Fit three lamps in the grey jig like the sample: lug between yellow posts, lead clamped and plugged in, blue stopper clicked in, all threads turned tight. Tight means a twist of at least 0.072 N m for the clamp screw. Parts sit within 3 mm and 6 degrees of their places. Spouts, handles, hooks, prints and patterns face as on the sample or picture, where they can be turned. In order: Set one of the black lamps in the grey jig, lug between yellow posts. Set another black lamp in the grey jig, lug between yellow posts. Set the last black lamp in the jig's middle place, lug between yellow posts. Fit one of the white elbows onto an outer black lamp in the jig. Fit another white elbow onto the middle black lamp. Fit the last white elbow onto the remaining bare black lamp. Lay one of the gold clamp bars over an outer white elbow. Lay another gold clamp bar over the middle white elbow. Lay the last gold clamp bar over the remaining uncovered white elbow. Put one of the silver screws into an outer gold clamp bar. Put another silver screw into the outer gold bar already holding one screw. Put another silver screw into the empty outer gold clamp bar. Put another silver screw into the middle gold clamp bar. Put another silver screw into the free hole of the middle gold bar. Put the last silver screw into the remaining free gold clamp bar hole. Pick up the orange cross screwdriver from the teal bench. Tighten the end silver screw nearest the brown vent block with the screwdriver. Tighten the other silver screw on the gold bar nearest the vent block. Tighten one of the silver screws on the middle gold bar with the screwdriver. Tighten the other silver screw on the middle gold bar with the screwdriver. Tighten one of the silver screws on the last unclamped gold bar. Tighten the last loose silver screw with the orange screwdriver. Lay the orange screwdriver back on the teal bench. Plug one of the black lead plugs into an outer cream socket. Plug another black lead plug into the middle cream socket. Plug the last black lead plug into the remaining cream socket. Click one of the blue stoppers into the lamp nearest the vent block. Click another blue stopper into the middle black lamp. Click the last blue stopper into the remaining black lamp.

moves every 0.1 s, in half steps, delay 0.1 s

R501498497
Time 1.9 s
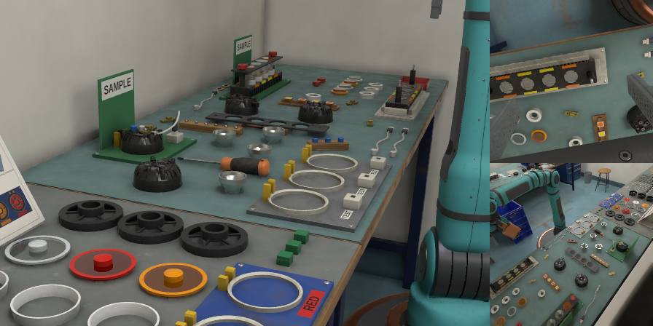C519 R624549705500600500469500405110

R498488497500490500500
R491472494500476500500
R469478490500458500500
R439506481500442500500
R410544474500430500500
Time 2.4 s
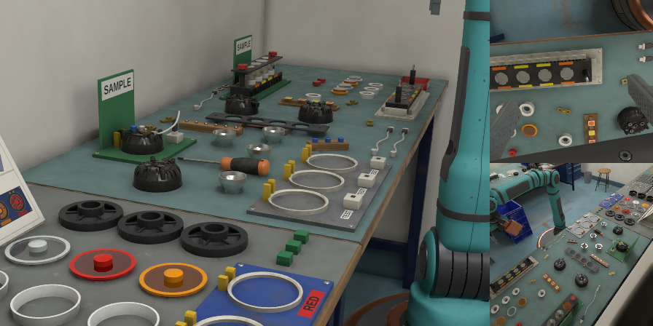C519 R622546705500600500482500402110

R388572467500422500500
R379588464501420502500
R373596463501420502500
R372598461499420503500
R370600463498420501500
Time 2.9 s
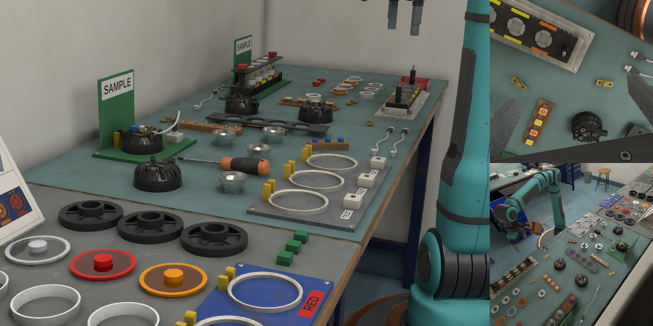C519 R600561699501600500533500406110

R370600463498420501500
R370600463499420503500
R370600463499420503500
R370600463501420502500
R371598464501420502500
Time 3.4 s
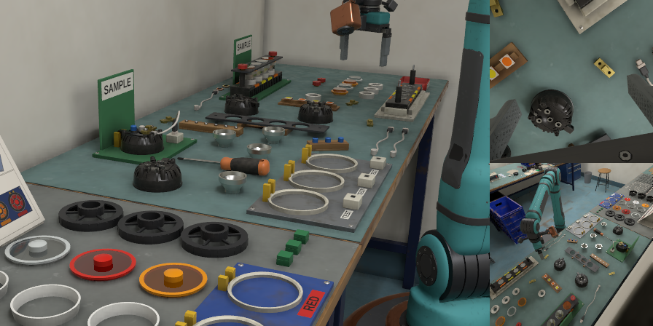C519 R574581693501600500577500436110

R376594464501420502500
R388584467498426501500
R406572472498436501500
R432550479498454501500
R462528487
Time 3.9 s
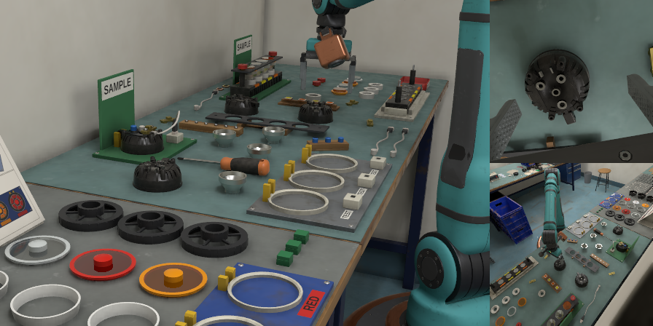C519 R552598687501600500598499481110

hold
R495502496501496502500
hold
hold
R501500497
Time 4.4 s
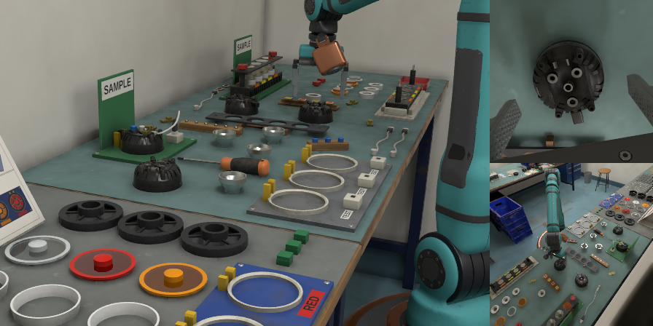C519 R549601686500600500599500489110

R499510498
R497524499500498500500
R496536498
R496540498
R498538497
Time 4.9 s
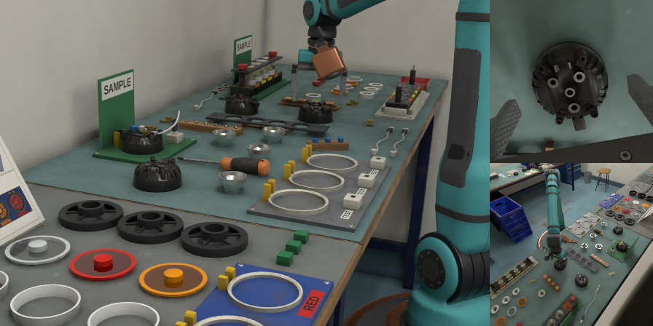C519 R548605686500600500599500490110

R499536498
R501532497
R502526499
R502518499
R502514499
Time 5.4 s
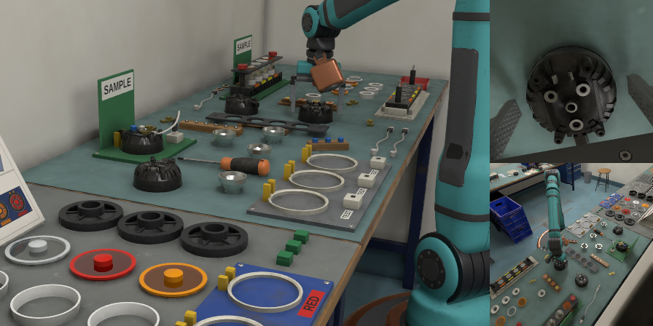C519 R548612686500600500600500490110

hold
hold
hold
R501498497500500500460
R501498497500500500460
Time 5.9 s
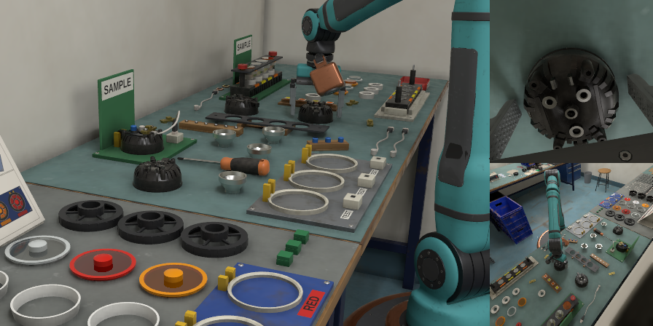C519 R548613686500600500600500490110

R501498497500500500460
R501498497500500500490
R501498497500500500490
R501498497500500500490
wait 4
R502474499500512500500
R501450494500528500500
R501422477500546500500
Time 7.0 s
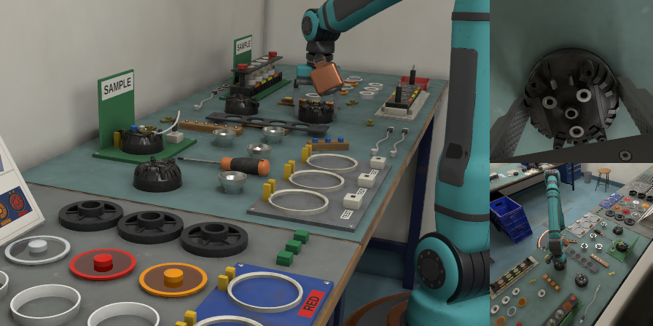C519 R548613686500600500599500489090

R501410451500560500500
R500422411500568500500
R499444375500572500500
R499468350500574500500
R500484340501574502500
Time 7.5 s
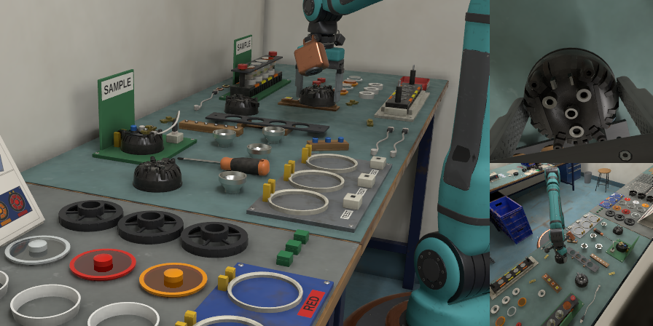C519 R547600676501600500588500453090

R499494336498574501500
R501498335498574501500
R500498333498574501500
R501498335498574501500
R500498333498574501500
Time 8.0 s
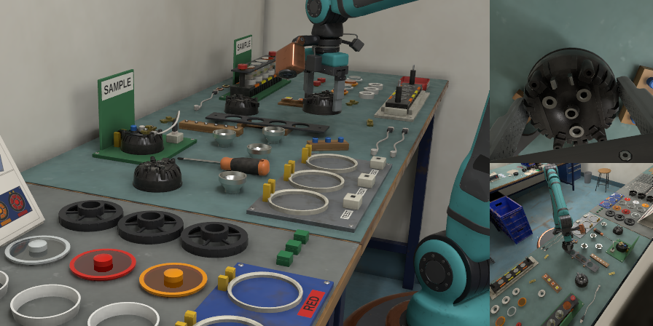C519 R547598645501600500555500416090

R501498335498574501500
R499498336498574501500
R499498336498574501500
R500500340498572501500
R500500347498570501500
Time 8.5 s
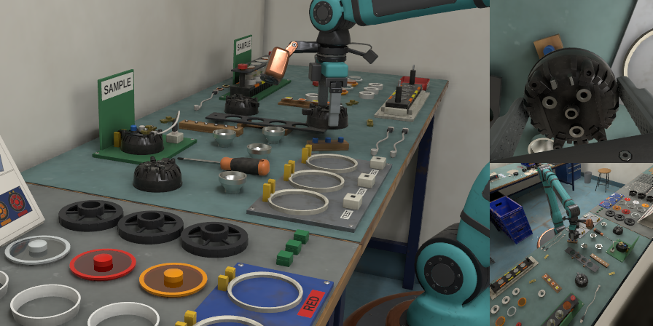C519 R546598613501600500508500400090

R501500364498564501500
R500500386498554501500
R500500422498538501500
R500500457
hold
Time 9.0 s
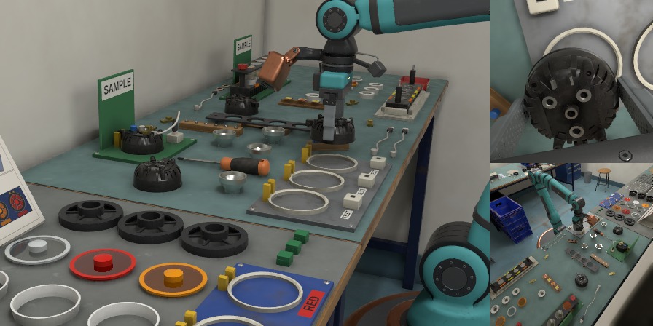C519 R546598588500600500467500405090

hold
hold
hold
R502514499
R502528499
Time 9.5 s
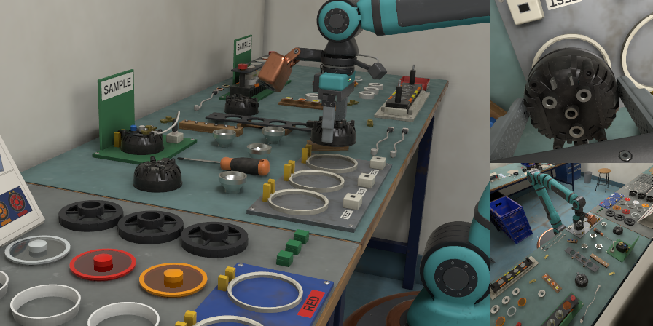C519 R546598586500600500464500407090

R503542498
R501546497
R502544499
R502540499
R502532499
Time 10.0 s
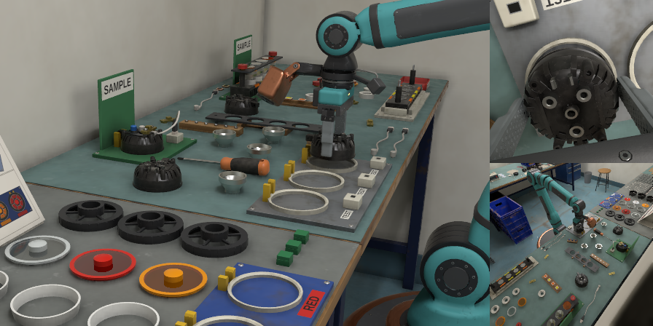C519 R546606585500600500464500407090

R502526499
R500520500
R500514500
R500508500
hold
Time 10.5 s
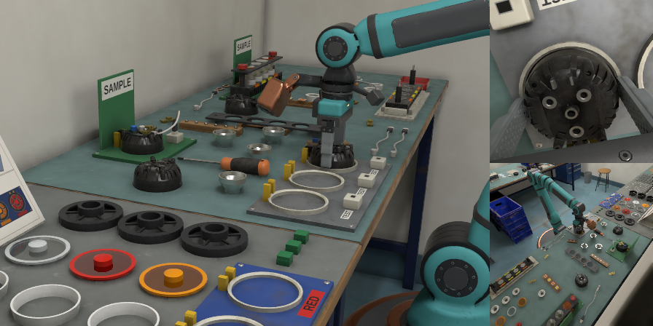C519 R546611585500600500464500407090

hold
R500502500500500500512
hold
hold
hold
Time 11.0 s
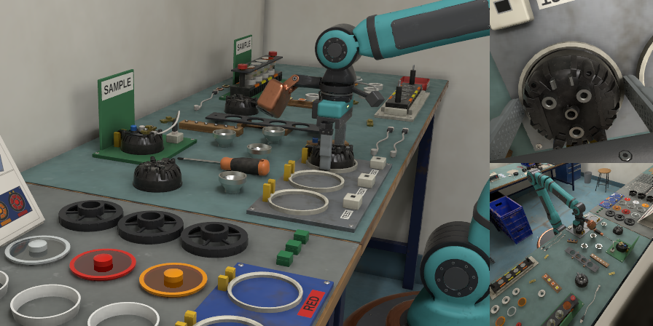C519 R546612585501600500464500407102

R502494499
R502476499
R499452498500502500508
R484428494500512500500
R464418486500526500500
R422432471500544500500
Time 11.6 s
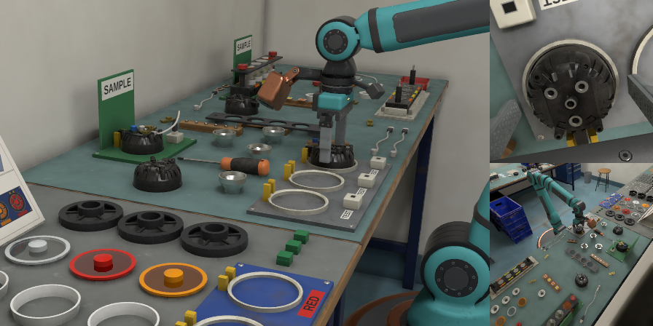C519 R546606585500600500462500407110

R382458459500558500500
R353480448500566500500
R340494442500570500500
R336498440498570501500
R335502439498572501500
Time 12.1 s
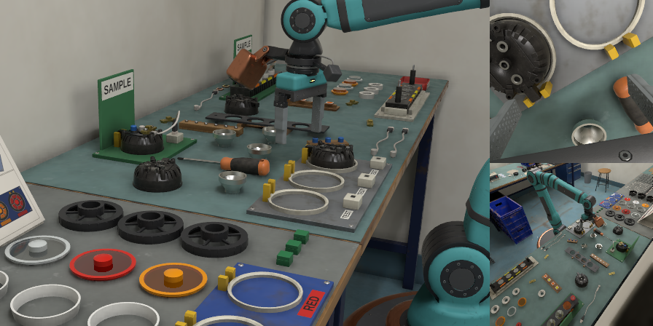C519 R525598578501600500432501427110

R335504439498572501500
R335508439501572502500
R337510439501572502500
R337510439501570502500
R344510442498572501500
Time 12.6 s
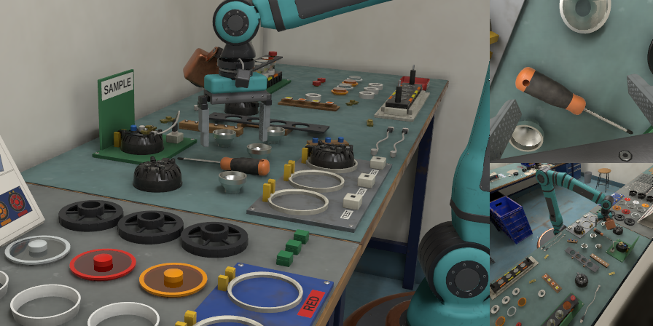C519 R492599567500600501406501466110

R352508446498570501500
R372508451498562501500
R396506462498552501500
R431502474498534501500
hold
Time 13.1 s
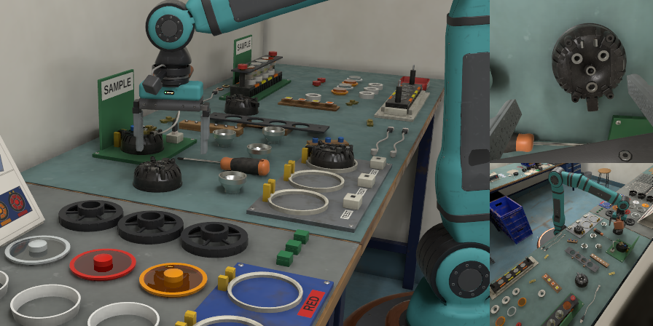C519 R465601556501600500401501510110

R488498496
R500496500501502502500
hold
R503498501
hold
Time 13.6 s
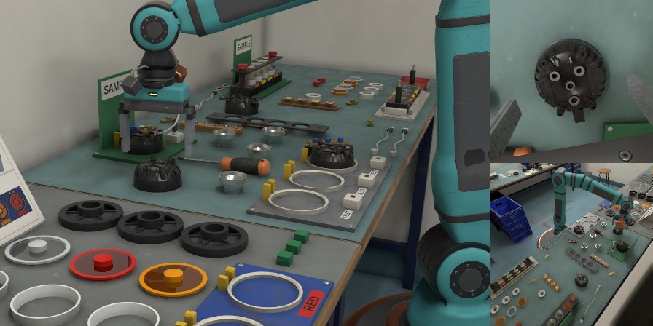C519 R460601555500600500402500518110

R501500502
R502510499
R502524499
R502534499
R502540499
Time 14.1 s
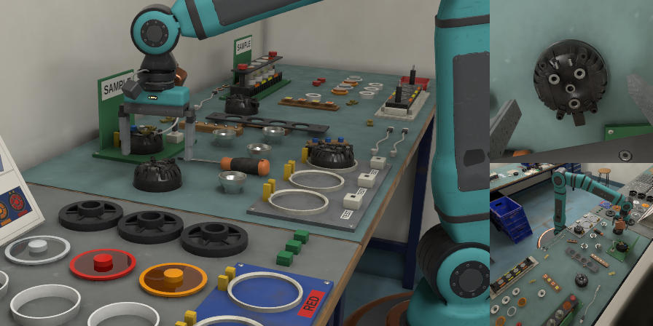C519 R460603555500600500402500518110

R502540499
R502538499
R503532501
R503524501
R503518501
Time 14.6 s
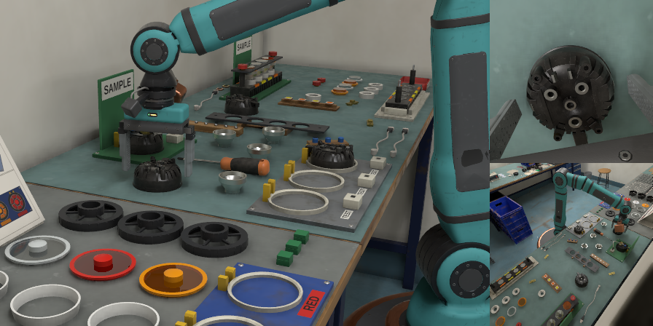C519 R460611554500600500402500518110

R503514501
hold
hold
hold
R501498502500502500460
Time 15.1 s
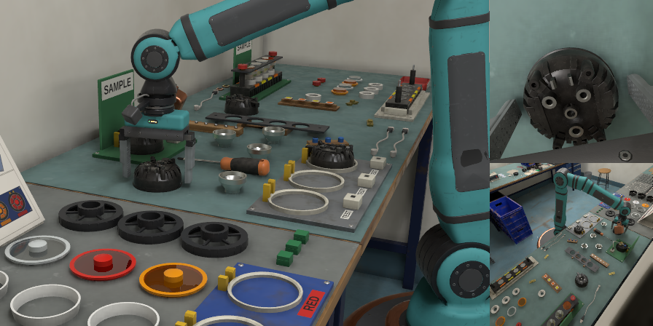C519 R460613554500600500402500518110

R501498502500502500460
R501498502500500500460
R503498501500500500490
R503498501500500500490
R502498499500500500490
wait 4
R503474501498488501500
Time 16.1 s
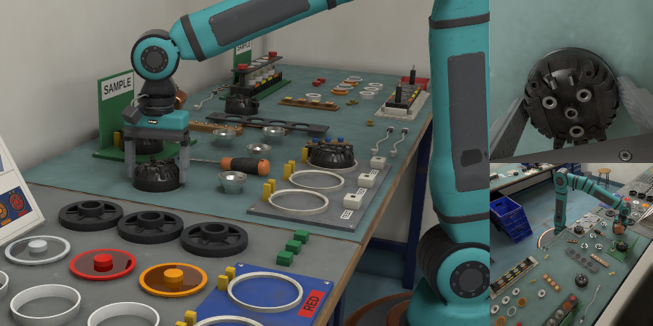C519 R460613554500600501402500519090

R506450501498472501500
R523420494500454500500
R546408486500442500500
R577418471500434500500
R604436461500430500500
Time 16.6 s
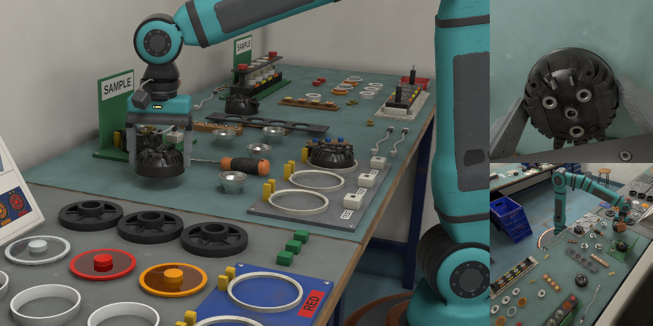C519 R462605553500600500400500500090

R625460453500430500500
R636476451500430500500
R639484449500430500500
R641488447500428500500
R641490447500428500500
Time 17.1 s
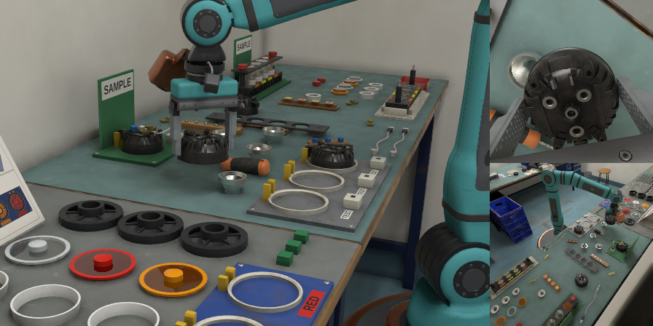C519 R484596545500600501411500454090

R641494447500428500500
R642502449499428498500
R638508450499430498500
R622516455499438498500
R603518463499448498500
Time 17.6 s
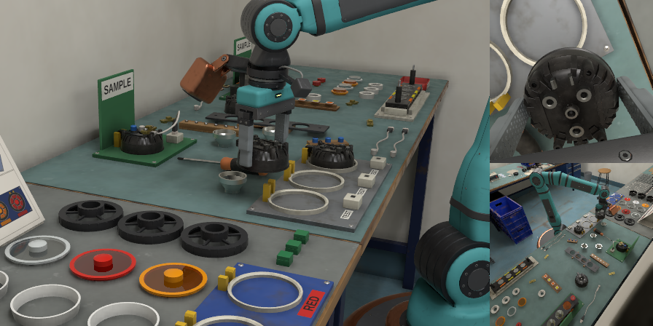C519 R511596534499600501443500418090

R568514475497466499500
hold
R515502494
R506498498500498500500
hold
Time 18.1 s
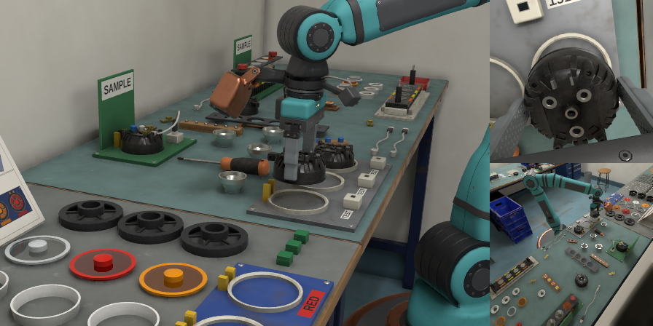C519 R524599529499600500464500407090

hold
R502512499
R502526499
R502540499
R502544499
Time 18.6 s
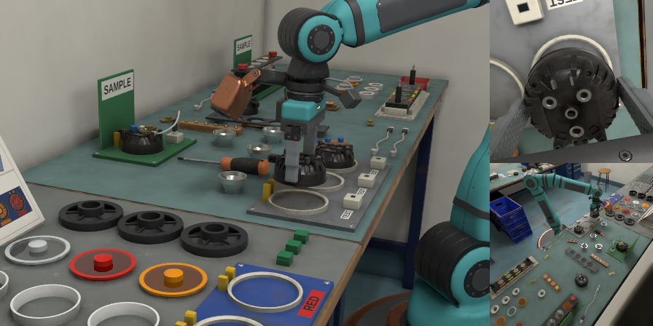C519 R525600529499600500464500407090

R502542499
R502538499
R502532499
R503526501
R502518499
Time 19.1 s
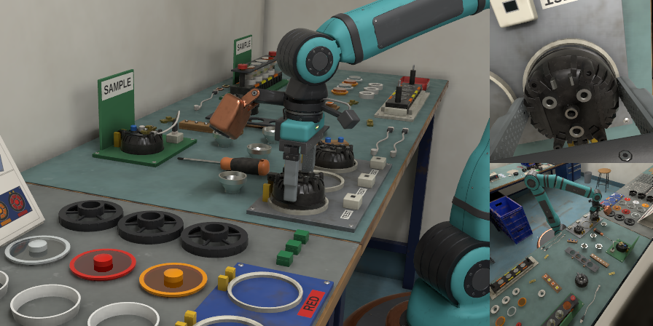C519 R525608529500600500464500407090

R502514499
hold
hold
R503500501
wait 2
R503500501500500500512
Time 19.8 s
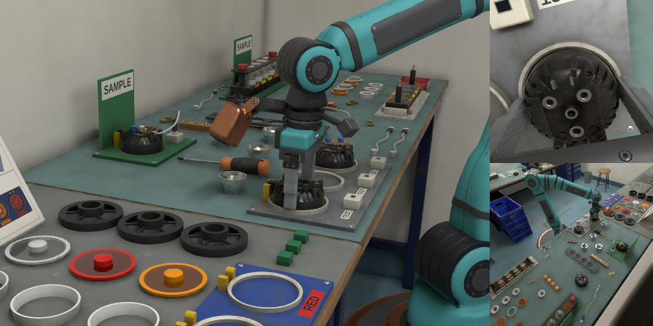C519 R525611529499600500464500407090

hold
hold
hold
R500486500
R500464500
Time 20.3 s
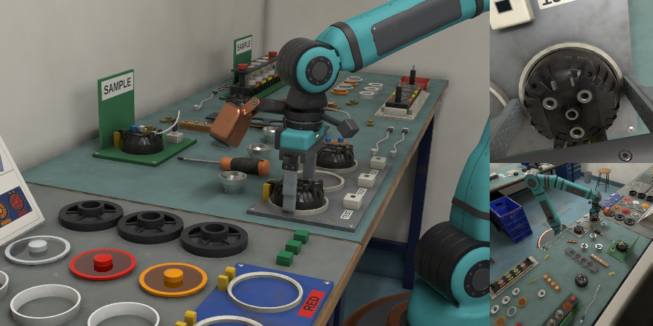C519 R525612529500600500464500407102

R500438507500502500507
R499418523
R494420555500504500500
R487444598500506500500
R481470632500508500500
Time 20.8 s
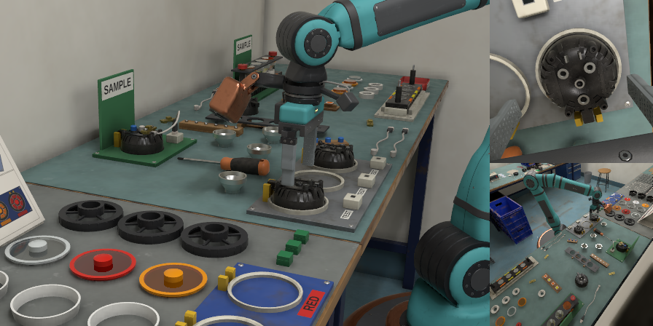C519 R524600534500600500463500407109

R478488656500510500500
R476496664501510502500
R476498667503510501500
R477500668503508501500
R476502671503508501500
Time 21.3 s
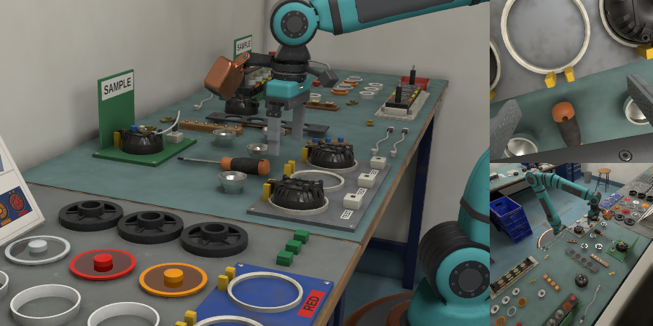C519 R519597563500600499457499410109

R476502674503508501500
R475502677503510501500
R475504677503510501500
R476504678503510501500
R476504678504510499500
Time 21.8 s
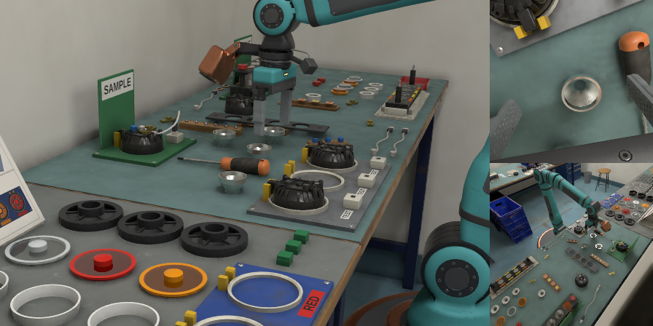C519 R514598596499600499452499412109

R476504678504510499500
R476504678503510498500
R475504677502508499500
R474502678502508499500
R474504678503508501500
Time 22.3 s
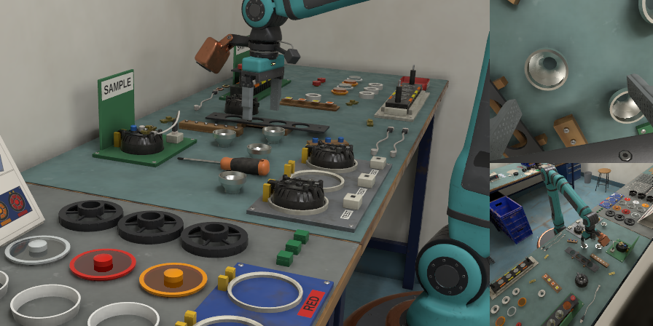C519 R510599630500600499446499416109

R474504678503510501500
R475504677503510501500
R475504677502510499500
R475504677502510499500
R474504675502510499500
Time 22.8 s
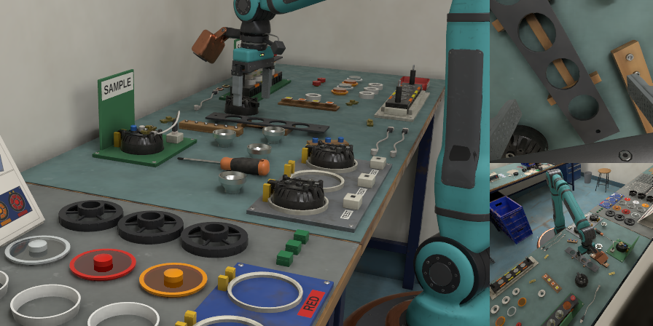C519 R505599664500600499441499419109

R475504669502508499500
R478504656502508499500
R481504632503508501500
R483502603
R491500564
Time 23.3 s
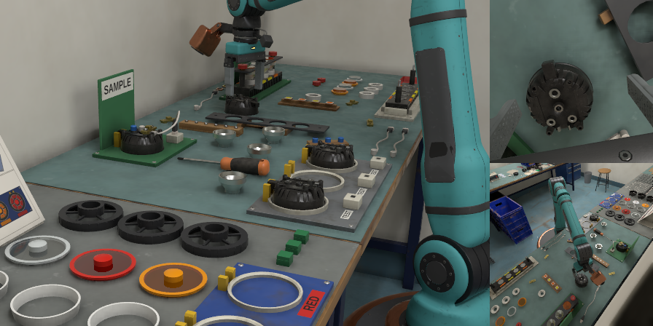C519 R500600695500600499436500423109

hold
hold
hold
hold
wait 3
R502494496
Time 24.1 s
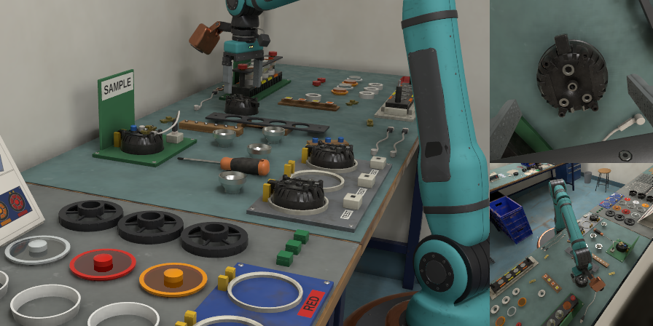C519 R499601701500600500436500423109

hold
hold
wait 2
R501512497500502500500
R499526498
R499538498
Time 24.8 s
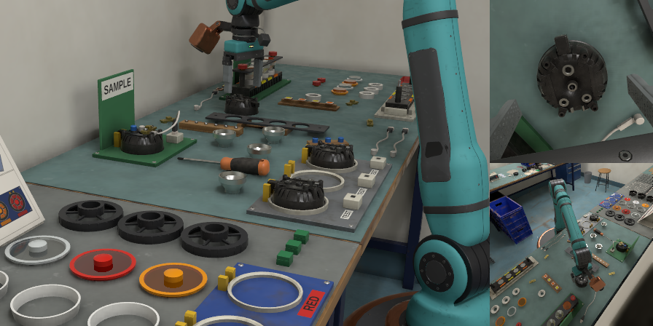C519 R499601700500600500436500424109

R499542498
R501540497
R501536497
R502530499500500500500
R502524499
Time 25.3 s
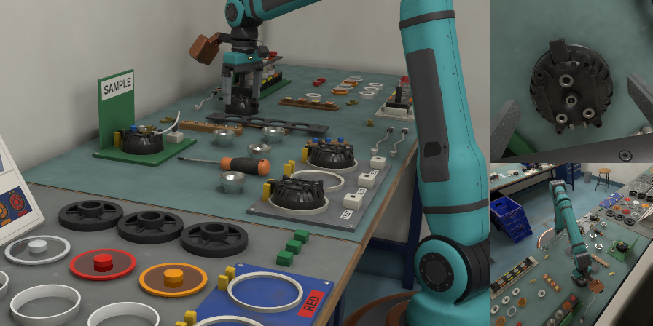C519 R499609701500600500435500424109

R502520499
R501514497
R501508497
hold
hold
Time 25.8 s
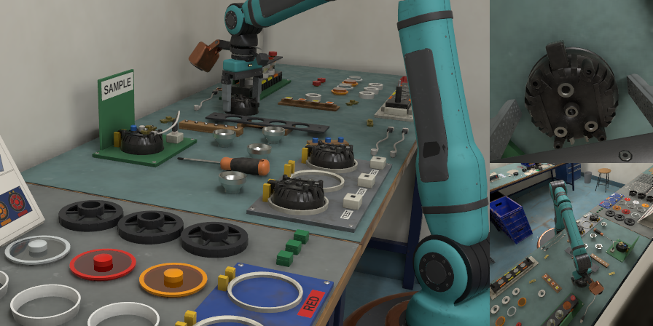C519 R499613701500600500435500424109

R502498499500500500460
R502498499500500500460
R502498499500500500460
R502498499500500500490
R501498497500500500490
R501498497500500500490
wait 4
R502474499500482500500
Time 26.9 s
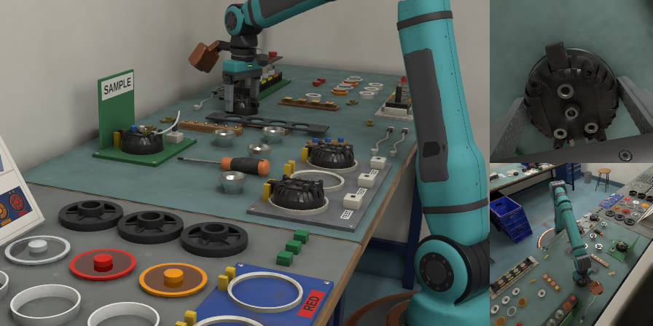C519 R499613701500600500435500424090

R502450496500460500500
R507420478500434500500
R513408452500414500500
R523418409500402500500
R534438373500396500500
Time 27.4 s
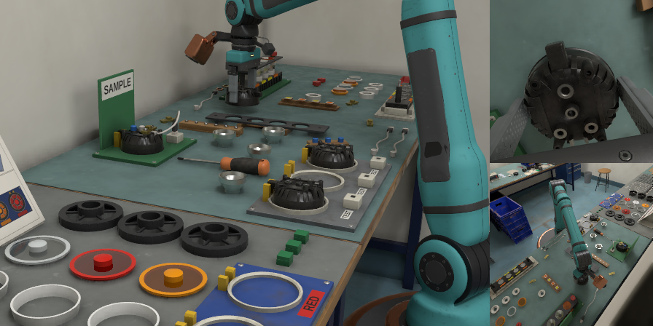C519 R500605698500600500459500409090

R539462345498396501500
R545478331498396501500
R546488326498396501500
R547492325500394500500
R547494325500394500500
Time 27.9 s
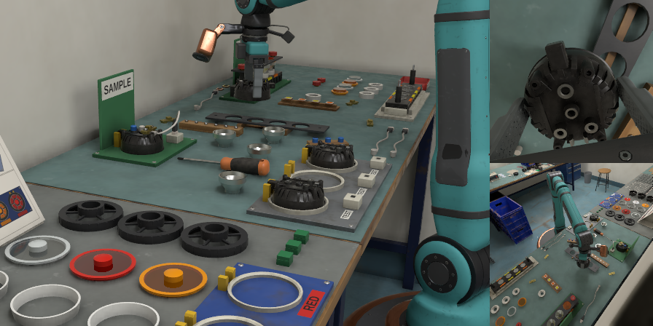C519 R506597671500600501527501404090

R547494325499394498500
R547494325497394499500
R547494325497394499500
R547494325497394499500
R546494326497396499500
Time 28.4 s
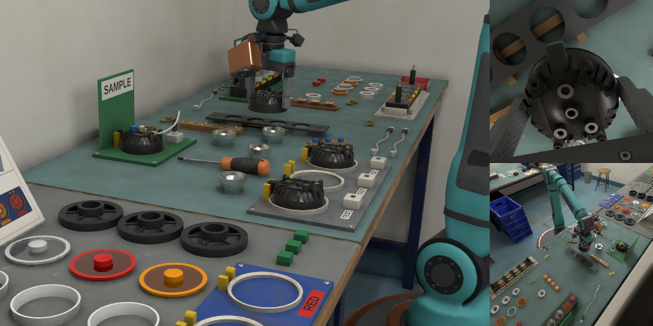C519 R515596637500600501584501446090

R546494326499396498500
R546494326499394498500
R547494325498394501500
R547496325498394501500
R547498328497396499500
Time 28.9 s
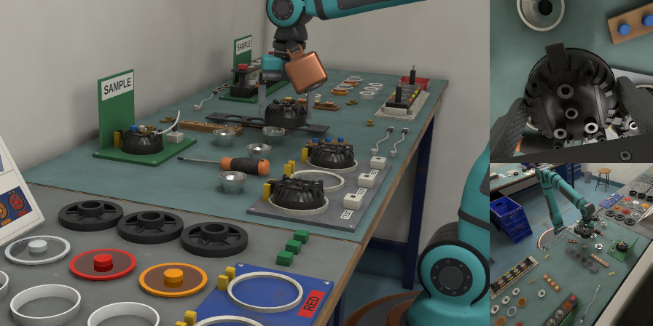C519 R523595604500600501599500513090

R545498331497396499500
R544504337497396499500
R542508345497398499500
R538514365497406499500
R531516389497420499500
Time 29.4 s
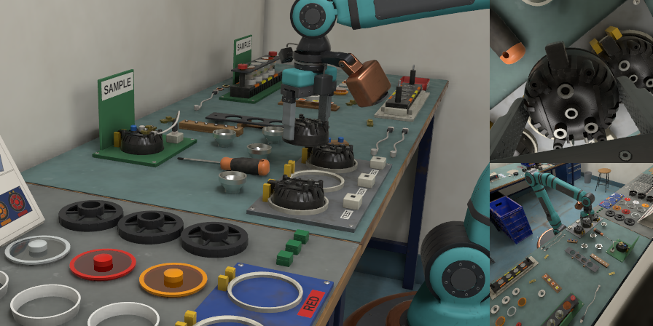C519 R531595572499600501567500574090

R521514425497446499500
hold
R504502481500488500500
hold
hold
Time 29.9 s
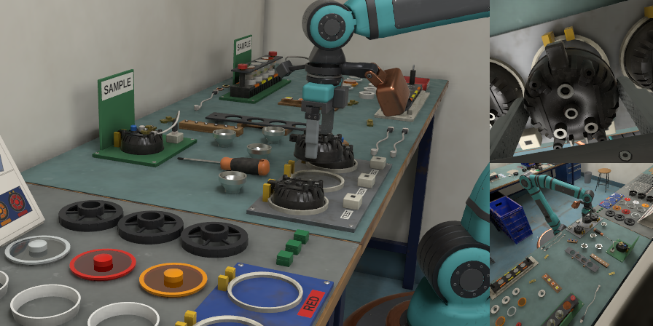C519 R535598557500600500536501593090

R502498499
hold
hold
hold
R501500502
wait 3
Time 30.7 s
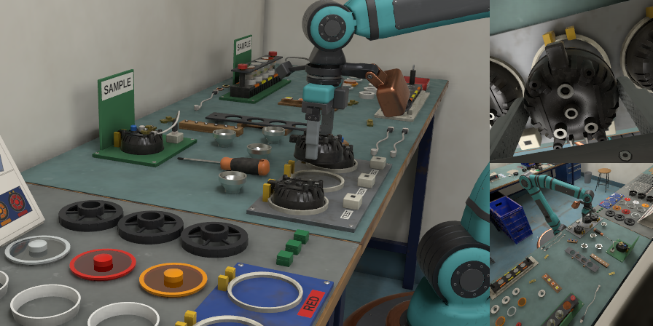C519 R535598557500600500536500593090

R502512499
R500528500
R500540500
R500544500
R500542500
R502540499
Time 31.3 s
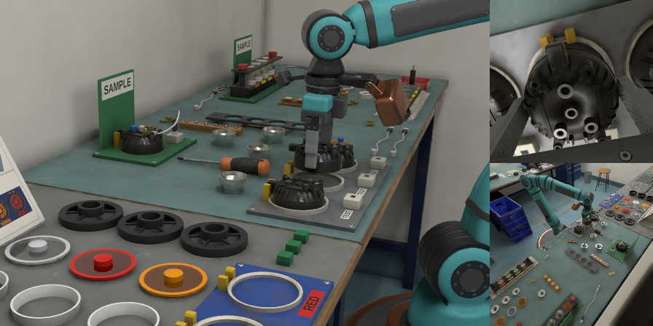C519 R535603557500600500536500593090

R502532499
R502526499
R500520500
R500514500
R500508500
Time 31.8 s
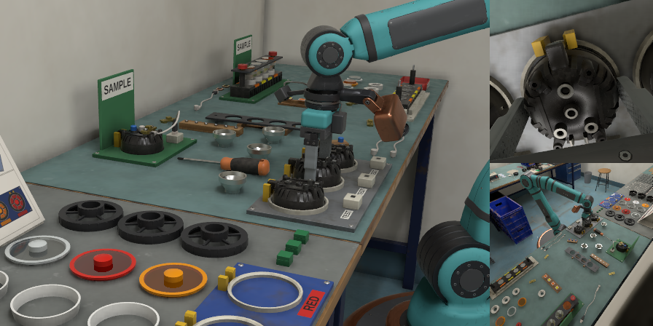C519 R535610557500600500536500593090

hold
hold
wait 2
R502500499500500500513
hold
hold
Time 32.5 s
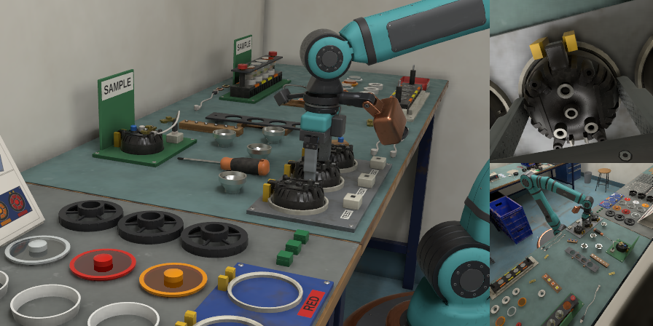C519 R535611557500600500536500593098

hold
R502488499
R502468499
R500448500
R500436500
R500434500
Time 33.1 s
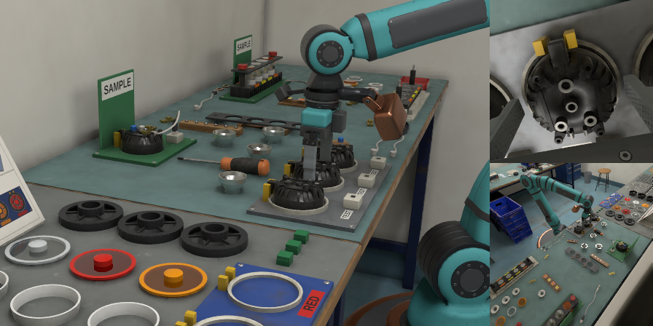C519 R535608557500600500536500593103

R502432499
R502444499
R502462499
hold
hold
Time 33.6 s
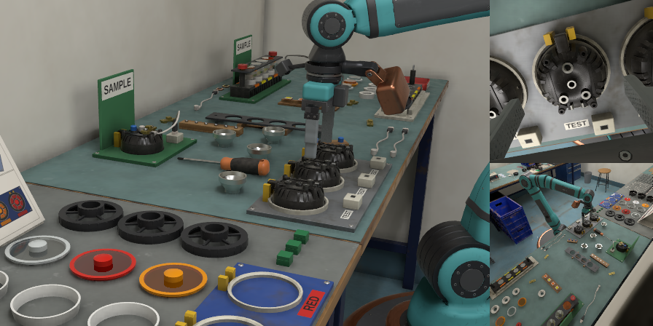C519 R535597557500600500536500593103

hold
hold
hold
B499495500
B498485500
B496473500
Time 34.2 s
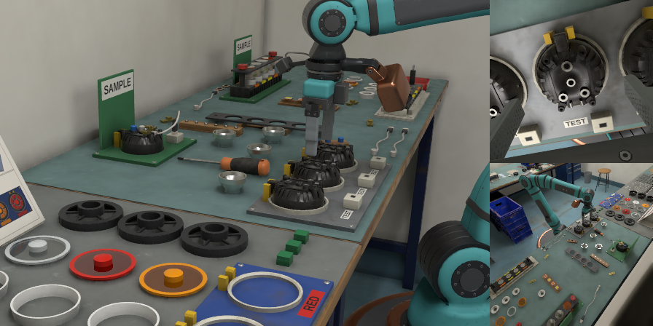C519 R536596558500600500536500593103

B495462500
B493453500
B492445500
B491439500
B491434500
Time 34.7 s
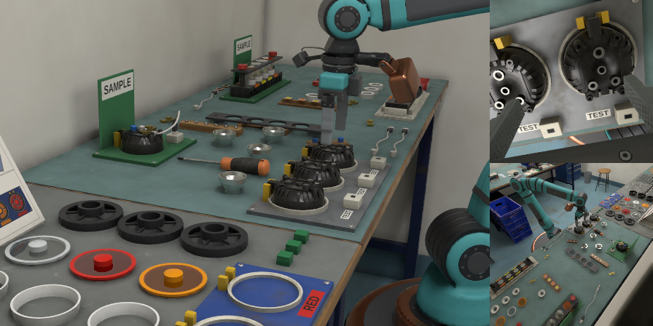C519 R546596579500600500536500593103

B490431500
B490430500
B490431500
B491434499
B491438499
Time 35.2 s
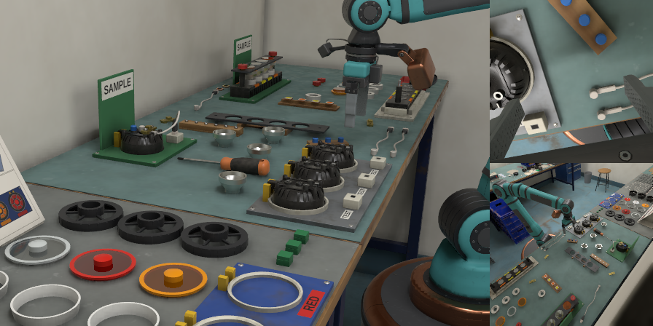C519 R562596611500600500536500593103

B492445500
B493453500
B495463500
B497473500
B498484500
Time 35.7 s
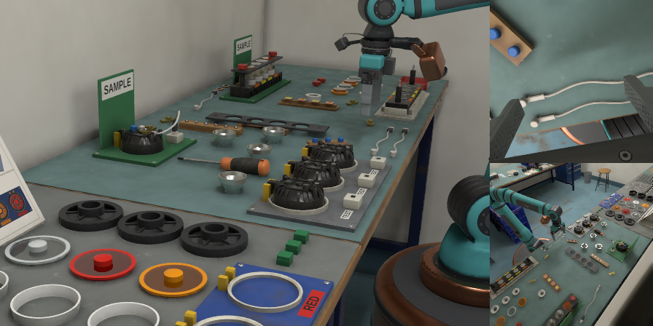C519 R573596634500600500536500593103

hold
hold
hold
hold
hold
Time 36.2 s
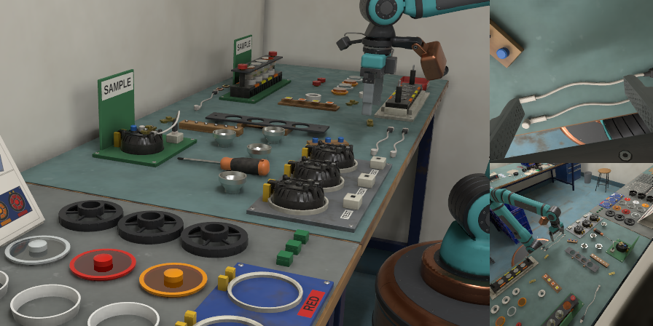C519 R574596636500600500536500593103

R501480494500520500500
R500468486500544500460
R499474470500572500460
R497494453500592500460
R497514442500606500460
R496526437500612500463
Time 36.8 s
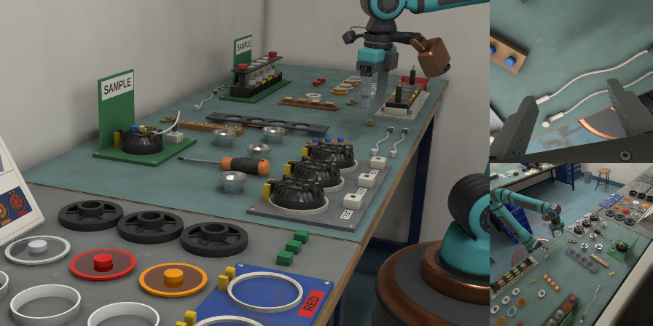C519 R574593632500600501562500578063

R496532437497614499500
R496536437497614499500
R496538437498614501500
R498538436498612501500
R498536436498600501500
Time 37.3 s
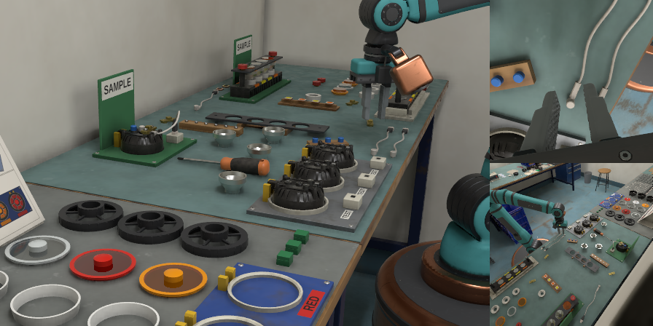C519 R573598620500600501599499514026

R497534439498584501500
R498526455498556501500
hold
hold
hold
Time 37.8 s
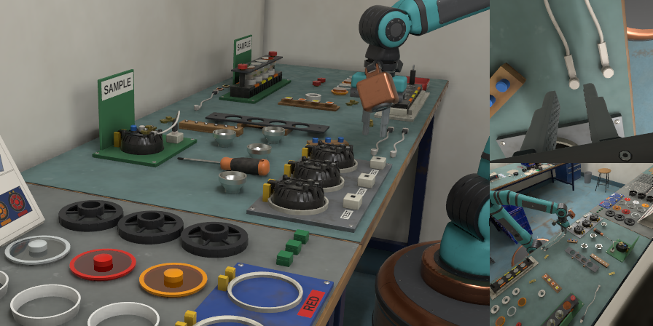C519 R572605610500600500593500462026

hold
hold
R502512499500496500500
R503526498500492500500
R503536498
R503536498500494500500
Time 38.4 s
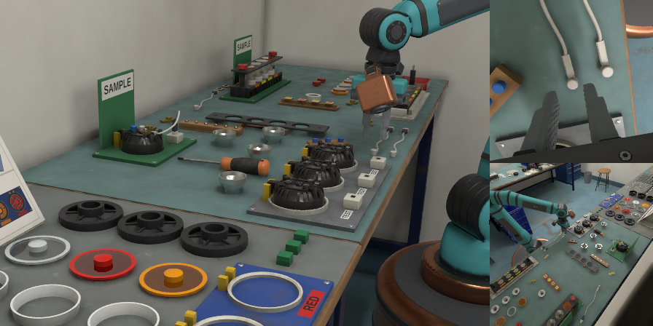C519 R572606610500600500593500462026

R503532498
R502526499
R502520499
R500514500
hold
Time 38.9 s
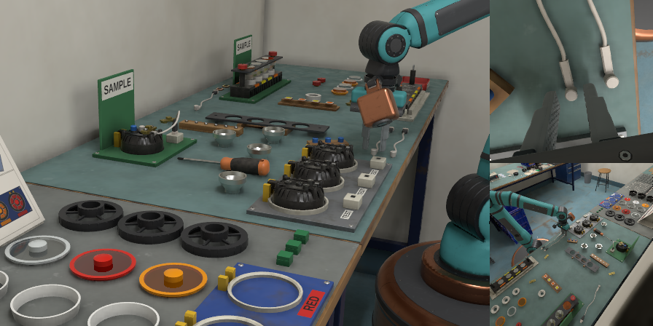C519 R572613610500600500594500465026

R503504501
hold
R503500501500500500474
hold
hold
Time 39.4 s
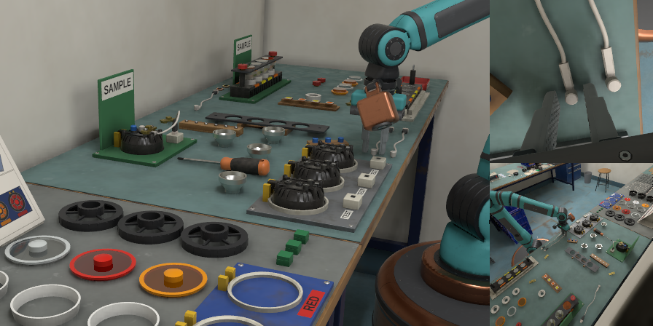C519 R572614610500600500594500465025

hold
hold
R502498499
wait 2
R502478499
R501458502
R503430505
R505406511
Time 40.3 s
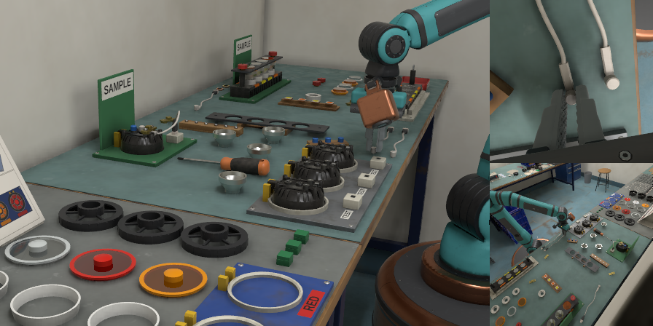C519 R572612610500600500594500465011

R510376522
R514350534500502500500
R519334545500518500500
R521326551502536499500
R518322544502558499500
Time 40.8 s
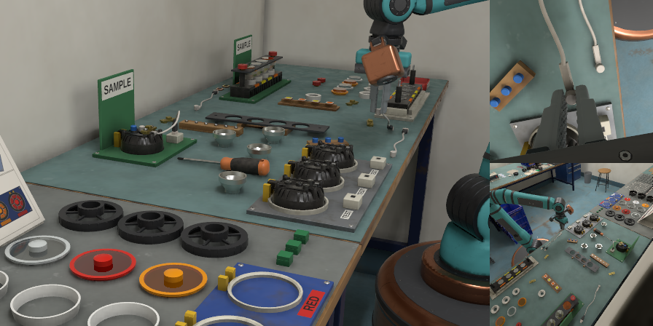C519 R574589614500600499593500463011

R510324525502576499500
R491346477502588499500
R470376424502594499500
R451422376502594499500
R441462346499596498500
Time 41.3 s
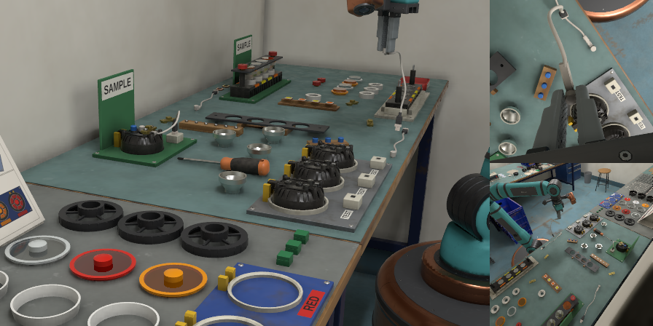C519 R574557616500600500566500425011

R438506334500596500500
R440542338498596501500
R451588364500596500500
R463628397498594501500
R476658436498584501500
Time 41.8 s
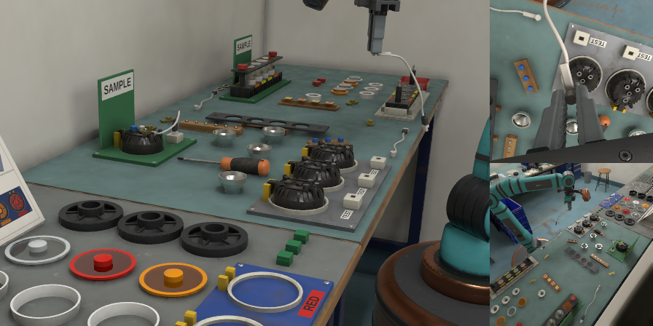C519 R563557587500600501508501400011

R481672469498570501500
R473664496498548501500
R462644512
R449610521
R443578522
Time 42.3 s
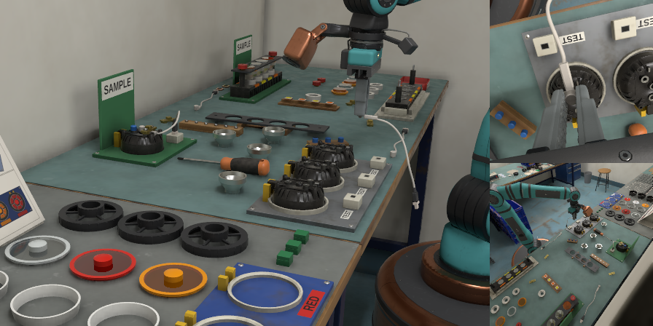C519 R557588580500600500465500406011

R445546523
R453526520
R469512514
hold
R495500503
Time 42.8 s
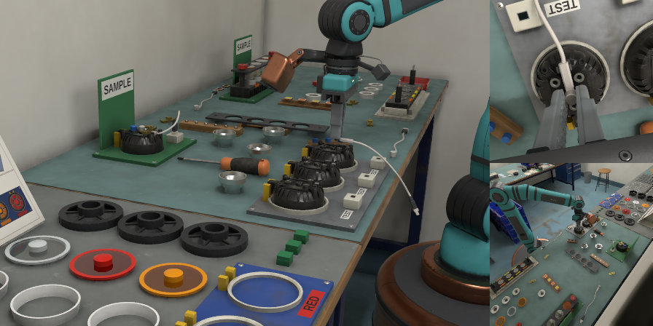C519 R547599584500600500464499407011

hold
hold
R503504501
R504512502
R504518502
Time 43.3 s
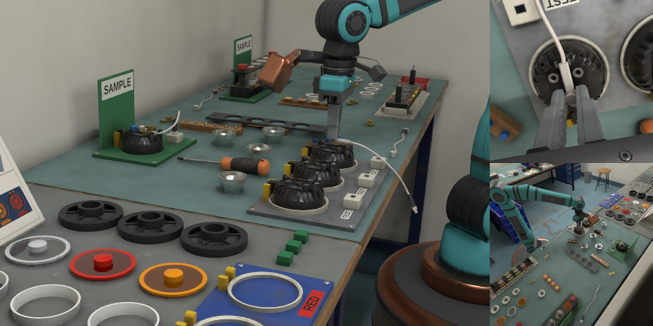C519 R546599585500600500464500407011

R504520502500498500500
R504516502
R503514501
R503508501500500500500
hold
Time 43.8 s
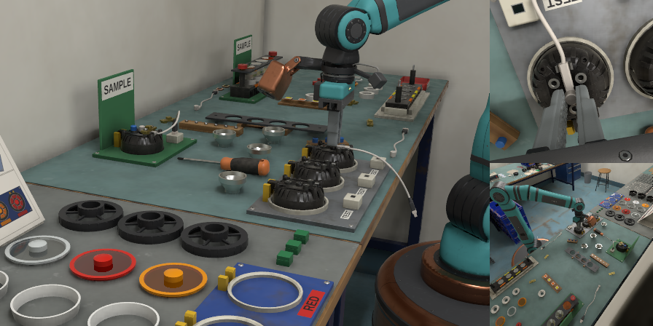C519 R546603585500600500464500407011

hold
R503500501500500500510
R503494501500496500515
R507476503500480500500
R516456509500458500500
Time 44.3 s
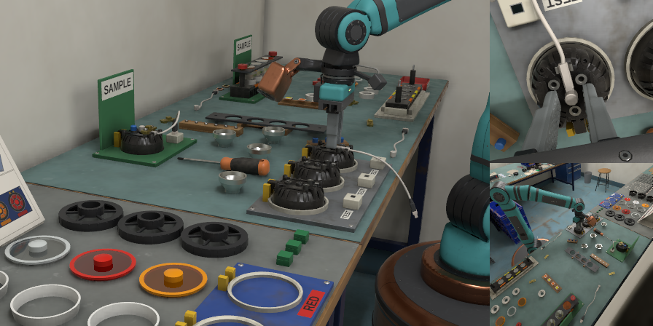C519 R546603585500600500465500406026

R539458525500432500500
R564470541500410500500
R586486555500396500500
R595496561500390500500
R598504562500388500500
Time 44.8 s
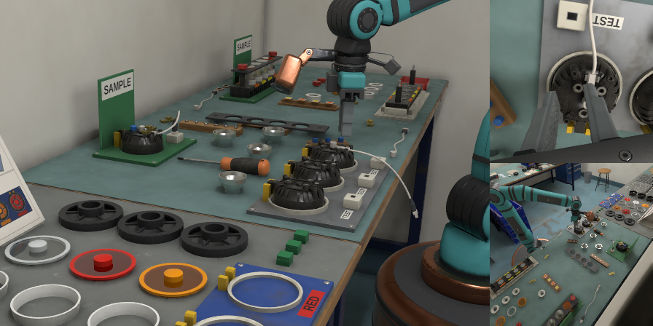C519 R554598590500600500508500400026

R598514562500388500500
R598522562499388498500
R594528559499390498500
R588532554500402500500
R578530546500418500500
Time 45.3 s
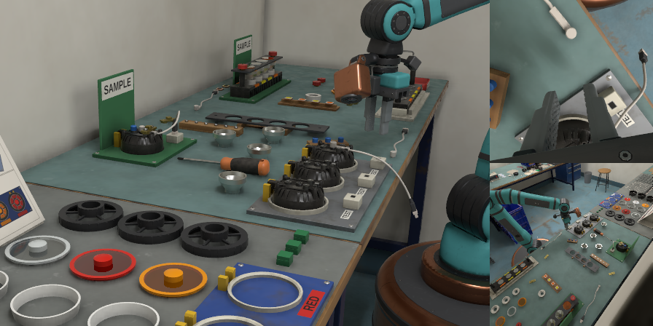C519 R572600601500600500574500432026

R554522533500446500500
hold
hold
R504500502
hold
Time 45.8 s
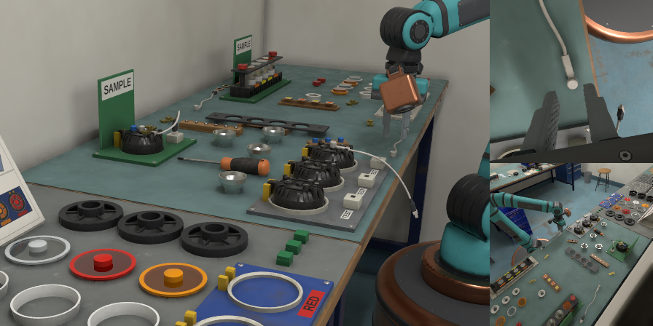C519 R582605608500600500593500464026

R502498499500500500500
R502500499
R501512497500496500500
R501526497500494500500
R501536497500494500500
R502536496
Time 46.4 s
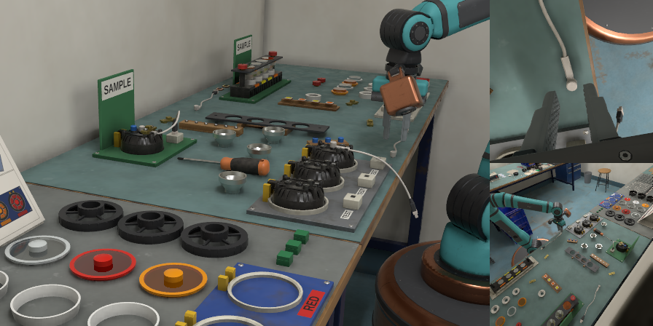C519 R583606608500600500594500465026

R501532497
R501526497
R502520499
R502516499
hold
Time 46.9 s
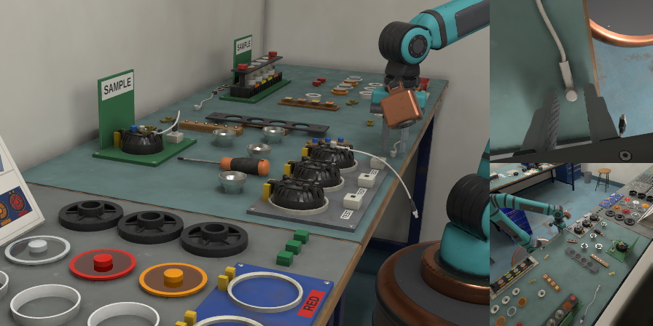C519 R582612607500600500594500467026

hold
hold
R500500500500500500474
hold
hold
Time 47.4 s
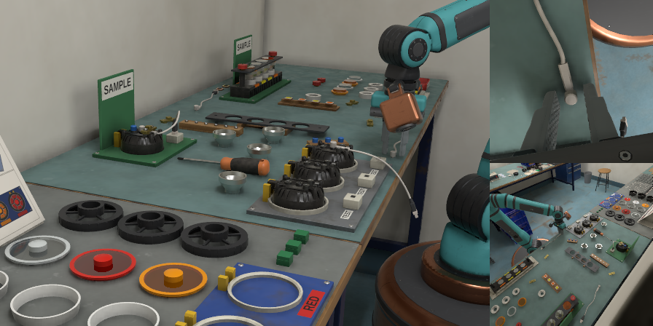C519 R583614607500600500594500467020

hold
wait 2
R502480499
R503458501
R503430505
R505408511
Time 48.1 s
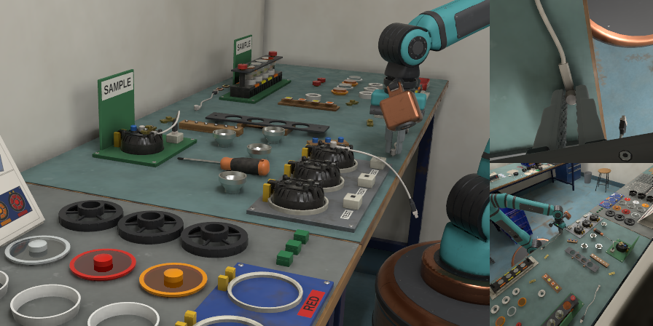C519 R583612607500600500594500467011

R507380522
R513358533
R517344542502512499500
R517338546502524499500
R516336545502540499500
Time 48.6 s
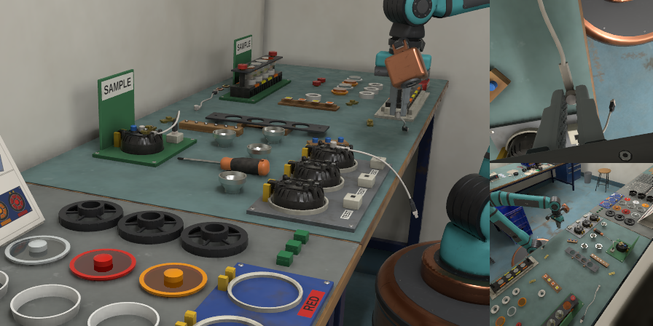C519 R584589612500600499594500466011

R510336536502552499500
R493348500502560499500
R472366459502564499500
R447404412502564499500
R431442378500564500500
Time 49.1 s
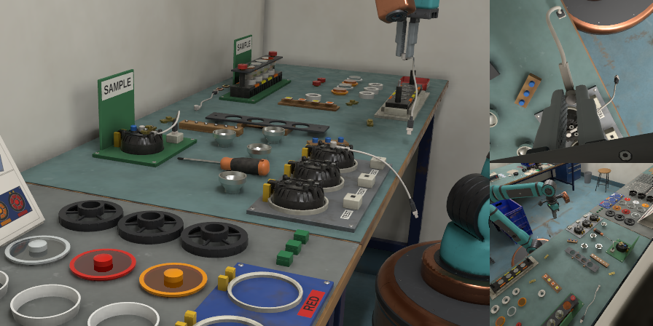C519 R585559616500600499578500438011

R422474357500564500500
R420490347500566500500
R419498342500566500500
R419502342498566501500
R419504342498566501500
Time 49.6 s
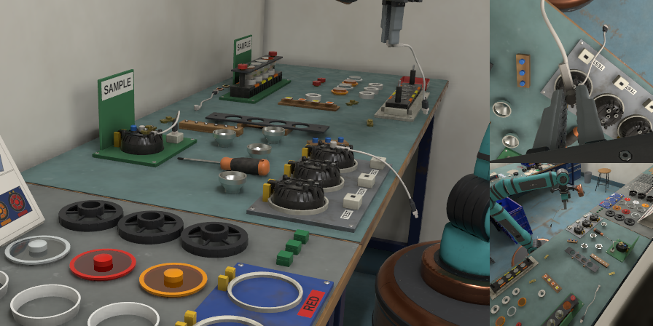C519 R570552591500600500545500411011

R420510344498566501500
R425530351498564501500
R432558362498564501500
R447594391497564499500
R461626422497564499500
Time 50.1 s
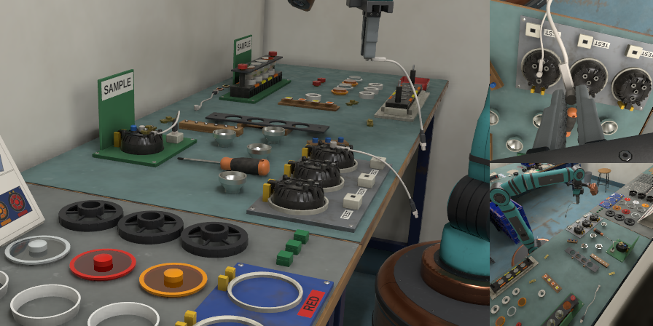C519 R555555562500600500503500400011

R475650456498558501500
R482660484500548500500
R475652502500530500500
R461636514500516500500
R450604522
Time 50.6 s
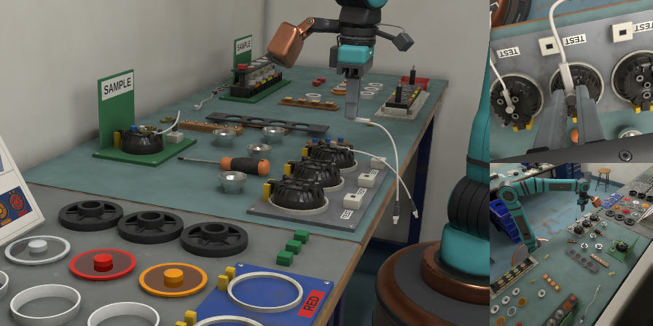C519 R548583552500600500467500406011

R444574524
R446544524
R453526520
R469510514
hold
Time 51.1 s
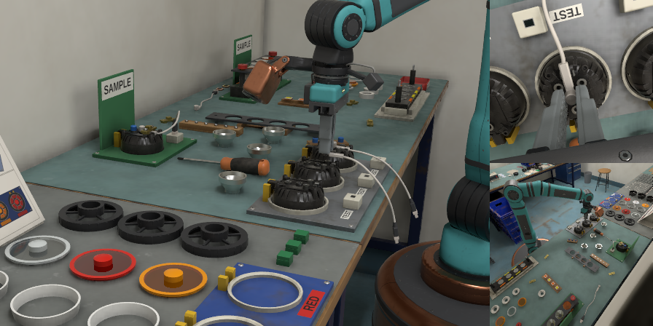C519 R538598556500600499464499407011

R493498505
hold
hold
hold
hold
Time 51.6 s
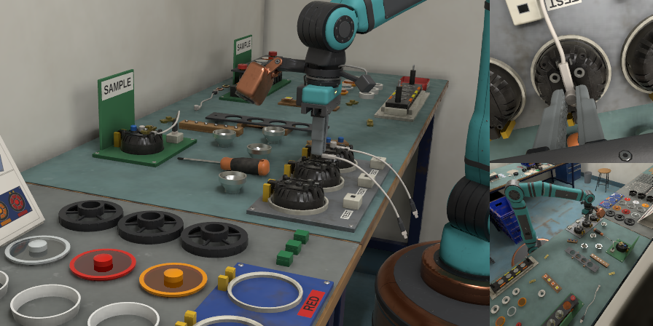C519 R535599557500600500464500407011

hold
hold
R504496502
hold
hold
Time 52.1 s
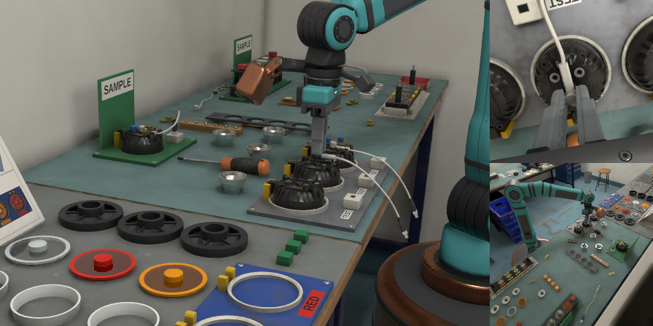C519 R535599557500600500464500407011

R504506502
R504514502500502500500
R504520502
R503520501
R503516501
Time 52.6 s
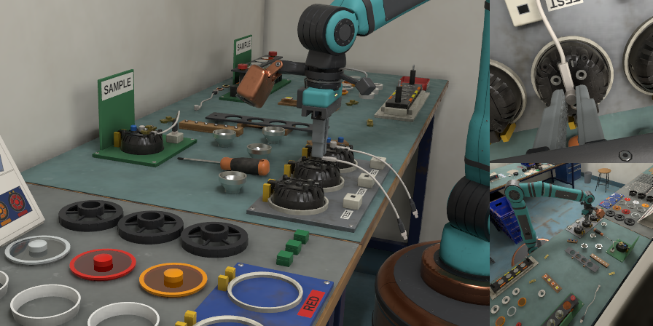C519 R536601557500600500464500407011

R503512501
R503508501
hold
hold
R501500502500500500510
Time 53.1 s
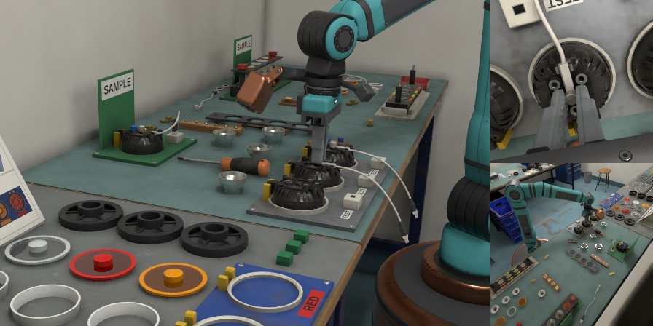C519 R536603557500600500464500407011

R501494502500498500515
R500476507500490500500
R496456515500480500500
R483456546498468501500
R465470577498458501500
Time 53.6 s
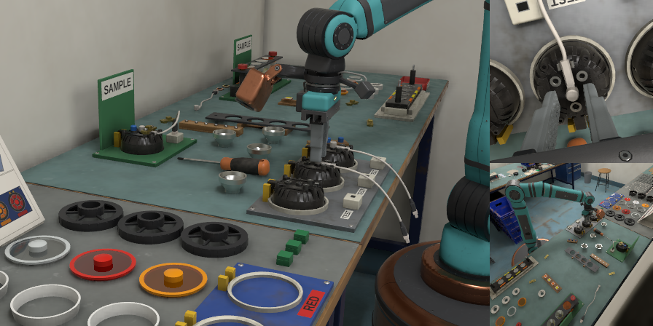C519 R535601558500600500467500405026

R448488615500452500500
R434496642501448502500
R429500658501448502500
R426500664501448502500
R424500666501448502500
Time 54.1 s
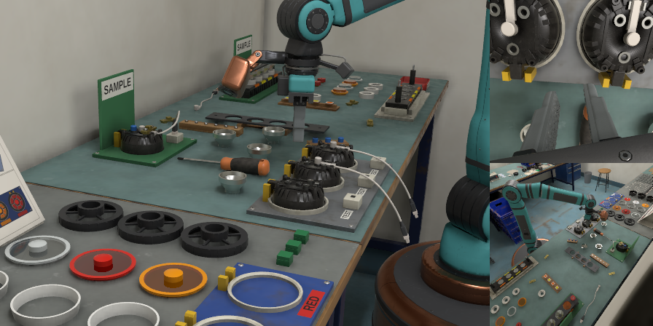C519 R526598578500600499498499400026

R423500667501446502500
R423502667501446502500
R424502668501446502500
R424502668503448501500
R424502668503448501500
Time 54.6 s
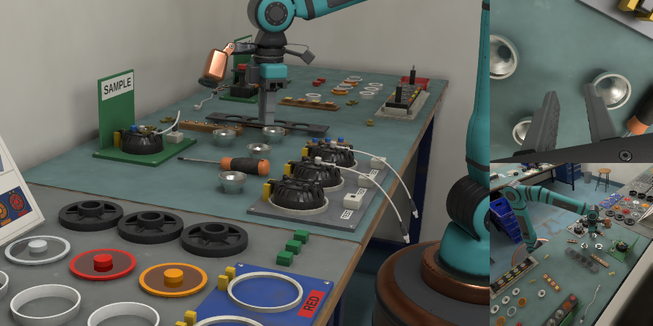C519 R511598610500600499533499406026

R424502668503448501500
R424502668501446502500
R424502668501446502500
R424502668501446502500
R421502668503448501500
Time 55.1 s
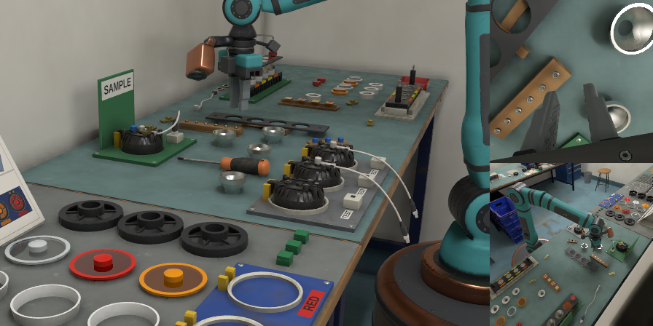C519 R496599642500600499564499423026

R421502668503448501500
R421504668503448501500
R423508667503448501500
R427512659501448502500
R433518647501448502500
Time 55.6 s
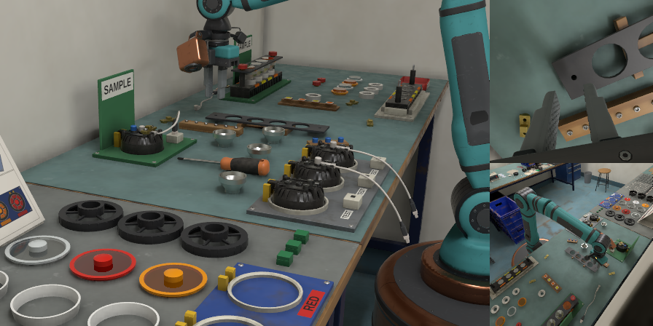C519 R480600674500600499587500450026

R442522624501452502500
R454524599503460501500
R471518564502474499500
R485510535
hold
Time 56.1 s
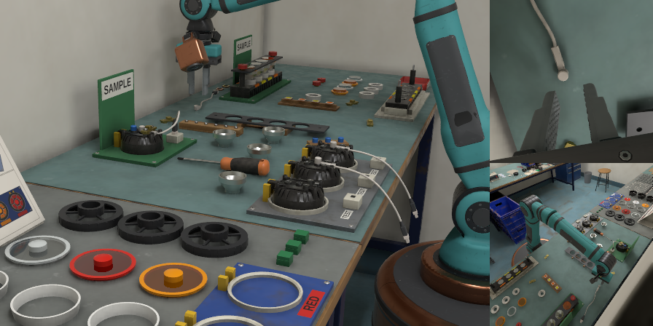C519 R469604697500600499597500478026

hold
hold
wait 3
R501496497
hold
hold
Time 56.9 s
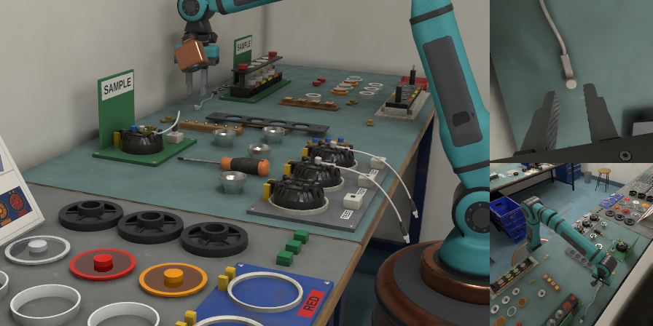C519 R469605699500600500598499480026

hold
R502498499
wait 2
R503512501501498502500
R503524501501496502500
R503534501
R503536501
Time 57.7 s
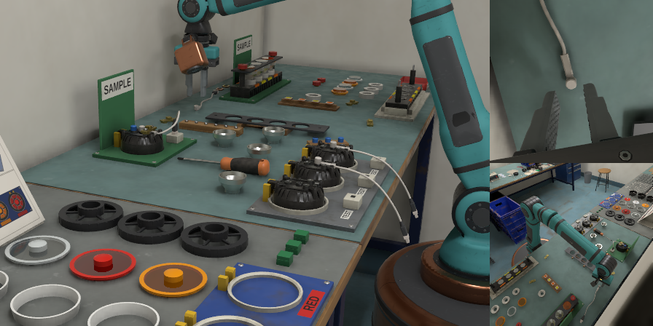C519 R469606699500600500598500480026

R503532501
R502526499
R502518499
R502514499
hold
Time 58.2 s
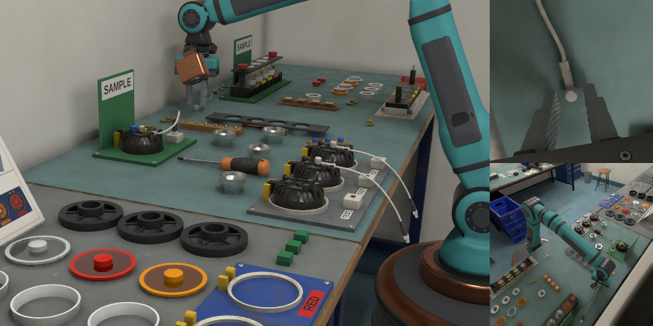C519 R469613699500600500598500482026

hold
hold
R502498499500500500474
hold
hold
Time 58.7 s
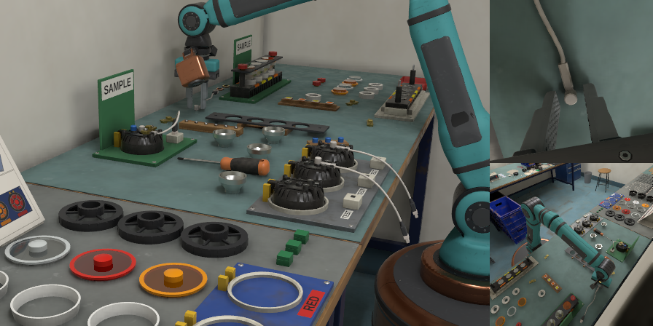C519 R469614699500600500598500482020

hold
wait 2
R503478501
R501456502
R502428503
R503404508
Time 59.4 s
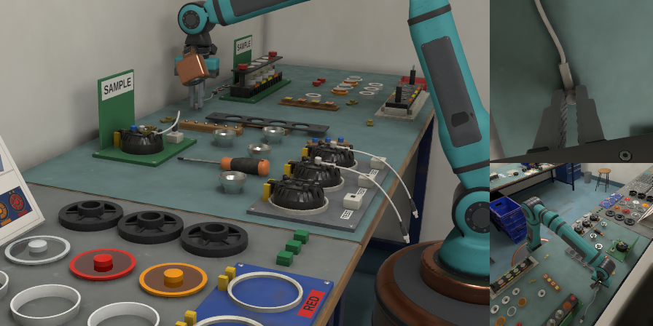C519 R469612699500600500598500482011

R503374515
R506348523
R507328532
R509320535
R510318539
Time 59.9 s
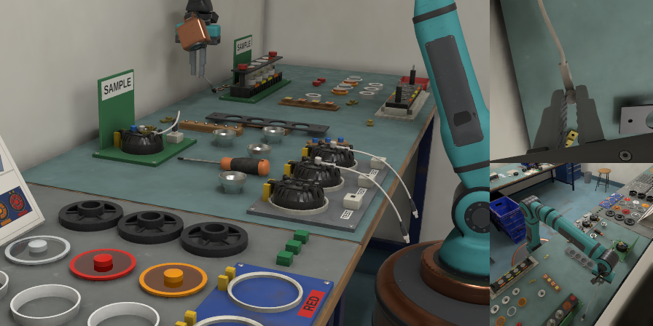C519 R469588702500600500598500482011

R510318539
R510316539500506500500
R512316538500514500500
R517316525500522500500
R524324503502530499500
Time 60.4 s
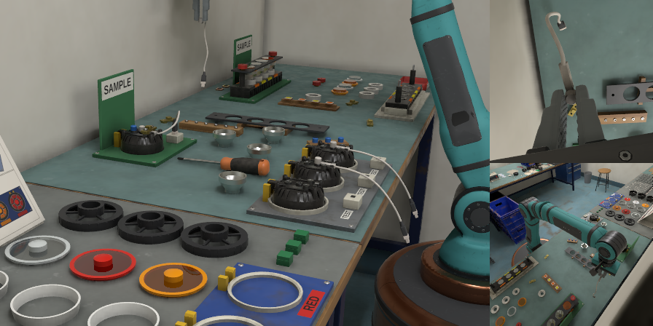C519 R471553710500600500598500479011

R536348454502532499500
R549382406502536499500
R557426364500536500500
R563462341500536500500
R564488331500536500500
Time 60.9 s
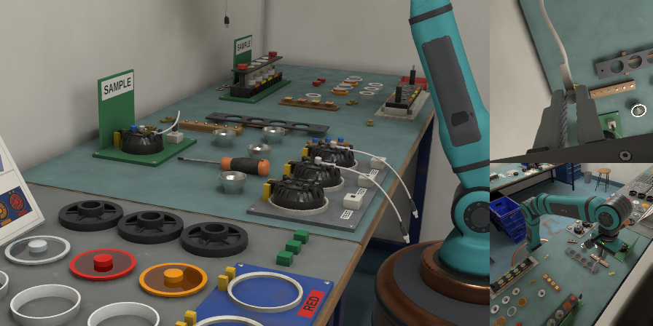C519 R477526701500600500591500459011

R563504326500536500500
R563512326498534501500
R563518326498534501500
R563522326498534501500
R564526328498536501500
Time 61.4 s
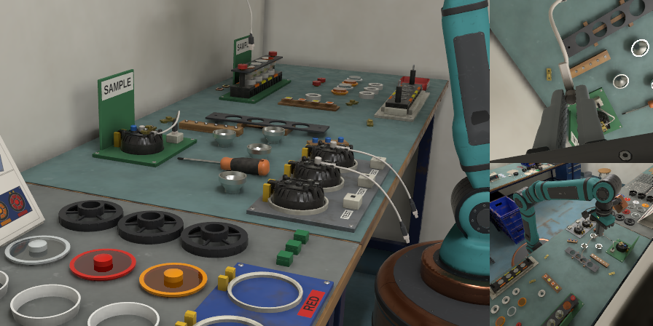C519 R489526668500600501579501439011

R564528328497536499500
R564528328497536499500
R562528329497536499500
R562528329498536501500
R562528329498536501500
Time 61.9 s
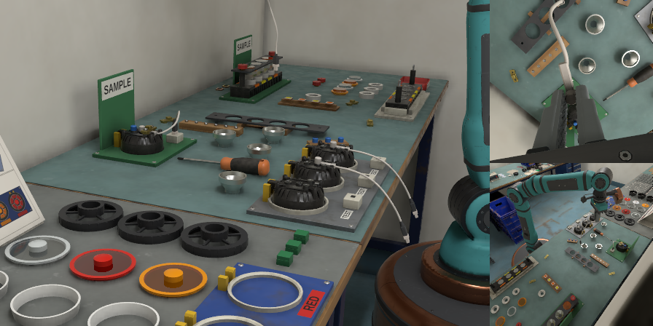C519 R500532634500600501562500421011

R561530327498536501500
R563530326497534499500
R561530327497534499500
R562530329497534499500
R562528329498536501500
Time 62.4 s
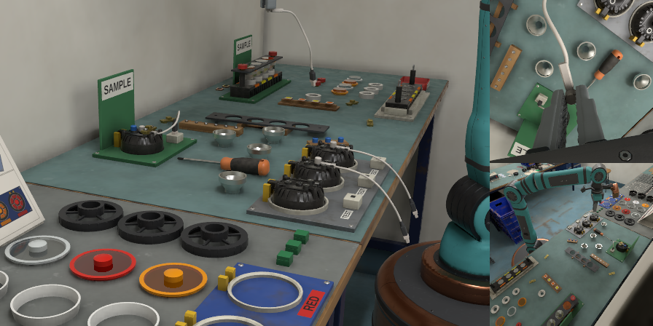C519 R512538601500600501542501409011

R564528328498536501500
R563528326498536501500
R563528326499536498500
R563528326499536498500
R561530327499536498500
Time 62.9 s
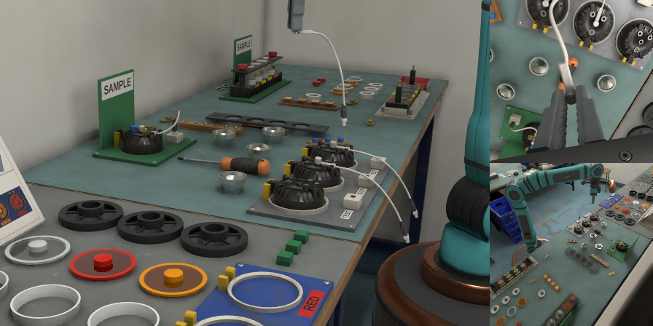C519 R523544568499600501519501402011

R562534329497536499500
R558552337497536499500
R554576349497536499500
R545610377499534498500
R533638410500534500500
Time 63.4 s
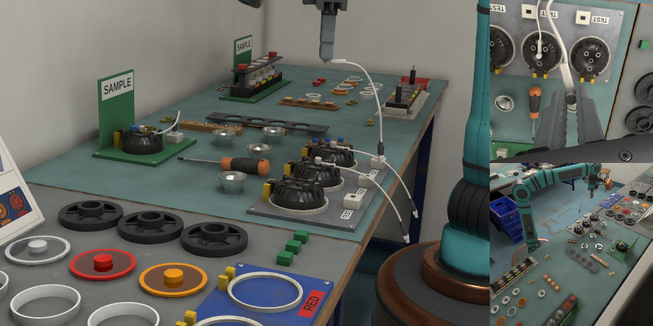C519 R534553535500600501494501400011

R517662447500536500500
R501670477498536501500
R480662499498532501500
R463640513498526501500
R449606521
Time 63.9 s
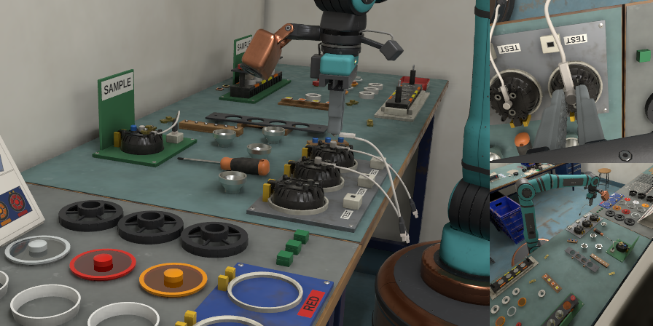C519 R537582524500600500471500404011

R442574525
R445544523500504500500
R453526520
R469512514
hold
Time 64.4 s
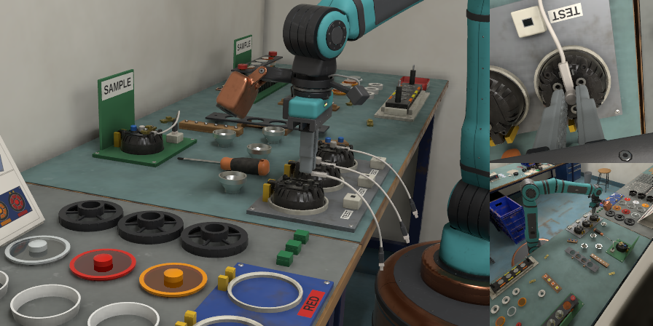C519 R527598528501600500464500407011

hold
hold
hold
hold
hold
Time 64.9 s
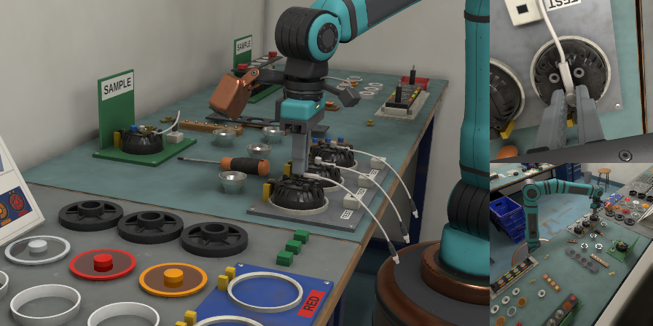C519 R525599529500600500464500407011

R502496503
hold
hold
R504504502
R504514502
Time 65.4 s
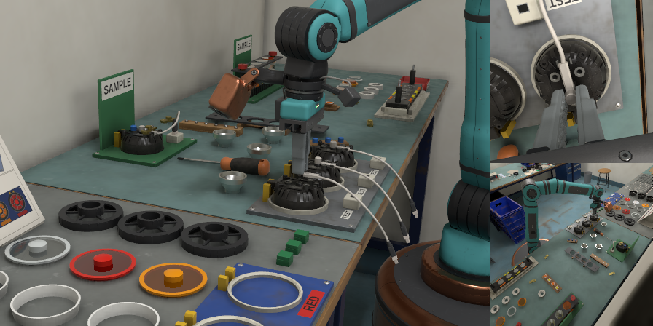C519 R525599529500600500464500407011

R504520502
R504520502
R504516502
R504512502
hold
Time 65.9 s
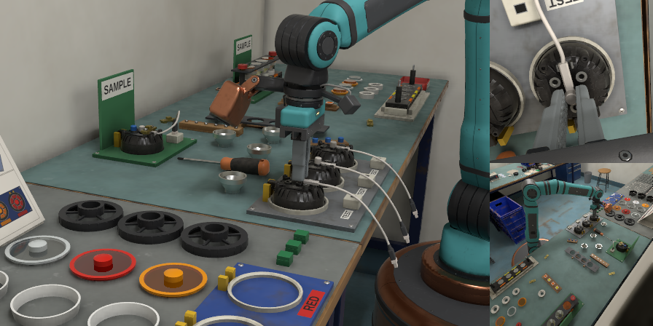C519 R525602529501600500464500407011

hold
hold
R501500502500500500510
R501494502
R503476505
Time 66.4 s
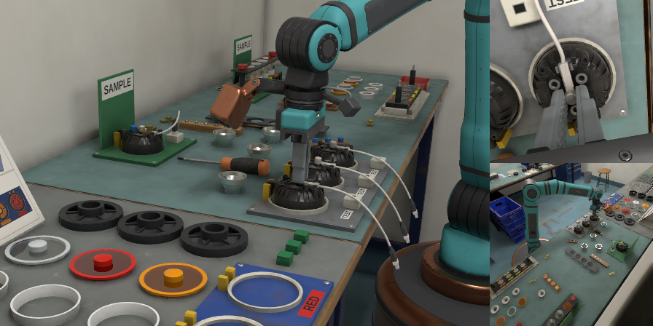C519 R525603529500600500464500407012

R508456516500498500500
R520456547500496500500
R534470581500494500500
R548486620500494500500
R560494648500494500500
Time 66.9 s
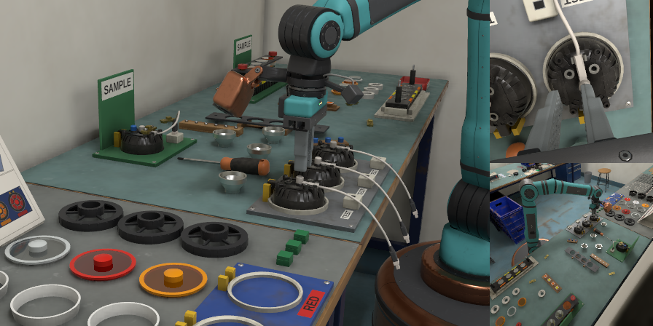C519 R527598534500600500466500406021

R565496666500494500500
R567498672501492502500
R568498674501492502500
R568500674501492502500
R569498676500494500500
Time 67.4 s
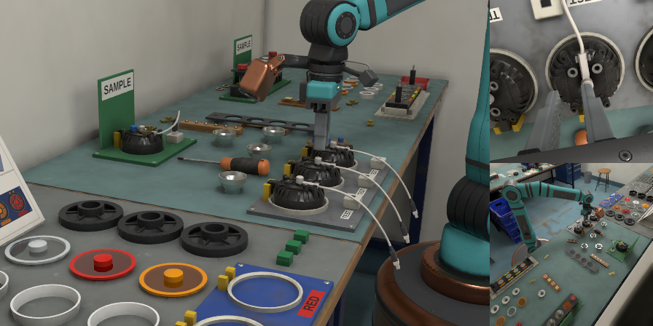C519 R538598565500600500470500405021

R569498676500494500500
R569498676502494499500
R571500675503492501500
R568502674503492501500
R568502674503492501500
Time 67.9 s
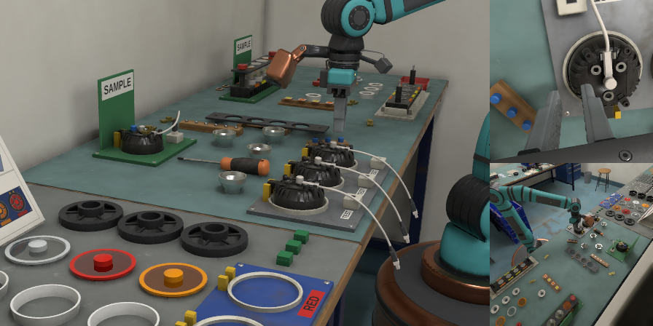C519 R551598598500600499474499403021

R567504672503494501500
R566504668503494501500
R564504662503494501500
R562504654503494501500
R557504647503494501500
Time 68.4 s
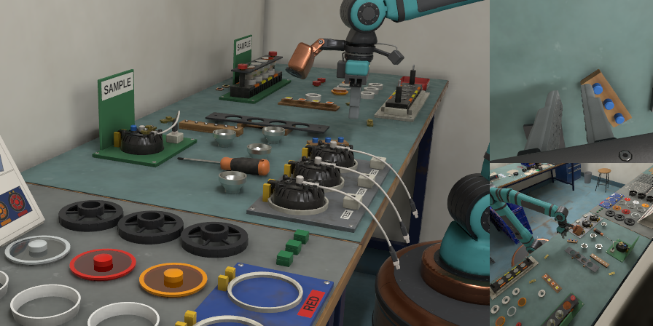C519 R564599631500600499478499402021

R555506641503494501500
R553508638503494501500
R552512636502494499500
R553518634502494499500
R547524623502494499500
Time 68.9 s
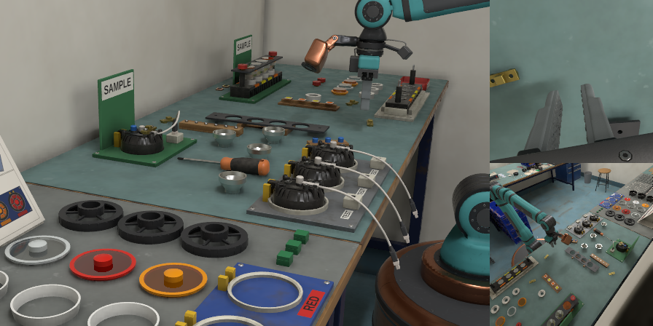C519 R575600658499600499482499402021

R541524606504494499500
R529518575
hold
R506504520
hold
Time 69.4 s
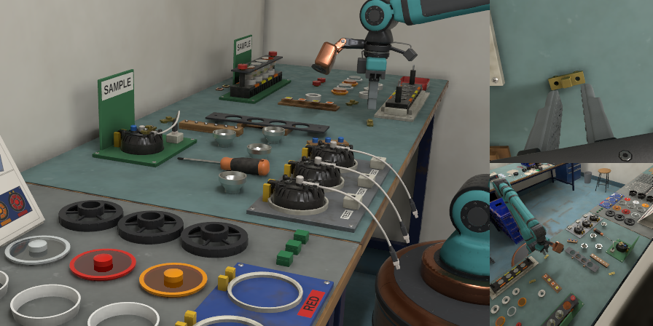C519 R582605677500600499485499401021

hold
R501498502500500500500
hold
hold
R502512499500500500503
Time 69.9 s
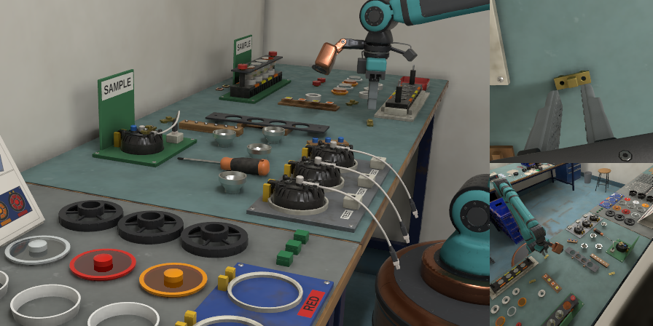C519 R582605678500600500486500401021

R502526499
R502536499
R502536499
R502532499
R502526499
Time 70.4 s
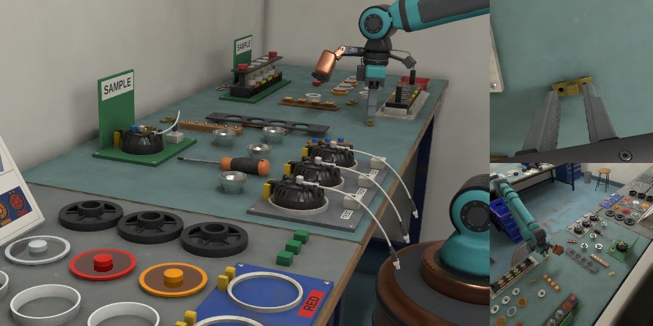C519 R582610678500600500486500401024

R500520500
R500514500
hold
R502504499
hold
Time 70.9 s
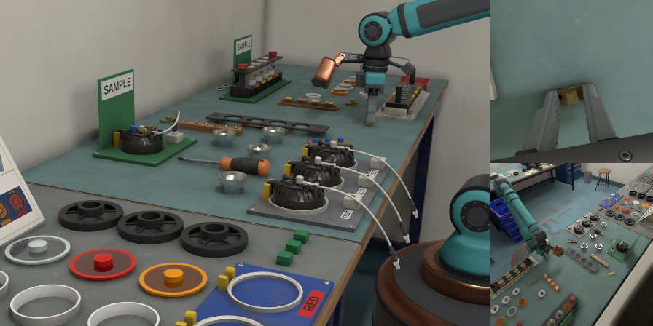C519 R582614678500600500486500401024

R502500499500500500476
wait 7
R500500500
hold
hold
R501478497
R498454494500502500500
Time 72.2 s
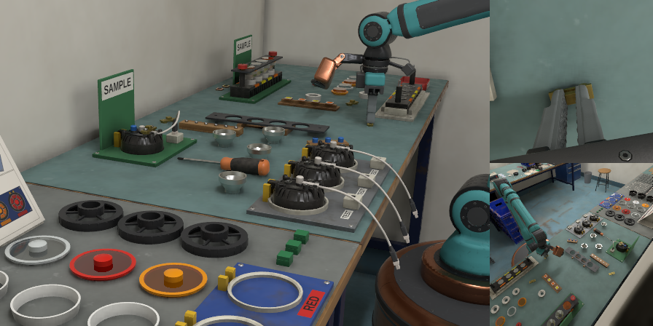C519 R582614678500600500486500401011

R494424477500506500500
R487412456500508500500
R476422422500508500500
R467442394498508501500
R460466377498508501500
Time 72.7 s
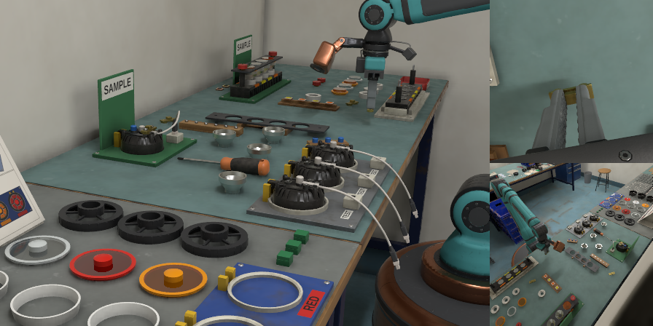C519 R580602672500600501482501402012

R457480370498508501500
R456490365497508499500
R456492361497508499500
R453494357497508499500
R453494353498510501500
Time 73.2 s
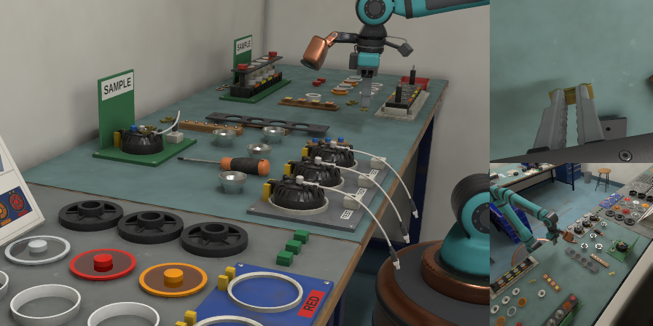C519 R572597648500600501477501403011

R451494350498510501500
R450494345498510501500
R449494344497508499500
R449496344497508499500
R450498345497510499500
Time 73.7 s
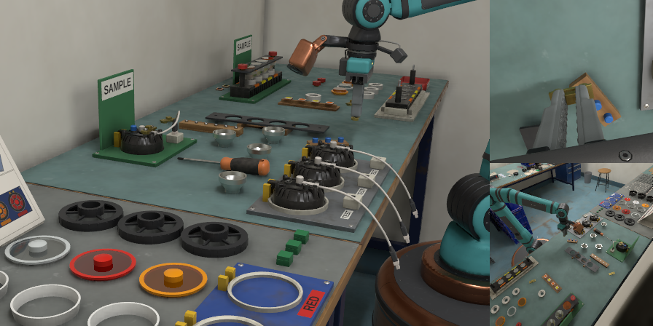C519 R562596620500600501471501404011

R451500347497510499500
R454504355497510499500
R459506373498508501500
R468506400498506501500
R482504438
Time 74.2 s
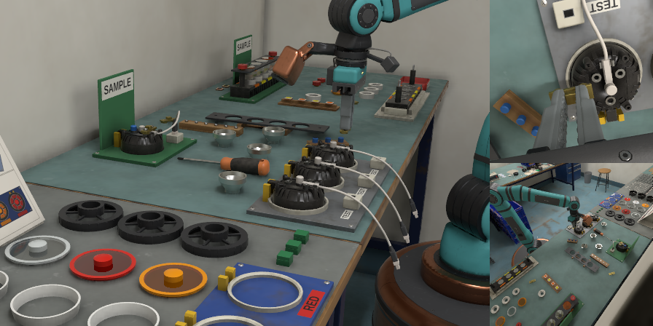C519 R552596591500600501466501406011

hold
hold
hold
hold
R502508499
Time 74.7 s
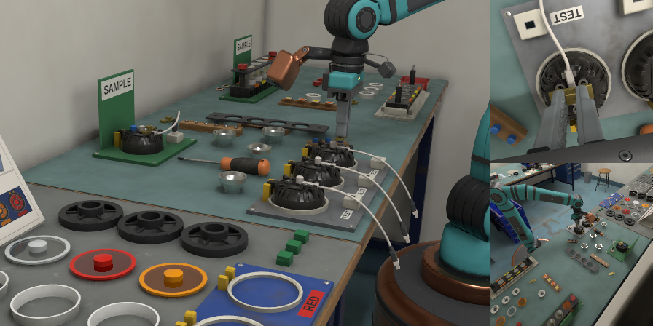C519 R550597583500600500464500407011

R502516499500502500500
R502522499
R503522501
R503518501
R503516501
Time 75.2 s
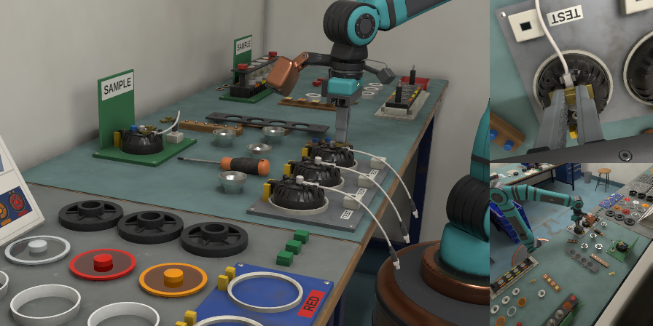C519 R550600583500600500463500407011

hold
hold
hold
hold
R503500501500500500510
R503500501500500500509
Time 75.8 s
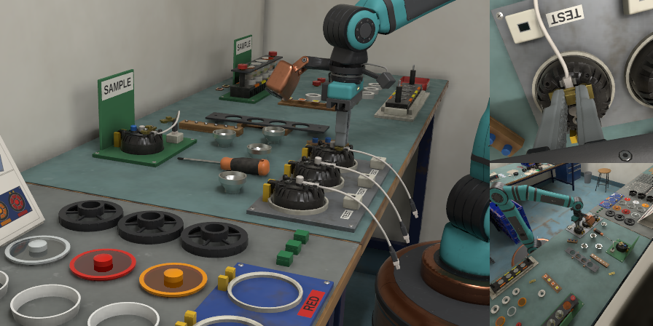C519 R550602583500600500463500407011

hold
hold
R503488505500502500504
R503470512
R508462536500506500500
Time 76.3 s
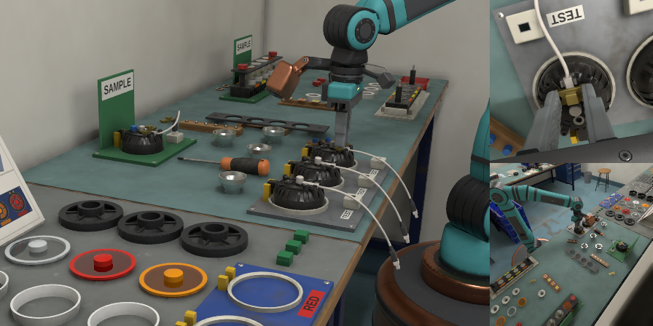C519 R550602584500600500463500407024

R514466570500508500500
R523482608500510500500
R530494639500510500500
R532502657500512500500
R535504668500512500500
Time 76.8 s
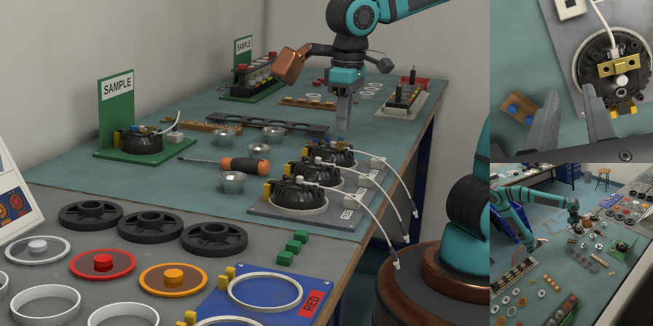C519 R553597600500600500458500409024

R534504670501512502500
R535504672501510502500
R534502670503510501500
R535504668503510501500
R533502666503512501500
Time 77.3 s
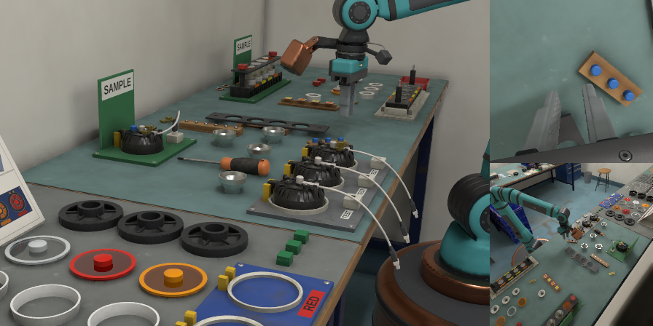C519 R559598633500600498451499413024

R533504662503512501500
R532502660503510501500
R532502660504510499500
R533502662504510499500
R532502664504510499500
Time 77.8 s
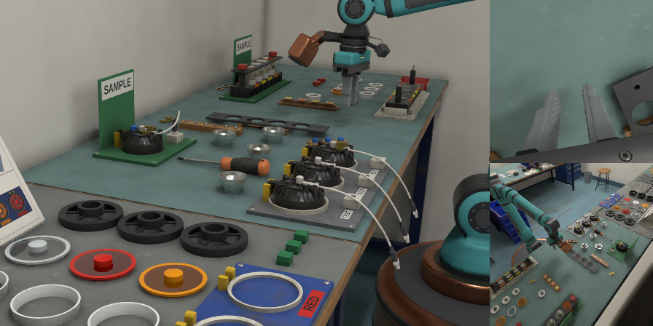C519 R565599664500600498445499417024

R533502666503510501500
R533502669503510501500
R534504670502512499500
R535504672503512498500
R535506672503512498500
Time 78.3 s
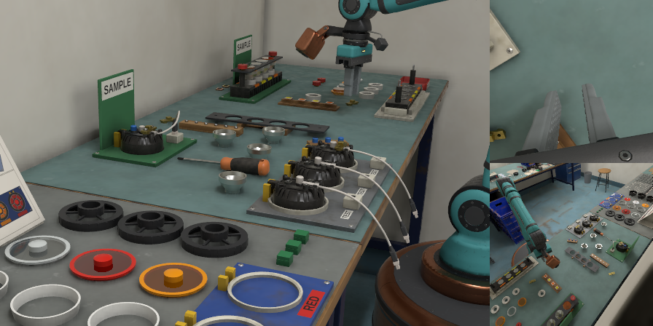C519 R571600695499600499439498421024

R535512668503510498500
R532518657503510501500
R528524636502510499500
R522526611502508499500
R515518572
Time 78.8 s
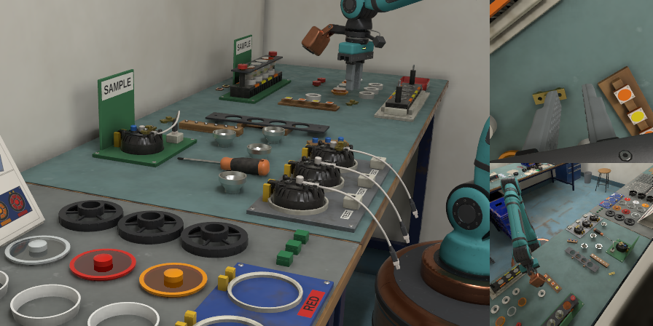C519 R577603725500600499433499426024

R510510539
hold
hold
R500498500
hold
hold
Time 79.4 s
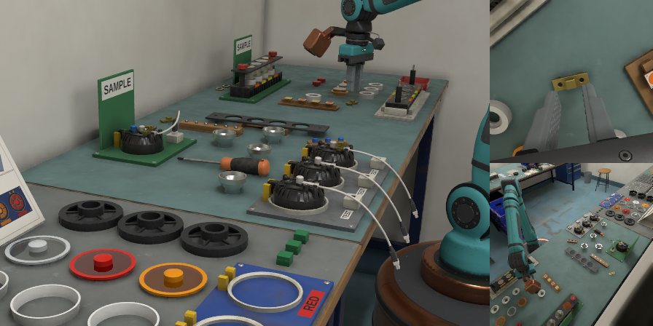C519 R579605732500600499432500427024

hold
hold
R501496497
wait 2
R502510499
R502524499
R503534501
R503536501
R503532498
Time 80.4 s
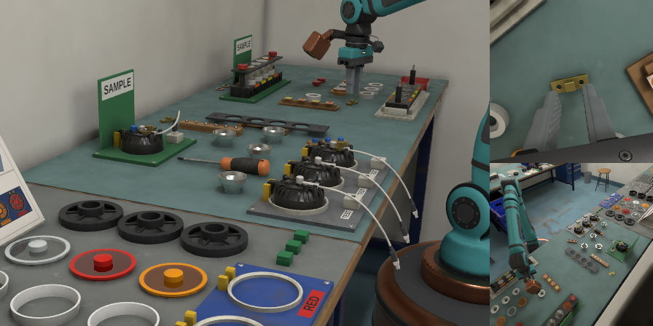C519 R579608732500600500432500427024

R502526499
R502520499
R502514499
hold
hold
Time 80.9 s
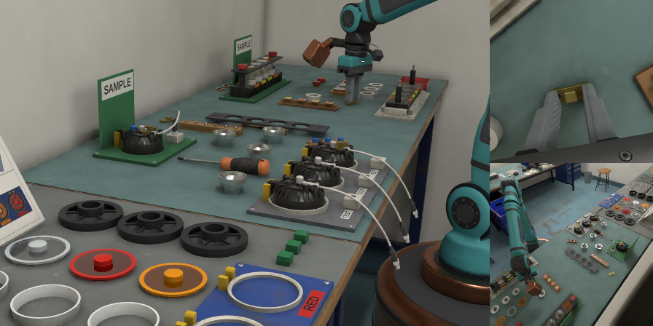C519 R579613732500600499432500427024

hold
R501498497501500502476
hold
hold
hold
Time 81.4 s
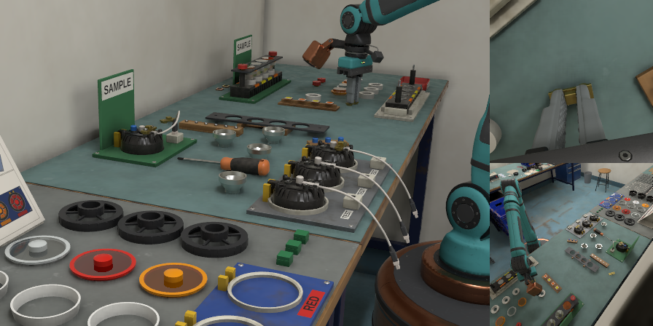C519 R579614732500600500432500427011

hold
R502498499
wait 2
R502476499500498500500
R501450494500496500500
R496424476500494500500
R491410451500492500500
R480422407500490500500
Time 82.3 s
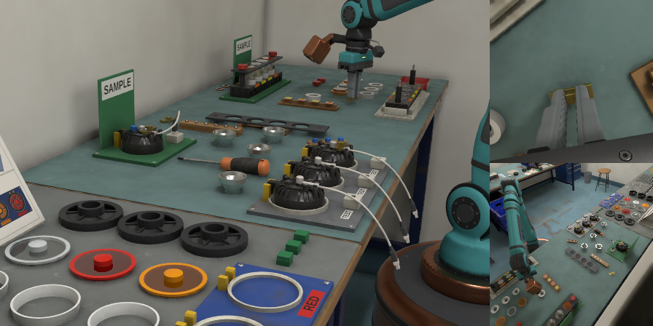C519 R579609732500600500433500425011

R473442368500490500500
R467466338500490500500
R463482325500490500500
R464490319498490501500
R464494319498490501500
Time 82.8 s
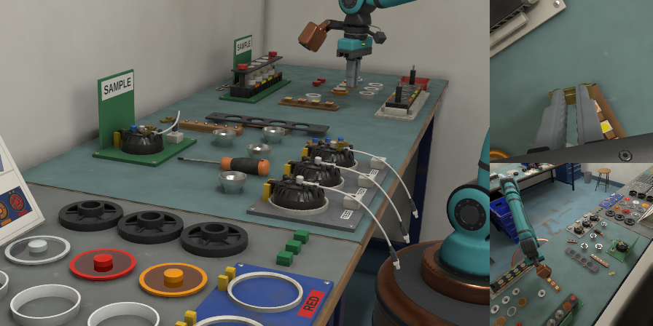C519 R573598708500600501438501421011

R466496322497490502500
R465496328497490502500
R465496332496492501500
R465496332497492499500
R467496334497492499500
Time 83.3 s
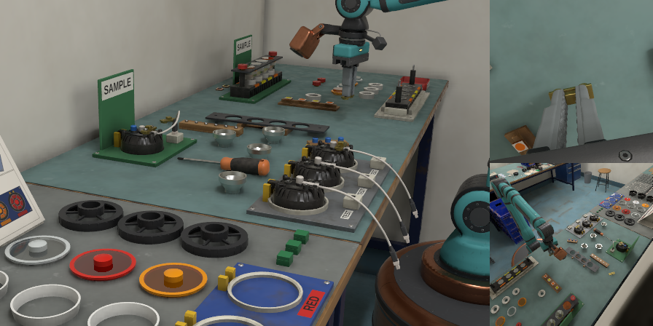C519 R566597675500600501444501417011

R467496334498492501500
R465496335498492501500
R465496335498492501500
R465496332497490499500
R464496326497490499500
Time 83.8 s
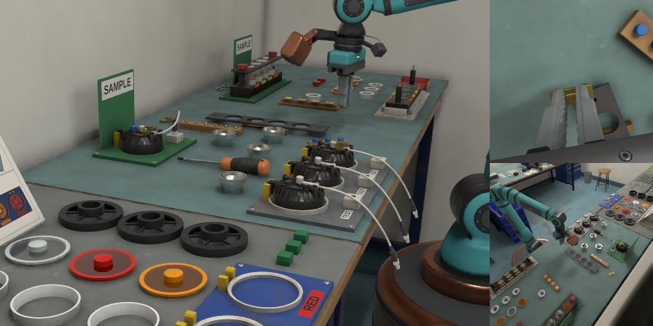C519 R559596643500600501448501414011

R463496322497490499500
R462496317497490499500
R462496317496490501500
R462498317497490499500
R461498316497492499500
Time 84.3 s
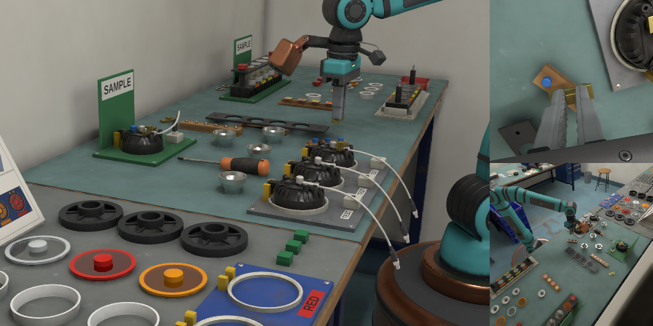C519 R551596610500600501455501411011

R461500316498492501500
R462502317498490501500
R465502328497490499500
R467504341497490499500
R471506365497492499500
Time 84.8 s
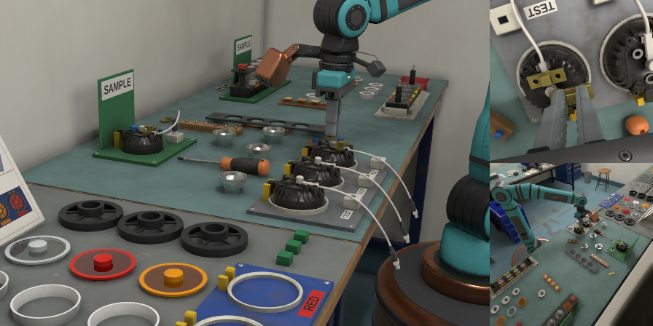C519 R543596575500600501461501408011

R478506394
R488504433498496501500
hold
hold
R501498497
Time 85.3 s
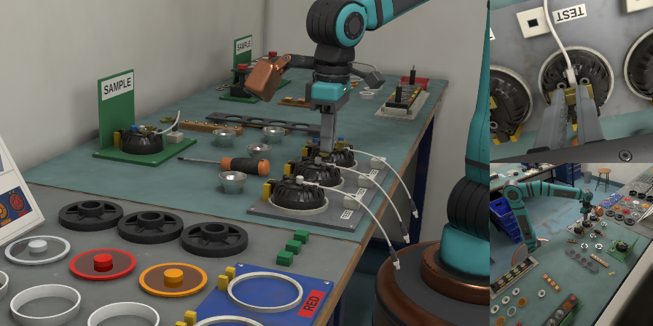C519 R539597556500600500464500407011

hold
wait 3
R502498503
hold
hold
hold
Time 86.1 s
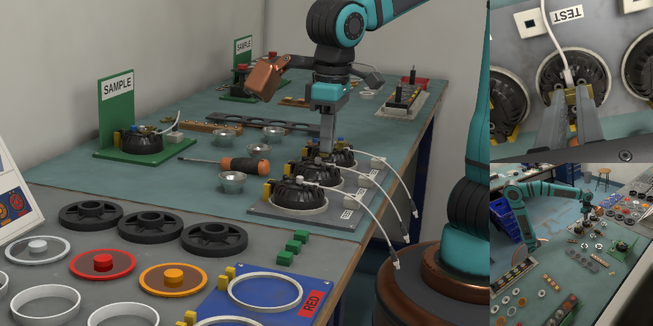C519 R539597556500600500465500406011

R504506502
R506516501
R506522501
R504522502
R503518501
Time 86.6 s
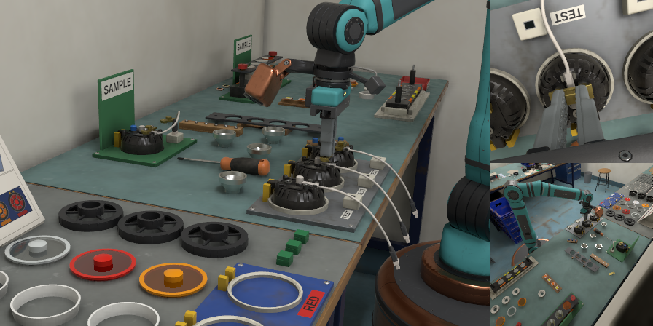C519 R539600556500600500465500406011

R501514502
R503508501
hold
hold
hold
R501498502500500500510
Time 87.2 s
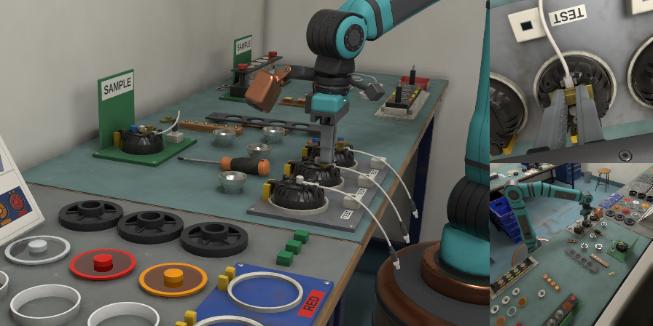C519 R539602556500600500465500407011

R501498502500500500509
hold
hold
R501486504500492500504
R497468509499478498500
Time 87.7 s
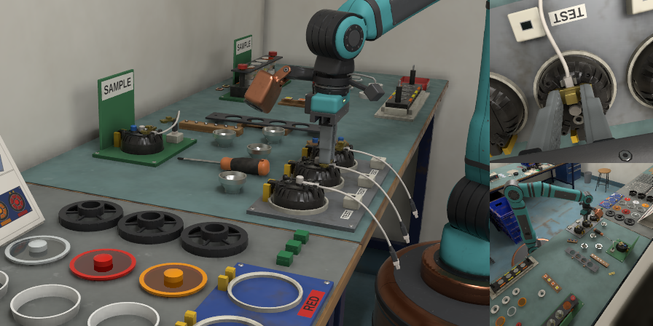C519 R539602556500600500465500406020

R483460528499458498500
R461468556498438497500
R436484587499424496500
R415494614499418496500
R403500631501416497500
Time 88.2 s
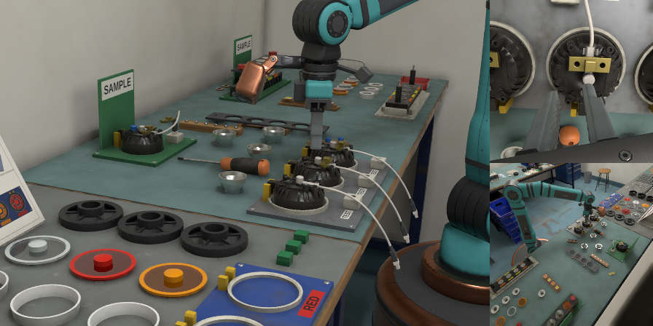C519 R533597564502600500498500400024

R397500640501414497500
R397500643502414496500
R395500644503414498500
R393502645503414498500
R393502645503414498500
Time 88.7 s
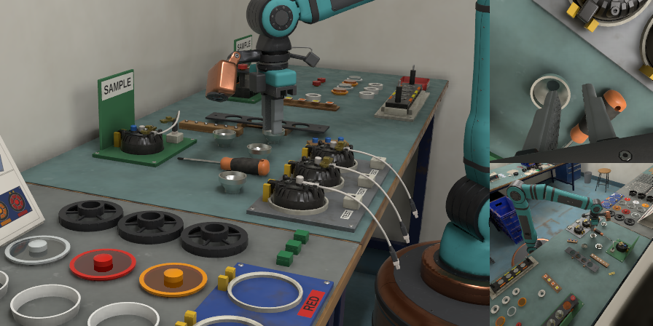C519 R513598591505600502552499415024

R393502645503414498500
R393502645506414498500
R393502645506414498500
R391502645507414500500
R391502645507414500500
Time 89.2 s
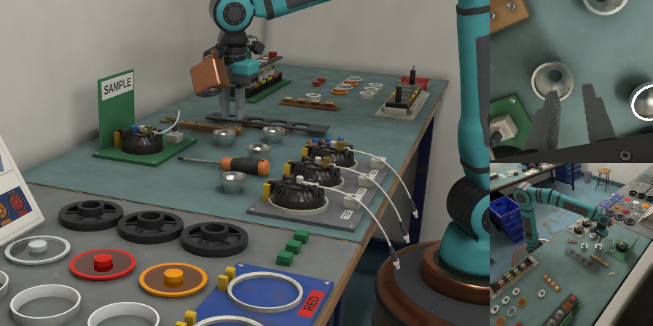C519 R492599619504600506590499457024

R391502645506414501500
R391502645506414501500
R391504645506414501500
R393508641506414501500
R397514633507414503500
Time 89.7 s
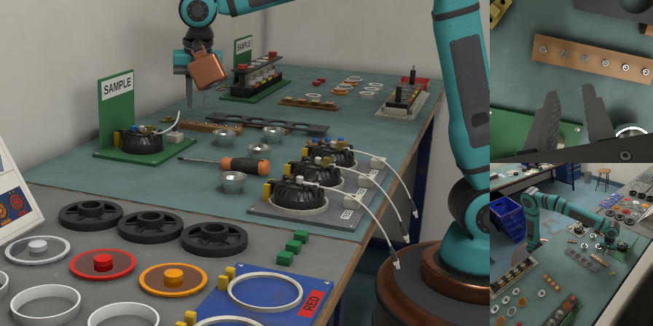C519 R471600646499599510599500513024

R409520618505418504500
R422524599505428504500
R445520572505446504500
R466514543
hold
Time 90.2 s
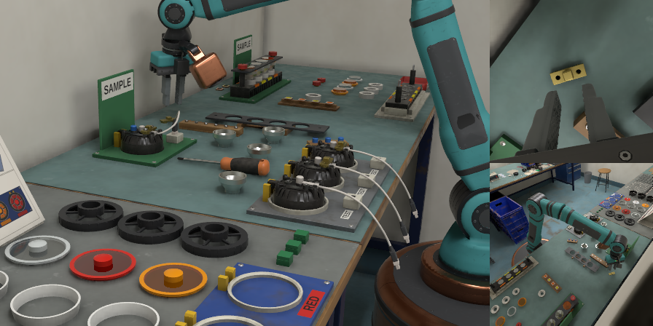C519 R455604667492599510581500558024

hold
hold
R503496501500500500500
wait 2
R501510502500498500500
R501524502
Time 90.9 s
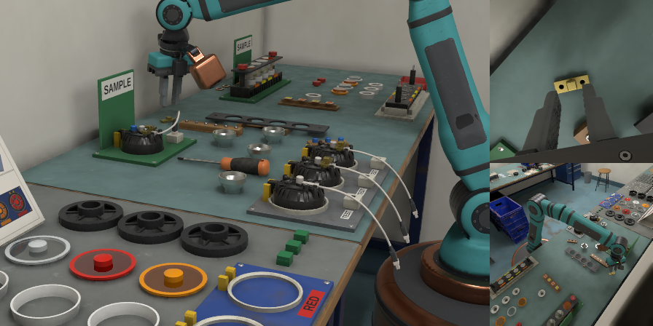C519 R453605668492599511579500561024

R501536502500496500500
R501536502
R502530499
R503524501
R502518499
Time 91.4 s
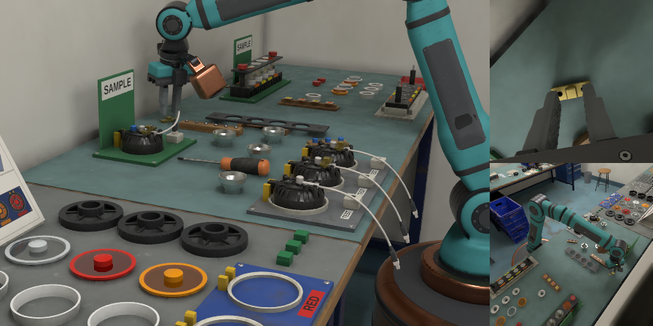C519 R453611668492599511578500562024

R501514502
hold
hold
R503500501
R503498501500500500476
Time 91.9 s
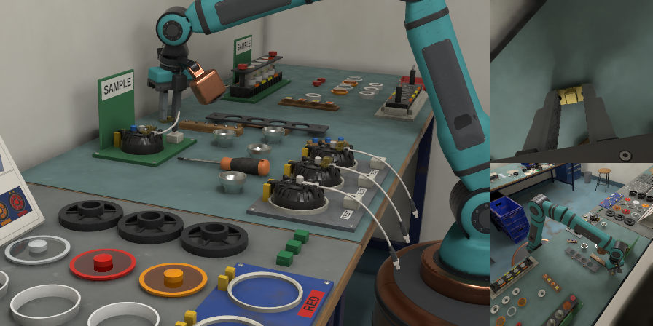C519 R453614668491599511578500562024

hold
hold
hold
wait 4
R503474501500514500500
R505450497500528500500
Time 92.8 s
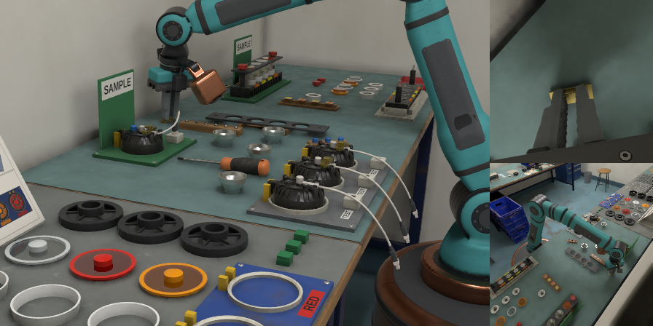C519 R453614668492599511578500562011

R514422481500546500500
R527410458500560500500
R545422421500568500500
R564442388500572500500
R577468365500572500500
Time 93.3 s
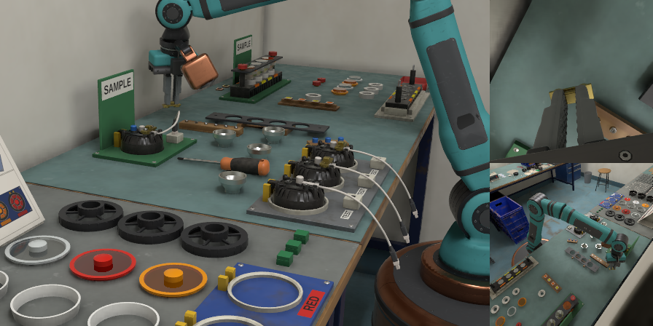C519 R456601663495599513593500537011

R584482353500572500500
R586488349498572501500
R586492349498572501500
R586494349498574501500
R586494349498574501500
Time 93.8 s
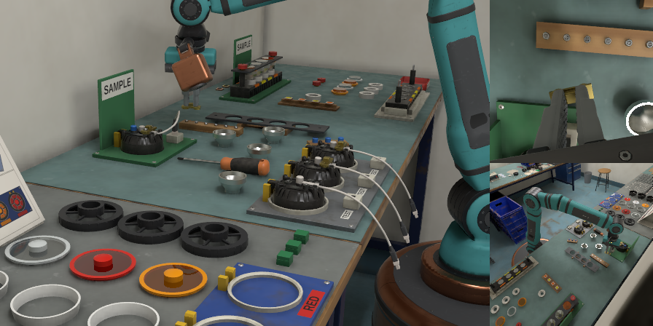C519 R471597636501599514599500489011

R588494348497574499500
R588494348497572499500
R586494346497572499500
R586496346499572498500
R584494346499574498500
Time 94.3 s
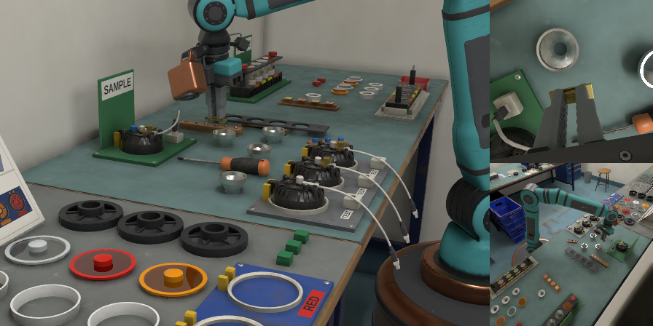C519 R487597606507599512583501444011

R586494346499574498500
R586494346497574499500
R585494345498574501500
R584494346498574501500
R584494346498574501500
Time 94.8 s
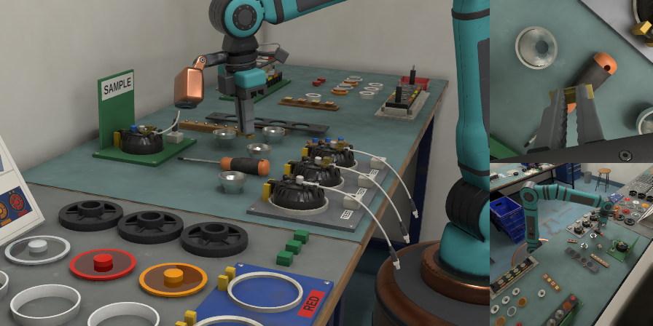C519 R503596577512599507546501411011

R584494346497574499500
R584496346497572499500
R580498348497572499500
R576500356499572498500
R567502374499566498500
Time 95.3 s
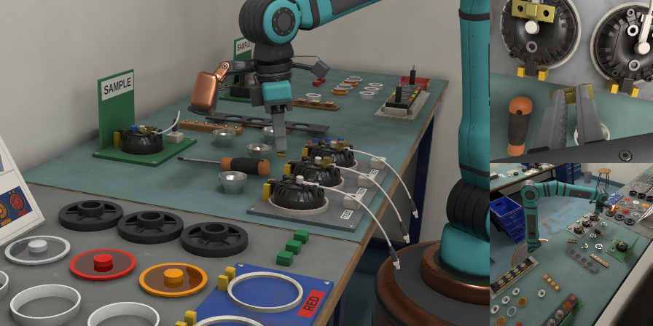C519 R519596547513599500499501400011

R554504398497554499500
R537504434497536499500
hold
R510498486
hold
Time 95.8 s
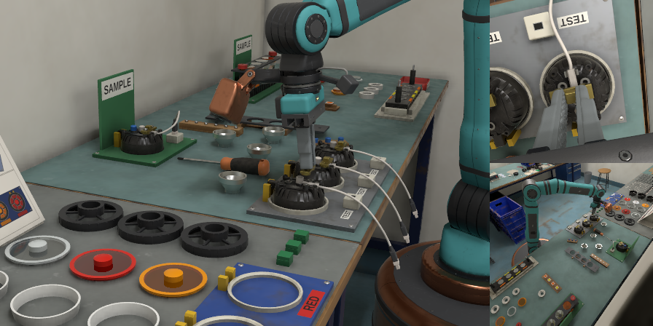C519 R528597528513599495466500406011

hold
hold
R501508502
R502518503
R502524503
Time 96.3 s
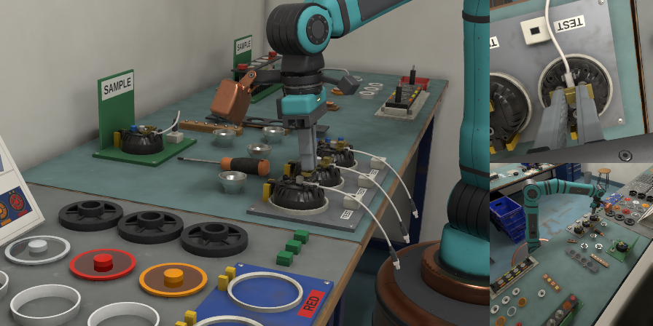C519 R529597528513599495465500406011

R502522503
R503516501
R503514501
hold
hold
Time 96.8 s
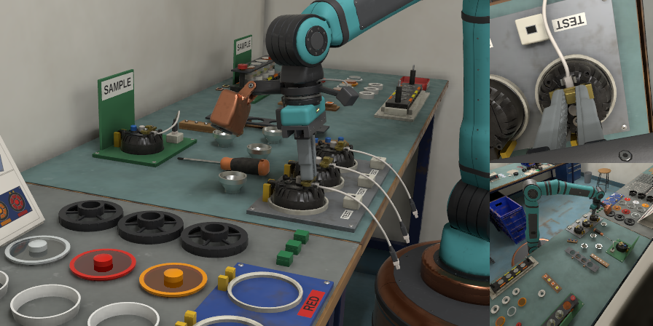C519 R529602528513599495465500406011

hold
R501498502500500500510
R501498502500500500509
hold
hold
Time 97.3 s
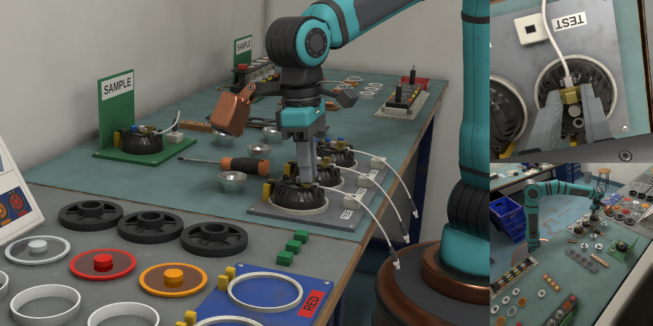C519 R528602528513599495465500406020

R502494503
R500478507501496502500
R496462519501494502500
R488462550501490504500
R477476586501488504500
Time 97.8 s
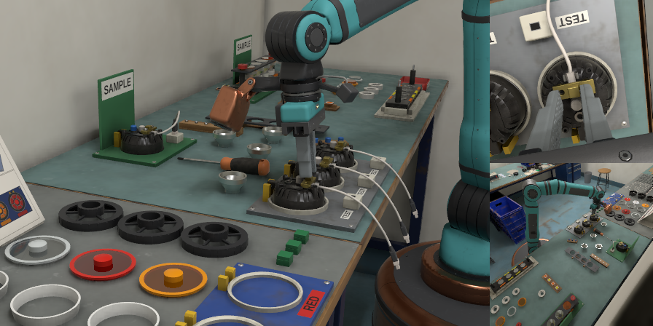C519 R528599529513599495467500406020

R467490622502486506500
R460498644502484506500
R458500655502484506500
R457500660502484506500
R455500661502484506500
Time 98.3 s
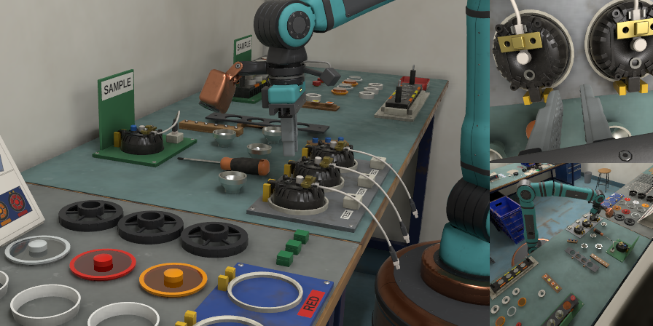C519 R521598553510599497476499403020

R456502663503484505500
R455504661503484505500
R455504661502484506500
R455504661502484506500
R454504662502484506500
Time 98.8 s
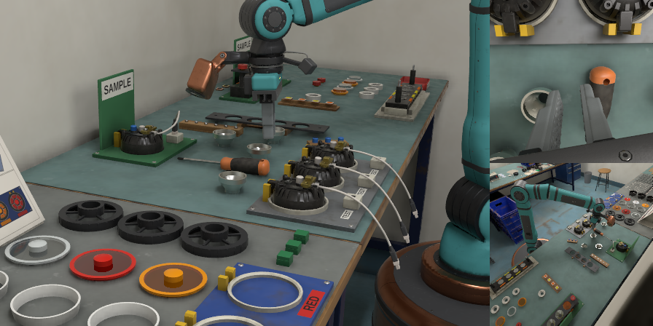C519 R512599584507600498486499401020

R455504664502484506500
R455504664502484506500
R455506661502484506500
R455508661502484506500
R456514659502484506500
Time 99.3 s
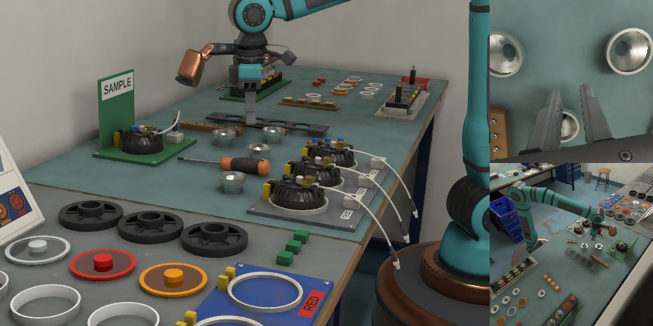C519 R503600615504600499497499400020

R457520650502484506500
R464526631502486506500
R471526607
R482520570502494503500
R490510538
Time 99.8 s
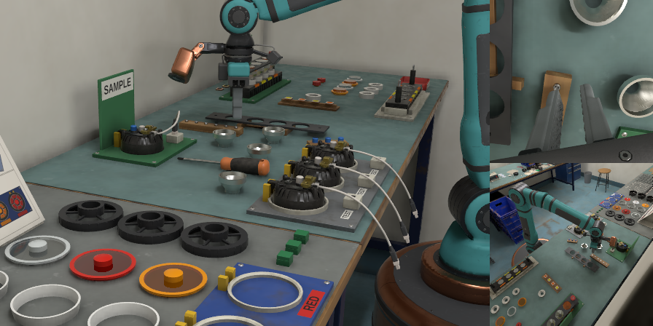C519 R496604641501600499506499400020

R497502514501498502500
hold
hold
hold
R500506500500500500497
R502512499
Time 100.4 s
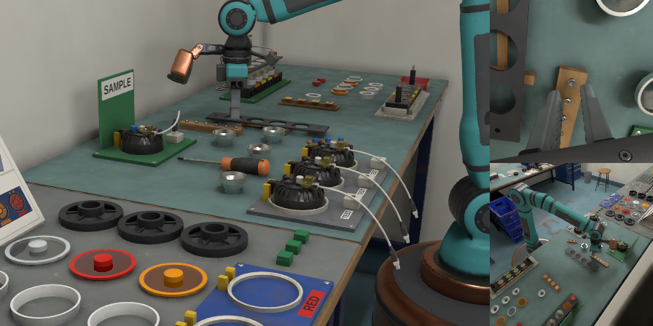C519 R495605644500600500507500400020

R502520499
R502522499
R500522500
R500520500
R500518500
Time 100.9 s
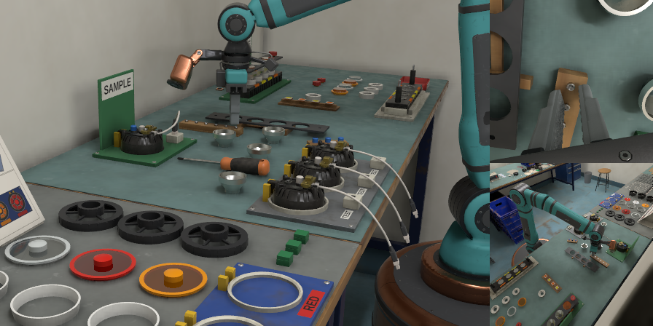C519 R495609644500600500507500400017

R503514501
R503508501
hold
hold
R503498501500500500483
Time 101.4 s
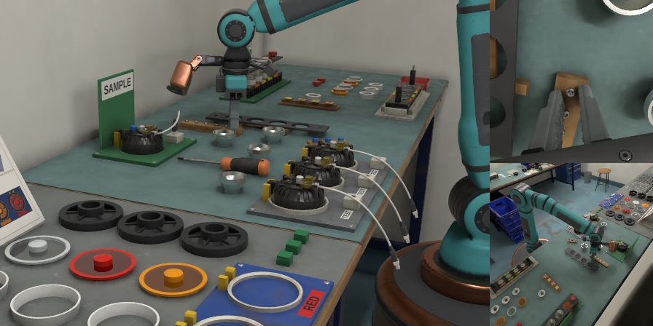C519 R495612644500600500507500400017

hold
hold
hold
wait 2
R500480500
R502462499
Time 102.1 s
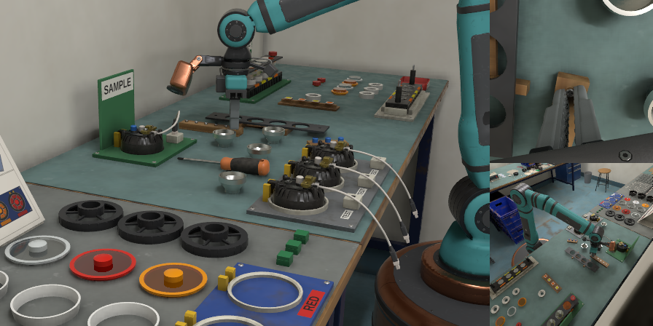C519 R495612644500600500507500400008

R505438489500492500500
R510428472500484500500
R520428433500474500500
R530440395500466500500
R540458364500462500500
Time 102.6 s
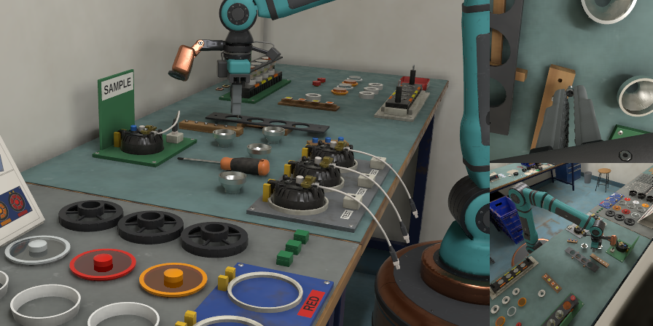C519 R496601638500600500516500401008

R544476349498460501500
R545486343498460501500
R546490340497458499500
R546492340497458499500
R548494339499458498500
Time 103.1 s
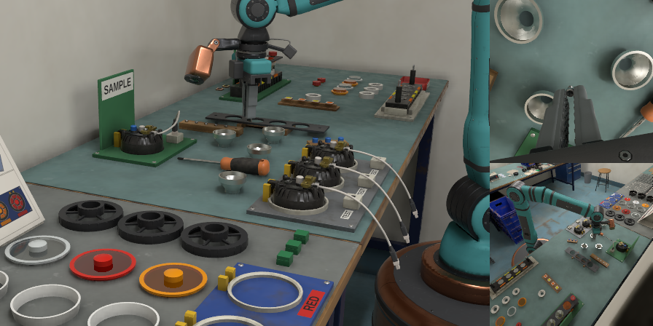C519 R504597609500600501542501409008

R548494339497458499500
R548494339497458499500
R548494339497458499500
R548494339499460498500
R548494339499458498500
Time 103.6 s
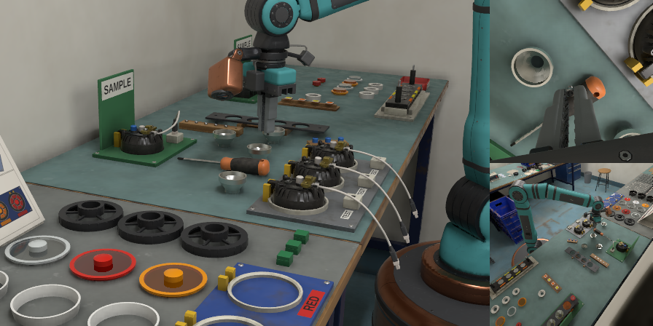C519 R512596578500600501565500424008

R548494339499458498500
R546496340497458499500
R546498340498458501500
R545502343498460501500
R544504349498460501500
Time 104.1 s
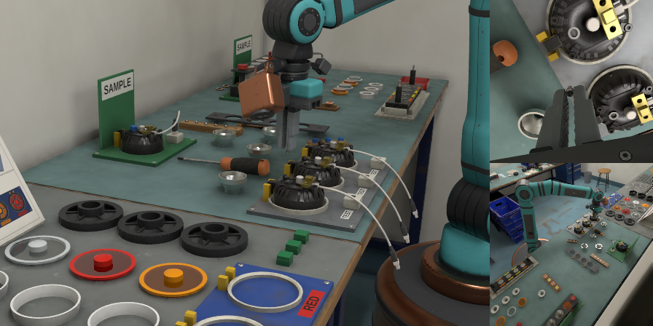C519 R521595547500600501584501445008

R538506368499464498500
R532506391499470498500
R521504428499480498500
hold
hold
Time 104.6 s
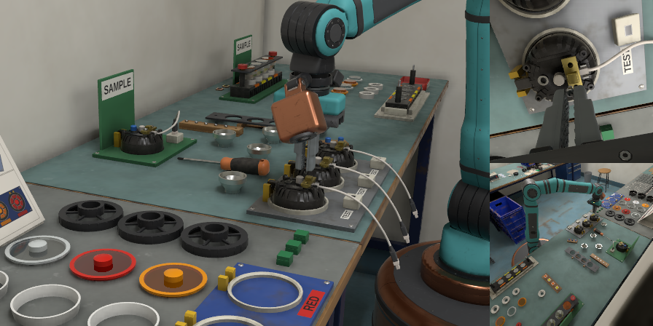C519 R527596525500600501593500464008

hold
hold
R503510501
R503520501500502500500
R503526501
R503524501
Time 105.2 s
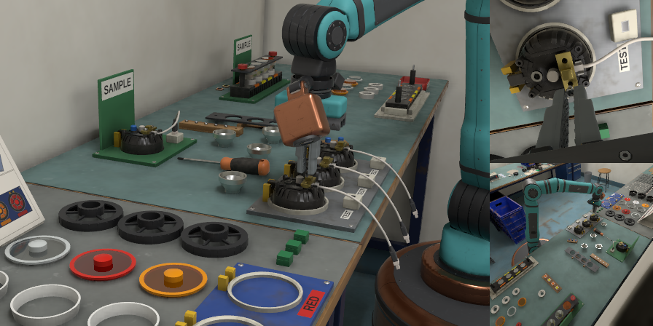C519 R527598523500600500594500465008

R503518501
R503512501
hold
R501502502
hold
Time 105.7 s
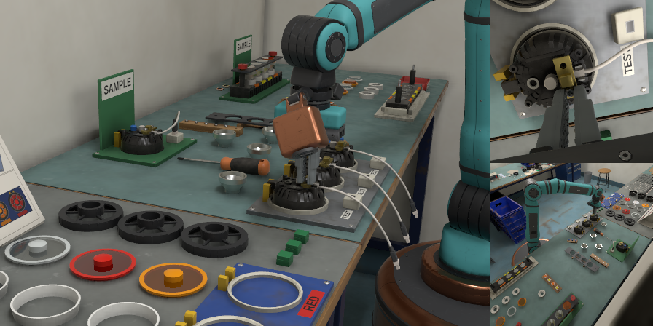C519 R527602523500600501593500464008

hold
R501500502500500500510
R501496502
R500480510500490500500
R496466522498480501500
R487464555498466501500
R478476588498456501500
R465492623500450500500
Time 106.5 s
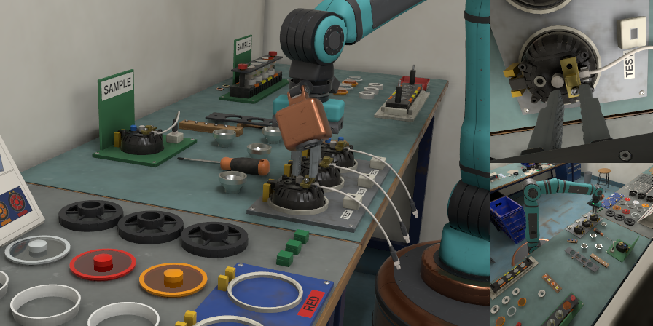C519 R526598526500600500596500472018

R458500647500448500500
R454500662501446502500
R452498671501446502500
R451498674501446502500
R451500674501446502500
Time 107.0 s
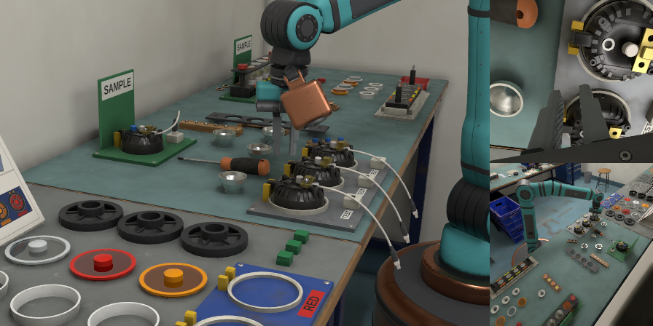C519 R518598553500600500600500506018

R450502672501446502500
R451504674503446501500
R450504672503446501500
R451504674503446501500
R453504672503446501500
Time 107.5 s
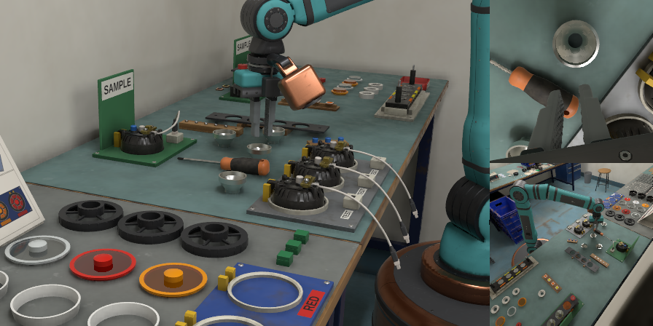C519 R508599586500600499591500542018

R451504674503448501500
R451506674502448499500
R450508672502448499500
R453516665501446502500
R457522653501446502500
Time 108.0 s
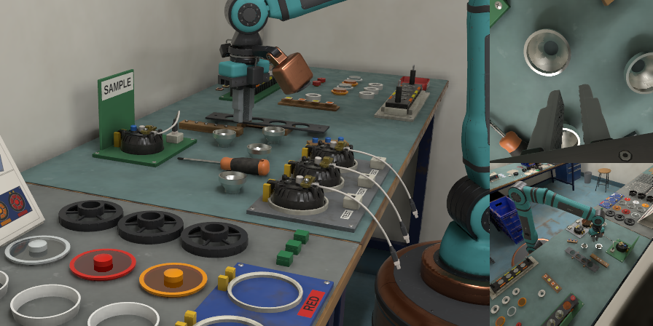C519 R499600619500600499570500571018

R462526632501452502500
R470526608503460501500
R481518571503474501500
hold
hold
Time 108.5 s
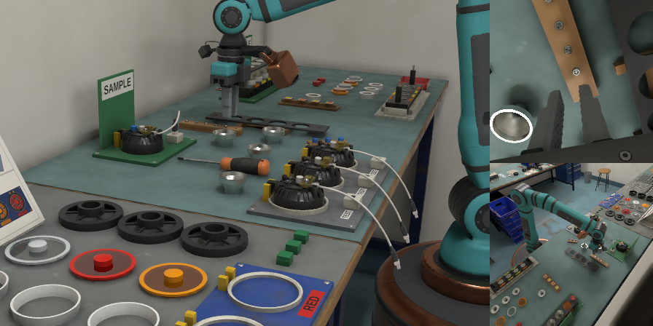C519 R492605643500600499545501589018

hold
hold
hold
R500504500
R502512499
R502518499
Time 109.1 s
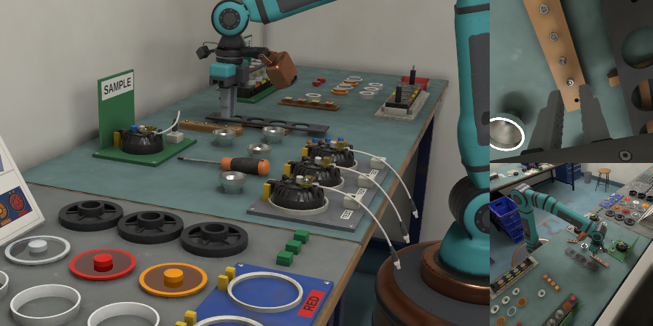C519 R491606645500600500543500590018

R502520499
R503520501
R503520501
R503518501
R503514501
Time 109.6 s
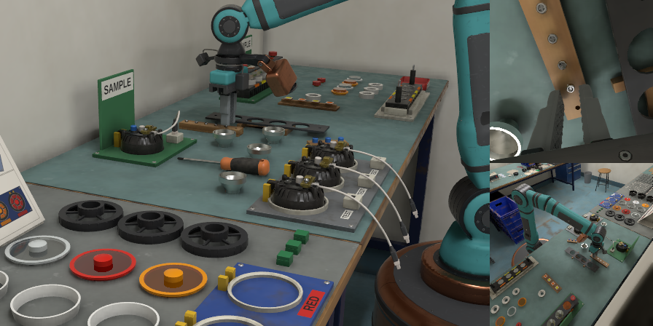C519 R491610645500600500543500590018

R501508502
hold
hold
R503498501500500500482
hold
hold
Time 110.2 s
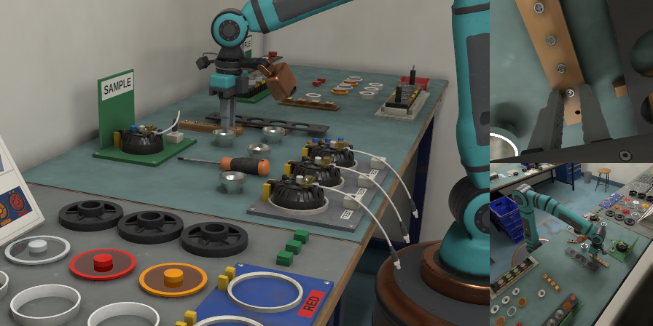C519 R491612645500600500543500590017

hold
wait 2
R502482499
R502462499500504500500
R505438489500522500500
R510426476500546500500
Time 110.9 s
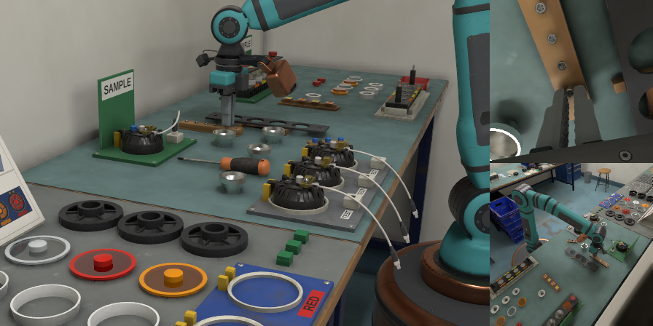C519 R491609645500600500544500590008

R519430450500574500500
R528442430500596500500
R532462413498610501500
R536476403498618501500
R538486399498620501500
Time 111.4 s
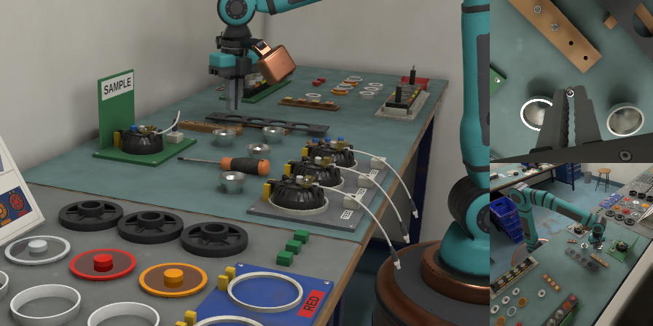C519 R495598634500600501584500554008

R539492398498622501500
R539494398498622501500
R538494396498622501500
R538494396498620501500
R538494396498620501500
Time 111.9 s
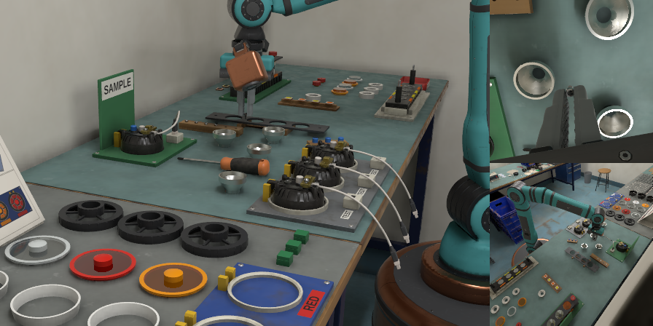C519 R502597614500600501597500475008

R539494398498620501500
R539494398498622501500
R539494398498622501500
R538494396497622499500
R538494396497622499500
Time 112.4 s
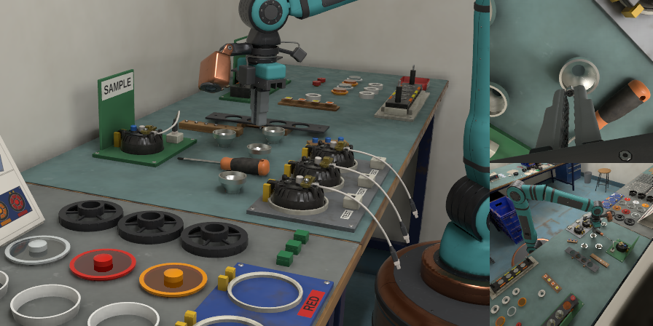C519 R509596594500600500549501413008

R539494398500622500500
R539494398500622500500
R539494398500620500500
R539496398500620500500
R538496396500620500500
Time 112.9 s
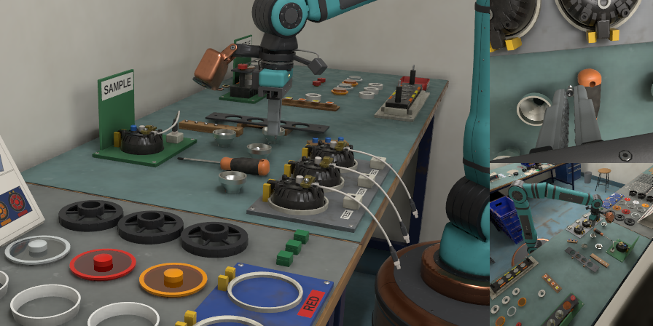C519 R516595574500600500470500405008

R538496396500622500500
R538496396498622501500
R539496398497622499500
R539498398497622499500
R539500398499622498500
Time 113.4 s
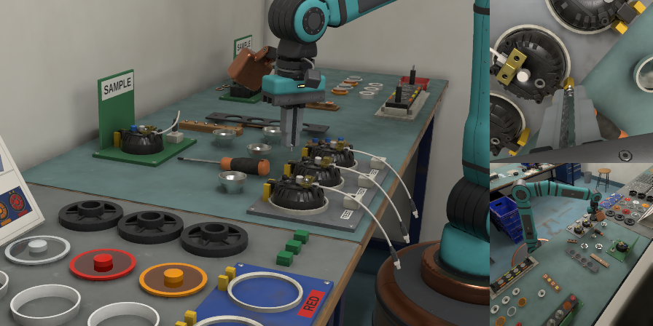C519 R522595554499600500410499457008

R539502398499618498500
R537504402499606498500
R535504413499588498500
R524504440500560500500
R513502467
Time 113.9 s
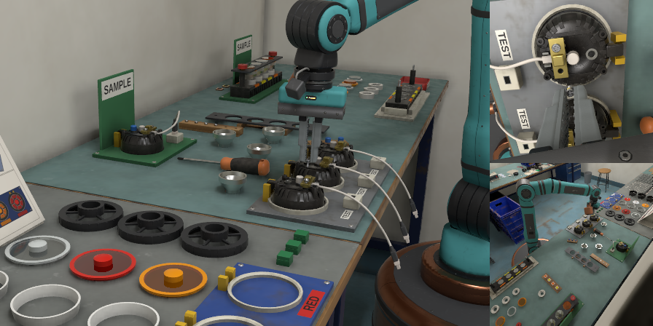C519 R529596535500600500404500527008

hold
R503496498
hold
hold
R501508502
R501518502500498500500
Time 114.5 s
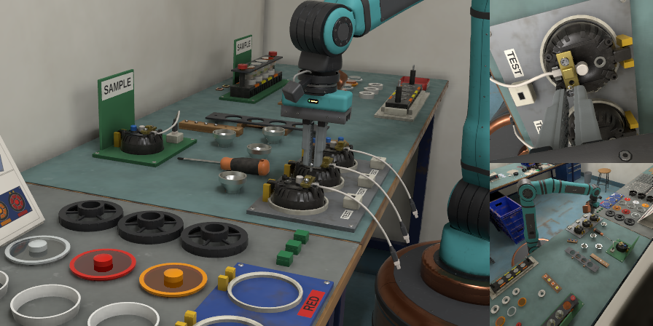C519 R530597532500600500407500536008

R499524503
R501524502
R501518502498498501500
R501514502
hold
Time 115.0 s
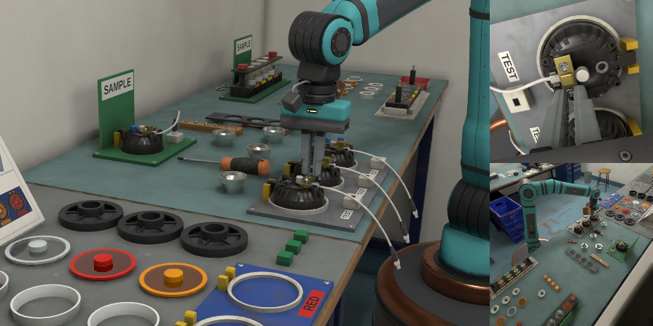C519 R530601532500600500406500535008

R501504502500500500500
hold
hold
R503500501500500500510
R502496503500498500509
R500478510500490500500
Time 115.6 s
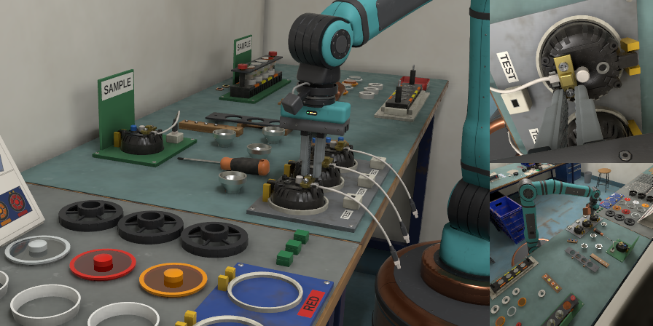C519 R530602532500600500406500535018

R494462523500478500500
R482464551500464500500
R468478585500454500500
R455492618500446500500
R444498642500444500500
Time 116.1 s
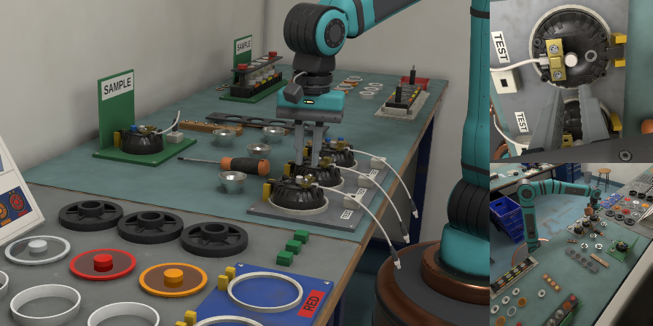C519 R527598538500600500402500520017

R439500655500442500500
R436498662499442503500
R436500665501442502500
R436502665501442502500
R436502665501442502500
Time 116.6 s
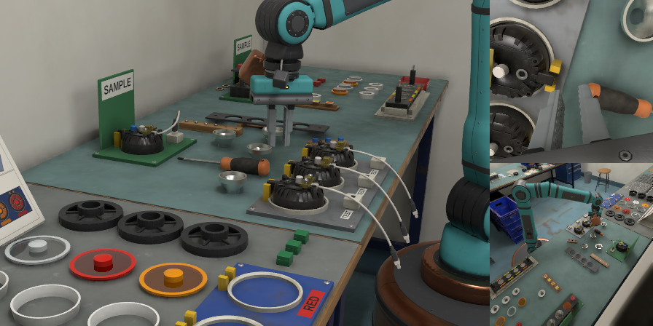C519 R516598567500600499402500481017

R436502665501442502500
R436502665501442502500
R436504665501442502500
R434504666501442502500
R434504666501442502500
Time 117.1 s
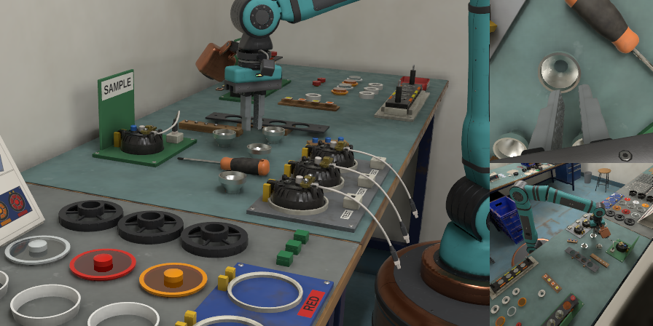C519 R503599598501600499416500445017

R434506666501442502500
R436508665501442502500
R439516658502442503500
R442522649502442503500
R450526629501448502500
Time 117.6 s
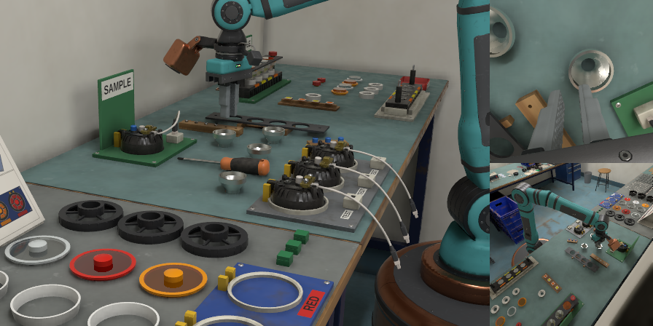C519 R490601629501600499444499417017

R460526605501456502500
R474518569501472502500
hold
hold
R501500504
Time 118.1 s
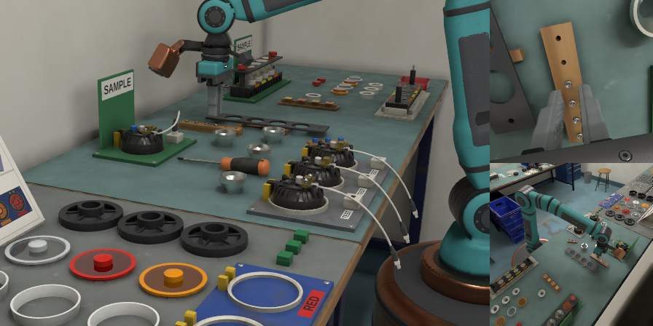C519 R483605648500600499468499405017

hold
hold
R501506502
R501512502
R501518502
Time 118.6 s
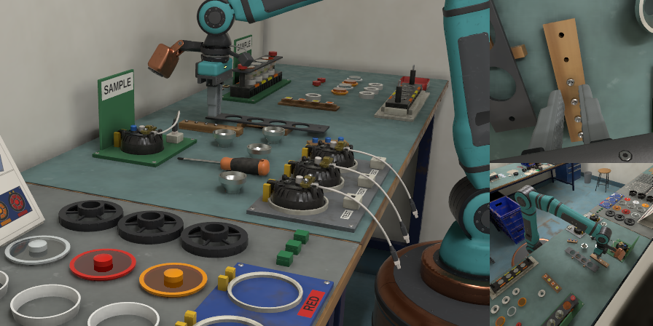C519 R483606649500600500468500405017

R500520500
R500520500
R500520500
R503516501
R503514501
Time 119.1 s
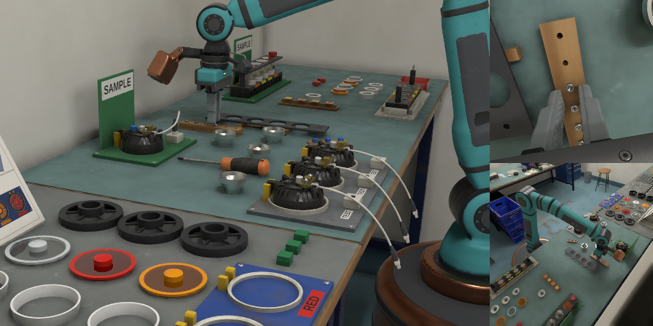C519 R482610649500600500468500405017

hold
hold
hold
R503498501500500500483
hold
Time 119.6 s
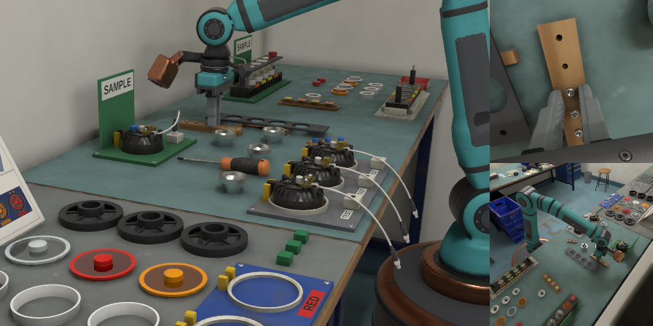C519 R482612649500600500468500405017

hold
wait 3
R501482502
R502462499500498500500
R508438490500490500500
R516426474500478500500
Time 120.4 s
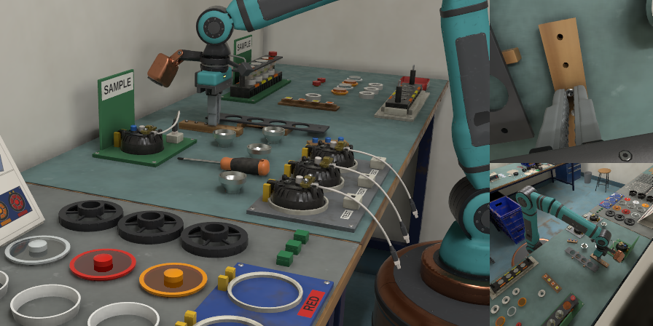C519 R482610649500600500468500405008

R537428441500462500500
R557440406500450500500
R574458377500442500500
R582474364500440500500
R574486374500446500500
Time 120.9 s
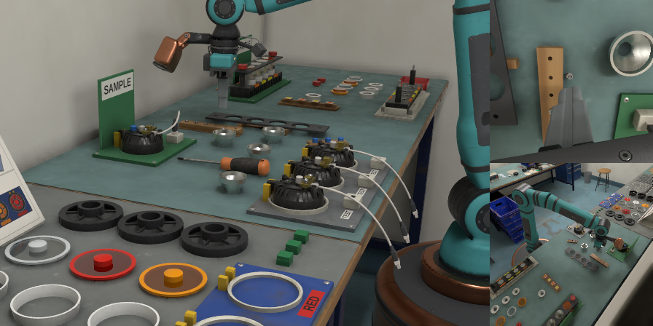C519 R489598636500600500492500400000

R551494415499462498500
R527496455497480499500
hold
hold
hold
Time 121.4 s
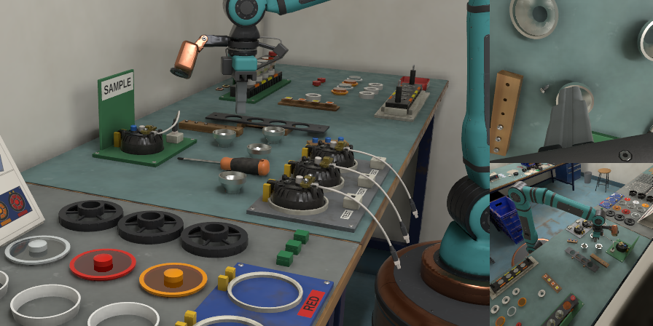C519 R498597620500600500517500401000

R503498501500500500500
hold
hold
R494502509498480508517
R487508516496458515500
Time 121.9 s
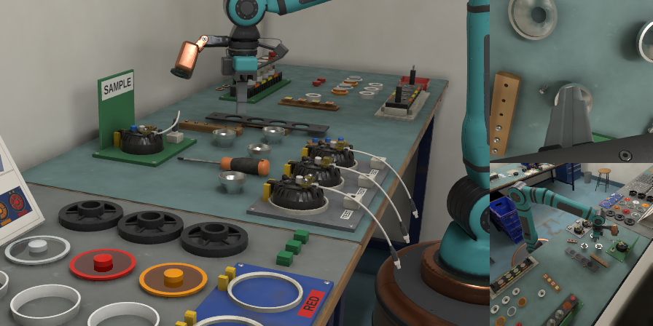C519 R498597620500600500517500401000

R481512522491430523500
R479512522488412528500
R477514520481398530500
R479514519477394530500
R482514517472392526500
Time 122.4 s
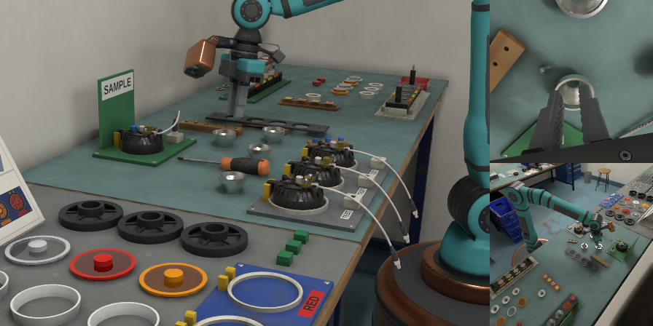C519 R495600624487599489562499422017

R484512516469394521500
R487510516466392518500
R490510517463392513500
R492510517461390507500
R495512518460390501500
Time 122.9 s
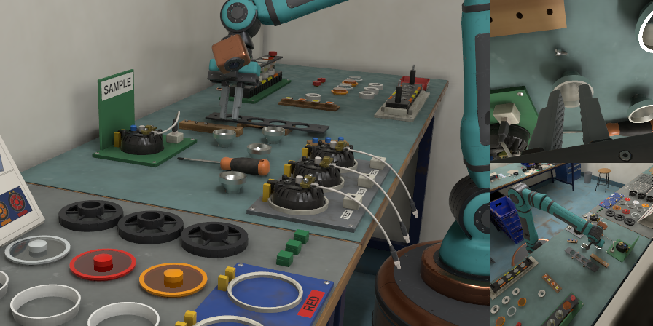C519 R492603627494591460599500483017

R496510519461390495500
R499510523463390489500
R501510526468400485500
R499510527474416484500
R500508522484442487500
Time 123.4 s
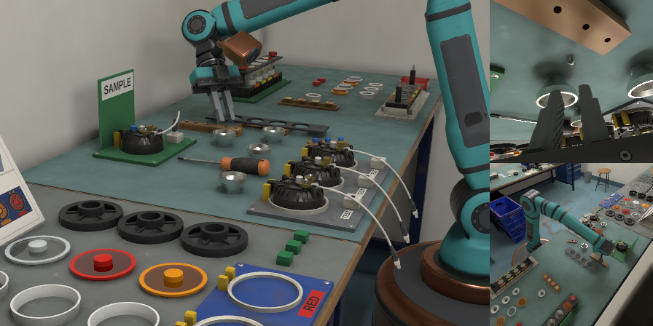C519 R491605631531579447586501552017

hold
hold
hold
R501498502
R501498502500500500500
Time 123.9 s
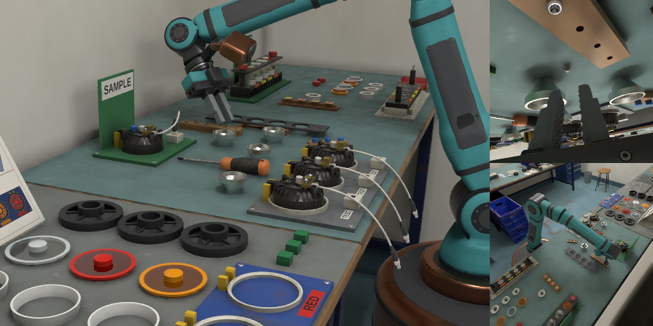C519 R490606633545574450574500567017

R501500502
R504514499500502500500
R506530498500506500500
R508538494
R510536490
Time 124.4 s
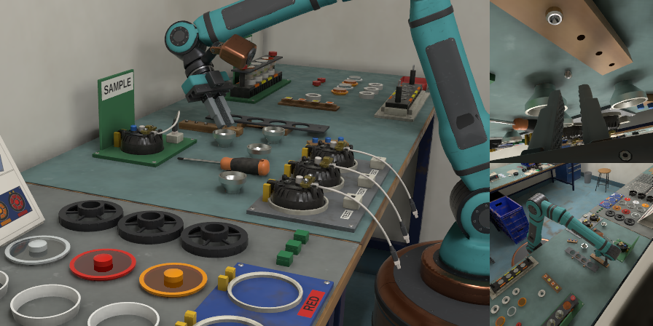C519 R491609633544574450575500566017

R512528489
R510518490
R508510494
hold
hold
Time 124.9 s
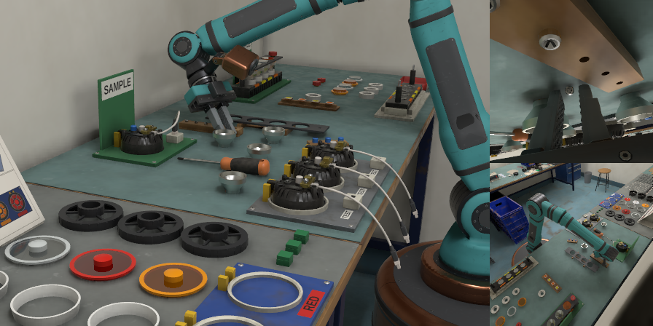C519 R492614631544574449576500565017

hold
R501498502500500500483
hold
hold
hold
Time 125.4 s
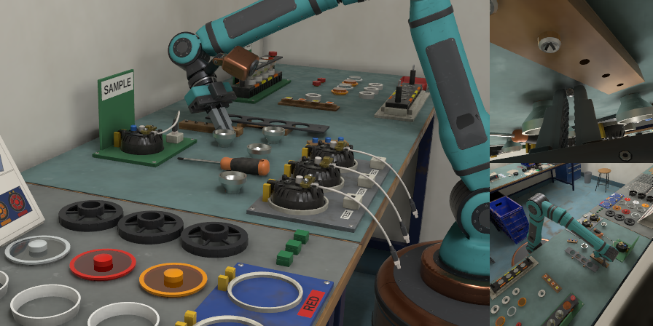C519 R492614631544574449576500565008

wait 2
R503474501
R504448499501500502500
R511418498508498509500
R527406494517498515500
R567420481528496527500
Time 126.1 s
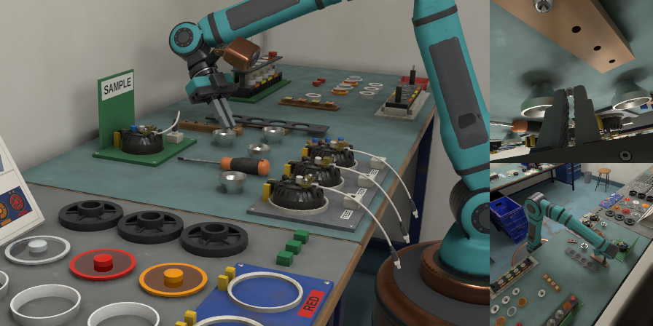C519 R493607631543576451576500566008

R611448468537494533500
R644474455541494539500
R659488452545494542500
R663494452544494543500
R663496452544494543500
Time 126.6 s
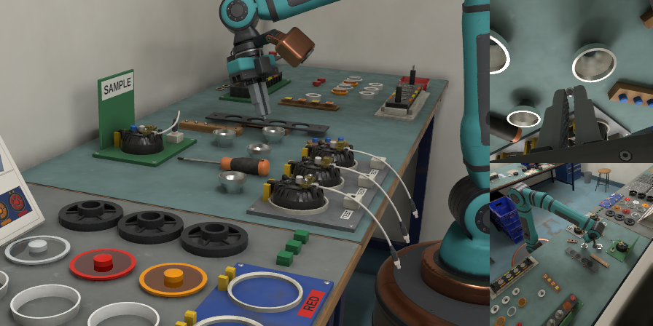C519 R515599624524593474573500568008

R663498452544492543500
R661498453543492541500
R651498455540494541500
R640498457535494537500
R627498462531494535500
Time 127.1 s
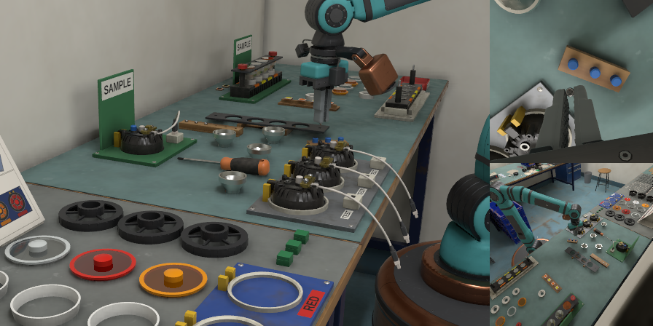C519 R545599614497600504570499571008

R614496465526494531500
R604496468525496529500
R598498470524496527500
R590504472524496527500
R584512474522496526500
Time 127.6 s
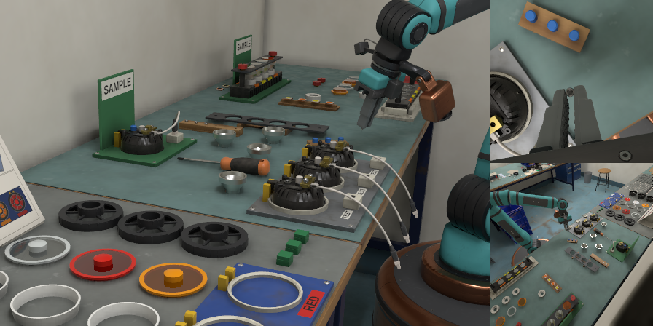C519 R567598607476595522568500573008

R577520474522496526500
R560536481524496525500
R535554488524496525500
R517552496519496521500
hold
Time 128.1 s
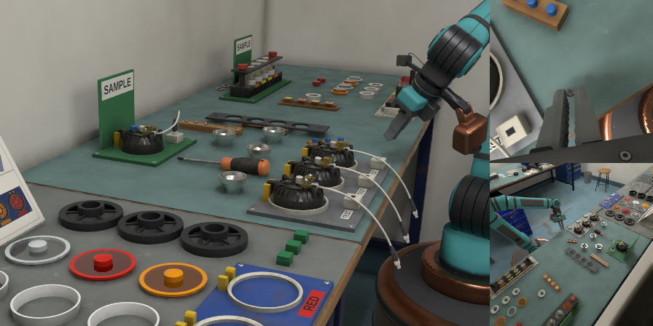C519 R579605604459584536566500575008

hold
R502504499
hold
hold
hold
hold
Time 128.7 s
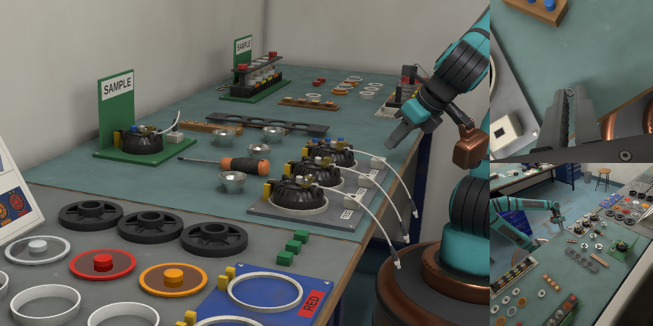C519 R579608603456581538565500576008

hold
R501500497
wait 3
R502506499498500497500
R502514499497502495500
R502522499
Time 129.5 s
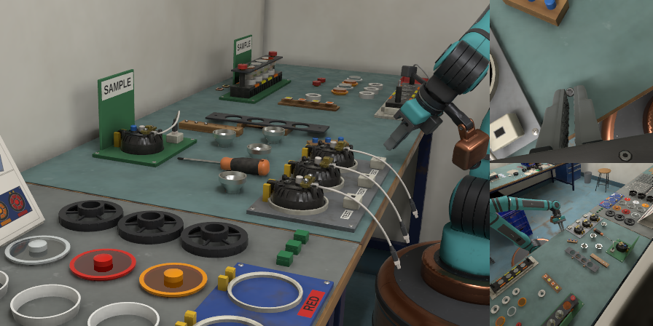C519 R579608603456582538565500576008

R502524499498500497500
R502524499499500498500
R502520499
R502516499
R502512499
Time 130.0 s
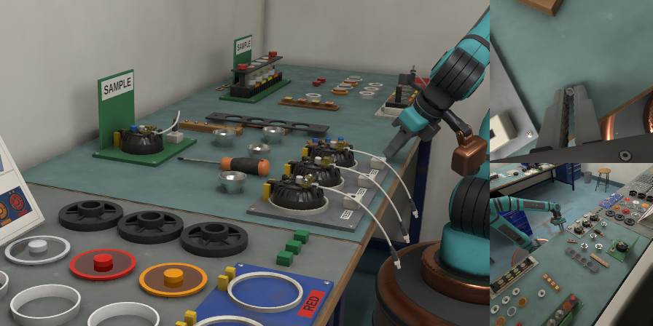C519 R579613603458583537566500575008

hold
hold
hold
R502500499
R502500499500500500510
hold
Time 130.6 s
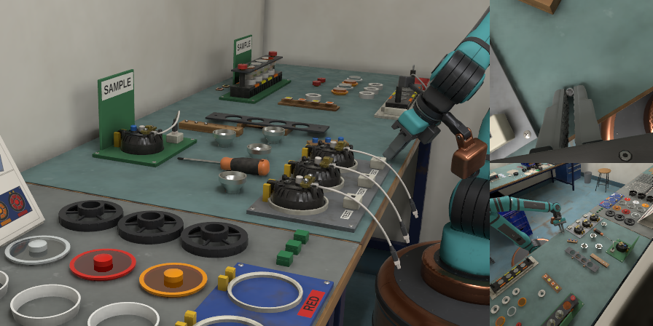C519 R579614603458583537566500575008

hold
hold
R502496499
R502484499
R502474499498500497500
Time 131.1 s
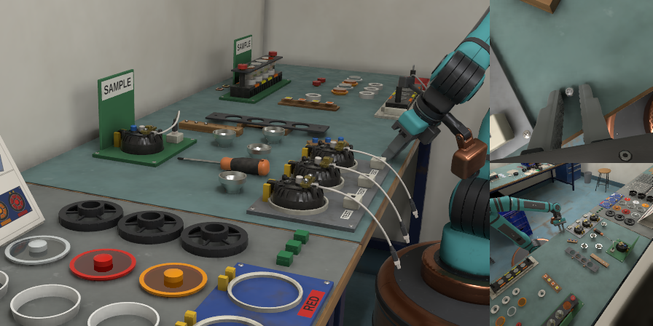C519 R579614603458583537566500575018

R502470499485500481500
R503474498471500464500
R505478497458500453500
R504480495455500448500
R501480497452500448500
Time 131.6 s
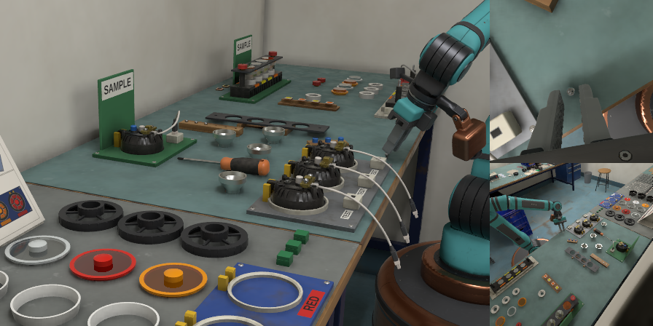C519 R579610603471592527566499575018

R499480498456500450500
R497484499466500465500
R499490498479500480500
hold
hold
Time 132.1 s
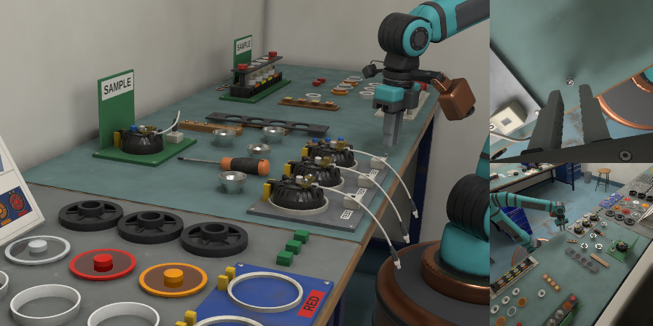C519 R579607603499600501565500576018

hold
hold
R500506500
R500514500
R500520500
R500522500
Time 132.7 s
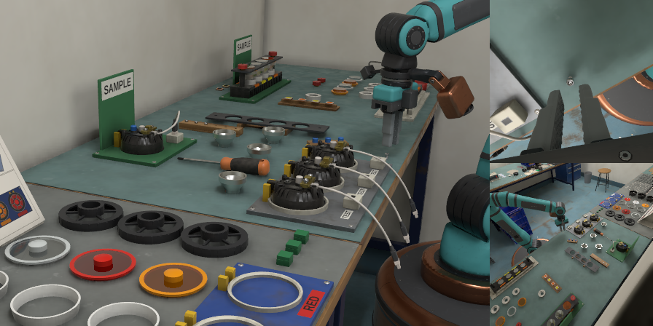C519 R579608603500600500566500575018

R502522499
R502522499
R502518499
R503514501
R503508501
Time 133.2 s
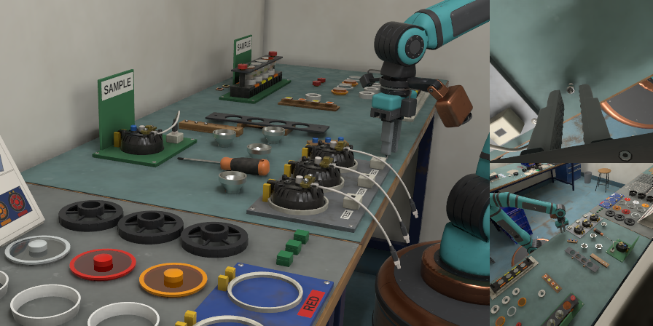C519 R579612603500600500566500575018

hold
R500500500
R500500500500500500482
hold
hold
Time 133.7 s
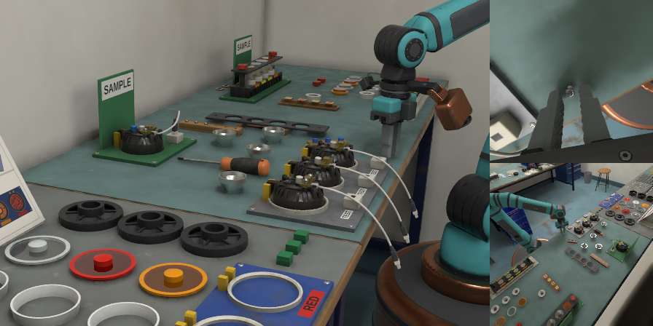C519 R579613603500600500566500575014

hold
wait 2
R502482499
R501462497502504499500
R495436493500520500500
R488422489500540500500
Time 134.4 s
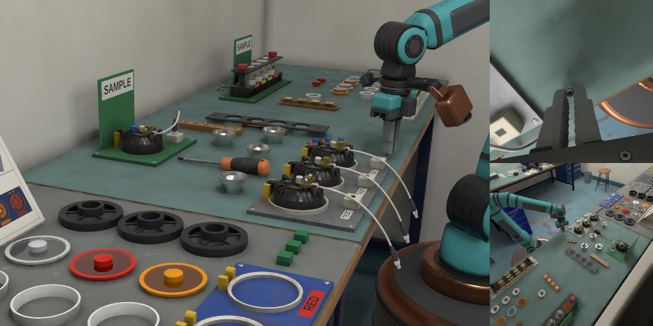C519 R579610603500600500566500575008

R464418472500566500500
R438426452500586500500
R416446434502600499500
R401464422500606500500
R395484417500608500500
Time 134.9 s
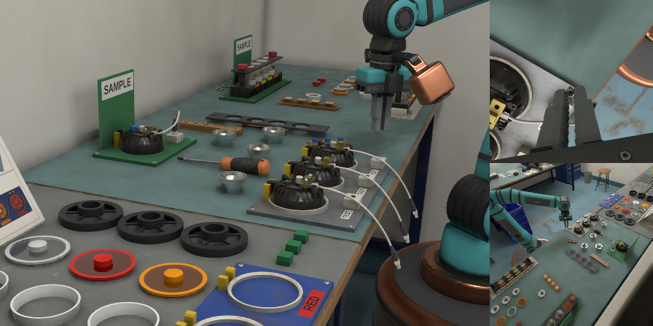C519 R570597596501600500594499535008

R395496417499606503500
R404504423501596502500
R419508434499580503500
R446506457499552503500
R471504476498528501500
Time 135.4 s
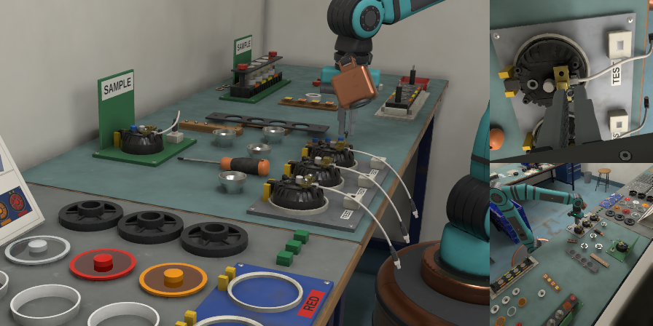C519 R550596581501600501596500471008

hold
R499498498
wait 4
R504496502
hold
hold
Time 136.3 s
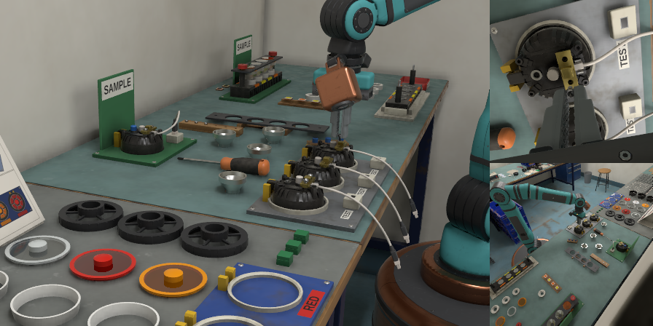C519 R548597579500600500593500464008

R502506503501502502500
R502516503
R502524503
R503524501500502500500
R503520501
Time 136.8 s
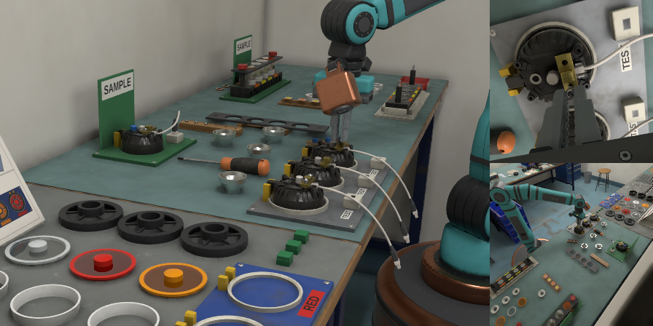C519 R548599579500600501593500463008

R503514501
R503508501
hold
hold
R503500501500500500510
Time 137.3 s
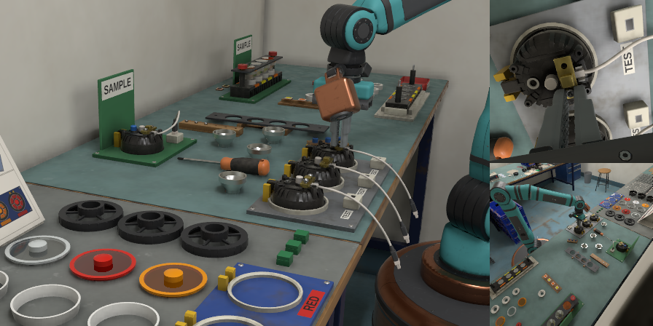C519 R548602579500600500593500462008

R501496502500498500509
R496482508500494500500
R484466518500488500500
R461464541498480501500
R436472566500474500500
R412488591500470500500
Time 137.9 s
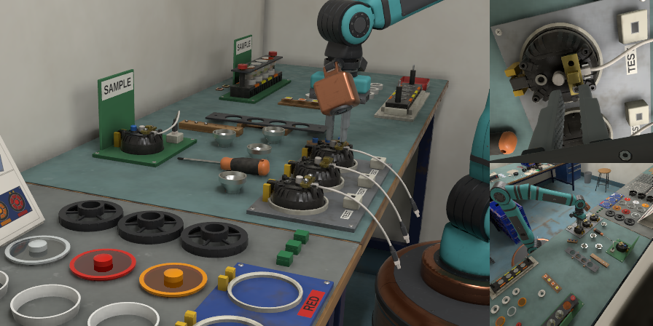C519 R546598581500600500594500467017

R393498609500468500500
R383504619501468502500
R377504625501468502500
R378506627501468502500
R377506628501468502500
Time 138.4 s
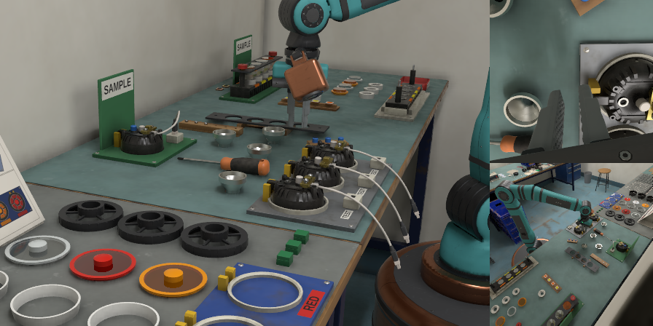C519 R526598601500600499599500487017

R377506628501468502500
R377506628503468501500
R377508628503466501500
R378510627503466501500
R382516622501466502500
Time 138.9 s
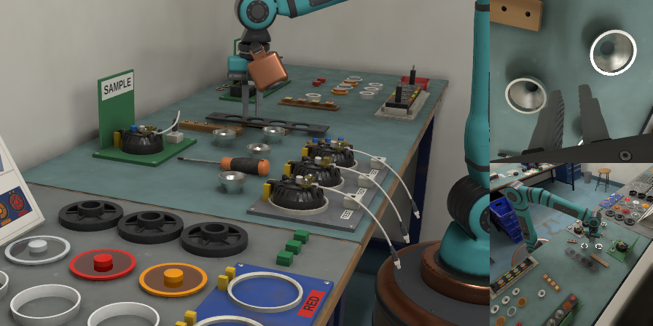C519 R502599625500600499600500509017

R389522614501468502500
R405528599501472502500
R423528579501476502500
R450520551
R475510527
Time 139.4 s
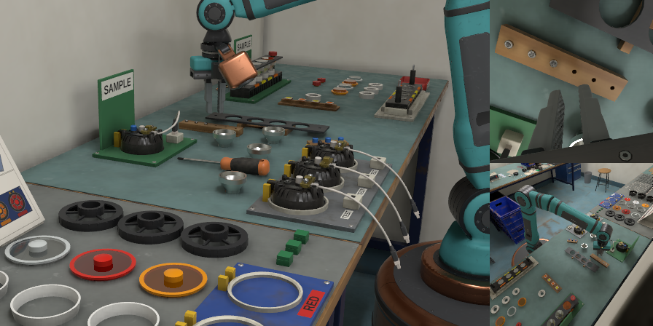C519 R482604646500600499596500529017

hold
hold
hold
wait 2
R502506499
R502512499
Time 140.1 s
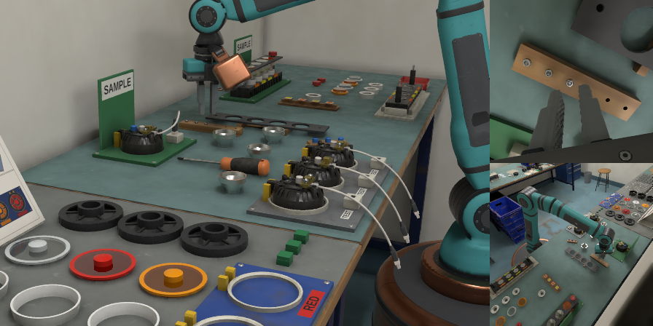C519 R478605650500600500595500533017

R501520497
R502522499
R502522499
R503520501
R501516502
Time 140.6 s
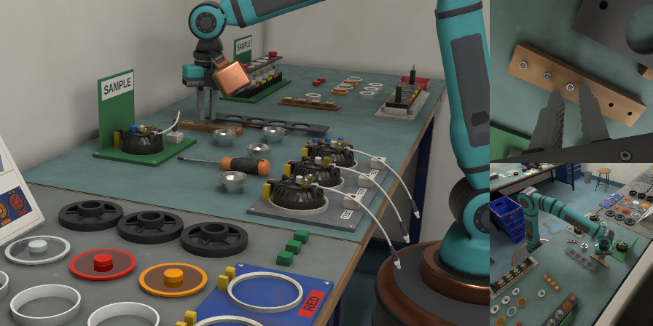C519 R478609649500600500595500533017

R501512502
hold
R503502501
hold
R503498501500500500483
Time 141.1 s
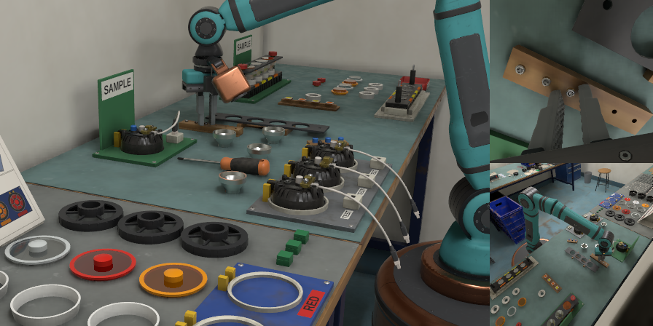C519 R478612649500600500595500533017

hold
hold
hold
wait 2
R502480499
R503462498
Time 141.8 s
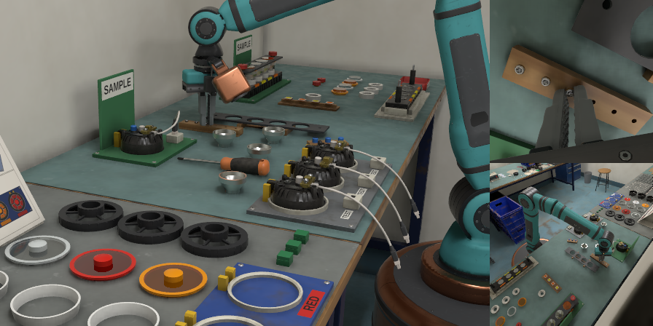C519 R478612649500600500595500533008

R509438489500504500500
R517426476500510500500
R538428442500518500500
R559440406500522500500
R578460377500526500500
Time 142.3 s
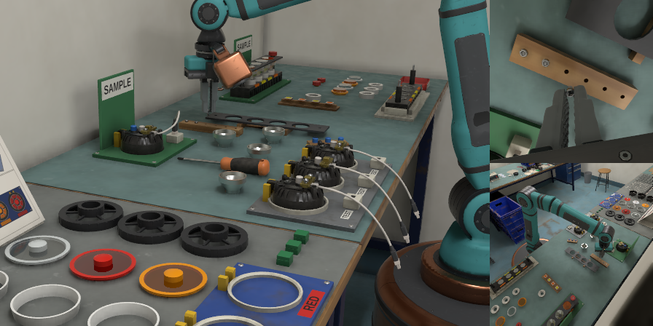C519 R480602646500600500596500529008

R588476363500528500500
R592486358500528500500
R592492355497528499500
R592492355497528499500
R592492355497528499500
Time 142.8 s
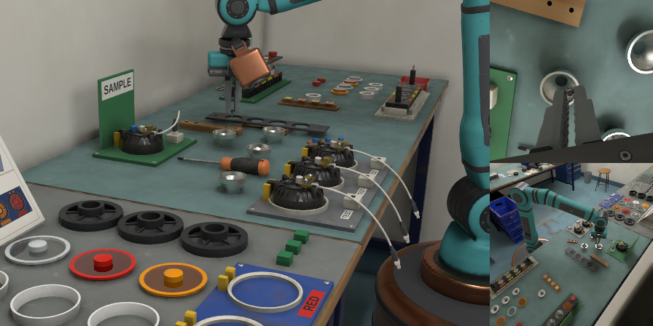C519 R496597620500600501599500511008

R594494354497528499500
R594492354498528501500
R594494354497528499500
R594492354497528499500
R594494354499528498500
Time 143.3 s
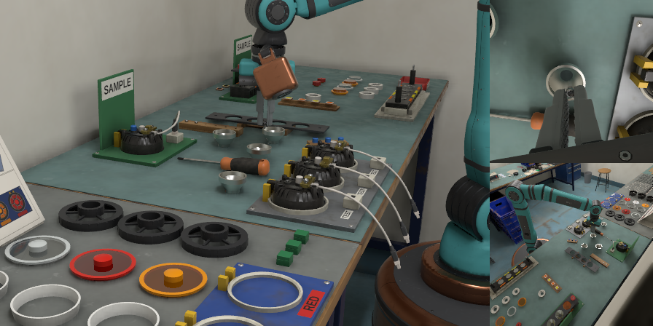C519 R513596592500600501600500492008

R592496355499528498500
R590500359499528498500
R586502366497526499500
R575506383498524501500
R563506404498520501500
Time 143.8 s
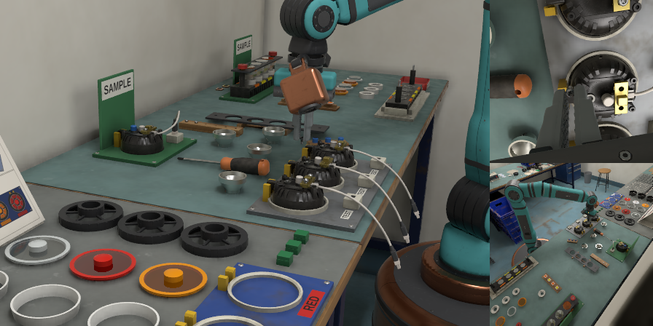C519 R530596564500600501596500473008

R542504437
R522502465
hold
R505498497
hold
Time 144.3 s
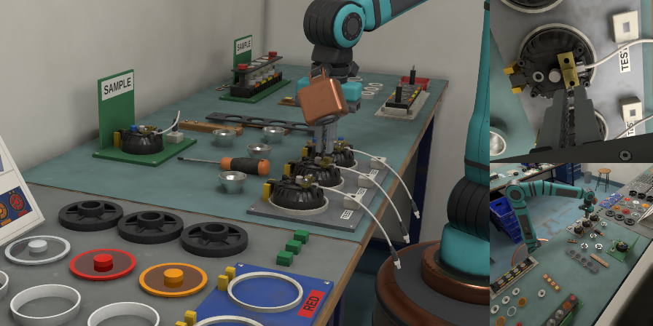C519 R538597552500600500594500465008

hold
R503508501
R503518501
R503524501500502500500
R503524501
R503520501
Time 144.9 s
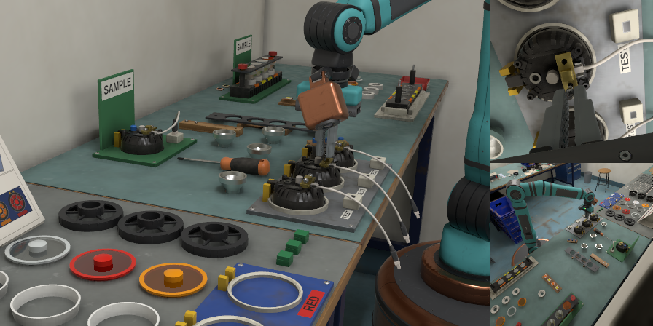C519 R538599551500600500594500465008

R503514501
R503508501
hold
hold
R503502501499500498510
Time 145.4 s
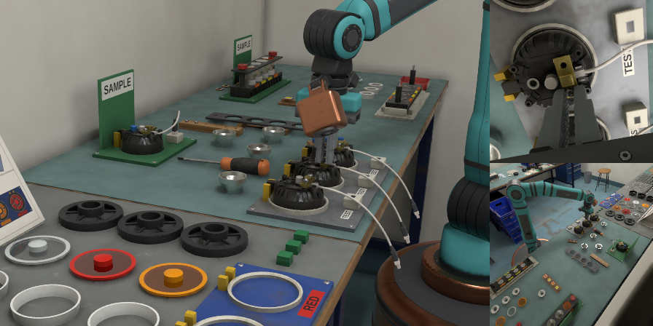C519 R538602551500600500593500464008

R502498503499500498509
R497482509500510500500
R489462522500520500500
R471458549500534500500
R451466577500544500500
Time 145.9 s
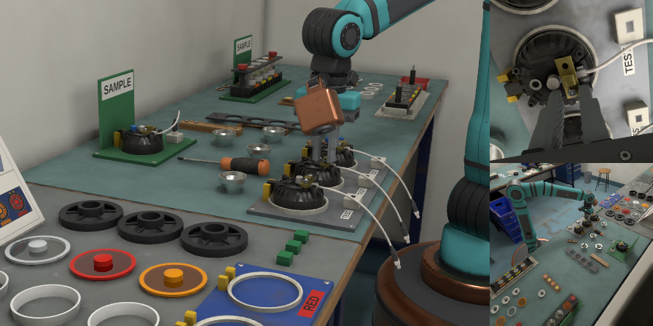C519 R537600552500600500592500461017

R431478608500552500500
R417484627501554502500
R409488640501556502500
R406488646501556502500
R406490649501556502500
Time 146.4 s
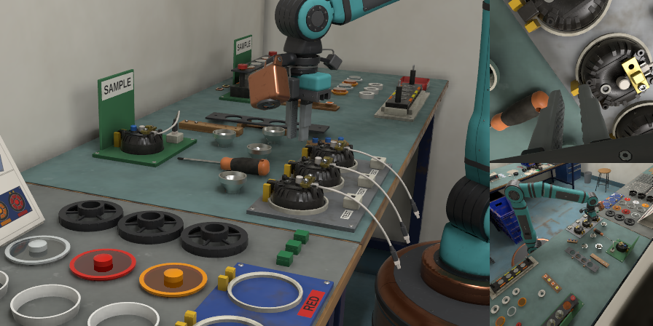C519 R524596571501600500574499433017

R404490650501554502500
R404492650501554502500
R403492649503554501500
R404492650503556501500
R403490649503556501500
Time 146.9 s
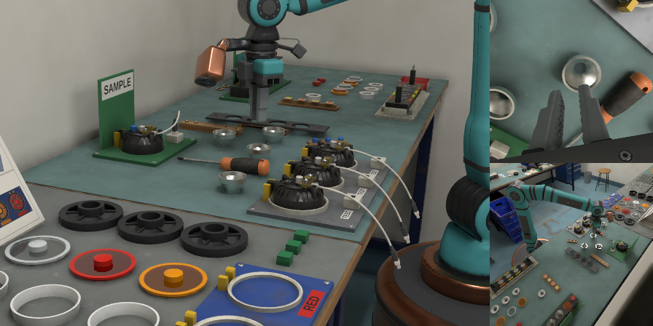C519 R506594600500600499545499411017

R404492650503556501500
R403490649501556502500
R403492649501556502500
R405498648501554502500
R414524636503554501500
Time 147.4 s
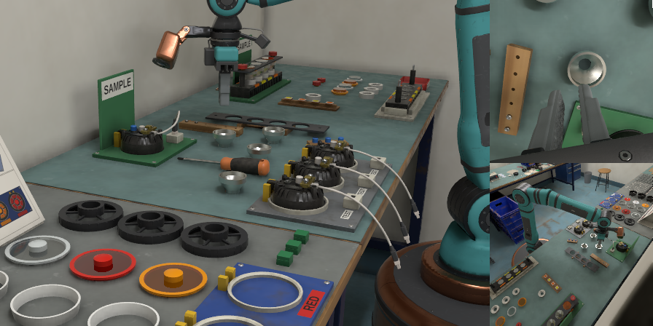C519 R487593628500600499509499400017

R424554620503554501500
R439570595503548501500
R455570572503540501500
R473548545501526502500
R487526523
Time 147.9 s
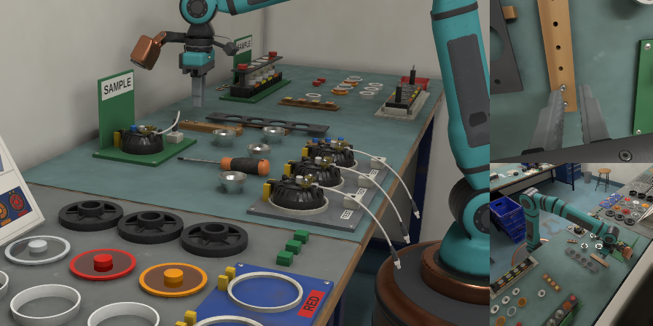C519 R472602650500600500475500403017

R495508511501506502500
R499500503
hold
hold
R502506499
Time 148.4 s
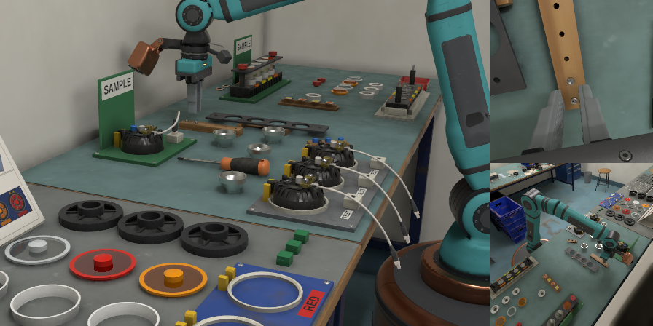C519 R470605653500600500469500405017

R502514499
R503520501
R503522501
R503520501
R503520501
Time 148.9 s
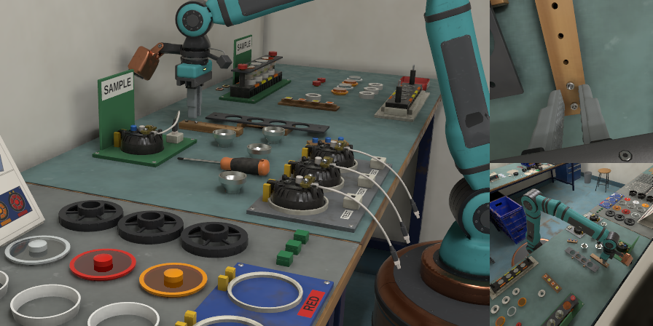C519 R470609653500600500469500405017

R503516501
R501514502
hold
hold
hold
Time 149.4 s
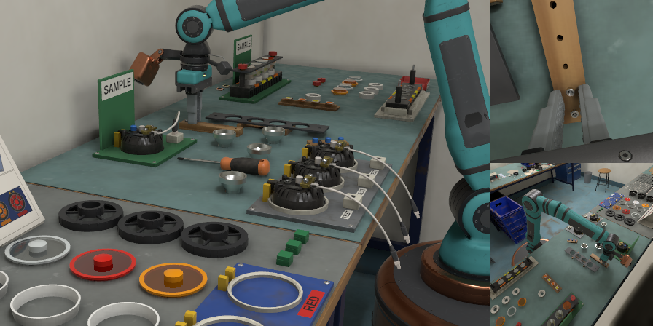C519 R470612653500600500469500405017

R502498499500500500483
hold
hold
hold
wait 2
R503480501
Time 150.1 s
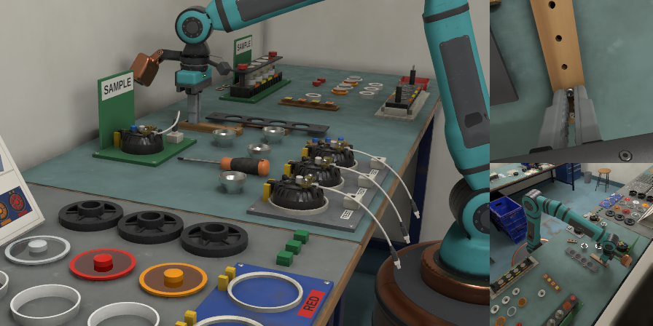C519 R470612653500600500469500405008

R504462499500502500500
R510438490500512500500
R520426476500524500500
R545428445500540500500
R569440414500552500500
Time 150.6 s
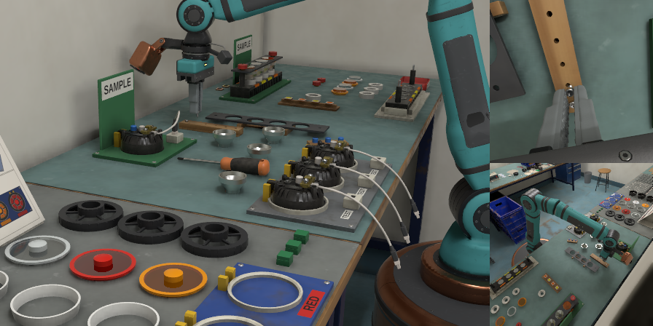C519 R472604651500600500462500408008

R592458386500560500500
R602474370500564500500
R608486363499564498500
R609492362499564498500
R611492361499564498500
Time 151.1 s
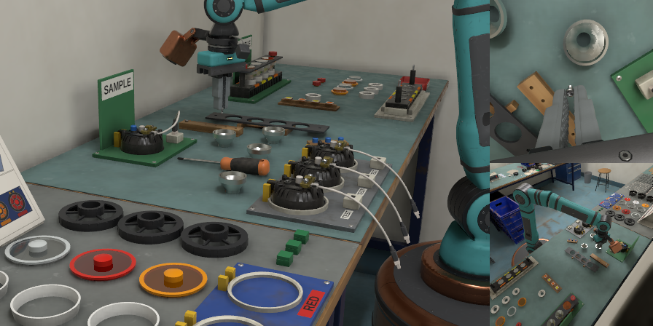C519 R489597628500600501429500430008

R611492361498564501500
R610492360498564501500
R610494360497564499500
R610492360499566498500
R610492360499566498500
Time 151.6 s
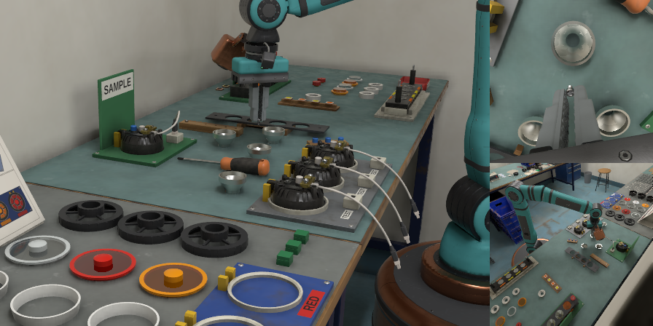C519 R510596601499600501406500466008

R610494360499564498500
R609494362499564498500
R607498366499564498500
R600502374499564498500
R587506390497556499500
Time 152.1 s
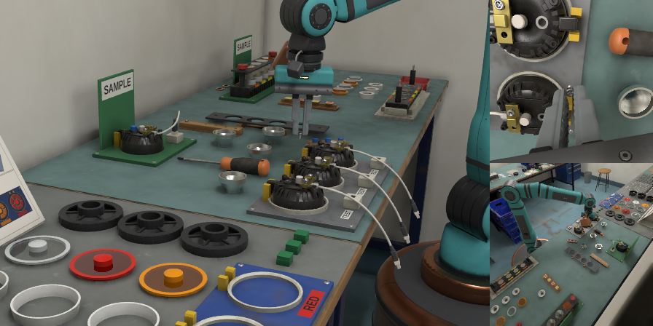C519 R530595575500600501400500510008

R570508411497548499500
R547506441
R526502468499516498500
R511500488499506498500
hold
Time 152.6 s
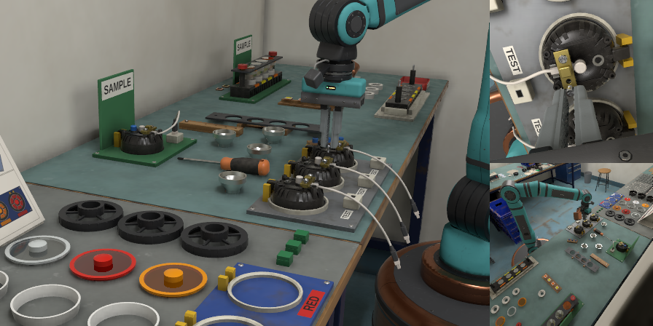C519 R541597560500600500406500534008

hold
hold
R501508502500498500500
R501518502500496500500
R501524502
R503522501
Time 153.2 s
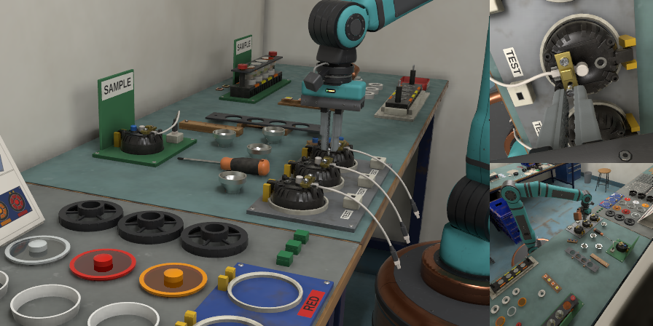C519 R541599560501600500406501534008

R503518501
R503514501
hold
hold
hold
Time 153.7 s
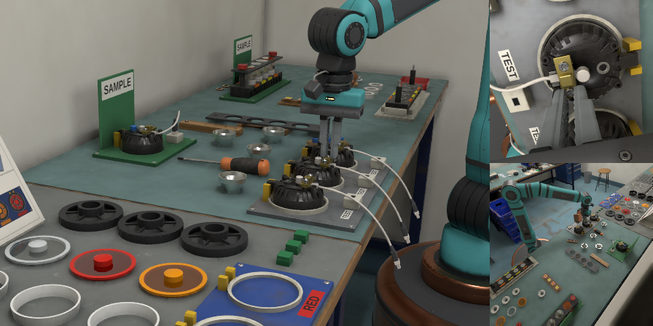C519 R541602560500600500406500534008

R503502501500500500510
R501498502500500500509
R497482507
R489462520
R470462545
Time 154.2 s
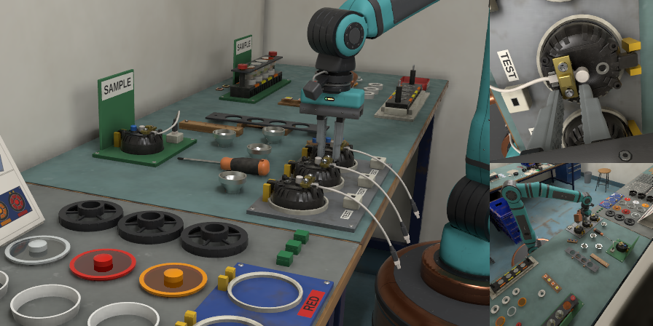C519 R541601560501600500406501533018

R448476572
R424492598
R409498618
R401500628501498502500
R400500634
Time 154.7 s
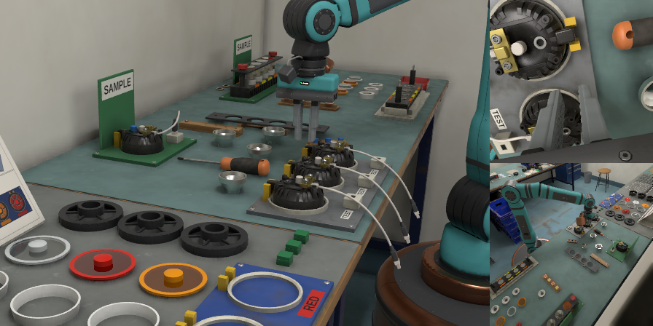C519 R528598576501600500406501533017

R398502635
R398502635
R397504636
R397502636
R397504636501500502500
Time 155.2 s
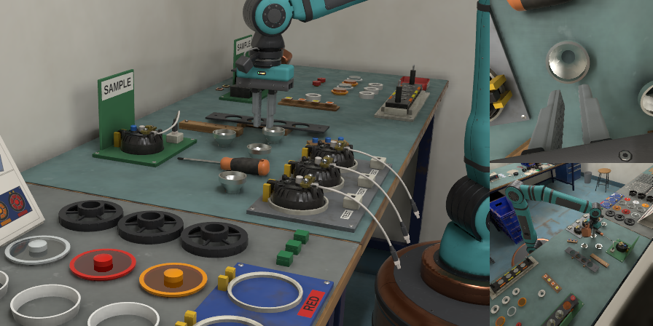C519 R508598601501600500405501532017

R397502636
R397504636
R397502636
R397506636
R398508635501498502500
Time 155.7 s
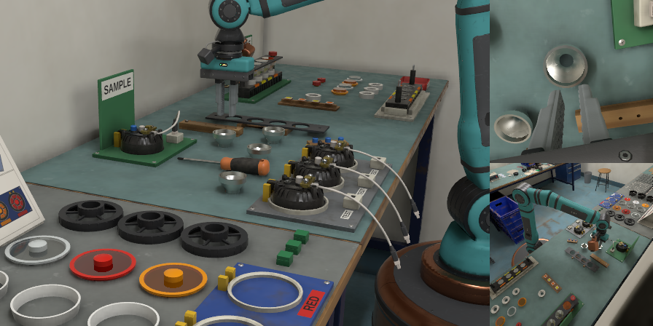C519 R488600627501600499405501532017

R400514631
R405520623
R418526607
R433526587
R457520558
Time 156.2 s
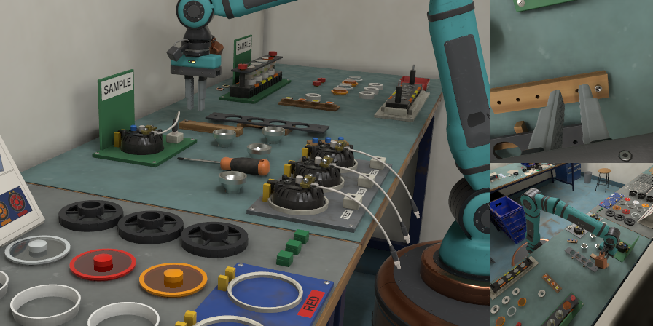C519 R470603651501600499405501531017

hold
hold
hold
hold
R501504502
R501512502
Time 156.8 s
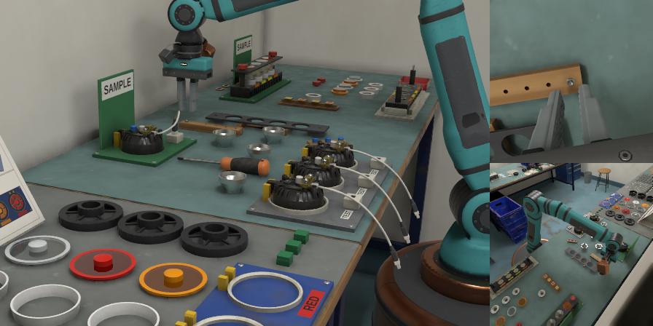C519 R466605656500600500405500531017

R501518502
R501520502
R503520501
R503520501
R503518501
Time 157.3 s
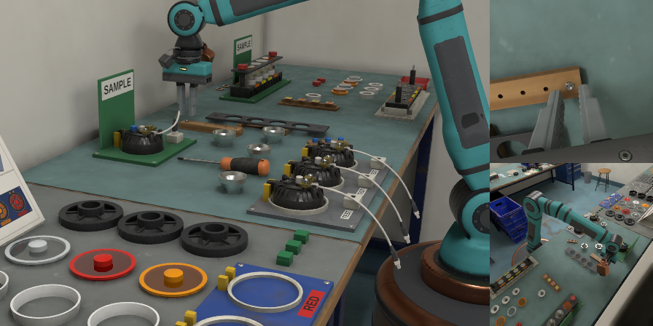C519 R466609656500600500405500531017

R503514501
R501508502
hold
hold
R503498501500500500483
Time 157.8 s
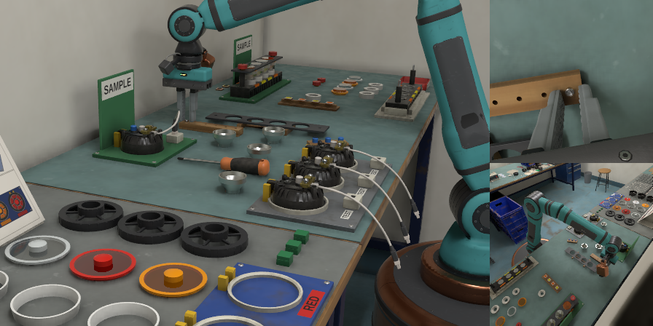C519 R466612656500600500405500531017

hold
hold
hold
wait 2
R500480500
R503460498
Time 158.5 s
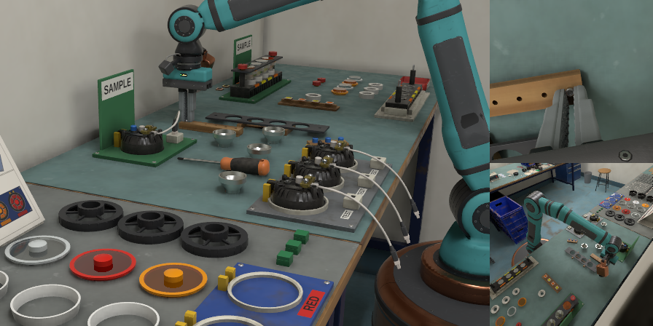C519 R466612656500600500405500531008

R512438492
R526426482
R557430459500502500500
R586440434
R611460414
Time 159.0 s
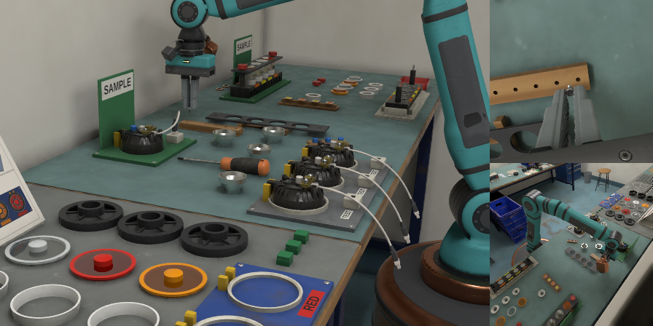C519 R469602654500600500405500532008

R623476404500502500500
R628486400
R630492399499504498500
R630492399
R631494401
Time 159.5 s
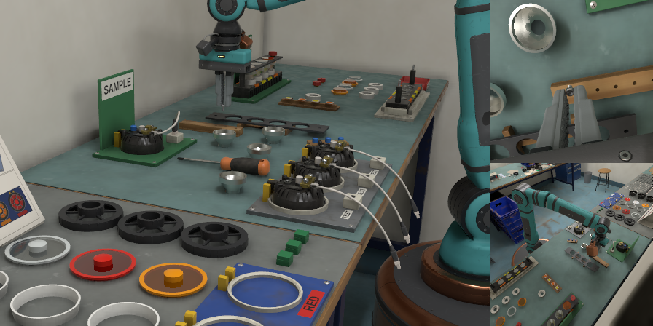C519 R491597636500600501406500533008

R631492401
R630492399500502500500
R630492399
R630494399497504499500
R630494399
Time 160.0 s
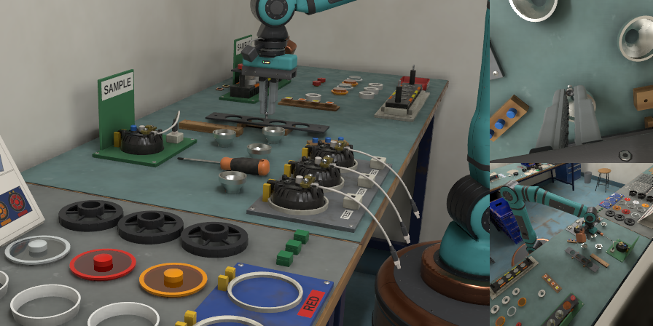C519 R516596616500600501406499535008

R630494399497502499500
R628498400499502498500
R623500404
R608504417499502498500
R591506431
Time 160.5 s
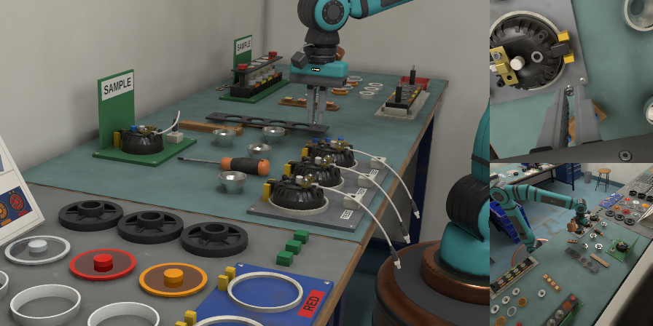C519 R540596597500600501407500537008

R561506454
hold
hold
hold
hold
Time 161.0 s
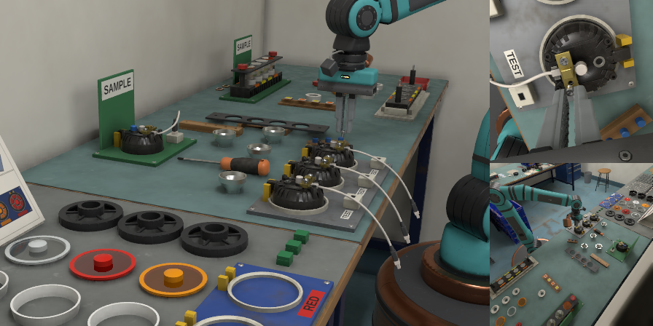C519 R551597588500600500407500537008

R503498501
hold
R501504502
R501514504500496500500
R501522504500494500500
R502524503
R501520502
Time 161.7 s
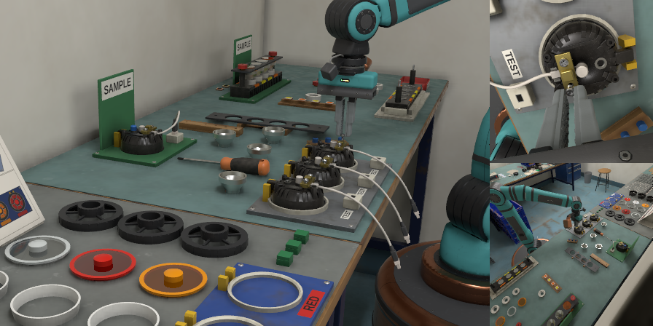C519 R552599588501600500406501535008

R501516502
R501510502
R503506501
hold
hold
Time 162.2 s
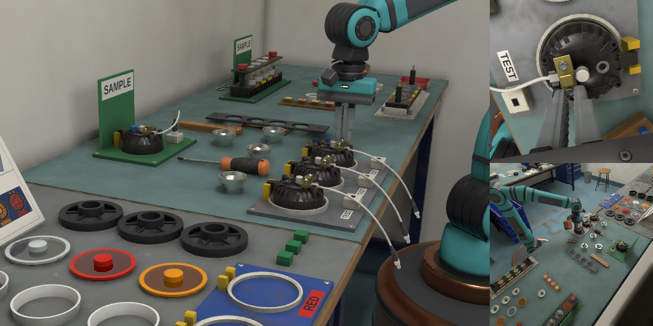C519 R551602588500600500406500535008

R503502501500500500510
R503498501500500500506
R500488500
R499474498500496500537
R491470497500478500500
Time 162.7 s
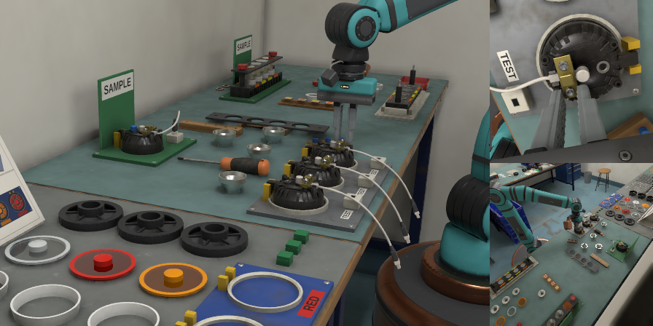C519 R551601588500600500406500535014

R481472494500454500500
R472480490500426500500
R467488487500402500500
R464492486500388500500
R464494486498382501500
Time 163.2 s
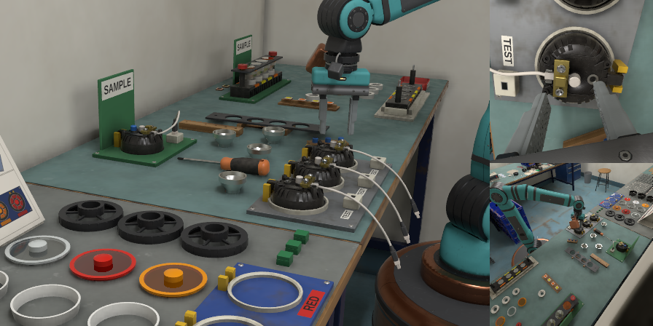C519 R547597587501600500400501495053

R464496486498380501500
R464496486498378501500
R464496486499378503500
R464498486499378503500
R465498488498378501500
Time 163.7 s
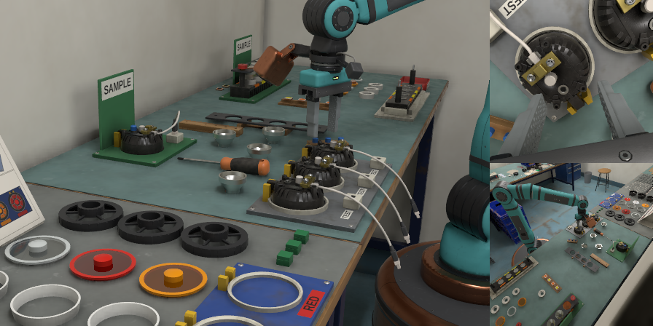C519 R539597584501600500435501424053

R465498488500378500500
R465500488500378500500
R464500486498378501500
R464498486498378501500
R462500487498378501500
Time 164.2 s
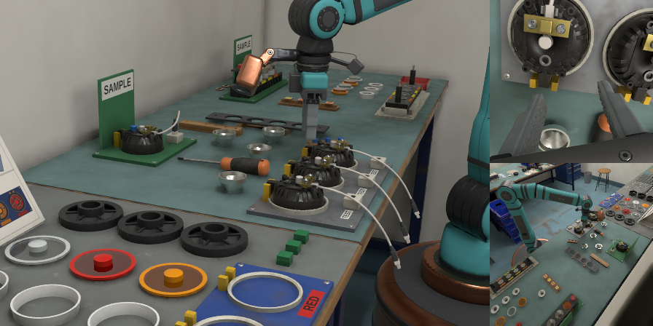C519 R532597581500600500511500401053

R465500488498378501500
R465500488500380500500
R465502488500380500500
R465504488500378500500
R465504488500378500500
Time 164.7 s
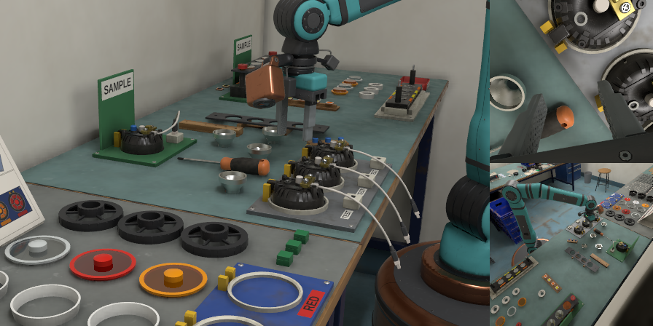C519 R525598578500600500580500440053

R465506488500378500500
R465506488500378500500
R465506488500378500500
R465508488499378498500
R465510488499378498500
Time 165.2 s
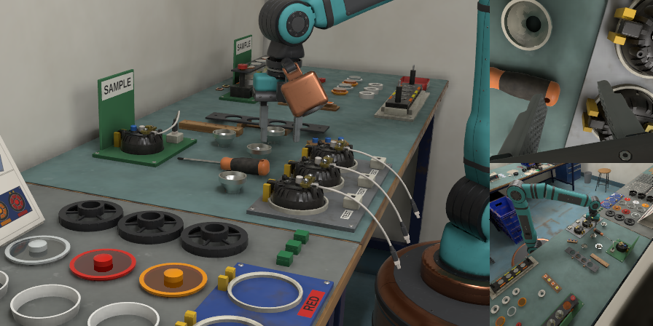C519 R517599576500600500598500518053

R465510488500378500500
R465512488500382500500
R466512489500394500500
R469514490500412500500
R477510491500440500500
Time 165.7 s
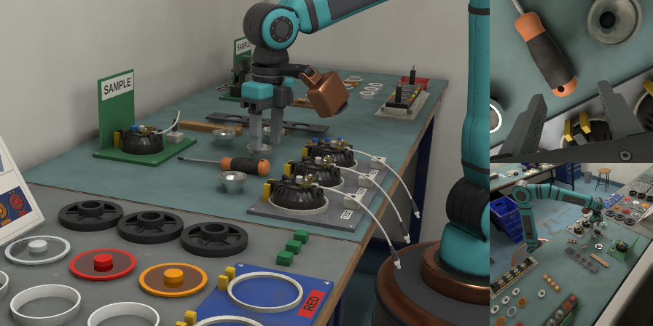C519 R510602573500600500557500582053

hold
hold
hold
hold
hold
R501516502
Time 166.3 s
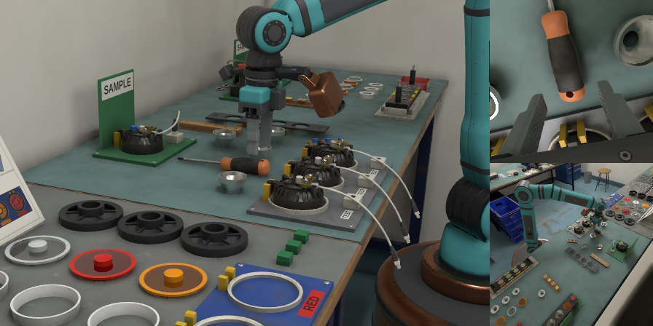C519 R508603572500600500540500592053

R500534500
R500544500
R502542499
R503532501
R504524502
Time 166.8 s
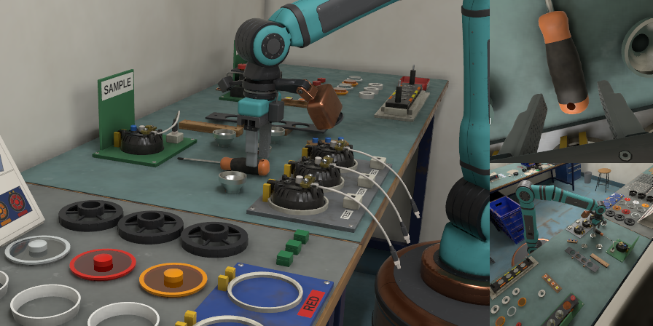C519 R508610572500600500540500592053

R501518502
R501514502
hold
hold
hold
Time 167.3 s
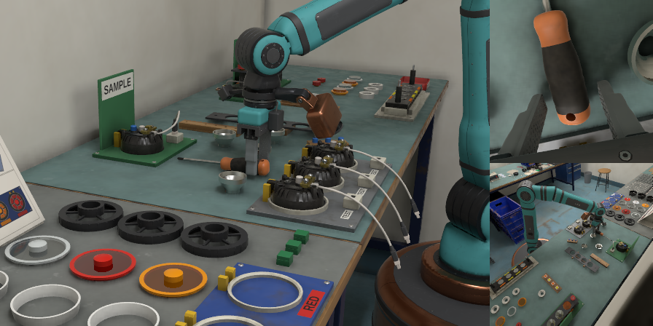C519 R508613572500600500540500592053

R503498501500500500460
R503498501500500500460
R503498501500500500460
R503498501500500500490
R503498501500500500490
R503498501500500500490
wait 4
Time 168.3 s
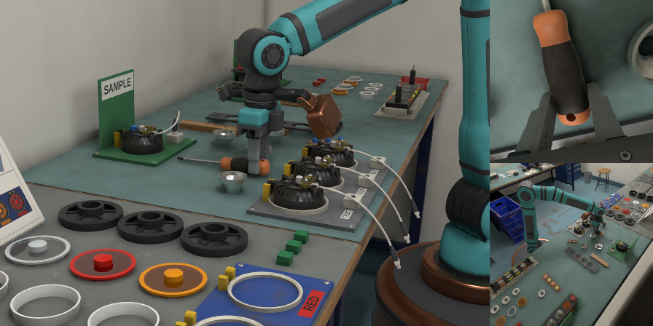C519 R508614572500600500540500592032

R510472493494502487500
R517444486486504473500
R521406474477512455500
R520380465469518441500
R512368460464524433500
R500364461459528429500
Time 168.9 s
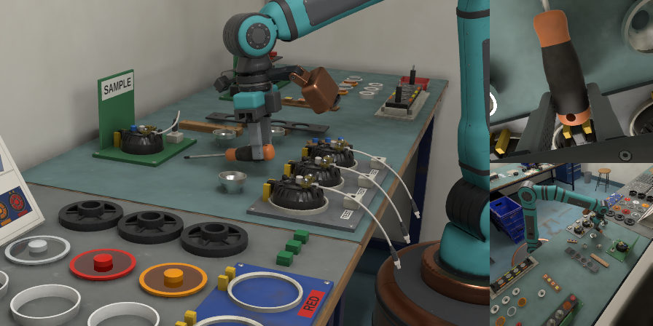C519 R510603569519598491545500589032

R489370469454532430500
R478378479450534430500
R471394493447538432500
R465406505443540435500
R463424520438544438500
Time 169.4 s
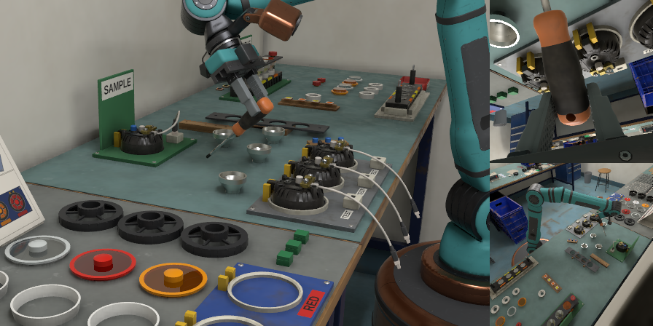C519 R508580563554572457563500578032

R463438535436546442500
R468458553432548447500
R476472565433548451500
R486486568437544461500
R495496559448538470500
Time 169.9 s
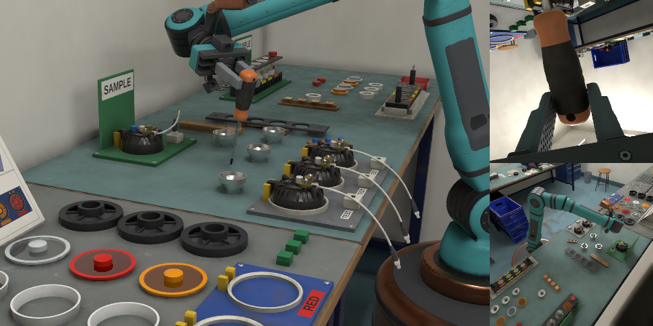C519 R502569569554523419583501555032

R499506542465526480500
R501512523
R501512509
hold
hold
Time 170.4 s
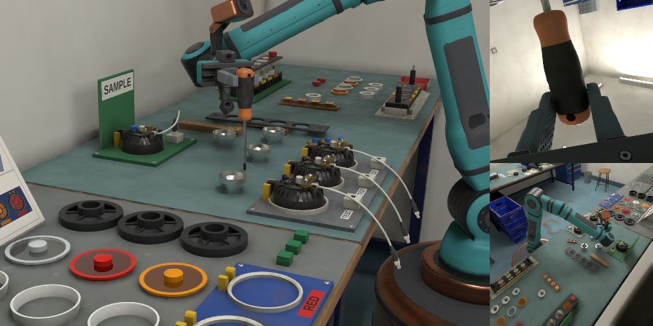C519 R501570577540496408592500540032

hold
hold
R503498501508500504508
R503500501518500509500
R504502499532500515500
R504504499542500519508
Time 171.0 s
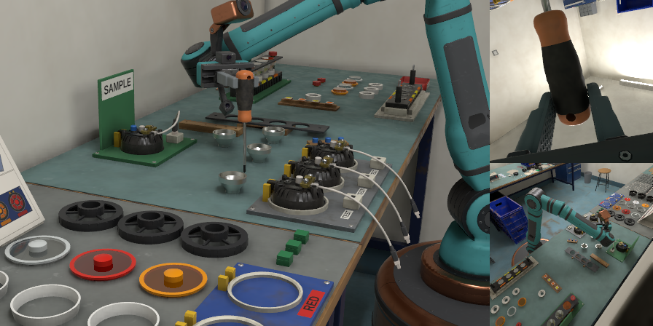C519 R501571577540499408592500540033

R504506499549500522500
R503508498550500524508
R502508499550500524500
R501508502550500524500
R501508502553500524500
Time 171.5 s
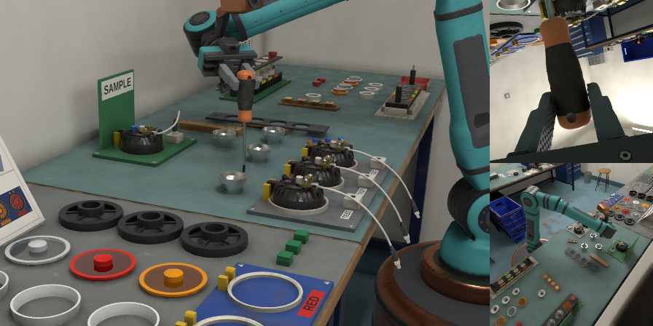C519 R501572576538532413591500540033

R501506502553500524500
R503506501553502524500
R502506503553502524508
R503506505553500524500
R502506506552500523500
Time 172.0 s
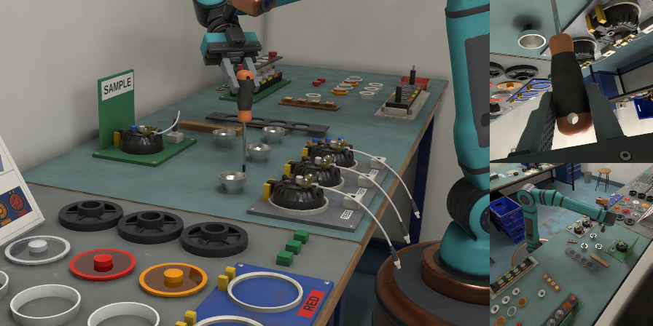C519 R501574576530566431592500540032

R500506507552500523500
R499506506552500523500
R500506507552500523500
R500506507555500523500
R500506507555500523500
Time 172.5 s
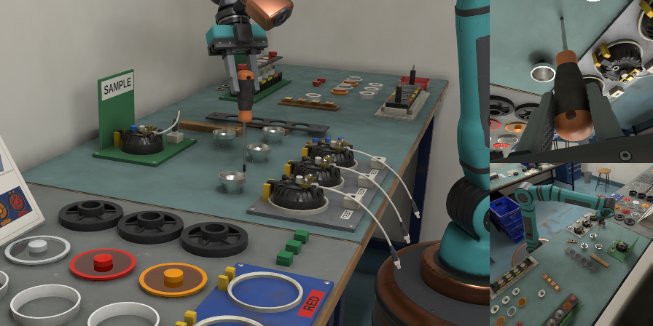C519 R501576577518589458592500540032

R500506507552500523500
R502506506545500520500
R502504506538500517500
R501504504
hold
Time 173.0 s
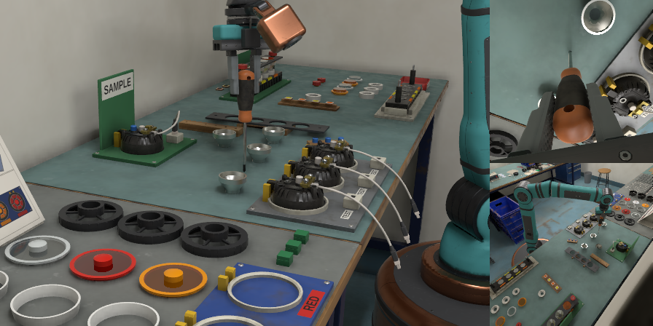C519 R500576579504599489592500540032

R501504502506500501500
hold
hold
hold
R506480501500486500490
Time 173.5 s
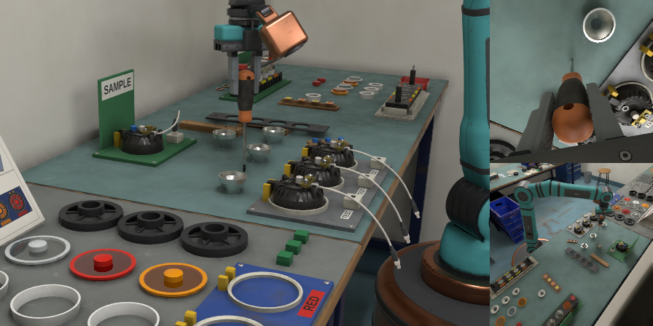C519 R500576579502600495592500540032

R508454502501472502500
R521422505503452501500
R542400508503440501500
R581408515503432501500
R621426521501428502500
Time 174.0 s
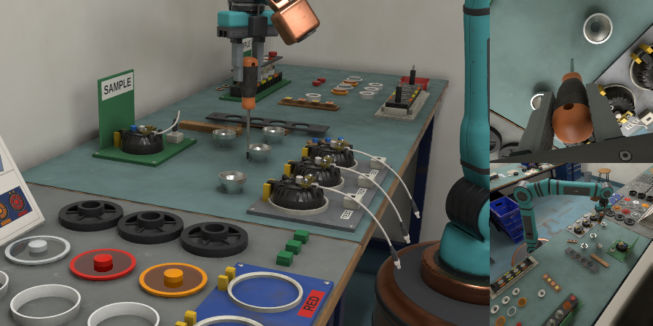C519 R502568579502600497582500558031

R657452528502426503500
R671470531502426503500
R670486529502426503500
R660494529501428502500
R638498525501436502500
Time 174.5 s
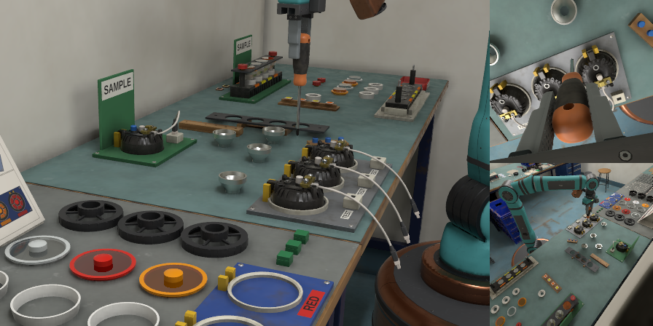C519 R529558584501600499545500589031

R614498521501446502500
R575498514502464499500
hold
hold
R506498501500498500500
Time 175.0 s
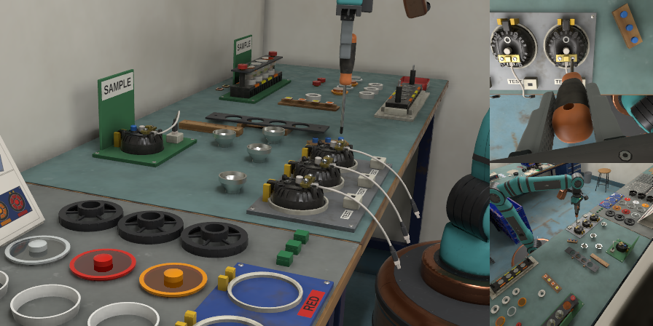C519 R549558587500600500512500599031

R504498499
hold
hold
R503502501
R503508501
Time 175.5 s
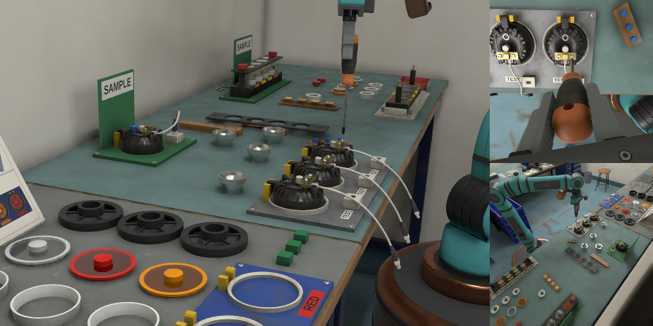C519 R550558587500600500512500599031

R503512501
R503514501
R503514501
R503514501
hold
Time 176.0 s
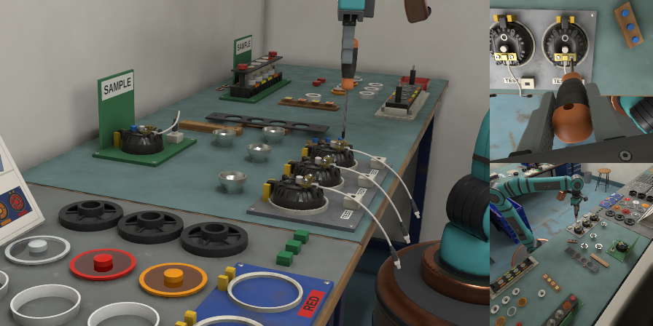C519 R550561587500600500512500599031

hold
hold
R504504502500544500500
R503504505500590500500
R505504507500628500500
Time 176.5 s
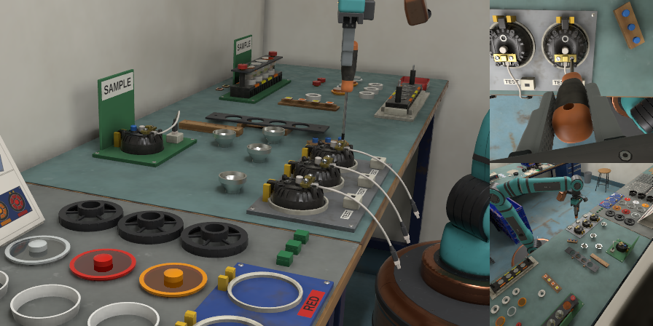C519 R550562587500600500515500599031

R505504507500644500500
R506502505500650500500
R508502504500652500500
R508502504500652500500
R509502503500652500500
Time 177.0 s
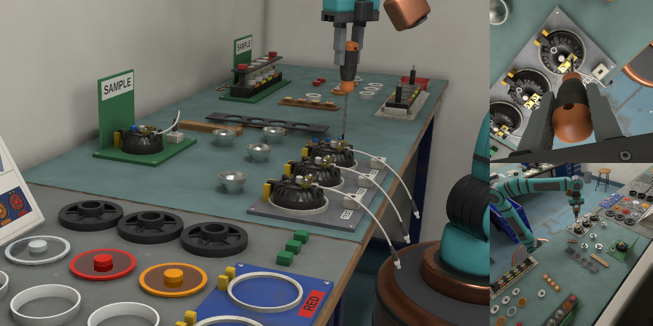C519 R550562588500600500587500549031

R508502502500652500500
R510502500500652500500
R509502499500652500500
R509502499500652500500
R508502497500652500500
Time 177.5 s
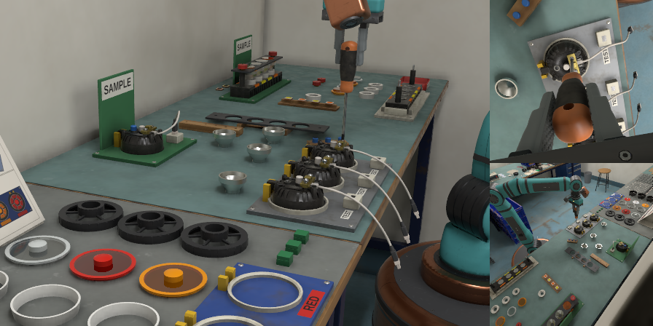C519 R552562588500600500588499452031

R507502495500652500500
R505502494502652499500
R504502492502650499500
R503502493502650499500
R503502493502652499500
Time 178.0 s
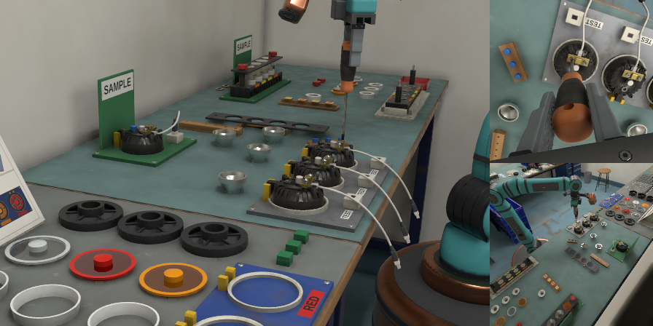C519 R552562587500600499505499400031

R500502493502652499500
R498502494502652499500
R497502495502652499500
R498500497502652499500
R496500498500652500500
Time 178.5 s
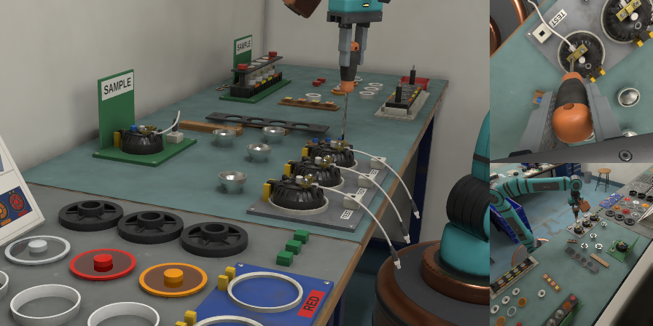C519 R552562586500600500418499442031

R497500499500652500500
R496500501500648500500
R496494501502608499500
R498486501501552497500
R503482501500476500500
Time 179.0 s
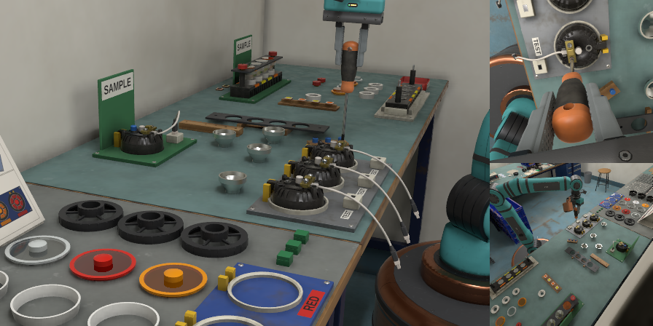C519 R551562586499600500406499535031

R507484500500414500500
R510490500500374500500
R508494502500356500500
R508496502498350501500
R508498504498350501500
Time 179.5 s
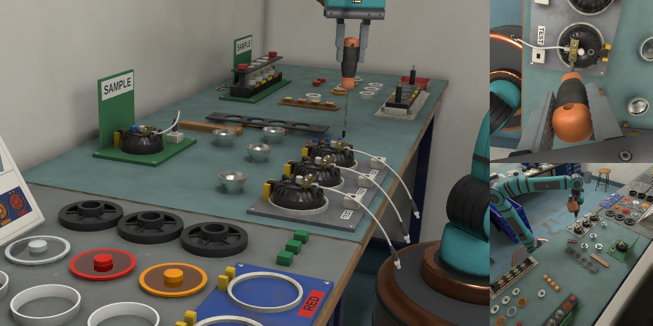C519 R551560586500600500401500489031

R508498504498350501500
R506498505499352503500
R505498507499352503500
R505498507498352501500
R503498508500352500500
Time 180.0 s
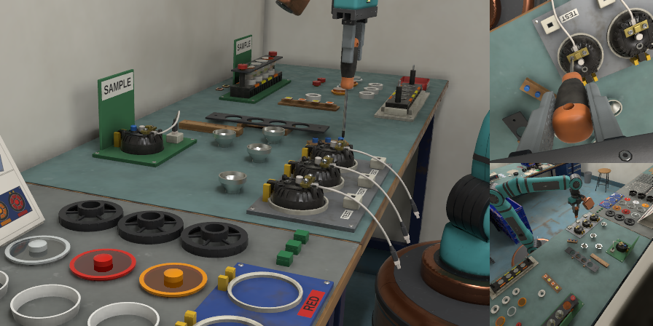C519 R552560587500600500456500410031

R500498507500350500500
R500498507500350500500
R499496506500352500500
R499496506500352500500
R498496504500352500500
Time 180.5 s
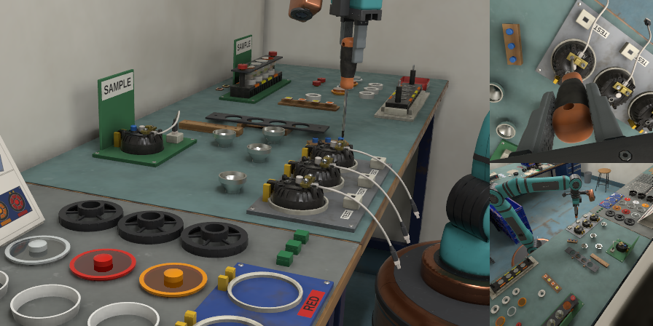C519 R552560588500600500552500414031

R495498503500352500500
R495498503500350500500
R496498501500348500500
R496498501500346500500
R496498498500346500500
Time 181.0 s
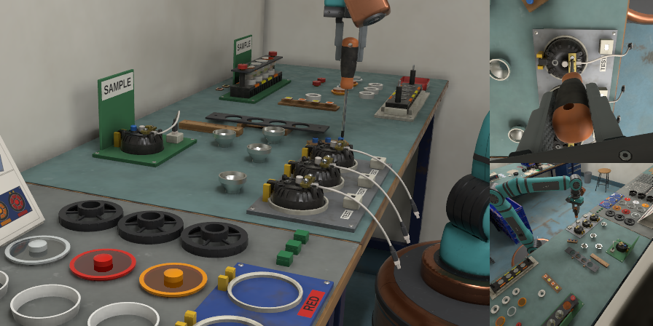C519 R551560588500600500600500497031

R496498498502346499500
R497496495502344499500
R498498494502352499500
R501506494500378500500
R502514496500412500500
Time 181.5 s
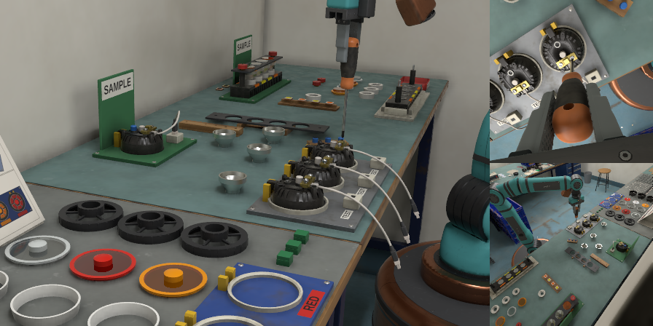C519 R550560588500600500553500585031

R502514499500448500500
hold
hold
hold
hold
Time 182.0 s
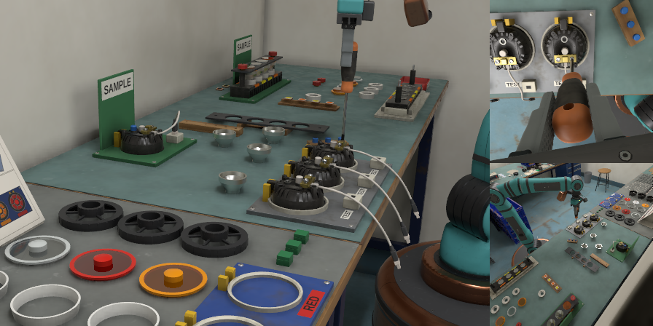C519 R550562587500600500516500599031

R503500501500508500500
R504500502500548500500
R505500504500594500500
R506500505500632500500
R506502505500650500500
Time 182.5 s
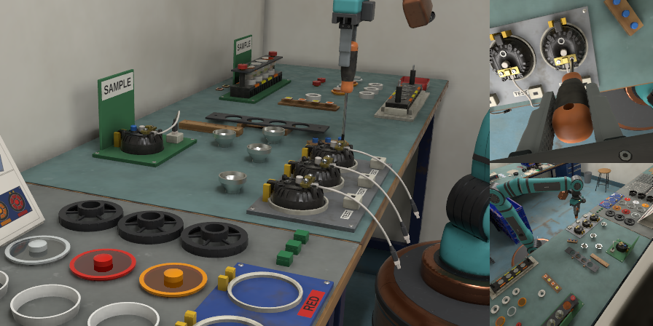C519 R550562587500600500542500591031

R506502505500654500500
R508502504500652500500
R508502504500652500500
R509502503500650500500
R508502502500652500500
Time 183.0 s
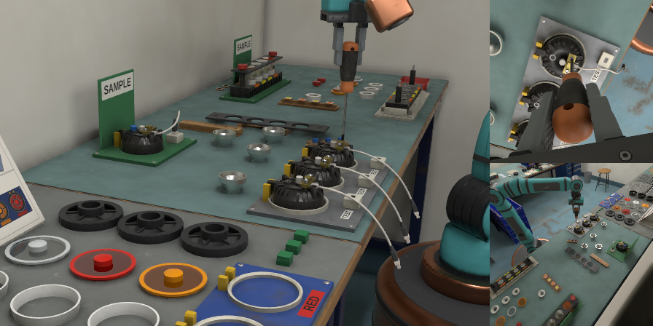C519 R551562588500600500599499513031

R510502500500650500500
R509502499500652500500
R508502497500650500500
R508500497500652500500
R507500495500650500500
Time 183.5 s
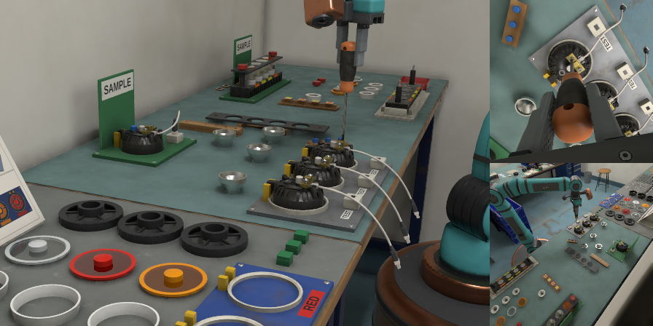C519 R552562588500600499564499423031

R505500494500652500500
R505500494502650499500
R503500493502650499500
R503500493502650499500
R500500493502652499500
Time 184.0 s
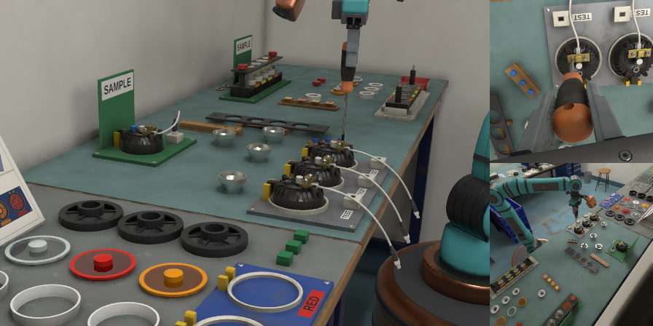C519 R552562587500600499470499405031

R498500494502652499500
R497502495502650499500
R498500497500650500500
R496500498500650500500
R496500501500652500500
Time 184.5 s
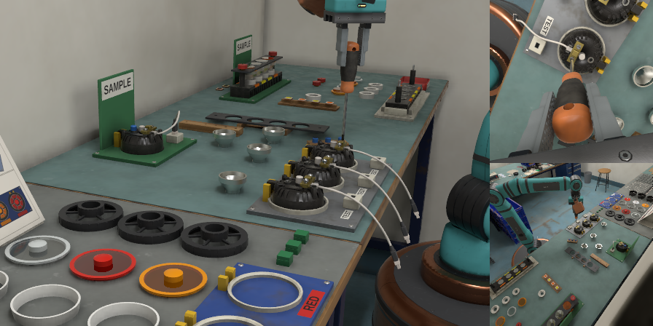C519 R552562586499600500403499474031

R496498501500642500500
R498490501
R500484500500532500500
R504482499500458500500
R507488500500400500500
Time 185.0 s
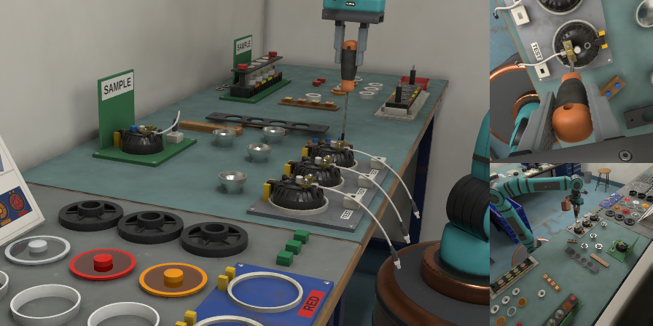C519 R551561586499600500408499540031

R508494502500366500500
R509496503500352500500
R508496504500350500500
R508496504500350500500
R506496505500350500500
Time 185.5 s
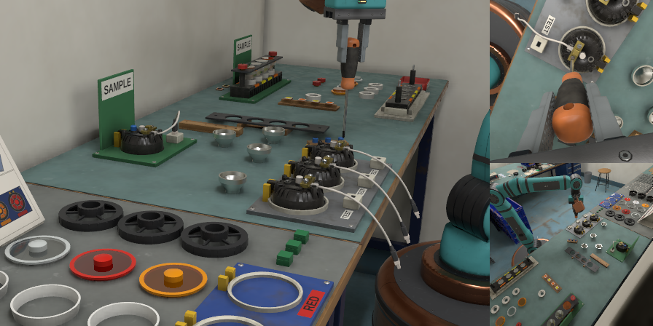C519 R552560586500600500411500455031

R506498505498350501500
R505498507498350501500
R505498507498352501500
R502498506498352501500
R500498507500352500500
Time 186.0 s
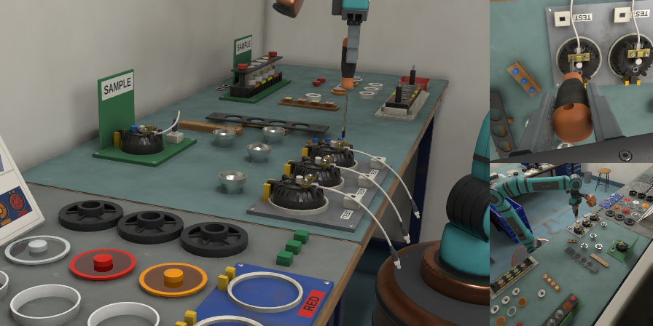C519 R552560587500600500490500400031

R499498506500352500500
R499498506500352500500
R498496504500352500500
R496496505500352500500
R495496503499352498500
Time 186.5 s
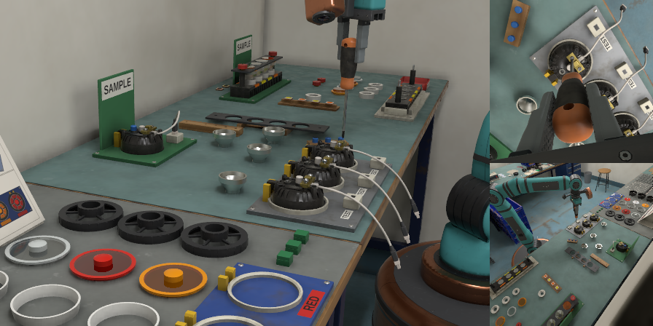C519 R552560588500600500578500438031

R496498501499350498500
R496498501499348498500
R496498498500346500500
R496496498500344500500
R498496497500344500500
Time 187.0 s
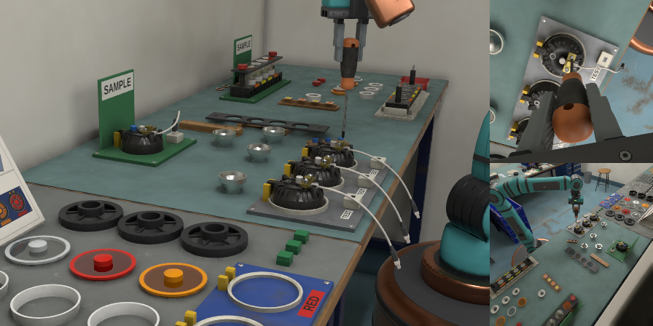C519 R551560588500600500594500534031

R498498497500344500500
R499502496500358500500
R499510496500388500500
R502514496500424500500
R502512499500458500500
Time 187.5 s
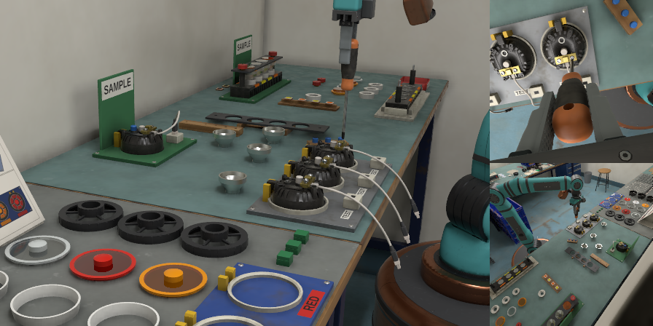C519 R550561587500600500529500596031

hold
hold
hold
hold
R504500502503544501500
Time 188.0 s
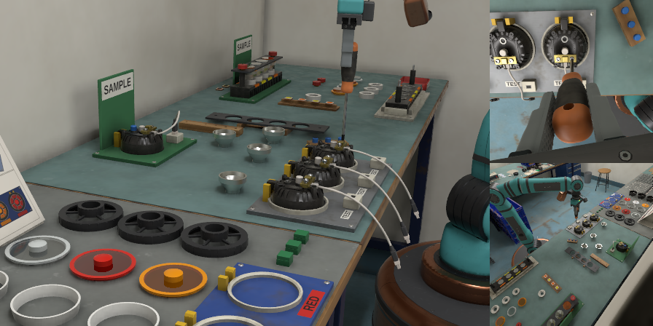C519 R550562587500600500516500599031

R504502502503590501500
R505502504502630499500
R506502505500648500500
R506502505500654500500
R509502506500654500500
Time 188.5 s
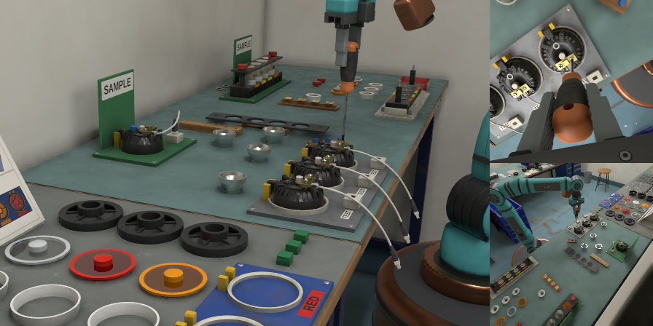C519 R550562588500600501572499569031

R508502504500652500500
R509502503500652500500
R508502502500652500500
R510502500500652500500
R509502499500652500500
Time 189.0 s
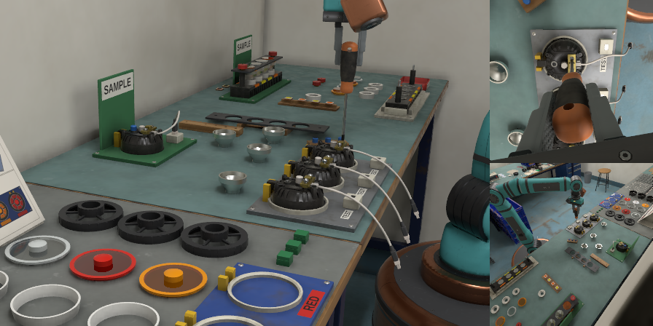C519 R551562588501600500597499475031

R509502499500652500500
R508500497500652500500
R507500495502652499500
R505500494502650499500
R505500494502650499500
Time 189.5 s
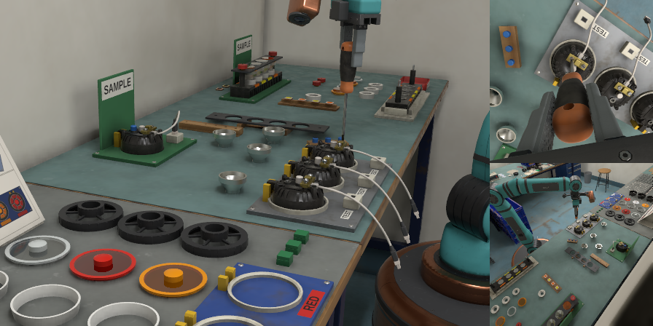C519 R552562588500600499531499405031

R504502495502650499500
R503502493502652499500
R501500494502652499500
R498500494502652499500
R498502497502652499500
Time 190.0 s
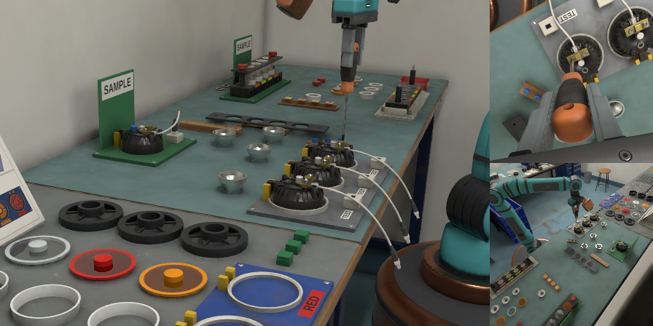C519 R552562586500600499437499423031

R498502497502652499500
R496500498502652499500
R496500498502652499500
R496500501502646499500
R498492501500602500500
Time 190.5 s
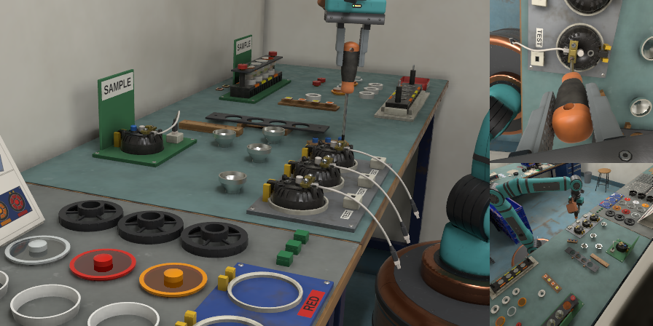C519 R551562586499600500401499512031

R501484502500544500500
R503482501500470500500
R506486501500410500500
R507492500500374500500
R508496502500358500500
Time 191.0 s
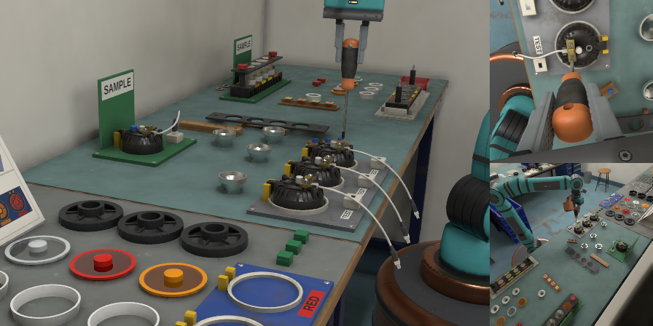C519 R551560586500600500401500517031

R509496503500354500500
R508498504500352500500
R506498505498352501500
R505498507498352501500
R505498507498352501500
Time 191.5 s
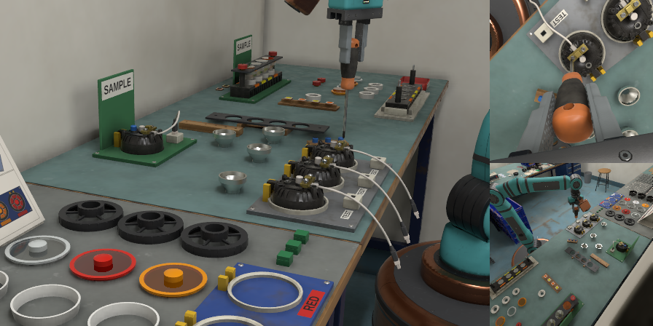C519 R552560586500600500431500427031

R505496507498352501500
R502498506500350500500
R502498506500350500500
R499498506500350500500
R499498506498352501500
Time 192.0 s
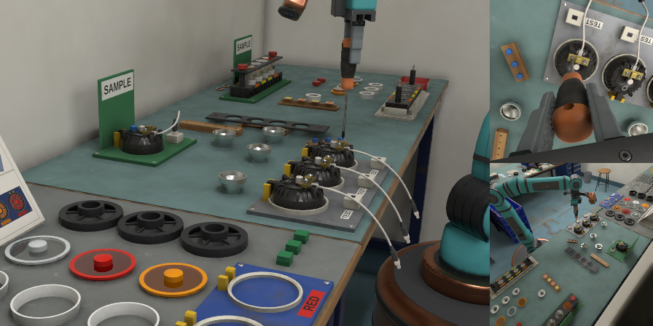C519 R552560587500600500524500403031

R499496506498352501500
R498496504500352500500
R497496502500352500500
R496498501500352500500
R496498501499350498500
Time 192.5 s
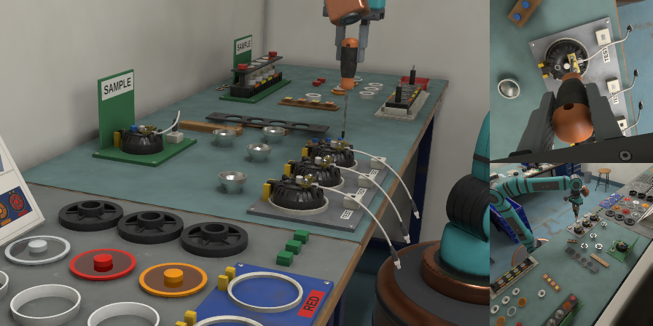C519 R551560588500600500595500468031

R496498501500346500500
R496498498500346500500
R498498497500344500500
R498496494502344499500
R499498496502352499500
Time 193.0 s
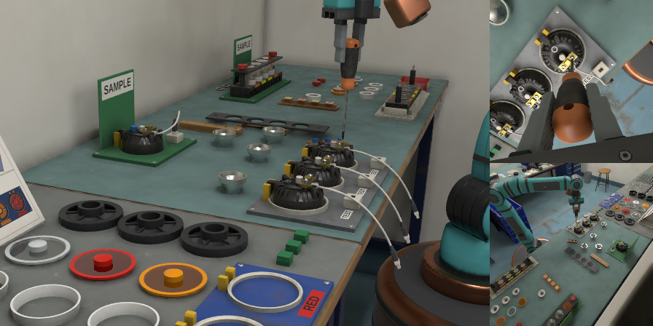C519 R550560588500600500576500564031

R499506496500378500500
R501514497500412500500
R502514499500448500500
hold
hold
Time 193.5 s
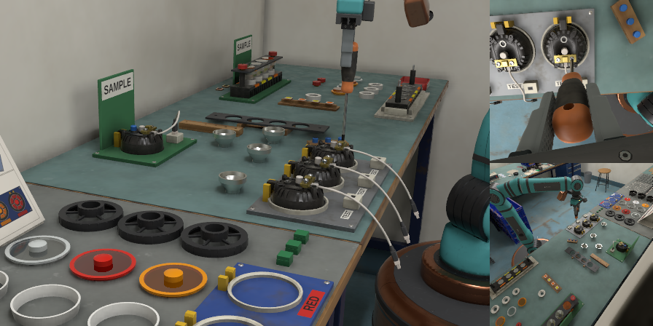C519 R550562587500600500518500598031

hold
hold
R503500501500508500500
R504500502500548500500
R505502504500594500500
R505502504500632500500
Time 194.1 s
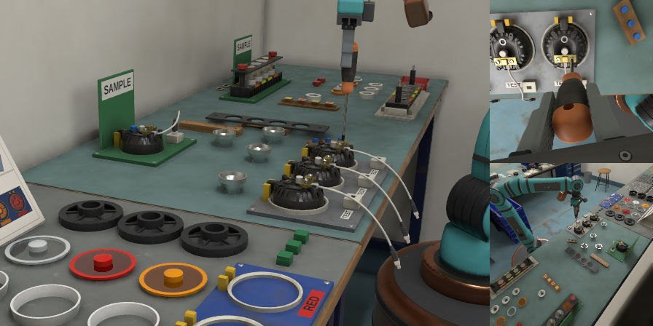C519 R550562587500600500521500598031

R506500505500648500500
R506502505500654500500
R508502504500654500500
R508502504500652500500
R509502503500652500500
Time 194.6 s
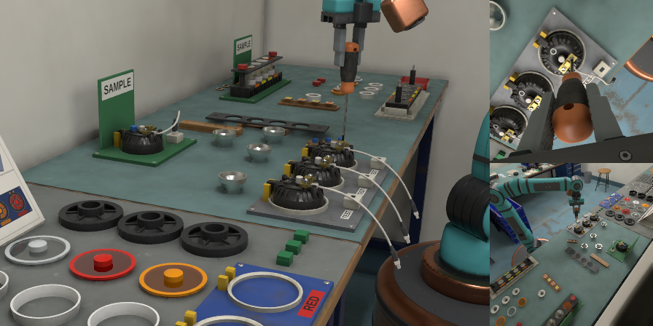C519 R550562588500600501591499542031

R508502502500652500500
R508502502500652500500
R509502499500652500500
R509502499500652500500
R508500497500652500500
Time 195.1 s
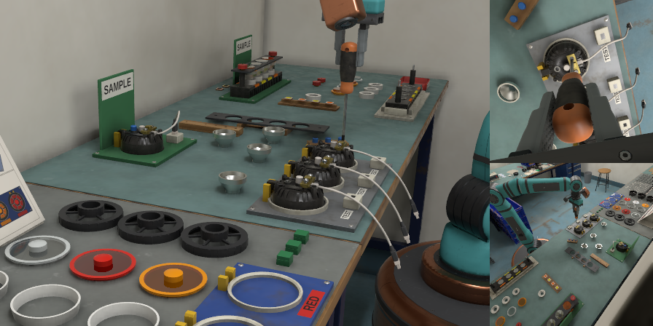C519 R552562588501600500584499446031

R507500495500652500500
R505500494502652499500
R504500495502652499500
R503502493502652499500
R501500494502652499500
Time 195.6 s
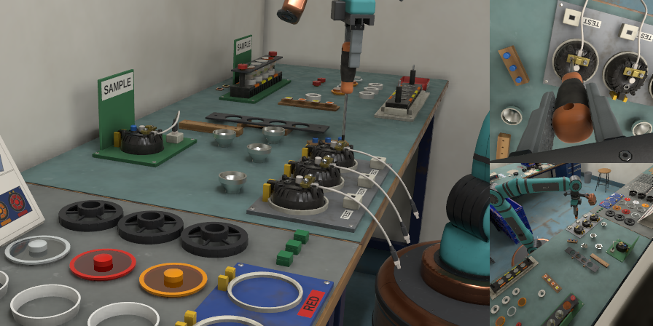C519 R552562587500600499500499400031

R501500494502652499500
R499502496502652499500
R499502496502652499500
R498502497502650499500
R496500498502650499500
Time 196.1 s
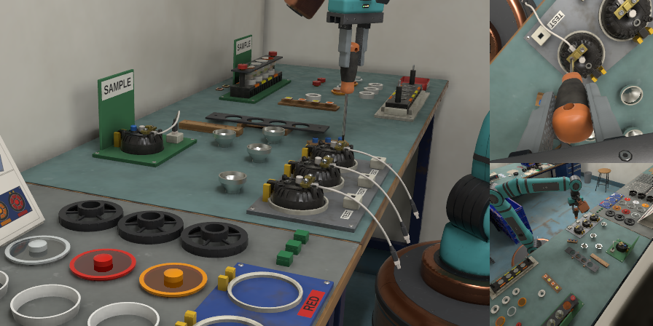C519 R552562586499600499415499447031

R496502498501652497500
R496500501501644497500
R498500501
R500498500500546500500
R503490501
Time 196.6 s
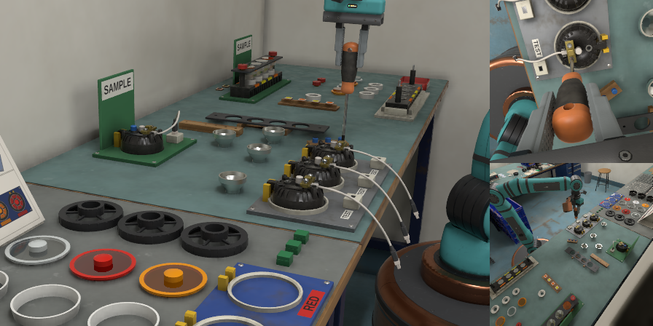C519 R551562586499600500407499537031

R503484501500492500500
R506482501500452500500
R506488501500408500500
R508494502500372500500
R508496502500358500500
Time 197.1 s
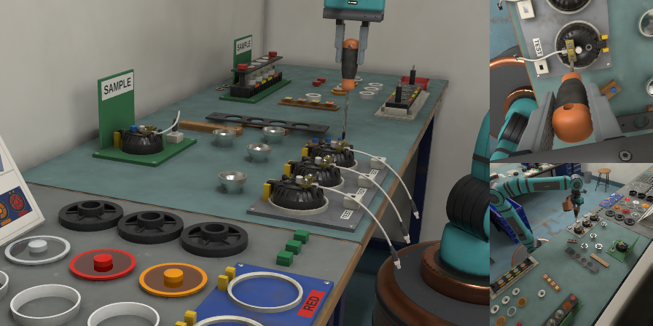C519 R551561586499600500403500523031

R508496504500354500500
R508496504501352502500
R506498505498352501500
R506498505498352501500
R505498507498352501500
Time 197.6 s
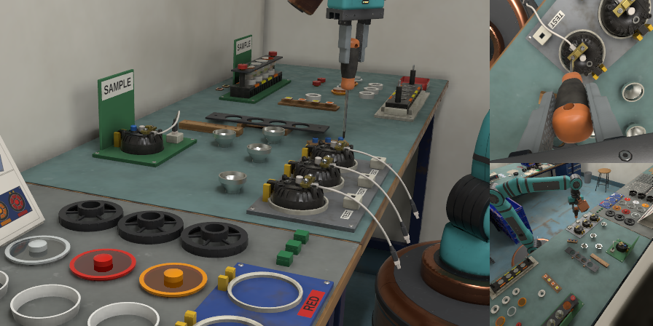C519 R552560586500600500426500433031

R502498506498352501500
R502498506498350501500
R500498507500350500500
R499498506500352500500
R499496506500352500500
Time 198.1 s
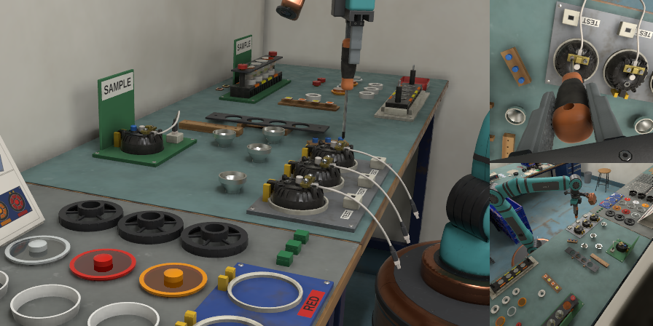C519 R552561587500600500516499401031

R498496504500352500500
R498496504498352501500
R497498502500352500500
R496498501500350500500
R496498501500348500500
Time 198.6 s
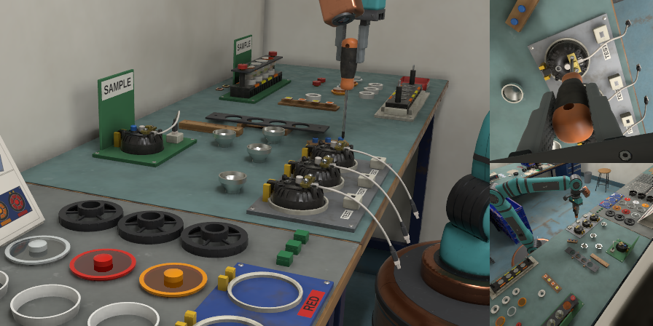C519 R552560588500600500592500460031

R496498498499346498500
R496496498500346500500
R498496497500344500500
R499496496500344500500
R499500496502354499500
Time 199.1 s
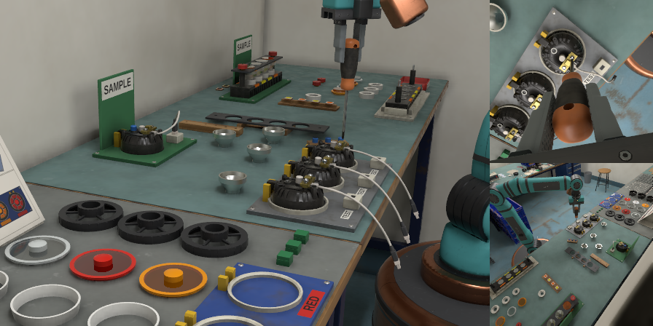C519 R550560588500600500582500558031

R499508496502382499500
R501516497500416500500
R502514499500452500500
hold
hold
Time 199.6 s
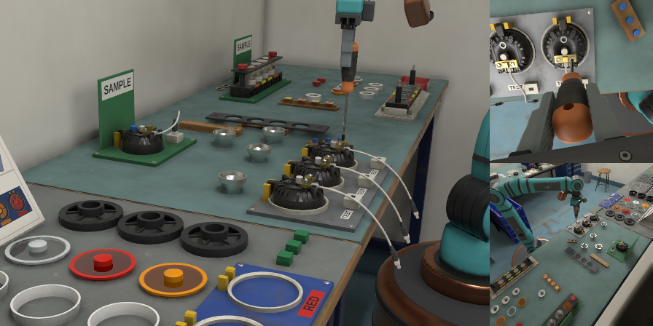C519 R550562587500600500520500598031

hold
hold
R504502502500546500500
R502502503500592500500
R503502505500632500500
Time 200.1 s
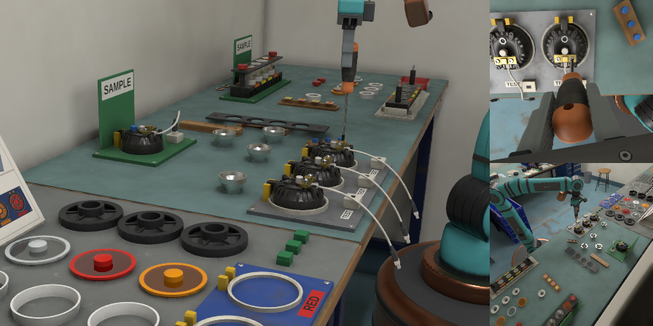C519 R550562587500600500519500598031

R505500507500646500500
R506500505500652500500
R508500504500654500500
R508500504500656500500
R509500503500656500500
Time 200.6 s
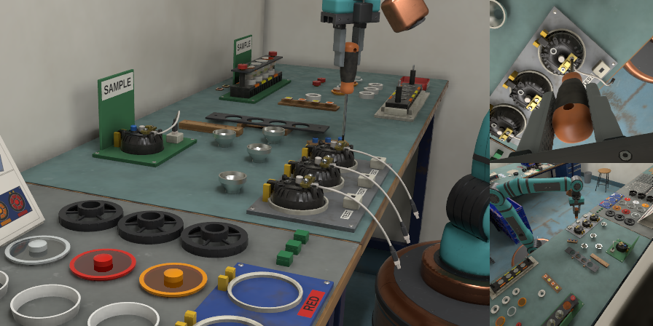C519 R550562588501600500590499544031

R509500503500658500500
R510500500500658500500
R509500499500658500500
R509500499500656500500
R508500497500656500500
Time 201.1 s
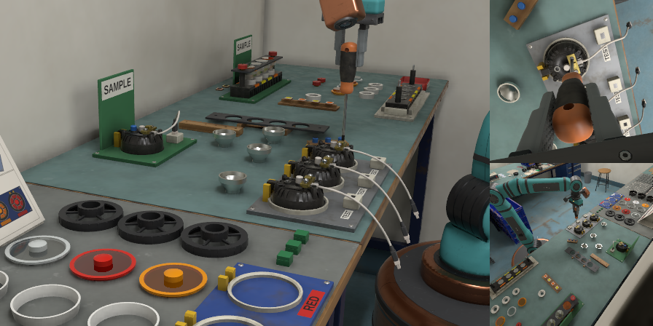C519 R552562588501600499584499446031

R507500495502656499500
R505500494502658499500
R504500495502658499500
R504500495502658499500
R502502496502650499500
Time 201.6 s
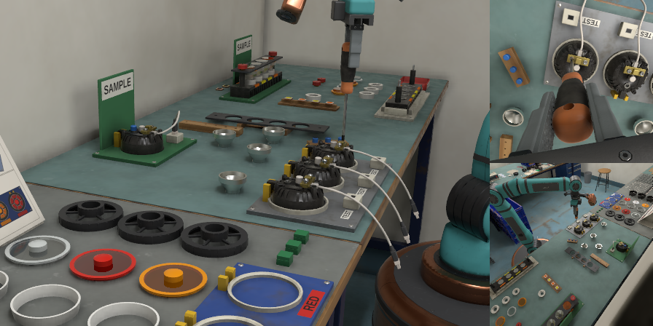C519 R552562587500600499497499400031

R502502496502612499500
hold
hold
hold
hold
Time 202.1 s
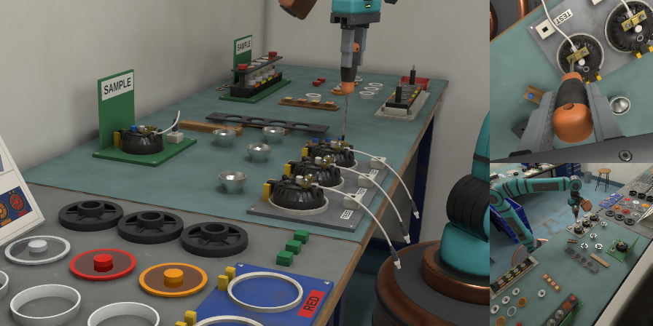C519 R552562586499600499436499424031

R503500501502506499500
hold
hold
hold
R501500502502494499500
R501496502502486499500
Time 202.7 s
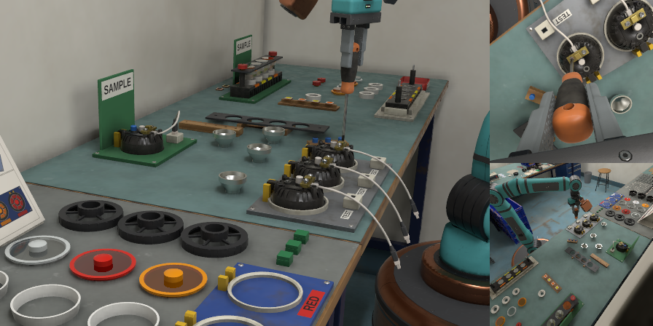C519 R552562586499600499434499425031

R502486503502484499500
R501474502502484499500
R502472499500468500500
R499480496500442500500
R498490494500408500500
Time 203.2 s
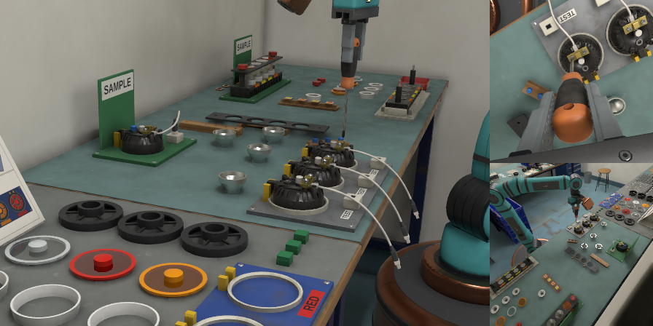C519 R552560586500600500445500416031

R495494493500380500500
R495496493498362501500
R495496493498354501500
R497496492498352501500
R497496492500352500500
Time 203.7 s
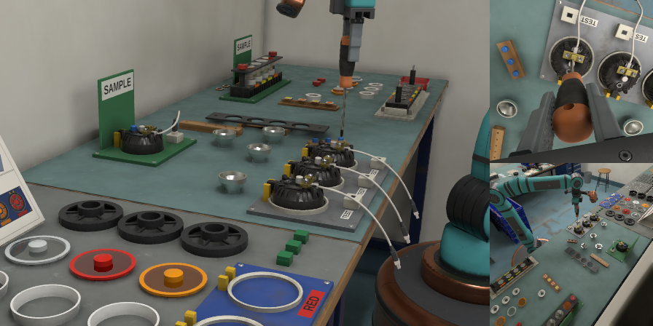C519 R551559585500600500524500403031

R497496492500350500500
R495496493499350498500
R495496493499350498500
R495496493499350498500
R495496493500350500500
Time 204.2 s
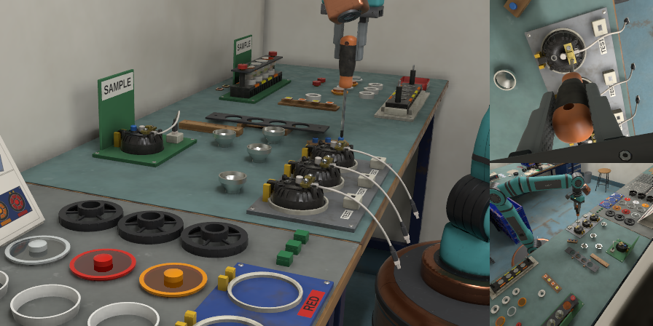C519 R550559583500600500595500468031

R495496493500350500500
R495496493500350500500
R497496492500350500500
R497496492500350500500
R497496492500354500500
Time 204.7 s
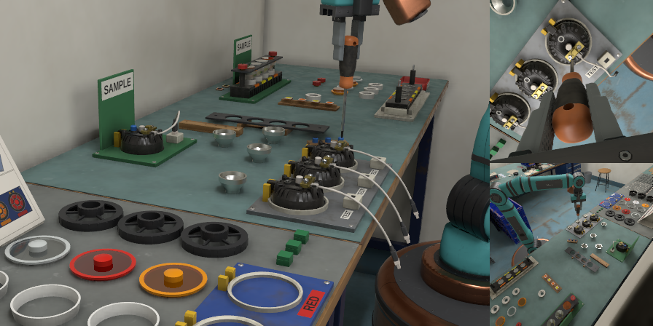C519 R549558582500600500577500564031

R495496493500368500500
R495496493500390500500
R498496497501426502500
R501496497
hold
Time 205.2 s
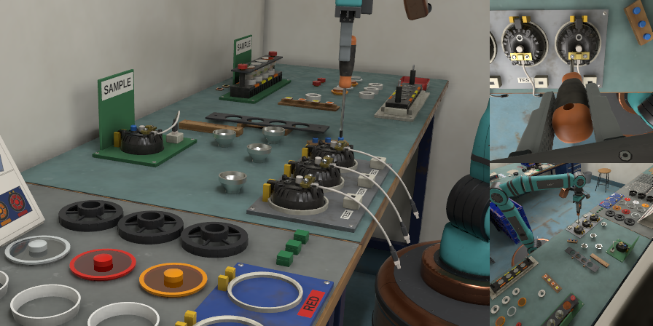C519 R548558580500600500511500599031

hold
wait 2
R501502502
R502508503499500498500
R502512503
R502514503
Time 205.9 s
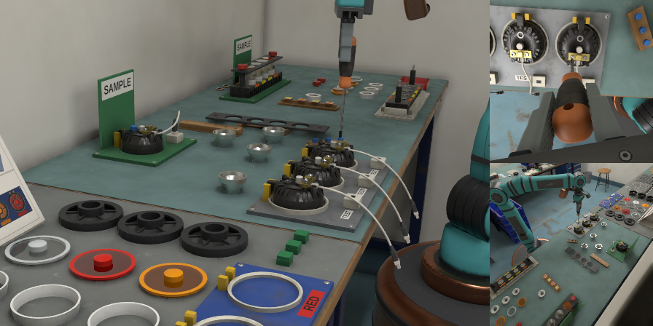C519 R548559580500600500508500600031

R501514502
R503514501
R503510501
hold
hold
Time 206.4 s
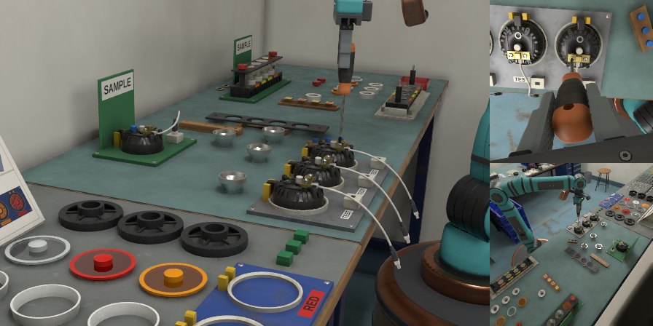C519 R547562581500600500508500600031

R502502503500546500500
R503502505500594500500
R505502507500632500500
R505502507500646500500
R506502505500650500500
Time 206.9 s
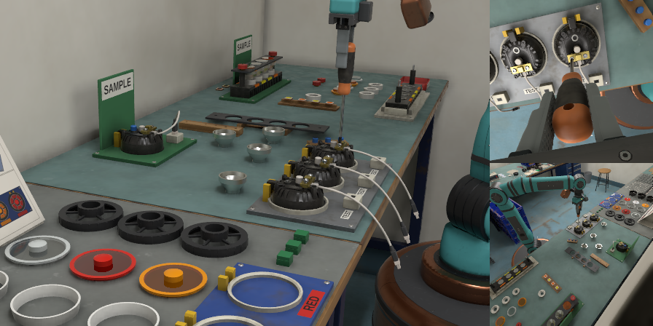C519 R548562581500600500542500591031

R506502505500652500500
R508502504500652500500
R509502503500652500500
R509502503500652500500
R510500500500650500500
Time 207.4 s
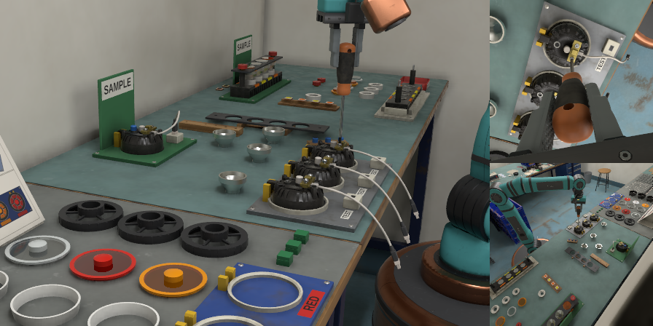C519 R548562582501600500599499513031

R509500499500650500500
R509500499500650500500
R508500497501652502500
R507500495501652502500
R505500494501652502500
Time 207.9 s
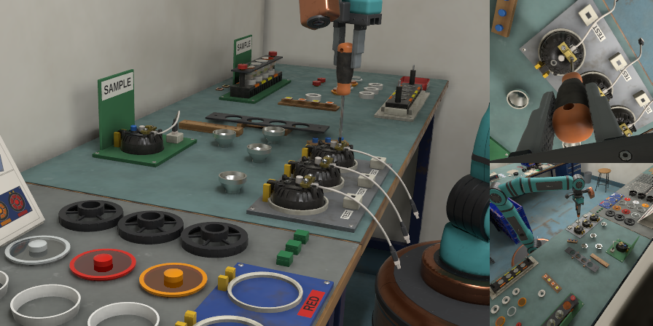C519 R550562582501600499564499423031

R504500495501652502500
R503500493500650500500
R501500494500650500500
R501500494502650499500
R498500494502652499500
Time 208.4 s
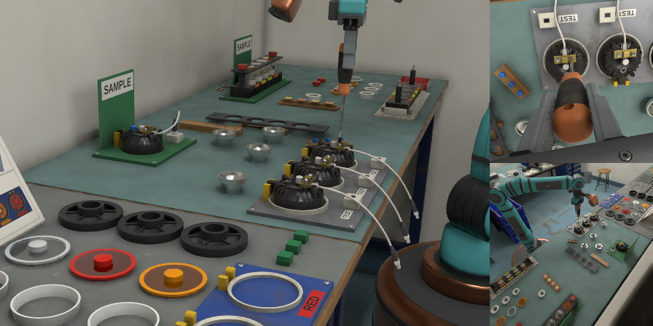C519 R550562580500600499469499405031

R497500495502652499500
R496500498502652499500
R496500498502652499500
R496500501502652499500
R496500501502646499500
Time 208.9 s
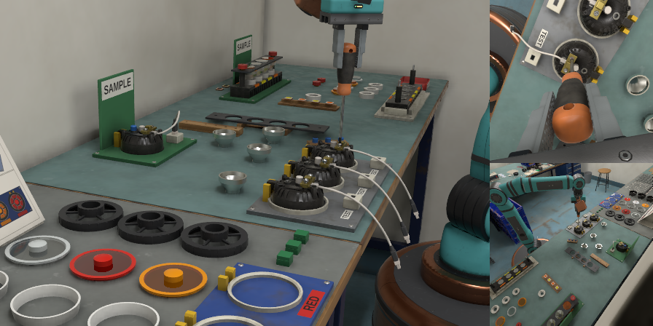C519 R549562579500600500403500476031

R498492501502602499500
R501484502502544499500
R503482501500470500500
R506486501500410500500
R508492502500372500500
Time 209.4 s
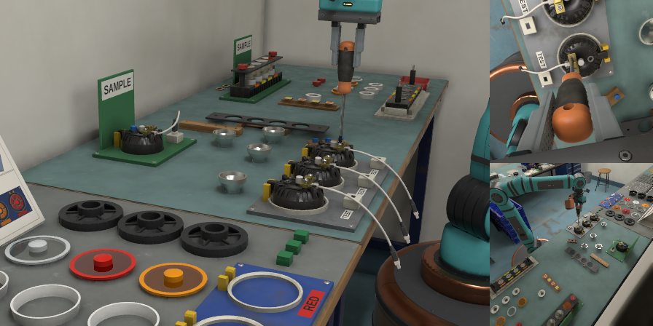C519 R548561579500600500406500533031

R509494503498354501500
R509496503498350501500
R508496504498348501500
R506498505499350503500
R506498505499350503500
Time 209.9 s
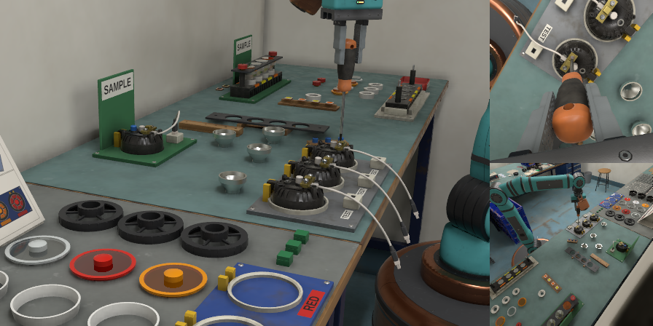C519 R550560580500600500417500445031

R506498508498352501500
R506498508500352500500
R503498508500352500500
R500496507500352500500
R499496506500352500500
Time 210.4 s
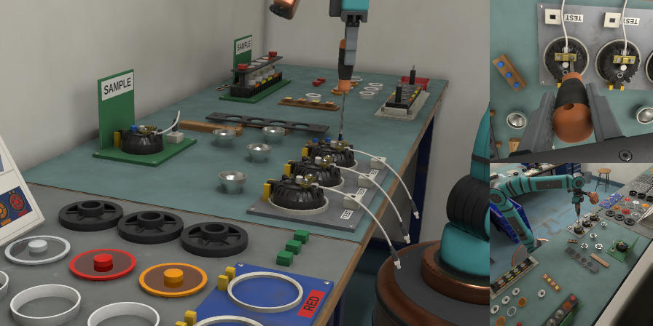C519 R550560581500600500502500400031

R497496507500352500500
R496498505499352498500
R496498505499352498500
R497498502499352498500
R497498502498350501500
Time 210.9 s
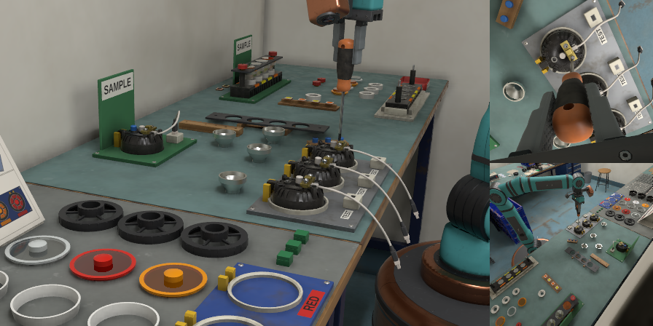C519 R549560582500600500585500447031

R496496501498348501500
R497496499500346500500
R496496498500344500500
R498498497502344499500
R497498495500344500500
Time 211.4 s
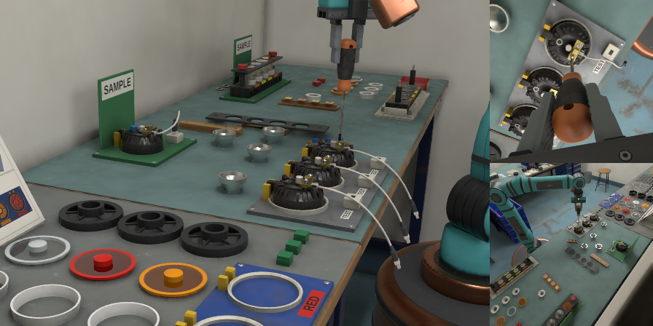C519 R548560582500600500590500545031

R499500496500354500500
R499508496500382500500
R502514496500416500500
R502514499502452499500
hold
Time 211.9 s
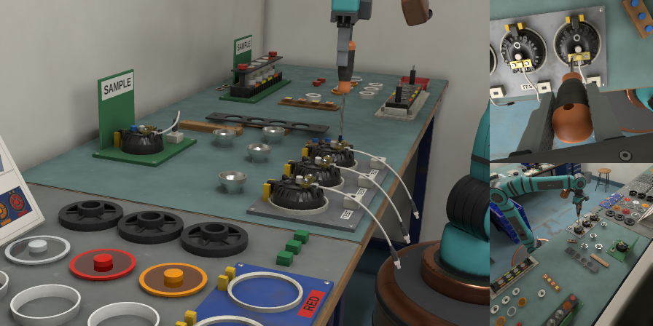C519 R547561581500600500521500598031

R503502501
hold
hold
R504500502500548500500
R505500504500594500500
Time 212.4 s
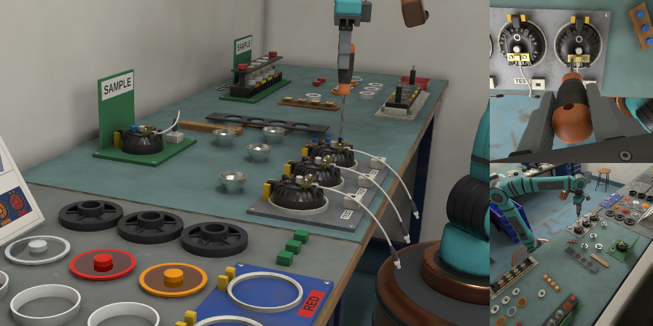C519 R547562581501600500511500599031

R506500505500634500500
R507500507500650500500
R507500507500654500500
R508500504500654500500
R508500504500652500500
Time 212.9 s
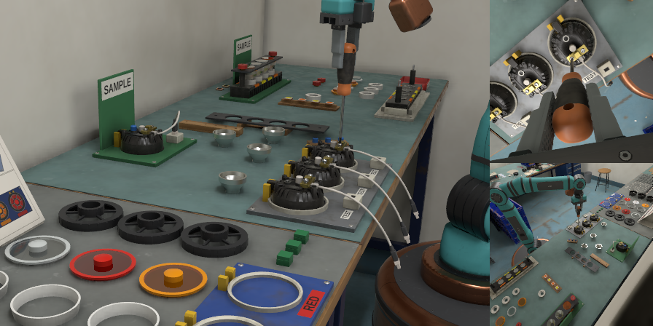C519 R548562581500600500577500564031

R509500503500652500500
R508500502500652500500
R510500500501652502500
R509500499501650502500
R508500497501650502500
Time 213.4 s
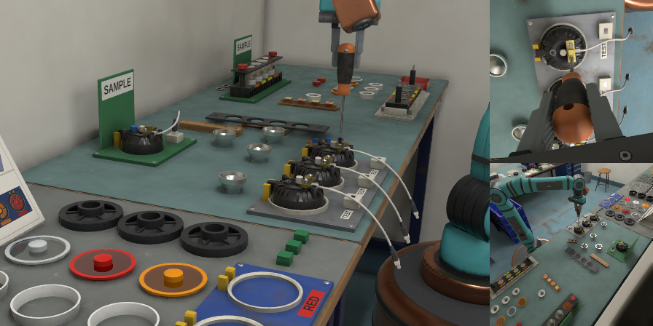C519 R549562582501600500595499469031

R508500497501650502500
R507500495500652500500
R505500497501652502500
R504500495500652500500
R501500494502652499500
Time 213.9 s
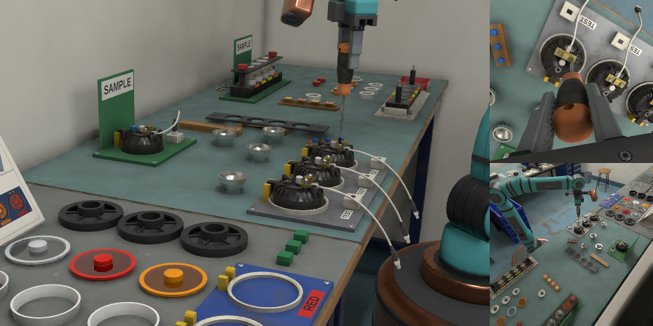C519 R550562581500600499525499403031

R501500494502652499500
R499502496502650499500
R499502496503650501500
R498500497502650499500
R498500497502652499500
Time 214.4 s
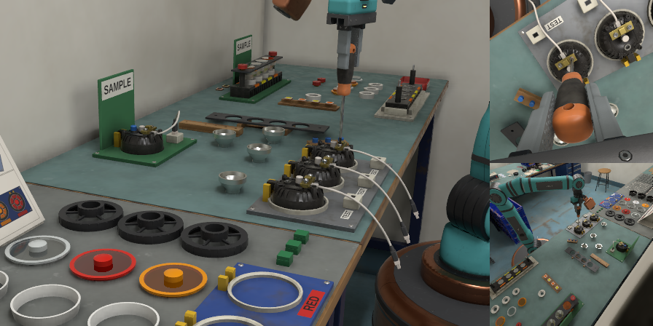C519 R550562580500600499432499427031

R496500498502652499500
R496500501502654499500
R496498501502644499500
R498490501
R501484502500534500500
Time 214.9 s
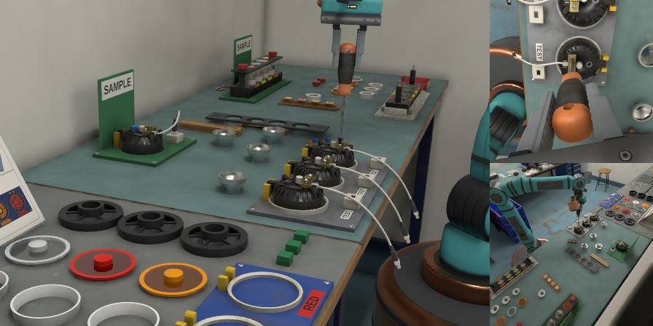C519 R549562579500600500402500518031

R506482501500458500500
R508486502500400500500
R508492502500366500500
R508496502500352500500
R507498503498348501500
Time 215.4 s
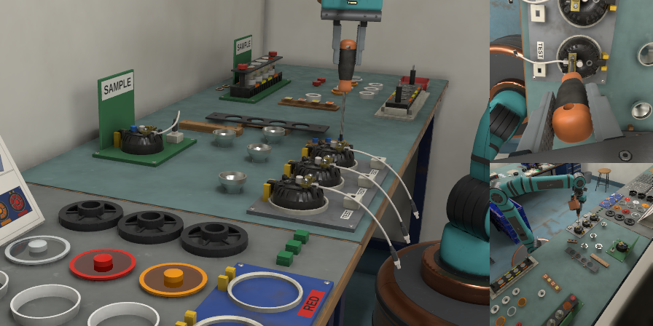C519 R549560579500600500400500498031

R508498504498350501500
R506496505498350501500
R506496508498352501500
R505496507498352501500
R503498508498352501500
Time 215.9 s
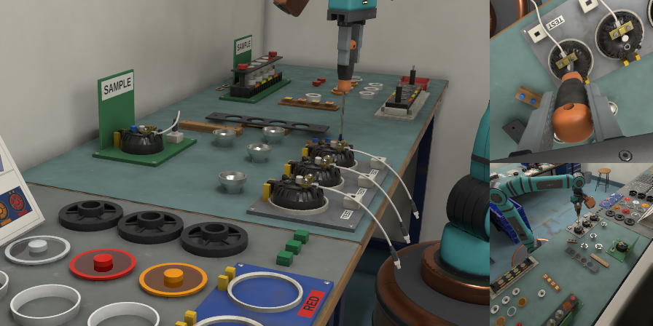C519 R550560580500600500448500414031

R503498508498352501500
R500498507500350500500
R500498507500350500500
R499498506500352500500
R498498504498352501500
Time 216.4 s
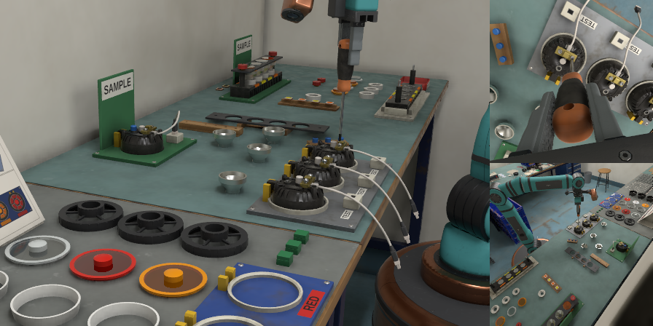C519 R550560581500600500544500410031

R498496504498352501500
R497496502500352500500
R497496502500350500500
R496498501502348499500
R496498498500346500500
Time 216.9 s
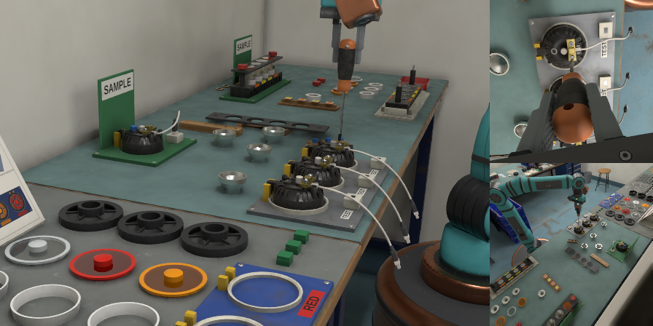C519 R549560582500600500599500488031

R496498498500346500500
R498498497500344500500
R498496497500344500500
R499500496502358499500
R501510497502388499500
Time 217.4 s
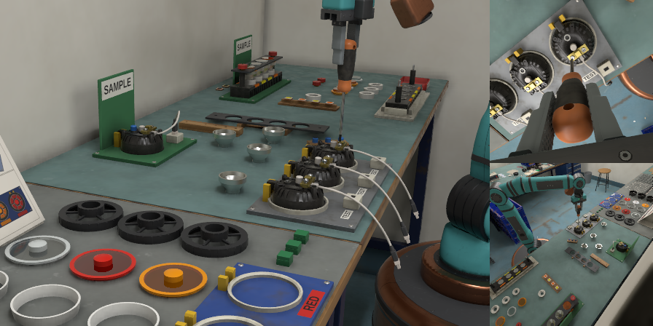C519 R548560581500600500560501580031

R502514496502424499500
R502512499500458500500
hold
R503502501
hold
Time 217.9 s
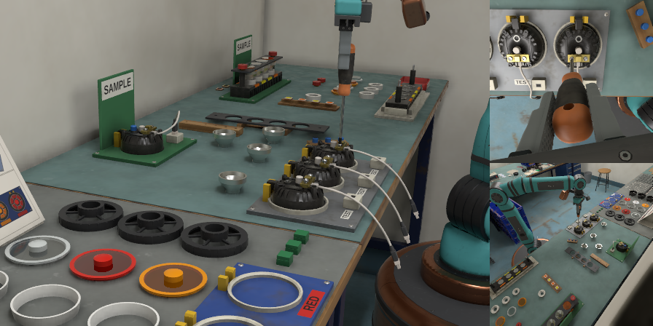C519 R547562581500600500512500599031

hold
R504500502500546500500
R503500505500594500500
R505500507500632500500
R507500507500646500500
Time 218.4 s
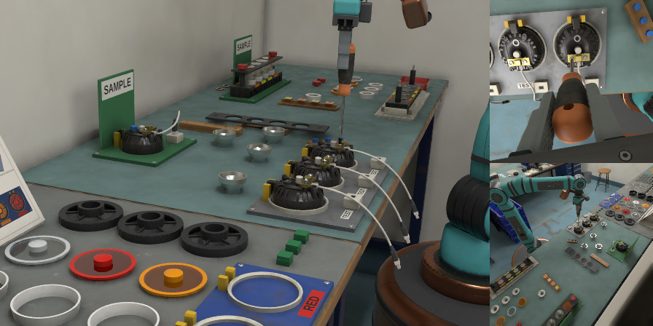C519 R548562581500600500528500596031

R507500507500650500500
R508500504500652500500
R508500504500652500500
R508500502500652500500
R508500502500652500500
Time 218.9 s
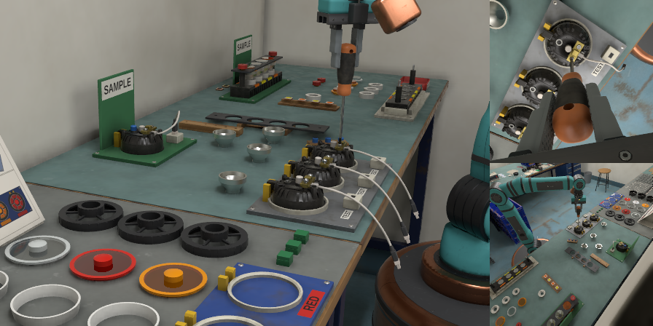C519 R548562582500600500595500530031

R510500500501652502500
R509500499501652502500
R508500497501652502500
R508500497500652500500
R505500497500652500500
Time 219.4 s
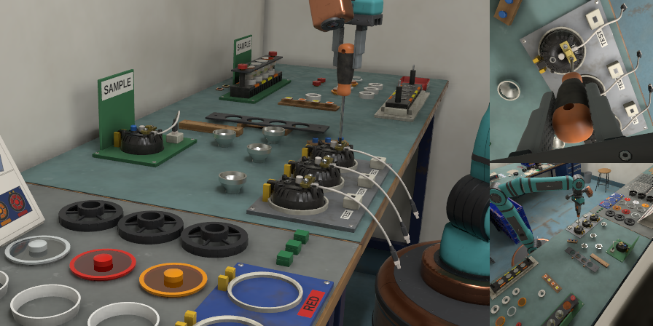C519 R550562582500600500576500436031

R504502495500650500500
R504500495503650501500
R503500493503650501500
R501500494502652499500
R499502496502652499500
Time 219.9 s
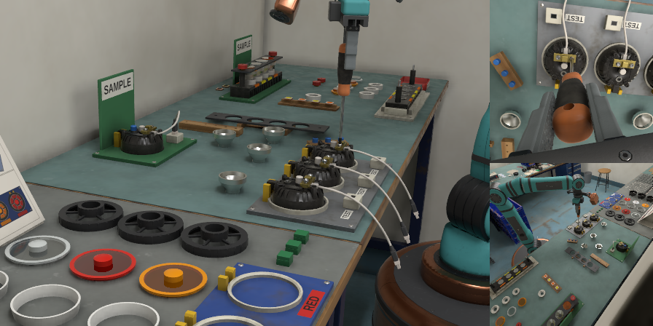C519 R550562581500600500487500401031

R498500497502652499500
R498500497502652499500
R496500498502652499500
R497500499502652499500
R496500501502654499500
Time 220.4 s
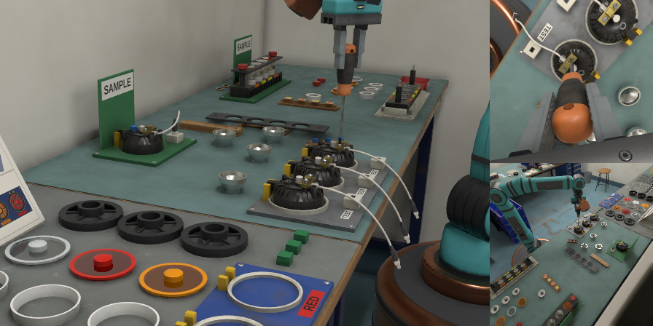C519 R549562580500600500409500458031

R497500502502646499500
R498492501502602499500
R501484502500542500500
R503482501500466500500
R506486501500406500500
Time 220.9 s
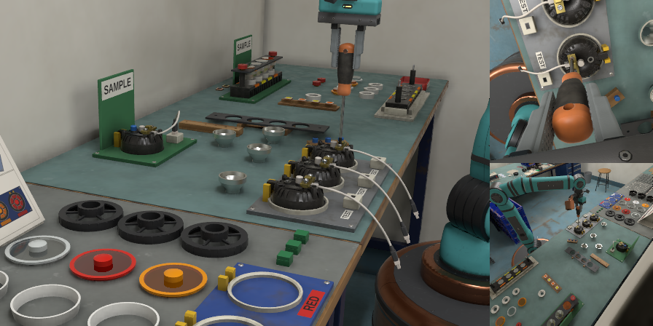C519 R548562580500600500407500536031

R508492502500368500500
R508496502500352500500
R509496503498350501500
R508496504498350501500
R506496505498350501500
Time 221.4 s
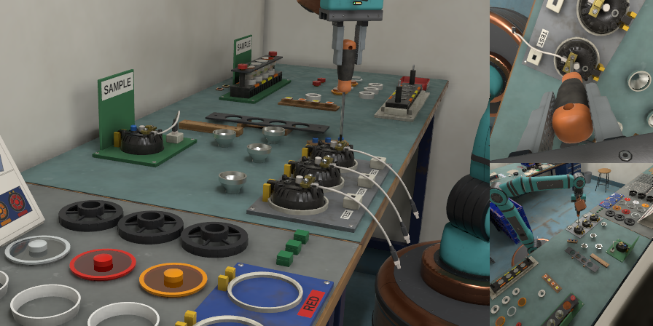C519 R549560580501600500408501461031

R506498505498350501500
R505498507498352501500
R505498507498352501500
R503496508498352501500
R502496506500352500500
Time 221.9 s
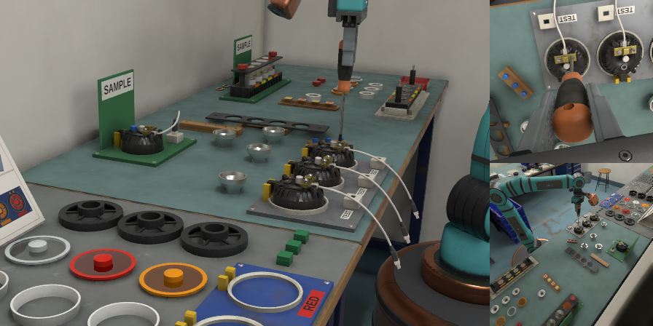C519 R550560581500600500484500401031

R500498507500352500500
R499498506500352500500
R499498506498352501500
R498496504498352501500
R498496504500352500500
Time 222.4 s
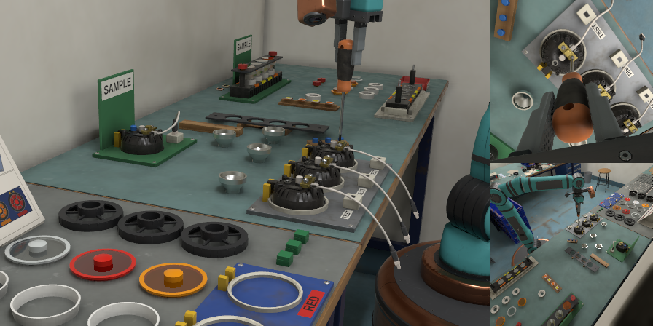C519 R549560582500600500574500433031

R497498502500352500500
R496498501500350500500
R496498501500350500500
R496498498500348500500
R498498497502346499500
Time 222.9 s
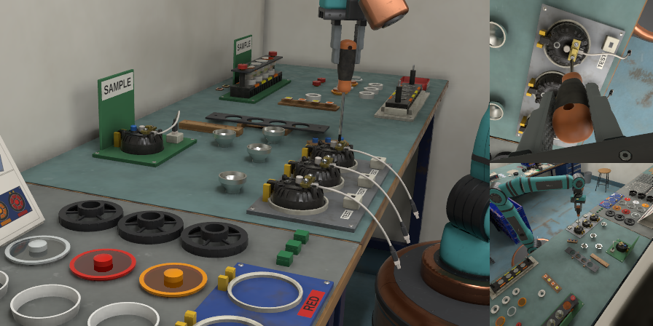C519 R548560582499600500597501526031

R498498497502346499500
R499500496502354499500
R501508497500382500500
R501514497500416500500
R502512499500452500500
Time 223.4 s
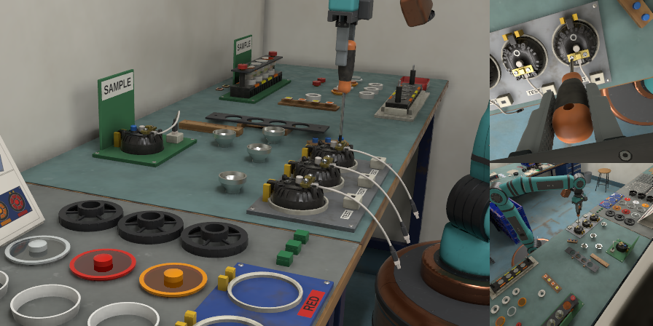C519 R548561581500600500532500595031

hold
hold
hold
hold
R504500502500546500500
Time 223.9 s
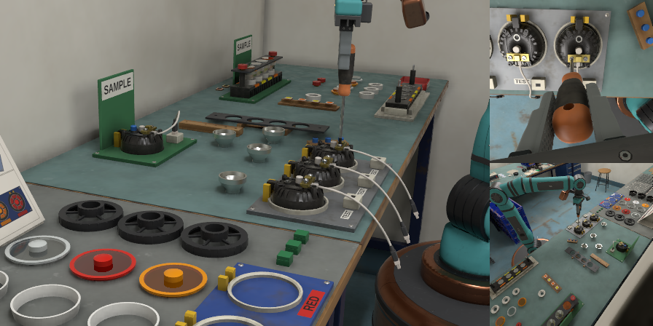C519 R548562581500600500511500599031

R503500505500594500500
R505500507500632500500
R506500505500646500500
R506500505500650500500
R508500504500652500500
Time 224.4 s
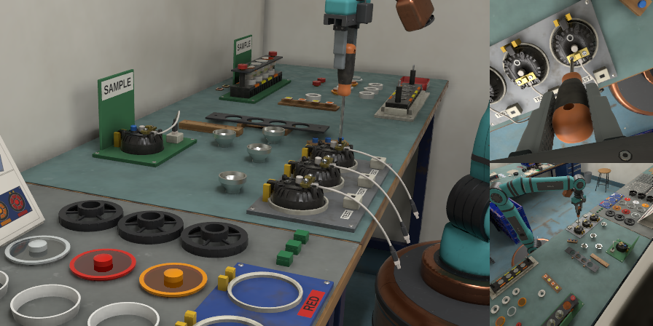C519 R548562581500600500561500579031

R509500503500652500500
R509500503500652500500
R510500500500652500500
R509500499500652500500
R509500499500652500500
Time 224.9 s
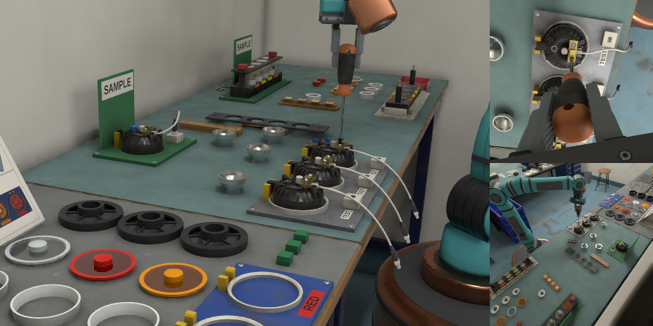C519 R549562582500600500600500491031

R508500497500652500500
R507500495501652502500
R507500495501652502500
R504500495501652502500
R504500495500652500500
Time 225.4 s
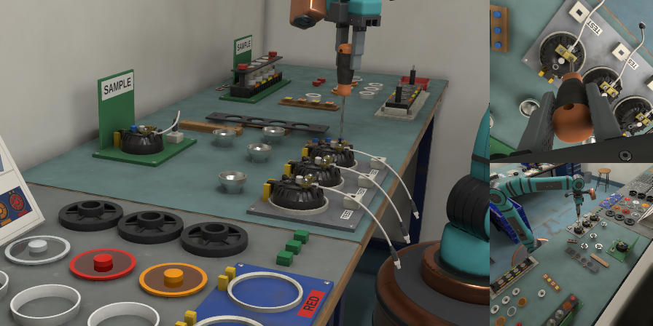C519 R550562581500600500545500411031

R501500494502652499500
R501500494502652499500
R498500494502652499500
R498500497502652499500
R498500497502652499500
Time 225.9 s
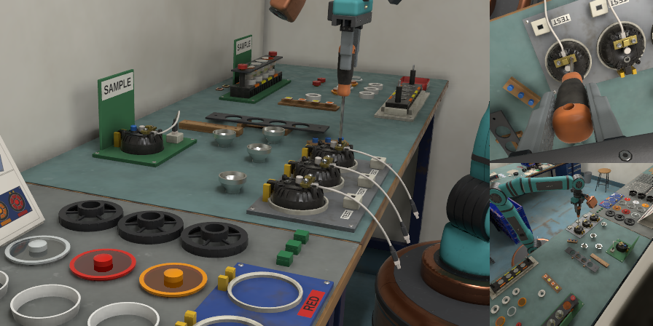C519 R550562580500600500449500414031

R496500498502654499500
R497500499502656499500
R496500501502658499500
R497500502502646499500
hold
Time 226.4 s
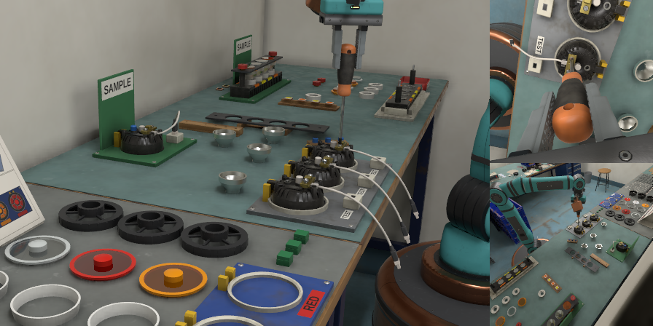C519 R549562579500600500400500498031

R499498503502544499500
R501490502
R503484501500488500500
R506482501500448500500
R507486500500404500500
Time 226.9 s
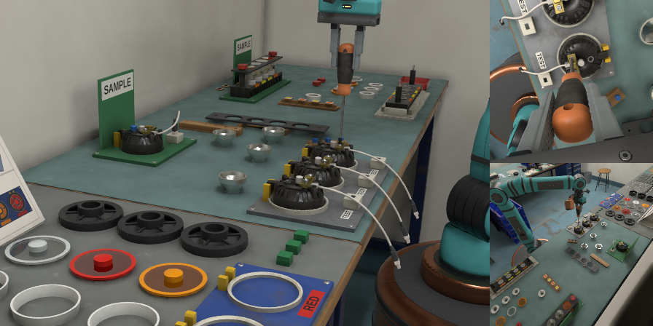C519 R548562580500600500407500536031

R508492502500368500500
R508496502500352500500
R509498503498348501500
R508498504498346501500
R506496505498346501500
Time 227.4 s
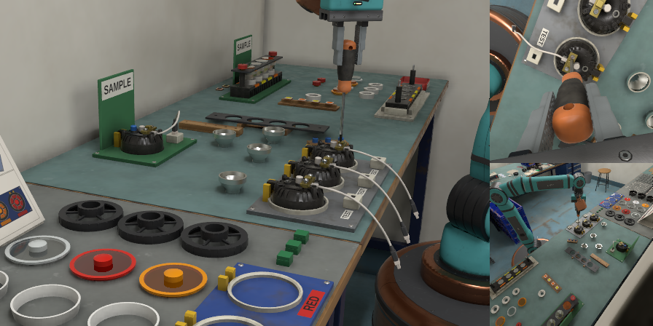C519 R549561580501600501409501459031

R506496505498348501500
R505496507498350501500
R505498507498352501500
R503498508498352501500
R503498508500352500500
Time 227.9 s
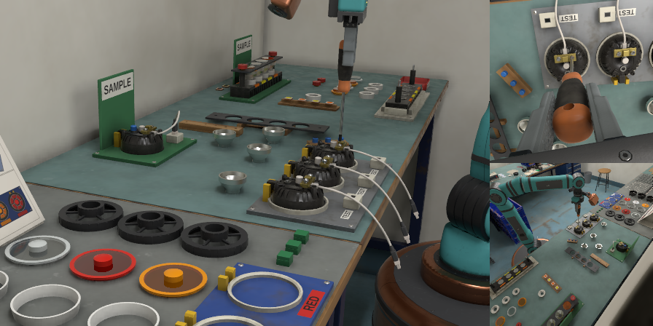C519 R550560580500600500487500401031

R500498507500352500500
R499498506500352500500
R497498507500352500500
R498496504500352500500
R498496504500350500500
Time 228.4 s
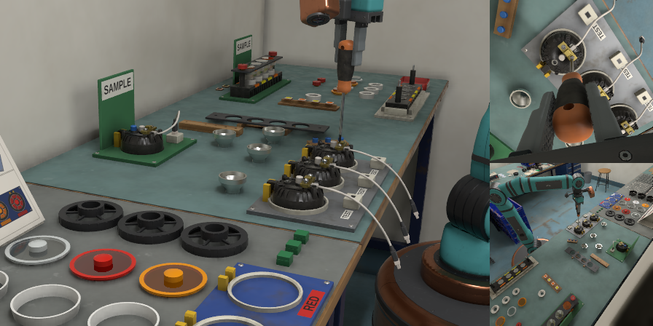C519 R550561582500600500576500435031

R497496502500350500500
R496498501499350498500
R494498499499350498500
R496498498500348500500
R498498497500346500500
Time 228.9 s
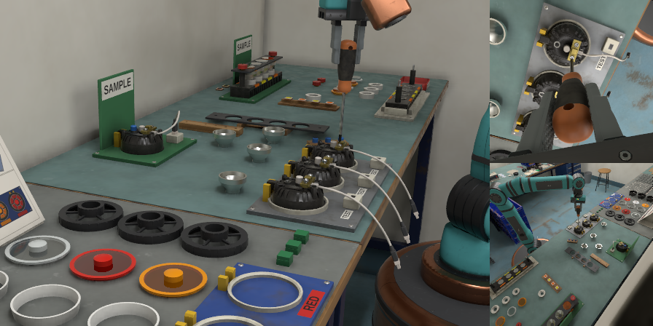C519 R548560582500600500595500530031

R498496497500346500500
R499500496500360500500
R501510497500388500500
R502514499501424502500
R502512499501458502500
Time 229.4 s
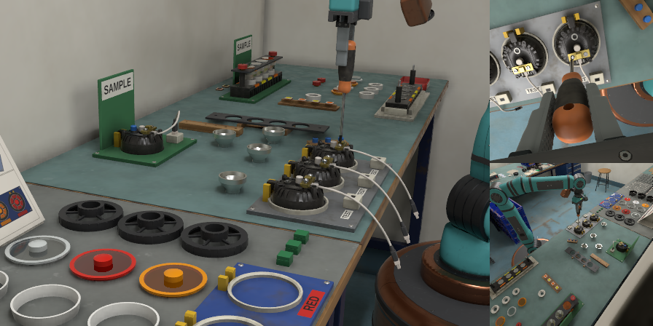C519 R548561581500600499529501596031

hold
hold
R502502499500498500500
hold
hold
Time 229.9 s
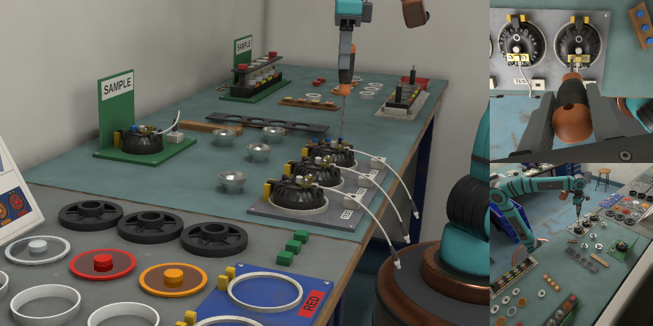C519 R548562581500600500511500599031

R502502503500546500500
R503502505500592500500
R505502507500632500500
R506502508500648500500
R507500507500654500500
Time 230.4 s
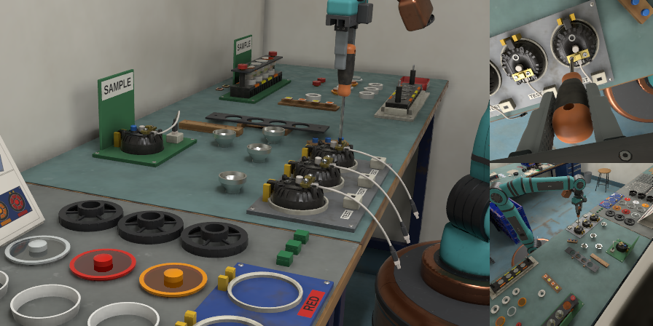C519 R548562581500600500553500585031

R509500506500656500500
R509500503500656500500
R509500503500656500500
R510500500500656500500
R509500499501656502500
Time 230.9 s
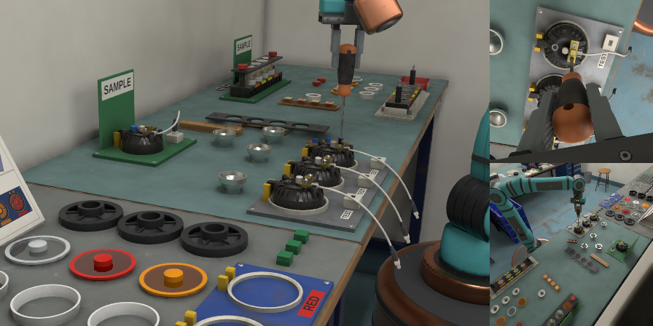C519 R549562582500600500600500498031

R508500497501656502500
R508500494500656500500
R507500495500656500500
R505500494500656500500
R504500495502658499500
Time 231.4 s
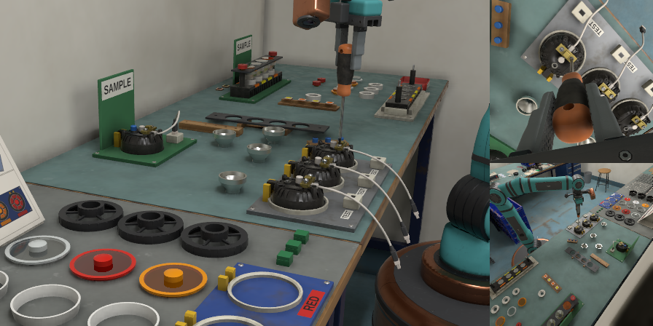C519 R550562581500600499550500414031

R503500493502658499500
R501500494502658499500
R501500494502650499500
R501500497502612499500
hold
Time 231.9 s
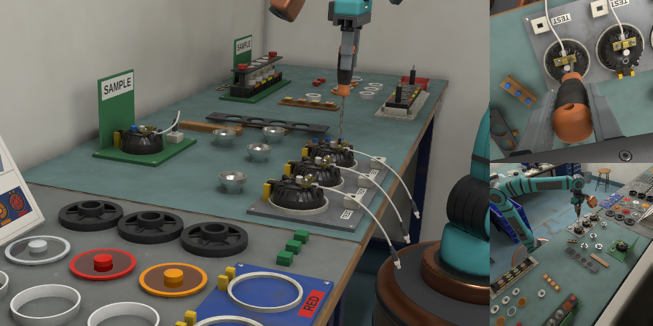C519 R550562580499600499453499412031

R501500502503530498500
hold
hold
hold
R504500502502494499500
R504496502502486499500
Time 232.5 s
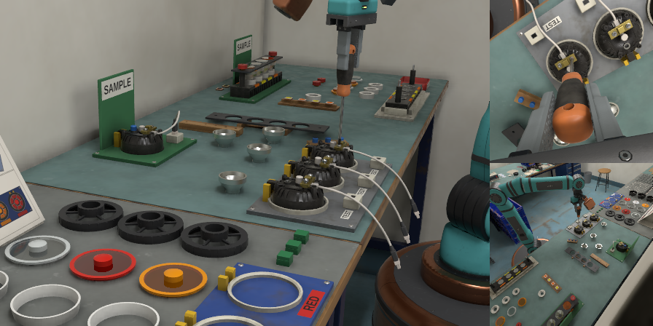C519 R550562580499600499438499422031

R504486502502484499500
R503474501502484499500
R498470494502468499500
R495474486500442500500
R491484480500406500500
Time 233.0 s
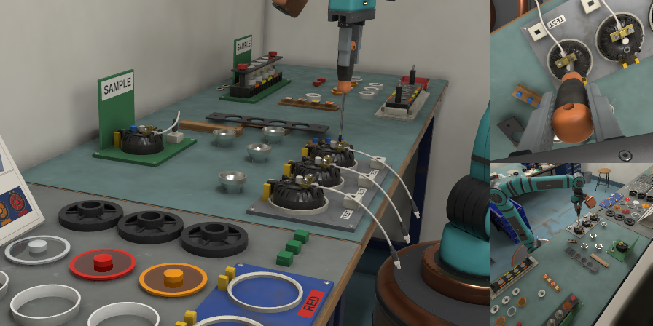C519 R550560580500600500446500416031

R489490476498378501500
R490494475498360501500
R489496473498352501500
R489496473500348500500
R489496473500348500500
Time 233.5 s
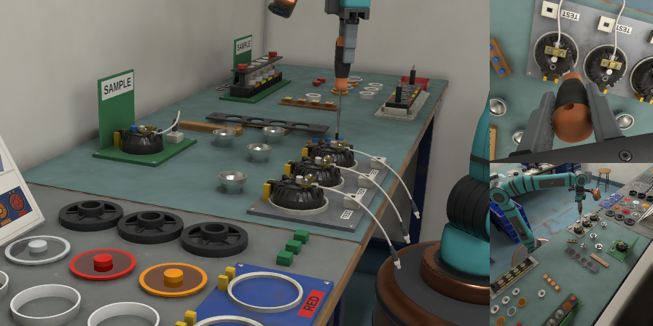C519 R547558575500600501520501402031

R488496475500348500500
R489498473499348498500
R489498473499348498500
R489498473499348498500
R489496473499348498500
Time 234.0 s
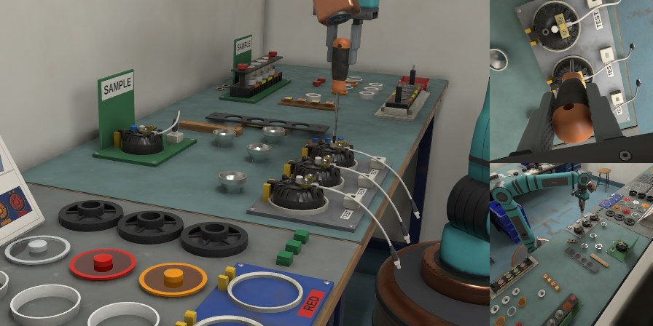C519 R545558570500600500594500466031

R489496473500348500500
R488498475500348500500
R488498475500348500500
R488498475499348498500
R489496473500350500500
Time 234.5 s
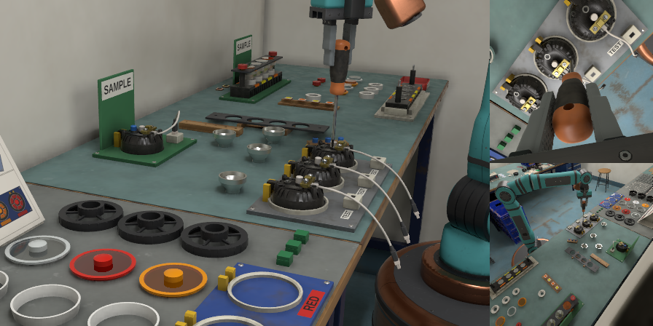C519 R542558565500600500578500562031

R489498473500366500500
R490498475500388500500
R493498483500426500500
hold
R501496497
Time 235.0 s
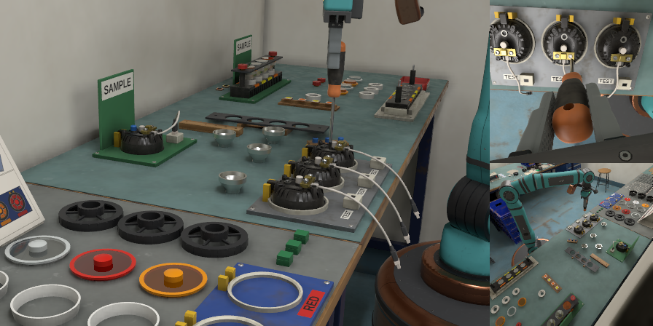C519 R539558559501600500504500600031

hold
R503496501500498500500
hold
hold
R503506501
R501516502
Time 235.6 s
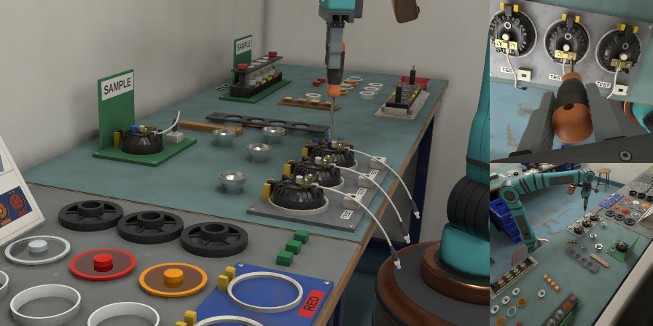C519 R539558559501600500497500600031

R501522502
R501520502
hold
R503506501
hold
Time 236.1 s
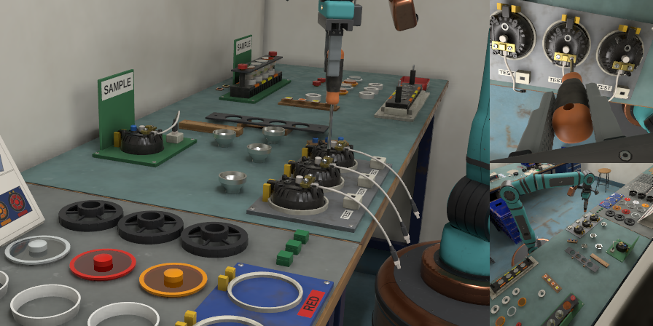C519 R539562559500600500497500600031

hold
R502502503500544500500
R503502505500590500500
R505502507500628500500
R506502508500644500500
R507502507499650498500
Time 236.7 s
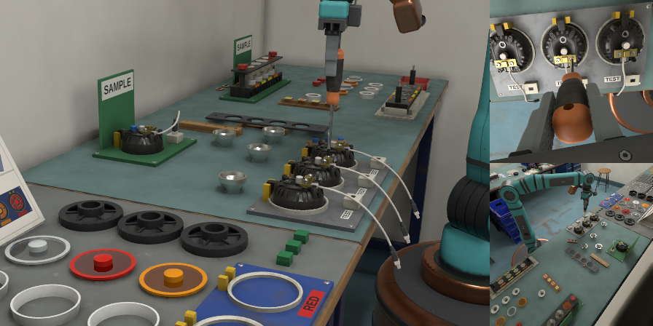C519 R539562559500600500531500595031

R507500507499650498500
R509500506500652500500
R509500503500652500500
R511500502500652500500
R510500500500650500500
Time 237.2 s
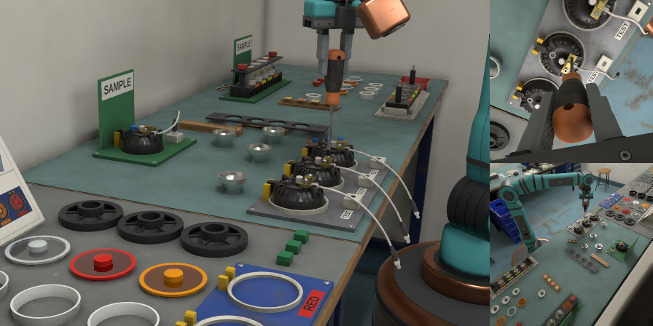C519 R540562560501600500597500525031

R512500499500650500500
R511500498500652500500
R509500496501652502500
R508500494500652500500
R505500494500652500500
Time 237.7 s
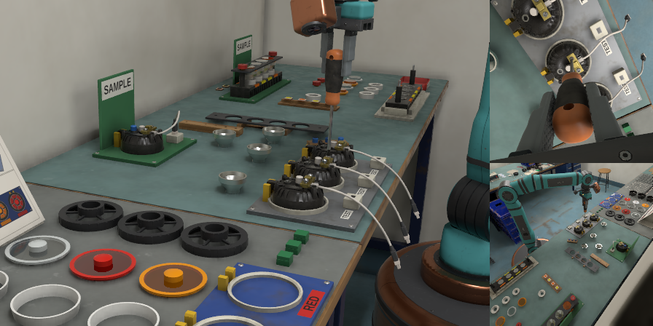C519 R541562560500600499572500431031

R505500494500652500500
R503500493500652500500
R503500493501650502500
R500500493501650502500
R498500494501652502500
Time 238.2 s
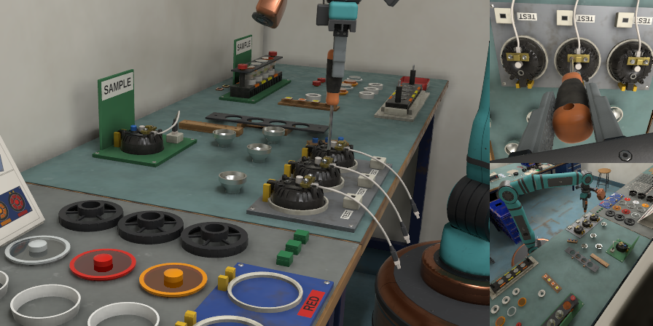C519 R542562559500600500480500402031

R497500495500652500500
R497500495500652500500
R496500498500652500500
R496500498502652499500
R496500501500648500500
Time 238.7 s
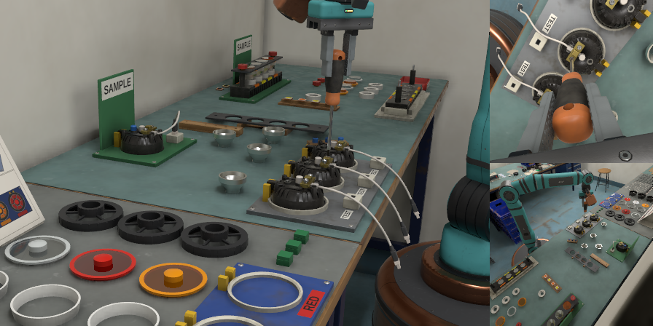C519 R541562558500600500406500465031

R496492501502606499500
R500484500500550500500
R503482501500476500500
R508484502500416500500
R509490503500374500500
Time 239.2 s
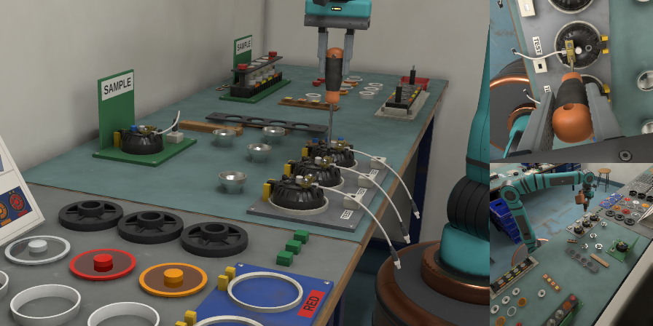C519 R540561557500600501403500524031

R511494502500356500500
R509496503500350500500
R511498505498350501500
R509498506498350501500
R508498509498352501500
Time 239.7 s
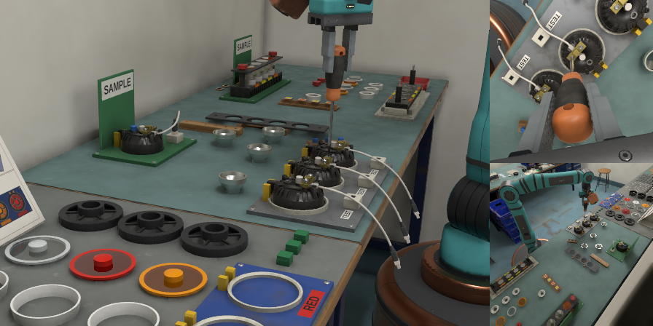C519 R541560558500600501421501439031

R506496508498352501500
R504496509498352501500
R501496509498350501500
R501496509498350501500
R498496508500352500500
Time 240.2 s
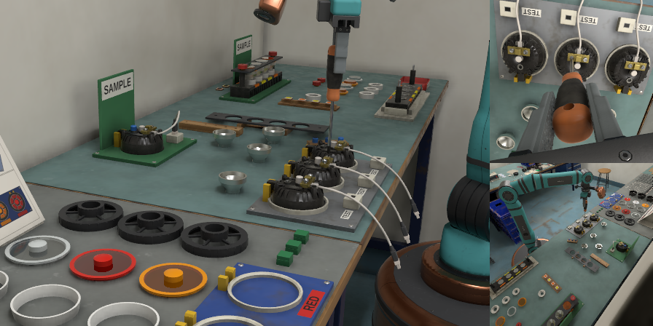C519 R542560559499600500509500400031

R498496508500352500500
R497498507500352500500
R496498505500352500500
R496498505500352500500
R495496503500352500500
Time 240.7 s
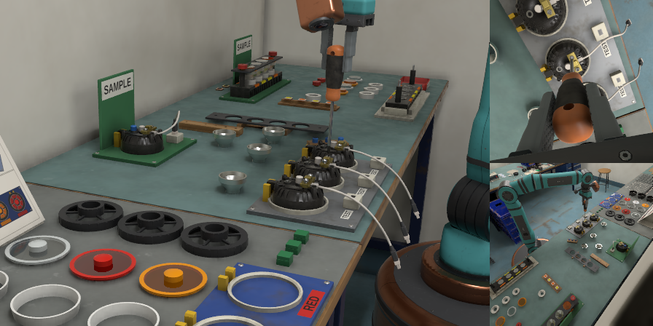C519 R541560560500600500589500454031

R494496502499352498500
R494496499499350498500
R494498499500348500500
R496498498500346500500
R498496497500346500500
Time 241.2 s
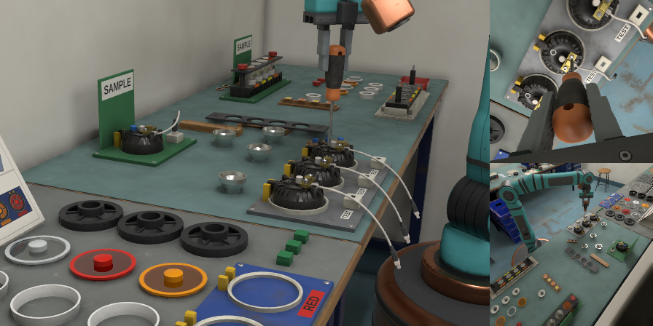C519 R540560560500600499587500550031

R498498494500350500500
R501506494500376500500
R502514496501408502500
R502514499501446502500
hold
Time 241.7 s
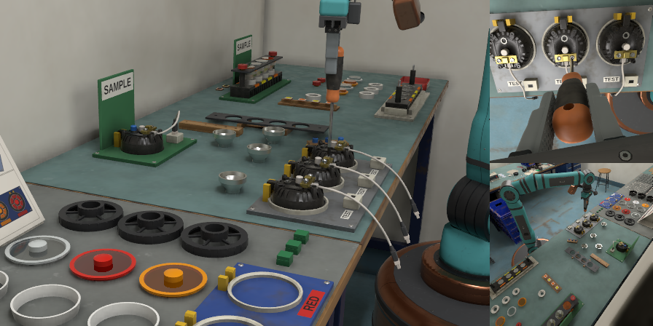C519 R539561559501600499513500599031

R503502501500490500500
hold
hold
hold
R502500503500548500500
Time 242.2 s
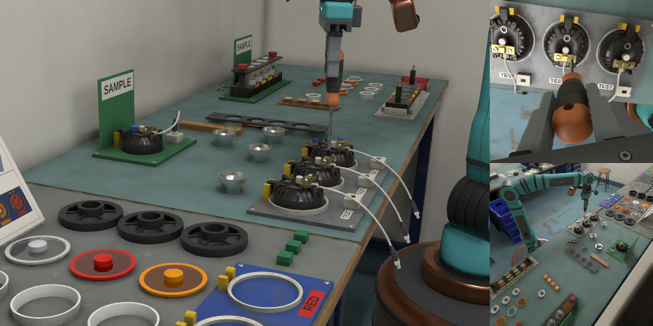C519 R539562559500600500501500600031

R503500505500594500500
R505500507500634500500
R506500508500650500500
R507500507500654500500
R507500507500654500500
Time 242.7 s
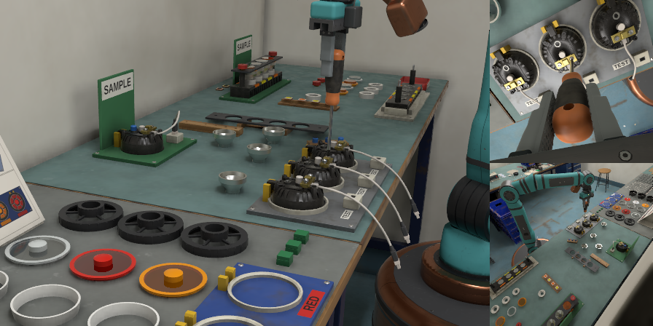C519 R539562560500600500563500578031

R509500506500652500500
R511500505500652500500
R511500502500652500500
R513500501500652500500
R512500499500652500500
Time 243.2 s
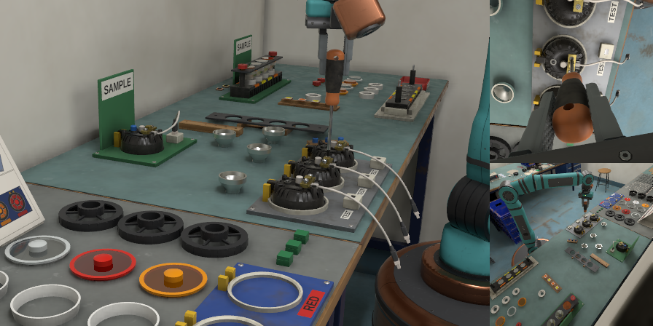C519 R540562560500600500599500488031

R511500498500652500500
R509500496500652500500
R508500494500652500500
R505500494500652500500
R505500494500650500500
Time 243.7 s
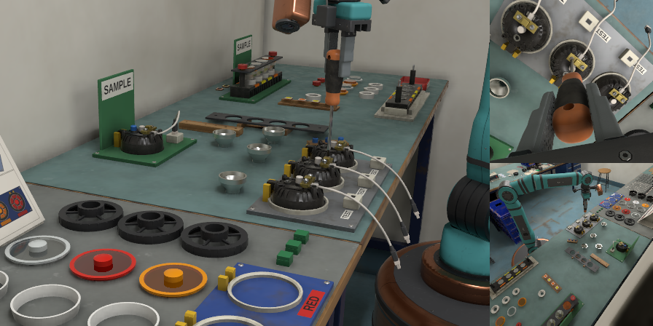C519 R542562560500600500543500410031

R503500493500650500500
R503500493500650500500
R500500493500652500500
R498500494500652500500
R497500495500652500500
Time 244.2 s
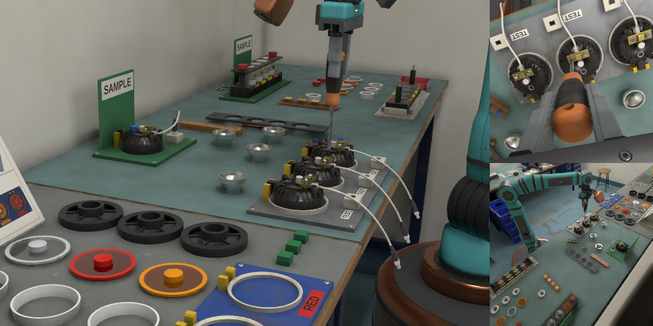C519 R542562558499600500447500415031

R497500495500650500500
R496500498500650500500
R494500499500652500500
R496498501500642500500
R497490499
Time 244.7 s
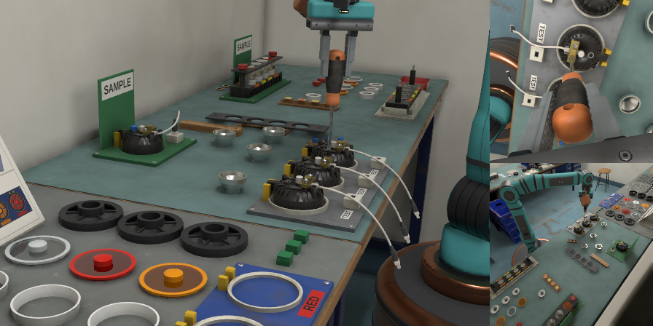C519 R540562557500600500400500499031

R500482500500534500500
R506482501500458500500
R508486502500402500500
R509494503500366500500
R509496503500352500500
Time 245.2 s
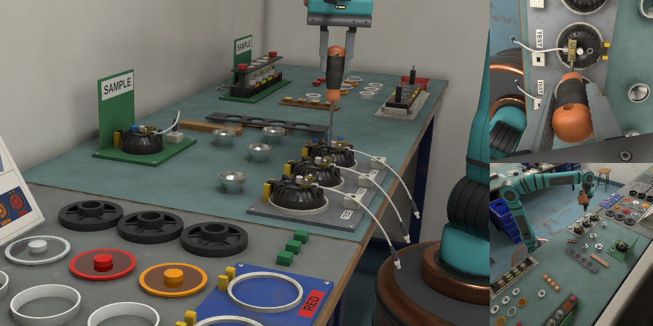C519 R540560557500600501400500498031

R511496505500350500500
R509496506498350501500
R510496508498350501500
R507496507498350501500
R506496508498352501500
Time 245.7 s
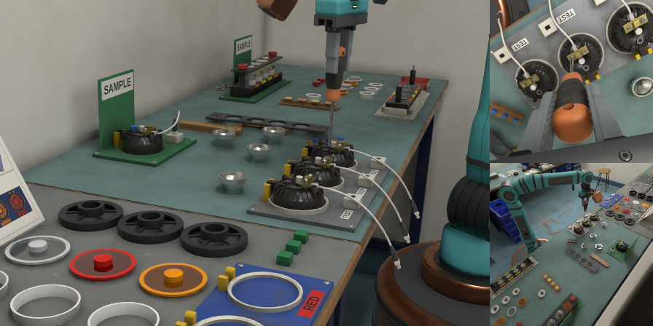C519 R542560558500600500448500415031

R504496509498352501500
R501498509498352501500
R500498510498352501500
R498498508500352500500
R497496507500352500500
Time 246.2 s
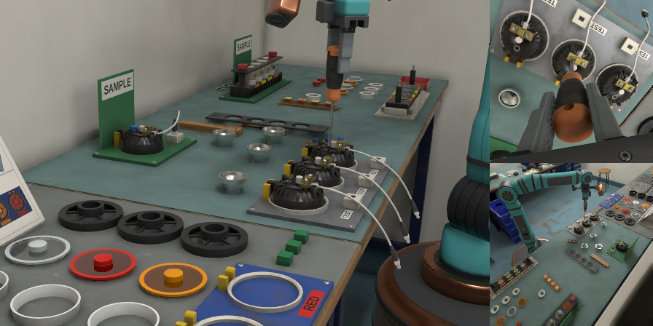C519 R542560560499600500543500410031

R497496507500352500500
R496496505500352500500
R495496503500352500500
R494498502499350498500
R494498502499350498500
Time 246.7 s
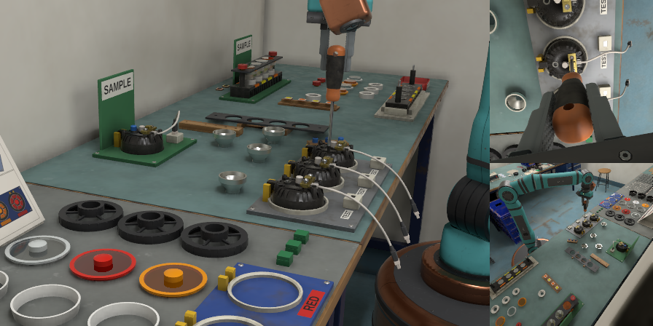C519 R541560560500600500599500487031

R494498499500350500500
R496496498500348500500
R498496497500346500500
R497496495500346500500
R499500496500356500500
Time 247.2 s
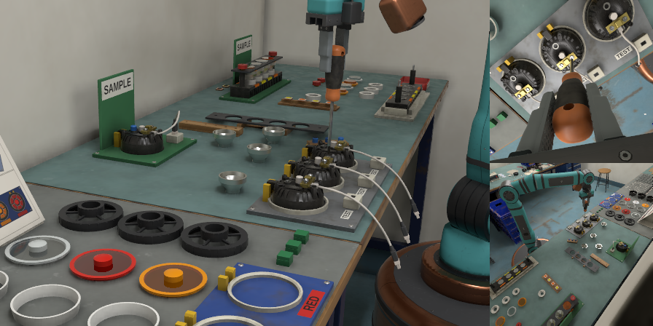C519 R539560560501600499563500578031

R499510496500384500500
R501514497500420500500
R502512499500456500500
R503506501501480502500
hold
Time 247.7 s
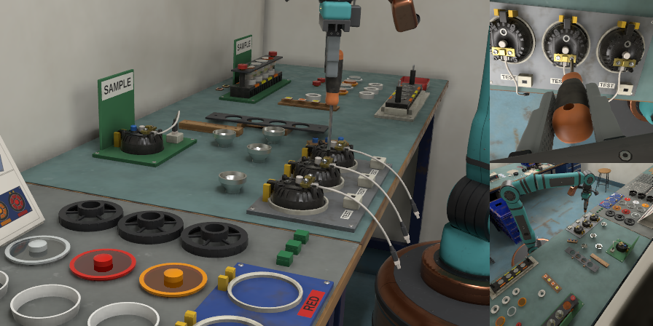C519 R539562559501600500503500600031

hold
hold
R502500503500548500500
R503500505502594499500
R505500507502634499500
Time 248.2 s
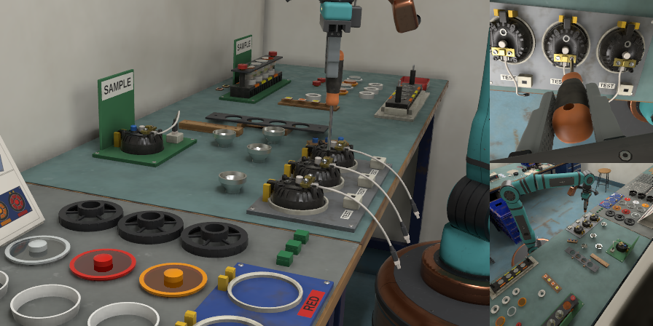C519 R539562559500600500511500599031

R506500508500650500500
R508500509500654500500
R510500508500654500500
R511500505500652500500
R511500505500652500500
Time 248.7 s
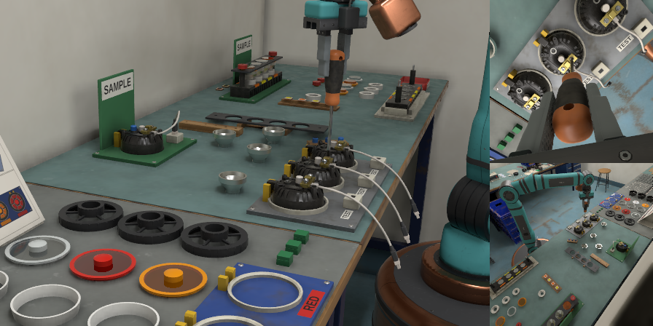C519 R540562560501600500588500547031

R511500502500652500500
R511500502500652500500
R512500499500652500500
R511500498500652500500
R509500496500652500500
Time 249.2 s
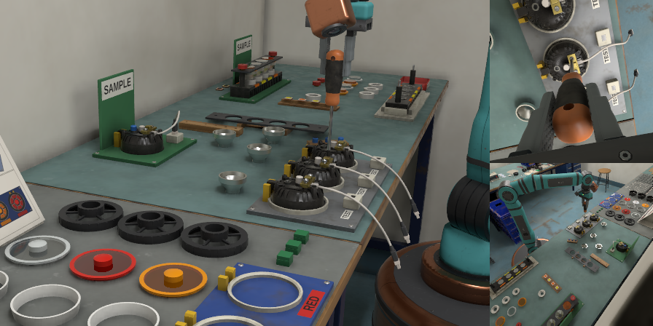C519 R541562560500600499587500450031

R508500494500652500500
R505500494500652500500
R505500494500652500500
R503500493500652500500
R503500493500652500500
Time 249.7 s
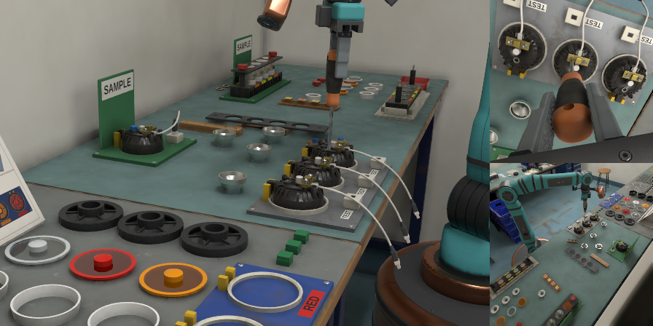C519 R542562559499600500504500400031

R500500493500652500500
R498500494500652500500
R498500494500650500500
R497500495500650500500
R496500498500652500500
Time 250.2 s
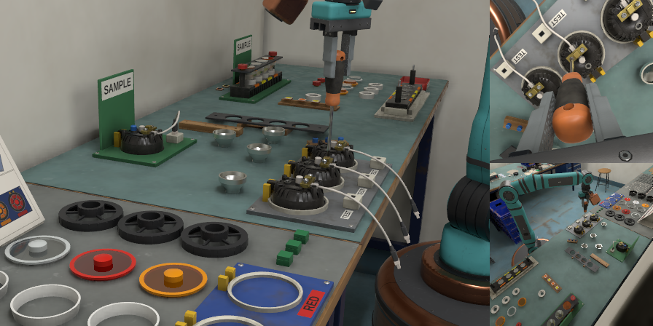C519 R541562558499600500418500443031

R494500499500654500500
R496498501500644500500
R498490501
R501482502500534500500
R506482501500458500500
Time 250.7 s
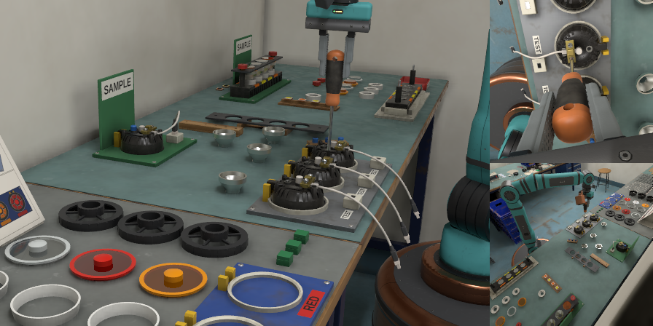C519 R540562557500600501404499527031

R507486500500402500500
R508494502500366500500
R509496503500352500500
R511496505498348501500
R510496508498350501500
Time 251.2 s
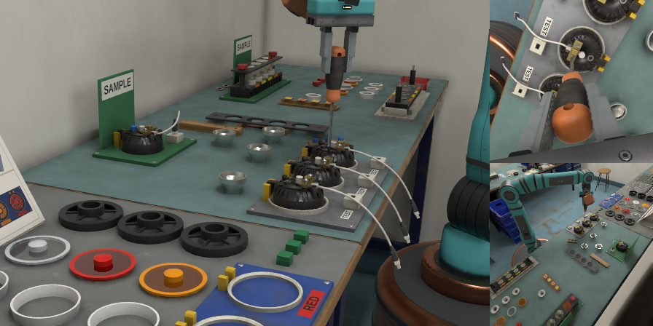C519 R541560557500600501409500459031

R508496509498350501500
R506496508498352501500
R506496508498352501500
R503496508498352501500
R501496509500352500500
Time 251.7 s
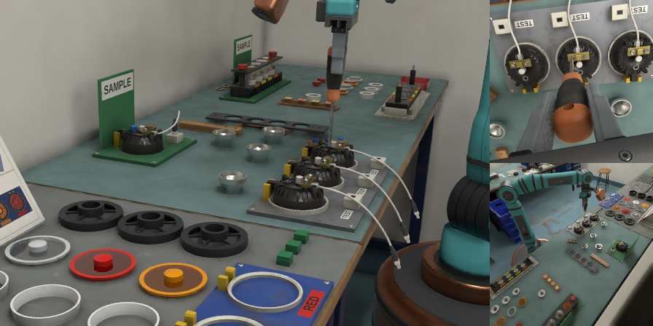C519 R542560559500600500485500401031

R501498509500352500500
R498498508500352500500
R497498507498352501500
R497496507498352501500
R496496505500352500500
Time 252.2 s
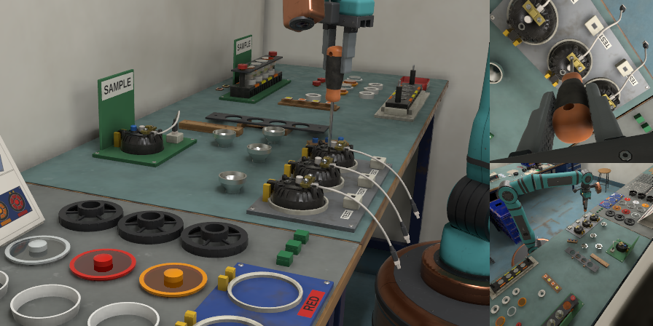C519 R541560560500600500575500434031

R495496503500352500500
R494498502500352500500
R493498500499350498500
R494496499500350500500
R496496498500348500500
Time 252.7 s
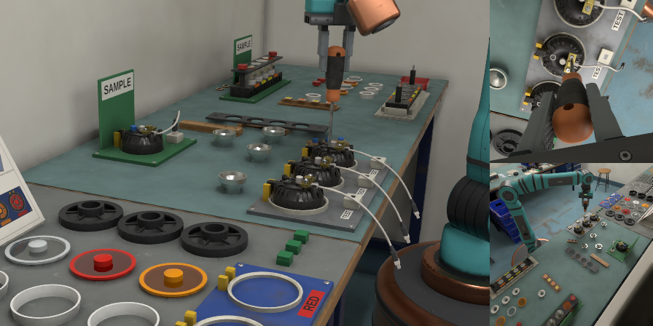C519 R540560560500600499596500527031

R498496497500346500500
R499498496500344500500
R499500496502356499500
R499510496502384499500
R501514497501420502500
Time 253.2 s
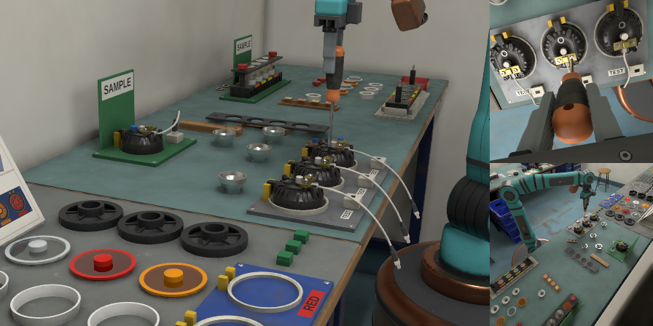C519 R539561559501600500528500596031

R502512499500456500500
R503506501
hold
R503502501500498500500
hold
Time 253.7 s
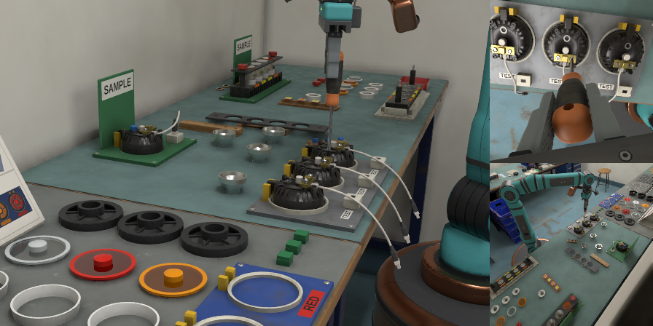C519 R539562559501600500502500600031

hold
R502500503500548500500
R503500505500594500500
R505500507500634500500
R506500508500650500500
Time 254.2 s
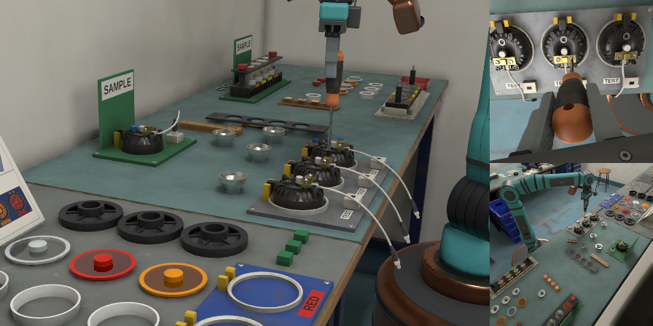C519 R539562559501600500527499596031

R507500507500654500500
R507500507500654500500
R509500506500654500500
R511500505500652500500
R511500502500652500500
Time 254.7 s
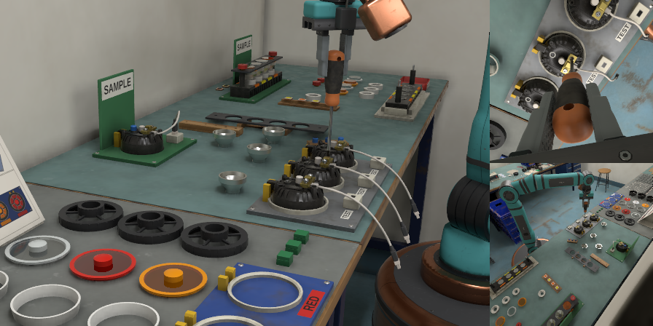C519 R540562560501600500596499528031

R511500502500652500500
R512500499500652500500
R511500498500652500500
R509500496500652500500
R508500494500652500500
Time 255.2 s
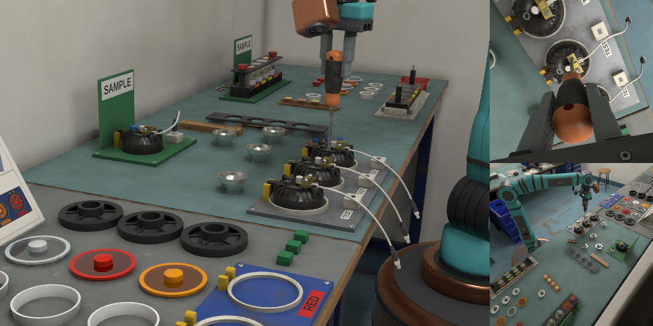C519 R541562560500600499575500434031

R508500494500652500500
R505500494500652500500
R505500494500650500500
R503500493500650500500
R500500493500650500500
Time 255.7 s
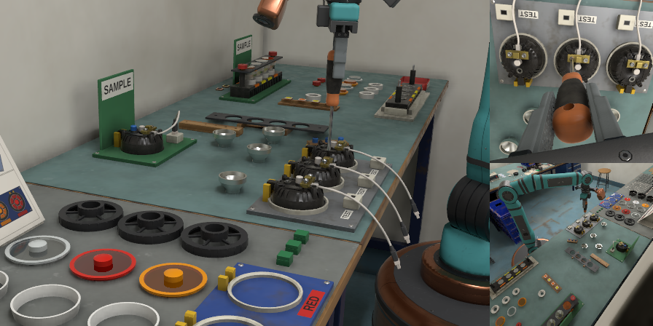C519 R542562559499600500484499401031

R500500493500652500500
R498500494500652500500
R497500495500652500500
R496500498500652500500
R494500499500654500500
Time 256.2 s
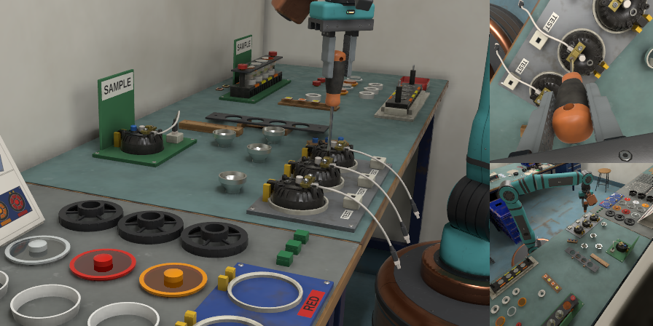C519 R541562557499600500408499460031

R496500501500644500500
R497500499500596500500
R500496500500544500500
R501490502
R503482501500488500500
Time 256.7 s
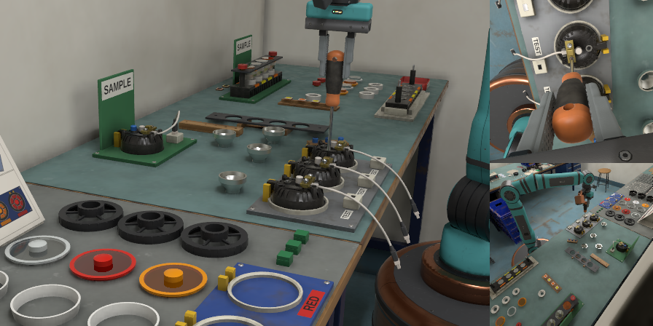C519 R540562557500600501404499528031

R506482501498448501500
R508486502500402500500
R509494503500368500500
R511496505500354500500
R511496505498350501500
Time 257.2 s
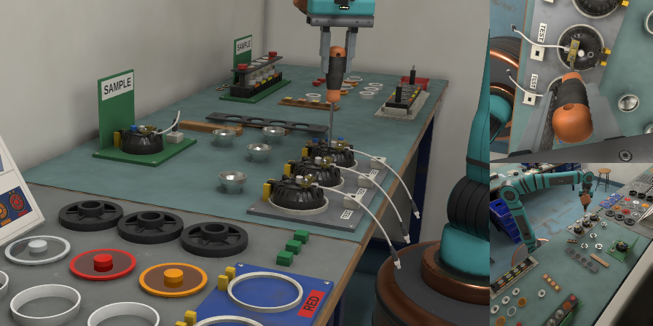C519 R541561557500600501402500479031

R509496506498350501500
R507496507498350501500
R506496508498350501500
R504496509500352500500
R504496509500352500500
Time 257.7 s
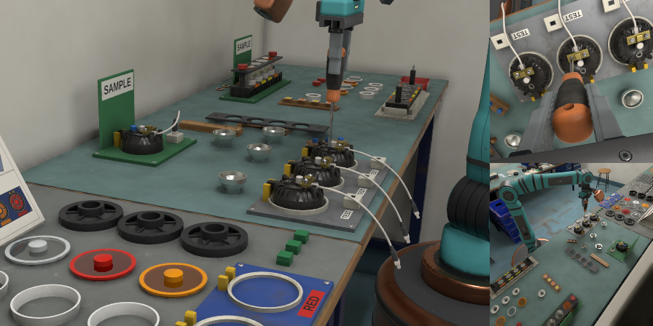C519 R542561558500600500466500406031

R501498509500352500500
R501498509498352501500
R498498508498352501500
R497496507498352501500
R496496505500352500500
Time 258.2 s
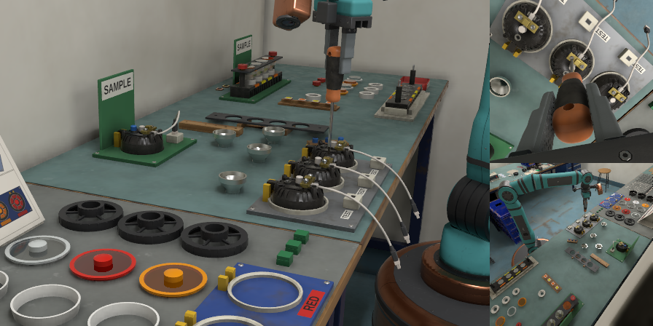C519 R542561560500600499560500420031

R495496503500352500500
R495498503499352498500
R494498502499350498500
R494496502500348500500
R494496499500346500500
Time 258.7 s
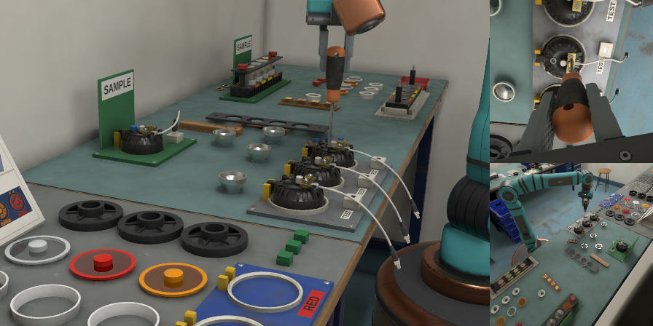C519 R540561560501600499600500508031

R496496498500344500500
R498498497500344500500
R498498494500344500500
R501502494500358500500
R501510494501388502500
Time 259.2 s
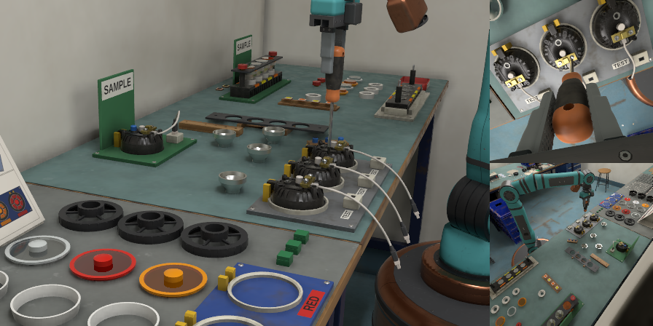C519 R539561559501600500544500590031

R501514497501424502500
R502512499501458502500
hold
hold
hold
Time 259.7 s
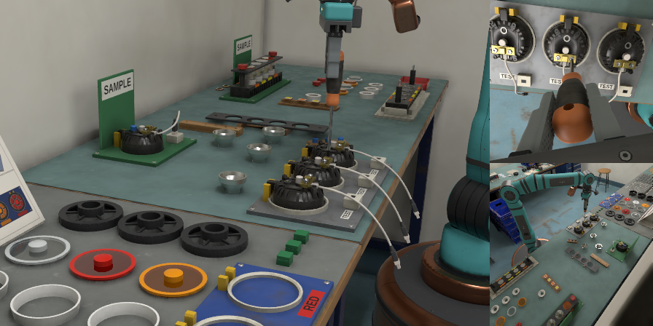C519 R539562559500600500502500600031

hold
R502502503500546500500
R502502506500592500500
R503502508500632500500
R506500508500648500500
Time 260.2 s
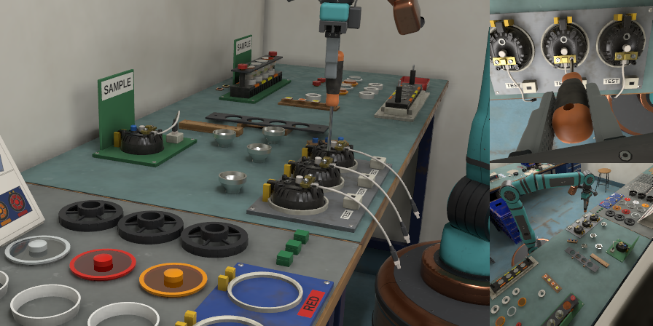C519 R539562559500600501527499596031

R507500507500654500500
R510500508500656500500
R509500506500656500500
R511500505500656500500
R511500502500656500500
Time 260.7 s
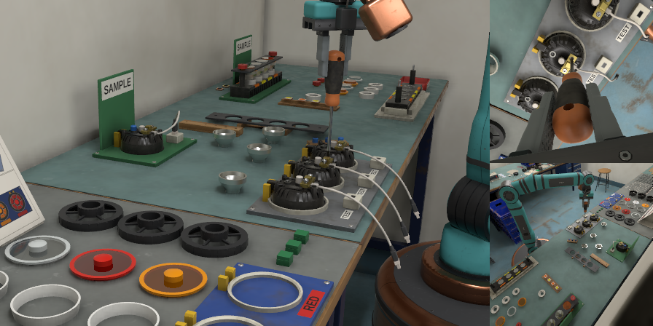C519 R540562560501600500596499529031

R511500502500656500500
R512500499500656500500
R511500498500658500500
R511500498500658500500
R509500496500658500500
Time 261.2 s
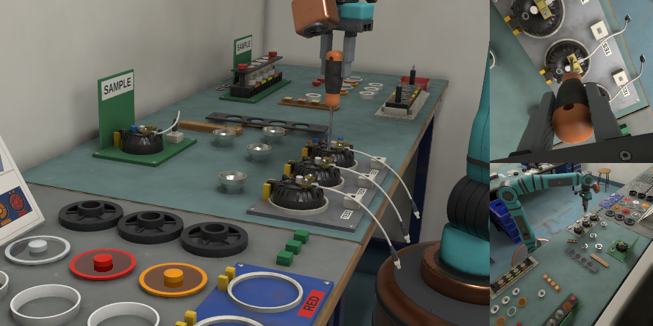C519 R541562560500600499574499433031

R507500495500658500500
R505500494500658500500
R503500493502658499500
R503500493502650499500
R502500496502612499500
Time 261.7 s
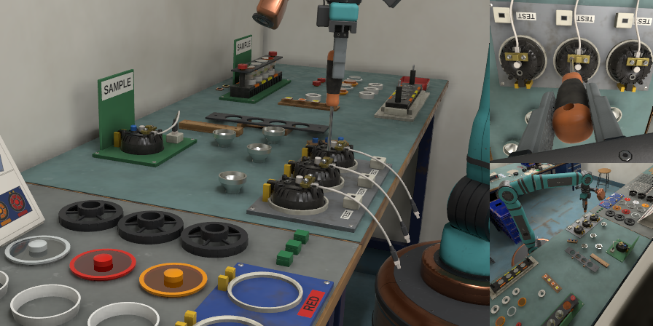C519 R542562559499600499480499402031

hold
hold
hold
hold
hold
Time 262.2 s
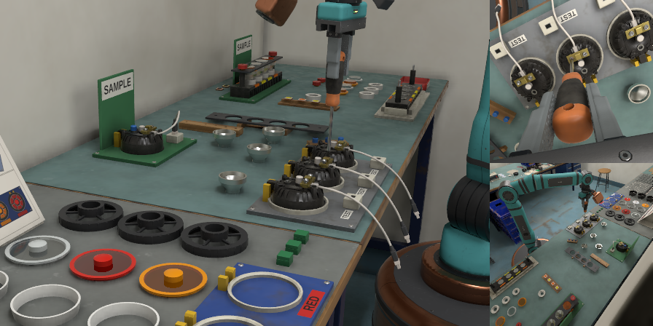C519 R542562558499600500446499416031

R504500502500496500500
R504496502500486500500
R504484502
R504474502502484499500
R502472499500468500500
R498480497500442500500
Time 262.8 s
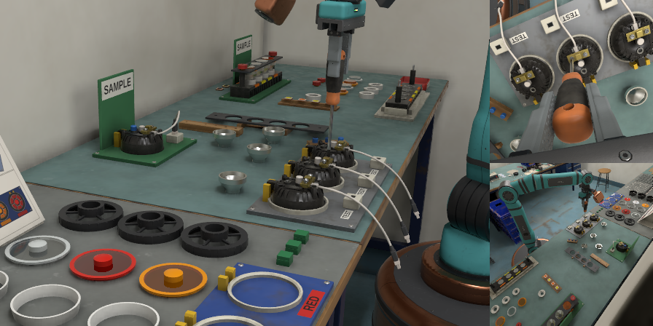C519 R542561558499600500452499412031

R497488495500408500500
R495494493500380500500
R497494492498364501500
R497494492498354501500
R495494493498352501500
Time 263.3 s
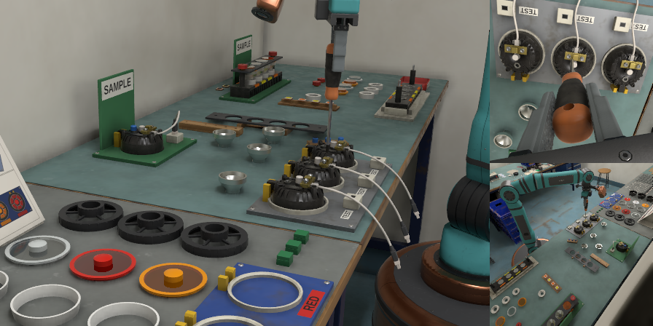C519 R541559557500600500509500400031

R495496493500350500500
R495496493500352500500
R495496493499352498500
R497496495499352498500
R497496495499350498500
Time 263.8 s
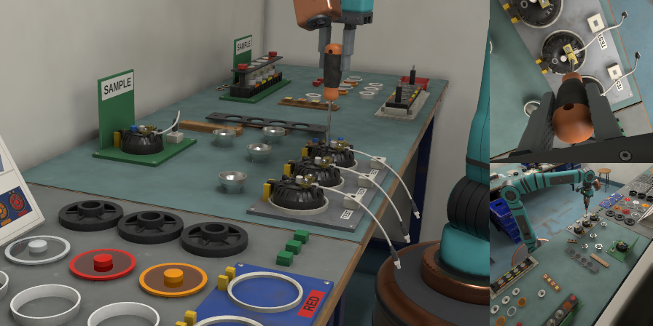C519 R540559555500600500588500453031

R495496493500350500500
R495496493500350500500
R495496493500350500500
R495496493500350500500
R495496493500350500500
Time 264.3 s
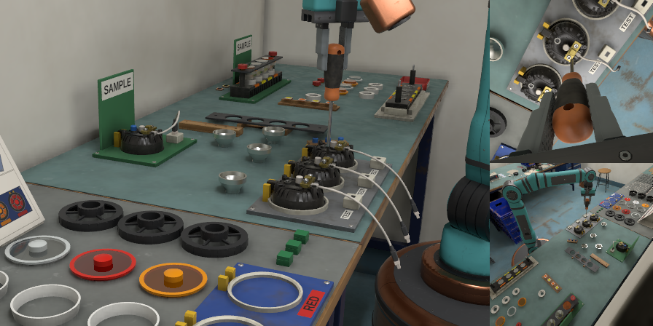C519 R538559554501600500587499550031

R495496493500354500500
R494496495500370500500
R494496495500392500500
R498496497500428500500
R499496498500460500500
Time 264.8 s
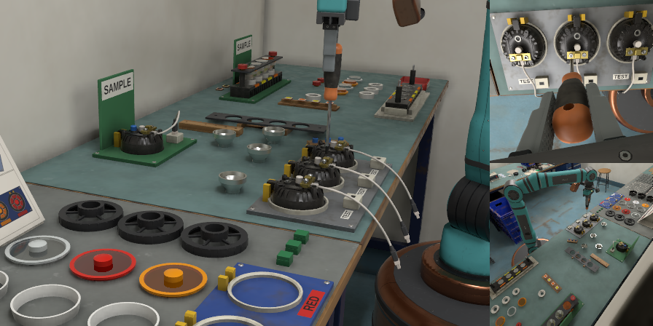C519 R537558552501600500512500599031

R503496501
R503496501501494502500
hold
hold
hold
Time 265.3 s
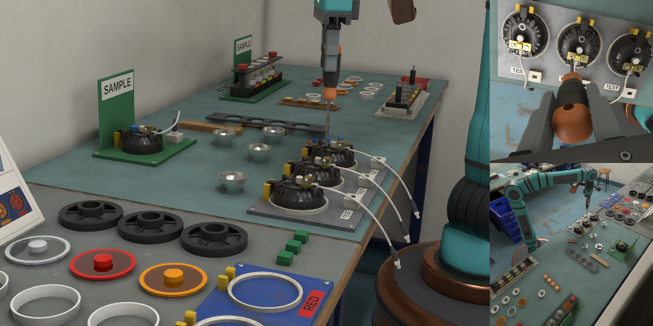C519 R537558552500600501494499600031

R501502502
R501508502
R501512502
R502514503
R504514502
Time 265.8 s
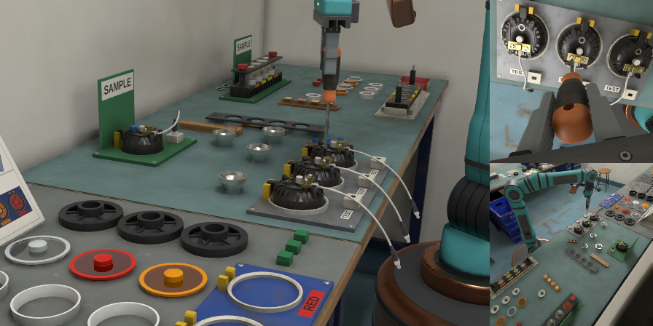C519 R536560552500600501494499600031

R504514502
hold
hold
hold
R502502503500546500500
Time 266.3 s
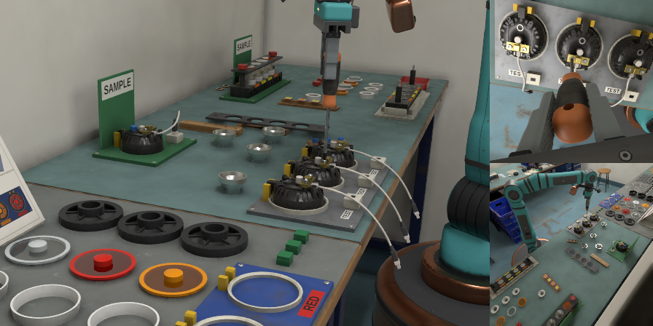C519 R537562552500600501494499600031

R502502506500594500500
R504502509500632500500
R504502509499646498500
R507502510500650500500
R508502509500652500500
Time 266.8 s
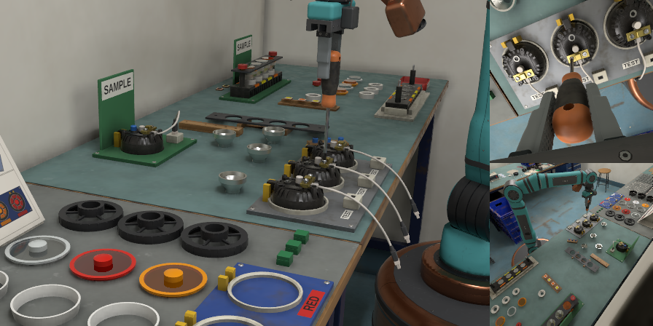C519 R537562553501600500556499583031

R509502506500652500500
R511502505500652500500
R511502502500652500500
R511500502500652500500
R512500499500652500500
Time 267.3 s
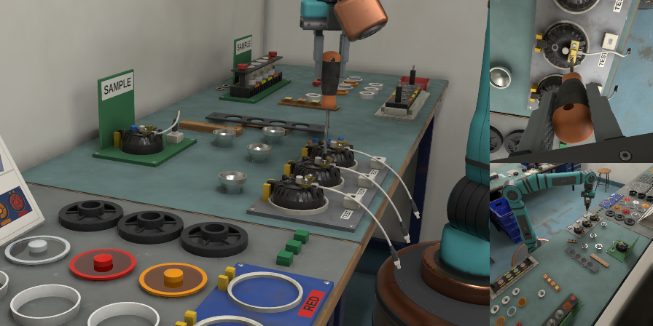C519 R538562554501600500600499496031

R511500498500652500500
R509500496500650500500
R509500496500650500500
R508500494500650500500
R505500494500652500500
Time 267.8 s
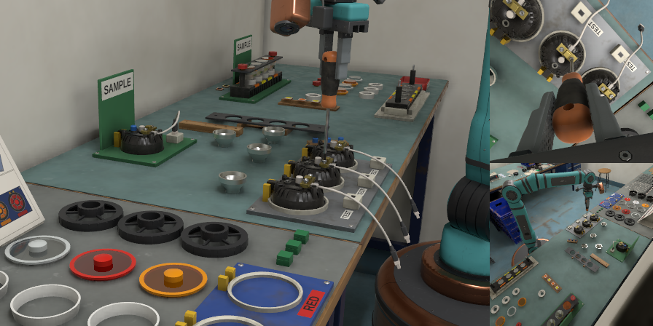C519 R539562553500600499550499413031

R504500492500652500500
R503500493500652500500
R503500493500652500500
R500500493500652500500
R498500494500652500500
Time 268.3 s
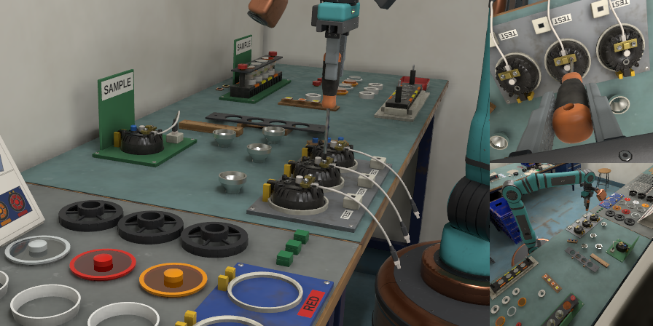C519 R539562552499600500453499412031

R497500495500652500500
R495500496500652500500
R494500499500652500500
R494500499500646500500
R497492499500602500500
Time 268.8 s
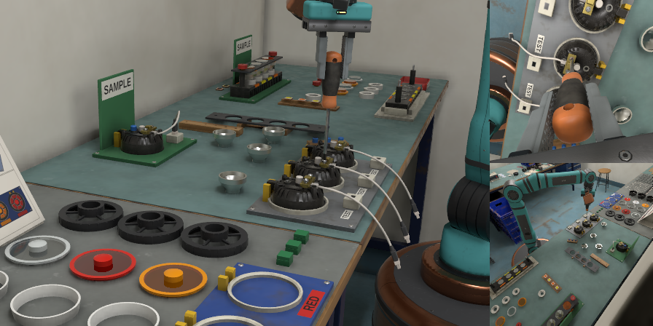C519 R538562551499600500400499494031

R500484500500544500500
R504482502500470500500
R508484502500410500500
R509490503500372500500
R509494503500354500500
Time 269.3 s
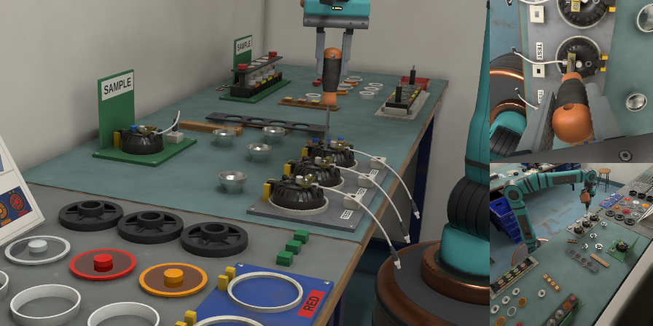C519 R538560551500600501400500499031

R511496505500350500500
R509498506498348501500
R507498507498350501500
R506496508498350501500
R506496508498352501500
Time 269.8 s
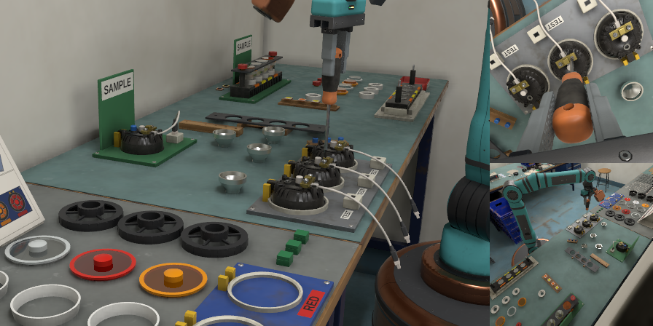C519 R539560552500600500447500415031

R504496509498352501500
R502496511498352501500
R500496510500352500500
R498496508500352500500
R497498507500352500500
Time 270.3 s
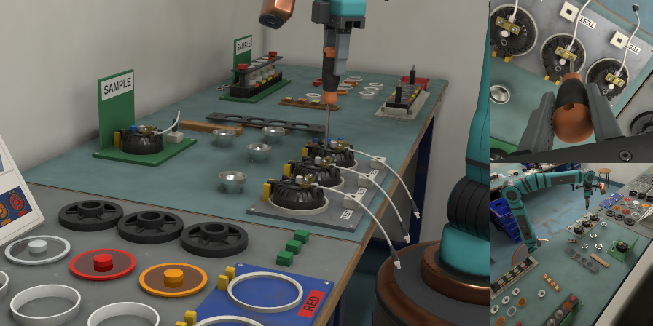C519 R539560553500600500543500410031

R497498507500352500500
R496498505499352498500
R495496503499352498500
R494496502499350498500
R496496501500348500500
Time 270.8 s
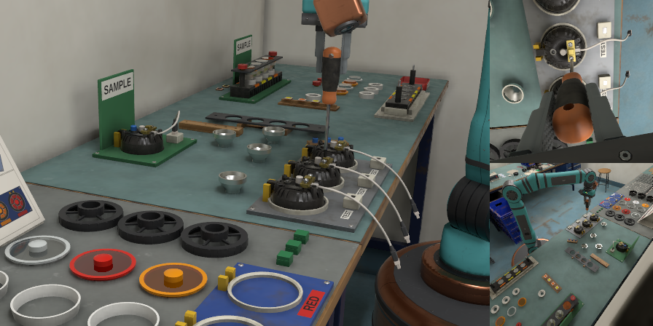C519 R538560554501600500599499487031

R494498499500346500500
R496498498500346500500
R497498495500344500500
R498496494500344500500
R500498493500354500500
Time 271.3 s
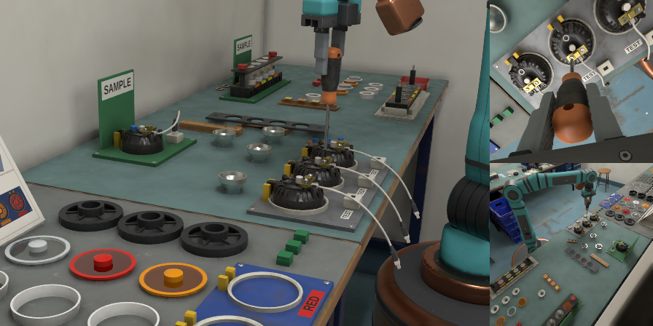C519 R537560553501600500562500578031

R501508494500382500500
R501514497500416500500
R502514499500452500500
hold
hold
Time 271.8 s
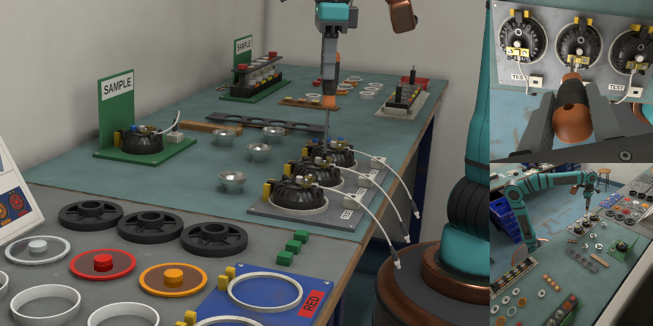C519 R536562552501600500501500600031

hold
hold
R502500503500546500500
R503500505500594500500
R505500507500634500500
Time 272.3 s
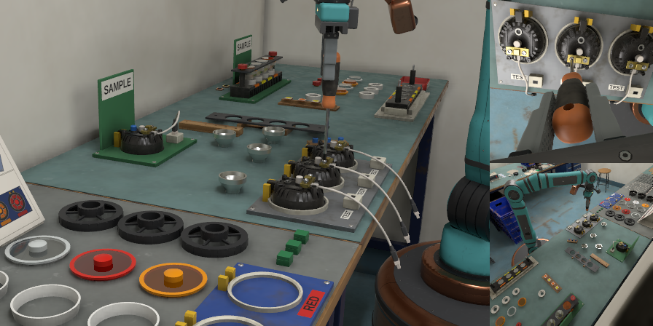C519 R536562552501600500508500600031

R506500508500650500500
R508500509500654500500
R508500509500654500500
R509500506500654500500
R511500505500652500500
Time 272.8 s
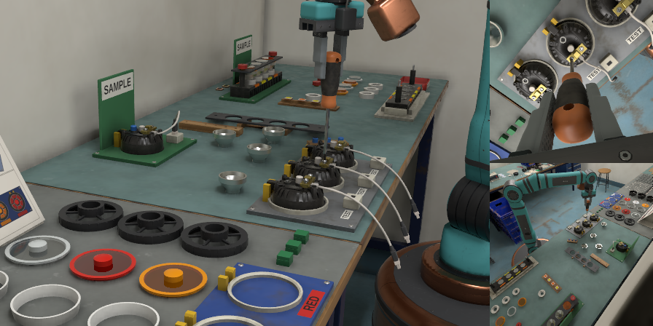C519 R537562554501600500587499549031

R511500502500652500500
R511500502500652500500
R512500499500652500500
R511500498500652500500
R509500496500652500500
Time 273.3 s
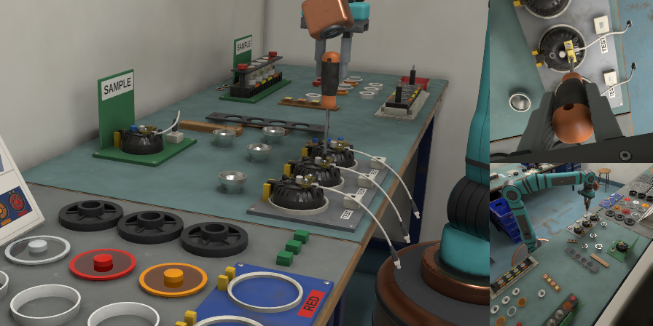C519 R539562554500600499588499453031

R509500496500652500500
R507500495500652500500
R505500494500652500500
R504500495500652500500
R503500493500652500500
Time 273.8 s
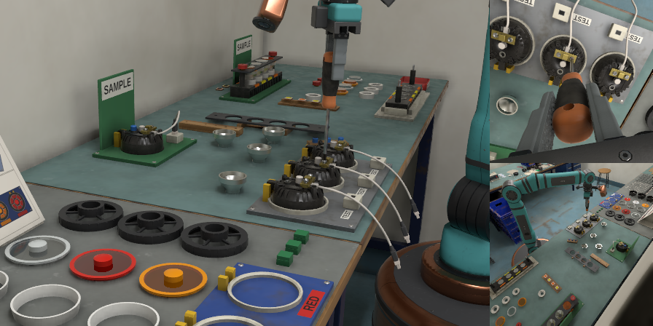C519 R539562553500600500508500400031

R501500494500652500500
R500500493500652500500
R498500494500652500500
R497500495500650500500
R496500498500652500500
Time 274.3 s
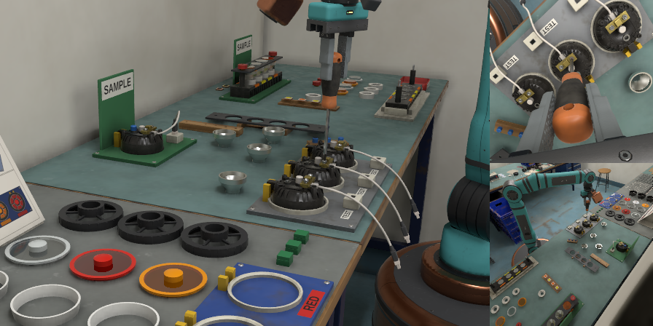C519 R539562551499600500420499440031

R494500499500654500500
R496498501500644500500
R497490499500596500500
R501484502500534500500
R504482502500458500500
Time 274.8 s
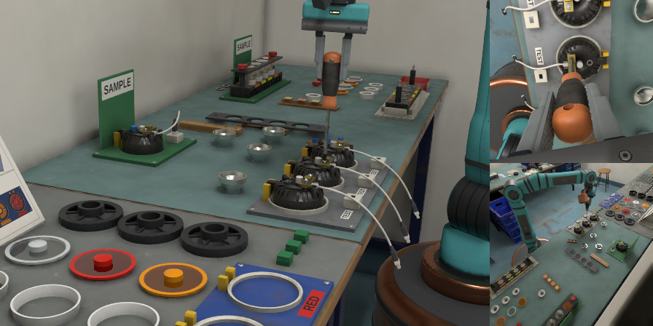C519 R538562551499600501403499524031

R508486502500402500500
R509492503500366500500
R509496503500352500500
R509496506498348501500
R509496506498348501500
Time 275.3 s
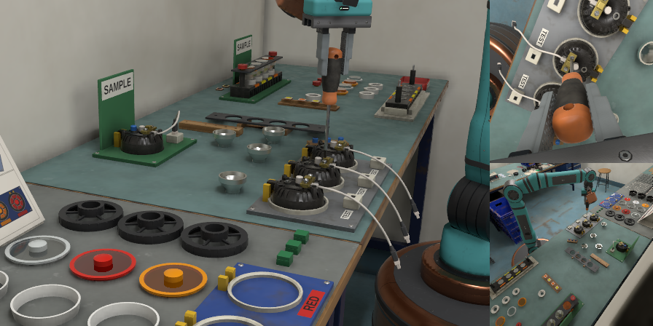C519 R539560551500600501410500457031

R508496509498350501500
R508496509498352501500
R506496508498352501500
R504496509498352501500
R501496509500352500500
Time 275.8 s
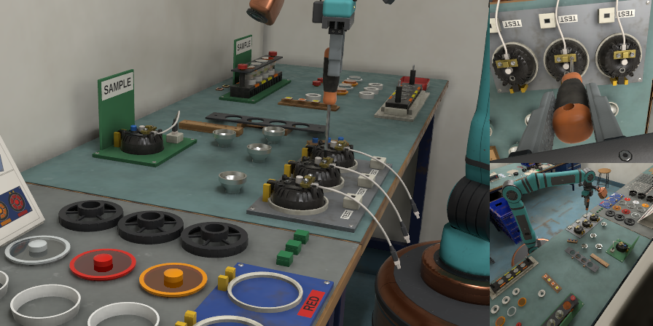C519 R540560552500600500488499401031

R498498508500352500500
R497498509500352500500
R496498508498352501500
R497496507498352501500
R496496505500352500500
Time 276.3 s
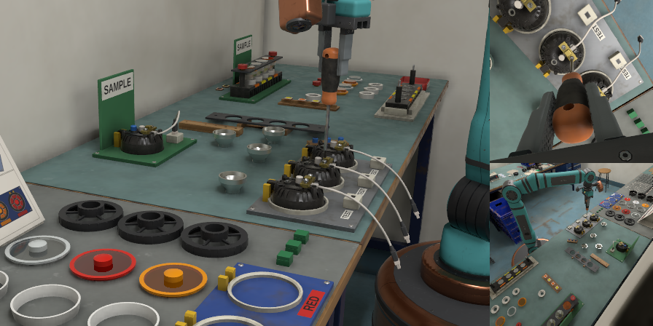C519 R539560554500600499577500436031

R495496503500352500500
R494498502500350500500
R494498499499348498500
R496496498500346500500
R495496496500344500500
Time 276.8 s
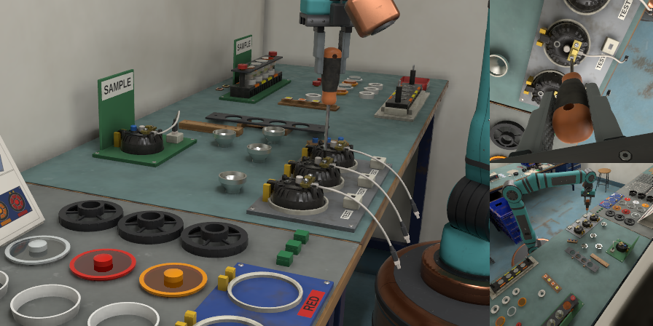C519 R538560554500600499595500531031

R497496495500344500500
R498498494502344499500
R498502494502358499500
R501510494500388500500
R501514497500424500500
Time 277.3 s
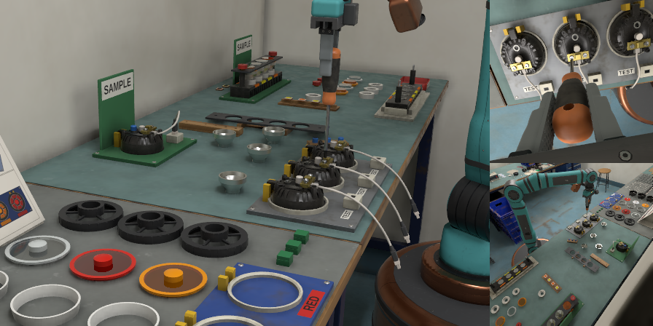C519 R536561553501600500524499597031

R503510501500458500500
R503504501
hold
hold
hold
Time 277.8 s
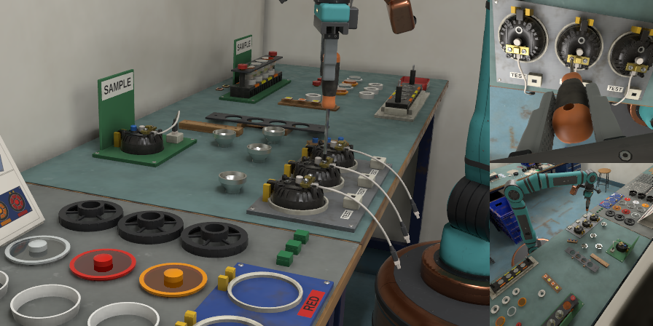C519 R536562552501600501498499600031

R502500503500546500500
R505500507500594500500
R506500508500634500500
R506500508500650500500
R506500508500654500500
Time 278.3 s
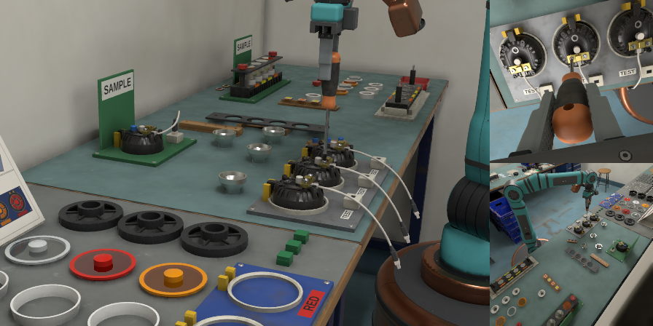C519 R537562553501600500543499590031

R507500507500654500500
R509500506500652500500
R511500505500652500500
R512500504500650500500
R511500502500652500500
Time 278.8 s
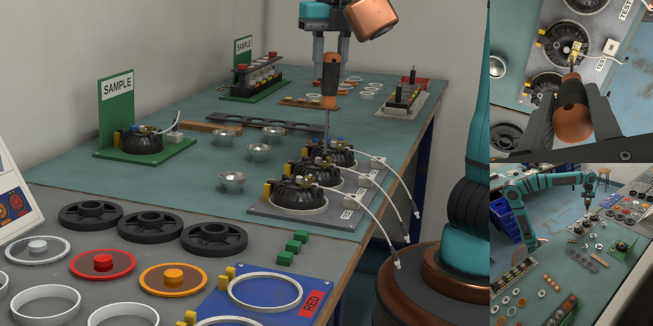C519 R538562554501600500599499511031

R512500499500650500500
R511500498500652500500
R509500496500650500500
R509500496500652500500
R508500494500650500500
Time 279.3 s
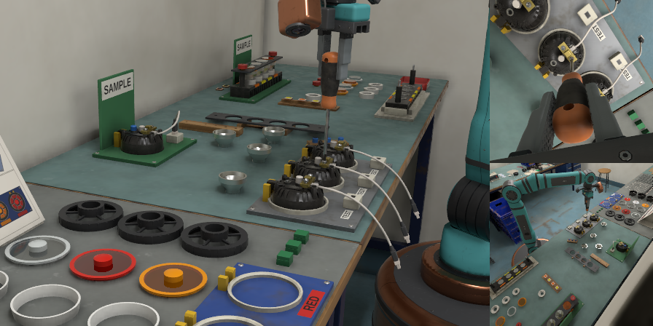C519 R539562553500600499563499422031

R505500494500652500500
R505500494500650500500
R503500493500652500500
R501500494500650500500
R500500493500652500500
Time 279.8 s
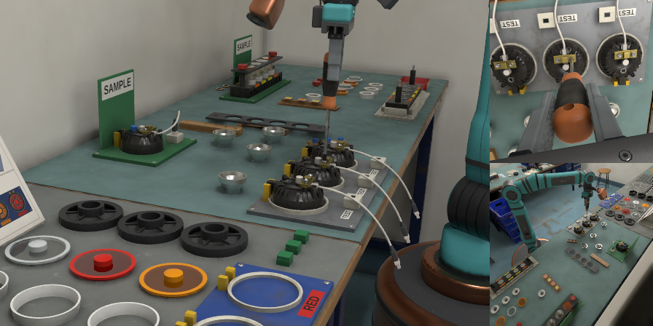C519 R540562552499600499468499405031

R498500494500650500500
R497500495500652500500
R495500496500652500500
R494500499500654500500
R494498499500642500500
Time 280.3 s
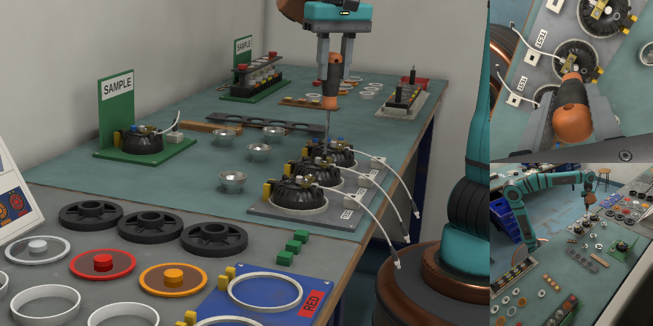C519 R539562551499600501403499477031

R497490499
R501484502500532500500
R504482502500458500500
R508486502500402500500
R509492503500366500500
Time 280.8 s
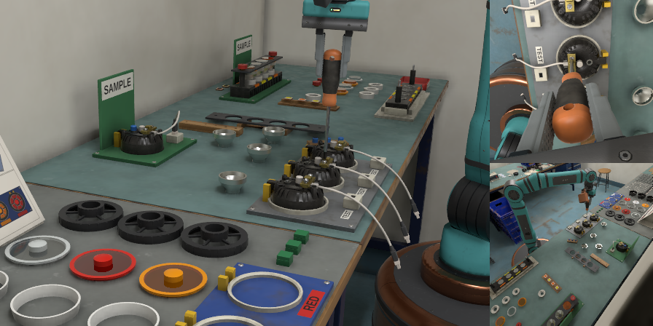C519 R538561551499600501401499513031

R509496503500352500500
R509496506498348501500
R510496508498350501500
R508496509498350501500
R507496510498352501500
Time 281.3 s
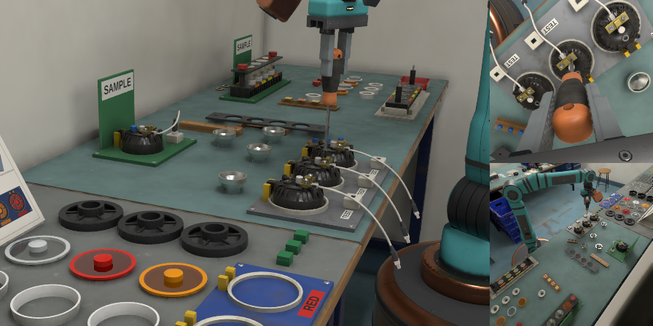C519 R539560551499600500434500425031

R504496509498352501500
R504496509500352500500
R501496509500352500500
R498496508500350500500
R498498508498350501500
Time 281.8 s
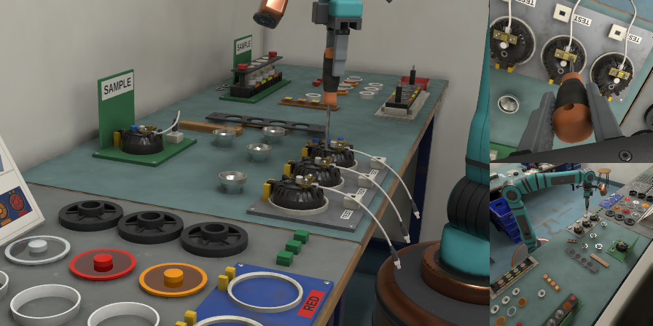C519 R540560553500600500527500404031

R496498508497352499500
R497498507500352500500
R495496503500352500500
R494496502500352500500
R494496502500350500500
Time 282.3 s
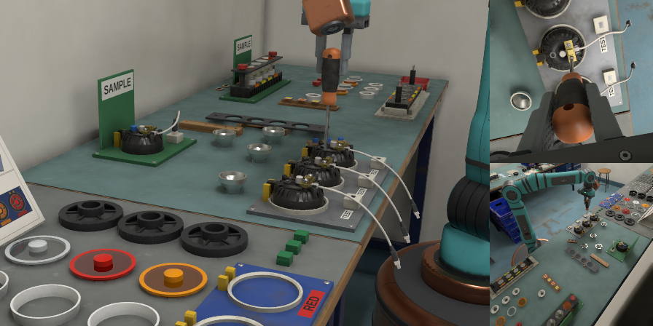C519 R538560554500600499596500471031

R494496502500348500500
R494498499500346500500
R495498496500344500500
R498498494502344499500
R498496494502344499500
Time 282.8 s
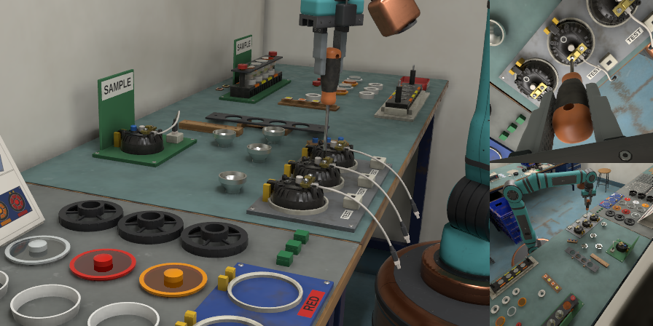C519 R537560554500600500574500567031

R500500493502358499500
R501510494500388500500
R502514496500424500500
R502512499500458500500
hold
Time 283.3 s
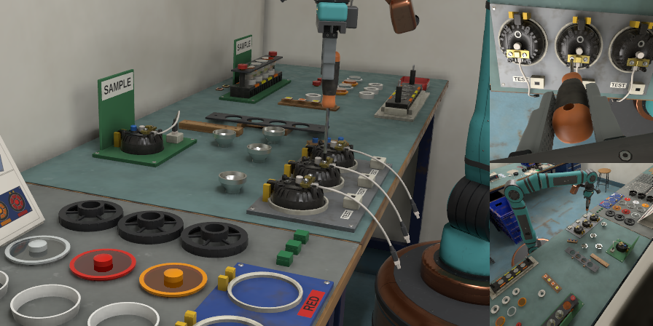C519 R536562552501600501503499600031

hold
hold
hold
R503500505500548500500
R505500507500594500500
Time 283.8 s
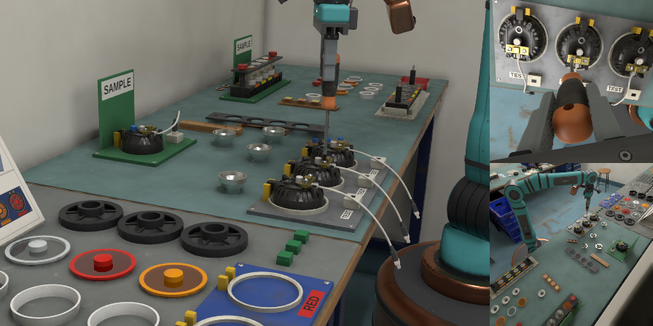C519 R536562552501600501498499600031

R506500508500634500500
R507500510500650500500
R508500509500654500500
R508500509500654500500
R509500506500654500500
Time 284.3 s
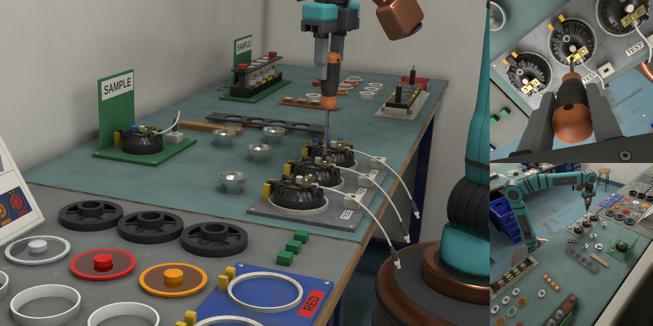C519 R537562553501600500575499566031

R511500505500652500500
R511500502500652500500
R513500501500652500500
R512500499500652500500
R511500498500652500500
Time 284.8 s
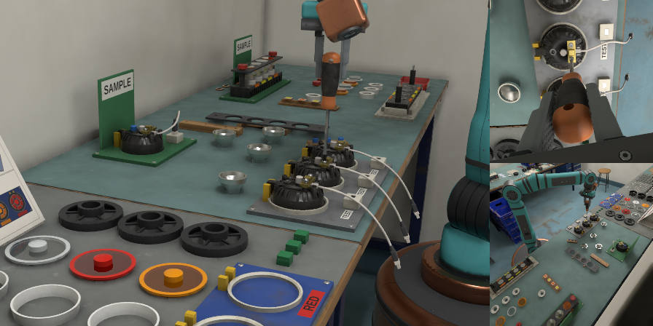C519 R538562554500600499596499471031

R509500496500650500500
R509500496500650500500
R508500494500652500500
R505500494500652500500
R505500494500652500500
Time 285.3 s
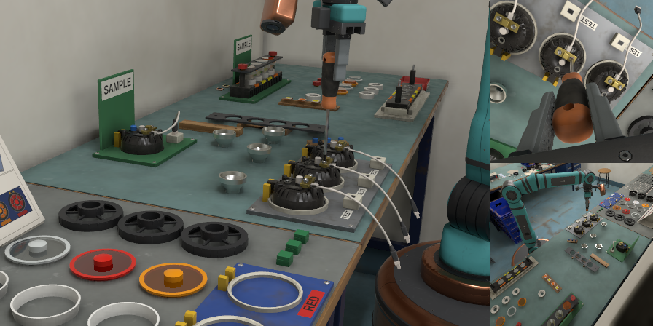C519 R539562553500600499528499404031

R503500493500652500500
R501500494500652500500
R498500494500652500500
R498500494500652500500
R497500495500652500500
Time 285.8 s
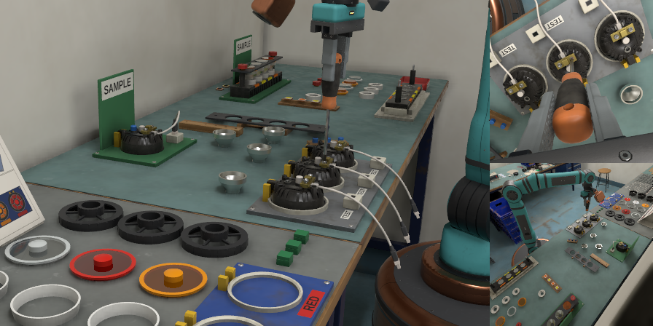C519 R539562551499600500434499425031

R496500498500652500500
R494500499500654500500
R496500501500642500500
hold
R500496500500544500500
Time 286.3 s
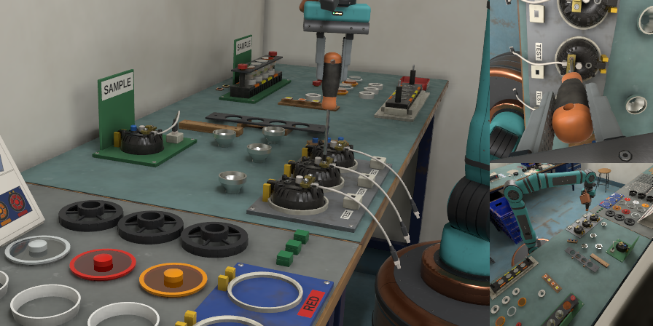C519 R538562551499600501401499514031

R501490502500510500500
R503482501500488500500
R506482501500448500500
R508486502500404500500
R509494503500368500500
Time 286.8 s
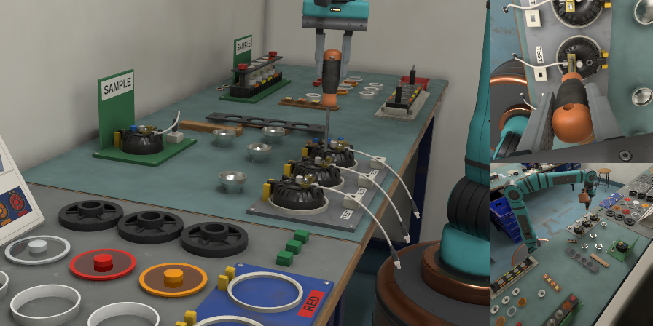C519 R538561551499600501401499512031

R511496505498352501500
R509496506498348501500
R509496506498350501500
R507496507498352501500
R506498508498352501500
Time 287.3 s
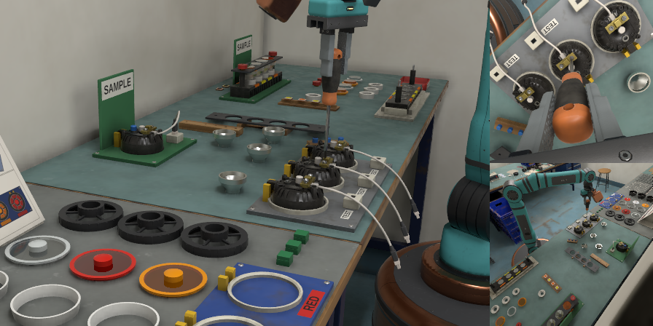C519 R539561551499600500434500425031

R504496509498352501500
R504496509498352501500
R502496511500352500500
R500496510500350500500
R498496508500350500500
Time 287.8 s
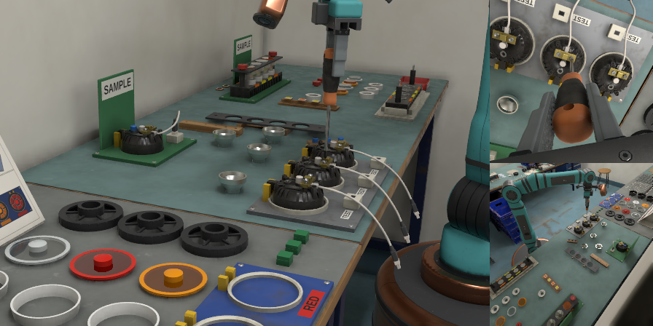C519 R540561553500600499527499404031

R497496507498352501500
R496498505498352501500
R496498505498352501500
R495498503500352500500
R494496502500350500500
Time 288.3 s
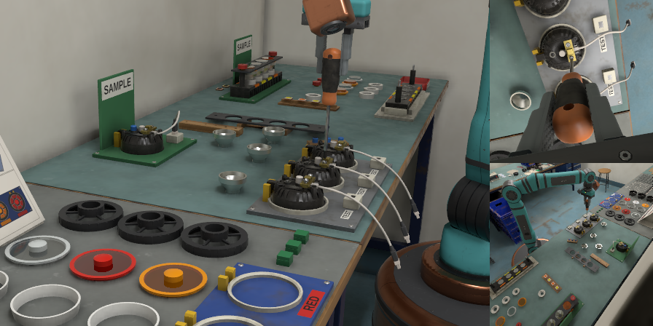C519 R538561554500600499596500471031

R493496500500348500500
R494496499500346500500
R495498496502346499500
R497498495502344499500
R498498494502344499500
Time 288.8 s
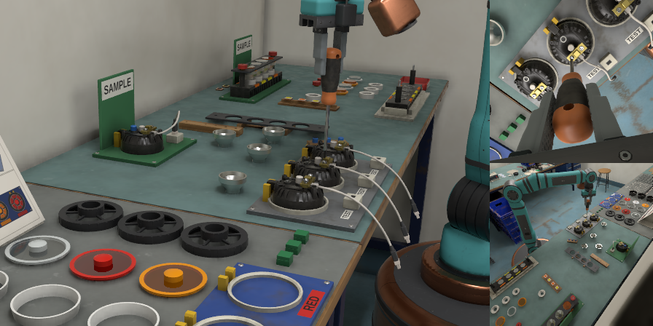C519 R537560554501600500574500567031

R500502493500358500500
R501510494500388500500
R502514496500424500500
R502510499500458500500
R503504501
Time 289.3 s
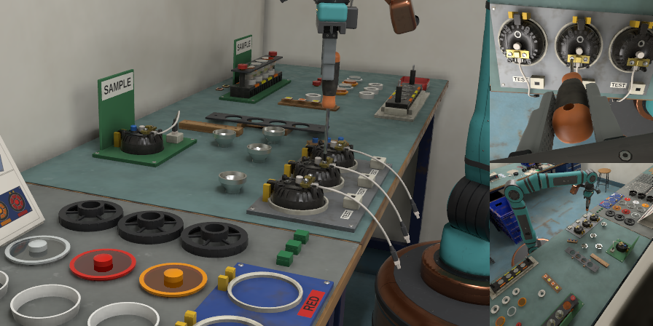C519 R536562552501600501504499600031

R503502501500494500500
hold
hold
R503502505500546500500
R505502507500592500500
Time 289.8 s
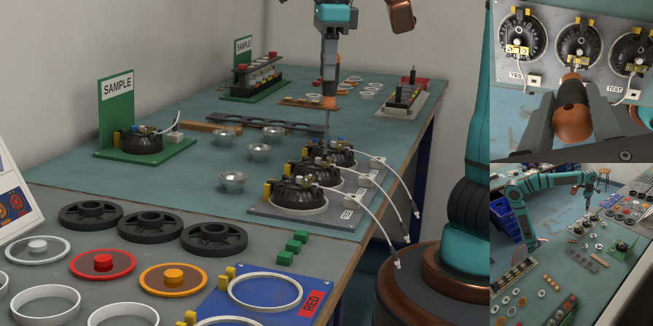C519 R536562552501600501498499600031

R504502509500632500500
R506502508500648500500
R506500508500654500500
R508500509500654500500
R510500508500656500500
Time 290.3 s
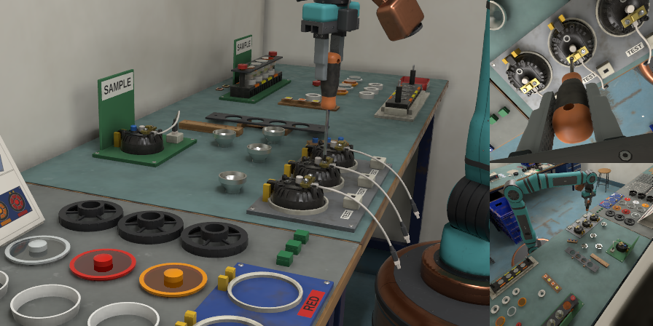C519 R537562553501600500574499567031

R511500505500656500500
R511500502500656500500
R513500501500656500500
R512500499500656500500
R512500499500656500500
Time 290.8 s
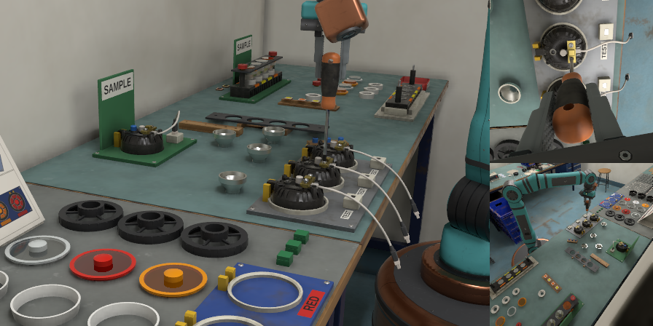C519 R538562554501600499596499471031

R509500496500656500500
R509500496500656500500
R508500494500656500500
R505500494500656500500
R504500492500658500500
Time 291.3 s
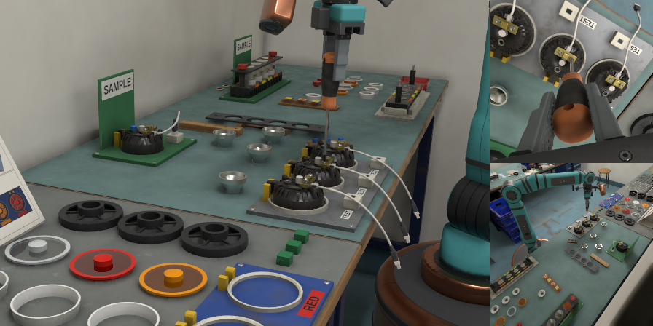C519 R539562553499600499524499403031

R503500493500650500500
R502500496500612500500
hold
R503500501500530500500
hold
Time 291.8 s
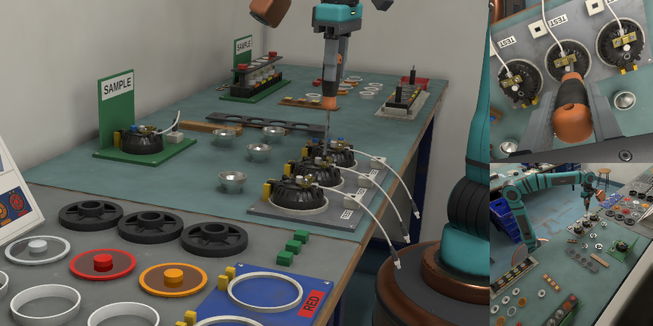C519 R539562552499600500451499413031

hold
hold
R504500502500494500500
R504496502500486500500
R504484502500486500500
R503472501500484500500
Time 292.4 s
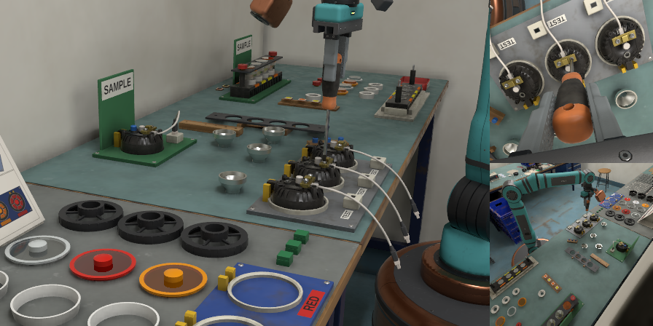C519 R539562552499600500451499413031

R498468494500468500500
R495474486500442500500
R491484480500406500500
R489492476500378500500
R488494475499362498500
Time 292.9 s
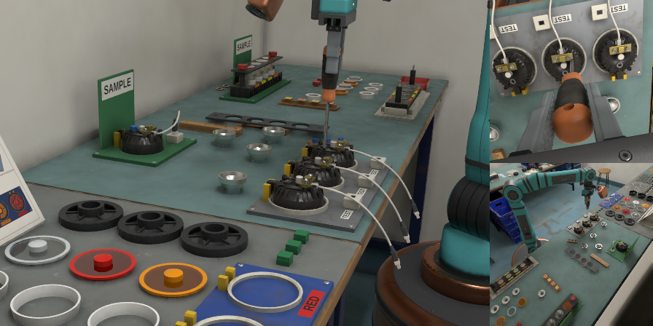C519 R539559550499600500477500403031

R489496473499354498500
R488496472497350499500
R489496473498350501500
R488496475498350501500
R488498475500350500500
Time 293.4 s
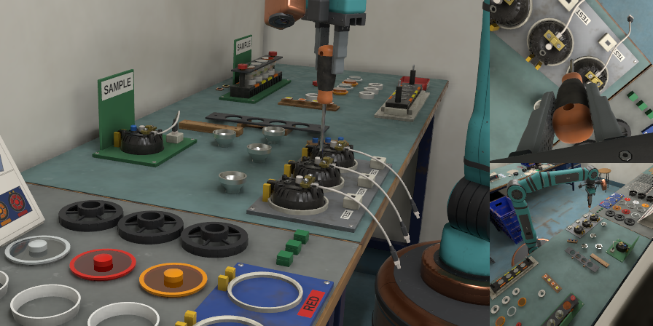C519 R536558545500600499567499426031

R486496473500348500500
R486496473499348498500
R488498475499348498500
R488498475499350498500
R488496475500350500500
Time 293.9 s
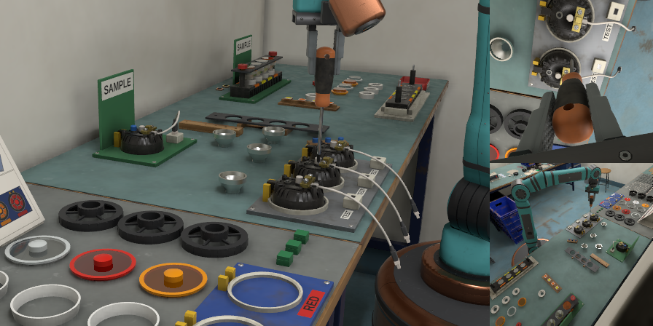C519 R533558539501600500598499518031

R488496475500350500500
R486498473500348500500
R486498473500352500500
R486496473500366500500
R489496476500388500500
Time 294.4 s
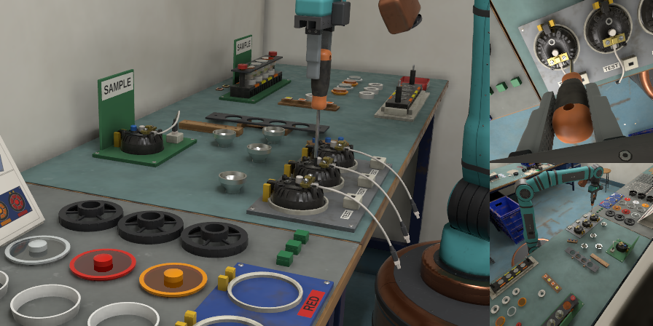C519 R530558534501600500537499593031

R492498481500426500500
hold
hold
R503496501
R503496501501498502500
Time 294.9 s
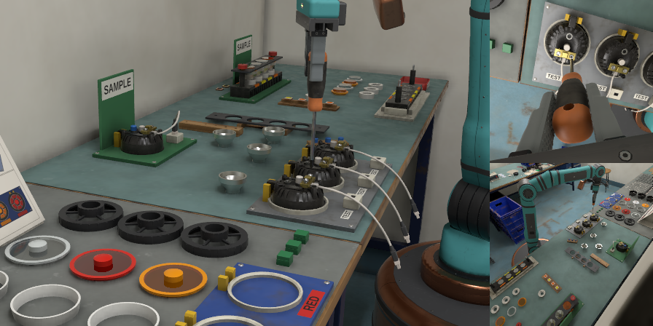C519 R528558531501600501488499599031

hold
hold
hold
R501506502
R501516502
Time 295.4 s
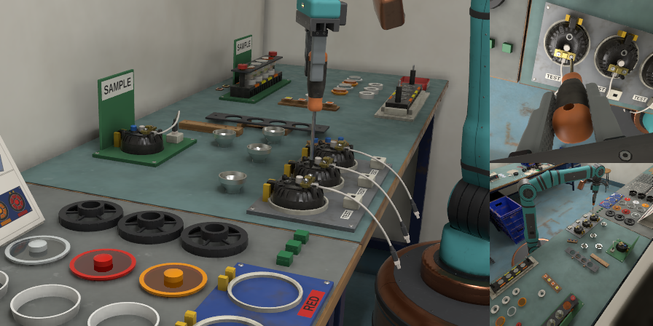C519 R528558530500600501487499599031

R501520502
R503520501
hold
hold
hold
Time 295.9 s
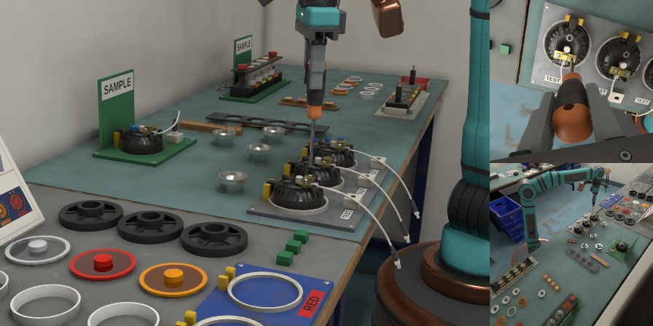C519 R528562530500600501487499599031

R502502503500544500500
R502502506500590500500
R503502508500628500500
R504502509500644500500
R506500508500648500500
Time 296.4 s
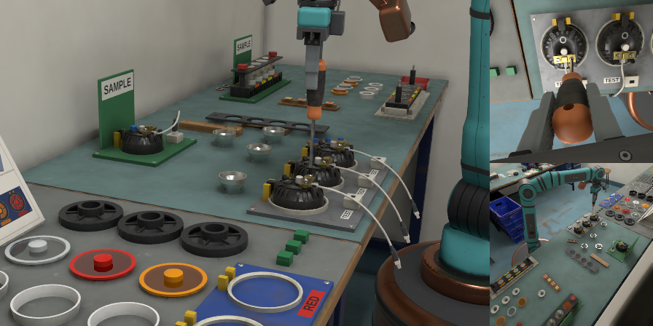C519 R528562531501600501531498595031

R507500510500650500500
R508500509500652500500
R510500508500652500500
R511500505500652500500
R511500502500652500500
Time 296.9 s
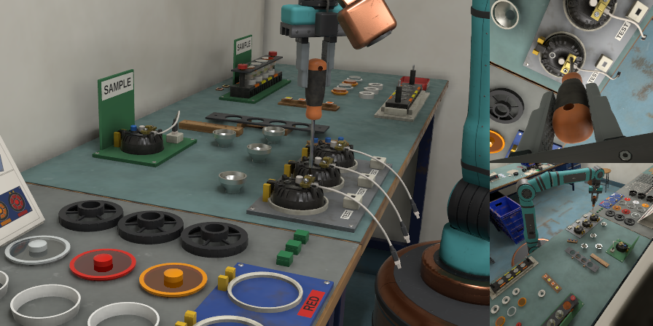C519 R529562532501600500597499525031

R510500500500652500500
R510500500500652500500
R511500498500650500500
R509500496500650500500
R509500496500650500500
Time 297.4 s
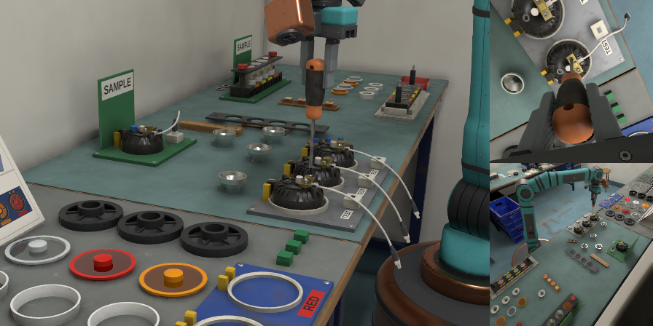C519 R530562532501600499573499431031

R507500495500652500500
R505500494500652500500
R504500492500652500500
R503500493500652500500
R500500493500652500500
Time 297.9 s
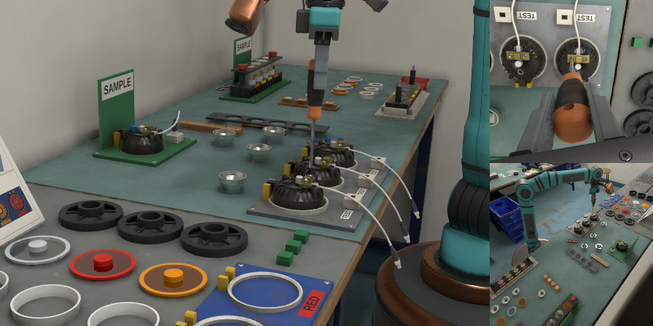C519 R531562531499600499480499402031

R500500493500652500500
R498500494500652500500
R497500495500652500500
R495500496500650500500
R493500497500648500500
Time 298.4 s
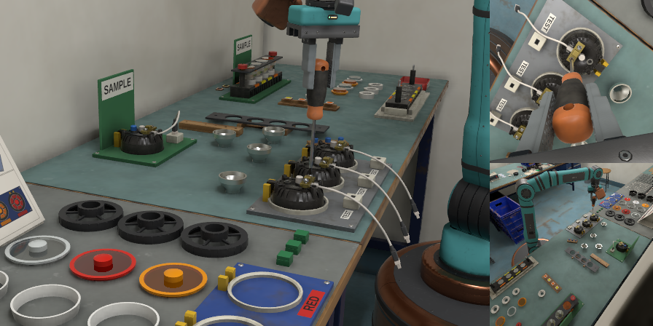C519 R530562530499600500406498465031

R496492498502606499500
R500484500500552500500
R504482502500476500500
R508484504500416500500
R509490503500376500500
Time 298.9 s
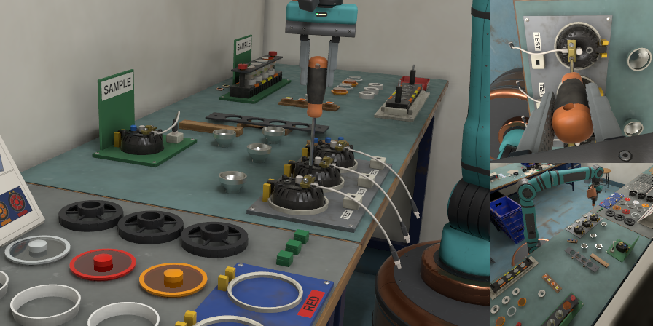C519 R529561529499600501400499509031

R509494503500358500500
R508496504498354501500
R507496507498352501500
R506496508498352501500
R506496508498352501500
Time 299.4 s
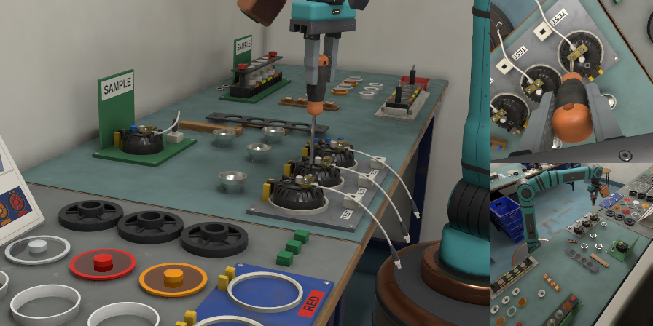C519 R531560530499600500434499425031

R506496508498352501500
R504496509498352501500
R501496509498352501500
R498496508498352501500
R497498507500352500500
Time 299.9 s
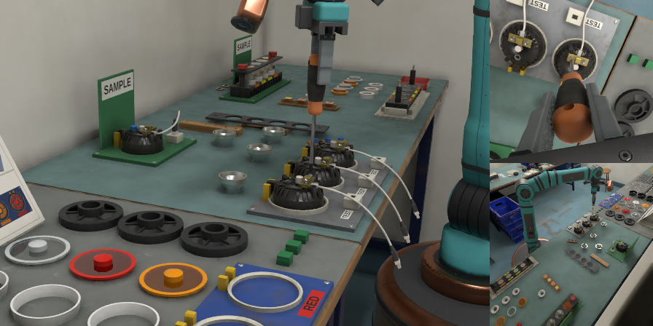C519 R531560532500600499527499404031

R497498507500352500500
R495498506500352500500
R493496505500352500500
R494496502500352500500
R496496501500350500500
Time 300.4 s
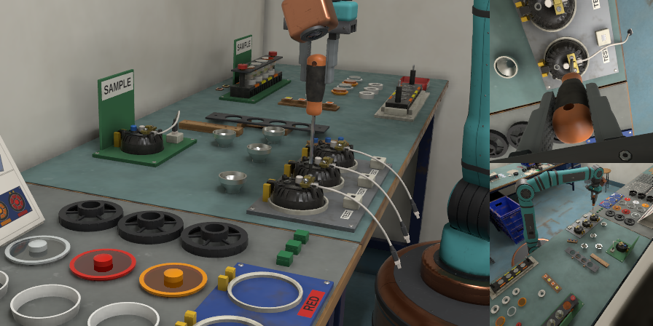C519 R530560532501600499596499470031

R494496499500348500500
R496496498500346500500
R495498496500346500500
R497498495500344500500
R498498494500344500500
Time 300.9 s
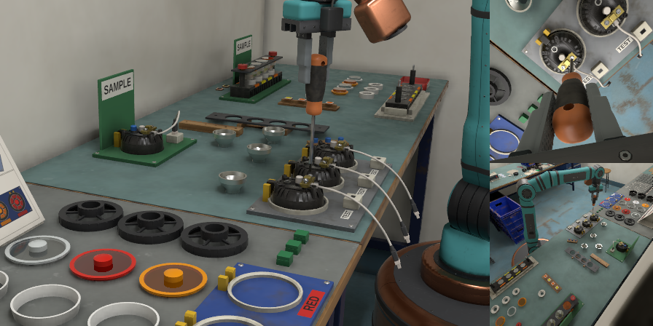C519 R528560532501600500575499566031

R501498494500350500500
R504504495502376499500
R502512496502408499500
R503512498500446500500
hold
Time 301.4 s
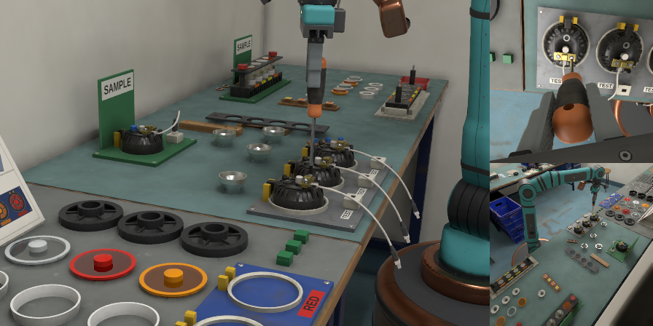C519 R528561531501600501499499600031

R503502501500490500500
hold
R503500501
hold
R504500502500508500500
R503500505500546500500
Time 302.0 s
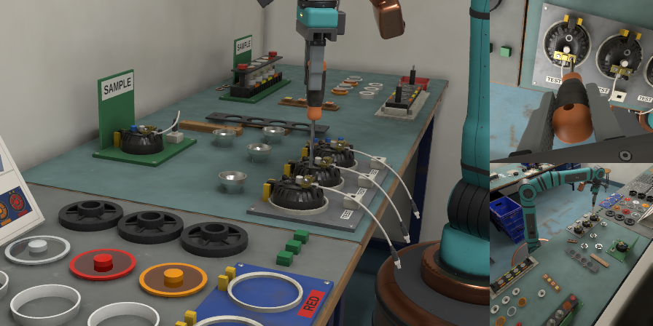C519 R528562530501600501491499600031

R503500505500592500500
R503500508500630500500
R504500509500650500500
R507500510500656500500
R508500509500658500500
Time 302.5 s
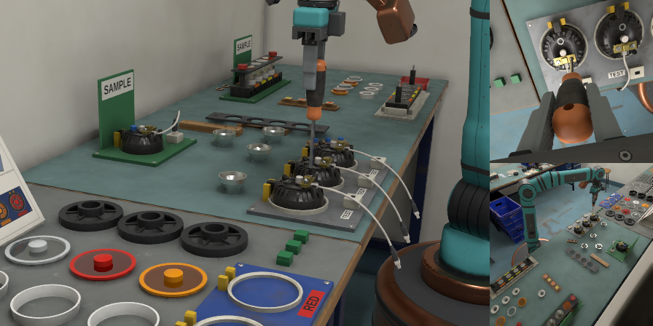C519 R528562531501600501545499589031

R510500508500656500500
R509500506500654500500
R511500505500652500500
R509500503500652500500
R510500500500652500500
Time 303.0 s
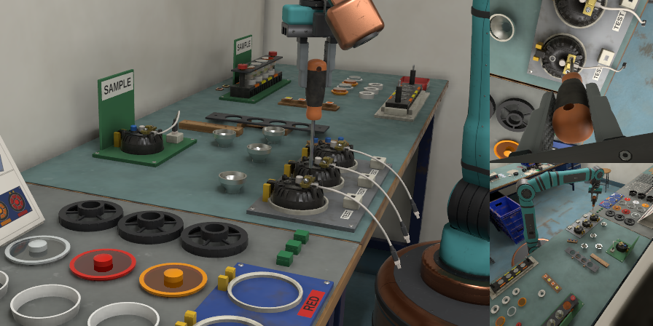C519 R529562532501600500600499507031

R510500500500652500500
R511500498500652500500
R509500496500652500500
R507500495500652500500
R505500494500650500500
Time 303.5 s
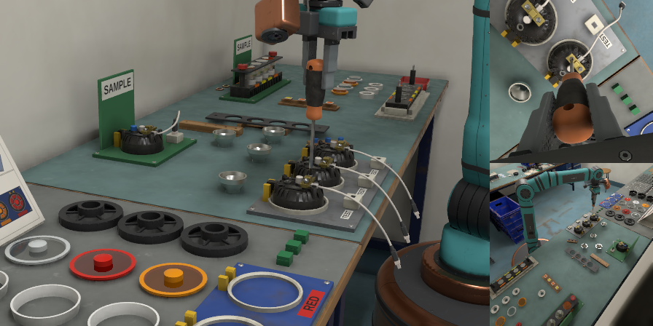C519 R530562532500600499559499419031

R505500494500650500500
R503500493500650500500
R503500493500650500500
R500500493500650500500
R498500494500652500500
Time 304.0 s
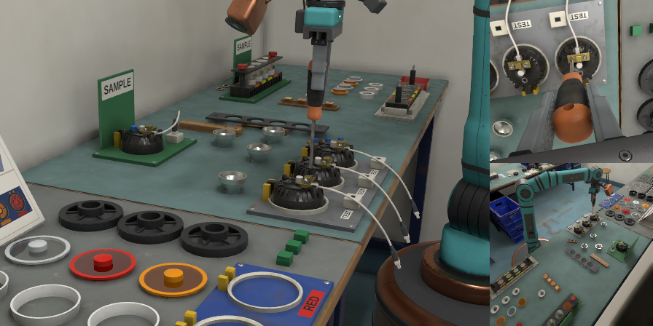C519 R531562531499600499463499407031

R498500494500652500500
R497500495500652500500
R496500498502650499500
R496498498502638499500
R497490499500590500500
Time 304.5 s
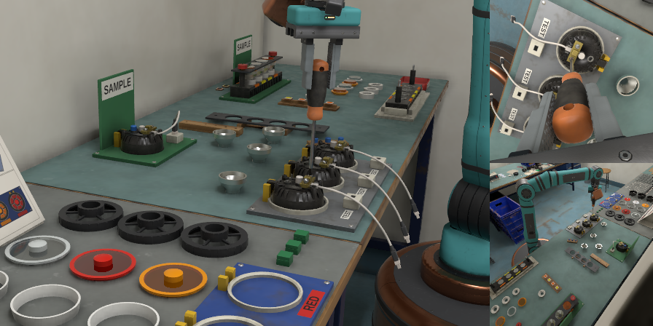C519 R530562530499600500402499481031

R500482500500530500500
R504482502500456500500
R508486504500402500500
R511492505500368500500
R511494505498356501500
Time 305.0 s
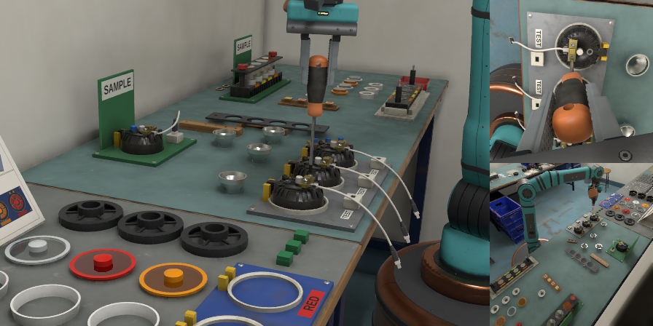C519 R530560529499600500400499497031

R509496506498352501500
R507496507499352503500
R506498508499352503500
R506496508498352501500
R503496508500352500500
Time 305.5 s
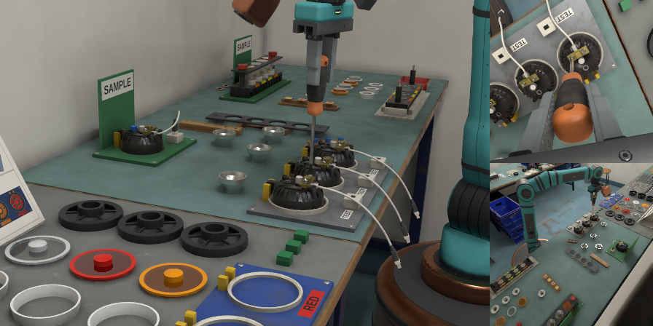C519 R531560530499600499447499415031

R501496509500352500500
R500496507500352500500
R498496508498352501500
R497496507498352501500
R497496507498352501500
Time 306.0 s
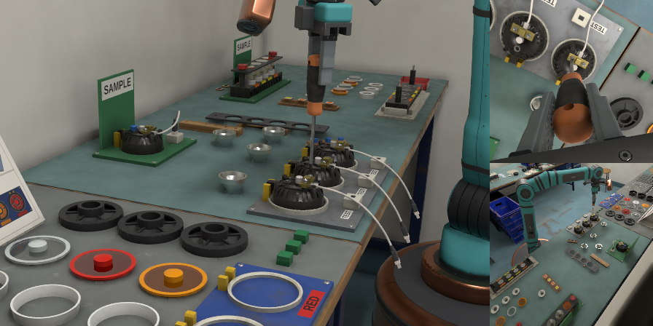C519 R531560532500600499542499409031

R496496505500352500500
R495498503500350500500
R494498502500350500500
R493498500500350500500
R494496499502348499500
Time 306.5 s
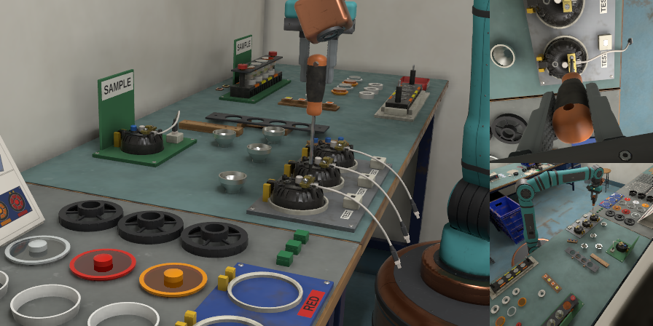C519 R529560532500600499599499486031

R496496498502346499500
R498498497502346499500
R498498494500344500500
R500496493500344500500
R501500494500356500500
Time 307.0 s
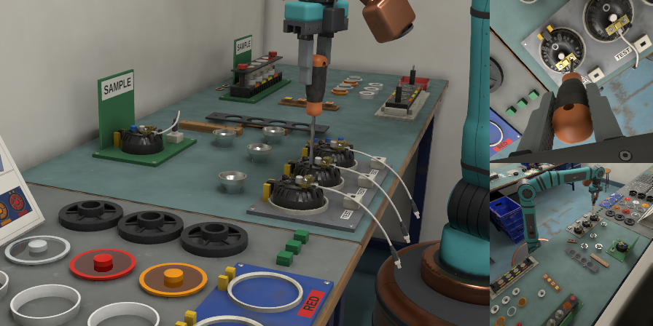C519 R528560532501600501563499578031

R502508496500384500500
R503514498500420500500
R503512498500456500500
hold
R503500501
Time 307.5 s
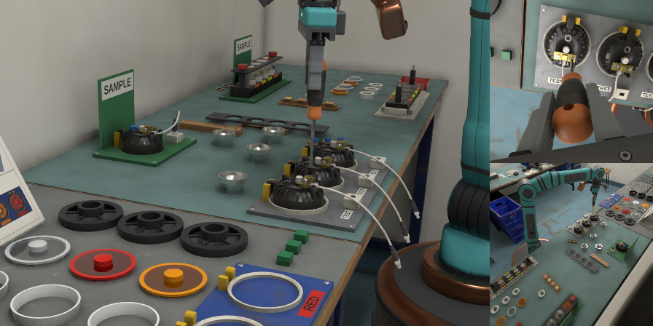C519 R528562531500600501494499600031

hold
R503500501500500500500
hold
R502500503500518500500
R503500505500560500500
R503500508500606500500
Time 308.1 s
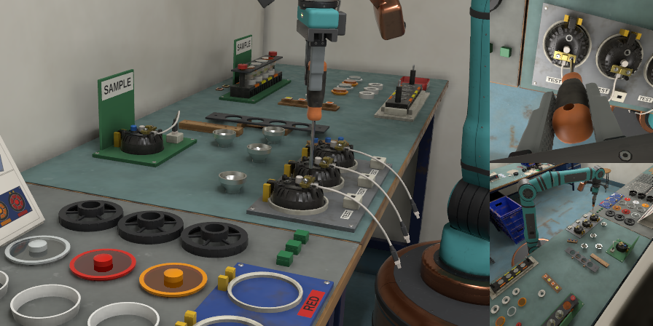C519 R528562530500600501492499600031

R504500509500638500500
R506500508500652500500
R506500508500656500500
R507500507500658500500
R509500506500656500500
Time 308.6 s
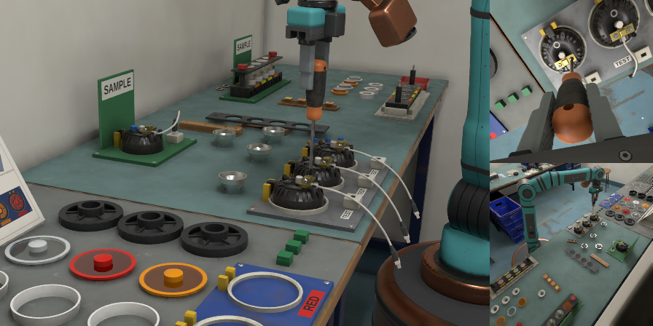C519 R528562531501600501568499574031

R509500506500654500500
R511500505500652500500
R509500503500652500500
R510500500500652500500
R509500499500652500500
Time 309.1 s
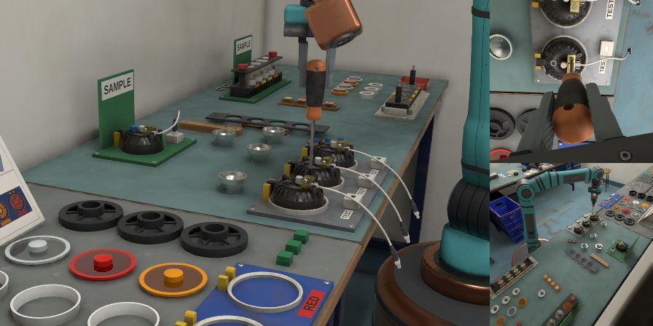C519 R529562532501600499598499481031

R509500499500652500500
R508500497500652500500
R507500495500652500500
R505500494500650500500
R505500494501650502500
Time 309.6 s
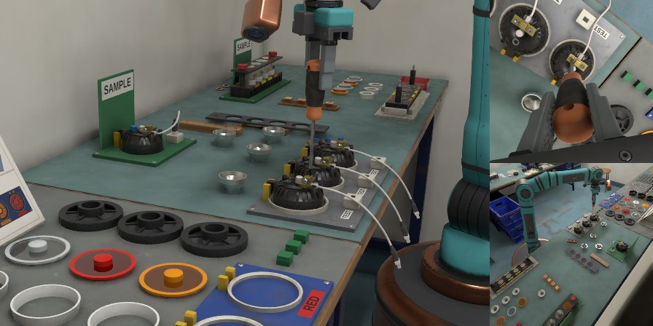C519 R530562532500600499536498407031

R503500493501650502500
R503500493501652502500
R501500494500652500500
R499500496500652500500
R497500495500650500500
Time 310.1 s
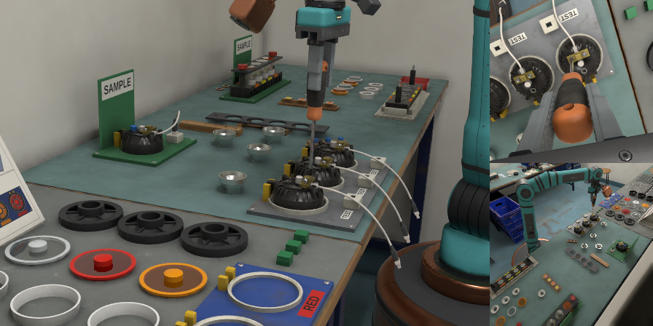C519 R531562530499600499440499420031

R495500496502650499500
R496500498502650499500
R496496498502626499500
R500488500500576500500
R503482501500508500500
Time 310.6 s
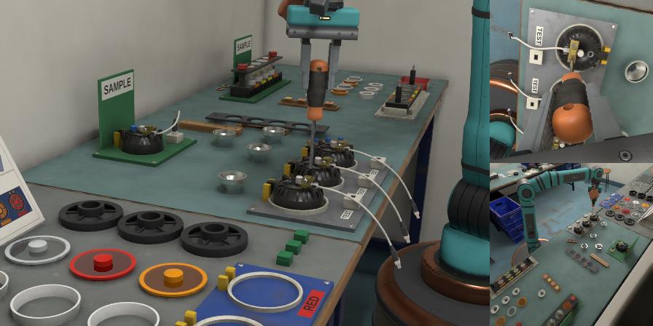C519 R530562529499600500400499505031

R507482503500438500500
R508486504500388500500
R508494504500362500500
R508496504499354503500
R509496506499354503500
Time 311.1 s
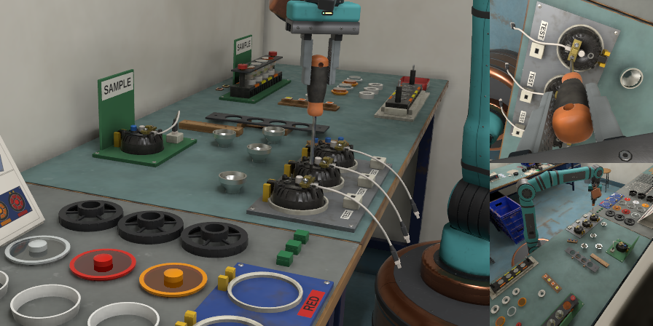C519 R530560530499600500404500473031

R507496507498352501500
R506496508500352500500
R503498508500352500500
R503496508498352501500
R501496509498352501500
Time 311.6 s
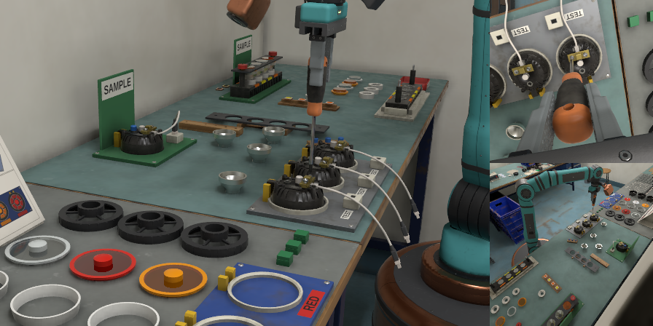C519 R531560531500600500470499405031

R501496509498352501500
R498496508500352500500
R497496507500352500500
R496496505500350500500
R495496503499350498500
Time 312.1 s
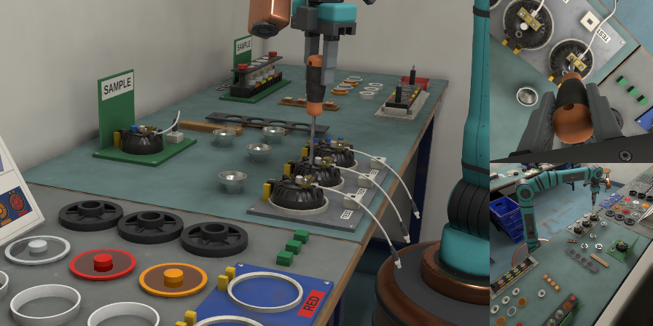C519 R530560532500600499564499423031

R495496503499352498500
R494498502500352500500
R496498501500350500500
R496498498500348500500
R498496497500346500500
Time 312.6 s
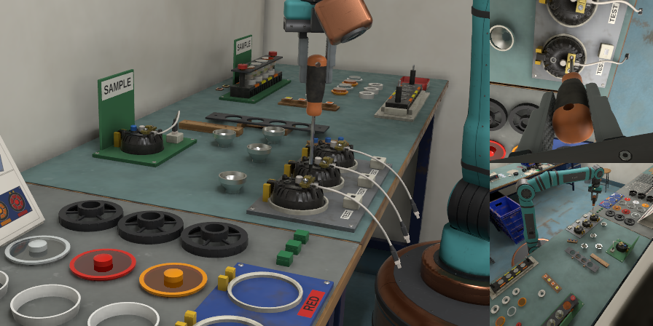C519 R529560532501600500599499512031

R497496495500344500500
R498496494500344500500
R501496494500344500500
R501502494502364499500
R502512496500394500500
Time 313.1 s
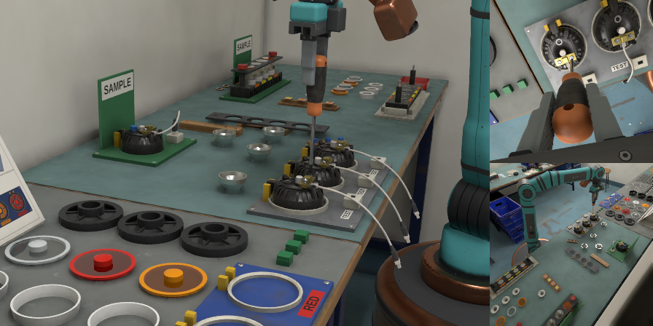C519 R528560531501600500540499592031

R503514498501432502500
R503510501500464500500
hold
hold
hold
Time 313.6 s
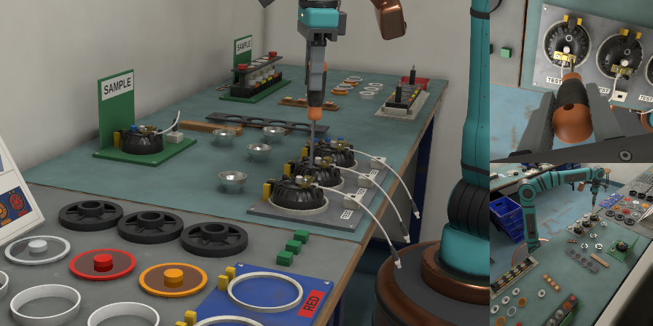C519 R528562530500600501492499600031

hold
R502502503500548500500
R503502505500594500500
R503500508500634500500
R504500509500650500500
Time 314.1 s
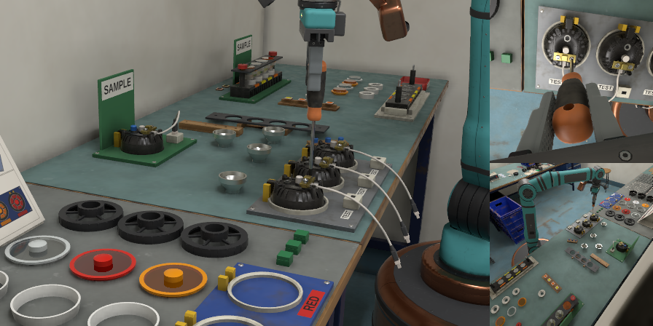C519 R528562531501600501509499600031

R506500508500656500500
R507500507500658500500
R509500506500656500500
R509500506500654500500
R511500505500652500500
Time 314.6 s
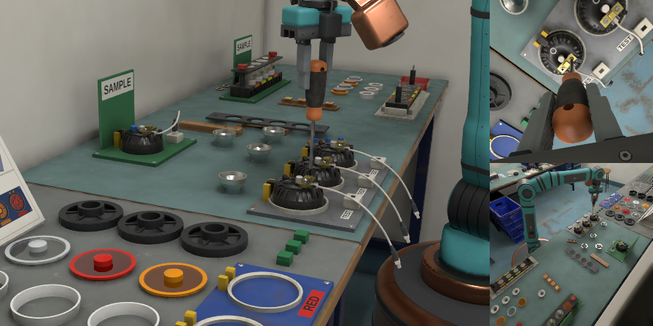C519 R528562532501600501589499545031

R509500503500652500500
R510500500500652500500
R510500500500652500500
R509500499500652500500
R508500497500652500500
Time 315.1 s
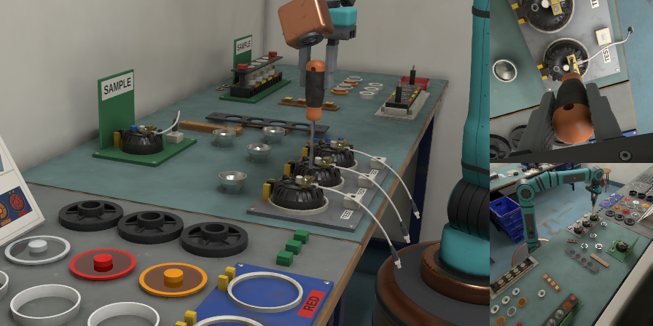C519 R530562532501600499586499449031

R507500495500650500500
R505500494500650500500
R505500494501650502500
R503500493501650502500
R503500493501650502500
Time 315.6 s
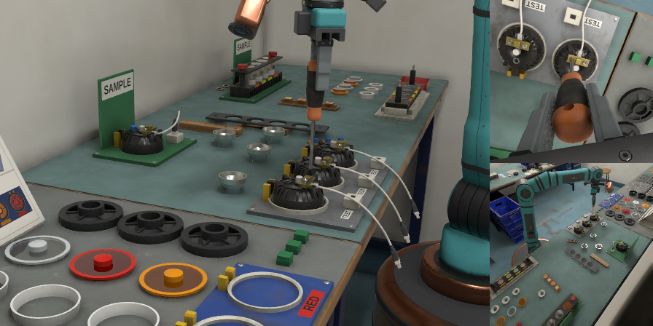C519 R531562531500600499503499400031

R501500494500652500500
R499500496500652500500
R497500495500652500500
R497500495502650499500
R495500496502650499500
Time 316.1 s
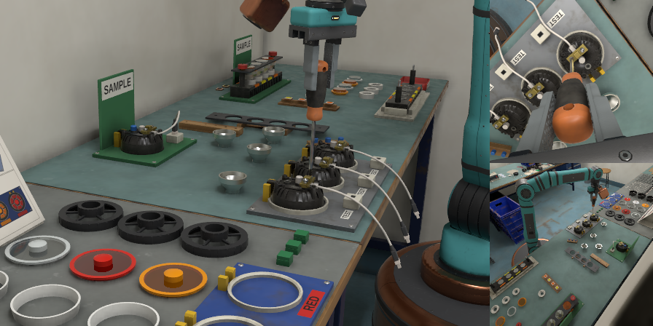C519 R530563530499600499417499444031

R496500498502638499500
hold
R501496502501542502500
R503488501500508500500
R504482502500488500500
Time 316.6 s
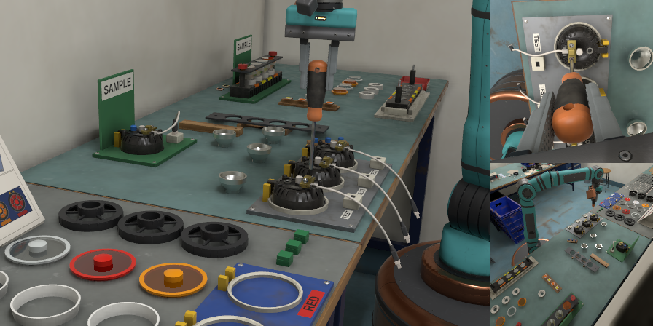C519 R529563529499600501402499518031

R504482502500446500500
R507488503500402500500
R508492504500370500500
R509496506498358501500
R509496506498354501500
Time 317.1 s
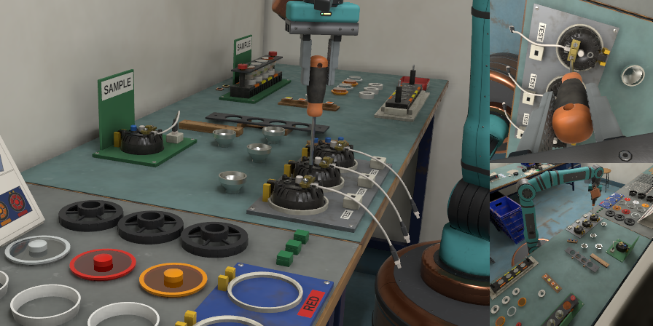C519 R530561530499600500402500478031

R507496507498352501500
R507496507499352503500
R505496507498352501500
R503496508498352501500
R501496509498352501500
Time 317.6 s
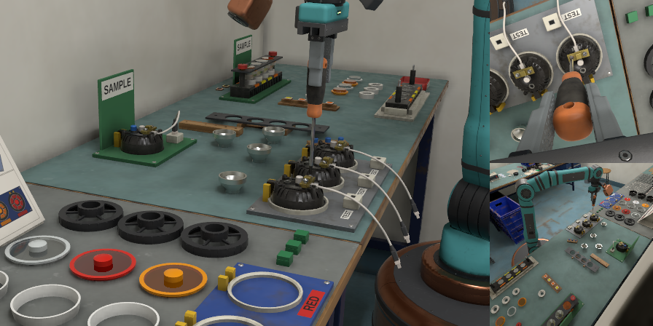C519 R531561531499600499464499407031

R501498509498350501500
R500496507500350500500
R497496507500352500500
R496496505500352500500
R496498505500352500500
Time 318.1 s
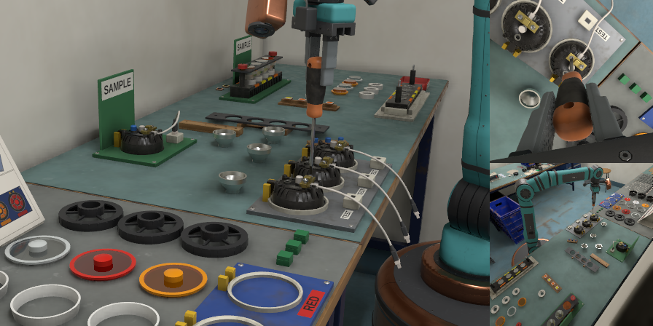C519 R530560532500600499559499420031

R495496503500352500500
R494496502500352500500
R496496501499350498500
R494498499499348498500
R496498498500346500500
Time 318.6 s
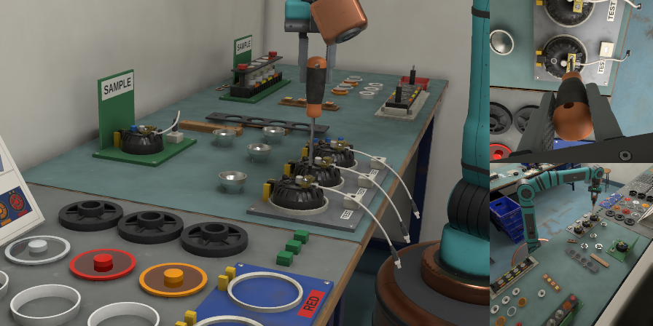C519 R529560532501600500600499506031

R498498497500344500500
R499496496500344500500
R501496494500344500500
R501500494500356500500
R502508496501384502500
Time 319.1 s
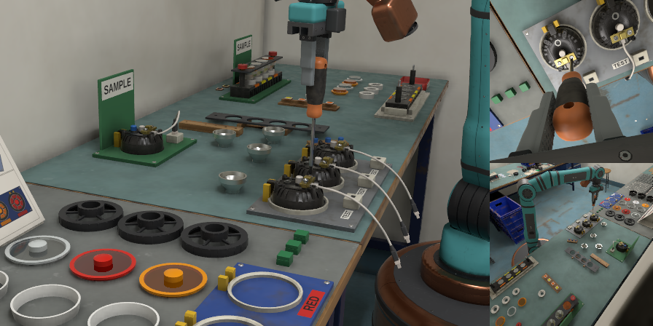C519 R528561531501600500545499589031

R502514496501420502500
R502512499501456502500
R503506501500480500500
hold
hold
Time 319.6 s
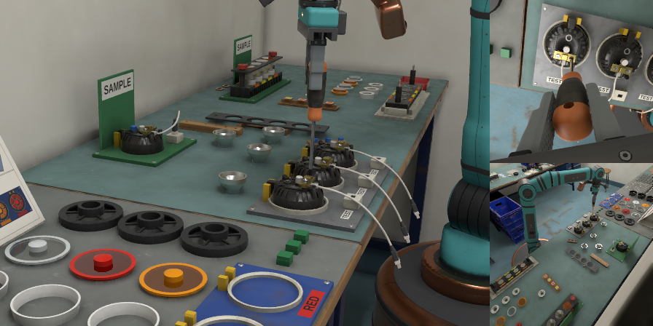C519 R528562530500600501492499600031

hold
hold
R503496501
R503492501
R503496501501500502500
R503504501
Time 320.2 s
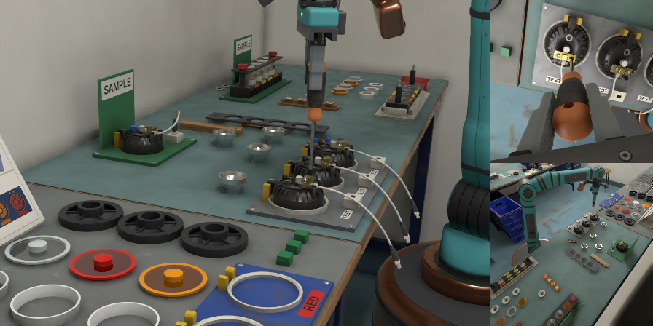C519 R528562530501600501491499600031

hold
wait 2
R501498502
R501492502
R501496502
R504504502
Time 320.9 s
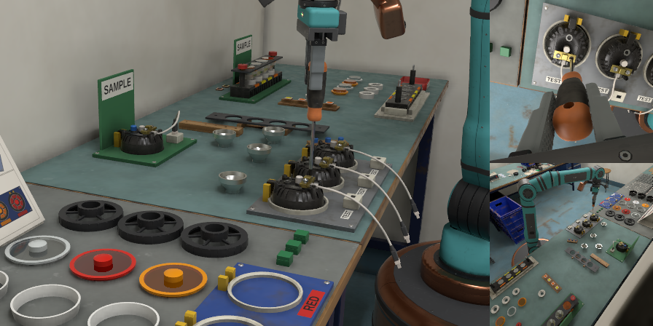C519 R528562530500600501491499600031

hold
hold
hold
hold
R502504503500546500500
R502502506500592500500
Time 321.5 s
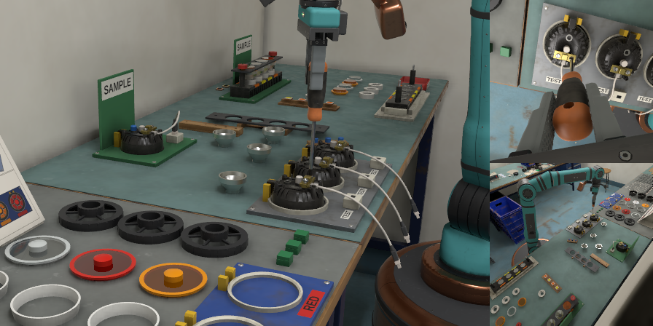C519 R528562530500600501491499600031

R502502506500632500500
R503502508500648500500
R505502507500652500500
R506502505500654500500
R506502505500654500500
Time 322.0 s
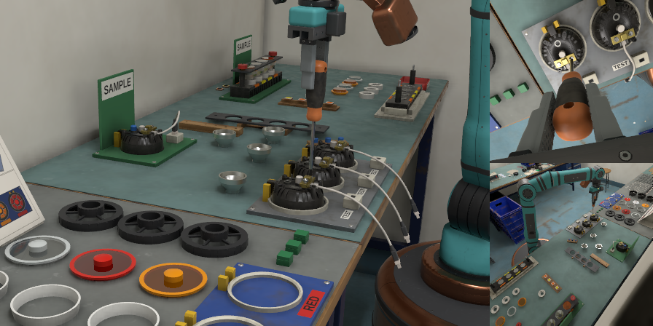C519 R528562531501600501561498579031

R508502504500656500500
R508502504500656500500
R509502503500656500500
R508502502500656500500
R510502500500656500500
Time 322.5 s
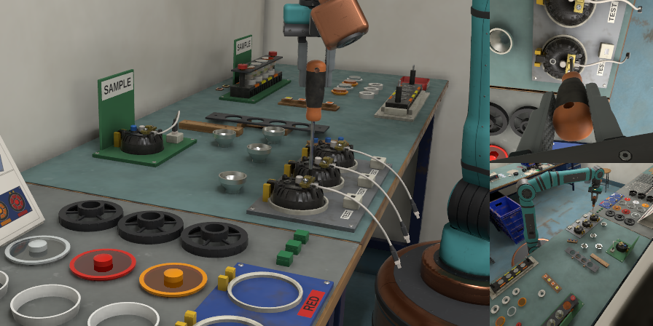C519 R529562532502600500599498489031

R509502499500658500500
R508502497500658500500
R507502495500658500500
R505502497500656500500
R504502495500656500500
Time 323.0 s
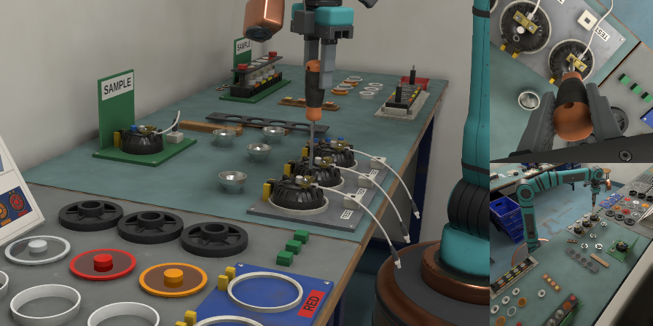C519 R530562532501600499541498409031

R502502496500650500500
R502502496500612500500
hold
R502502499501530502500
hold
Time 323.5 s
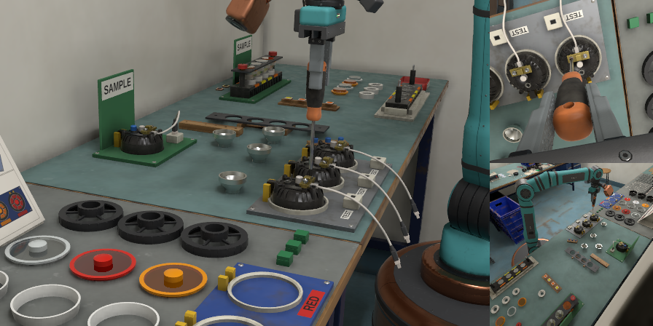C519 R531562531500600498459498409031

hold
hold
R501500502500494500500
R502498503500486500500
R502486503500484500500
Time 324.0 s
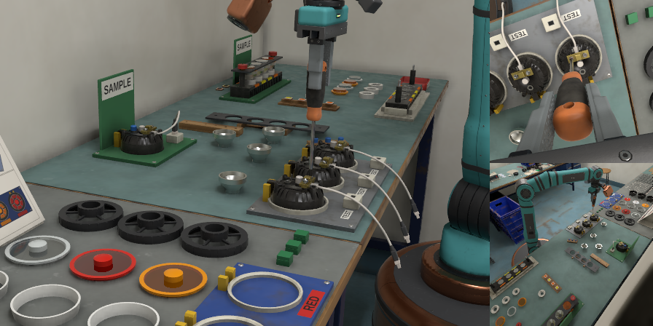C519 R531562531500600498456498410031

R501474502501484502500
R502472499501468502500
R499478496500444500500
R498490494500408500500
R497494492500382500500
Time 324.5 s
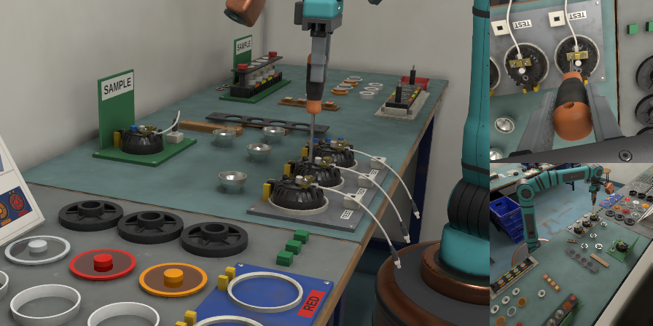C519 R530559530500600499477499403031

R497496492498364501500
R497494492498356501500
R497494492498352501500
R497494492500352500500
R498496494500352500500
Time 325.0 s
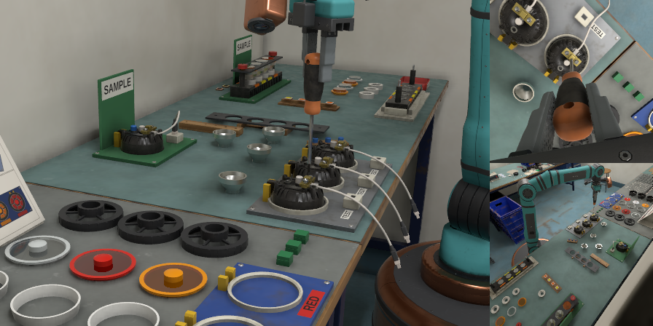C519 R529558528501600499563499423031

R498496494500352500500
R497496495499350498500
R495496493500350500500
R495496493500350500500
R497496492500352500500
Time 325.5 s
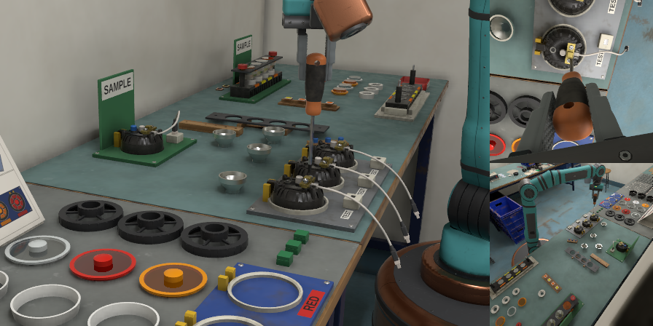C519 R528558527501600500599499512031

R497494492500352500500
R497494492500352500500
R495496493500350500500
R495496493500354500500
R495496493501368502500
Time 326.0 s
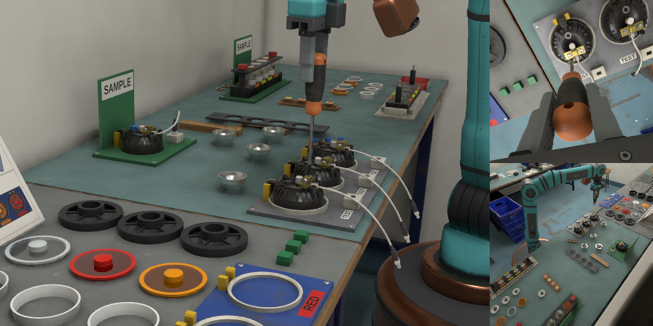C519 R527558525500600501544499590031

R497494492501390502500
R498494494501426502500
hold
hold
hold
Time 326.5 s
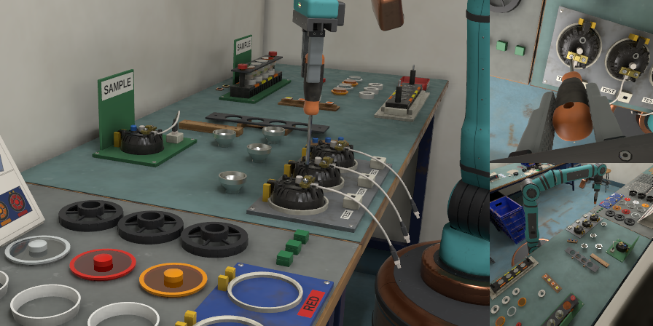C519 R526558524500600501486499599031

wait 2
R501502502
R501508502
R501512502502500499500
R503514501
R503514501
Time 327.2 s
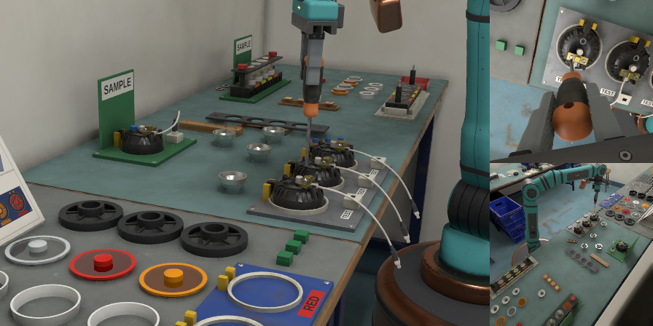C519 R526559524499600501485499599031

R503514501
R502510503
hold
hold
hold
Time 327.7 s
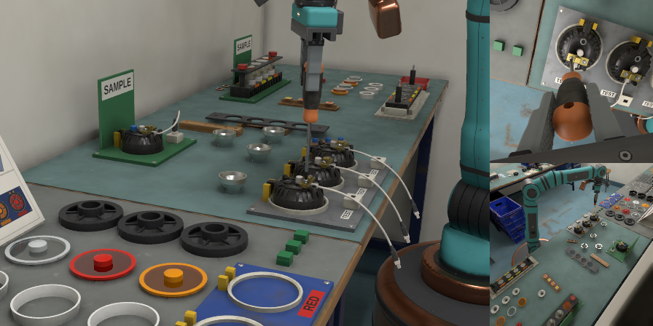C519 R526561524500600501485499599031

R502504503500544500500
R503504505500588500500
R503504508500628500500
R503502508500644500500
R505504507500650500500
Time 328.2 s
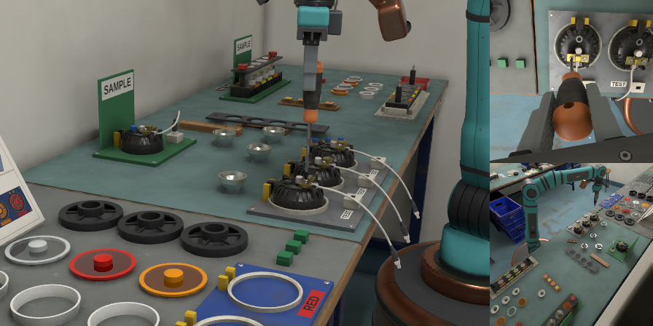C519 R526561525500600501519499598031

R506502505500652500500
R508502504500652500500
R508504504500652500500
R509504503500652500500
R509502503500652500500
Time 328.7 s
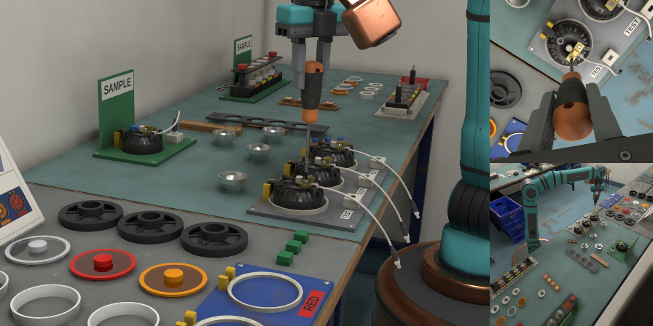C519 R526561525501600501593499537031

R510502500500652500500
R510504500500650500500
R509504499500650500500
R508504497500652500500
R508504497500652500500
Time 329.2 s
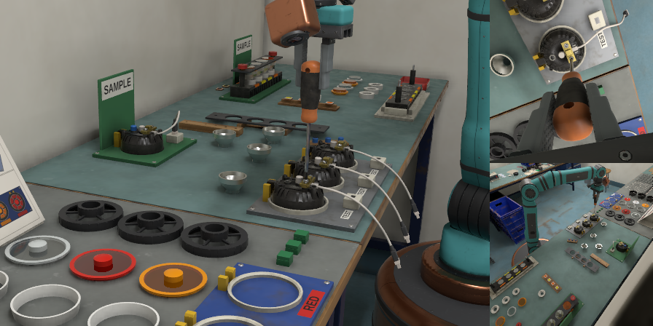C519 R527561526501600499581499441031

R507504495500652500500
R505504494501652502500
R505504494501652502500
R503502493500652500500
R501502494500652500500
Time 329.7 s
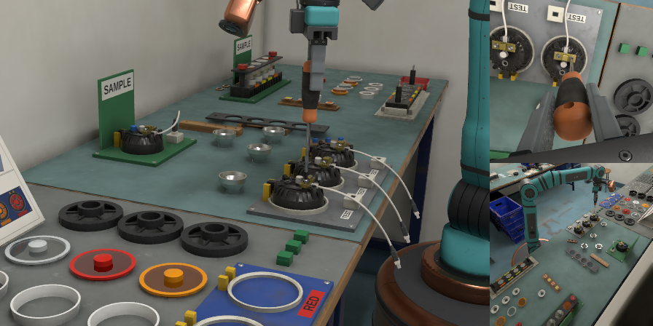C519 R528561525500600499493499400031

R499502496500652500500
R499504496500652500500
R498504497500652500500
R496504498500652500500
R496502498500648500500
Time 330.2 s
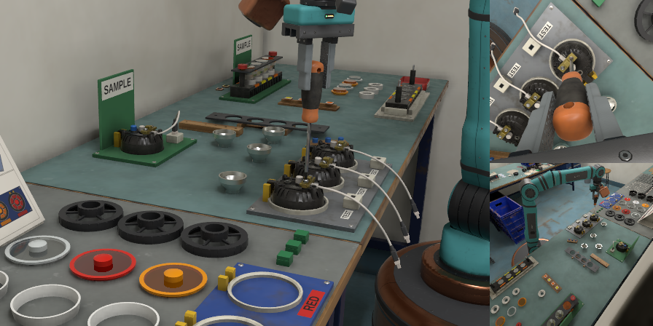C519 R528561524499600499412499453031

R497494499500608500500
R500486500500552500500
R504482502500476500500
R507482503500416500500
R508488504500376500500
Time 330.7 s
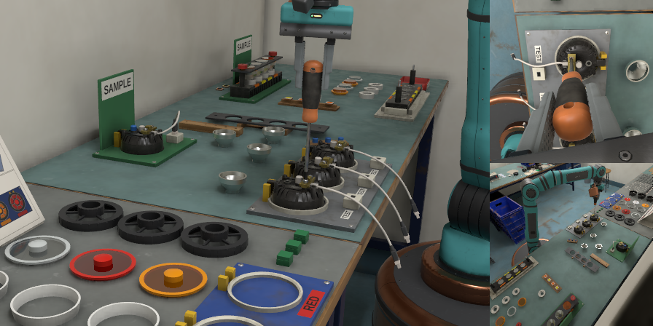C519 R527561523499600500401499512031

R508494504500360500500
R508496504499354503500
R506496505498352501500
R506496505498352501500
R505496507498352501500
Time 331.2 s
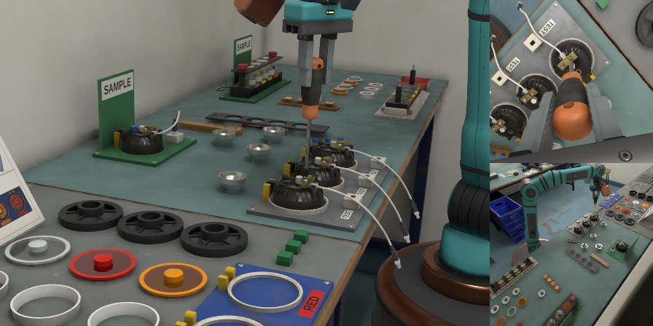C519 R528560524499600500428499430031

R503498508498352501500
R503496508498352501500
R500496507498352501500
R500496507500352500500
R499498506500350500500
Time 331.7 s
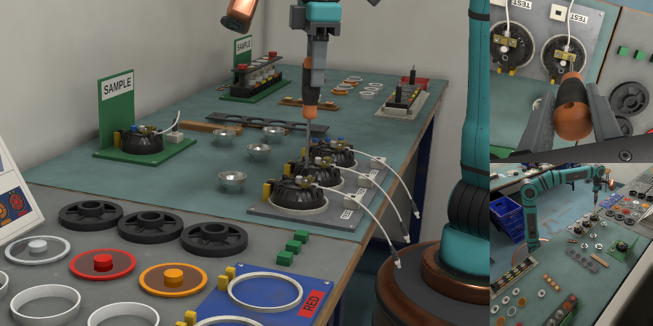C519 R528560525500600499519499402031

R499498506500350500500
R498496504500352500500
R497496502499352498500
R497496502499350498500
R496496501499346498500
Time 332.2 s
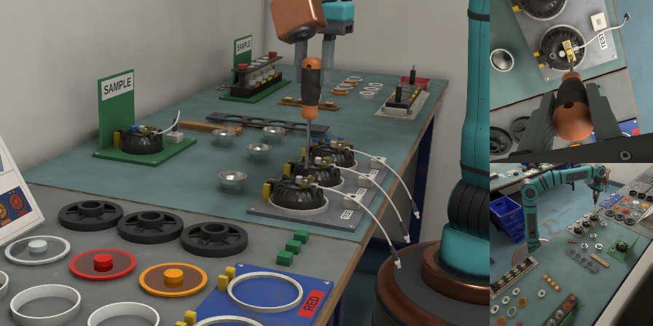C519 R527560526501600500593499463031

R497496499500344500500
R497496499500344500500
R498498497500344500500
R499498496500344500500
R499498496500344500500
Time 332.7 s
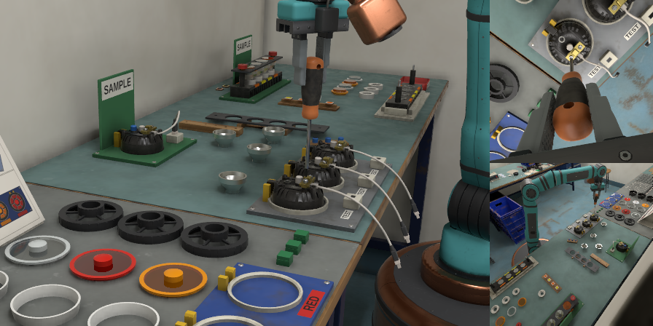C519 R526560525501600501579499562031

R502498496500352500500
R502506496500378500500
R503514498500412500500
R502514499500450500500
R503508501501476502500
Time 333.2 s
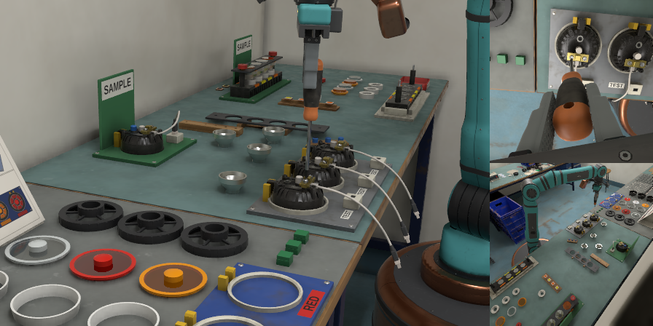C519 R526561524500600501499499600031

hold
hold
hold
R501502502500508500500
R502502503500548500500
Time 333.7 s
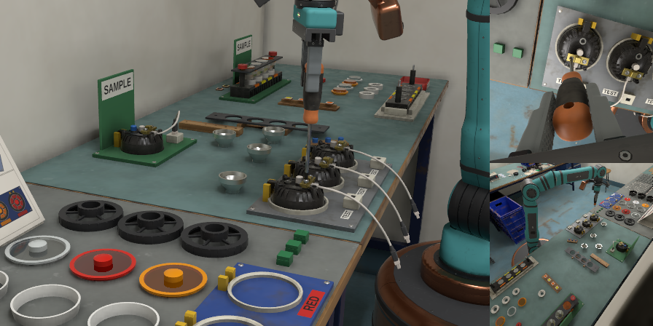C519 R526561524500600501489499599031

R502502506500594500500
R503502508500630500500
R503502508500648500500
R505502507500654500500
R506502505500654500500
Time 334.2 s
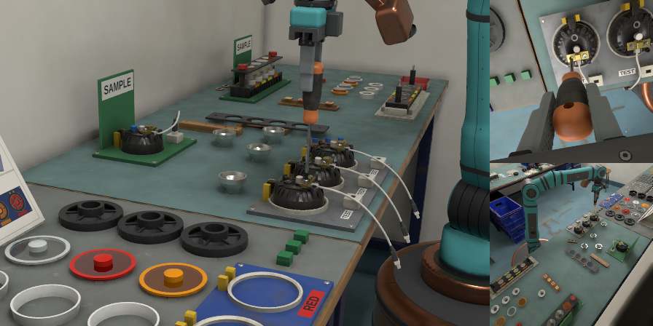C519 R526561525500600501543499590031

R506502505500652500500
R508502504500652500500
R508502504500652500500
R509502503500652500500
R510502500498652501500
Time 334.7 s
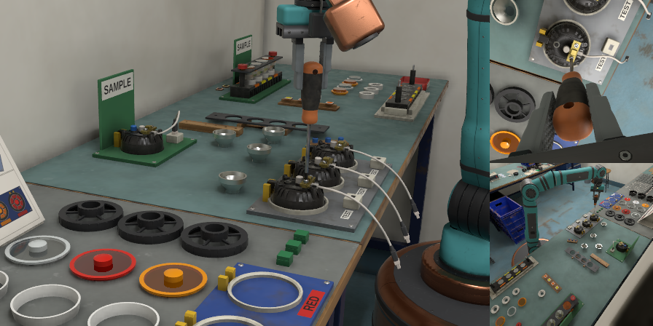C519 R527562526501600500599499511031

R509502499500652500500
R509502499500652500500
R508502497500652500500
R507502495500652500500
R507502495500652500500
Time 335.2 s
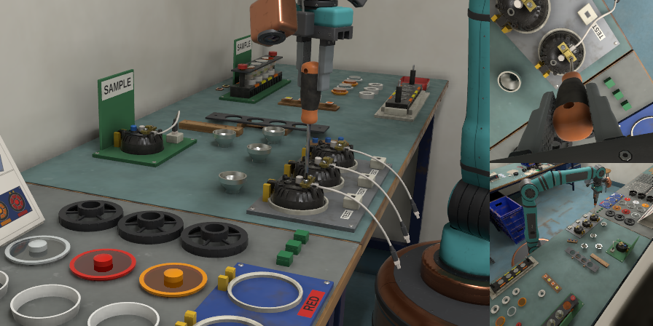C519 R528562525501600499563499422031

R504502495500652500500
R504502495500652500500
R501502494500652500500
R501502494500652500500
R499502496500652500500
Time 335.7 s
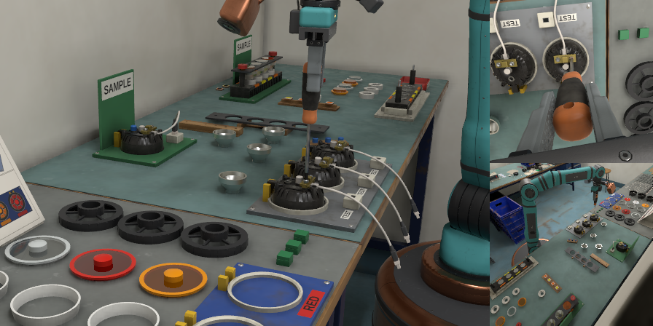C519 R528562524500600499468499405031

R498502497500652500500
R498502497500652500500
R496502498500652500500
R497500499500642500500
R498492501500598500500
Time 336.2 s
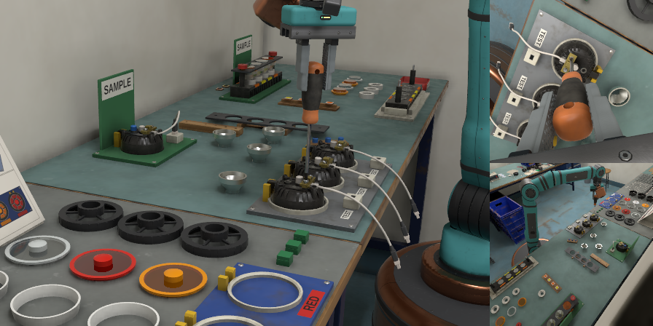C519 R527562523499600500403499477031

R500484500500538500500
R504482502500464500500
R507484503500406500500
R508490504500372500500
R508494504498358501500
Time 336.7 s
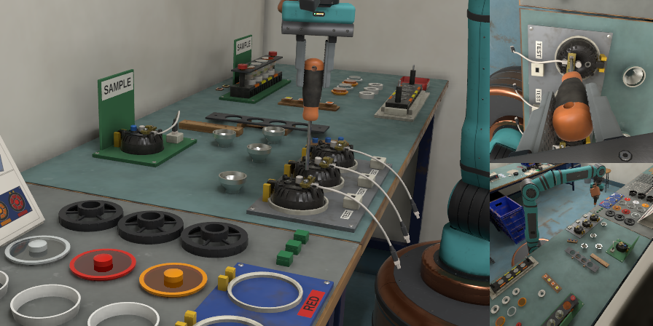C519 R527560523499600500400499496031

R506496505498354501500
R506496505498352501500
R505496507498352501500
R505496507498352501500
R503496508498352501500
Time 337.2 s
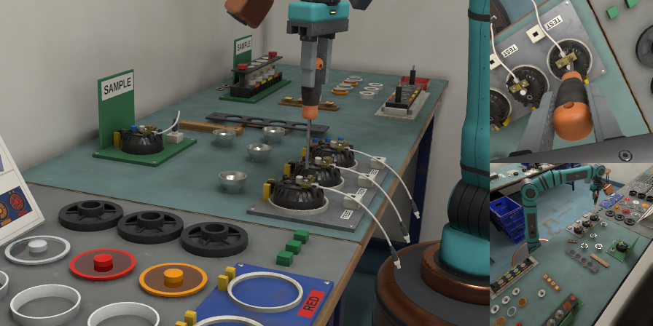C519 R528560524500600499447499415031

R503496508498350501500
R500498507498350501500
R500498507498350501500
R499498506500352500500
R499496506500352500500
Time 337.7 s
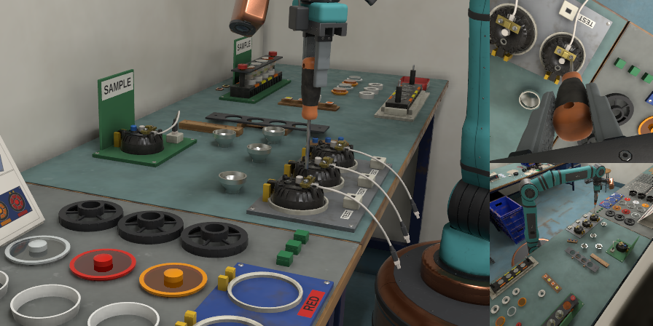C519 R528560525500600499543499410031

R498496504500352500500
R497496502500352500500
R497496502500352500500
R496496501500350500500
R497496499500348500500
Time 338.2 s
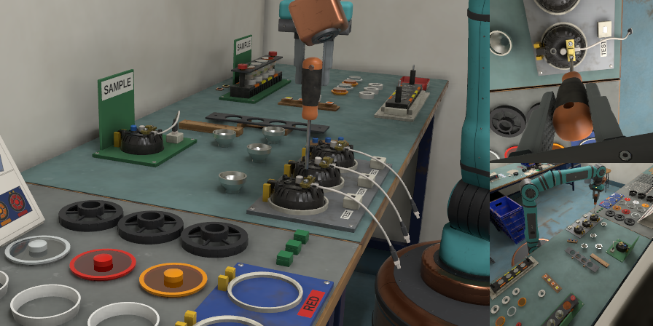C519 R527560526501600500599499486031

R497496499500346500500
R498496497500346500500
R499498496500344500500
R501498494502344499500
R502500496502354499500
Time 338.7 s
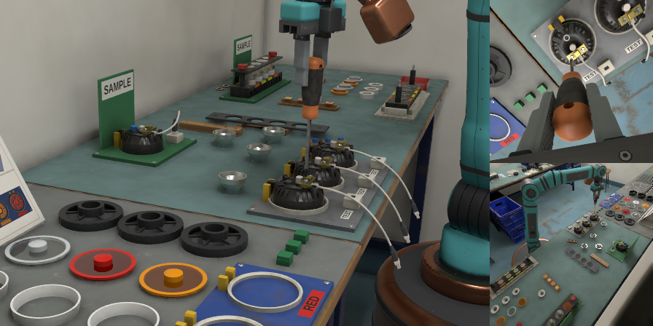C519 R526560525500600500563500578031

R502508496502382499500
R502514499500416500500
R502512499500452500500
R503506501
hold
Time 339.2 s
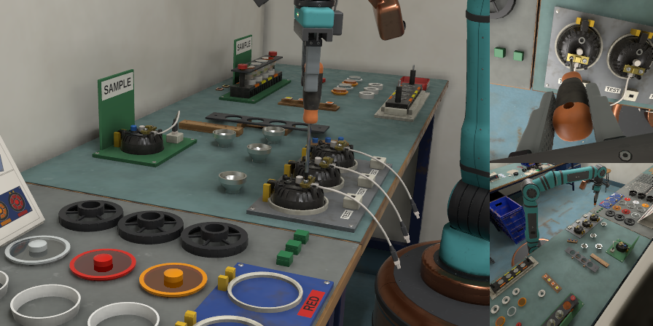C519 R526561524500600501492499600031

hold
hold
R502502503500548500500
R503504505500594500500
R503502508500634500500
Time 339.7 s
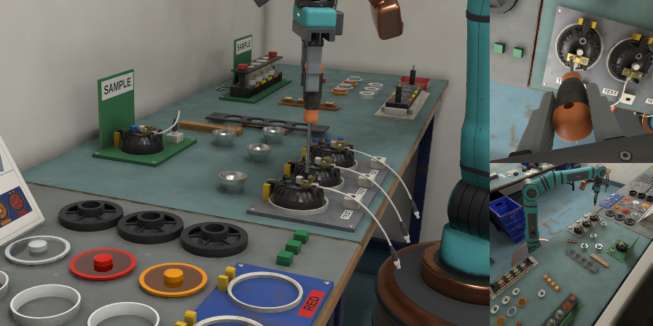C519 R526561524500600501492499600031

R505500507500650500500
R505502507499654498500
R506502505500654500500
R506502505500652500500
R508502504500652500500
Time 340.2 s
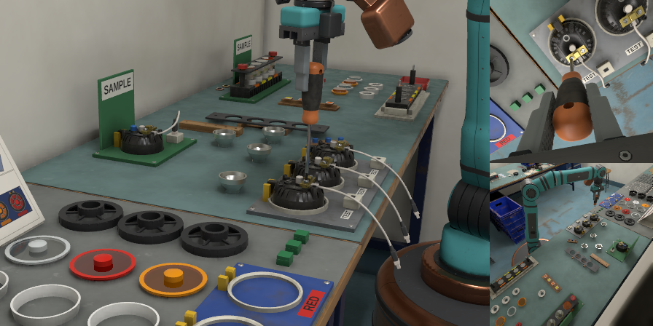C519 R526562525501600501576499565031

R509502503500652500500
R509502503498652501500
R510502500498652501500
R509502499500652500500
R508502497500652500500
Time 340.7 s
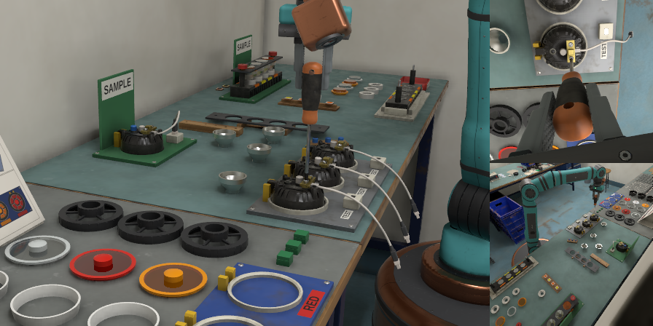C519 R527562526501600499596499471031

R508502497500650500500
R507502495500650500500
R507502495500650500500
R504500495500652500500
R504500495500652500500
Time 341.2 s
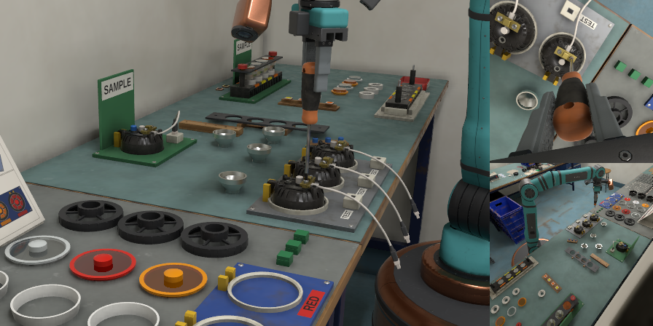C519 R528562525500600499527499404031

R501500494500652500500
R501502494500652500500
R499502496500652500500
R498502497500652500500
R498500497500652500500
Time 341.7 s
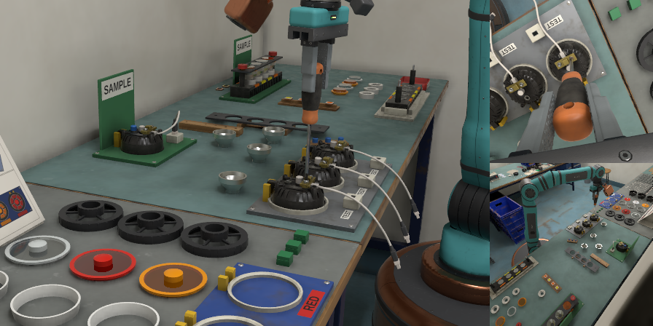C519 R528562524499600499433499426031

R496500498500652500500
R497500499500642500500
R498492501
R501484502500538500500
R504482502500464500500
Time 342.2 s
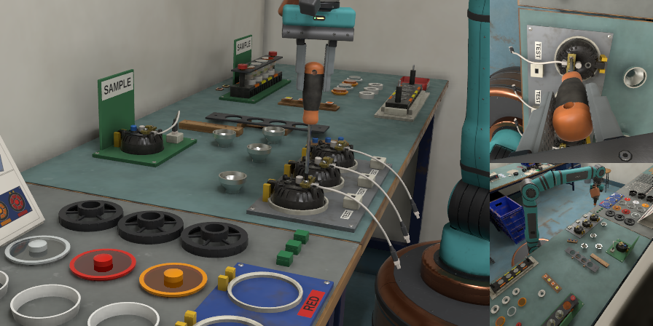C519 R527562523499600500401499510031

R507484503500406500500
R507490503500372500500
R508494504500358500500
R506496505498354501500
R506496505498352501500
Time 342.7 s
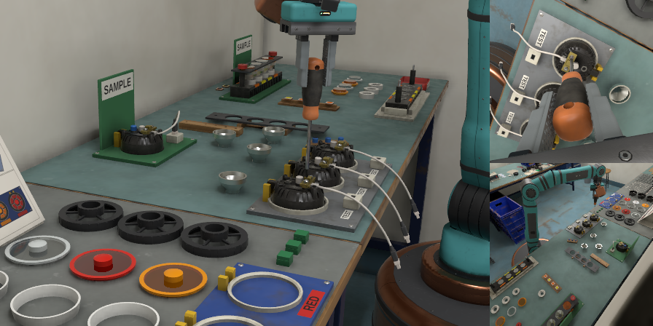C519 R528560523500600500408500460031

R506496505498352501500
R505496507498352501500
R505496507498352501500
R503496508498350501500
R501496509498350501500
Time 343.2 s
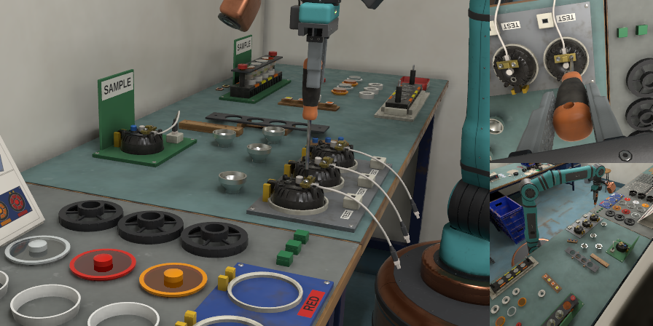C519 R528560524500600499484499401031

R500498507500350500500
R497498507500352500500
R498498504500352500500
R496496505500352500500
R498496504500352500500
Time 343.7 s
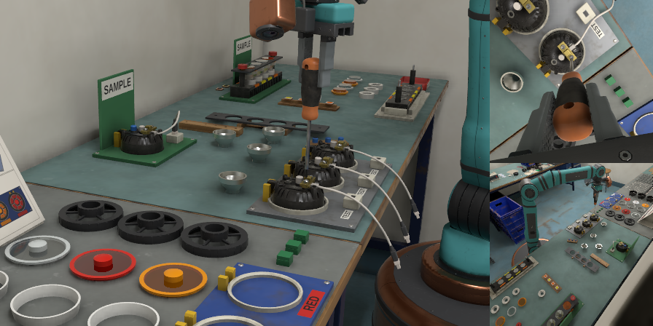C519 R528560525500600499574499433031

R497496502500352500500
R497496499499350498500
R496496498499348498500
R496496498500346500500
R498496497500346500500
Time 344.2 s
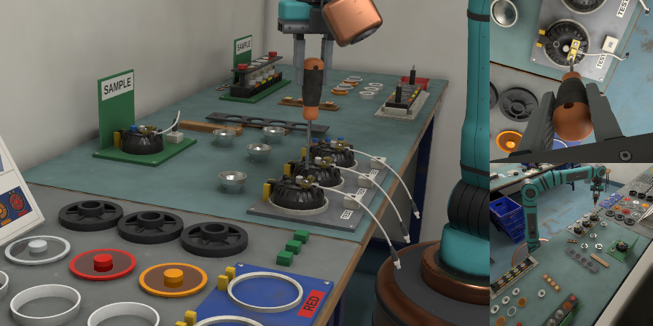C519 R527560525501600500596499527031

R499498498500344500500
R501498497500344500500
R502500496500354500500
R502508496500382500500
R502514496501416502500
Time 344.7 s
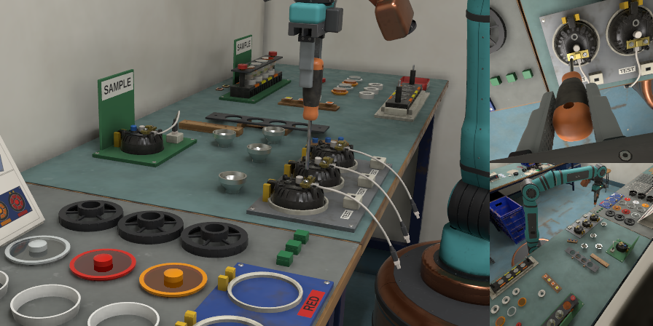C519 R526560525501600500526500597031

R502512499501452502500
R503506501
hold
hold
R501500502502500499500
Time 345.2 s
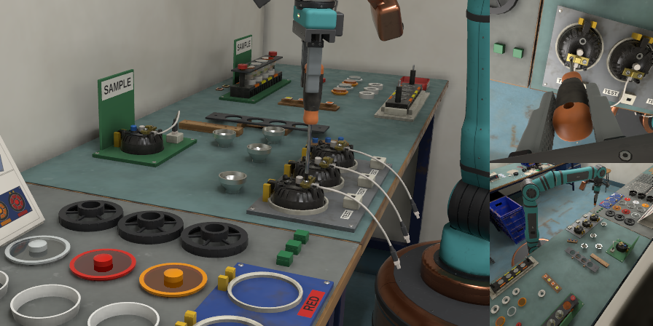C519 R526562524500600501489499599031

hold
hold
hold
R502500503500548500500
R503500505500594500500
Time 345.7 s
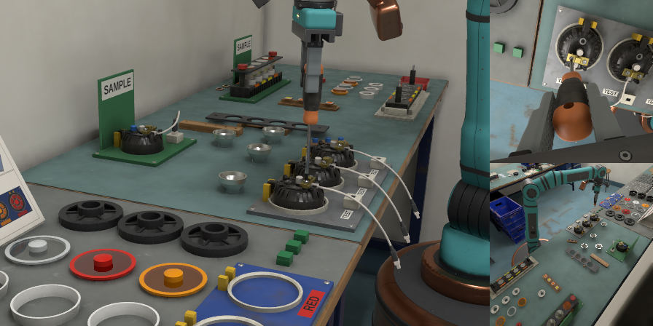C519 R526562524500600501488499599031

R505500507500634500500
R505500507500650500500
R505500507500654500500
R506500505500654500500
R506500505500654500500
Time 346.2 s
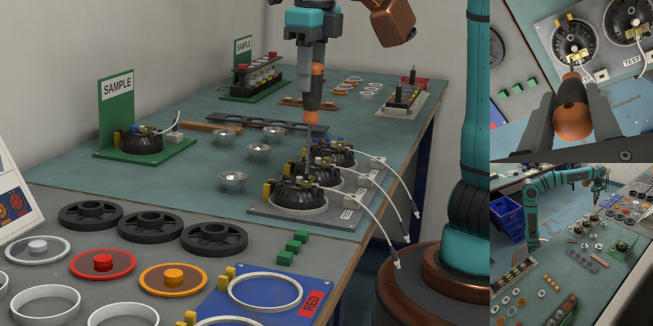C519 R526562525501600501560499580031

R508502504498652501500
R509502503498652501500
R509500503498652501500
R510500500500652500500
R509502499500652500500
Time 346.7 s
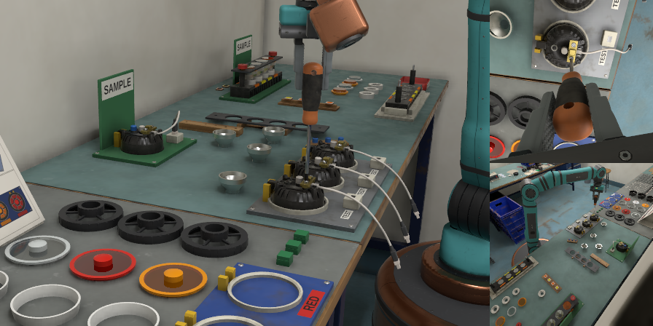C519 R527562526501600500600499491031

R508502497500652500500
R508500497500652500500
R507500495500652500500
R505500497500652500500
R504500495501652502500
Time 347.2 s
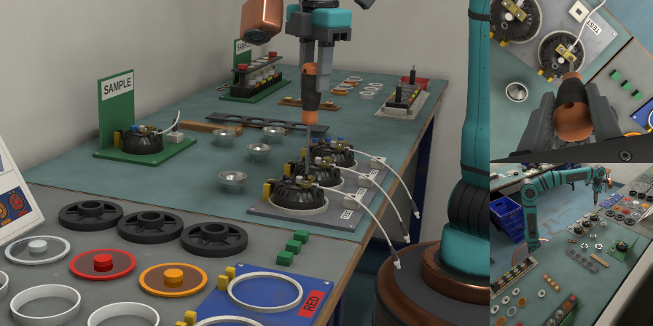C519 R528562525501600499546499411031

R504502495501652502500
R502502496501652502500
R499502496501652502500
R498500497500652500500
R498500497500652500500
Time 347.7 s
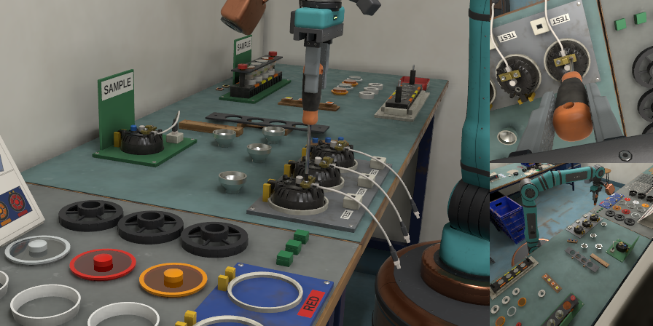C519 R528562524499600499450499414031

R496500498500652500500
R497500499501652502500
R497500499500642500500
R498500501500598500500
R499498503500546500500
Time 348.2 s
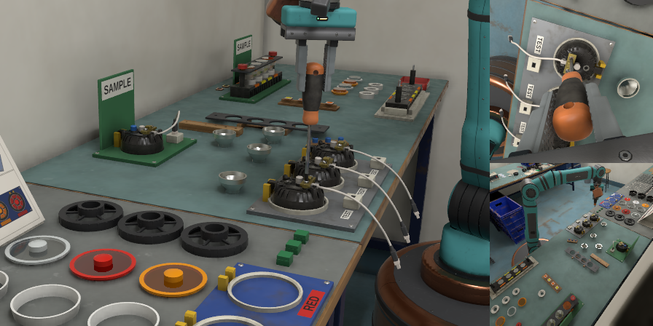C519 R527562523499600500400499495031

R501490502500512500500
R503484501500492500500
R504482502500452500500
R507486503500408500500
R508492504500374500500
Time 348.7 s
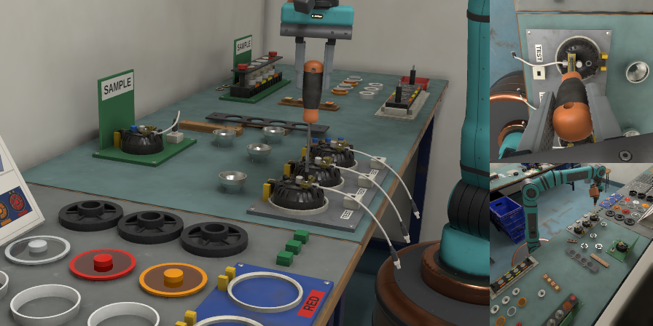C519 R527561523499600500400499509031

R508496504498358501500
R508496504498354501500
R506496505498352501500
R506496505499352503500
R505496507499352503500
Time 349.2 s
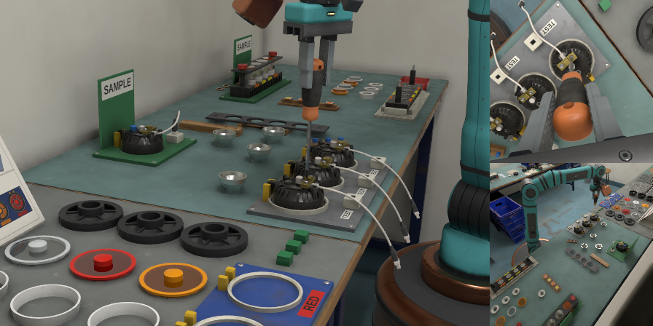C519 R528560524500600500431500428031

R505496507498352501500
R503496508500352500500
R501496509500352500500
R500496507500350500500
R500496507500350500500
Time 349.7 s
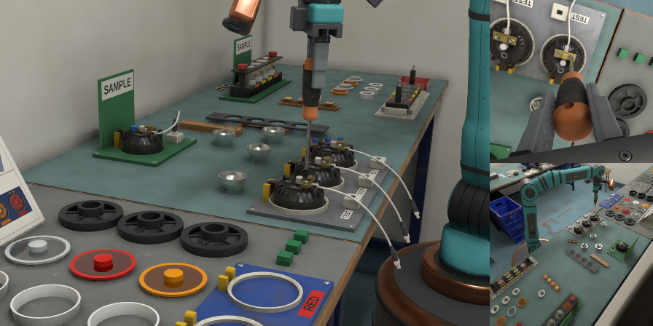C519 R528560525500600500523500403031

R499496506499352498500
R496498505499352498500
R495498503499352498500
R497498502500352500500
R496496501500350500500
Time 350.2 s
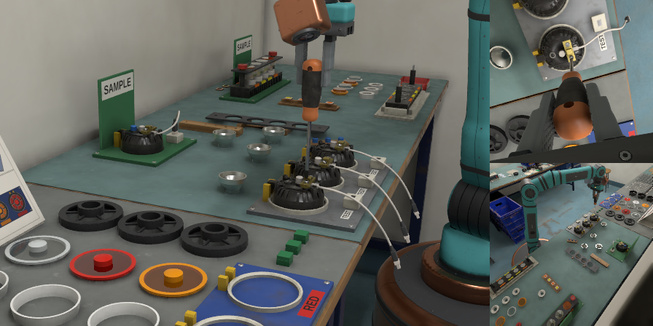C519 R527560525501600500594499467031

R497496499500348500500
R496496498500346500500
R498496497500344500500
R499496496500344500500
R499496496500344500500
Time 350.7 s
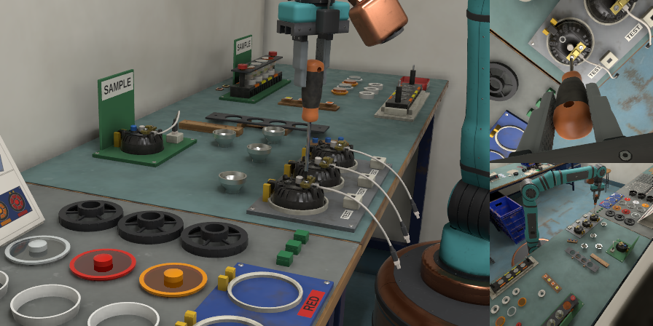C519 R526560525501600500577499563031

R502500496500354500500
R502508496502382499500
R503514498502416499500
R502512499500452500500
hold
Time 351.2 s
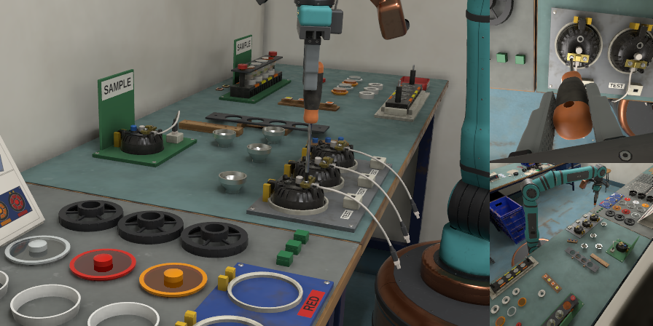C519 R526561524501600501499499600031

R501506502500492500500
hold
hold
hold
R503498501
R503494501
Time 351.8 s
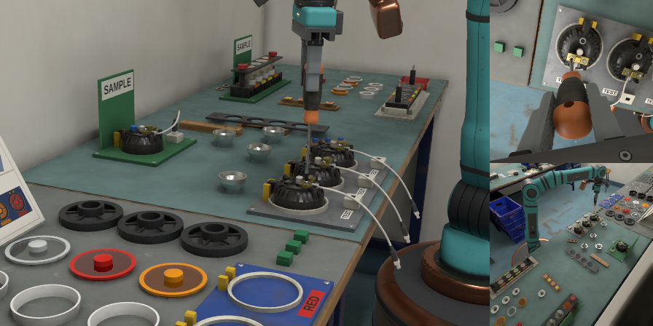C519 R526561524500600501488499599031

R503498501
R501506502
hold
hold
hold
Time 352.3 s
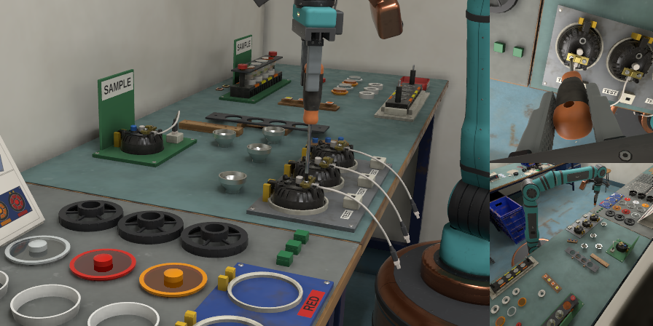C519 R526561524500600501488499599031

R502498499
R503494501
R503498501
R503506501
hold
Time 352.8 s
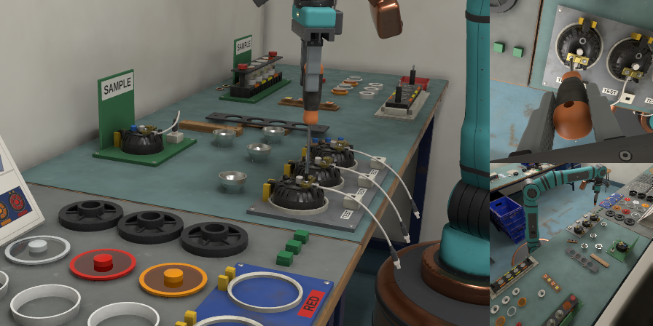C519 R526561524501600501488499599031

hold
hold
R502504503500546500500
R502502506500592500500
R503502508498632501500
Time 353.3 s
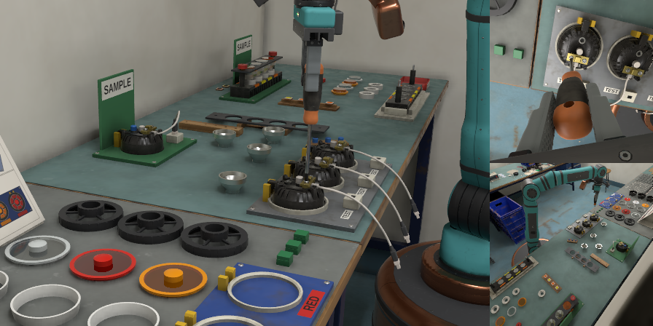C519 R526561524501600501498499600031

R503502508500648500500
R506500508498652501500
R506500505500654500500
R508500504500654500500
R508500504500654500500
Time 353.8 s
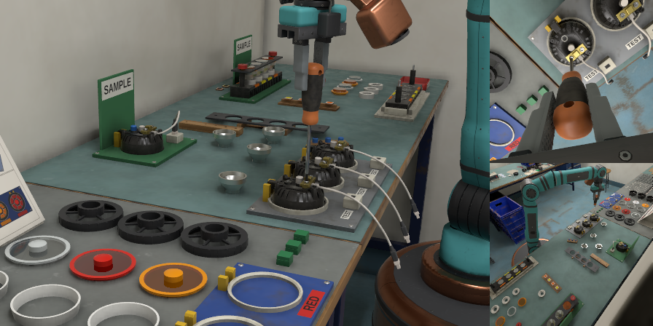C519 R526561525501600500581499558031

R508500502498656501500
R508500502498656501500
R509500499499656503500
R508500497501656502500
R508500497501656502500
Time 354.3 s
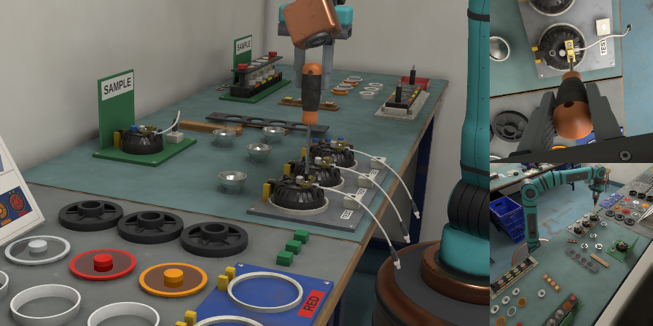C519 R527561525501600500592499460031

R505500497498656501500
R505500497499656503500
R504500495499656503500
R504500495501656502500
R501500494501650502500
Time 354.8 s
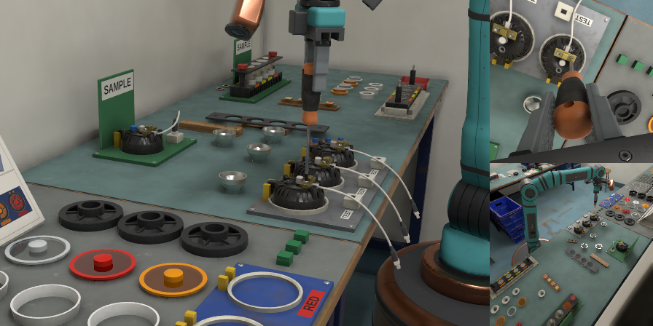C519 R528561524500600499514499401031

R501500497499612503500
hold
hold
hold
R501500502500506500500
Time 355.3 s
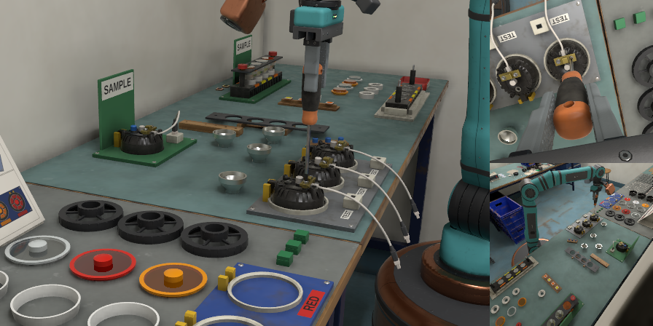C519 R528561524499600499458499409031

hold
hold
R501500502501494502500
R502496503501486502500
R502484503501484502500
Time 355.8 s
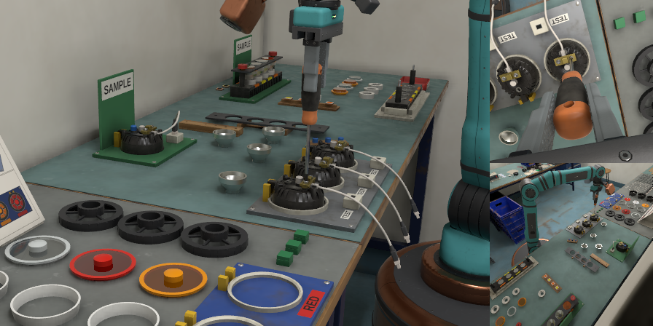C519 R528561524500600500458499409031

R501472504500484500500
R491466518499474498500
R476470536498456497500
R459482557497430492500
R448490572499410491500
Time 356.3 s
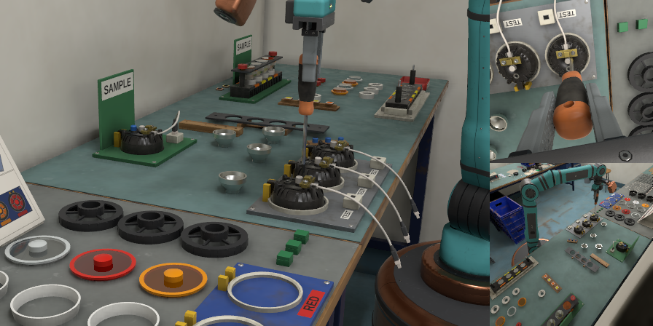C519 R526558527501600499476499403031

R442494581499396488500
R439496585502390489500
R439496588504388488500
R438500591507388488500
R436502590508388490500
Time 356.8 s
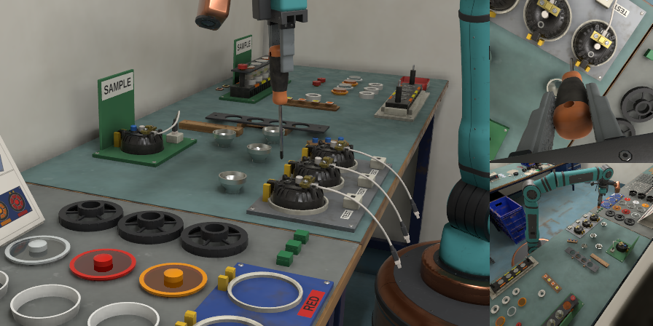C519 R514557542508600503543499410031

R434502591509388492500
R434502591510386493500
R432504592511386495500
R431506591512386497500
R430504589513388498500
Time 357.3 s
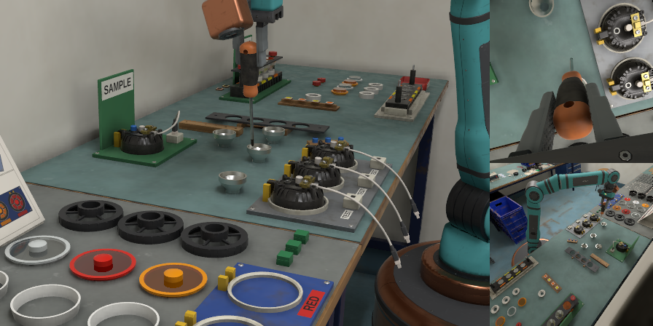C519 R501558560506599515594500465031

R430504589514388500500
R429506587514388503500
R429512585515386504500
R432522581513386505500
R438540569513386508500
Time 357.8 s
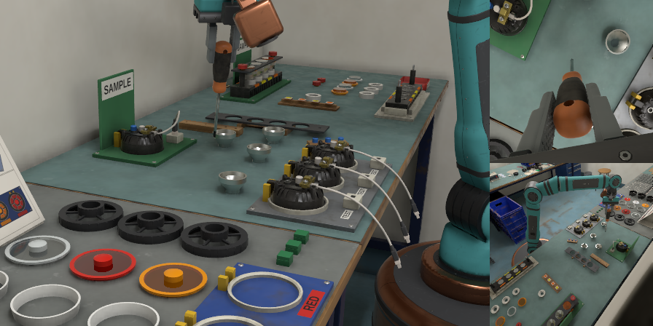C519 R487560576490597523592500538031

R449560557510388510500
R464574536508400512500
R479576519506418508500
R492558506505446507500
R498532501502470503500
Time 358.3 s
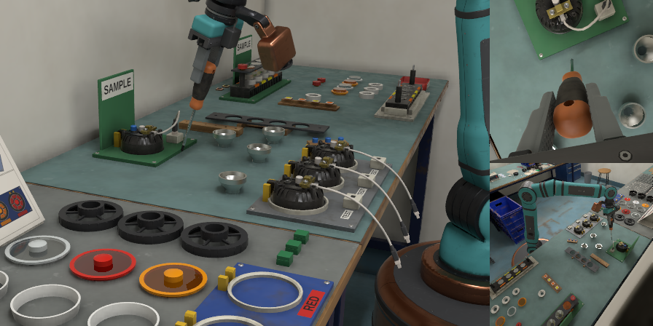C519 R478573585471594516548500588031

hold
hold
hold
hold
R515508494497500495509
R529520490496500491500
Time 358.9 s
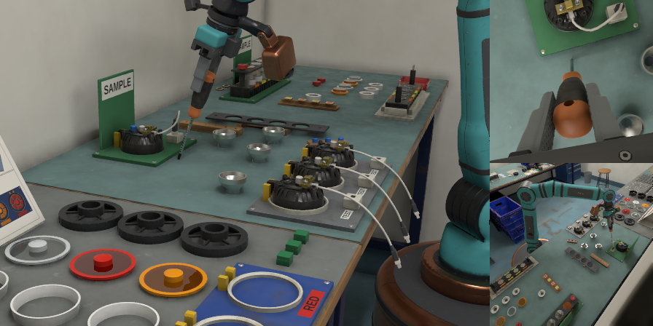C519 R478576585469594514540500592031

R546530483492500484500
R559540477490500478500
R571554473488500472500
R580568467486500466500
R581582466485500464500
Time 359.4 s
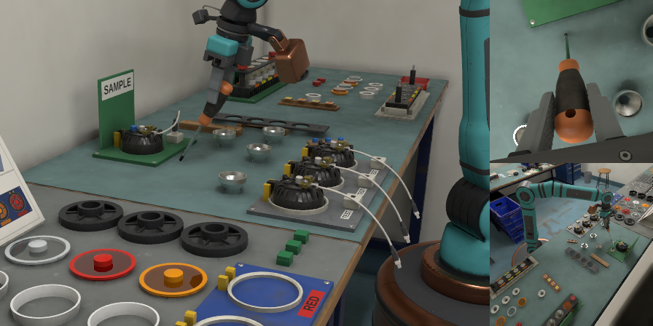C519 R487582581480598508540500592032

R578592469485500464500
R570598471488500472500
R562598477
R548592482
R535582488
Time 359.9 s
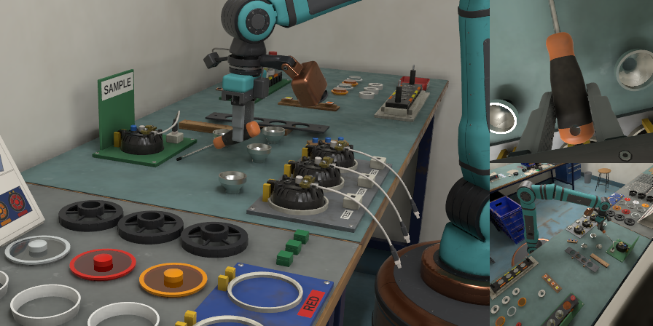C519 R500600575499600501540500592032

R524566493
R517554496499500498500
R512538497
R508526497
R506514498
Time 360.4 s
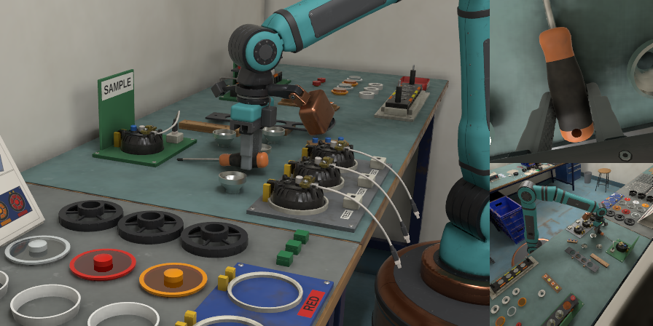C519 R504613574500600500540500592032

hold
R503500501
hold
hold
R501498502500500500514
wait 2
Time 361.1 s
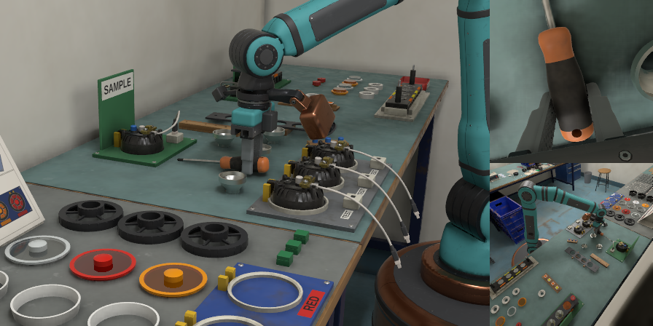C519 R505614573500600500540500592040

hold
R503484501
R503462501
R506434498500510500490
R514410495499530498500
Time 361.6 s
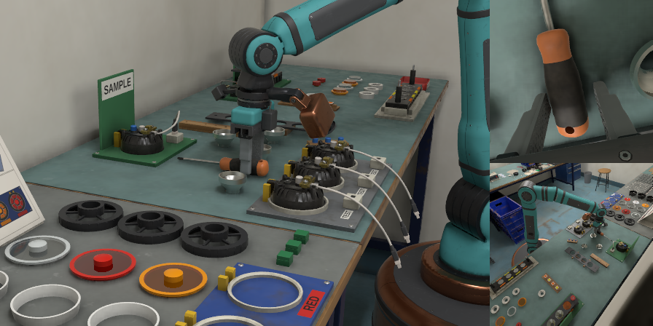C519 R504613573500600500540500592046

R530410484499556498500
R555426467499580498500
R581454452499598498500
R594476443496608498500
R602488437496612498500
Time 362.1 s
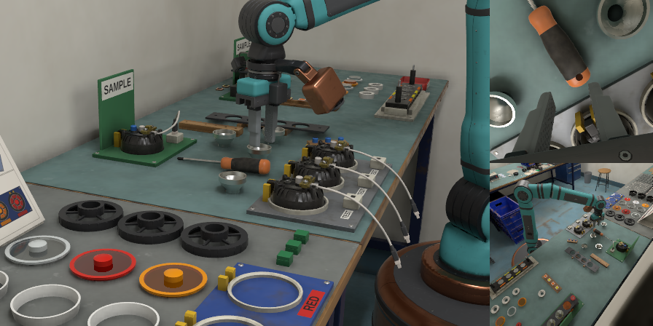C519 R511599569501600500570500571036

R602494437494612499500
R604496436496612501500
R604498436496612501500
R604498436496614501500
R604498436496614501500
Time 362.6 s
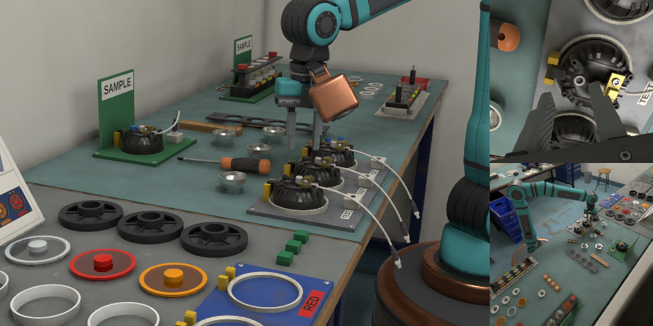C519 R530597557500600497600500504036

R602496437496614501500
R604496439496612501500
R604498439496612501500
R604502439497612502500
R602508437497614502500
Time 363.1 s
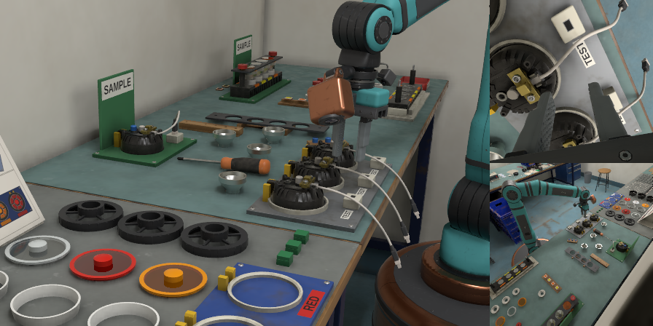C519 R550597544496600497575500434036

R601514438498614504500
R600522441498614504500
R599532442499612503500
R594538446499606503500
R583542451499592503500
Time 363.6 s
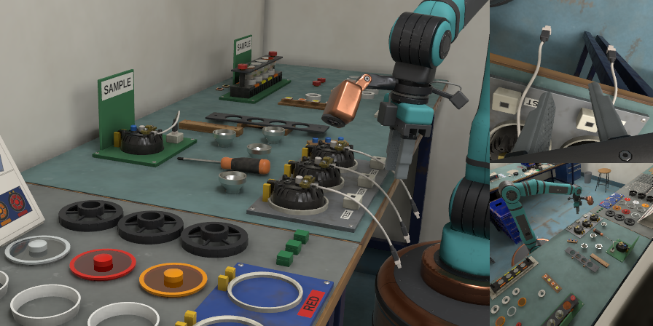C519 R569601532492600500509500400036

R564538463499570503500
R541524479500542500500
hold
hold
hold
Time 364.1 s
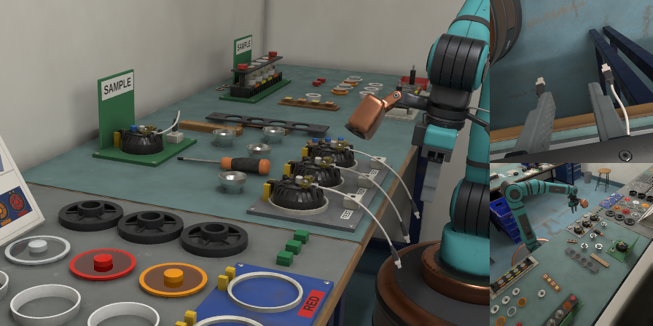C519 R580607525492600503465500406036

hold
hold
R489514488500494510500
R474530476501488519500
R462548465504484527500
R457554462503482529500
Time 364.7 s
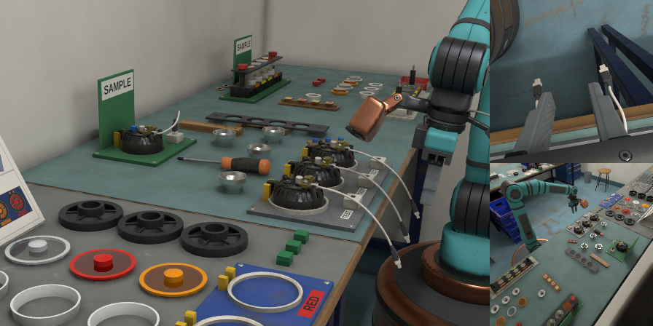C519 R579609524489599503467499406036

R456556460501482530500
R459552461501482530500
R471538471500486522500
hold
R495506493499496506500
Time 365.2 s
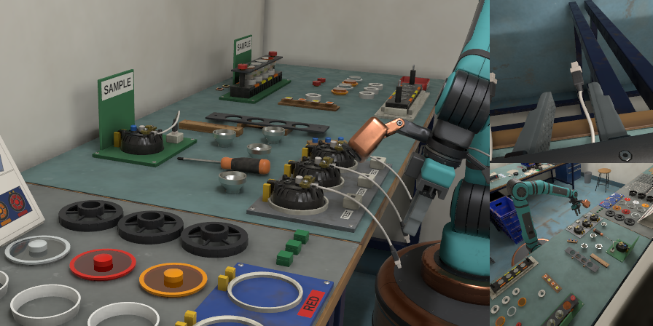C519 R571620517470595503478496402036

hold
hold
hold
R497512502497494502500
R491528501494490502500
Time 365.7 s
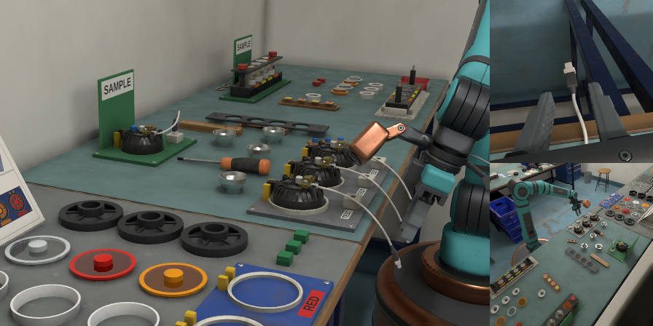C519 R570621516468595502480495402036

R485542503494490502500
R485546503
R485542503498496501500
R489536502
R491528501
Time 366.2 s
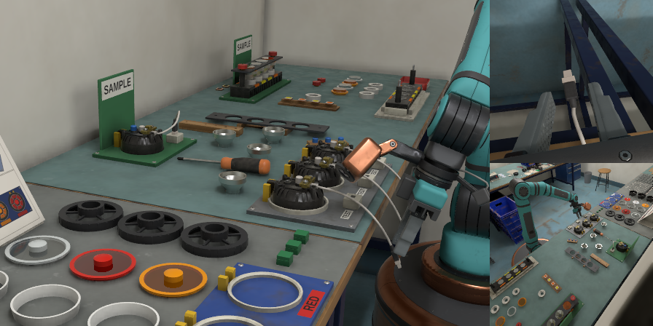C519 R567629516467594498485493401036

R493520500
R496512501
hold
hold
R503498501
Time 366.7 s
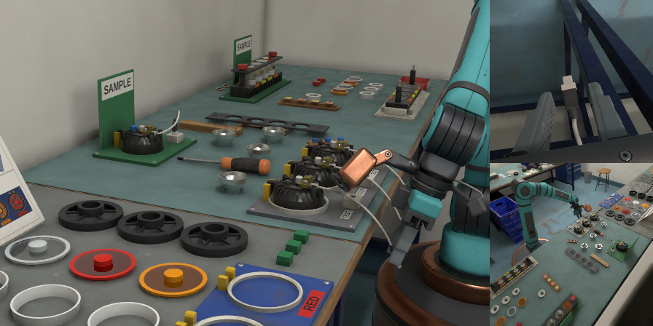C519 R565633516467594498485492401036

R503498501500500500464
hold
hold
hold
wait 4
R501478502502504506500
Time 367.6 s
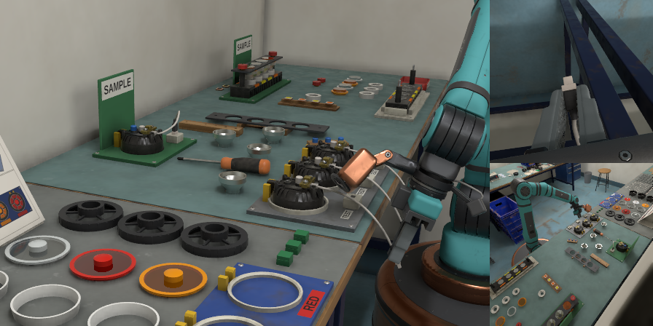C519 R566633516467594498485493401013

R502456503503506512500
R500428507506510520500
R496412512510514525500
R487402516512516528500
R480400521513516530500
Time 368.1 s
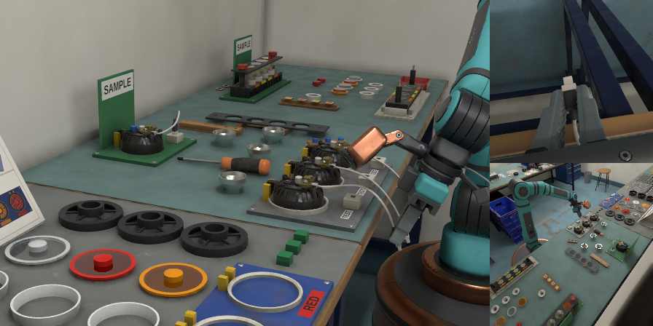C519 R565623517458591503481494402013

R471400525513516530500
R463404530513518530500
R453410534513518530500
R444422538515518529500
R438448540514514527500
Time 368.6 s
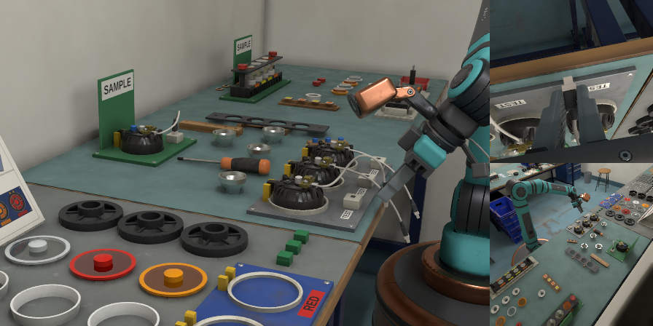C519 R558605522442580516470498404013

R435472540513512523500
R447500532508508516500
R463514523
R480516514
R493510507
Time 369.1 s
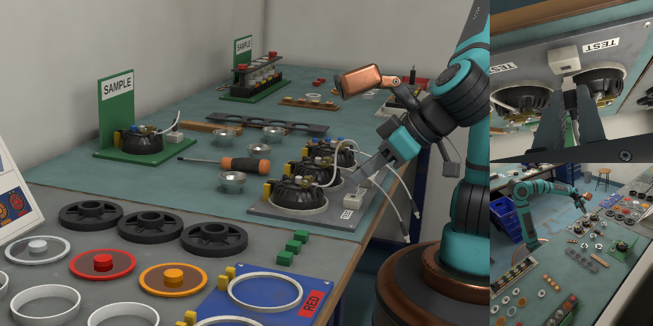C519 R548602528435571525464500407013

hold
hold
hold
R501506502
R500512500
R500518500
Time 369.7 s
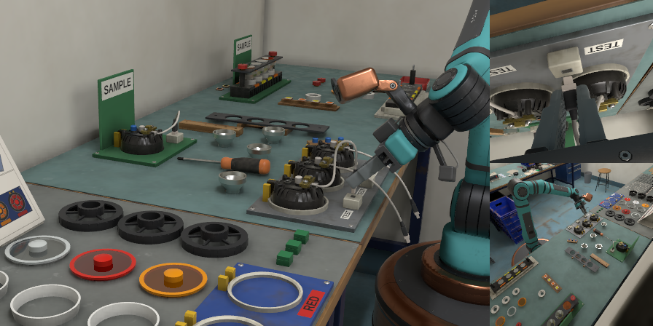C519 R547603529434571525464500407013

R501516502
hold
R501506502
R501504502
hold
hold
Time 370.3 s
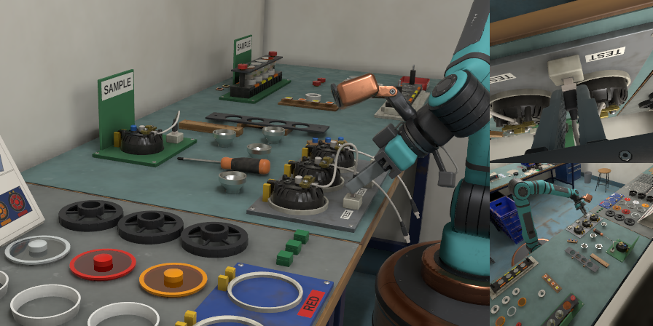C519 R547605528434571525464500407013

R499508503
R499514503
R497520502
R495524503
R495524503
hold
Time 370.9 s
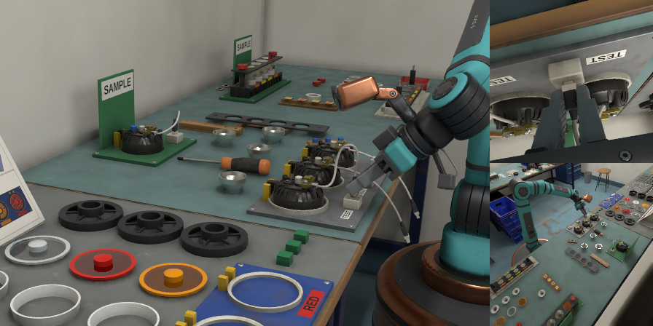C519 R547606528434571525464500407013

hold
hold
R499506503
R503498501
R503496501
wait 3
R501496502500500500513
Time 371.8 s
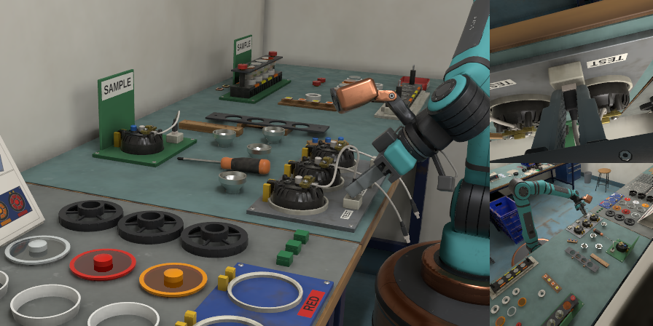C519 R547607528434571525464500407013

R504496499
R519484496
R540472495499500498510
R574468498494496492500
R601478506490492482500
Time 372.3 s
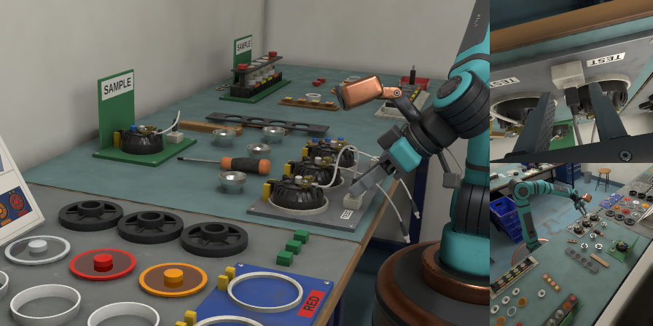C519 R550605528435571525464500407036

R617508522485488471500
R621538539482484464500
R612566554481482458500
R600580565481480455500
R578582568482482456500
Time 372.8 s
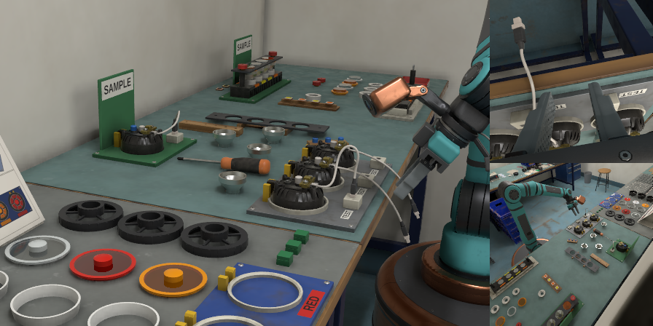C519 R571610533449585512473497404036

R556572561485486464500
R537548543490490475500
hold
R510508510
hold
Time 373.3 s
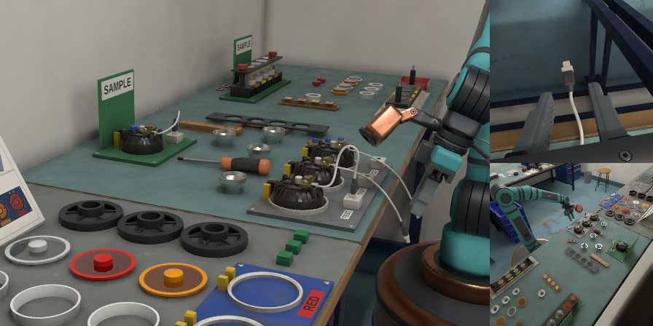C519 R580621542466594502480495402036

hold
hold
R497514502497498499500
R491530504496496498500
R485544503
R482546502
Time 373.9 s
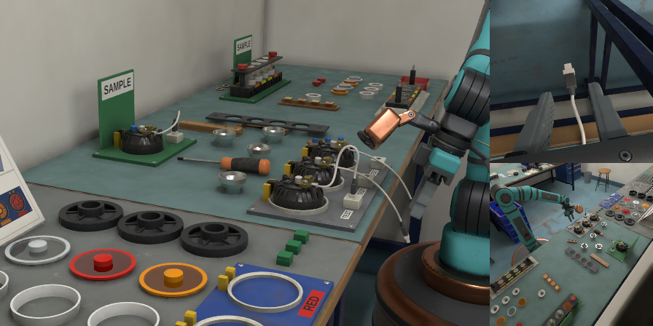C519 R579623543466594501481494402036

R485542503
R488536503
R492528503
R494520502
R497512499
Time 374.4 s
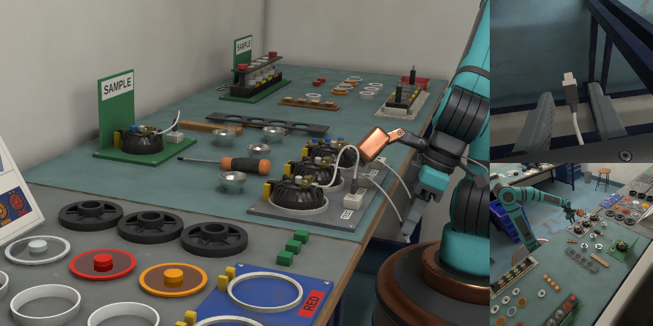C519 R576631543467594500482493402036

hold
hold
hold
R501498502498500501464
hold
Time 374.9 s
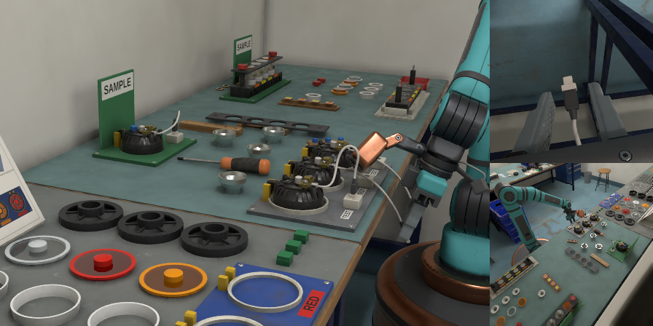C519 R576633543467594500482493402036

hold
R503498501500500500500
hold
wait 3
R502478503502502506500
R501456504505506511500
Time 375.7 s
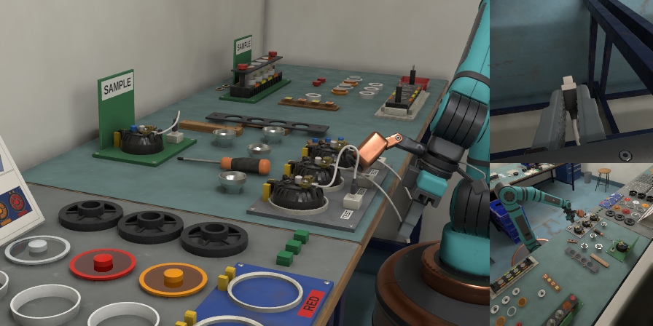C519 R576633543467594499482493402013

R500428507507510517500
R495412511509512523500
R490402517511512527500
R481398522512514528500
R473398528514514527500
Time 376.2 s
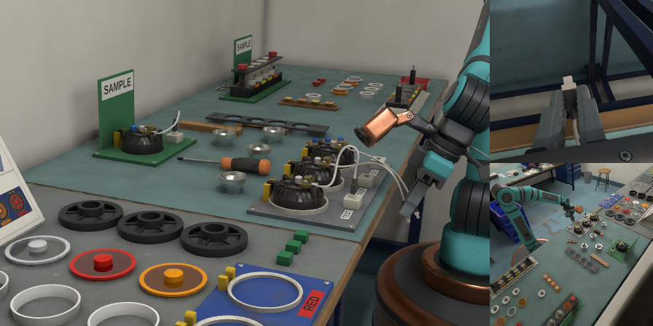C519 R575621544457590505477495403013

R465404531514514527500
R455410538515514529500
R444422543515514529500
R437446543512512525500
R436472541512510521500
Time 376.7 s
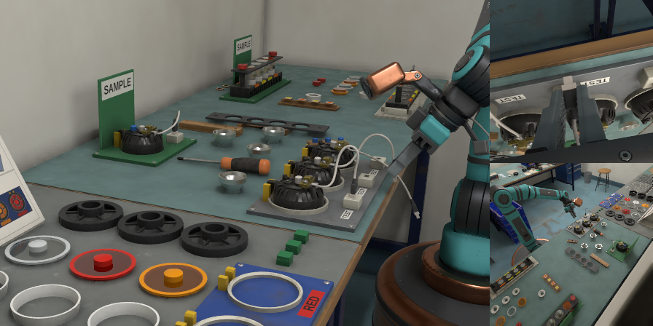C519 R568603551443580518469498405013

R449500532507508514500
R463516523
R480516514
R493510507501500502500
R499502503
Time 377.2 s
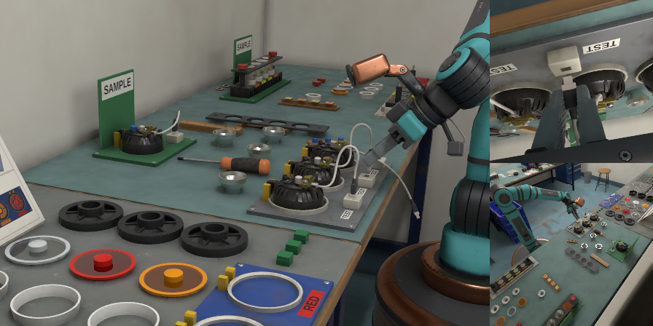C519 R558602556437573524464500407013

hold
hold
R501506502
R501512502
R501516502
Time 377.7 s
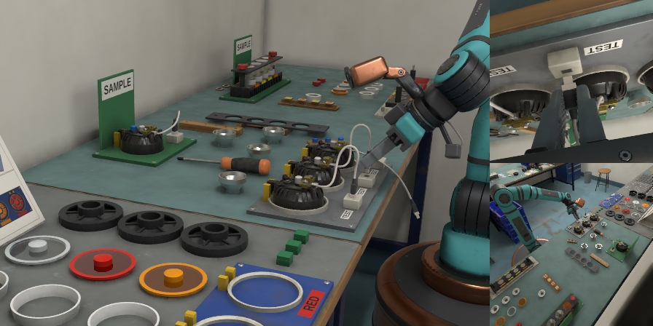C519 R558603557436573525464500407013

R503516501
R503510501
hold
hold
R501508502
R498512501
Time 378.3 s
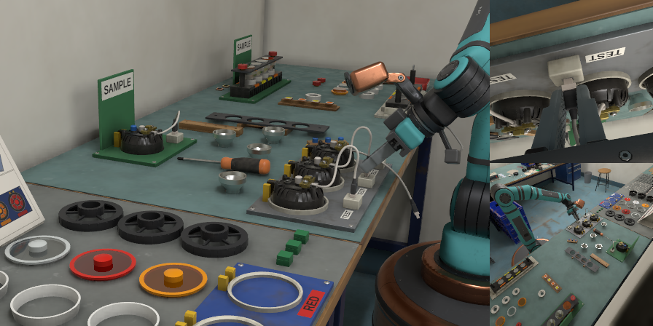C519 R558605556436573524464500407013

R497520502
R495524503
R495524503
hold
hold
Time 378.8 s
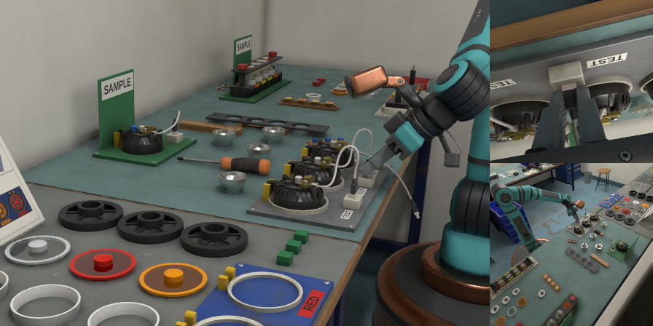C519 R558607556436573524464500407013

hold
R499506503
R503498501
R503496501
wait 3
R501496502500500500513
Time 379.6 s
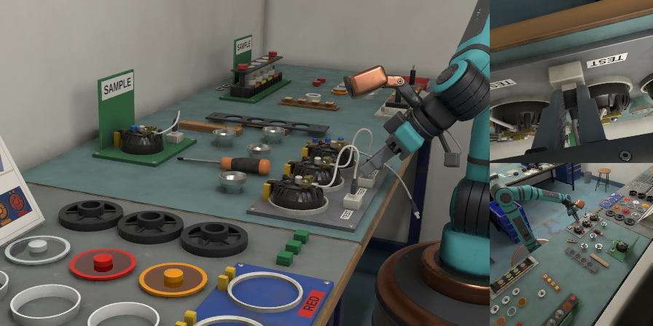C519 R558607556436573524464500407013

R504496499
R519484496
R540472495499500498510
R572468499495494493500
R599476510492486484500
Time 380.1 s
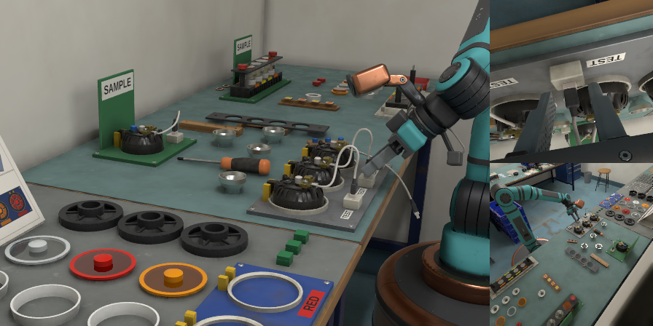C519 R560605556436573524464500407036

R620508530486476473500
R626542550482468464500
R619570569481464458500
R605584579481462455500
R582582577483464458500
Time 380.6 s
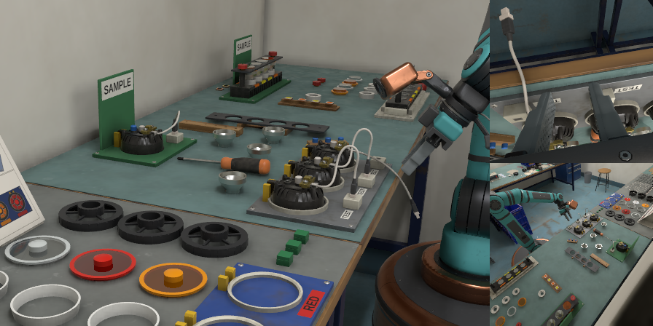C519 R580608561447584509478497402036

R560570566486470466500
R537546543491480477500
R519524524
R508510509
hold
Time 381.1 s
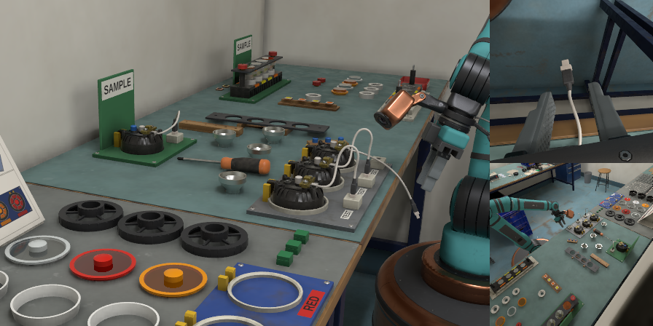C519 R592620573466594494495492400036

hold
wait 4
R499500498
hold
hold
hold
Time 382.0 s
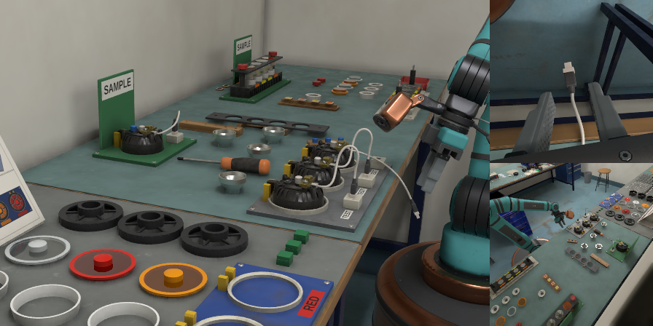C519 R592621573467594494496492400036

R497514499499500503500
R492530498496500505500
R486544497
R484548499498500504500
R486544497
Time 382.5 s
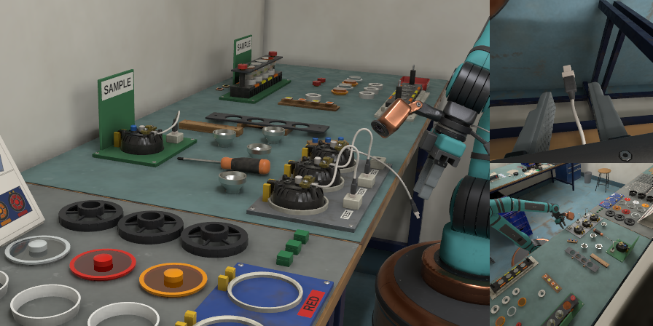C519 R590626573465593492496490401036

R488538496
R491530497
R492522498
R494512499
hold
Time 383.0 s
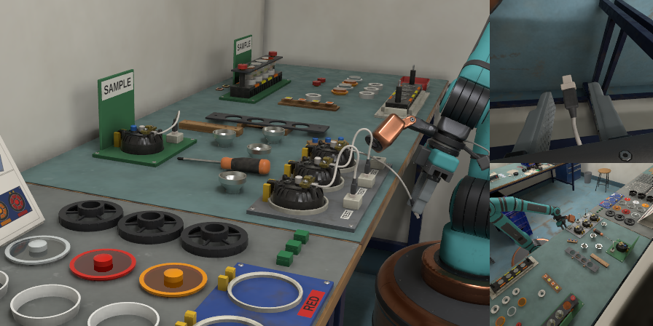C519 R588632573465593492496490401036

hold
R502500499
R502500499500500500464
hold
hold
hold
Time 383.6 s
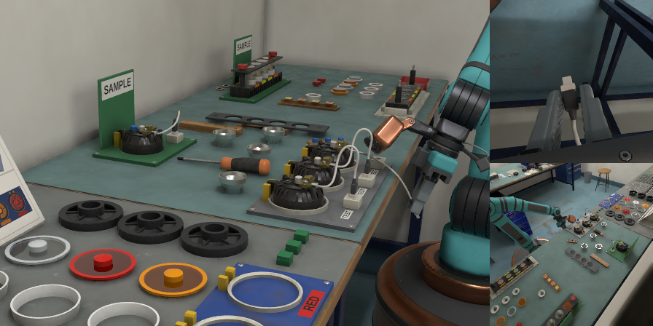C519 R587633573465593492496490401013

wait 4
R501478502502504506500
R502456503503510512500
R499430506506516520500
R494412509509520523500
R486404512511522527500
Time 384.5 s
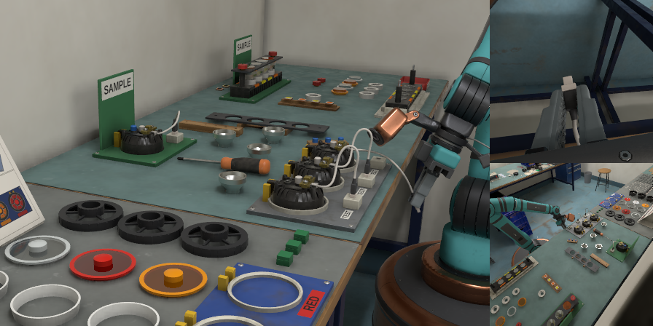C519 R587628573460591495492491401013

R477400516512524528500
R469402519513524530500
R460404523513526530500
R449412528515526529500
R440422533515524529500
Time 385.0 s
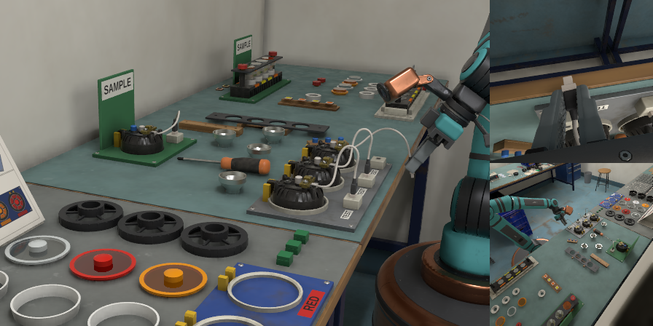C519 R583610576444583509478496402013

R436448537514522524500
R436472537512518521500
R447500529509512513500
R463516520
R481518511
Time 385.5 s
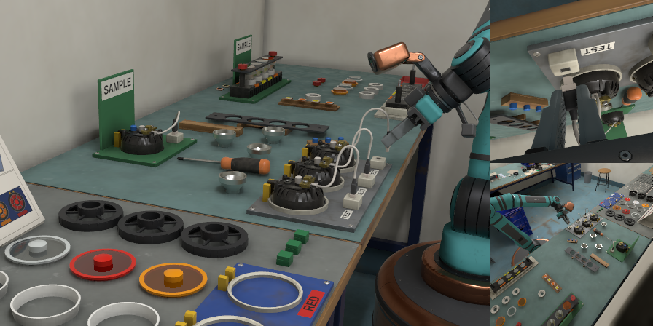C519 R571600583435572524465499406013

R492512506
hold
hold
hold
R502506499
R502512499
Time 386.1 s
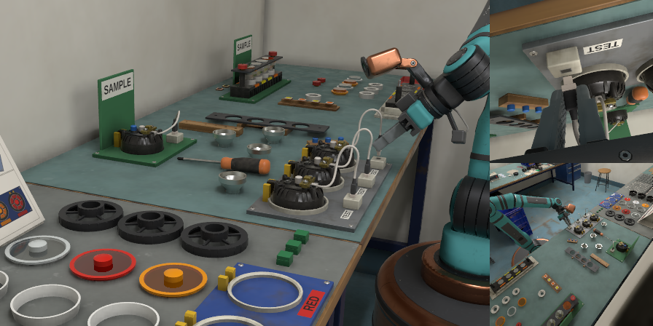C519 R568603585434571525464500407013

R502516499
R502516499
hold
hold
R500504500
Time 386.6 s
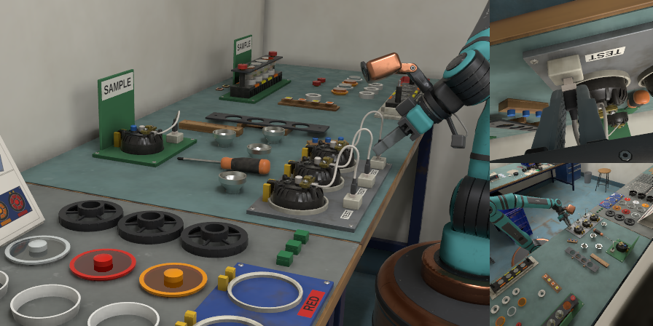C519 R568605585434571525464500407013

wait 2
R500508500
R498512501
R496518501
R494522502
R494522502
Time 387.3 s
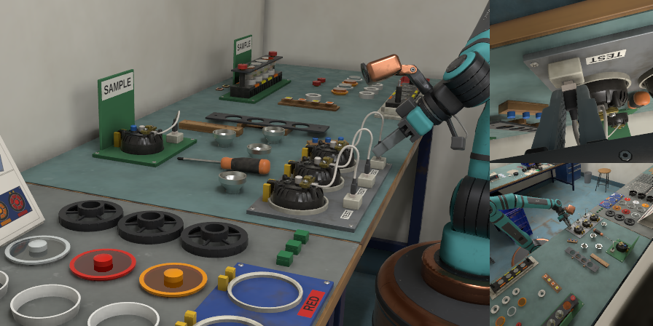C519 R568606585434571525464500407013

hold
R494514502500500500500
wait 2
R498506501
R502500499
R502498499
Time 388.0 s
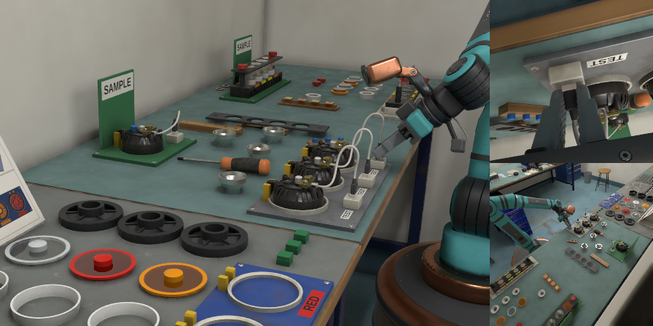C519 R568607585434571525464500407013

hold
hold
hold
R502498499500500500513
hold
R511488495
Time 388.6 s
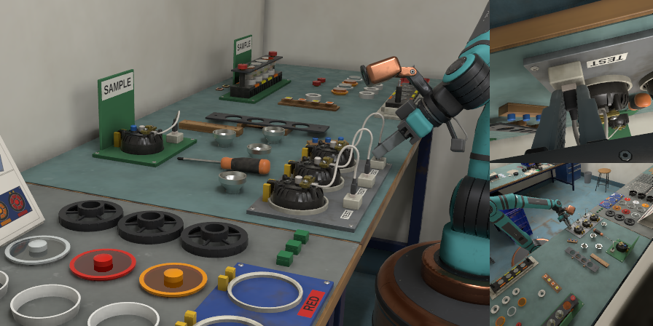C519 R568607585434571525464500407019

R522478493
R535462488
R541452486500500500495
R535440488497500492500
R523430494494500485500
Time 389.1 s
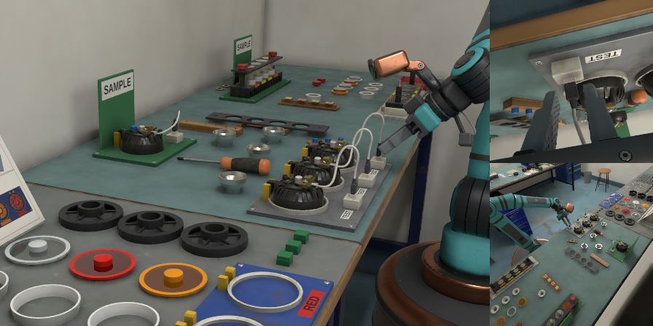C519 R572603583434571525464500407020

R509416506491498472500
R496406519486498466500
R484414540485498464500
R473430560485498464500
R465458573487498467500
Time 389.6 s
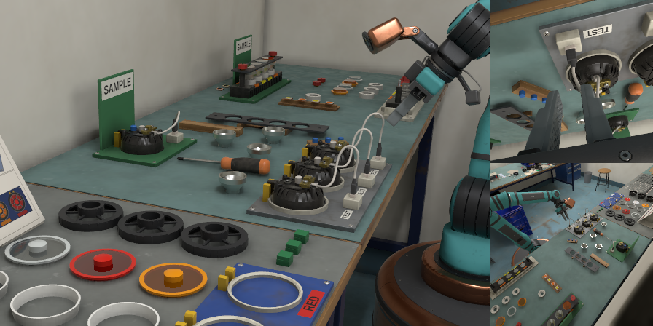C519 R574588585447582520465500406021

R462488579487498467500
R460516580489498469500
R460538580489498469500
R459554579490498468500
R460566580489498466500
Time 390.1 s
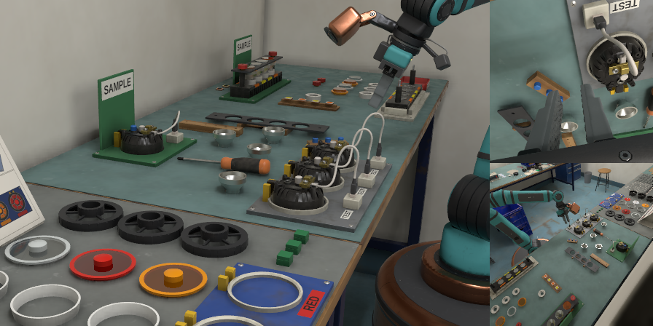C519 R567585600467594511467500406021

R459572581488498465500
R458576584488498465500
R462572579489498466500
R466564571491498470500
R477544552493498478500
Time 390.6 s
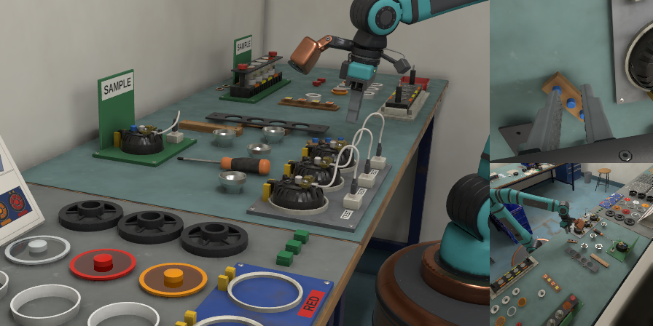C519 R559599615490599503468500405021

hold
R497510514499500496500
hold
R501500502
hold
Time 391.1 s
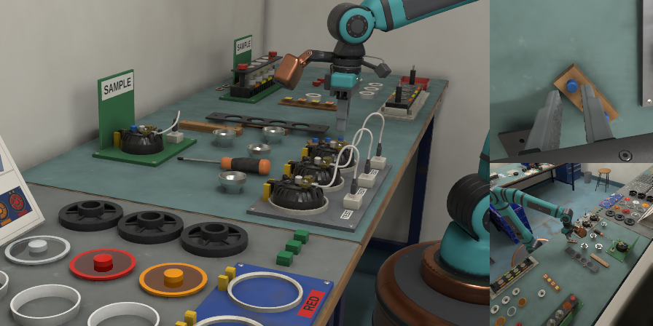C519 R556605622500600500468500405021

hold
R502504499
R501510497
R501518497
R501520497
R502520499
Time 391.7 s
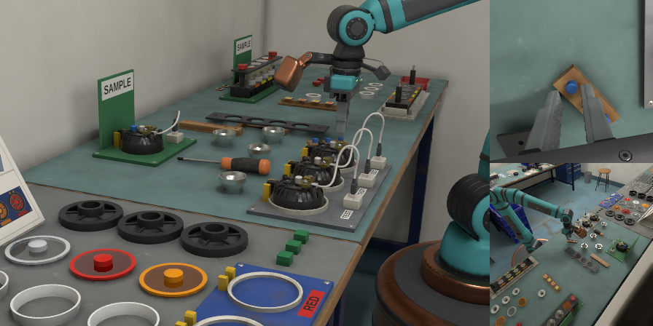C519 R555606622500600500468500405021

R502520499
R502518499
R502516499
R503510501
hold
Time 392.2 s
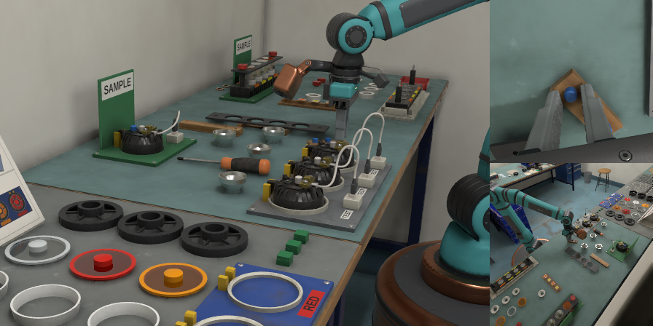C519 R555610622500600500468500405021

hold
R502498499500500500479
hold
hold
hold
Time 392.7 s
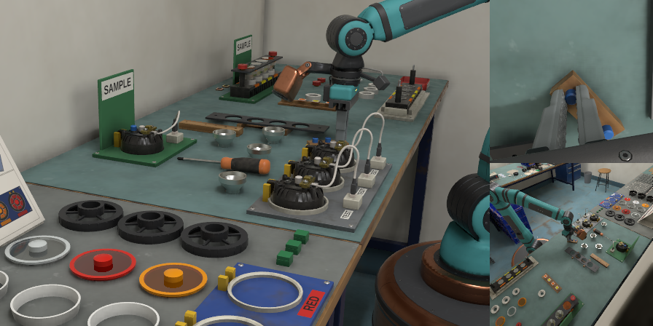C519 R555611622500600500468500405011

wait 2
R503482501
R501462497
R497440488500502500500
R491428472
R479432449
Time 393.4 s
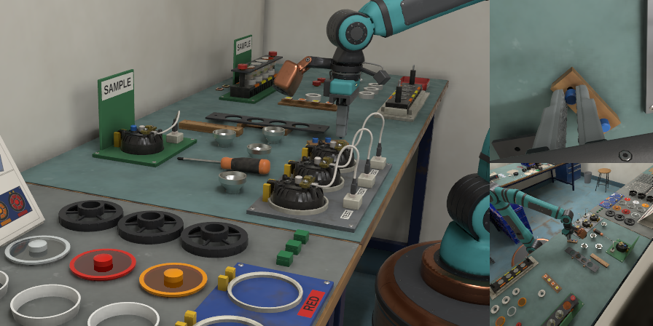C519 R555607621500600500468500405011

R470444424500502500500
R463462404
R458474393
R459488390
R459500390498502501500
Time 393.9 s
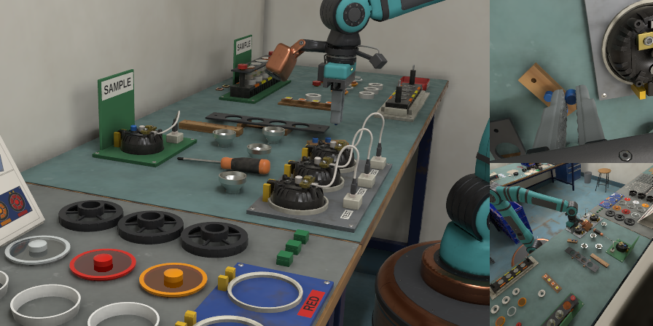C519 R549597607500600501467501406011

R461508396
R467514409
R476510436
R488506465499502498500
R497500488
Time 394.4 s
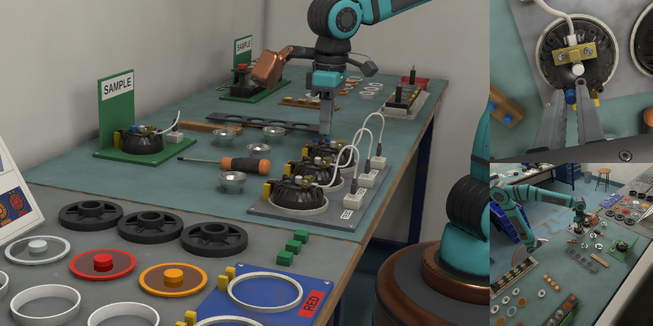C519 R542598588500600501466500406011

hold
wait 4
R502496503
hold
hold
hold
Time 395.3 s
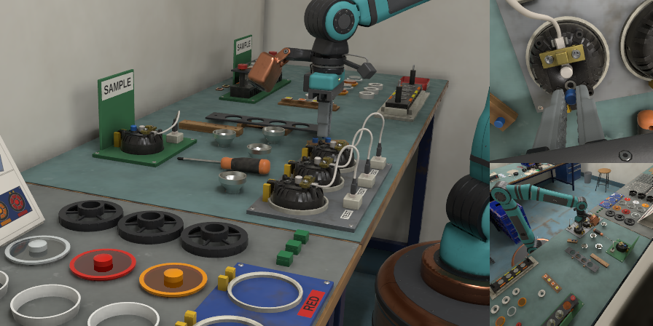C519 R541598587500600500466500406011

R503498501
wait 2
R503506501
R503516501498502501500
R506522501
R504522502
R503518501
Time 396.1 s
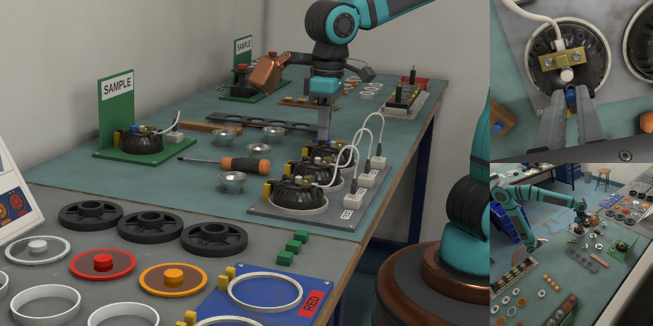C519 R541601587500600500465500406011

R503514501
hold
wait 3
R501508502
R501514502
R501522502
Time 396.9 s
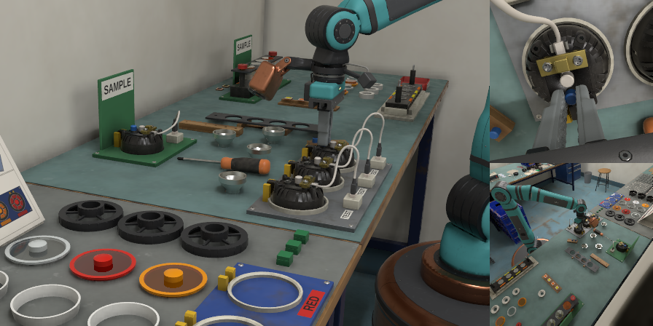C519 R542603587500600499465499406011

R501528502
hold
R503524501
R503512501
R503502501
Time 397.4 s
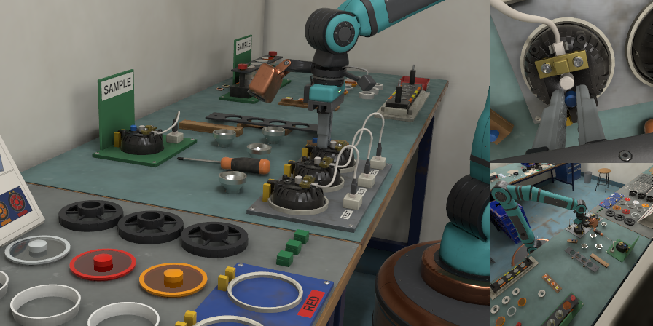C519 R541605587500600499465499406012

R503498501
hold
hold
hold
R503494501
R503492501
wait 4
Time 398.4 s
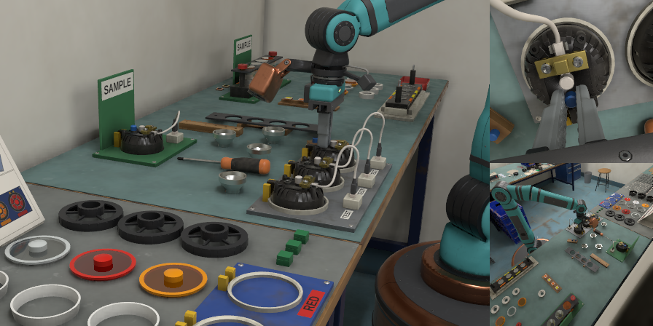C519 R542604587500600500465500406012

hold
R501498502
hold
R501498502500500500510
R503498501
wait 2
R501494502
R503478508
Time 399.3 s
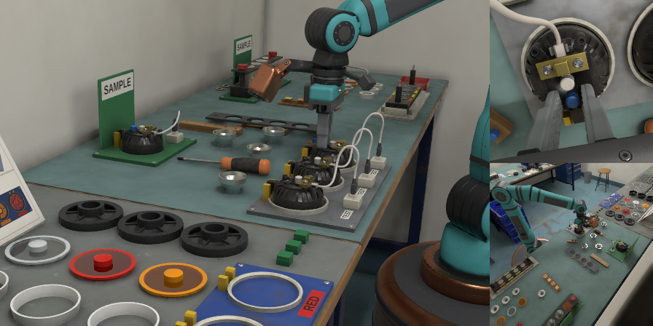C519 R542604587500600500465500406022

R505460518500498500500
R512456545
R517464575500496500500
R520482597
R524496610501496502500
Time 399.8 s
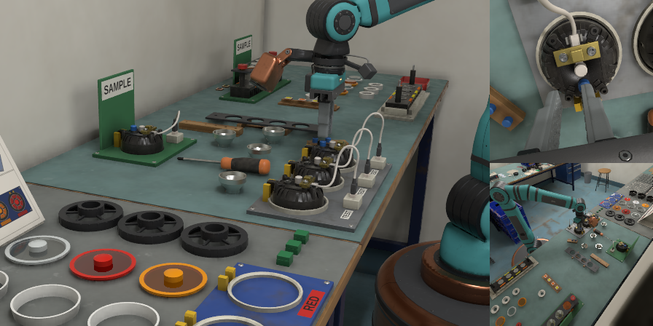C519 R542599592500600499466500406022

R524512610
R524522610503496501500
R522532599
R519534589
R515526560
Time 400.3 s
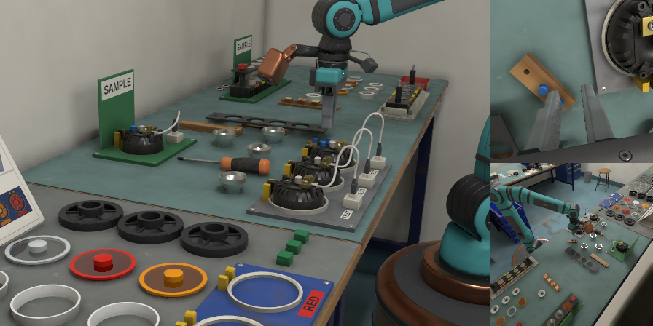C519 R547601613500600500468500405022

hold
hold
R502500503
hold
hold
hold
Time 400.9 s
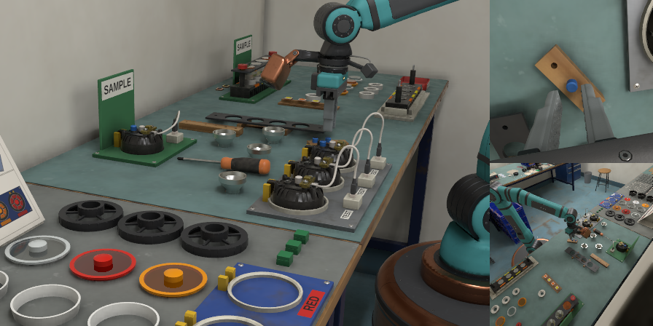C519 R548605621500600500468500405022

R502506499
R502512499
R502520499
R503522501
R503522501
R501520502
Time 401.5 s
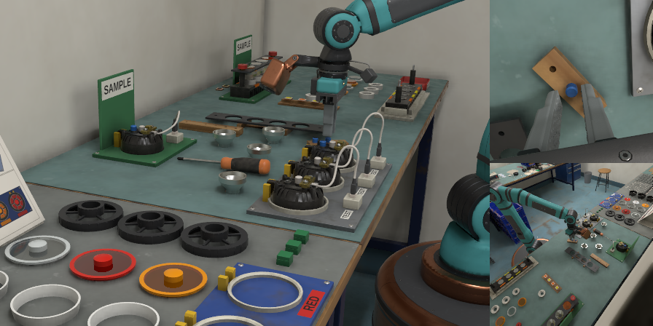C519 R548608620500600500468500405022

R500516500
R500514500
hold
hold
hold
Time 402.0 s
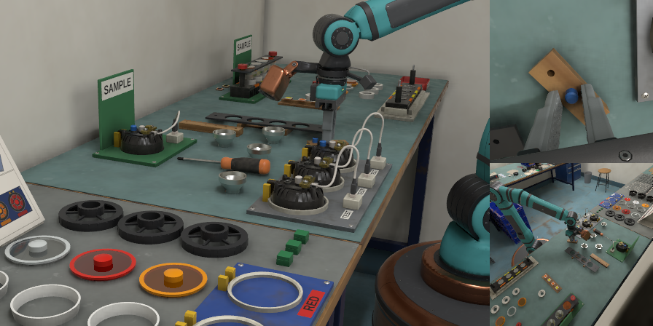C519 R548611620500600500468500405022

R503498501498498501478
hold
hold
R502498499500500500500
hold
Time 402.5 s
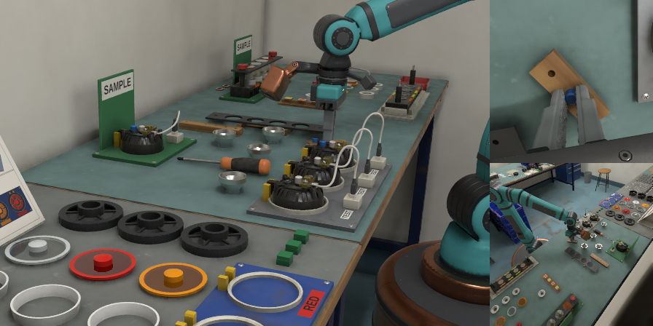C519 R548611621500600500469500405011

hold
hold
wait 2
R503482501
R502462499
R499438488500502500500
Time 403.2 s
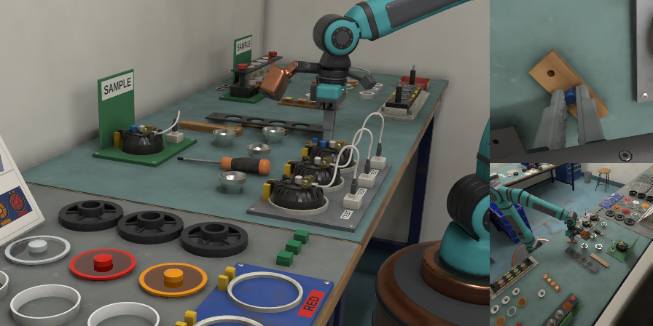C519 R548610620500600500469500405011

R494426473
R484430441
R477442409500502500500
R470460385500502500500
R465476371500504500500
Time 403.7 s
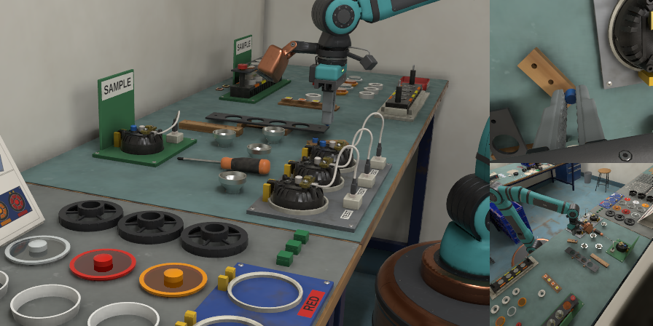C519 R545598611500600500468500405011

R464486365
R464494362
R464496362497502499500
R464500362497502499500
R464504362497504499500
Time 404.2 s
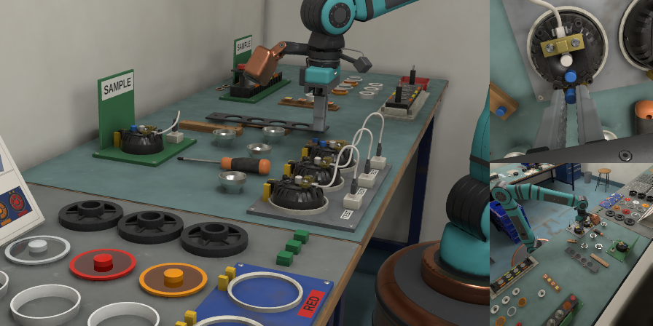C519 R538596586500600501466501406011

R466508366
R470512378
R473512397498502501500
R483510432
hold
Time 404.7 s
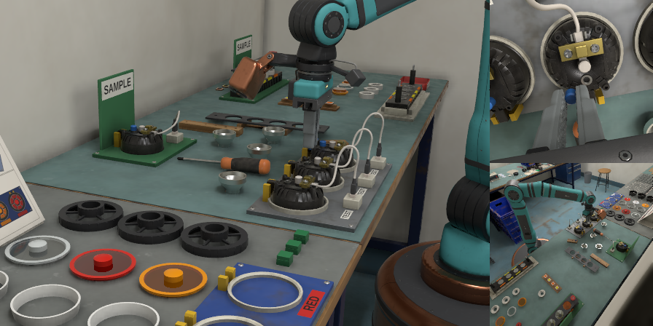C519 R531598562500600500464500407011

hold
hold
R502498499
hold
hold
hold
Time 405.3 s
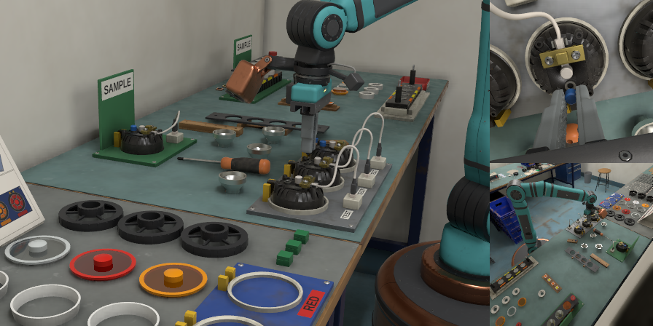C519 R531598559500600500464500407011

R504506502500502500500
R504514502
R504520502
R504522502500502500500
R504518502
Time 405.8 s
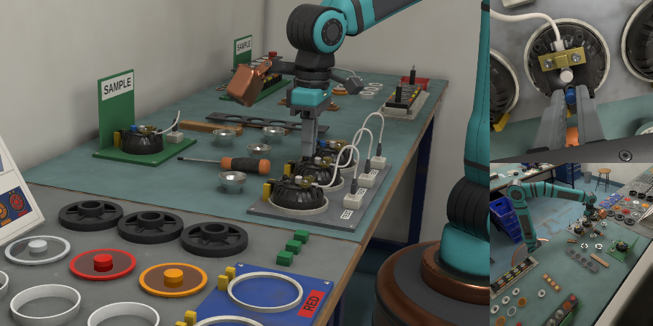C519 R531601559500600500463500407011

R501514502
R501508502
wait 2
R503508501
R503514501
R503522501
R503528501
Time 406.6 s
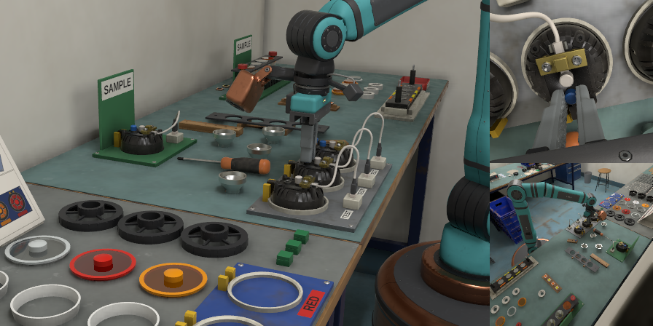C519 R531603559500600500463500407011

hold
hold
R503512501
R503504501
R503502501
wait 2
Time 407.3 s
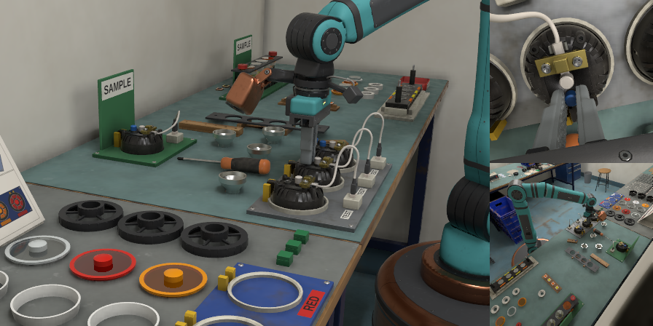C519 R531604559500600500463500407011

hold
R503496501
R503492501
hold
hold
R503492501
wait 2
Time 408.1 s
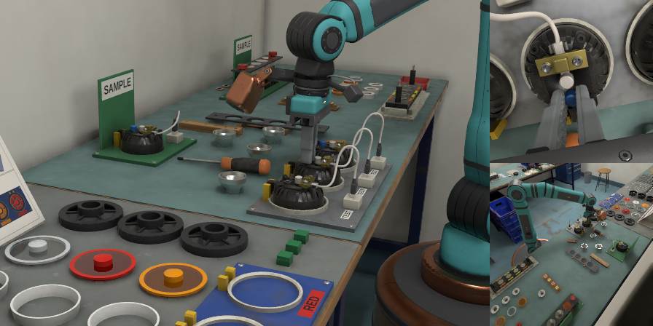C519 R531604559500600500463500407011

hold
R503498501
R503500501
hold
R503500501500500500510
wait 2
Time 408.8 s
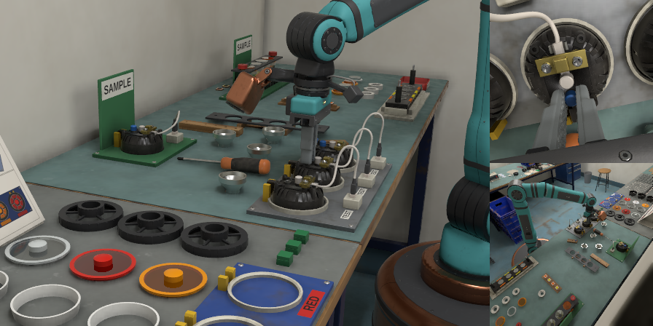C519 R531604559500600500463500407017

hold
R502494503
R504478509
R505460521500498500500
R510456554
R515464586500496500500
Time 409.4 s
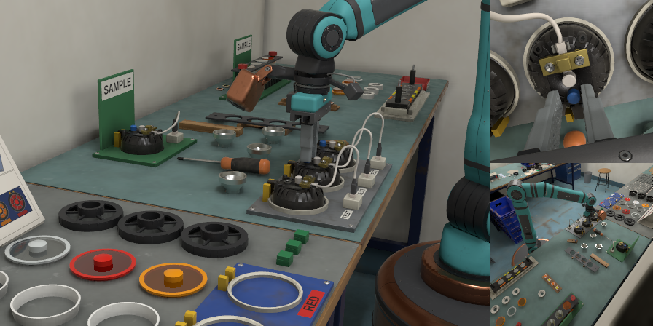C519 R531602560500600500463500407021

R520480615
R523488630500496500500
R525494636500496500500
R524498638
R525502640500496500500
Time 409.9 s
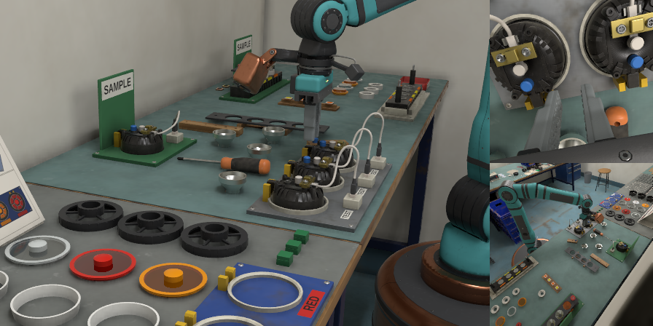C519 R534598580500600500465500406021

R524506638501496502500
R523516637501496502500
R525524633501496502500
R521532619
R519534599
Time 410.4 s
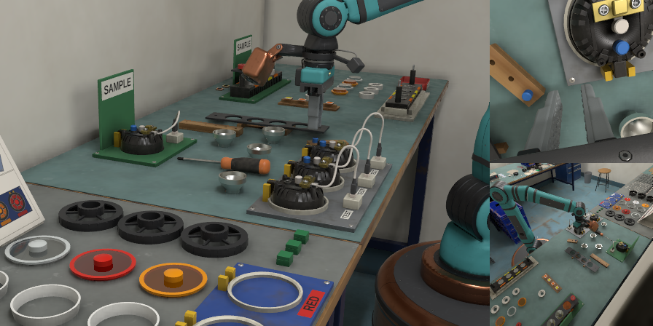C519 R538600606500600499467499406021

R512526567503498501500
hold
hold
hold
hold
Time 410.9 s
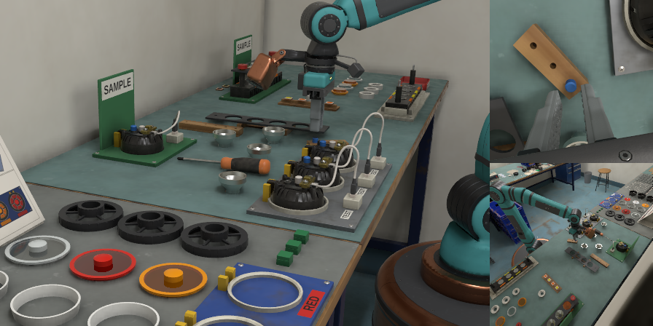C519 R541604619500600500468500405021

hold
R502506499
R502514499
R503520501
R503522501
R503522501
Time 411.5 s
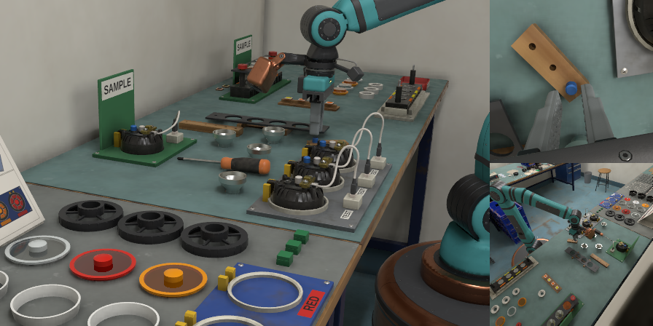C519 R541607619500600500469500405021

R503520501
R502518499
R500514500
hold
hold
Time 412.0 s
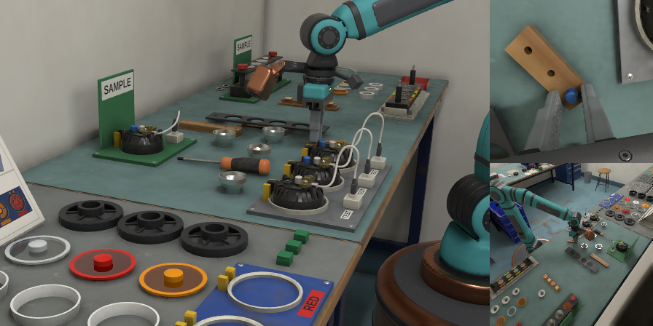C519 R541611619500600500469500405021

R503500501
R503498501500500500479
hold
hold
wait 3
R502480499
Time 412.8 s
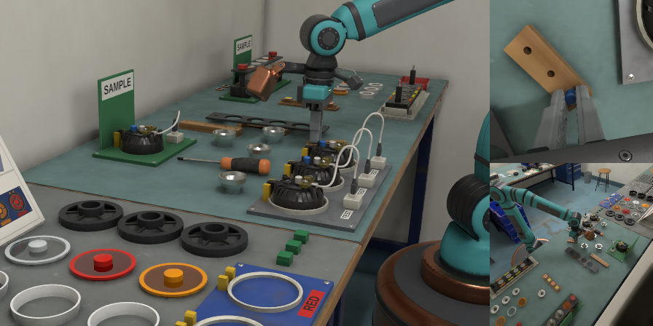C519 R541611619500600500469500405011

R501462497
R498440487500502500500
R494428470
R487432431
R477442392500502500500
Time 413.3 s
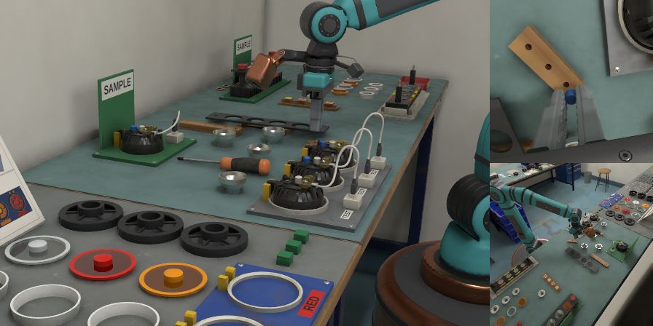C519 R540603617500600500468500405011

R468460357500504500500
R463474336
R462486327
R461494323497502499500
R460496321497502499500
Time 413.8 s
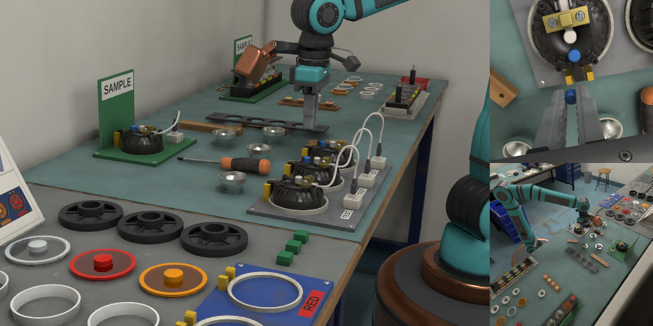C519 R533596589500600501466501406011

R460498321497504499500
R460500321
R461502323498504501500
R463504329
R467508341
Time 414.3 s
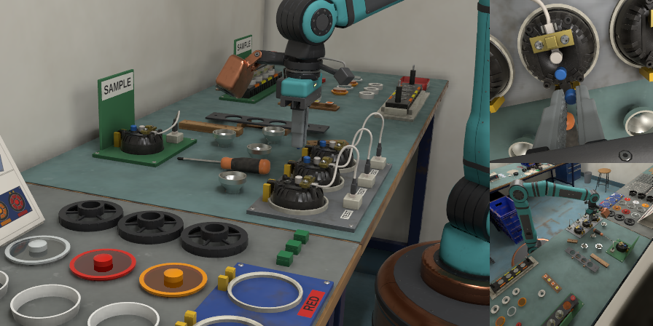C519 R525596555500600501464501407011

R470512363498502501500
R476514390
R485510428
hold
hold
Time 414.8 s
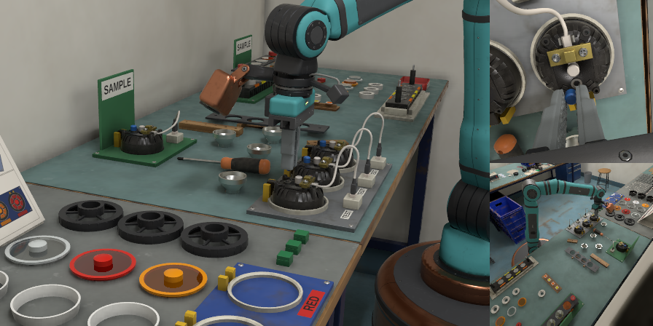C519 R520598532500600501463501407011

hold
hold
R501508502500502500500
R501516502
R501522502
R501520502500502500500
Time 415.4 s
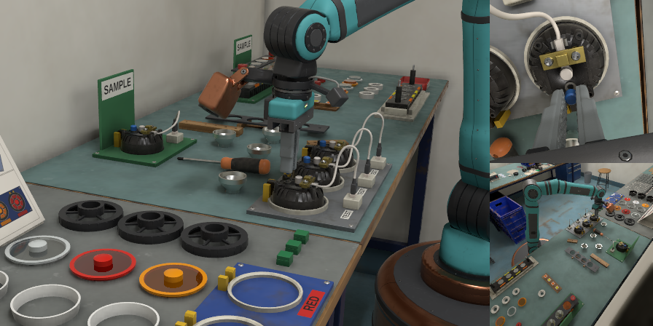C519 R520600531500600500463500407011

R503516501
R504512502
R504508502
hold
hold
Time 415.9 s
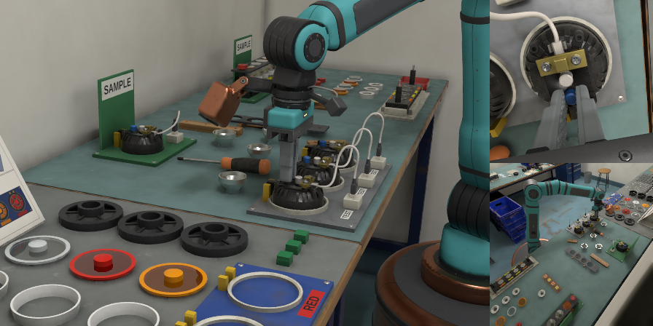C519 R520603531500600500462500408011

R501508502
R501516502
R501522502
R501528502
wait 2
R501514502
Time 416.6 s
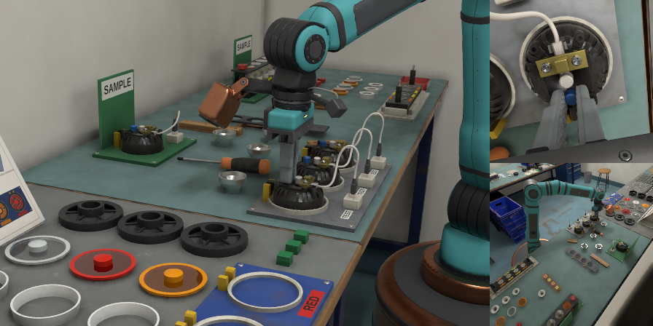C519 R520604531499600500462500408012

R503504501
hold
hold
hold
R501498502
R501492502
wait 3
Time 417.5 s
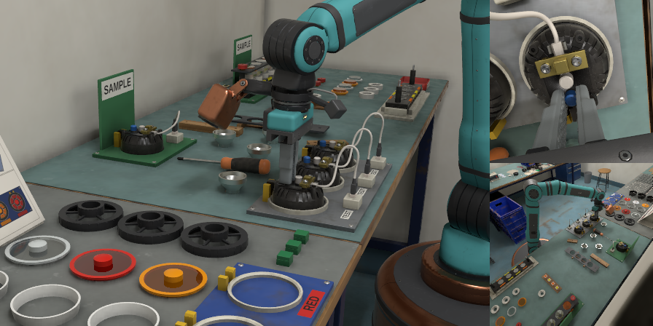C519 R520604531500600501462500407011

R503494501
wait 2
R503498501
hold
R503500501
R501498502500500500510
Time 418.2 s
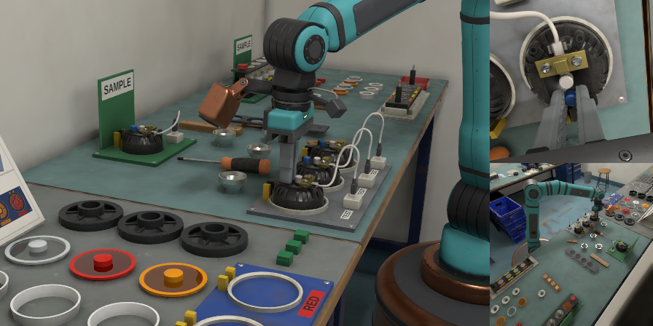C519 R520604531500600501462500408011

hold
hold
hold
R503494501500500500539
R506476498
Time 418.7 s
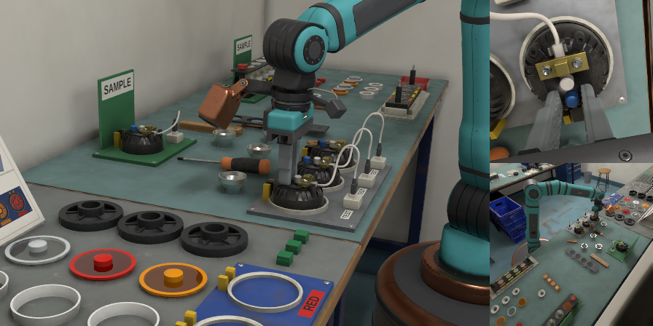C519 R520604531500600501462501407021

R512452497
R520428494
R530410491
R535402488
R540402487
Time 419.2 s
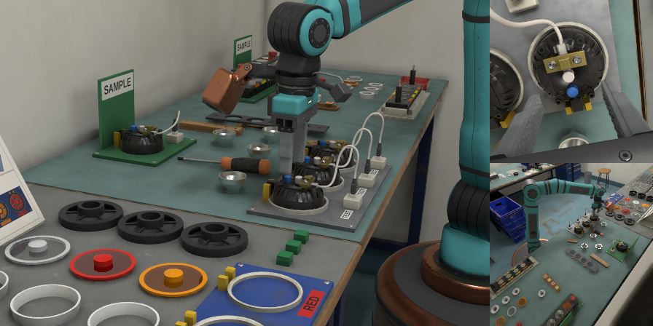C519 R522595530500600501462501408060

R537404487
R535412491
R526436492
R517464496
hold
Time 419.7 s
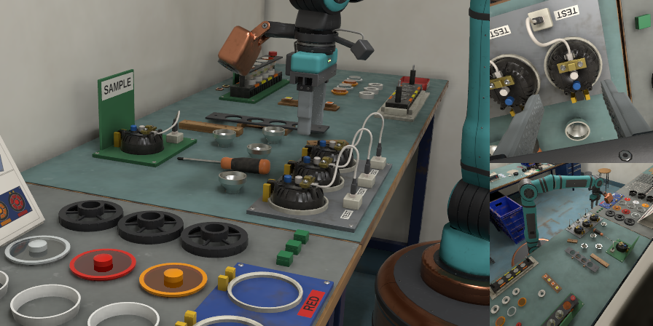C519 R528578528500600501462500408060

hold
hold
hold
hold
hold
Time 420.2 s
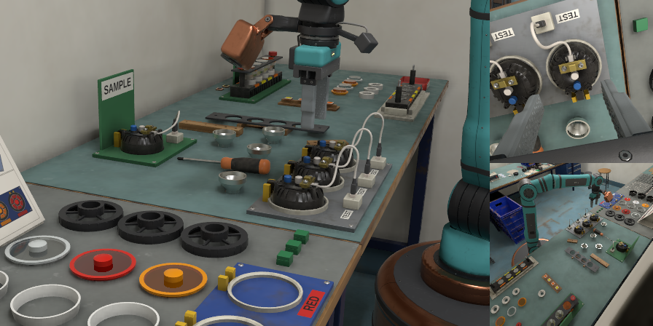C519 R529577527500600501462501408060

hold
hold
hold
hold
hold
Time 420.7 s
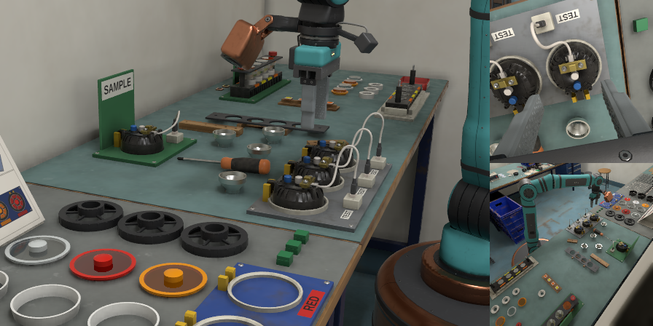C519 R529577527500600501462501408060

done
